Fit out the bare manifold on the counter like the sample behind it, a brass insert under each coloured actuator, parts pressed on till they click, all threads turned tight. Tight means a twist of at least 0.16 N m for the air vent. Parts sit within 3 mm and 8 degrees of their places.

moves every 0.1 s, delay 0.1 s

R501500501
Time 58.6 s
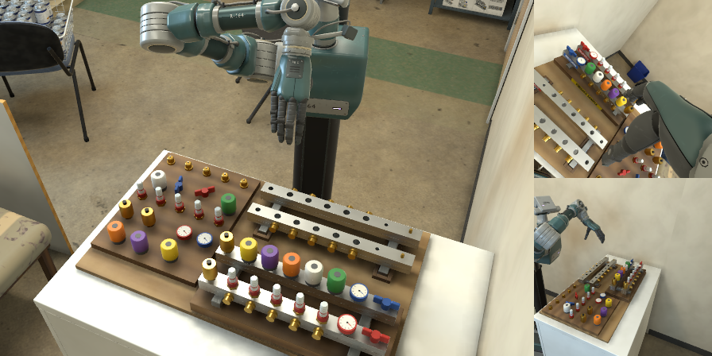C545 R516682474501600500485500401096t515488623i521606624m504606625r487607622l472604602e442652521

R502497501
R502491501e499492500
R502482501e499483500
R501475501e499477501
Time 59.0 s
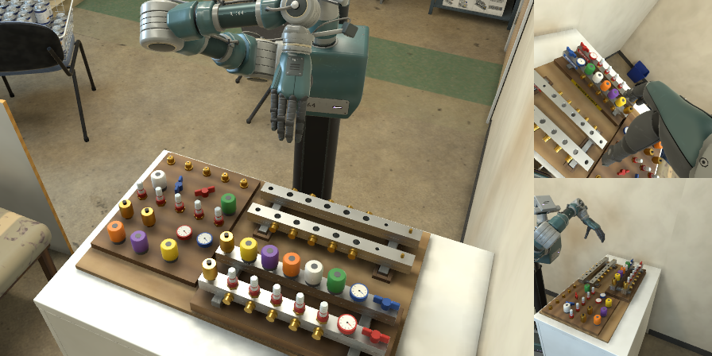C545 R516678474501600500485501401096t515488623i521606624m504606625r487607622l472604602e442649521

R501472501e500477501
R501474501e500478500
R502476501e499479500
R502479501e499480500
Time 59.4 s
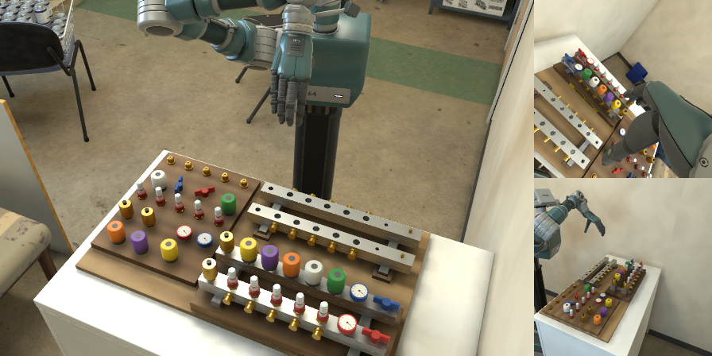C545 R516669474501600500485501401096t515488623i521606624m504606625r487607622l472604602e442642521

R502480501e499480500
R501482501e498481500
R501487501e497483500
hold
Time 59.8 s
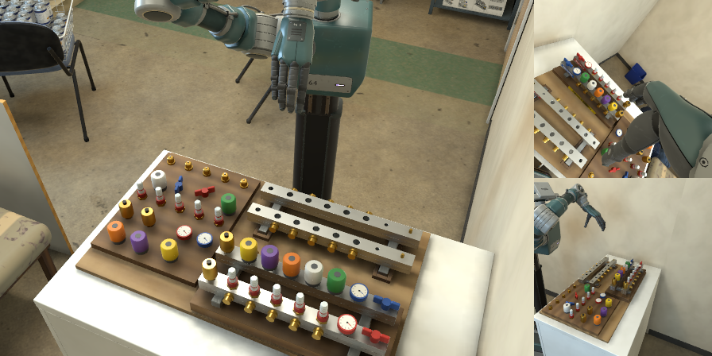C545 R516660474501600500485501401096t515488623i521606624m504606625r487607622l472604602e442631521

hold
hold
R502498501
hold
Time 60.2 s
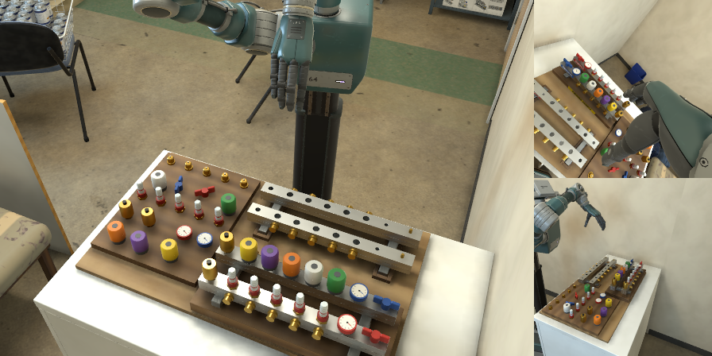C545 R516660474501600501485501401096t515488623i521606624m504606625r487607622l472604602e442631521

B500502499
B498511496
B494526491
B491542485
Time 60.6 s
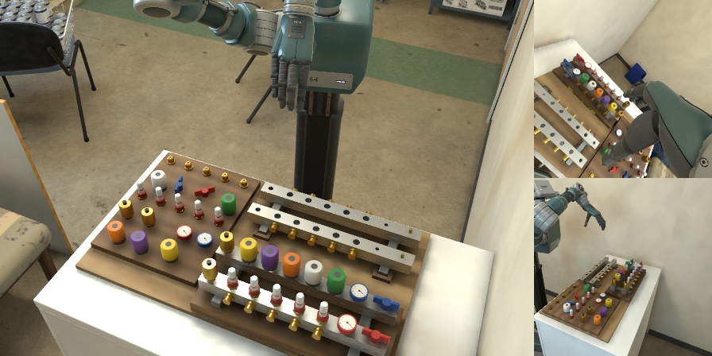C545 R517660474501600501485501401096t515488623i521606624m504606625r487607622l472604602e443630521

B489553481
R506499502 B488558480
B488555481
B490547483
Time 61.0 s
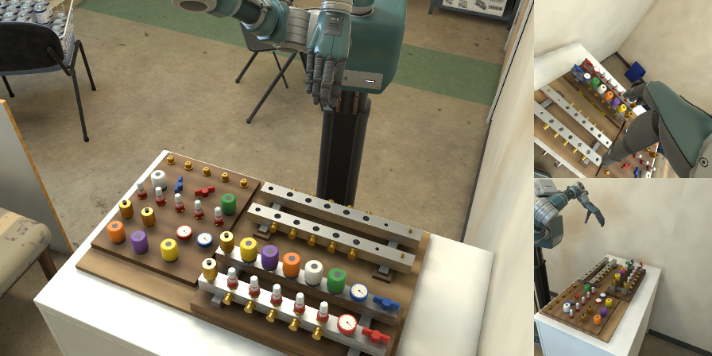C545 R536660476500600500480500402096t515488623i521606624m504606625r487607622l472604602e462630526

B493533487
B497516494
hold
hold
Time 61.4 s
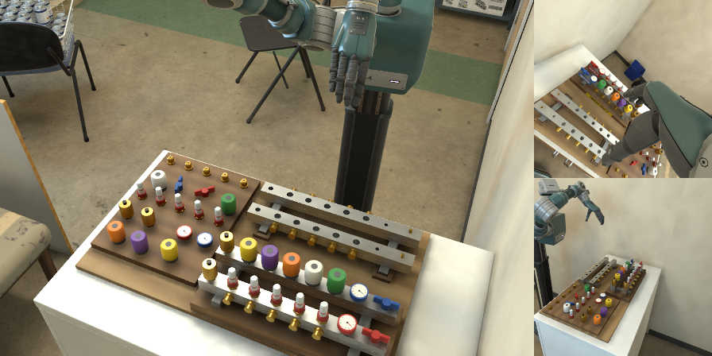C545 R545660477501600500477501403096t515488623i521606624m504606625r487607622l472604602e474631531

hold
hold
hold
hold
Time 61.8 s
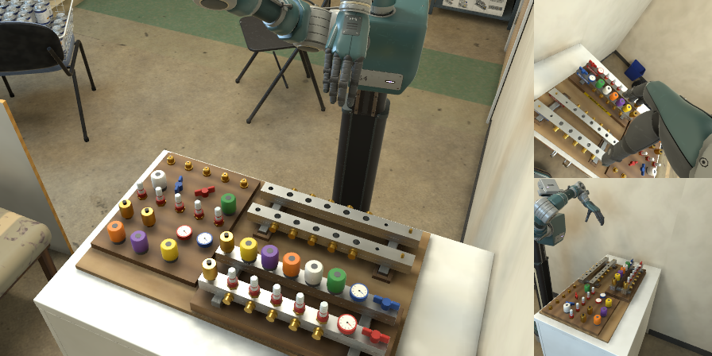C545 R543660477501600500477501403096t515488623i521606624m504606625r487607622l472604602e473631531

hold
hold
hold
hold
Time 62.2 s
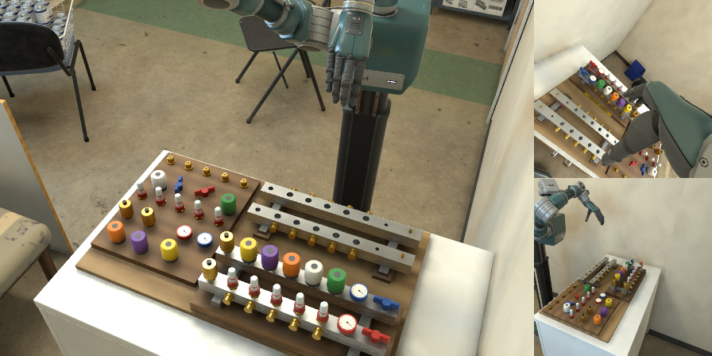C545 R543660477501600500477501403096t515488623i521606624m504606625r487607622l472604602e474631531

hold
Rr500497501
Ri501500500m501500500r500476499l501488505
Ri502500500m502500500r501442481l504457504
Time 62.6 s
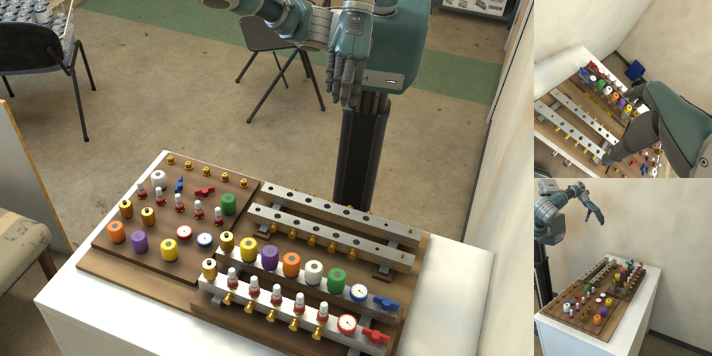C545 R543660477501600500477501403096t515488623i521606624m504606625r487599623l472602604e474630531

Ri502500500r502440455l507437480
Rr503463450l506450456
Rr501489468l502478458
Rr501499489l500498477
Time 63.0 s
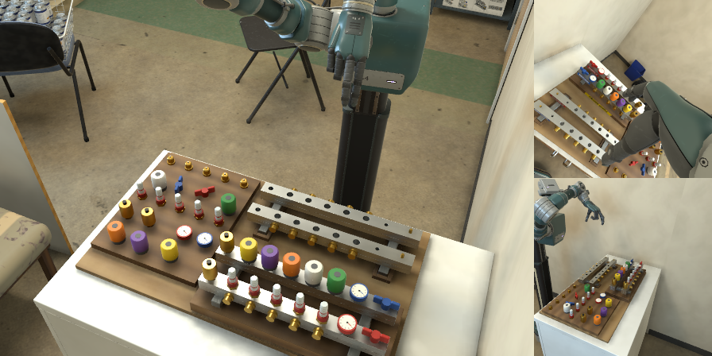C545 R543660477501600500477501403096t515488623i523606624m506606625r490540575l479537575e474630531

Rl500501492
R498502501t500503501i501493501m500496500r500501495l501501496
R487509500t500509501i500488501m500491500
R475517499t500511501i500486501m500488500
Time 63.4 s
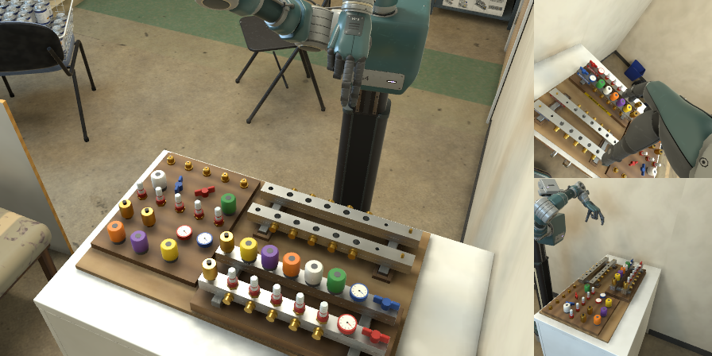C545 R541661477501600500477501403094t515491624i524598625m506602625r490540567l479539560e472632531

R463524498t500511500i500488500m500488500
R456528497t500512500i500489500m500488500
R454530497t500512500i500489500m500488500
R455530497t500514500i500489500m500488500e472532529
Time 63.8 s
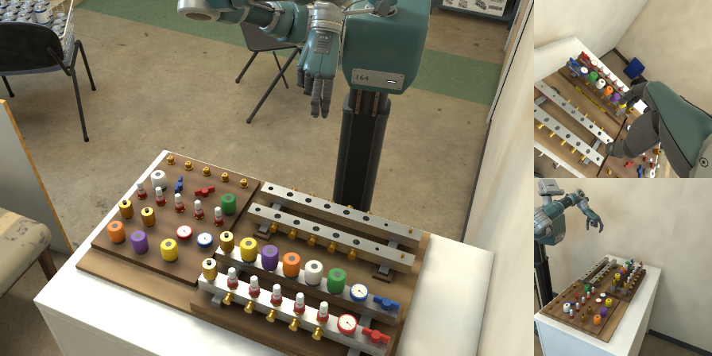C545 R524673475501600500477501403063t515507624i523583626m506586625r490540566l479539560e460645539

R455530498t500512500i500495500m501489500e476531531
R455530498t500504500i500496500m501495500e478533532
R454531498500501501500t500503500m500496500e481532532
R454530497t500504499i500496499m500497499
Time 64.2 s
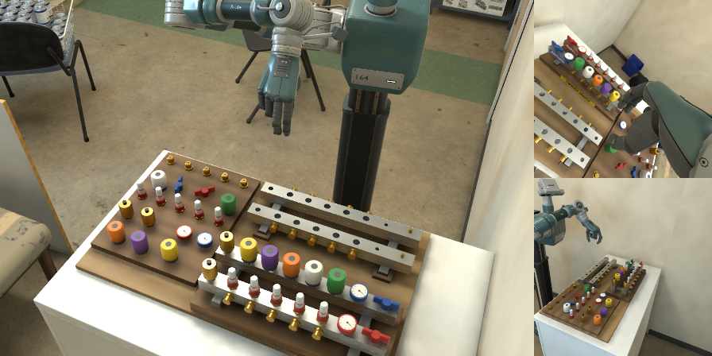C545 R507684474501600500477501403046t515516624i523577626m507577625r490540566l479539560e452654548

R454529497t500499500i500499500m500499500
R454530497t500503500i500498500m500498500
R454530498t500500501i500501500m500501500
R455530498t500501500
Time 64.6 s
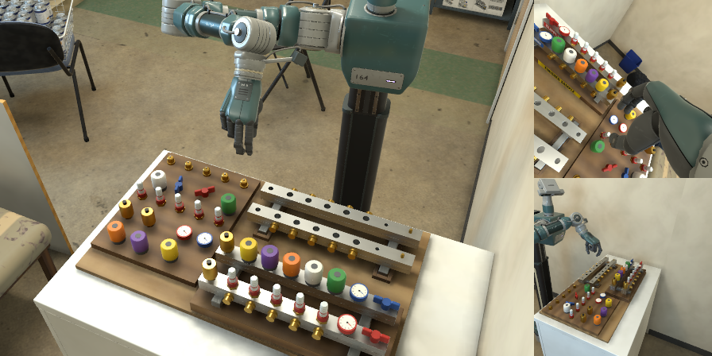C545 R488696472501600501477501403041t515518624i523574625m506575625r490540566l479539560e447666560

R455530498m500501500
R455530497
R455530497
R455530498
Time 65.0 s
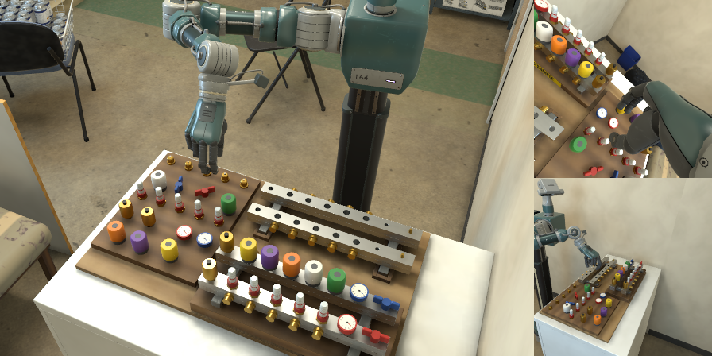C545 R466711471501600500476501403042t515519624i523575625m506576625r490540566l479539560e445675572

R455530498
R455530498
R455530497
R455530497
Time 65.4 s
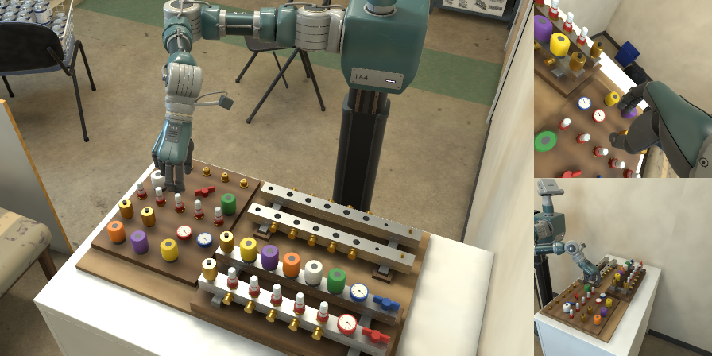C545 R447723469500600500476500403042t515519624i523575625m506576625r490540566l479539560e445678575

R457529497
R461526498
R470520499
R480513499
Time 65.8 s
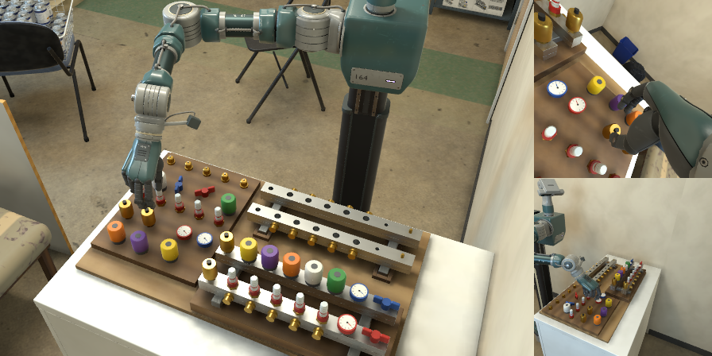C545 R430734468500600500476500403042t515518624i523575625m506576625r490540566l479539560e445679573

R491506500
hold
hold
hold
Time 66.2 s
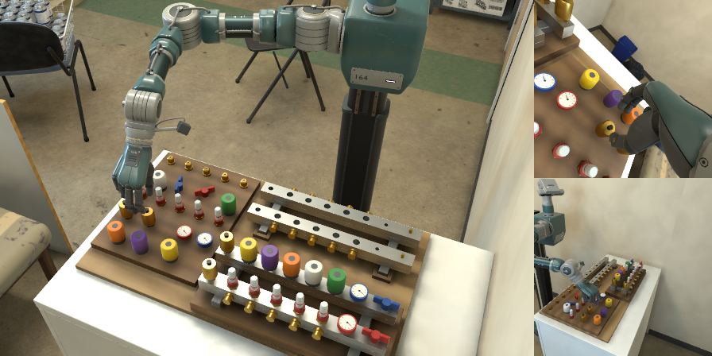C545 R428736468500600500476500403042t515518624i523575625m506576625r490540566l479539560e445680572

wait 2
R503498501
hold
R503498501
hold
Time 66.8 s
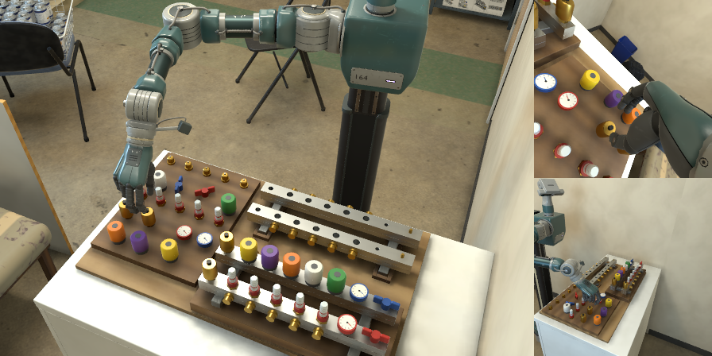C545 R428736468500600500476500403042t515518624i523575625m506576625r490540566l479539560e445680573

hold
R500511503500499500500
R500523504
R500530504
R501527502t500503500i500498500m500498500
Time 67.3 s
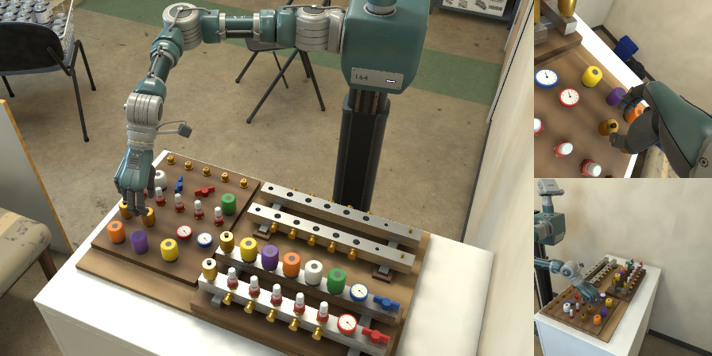C545 R428742469500600500477500403042t515519624i523575625m506576625r490540566l479539560e445681573

R502518501t500505500i500496500m500495500
R502509500i500496500
Rt500504500i500496500m500495500
R501500501t500504500i500496500m500495500
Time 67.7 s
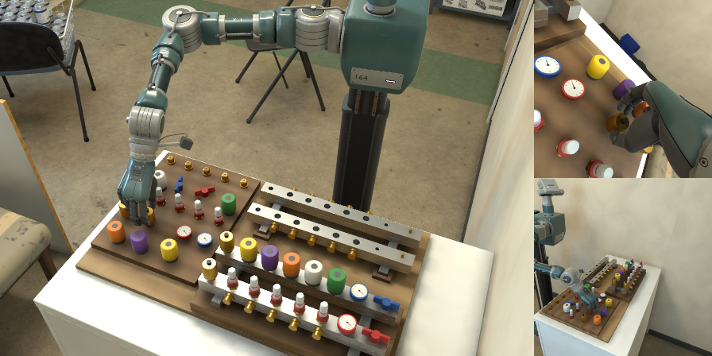C545 R428749469500600500477500403033t515523624i523571625m506571625r490540566l479539560e445682572

Ri500496500m500495500
Rt500501500i500496500m500495500
Rt500499500i500496500m500501500
Ri500496500m500501500
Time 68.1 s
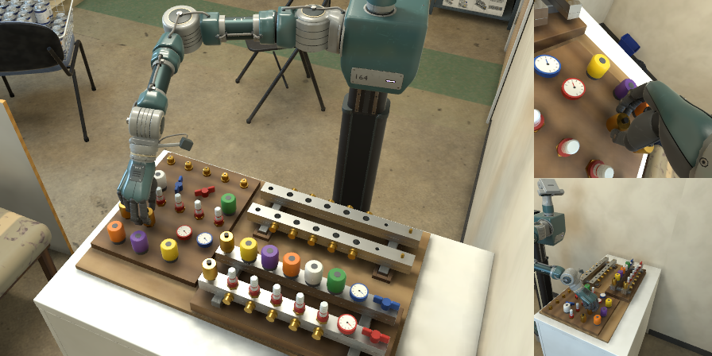C545 R428749469500600500477500403028t515524625i523567625m506567626r490540566l479539560e445682572

Ri500496500
Rt500502500i500501500m500499500
R502498501t500509498i500498499m500495498r500500499l500500499
R502493501t501514497i499496499m500493498r500500497l501500497
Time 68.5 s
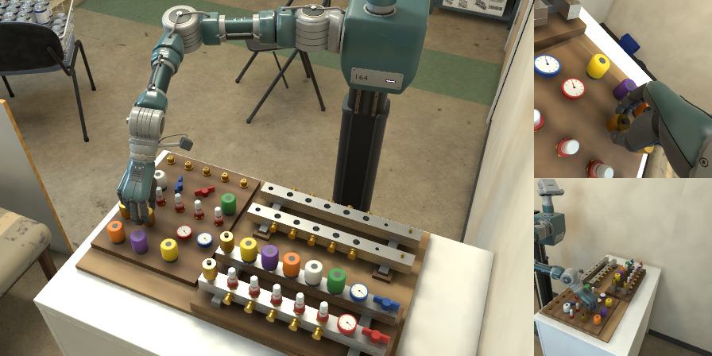C545 R428749469500600500477500403028t515523625i524564625m506568626r490540566l479539560e445682572

R502486501t501513497i499494499
R506476502500498500500t501514496i499493498m499492497r500500497l501501497
R513469504500496500500t501517495i499492497m499491496r500500497l501500497
R527467508500494500500t501519495i499491497m499490496
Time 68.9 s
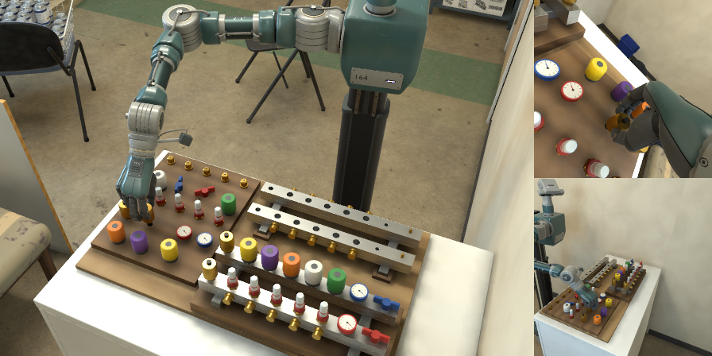C545 R428744469500600500478500403025t516526624i523564625m506567625r490540563l479539557e445681573

R539471512500493500500t501521494i499490497m500489496r500500497l500500498
R549478515500493501500t502524493i498489497m500488496l500500498
R552484516500493500500r500501497
R553490516501492500500i498489496l500501498
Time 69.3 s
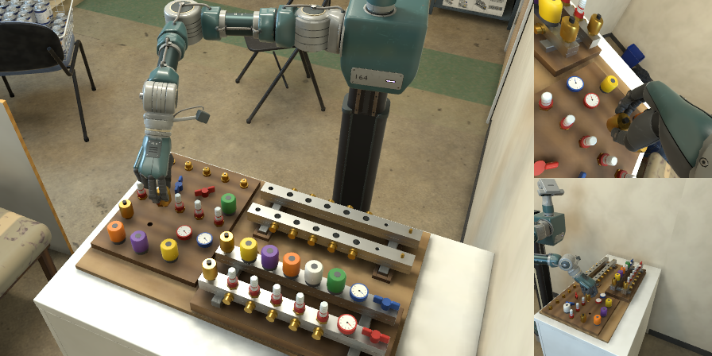C545 R442732473499600499486499401023t515527624i524564625m506567625r490540560l479539554e446680580

R553492515501492500500r500501498
R554493515500492500500
R555493515500492500500
R554492516500492500500r500501499l500501499
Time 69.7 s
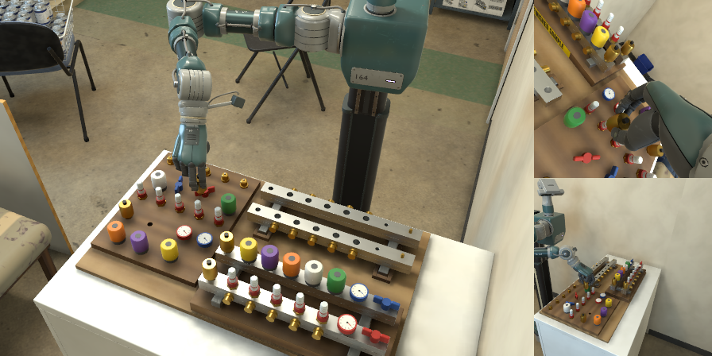C545 R463729480499600500497500400023t516527624i524564625m506567625r490541557l479540552e446680584

R554493516500492500500
R554495515500492500500
R553499515500493500500t501523492r499501499l500501500
R549509514501493500500
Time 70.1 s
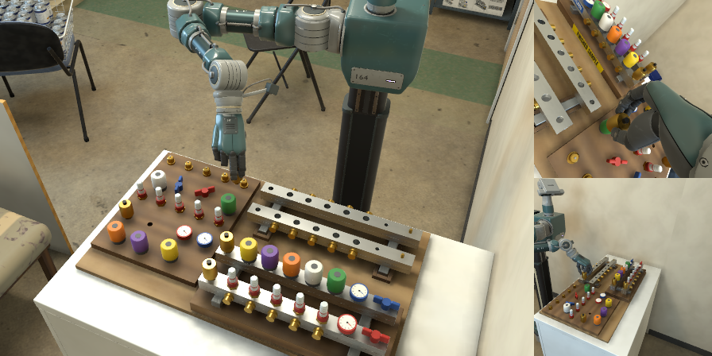C545 R485726486499600499509499400023t516527624i524564625m506567625r490542557l478541551e446680584

R543518512500493500500
R528523507500494499500
R514522504500496499500
R504513502
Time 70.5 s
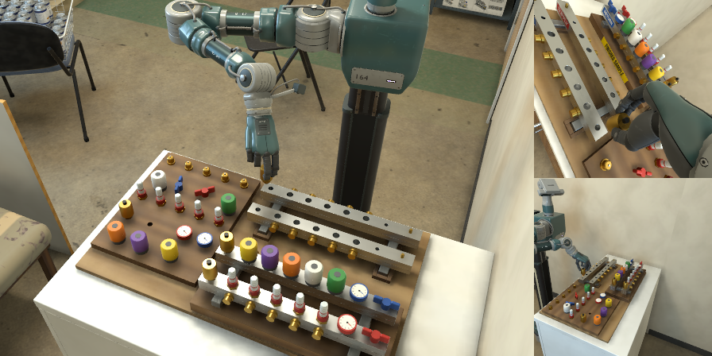C545 R502732491499600500518500402023t515527624i524564625m506567625r490542556l478542551e446681579

R502505501
hold
hold
R504499503
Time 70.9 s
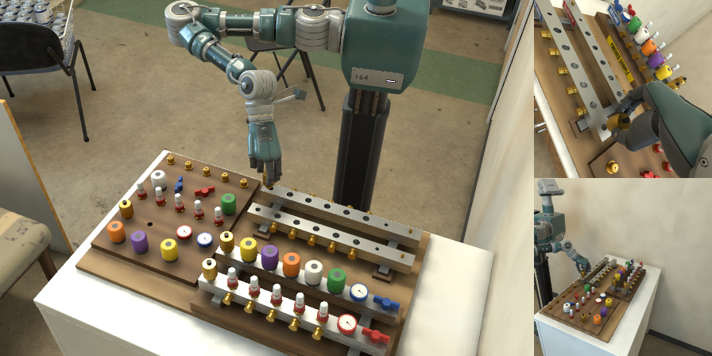C545 R503736492500600500520500402023t515527624i524564625m506567625r490542556l478542551e445681579

R506499505
R505500505
hold
hold
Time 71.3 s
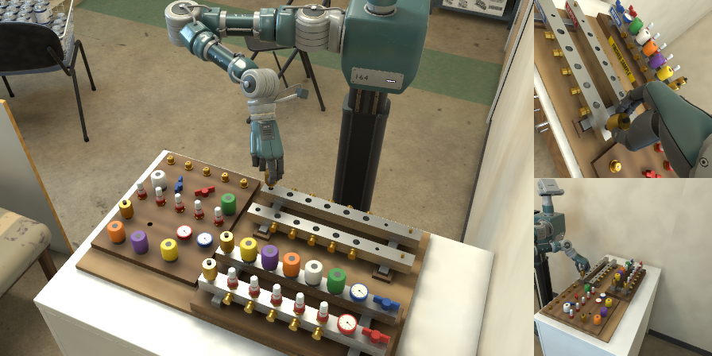C545 R504736493500600500520500402023t515527624i524564625m506567625r490542556l478542551e445681579

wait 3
R502500501
R502501501
R502503501
R501503501
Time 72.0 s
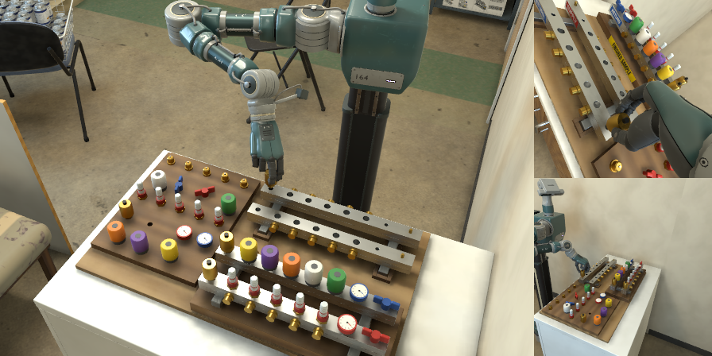C545 R504737493500600500520500402023t515527624i524564625m506567625r490542556l478542551e445681579

R501503501
R501503501
R502503500
R502503500
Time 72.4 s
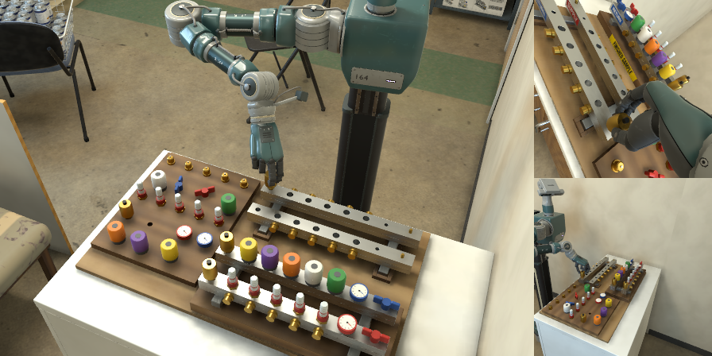C545 R504738493500600500520500402023t515527624i524564625m506567625r490542556l478542551e446682579

hold
hold
R501501500500508501500
R501502500500516500500
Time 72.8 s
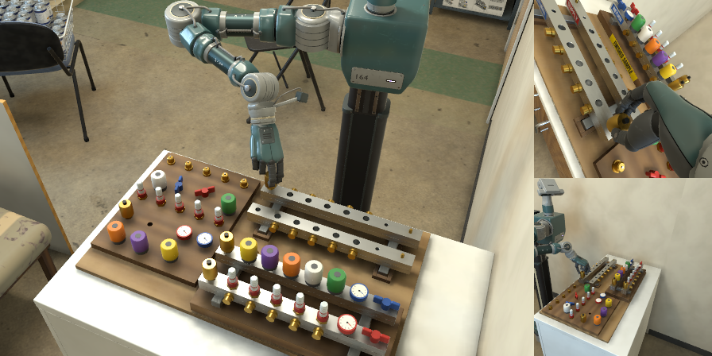C545 R504739493500600500519500402023t515526624i524563625m506567625r490542556l478542551e445682579

R501502499500515500500
R500502499500508500500
R500501500
hold
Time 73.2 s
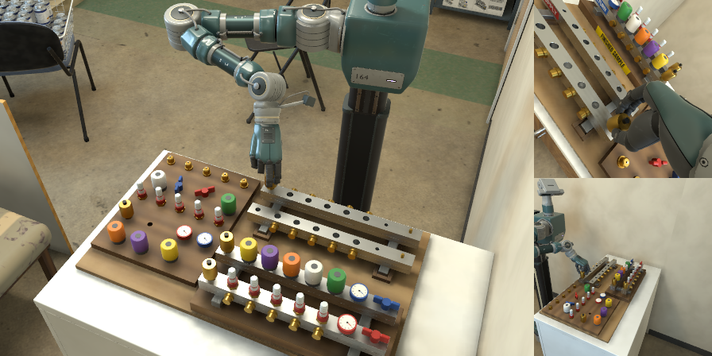C545 R504739493500600500503500400023t514526624i524563624m506566625r490542556l478542551e445682576

hold
R501500500
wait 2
Rt503524492m500488495r500501500
Rt502515496i499494498m500493497
R501501500t500503500i500499500m500499500r500500499
Rt500499500i500501500m500501500r500499500
R500501500t500499500i500502500m500501500
Rt500499500i500502500m500502500
Rt500498500i500503500m500503500
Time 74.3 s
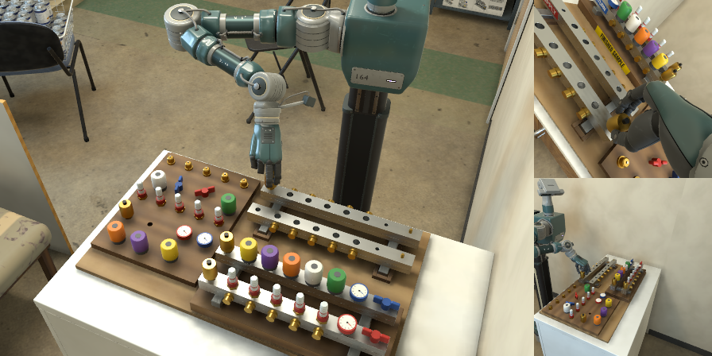C545 R504739493500600500503500400027t515524624i524564625m506568625r490542556l478542551e445682576

Rt500494499i500509500m500507500r500499502l500499502
Rt500489500i500512501m500510500r500499504
Rt500492500i500510501l501498506
Rt500496500i500506500r500499506l501499503
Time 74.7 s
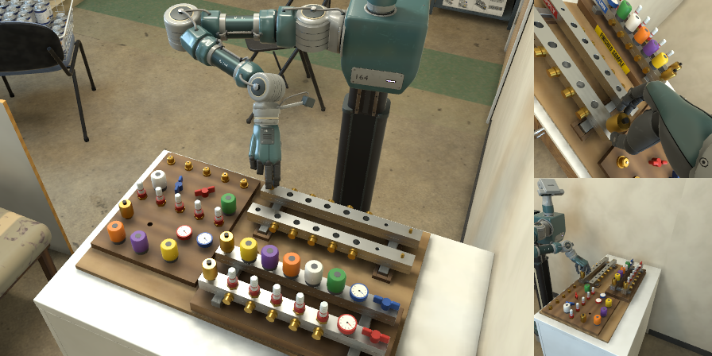C545 R504739493500600500503500400041t515518624i524573625m506575625r490541558l478541552e445682576

R502500501l501498504
Rr500500504l501499503
Rr500500502
R502499500r500500502l500500502
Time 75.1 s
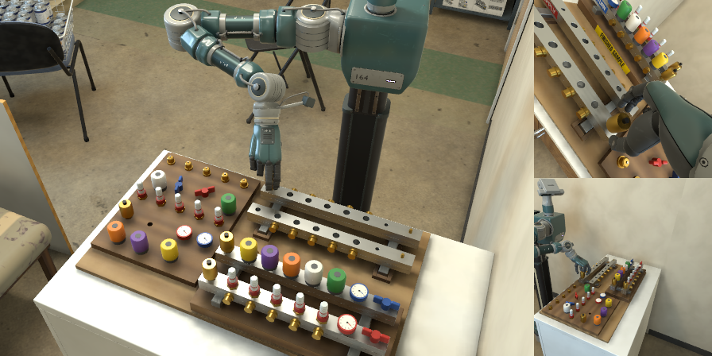C545 R504740493500600500503500400050t514514624i524579625m506579625r490540564l479539558e445682576

hold
hold
R501499501
hold
hold
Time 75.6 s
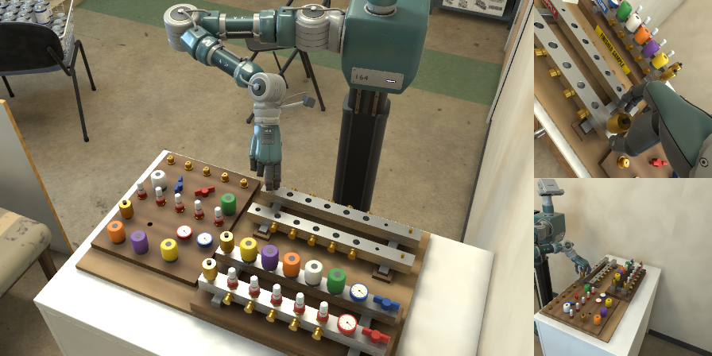C545 R504739493500600500503500400050t514514624i524579625m506579625r490540566l479539559e445682575

R501499500
R499499498 B497501500
R497499495 B494503500
R496499493 B490504500
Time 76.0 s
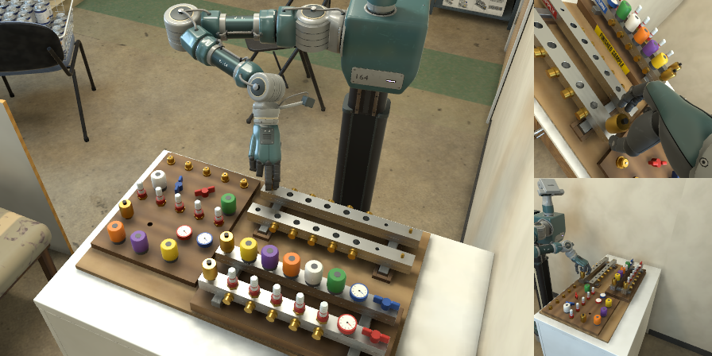C545 R503739492500600500503500400050t514514624i524579625m506579625r490540566l479539559e445682576

R496499492 B488505500
R495500491 B488505500
R494500492 B489505500
R495500493 B491504500
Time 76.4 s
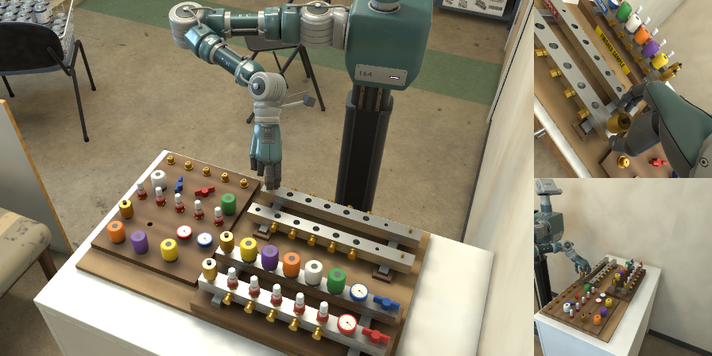C545 R504739493500600500503500400050t514514624i524579625m506579625r490540566l479539559e448682578

R497500496
hold
hold
hold
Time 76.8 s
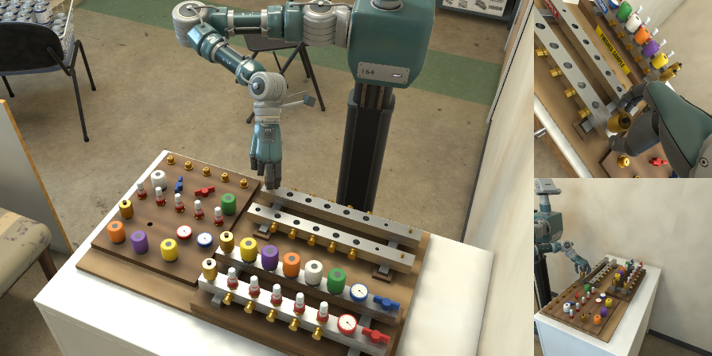C545 R504739493500600500503500400050t514514624i524579625m506579625r490540566l479539559e450683580

hold
hold
hold
hold
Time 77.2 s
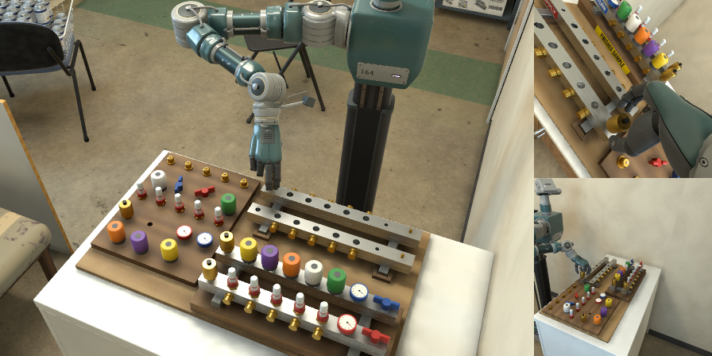C545 R504739493500600500503500400050t514514624i524579625m506579625r490540566l479539559e450683580

R501500501t501502500i500499500m500498500
R501500502t501505500i500495500m500495500
hold
R502499502500501500500t500505500i500496500m500495500
R502500501500508500500i500496500m500495500
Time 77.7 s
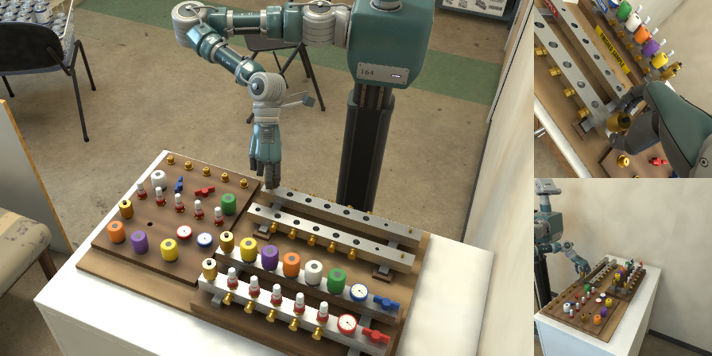C545 R504739493500600500502500400040t515519624i524574625m506574625r490540566l479539559e450682580

R501500500500517500500t500503500i500496500m500495500
R502500500499532500500t500503500i500496500m500495500
R502499500499542500500t500497500i500505500m500506500
R503498500499532501500t500493500i500509500m500510500
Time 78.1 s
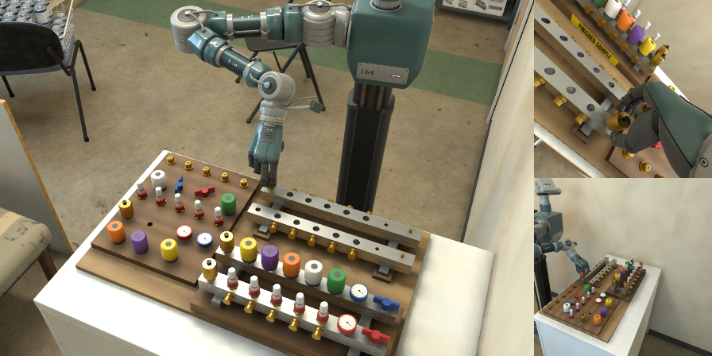C545 R504740493500600500471500404033t515522624i524570625m506569625r490540566l479539559e450684575

R502497500499514501500m500510499
R501497502m500505500
R500497503
R501498501
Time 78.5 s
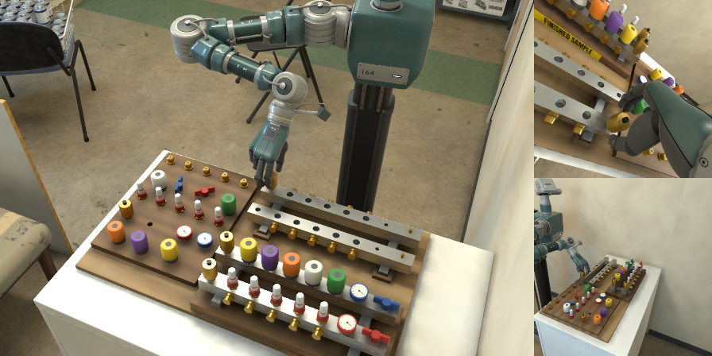C545 R504739493500600499452499412050t515515624i524579625m506580625r490540566l479539559e450685566

hold
hold
hold
R497498494
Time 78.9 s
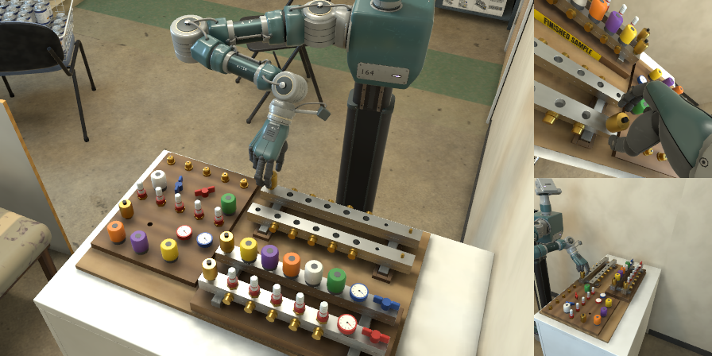C545 R504739493499600500453499412050t515514624i524579625m506580625r490540566l479539559e450685566

R494497486
R499497482501500499500
R506499482
R503499481t501505500e502499486
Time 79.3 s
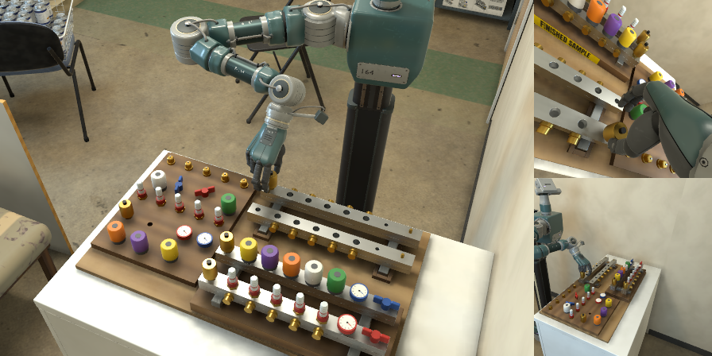C545 R503738488500600501453501412056t514509624i524580625m506580625r490540566l479539559e451685564

R496499482t501508500e501497493
R487499489t499508500
R482500499t497508500
R482500509
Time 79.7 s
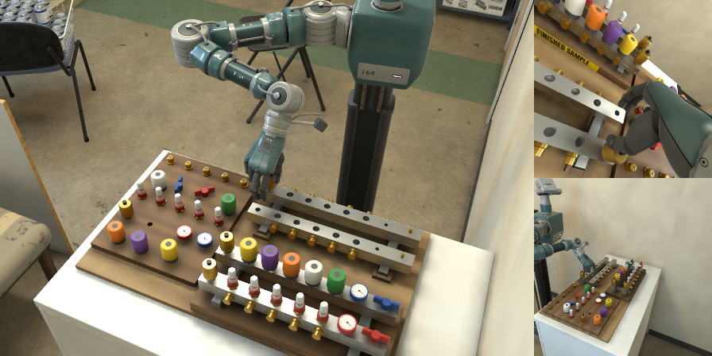C545 R500738481501600500453501412048t521517624i524580625m506580625r490540566l479539559e451685561

R487501517t492502500
R497501521t491496500
R507501521500500501500t492491501
R517501514t495486501
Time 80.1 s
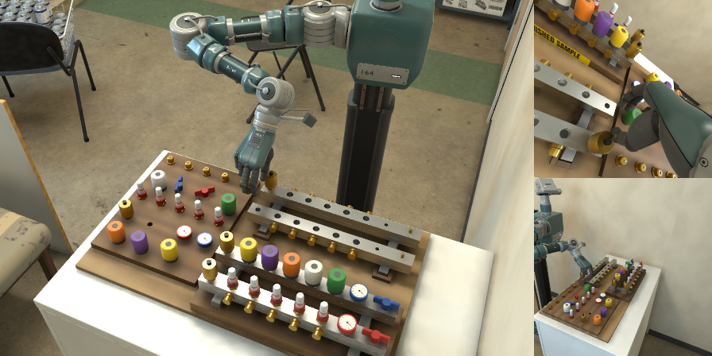C545 R495738486500600500452500412037t513527623i524580625m506580625r490540566l479539559e450684568

R523501506t500484502
R523501495t505485501
R517501486t510491501
R506500481t511498501
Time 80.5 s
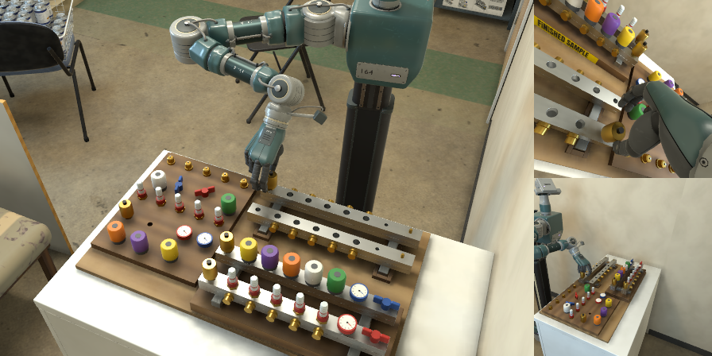C545 R503738487500600500452500412059t510506624i524580625m506580625r490540566l479539559e451685561

R495500483t508504501
R486500491t505506500
R482500499t502507500
R484500509t497507500
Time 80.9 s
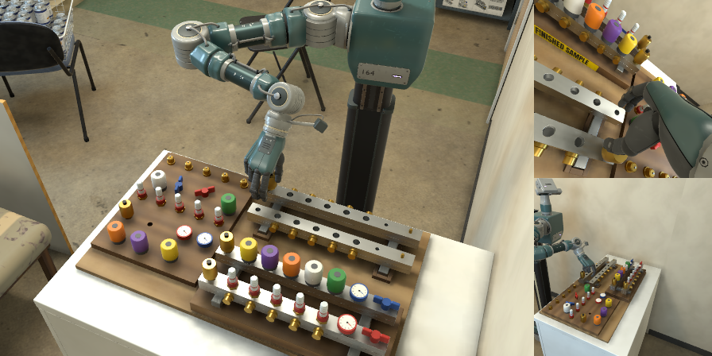C545 R500738481500600500452500412057t523508625i524580625m506580625r490540566l479539559e452686559

R487500516t492506500
R495501521t486503500
R504501522t482496501
R515501518t484487501e499497502
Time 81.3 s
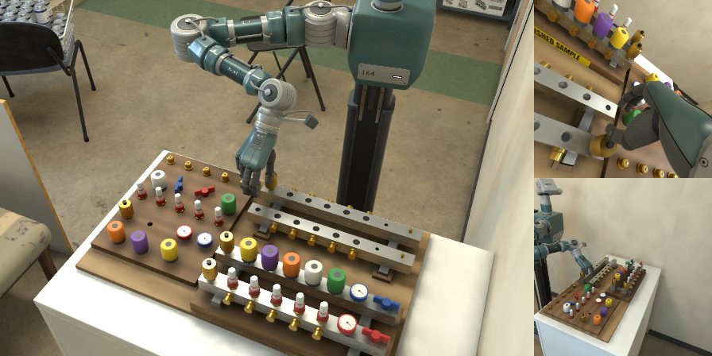C545 R496738485500600499451499413034t525530622i524580625m506580625r490540566l479539559e450685567

R523502510t485478502
R525502499t492471503
R522502489t502471503
R511503483t511478502
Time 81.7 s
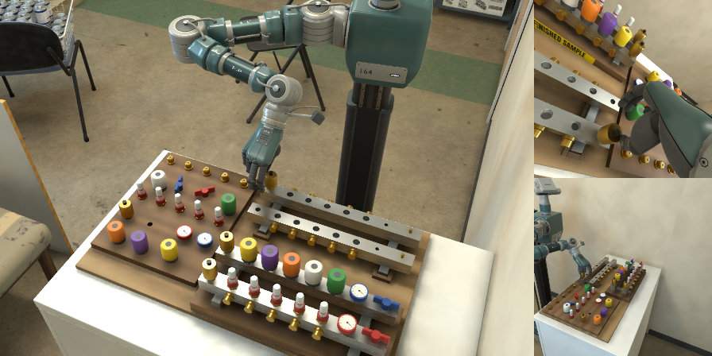C545 R501738488499600500452500412050t496515622i524580625m506580625r490540566l479539559e450684564

R499502482t518492502
R487501488t514503501
R481500497t509509501
R482500508t503513500
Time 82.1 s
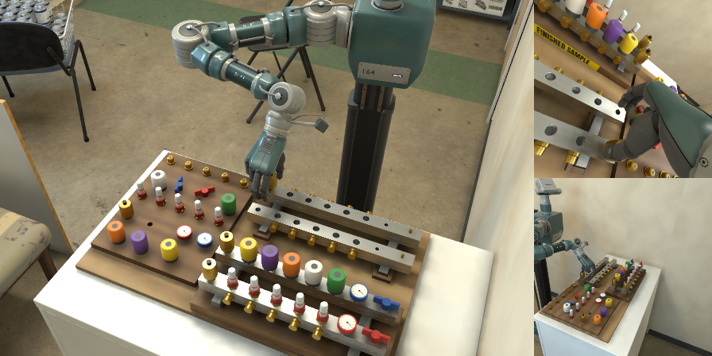C545 R501739482500600501452500412067t520497624i524580625m506580625r490540566l479539559e452685559

R486501515t495515500
R494501520t491515501
R501501521t485513501
R508502516t481509501
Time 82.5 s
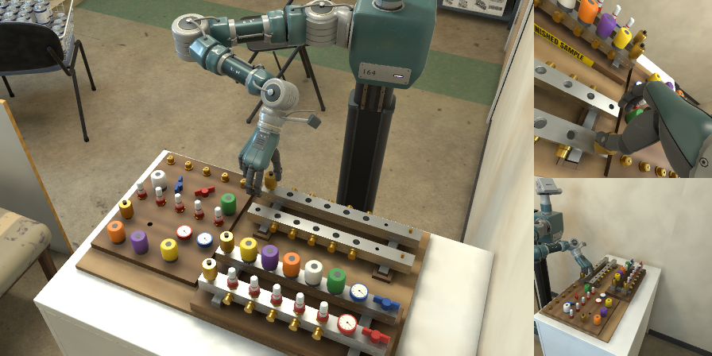C545 R498738486501600500451500413052t537513623i524580625m506580625r490540566l479539559e450685566

R513502511t477504501
R513501512t476501501
R510501514t479501500
R507500511t479504498
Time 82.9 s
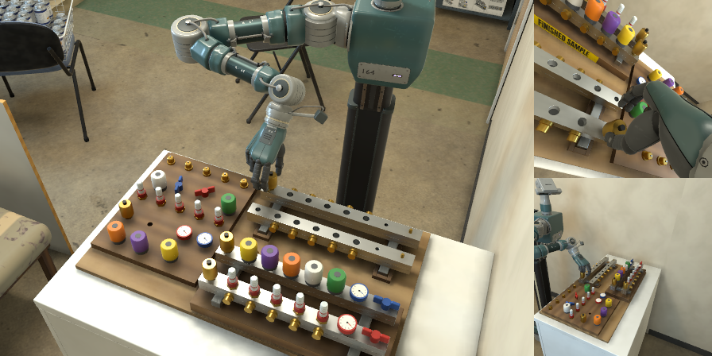C545 R502739491500600500451500413049t519516624i524580625m506580625r490540566l479539559e450685566

R505500505t492500499
Rt504497501
Rt509496501
Rt508497501
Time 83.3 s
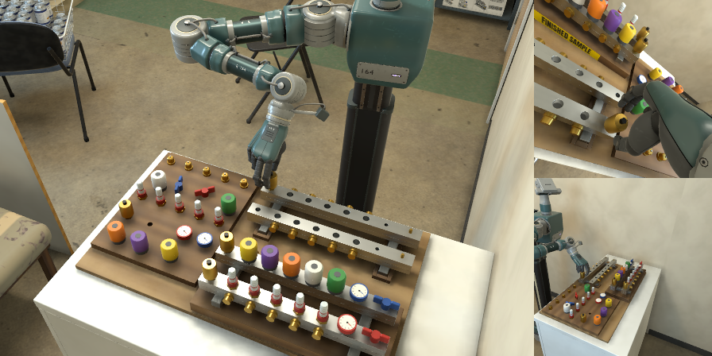C545 R503739492500600500452500412049t509516624i524580625m506580625r490540566l479539559e450685566

hold
R500499498
R497499491
R498499486
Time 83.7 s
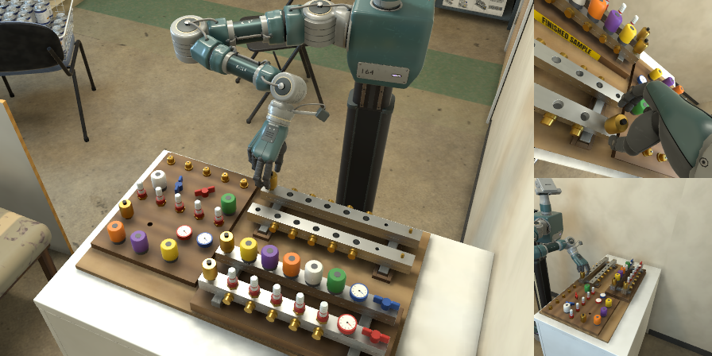C545 R503739491500600500452500412051t515514624i524580625m506580625r490540566l479539559e451685565

R504499484e501499487
R505499483e501498486
R500499481t501506500e501497489
R491500485t500507500
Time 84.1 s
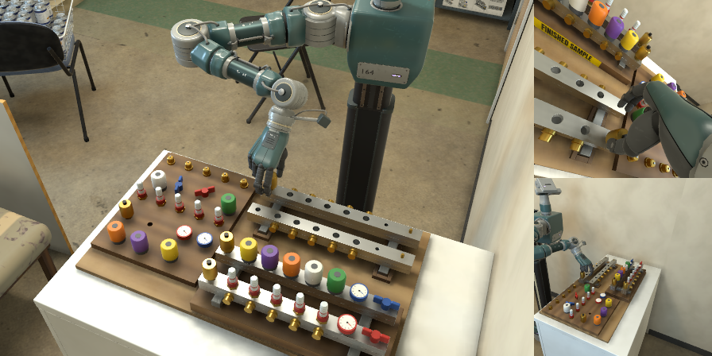C545 R503739485500600500452500412056t516509624i524580625m506580625r490540566l479539559e451685560

R483500493t498508500
R481500504
R484500513t494504499
R492500519t491499499
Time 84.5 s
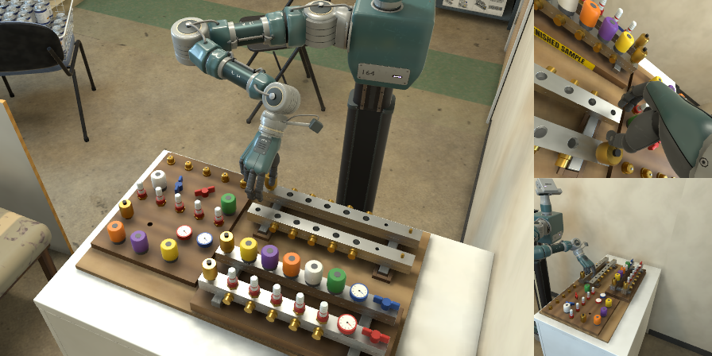C545 R498739482500600500452500412044t521521624i524580625m506580625r490540566l479539559e451684562

R502501522t491493500
R512502519t493488501
R521502511t497483502
R524501500t502483502
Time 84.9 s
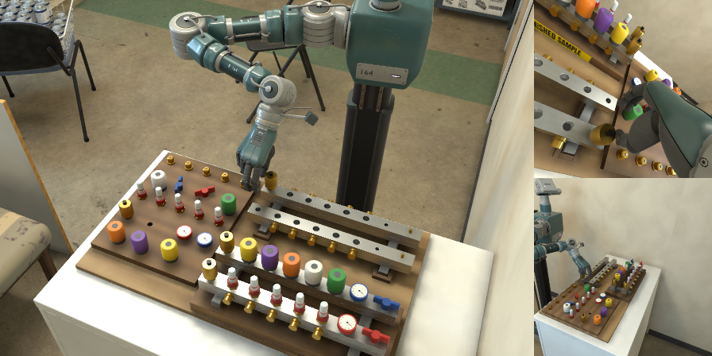C545 R497739489500600500451500413041t507524622i524580625m506580625r490540566l479539559e450684568

R521500490t507487501
R511500483t510495501
R500500481t508501501
R490500487t506504501
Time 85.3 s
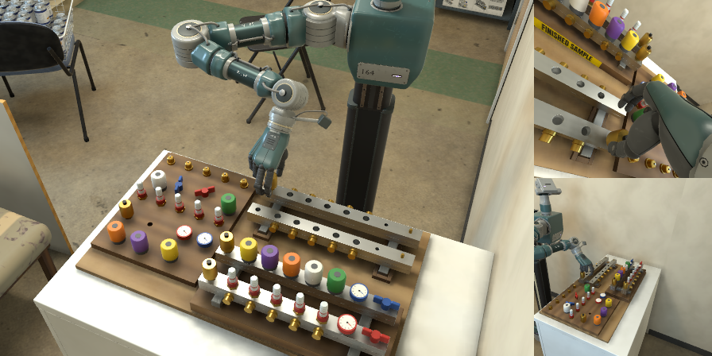C545 R504739485500600500452500412059t514505624i524580625m506580625r490540566l479539559e451686560

R484500495t503507500
R479500501t500507500
R475500502t494509500
R478500513t491507500
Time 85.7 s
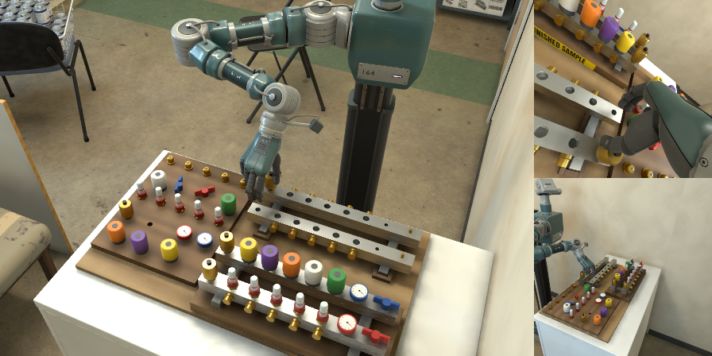C545 R496739481500600500452500412051t528514624i524580625m506580625r490540566l479539559e451685564

R491501531t488503500
R514500535t492501500
R535499523t495499500e500501493
R537500507t499498500e501502477
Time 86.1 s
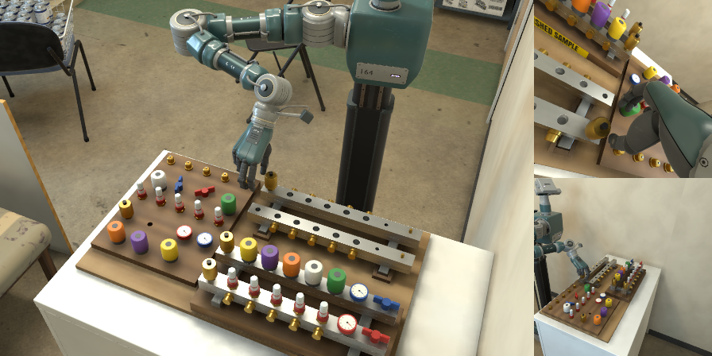C545 R498739493500600500452500412048t514516624i524580625m506580625r490540566l479539559e450685571

R522500500e501499484
R506500500e499499499
hold
hold
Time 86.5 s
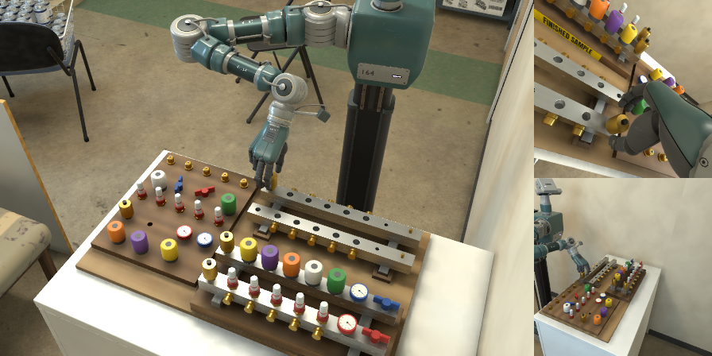C545 R503739493500600500452500412050t515514624i524580625m506580625r490540566l479539559e450685566

R501501501t500501500i500499500m500499500
R501503500500497500500t501508499i500497500m500496499r500500499
R501503501500481500500t500502500i500498500m500498500r500501500
R500502502501464500500t500505500i500498500m500498500r500501500
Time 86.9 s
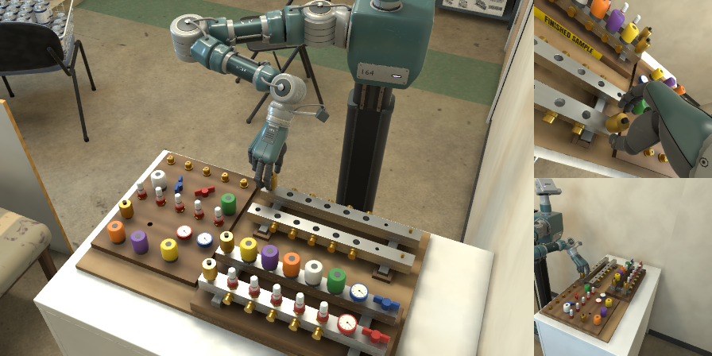C545 R503740492500600500456500410044t515518624i524578625m506578625r490540566l479539559e450685566

R500500503501455500500t501514498i499492499m500493499r500500498l500501498
R501500502500454500500t500502500i500499500m500499500r500499500l501500500
R502499500500455500500t500496500i500500501m500500501l500500501
R502499499500457499500m500502501
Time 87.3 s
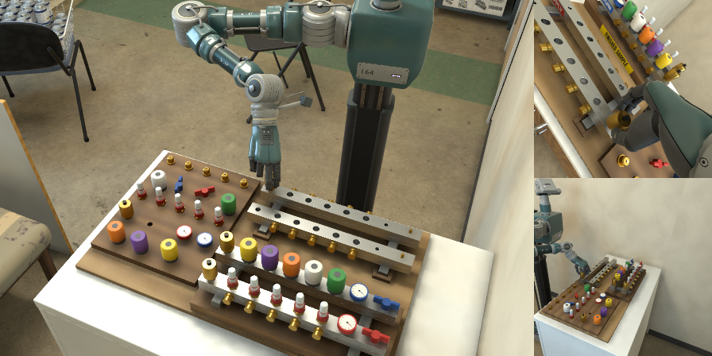C545 R503741493500600501515501401034t516525624i523574625m506574625r490540565l479539559e450683581

R502498499500457499500
R501499501500458499500
R502499501500457499500
R503499501500455499500e498500478
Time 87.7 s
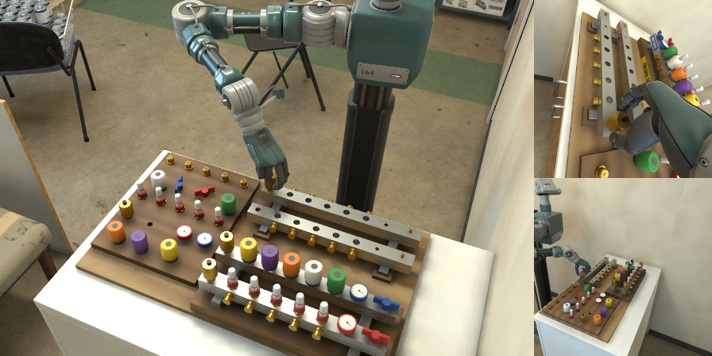C545 R503740493500600501567501426042t515519624i524575626m506575625r490540566l478539560e450683582

R503498501500452499500
R503498501500451499500
R503499501500458499500t500504501i500494500m500495500
R502500501499476500500i500493500
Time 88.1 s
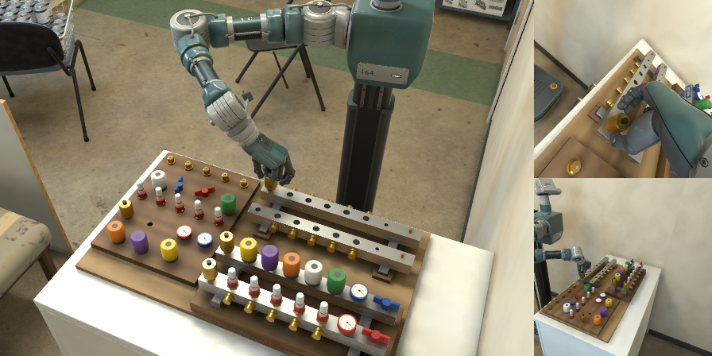C545 R503740493500600500598500482042t515519624i524575626m506575625r490540566l478539560e450683570

R500501502t500505500i500493499m500495500
Rt500500499i500493500m500495500
Rt500499500i500494500m500495500
Rt500499500i500495500m500495500
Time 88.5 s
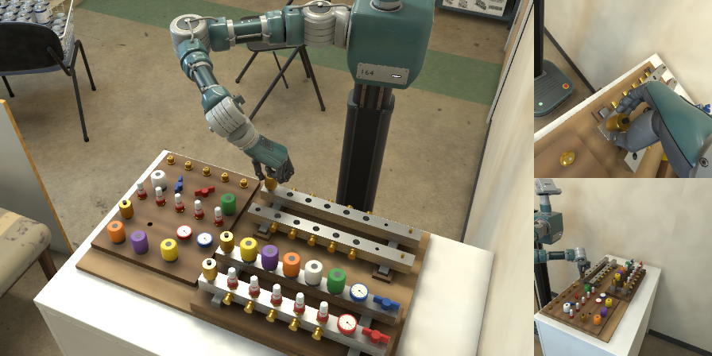C545 R503741493500600499600500495030t515522624i524566626m506568626r490540566l478539560e450684566

Ri500493499m500495499
Ri500498500m500494500
Rt500504499i499497499m500498499
Rt501516497i498493497m500494497r500501498l501500498
Rt502525493i498487495m499489494r500500497
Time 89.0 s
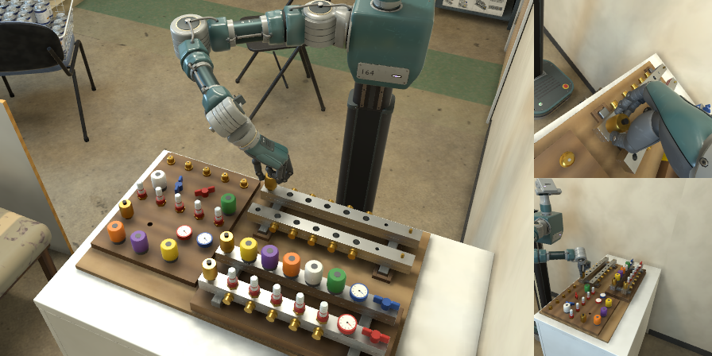C545 R503741493500600500600500495027t515521624i524563626m506564626r490540566l478539560e450684565

R501499501500505500500t502520495i498489496m499490496r500500497l501500497
R501499500500516500500r500500497
R501499500500527500500r500500497l501500497
R501499501500532501500t501520495i498488496r500500497
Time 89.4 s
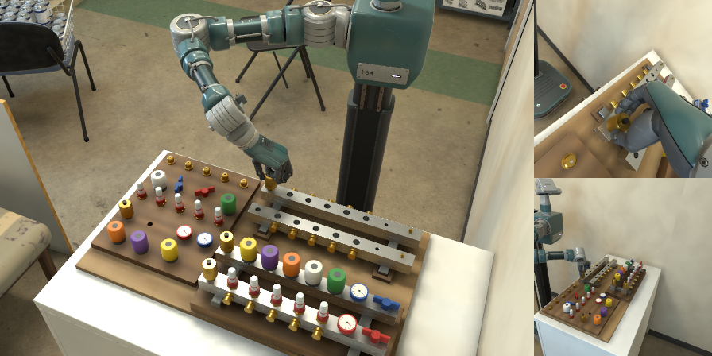C545 R503741493500600500599500486024t515524624i524562625m506564625r490540562l479539557e450684568

R501500501500533501500t502522494i498487496m500489496r500500497l500500498
R500500501500533500500t502525492i498486495m500487494r500501497l500500498
R500500501499533500500t503526492i498485495l500500498
R500500501499533501500m500486494r500501498l500501498
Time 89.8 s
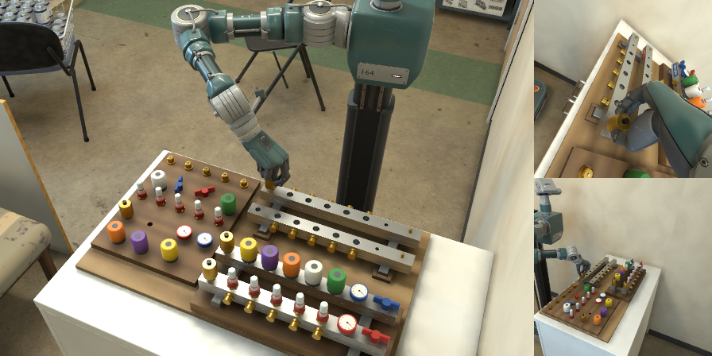C545 R503741493500600500583500444024t514525624i524562625m506564625r490540559l479539554e450683577

R500500501500533501500
R499500501500533501500
R499500501500533501500r499501499l500501499
R499500501499533501500
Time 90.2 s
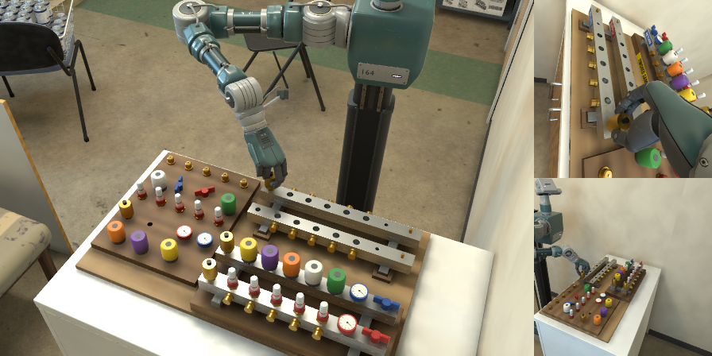C545 R503740493500600500550500413023t515525624i524562625m507564625r490541557l479540552e450682583

R499500501499533500500
R499500501499533500500r500502499l500501499
R499500501500533501500e498500483
R500499502500533501500
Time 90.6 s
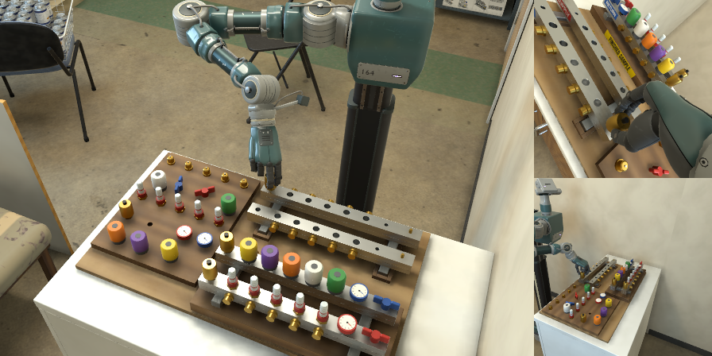C545 R503741493501600500508500400023t515525624i524562626m507564625r490542556l478541551e450683582

R500499502500533501500
R500499502500533500500
R501499502500533500500
R501499502500533501500
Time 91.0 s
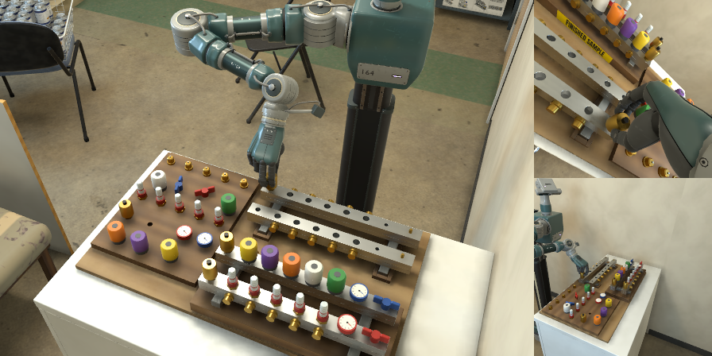C545 R503741493501600500463500407023t516525624i525563626m507564625r490543556l478542551e450684571

R502499502500533501500
R502499502500532501500e508504461
R502498503500532500500
R502498503501533500500t507525492e511500464
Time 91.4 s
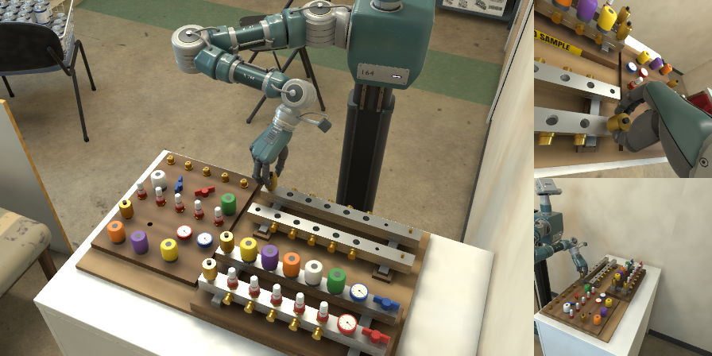C545 R503741492501600499426500433023t512525624i525562625m507565626r490543556l478542551e453687555

R502499504501530501500e509495469
R502498504501522501500t508524492m498483492e507492478
R502498505501515501500e505493486
R501499502500498500500e499500503
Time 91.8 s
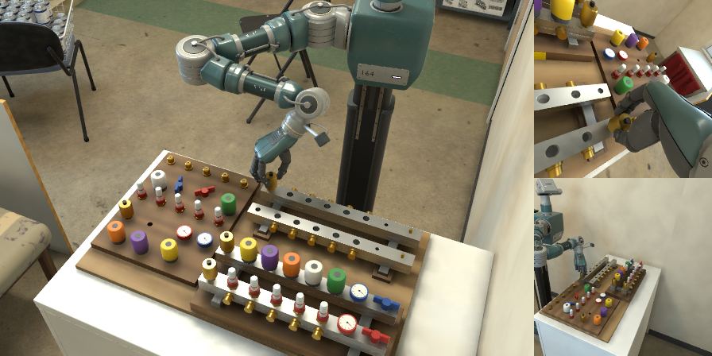C545 R503741492500600499406500466022t511527623i525561625m507567626r490543556l478542551e457686543

Rt509523493m498481492
hold
hold
hold
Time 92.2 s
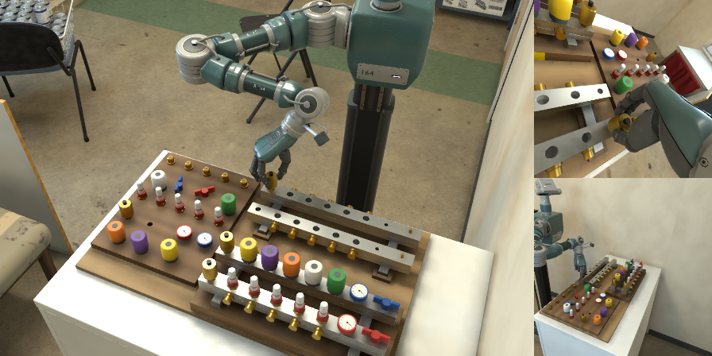C545 R503741492501600499407500464022t513526624i524560625m506566626r490543556l478542551e457686543

R502498502t507520494i498490496m500486494
Rt503508498i499496498m500495498e501495499
Rt500499500i500501500m499500500
R502496502t500499500i500501500m499501500e501490499
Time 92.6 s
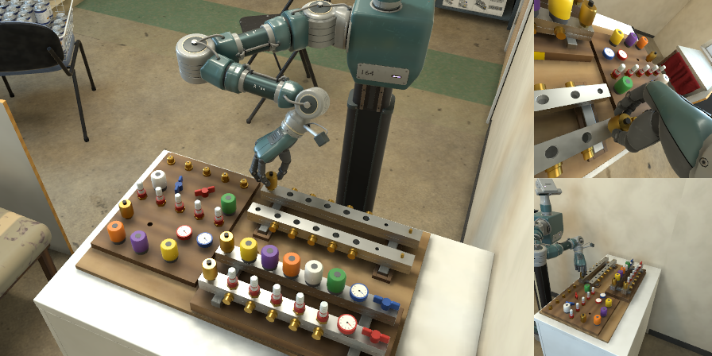C545 R503741492500600499407500464023t514525624i525561625m506567626r490543556l478542551e457686543

R502487502t500498500i500502500m500501500e500485500
R501476501t500498500i500502500m500502500
R498467501500496500500t500495500i499505500m500504500r500499501l500500501
R492464500500492500500t501493500i499512500m500508499r500498504l500498504
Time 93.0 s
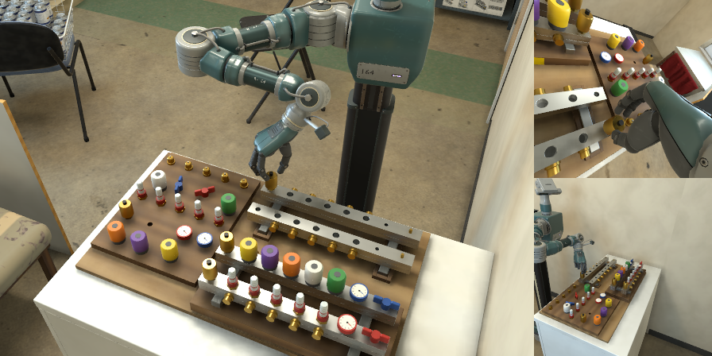C545 R503734492500600499407500464028t513523624i525564625m506569626r490543556l478542551e457680543

R476470497500488500500t501496500m501506499l500499503
R461479494501486500500r500498506l501499504
R450491493501484501500r500500504l501500503
R448500492500483501500t501500501r500500504l500500503
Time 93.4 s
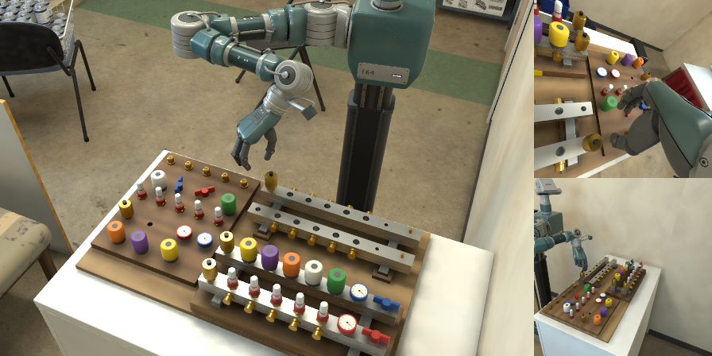C545 R491724490501600500414500449042t514518624i524575625m506576625r490541561l478540555e452676556

R449507492500483501500r500500502l500500502
R449510492500483500500r500500502l500500502
R449511492500483500500r500500502
R449511492500483500500
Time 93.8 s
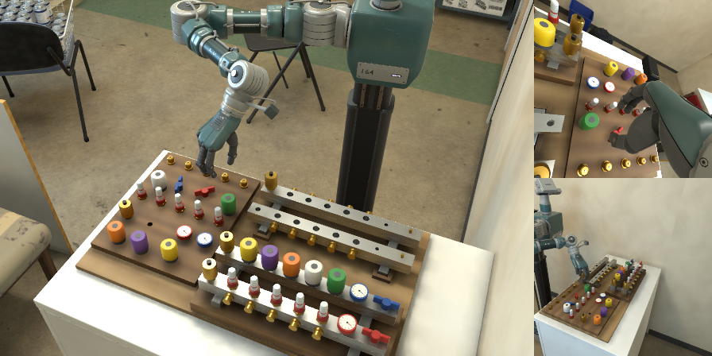C545 R470726486501600500429500430042t515518625i524575625m507576625r490541564l478540558e450679576

R450511492500483501500r500499501l501499501
R450512492500483501500
R450512492500483500500
R450511492500482500500
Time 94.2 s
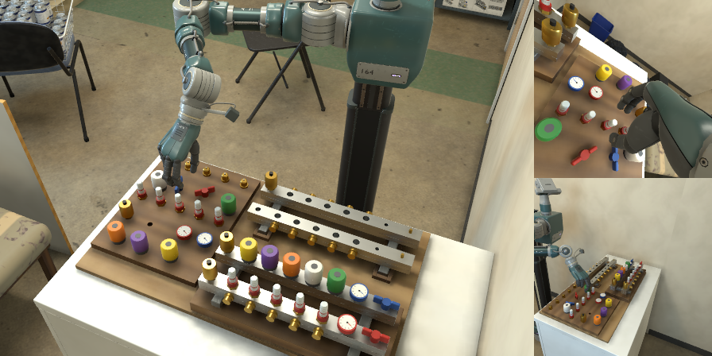C545 R448731482500600500448500415042t515518625i524575625m507576625r490540566l479539559e450680585

R450511492500482500500
R451511492500483500500
R453510492499483500500
R457509492499484500500
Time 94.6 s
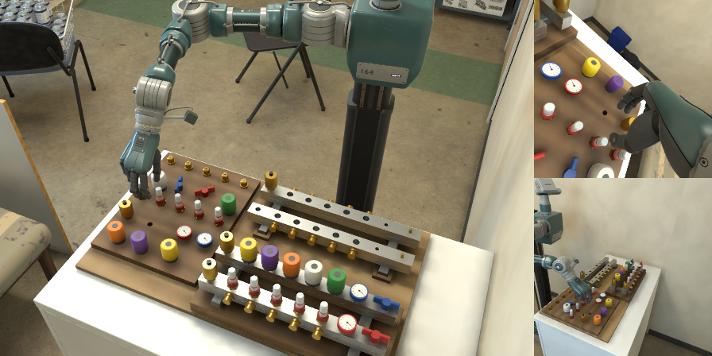C545 R427736478500600501469501405042t515518625i524575625m507576625r490540566l479539559e450681583

R466507494499487500500
R477505496500491501500
R489501499500495501500
R497499500
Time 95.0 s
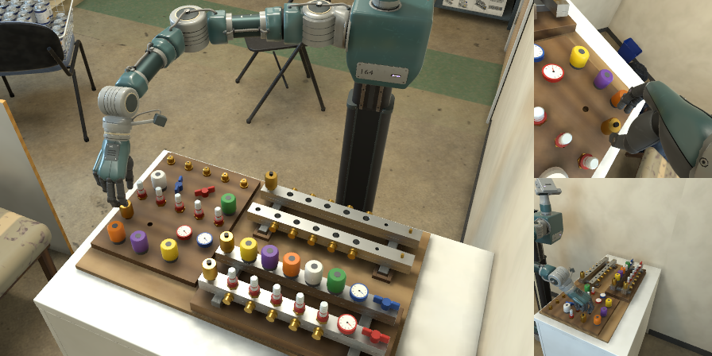C545 R413739476500600500485500401042t515518625i524575625m507576625r490540566l479539559e450682574

Re499495498
hold
hold
hold
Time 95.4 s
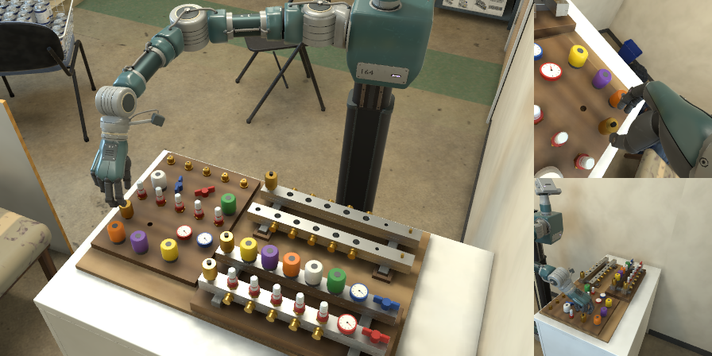C545 R413739476500600500485500401042t515518625i524575625m507576625r490540566l479539559e450681573

hold
hold
R501507501500495500500
R500515501500491500500
R500521501500492500500
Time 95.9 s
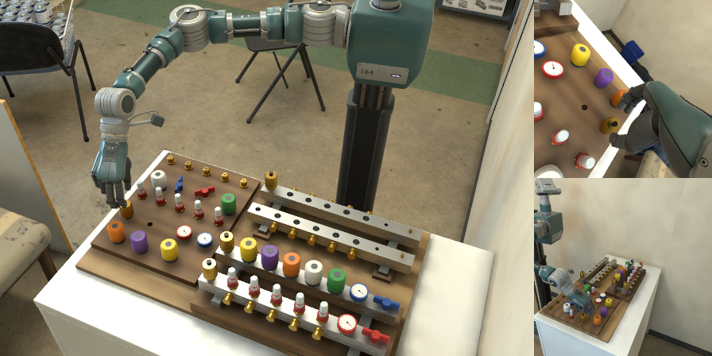C545 R412742476500600500491500400042t515518625i524575625m507576625r490540566l479539559e450682572

R500522501t500503500i500497500m500497500
R502516501t500506500i500495500m500495500
R502508501i500495500
Rt500505500i500495500m500495500
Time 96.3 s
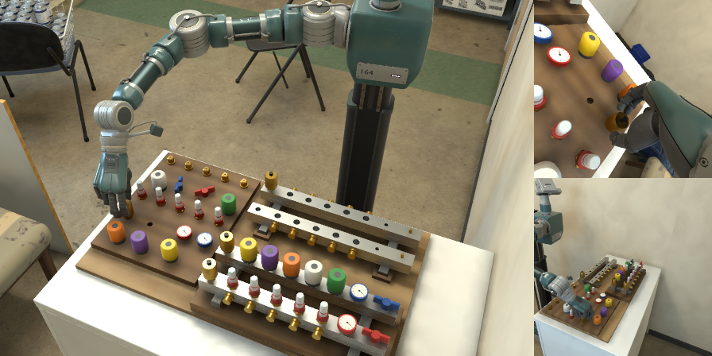C545 R412748476500600501494501400035t515522625i524572625m507572625r490540566l479539559e450684570

Rt500505500i500495500m500495500
R502499501t500505500i500495500m500495500
Rt500501500i500495500m500495500
Rt500505498i499498499m500498499
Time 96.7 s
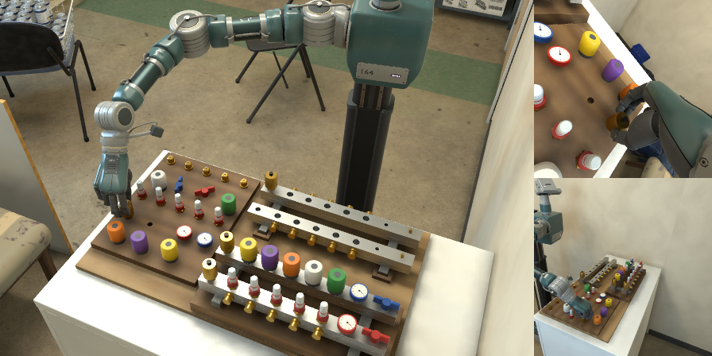C545 R412749476500600500494500400027t515525625i524566626m507568626r490540566l479539559e450684570

Rt501516495i499494498m499494497r500501498l500500499
Rt502526492i498491497m499491496r500500497l500500497
Rt503527491i498488496m499488495r500500497
R502497501r500500497l501501497
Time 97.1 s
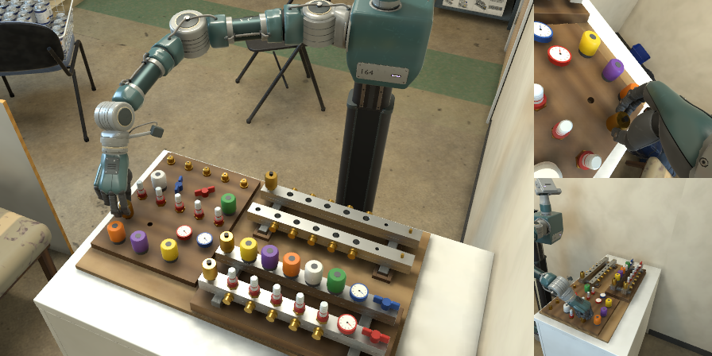C545 R412749476500600500494500400024t515528624i523566625m506567625r490540563l479539557e450684570

R502492501t502525492r500500497
R503485501r500500497l501501498
R508476501499495500500r500500497l500500498
R516470501500490500500
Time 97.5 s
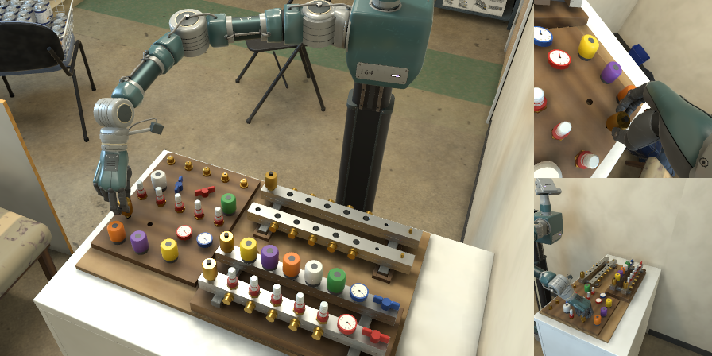C545 R412745476500600500495500400023t515528624i523566625m505567625r490540560l479540554e450683571

R532470500500486500500r500501497l500500498
R546475499500483500500
R554483500500482500500
R556488499500481500500r499501499l500501499e499496506
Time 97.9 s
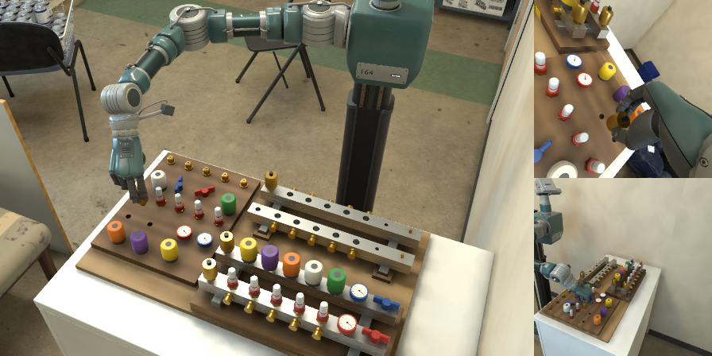C545 R426735475500600500516500401023t515528624i523566625m505567625r490541557l479540552e450681574

R557492499500481500500e499497503
R558492499500481500500e499498500
R558493499500482500500r500502499e499500497
R557492499500482500500e500499494
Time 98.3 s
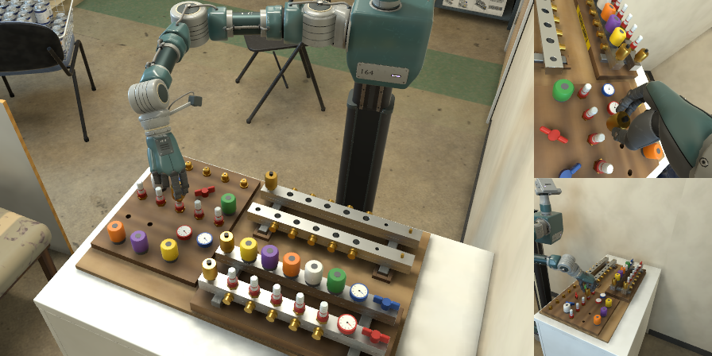C545 R449732475499600500541500409023t515528624i523566625m505567625r490542557l478541552e450680576

R557492499500481500500e500499490
R557492499500481499500e501499487
R557494499500481499500e502499485
R557496499500482500500e502498481
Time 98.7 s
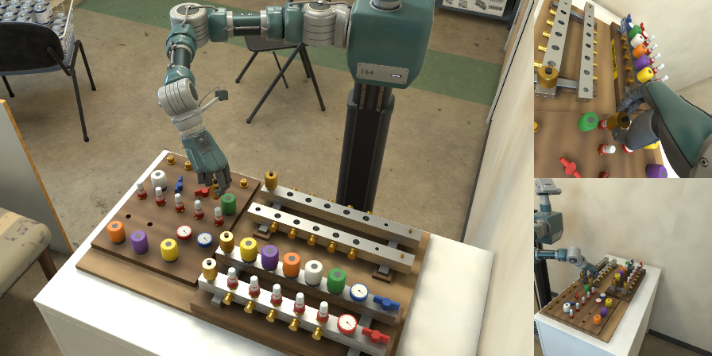C545 R472729475500600500563500423023t515528624i523566625m505567625r490543556l478541551e450680573

R555503499500482500500
R549511499500483500500
R533519500500487500500
R516520501500492500500
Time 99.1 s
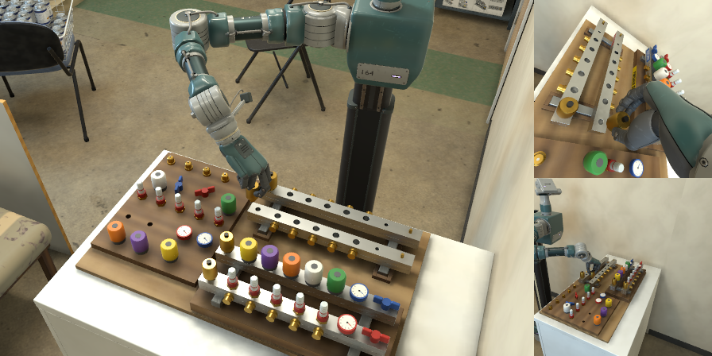C545 R494733474499600500582501442023t515528624i523566625m505567625r490543556l478541551e451680563

R505513501500496499500
hold
hold
hold
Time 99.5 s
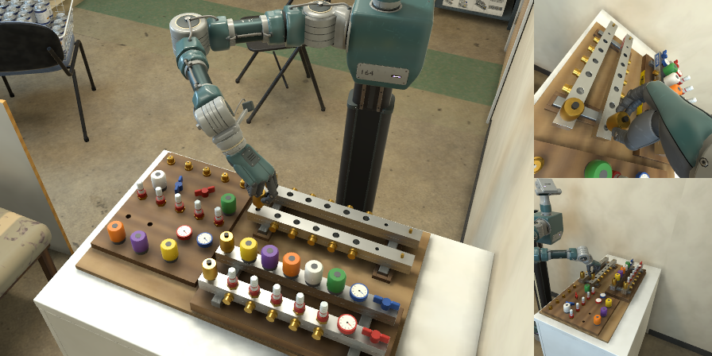C545 R495736474500600500584500445023t515528624i523566625m505567625r490543556l478541551e451681562

R501500501
R500503502
R499504503
R500504503
R501503501
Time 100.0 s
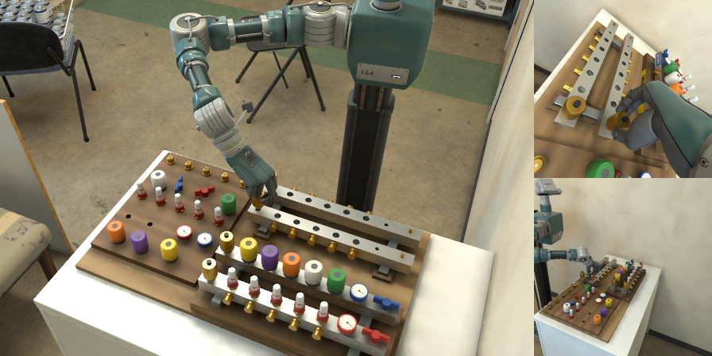C545 R494738475500600500584500445023t515528624i523566625m505567625r490543556l478541551e451682563

R501503500
R501503500
R502503501
R502503501
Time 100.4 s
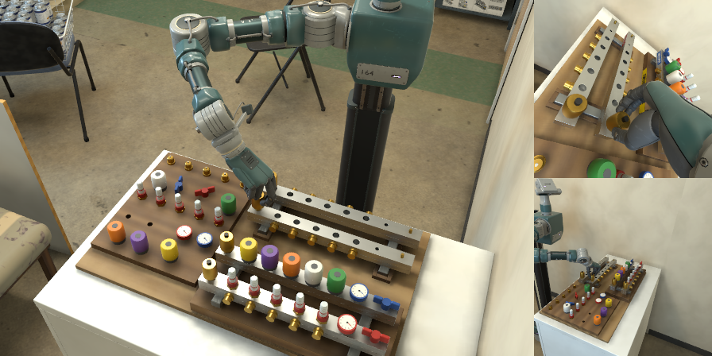C545 R494739475500600500584500445023t515528624i523566625m505567625r490543556l478541551e451682563

hold
R502499501
hold
hold
hold
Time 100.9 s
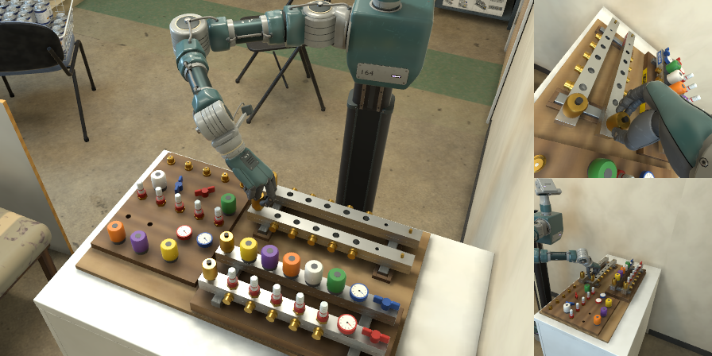C545 R494740475500600500584500445023t515528624i523565625m505567625r490543556l478541551e451682563

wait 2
R502499500500501500500
R502500500500508500500
R502501500500516501500
R501501500500527501500
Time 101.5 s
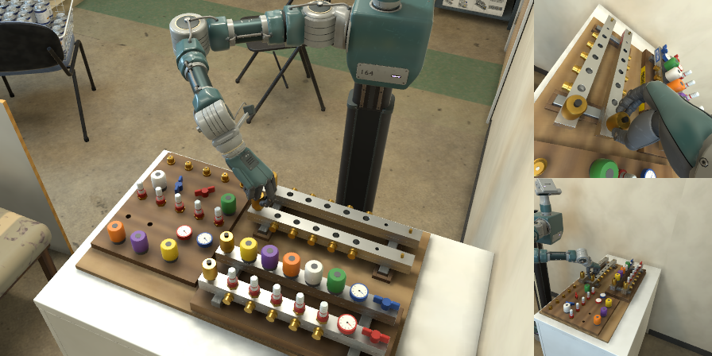C545 R494740475500600500580500439023t514528624i523565625m505566624r490543556l478541551e451682563

R501501500500536501500
R500501500499535500500t501515496i499493498m500493498
R500500500499521500500t500503500i500499500m500499500
Rt500499500i500501500m500501500
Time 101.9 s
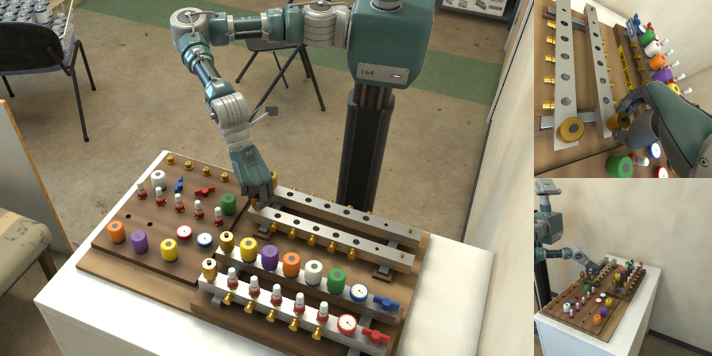C545 R495739475500600500547500412024t514527624i523565625m505567625r490543556l478541551e450682569

R500499500t500499500i500502500m500501500
Rt500499500i500502500m500502500
R501498501t500498500i500502500m500503500
Rt501492499i500508500m500508500r500498502l500499502
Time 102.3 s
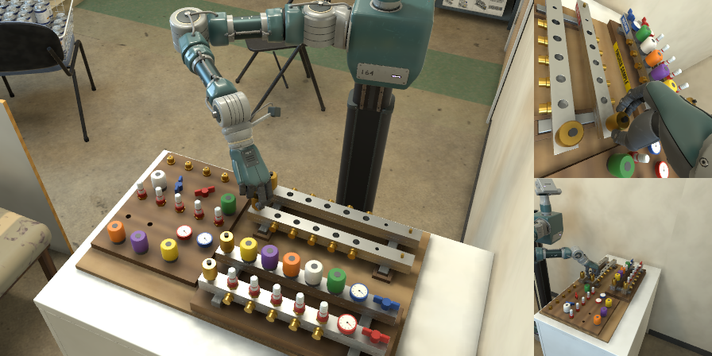C545 R495739475500600500545500411029t514525625i524568625m505569625r490543556l478541551e450682570

Rt501489499i500511500m500511500r500497504l501497503
Rm501508500r500498507l500498505
Rt500496500l500500504
Rr500500504l501500503
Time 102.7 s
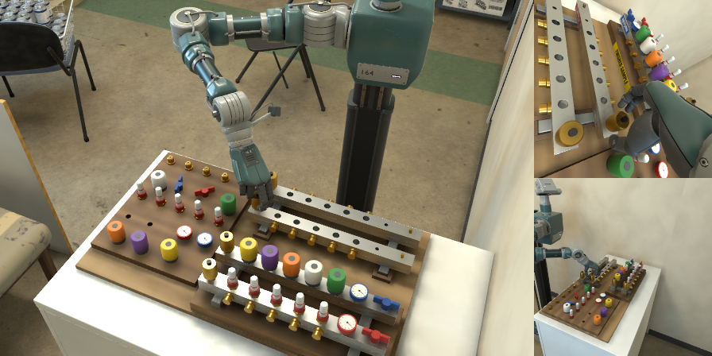C545 R495739475500600500545500411049t515514624i524579625m506579625r490540561l478539556e450682570

R501499501r500500502l501499502
Rr500500502l500500502
Rr500500502l500500502
R501500501
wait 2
R505497495
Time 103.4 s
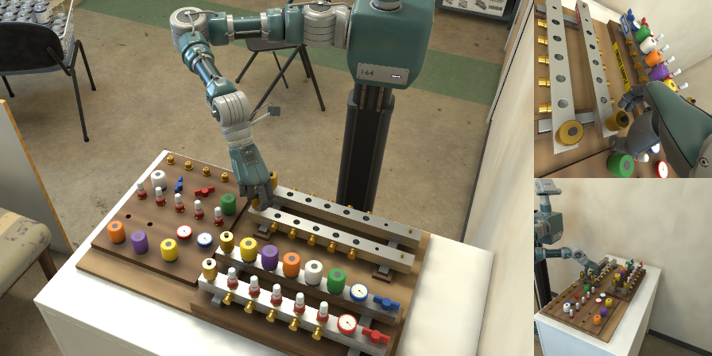C545 R494739475500600500545500411050t514514624i524579625m506579625r490540566l479539559e450682570

R510495488
R516495487
R520498492
R519499492t502505500
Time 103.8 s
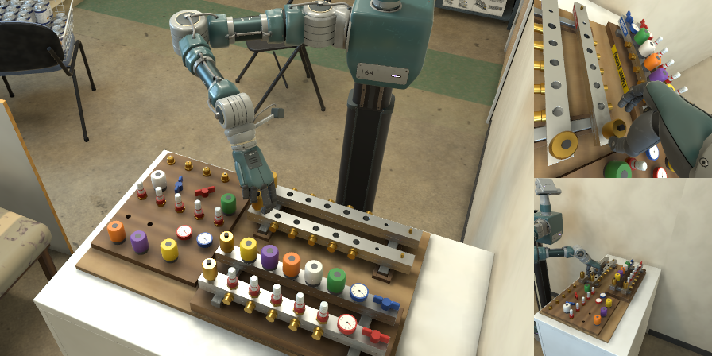C545 R497738471500600500545500411054t513510624i524579625m506579625r490540566l479539560e450681565

R516499487t503509500e502497483
R506499482t501512500
R496499481t498513500
R486500487t495511499
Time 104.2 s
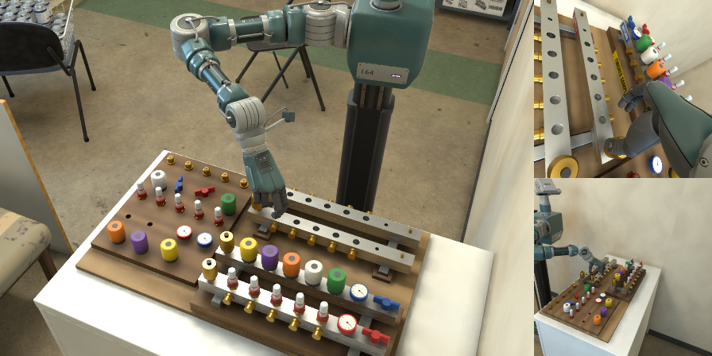C545 R503738467500600500545500411055t520510624i524579625m506579625r490540566l479539560e452681559

R481500496t491507499
R482500508t493501500
R488499517t495496501
R498500520t497491501
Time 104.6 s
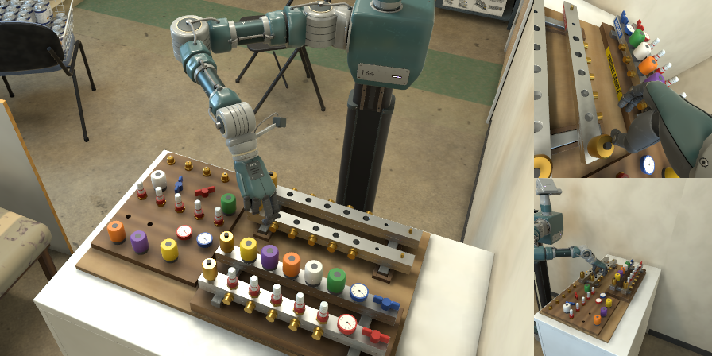C545 R496738464500600500545500411039t514526623i524579625m506579625r490540566l479539560e451681559

R508501520t501487502
R516501515t505486502
R522500508t511489502
R523500496t514496501
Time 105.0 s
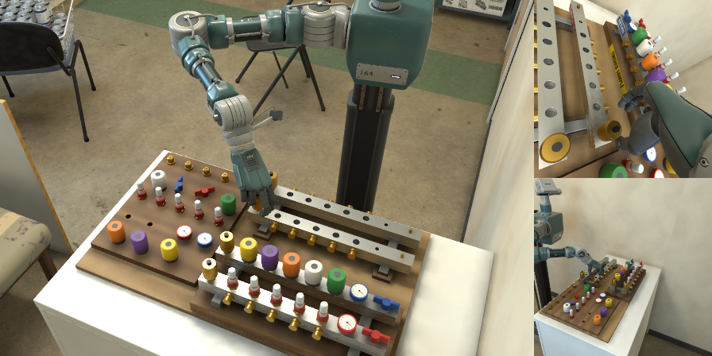C545 R497738471500600500545500411054t505510624i524579625m506579625r490540566l479539560e450681565

R518500486t512503500
R506500481t507506500
R495500482t501508500
R486500490t497507500
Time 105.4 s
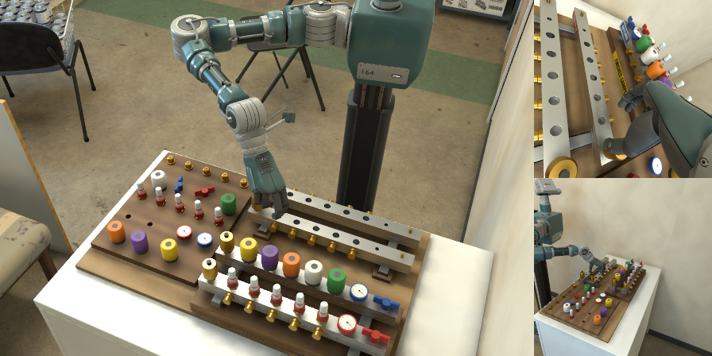C545 R503738466500600500545500411055t523509624i524579625m506579625r490540566l479539560e452682557

R481500497t493506500
R481500507t491501500
R486501516t488494500
R495502521t488488501e496496518
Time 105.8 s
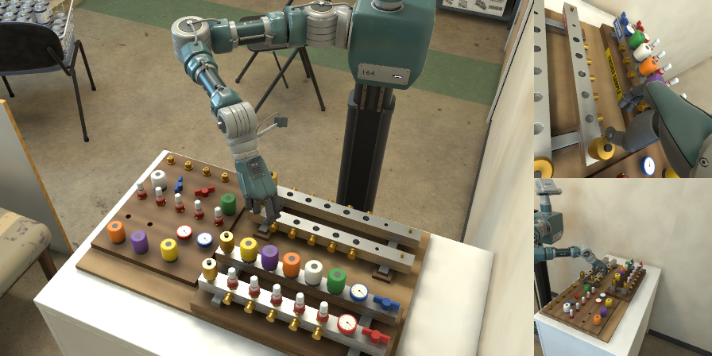C545 R497738463500600500545500411038t524526623i524579625m506579625r490540566l479539560e452682559

R504502523t489479502
R514501519t496473503
R521502512t505473503
R523503499t512481502
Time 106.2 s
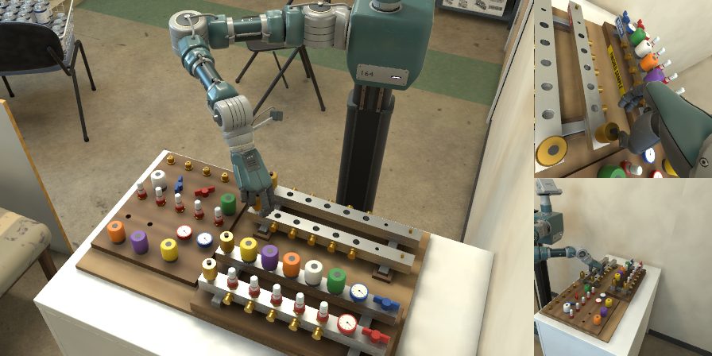C545 R496738470500600499545499411044t501520622i524579625m506579625r490540566l479539560e450681565

R518503487t513494501
R506501481t508501501
R496500482t504507501
R487499488t499511501
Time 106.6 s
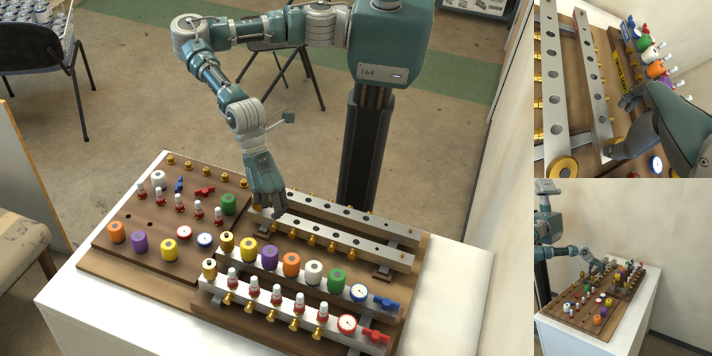C545 R503739467500600500545500411066t520498624i524579625m506579625r490540566l479539560e452681559

R481499496t493515501
R479500505t487515500
R482501513t480511500
R489501517t476506500
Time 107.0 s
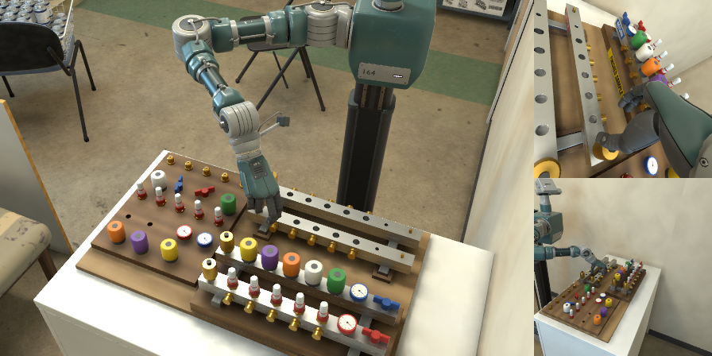C545 R498738465501600501544500410048t536516623i524579625m506579625r490540566l479539560e451681561

R496502517t473499501
R496503518t472492501
R490503518t473487501
R488503514t473485500
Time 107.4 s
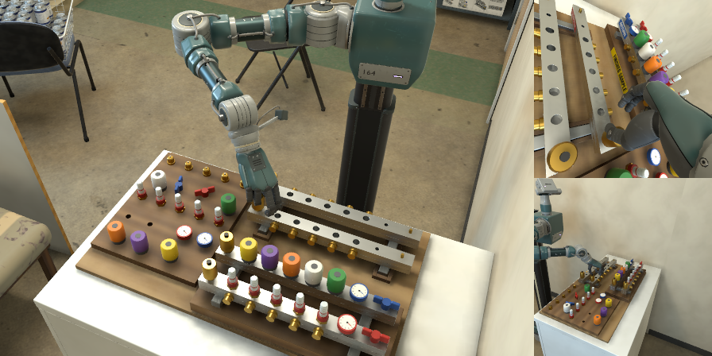C545 R499738471501600500544500410037t527527623i524579625m506579625r490540566l479539560e450682565

Rt478492497
R503500502t503498500
Rt512501501
Rt514502502
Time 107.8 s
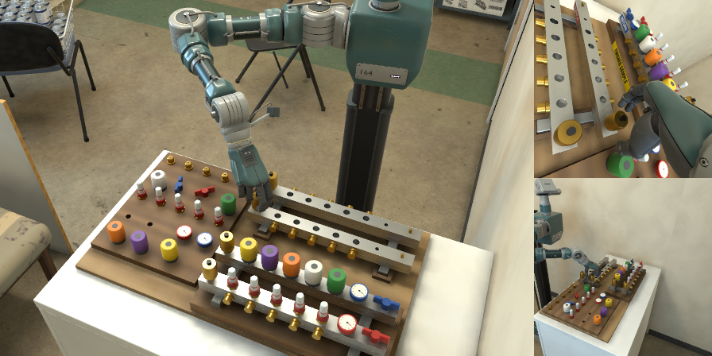C545 R495739474500600500545500411052t504512623i524579625m506579625r490540566l479539560e450682569

hold
hold
R501498501
R501496501
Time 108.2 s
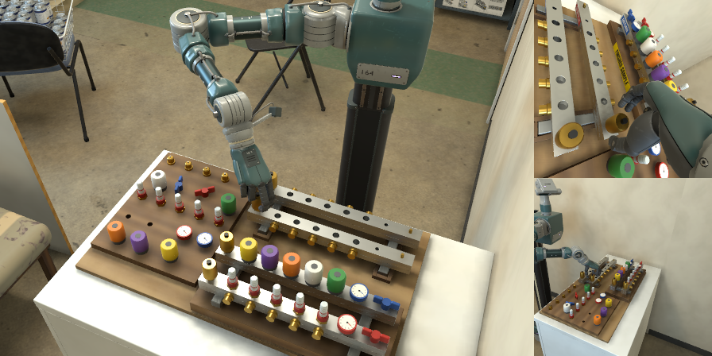C545 R495739474500600500545500411050t515514624i524579625m506579625r490540566l479539560e450682569

R501492501
R502488501
R502485501
R502487501
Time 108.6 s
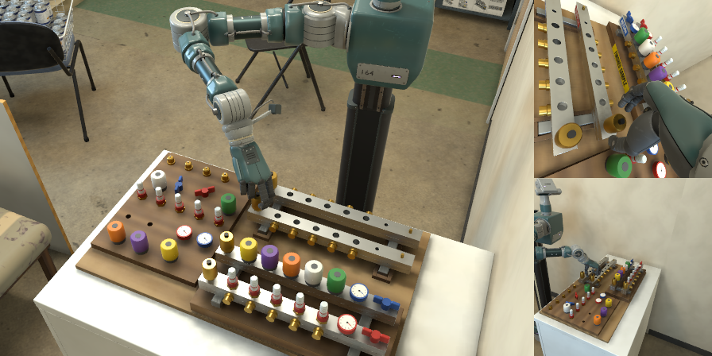C545 R495737474500600500545500411050t515514624i524579625m506579625r490540566l479539560e450681569

R503493501
R503499501
R503504500
R502508500
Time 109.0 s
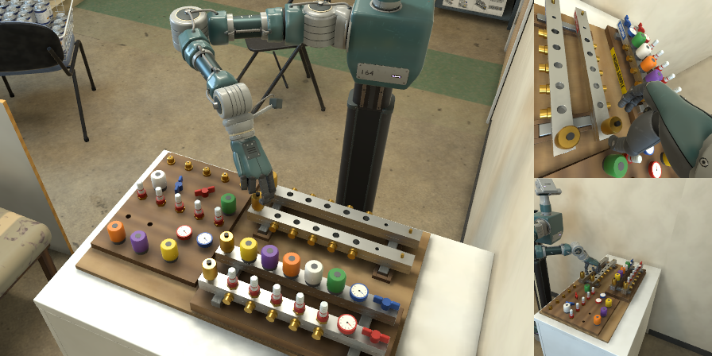C545 R495733475500600500545500411050t515514624i524579625m506579625r490540566l479539560e450681570

R502511501
R501512501
R501511501
R501508501
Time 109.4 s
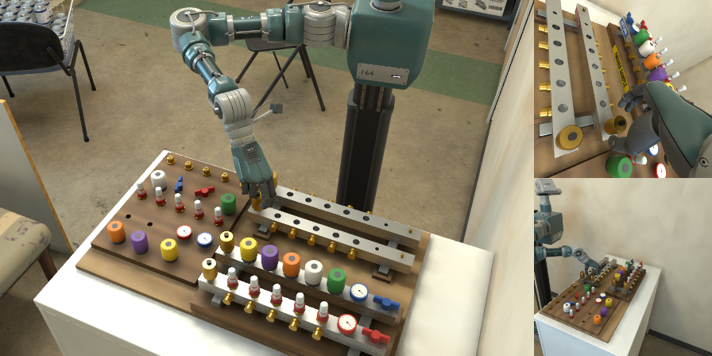C545 R496738475500600500545500411050t515514624i524579625m506579625r490540566l479539560e450682569

hold
hold
hold
R501500500t500504500i500496500m500496500
R502500500500498500500t500507500i500497500m500497500
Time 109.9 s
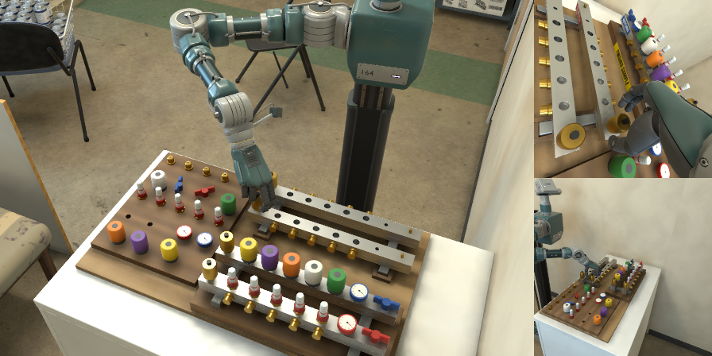C545 R496740475500600500545500411050t515514624i524579625m506579625r490540566l479539560e450682569

R502500500501484500500t500502500i500499500m500499500e500498494
R502499501501469500500t500504500i500498500m500498500
R502499500500458500500t501514497i499492499m500492498r500500498l500501498
R503499501500454499500t500504500i500498500m500498500r500499500l501500500
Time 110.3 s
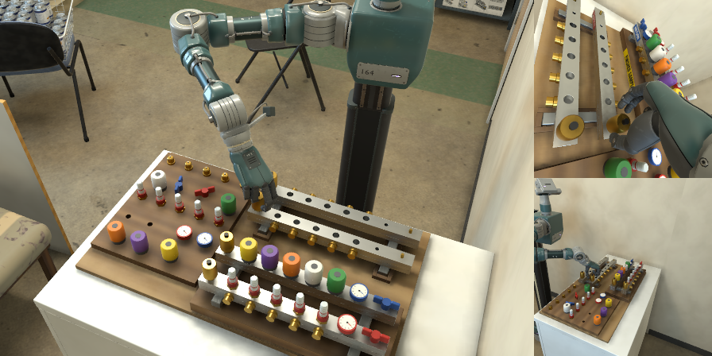C545 R495740474500600501562501422043t515518624i524577625m506577625r490540566l479539560e450682567

R503499501500451499500t500496501i500501501m500501501r500500501l500500501
R503498500500450499500t499496501i501502501m500502502e509504461
R503499500500462500500i500496500m500496500
R501500501500481500500i500494500m500495500
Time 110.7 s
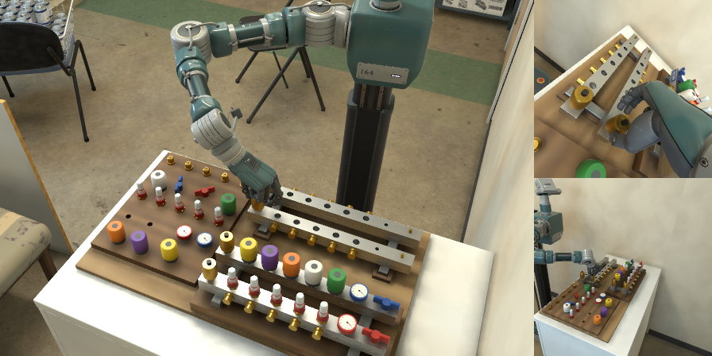C545 R495740474500600500597500477040t515519625i524574626m506574625r490540566l478539560e453684554

Ri500494500m500495500
Ri500495500m500495500
Rt500501500i500494500m500495500
Ri500495500m500495500
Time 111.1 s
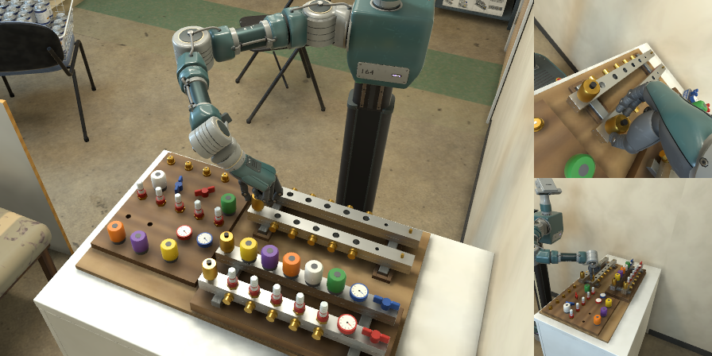C545 R495740475500600500600500493034t515519625i524567626m506568625r490540566l478539560e454684550

Ri500495500m500495500
Ri500494500m500495500
Ri500494500m500495500
Rt500508499i499497499m500497499r500500499l501500499
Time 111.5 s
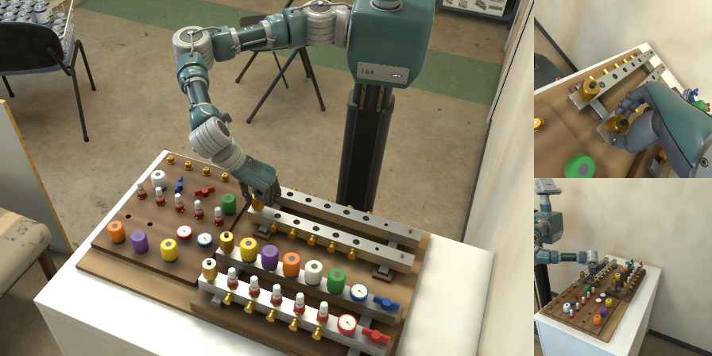C545 R495740474500600500600500493028t515519625i524561626m506563626r490540566l478539560e454684550

Rt501519496i498493497m499493496r500500497l501500497
R500500501500508500500t502529492i498489495m499489494
R501500501499520500500t502530491i498486495m499487494r500500497l501500497
R502499501499529501500t503530491i498485494m500486494r500500497l501500497
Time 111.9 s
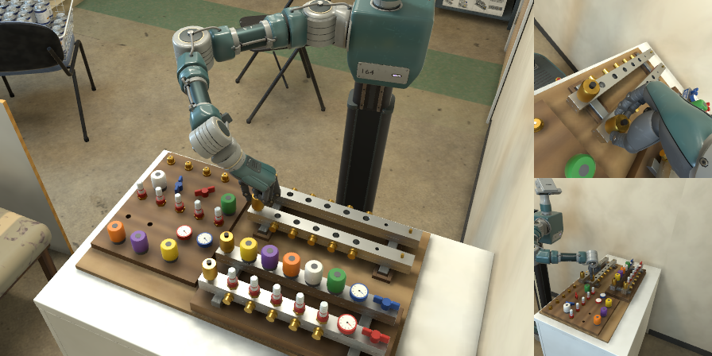C545 R495740474500600501599500490024t515522624i524560625m506561625r490540564l479539558e454684551

R502499501500532501500r500500497
R501500501500533500500r500500497l500500498
R501500501500533500500t506529491r500500497l500500498e495493523
R501500502500532501500
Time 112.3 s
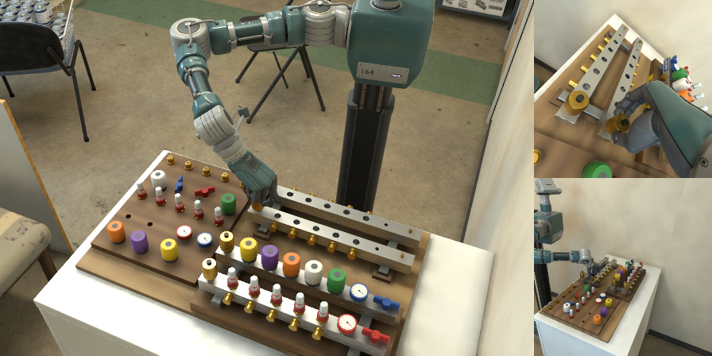C545 R495740474500600500586500449023t513522624i525559625m507561625r490540561l479539555e451683561

R501500502500532501500t507529491r500501497l500501498
R501500502500533501500
R500500502500533500500
R501500502500533500500
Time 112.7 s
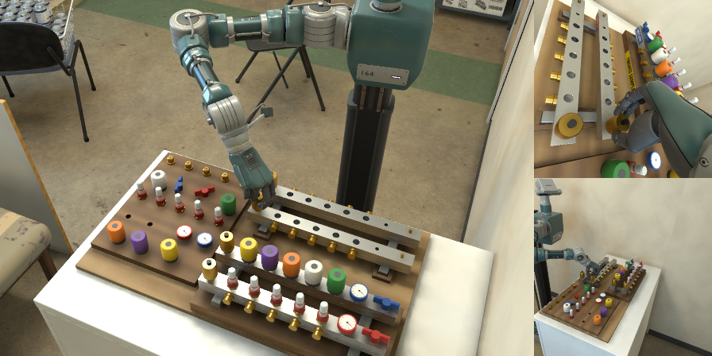C545 R495740474500600500556500417023t513523624i525559625m507562625r490541557l479540552e450681568

R501500502500533501500t508529491m498484493r499501499l500501499
R501500502500533501500
R501500502499533501500
R502499502499533501500i496484494r500502499
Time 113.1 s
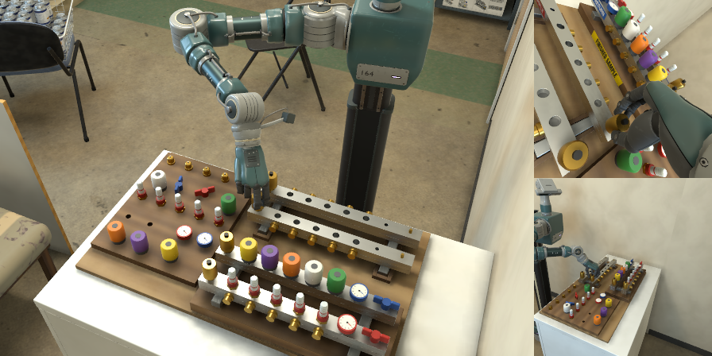C545 R495740474500600500514500401022t514523624i525560625m505561625r490541556l478541551e450681569

R503499502500533500500
R503499502500533500500e503498477
R504499502500533500500
R504499502500532501500t505527491i496482493l500501500
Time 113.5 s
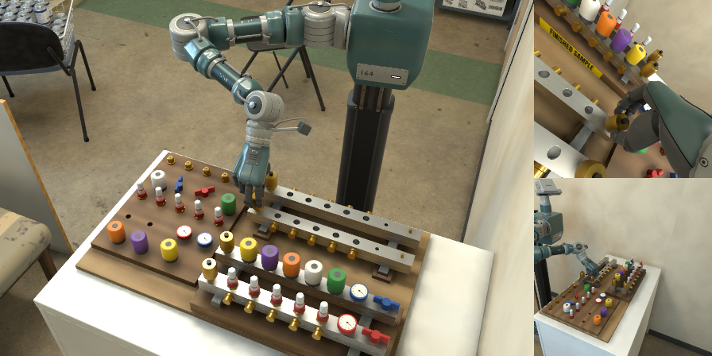C545 R495740474500600499463500407022t516524624i525561626m504561626r490543556l478541551e451682560

R504499502500532500500
R505499502500532500500
R505499502501532500500
R506499502501532500500
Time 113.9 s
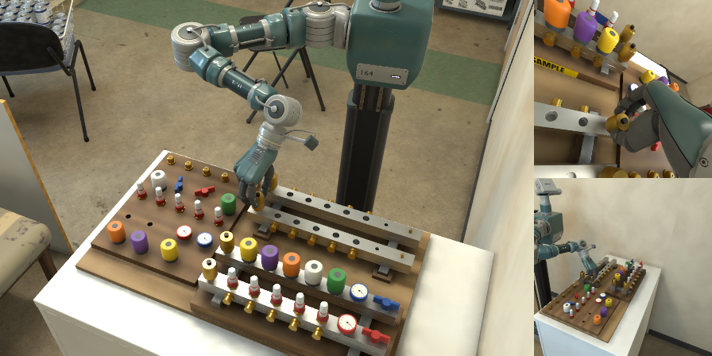C545 R494740474500600499426499433022t516524624i525561626m504562626r490543556l478542551e455683548

R506499502501532500500e513503469
R507499502500532500500e513500471
R507498501500532500500e514491471
R507498501501524500500t504526492i496480492m501484492e511489478
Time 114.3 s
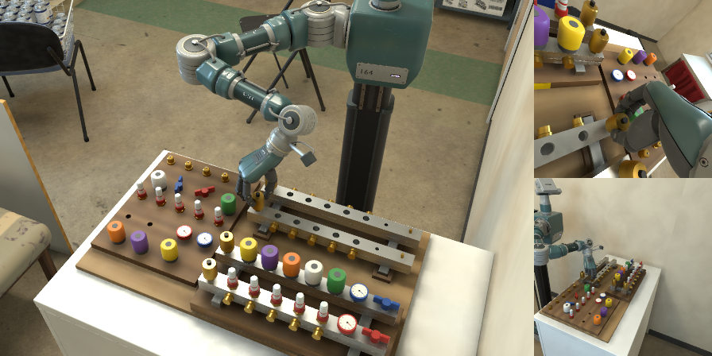C545 R494741474500600499406500467022t516525624i525562626m504562626r490543556l478542551e459684539

R507498500501512500500e506491488
hold
hold
R506498500t504523493
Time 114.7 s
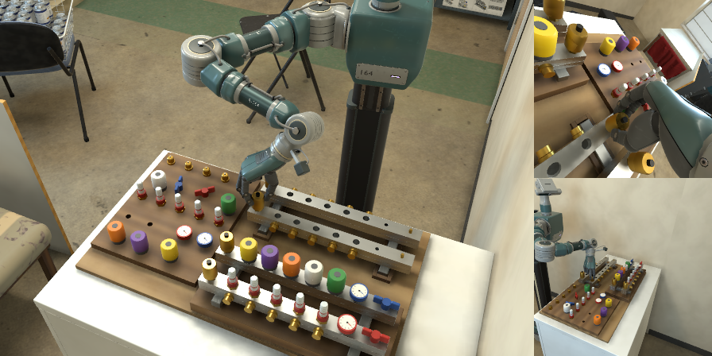C545 R494741475499600500401499489022t515525624i526562626m505563626r490543556l478542551e462680533

R506497500t502511498i497490497m500492497
R506496500t500500499i500501500m500500501
R507492500t500499500m500501500
R506487500t500498500i500500499m500500499e500484501
R504485500t500497500i499499499m500499498e500480501
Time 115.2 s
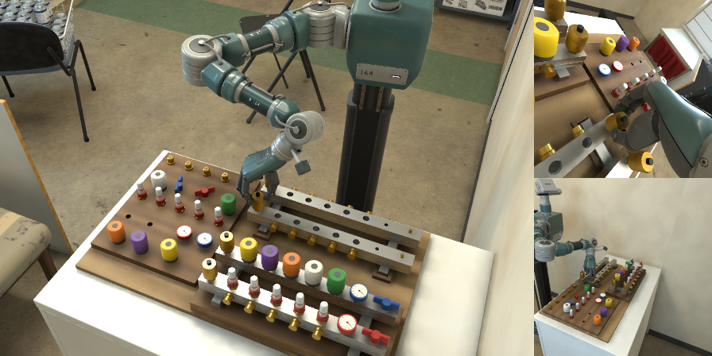C545 R495740475500600500401499488026t516525624i527566627m505568628r490543556l478542551e462680533

R503484500t500496500i499500499m500498498e500481502
R503488501t500492500i499510499m500506498r500499502l500500502e500489501
R502493500t500489500i499515499m501513498r500498506l501498505e500490501
R501499500t500492501i498512500m501511500r500498504l501496505e501491500
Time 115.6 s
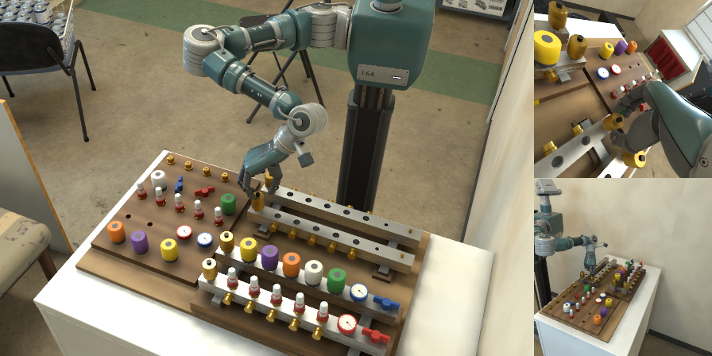C545 R496734474500600500401500488033t515521624i526568626m505569626r490543556l478542551e462673533

R501505501t500497500i498505500m501506500r500498506l501498505e500496500
R501509501m500501500r500499505l500500503e501497499
R501512501l500500503e500500499
R501511500e500503499
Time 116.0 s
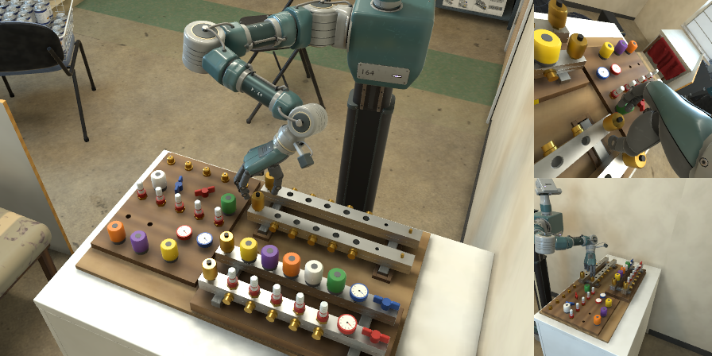C545 R496736474500600500401500488051t515514624i524579625m506580625r490540563l479539557e463671532

R501508501r500500501e501501499
R501505501r500500501e500501500
hold
hold
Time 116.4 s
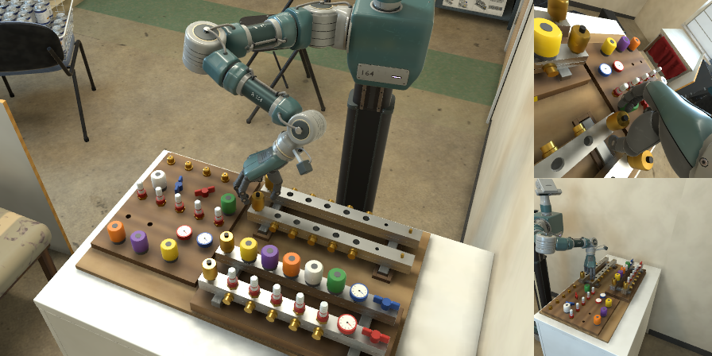C545 R496740474500600500401500488050t515514624i524579625m506579625r490540566l478539559e463671532

hold
Rt500503500i500497500m500498500
R502500500500496500500i500498500m500499500
R501500500500479500500t500513499i500494500m500494499r500500498l501500499
R500500500500461500500t500501500i500499500m501500500r500500501l501500500
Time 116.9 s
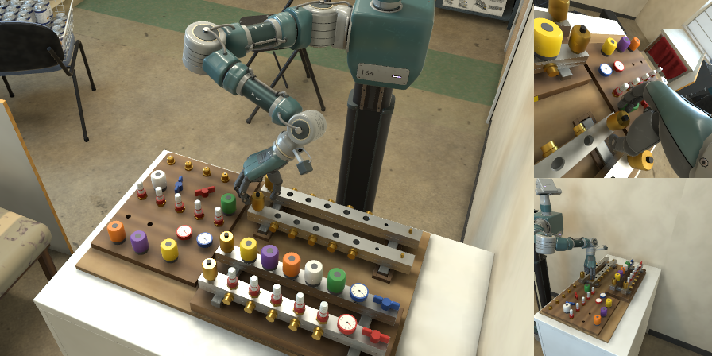C545 R496740474500600500401500486047t515516624i524577625m506578625r490540566l478539559e463671532

R499499502500451501500t500510499i500494499m500495499r500500499l500500499e479499544
R500500502500448501500t500496501i500501500m500500501r500500501l500500501
R501500501500447500500
R501500500501448500500e485506551
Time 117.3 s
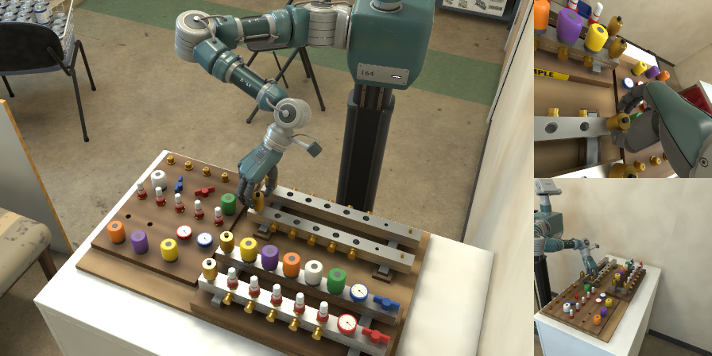C545 R495740474500600500427500431035t515523624i524573625m506574625r490540565l479539559e455671547

R500500500501449500500
R501500500501451500500
R501500501500455500500
R501499501500459499500
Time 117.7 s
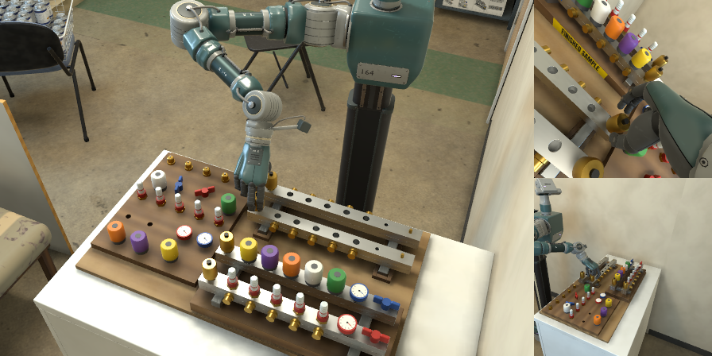C545 R496740474499600501491501400042t515518625i524576625m506576626r490540566l479539560e451673564

R502499501500462499500e500498506
R502499501500463499500
R502499501500463499500
R502500501500461499500e501510488
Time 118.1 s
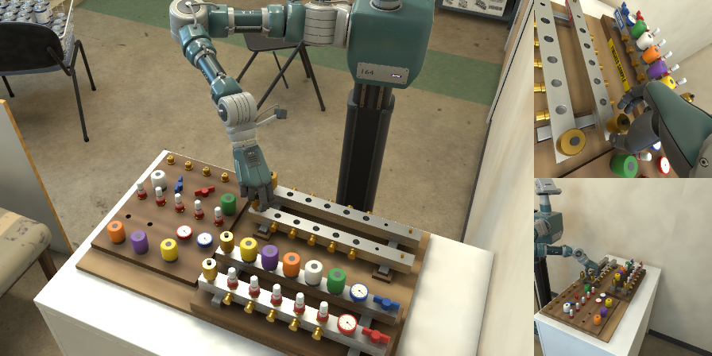C545 R496740474500600500544500410042t515518625i524576625m506576626r490540566l479539560e450673567

R503499501500457500500e502515480
R503499502500452500500
R503498501500449499500
R503499501500451499500t500504500i500498500m500497500
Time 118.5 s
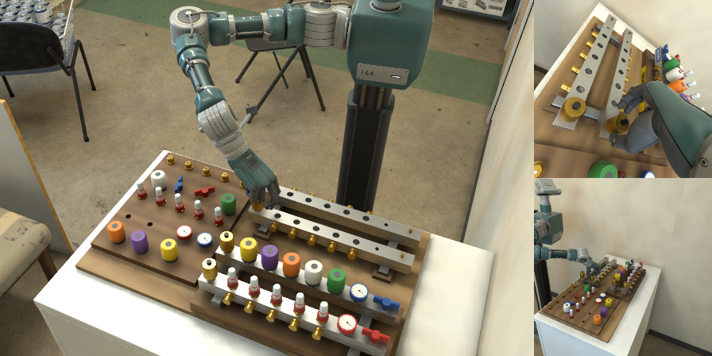C545 R495740474499600500590501457042t515518625i524576625m506576626r490540566l479539560e452678557

R503500501500468499500t500506500i500495500m500495500
R501500502500487500500t500501500m500494500
R501500502i500495500m500494500
Ri500495500m500494500
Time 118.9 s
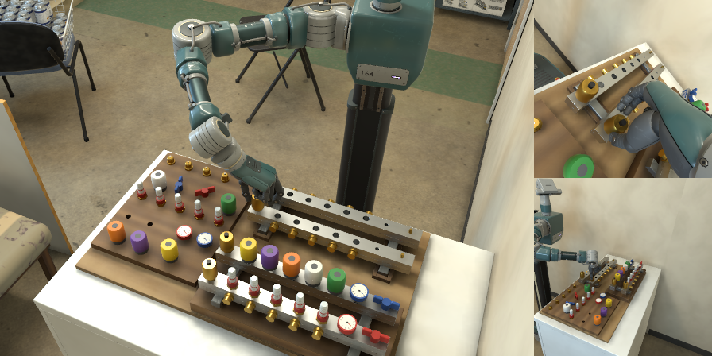C545 R495740474500600500600500493037t515519625i524572625m506571626r490540566l479539560e454679550

Ri500495500m500494500
Ri500495500m500494500
Ri500495500m500494500
Ri500495500m500494500
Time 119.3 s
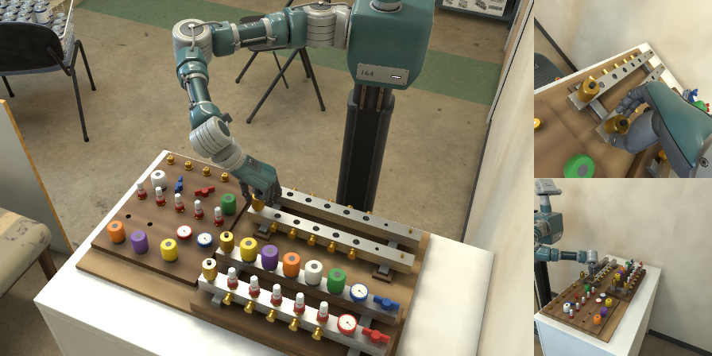C545 R495740474500600500600500493030t515519625i524565625m506563626r490540566l479539560e454679550

Ri500495500m500494500
Ri500495500m500500499
R501499501500502500500i500497500
R500500501500512500500t501514498i499496499m500493497r500500499l500500499
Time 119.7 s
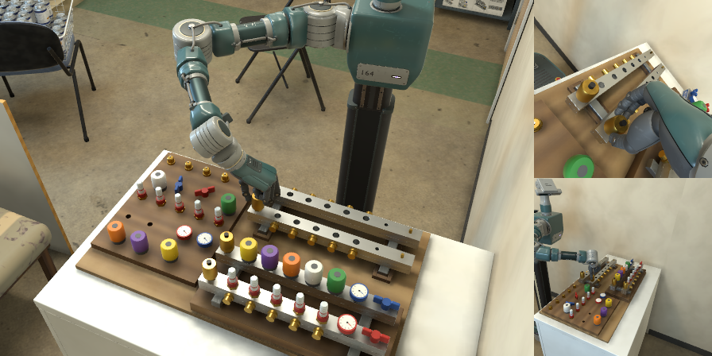C545 R496740474500600500600500493027t515518625i524561626m506560626r490540566l479539560e454679550

R500500501500524501500t501523495i498492497m499488496r500500497l501500497
R500500502500531501500t502524494i498491496m499488495e494496525
R501500502500532500500t503525493i498489495m499486494r500500497l501501497
R501500502500532500500t504527492i498488495m500485493r500500497l501500497
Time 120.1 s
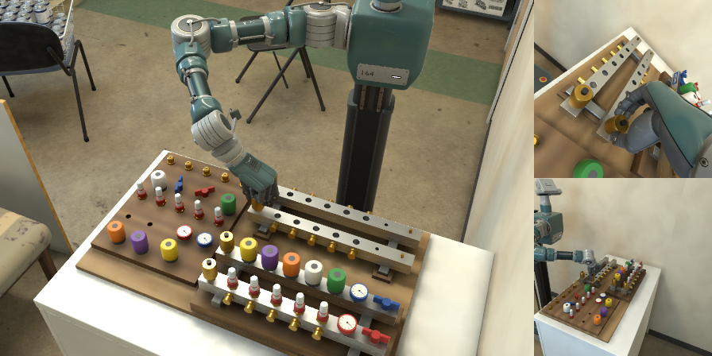C545 R495740474499600500594501466024t514521624i524560626m506560626r490540564l479539557e452679556

R501500502500533501500t504529491i498486495m500484492r500500497
R501500502500533501500r500500497l500500498
R501500503500533501500r500500497l500500498
R501500503500533500500m498483492l500501498
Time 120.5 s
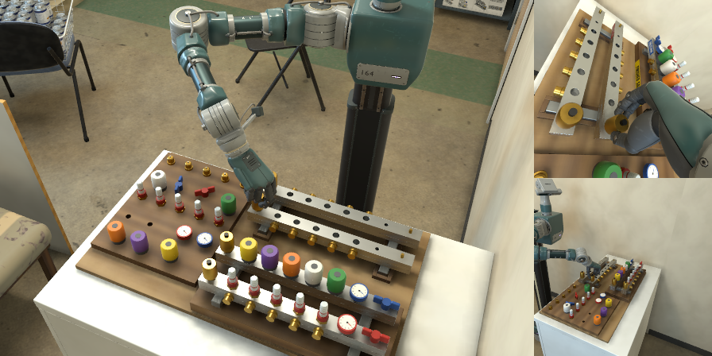C545 R495740474500600500570500429023t514522624i525560625m507560626r490540560l479539554e450678565

R501500503500533500500e500496507
R501500503500533501500t505528492r499501498l500501499
R501500503500533501500
R502500503500533501500
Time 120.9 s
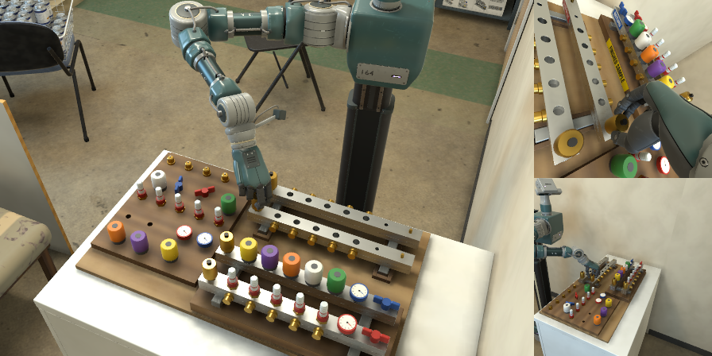C545 R495740474500600500526500404023t514522624i525560625m507561626r490540558l479540552e450676568

R502500503500533500500t505528491i496485494r500501499l500501499
R503500502500533500500
R503500503500533500500
R504499503500533501500r500502499e504496475
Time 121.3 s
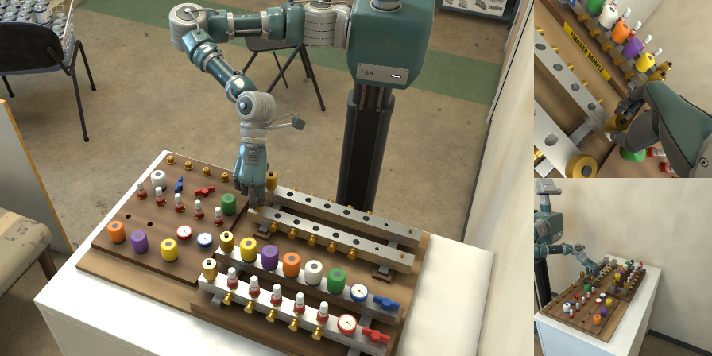C545 R495740474500600500487500401023t515523624i524561626m506561626r490541557l478541551e450677565

R504499502500533500500e506495471
R505499502500532500500e507496470
R505499502500532500500
R506499502500532500500
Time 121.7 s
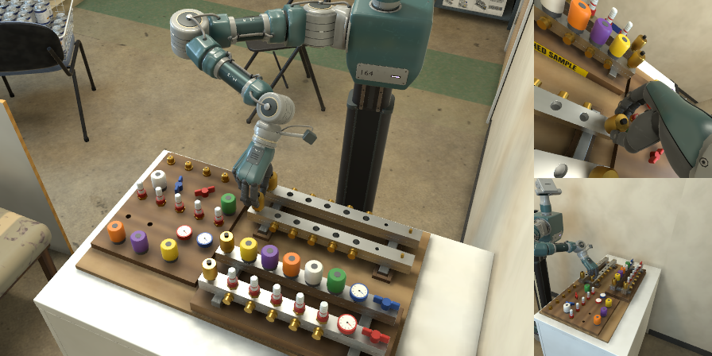C545 R494740474500600499444500417023t516523624i524562626m506561626r490543556l478541551e453675555

R506499502500532500500
R507499502500532500500
R507499501500532500500t504526492i497483493m499481491e513500470
R507498501500532499500e513499473
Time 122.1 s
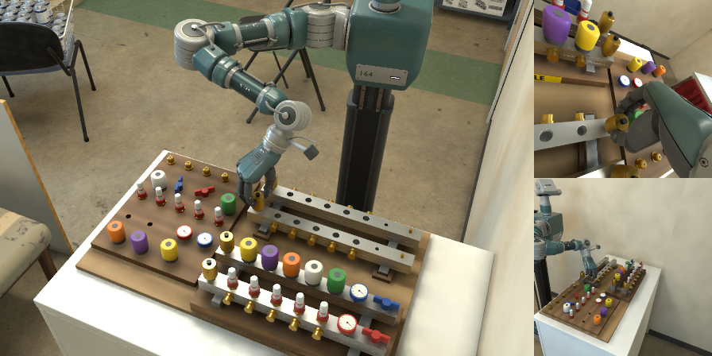C545 R494740474499600499414499450023t515524624i524562626m506561626r490543556l478541551e457676542

R507498501500530499500e513496476
R508498500501519499500
R508498500
R507498500500501500500
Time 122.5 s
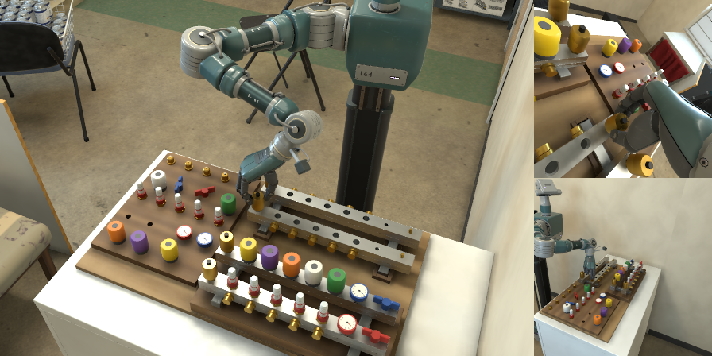C545 R494741475499600500401499487023t516524624i523563626m506562627r490543556l478541551e462675533

Rt502524493i498481493
hold
Rt501518495i498485495m499485493
Rt500506499i498495499m500494498
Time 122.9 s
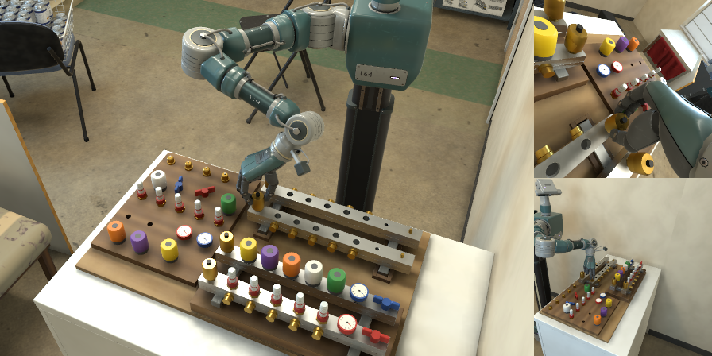C545 R494740475499600500401499488023t517525624i525563626m506562627r490543556l478541551e462675532

R507496499t500499500i499501500m501500500
R507492500500499499500t500498500i499501500m501500500e499493502
R505488500t500497500i499501499m500499499e499488503
R504485500t500496500i498500499m500498498e499487503
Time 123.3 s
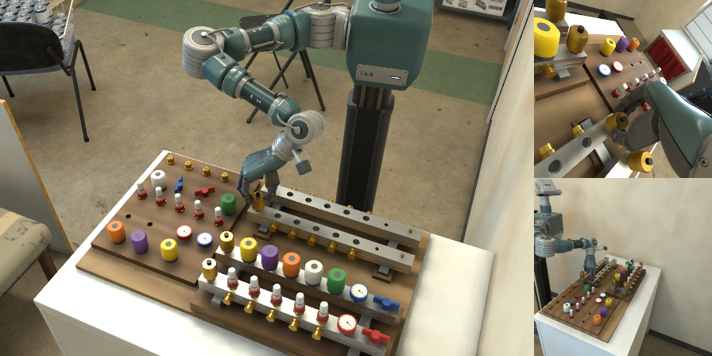C545 R495739475499600500401499488028t516524624i525567627m506568629r490543556l478541551e463674532

R503485501t500494500i499504499m500501497r500499501l500499501e500487503
R503488501t500491500i499510499m500509496r500499502l501498503e500490502
R501494501t499491500i500512500m500513498r500498506l501498505e501491501
R501500500t499495500m500509500r500499504e501493500
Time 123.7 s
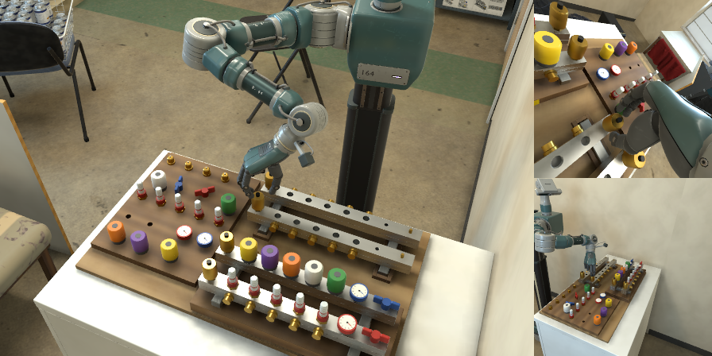C545 R496734474500600500401500487038t516518624i523571626m506571626r490542557l478540552e463669532

R501505500t499499500r500497504e501496499
R501509501r500498503l500500502e501499499
R501512501r500499503e500503499
R501512501l500500502
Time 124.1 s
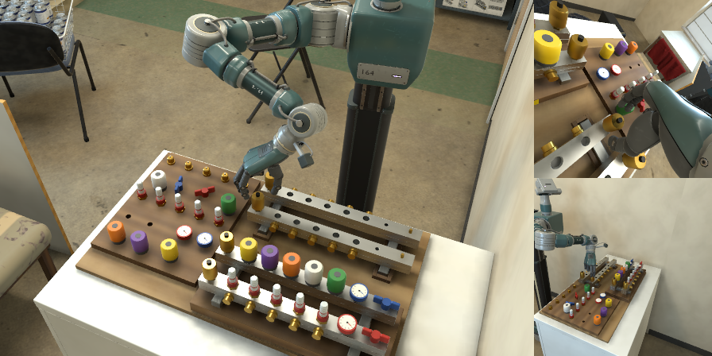C545 R495736474500600500401500488051t515513624i523580626m506580626r490539563l479539557e464667532

R502509500l500500502
Rr500501501
Rr500501501
Rr500501501
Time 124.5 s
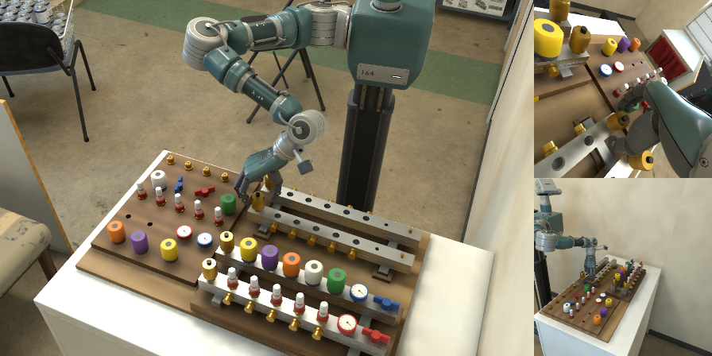C545 R496740474500600500401500487051t515514624i523580626m506580626r490539564l478539559e464668531

Rr500500501
R501500501t500503501i500497500m500497500
Rt500504500i500498499m500498499
R501501501500497500500t501513499i500494499m500494499r500501498l501500499
R501500501500480500500t500501500i500499500m500499500r499500500l500500501
R500500501500461500500t501510498i500494499m500494499r500500499l500500499
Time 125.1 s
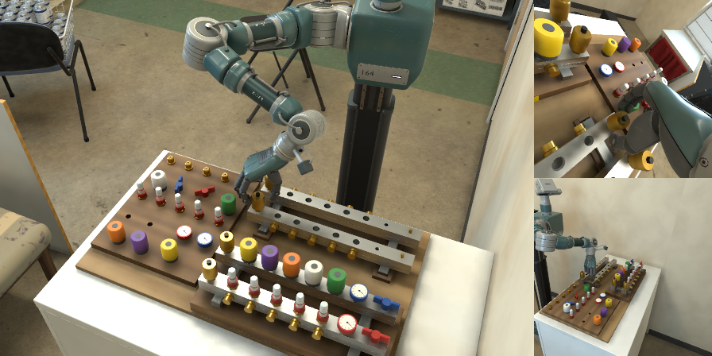C545 R496740474500600500401500484039t515521624i523575625m506576625r490540565l479539559e462668533

R499499502500450500500t499496500i501500500m500500501r500500501l500500501e479500544
R499499501500448500500r500500501
R501499500500448501500i500502501m500502501
R501500500500448501500m500501500
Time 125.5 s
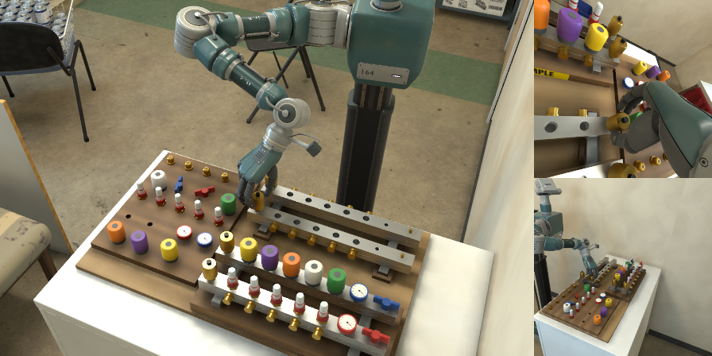C545 R495740475500600501428501431039t515520624i524574625m506574626r490540566l479539559e456668547

R501500501501450500500e489507546
R500500501501452500500
R501500500500456500500
R502500500500460499500
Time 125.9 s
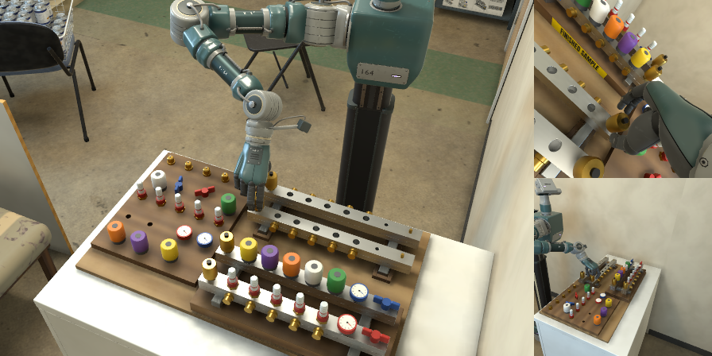C545 R496740475499600501490501401042t515518624i524575626m506575626r490540566l479539560e451671564

R502499501501463499500e499500508
R502499501500464499500
R502499501500463499500
R502499501500462499500e500513491
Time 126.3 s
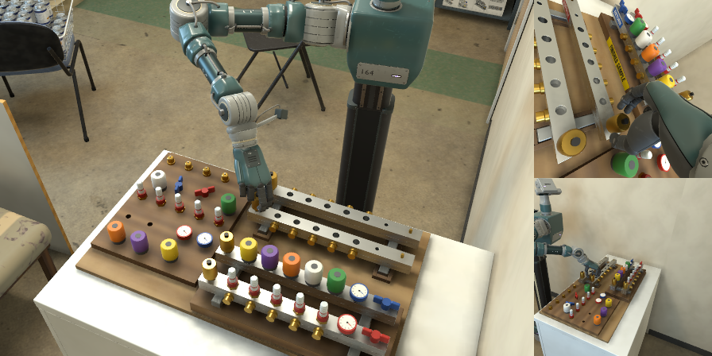C545 R496740475500600501542501409042t515518624i524575626m506575626r490540566l479539560e451672567

R503499501500458500500e501519483
R503500502500453499500
R503499501500449499500
R503498501500449499500t500501501i500498500m500498500
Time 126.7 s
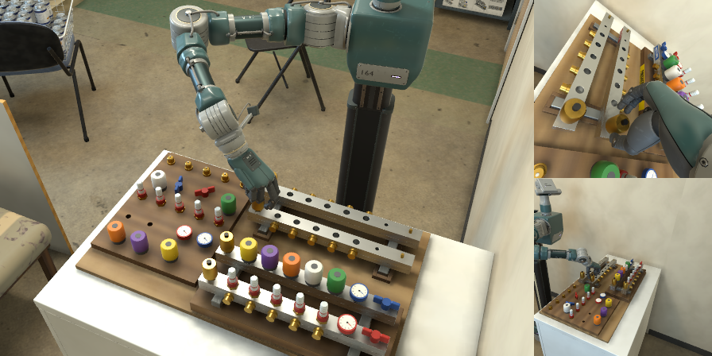C545 R495740475499600500584501446042t515518624i524575626m506575626r490540566l479539560e451677561

R503499501500464500500t500505501i500495500m500495500
R501500501500484500500t500505500i500494500m500495500
Rt500501500i500494500m500494500
Ri500494500m500494500
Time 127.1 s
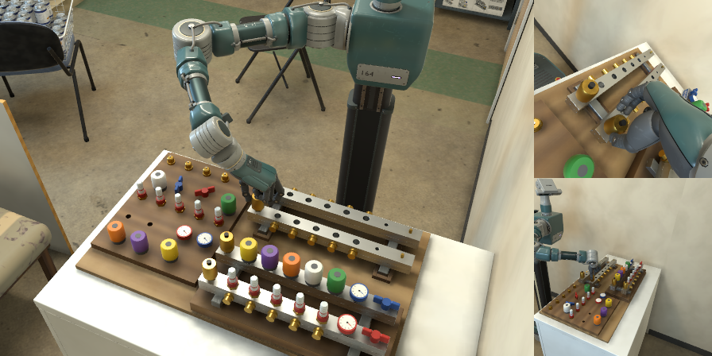C545 R495740474500600500600500493037t515519625i524571626m506571626r490540566l479539560e454679550

R502500501i500494500m500494500
Ri500494500m500494500
Ri500494500m500494500
Ri500494500m500494500
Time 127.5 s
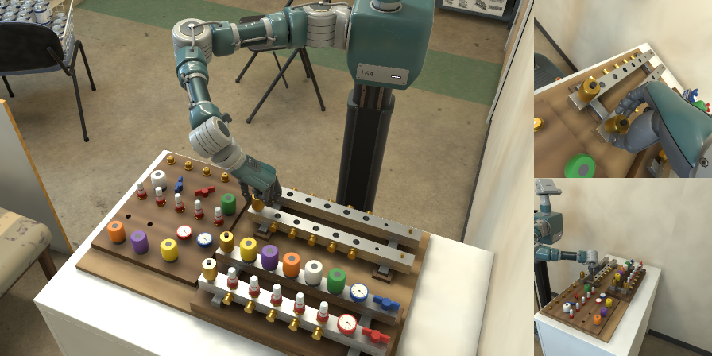C545 R495740475500600500600500493030t515519625i524563626m506564626r490540566l479539560e454679550

Rt500504499i500499499m500499499
Rt501513498i499496498m500496498r500500499l500500499
Rt502524494i498491496m499492495r500500497l501500497
Rt503532491i498486495m499486494
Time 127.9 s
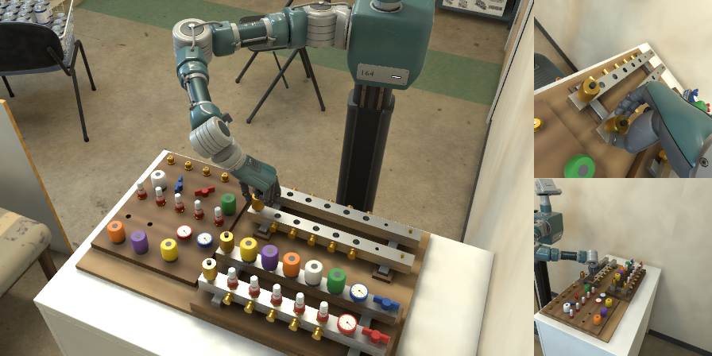C545 R495740474500600500600500493026t515520625i524561625m506562625r490540566l479539560e454679550

R502499501500504500500t502528492m499487494r500500497
R502499501500516500500t501521495i498489497m500490496r500500497l501500497
R501499501499527500500i498490497
R501499501499532501500i498491497r500500497e494496526
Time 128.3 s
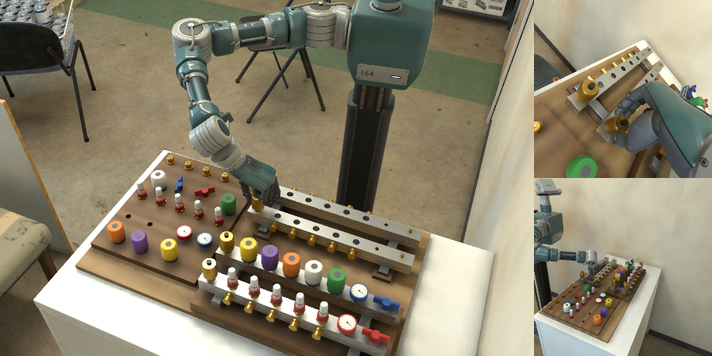C545 R495740475500600500598500479024t514522624i524560625m506561625r490540562l479539555e452679555

R501500501500532501500t504523494i498490496r500501497l500500498
R501500501500532500500t505525493i498488496m499487494l500500498
R500500501500533500500t506528491i498487495m499486493r500501498l500501498
R500500501500533501500t506529491r500501498
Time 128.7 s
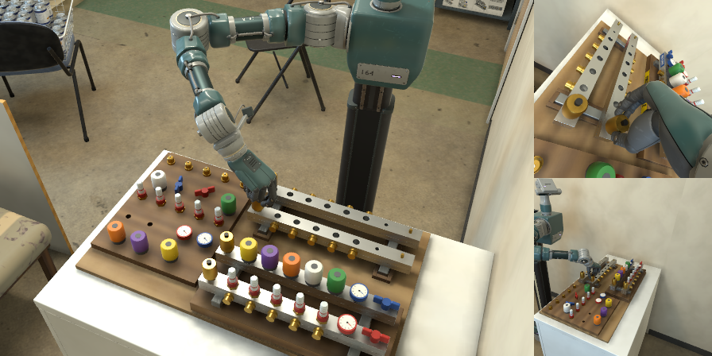C545 R496740474500600500582500443024t513522624i524560625m506562625r490540559l479539553e451678562

R500500502500533501500m499485493l500501499
R500500502500533501500i497486494r499501499l500501499
R500500502500533501500e500496506
R500500502500533501500
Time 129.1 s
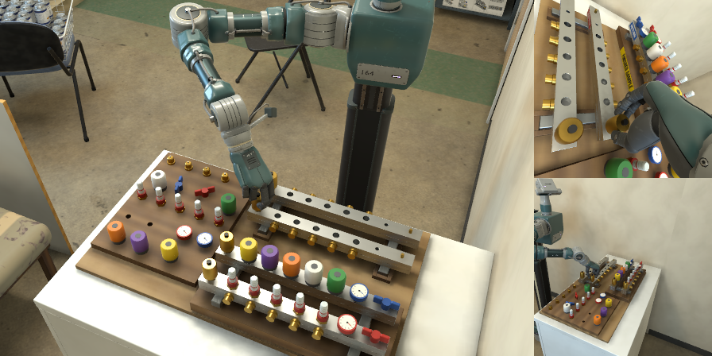C545 R495740474500600500544500410023t514523624i524561625m505562625r490542557l479541552e450677568

R500500502499533501500r500501499l500501499
R500500502499533501500
R501499502500533501500
R501499502500533501500
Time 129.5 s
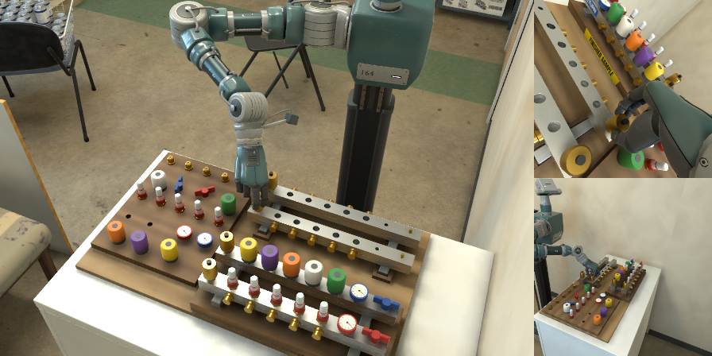C545 R495740474501600499500499400023t515523624i524561625m505562626r490542556l478542551e450677566

R501499502500533501500e503497478
R502499502500533500500
R503499502500532500500
R503498503500532500500
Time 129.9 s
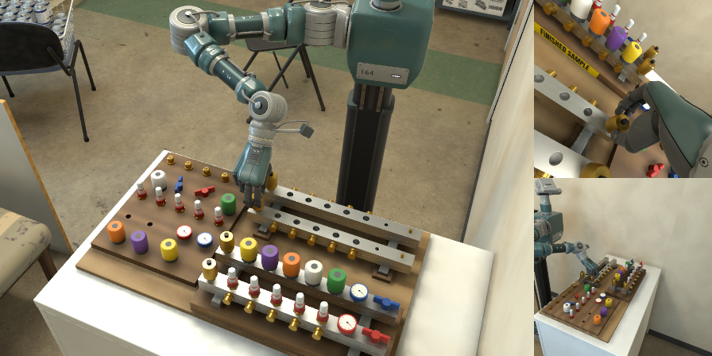C545 R495740474501600499461500408023t515523624i524561625m505562626r490542556l478542551e451676560

R504498503500532501500e509496468
R504498503501533501500e510495467
R505498502501532500500t504526492i497483494r500501500e512497467
R505498502501532500500e513500468
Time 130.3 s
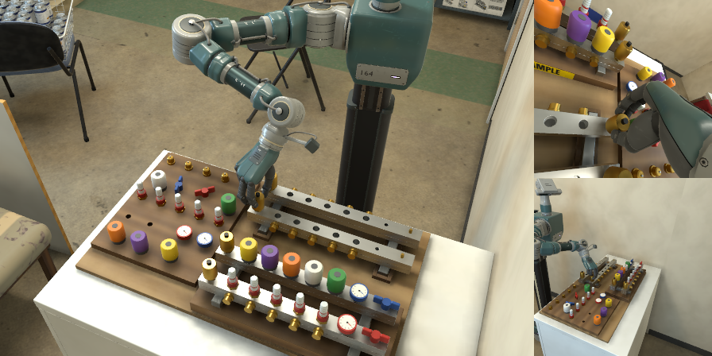C545 R495741474500600499425500434023t515524624i524562626m505563626r490542556l478542551e455675547

R505498502500532500500e513500471
R505498503501532500500i498482493m500482491
R506498503501528500500
R506498502501516500500
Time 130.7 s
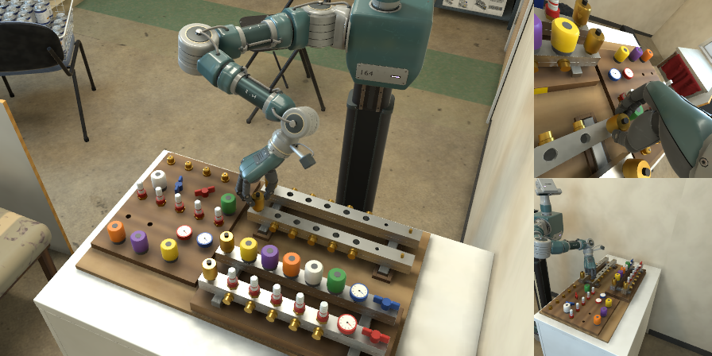C545 R494741474500600499404500473023t513525624i523562626m505564626r490543556l478542551e460675536

hold
Rt508522493i496482493m500480490
hold
R505498502t505514497i497489497m500487495
R505497502t501502500i500498500m500498500
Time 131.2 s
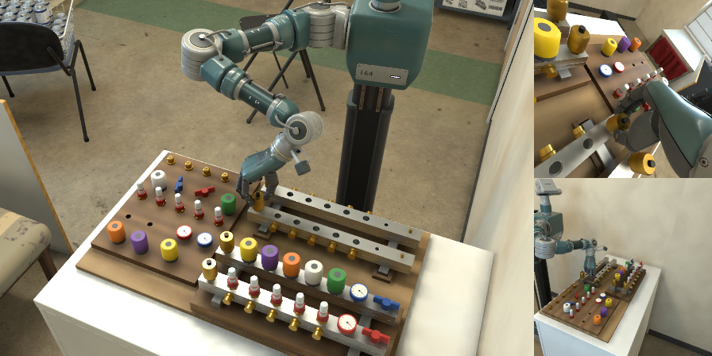C545 R494741474500600499401500487022t512526624i525562626m505565626r490543556l478542551e462676533

R505495502t500499500i500501500m500501500
R505491502t499498499i500501499m500500499e500492501
R503487502t499497500i499500499m500499499e500488502
R503485501t500496500i499500499m500499499e501486501
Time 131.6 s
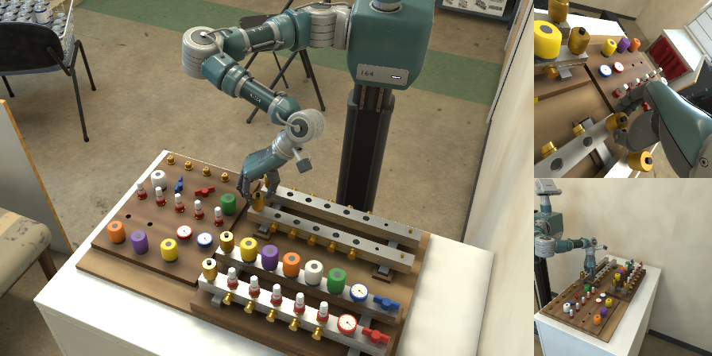C545 R495738474500600499401500487029t511525623i526567626m505570627r490543556l478542551e462673533

R502486501t501493500i499507499m500504498r500498502l500499502e501487501
R502490500t502489501i499513500m500511499r500497504l500499503e501490500
Rt503491501i499512500m501510499r500498507l501498506e501492500
R501501500t502496501l500499504
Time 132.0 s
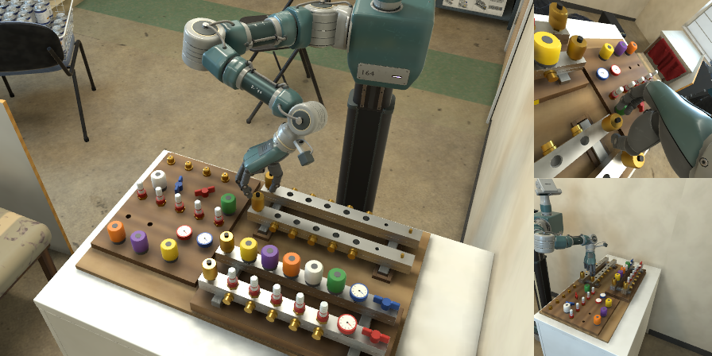C545 R496734474500600500401500487045t513516624i524576626m505576626r490541559l478541553e463669533

R501506500r500500504e501497499
R501510501t501501500r500500502l500500502e502499498
R501511501r500500502e500504499
R501510501r500500502e500505499
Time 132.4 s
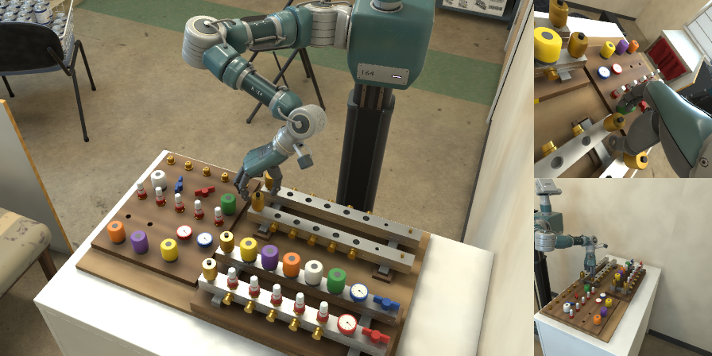C545 R496737474500600500401500487050t515514624i524580626m506579625r490540564l478540557e463668532

R501507501l501500501e500504499
R502504501
Rl500500501
hold
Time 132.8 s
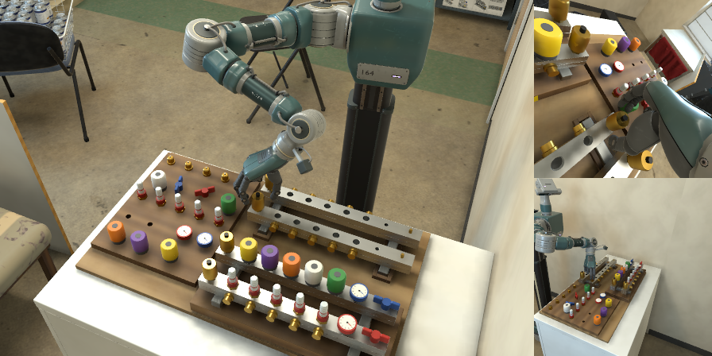C545 R495740475500600500401500487050t515514624i524580626m506579625r490540566l479540558e463669532

Rl500499501
Rt500504500i500496500m500496500
R501500500t500506499m500497499
R501500500500493500500t500501500i500499500m500499500
R501500500500474500500t500503500i500497500m500498500
R500499501500457501500t501512498i499493499m500493499r500500498l501501498
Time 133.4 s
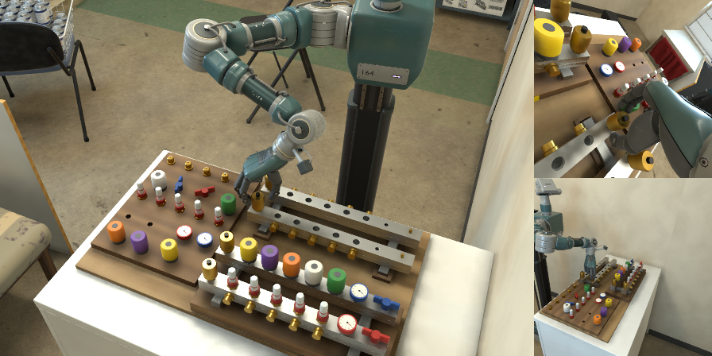C545 R496740474500600500401500484043t515519624i524577626m506577625r490540566l478539559e463670532

R499499502500449501500t500501500i500498500m500499500r500500501l501500500e479500546
R500500501500448500500i500501500r500500501
R501500500501448500500m500503501r500500501l500500501
R500500501501448501500
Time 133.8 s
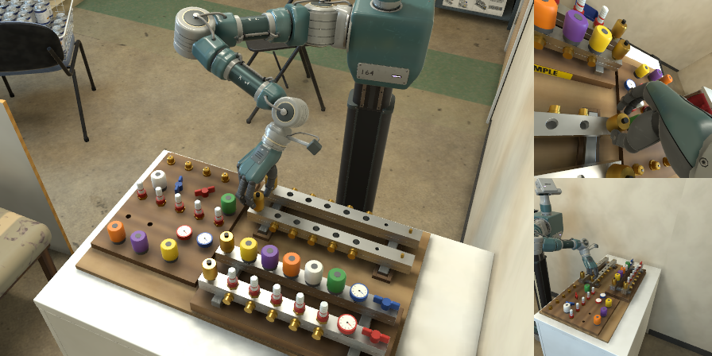C545 R496740474500600500431500427037t515522624i524574625m506574625r490540566l479539559e455670548

R500500501500450500500e492506542
R501500501500453500500t500499500
R501500501500458499500
R501500501501461499500
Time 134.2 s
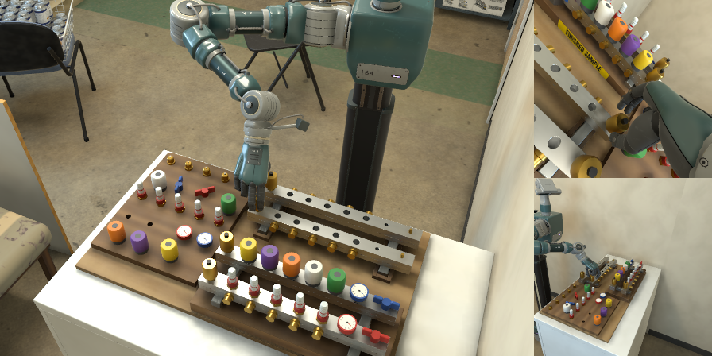C545 R496740475499600500502501400041t515519624i524575625m506575625r490540566l479539559e451673566

R502499501500463499500
R503499500500463499500
R502499501500464500500
R502499501500462500500e500514489
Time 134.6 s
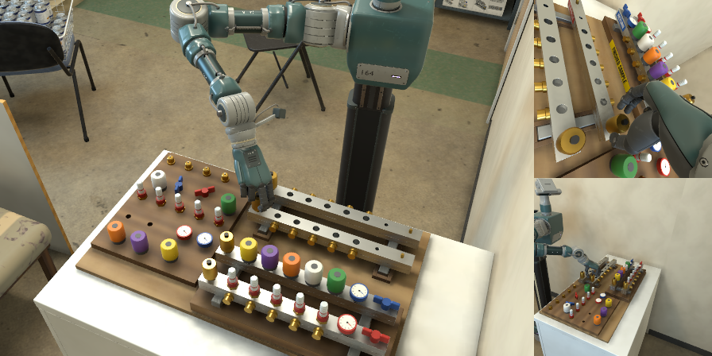C545 R496740474500600500545500411042t515518624i524575625m506575625r490540566l479539559e450673567

R503499502500457499500
R503500502500451499500
R503498500500448499500
R503499500500452499500t500503500i500496500m500497500
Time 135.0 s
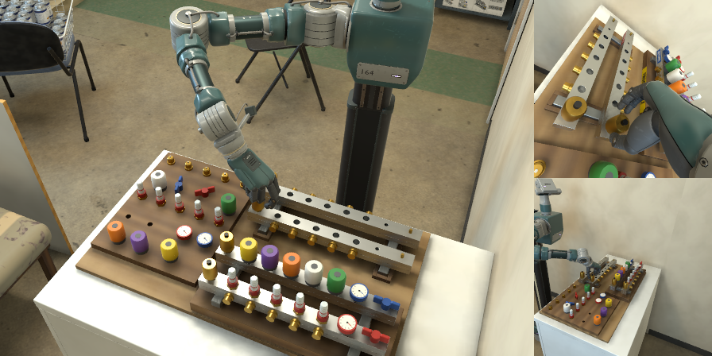C545 R495740474500600500587500451042t515518624i524575625m506575625r490540566l479539559e451677560

R502500501500470499500t500505500i500495500m500495500
Rt500501500i500495500m500495500
R501500503500498501500i500495500m500495500
Rt500499500i500495500m500495500
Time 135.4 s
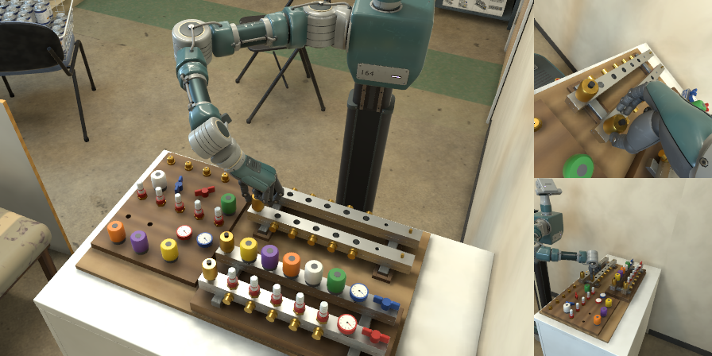C545 R495740474501600500600499493036t515519624i524570626m506571625r490540566l479539559e454679550

Ri500495500m500495500
Ri500494500m500495500
Ri500494500m500495500
Ri500494500m500495500
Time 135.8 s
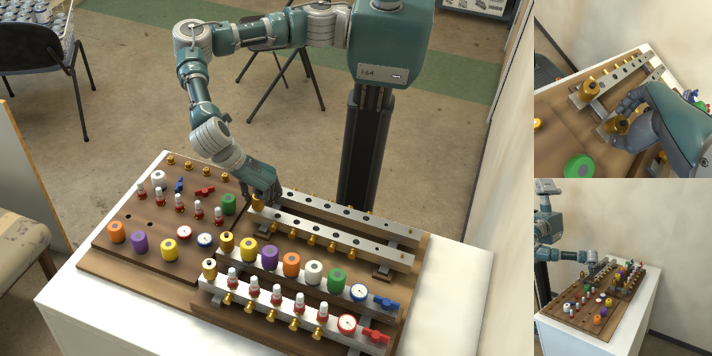C545 R496740474500600500600500494031t515518624i524564626m506565625r490540566l479539559e454679550

R501499501i500494500m500495500
Ri500499500m500495500
Rt501509499i499496498m500497498
Rt502520496i498491496m500493496r500500497l500500498
R500500501500508500500t502528493i497486495m499489494
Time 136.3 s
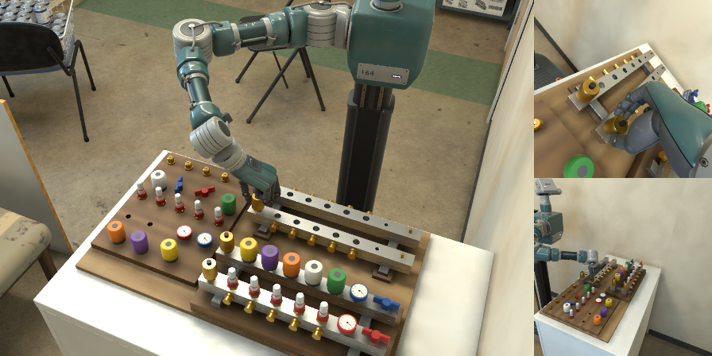C545 R496740474500600500600500494026t515519624i524560626m506560626r490540566l479539559e454679550

R501499501500520500500t502521495i498488496m499491496r500500497l501500497
R501499501499529500500t503522495i498488496m499490496r500500497
R501500500499532501500t506525493i498487495m500488494r500500497l501501498
R500500500500533501500t507527493i497487495m500486493r500500497l500500498
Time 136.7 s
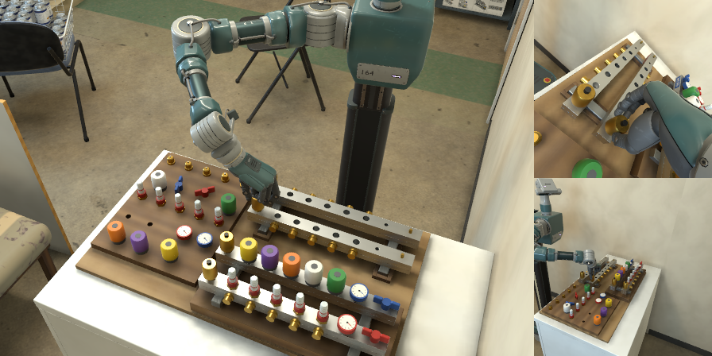C545 R496740475500600500596500471024t511521624i524558625m506561626r490540562l479539556e452679556

R500500500500533501500t509528492i497487495m499484492r500500497l500500498
R500499500499528500500l500500498
R500499500499520500500t512527492r500501497l500501498
R500499500500514500500e500495507
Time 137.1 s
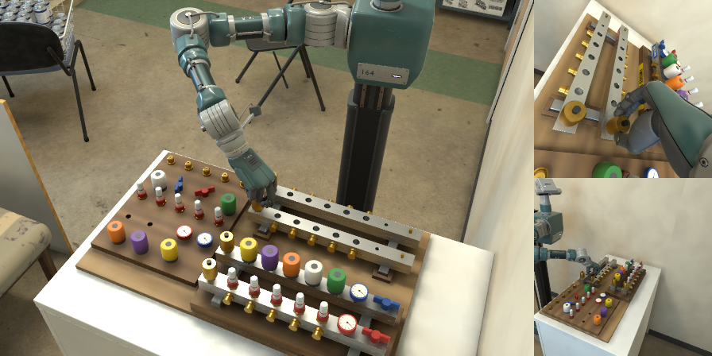C545 R496740475500600500575500434022t508523623i524557625m506562625r490540559l479540554e451679564

R500500500500511501500t515527492m500483492l500501498
R500499500500511501500
R501499501500497500500t516527492i496487495r499501499l500501499
hold
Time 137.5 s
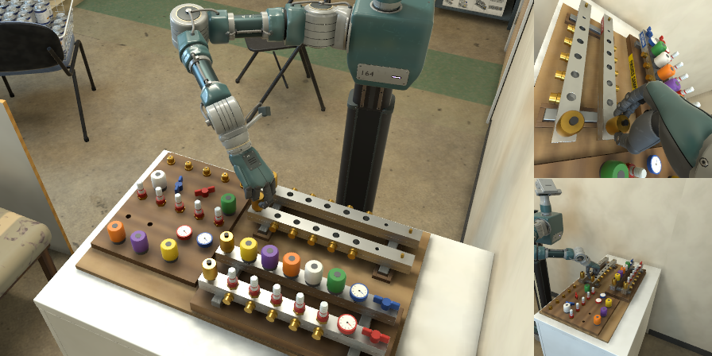C545 R496740474500600500563500422022t508523623i525558625m507562626r490541557l478541552e450677566

hold
Rt515527492i497485494r500502499
R502500502
Rt508516497i498492497m499490496r500501500
R502499502t500502500i499500500m500499500r500499500
Rt499499500i499501500m500501500
R502499502t499499500i499502500m500501500r500499500
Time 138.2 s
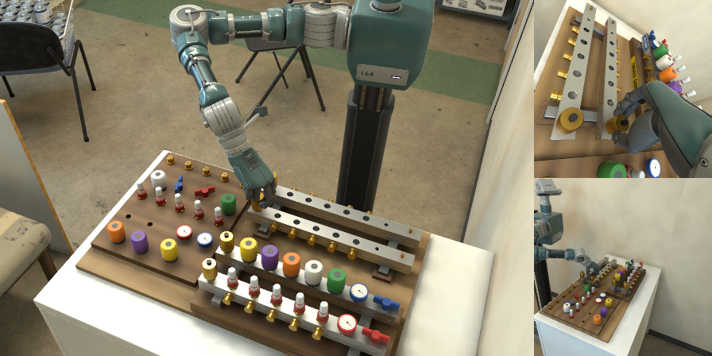C545 R496740474501600500568499427024t512522624i525559626m507562626r490543556l478542551e450678566

R502494502t500498499i499502499m500502499
R502483501t500498499i499502499m500502499
R497475503500501500500t502494500i500512500m500509499r500498502l500499501
R489473508500503500500t503494500i500515500m499512499r500499506l500499503
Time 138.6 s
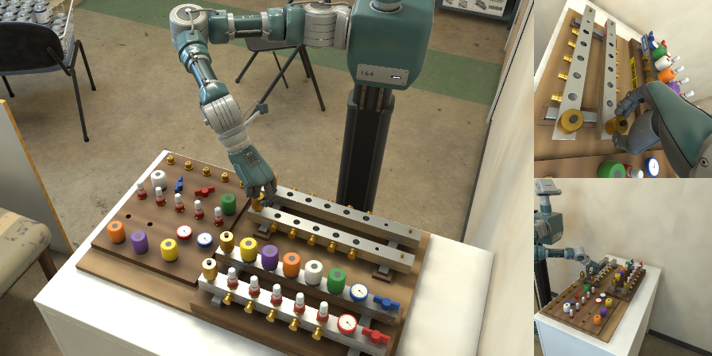C545 R496737474501600500568500426029t511520623i524562625m507566626r490542556l478542551e450677566

R477482515500505500500t504506501i500504500m499501500r500499509l501498508
R465496521500507500500t503508501m499495500
R457508525500508500500m500496500r500500504
R455514526501508500500t501502500i499500500
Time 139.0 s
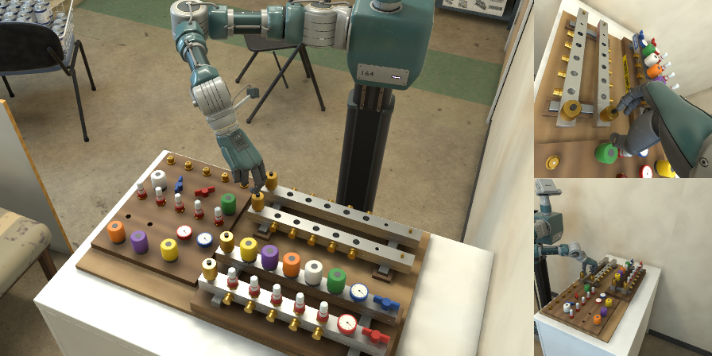C545 R487730479501600500563499422034t514521624i524570625m506571625r490540565l479539558e450678575

R457515526501508501500t501508498i499497499m500497499
R459514524500508501500t500502500i500499500m500499500
R463512522500507501500t500506499i500497500m500498500
R472509517500505500500t501514496i499493499m500494498r500500497l500500498
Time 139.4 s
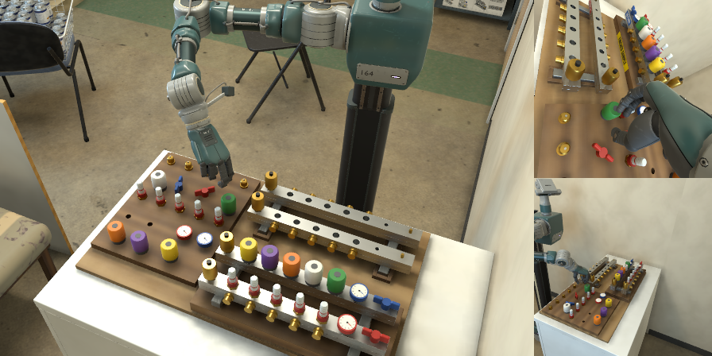C545 R466737490500600500552500415026t515527624i523567625m506568625r490540566l479539559e451681591

R483505511500504500500t500499500i500501500m500500501r500500501l500500501
R493502505r500500501l500500501
Ri501504501m500503501
Rm500501500
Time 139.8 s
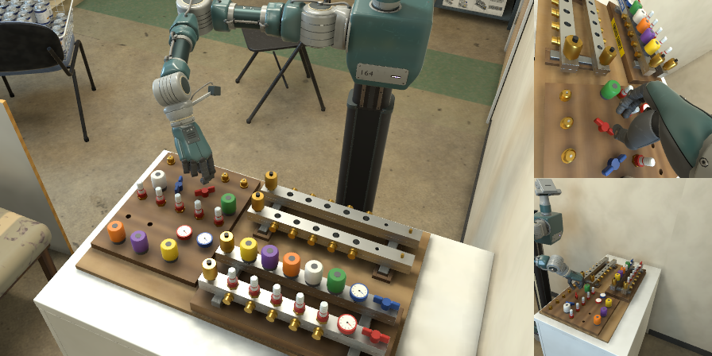C545 R459739494500600500548500412024t515528624i523567625m506567625r490540566l479539560e451682594

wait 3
R502499500
hold
R502499500
hold
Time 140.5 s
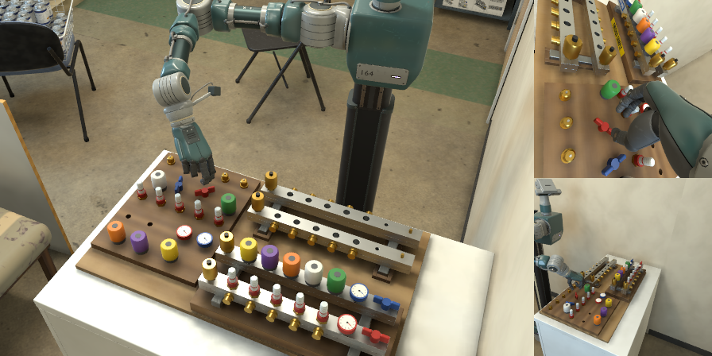C545 R459739494500600500548500412026t515526624i524568625m506568625r490540566l479539560e451682594

hold
R502504502500507501500
R503510502500513501500
R503519503500513500500
R502526502500509500500
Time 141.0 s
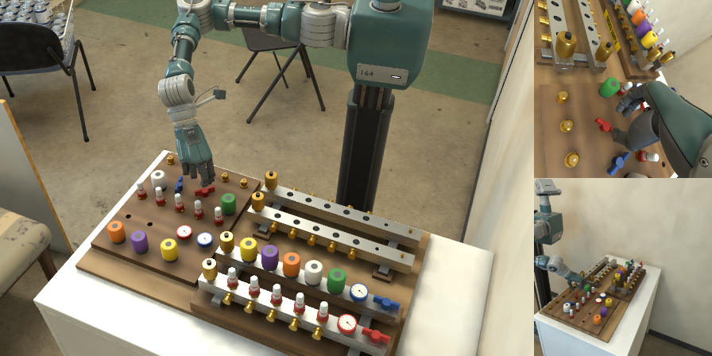C545 R460742494500600500538500408026t515526624i524568625m506568625r490540566l479539560e452682595

R501529501
R502526500t500502500i500497500m500497500
R502517500t500504500i500495500m500495500
R502509501i500495500m500495500
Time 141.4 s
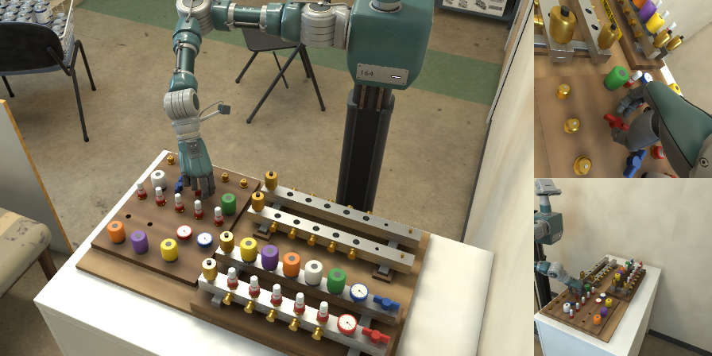C545 R460753494500600500533500406024t515527624i524566625m506566625r490540566l479539560e452682595

Rt500503500i500495500m500495500
Rt500503500i500495500m500495500
Ri500495500m500495500
Rt500498501i500495500m500499500
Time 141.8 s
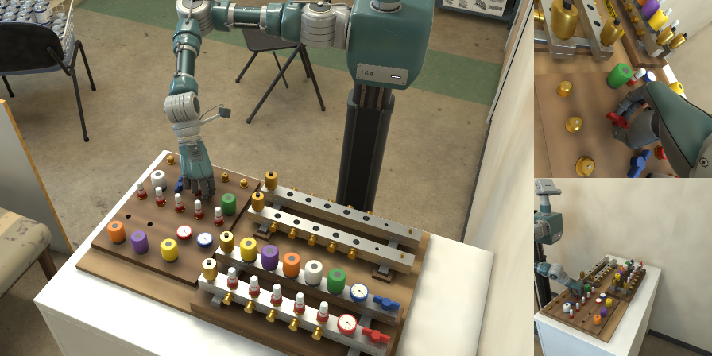C545 R460754495500600500533500406014t516531624i524560626m506560626r490540566l479539560e451682594

Ri500494500
Rt500499500i500494500
Rt500505499i499499499m500498499
Rt500510497i499499498m500496498r500500498l500500498
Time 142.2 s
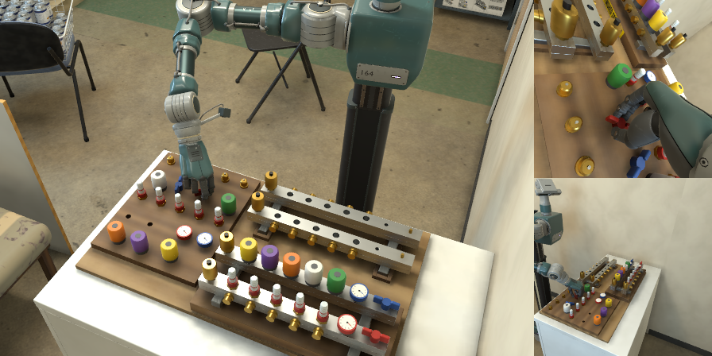C545 R460754495500600500533500406014t515528625i524554626m506560626r490540566l479539560e451682594

R502497500t501510498r500500497
R503486500500502500500i500498499l501500497
R505472499500504500500t500508498i499496499m499495498r500500497
R514461495500506500500t500509498m499494498r500500497l501501498
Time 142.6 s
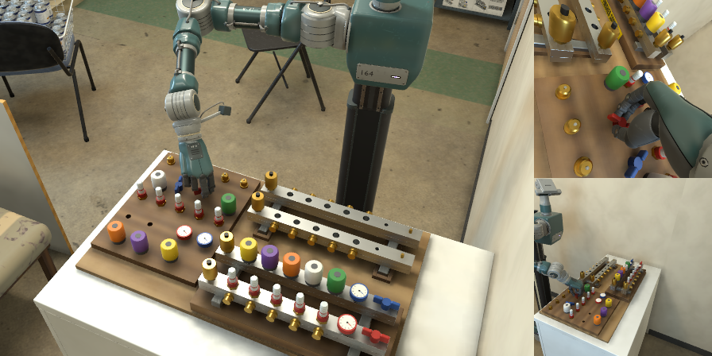C545 R460751494500600500531500405011t516532624i524556625m507560625r490540563l479539557e452682595

R523457490500508501500i499495499r500500497l500500498
R534461484499509501500t500510497m500494498r500500497l500500498
R542470480499509501500t500511496m500493497l500500498
R547479478500508500500t500513496i499495498r500501497l500501498
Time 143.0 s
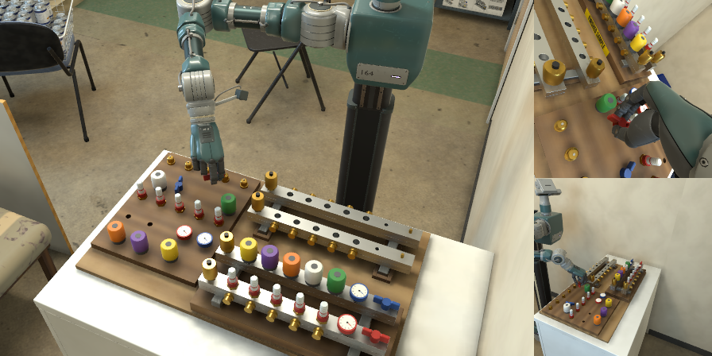C545 R471735489499600499521499402010t515532624i524555625m506559625r490540560l479540555e451681594

R549485476500509500500t501514496i499494498m500492497l500501498
R551491476499509500500l500501498
R552495476499509500500t500512497i499496498r499501498l500501498
R553499476499509500500t501514496i498495498m499491496e503484448
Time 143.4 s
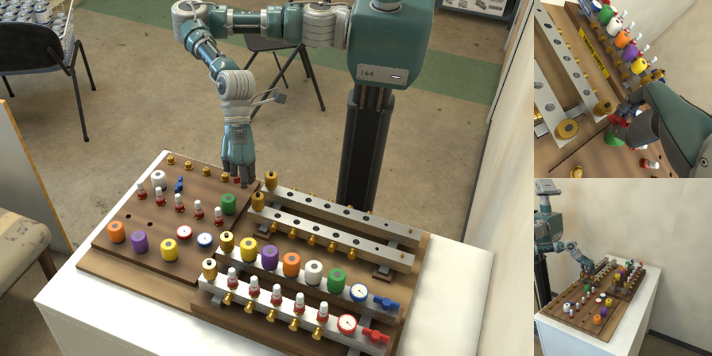C545 R490730480499600499510499400010t515532624i524554625m507559626r490541557l478541552e450680579

R553500475499509500500t501513496i499496498m499492496r500501499e506482443
R552500475498509500500t500510497i499497499m499494497r500502499e511484442
R552502476499509499500
R552500476499509500500
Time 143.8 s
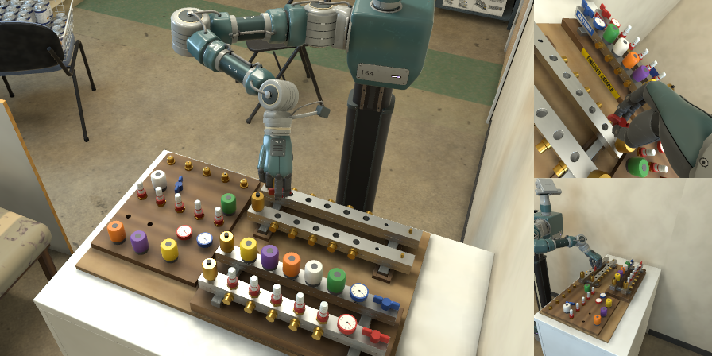C545 R514731469499600499496499400010t515532624i523555625m506559625r490543556l478542551e454674549

R553500476499508500500
R553501476499508500500
R552501477499509499500e536497445
R552500477499509499500e541496448
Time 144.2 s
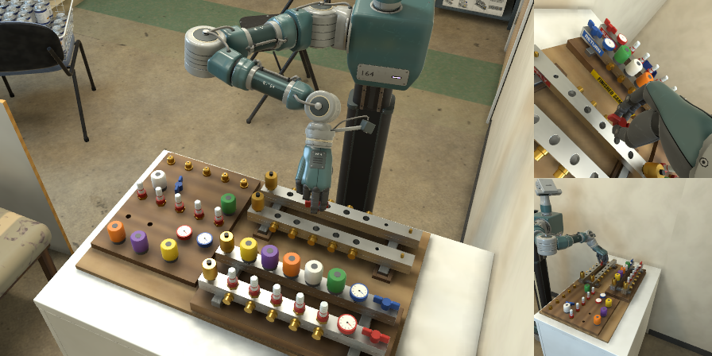C545 R532731460499600499486498401010t515532624i523555625m506559625r490543556l478542551e464673530

R552501477499508500500e546497451
R552502477500508500500
R552501477499508500500
R552502477499508500500
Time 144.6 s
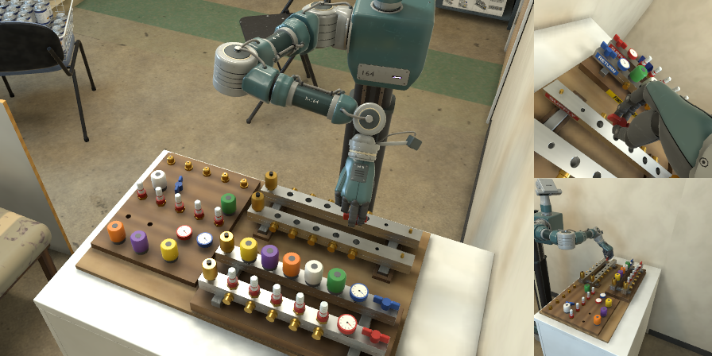C545 R556732449499600498472498404010t515532624i523555625m506559625r490543556l478542551e487672506

R551503477499508500500e554505469
R548509479500508500500e554506474
R543515482500508500500e549511480
R529520488499506500500e536513487
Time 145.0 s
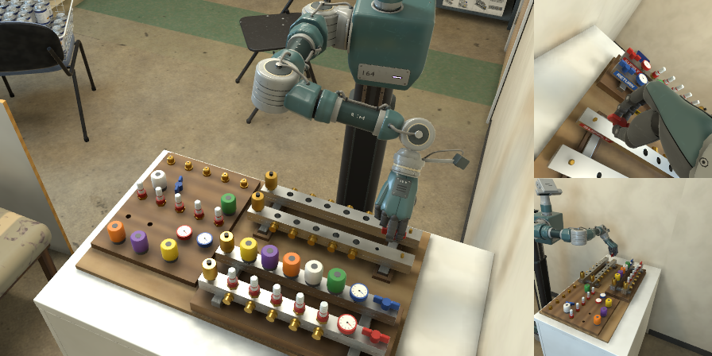C545 R573735441498600498463498407010t515532624i523555625m506559625r490543556l478542551e504674497

R514520494499504500500t499512497m500492497
R504513499t499510497m500493497
R501505501t499509497
hold
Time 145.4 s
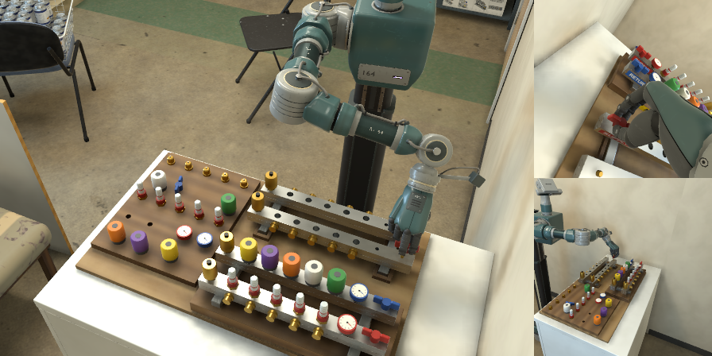C545 R579741438498600498458497409010t515532624i523555625m506559626r490543556l478542551e515678494

Ri500497499
hold
R499501500
R498503499500499500500
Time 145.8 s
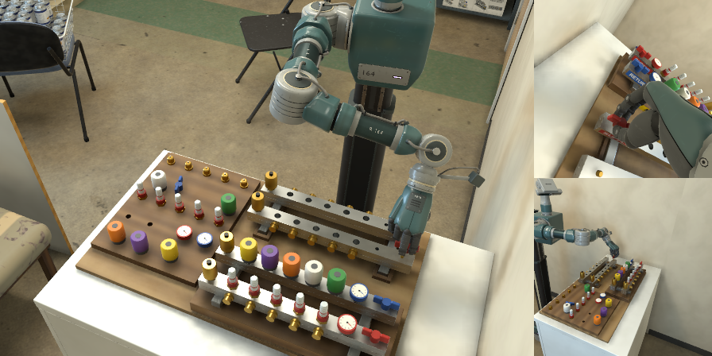C545 R579741438498600498458497409010t515531624i524554625m506559625r490543556l478542551e514678494

R497504498500498500500
R499504498
R500504500
R501505501
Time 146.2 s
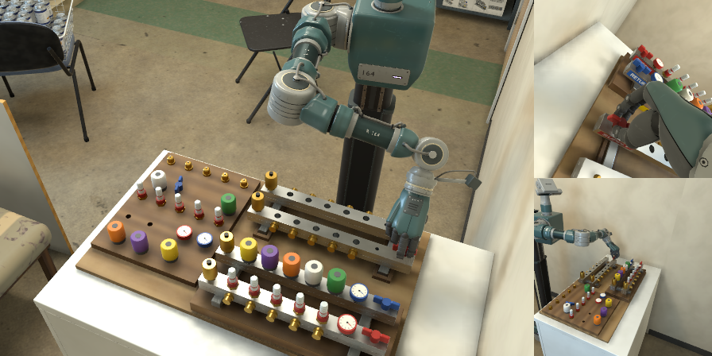C545 R577743437498600498460497408010t515531624i524554625m506559625r490543556l478542551e513679494

R501505501
R501505501
R500506501t501511497
R501506501t501510498
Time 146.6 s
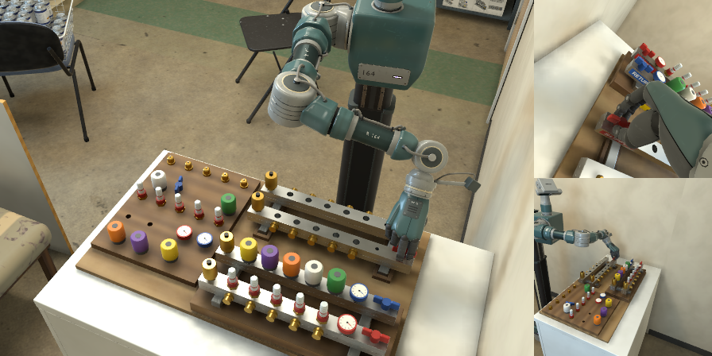C545 R577745437498600498460497408010t515532624i524554625m506559625r490543556l478542551e514681494

R501505501
hold
Ri499498499
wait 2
R501501500
R501502500t500507498m500495498
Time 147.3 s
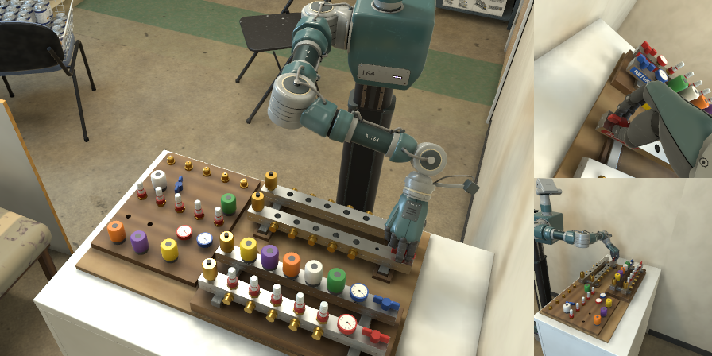C545 R577747437498600498460497408010t515532624i523554625m506559625r490543556l478542551e514682494

Rt500502499i500499500m500498499
Rt500499500i500501500m500501500
Rt500499500i500502500m500502500
Rt500499500i500503500m500503500
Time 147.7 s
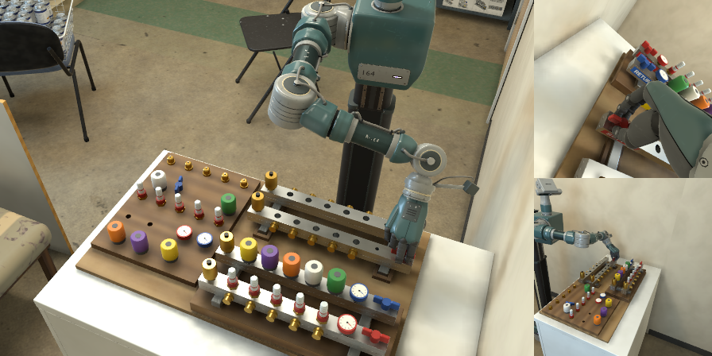C545 R577747437498600498460497408012t515530624i523555625m506560625r490543556l478542551e514682494

Rt500498500i500503500m500503500
Rt500497500i500504500m500503500
Ri500504500m500503500r500499501l500500501
Rt500501500i500506500r500498504l500499504
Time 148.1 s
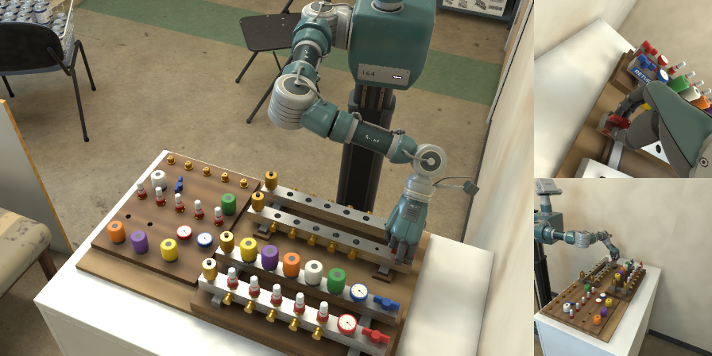C545 R578747437498600498460497408018t515528624i523559625m506563625r490543556l478542551e514682494

Rl500499503
R501498501t500499500i500506501m500503500r500498506l501498505
R501492501r500500504l500500503
R501485501t500498500r500500504l500500503
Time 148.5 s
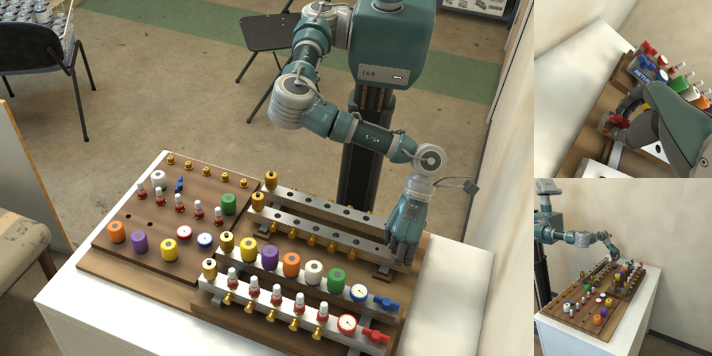C545 R578746437498600498460497408024t515527624i523566625m506566625r490541562l478540556e514682494

R499481499r500500502l500500502
R497482496501500499500r500500502
R493489491502500499500r500500502
R492498489502500499500l501500501e497498501
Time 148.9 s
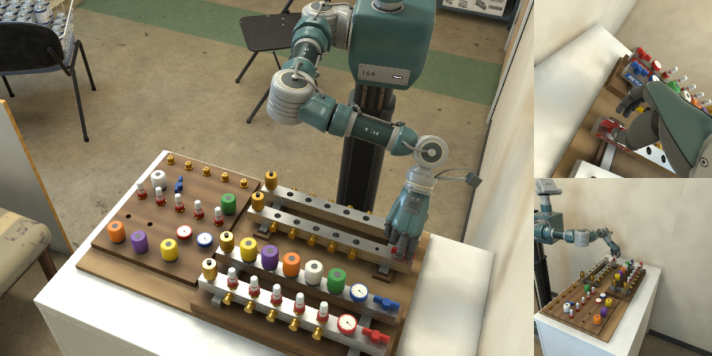C545 R577740436499600498460498408025t515527624i523567626m506567625r490541564l478540558e513679494

R495502492r500499501
hold
R501499501500500500500l500499501
hold
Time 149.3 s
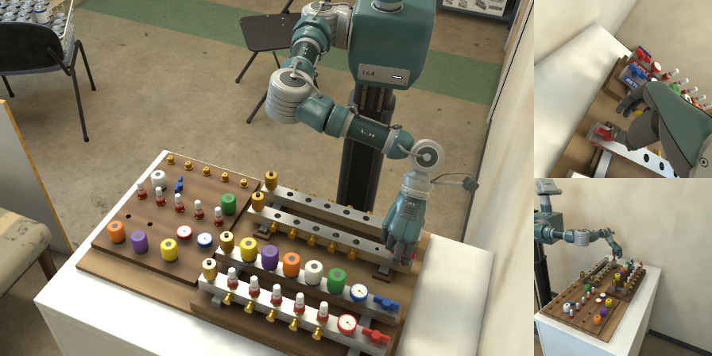C545 R575740433500600500460500408025t515526624i523567626m506567625r490540566l479540559e512678495

R500500501
R500503501
R500506502
R500509502
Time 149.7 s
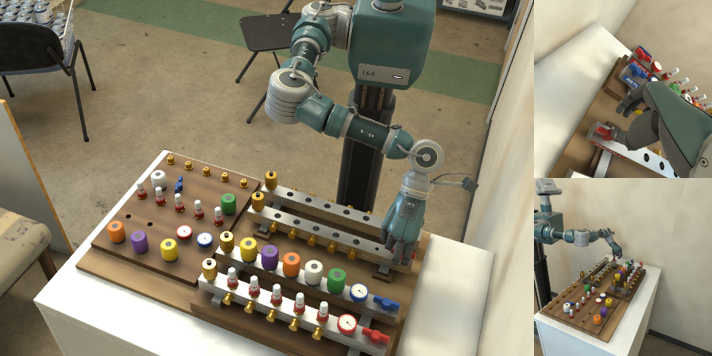C545 R574741433500600500460500408025t515526624i523567626m506567625r490540566l478539560e512679495

R500512501
R501514501
R501517501t501501500
R501518501
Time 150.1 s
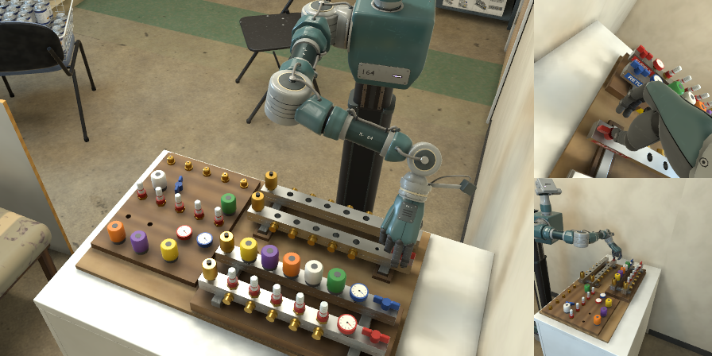C545 R574743433501600500460500408025t514527624i523567626m506567625r490540566l478539560e512681495

R500516500
R500511500
R500505500
R500497500t502499502
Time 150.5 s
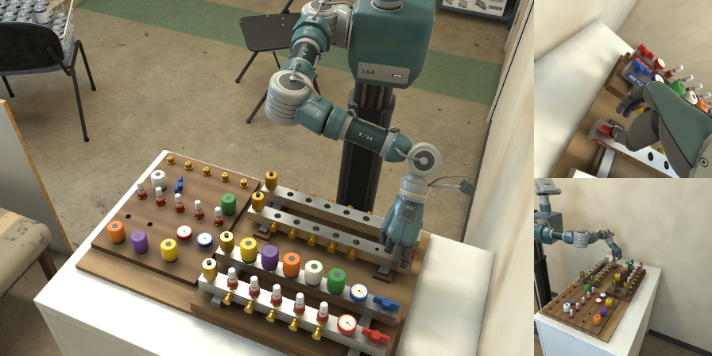C545 R574743433501600501460501408024t514528624i523567626m506567625r490540566l478539560e512681495

R501490501
R501489502t502500501
Rt500500499
R501497503
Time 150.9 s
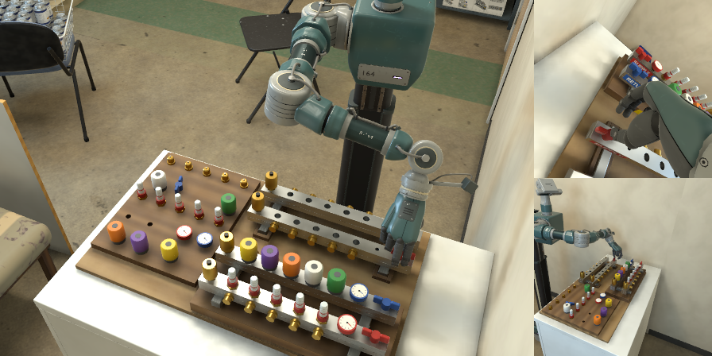C545 R574741433500600500460500408025t516527625i523567626m506567625r490540566l478539560e511680495

Re501495500
hold
hold
R487496503t499497500i500503500m500503500
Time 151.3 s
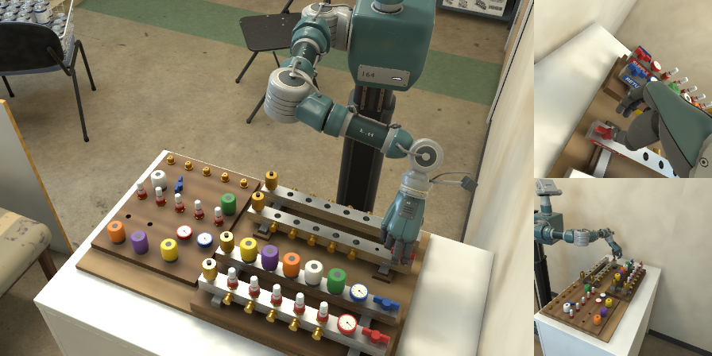C545 R574740433500600500460500408025t516527624i523567626m506567625r490540566l478539560e511678495

R471492506t499491500i500509500m500509500
R454490509t500490500i500510499m500510500
R447490511i500508500e453492522
R443490512e452492526
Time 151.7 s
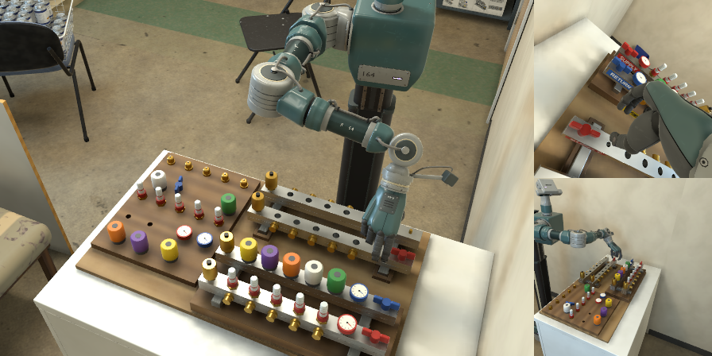C545 R561737435500600500460500408042t515518624i523575625m506576625r490540566l478539560e502677498

R444490512e454494529
R444491512t500499500e458494531
R444491511
R444491511
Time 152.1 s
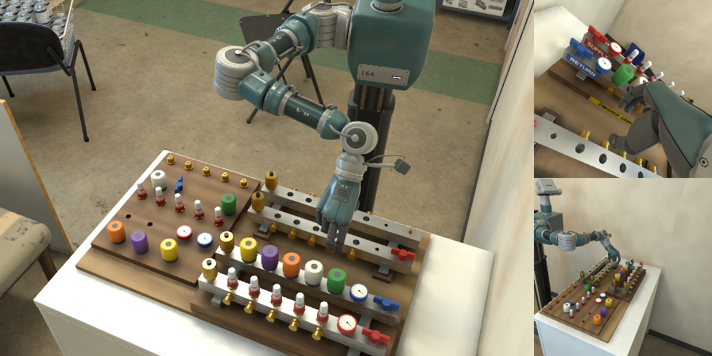C545 R537733440500600500460500408047t515516624i523578626m506578625r490540566l478539560e482674510

R444490511
R444490512e468496539
R444490512e471496540
R444490512e474498540
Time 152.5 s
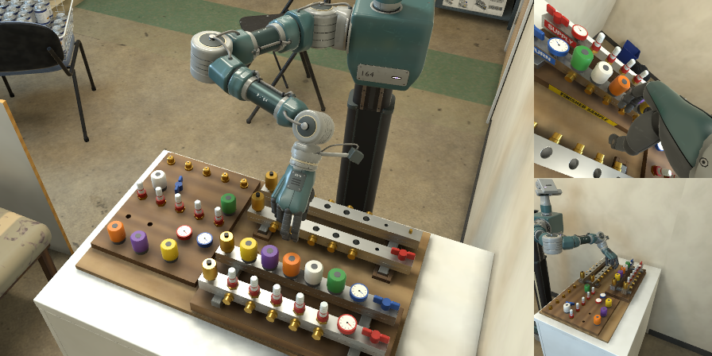C545 R514730444501600500460500408047t515516624i523578626m506578625r490540566l478539560e468673525

R444491512e478501538
R444492512e481502537
R444494512e484502536
R444497512
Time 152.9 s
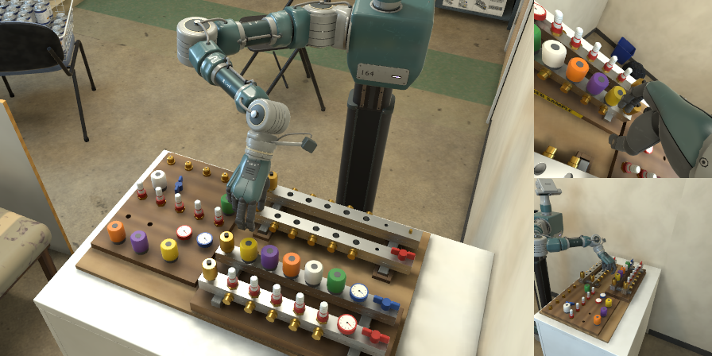C545 R490726448500600500460500408047t515516624i523578626m506578625r490540566l478539560e458672541

R445504512
R450516511
R459526509
R475530506
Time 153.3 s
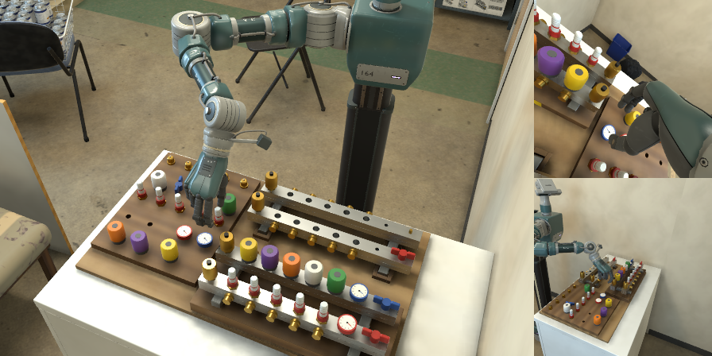C545 R466732453501600500460500408047t515516624i523578626m506578625r490540566l478539560e453677555

R489526503
R498515501
hold
hold
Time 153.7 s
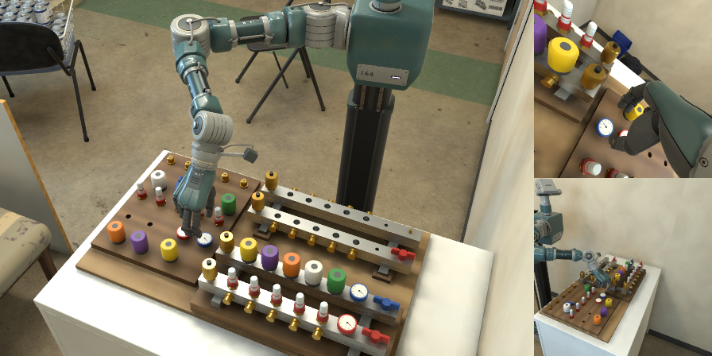C545 R463739453500600500460500408047t515516624i523578626m506578625r490540566l478539560e452679556

R502500501
R502502501
R502513501
R502525501e502505496
R502532501e502507494
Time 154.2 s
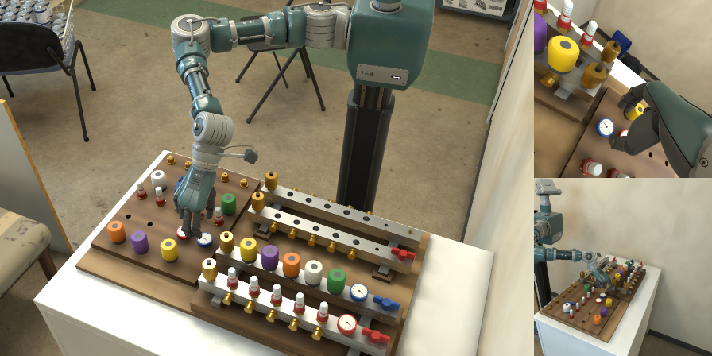C545 R463743453500600500460500408047t515516624i523578626m506578625r490540566l478539560e452680555

R501530501t500503500i500497500m500498500e502508493
R502521501t500505500i500494500m500495500
R502510501
Rt500504500i500494500m500495500
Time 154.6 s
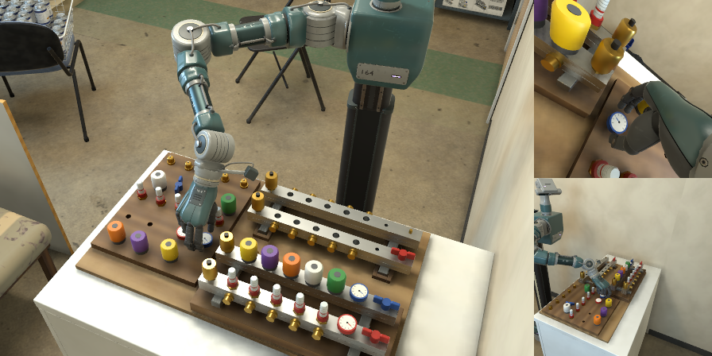C545 R463753453500600500460500408040t515519624i523574626m506574625r490540566l478539560e453682554

R501500501t500504500i500494500m500495500
Ri500494500m500495500
Rt500499500i500498499m500495500
Rt501513497i500493498m500495498r500500499l501500499
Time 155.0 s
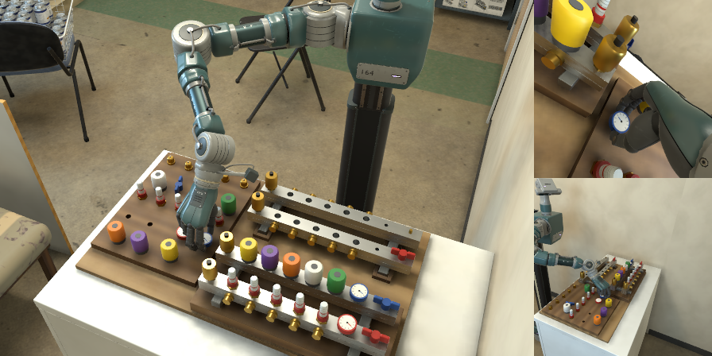C545 R463754453500600500460500408034t515521624i523569626m506570625r490540566l478539560e453683554

Rt502527492i499488496m499490496r500500497l501500497
Rt504538486i498483494m499485493
Rr500500497l501500497
R501498501t503535487i497482494m500483493r500500497l501500497
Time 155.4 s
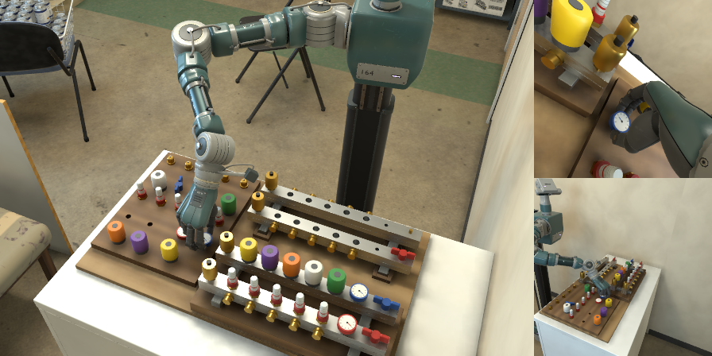C545 R463754453500600500460500408030t516523624i524567625m506569625r490540563l479539557e453683554

R501493501
R501486501r500500497l500500498
R502481501r500500497l500500498
R504478501
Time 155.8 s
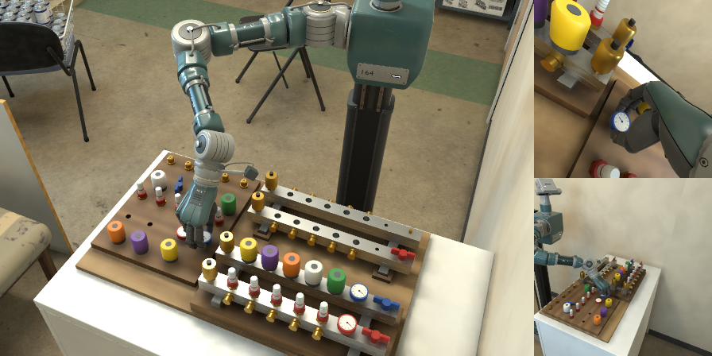C545 R463750453500600500460500408029t515523624i524567625m506569625r490539560l479539554e452681555

R512470501
R522462502r500501499l500501499
R535464503
R546473504e504489488
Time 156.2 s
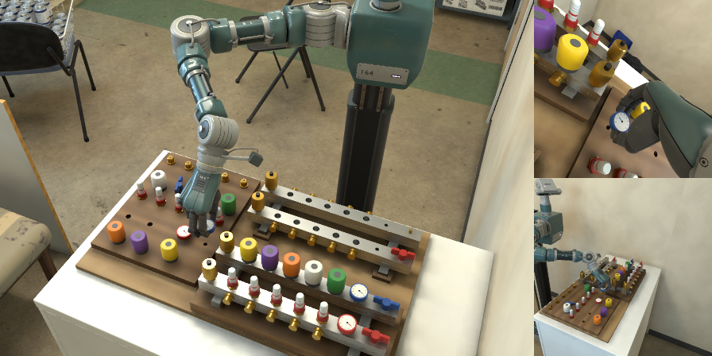C545 R467740454500600499460500408029t515523624i524567625m506569625r491540558l479539553e452679555

R554484503501500501500i498482495r499501499l500501499e505490483
R556490503e507494478
R557497504e509495475
R557500504r500502499l500501499
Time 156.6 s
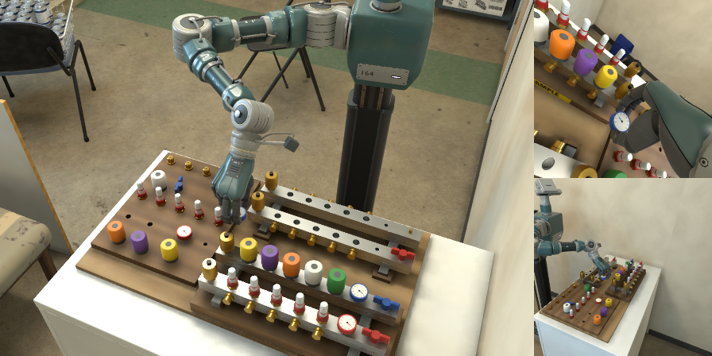C545 R487732455499600500460500408029t515523624i524567625m506569625r490541557l478541552e454675549

R557501504
R557501504
R557503504
R557503504e523499463
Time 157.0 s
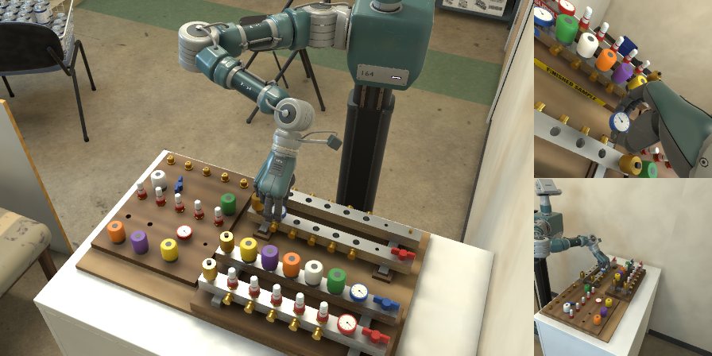C545 R510732457500600500460500408029t515523624i525567625m507569625r490542556l478542551e460674536

R557503504e525497463
R557502504499500500500e528499463
R557502504e532500463
R557502504
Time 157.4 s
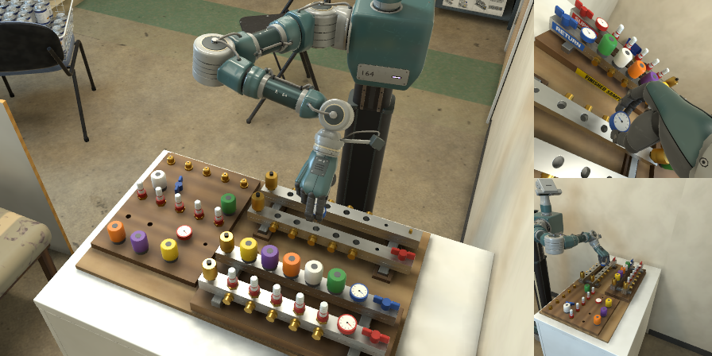C545 R532734459499600500460500408029t515523624i525567625m507569625r490543556l478542551e471674521

R557502504
R557503505t505535487
R556504505500500499500e544505470
R551506504e542503475
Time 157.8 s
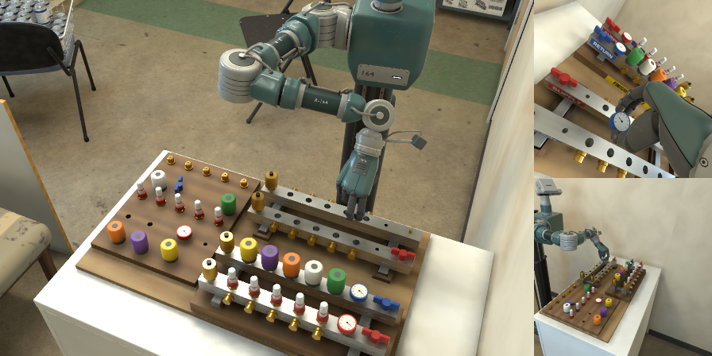C545 R558735461499600500460500408029t516523624i525567625m507569625r490543556l478542551e492675503

R537511503
R521514502
R508510501
hold
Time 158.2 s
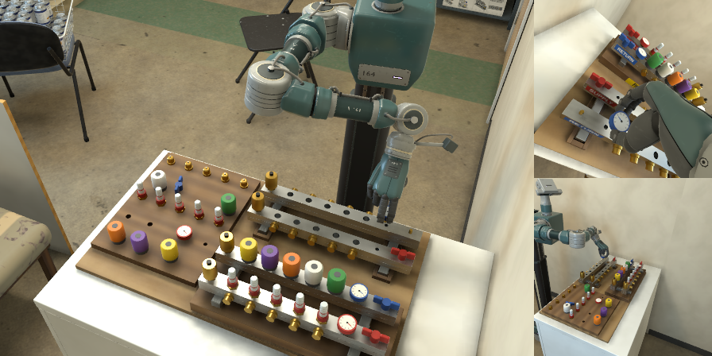C545 R571739461500600500460500409029t516523624i525567625m507569625r490543556l478542551e500677499

hold
hold
R502500501
R503501502
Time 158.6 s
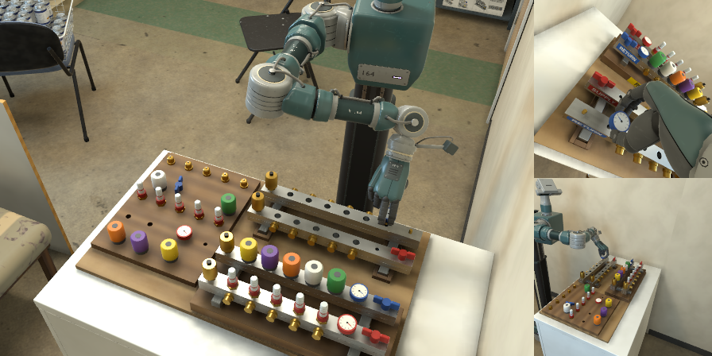C545 R571740461500600500460500409029t516523624i525567625m507569625r490543556l478542551e501678499

R503503503
R503504503
R502505502
R501505501
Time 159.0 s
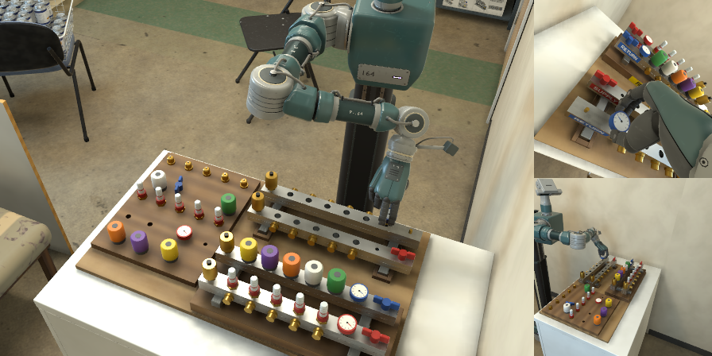C545 R572741462500600500460500409029t516523624i525567625m507569625r490543556l478542551e501679498

R501505500
R501505501
R501505501
R501506501
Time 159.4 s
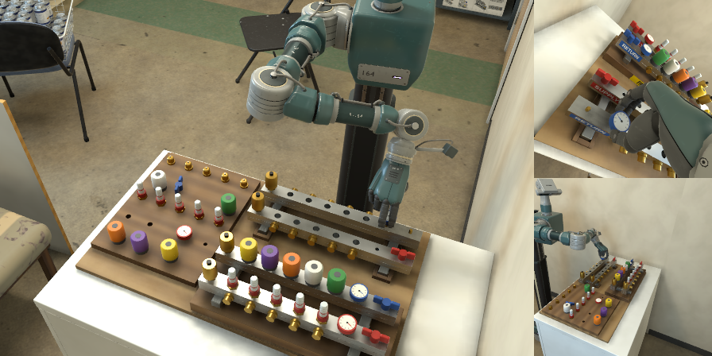C545 R572743462500600500460500408029t516523624i525567625m507569625r490543556l478542551e502680498

R501507501
R501499501
hold
hold
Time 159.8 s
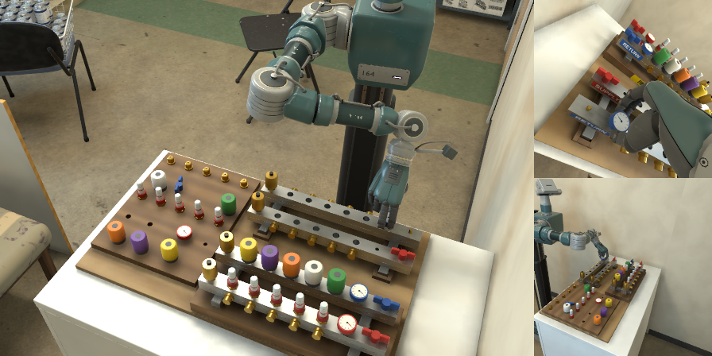C545 R572744462500600500460500408029t516523624i525567626m507569625r490543556l478542551e502681498

hold
hold
hold
R502502501
R502505501t503535486i496481493
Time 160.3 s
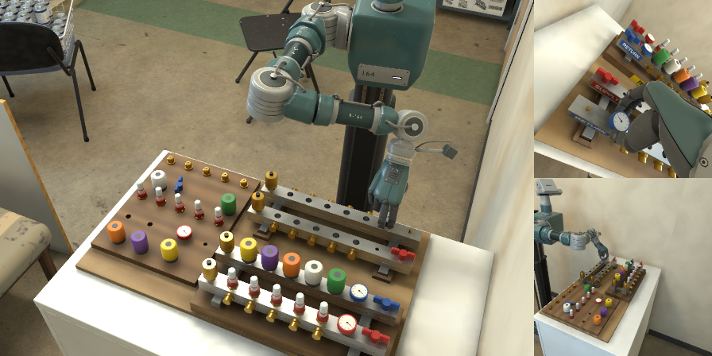C545 R572743462500600500460500408029t516523624i525567626m507569625r490543556l478542551e501680498

R501506501
R501507501t502527491i498486495m499487495
R501504501t501509498i500495499m500496499
R501501501t500499500i501500500m500501500
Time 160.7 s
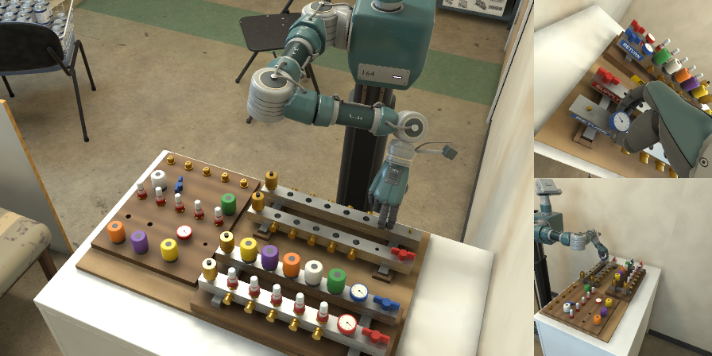C545 R572744462500600500460500408029t516523624i524567625m506568624r490543556l478542551e502681498

R501499501t500499500i500501500m501501500
Rt500499500i500502500m500502500
R501499502t500499500i500502500m500502500
Rt500496500i500507500m500506500r500499501l500499501
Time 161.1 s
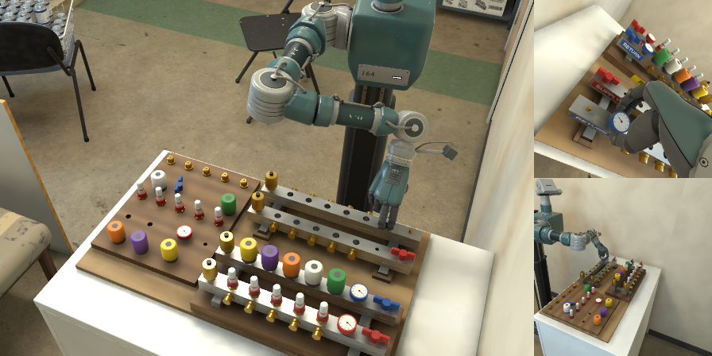C545 R572744462500600500460500408035t516520624i524569625m506571625r490543556l478542551e502681498

Rt499494500i500509500m500508500r500497503
Rt499495500i500507500m500506500r500498506l501498505
Rt499498500m500502500l501499504
Ri499500500r500500503
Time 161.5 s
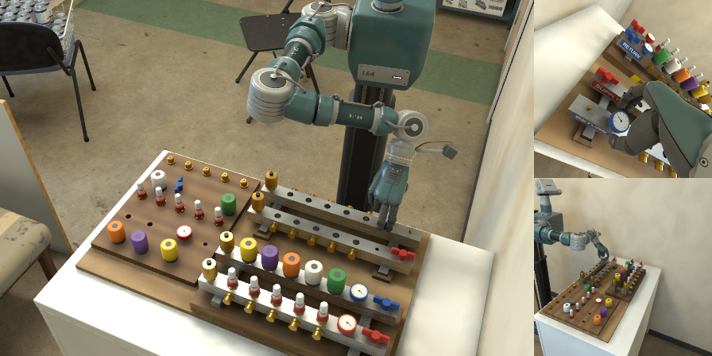C545 R572744462500600500460500408048t516515624i524578625m506578625r490540561l479540555e501681498

Rr500500502l500500502
R501500501r500500502
Rr500500502l500500502
Rr500500502
Rr500500502l500500502
hold
R501498501
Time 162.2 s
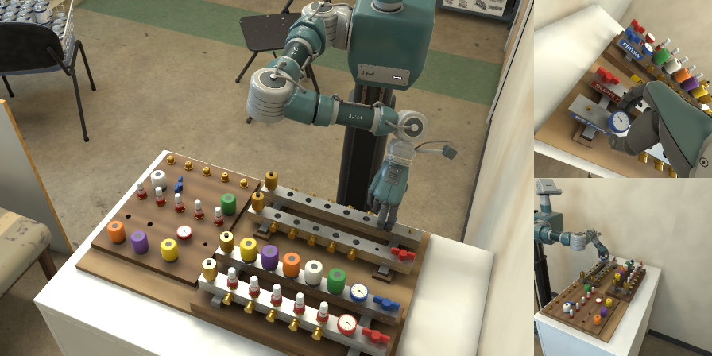C545 R572744462500600500460500408047t515515624i523578625m506578625r490540565l478540558e501681498

R500493501l501500501
R500489502t500505500i500495500m500496500
R500488502
R501490502i500495500m500496500
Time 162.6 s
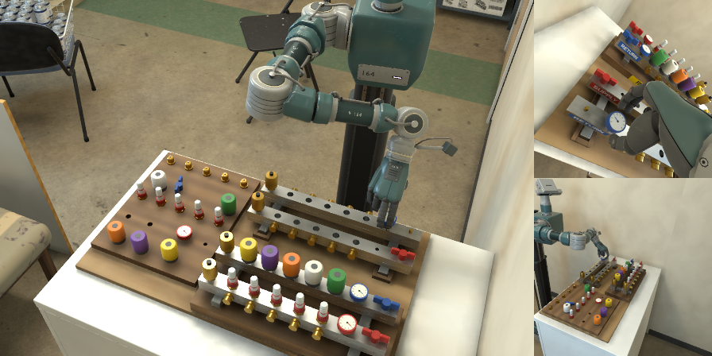C545 R571741462500600500460500408043t515517624i523575625m506576625r490540566l479539559e501680498

Rt500504500i500495500m500496500
Rm500496500
Rt500503500m500496500
Rt500508500i500495500m500492500
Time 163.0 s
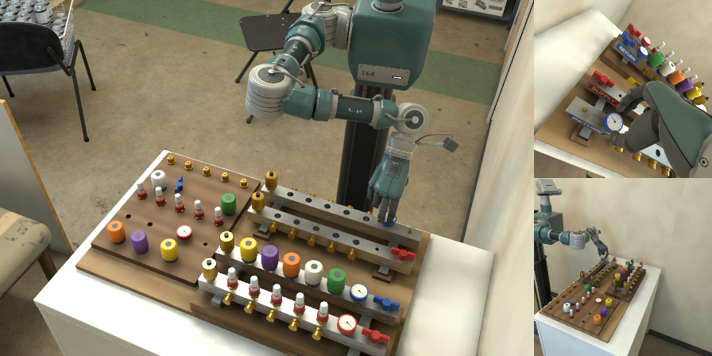C545 R571739463500600500460500408033t515522624i523569625m506571625r490540566l479539559e501679499

Rt500511500i500495500m500491500
Ri500495500m500496500
Rt500503500i500495500m500496500
Rt500501500i500498500m500499500
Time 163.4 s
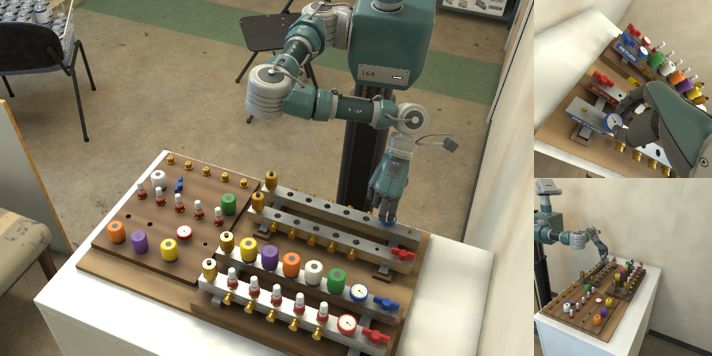C545 R571739463500600500460500408016t516532624i523563626m506563625r490540566l479539559e501679499

Rt501512496i499493498m500493498r500500498l500500499
Rt500502499i500498499m500499499r499500500l500499500
Rt501512496i499493498m500494498r500500498l500500499
R501502500t499494502i501502501m500502502r500500501l500500501
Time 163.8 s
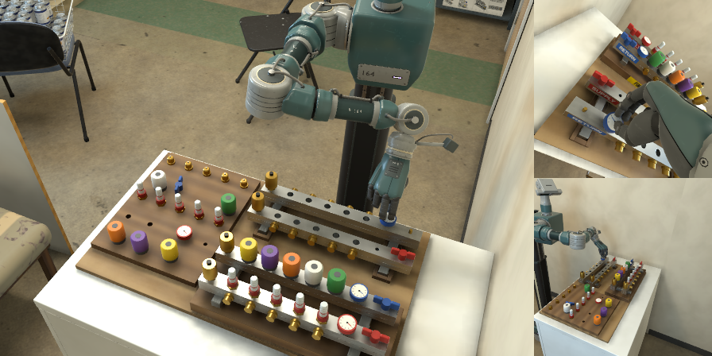C545 R571739463500600500460500408006t516538622i523559624m506559624r490540565l479539559e501679499

R501507500t500503500i500499500m500498500r500501500l500500499
R501510501t499492503i501504502m500504502r500500501l500500501
R502511501i500502501r500500501
R501514501t499494502i501503501e502504499
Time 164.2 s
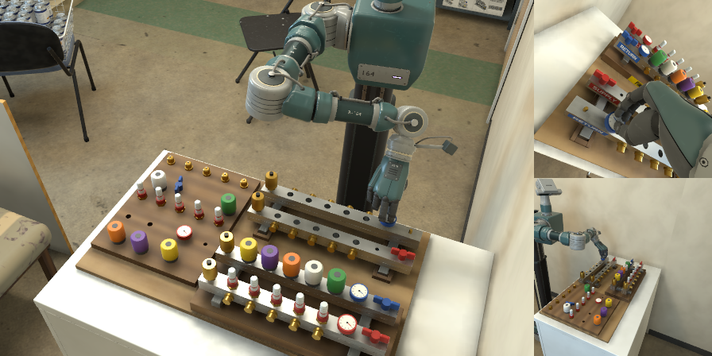C545 R571741462500600500460500409005t516538623i523558625m506558624r490540565l478539559e501680499

R501518501t499493502i501504501m500504502
R500519501t499492502i501505501m500505502
R501516501t500491502i501506501
R501513501t500490502m500505502
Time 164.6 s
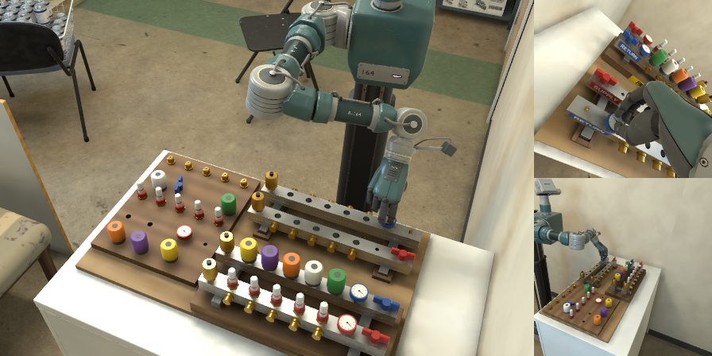C545 R571742462501600499460499409005t515538623i523558624m506559624r490540566l478539560e501680498

R501507501t500489503i501506502m501505503
R501499501t500488503i501507502m501506503
R501492502t500487503
R501489502i501504501
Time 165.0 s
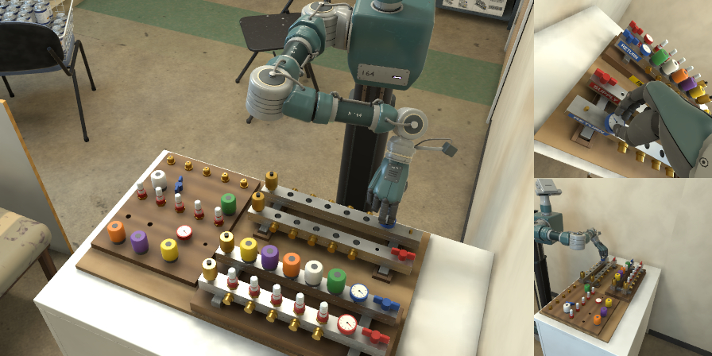C545 R571742462500600500460500409017t515531625i524563626m507562626r490540566l478539560e501680498

R501491503t500501500i500498500m500499500
Rt500506499i500496500m500497499
Rt500507498i499496499
hold
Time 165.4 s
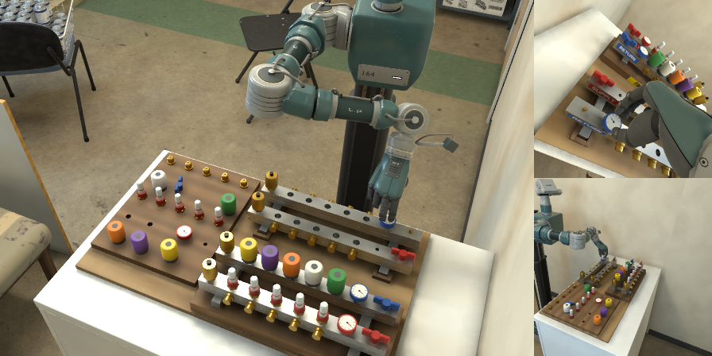C545 R571739463500600500460500408018t515529625i524562626m507562626r490540566l478539560e501679499

R493500500500502500500t500497499i500505499m499504499
R479500500500504500500t500490500i500511500m499510499
R462499500500506500500t500485500i500516500m500515499e470496516
R449499500500508501500t500488500m500512500e462495522
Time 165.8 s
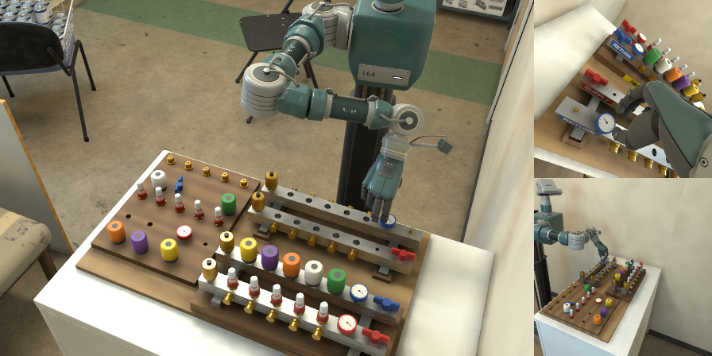C545 R566739462500600500456500410027t515526624i524568625m506568625r490540566l478539560e498679500

R443499500500509501500e461497526
R442500500500510500500e459499530
R443500500500510500500e463499531
R442499499500510501500e466497532
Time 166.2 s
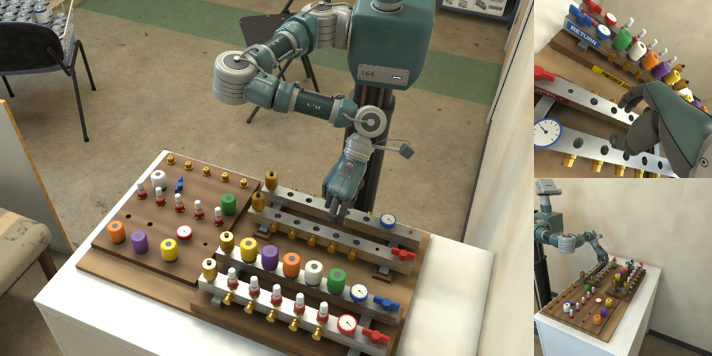C545 R539739462500600500443500418046t515516624i524578625m506578625r490540566l478539560e478677513

R443500499500510501500
R442499500500510500500
R442500500500510500500
R442499500500510501500e478499533
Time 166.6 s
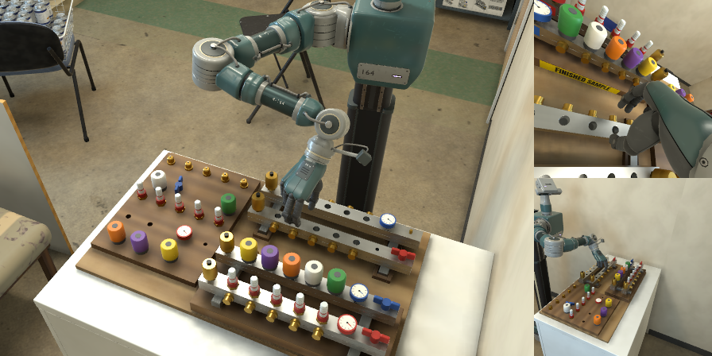C545 R518739461500600500434501425046t515516624i524578625m506578625r490540566l478539560e468677524

R443499500500509501500e480498532
R443499500500509500500e482500532
R443498500500510500500e485500529
R443501501500510501500e488501526
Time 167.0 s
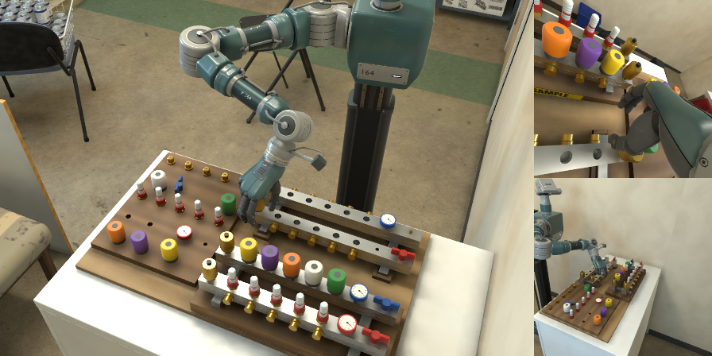C545 R494739460500600501424501434046t515516624i524578625m506578625r490540566l478539560e460677537

R443498500499510501500
R443499500500510500500
R444499500500510500500
R445499500500509500500
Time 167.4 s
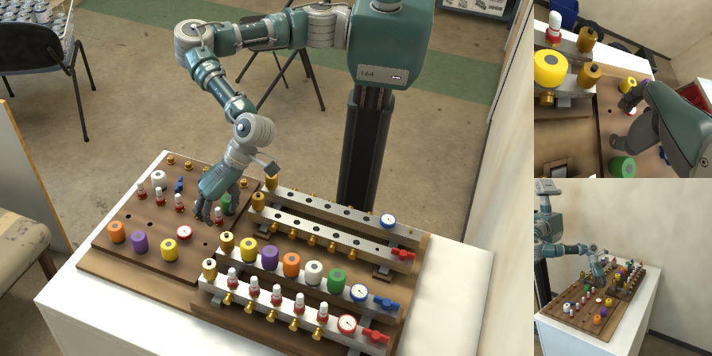C545 R467739459500600501415501447046t515516624i524578625m506578625r490540566l478539560e455678548

R453499500499508501500e497501509
R463499501499507501500e498499506
R479499501500504501500e499500503
R492499501
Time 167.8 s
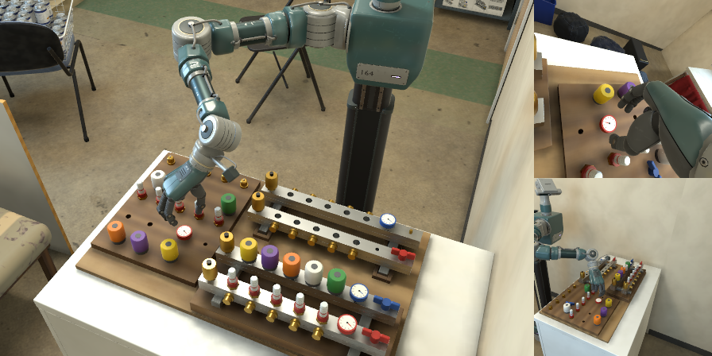C545 R451739459500600500411500455046t515516624i524578625m506578625r490540566l478539560e454678550

hold
hold
hold
hold
R501513500
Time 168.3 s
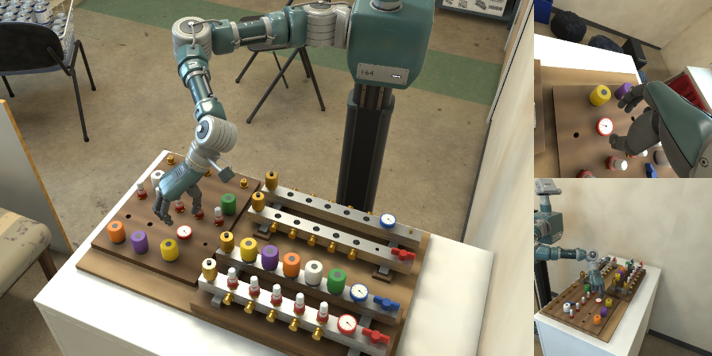C545 R450739459500600500410500456046t515516624i524578625m506578625r490540566l478539560e454678551

R501527499
R500534500
R501530500t500503500i500498500m500498500e501507496
R501519501t500505500i500496500m500495500
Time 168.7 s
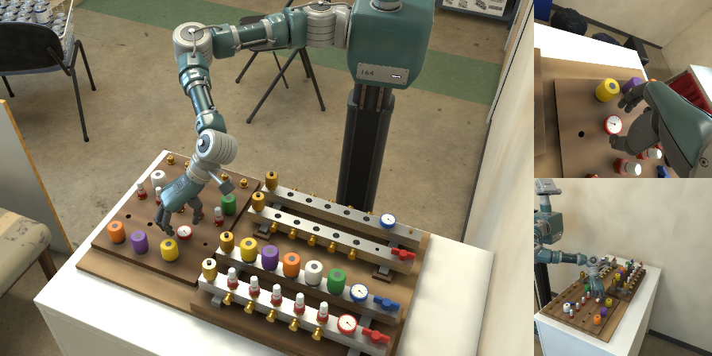C545 R450750459500600501410500456046t515516624i524578625m506578625r490540566l478539560e454681549

R502508501i500496500
R501502501t500504500i500496500m500496500
Rt500503500i500496500m500496500
Rt500503500i500496500m500496500
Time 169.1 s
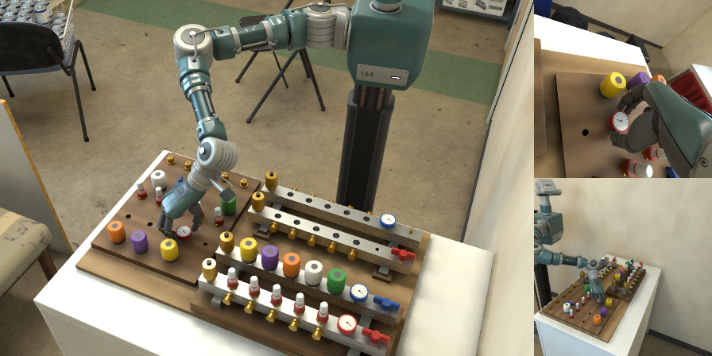C545 R450754459500600500410500455036t515521624i524573625m506572625r490540566l478539560e454682548

Rt500498500i500496500m500496500
Ri500496500m500501500
Ri500495500
R502499501t500501500i500501500m500499500
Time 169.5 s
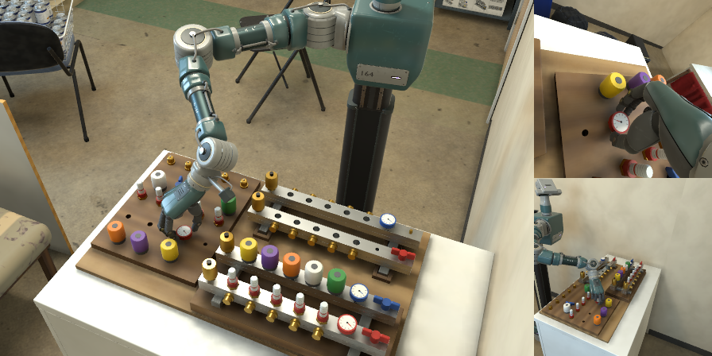C545 R450754459500600500410500456035t515519624i524568625m506570625r490540566l478539560e454682548

Rt501515498i499496499m500492498r500500498l501500499
Rt502523495i499492498m500489497r500500497l501500497
Rt502519496
Rt502520495i499489497m500490496r500500497l501500497
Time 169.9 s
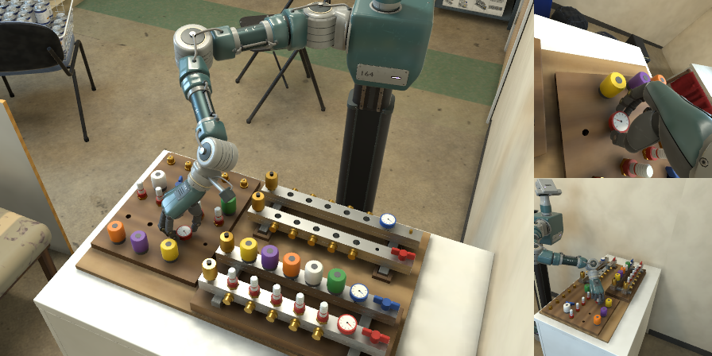C545 R450754459500600500410500456031t515523624i524568625m506569625r490540564l479539558e454682548

R501498500t502523493i498487496m499488495r500500497
Rt502524492l500500498
Rt502527492i498486496m500486496r500500497l500500498
Ri498485496l500500498
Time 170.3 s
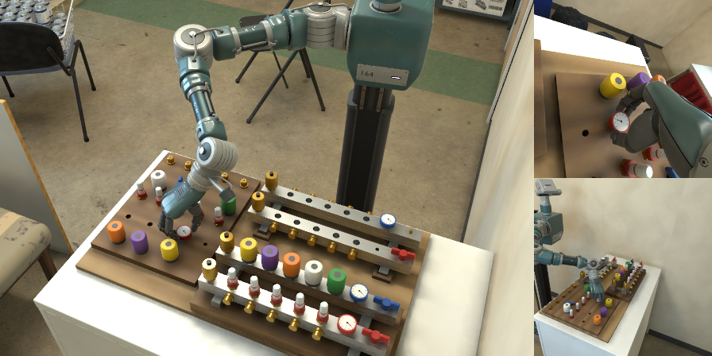C545 R450753459500600500410500456030t515523624i523568625m505568625r490540561l479539555e454682548

Rt502528491m500485495r500501497l500501498
R501496501t502530490l500501498
R502490501i498485495r500501498l500501498
R502484501t503531490i498484495m499485494r500501498
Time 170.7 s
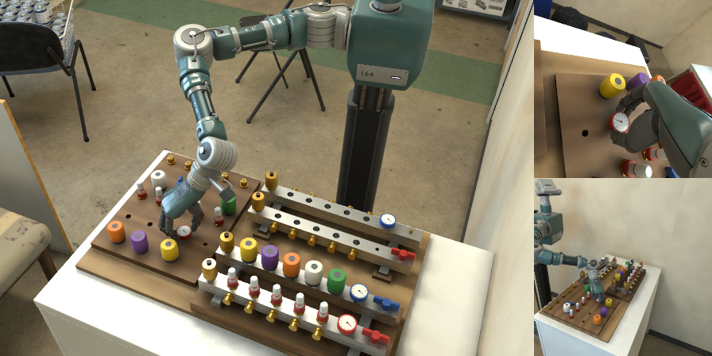C545 R450752459500600500410500456030t515523624i523567625m506568625r490541558l479540552e454682549

R503480501m499484494l500501499
R512478500t503532489r499501499
R528477497t503533489i498483495r499502499
R543480494
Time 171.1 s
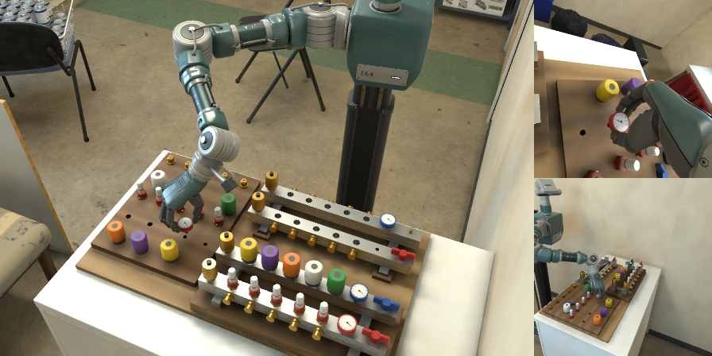C545 R453745459500600500410500456029t515523624i524567625m505568625r490542556l478541551e454680549

R552487493t503534488i498483494m500483493e508495479
R556493493500500500500t503535487e511494474
R557496493i498482494
R557496492t503536487
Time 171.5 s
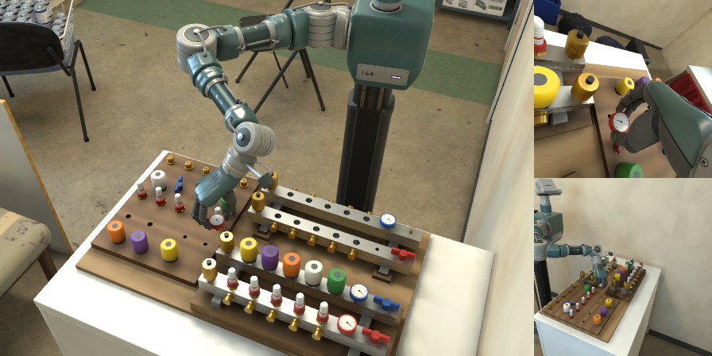C545 R473740456500600500410500456029t515523624i524567625m505568625r490543556l478541551e457678541

R557496492
R557496492e520498468
R557497493e523497467
R557496493500501500500e526500466
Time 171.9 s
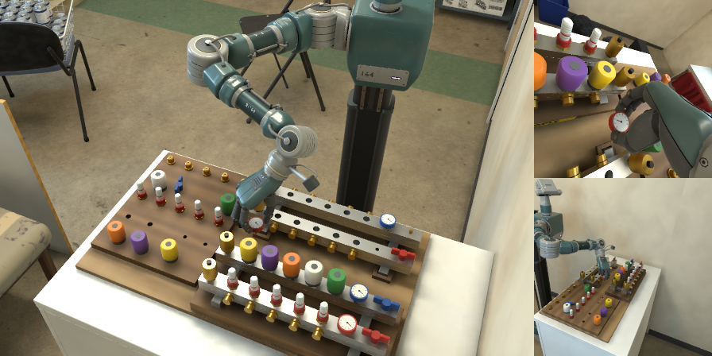C545 R496739453500600500410500456029t514523624i525566625m505568625r490543556l478541551e465677528

R557495493e528501467
R557496493e532500467
R556497493e535500468
R556496493e537495470
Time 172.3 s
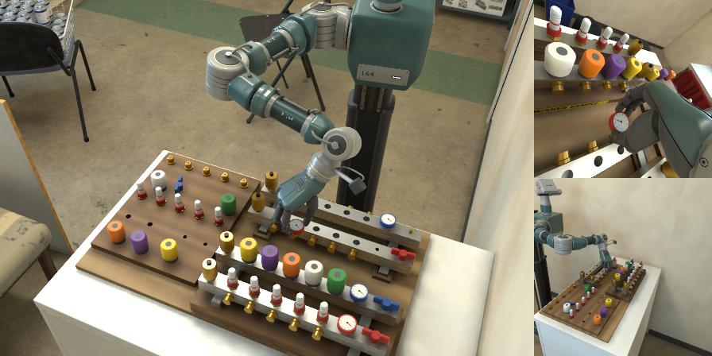C545 R519737450500600500410500457029t514523624i525566625m505568625r490543556l478541551e477677514

R557496493e540488472
R557496493e544481474
R557496493e547485476
R555497493e547493479
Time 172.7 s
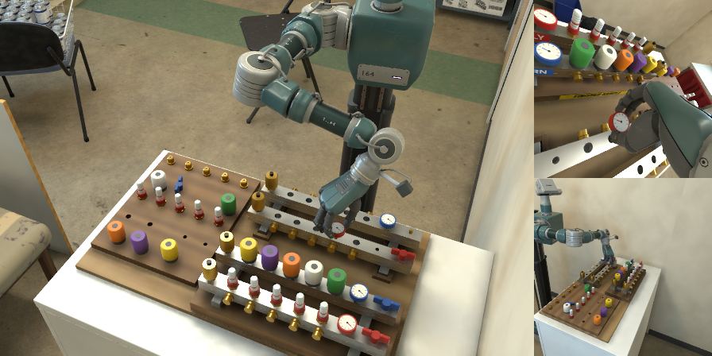C545 R542736446500600500410500457029t514523624i525566625m505568625r490543556l478541551e494673502

R554499494
R544504495
R529510497
R514511499
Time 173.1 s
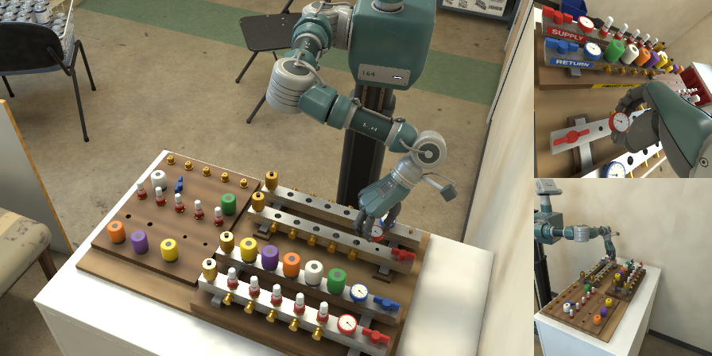C545 R561737444499600500410500457029t514523624i525566625m505568625r490543556l478541551e513672495

R505506501
R501501501
hold
hold
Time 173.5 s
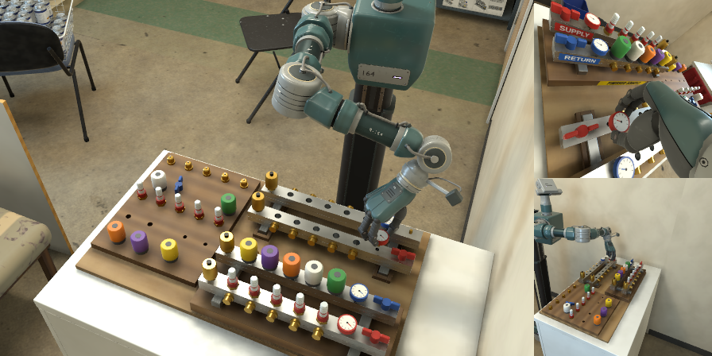C545 R563739444500600500410500457029t514523624i525566625m505568625r490543556l478541551e516674494

R501501500500499500500
R500502498500498500500
R499503497500497500500
R500503498
R501504500
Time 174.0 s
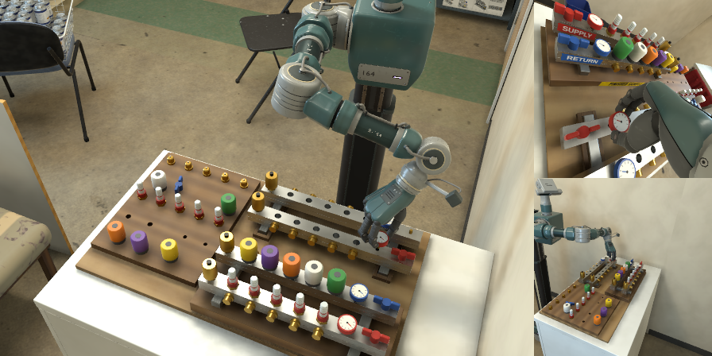C545 R563740443500600500411500455029t514523624i525566625m505568625r490543556l478541551e516675494

R501505501
R501505501
R501505501
R501505501
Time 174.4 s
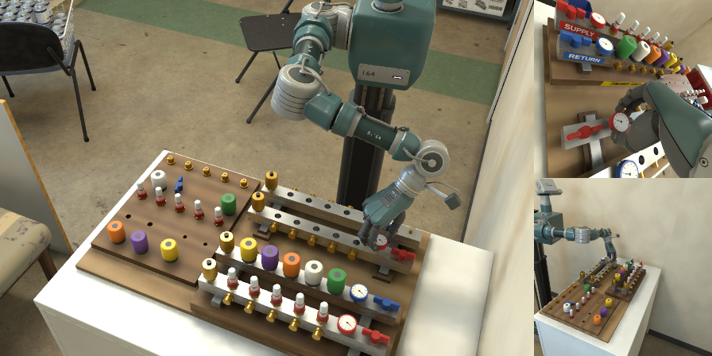C545 R563742442500600500411500454029t514523624i525566625m505568625r490543556l478541551e516676494

R501505501
R501506501t505536487i496482494
R501506501500500500500
R501499501
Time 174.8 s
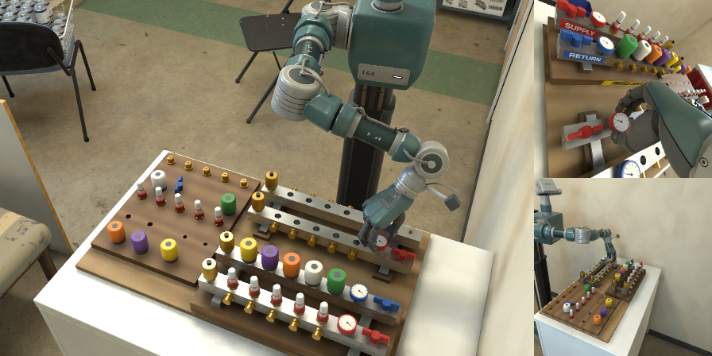C545 R563743442500600500411500454029t514523624i524566625m505568625r490543556l478541551e516676494

hold
hold
hold
hold
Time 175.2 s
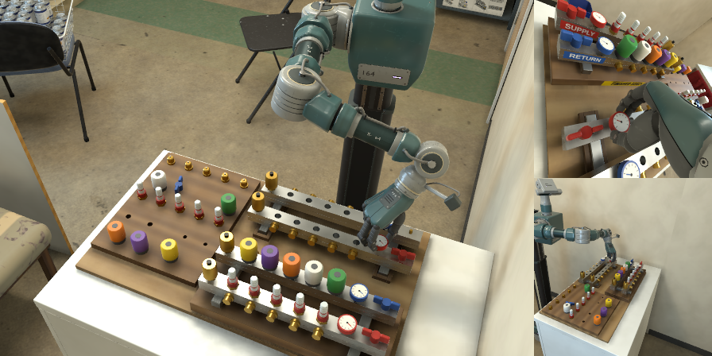C545 R563742442500600500411500454029t515523624i523567625m505567625r490543556l478541551e516676494

hold
R501505501
R501509501
R501510502t503536486m501483493
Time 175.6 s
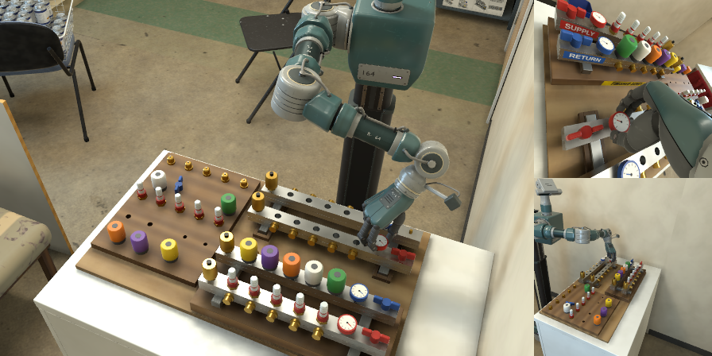C545 R563743442500600500411500454029t515523624i523567625m505567625r490543556l478541551e516676494

R500509501t502528491i499486495m501487495
R501504501t500510498i500495499m500496499
R501501501t500499500i500501500m499500500
R501500501t500499500i499502500m499501500
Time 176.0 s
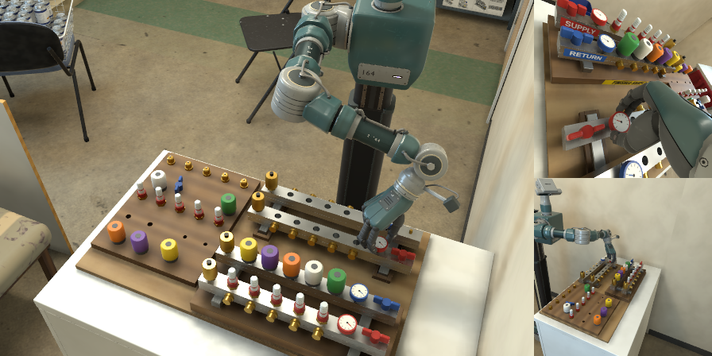C545 R563744442500600500411500454030t515522624i523567625m506567625r490543556l478541551e516677494

R501499501t500499500i499502500m500502500
Rt500499500i499502500m500502500
Rt500496500i500506500m500506500r500499501l500499501
Rt500494500i501508500m501508500r500499502l500499504
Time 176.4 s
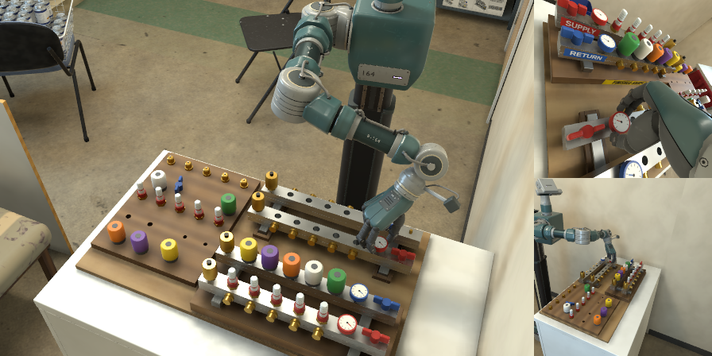C545 R563744442500600500411500454036t515519624i522570625m505570625r490543556l478541551e516677494

Rt500496500r500498506l500499503
Rt500499500r500499504l501499505
R501496502l501499504
R501492502t500503500i500499500r500499505l501499505
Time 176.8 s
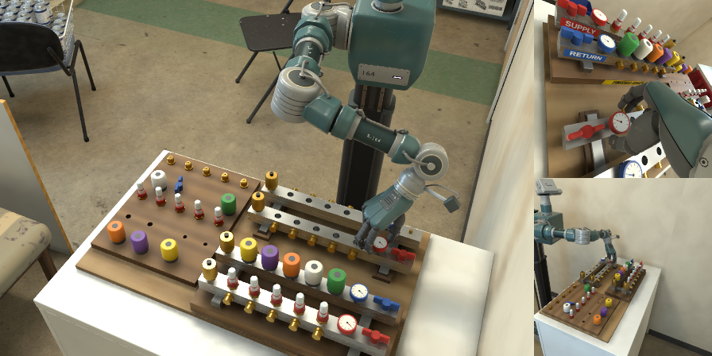C545 R563744442500600500411500454047t515515624i523577625m506578625r490541561l478540556e516677494

R501488502t500506500i500495500m500496500r500499505
R501488502
R502491502t500505500i500495500m500496500
Rt500504500i500496500m500496500
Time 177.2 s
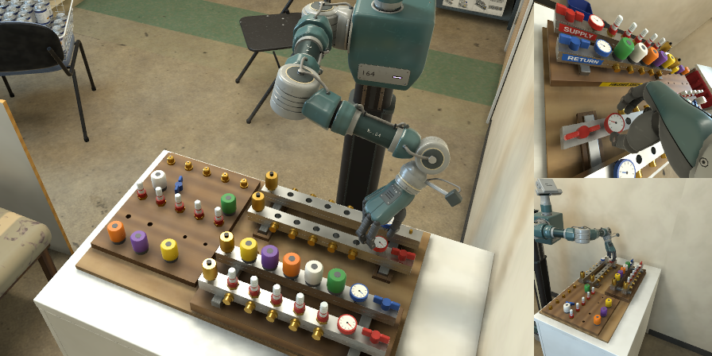C545 R563739443500600500411500454037t515521624i523572625m506574625r490540566l479539560e515675494

Rm500496500
Ri500499500m501500500
Rt501512498i500494499m500495499r500501499l500500498
Rt500502500i500497500m500497500r500501500l500500499
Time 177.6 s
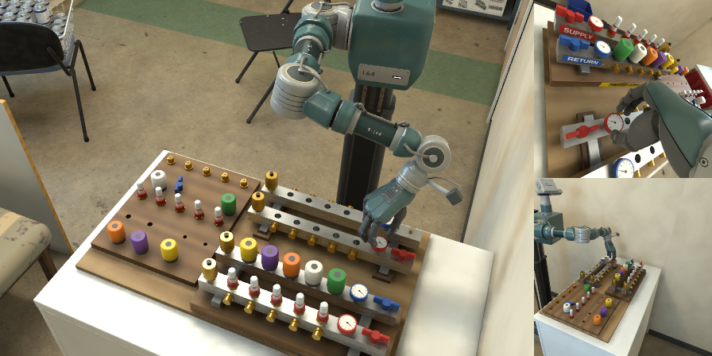C545 R563739443500600500411500454029t515526624i523569625m506571625r490540566l479539560e515675494

Rt500503500i500496500m500492500
Rt500501501i500497501m500497501r500500501l501500501
Ri500496500m500496500
Rt500504500i500496500m500496500
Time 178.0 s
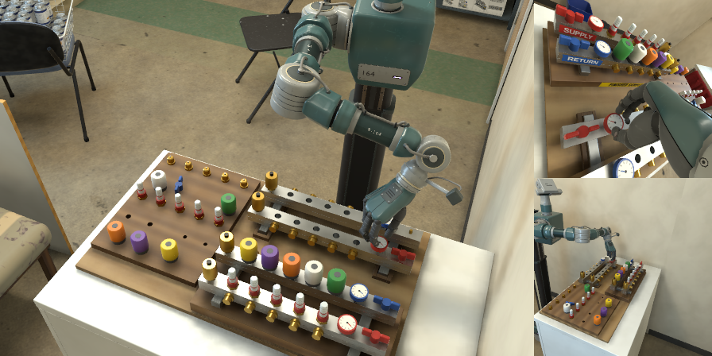C545 R563739443500600500411500454020t515529624i523564626m506565625r490541566l479539559e515675494

Rt500508498i500495499m500496499r500500499
Rt499500500i500499500m500500501r500499500
Rt500504499i500498499m500499499
Rt501514495i499493497m500493497r500500498l500500498
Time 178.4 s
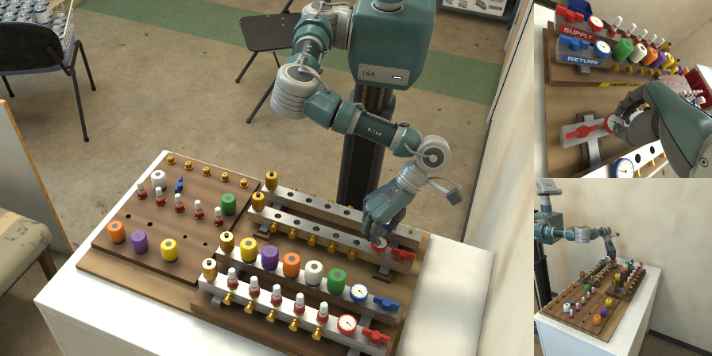C545 R563739443500600500411500454013t515533624i523560625m506562625r490540566l479539560e515675494

R500503501t501500500i500501500m500499500r500501500l499500500
R500508501t501506498i500497499m500497499r500501499l500500499
R501511501t499491503i501505502m500504502
R501511501i501503501m500502501r500500501l501500501
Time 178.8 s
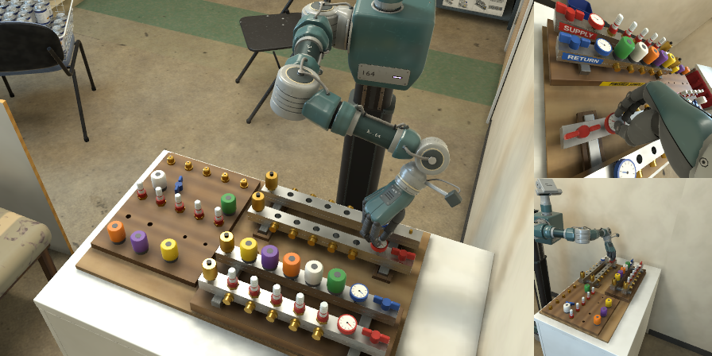C545 R563741443500600500411500454003t516540622i523557624m506558623r490541565l478539559e515676494

R502513501
R502517501t499491503i501505502m500504503l500500501
R502518501t499490503e503507499
Rt498489503i501506503m500505504
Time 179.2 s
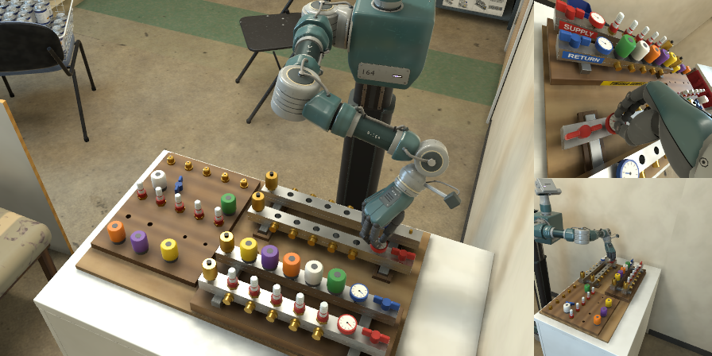C545 R563742443500600499411499454004t516539623i523557624m506558624r490541566l479539560e516677494

R501510501t499488503i501507502
R501504501t499487503i501508502m501506503
R502497501t499486503i501509502m501507503
R502490502t499487503i501507502m501507503
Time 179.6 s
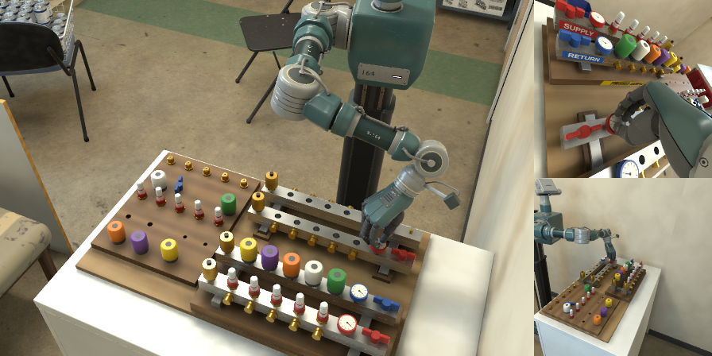C545 R563742443500600500411500454015t515532625i524563626m506561626r490541566l479539560e516676494

R502489503t499492502i500501501m501505502
R501491503t500504499i500497499m500499499
R501497502t501508498i500495499m499496498
hold
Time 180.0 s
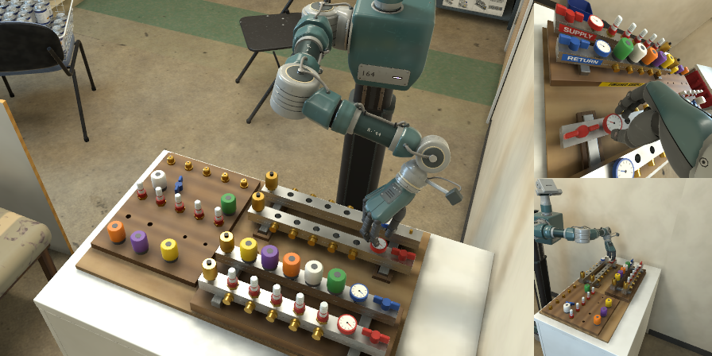C545 R563739443500600500411500454022t514527626i524563626m507564627r490541566l479539560e515675494

R501500500
hold
R498499503500499500500t500496500i500505500m500504500
R488498511500497500500t500495500m500505500
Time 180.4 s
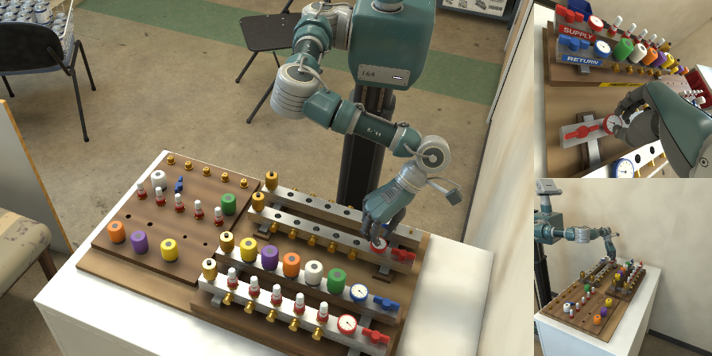C545 R563739443500600500411500454015t515531624i524562626m506562625r490541566l479539560e515675494

R475496520500494500500e467492511
R464495528499492500500e454488518
R458495533500490500500
R456495534500489500500
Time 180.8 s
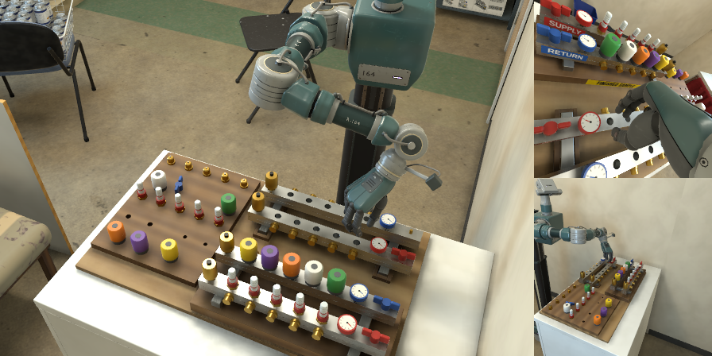C545 R552738451500600499416500446023t515527624i524566626m506566626r490541566l479539560e503672498

R456495534500489501500
R457494534500490501500e451492538
R457494535500490501500e452491544
R457494535501490500500
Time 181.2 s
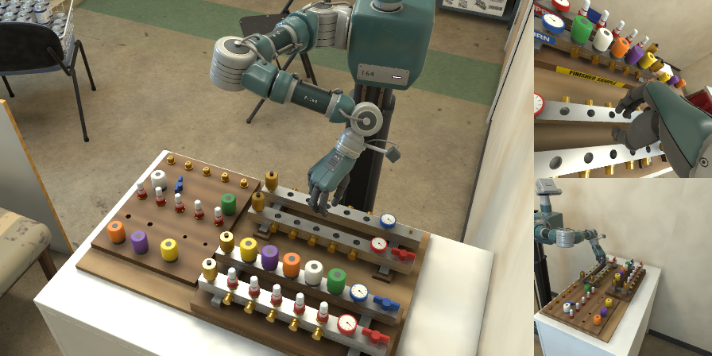C545 R534735465500600499425500434024t515527624i524566626m506566626r490541566l479539560e481669511

R456495535501490500500
R456495534501490501500
R456495534500489501500
R456494534500489501500e467507578
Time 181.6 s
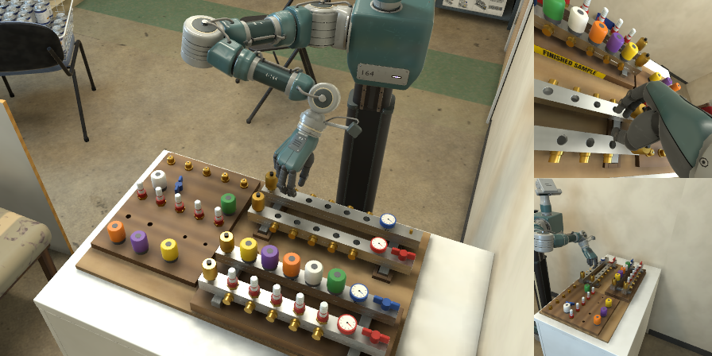C545 R513733481500600500437500422024t515527624i524566626m506566626r490541566l479539560e458669541

R455495536500490501500e473511586
R456496536501490500500
R457500535501490500500
R459507533501490500500
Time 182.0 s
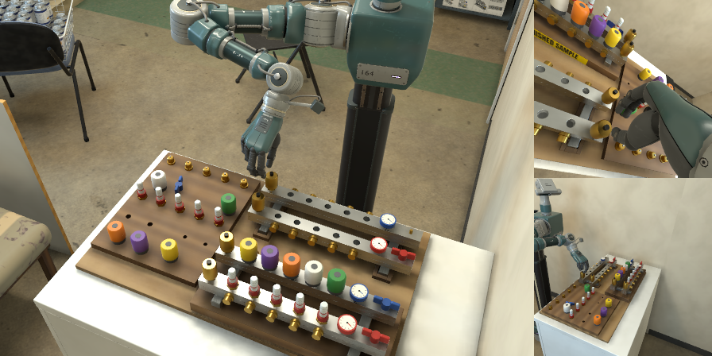C545 R497732493501600500448500415024t515527624i524566626m506566626r490541566l479539560e450673567

R465515529501491501500
R477520519501493501500
R489519509500495501500
R497512502
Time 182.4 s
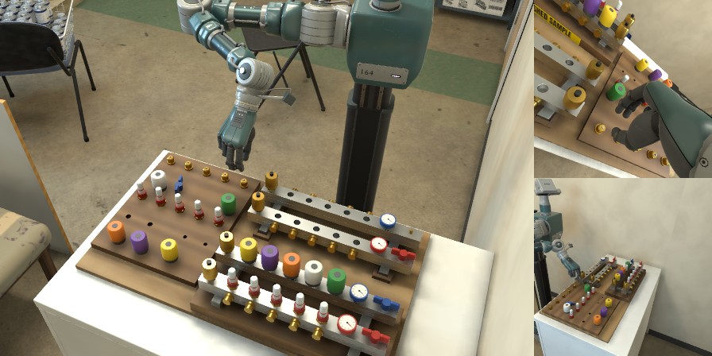C545 R484739503500600500459500409024t515527624i524566626m506566626r490541566l479539560e452683597

hold
hold
R502499501
R503503501
R506515500
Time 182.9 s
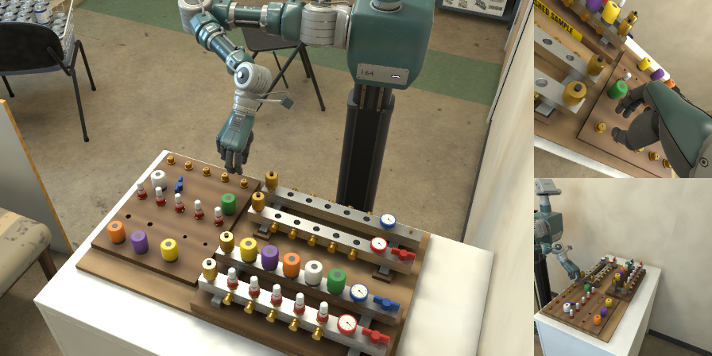C545 R484740503500600500460500409024t515527624i524566626m506566626r490541566l479539560e452683597

R508527500
R507533500
R503530500t500504500i500495500m500496500
R501519500t500505500i500494500m500494500
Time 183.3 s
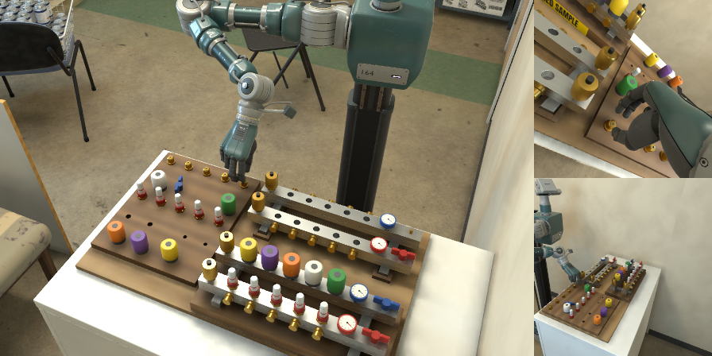C545 R486749503500600500460500409024t515527624i524566626m506566626r490541566l479539560e451682593

R501508500t500505500i500493500
Rt500504500i500493499m500494499
Rt500499500i500493500m500494500
Ri499494500m500499500
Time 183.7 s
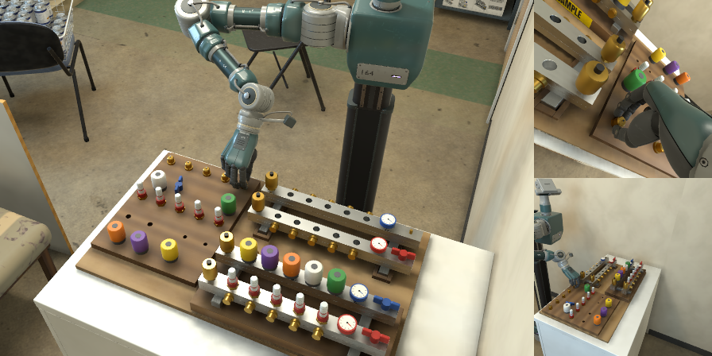C545 R486754503500600500460500409013t515531624i524558626m506560626r490541566l479539560e451683592

Rt500505499i499499499m500499499
Rt501513497i499499498m500498498r500500498l500500498
Rt501515496i499498498m500496498r500500497l501500497
Rt501511497
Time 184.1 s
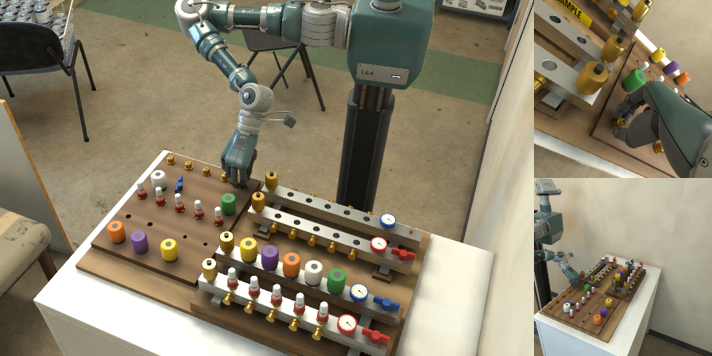C545 R486754503500600500460500409011t515532624i524556625m506559626r490541566l478539559e451683592

Ri499495498m500494497r500500497l501501497
R501498501m500493497r500500497
R502492501l501500498
R502485501i499496499r500500497l500500498
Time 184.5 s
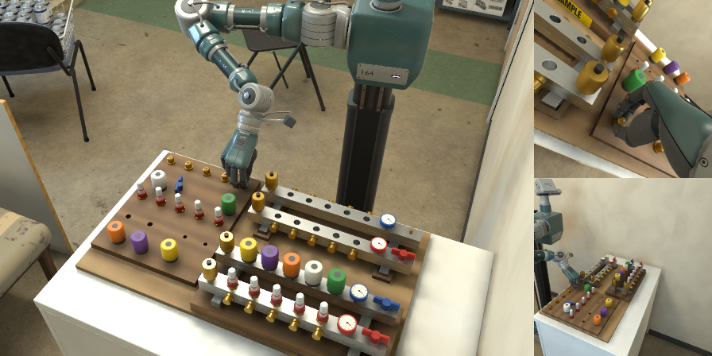C545 R486754503500600500459500409009t515533624i524556625m506559625r490541562l479540556e451683592

R502479501
R504473500r500501497l500500498
R508461497
R516453493r500501498l500501498
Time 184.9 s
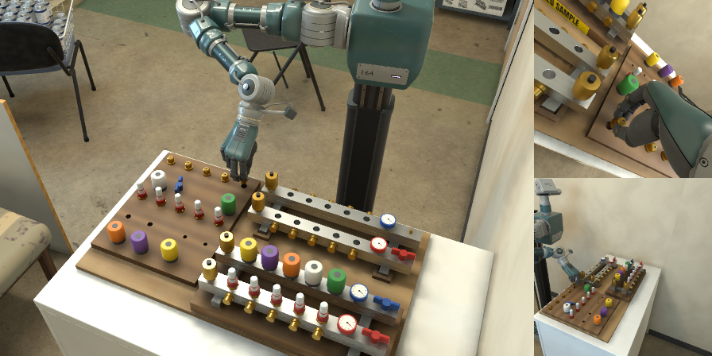C545 R486746503500600500459500409009t515533624i524556625m506559625r490541559l479540553e451682594

R527453488t501511497
R537462483t501512496i499495498m499493497r499501498e495479455
R546474478t501514496i499494498m499492497l500501499e498472438
R550485474499500501500r500501499e503470430
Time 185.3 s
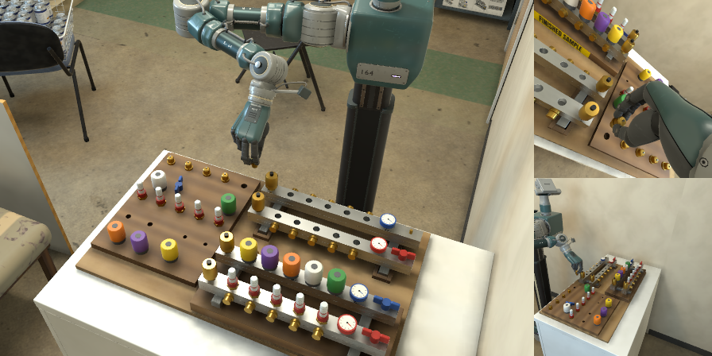C545 R496729499500600500460500409009t515533624i524556625m506559625r490542557l478541552e450677582

R553497474e510476426
R553503474r500501500e519480425
R553508475m500491496e525485428
R553509475499499500500e531491432
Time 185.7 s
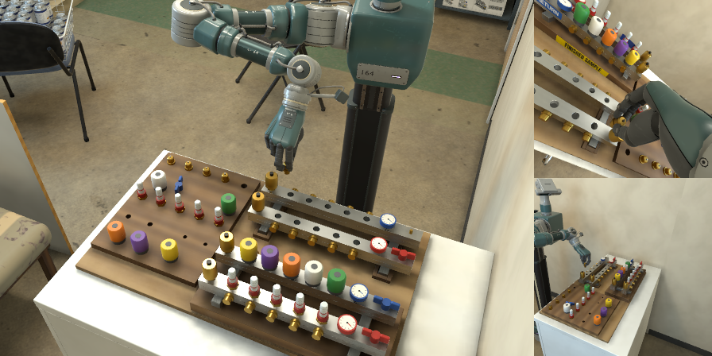C545 R518726487499600500459499409009t515534624i524555625m506559626r490543556l478542551e458665544

R553510476e535496437
R553510476e538500442
R552511476e542502447
R551511476e544505453
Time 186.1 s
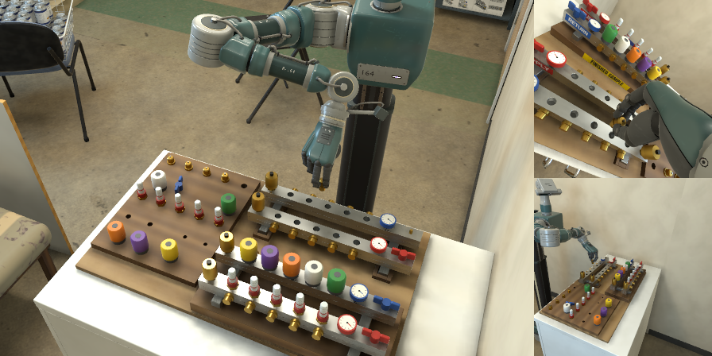C545 R536730478498600499460499408009t515534624i524555625m506559626r490543556l478542551e470664524

R550512477e544508459
R544514480e540510467
R530517487
R516516493
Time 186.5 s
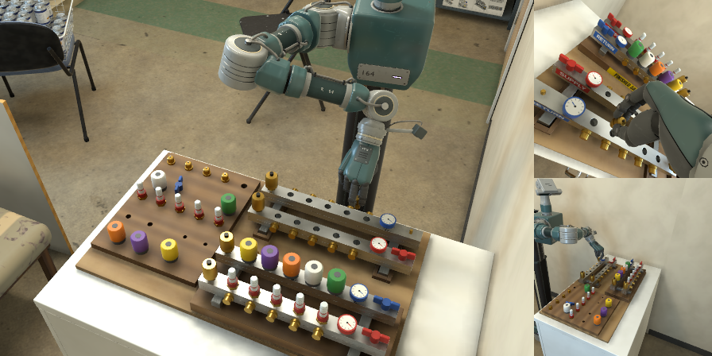C545 R556736468498600500460499408009t515534624i524555625m506559626r490543556l478542551e489666506

R506510498
hold
R501499501499500500500
hold
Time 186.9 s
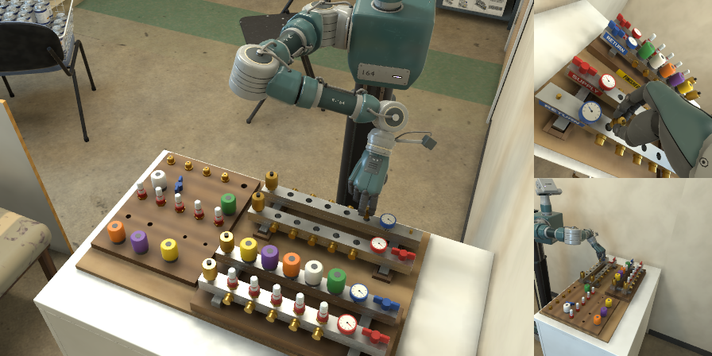C545 R560740466498600499460499408009t515534624i524555625m506559626r490543556l478542551e493669503

hold
R502500501
R503501502
R505502503
R505503504
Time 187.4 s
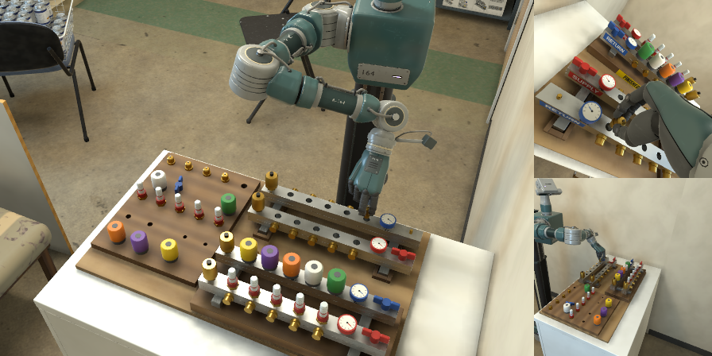C545 R560740467498600499460498408009t515534624i524555625m506559626r490543556l478542551e493669503

R504504503
R502505501
R501505500t500513496
R501505501
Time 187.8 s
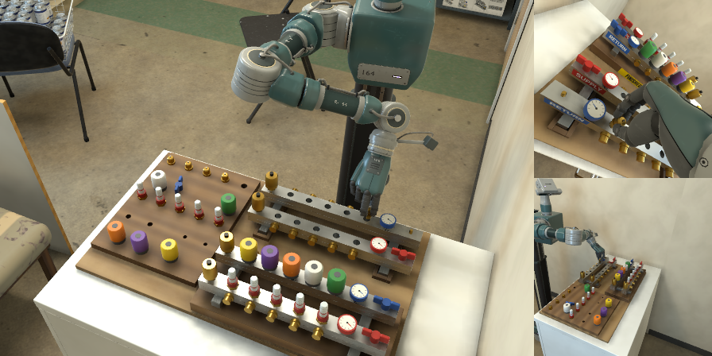C545 R561742467498600499460498408009t515534624i524555625m506559626r490543556l478542551e494671502

R501505501
R502505501
R501500501
R502499501
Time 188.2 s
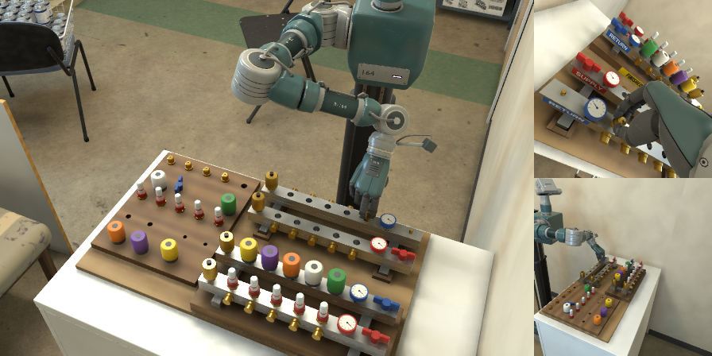C545 R561743467498600498460498408008t515534624i524555625m506559625r490543556l478542551e494672502

hold
hold
hold
hold
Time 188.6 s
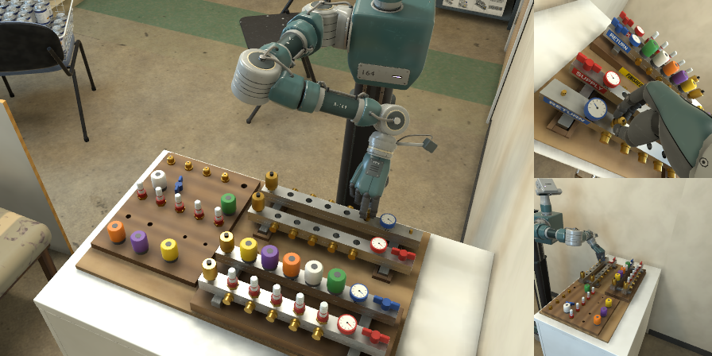C545 R561743467498600499460498408008t515534624i524555625m506559625r490543556l478542551e494672502

hold
R501498501
R501496502499500499500
R501495501
R501499501
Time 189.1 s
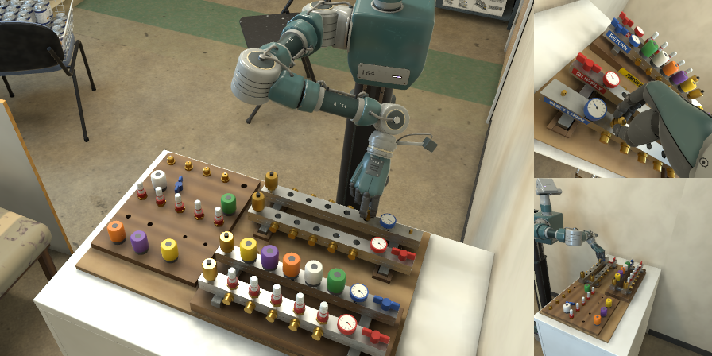C545 R561743467499600498460498408008t515534624i524555625m506559625r490543556l478542551e494671503

R501503501
R501505501
R501505500
R502506501
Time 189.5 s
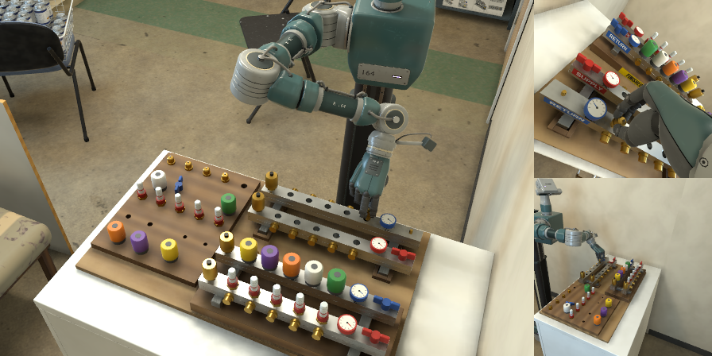C545 R561743467499600498460498408008t515534624i524555625m506559625r490543556l478542551e493672503

R502507501
R502506501
R502504501t501509498i499497499m500494498
Rt500502500i500499500m500499500
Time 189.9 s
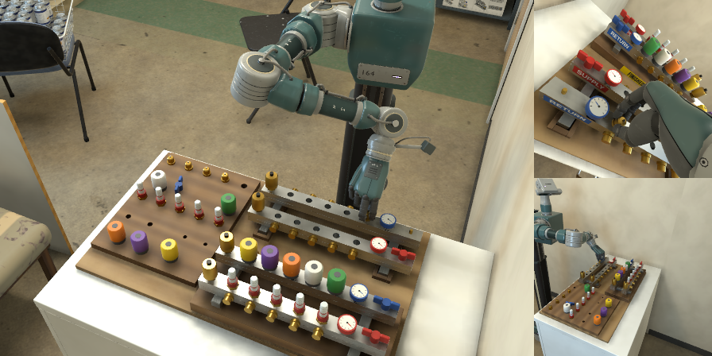C545 R561746467499600498460498408008t514534624i524555625m506560625r490543556l478542551e494674502

Rt500499500i500501500m500501500
Rt500499500i500501500m500501500
Rt500498499i500502499m500502499
R501499501t500498500i500503500
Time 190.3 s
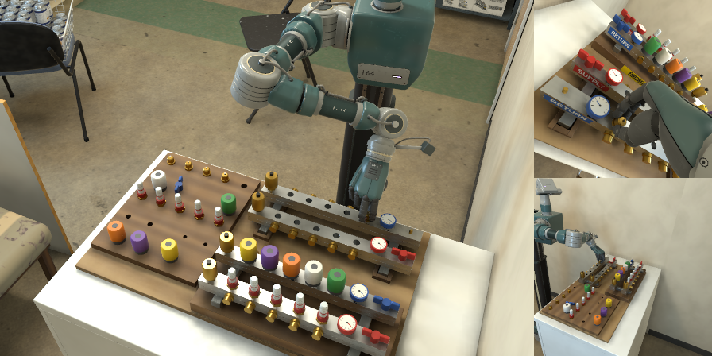C545 R561746467499600498460498408012t514532625i524556625m506562626r490543556l478542551e494674502

Rt501494500i500509500m500506500r500499502l500499501
Rt501496500m500505500r500500504l501497503
Rm500503500r500499504l501498505
R501497501i499503500r500497504
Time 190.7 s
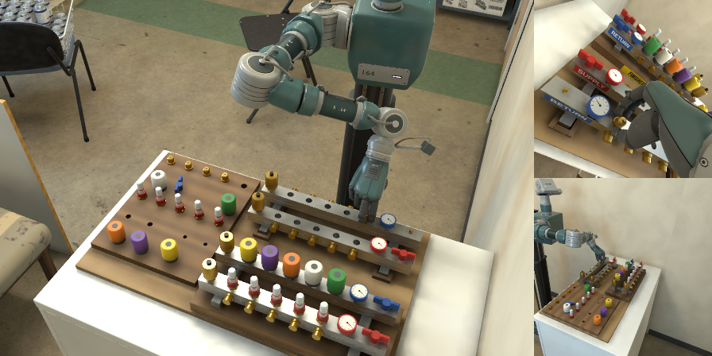C545 R561746467499600498460498408023t515527624i524564625m506567625r490542559l478539553e494674502

R501488501r500498504l500500502
R498479501500499500500m501499500r500498504l500500502
R484476503500496500500r500500502e478482516
R467479506500492500500t500496500i500504500m500503500r500500502l500500502e461483530
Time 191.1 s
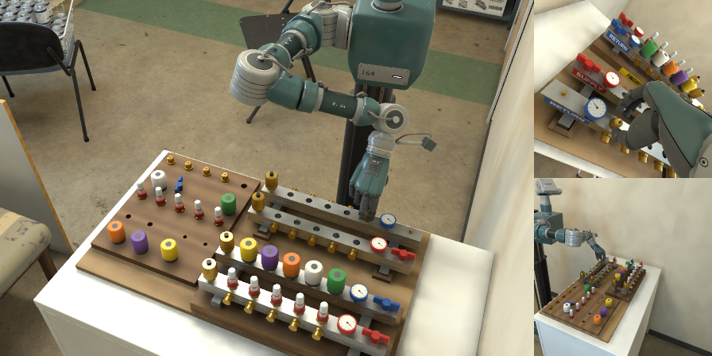C545 R561742467499600498461498408024t515527624i523566625m506567625r490540563l478539556e493672503

R454486508500489500500t500490500i500509500m500509500e450489542
R449492509500488501500t500489500i500511500m500511500r500500502l501500502e448497549
R448496509501488501500e450499555
R448496509501488501500e455501560
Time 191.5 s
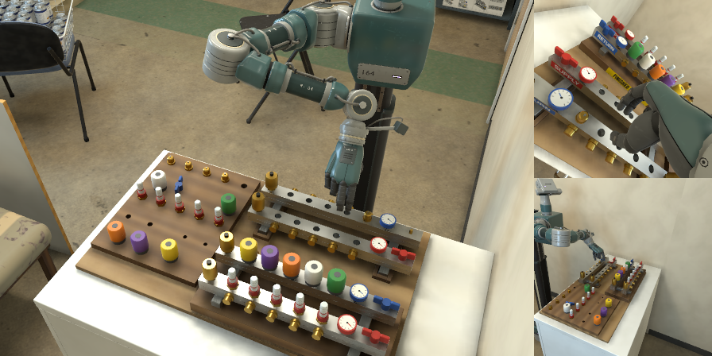C545 R544736470500600498473498404040t515519624i523574625m506574625r490540565l478539558e474667518

R448496509501488500500e461503564
R448496509501488500500
R448497509501488500500
R448496509501488501500
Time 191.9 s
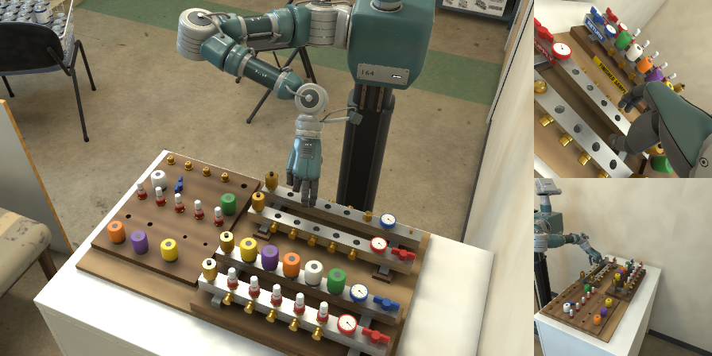C545 R520734474500600499492499400047t515516624i523578625m507578625r490540566l479539559e455669550

R448496509501488501500
R448496510501488501500
R448497510501488500500
R449499510501488500500
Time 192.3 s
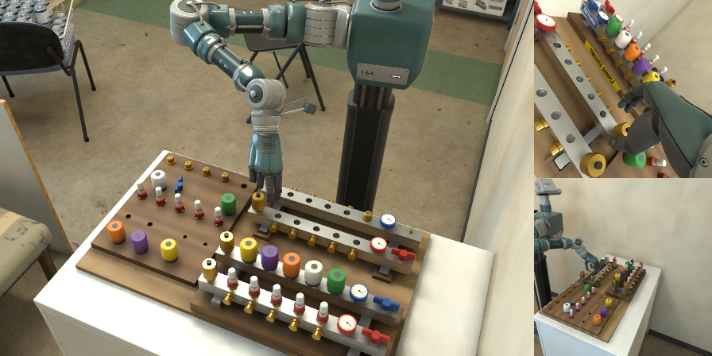C545 R501733476500600499507499400047t515516624i523578625m507578625r490540566l479539559e451673567

R453505509500488500500
R459512508500489500500
R473518505501491501500
R487518502501493501500
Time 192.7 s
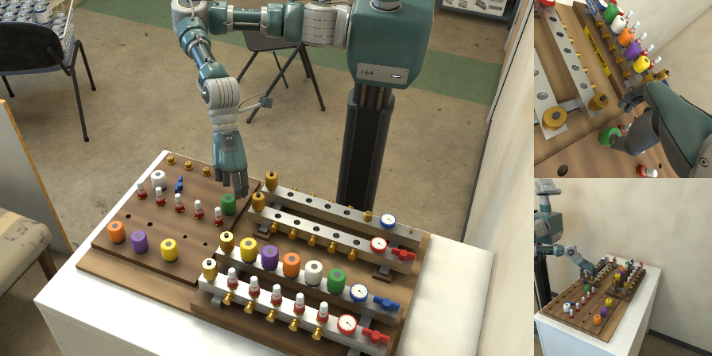C545 R481734479501600499522499402047t515516624i523578625m507578625r490540566l479539559e450677580

R498511501
hold
hold
R501500501
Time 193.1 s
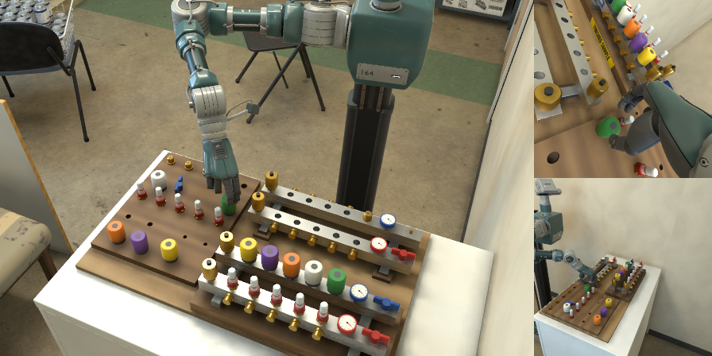C545 R477739480500600500528500404047t515516624i523578625m507578625r490540566l479539559e450678581

R501502501500501500500
R500508501500505500500e501499501
R500514502499509500500e501499500
R500519502499507501500
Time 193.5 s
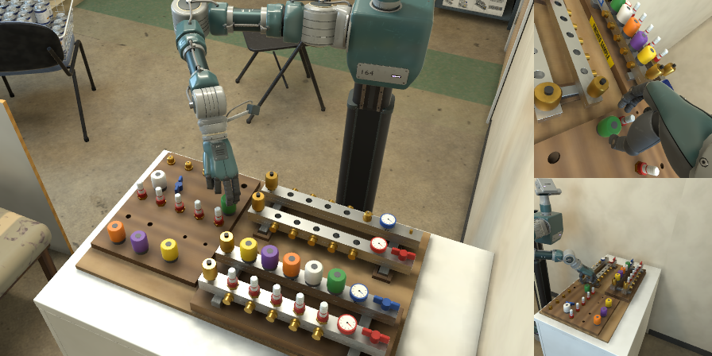C545 R477742480500600500524500403047t515516624i523578625m507578625r490540566l479539559e450678581

R501520501t500504500i500497500m500496500
R502515501t500506500i500495500m500495500
R502508501m500495500
R502502501500500500500t500504500i500496500m500495500
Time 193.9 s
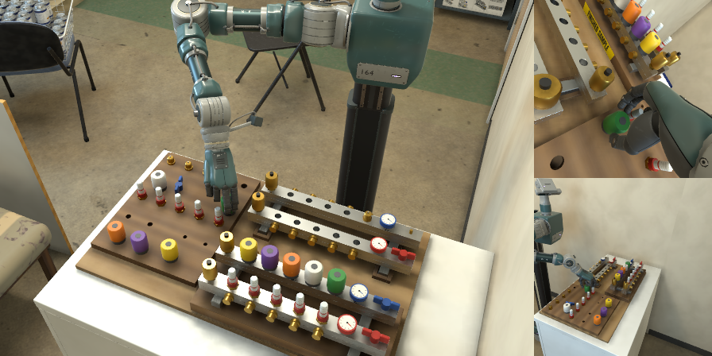C545 R477749480500600500520500402039t515520624i523575625m507574625r490540566l479539559e450678580

Rt500504500i500496500m500495500
Ri500496500m500495500
Rt500498500i500496500m500500499
Ri500496500m500500499
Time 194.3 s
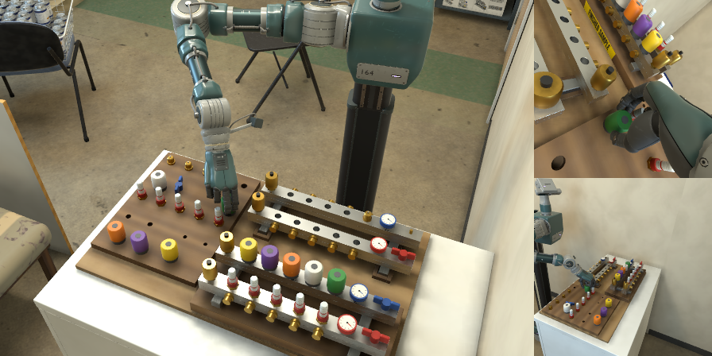C545 R477749480500600500520500402034t515522624i523571625m507570626r490540566l479539559e450678580

Rt501507499i500498500m500496499
Rt502520496i499494499m499490498r500500497l500501498
Rt502520495i499494498l500500497
R501496500t502523494i499491497m499489496r500500497
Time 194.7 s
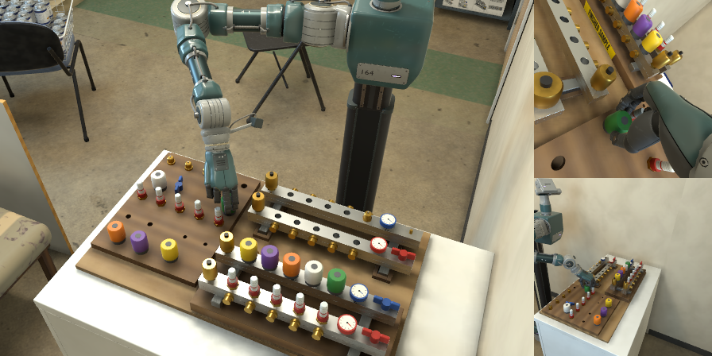C545 R477749480500600500520500402032t515522624i524569626m506569625r490540566l479539559e450678580

R502484500r500500497l501500498
R505469500t501521495m500488496r500500497l501501498
R512456500t501522494i499490498m500488496r500500497l501501498
R521451499t501524493i499489497m500487495r500500497l500500498
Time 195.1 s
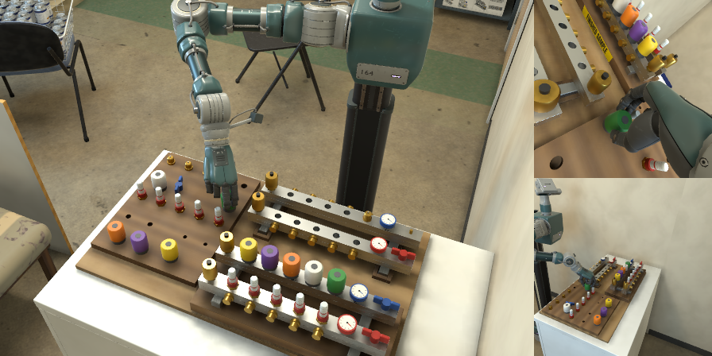C545 R478741480500600500520500402030t516524624i524569625m506569625r490540561l479540555e450677581

R532455496t501527492i499488497m500486495l500500498
R542463493t502530490i498486496m500484494r500501497l500500498
R550475492l500501498e501483474
R554485491e503482467
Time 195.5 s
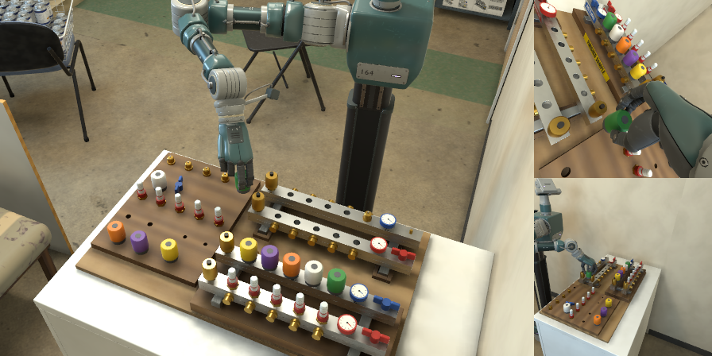C545 R488726478500600500520500402030t515524624i524569625m506569625r490540559l479540553e450674577

R557494491t501529490r499501499e505482462
R558499491499500500500e508484458
R558503491r500501499l500501499e511485455
R557505491e515487452
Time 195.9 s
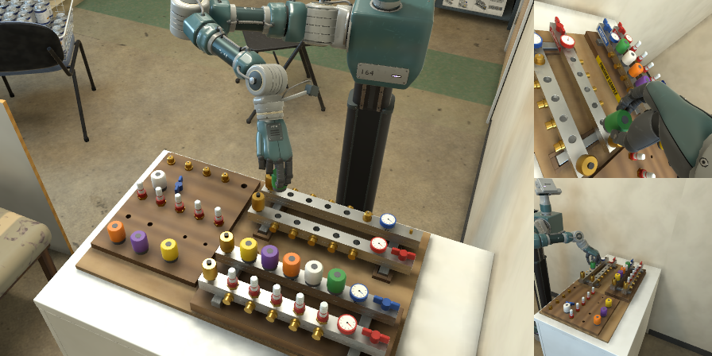C545 R511722475500600500520500402030t515524624i523569625m506569625r490541557l479541552e452666561

R557506491e519487450
R558506492r499502499
R558506492499501499500
R558507492
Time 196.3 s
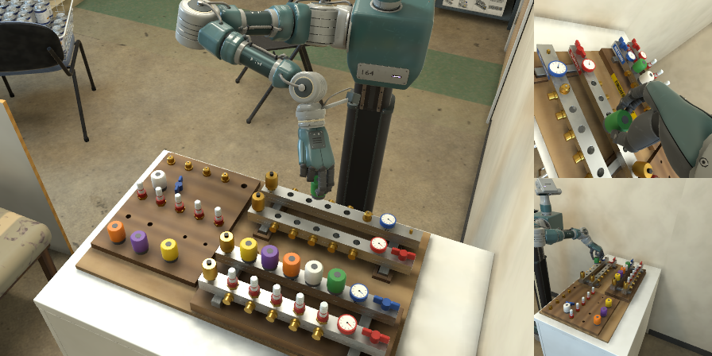C545 R537725471500600500520500402030t515524624i523569625m506569625r490542556l478542551e464660534

R555508492e535497452
R550510493
R535513495
R520515498
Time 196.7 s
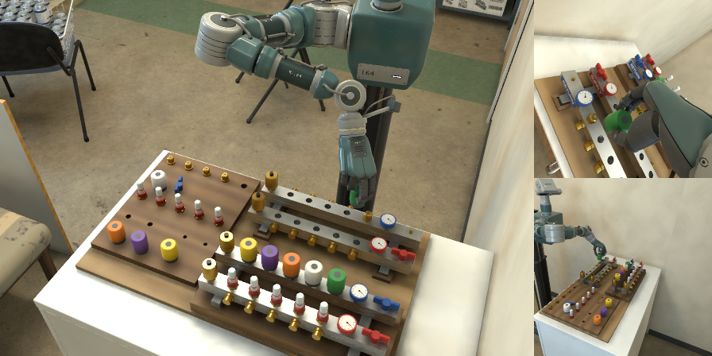C545 R555728468500600500519500402030t515524624i523569625m506569625r490543556l478542551e475660520

R507510500
R503503501
hold
hold
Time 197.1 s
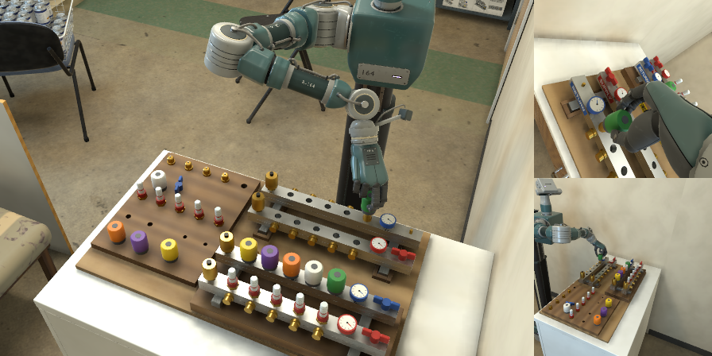C545 R560733467500600500519500402030t515524624i523569625m506569625r490543556l478542551e479662515

R502502501499500501500t502534487i498484495m500481492
R502504502499500502500t503541482i498480493m499478490
R502508502t503542481i498479493m499477489
R502510502t504542481
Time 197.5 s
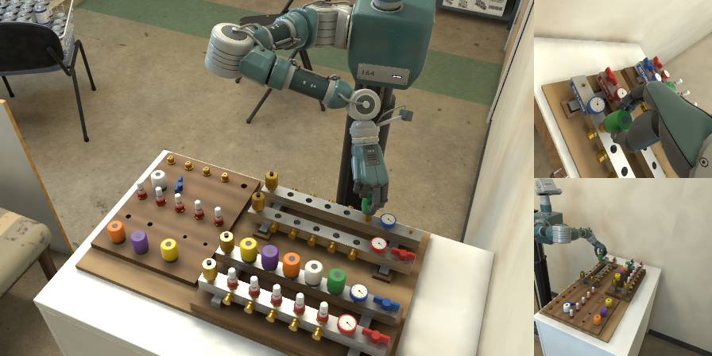C545 R560733468499600499519499402029t515524624i524569625m506569625r490543556l478542551e479663514

R501513501
R501514501
R501515500
R501516500e502509497
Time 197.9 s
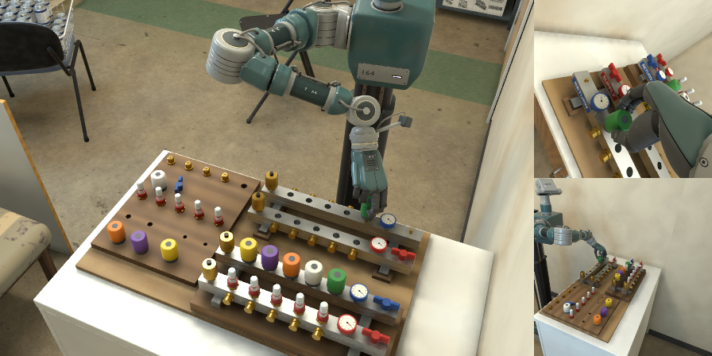C545 R560738468499600499519499402029t514525624i525568625m506569625r490543556l478542551e480666513

R501516500e500507498
R501518501
R500518500t506543480m499479491
hold
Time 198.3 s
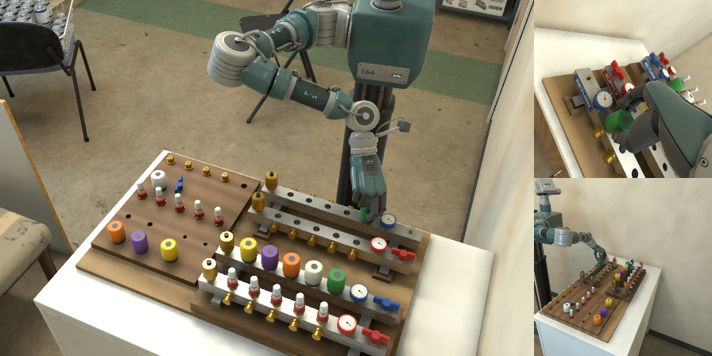C545 R561742468499600498519498402028t513524624i525566624m506568624r490543556l478542551e480668512

R500509501
R500503502t505534488i497486496m499484495
R501499502t501512498i499495499m500494499
R501496502t500499500i500501500m501500500
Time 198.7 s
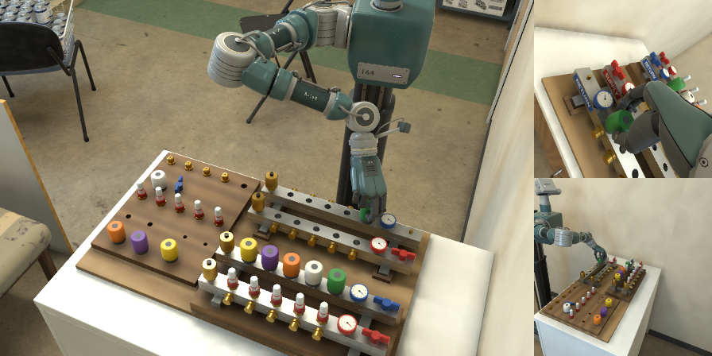C545 R561742468499600499519499402029t513523624i525567624m506568624r490543556l478542551e480668512

R501496502t500499500m501501500
Rt500499500i500502500m500501500
Rt500499499m500501499
Rt501494499i500505500m500505499r500499501l500499501
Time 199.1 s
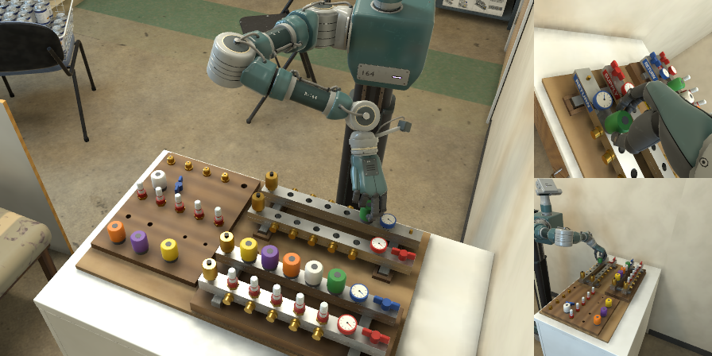C545 R561741468499600499519499402034t513521624i525569625m507570625r490543556l478542551e480667513

R501499501t501493500i500510500m500510500r500499502
Rt502495501i499508501r500498506l501498505
R501498501t501499501i499504501m500504501r500499504l501499504
R501488501i499500500m500499500r501497504l501499506
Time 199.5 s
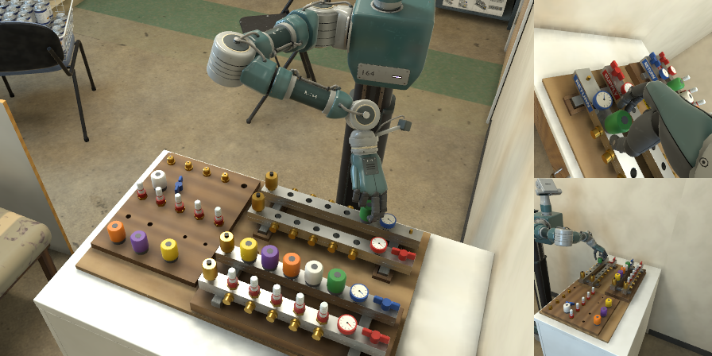C545 R561740468499600499519499402049t514514624i525578625m506579625r490542558l478541552e480667513

R500476501t501501500m500498501r500498503e498483506
R495464504500503500500r500499503l500499504e494476512
R488459508500506500500t500504500i500497500m500498500r500501504e489476518
R473465515500508500500t500509500i500492500m500493500e479482529
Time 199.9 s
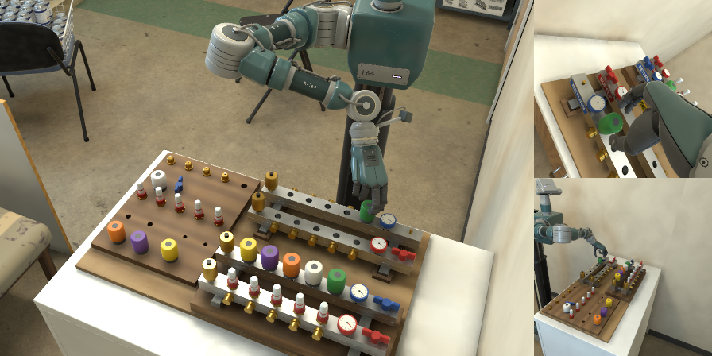C545 R559730469499600499517499401047t515515624i524577625m506578626r490539564l478539559e478659517

R460476520500509500500t500511500i500489500m500488500e470490539
R451490524500509500500t501510498i500496499m500494498r500501499l501500499e465500546
R449499525500509500500t500499500i500499500m500499500r499500500l501500500
R450505525501509500500t500502500i500498500m500498500
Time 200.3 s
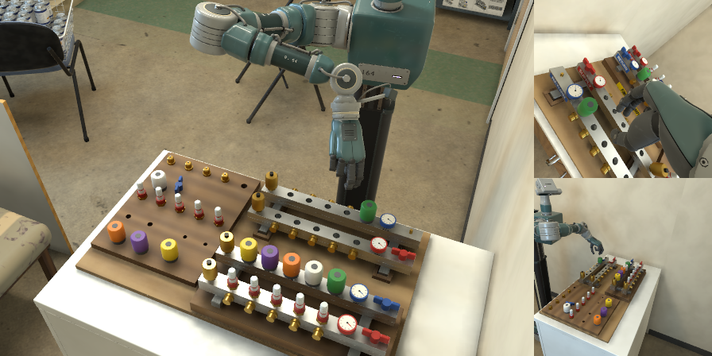C545 R545721475499600499506499400027t515526624i524568625m506569625r490540566l479539560e468656530

R451508524501510501500t501513497i499492499m500492498r500500499l500500499
R451510524501510501500t500500501i500499500m500499500r501500500l500501500
R450511525500509500500t500505499i500498500m500497500e480520562
R450511526500509500500t499494502i501502501m500502502r500500501l500500501e483522567
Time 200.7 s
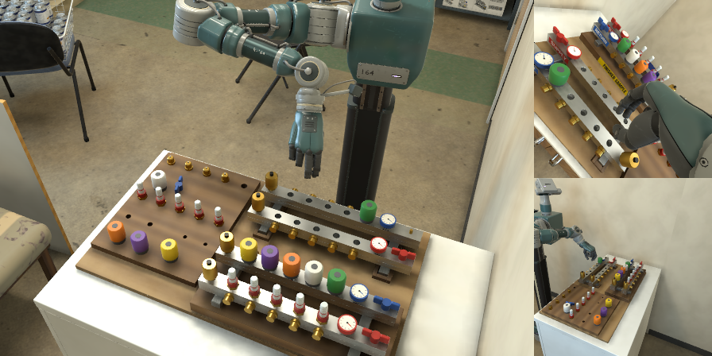C545 R524724485499600500492500400016t516533623i523564624m506564624r490540565l479539559e455664551

R450510526500509500500
R450510525501510501500
R450510525501510501500t500499500
R451511525501509500500
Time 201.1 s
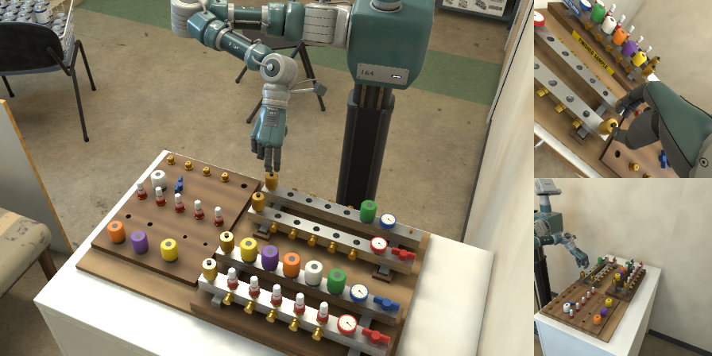C545 R500729496500600500478500403024t515527625i524566625m506566626r490540566l479539560e450677584

R451511525500509500500
R452512525500509500500
R457513523500509500500
R469516516500507500500
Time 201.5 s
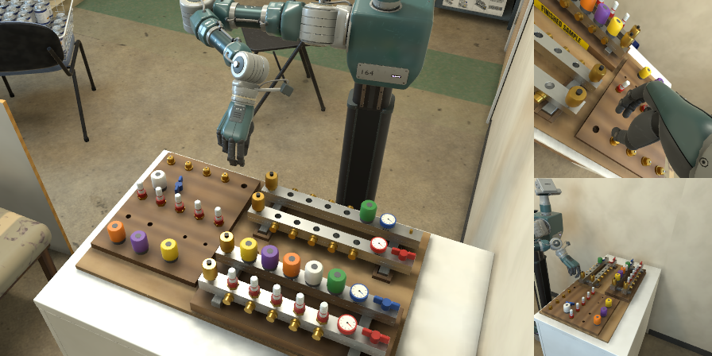C545 R480734505501600500465500406023t515527624i524566625m506566626r490540566l479539560e455687606

R482516510500505501500e508508518
R492511504e505507507
hold
hold
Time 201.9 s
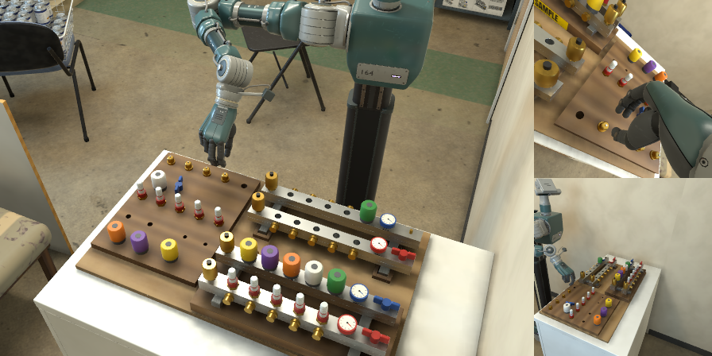C545 R473739509500600500460500408023t515527624i524566625m506566626r490540566l479539560e457689610

hold
R503513499
R504526498
R503534498
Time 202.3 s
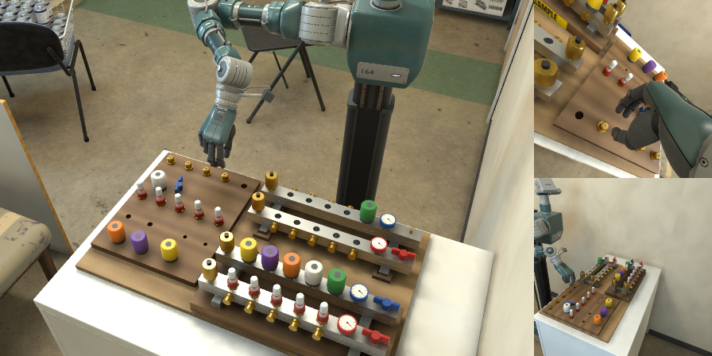C545 R473741508500600499460499408023t515527624i524566625m506566626r490540566l479539560e457689610

R502530499t500503500i500497500m500497500
R501521500t500505500i500495500m500494500
R501510501t500505500i500495500
R501503500t500505500i500495500m500494500
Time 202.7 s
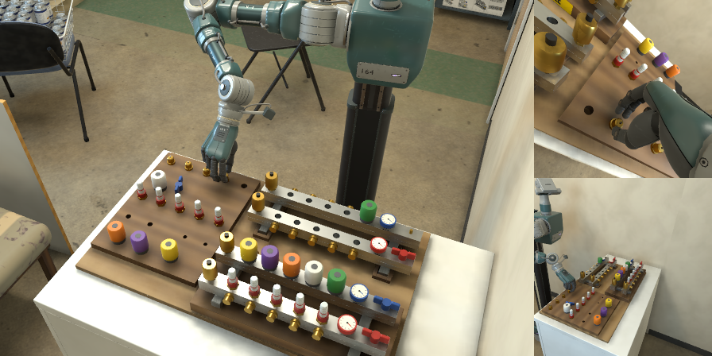C545 R473753508500600500460500408019t515530624i524563625m506564626r490540566l479539560e456687607

Rt500499500i500495500m500494500
Ri500495500m500499500
Ri500494500m500500499
Ri500494500
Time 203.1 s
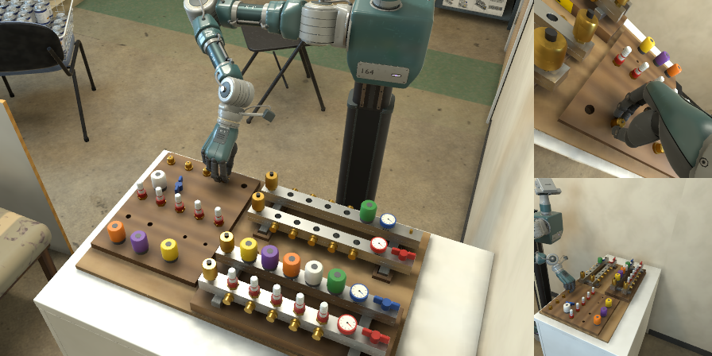C545 R473754508500600500460500408013t515530625i524557626m507559626r490540566l479539560e455687607

Rt500503499i499497499m500498499
Rt501508498m500495498r500500499l500500499
Rt501511497i499499498m500495498r500500497l501500497
R502498501t501512497i499497498m499494498
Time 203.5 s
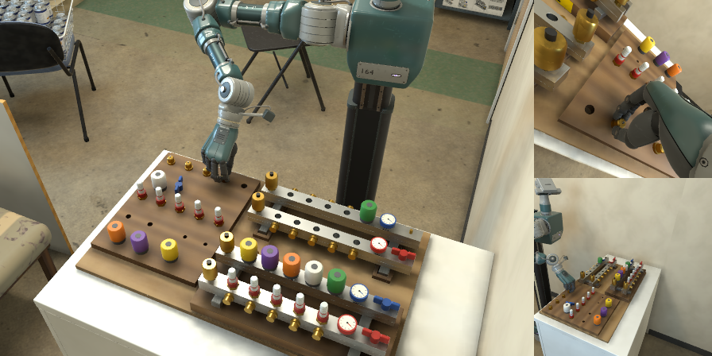C545 R473754508500600500460500408011t515530624i524554625m507559625r490540566l478539560e455687607

R502493501t500510497r500500497l501501497
R502486501i499496499r500500497l501500497
R502479500t500509498r500500497l500500498
R505473499r500500497l500500498
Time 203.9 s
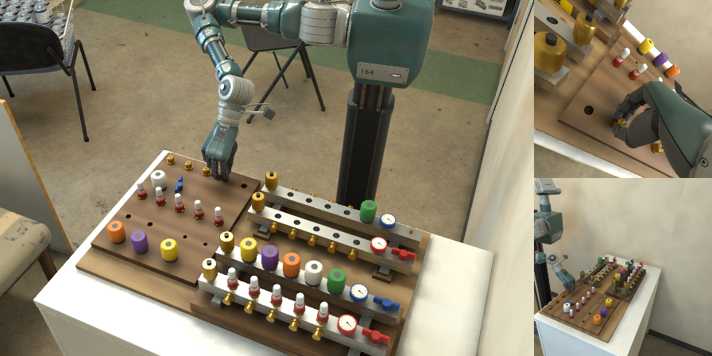C545 R474751508500600500460500408009t516532624i524554625m506559626r490540562l479540556e456687607

R514463495
R524457490r500501497l500501498
R536459483t500510497m500493497l500501498
R545467478t500512496i499496498m500492496l500501498
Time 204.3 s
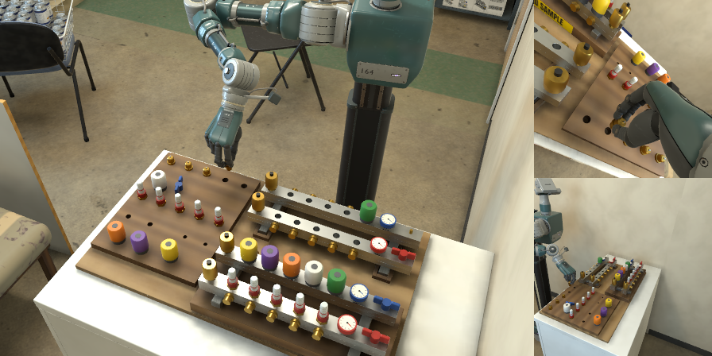C545 R478738506500600499460499408009t516532624i524554625m506559626r490540559l479540554e455685605

R550476476500500501500t500513496i499495498r499501499
R553482475m500491496l500501499
R554487475499500500500t499513496r500501499
R555490475r500501499
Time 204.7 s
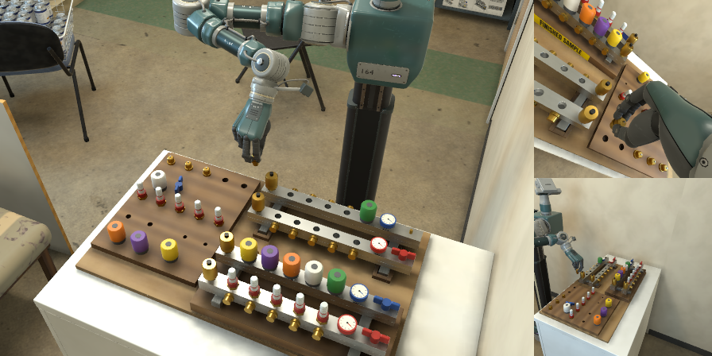C545 R497727497499600500460499408008t516533624i524553625m506558625r490541557l478541552e450675580

R555492475499500500500e516473425
R556493475e524474426
R556495475e530479430
R556499476e536485434
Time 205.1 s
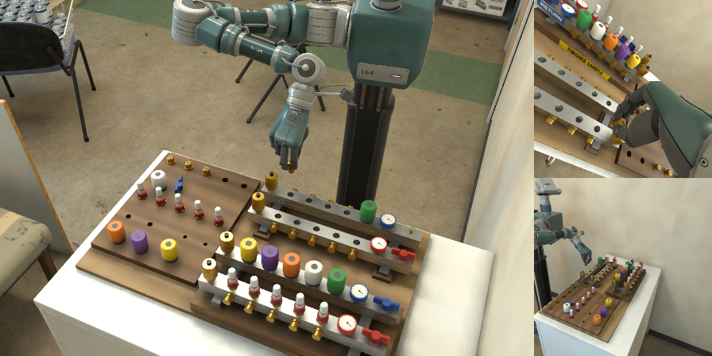C545 R518724487499600499460499409008t515533624i524553625m506559626r490542556l478542551e456663548

R555505476e539492439
R552513477499500500500e542501444
R545525481t499511497i499497499r500501499e538511453
R535534486t499508498i499499500m499493497e532519463
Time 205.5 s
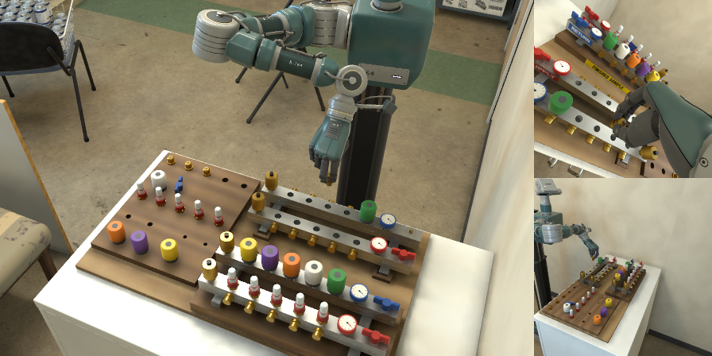C545 R540726477498600499459499409008t515533624i524553625m506559626r490542556l478542551e473659521

R520534492t499509497e518520478
R509528497t499511497i499497499m500492496e510517488
R502516500t499513496i499496498m500491496
Rt499508498i500498499m500493497
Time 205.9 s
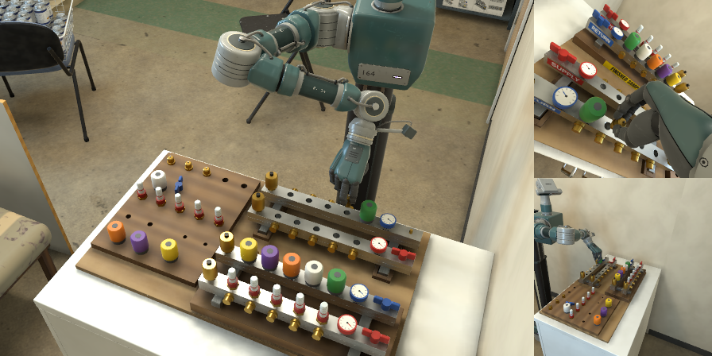C545 R550739473498600499459499409009t515532624i523554625m506559626r490543556l478542551e483666510

hold
hold
R502500500
R502502499
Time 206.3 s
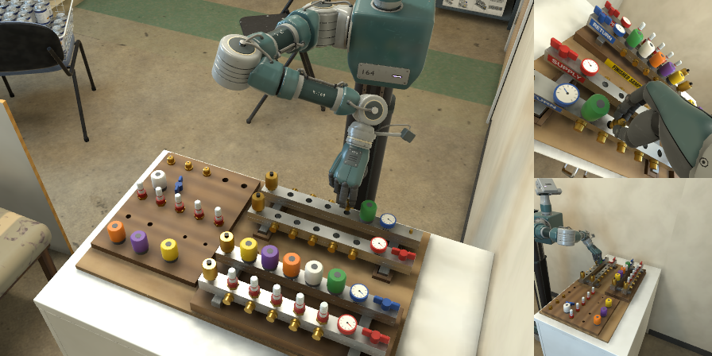C545 R549740473498600499459498409009t515532624i524553625m506559626r490543556l478542551e483667510

R502504498499500501500
R501505499
R501505500
R501505501
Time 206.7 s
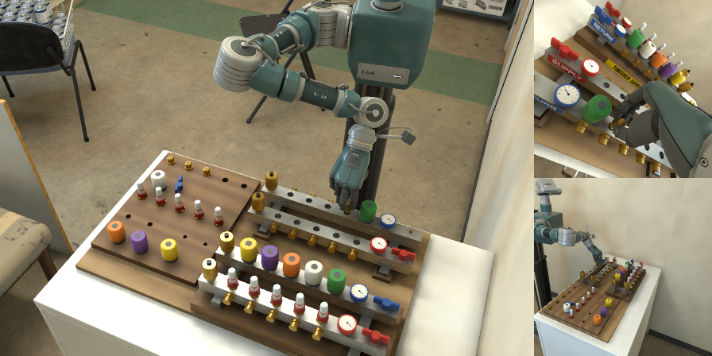C545 R550742472498600498460497409009t515532624i524553625m506559626r490543556l478542551e484668509

R501505501
R501506501
R501505501
R502505501
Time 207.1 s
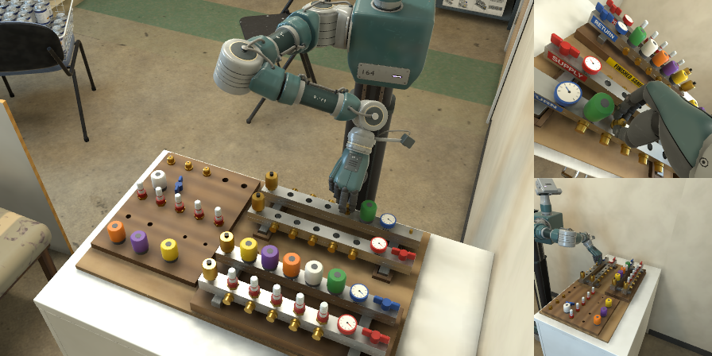C545 R549744472498600498459497409009t515532624i524553625m506559626r490543556l478542551e484670509

R502504501t500506498i500499500m500495497
Rt500501500i500499500m500499500
R501499501t500499500i500501500m500501500
Rt500498500i500502500m500501500
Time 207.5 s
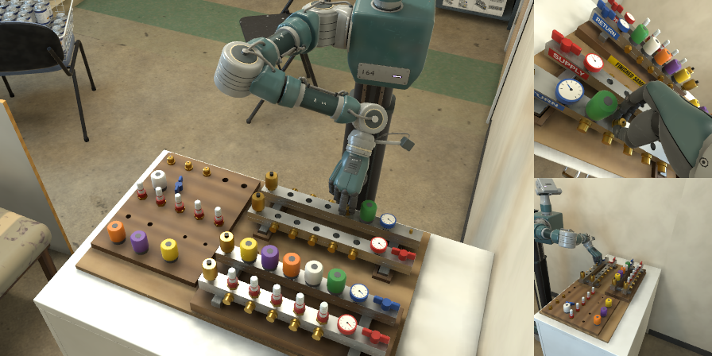C545 R550746472498600498459497409009t515532624i524553625m506559625r490543556l478542551e484671509

Rt500498500i500503500m500502500
Rt500498500i500503500m500502500
Rt500495500i500509500m500506500r500499502l500499501
Rt500497500i500509500r500498506l500500503
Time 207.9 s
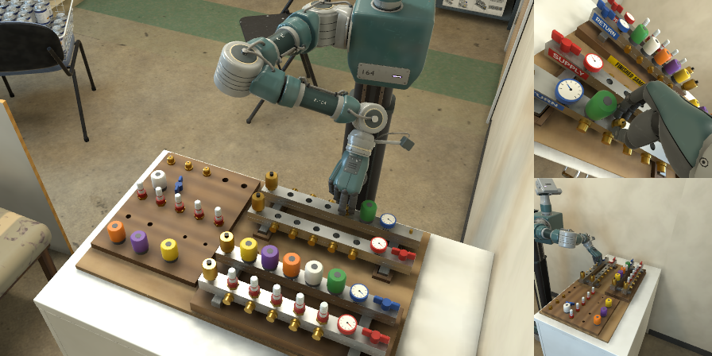C545 R550746472498600498459497409014t515529624i524556625m506561626r490543556l478542551e484671509

Rt500499500i500508501r500499504l500499503
R501499500r500497504l501498506
R501490500i500502500r500499505
R500478501500501500500t501500500i500502500m500501500l500500503
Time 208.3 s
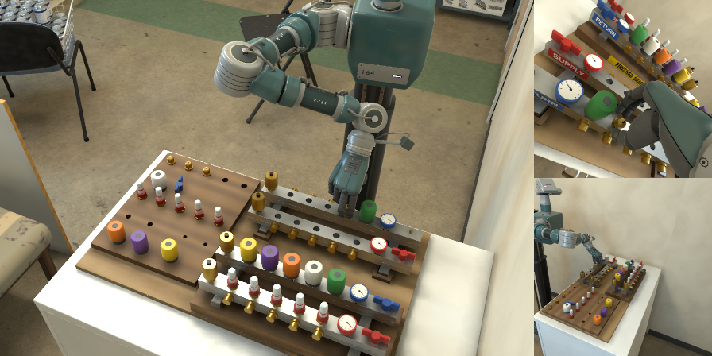C545 R550746472498600498459497409024t515527624i524566626m506566626r490541561l478540555e484671509

R490468504500505500500t500494500i500507500m500506500r500501503l500500502e490480512
R477466508500510500500t500489500i500511500m500511500e484478519
R462474511500513500500t500490500r500500501e473486528
R452485513501514500500e466494535
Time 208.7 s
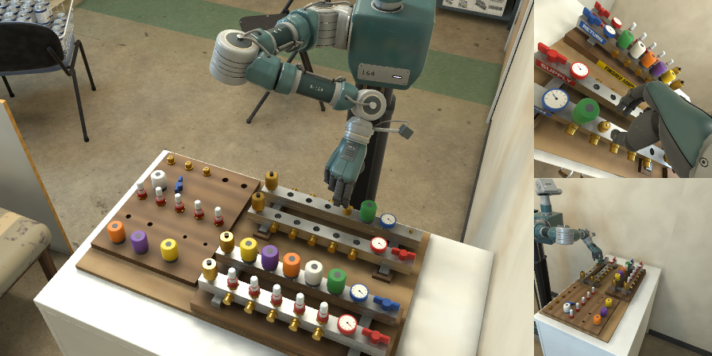C545 R545735473498600498453497412035t515522625i524572626m506572626r490540565l478539559e480664513

R447495514501514500500i500502500e465501539
R447498514500514500500e468503541
R448501514500514500500e469506543
R448501514500514500500e473507544
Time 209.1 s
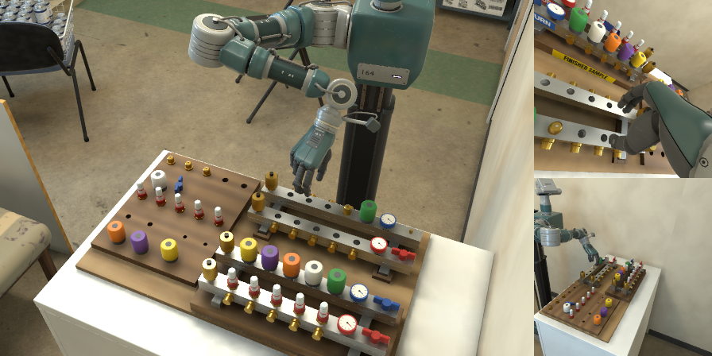C545 R524731478498600499437498423047t515516624i524578625m506578626r490540566l478539559e467663528

R447500514500514500500e476507546
R447500514500514501500
R447500514500514501500
R447501514500514500500
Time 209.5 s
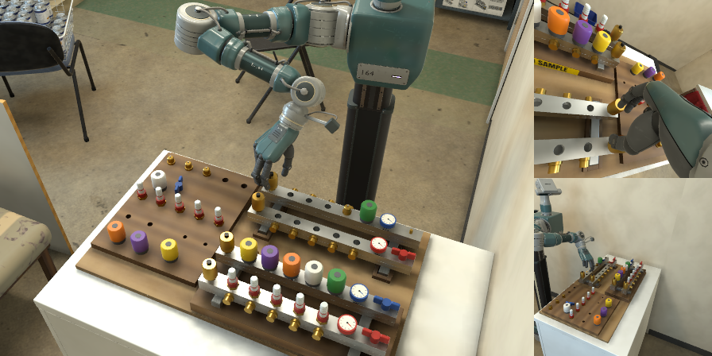C545 R502731483499600499423499437047t515516624i524578625m506578626r490540566l478539559e456666546

R447500514500514500500
R447500515500514500500e492508541
R448500514500514500500
R448500514500514500500
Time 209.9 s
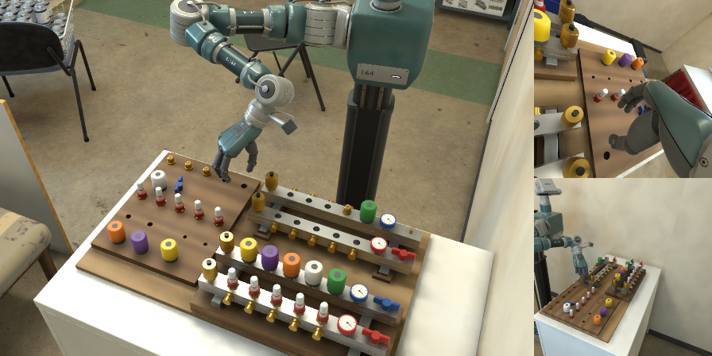C545 R480732488499600500412499453047t515516624i524578625m506578626r490540566l478539559e451671564

R448501515500514500500
R447500515500514500500
R448500514500514500500
R448500514500514501500
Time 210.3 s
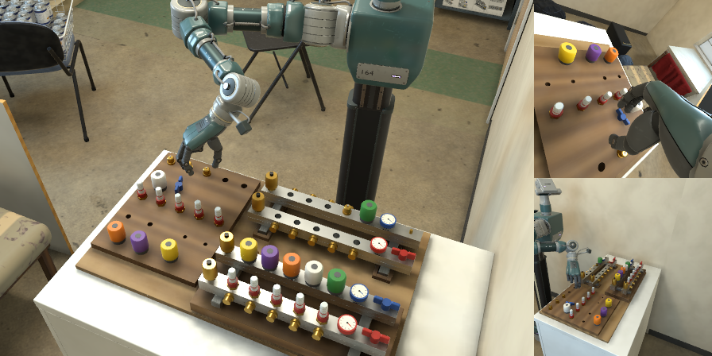C545 R455732494500600500404500474047t515516624i524578625m506578626r490540566l478539559e450676579

R450504514500514501500
R454508513500513500500
R467513509500510500500
R481516505500508501500
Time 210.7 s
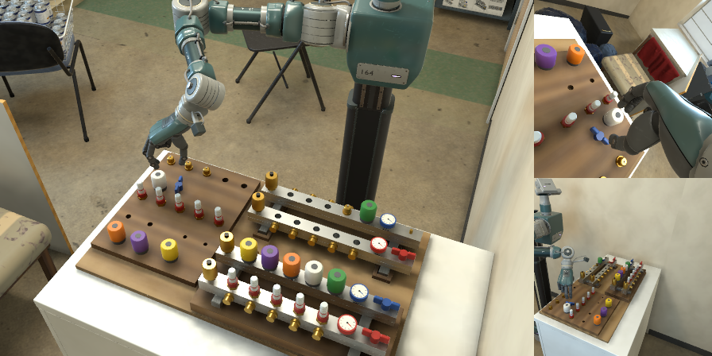C545 R436734499500600500400500490047t515516624i524578625m506578626r490540566l478539559e450678583

R493512503
hold
hold
hold
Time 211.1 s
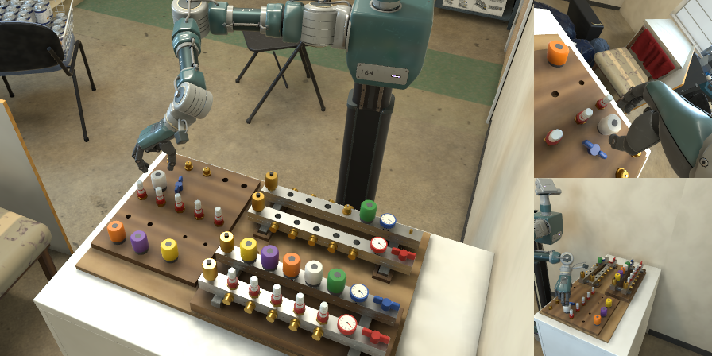C545 R431739500500600500400500497047t515516624i524578625m506578626r490540566l478539559e450678583

R499508502
R497517503
R498522503
R500521501t500504500i500497500m500496500
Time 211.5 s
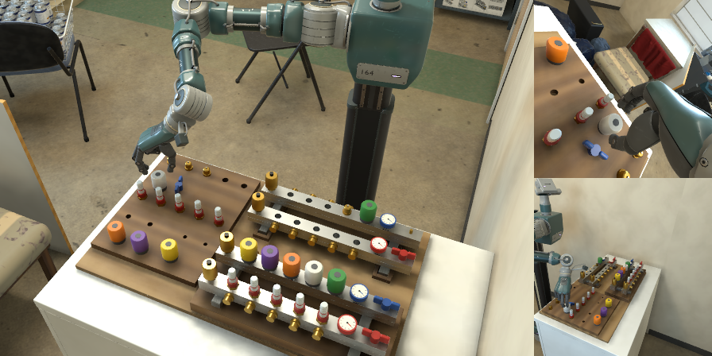C545 R430742500499600500400499497047t515516624i524578625m506578626r490540566l478539559e450679583

R501515500t500506500i500495500m500494500
R501508501i500495500m500494500e501498498
Rt500505500i500495500m500494500
Rt500504500i500495500m500494500
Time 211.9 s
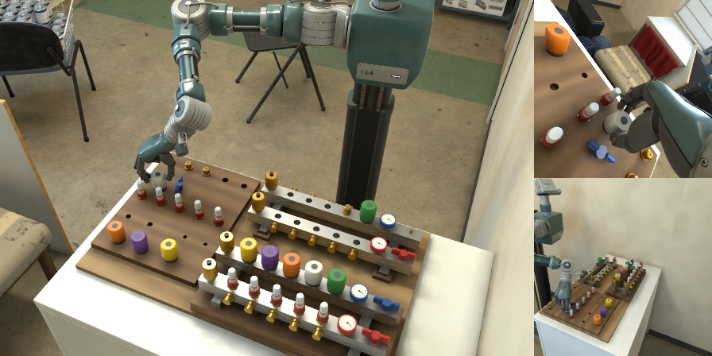C545 R430749501500600500400500497036t515521625i524573625m506572626r490540566l478539559e450679582

Rt500499500i500495500m500498499
Ri500495500
R502499500t500506499i500498500m500496499
Rt501520495i499494498m500490497r500500498l501500498
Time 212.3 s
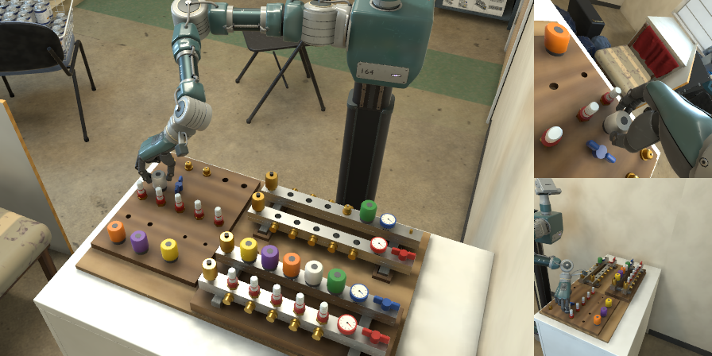C545 R430749501500600500400500497034t515520625i524568626m506570625r490540566l478539559e450679582

Rt502526493i498491497m500488496r500500497
Rl501500497
R501497501t502523494i499490497m499487495r500500497
R504486500r500500497l500500498
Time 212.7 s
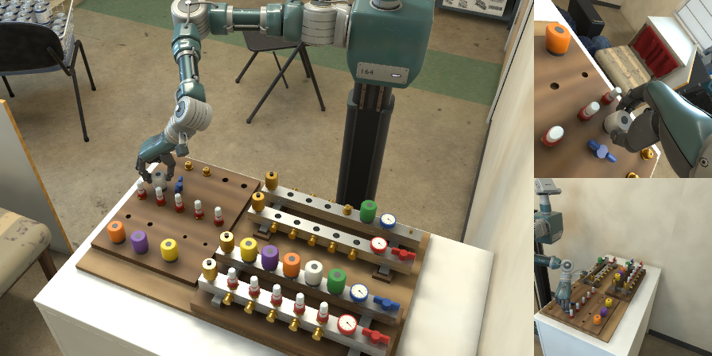C545 R430749501500600500400500497030t515523624i524568625m507569626r490540563l479539557e450679581

R509473499500499500500r500500497l500500498
R523466496500497500500
R537467493500496499500t502524493i498490497r500500497l500501498
R548474489500495500500t502527492i498488497m500486495l500501498
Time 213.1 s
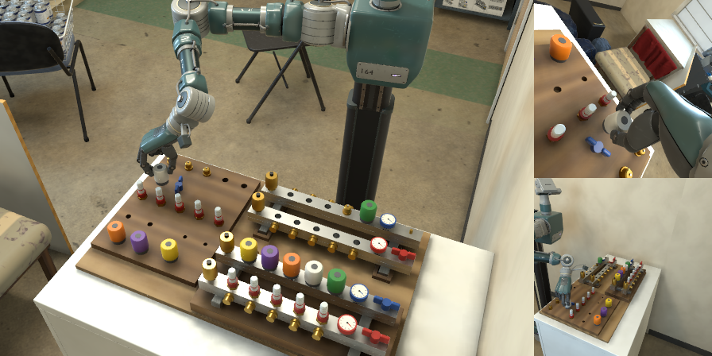C545 R433741500500600500400500496030t515523624i524568625m506568625r490540560l479539555e450678582

R553482487500496500500t502530490i498486496m500484494r500501498l500501498e500490480
R554489486500496500500t503532489l500501498e500487475
R554491487500496500500r499501499e502486470
R555493487500496500500r499501499l500501499
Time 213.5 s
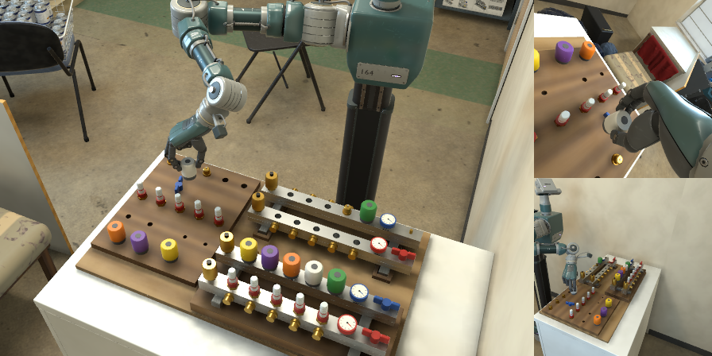C545 R456732494500600500401500489029t515523624i524568625m506568625r491541557l478541552e450673571

R556492487500496500500
R556492487500495499500
R556492487500495499500r500502499
R555493487500496500500e514486456
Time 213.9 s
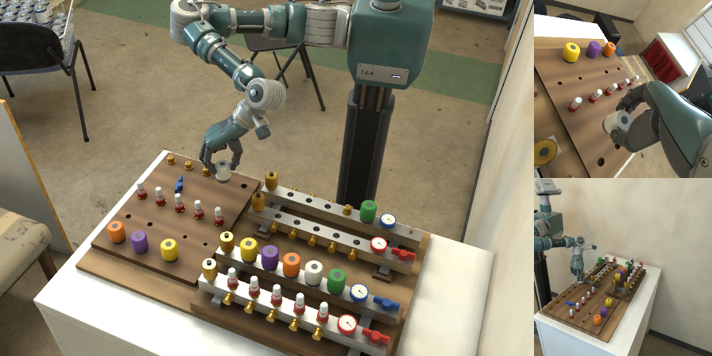C545 R476730490500600500401500484029t515524624i524568625m506568625r490541557l478542551e452669559

R555493487500496500500e519482454
R556492487500495500500e524477454
R556492487500495499500e529473456
R556492487500496499500e534472457
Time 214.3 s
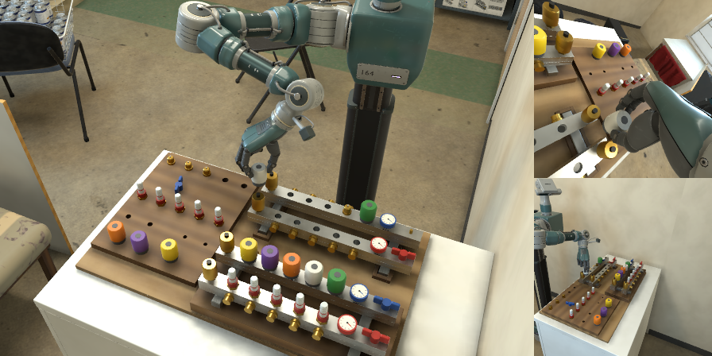C545 R498727484500600500403500478029t515524624i524568625m506568625r490543556l478542551e460662540

R555492488500496500500e539473459
R556492488500496500500e542474462
R556493488500495500500e543479465
R556495488500495499500e546479469
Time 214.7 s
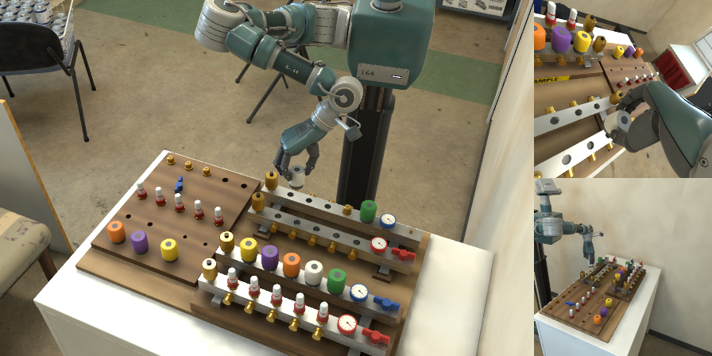C545 R523724479499600500404499472029t515524624i524568625m506568625r490543556l478542551e481648519

R554498488500496499500e545485472
R551507488500496499500t502531490m499483493e543497472
R544517490500496500500
R529522494500497500500
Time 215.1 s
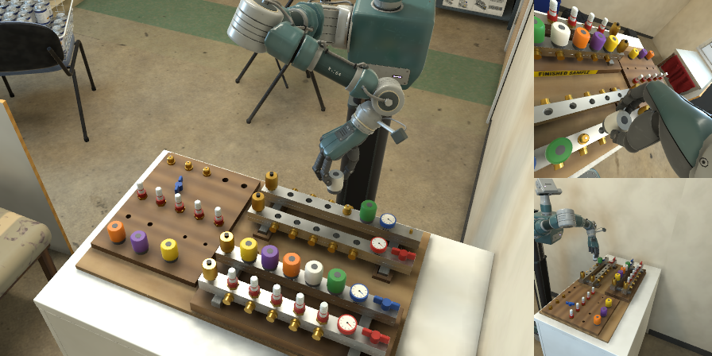C545 R542724474500600500406500467029t515524624i524568625m506568625r490543556l478542551e496645510

R514521498
R504513500499499499500
hold
hold
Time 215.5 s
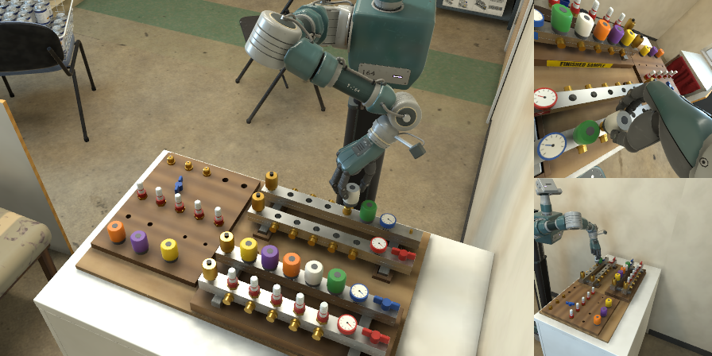C545 R549732472500600500407500464029t515524624i524568625m505568625r490543556l478542551e503650504

hold
R500502500501500501500t502536487i498483495m500480492
R498505500t504542481i497479493m500477489
R498508500t504543480
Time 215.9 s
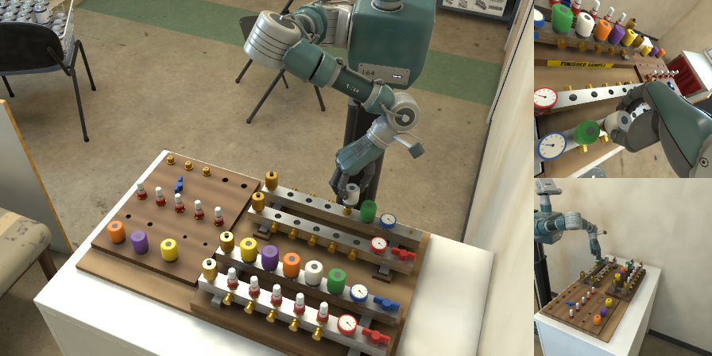C545 R549732472500600500407500464029t515524624i524568625m505568625r490543556l478542551e503650504

R499510501t504544480i497479492m500476489
R501513501
R502515501
R502515500
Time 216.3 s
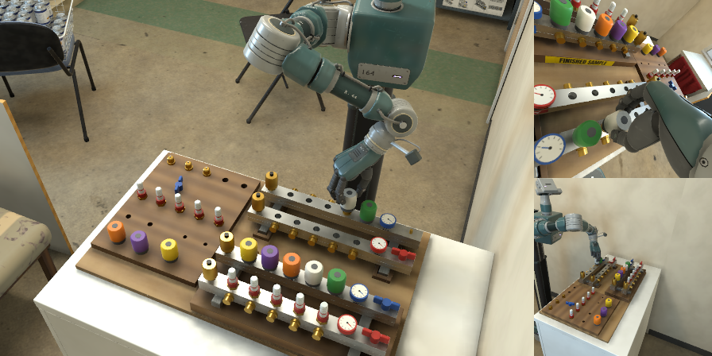C545 R548737472500600501407500464029t515524624i525567625m509568625r490543556l478542551e503652503

R501515501500500501500
R501515500
R501518501e503509496
R500518501t507544479m496477490e502508497
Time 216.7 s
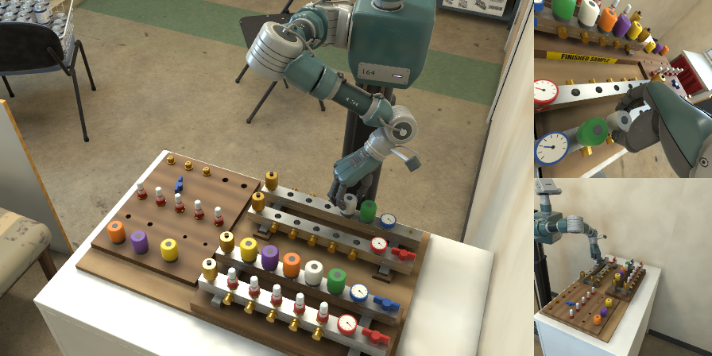C545 R548741472499600500407499464029t513524624i525566625m509568625r490543556l478542551e504655501

Re502507497
R501510502
R501504503t506535487i497485496m499483494
R501500503t502512498i499495499m501494499
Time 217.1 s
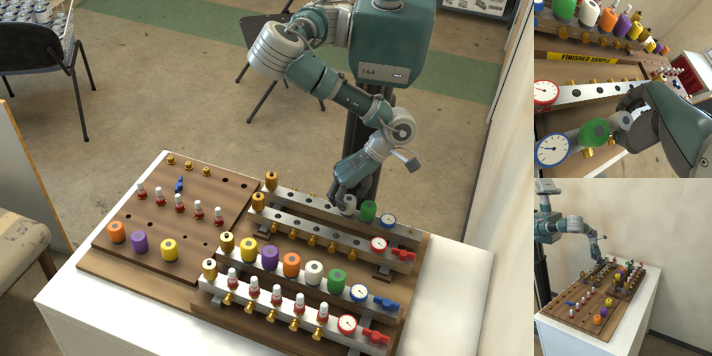C545 R548741472499600500407499464028t512523624i524566624m506568624r490543556l478542551e504655501

R501497503t500499500i501500500m501500500
R501497503t500499500i501501500m501501500
Rt500499500i500502500m500501500
Rt500499500i500502500m500502500
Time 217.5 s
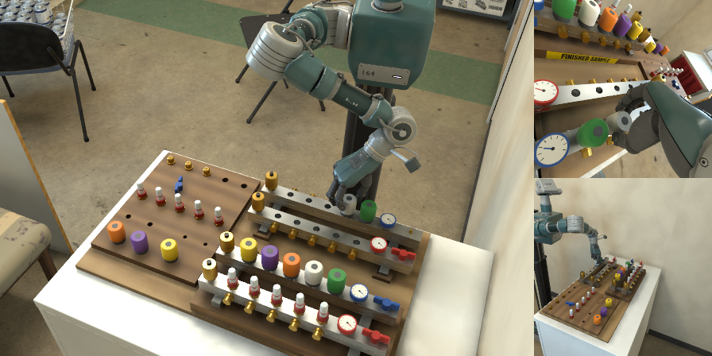C545 R548741472499600501407499464033t512520624i525567625m507569625r490543556l478542551e504655501

Rt501495500i499506500m500505500r500499501l500499501
R501498501t502493500i499511500m500510500r500499502l500500503
Rt502495500m500507500r500498506l500499503
Rt502499500i499504500m500503500r500499504l501498506
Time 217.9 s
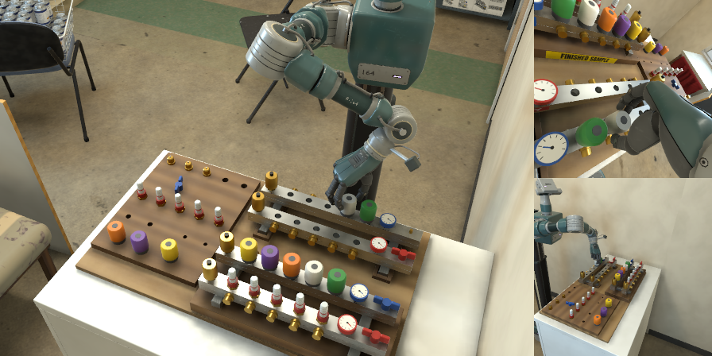C545 R548740472499600501407499464043t513516624i524574625m507575625r490542557l478541552e504654502

R501498501r500497504
R501489501r500498503l500500503
R500477501r500499503l500500502
R493467504500502500500
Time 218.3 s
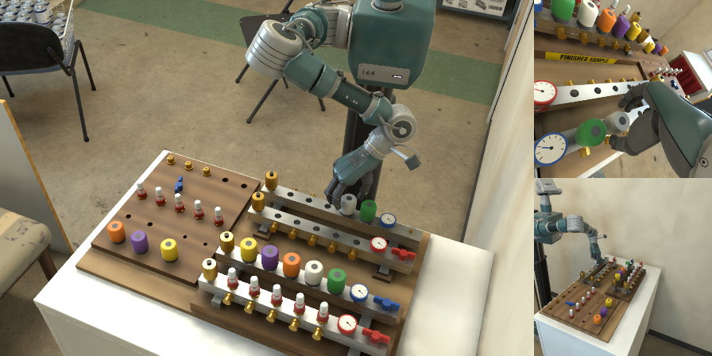C545 R548739472499600501407499464048t514515624i524578625m507578625r490539563l478539558e503653502

R482465507500504500500t501503500i500498500m500498500r500501502e481478519
R467474510500505500500t501509500i500492500m500492500r500501502l501500501e470483525
R454486513500506500500t501504500i500499500m500499500e462491529
R448498515500506500500t501518497i499492499m499492498r500501499l500500499e458500531
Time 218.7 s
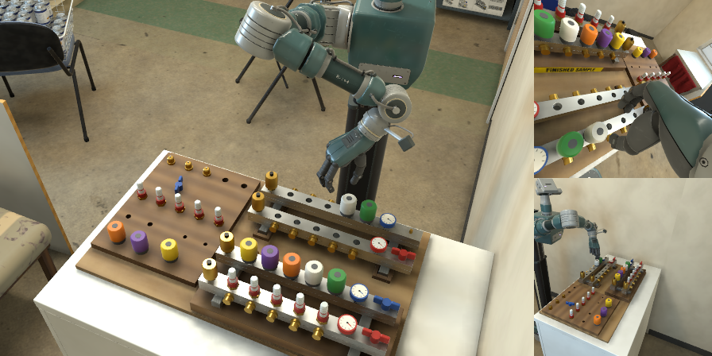C545 R538726475499600501405499469038t515520624i524574625m507574625r490540566l479539559e491645512

R447503515500506500500t500502500i500498500m500497500r500501500l500499500e459504532
R448507515500506501500t499502501i500497501m500496501r500500501l500499500e460507533
R449507514500506501500i501498501m500498501r500500501l500500501e463509534
R449508515500506501500t500504499i500498500m500498499e464511537
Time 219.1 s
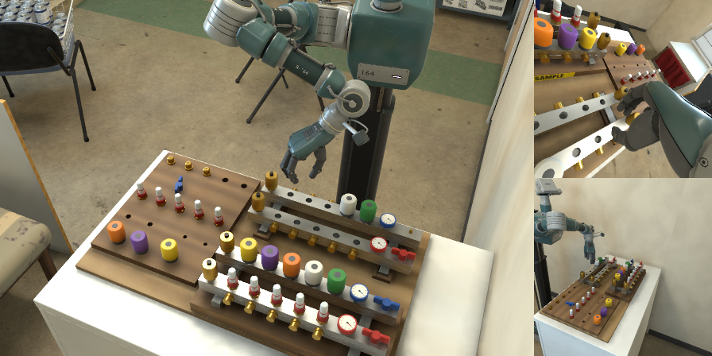C545 R516727480500600501403500477030t515525624i523571625m506570625r490540566l479538560e475647526

R448508515500506501500t502523493i499489497m499489496r500500497l501501498e467512539
R448508515500506501500t500499500i500499500m500499500r500499500l501500500e468513542
R448507515500506500500r500500501e472513544
R448507515500506500500l500500501e475517544
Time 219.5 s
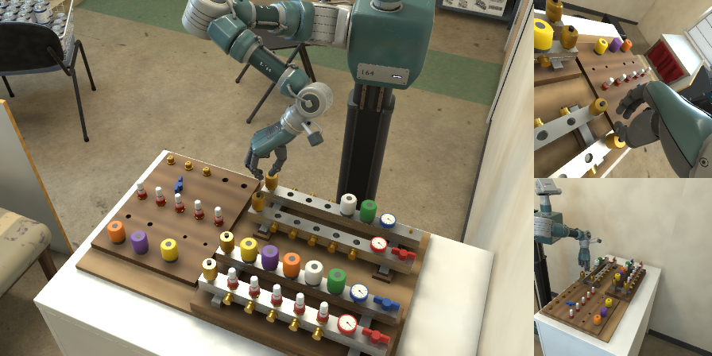C545 R497730485500600501401500484010t516538621i523564624m506563623r490540565l479539559e465651538

R448507515499506501500t500495501m500502501e475526546
R448508516500506501500e478531545
R448508516500506501500e482533544
R448507515500506501500e487527542
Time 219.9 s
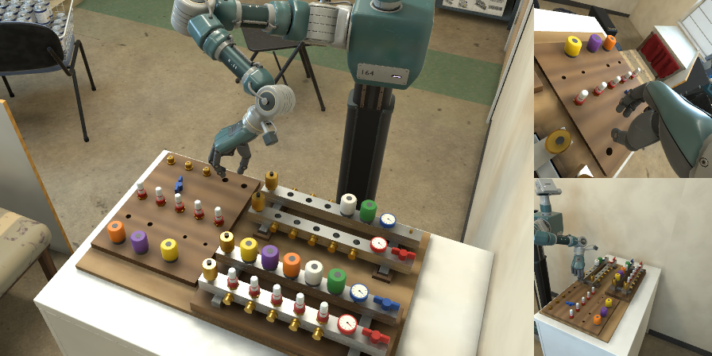C545 R476734491500600500400500492027t515526624i524568625m506568625r490540566l479539560e454661556

R449508516500506500500e491526540
R451507515500506500500e494522536
R454507515500506500500
R464506511500505501500
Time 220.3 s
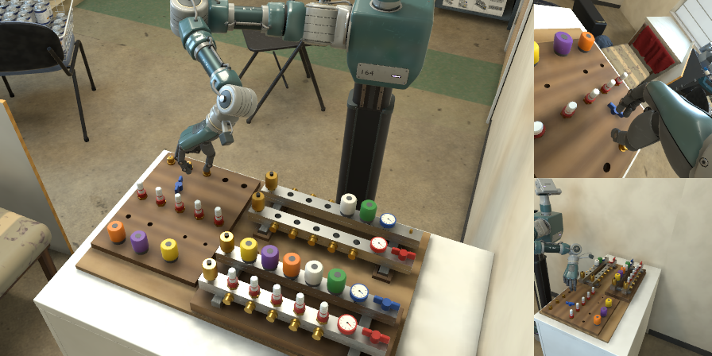C545 R452737497501600500400501501027t515526624i524568625m506568625r490540566l479539560e450673575

R475506508
R488503504499501501500
R497501502
hold
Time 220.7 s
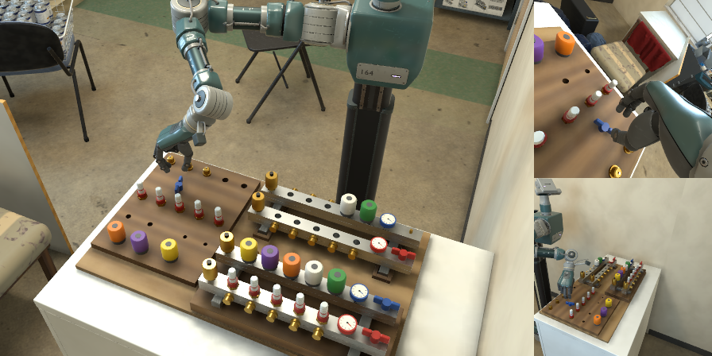C545 R442739500500600500400500504027t515526624i524568625m506568625r490540566l479539560e450675578

hold
hold
R502514500500501500500
R502529500500502500500
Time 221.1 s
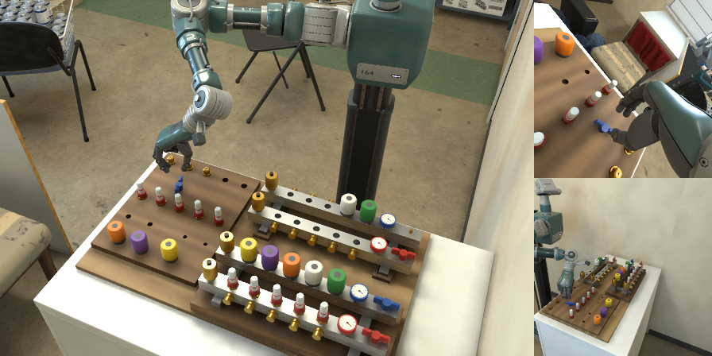C545 R442739500500600500400500505027t515526624i524568625m506568625r490540566l479539560e450675578

R502536500e499509490
R502532499t500504500i500498500m500497500
R502521501t500506500i500495500m500495500
R501510501m500495500
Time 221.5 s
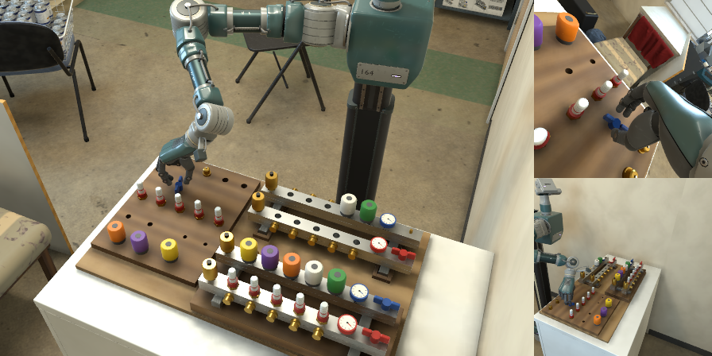C545 R442754500500600500400500507024t515527624i524567625m506566625r490540566l479539560e450677574

Rt500505500i500495500m500495500
Rt500504500i500495500m500495500
Rt500504500i500495500m500495500
Rt500499500i500495500m500500499
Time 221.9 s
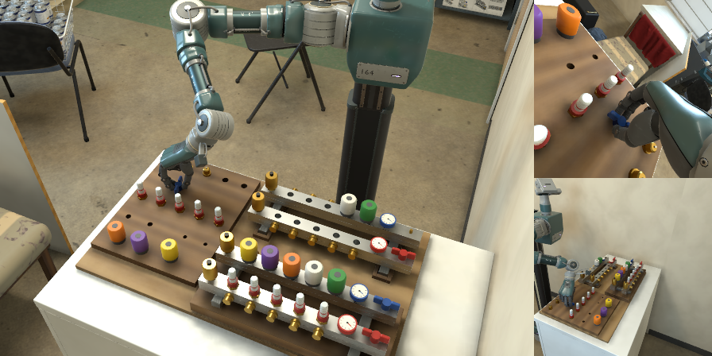C545 R442755500500600500400500506014t515532625i524561625m506562626r490540566l479539560e450678574

Ri500495500m500501499
Rt500505499i500499500m500497499
Rt501512497i499498499m500494499r500500498l500500499
Rt501512497r500500497l500500497
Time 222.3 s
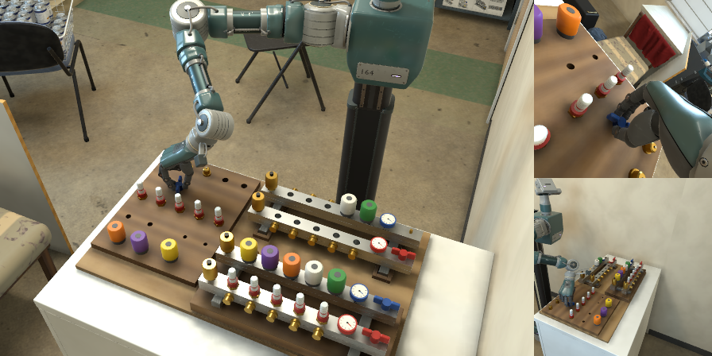C545 R442755500500600500400500506013t515531625i524557626m506561625r490540566l479539560e450678574

R502497500i499497498m500494498l501500497
R504485500500498500500t500511497i499496498m500493497r500500497
R509472498500494500500r500500497l501501497
R523464494500491501500r500500497
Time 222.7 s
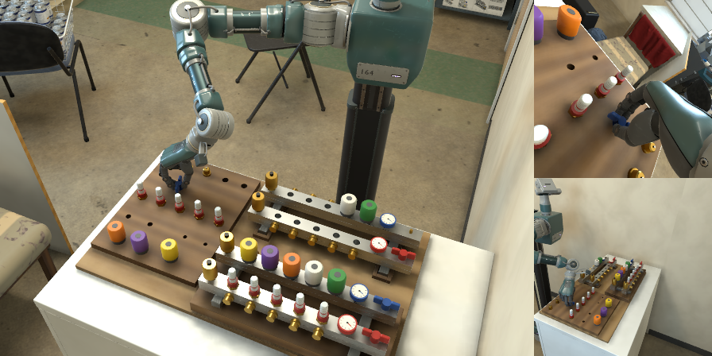C545 R443753500500600500400500506011t516533625i523558625m507561626r490540563l479539557e450677574

R537465490500488501500r500500497l500500498
R548472485500487500500r500500497l500500498
R553481483500487500500t500513496m499492497l500500498e502489476
R556488483500487500500t501514496i500495499m499491496r500501497l500501498e503485471
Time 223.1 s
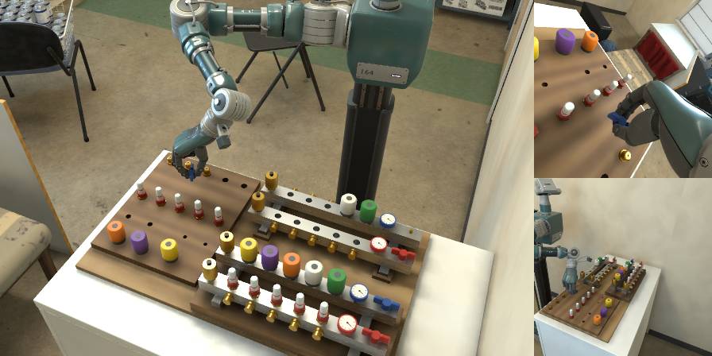C545 R455740496499600500400499490011t516533625i523557625m507561626r490540560l479540554e450675573

R556491483500487500500t500511497i500497499m499492497
R556492483500487500500l500501499
R557492483500487500500r499501499l500501499
R558493483500487500500
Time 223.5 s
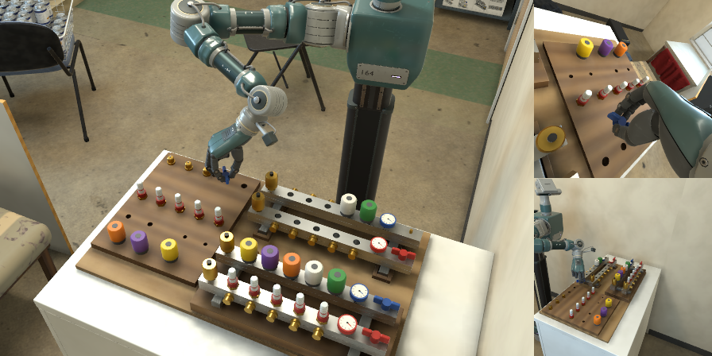C545 R478735489499600500404499472010t516533625i524557625m506561626r491541557l479541552e452670559

R557493482499487500500e516488457
R557493483499486500500r500502499e520487457
R557492483500486500500e522489458
R557493484500487500500e526491458
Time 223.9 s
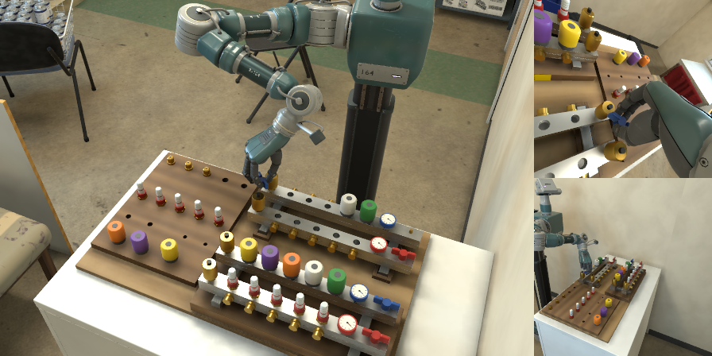C545 R501733482499600499411498455010t516533625i524557625m506561626r490542556l478542551e459665540

R556492483500487500500e528491460
R556492483500487500500e530492462
R557492483500487500500e532492464
R557493484500487500500e535494466
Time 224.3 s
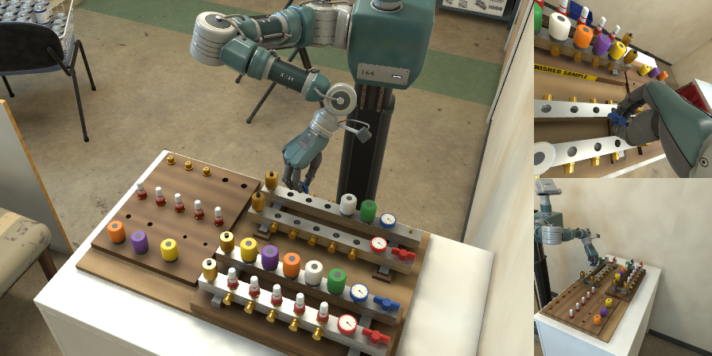C545 R523730475498600499421498439010t516533625i524557625m506561626r490543556l478542551e472661523

R557493484499487500500e536495469
R557493484499487500500m500491496e537497471
R556493483500487500500e537497474
R556494483500486500500e538498477
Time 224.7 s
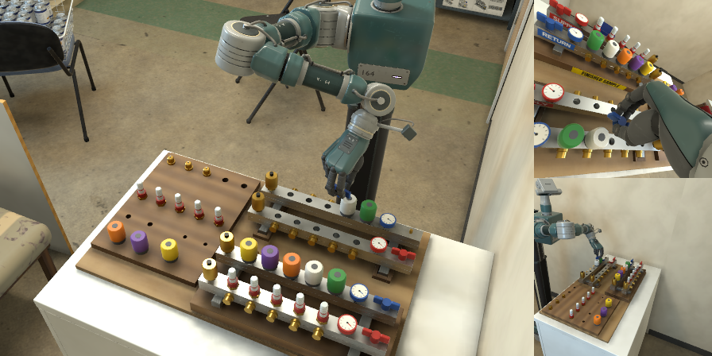C545 R546727468498600498433497425010t516533625i524557625m506560626r490543556l478542551e488658509

R556498484500486500500t500512496e539500479
R556503484499487499500t500514496i499496499e540505480
R554510484499487499500t500514495m499490495e540511481
R547523487500487500500t500515495e534516484
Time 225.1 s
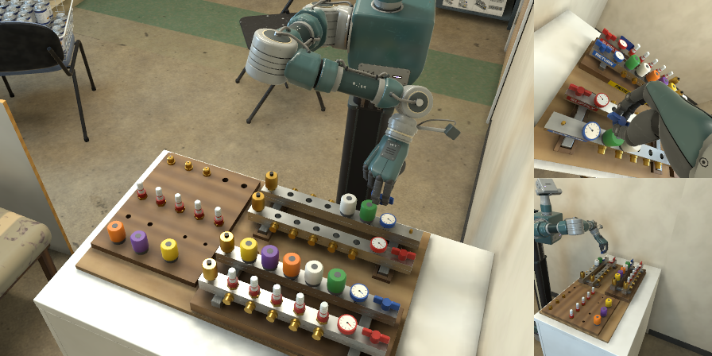C545 R569726461498600498449497414010t516533625i524557625m506560626r490543556l478542551e504658500

R537532489500488500500e528520487
R522534494499491500500
R509527498499494500500
R501516501
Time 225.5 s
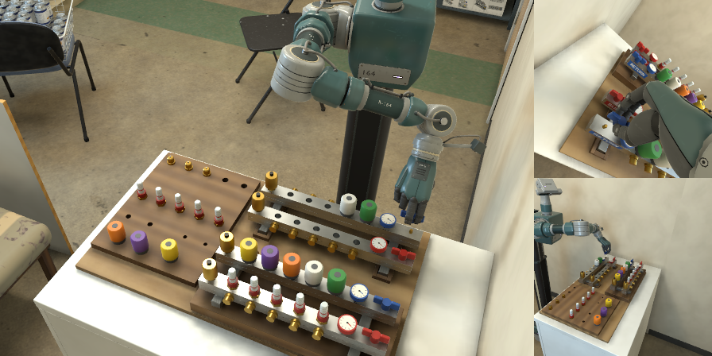C545 R585739456498600497465497407010t516534624i524557625m506560625r490543556l478542551e517667494

R500506501
hold
hold
hold
hold
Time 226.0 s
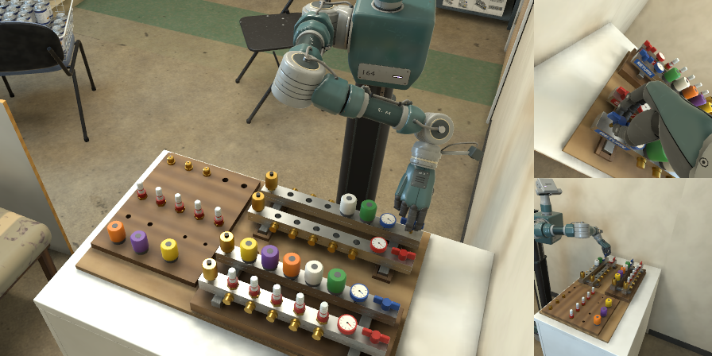C545 R585741456498600497466497406010t516534624i524557625m506560625r490543556l478542551e517668494

R500500501
hold
R500500501
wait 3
R502501501
R503502501500502500500
R504504501500503500500t499514496m500489495
R503504501
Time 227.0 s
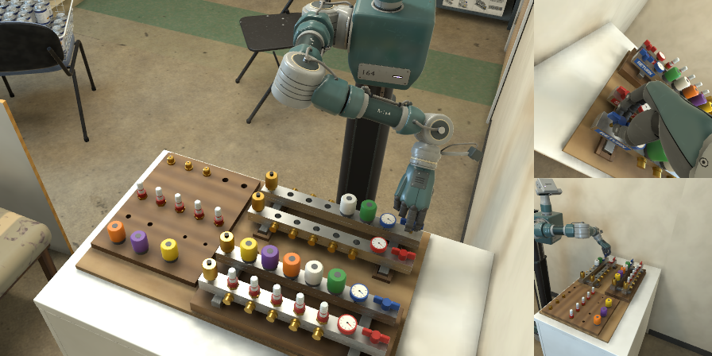C545 R585742456498600497465497406010t516534624i524557625m506560625r490543556l478542551e517668494

R502505501
R501505501
R501505501
R501505501
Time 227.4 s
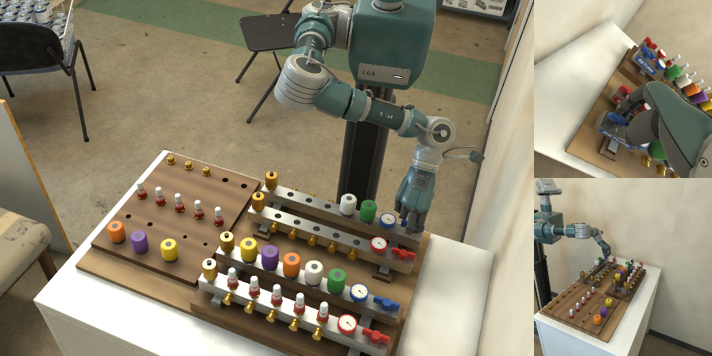C545 R585744456498600497463497407010t515533625i523557625m507560625r490543556l478542551e518670494

R501505501
R500505501
R500504501
R501503501
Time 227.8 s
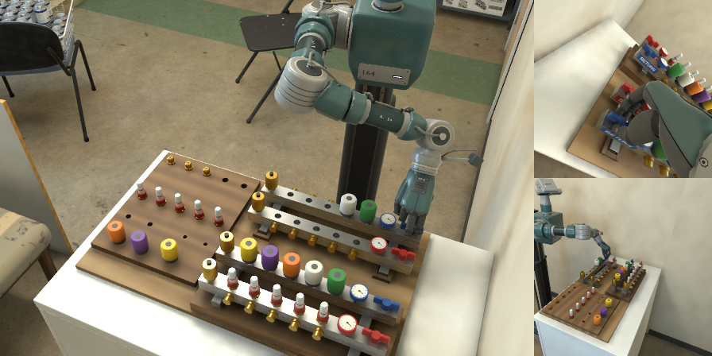C545 R585746456498600497463497407010t515533625i523557625m507560625r490543556l478542551e518671494

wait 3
Rt500511496i500498499m499492496
R500502501t500504499i500499500m500497499
Rt500499500i500501500m500501500
Rt500499500i500502500m500501500
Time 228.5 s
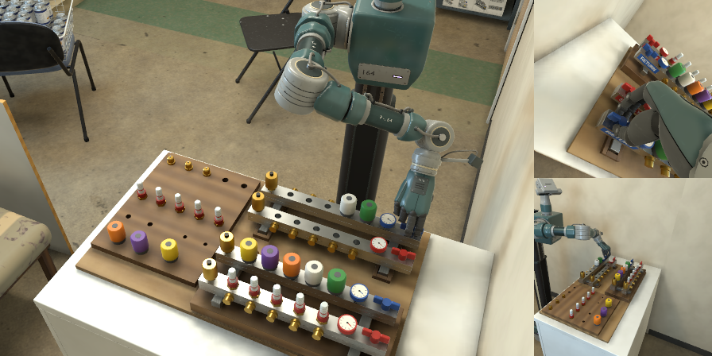C545 R585747456499600497463497407011t515533625i524557625m506560625r490543556l478542551e518672494

Rt500498500i500502500m500502500
Rt500498500i500503500m500502500
Rt500496500i500504500m500504500
Rt500497500i500504500m500502500r500499502l500499501
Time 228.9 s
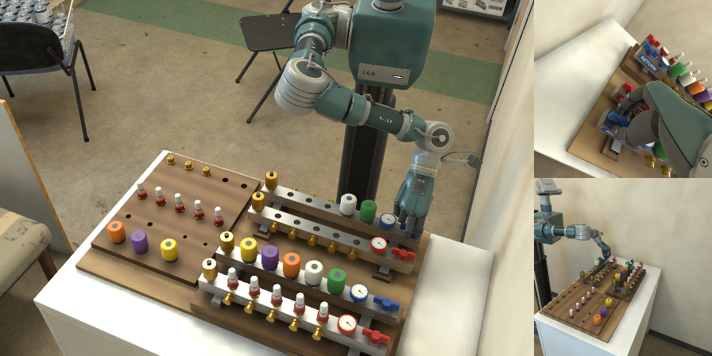C545 R585747456498600497463497407015t515531625i524559625m506562625r490543556l478542551e518672493

Rt500499500r500498504l500499504
Rr500497505l500499503
R501498501t500499499i500504500m500502500r500499506l501499505
R501492501l500500503
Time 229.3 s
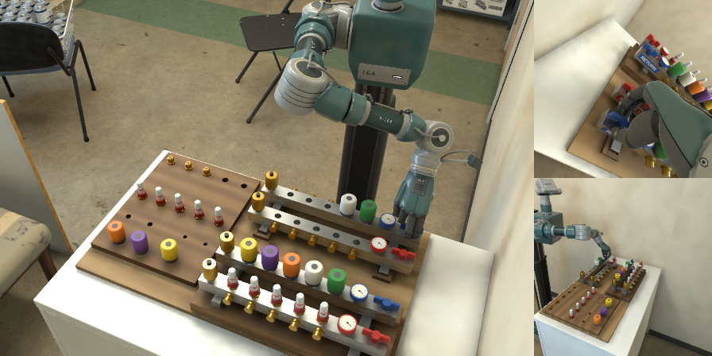C545 R585747456498600497463497407020t515528625i524563625m506564625r490541559l478541554e518672493

R501485500t500498500m500502500r500501503l500500503e497488502
R499481498r500500502
R497482495501500499500r500500502l500500501
R495490490502500499500l501500501
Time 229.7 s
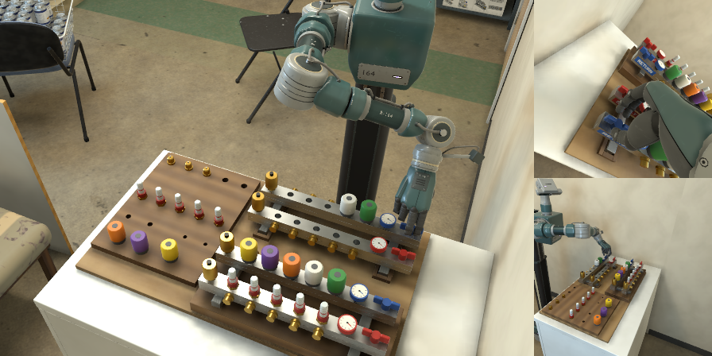C545 R585742456499600497463497407025t515527624i524567625m506567625r490541564l478540558e518668494

R493498487502500499500r500499501
R495501491r500499501
R499501497l500499501
R501500501500500500500
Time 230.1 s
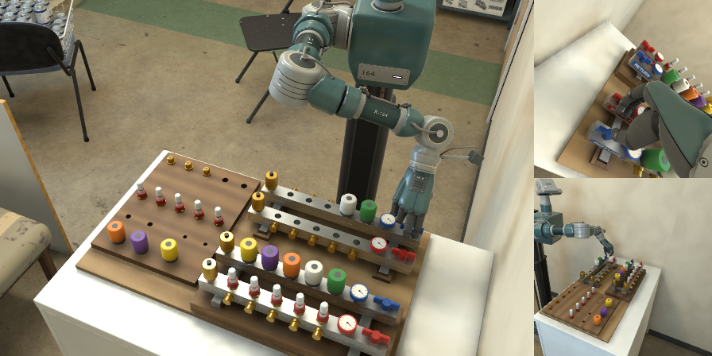C545 R582740451500600500463500407025t515526625i524567625m506567625r490540566l479540559e515668495

hold
R503499501
R516498504
R527498507
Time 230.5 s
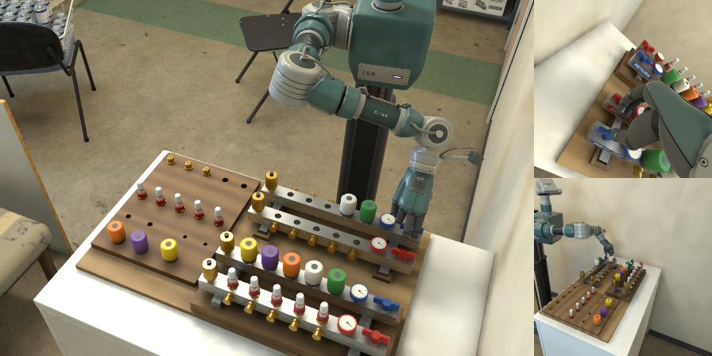C545 R583740451500600500463500407025t515526625i524567625m506567625r490540566l478539559e515668495

R523504507
R510511503
R501514501
R499511500
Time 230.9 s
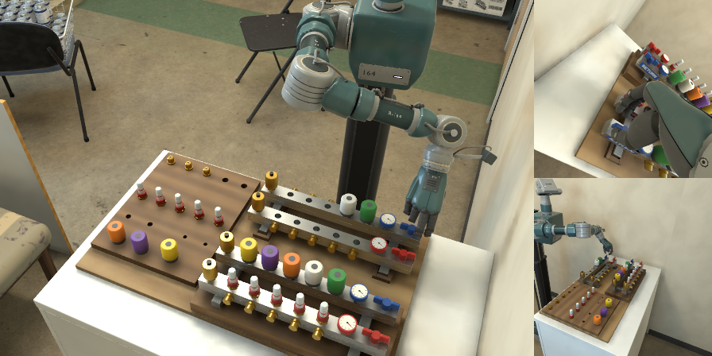C545 R590742453500600500463500407025t515526625i524567625m506567625r490540566l478539559e522670493

R499506500e498513499
R499502499e494512500
R499500498e496509500
R499500498e499503500
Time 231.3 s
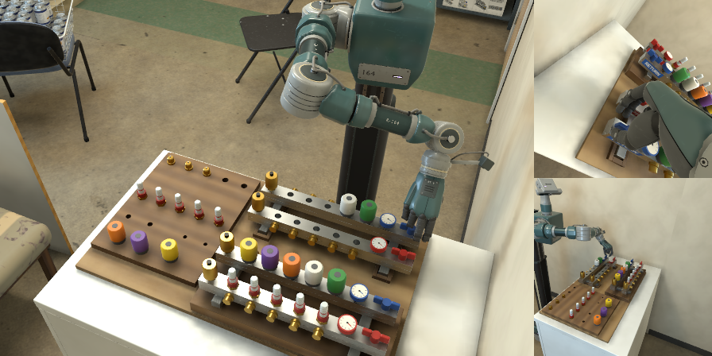C545 R590745453500600500463500407025t515526625i524567625m506567625r490540566l478539559e521674493

R500499499500500500500
hold
R501497502
R502494504
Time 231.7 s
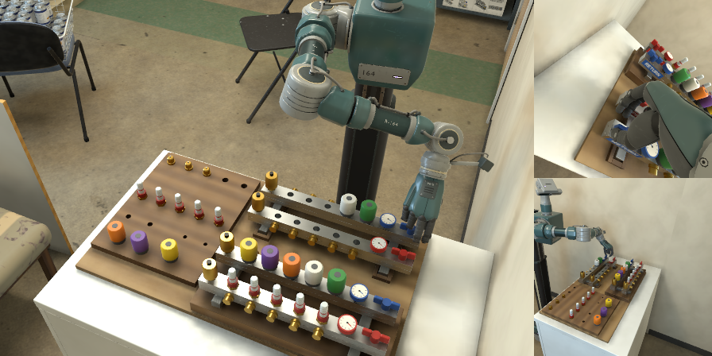C545 R590745452500600500464500407025t515526625i524567625m506567625r490540566l478539559e521675493

R502487504
R499484502
R487489498
R477498496
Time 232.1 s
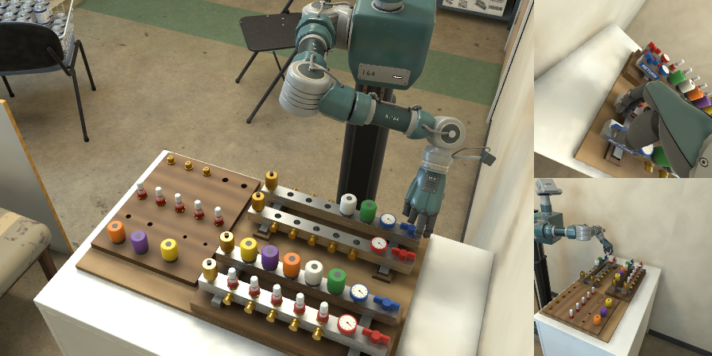C545 R590740453500600500463500407025t515526625i524567625m506567625r490540566l478539559e520672493

R481501496
R492501499
hold
hold
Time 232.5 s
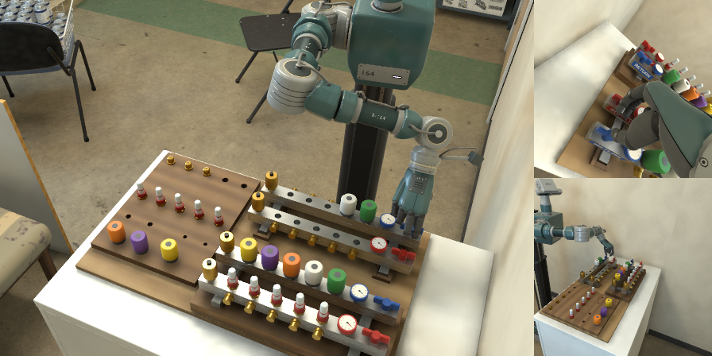C545 R583740451500600500463500407025t515526625i524567625m506567625r490540566l478539559e514672494

hold
hold
R501502501
R502505501
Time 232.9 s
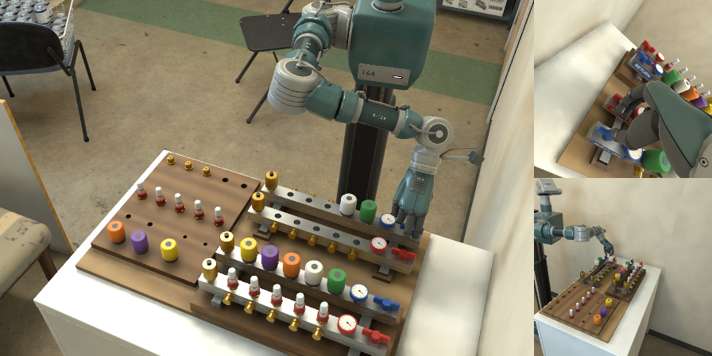C545 R583740451500600500464500407025t515526625i524567625m506567625r490540566l478539559e514672494

R502509501
R501512501
R501514501e502506499
R501515501t500501500e502506499
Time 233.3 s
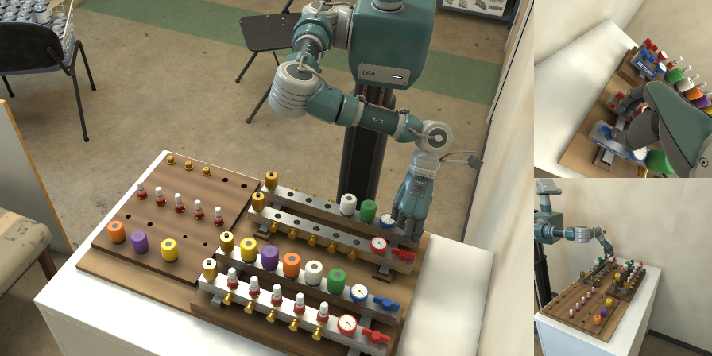C545 R583743451500600500464500407025t515526624i524567625m506567625r490540566l478539559e514674494

R500516501e502507499
R500515500
R499510500
R499504500t502497501
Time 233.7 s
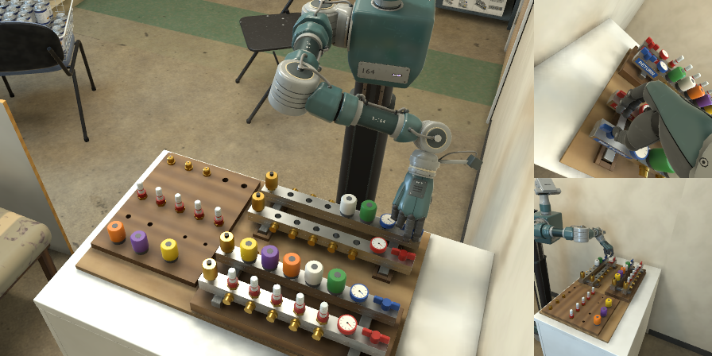C545 R584743451501600500464501407023t514529623i524567625m506567625r490540566l478539559e515674494

R499495500
R500488501t502497501
R502487502
R502493503t499500500
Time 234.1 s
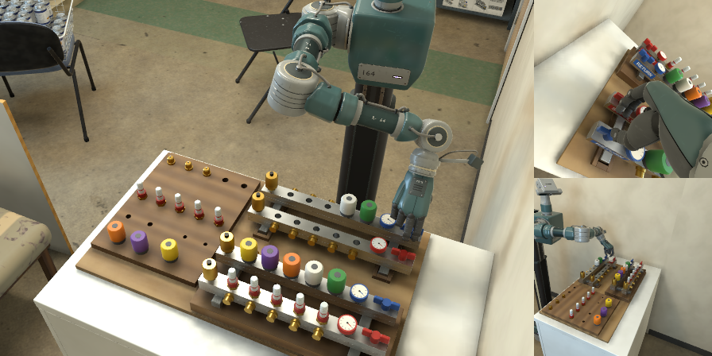C545 R583740451500600500463500407026t516526625i524567625m506567625r490540566l478539559e514672494

Rt499501500
hold
R500498501i500501500
R495487504t500501500i500499500
R486476508i500499500e484483507
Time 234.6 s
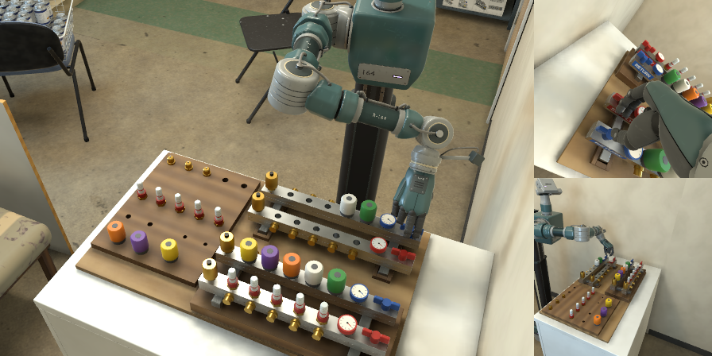C545 R583740451500600500464500407025t515526625i524567625m506567625r490540566l478539559e514672494

R471474516e469481513
R458481523e457486519
R449491526e451494524
R447498527500501500500e448496529
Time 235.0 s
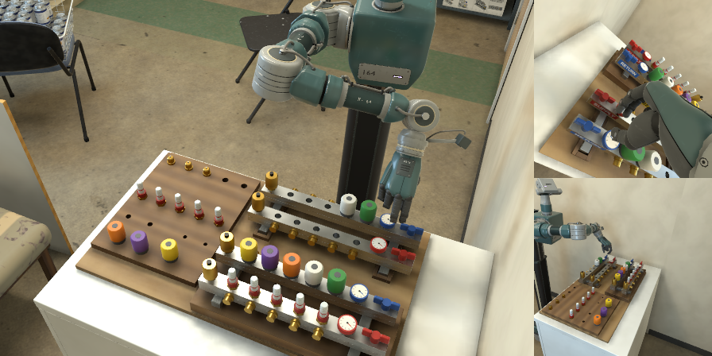C545 R573731457500600500463500407024t515527625i524566625m506567625r490540566l478539559e502666499

R448502528e451499532
R449501527e453501536
R449502527e454503541
R448502527501501501500e455503546
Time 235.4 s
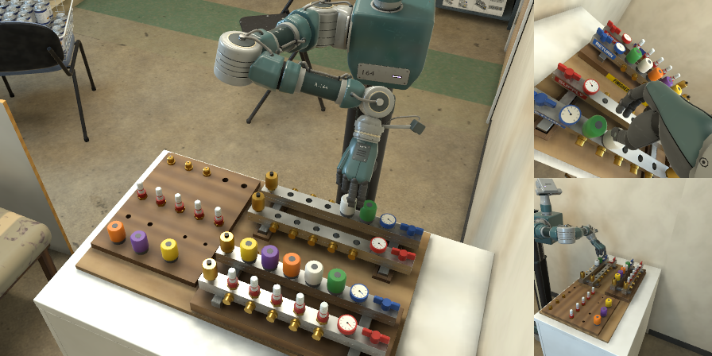C545 R548731469501600500463500407024t515527625i524566625m506567625r490540566l478539559e476665516

R448502528e457504552
R448502528e460506558
R448502528
R448502528500501501500
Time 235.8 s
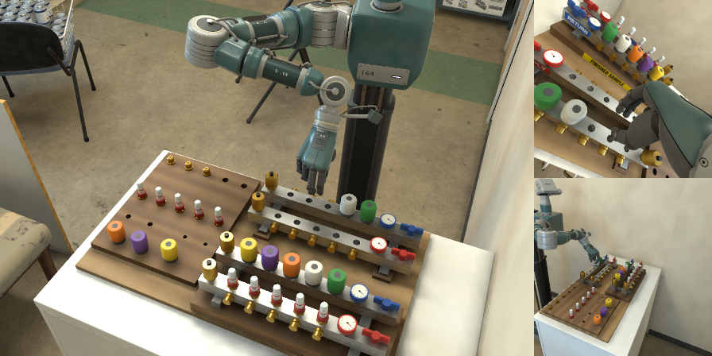C545 R529732479501600500462500408024t515527625i524566625m506567625r490540566l478539559e463666533

R448502528
R448502528
R448502529
R448502529501501501500
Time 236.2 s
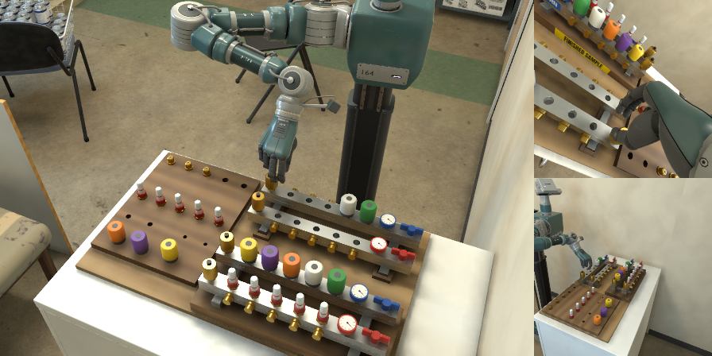C545 R507732489500600500461500408024t515527625i524566625m506567625r490540566l478539559e451673563

R448502529
R448502528
R449502529501500500500e517522568
R449502529e520522560
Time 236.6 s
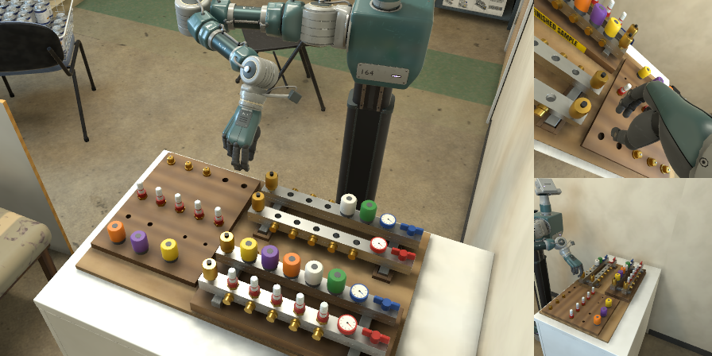C545 R483733502500600500461500408024t515527625i524566625m506567625r490540566l478539559e453683600

R451504528e522521550
R454507526
R467513519500501500500
R480516511
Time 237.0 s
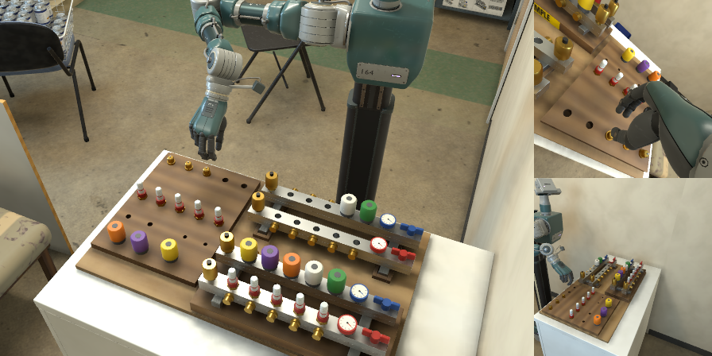C545 R465735511500600500461500408024t515527625i524566625m506567625r490540566l478539559e459689615

R492511504
R498504501
hold
hold
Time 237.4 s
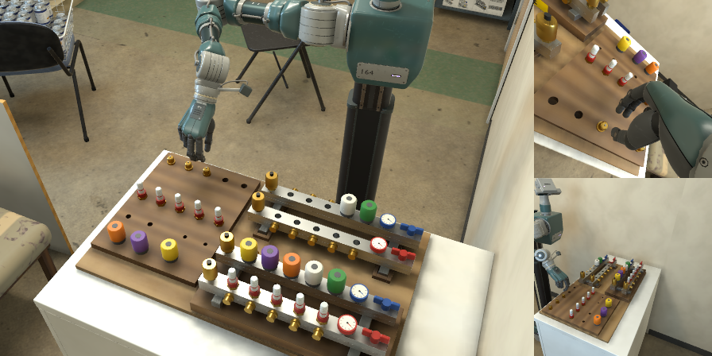C545 R459740514500600500460500408024t515527625i524566625m506567625r490540566l478539559e461690619

hold
hold
R502499499
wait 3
R504513499
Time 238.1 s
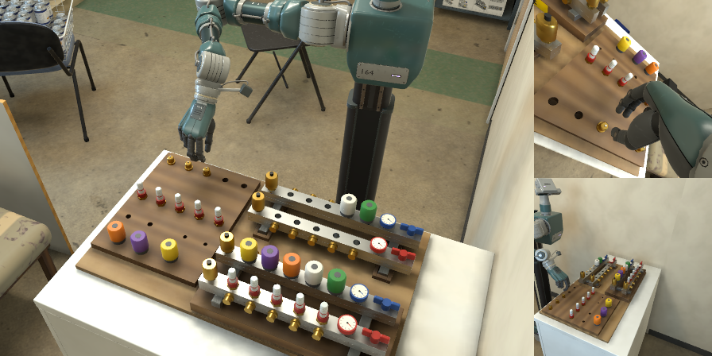C545 R459739514500600500460500408024t515527625i524566625m506567625r490540566l478539559e461690618

R506526499
R505532499
R502529499t500503500i500499500m500497500e498500498
R501520500t500505500i500496500m500495500e499502498
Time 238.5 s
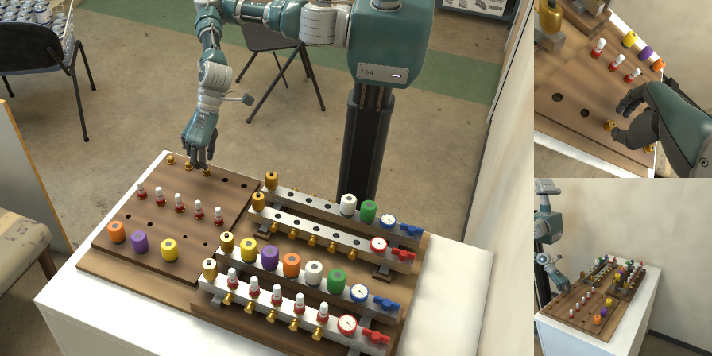C545 R461749513500600500460500408024t515527625i524566625m506567625r490540566l478539559e460688617

R501511500t500505500m500495500
Rt499505500i500496500m500495500
Rt499500500i500496500m500495500
Rm500495500
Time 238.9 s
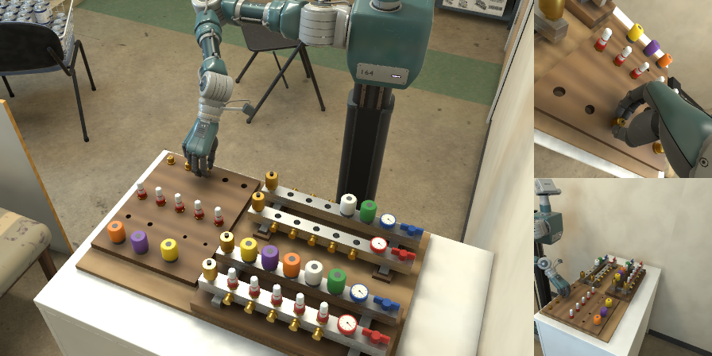C545 R461753513500600500460500408014t515532625i524562625m506561626r490540566l478539559e460689616

Ri500496500m500500499
Ri500496500
Ri500496500
Ri500496500
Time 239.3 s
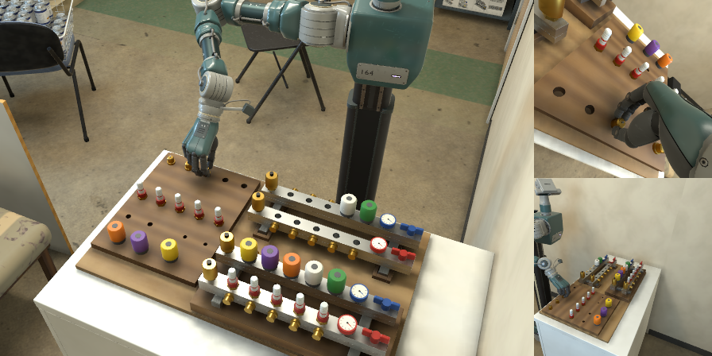C545 R461753513500600500460500408014t515530625i524557625m506560625r490540566l478539559e460689616

Ri500496500
Ri500495500
Rt501506499i499499500m500499500
Rt501511497i499498498m500497499r500500498l501500498
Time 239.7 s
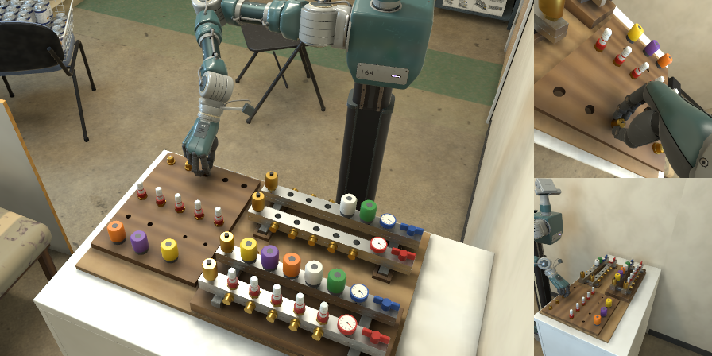C545 R461753513500600500460500408012t515530625i524553626m506561625r490540566l478539559e460689616

Rt501509497i499499498r500500497
Rt501508498i499497498l501500497
Rt500508498i499496499m500496498r500500497
Rm500495498r500500497l500500498
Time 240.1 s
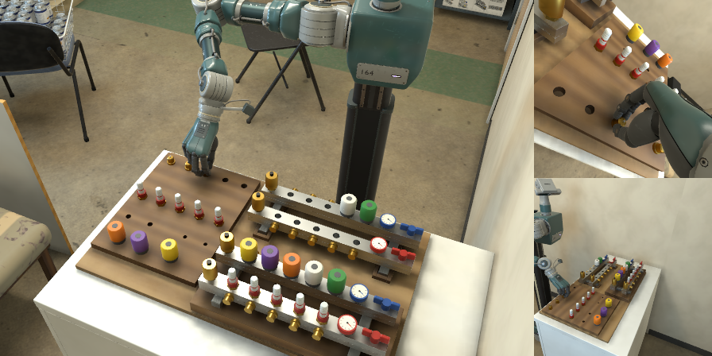C545 R461753513500600500460500408009t515533624i524554625m506561625r490540564l479539557e460689616

R501499500t500509498r500500497l500500498
R501493500i499496498r500500497l500501498
R502486501m499495498r500500497l500501498
R503479500
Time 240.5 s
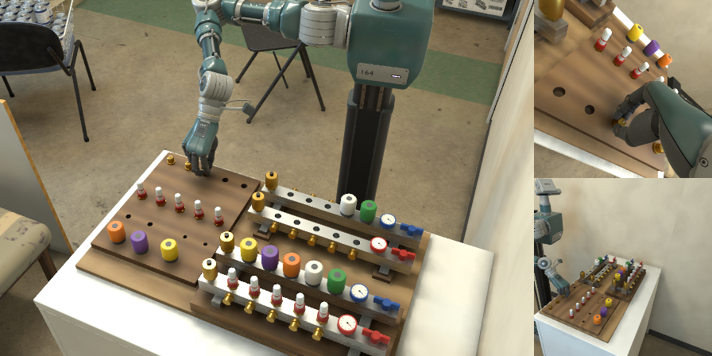C545 R460753513500600500460500408008t515534624i524553625m507561625r490540560l479540554e460689616

R505474499i499497499m499494498r500501498l500501498
R515465494t501510497m500493497l500501498
R526459488t501511496i499496499
R538462482500499501500t501513496m500492497r499501499l500501499
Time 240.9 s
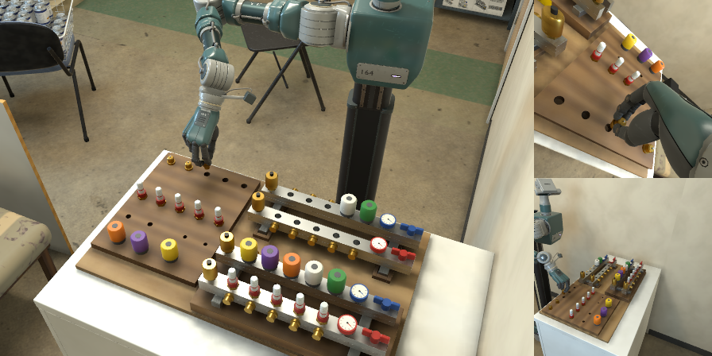C545 R463742513500600500460500409008t515534624i523553624m506561625r491540558l478541552e460688617

R545470478
R550479475500500501500i499495498m500491496r500501499
R552484474r500502499
R554489474499500500500
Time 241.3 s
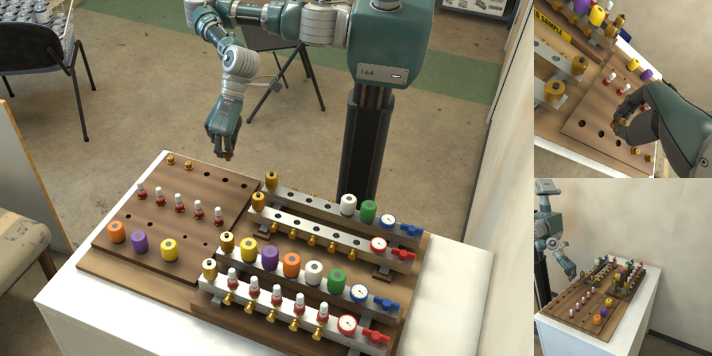C545 R479729505499600500460500408007t515535624i523552625m506561625r490541557l478542551e453683602

R554492474e492475434
R555493474499500500500e498471428
R554492474e506471425
R556495475e514476424
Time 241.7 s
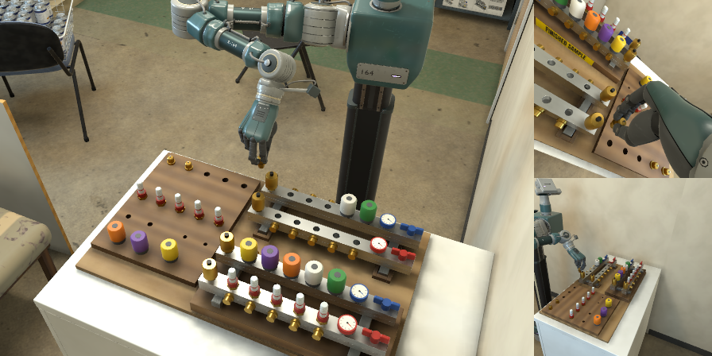C545 R501726494499600500460499408007t515534624i523552624m507561625r490543556l478542551e450673573

R555497475e522479426
R555502475499500500500e528484429
R553509476e532492434
R546521479t500511496i499497499e532504443
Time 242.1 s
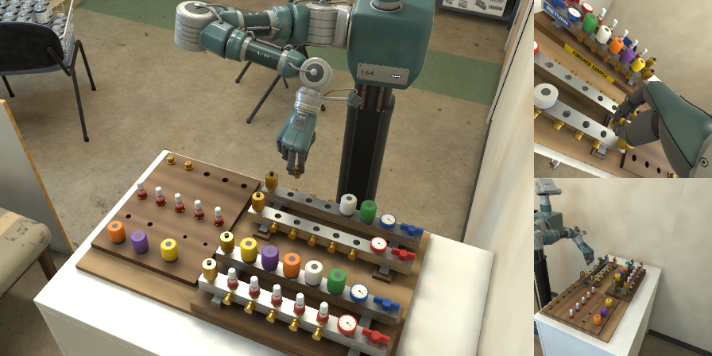C545 R522725484498600500460499408007t515534624i523552624m507561625r490543556l478542551e459664541

R537531484t500510497i499498500m499492497e527513455
R522533491t500509498e518516472
R510527497t500511497i499497499
R503515500t500512496m500491496
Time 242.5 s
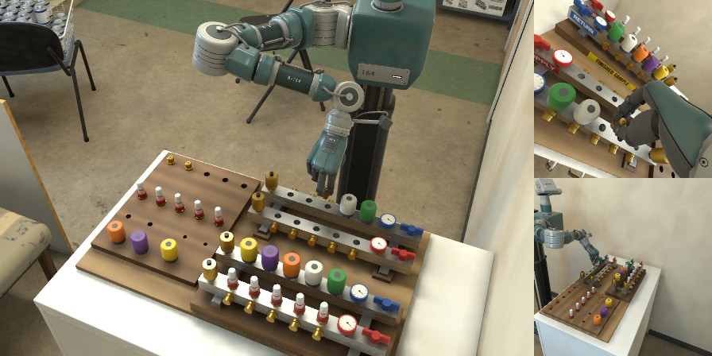C545 R537736477498600500460499408007t515534624i523552625m506560625r490543556l478542551e471667522

Rt500509497i500498499m500493497
R501500501499499500500
Ri500499499
hold
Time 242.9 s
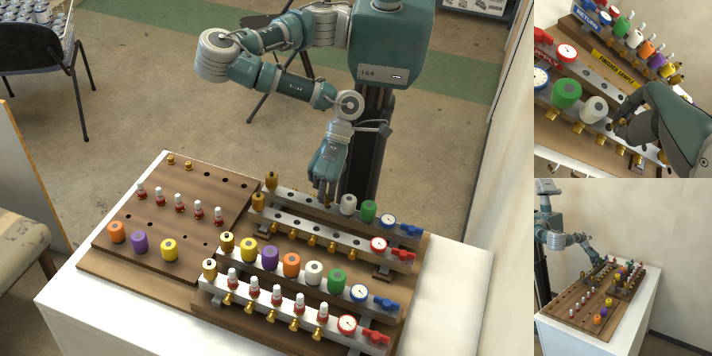C545 R538740477499600499460499408007t515534624i523552625m506560625r490543556l478542551e471669521

R502500501
R503501501499501501500
R505502502497501501500
R506503503497500501500
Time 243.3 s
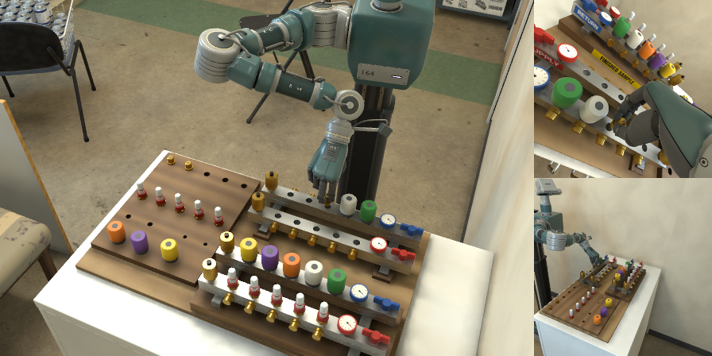C545 R538741477498600498460497408007t515534624i524552624m506560625r490543556l478542551e472670520

R504504503
R502505502
R501505501499500500500
R501505500
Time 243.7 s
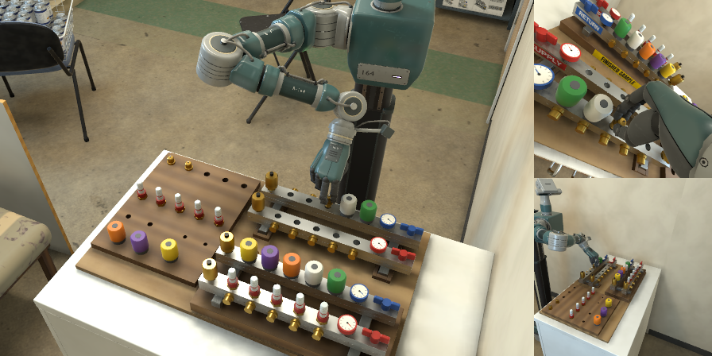C545 R539742478498600496460495408007t515534624i524552624m506560625r490543556l478542551e473672519

R501505500
R501505501
R502505501
R502505501t499506498i500499500m500494497
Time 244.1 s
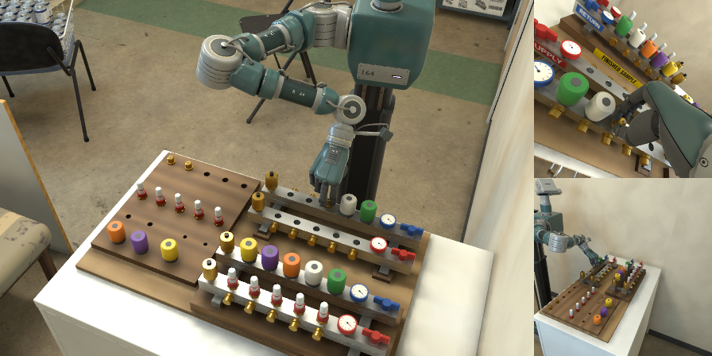C545 R539744477498600495460495408007t515534624i524552624m506560625r490543556l478542551e473673519

Rt500502499m500498499
R501500501t500499500i500501500m500501500
Rt500499500i500502500m500501500
Rt500498500i500503500m500502500
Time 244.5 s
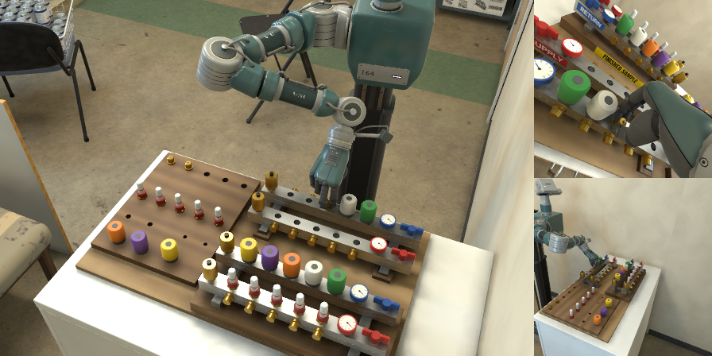C545 R539746477498600495460495408009t515533624i524552625m506561625r490543556l478542551e473674518

Rt500498500i500503500m500502500
Rt500495500i500508500m500506500r500499501l500499501
Ri500510500m500505500r500500503l500500503
Ri500509501m500502500r500499504l500499504
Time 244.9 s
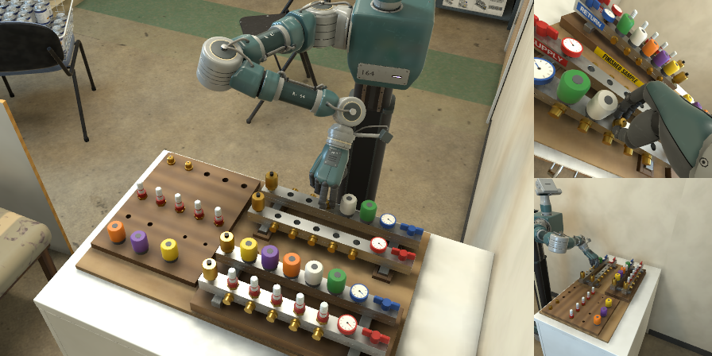C545 R539746478498600495460495408015t515530624i524557625m506565625r490543556l478542551e473674518

Rr500498507l501497504
Rl501498505
Ri500501500r500499505
Rr500500502
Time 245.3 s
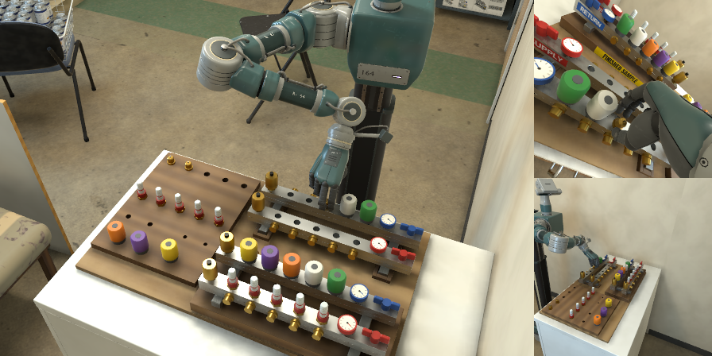C545 R539746478498600495460495408024t515527624i524566625m506567625r490540563l479539557e473674518

Rr500500502l500500502
hold
R501493501
R501481502
R493470500t500494500i500506500m500506500e491480514
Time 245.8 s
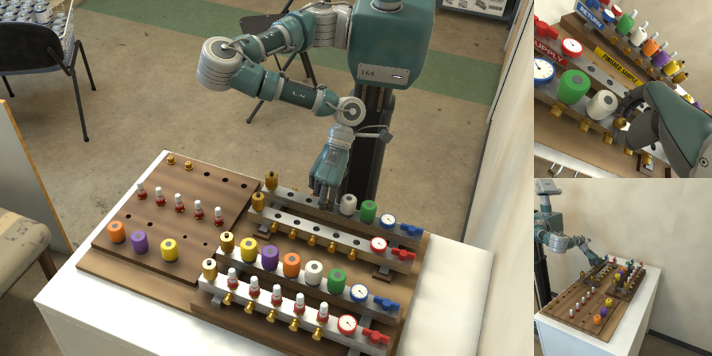C545 R539744478498600495460495408024t515527624i524566625m506567625r490540566l478539560e472672519

R479465498501500500500t500489500i500512500m500511500
R463469495
R451480494501500500500i500506500
R445491492e470503552
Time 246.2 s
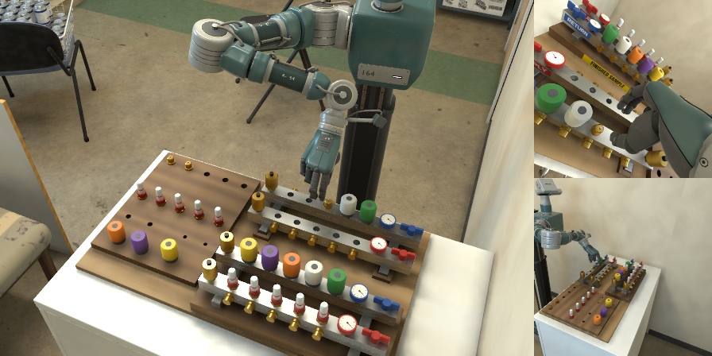C545 R531732476498600496460495408043t514518624i524576625m506576625r490540566l478539560e466666529

R443498492501500500500e476505550
R444500492
R444501492501500500500
R444500492
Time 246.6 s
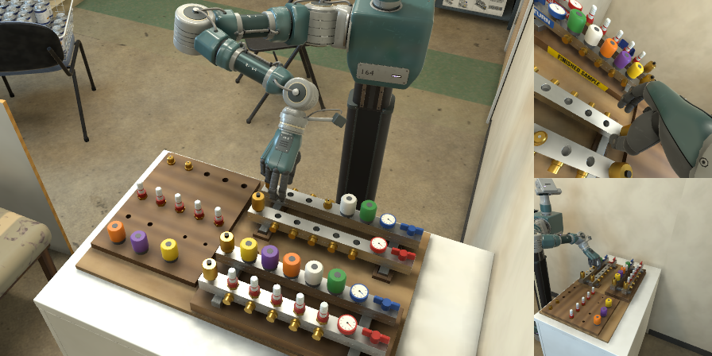C545 R508730472498600497460496408046t514516624i524578625m506578625r490540566l478539560e455668549

R443500492
R444500492501501500500e494504528
R444500492
R445499492
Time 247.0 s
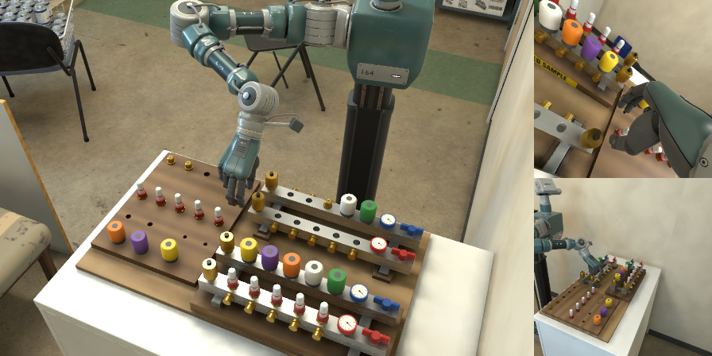C545 R481731468499600498460498408046t514516624i524578625m506578625r490540566l478539560e451671564

R444500493500500500500
R444500492
R445500492501500500500
R445500492501500500500e500500498
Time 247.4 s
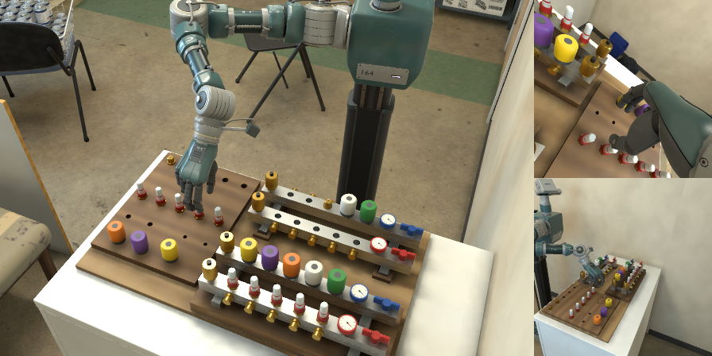C545 R460731464499600498460498408046t514516624i524578625m506578625r490540566l478539560e450673568

R445500492e501497493
R445500492500500500500
R446500492500499500500
R447502492500499499500
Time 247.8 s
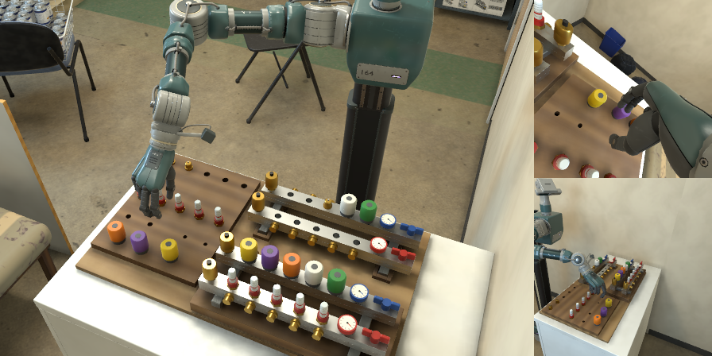C545 R437732460499600500460499408046t514516624i524578625m506578625r490540566l478539560e451673565

R449507492
R459513493
R474518496
R488515499500500501500
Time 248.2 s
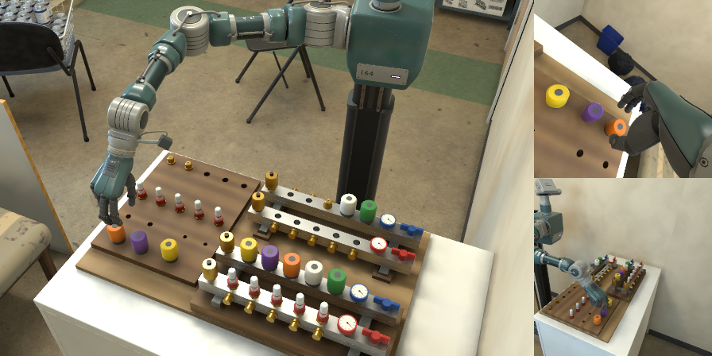C545 R416735457500600500460500408046t514516624i524578625m506578625r490540566l478539560e452675556

R497507501
hold
hold
hold
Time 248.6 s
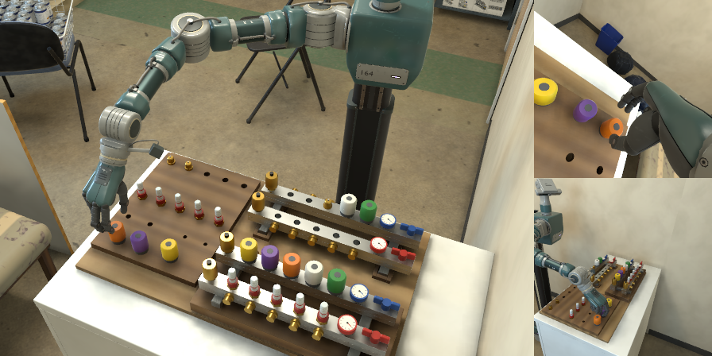C545 R412739456500600500460500408046t514516624i524578625m506578625r490540566l478539560e453677554

hold
R497507503
R494516504
R495522504
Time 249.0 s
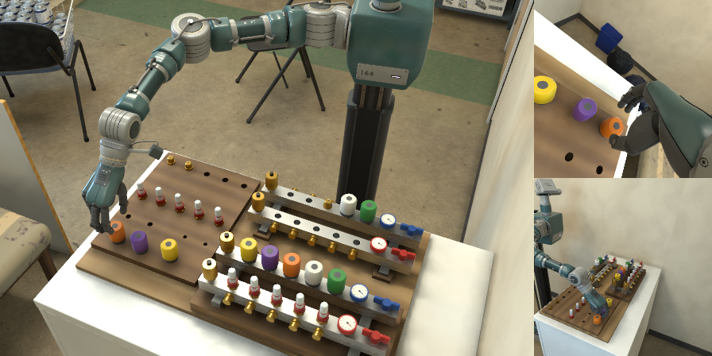C545 R411741457499600500460500408046t514516624i524578625m506578625r490540566l478539560e453677554

R499521502t501503500i500497500m500497500e501507493
R502515501500500500500t501505500i500495500m500495500
R502507500t500505500i500495500m500495500
R502502501t500504500i500495500m500495500
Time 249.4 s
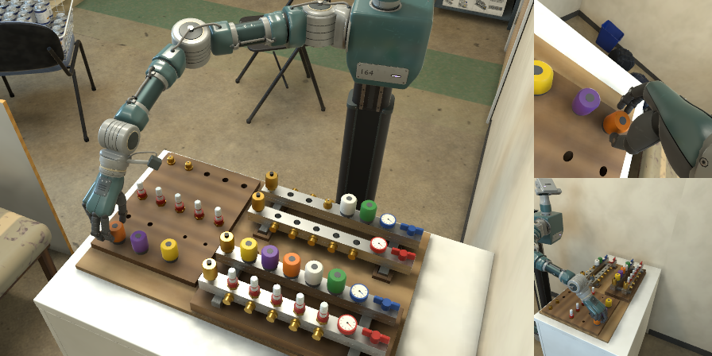C545 R409748457500600500460500408040t515519624i524574625m506574625r490540566l478539560e453680552

Rt499500500i500495500m500495500
Rt500498500i500495500m500495500
R502499501i500495500m500495500
Ri500494500m500501500
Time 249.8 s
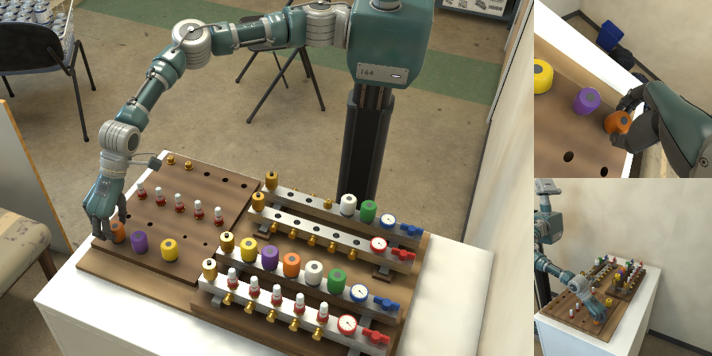C545 R409749457500600500460500408034t515519624i524568626m506569625r490540566l478539560e453680552

Ri500494500
Rt501508499i499497499m500496499l500500499
Rt502519496i499494497m500490497r500500497l501500497
Rt503529493i498489496m500486495
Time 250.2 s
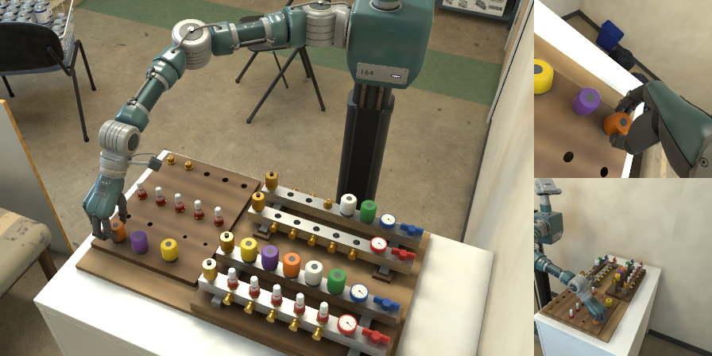C545 R409749457500600500460500408032t515519624i524566626m506567625r490540566l478539559e453680552

Rt502525494m500489496r500500497
R503498501t501521495i498489497m500490496r500500497l501500497
Rr500500497
Rr500500497
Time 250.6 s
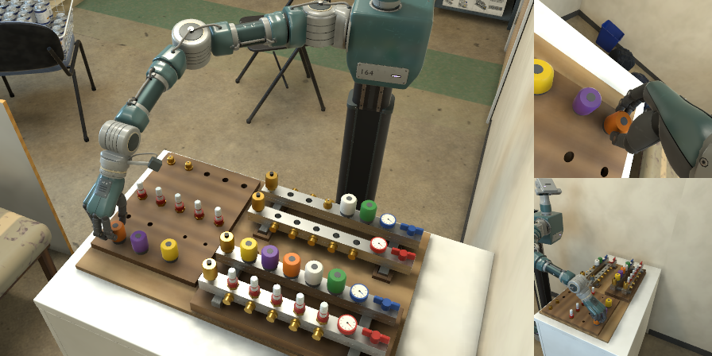C545 R410749457500600500460500408030t515521624i524566625m507566625r490540562l479539556e453680552

R502498502r500500497l500500498
hold
Rr500501497l500501498
R504490501
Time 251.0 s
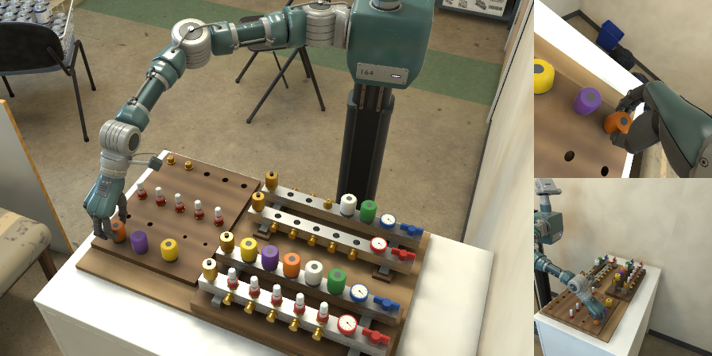C545 R410749457500600500460500408030t515521624i524566625m507566625r491540558l479540553e453680552

R507477502
R517466504r499501499l500501499
R532463506t502523494m499489496
R546468508t502526493i498487496m499488495r499501499
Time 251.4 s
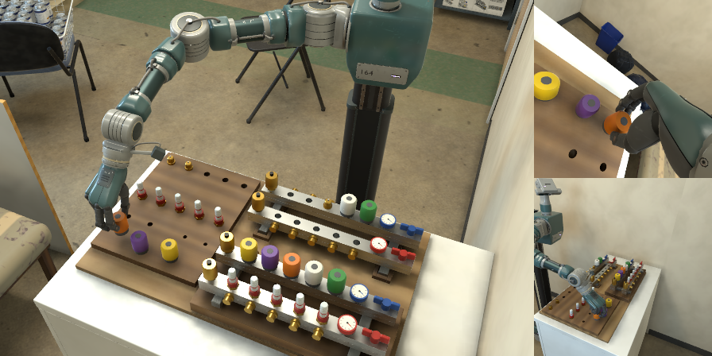C545 R414740458500600500460500408030t515521624i524566625m507566625r490541557l479541552e452677555

R554476509t503529491i498486495m499486494r500501499l500501499
R557485510501501500500t503530490i498485495e498493518
R558490509r500502499e499494514
R558492509e499497511
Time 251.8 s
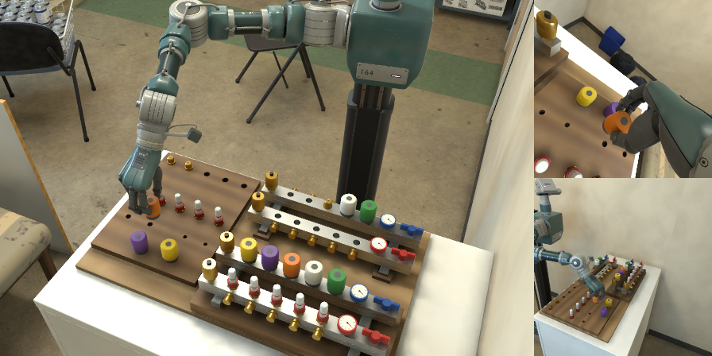C545 R436731461500600500460500409029t515522624i524566625m506566625r490542556l478542551e451673565

R559492509500500500500e500497506
R559492510
R559492510
R559492509500500500500
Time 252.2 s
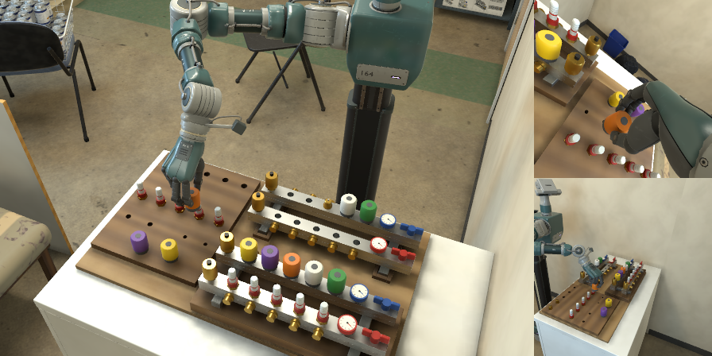C545 R459728465500600500460500409029t515522624i524566625m506566625r490543556l478542551e450672568

R559493509
R559493509
R559492509e504490480
R559492509e505487477
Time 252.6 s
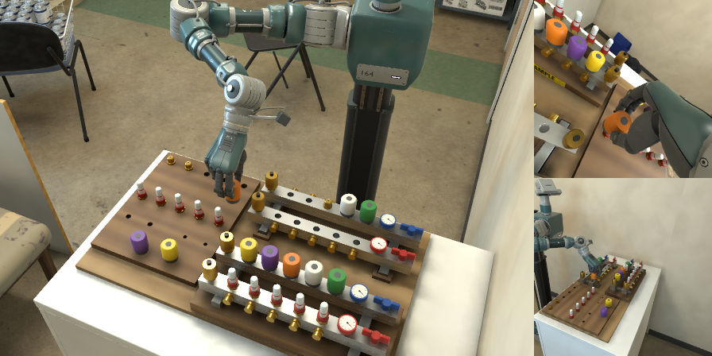C545 R483726469500600500460500409029t515522624i524566625m506566625r490543556l478542551e451670565

R560492509500500500500e508487471
R560492509e511486467
R560492509e514485463
R559494509e518484460
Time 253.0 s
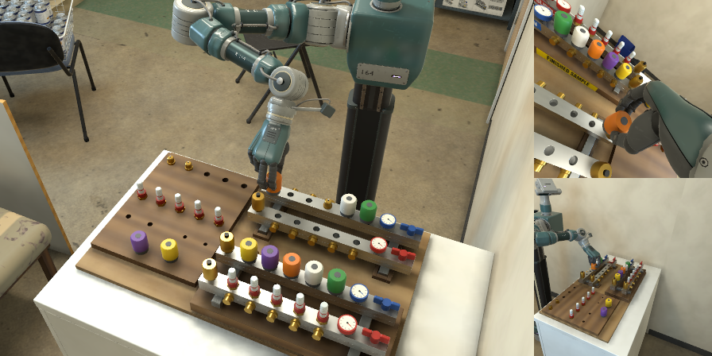C545 R507723473500600500460500409029t515522624i524566625m506566625r490543556l478542551e455665552

R560497509e521486457
R558504508499499500500e526489455
R553515508
R540523506
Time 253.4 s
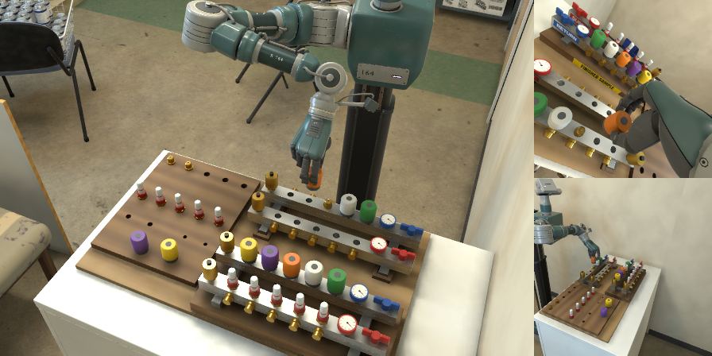C545 R530723477500600500460500408029t515522624i524566625m506566625r490543556l478542551e464658534

R523526504
R508520502
R502510502
hold
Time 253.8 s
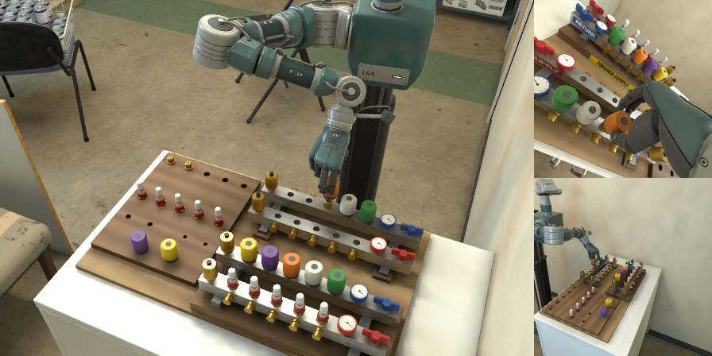C545 R538732478500600500460500408029t515522624i524566625m506566625r490543556l478542551e471662523

hold
Rt502529491
hold
hold
R500500500
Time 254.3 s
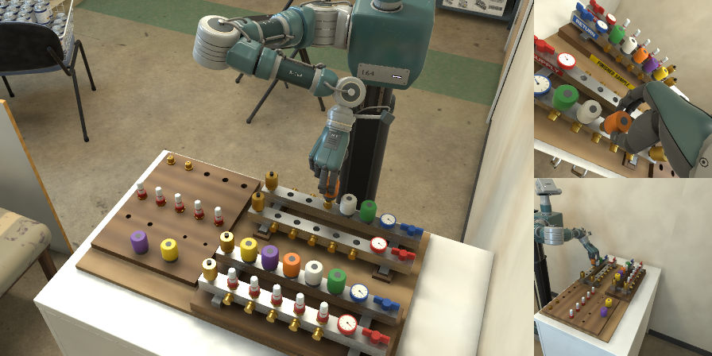C545 R538732478500600500460500408029t515522624i524566625m506566625r490543556l478542551e471662523

hold
hold
hold
R501502499t504540484i497480492m500481491
R500506498t504542483i497478492m499479491
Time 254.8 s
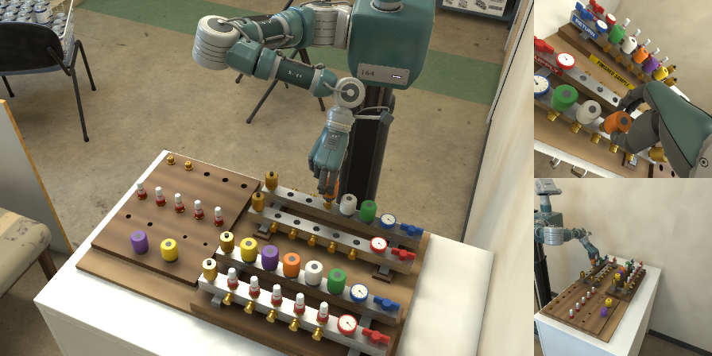C545 R538732478500600500460500408029t515522624i524566625m506566625r490543556l478542551e471662523

R500509499t504545481i496476491m499477490
R500511500i496476491
R501513501e500505498
R501515501t506546480
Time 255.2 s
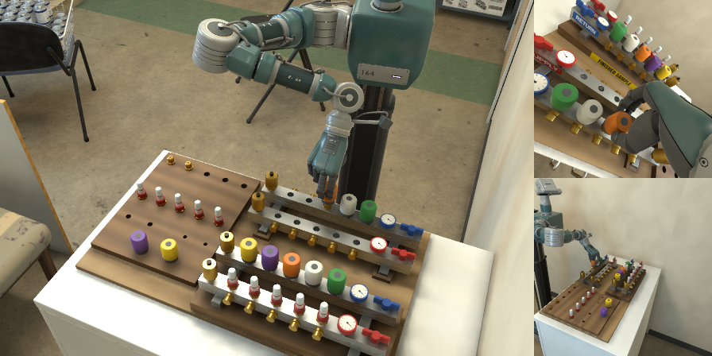C545 R537736477500600500460500408029t513521624i523565625m506566625r490543556l478542551e471665522

R502515500
R502515501
R501515501
R500520501
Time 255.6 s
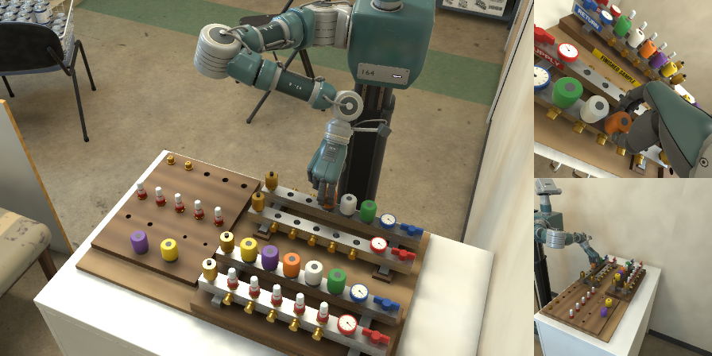C545 R538741477500600500460500408028t512521624i525564625m506566625r490543556l478542551e472667521

R500519501
hold
R500511502
R500505502t506537487i497484494m499483493
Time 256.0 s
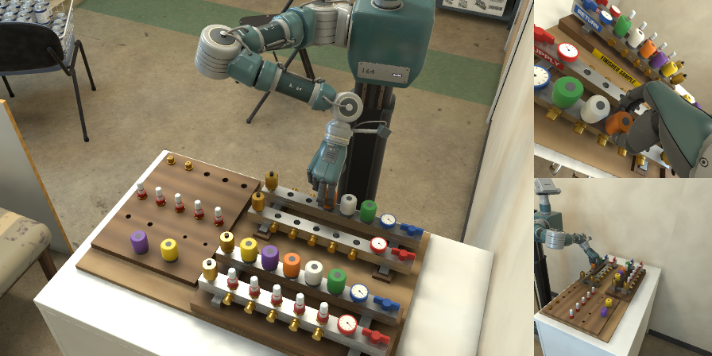C545 R538742477500600498460499408028t512521624i525563625m506565624r490543556l478542551e472668521

R500501502t502513498i499494499m500494499
R500498503t500499500i500501500m500501500e500495502
R501498503
Rt499499500i500502500m500502500
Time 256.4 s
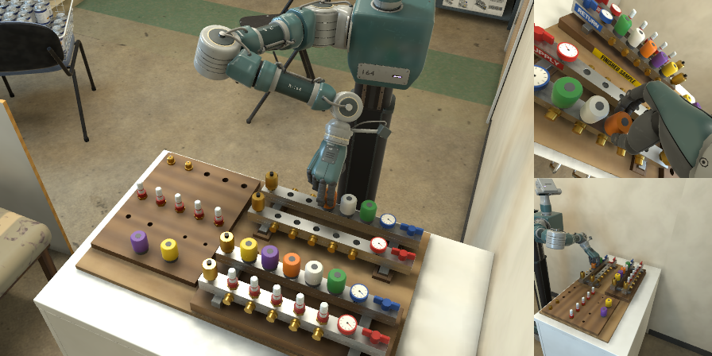C545 R537741477500600500460500408031t512519624i525564625m506566625r490543556l478542551e472667521

Rt499499500i500502500m500502500
Rt500496500i499507500m500505500r500499501l500499501
R501499501t502495500i499512500m500511500r500499502
Rt503497500i498511500m500509500r500498506l501498505
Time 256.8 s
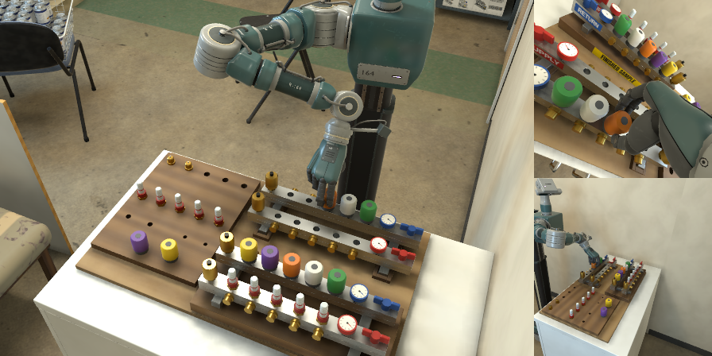C545 R537741477500600500460500408039t512516624i525570625m506571625r490543556l478541551e472667521

Rt502500500i499506500m500505500r500499504l500499504
R502497500t501501500i499501500r500498506l501499506
R502488501t501501500i500499500r500499505
R500477502t501501500l501499503
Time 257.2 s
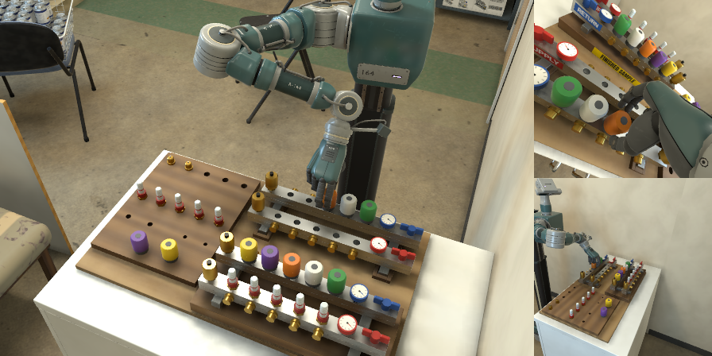C545 R537741477500600500460500408049t514515624i524578625m506578625r490541561l478540556e472666521

R489472507r500500502
R477473513t500503500i500498500m500498500r500500501l500500501
R463484519t500508500i500492500m500492500e471495548
R455495522t500511500i500489500m500489500
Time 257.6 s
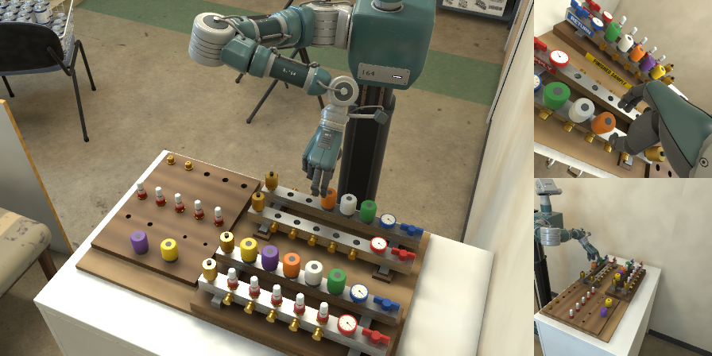C545 R531730480500600500460500408045t515517624i524577625m506577625r490540566l479539559e464662534

R451503524501501500500t501511498i500495499m500496499r500500499l500500499
R450505525t500499500i500499500m500500501r500500501l501500500
R450506525t500502500i500498500m500497500
R451506525500500501500t501511498i499493499m500493499r500500499l500500499
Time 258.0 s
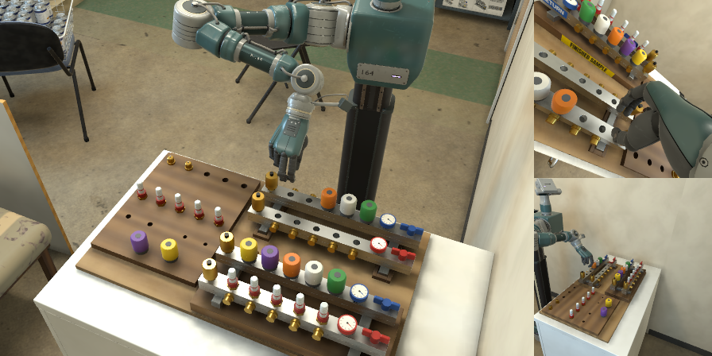C545 R513730488501600500460501409028t515526623i524569625m506570625r490540565l479539559e454667554

R451506525t500500501i500499500m500499500r499500500l500500501
R451506525t500504500i500498500m500498500r500500499l500500501
R451506525t501516495i499492498m499491497r500500498l500500499
R451506526501500500500t500505499i500499500m500498500r501500500l500500499
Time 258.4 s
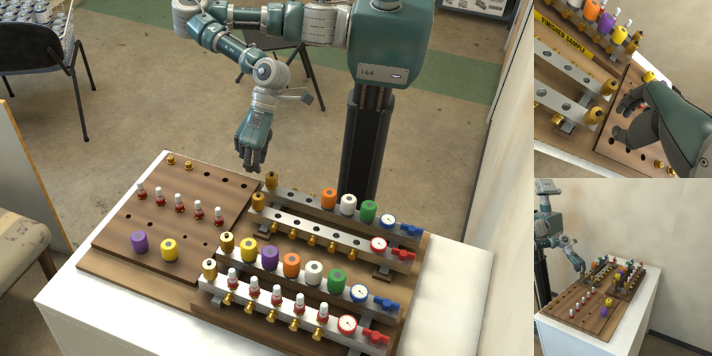C545 R493733498500600500460500408023t515529624i523566625m506567625r490540566l479539560e450678585

R451505526t499494501i501503501m500503501r500500501l501500500e519527558
R451505525l500500501e521526551
R452505524l500500501e521521543
R452506525e521517536
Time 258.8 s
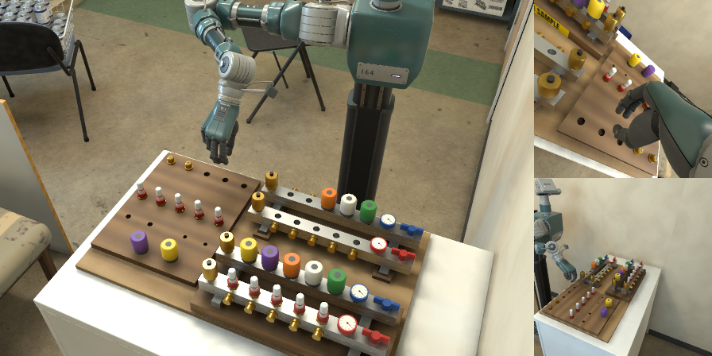C545 R472735507501600500460500408020t515530624i524566625m506566625r490540566l479539559e456688609

R454506524
R457505522500500500500
R466505518
R476504512
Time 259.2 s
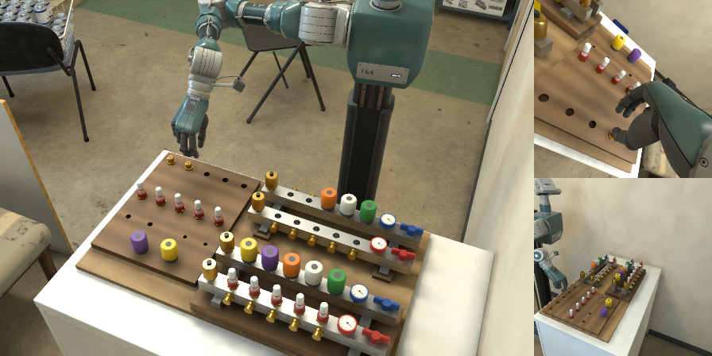C545 R453738517500600500460500409023t515528624i524566625m506567625r490540566l478539560e464693621

R488503506
hold
hold
hold
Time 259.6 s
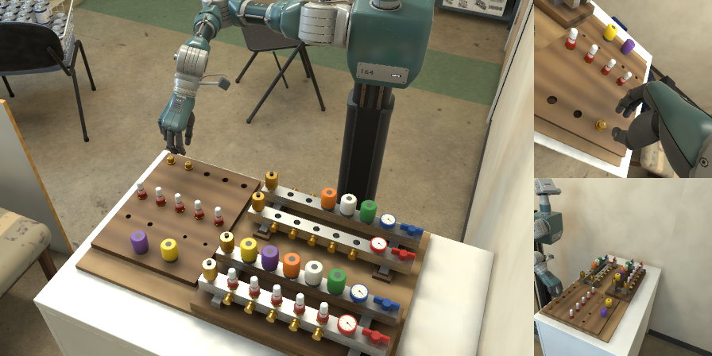C545 R445739520500600500459500409023t515528624i524566625m506567625r490540566l478539560e465694624

hold
R505513498e500503499
R508526497e499502497
R507533498e499502497
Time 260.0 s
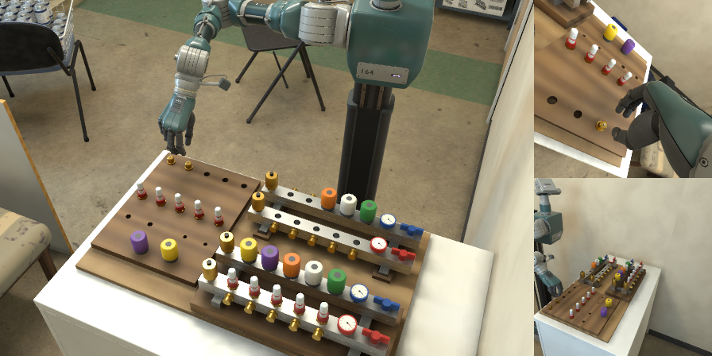C545 R446741520500600500459500409024t515528624i524566625m506567625r490540566l478539560e465694624

R503530499t500502500i500497500m500498500e499500498
R501521500t500505500i500495500m500496500e499499499
R501511500i500495500m500496500e499499498
Rt500504500i500494500m500496500e500500500
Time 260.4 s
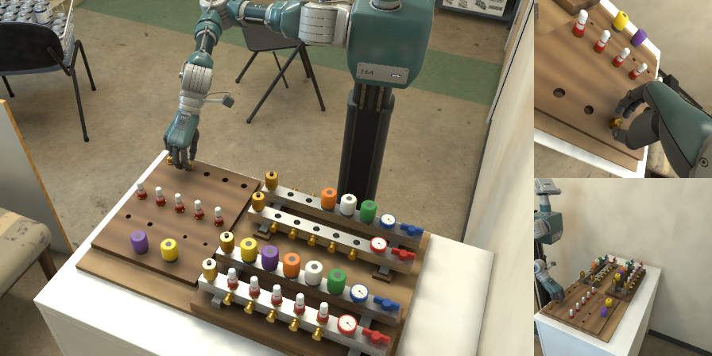C545 R448752519500600500459500409020t515530624i524564625m506565625r490540566l478539560e465694623

Rt500504500i500495500m500496500
Rt500499500i500494500m500495500
Ri499494500m501500500
Ri499494500m500501500
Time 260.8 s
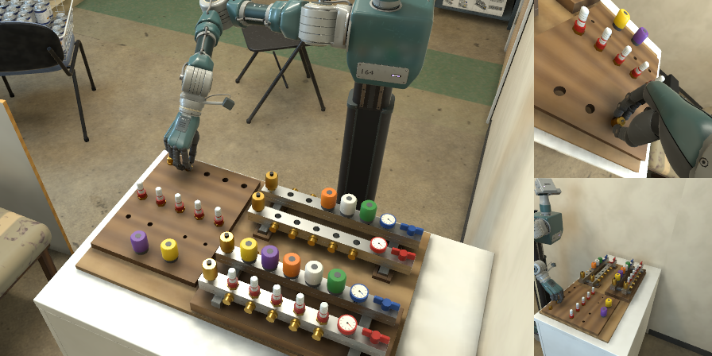C545 R448753519500600500459500409012t515532625i524558626m506561626r490540566l478539560e465694623

Rt501504499i499499499m500498499
Rt501510498i499498499m499495499r500500498l500500498
Rr500500497l501500497
R501499500i500497499
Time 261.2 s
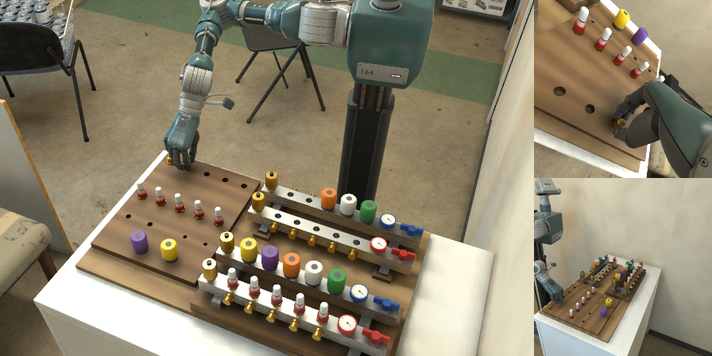C545 R448753519500600500459500409010t515532624i523555626m506560625r490540566l478539559e465694623

R501493500t500509498i499495498m500495498r500500497l501501497
R502486500t500509497m500494497r500500497
R503480500t500510497m500492497l500500498
R506475499r500500497l500500498e501502501
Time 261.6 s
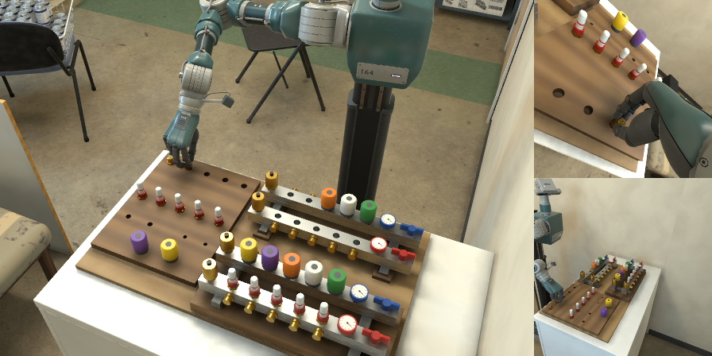C545 R448751519500600500459500409008t515534624i523554625m506560626r490540562l479540556e465694623

R517468493m500493497l500500498e497501495
R530463486e492498488
R542468480500500501500r500501498l500501498e487494480
R548476477t500512497i499496499m500492497e483489474
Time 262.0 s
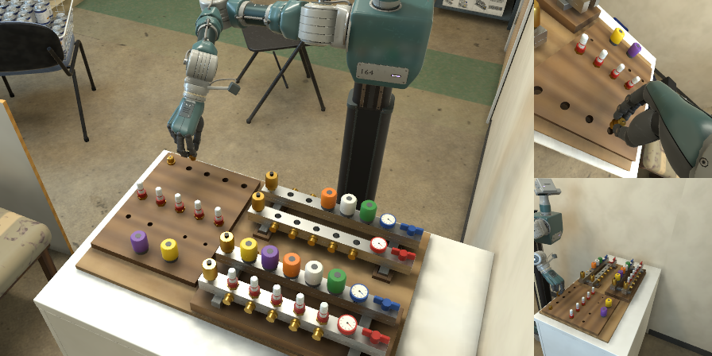C545 R454739517500600500459500409008t515533624i523554625m506560626r490540559l479540553e464694621

R551484475t500513496i499495498m500491496r500501498e480485467
R552488474500500500500t500514496r500501499l500501499e479481459
R553490474e480477451
R554490474499500500500r499501499
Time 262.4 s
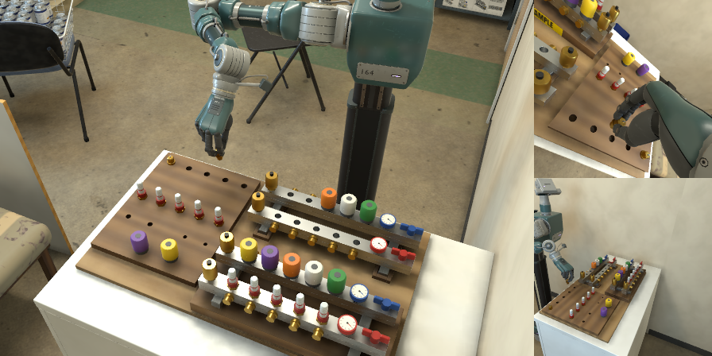C545 R474731507500600500459500409007t515534624i523553625m506560626r490541557l478541552e456688607

R554490474m499490495r499501499
R554490474499500500500
R554492475
R555494475499500500500e506469426
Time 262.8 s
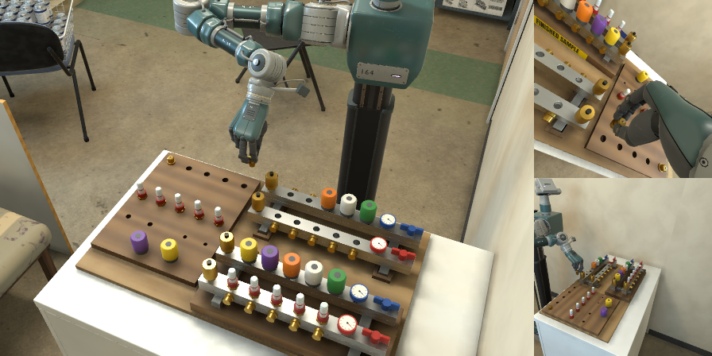C545 R495727497499600500459499409007t515534624i523553625m506560626r490542556l478542551e450675581

R555499476e514473425
R553506476e522478426
R547519479499499500500
R538529483
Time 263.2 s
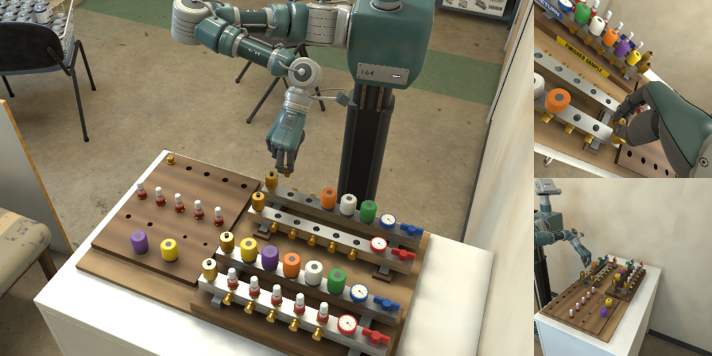C545 R516727487499600500459499409007t515534624i523552625m506560626r490542556l478542551e456664550

R523532491
R510527497t499514495i499497499r500501500
R502515501
R501505502
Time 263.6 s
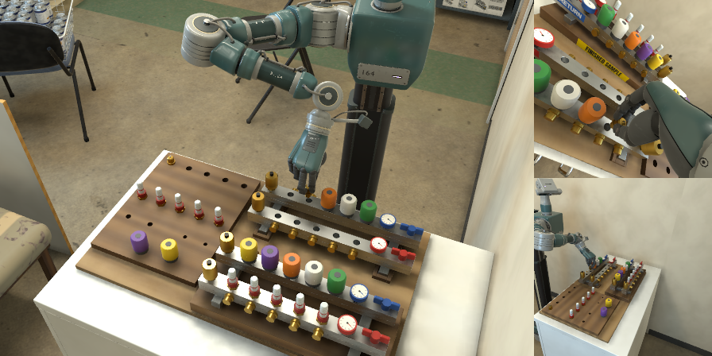C545 R527739482499600499460499408007t515534624i523553625m506560626r490542556l478542551e463668533

hold
hold
R502500500
R503501500499500501500
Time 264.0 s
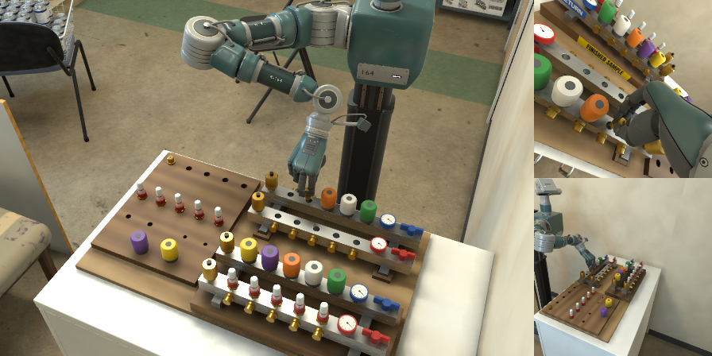C545 R526741483499600499460499408007t514534624i523553625m506560626r490543556l478542551e463669533

R505502501
R505503501499500501500
R504504501
R502505501
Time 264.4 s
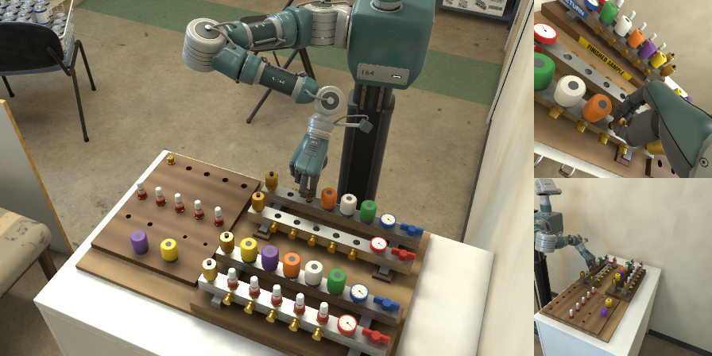C545 R528742483498600498460497408007t514534624i523553625m506560626r490543556l478542551e464669531

R501505501
R501505500
R501505500t499513496i500497499m500489495e502500499
R501505501
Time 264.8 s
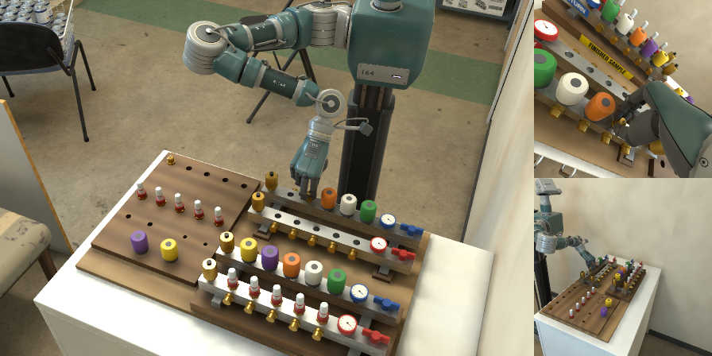C545 R528744483498600498460497408007t514534624i523553625m506560626r490543556l478542551e464671530

R501504501t499511496i500498499m500490495
Rt500505499i499499500m500496499
Rt500500499i499501500m499500500
Rt500499500i500502500m500501500
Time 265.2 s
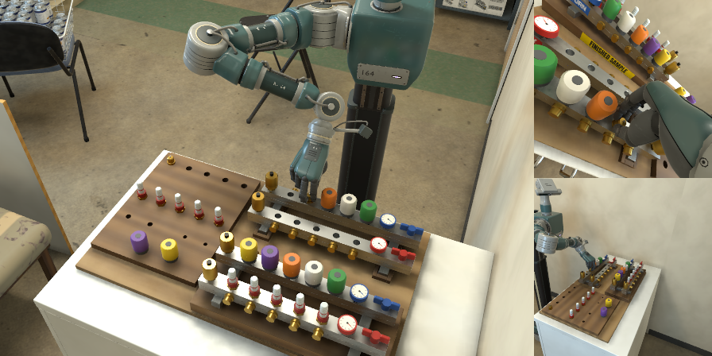C545 R528745483498600498460497408007t514534624i524553625m506560626r490543556l478542551e464671530

Rt500499500i500502500m500502500
Rt500498500i500503500m500502500
Rt500496500i500506500m500504500
Rt500494500i500511500m500505499r500498504l500500503
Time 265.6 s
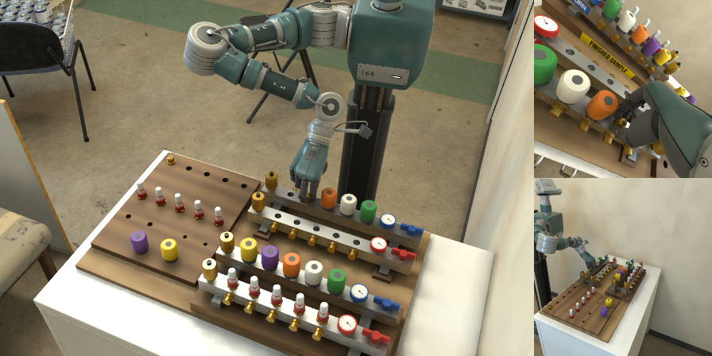C545 R528746483498600498460497408012t514532624i523555625m506563626r490543556l478542551e464671530

Rt501496500m501503499r500499504l501498505
Rr500498507l500499503
R502493501t501500500l501498504
R502481501r500499505l501499504
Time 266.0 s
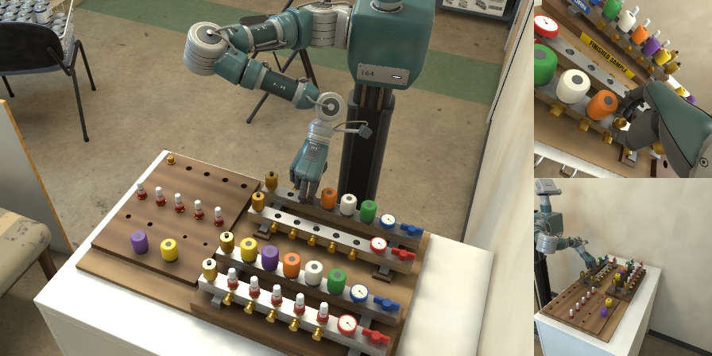C545 R527746483498600498460497408024t515527624i523565625m506567625r490541561l478540555e464671530

R493470498t500495500i500506500m500506500r500500502l501499503
R479465494t500489500i500512500m500511500r500500502l500500502
R463470489e480488543
R452481486501501500500
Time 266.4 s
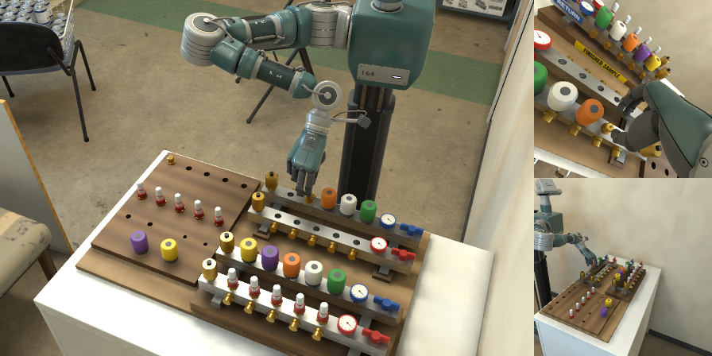C545 R524736481498600498460497408034t515522624i523572625m506572625r490540565l479539559e461666536

R446492484
R445499483501500500500
R445500483
R445500483500500500500e493506527
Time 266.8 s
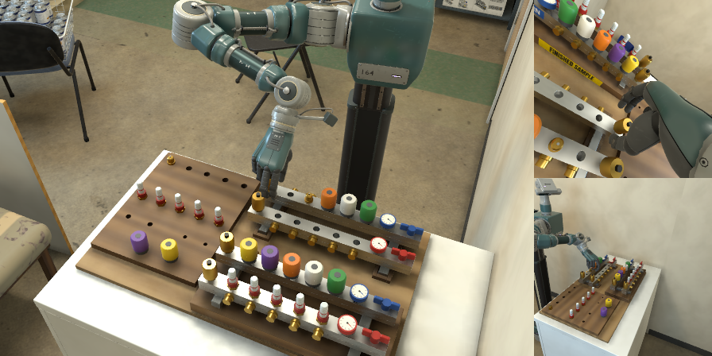C545 R503731474498600499459498409046t515516624i523578625m507578625r490540566l478539559e454667553

R445500483500500500500
R445500483500500500500
R446501484
R446500483500500500500
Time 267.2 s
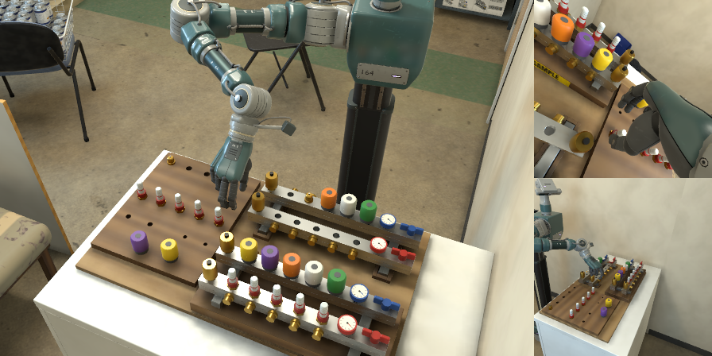C545 R480731466499600499460499408047t515516624i523578625m507578625r490540566l478539559e452670562

R446500483e500500500
R446500483500500499500
R447500483
R447500483500500500500
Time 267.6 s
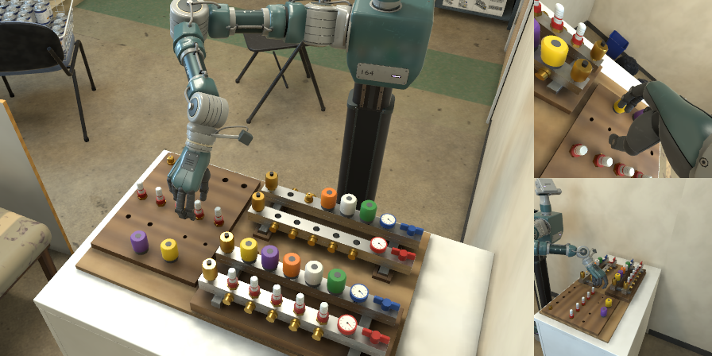C545 R457732459499600499460499409047t515516624i523578625m507578625r490540566l478539559e451670562

R448502483500500500500
R450506484
R459511487500500500500e505506476
R474516492e505505482
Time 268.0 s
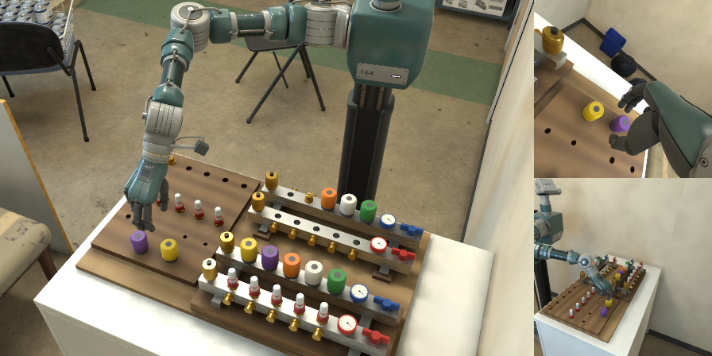C545 R434733451500600500459500409047t515516624i523578625m507578625r490540566l478539559e453672555

R488515496
hold
hold
hold
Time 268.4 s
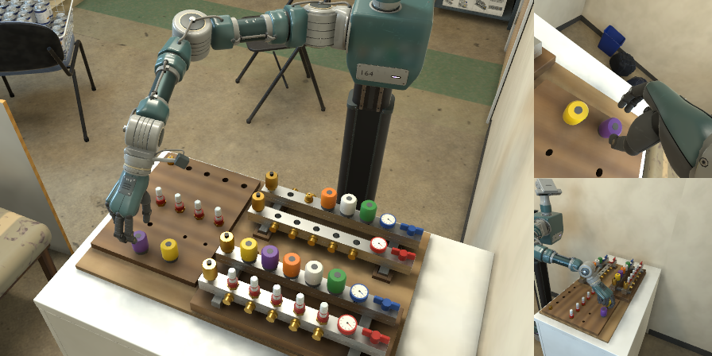C545 R426739448500600500459500409047t515516624i523578625m506578625r490540566l478539559e454673550

hold
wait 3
R499507503
R496516504
R496523504
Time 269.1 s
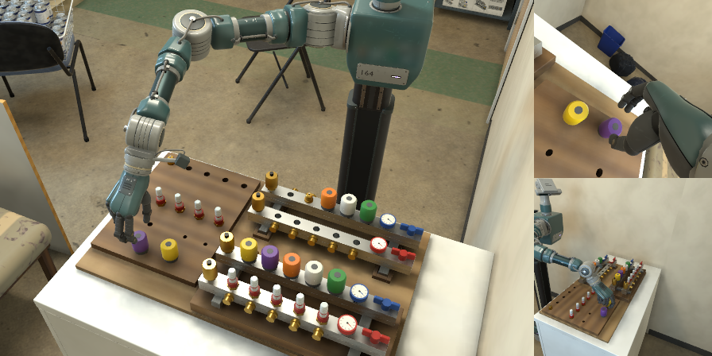C545 R426739449500600500459500409047t515516624i523578625m506578625r490540566l478539559e454674550

R499522502t500503500i500498500m500497500
R502515501t500505500i500495500m500495500
R503507501500500500500t500505500
Rt500504500i500496500m500495500
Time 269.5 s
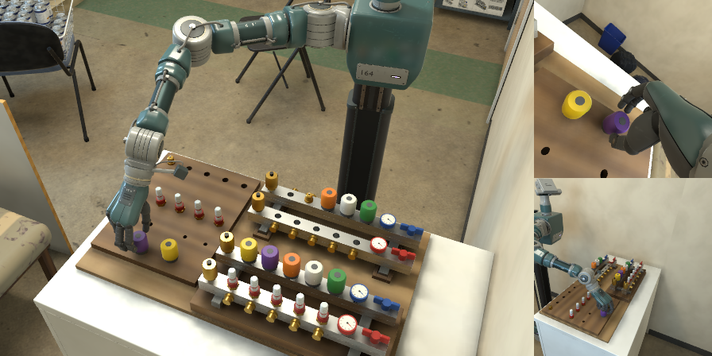C545 R425748449500600500459500409042t515518624i523576625m506575625r490540566l478539559e454677549

Rt500504500i500496500m500495500
Ri500496500m500495500
R501499501t500499500i500496500m500501500
Ri500496500m500501500
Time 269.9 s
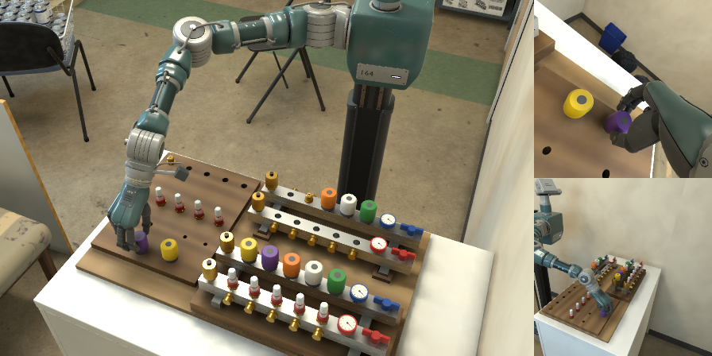C545 R425749449500600500459500409034t515521624i523570625m506570626r490540566l478539559e454677549

Ri500496500
Rt501512498i500497499m500494498r500500499l501500499
Rt501520496i499494498m499490497r500500497l501500497
R502497501t501516497i499496499m500493498
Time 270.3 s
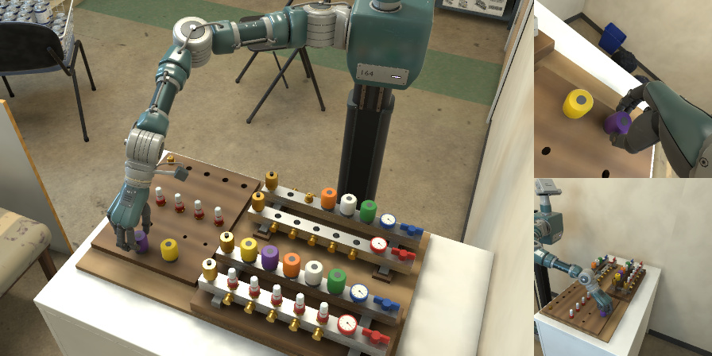C545 R425749449500600500459500409032t515522624i524568625m507570625r490540566l479539559e454677549

R505486502t501517496i499493498m500492497r500500497l501500497
R509474504t502520495i499491498m500490497r500500497l501500498
R522466508t502522494i499489497m499488496l500500498
R536467512r500500497l500500498e496485520
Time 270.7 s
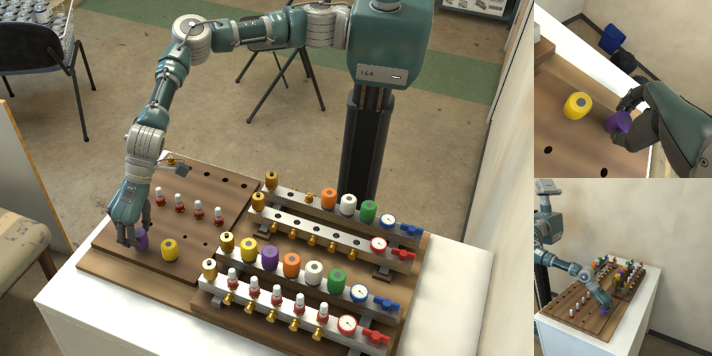C545 R427743450500600500459500409031t515523624i524568625m507570625r490540562l479539555e453674553

R546474515t502525493i498488497m499487496l500500498e496488521
R550482517500500501500t502528491i498487496m500486495r500501497l500501498e497491518
R551488517t503530490i498486496l500501498e497497517
R551489516r500501498e498498513
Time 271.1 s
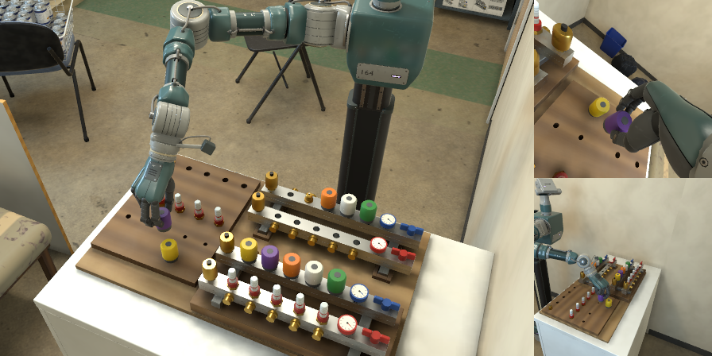C545 R443734455500600500459500409030t515523624i523568625m506569625r490540559l479540553e452671560

R552490517r500501498l500501499e499497509
R552490517
R552490517
R552490516500500500500t502529490m500485495r499501499l500501499
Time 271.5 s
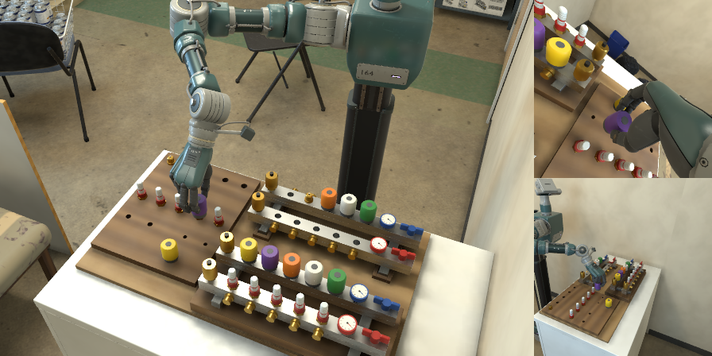C545 R466729463500600500460500409030t515524624i524568625m506569625r490541557l478541551e451669565

R553490516
R553490516
R552490517e504489488
R552490516500500500500
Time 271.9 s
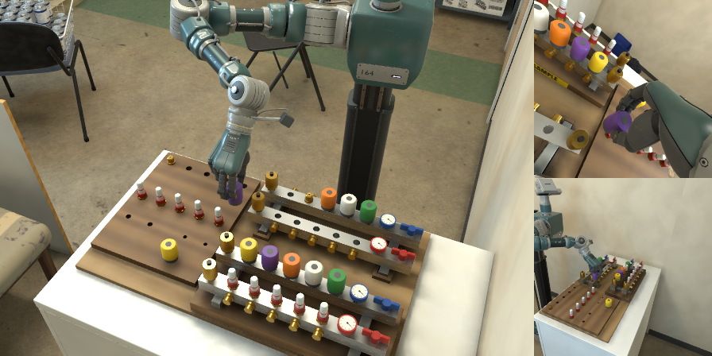C545 R485726469500600500460499409030t515524624i524568625m507570625r490542556l478542551e452668563

R553491516
R553492516
R553495517
R553499517e514486467
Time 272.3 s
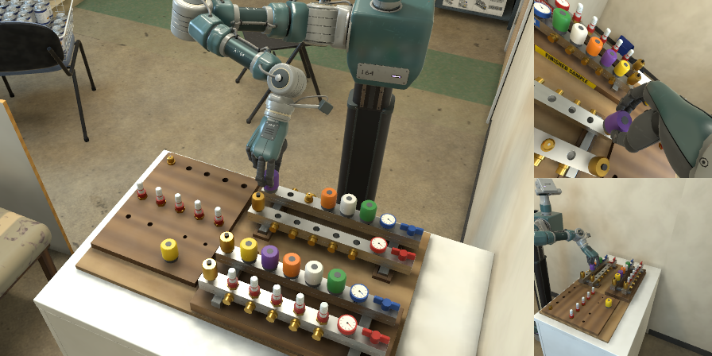C545 R505722476499600500459499409030t515524624i524568625m507570625r490542556l478542551e455663554

R548510515500500500500e516490464
R540519512e516498465
R525525508e510507475
R512523504e504511486
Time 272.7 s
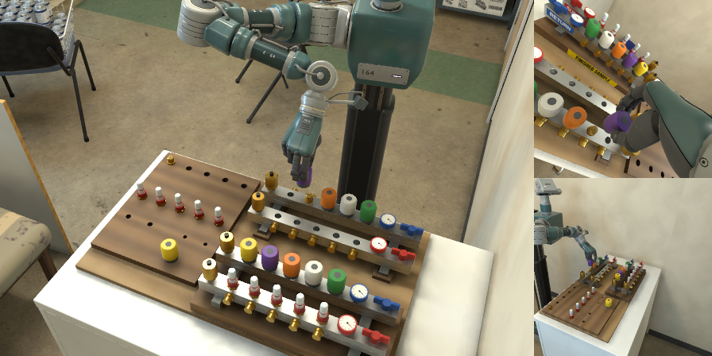C545 R524726482499600500459499409030t515524624i524568625m507570625r490542556l478542551e461659539

R503513501e500507496
R502504501e499502500
hold
hold
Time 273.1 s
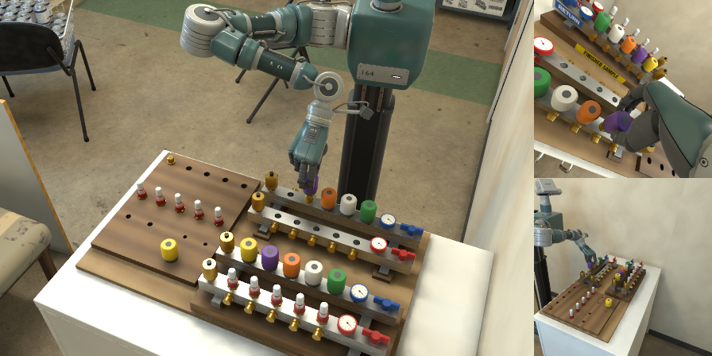C545 R527732483500600500459500409030t515524624i524568625m507570625r490542556l478542551e463661535

R501502500t504534487i498484495m499482492r500501500
R501505499500500501500t505541482i497480493m498478490
R501509500t505542481i497479493
R502511500499500501500m499478490
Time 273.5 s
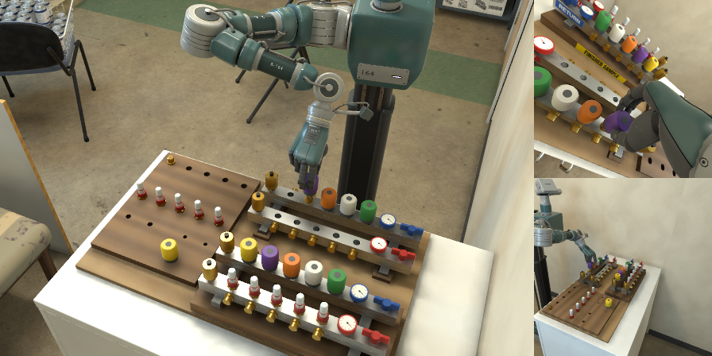C545 R527734483499600500459500409029t515525624i523568625m505569625r490543556l478542551e463662534

R502513501
R502514501
R501515500
R501515500
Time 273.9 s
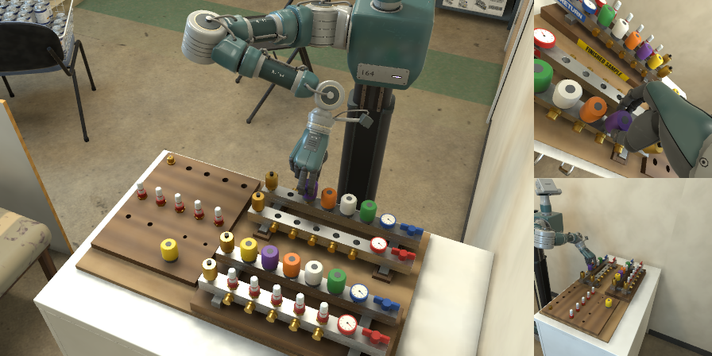C545 R527738483499600500459499409029t516525624i523568625m505569625r490543556l478542551e464665532

R501515500
R501519501e501508496
R500519501
R500516501
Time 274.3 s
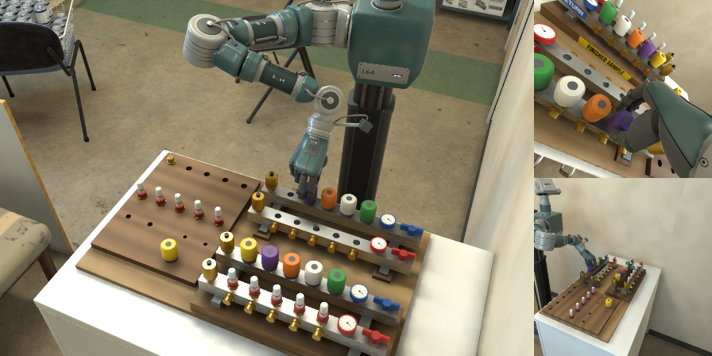C545 R527742483498600498459498409028t516525624i523567625m504569624r490543556l478542551e464667531

R500510501i498481493m501479492
R500503502t503533488i498486496m501484495
R500499502t501512498i499495499m500494499
R501497502t499500500i499500500m499500500
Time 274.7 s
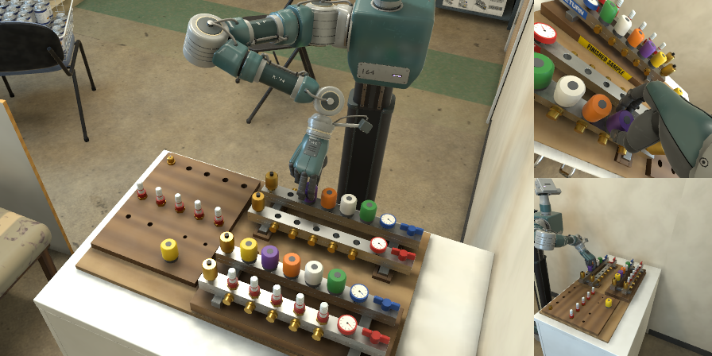C545 R527741483499600499460499409029t516524624i524567625m505569624r490543556l478542551e464667531

R501497502t499499500i499501500m499501500
R501497502t500499500i500502500m500502500
Rt500499499i500502499m500502499
Rt500494499i500505500m500506500r500499501l500499501
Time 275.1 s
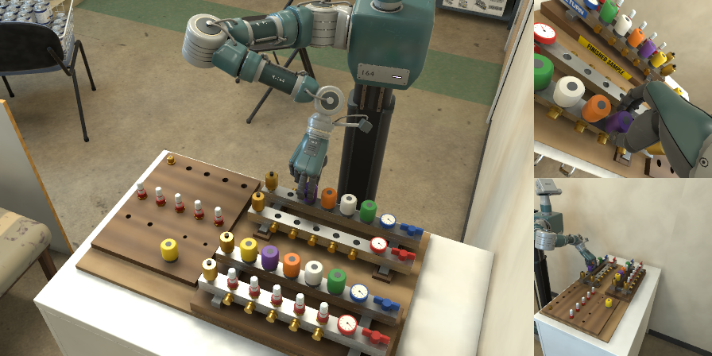C545 R527741483499600500459499409034t516521624i523569625m504571624r490543556l478542551e464666532

R502499501t499493499i500509500m501509500r500499502l501497503
Rt499495500m501507501r500498506l500499504
R502497501i500504501m502502501r500499504l501498504
R501488501t500500501m501498501r500498504l501499506
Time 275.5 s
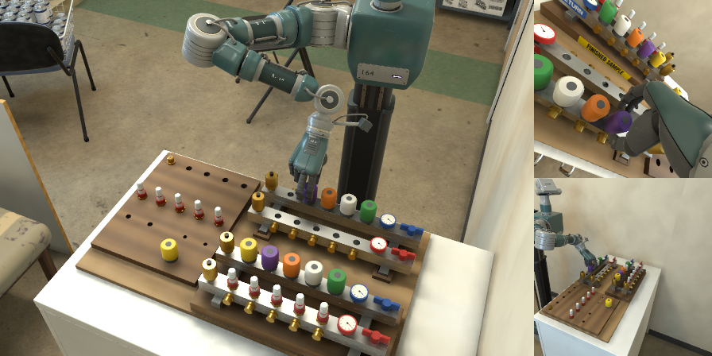C545 R527741483499600500459499409048t515515623i524577625m505579624r490541559l478540553e464666532

R499478502i500499500r500498503l501499504
R487477508m500499500r500499503e487488527
R472482515t500503500i500497500m500498500r500501503l500500502
R458492521501500500500t500509500i500492500m500492500
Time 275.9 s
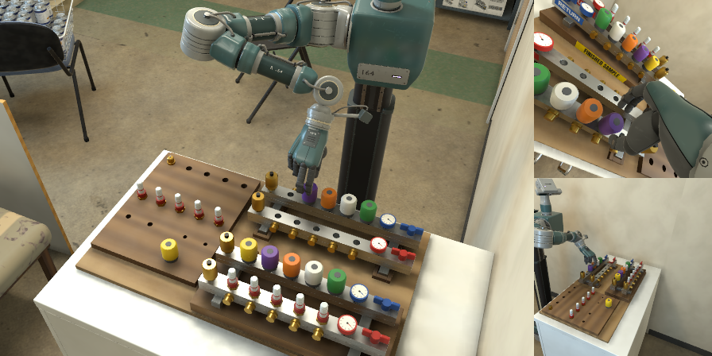C545 R525734484498600499460499409047t515515624i524577625m506577625r490539564l479539558e462663536

R451500524t500505500i500495500m500495500
R450504524t501512498i500495499m500494499r500500499l501500499
R451504524t500501500i500498500m500498500r500500501l501500500
R451505525501500501500t500503500i500496500m500496500r500500501
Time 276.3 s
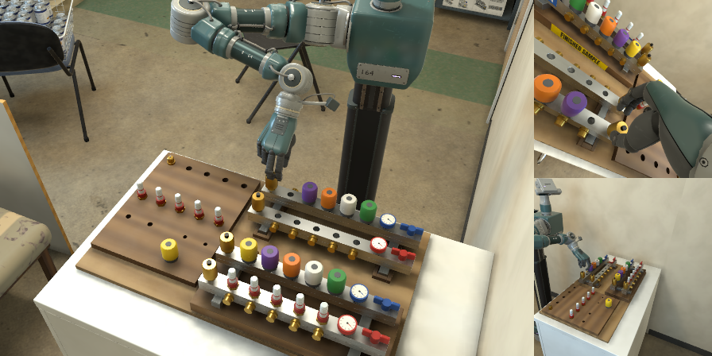C545 R506732492499600500460499408033t515523624i524571625m506571625r490540565l479539560e451669564

R450505525t499501501m500496501
R450505525501501500500t500502500i500499500m500499500
R451504525t501519495i499491498m500491497r500500498l500501498e516531566
R451504525t500501500i500499500m500499500r500500499l500500499e520531558
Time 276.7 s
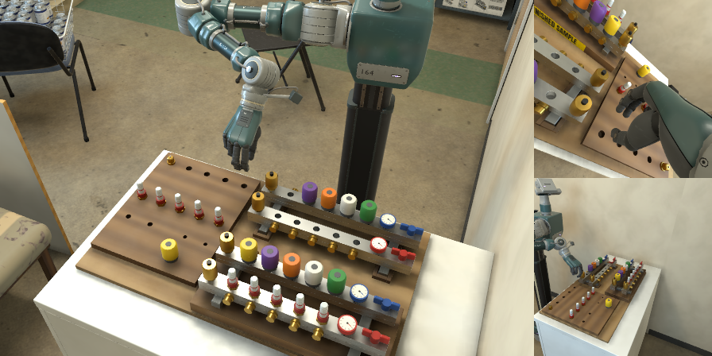C545 R483735503499600500459500409025t515527624i524567625m506567625r490540566l479539560e453684600

R452504525500499500500t500509498i500496499m500495499r500500499l500500499e523529549
R451505525t499492502i501503501m500504501r500500501l500500501
R451504524501500500500m500503501
R451505524501500500500e517512526
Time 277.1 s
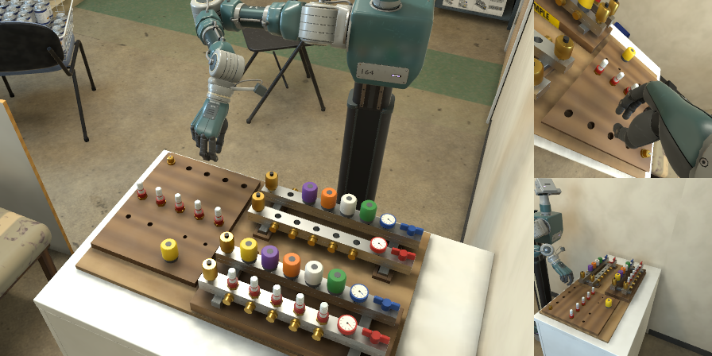C545 R462736512499600500460499408017t515532623i524564625m506564624r490540565l479539559e461693618

R452504523t500497501e515511521
R454504523500500500500i500501500e513509517
R457503521500500500500e509505511
R465502517e505503506
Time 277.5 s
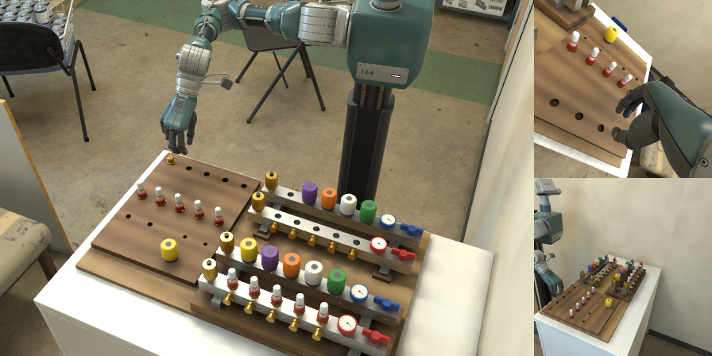C545 R445738520500600500459500409024t515528624i524566625m506566625r490540566l479539560e466697623

R476501512500500500500
R488500506
R497500502
R501500500
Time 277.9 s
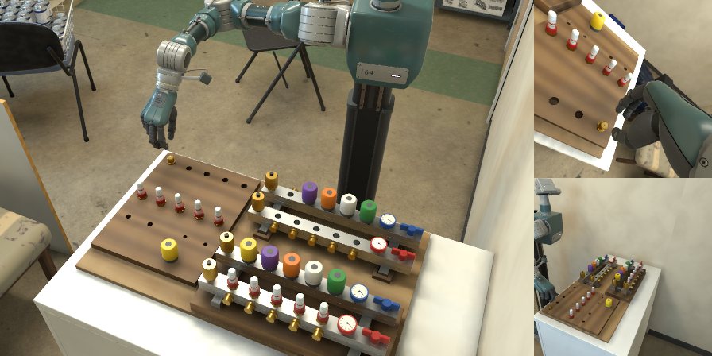C545 R433739525500600500459500409024t515527625i524566625m506566625r490540566l479539560e467697625

hold
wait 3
R501500499
hold
hold
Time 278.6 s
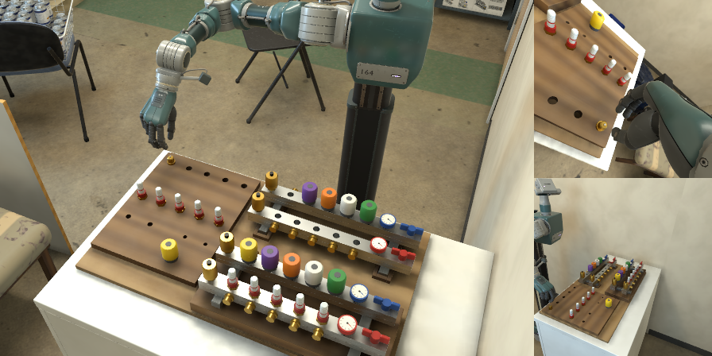C545 R433739525500600500459500409024t515527625i524566625m506566625r490540566l479539560e467697625

hold
R504513499
R506526498
R505533498e501503500
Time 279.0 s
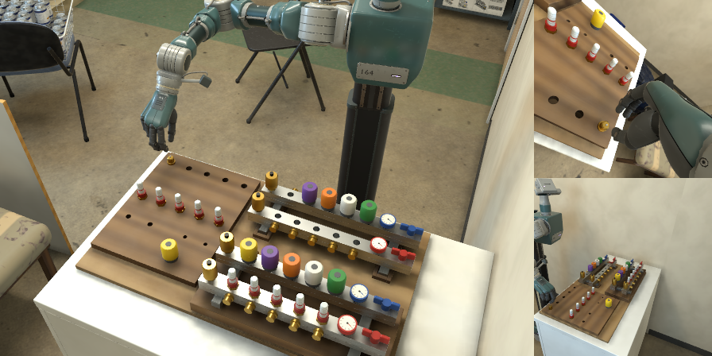C545 R434743525500600500459500409024t515527625i524566625m506566625r490540566l479539560e467697625

R502530499t500504500i500498500m500497500e500504498
R501521500t500506500i500496500m500495500e500503499
R501511500i500496500m500495500
Rt500505500i500495500m500495500
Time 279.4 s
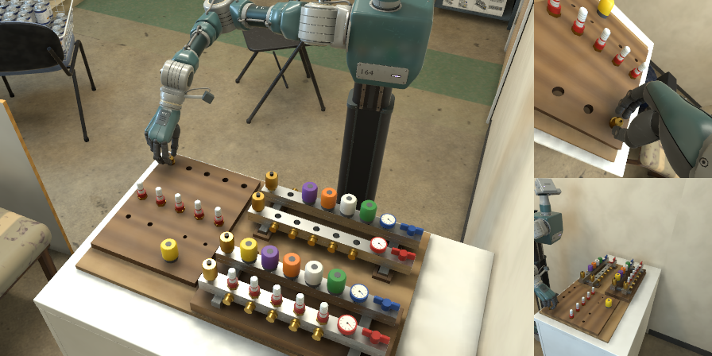C545 R434753525500600500459500409017t515531625i524564625m506563626r490540566l479539560e467698625

Rt500500499i500495500m500495500
Ri500495500m500494499
Ri500495500m500500499
Ri500495500
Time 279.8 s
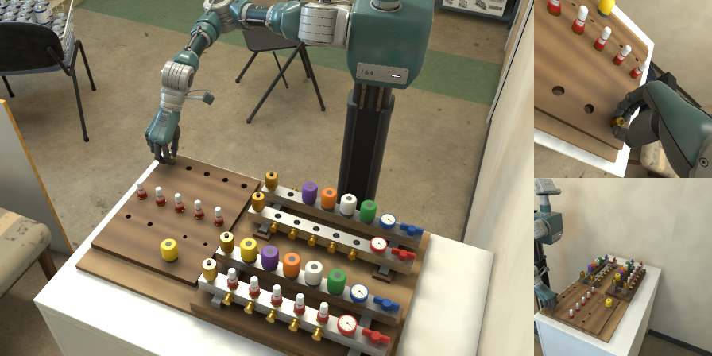C545 R434754524500600500459500409013t515530624i524558625m506558626r490540566l479539560e467698625

Rt500501500i500498500m500499500
Rt501506499i499498499m500495499l500500499
Rt501511497i498497498m500493498r500500497l500500497
R502498500m500495498l501500497
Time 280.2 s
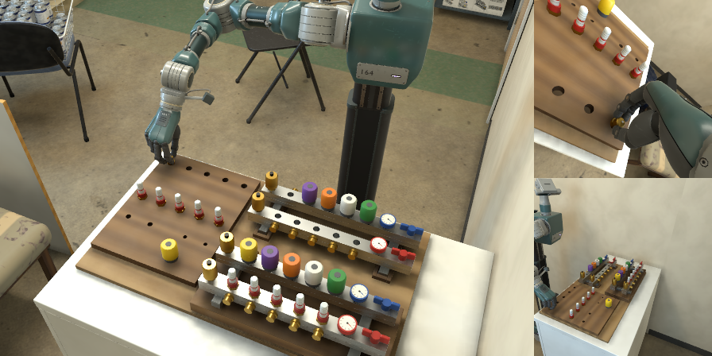C545 R434754524500600500459500409010t515531624i524556625m506558625r490540565l478539559e467698625

R502493500i499496499m500494498r500500497
R502486500500499500500r500500497l501501498
R504480499500498500500l501501498
R509476497500497500500t500509498r500500497l500500498
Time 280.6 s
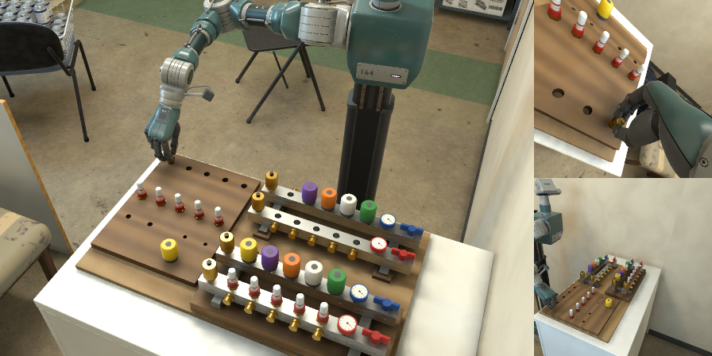C545 R434750524500600500460500408010t515532624i524556625m507558626r490540562l479540556e467698625

R522472491500495500500r500500497l500500498e498500497
R536471484500493501500e495499492
R547474478500492501500r500501497l500501498e492497490
R552481476500492500500t500511497m499493497l500501498e489493486
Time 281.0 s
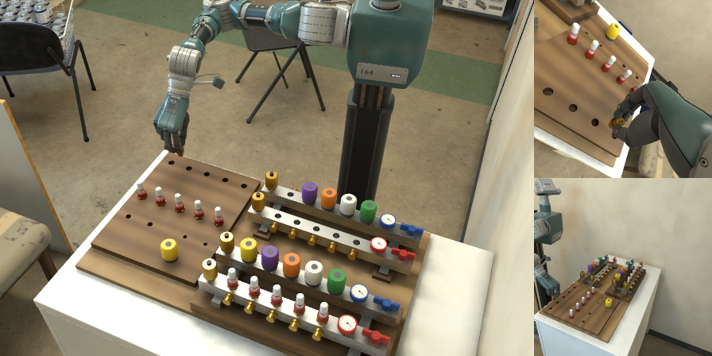C545 R445739520499600500467500406010t515532624i524556625m507558626r490540559l479540553e466697624

R552484476500492500500t501513496i499495498e487492482
R552485475500491500500t501514496i499494498m499492496r500501499l500501499e484488478
R552484475499491500500t500511497i499495498l500501499e484488474
R553485476499491500500r499502499e484485469
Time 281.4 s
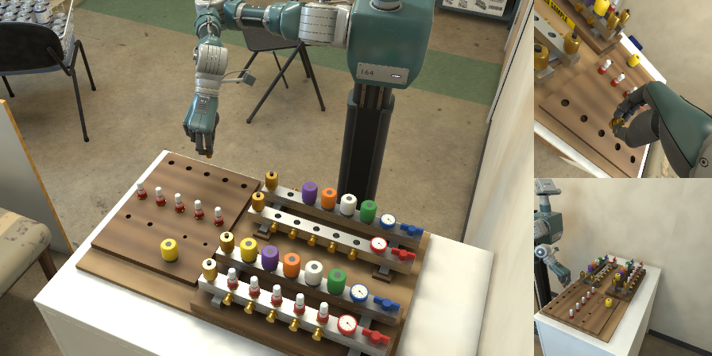C545 R468732509499600499480499402009t515532624i524555625m506558626r490541556l478542551e459692614

R553484476499492500500m500493497e483481464
R554486476500492500500t500509497i499497499m500494497
R554488475500491500500
R554491475499491500500
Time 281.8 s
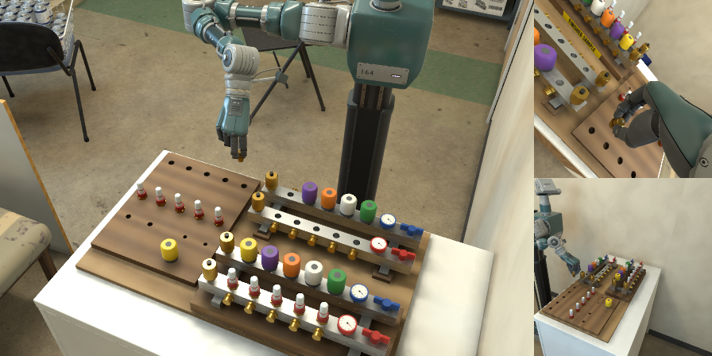C545 R487727501499600499491499400009t515532624i524555625m506558625r490543556l478542551e454685602

R554498475499491500500
R553506476499492500500e495474444
R545521480499492500500e501481447
R535532484499492500500
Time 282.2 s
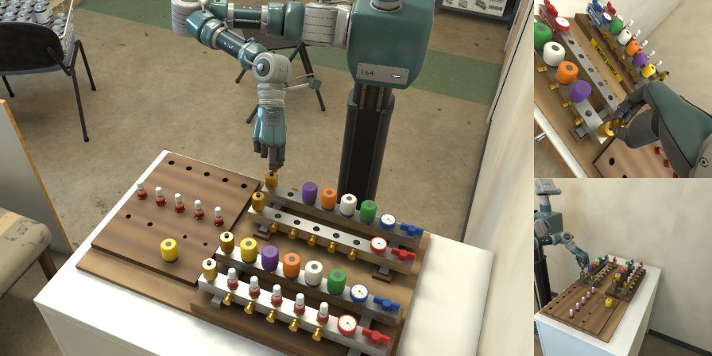C545 R508727491499600499503499400009t515532624i523555625m506558625r490543556l478542551e450674578

R521535492499494500500t500512497i499496498m500493497
R509528497499496500500t500513496i499495498
R502516501t500514496m500492496
Rt500509497i500497499m500494497
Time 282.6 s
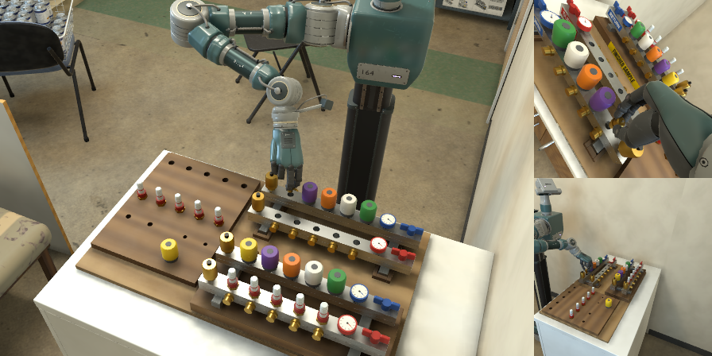C545 R516740488499600498511498401009t515532624i523555625m506558625r490543556l478542551e451673565

Rt500509498
hold
R502499500
R503500500499500500500
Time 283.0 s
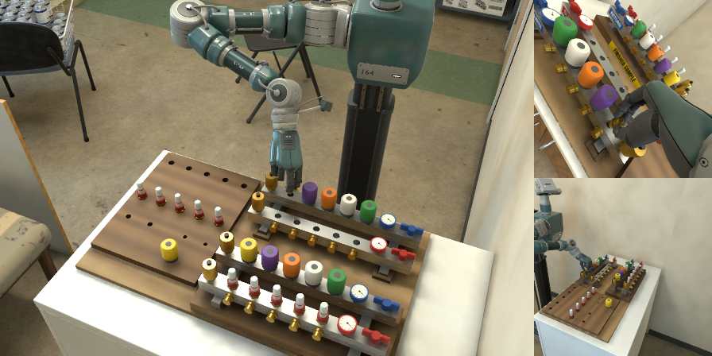C545 R516741488499600498511498401009t515532624i524555625m506558625r490543556l478542551e451673564

R504501499
R504503500499500500500
R503504500
R502505501
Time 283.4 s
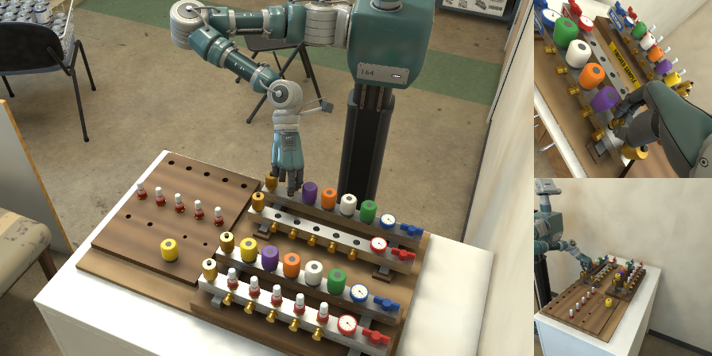C545 R516742488499600497511497401009t515532624i524555625m506558625r490543556l478542551e451674563

R501505500
R501506500
R501499501t500512496i499497499m500492497
Rt500513496
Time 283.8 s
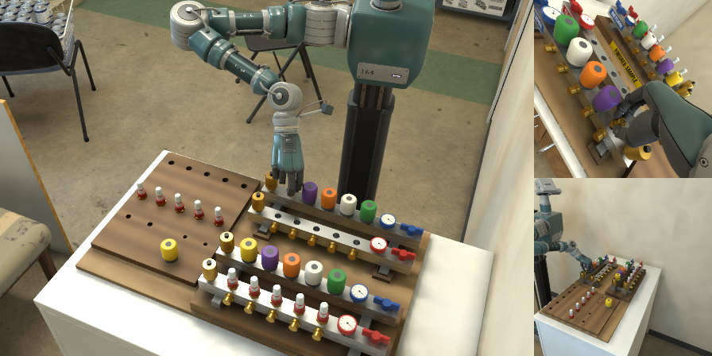C545 R516743488499600496511497401009t515532624i524555625m506557625r490543556l478542551e451674563

hold
R502500501
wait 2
Rt500509497i499498499m500493496
R502498501498500503500m500493497
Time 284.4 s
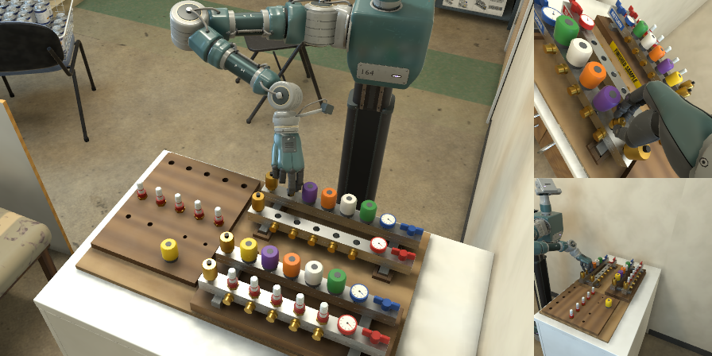C545 R517742488499600497511497401009t515533624i524555625m506558625r490543556l478542551e451674563

R502496502496500506500
R503498502496500506500
R502502501
R501505501
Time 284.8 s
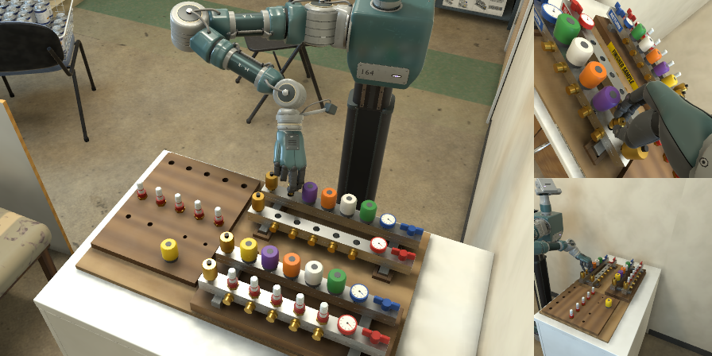C545 R517742488493599493511493401010t515532624i524555625m506558625r490543556l478542551e451674562

R501506501
R501506501
R502505501
R502505500
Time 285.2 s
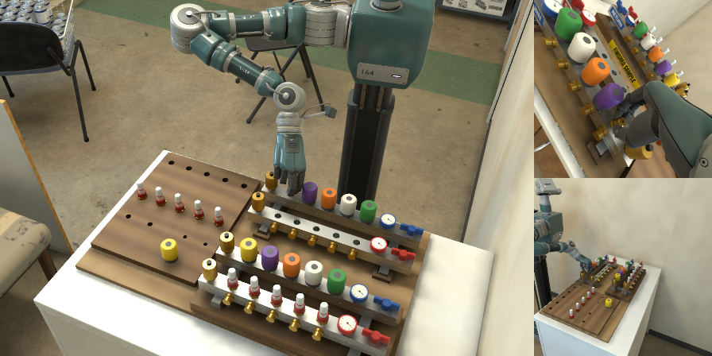C545 R516744488493599493511493401010t515532624i524555625m506558625r490543556l478542551e451675561

R501505500t500507498i500499500m500494498
R501503501t500503499m500498499
Rt500499500i500501500m500501500
R502499501t500499500
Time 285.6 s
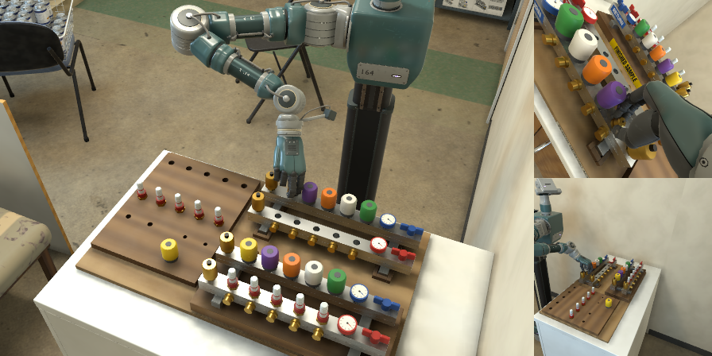C545 R516746488493599493511493401011t515531624i524556625m506558626r490543556l478542551e451676561

Rt500498500i500502500m500502500
Rt500498500i500503500m500502500
Rt500495500i500507500m500506500r500500501l500500501
Rt500497500i500510500m500506500r500499504l501498503
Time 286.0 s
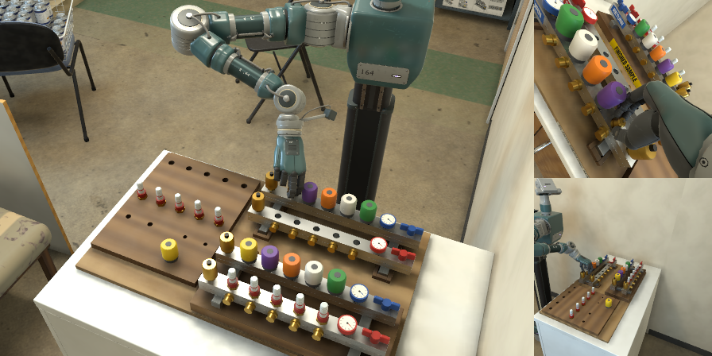C545 R517746488493599493511493401018t514528624i524560625m506562626r490543556l478542551e451676561

Rt501499500i500507500l501497504
Rr500498506l500499503
R501499502r500500504l500500502
Rr500500504l500500502
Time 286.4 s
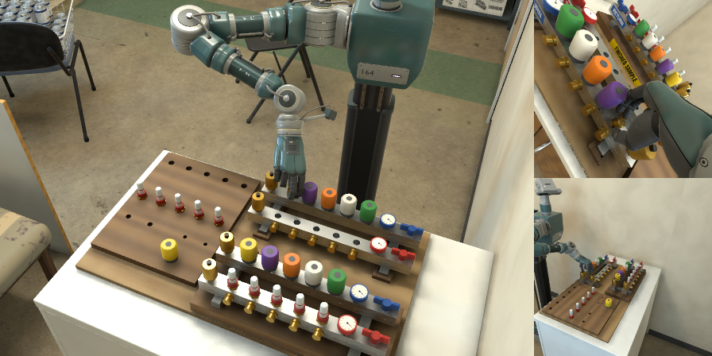C545 R517746488493599493511493401025t515527624i524567625m506566626r490541561l478540555e451676561

Rr500500502
Rr500500502l500500502
R502500500r500500502
R502494500l501500502
R501482501r500499501
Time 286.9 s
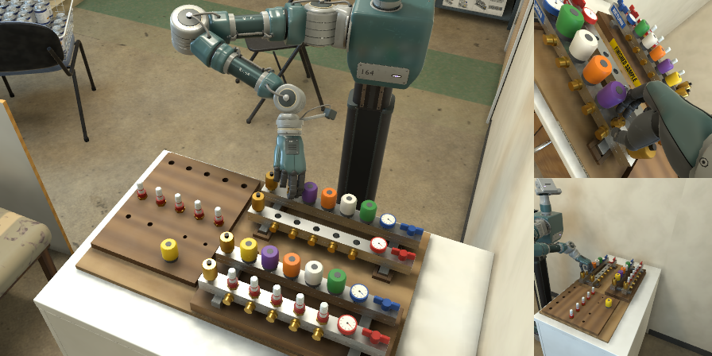C545 R517746488493599493511493401024t515527624i524567625m506567626r490541565l478540557e451676561

R495471498500502500500t500494500i500505500m500506499
R483467490501506499500t500489500i500511500m500511499l500499501
R468472481501509498500m500510500e499490516
R458484474501509498500
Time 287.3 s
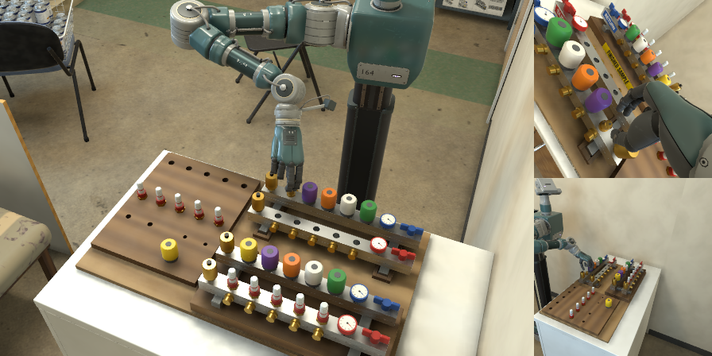C545 R514736486493600493508494400035t515522624i524571625m506572625r490540566l479539559e451673564

R453495470501509498500
R452503470501510499500
R451505470501510499500
R452505470501510499500
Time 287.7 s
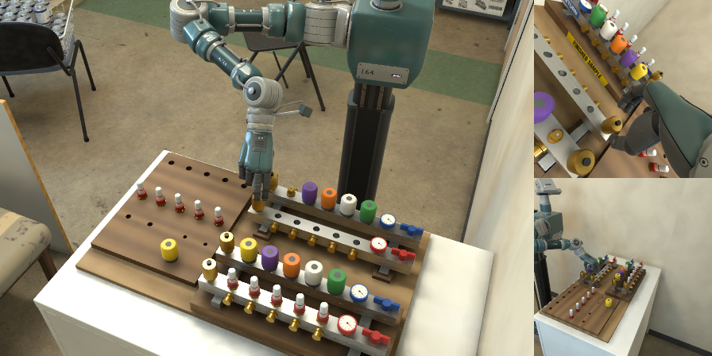C545 R495733474495600496494495400046t515516624i524578625m506578625r490540566l478539559e451672567

R452504470500510498500e502496489
R452505470500510498500e503496484
R452504470501510499500
R452505470501510499500
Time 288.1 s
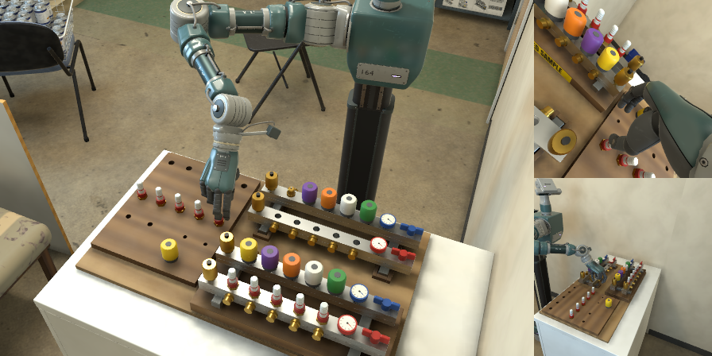C545 R474735461497600498480497402046t515516624i524578625m506578625r490540566l478539559e451671562

R453505470500509499500
R454505471500509499500
R460504475500508499500
R470503481500507499500
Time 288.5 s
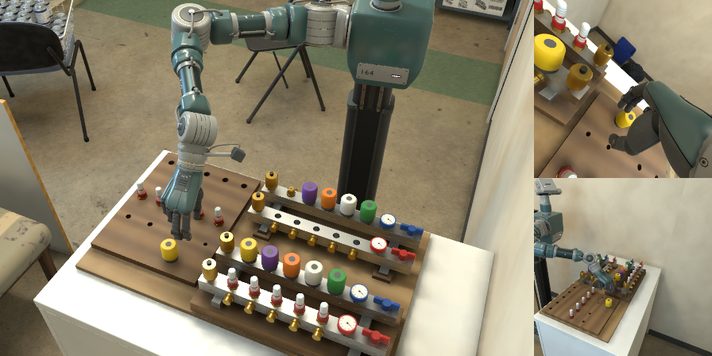C545 R454738448499600500467499406046t515516624i524578625m506578625r490540566l478539559e454671552

R481502488500505499500
R492500495500502500500
hold
hold
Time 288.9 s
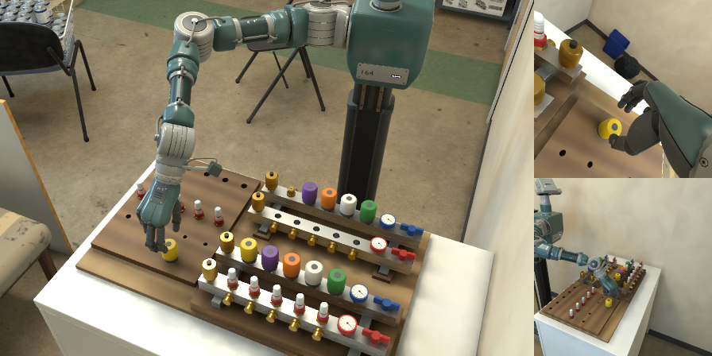C545 R444739442500600500460500408046t515516624i524578625m506578625r490540566l478539559e456672546

hold
R500508503e501500497
R498517504
R499521504
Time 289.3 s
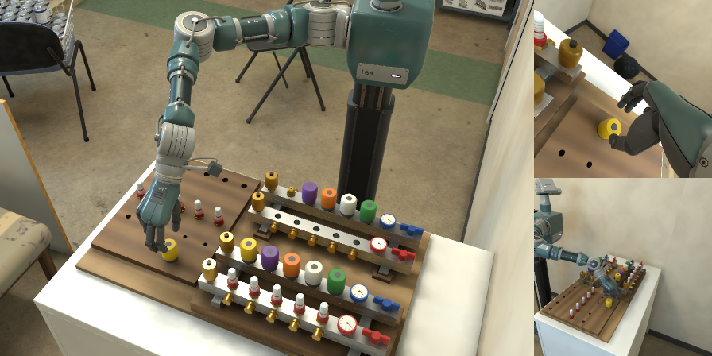C545 R444741443500600500460500408046t515516624i524578625m506578625r490540566l478539559e456672546

R501520502t500503500i500498500m500497500
R502515501t500505500i500496500m500495500
R502508501t500505500i500496500m500495500
R501502501t500504500i500496500m500495500
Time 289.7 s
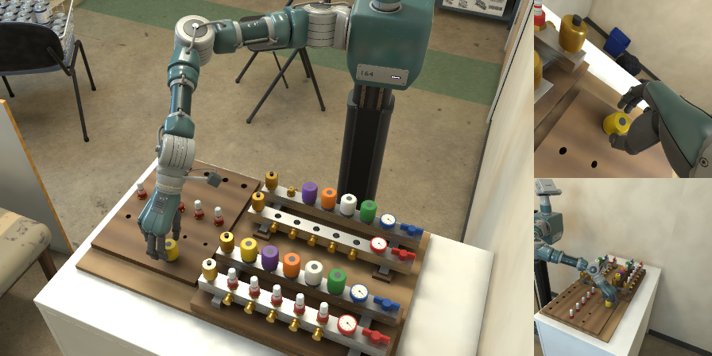C545 R444748443500600500460500408042t515518624i524576625m506575625r490540566l478539559e456675545

Rt500499500i500496500m500495500
Ri500496500m500495500
Ri500496500m500499500
Rt500499500i500496500
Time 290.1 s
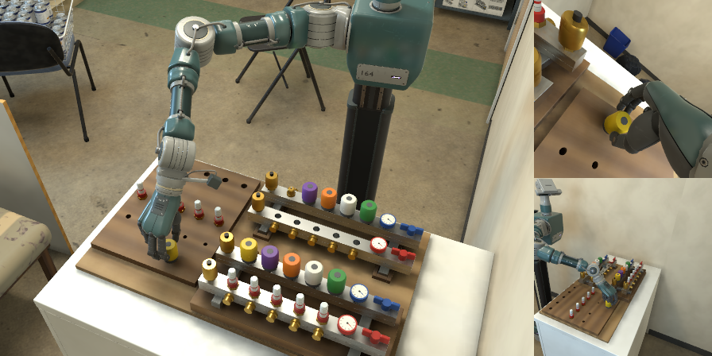C545 R443749443500600500460500408036t515519624i524571625m506570626r490540566l478539559e456675545

Ri500496500
Ri500496500
Rt500506500i500499500m500497499
R502497502t501515498i499495499m500493498r500500497l501501498
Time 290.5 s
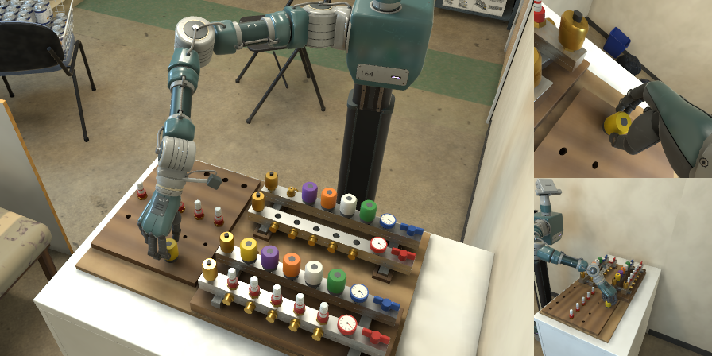C545 R443749443500600500460500408035t515518624i524567625m506570626r490540566l478539559e456675545

R504486503t501516497l501501497
R508474505t501515497i499493498m499493498r500500497
R520465511t501517496i499491497m499491497r500500497l501500498
R532465520t501520495i498489497m499489496r500500497l501500498
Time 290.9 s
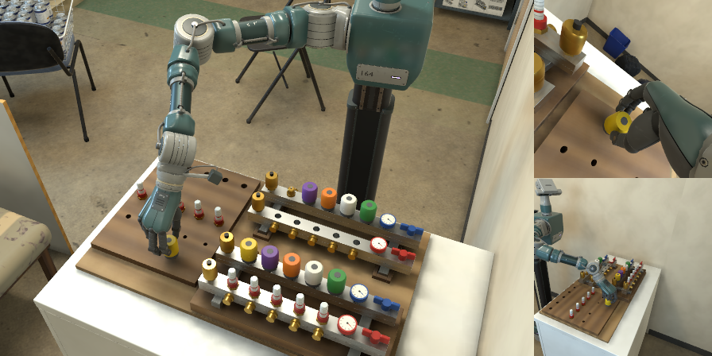C545 R445743444500600500460500408031t515522624i524567625m506569625r490540563l479540557e455672549

R541471525500500501500t502523493i498488496m500488495l500500498e494489523
R544479527t502526492i498487496m500487495r500500497l500500498e495492521
R546485527t503529491i498485495m500486494l500500498e496494519
R546488528500501500500r500501497l500501498e497497517
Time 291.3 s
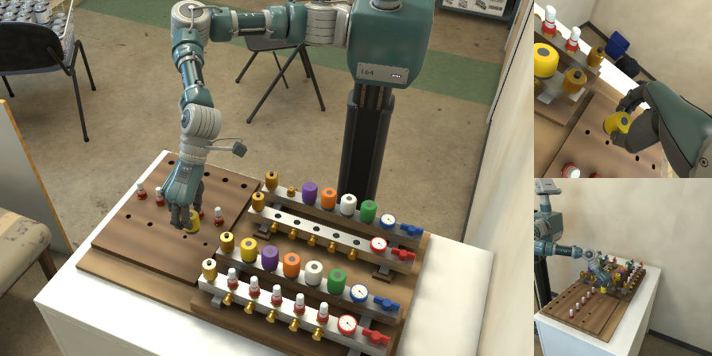C545 R462732454500600500460499408030t515522624i524566625m506568625r490540560l479540554e452669558

R547488528l500501498
R548488528
R548487528
R548488528r500501499l500501499
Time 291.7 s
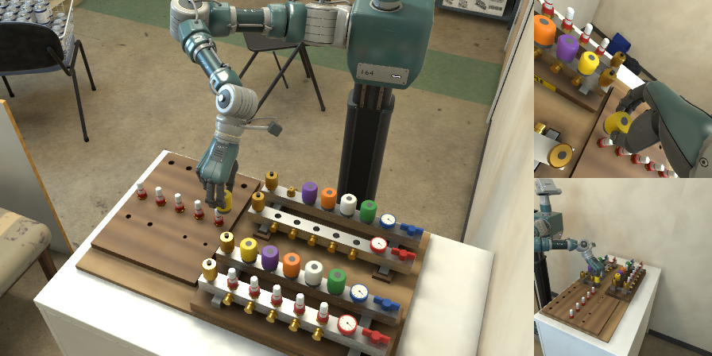C545 R478728464500600499460499408030t515522624i524566625m506568625r490541557l478541552e452668561

R548489528
R548489528e503491494
R548492528r499501499e504489490
R548497528500500500500e505490485
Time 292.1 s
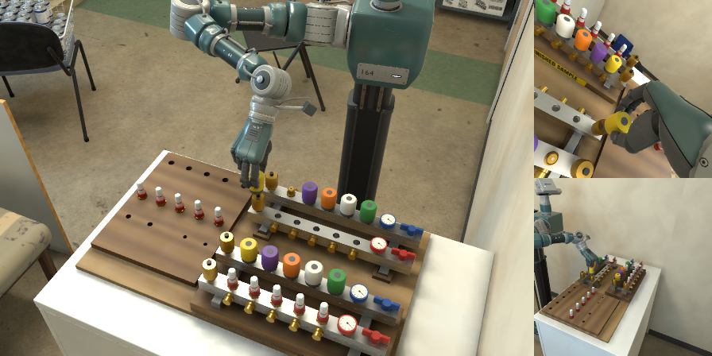C545 R497723476500600500460500408030t515522624i524566625m506568625r490542556l478542551e452666561

R544509525e506495480
R537520521e507498477
R524525513e504505482
R511522506e501508490
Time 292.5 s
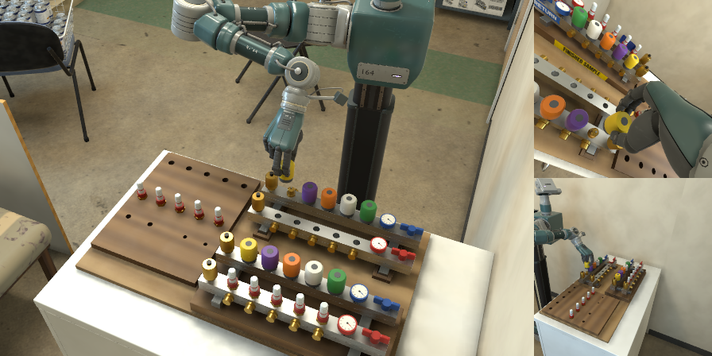C545 R514726487500600500460500409030t515522624i524566625m506568625r489542556l478542551e455663553

R504514502
hold
hold
hold
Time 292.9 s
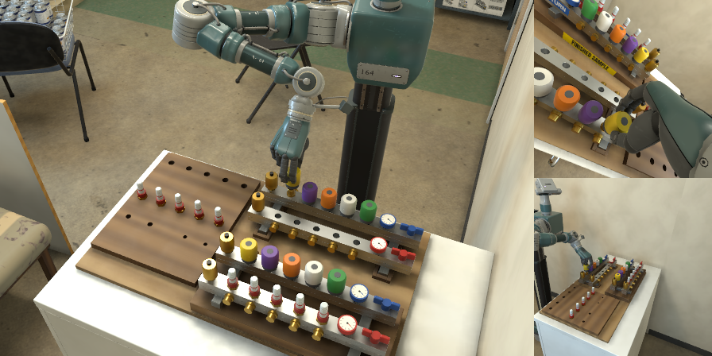C545 R517733488500600500460500408030t515522624i524566625m506568625r489542556l478542551e456665549

R499501499t504539484i497480493m499481492r500501500
R498505498t504542482i497479492m499480491
R499508498t505544481i497476491m499477490
R501510500
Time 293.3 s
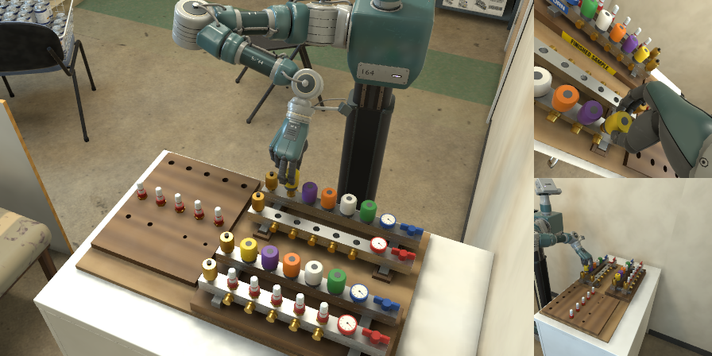C545 R516734488500600500460500409029t515523624i523566625m505568625r490543556l478542551e455665549

R502513500
R501515501
R501515500
R501515500
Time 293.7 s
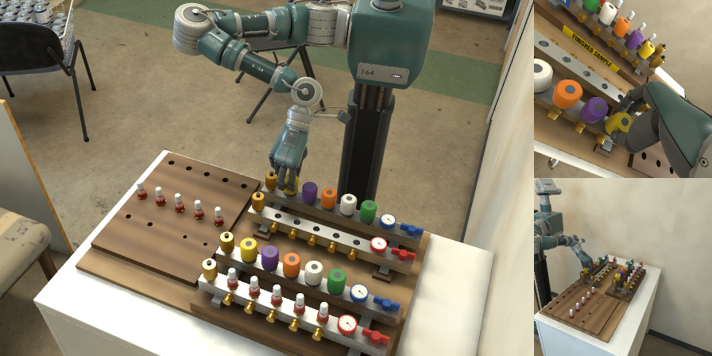C545 R516739487500600500460500408028t515523624i524564625m502566625r490543556l478542551e455668548

R501520501
R501524501t506544480i497479492
R502523502501500500500
R500515501
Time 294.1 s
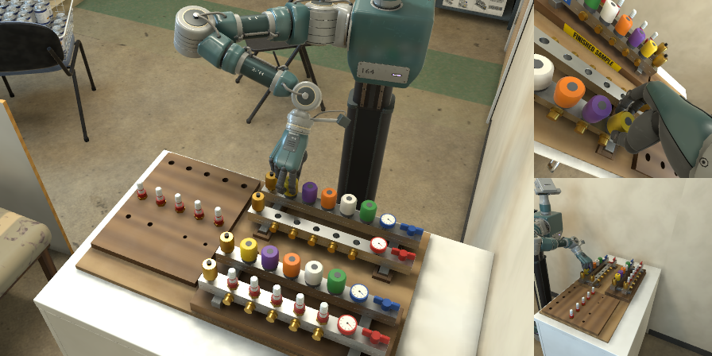C545 R516742487500600499460499408027t515523624i524563624m501566624r490543556l478542551e455670547

R499509502e500500501
R499503501t504535488i497485495m503482494
R499499501t501512498i499495499m502494499
R500497502501500500500t499500500i500501500m499500500
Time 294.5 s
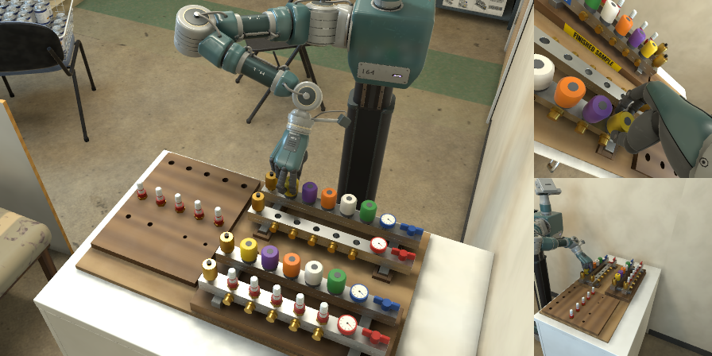C545 R516742487500600499460499408027t515522624i525563625m502567624r490543556l478542551e456669547

R500496502t499499500m499501500
Ri499502499m499502499
Rt499499499i499502499m500502499
Rt500496499i500506500m500506500r500499501l500499501
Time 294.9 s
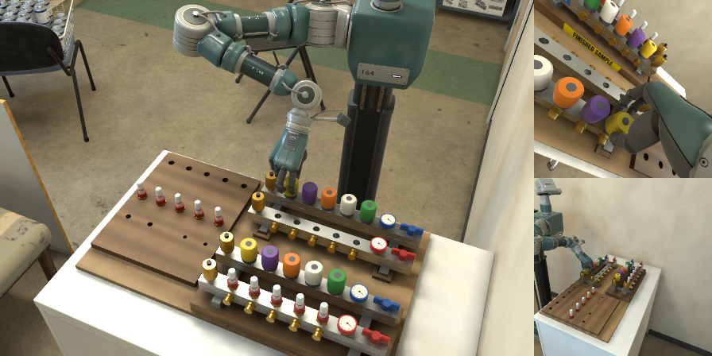C545 R516741487500600500460500408033t515520624i525566624m501568624r490543556l478542551e455669548

Rt500493499i499511500m502510501r500500503l500500503
Rt500495500i499511501m503508501r500499504l500499504
R502499500t500499501i499506501m504504501r500498507l501498506
R502490501
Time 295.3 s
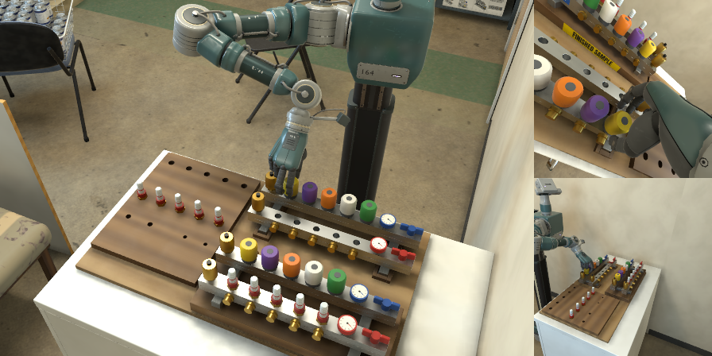C545 R516741487500600500460500408049t515514624i524578625m503578625r490542560l478541554e455669548

R502478501m502500500r500499504l501500502
R498464500m501500500r500500502l500500502
R493455498t500503500i500498500m501499500r500500502e497483521
R478461493t500509500i500493500m501493500l501499502e494490530
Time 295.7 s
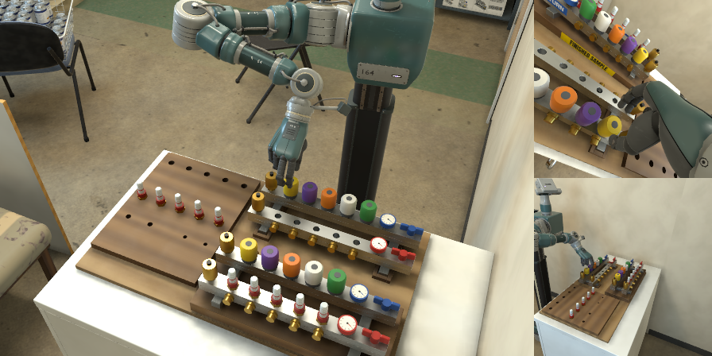C545 R515730487500600500460500408048t515515624i524578625m506578625r490540565l478540558e455666550

R463475487501500500500t500512500i500488500m500488500e491501535
R452496483t501509498i500495499m500496499r500500499l501500500e491514532
R449511482t501500500i500499500m500499500r501500500e493516527
R450521482t500502500i500497500m500497500r500500501
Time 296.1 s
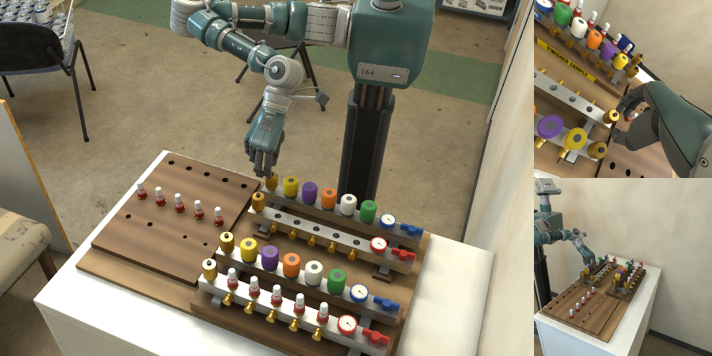C545 R499723481500600500460500408028t515526624i524569625m506569625r490540566l479539560e452665562

R452522482t501512497i499492498m500492498r500500499l500500499
R453523483t500499500i500499500m500499500r499500500l500500501
R455523484t500501500i500499500m500500501l500500501
R465522488t501512497i499494499m500494499r500500499l500500499
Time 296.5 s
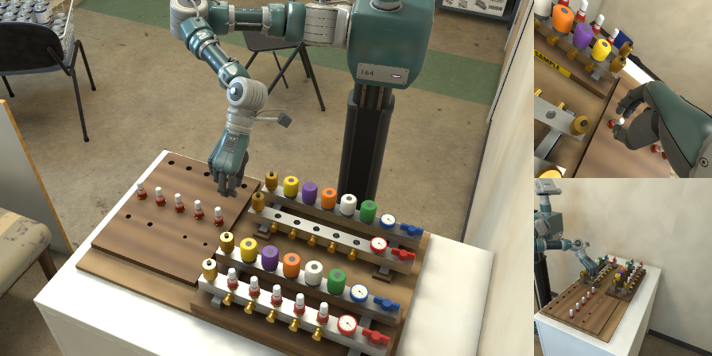C545 R479732473500600500460500408021t516530623i523565625m506566624r490540566l479539559e451671568

R477519492t500498500i500501500m500500501r501500500l501500500
R489512496t499496501i500502500m500501500l501500500
Ri501504501r500500501l500500501
Rm500501500
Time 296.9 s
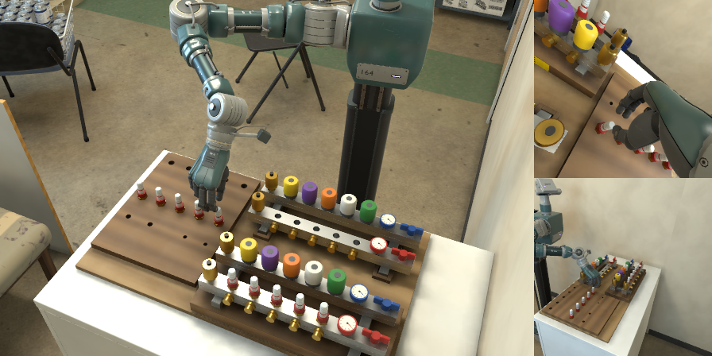C545 R470739470500600500460500408021t515529624i523565625m506565625r491540566l479539559e450673568

hold
R502500501
R504508502
R506517502e500500497
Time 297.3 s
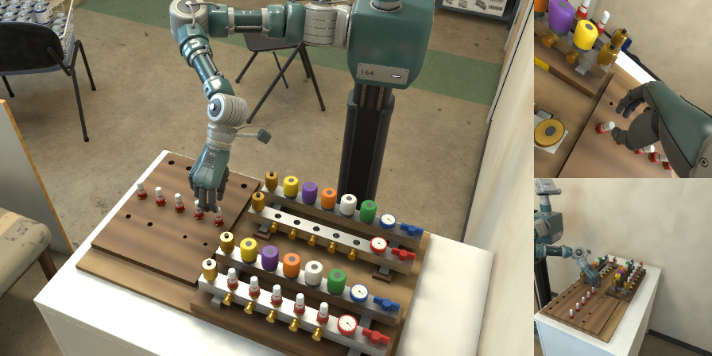C545 R470739470500600500460500408023t515528624i524566625m506566625r490540566l479539560e450673568

R505523502
R503523500t500501500i500499500m500499500
R502519501t500505500i500496500m500496500
R501511501m500496500
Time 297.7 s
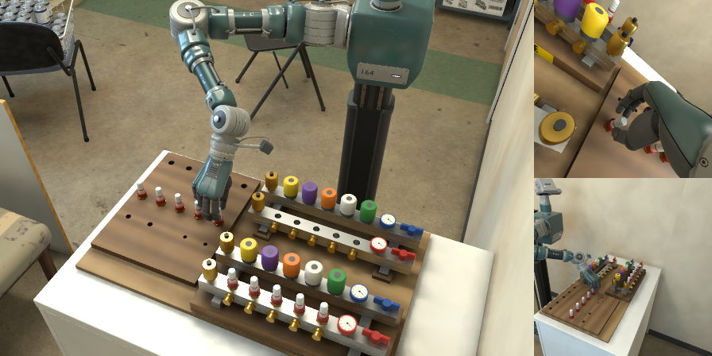C545 R471749470500600500460500408021t515529624i524565625m506565625r490540566l479539560e450675566

Ri500496500m500495500
Rt500503500i500496500m500495500
Rt500503500i500496500m500495500
Rt500504500i500496500m500495500
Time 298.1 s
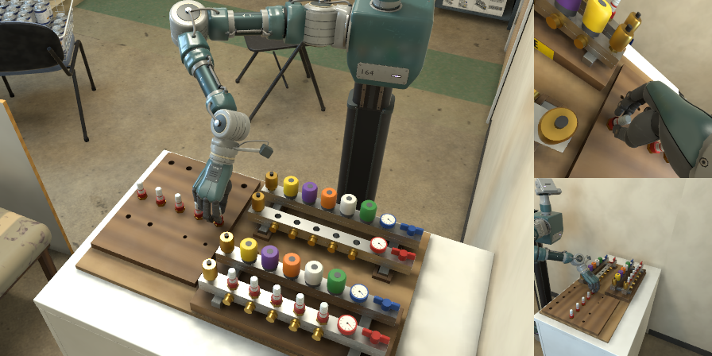C545 R471750470500600500460500408012t515533624i524560625m506559625r490540566l479539560e450675566

Rt500499500i500496500m500501500
Ri500495500
Ri500495500m500501499
Ri500495500
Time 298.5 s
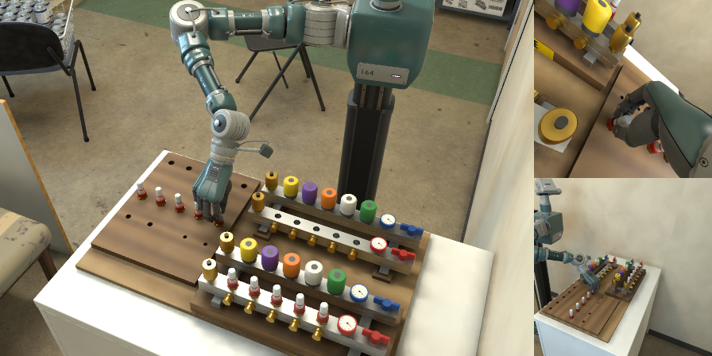C545 R471750470500600500460500408010t515532624i524555626m506560625r490540566l479539560e450675566

Rt500504499i499499499m500498499
Rt501507499i499499499m500497500r500500497l500500498
Rl501500497
Rt501506499i499498499m500497499r500500497
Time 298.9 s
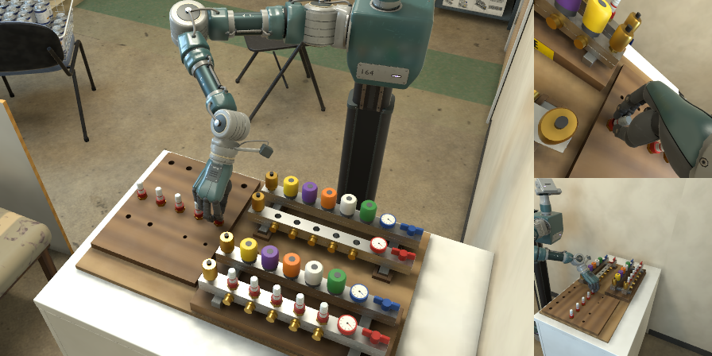C545 R471750470500600500460500408008t515534624i524554625m507559625r490540565l478539559e450675566

Rt500507498i499496499m499496498r500500497l501501497
Rr500500497
Rr500500497l500500498
Rr500500497l500500498
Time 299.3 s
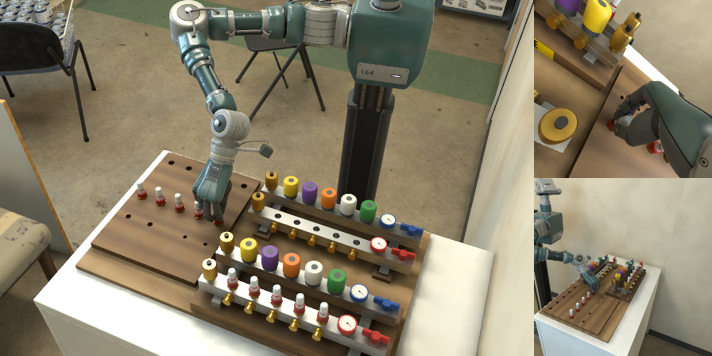C545 R471750470500600500460500408007t515534624i523553625m506558625r490540561l479540555e450675566

R502494501
R502488501r500501498l500501498
R503480500
R506476500
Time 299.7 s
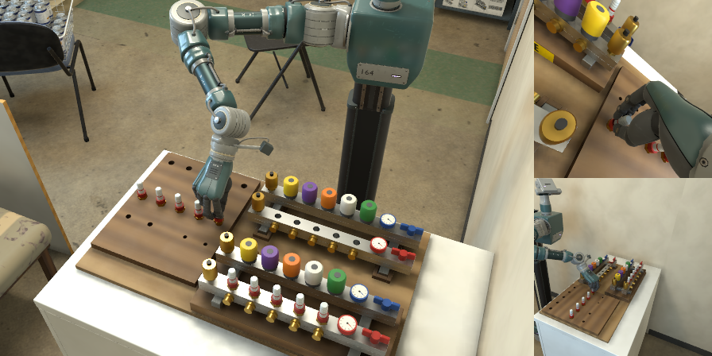C545 R471747470500600500460500408006t515534624i523553625m506558625r490540558l479540553e450675566

R520473496r499501499l500501499
R537474491e504485480
R551479487
R557487485i500498499r500501499l500500499
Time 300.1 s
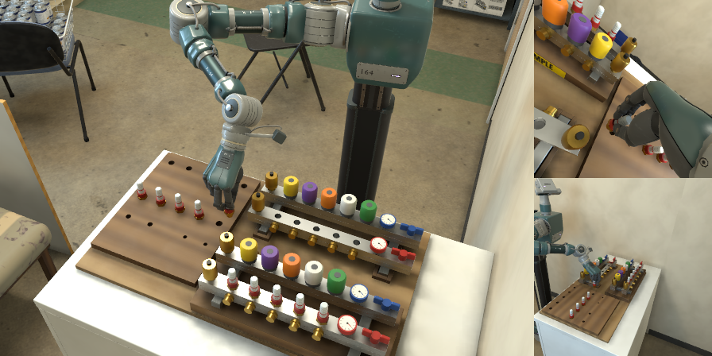C545 R481737468500600500460499408006t515534624i523553625m506558625r490541557l478541552e451671563

R558494486500501500500t500507498m500496498
R558496486t500508498i499497499m500495498r500501499e518491452
R558497486t500509497i499496498r500501499e522490451
R559497486t500508498i499497499e525491452
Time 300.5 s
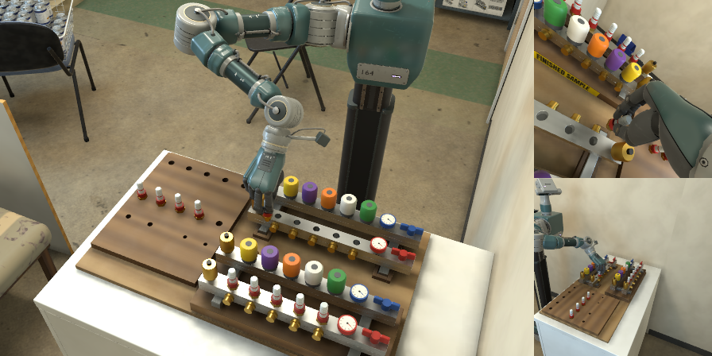C545 R504735462499600500459500409006t515534624i524553625m506558625r490542556l478541551e457666545

R558496486t500506498i500498499m500496498e529493453
R558496486m500495498e532493455
R558496486t500507498i499498499e536494456
R558497487t500506498e540497458
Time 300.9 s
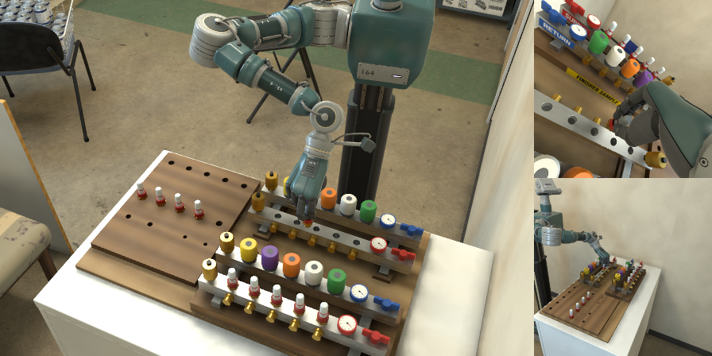C545 R527733456499600500459500409006t515534624i524553625m506558625r490543556l478541551e469662525

R557498487499500500500e541498462
R554499487
R542505491i500499500
R527511495
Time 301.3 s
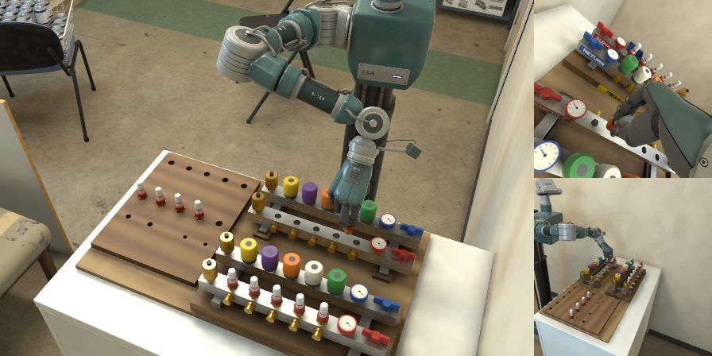C545 R551734450499600500459499409006t515534624i523553625m506558625r490543556l478541551e489662507

R512511498
hold
hold
hold
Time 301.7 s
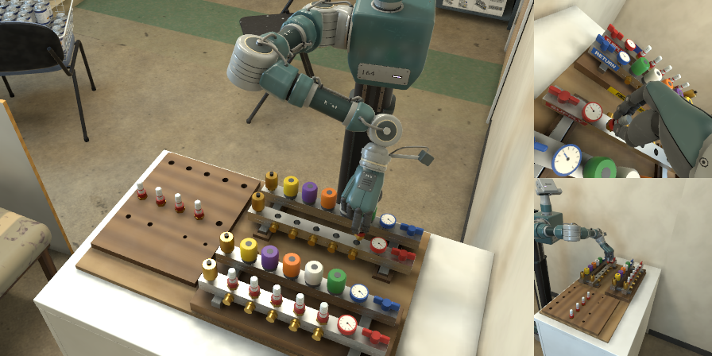C545 R554737449499600500459499409006t515534624i524553625m506558625r490543556l478541551e492664505

R501500501500500501500
R500501500
R498502498
R497503497
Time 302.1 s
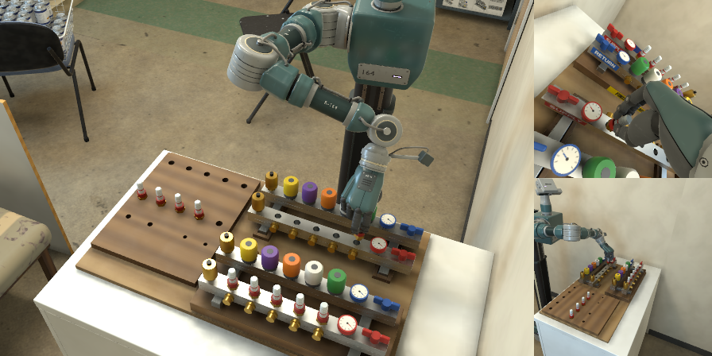C545 R553737449498600500459499409006t515534624i524553625m506558625r490543556l478541551e492664505

R498503498
R500504500
R501504500
R501505501
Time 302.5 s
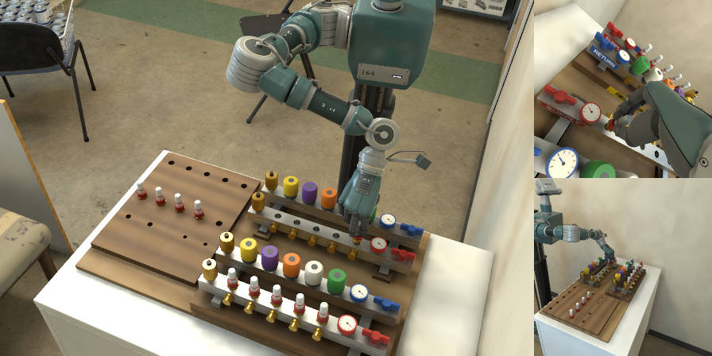C545 R552739448498600500459499409006t515534624i524553625m506558625r490543556l478541551e492665505

R501505501
R502505501t499506498m500495497
R502505500
R502505501
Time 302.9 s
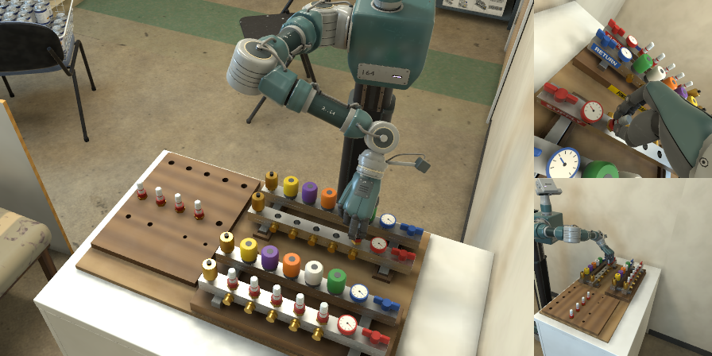C545 R552741448498600500459499409006t514534624i524553625m506558625r490543556l478541551e492666504

R501504501
hold
hold
R501507500t499508498m500494498e501501499
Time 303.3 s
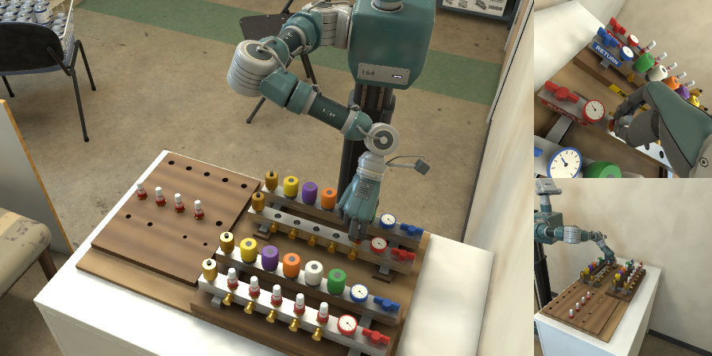C545 R553742448498600500459499409006t514534624i523553625m506558624r490543556l478541551e492667504

R501513500t499507498m500495498
R501517501t500508498m500495498
R501520501t500510497i500499499
R501520501t502512497i499497498m500496500
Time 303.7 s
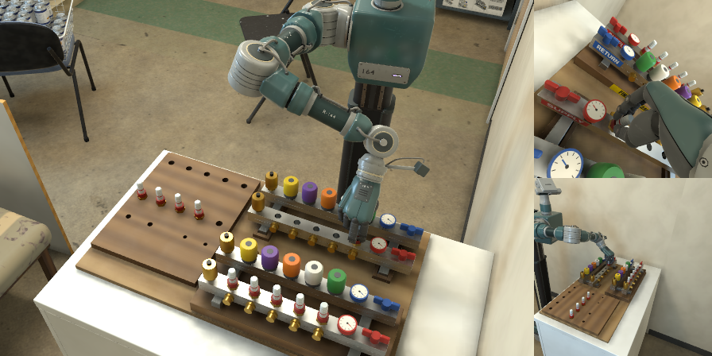C545 R553744448498600498459498409006t514533624i523552625m506557623r490543556l478541551e493668504

R501518501
R500511501m500497501
R500503501t502509498i500498500
R500498501t500503499i500499500m500499500
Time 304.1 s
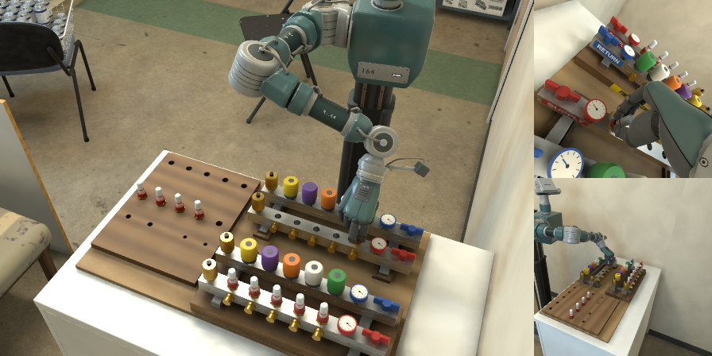C545 R553744448498600499459498409006t514533624i523552624m506557623r490543556l478541551e493668503

R500495502t500499500i500500499m500500499
R501495502t499499500i500502500m500501499
R502495502t499499499i500503500m500502499
Rt500498499i500503500m500503500
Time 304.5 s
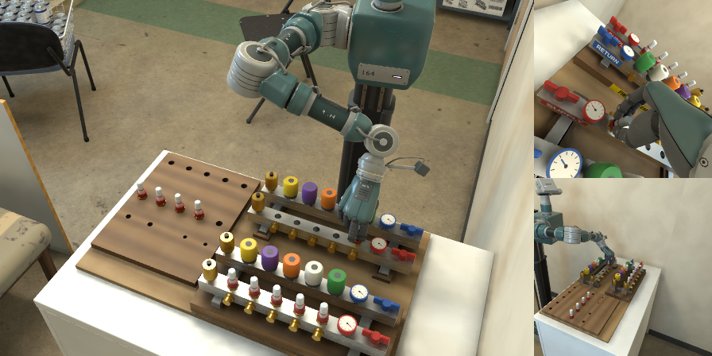C545 R552742448498600500459499409010t514531624i523554624m506558623r490543556l478541551e492667504

Rt500496500i500504500m500504500
Rt500498500i500503500
Ri500508501m500503501r500500503l500500503
R501498501t501500500i500508501m500502502r500499504l500499503
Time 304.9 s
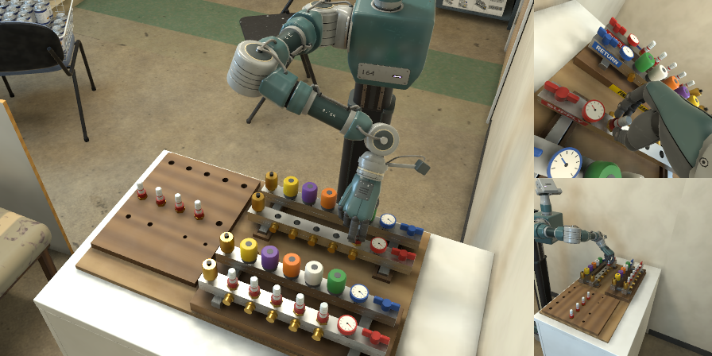C545 R553742448498600500459499409017t514529624i523559624m506562623r490543557l478541552e492667504

R501489501m500503502r500498507l501498506e500490502
R501477501t501499501
R500467502r500500503l500500503
R496463503i500501500r500500502l500500502
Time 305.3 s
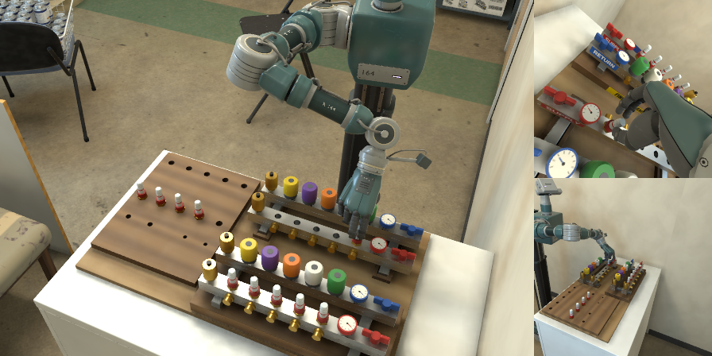C545 R552734448498600500459499409022t515528624i523565625m506565625r490541563l478539557e491662506

R484461506r500500502
R472464509e474482525
R459475513l501500501e466488532
R453487515r500499501e461497536
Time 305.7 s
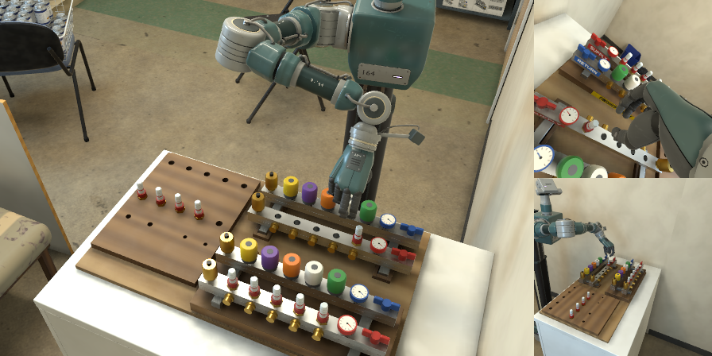C545 R544721451498600499459498409023t515528625i523566625m506565625r490541565l478539559e485657511

R449499516e461505538
R449505516501500500500e464509539
R450509516e466511541
R451511516e468515542
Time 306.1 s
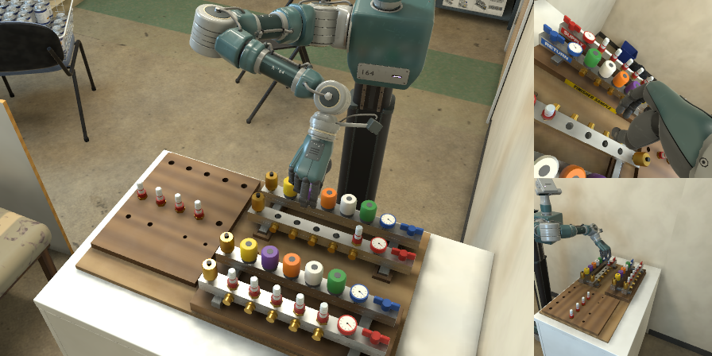C545 R523721457499600500459500409023t515528625i523566625m506565625r490540566l479539559e470657527

R451512516e472517542
R450513516e475516544
R450513516e479516544
R450512516500500500500e482516545
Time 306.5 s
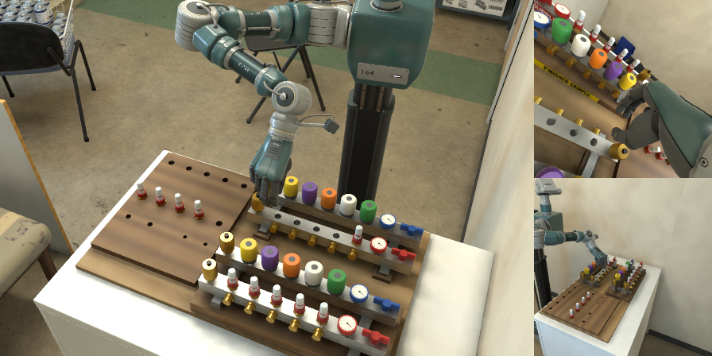C545 R502726463499600500459500409023t515528625i523566625m506565625r490540566l479539559e458663544

R450513516e486515543
R450512516
R451512516
R451512516500500500500
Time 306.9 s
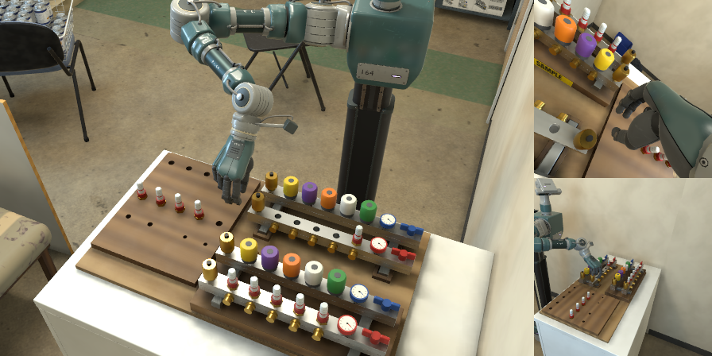C545 R481731469500600500459500409023t515528625i523566625m506565625r490540566l479539559e452669561

R452513516
R456513515501500500500
R467512511
R479511507
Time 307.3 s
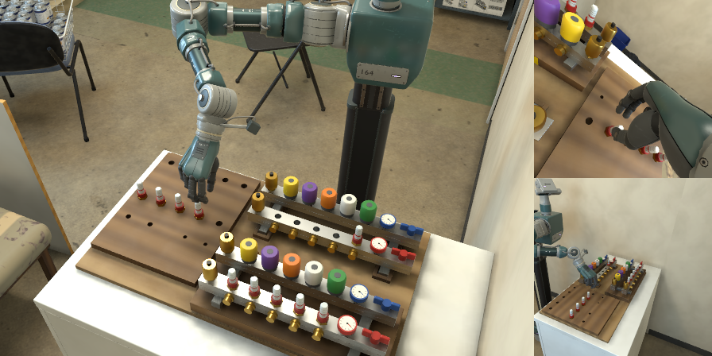C545 R462737475500600500459500409023t515528625i523566625m506565625r490540566l479539559e450675575

R491508504
hold
hold
hold
R502509501
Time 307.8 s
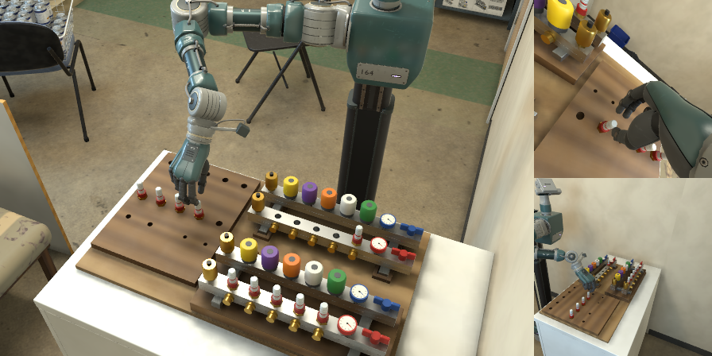C545 R458740476500600500459500409023t515528625i523566625m506565625r490540566l479539559e450677578

R502519501
R501524500
R501522500t500504500i500498501m500498501e500501496
R502515500t500506500i500496501m500496501e500499496
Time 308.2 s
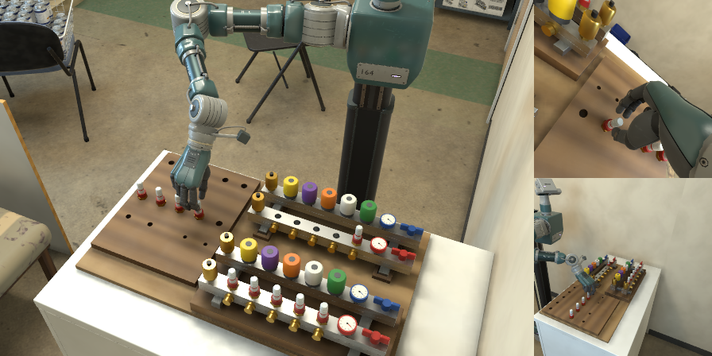C545 R458746476500600501459500409023t515528625i523566625m506565625r490540566l479539559e450678577

R502508501i500495500m500495500
Rt500505500i500493500m500494500
Rt500505500i500493500m500494500
R501499500t500505500i500494500m500495500
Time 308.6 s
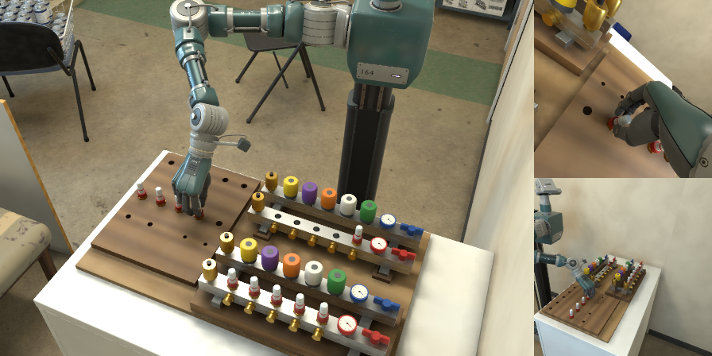C545 R458750476500600501459500409012t515533625i523560626m506560626r490540566l479539559e450677575

Rt500500499i500492499m500500499
Rt500505498i500497499m500497498
Rt501511496i499497498m500495497r500500498l500500498
Rr500500497
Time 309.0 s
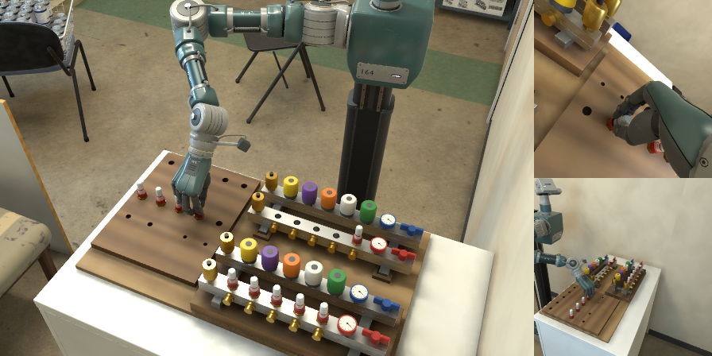C545 R458750476500600500459500409008t514533625i524554626m506558625r490540566l479539559e450677575

Rr500500497l501500497
R501498501i499496499r500500497
R501493501m500495498r500500497l501501498
R502486501r500500497l500500498
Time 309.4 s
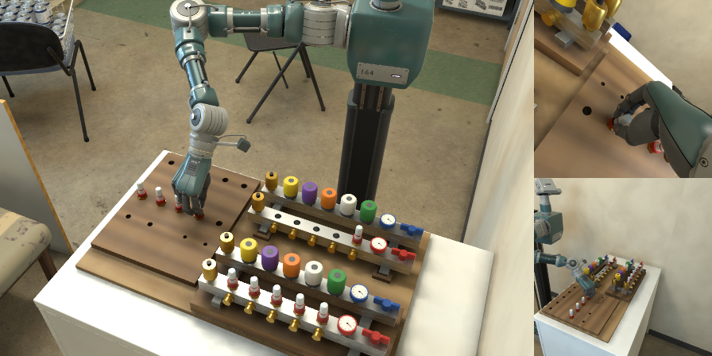C545 R458750476500600501459500409006t515535624i524556626m506558625r490540562l479539556e450677575

R503480501i499495498r500500497l500500498
R505476500l500500498
R516469497t502510497m500494498r500501497l500501498
R530464493l500501498
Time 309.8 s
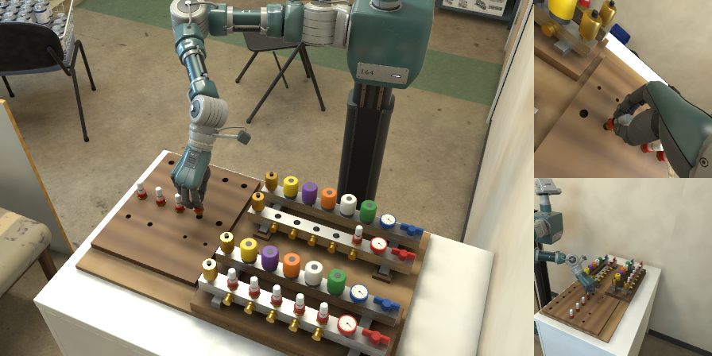C545 R459743476500600500459500409006t515535624i524555626m506558625r490540559l479540554e450677577

R543468489t502511497l500501498
R550476487r500501499e502486473
R554485486499500501500t501512497i499495498m499494497l500501499e504484467
R555488485i499494498m499493497r499501499e507483462
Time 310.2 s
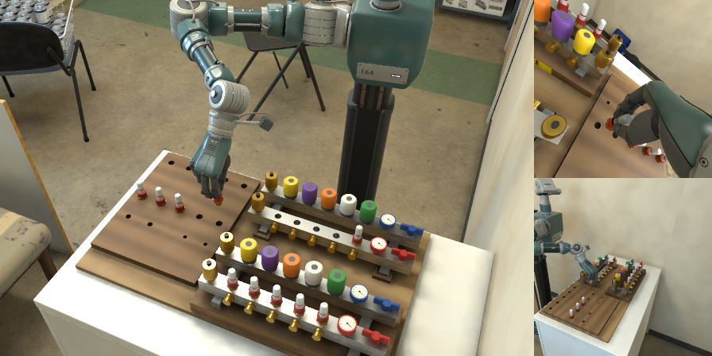C545 R474731472500600500459500409006t515535624i524555626m507558626r490541557l478541552e450673569

R556492486r499501499e510485458
R555492486r499501499e513486456
R556493486t502512496r500502499e516487455
R556493486e520487454
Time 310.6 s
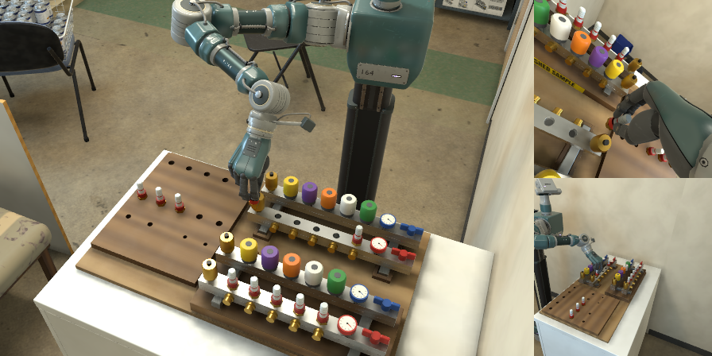C545 R496727466499600500459499409006t515536625i524555625m506558626r490542556l478542551e454666552

R557493486e524488453
R556494486e527489454
R556498486e530492455
R555504486e533495456
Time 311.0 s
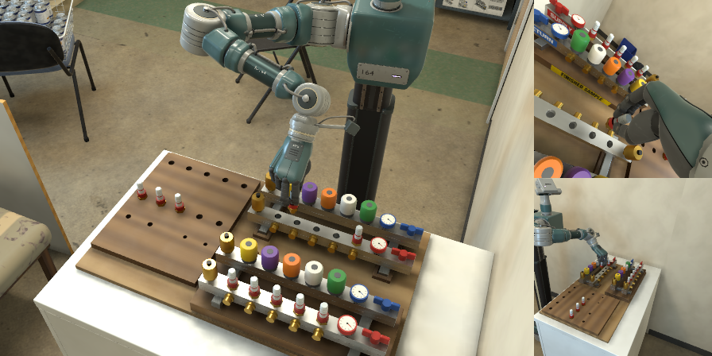C545 R518725460499600500459500409006t516536624i524555626m506558626r490543556l478542551e464660533

R550514488e532503460
R541522490499500500500e529510466
R526527494e519514477
R512524497
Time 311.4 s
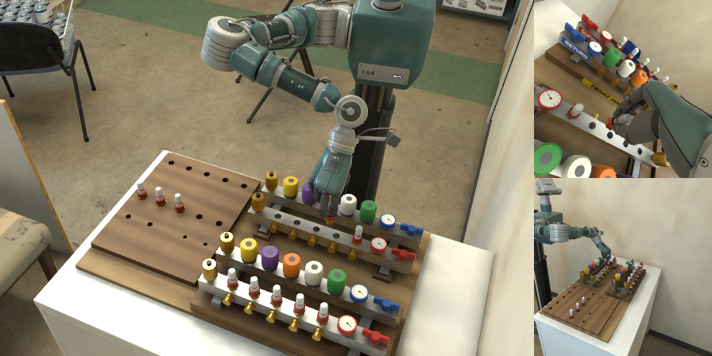C545 R538730455499600500459500409006t516536624i524555626m506558626r490543556l478542551e478661516

R503514500
hold
hold
hold
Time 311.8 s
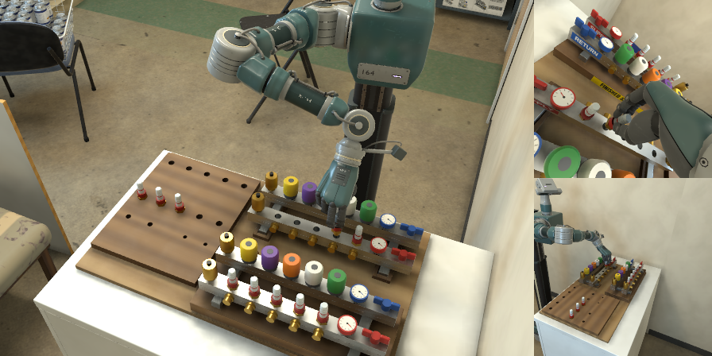C545 R540737454499600500459499409006t516536624i524555626m506558626r490543556l478542551e480664513

R502500501
R502502501
R502504501499500501500
R502505501
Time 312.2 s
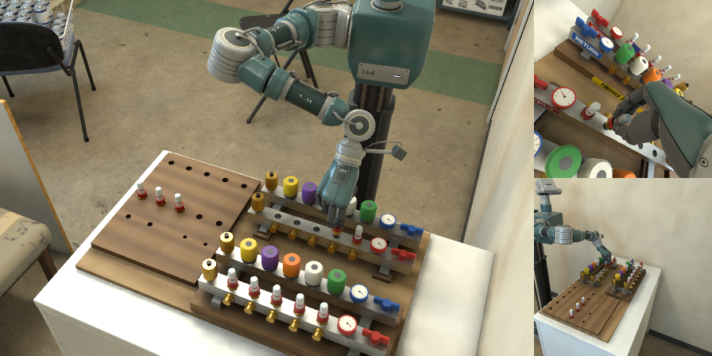C545 R541737454499600499459499409006t516536624i524555626m506558626r490543556l478542551e481664513

R502505501
R502505501
R501504501
R501504501
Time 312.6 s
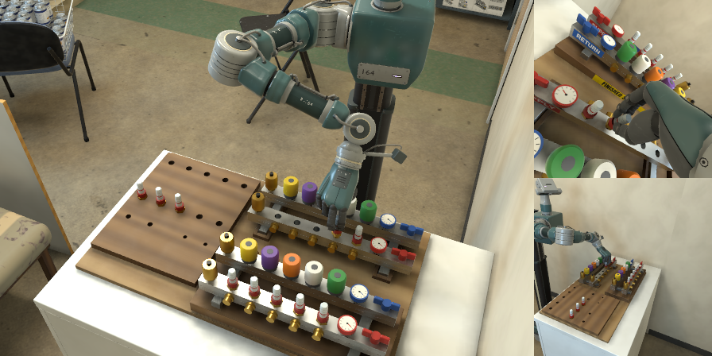C545 R541740454498600499459498409006t516536624i524555626m506558626r490543556l478542551e481666512

R501504501
R502505500
R502505500
hold
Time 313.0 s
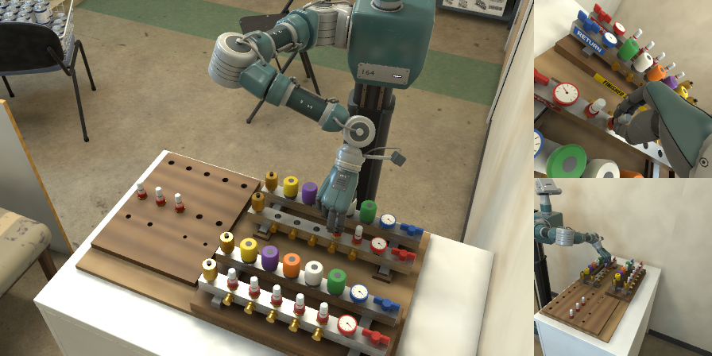C545 R541742454498600499459498409006t516536624i524555626m506558626r490543556l478542551e481667512

hold
R501507501
R501513501
R501518501
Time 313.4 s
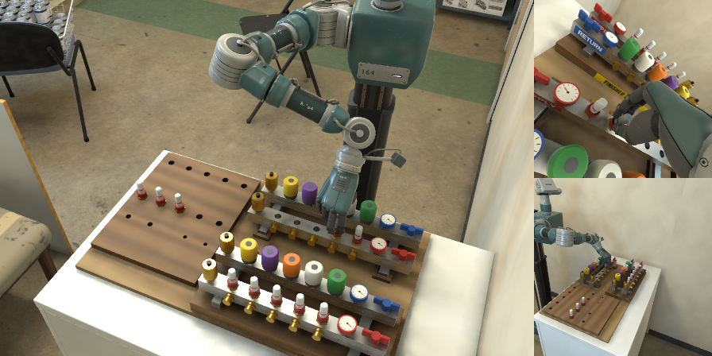C545 R541743454498600498459498409005t516536624i524555625m506557625r490543556l478542551e481668511

R501521501e504507496
R501521502e503507497
R501518502e502507498
R500512502
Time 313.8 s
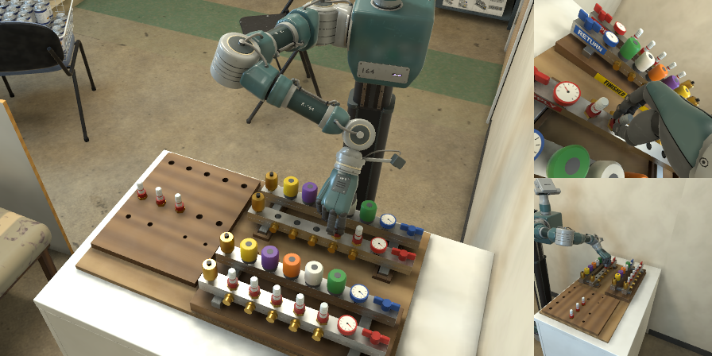C545 R541743454498600497459496409005t516535624i524553625m506557623r490543556l478542551e482668511

R500504502t500510498i499497499m500496500
R501499502t500503500i500499500m500499500
R501496502t500499500i500501500m500500499
R501495502t500499499m500501499
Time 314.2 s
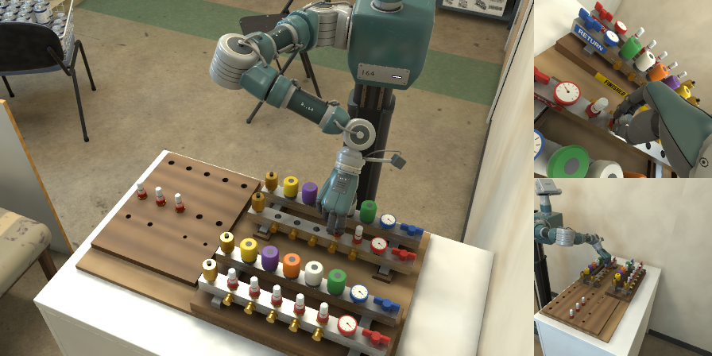C545 R541743454498600499459498409006t516534625i524554625m506557624r490543556l478542551e482668511

Rt500498499i500502499m500502499
Rt500498500i500502500m500502500
Rt500495500i500507500m500506500r500499501l500499501
Rt499496500i500511500m500508501r500499502l500500503
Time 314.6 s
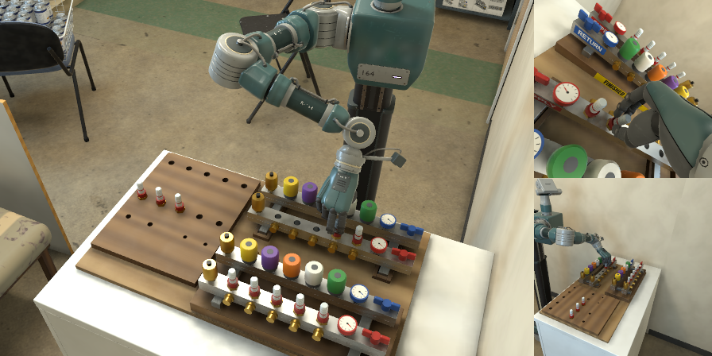C545 R541742454498600499459498409014t516531625i524558625m506561624r490543556l478542551e481667512

Ri499508500m500506501r500498506l500499504
R501498501m500502501r500499504l501497504
R501488501r500498506l501498505
R501477501r500499505l500500503
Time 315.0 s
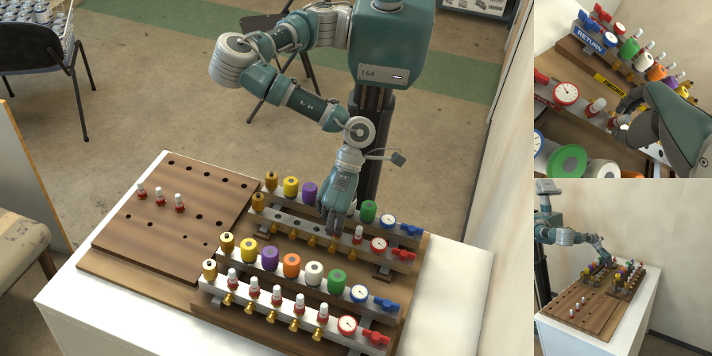C545 R541740454498600499459498409023t515528624i523566625m506566625r490541561l478539556e481666512

R501466502l500500503e497481507
R497462503r500500502e496478510
R485459505r500500501
R472462509501500500500l501500501
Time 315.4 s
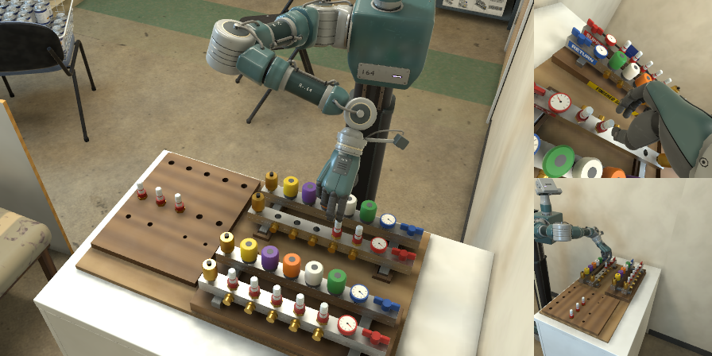C545 R540728455498600499459498409023t515528624i523566625m506566625r490540565l478539559e480660514

R459472513
R452485515e467500542
R449497516e467507545
R449504516e469512546
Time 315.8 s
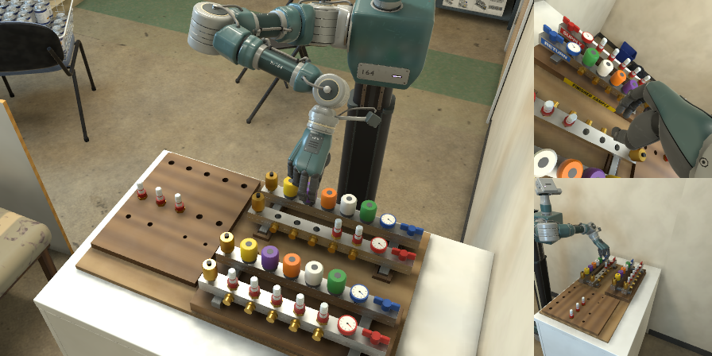C545 R522718459498600499459499409023t515528624i523566625m506566625r490540566l479539560e468657529

R449509516e473517545
R449511516501500500500e476517546
R449513516e480518546
R449513516e483519546
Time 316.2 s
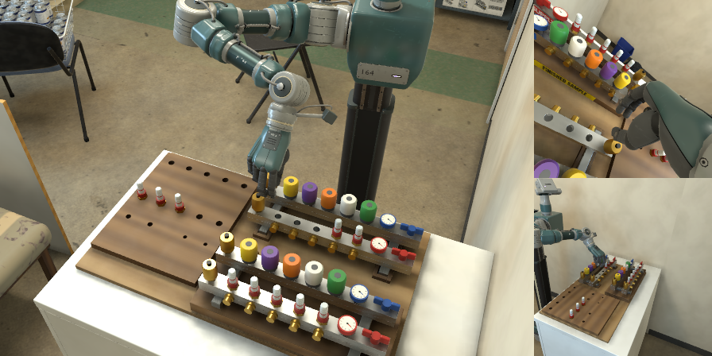C545 R501722465499600500460499409023t515528624i523566625m506566625r490540566l479539560e457662547

R450514516e487518544
R450514517
R450514516500500500500
R449513516
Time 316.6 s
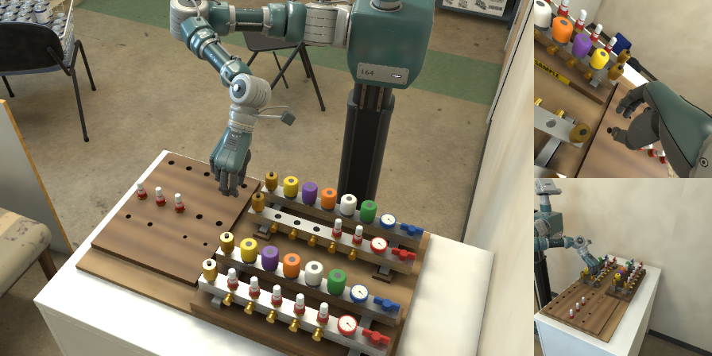C545 R477728472499600499460499409023t515528624i523566625m506566625r490540566l479539560e450671569

R450514516501500500500
R450514516
R452513516
R456513515500500500500
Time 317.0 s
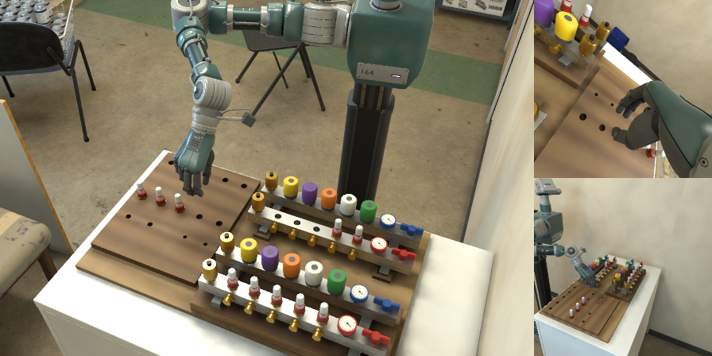C545 R459734477499600500460500409023t515528624i523566625m506566625r490540566l479539560e450676579

R467513511
R478513507
R490507503
R498502502500500500500
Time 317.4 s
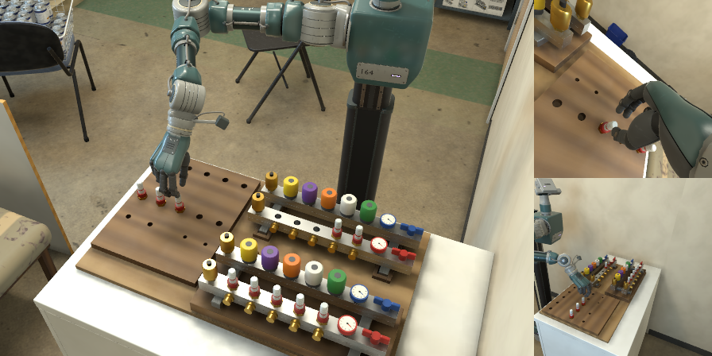C545 R446739481500600500460500408023t515528624i523566625m506566625r490540566l479539560e450679585

hold
hold
R502509501
R502519501
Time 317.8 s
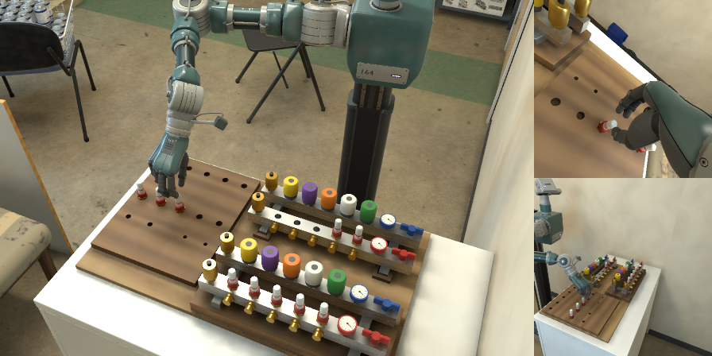C545 R445739481500600500460500408023t515528624i523566625m506566625r490540566l479539560e450679585

R502525501
R502523500t500503500i500498500m500498500
R502516500t500505500i500496500m500496500
R501508501i500496500
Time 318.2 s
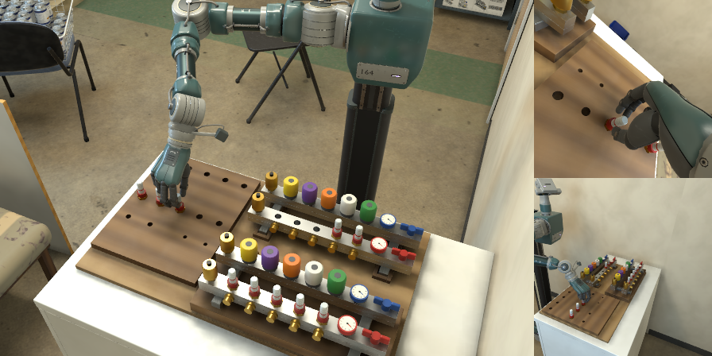C545 R446749481500600500460500408021t515529624i523565625m506565625r490540566l479539560e450680584

R501502501t500504500i500496500m500496500
Rt500504500i500496500m500496500
Rt500504500i500496500m500496500
Rt500504500i500495500m500496500
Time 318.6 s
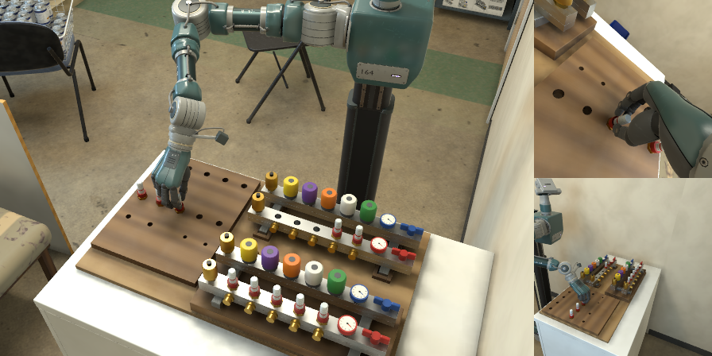C545 R445750481500600500460500408010t515534625i523559625m506560625r490540566l479539560e450680583

Rt500499500i500495500m500501500
Ri500495500
Rt500505498i500499499m500498499
Rt501511497i499499499m500495499r500500498l500500498
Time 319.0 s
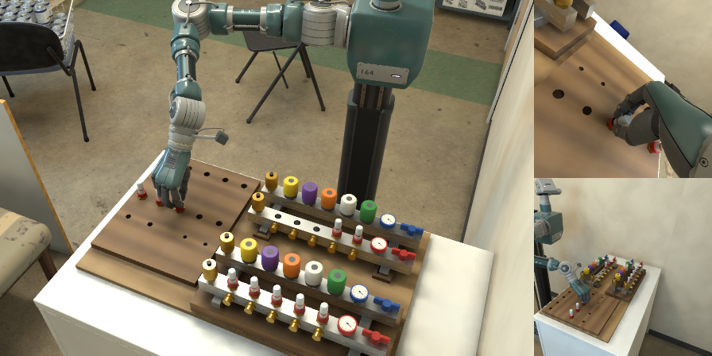C545 R445750481500600500460500408010t515533625i524555626m506560625r490540566l479539560e450680583

Rt501509498i500500499m500496499r500500497
R502493501i499498499l501500497
R502486501t500507498i499497499m500495498r500500497
R503479501t500508498i499496499r500500497l501500497
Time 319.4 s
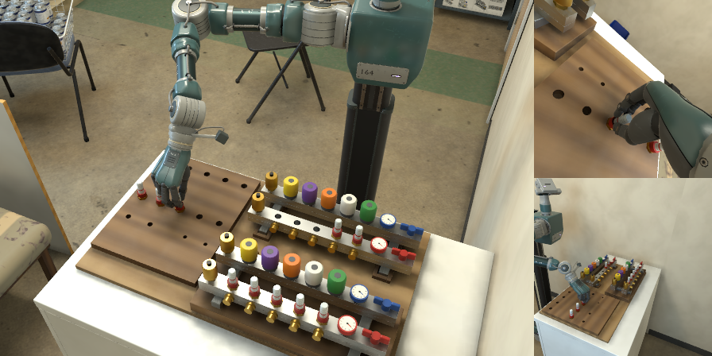C545 R445749481500600500460500409007t515536624i524557625m506560626r490540563l479539557e450680584

R506474500r500500497
R517466497r500500497l500500498
R529461493t501509497r500500497l500500498e500492495
R543466489m500494497l500500498e500489487
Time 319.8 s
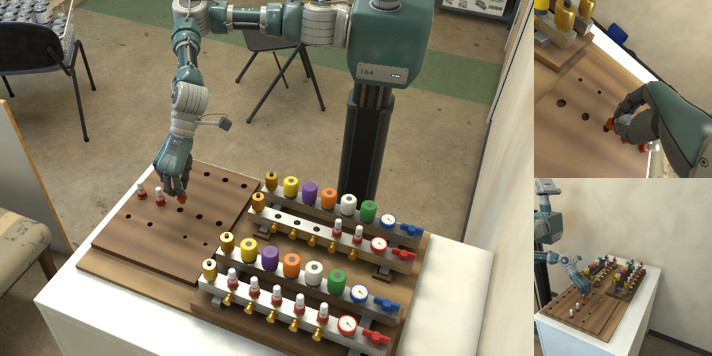C545 R449737480500600500460500408007t515536624i524556625m506560626r490540560l479539554e450679585

R551474486500500501500r500501498l500501498e499487478
R554483485t501509497i499496498e500486472
R555488485t501511496i499495498m500494497l500501499
R557491486r499501499l500501499
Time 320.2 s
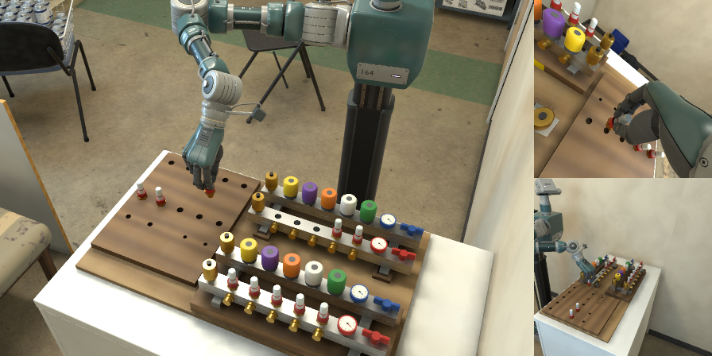C545 R469728475499600500460500408006t516536624i523556625m506559625r490541557l479540552e450674576

R558492485499500500500
R558493485m499493498r500501499l500501499
R557493485e513483453
R557494485e516482452
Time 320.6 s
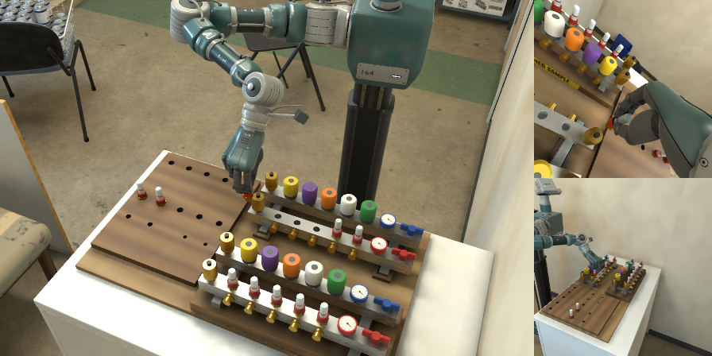C545 R495725468499600500460499409006t516537624i524556625m506559626r490542556l478541551e454666555

R557494485m500493497r499502499e520484451
R558499486e524489450
R556505486e527492451
R550517487499500500500
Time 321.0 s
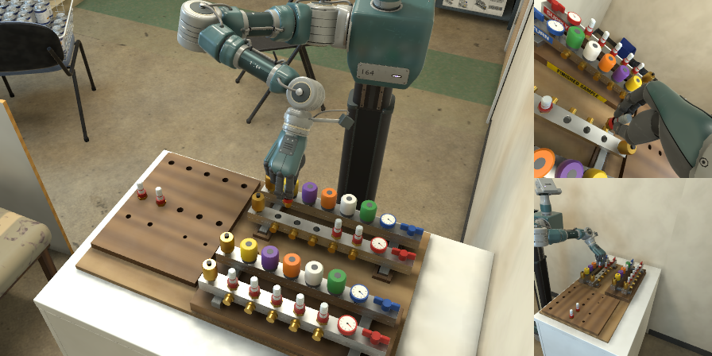C545 R515724463499600500460500409006t516537624i524556625m506559626r490543556l478542551e461661539

R541526489
R526529494
R512525498
R503515501
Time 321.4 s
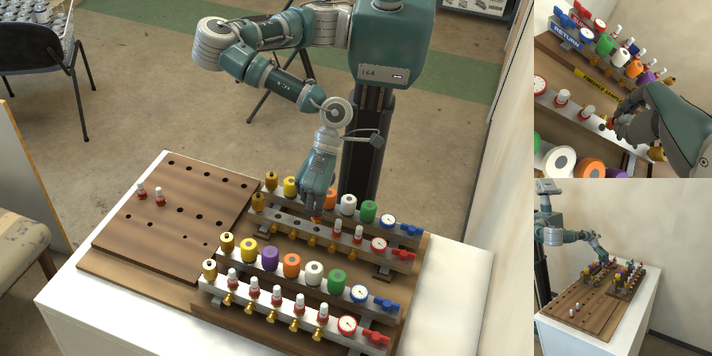C545 R529734459499600500459499409006t516536624i524556625m506559626r490543556l478542551e470663523

hold
hold
hold
R502500500
R503501501500500501500
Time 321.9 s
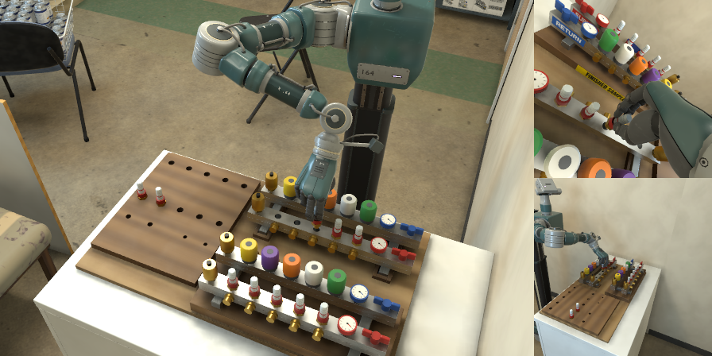C545 R529737459499600499460499409006t516536624i524556625m506559626r490543556l478542551e471666522

R504503501499500502500
R503504502t500510497i499496499m500493496
R502505501
R501505501
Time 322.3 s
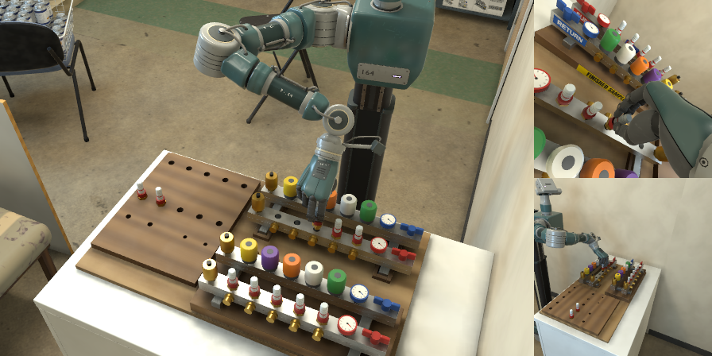C545 R530738459497600499460498409006t516536624i524556625m506559625r490543556l478542551e472666521

R501505501e501500499
R501505501
R502504500
R502505500
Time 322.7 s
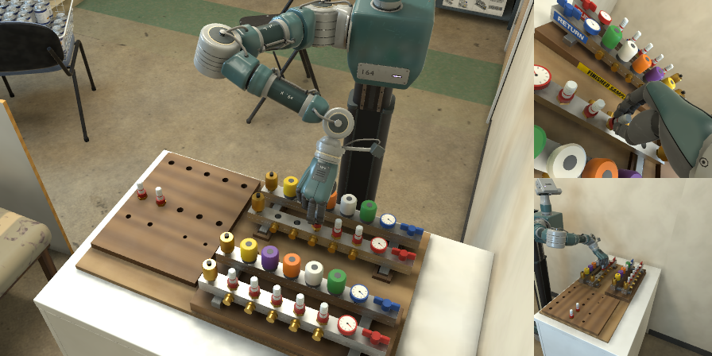C545 R530740459497600499460498409006t516536624i523556625m506559625r490543556l478542551e472666521

R501504500
R501502501
hold
hold
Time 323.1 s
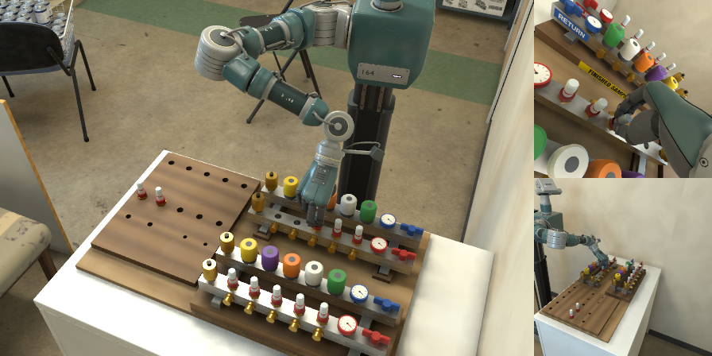C545 R530742459497600499460498409006t516536624i523556625m506559625r490543556l478542551e472668520

hold
R501507501
R501513501
R501517501
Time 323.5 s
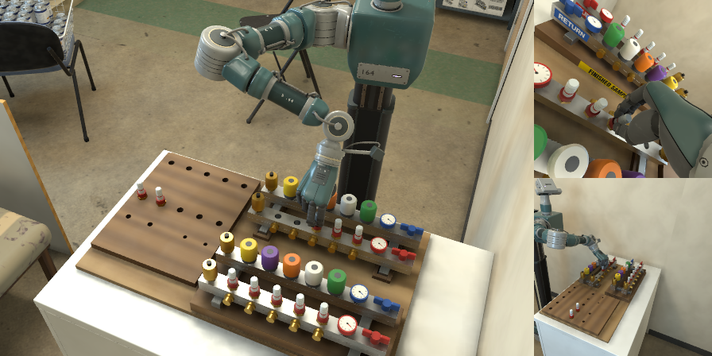C545 R530742459497600498460497409006t515536624i523556625m506558625r490543556l478542551e472668520

R501521502
R501521503t501512496m500495499
R501519502
R501512502
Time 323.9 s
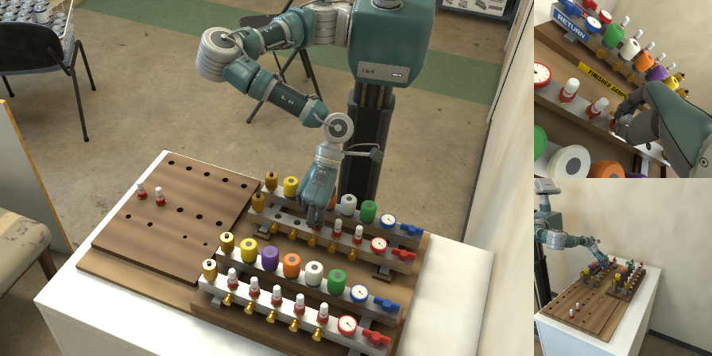C545 R530743459497600496459495409006t515535624i523554624m506557624r490543556l478542551e472670520

R501505502t501510497m500497499
R501500502t500503499i500499499m500499499e500496501
R501496502t500499500i500500499m500500499e499495502
Rt500498500i500501500m500501500e499494502
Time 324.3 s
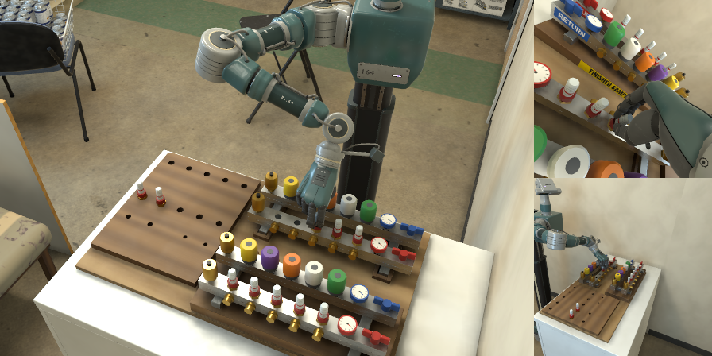C545 R530743459497600498460498409007t516534624i523555624m506558624r490543556l478542551e472668520

R502496502t500498500i500502500m500502500
Rt500498500i500502500m500502500
Rt500495500i500507500m500505500r500499501l500499501
R501499501i500509501m500507501
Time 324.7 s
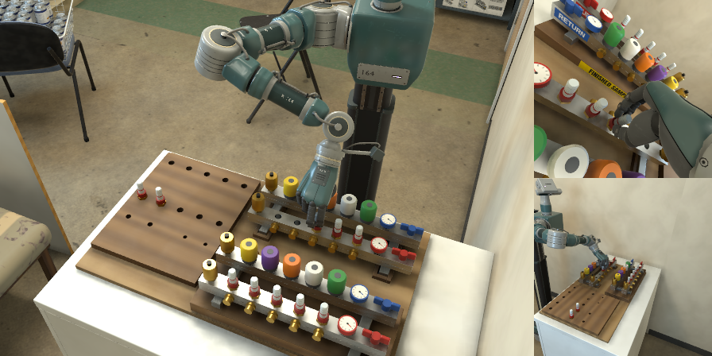C545 R530742459497600499460498409013t515532624i523557624m506561624r490543556l478542551e472667520

R501499501i500507501m500505501r500498506l501498505
Rm500501501r500499504l501499504
Rr500499507l501498504
R501493501l501499503
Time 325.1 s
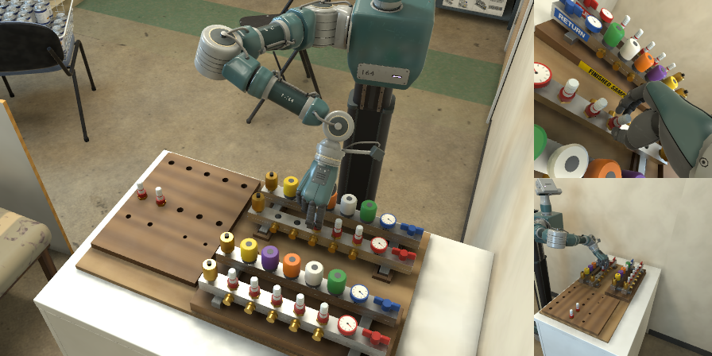C545 R530742459497600499460498409023t515528624i523565625m506567625r490541560l478540555e472667520

R501482501r500499505
R501469502r500500502l500500502
R500461502
R493456504l500500501e492479517
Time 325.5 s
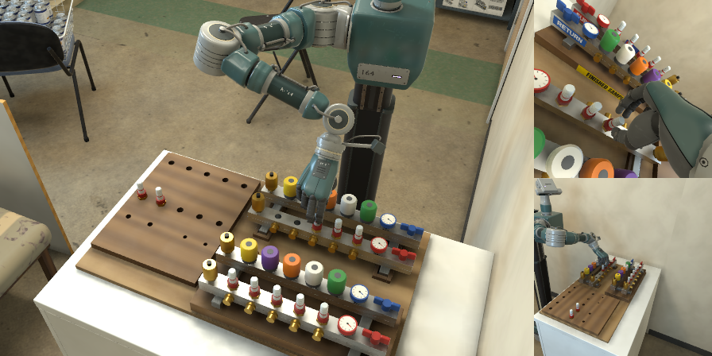C545 R530735459497600499460498409023t515528624i523565625m506565626r490540566l479539558e472664522

R482453507501500500500l501501501e487479526
R469459511e478487537
R457472514e473497545
R449486516e472507549
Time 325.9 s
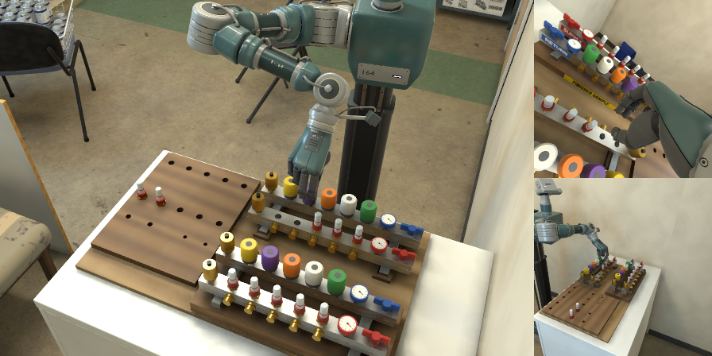C545 R523717461497600499460498409023t515528624i523565625m506565626r490541566l479539559e466657532

R446497516501500500500e474513550
R447505516
R447511516
R448515517500500500500
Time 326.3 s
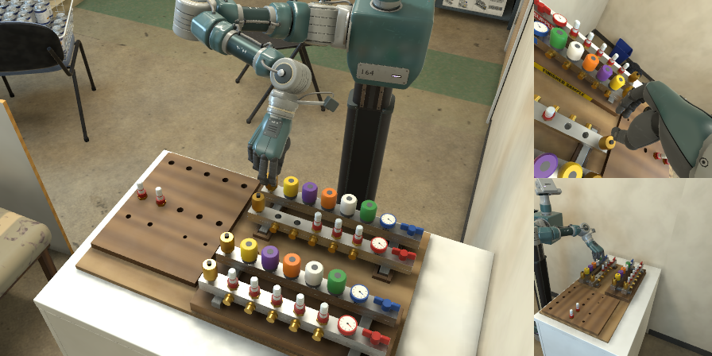C545 R501715467498600499460499408023t515528624i523565625m506565626r490541566l479539559e456661551

R448517517
R448518516500500500500
R448518516501500500500
R449519516
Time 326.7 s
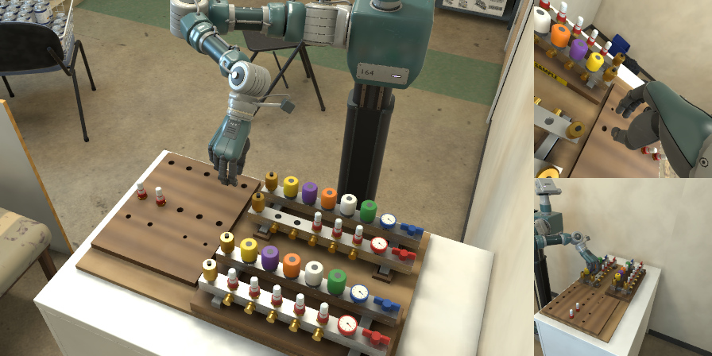C545 R479721474498600499460499408023t515528624i523565625m506565626r490541566l479539559e450671570

R450518516500500499500
R450518516
R449518516500500500500
R450518516
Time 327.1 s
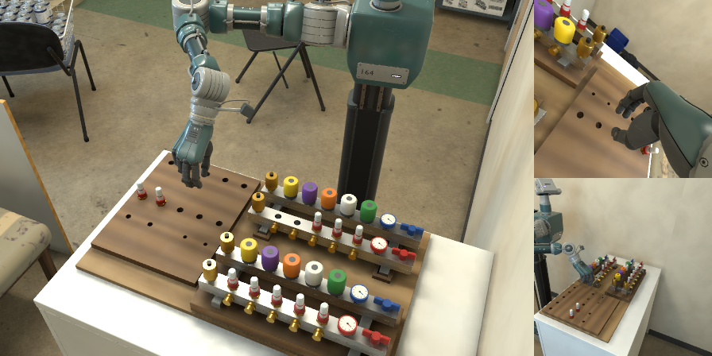C545 R458729480500600500460500408023t515528624i523565625m506565626r490541566l479539559e450677583

R451517516500500500500
R459515513
R469513510500500500500
R483509506
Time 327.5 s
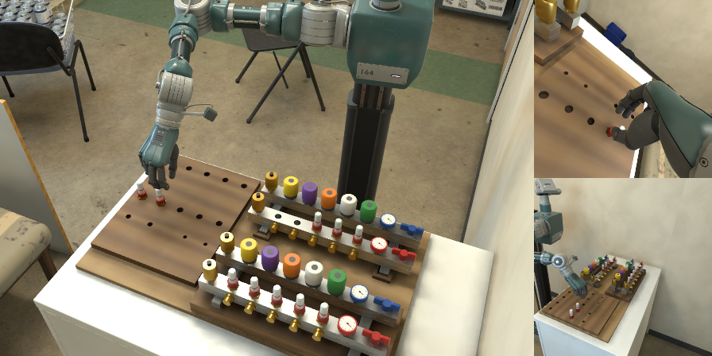C545 R437737485500600500460500408023t515528624i523565625m506565626r490541566l479539559e451680590

R493504503
R500500501
R502499501
hold
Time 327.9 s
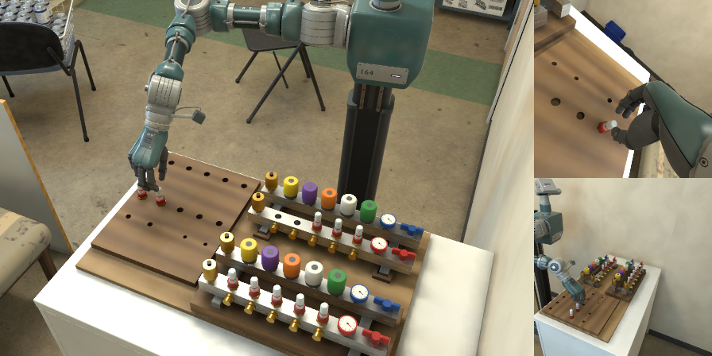C545 R432739487500600500460500408023t515528624i523565625m506565626r490541566l479539559e451680591

hold
R501509501
R501519501
R501525501
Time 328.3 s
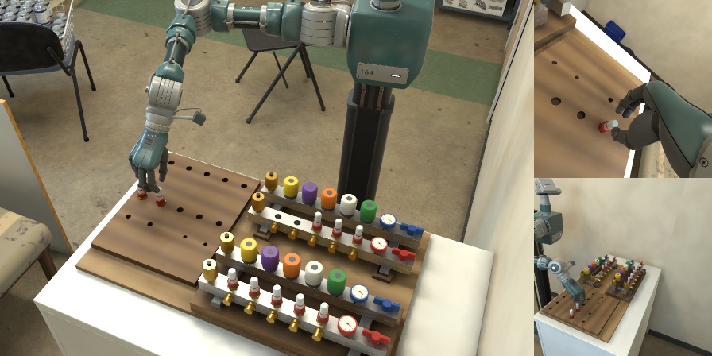C545 R432742487500600500460500408023t515528624i523565625m506565626r490541566l479539559e451680590

R502522501t500503500i500498500m500497500
R502515501t500505500i500496500m500494500
R502508500t500505500i500495500
Rt500505500i500495500m500494500
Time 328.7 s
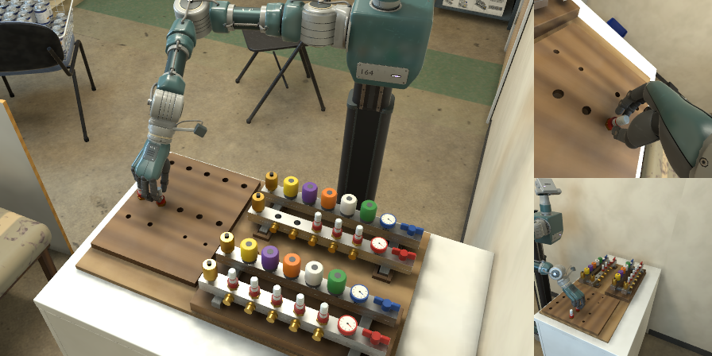C545 R432750487500600500460500408016t515531624i524563625m506561626r490541566l479539559e451681589

Rt500504500i500495500m500494500
R501499501t500502500i500495500m500494500
Rt499499500i500495500m500500499
Ri500495500
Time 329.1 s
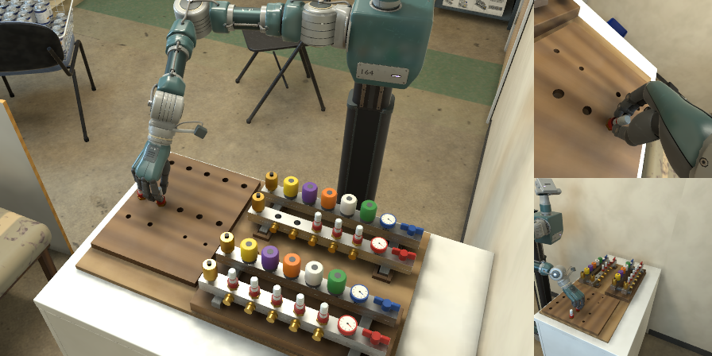C545 R432750487500600500460500408009t516533625i524557626m507557627r490541566l479539559e450681589

Ri500494500
Rt501507498i500499499m500495499
Rt502511497i499499498m500494498r500500498l500500498
R502498501t502509498i499501499m500495499r500500497
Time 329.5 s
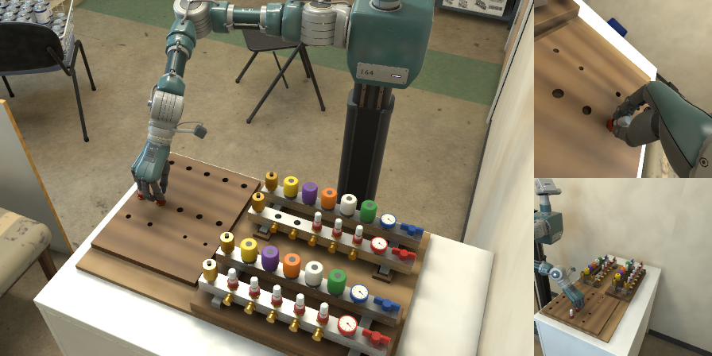C545 R432750487500600500460500408007t515533624i524554625m507557625r490541565l479539559e450681589

R502492501i499498499l500500497
R502486501t500509498i499496499m499495498r500500497
R504479500r500500497l501501498
R508475499m499494497l501501498
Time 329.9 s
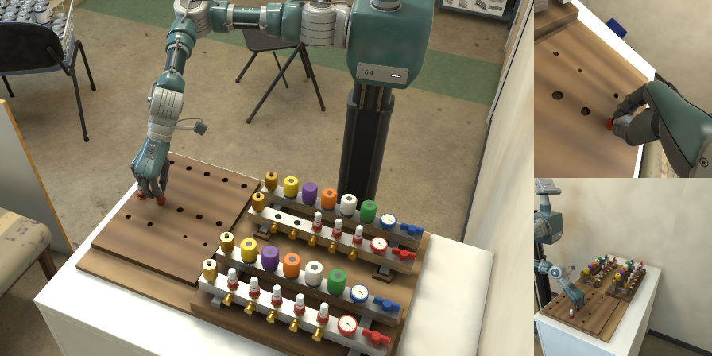C545 R432747487500600500460500408007t516534625i524555625m506557626r490541562l479540556e451681589

R523471495t500510497m500493497r500500497l501501498
R538470491i499496498l500500498
R550474487r500501497l500500498
R554480486500500501500t500512496i499495498m499493497l500500498
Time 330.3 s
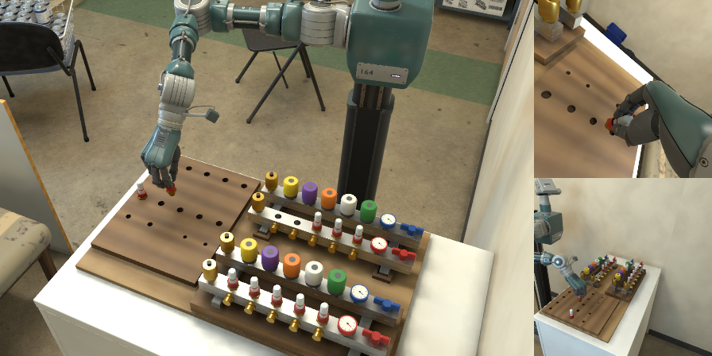C545 R443736484500600500460500408006t516534625i523555625m507557626r490541559l479540553e451680590

R555484485r500501498l500501498
R555486485r500501498e499491476
R556486485e499487470
R557485485e500487466
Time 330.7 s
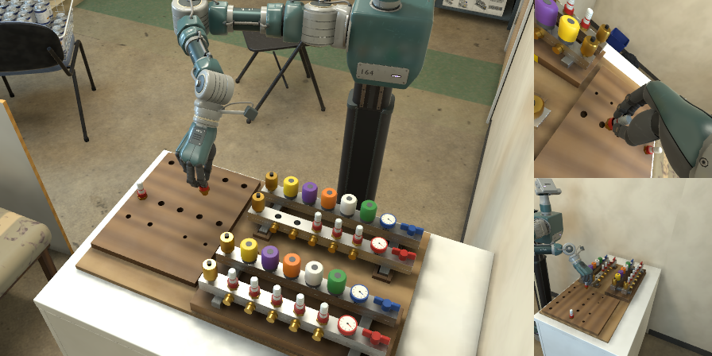C545 R465729478499600500460500408006t516535624i524555625m506557626r490542556l478541551e450678581

R557486486500500501500
R557487486
R557488485
R557491485
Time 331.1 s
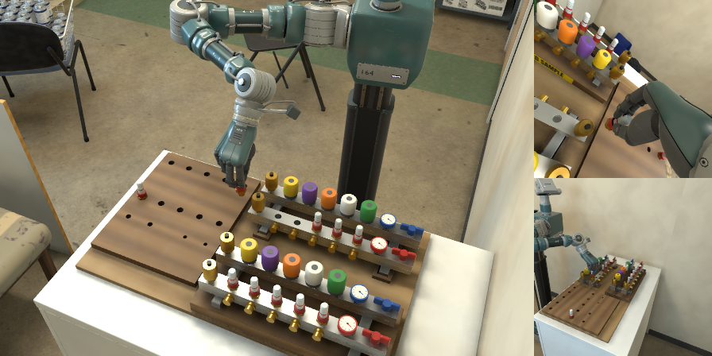C545 R488724472498600500460499408006t516535624i524555625m506557626r490542556l478541551e451672566

R557497485e514488451
R556505486499500500500m500492496r499501500e518488451
R549518488
R539530491
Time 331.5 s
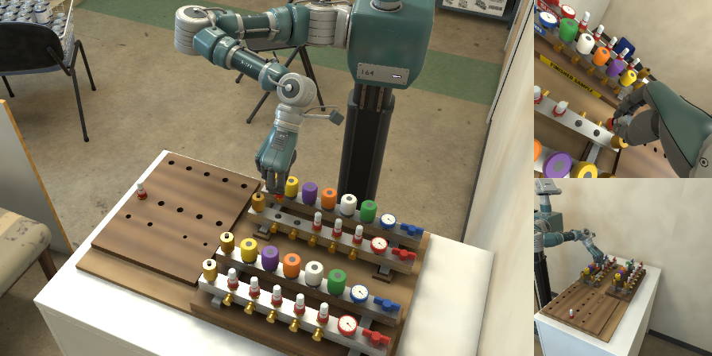C545 R513726466498600500460499408006t516534624i524554625m507557625r490543556l478541551e459667540

R523533494
R510527498
R503515501
hold
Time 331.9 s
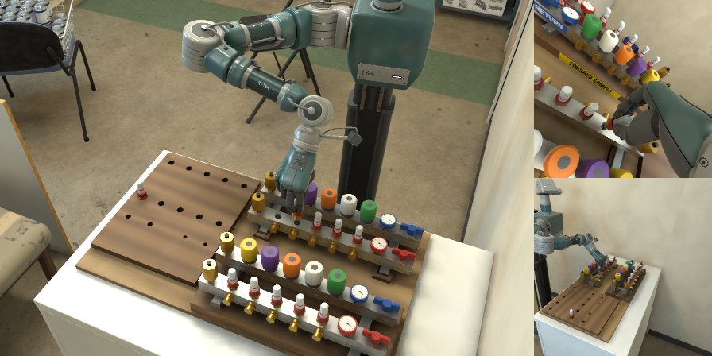C545 R518736464498600500460499408006t516534624i524554625m507557625r489543556l478541551e462671534

hold
hold
R501500500500500501500
R502501499501500502500
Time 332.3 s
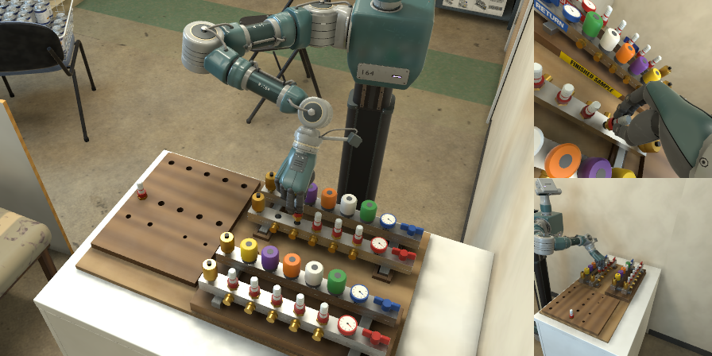C545 R518737464498600500460499408006t516534624i524554625m507557625r489543556l478541551e462672533

R503503499501500504500
R503504499
R502505500
R501505501
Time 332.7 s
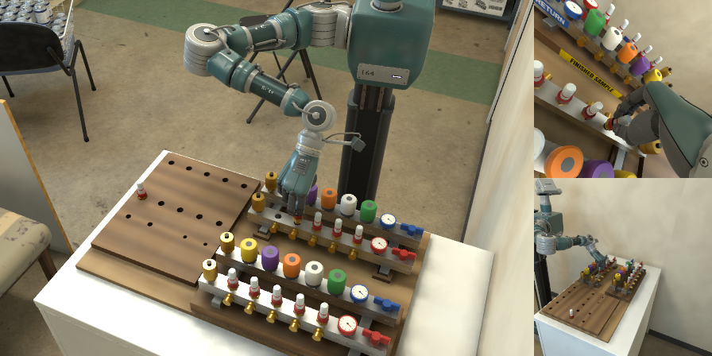C545 R519738464494600501460498408006t516534624i524554625m507557625r489543556l478541551e463672531

R501505502
R501504501
R502504500
R502504500
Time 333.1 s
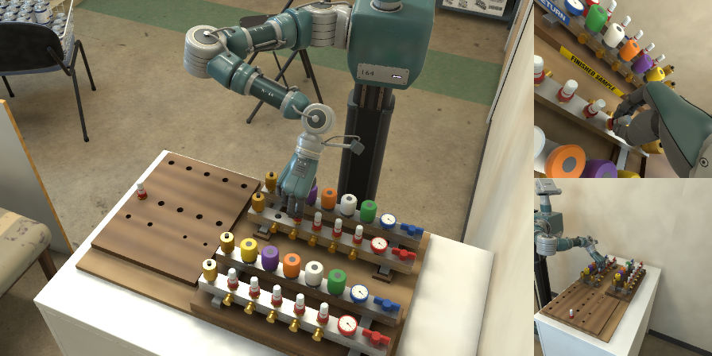C545 R519740464495600501460499408006t516534624i524554625m507557625r489543556l478541551e463673531

R501505501
hold
hold
hold
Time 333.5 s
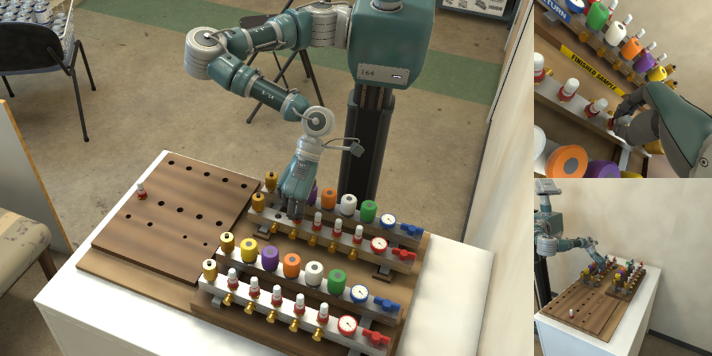C545 R519742464495600501460498408006t516534624i524554625m507556625r489543556l478541551e463674530

R502507501e502500498
R502513501
R501518501
R500521502m499494498
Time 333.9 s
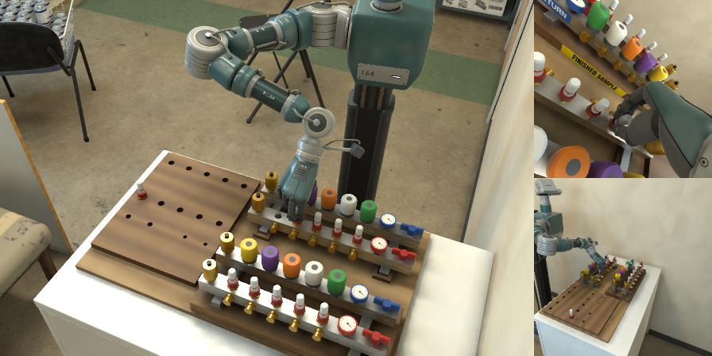C545 R519743464494600500460497408006t515534624i523553624m507556624r489543556l478541551e464674530

R501521502
R501520503
R501513503
R501505503t501511497i500498500m500496499
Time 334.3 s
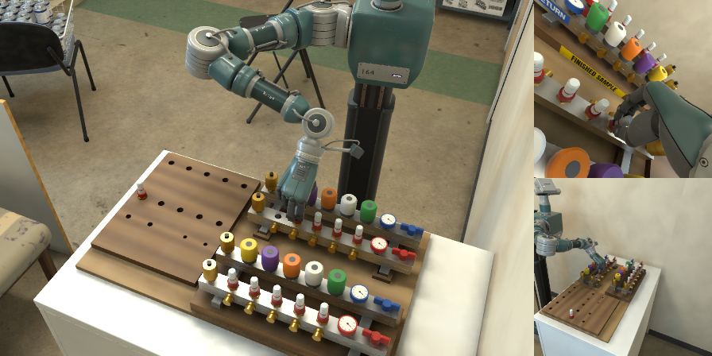C545 R519743463494600498460496408006t515532625i523552624m506554624r489543556l478541551e464675530

R501500503t500503499i500499499m500498499
R502497503t500499500i500500499m500500499
R502496503t499498500i500501499m500501499
Rt499498500i500501500m500502500
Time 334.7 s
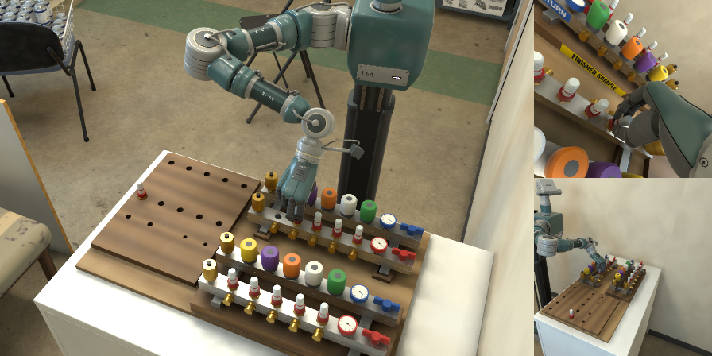C545 R519743464495600501460499408008t515531625i523553624m506556625r489543556l478541551e464674530

R502497502t500497500i499502500m500502500
Rt500495500i500507501m500506500r500499501l500499501
Rt500497500i500510501m500508500r500498504l501498503
Rt500499500i500510501m500507500r500499503l501498505
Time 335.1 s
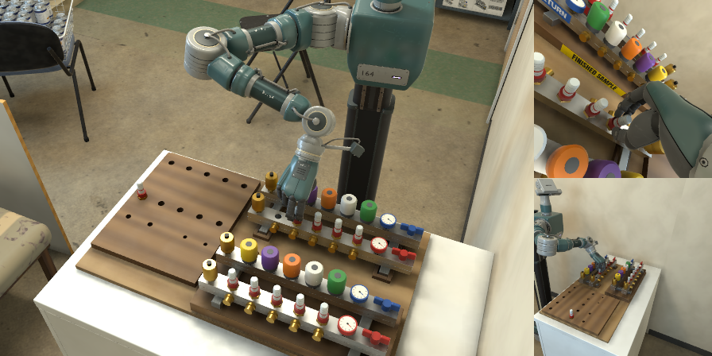C545 R519742464495600501460499408018t515527625i523559625m506561625r490542557l478541552e464674530

R501497500i500505501r500499507
R501487501i500501500m500501500
R501475501t500501500r500499505l500500502e499486504
R500464502r500500502l500500502e498482507
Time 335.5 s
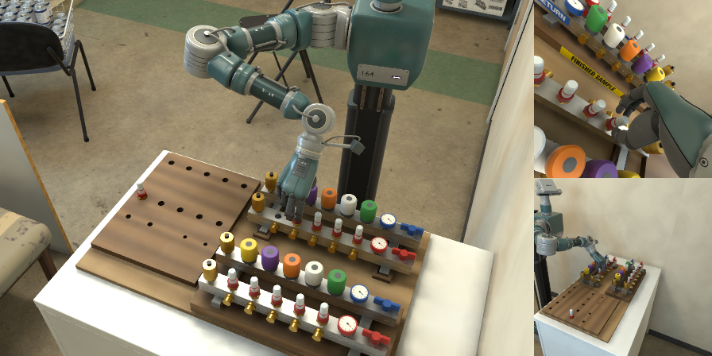C545 R519739464495600501460499408024t515527625i523566625m506566625r490540564l479539556e463673531

R498458503r500500502e497481510
R488454506501500500500l501500502e491482521
R475454509e487485531
R461465513500500499500e481494544
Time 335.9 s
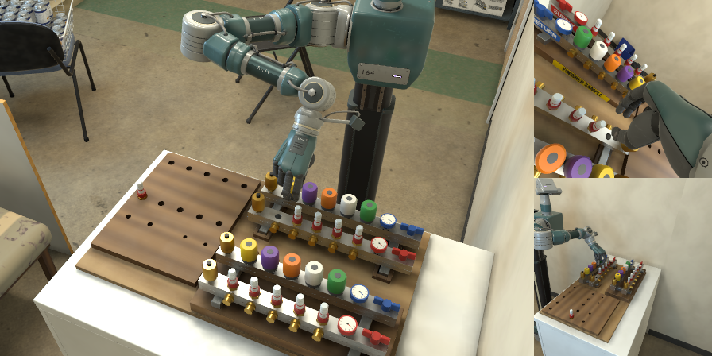C545 R515721465495600501460499408023t515528625i523565625m506566625r490540566l479539559e462665535

R452479516
R447493517500500499500
R446502517
R446509516
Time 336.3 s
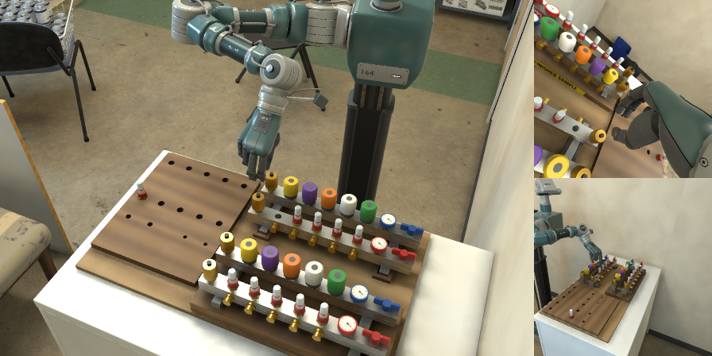C545 R495714471496600501460499408023t515528625i523565625m506566625r490540566l479539559e454666554

R447513516500500499500
R447516517
R447517517
R448519517500500500500
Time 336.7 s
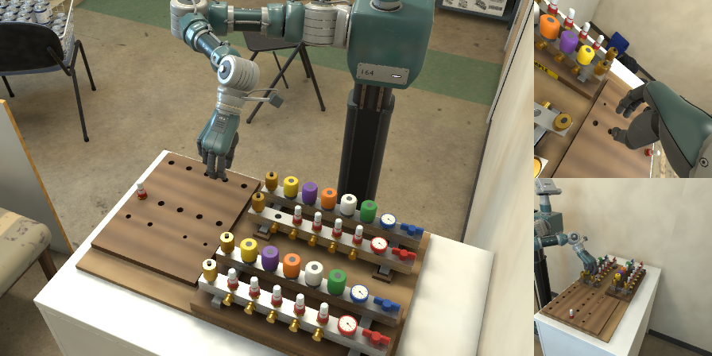C545 R473720477497600501460499408023t515528625i523565625m506566625r490540566l479539559e450674573

R449519517
R449519517500500499500
R449518517
R449518516500500499500
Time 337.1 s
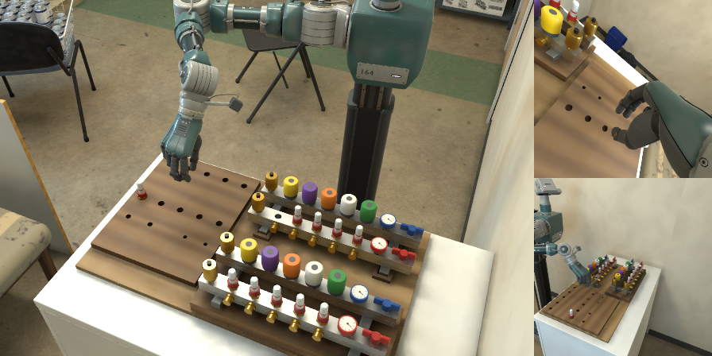C545 R448729484499600501460500408023t515528625i523565625m506566625r490540566l479539559e450679589

R449518516
R450518516
R453516515500500500500
R463513512
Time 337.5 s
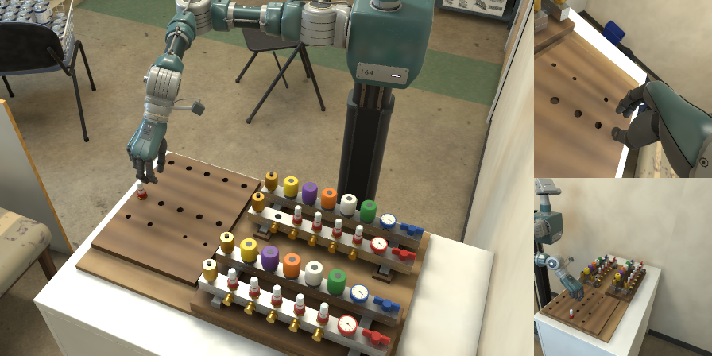C545 R429735489499600501460500408023t515528625i523565625m506566625r490540566l479539559e451681593

R474509509499500500500
R488504505
R497501503500500500500
hold
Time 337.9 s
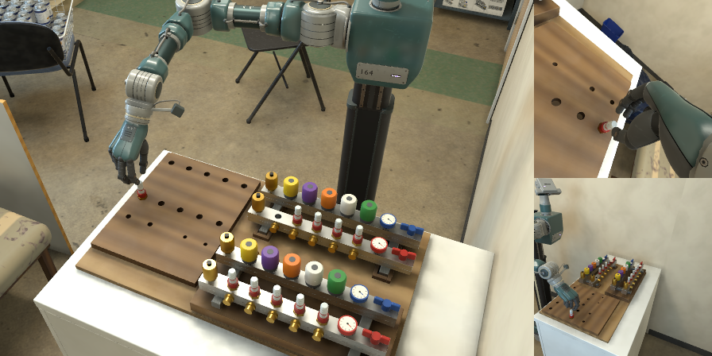C545 R419739492499600500460500408023t515528625i523565625m506566625r490540566l479539559e451681593

R502499500
R501500500
R501509501
R501520502
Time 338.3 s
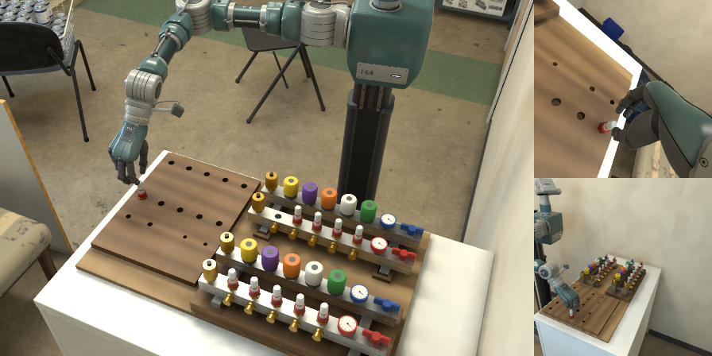C545 R419739492500600500460500408023t515528625i523565625m506566625r490540566l479539559e451681593

R501525502
R501523501t500503499i500498500m501498500
R502516500t500506499i500496500m501496500
R502508500t500505500i500496500
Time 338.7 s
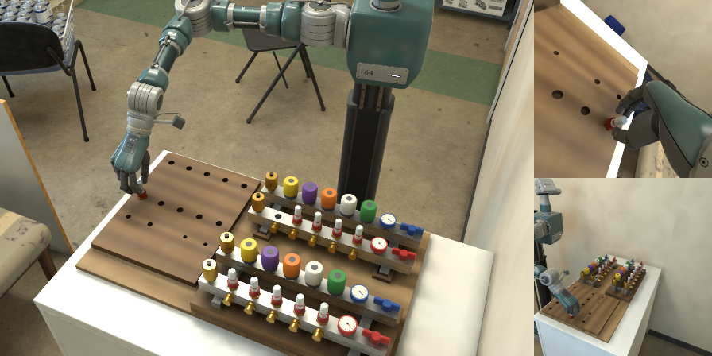C545 R419749493500600501460500408021t515529624i523564625m506565625r490540566l479539559e451681592

Ri500496500m500496500
Rt500503500i500496500m500496500
Rt500504500i500496500m500496500
Rt500504500i500495500m500496500
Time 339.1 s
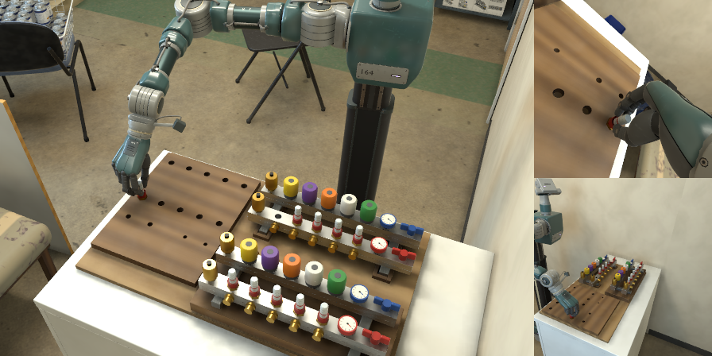C545 R419750492500600500460500408011t515534624i523559625m507560625r490540566l479539559e451681591

Rt500499500i500495500m499500500
Rt500501500i500498500m499500500
Rt501507498i500499499m500498499r500500499
Rt501512497i499498499m500496499r500500497l500500498
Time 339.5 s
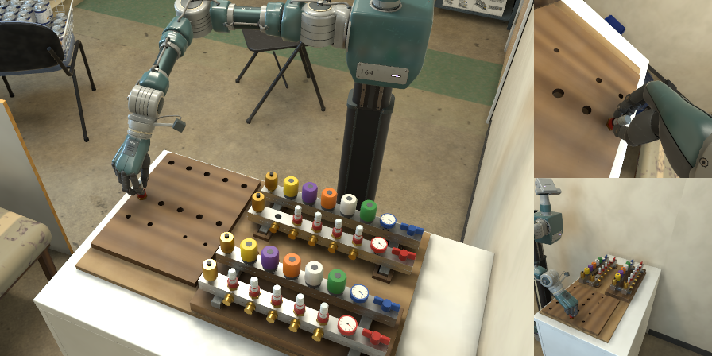C545 R419750492500600500460500408009t515533625i524556626m506560625r490540566l479539559e451681591

Rt501507498i499499499m500497499
R502493501i499497499r500500497l501500497
R502487501t501507498m500496498r500500497
R503481500i499496499r500500497l501501498
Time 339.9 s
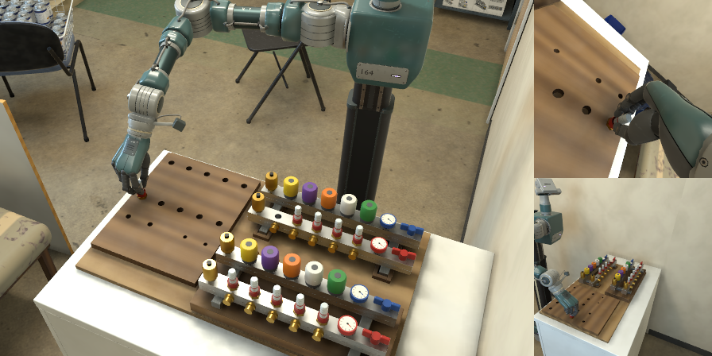C545 R419749492500600501460500408007t515536624i523557625m506559625r490540563l479539556e451681591

R507478500r500500497l500500498
R520475496r500500497l500500498
R533472492
R544475489r500501497l500501498
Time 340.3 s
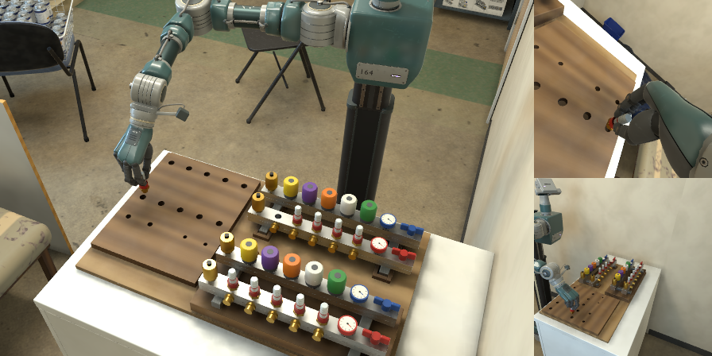C545 R424740491500600500460500408007t515536624i523557626m506559625r490540560l479539554e451681593

R549480488500500501500t501509497i500496498m500496498
R552484486t501510497i500495498m500495498
R552485486t501511496i499495498r500501499l500501499
R552485486500500500500r500501499
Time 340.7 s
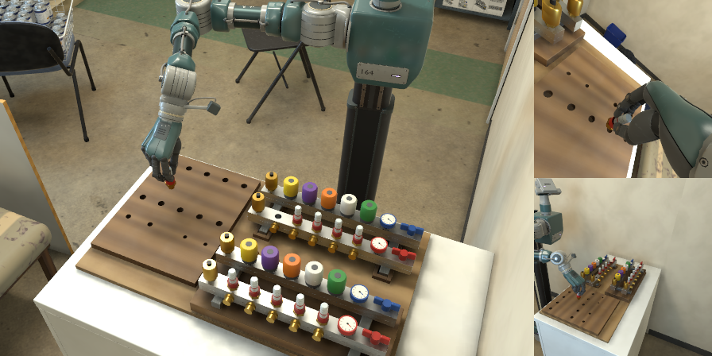C545 R444732486499600500461500408007t515536624i524556625m507559625r490541557l478540552e451680592

R552485487m499494498l500501499
R552485486t501510497r500501499
R552485486
R553486486
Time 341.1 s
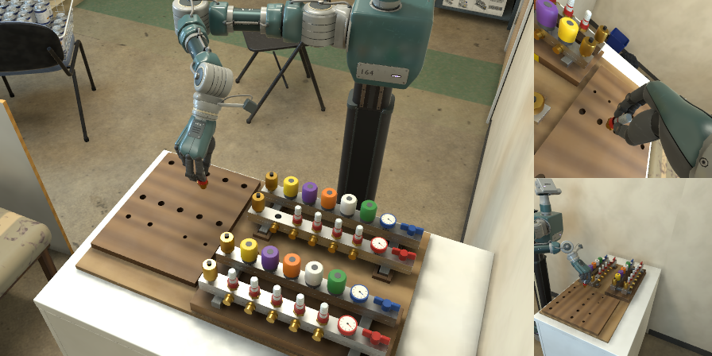C545 R464726480499600500461500408006t515536624i523557625m506559625r490542556l478542551e450679584

R553487486499500501500e501487467
R553490486
R553492486
R554501487
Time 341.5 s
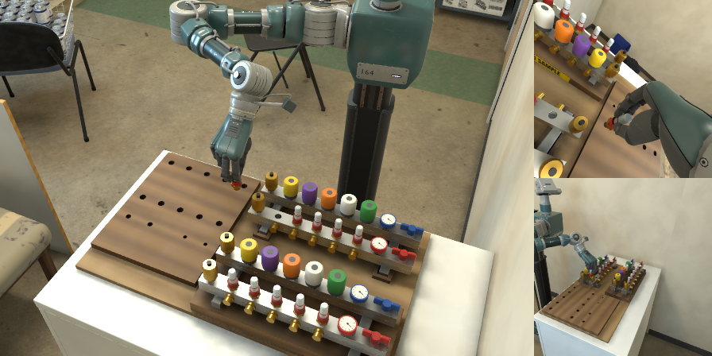C545 R486722475498600500461499408006t515536624i523557625m506559625r490542556l478542551e450675569

R551509487
R542523489
R531532492e509507470
R518533496
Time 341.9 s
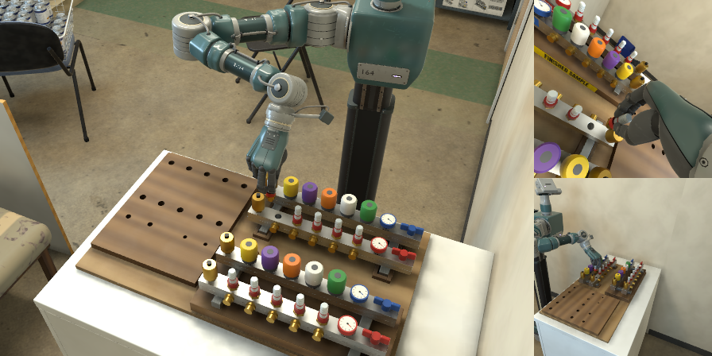C545 R505730470498600500461500408006t515536624i523557625m506559625r490542556l478542551e455675548

R508525499
R503514501
hold
hold
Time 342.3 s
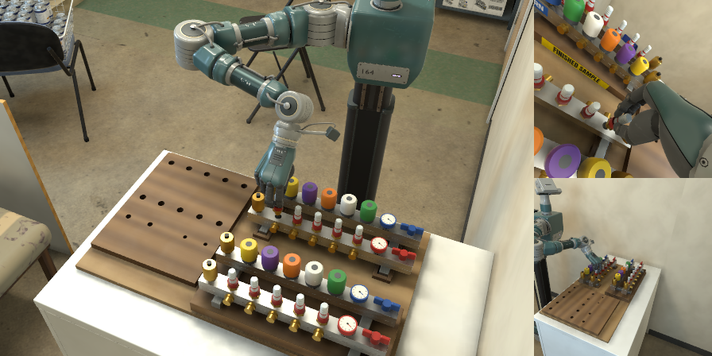C545 R507737469498600500461500408006t515536624i523557625m506559625r490542556l478542551e455678546

R501499500
R501500500499500501500
R503501501498500502500
R504503502498500503500
R504504502
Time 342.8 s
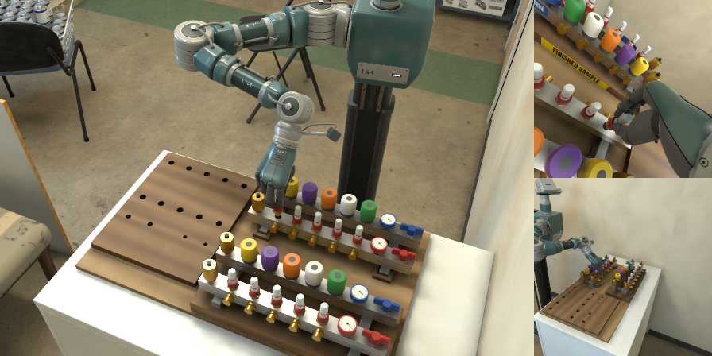C545 R508737469496600498461497408006t515536624i523557625m506559625r490542556l478542551e456678545

R503504501
R502505501t500510497m500494497r499501499
R501505500
R501505500
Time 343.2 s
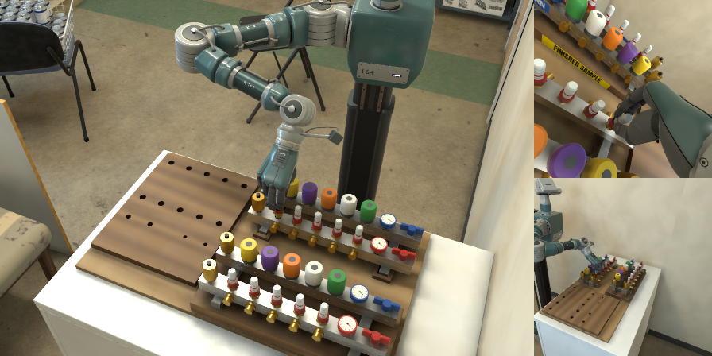C545 R508739469496600498461497408006t515536624i523556625m506558625r490543556l478542551e456679545

R501504501
R502504501
R502504501499500501500
hold
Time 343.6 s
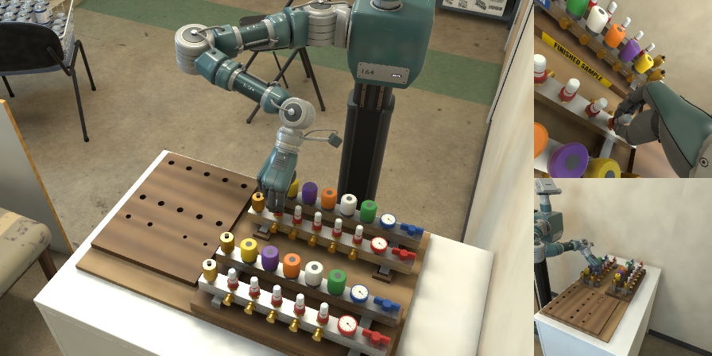C545 R508741469496600498461497408006t515536624i523556625m506558625r489543556l478542551e456680545

R501501501
hold
hold
R501506501
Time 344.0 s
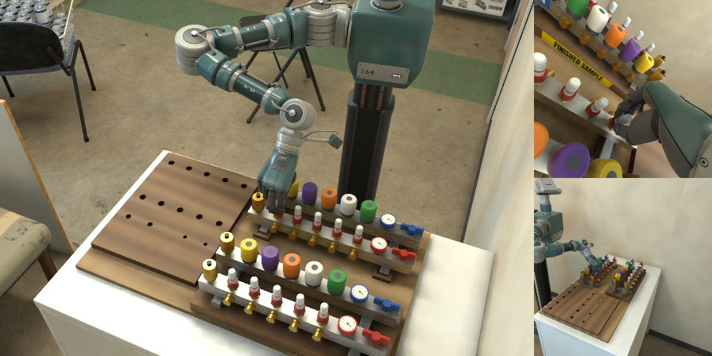C545 R508742469495600497461496408006t515536624i523556625m506558625r489543556l478542551e456680544

R501512501
R501517501
R501520501
R501520502t501511497m500496499
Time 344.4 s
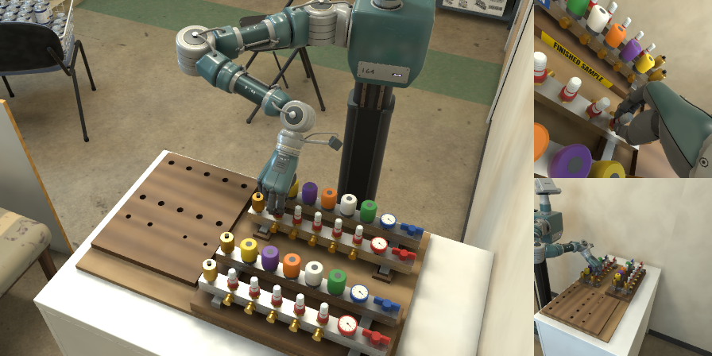C545 R508743469495600495461493408006t514535624i523554624m506557624r489543556l478542551e456682544

R501519502
R501512502e500500500
R501504502t501509497i500498499m500497499e499495501
R501499502t500503499i500499499m500499499
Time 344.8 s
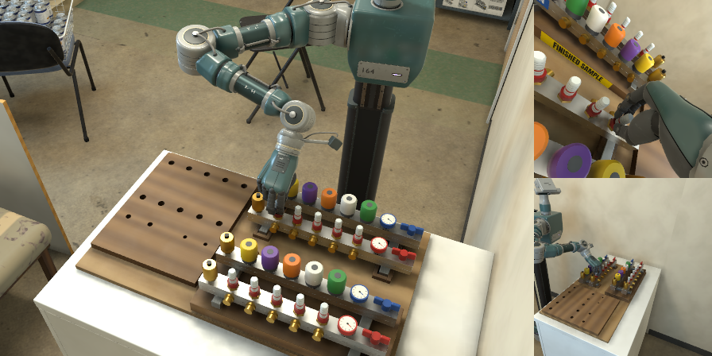C545 R508743469495600495461494408006t514535624i523555624m506558624r489543556l478542551e456681544

R502496502t500499500i499500500m500500499
R502495501t499498500i499501500m500501500
Rt499498500i500501500m500501500
Rt500498500i500502500m500502500
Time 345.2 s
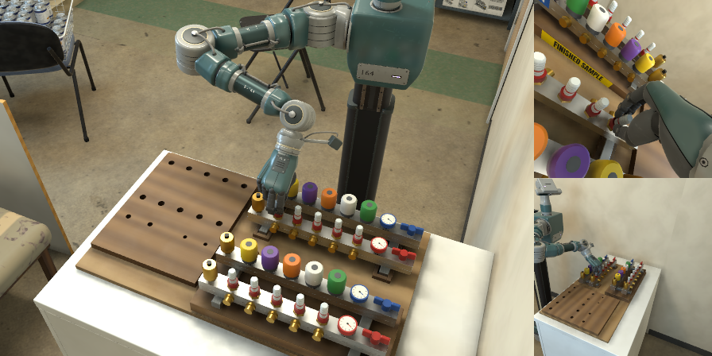C545 R508742469495600497461496408010t514533624i523557624m506560624r489543556l478542551e456680544

R502498502t500495500i500506500m500505500r500499501l500499501
Ri500507501m500506500r500499502
Rt501496500i501506501r500498506l501498505
R501498500m501502501r500499504l501499503
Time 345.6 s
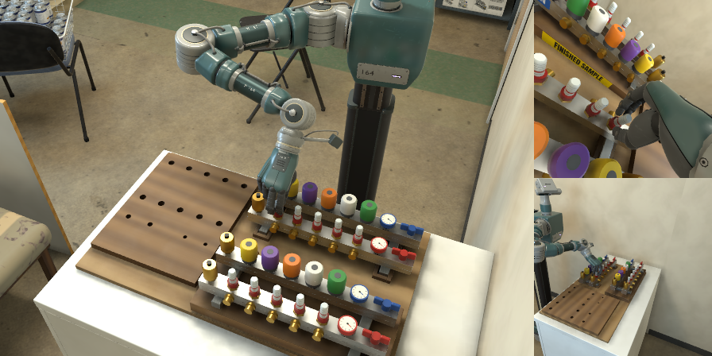C545 R508742469495600497461496408020t514529624i523563625m506565625r490542557l478541552e456680544

R501488501i501502500r501497504l501499505
R501475501i500501500r501498503l501500504
R501464503501500499500r500499503
R500457504t500498500i500503500m500502500r500500502l500500502
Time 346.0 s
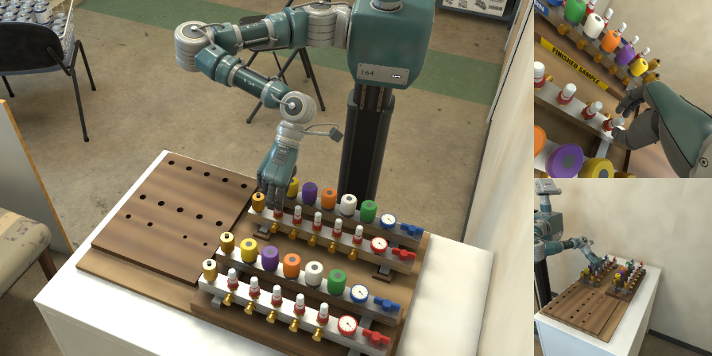C545 R508735469495600497461496408023t515528624i524565625m507566625r491539563l479539558e456678545

R496451511501500498500t500492500i500509500m500508500
R491449518501500498500t500487500i500514500m500513500r500501501e494482525
R487451525501500498500t500484500i500516500m500515500r500501501e493484532
R486456527501500498500r500501501e493489534
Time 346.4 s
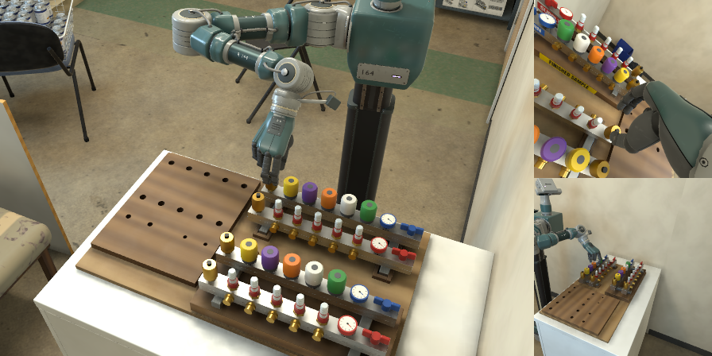C545 R505715474498600499461498408043t515518624i524577625m507576626r490540565l478539559e454671551

R489466524501500498500i500505500r500500501
R493476518
R497488509
R500495503501500500500
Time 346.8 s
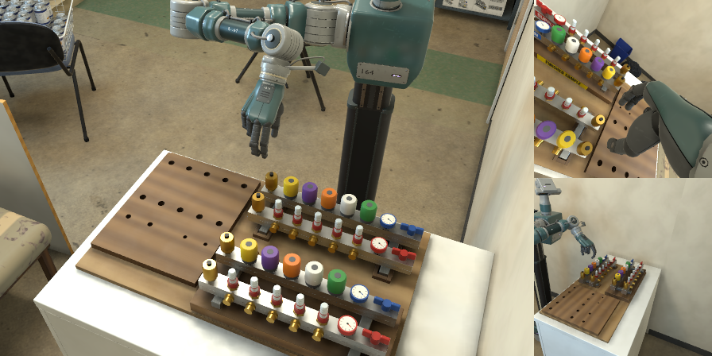C545 R500703483500600499461499408060t515509624i524584625m507584626r490540566l478539559e452668562

R501500500
hold
hold
hold
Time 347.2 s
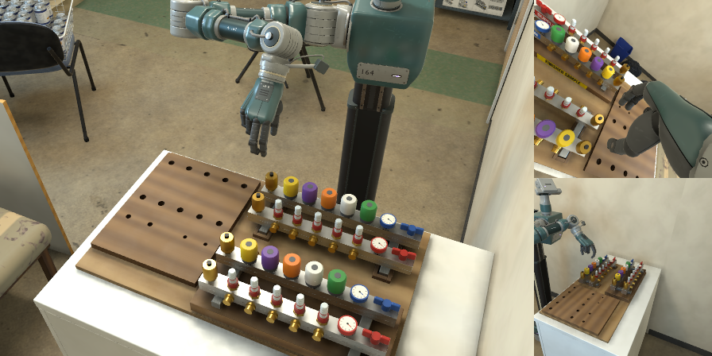C545 R500702483500600500461500408060t515509624i524584625m507584626r490540566l478539559e452668563

hold
hold
hold
hold
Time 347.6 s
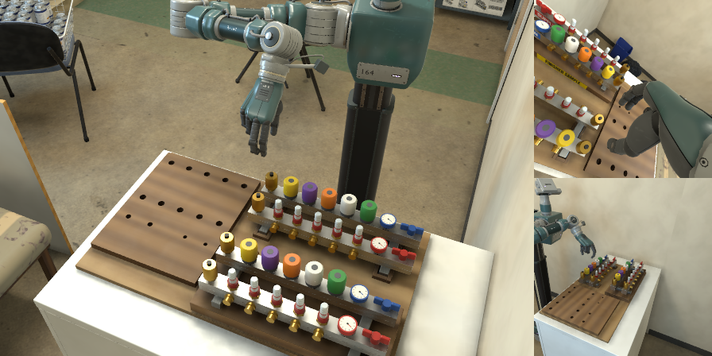C545 R500703483500600500461500408060t515509624i524584625m507584626r490540566l478539559e452668563

hold
hold
hold
hold
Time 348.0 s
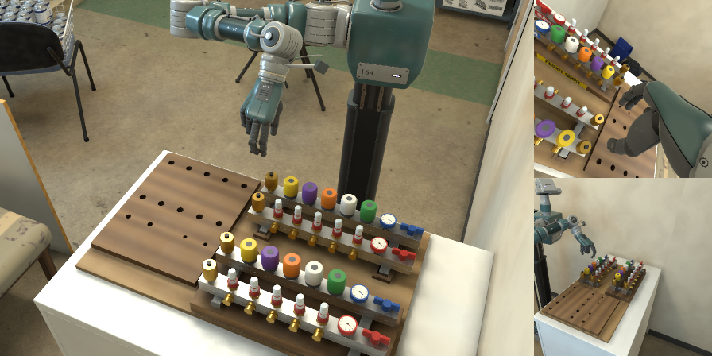C545 R500703483500600500461500408060t515509624i524584625m507584626r490540566l478539559e452668563

done
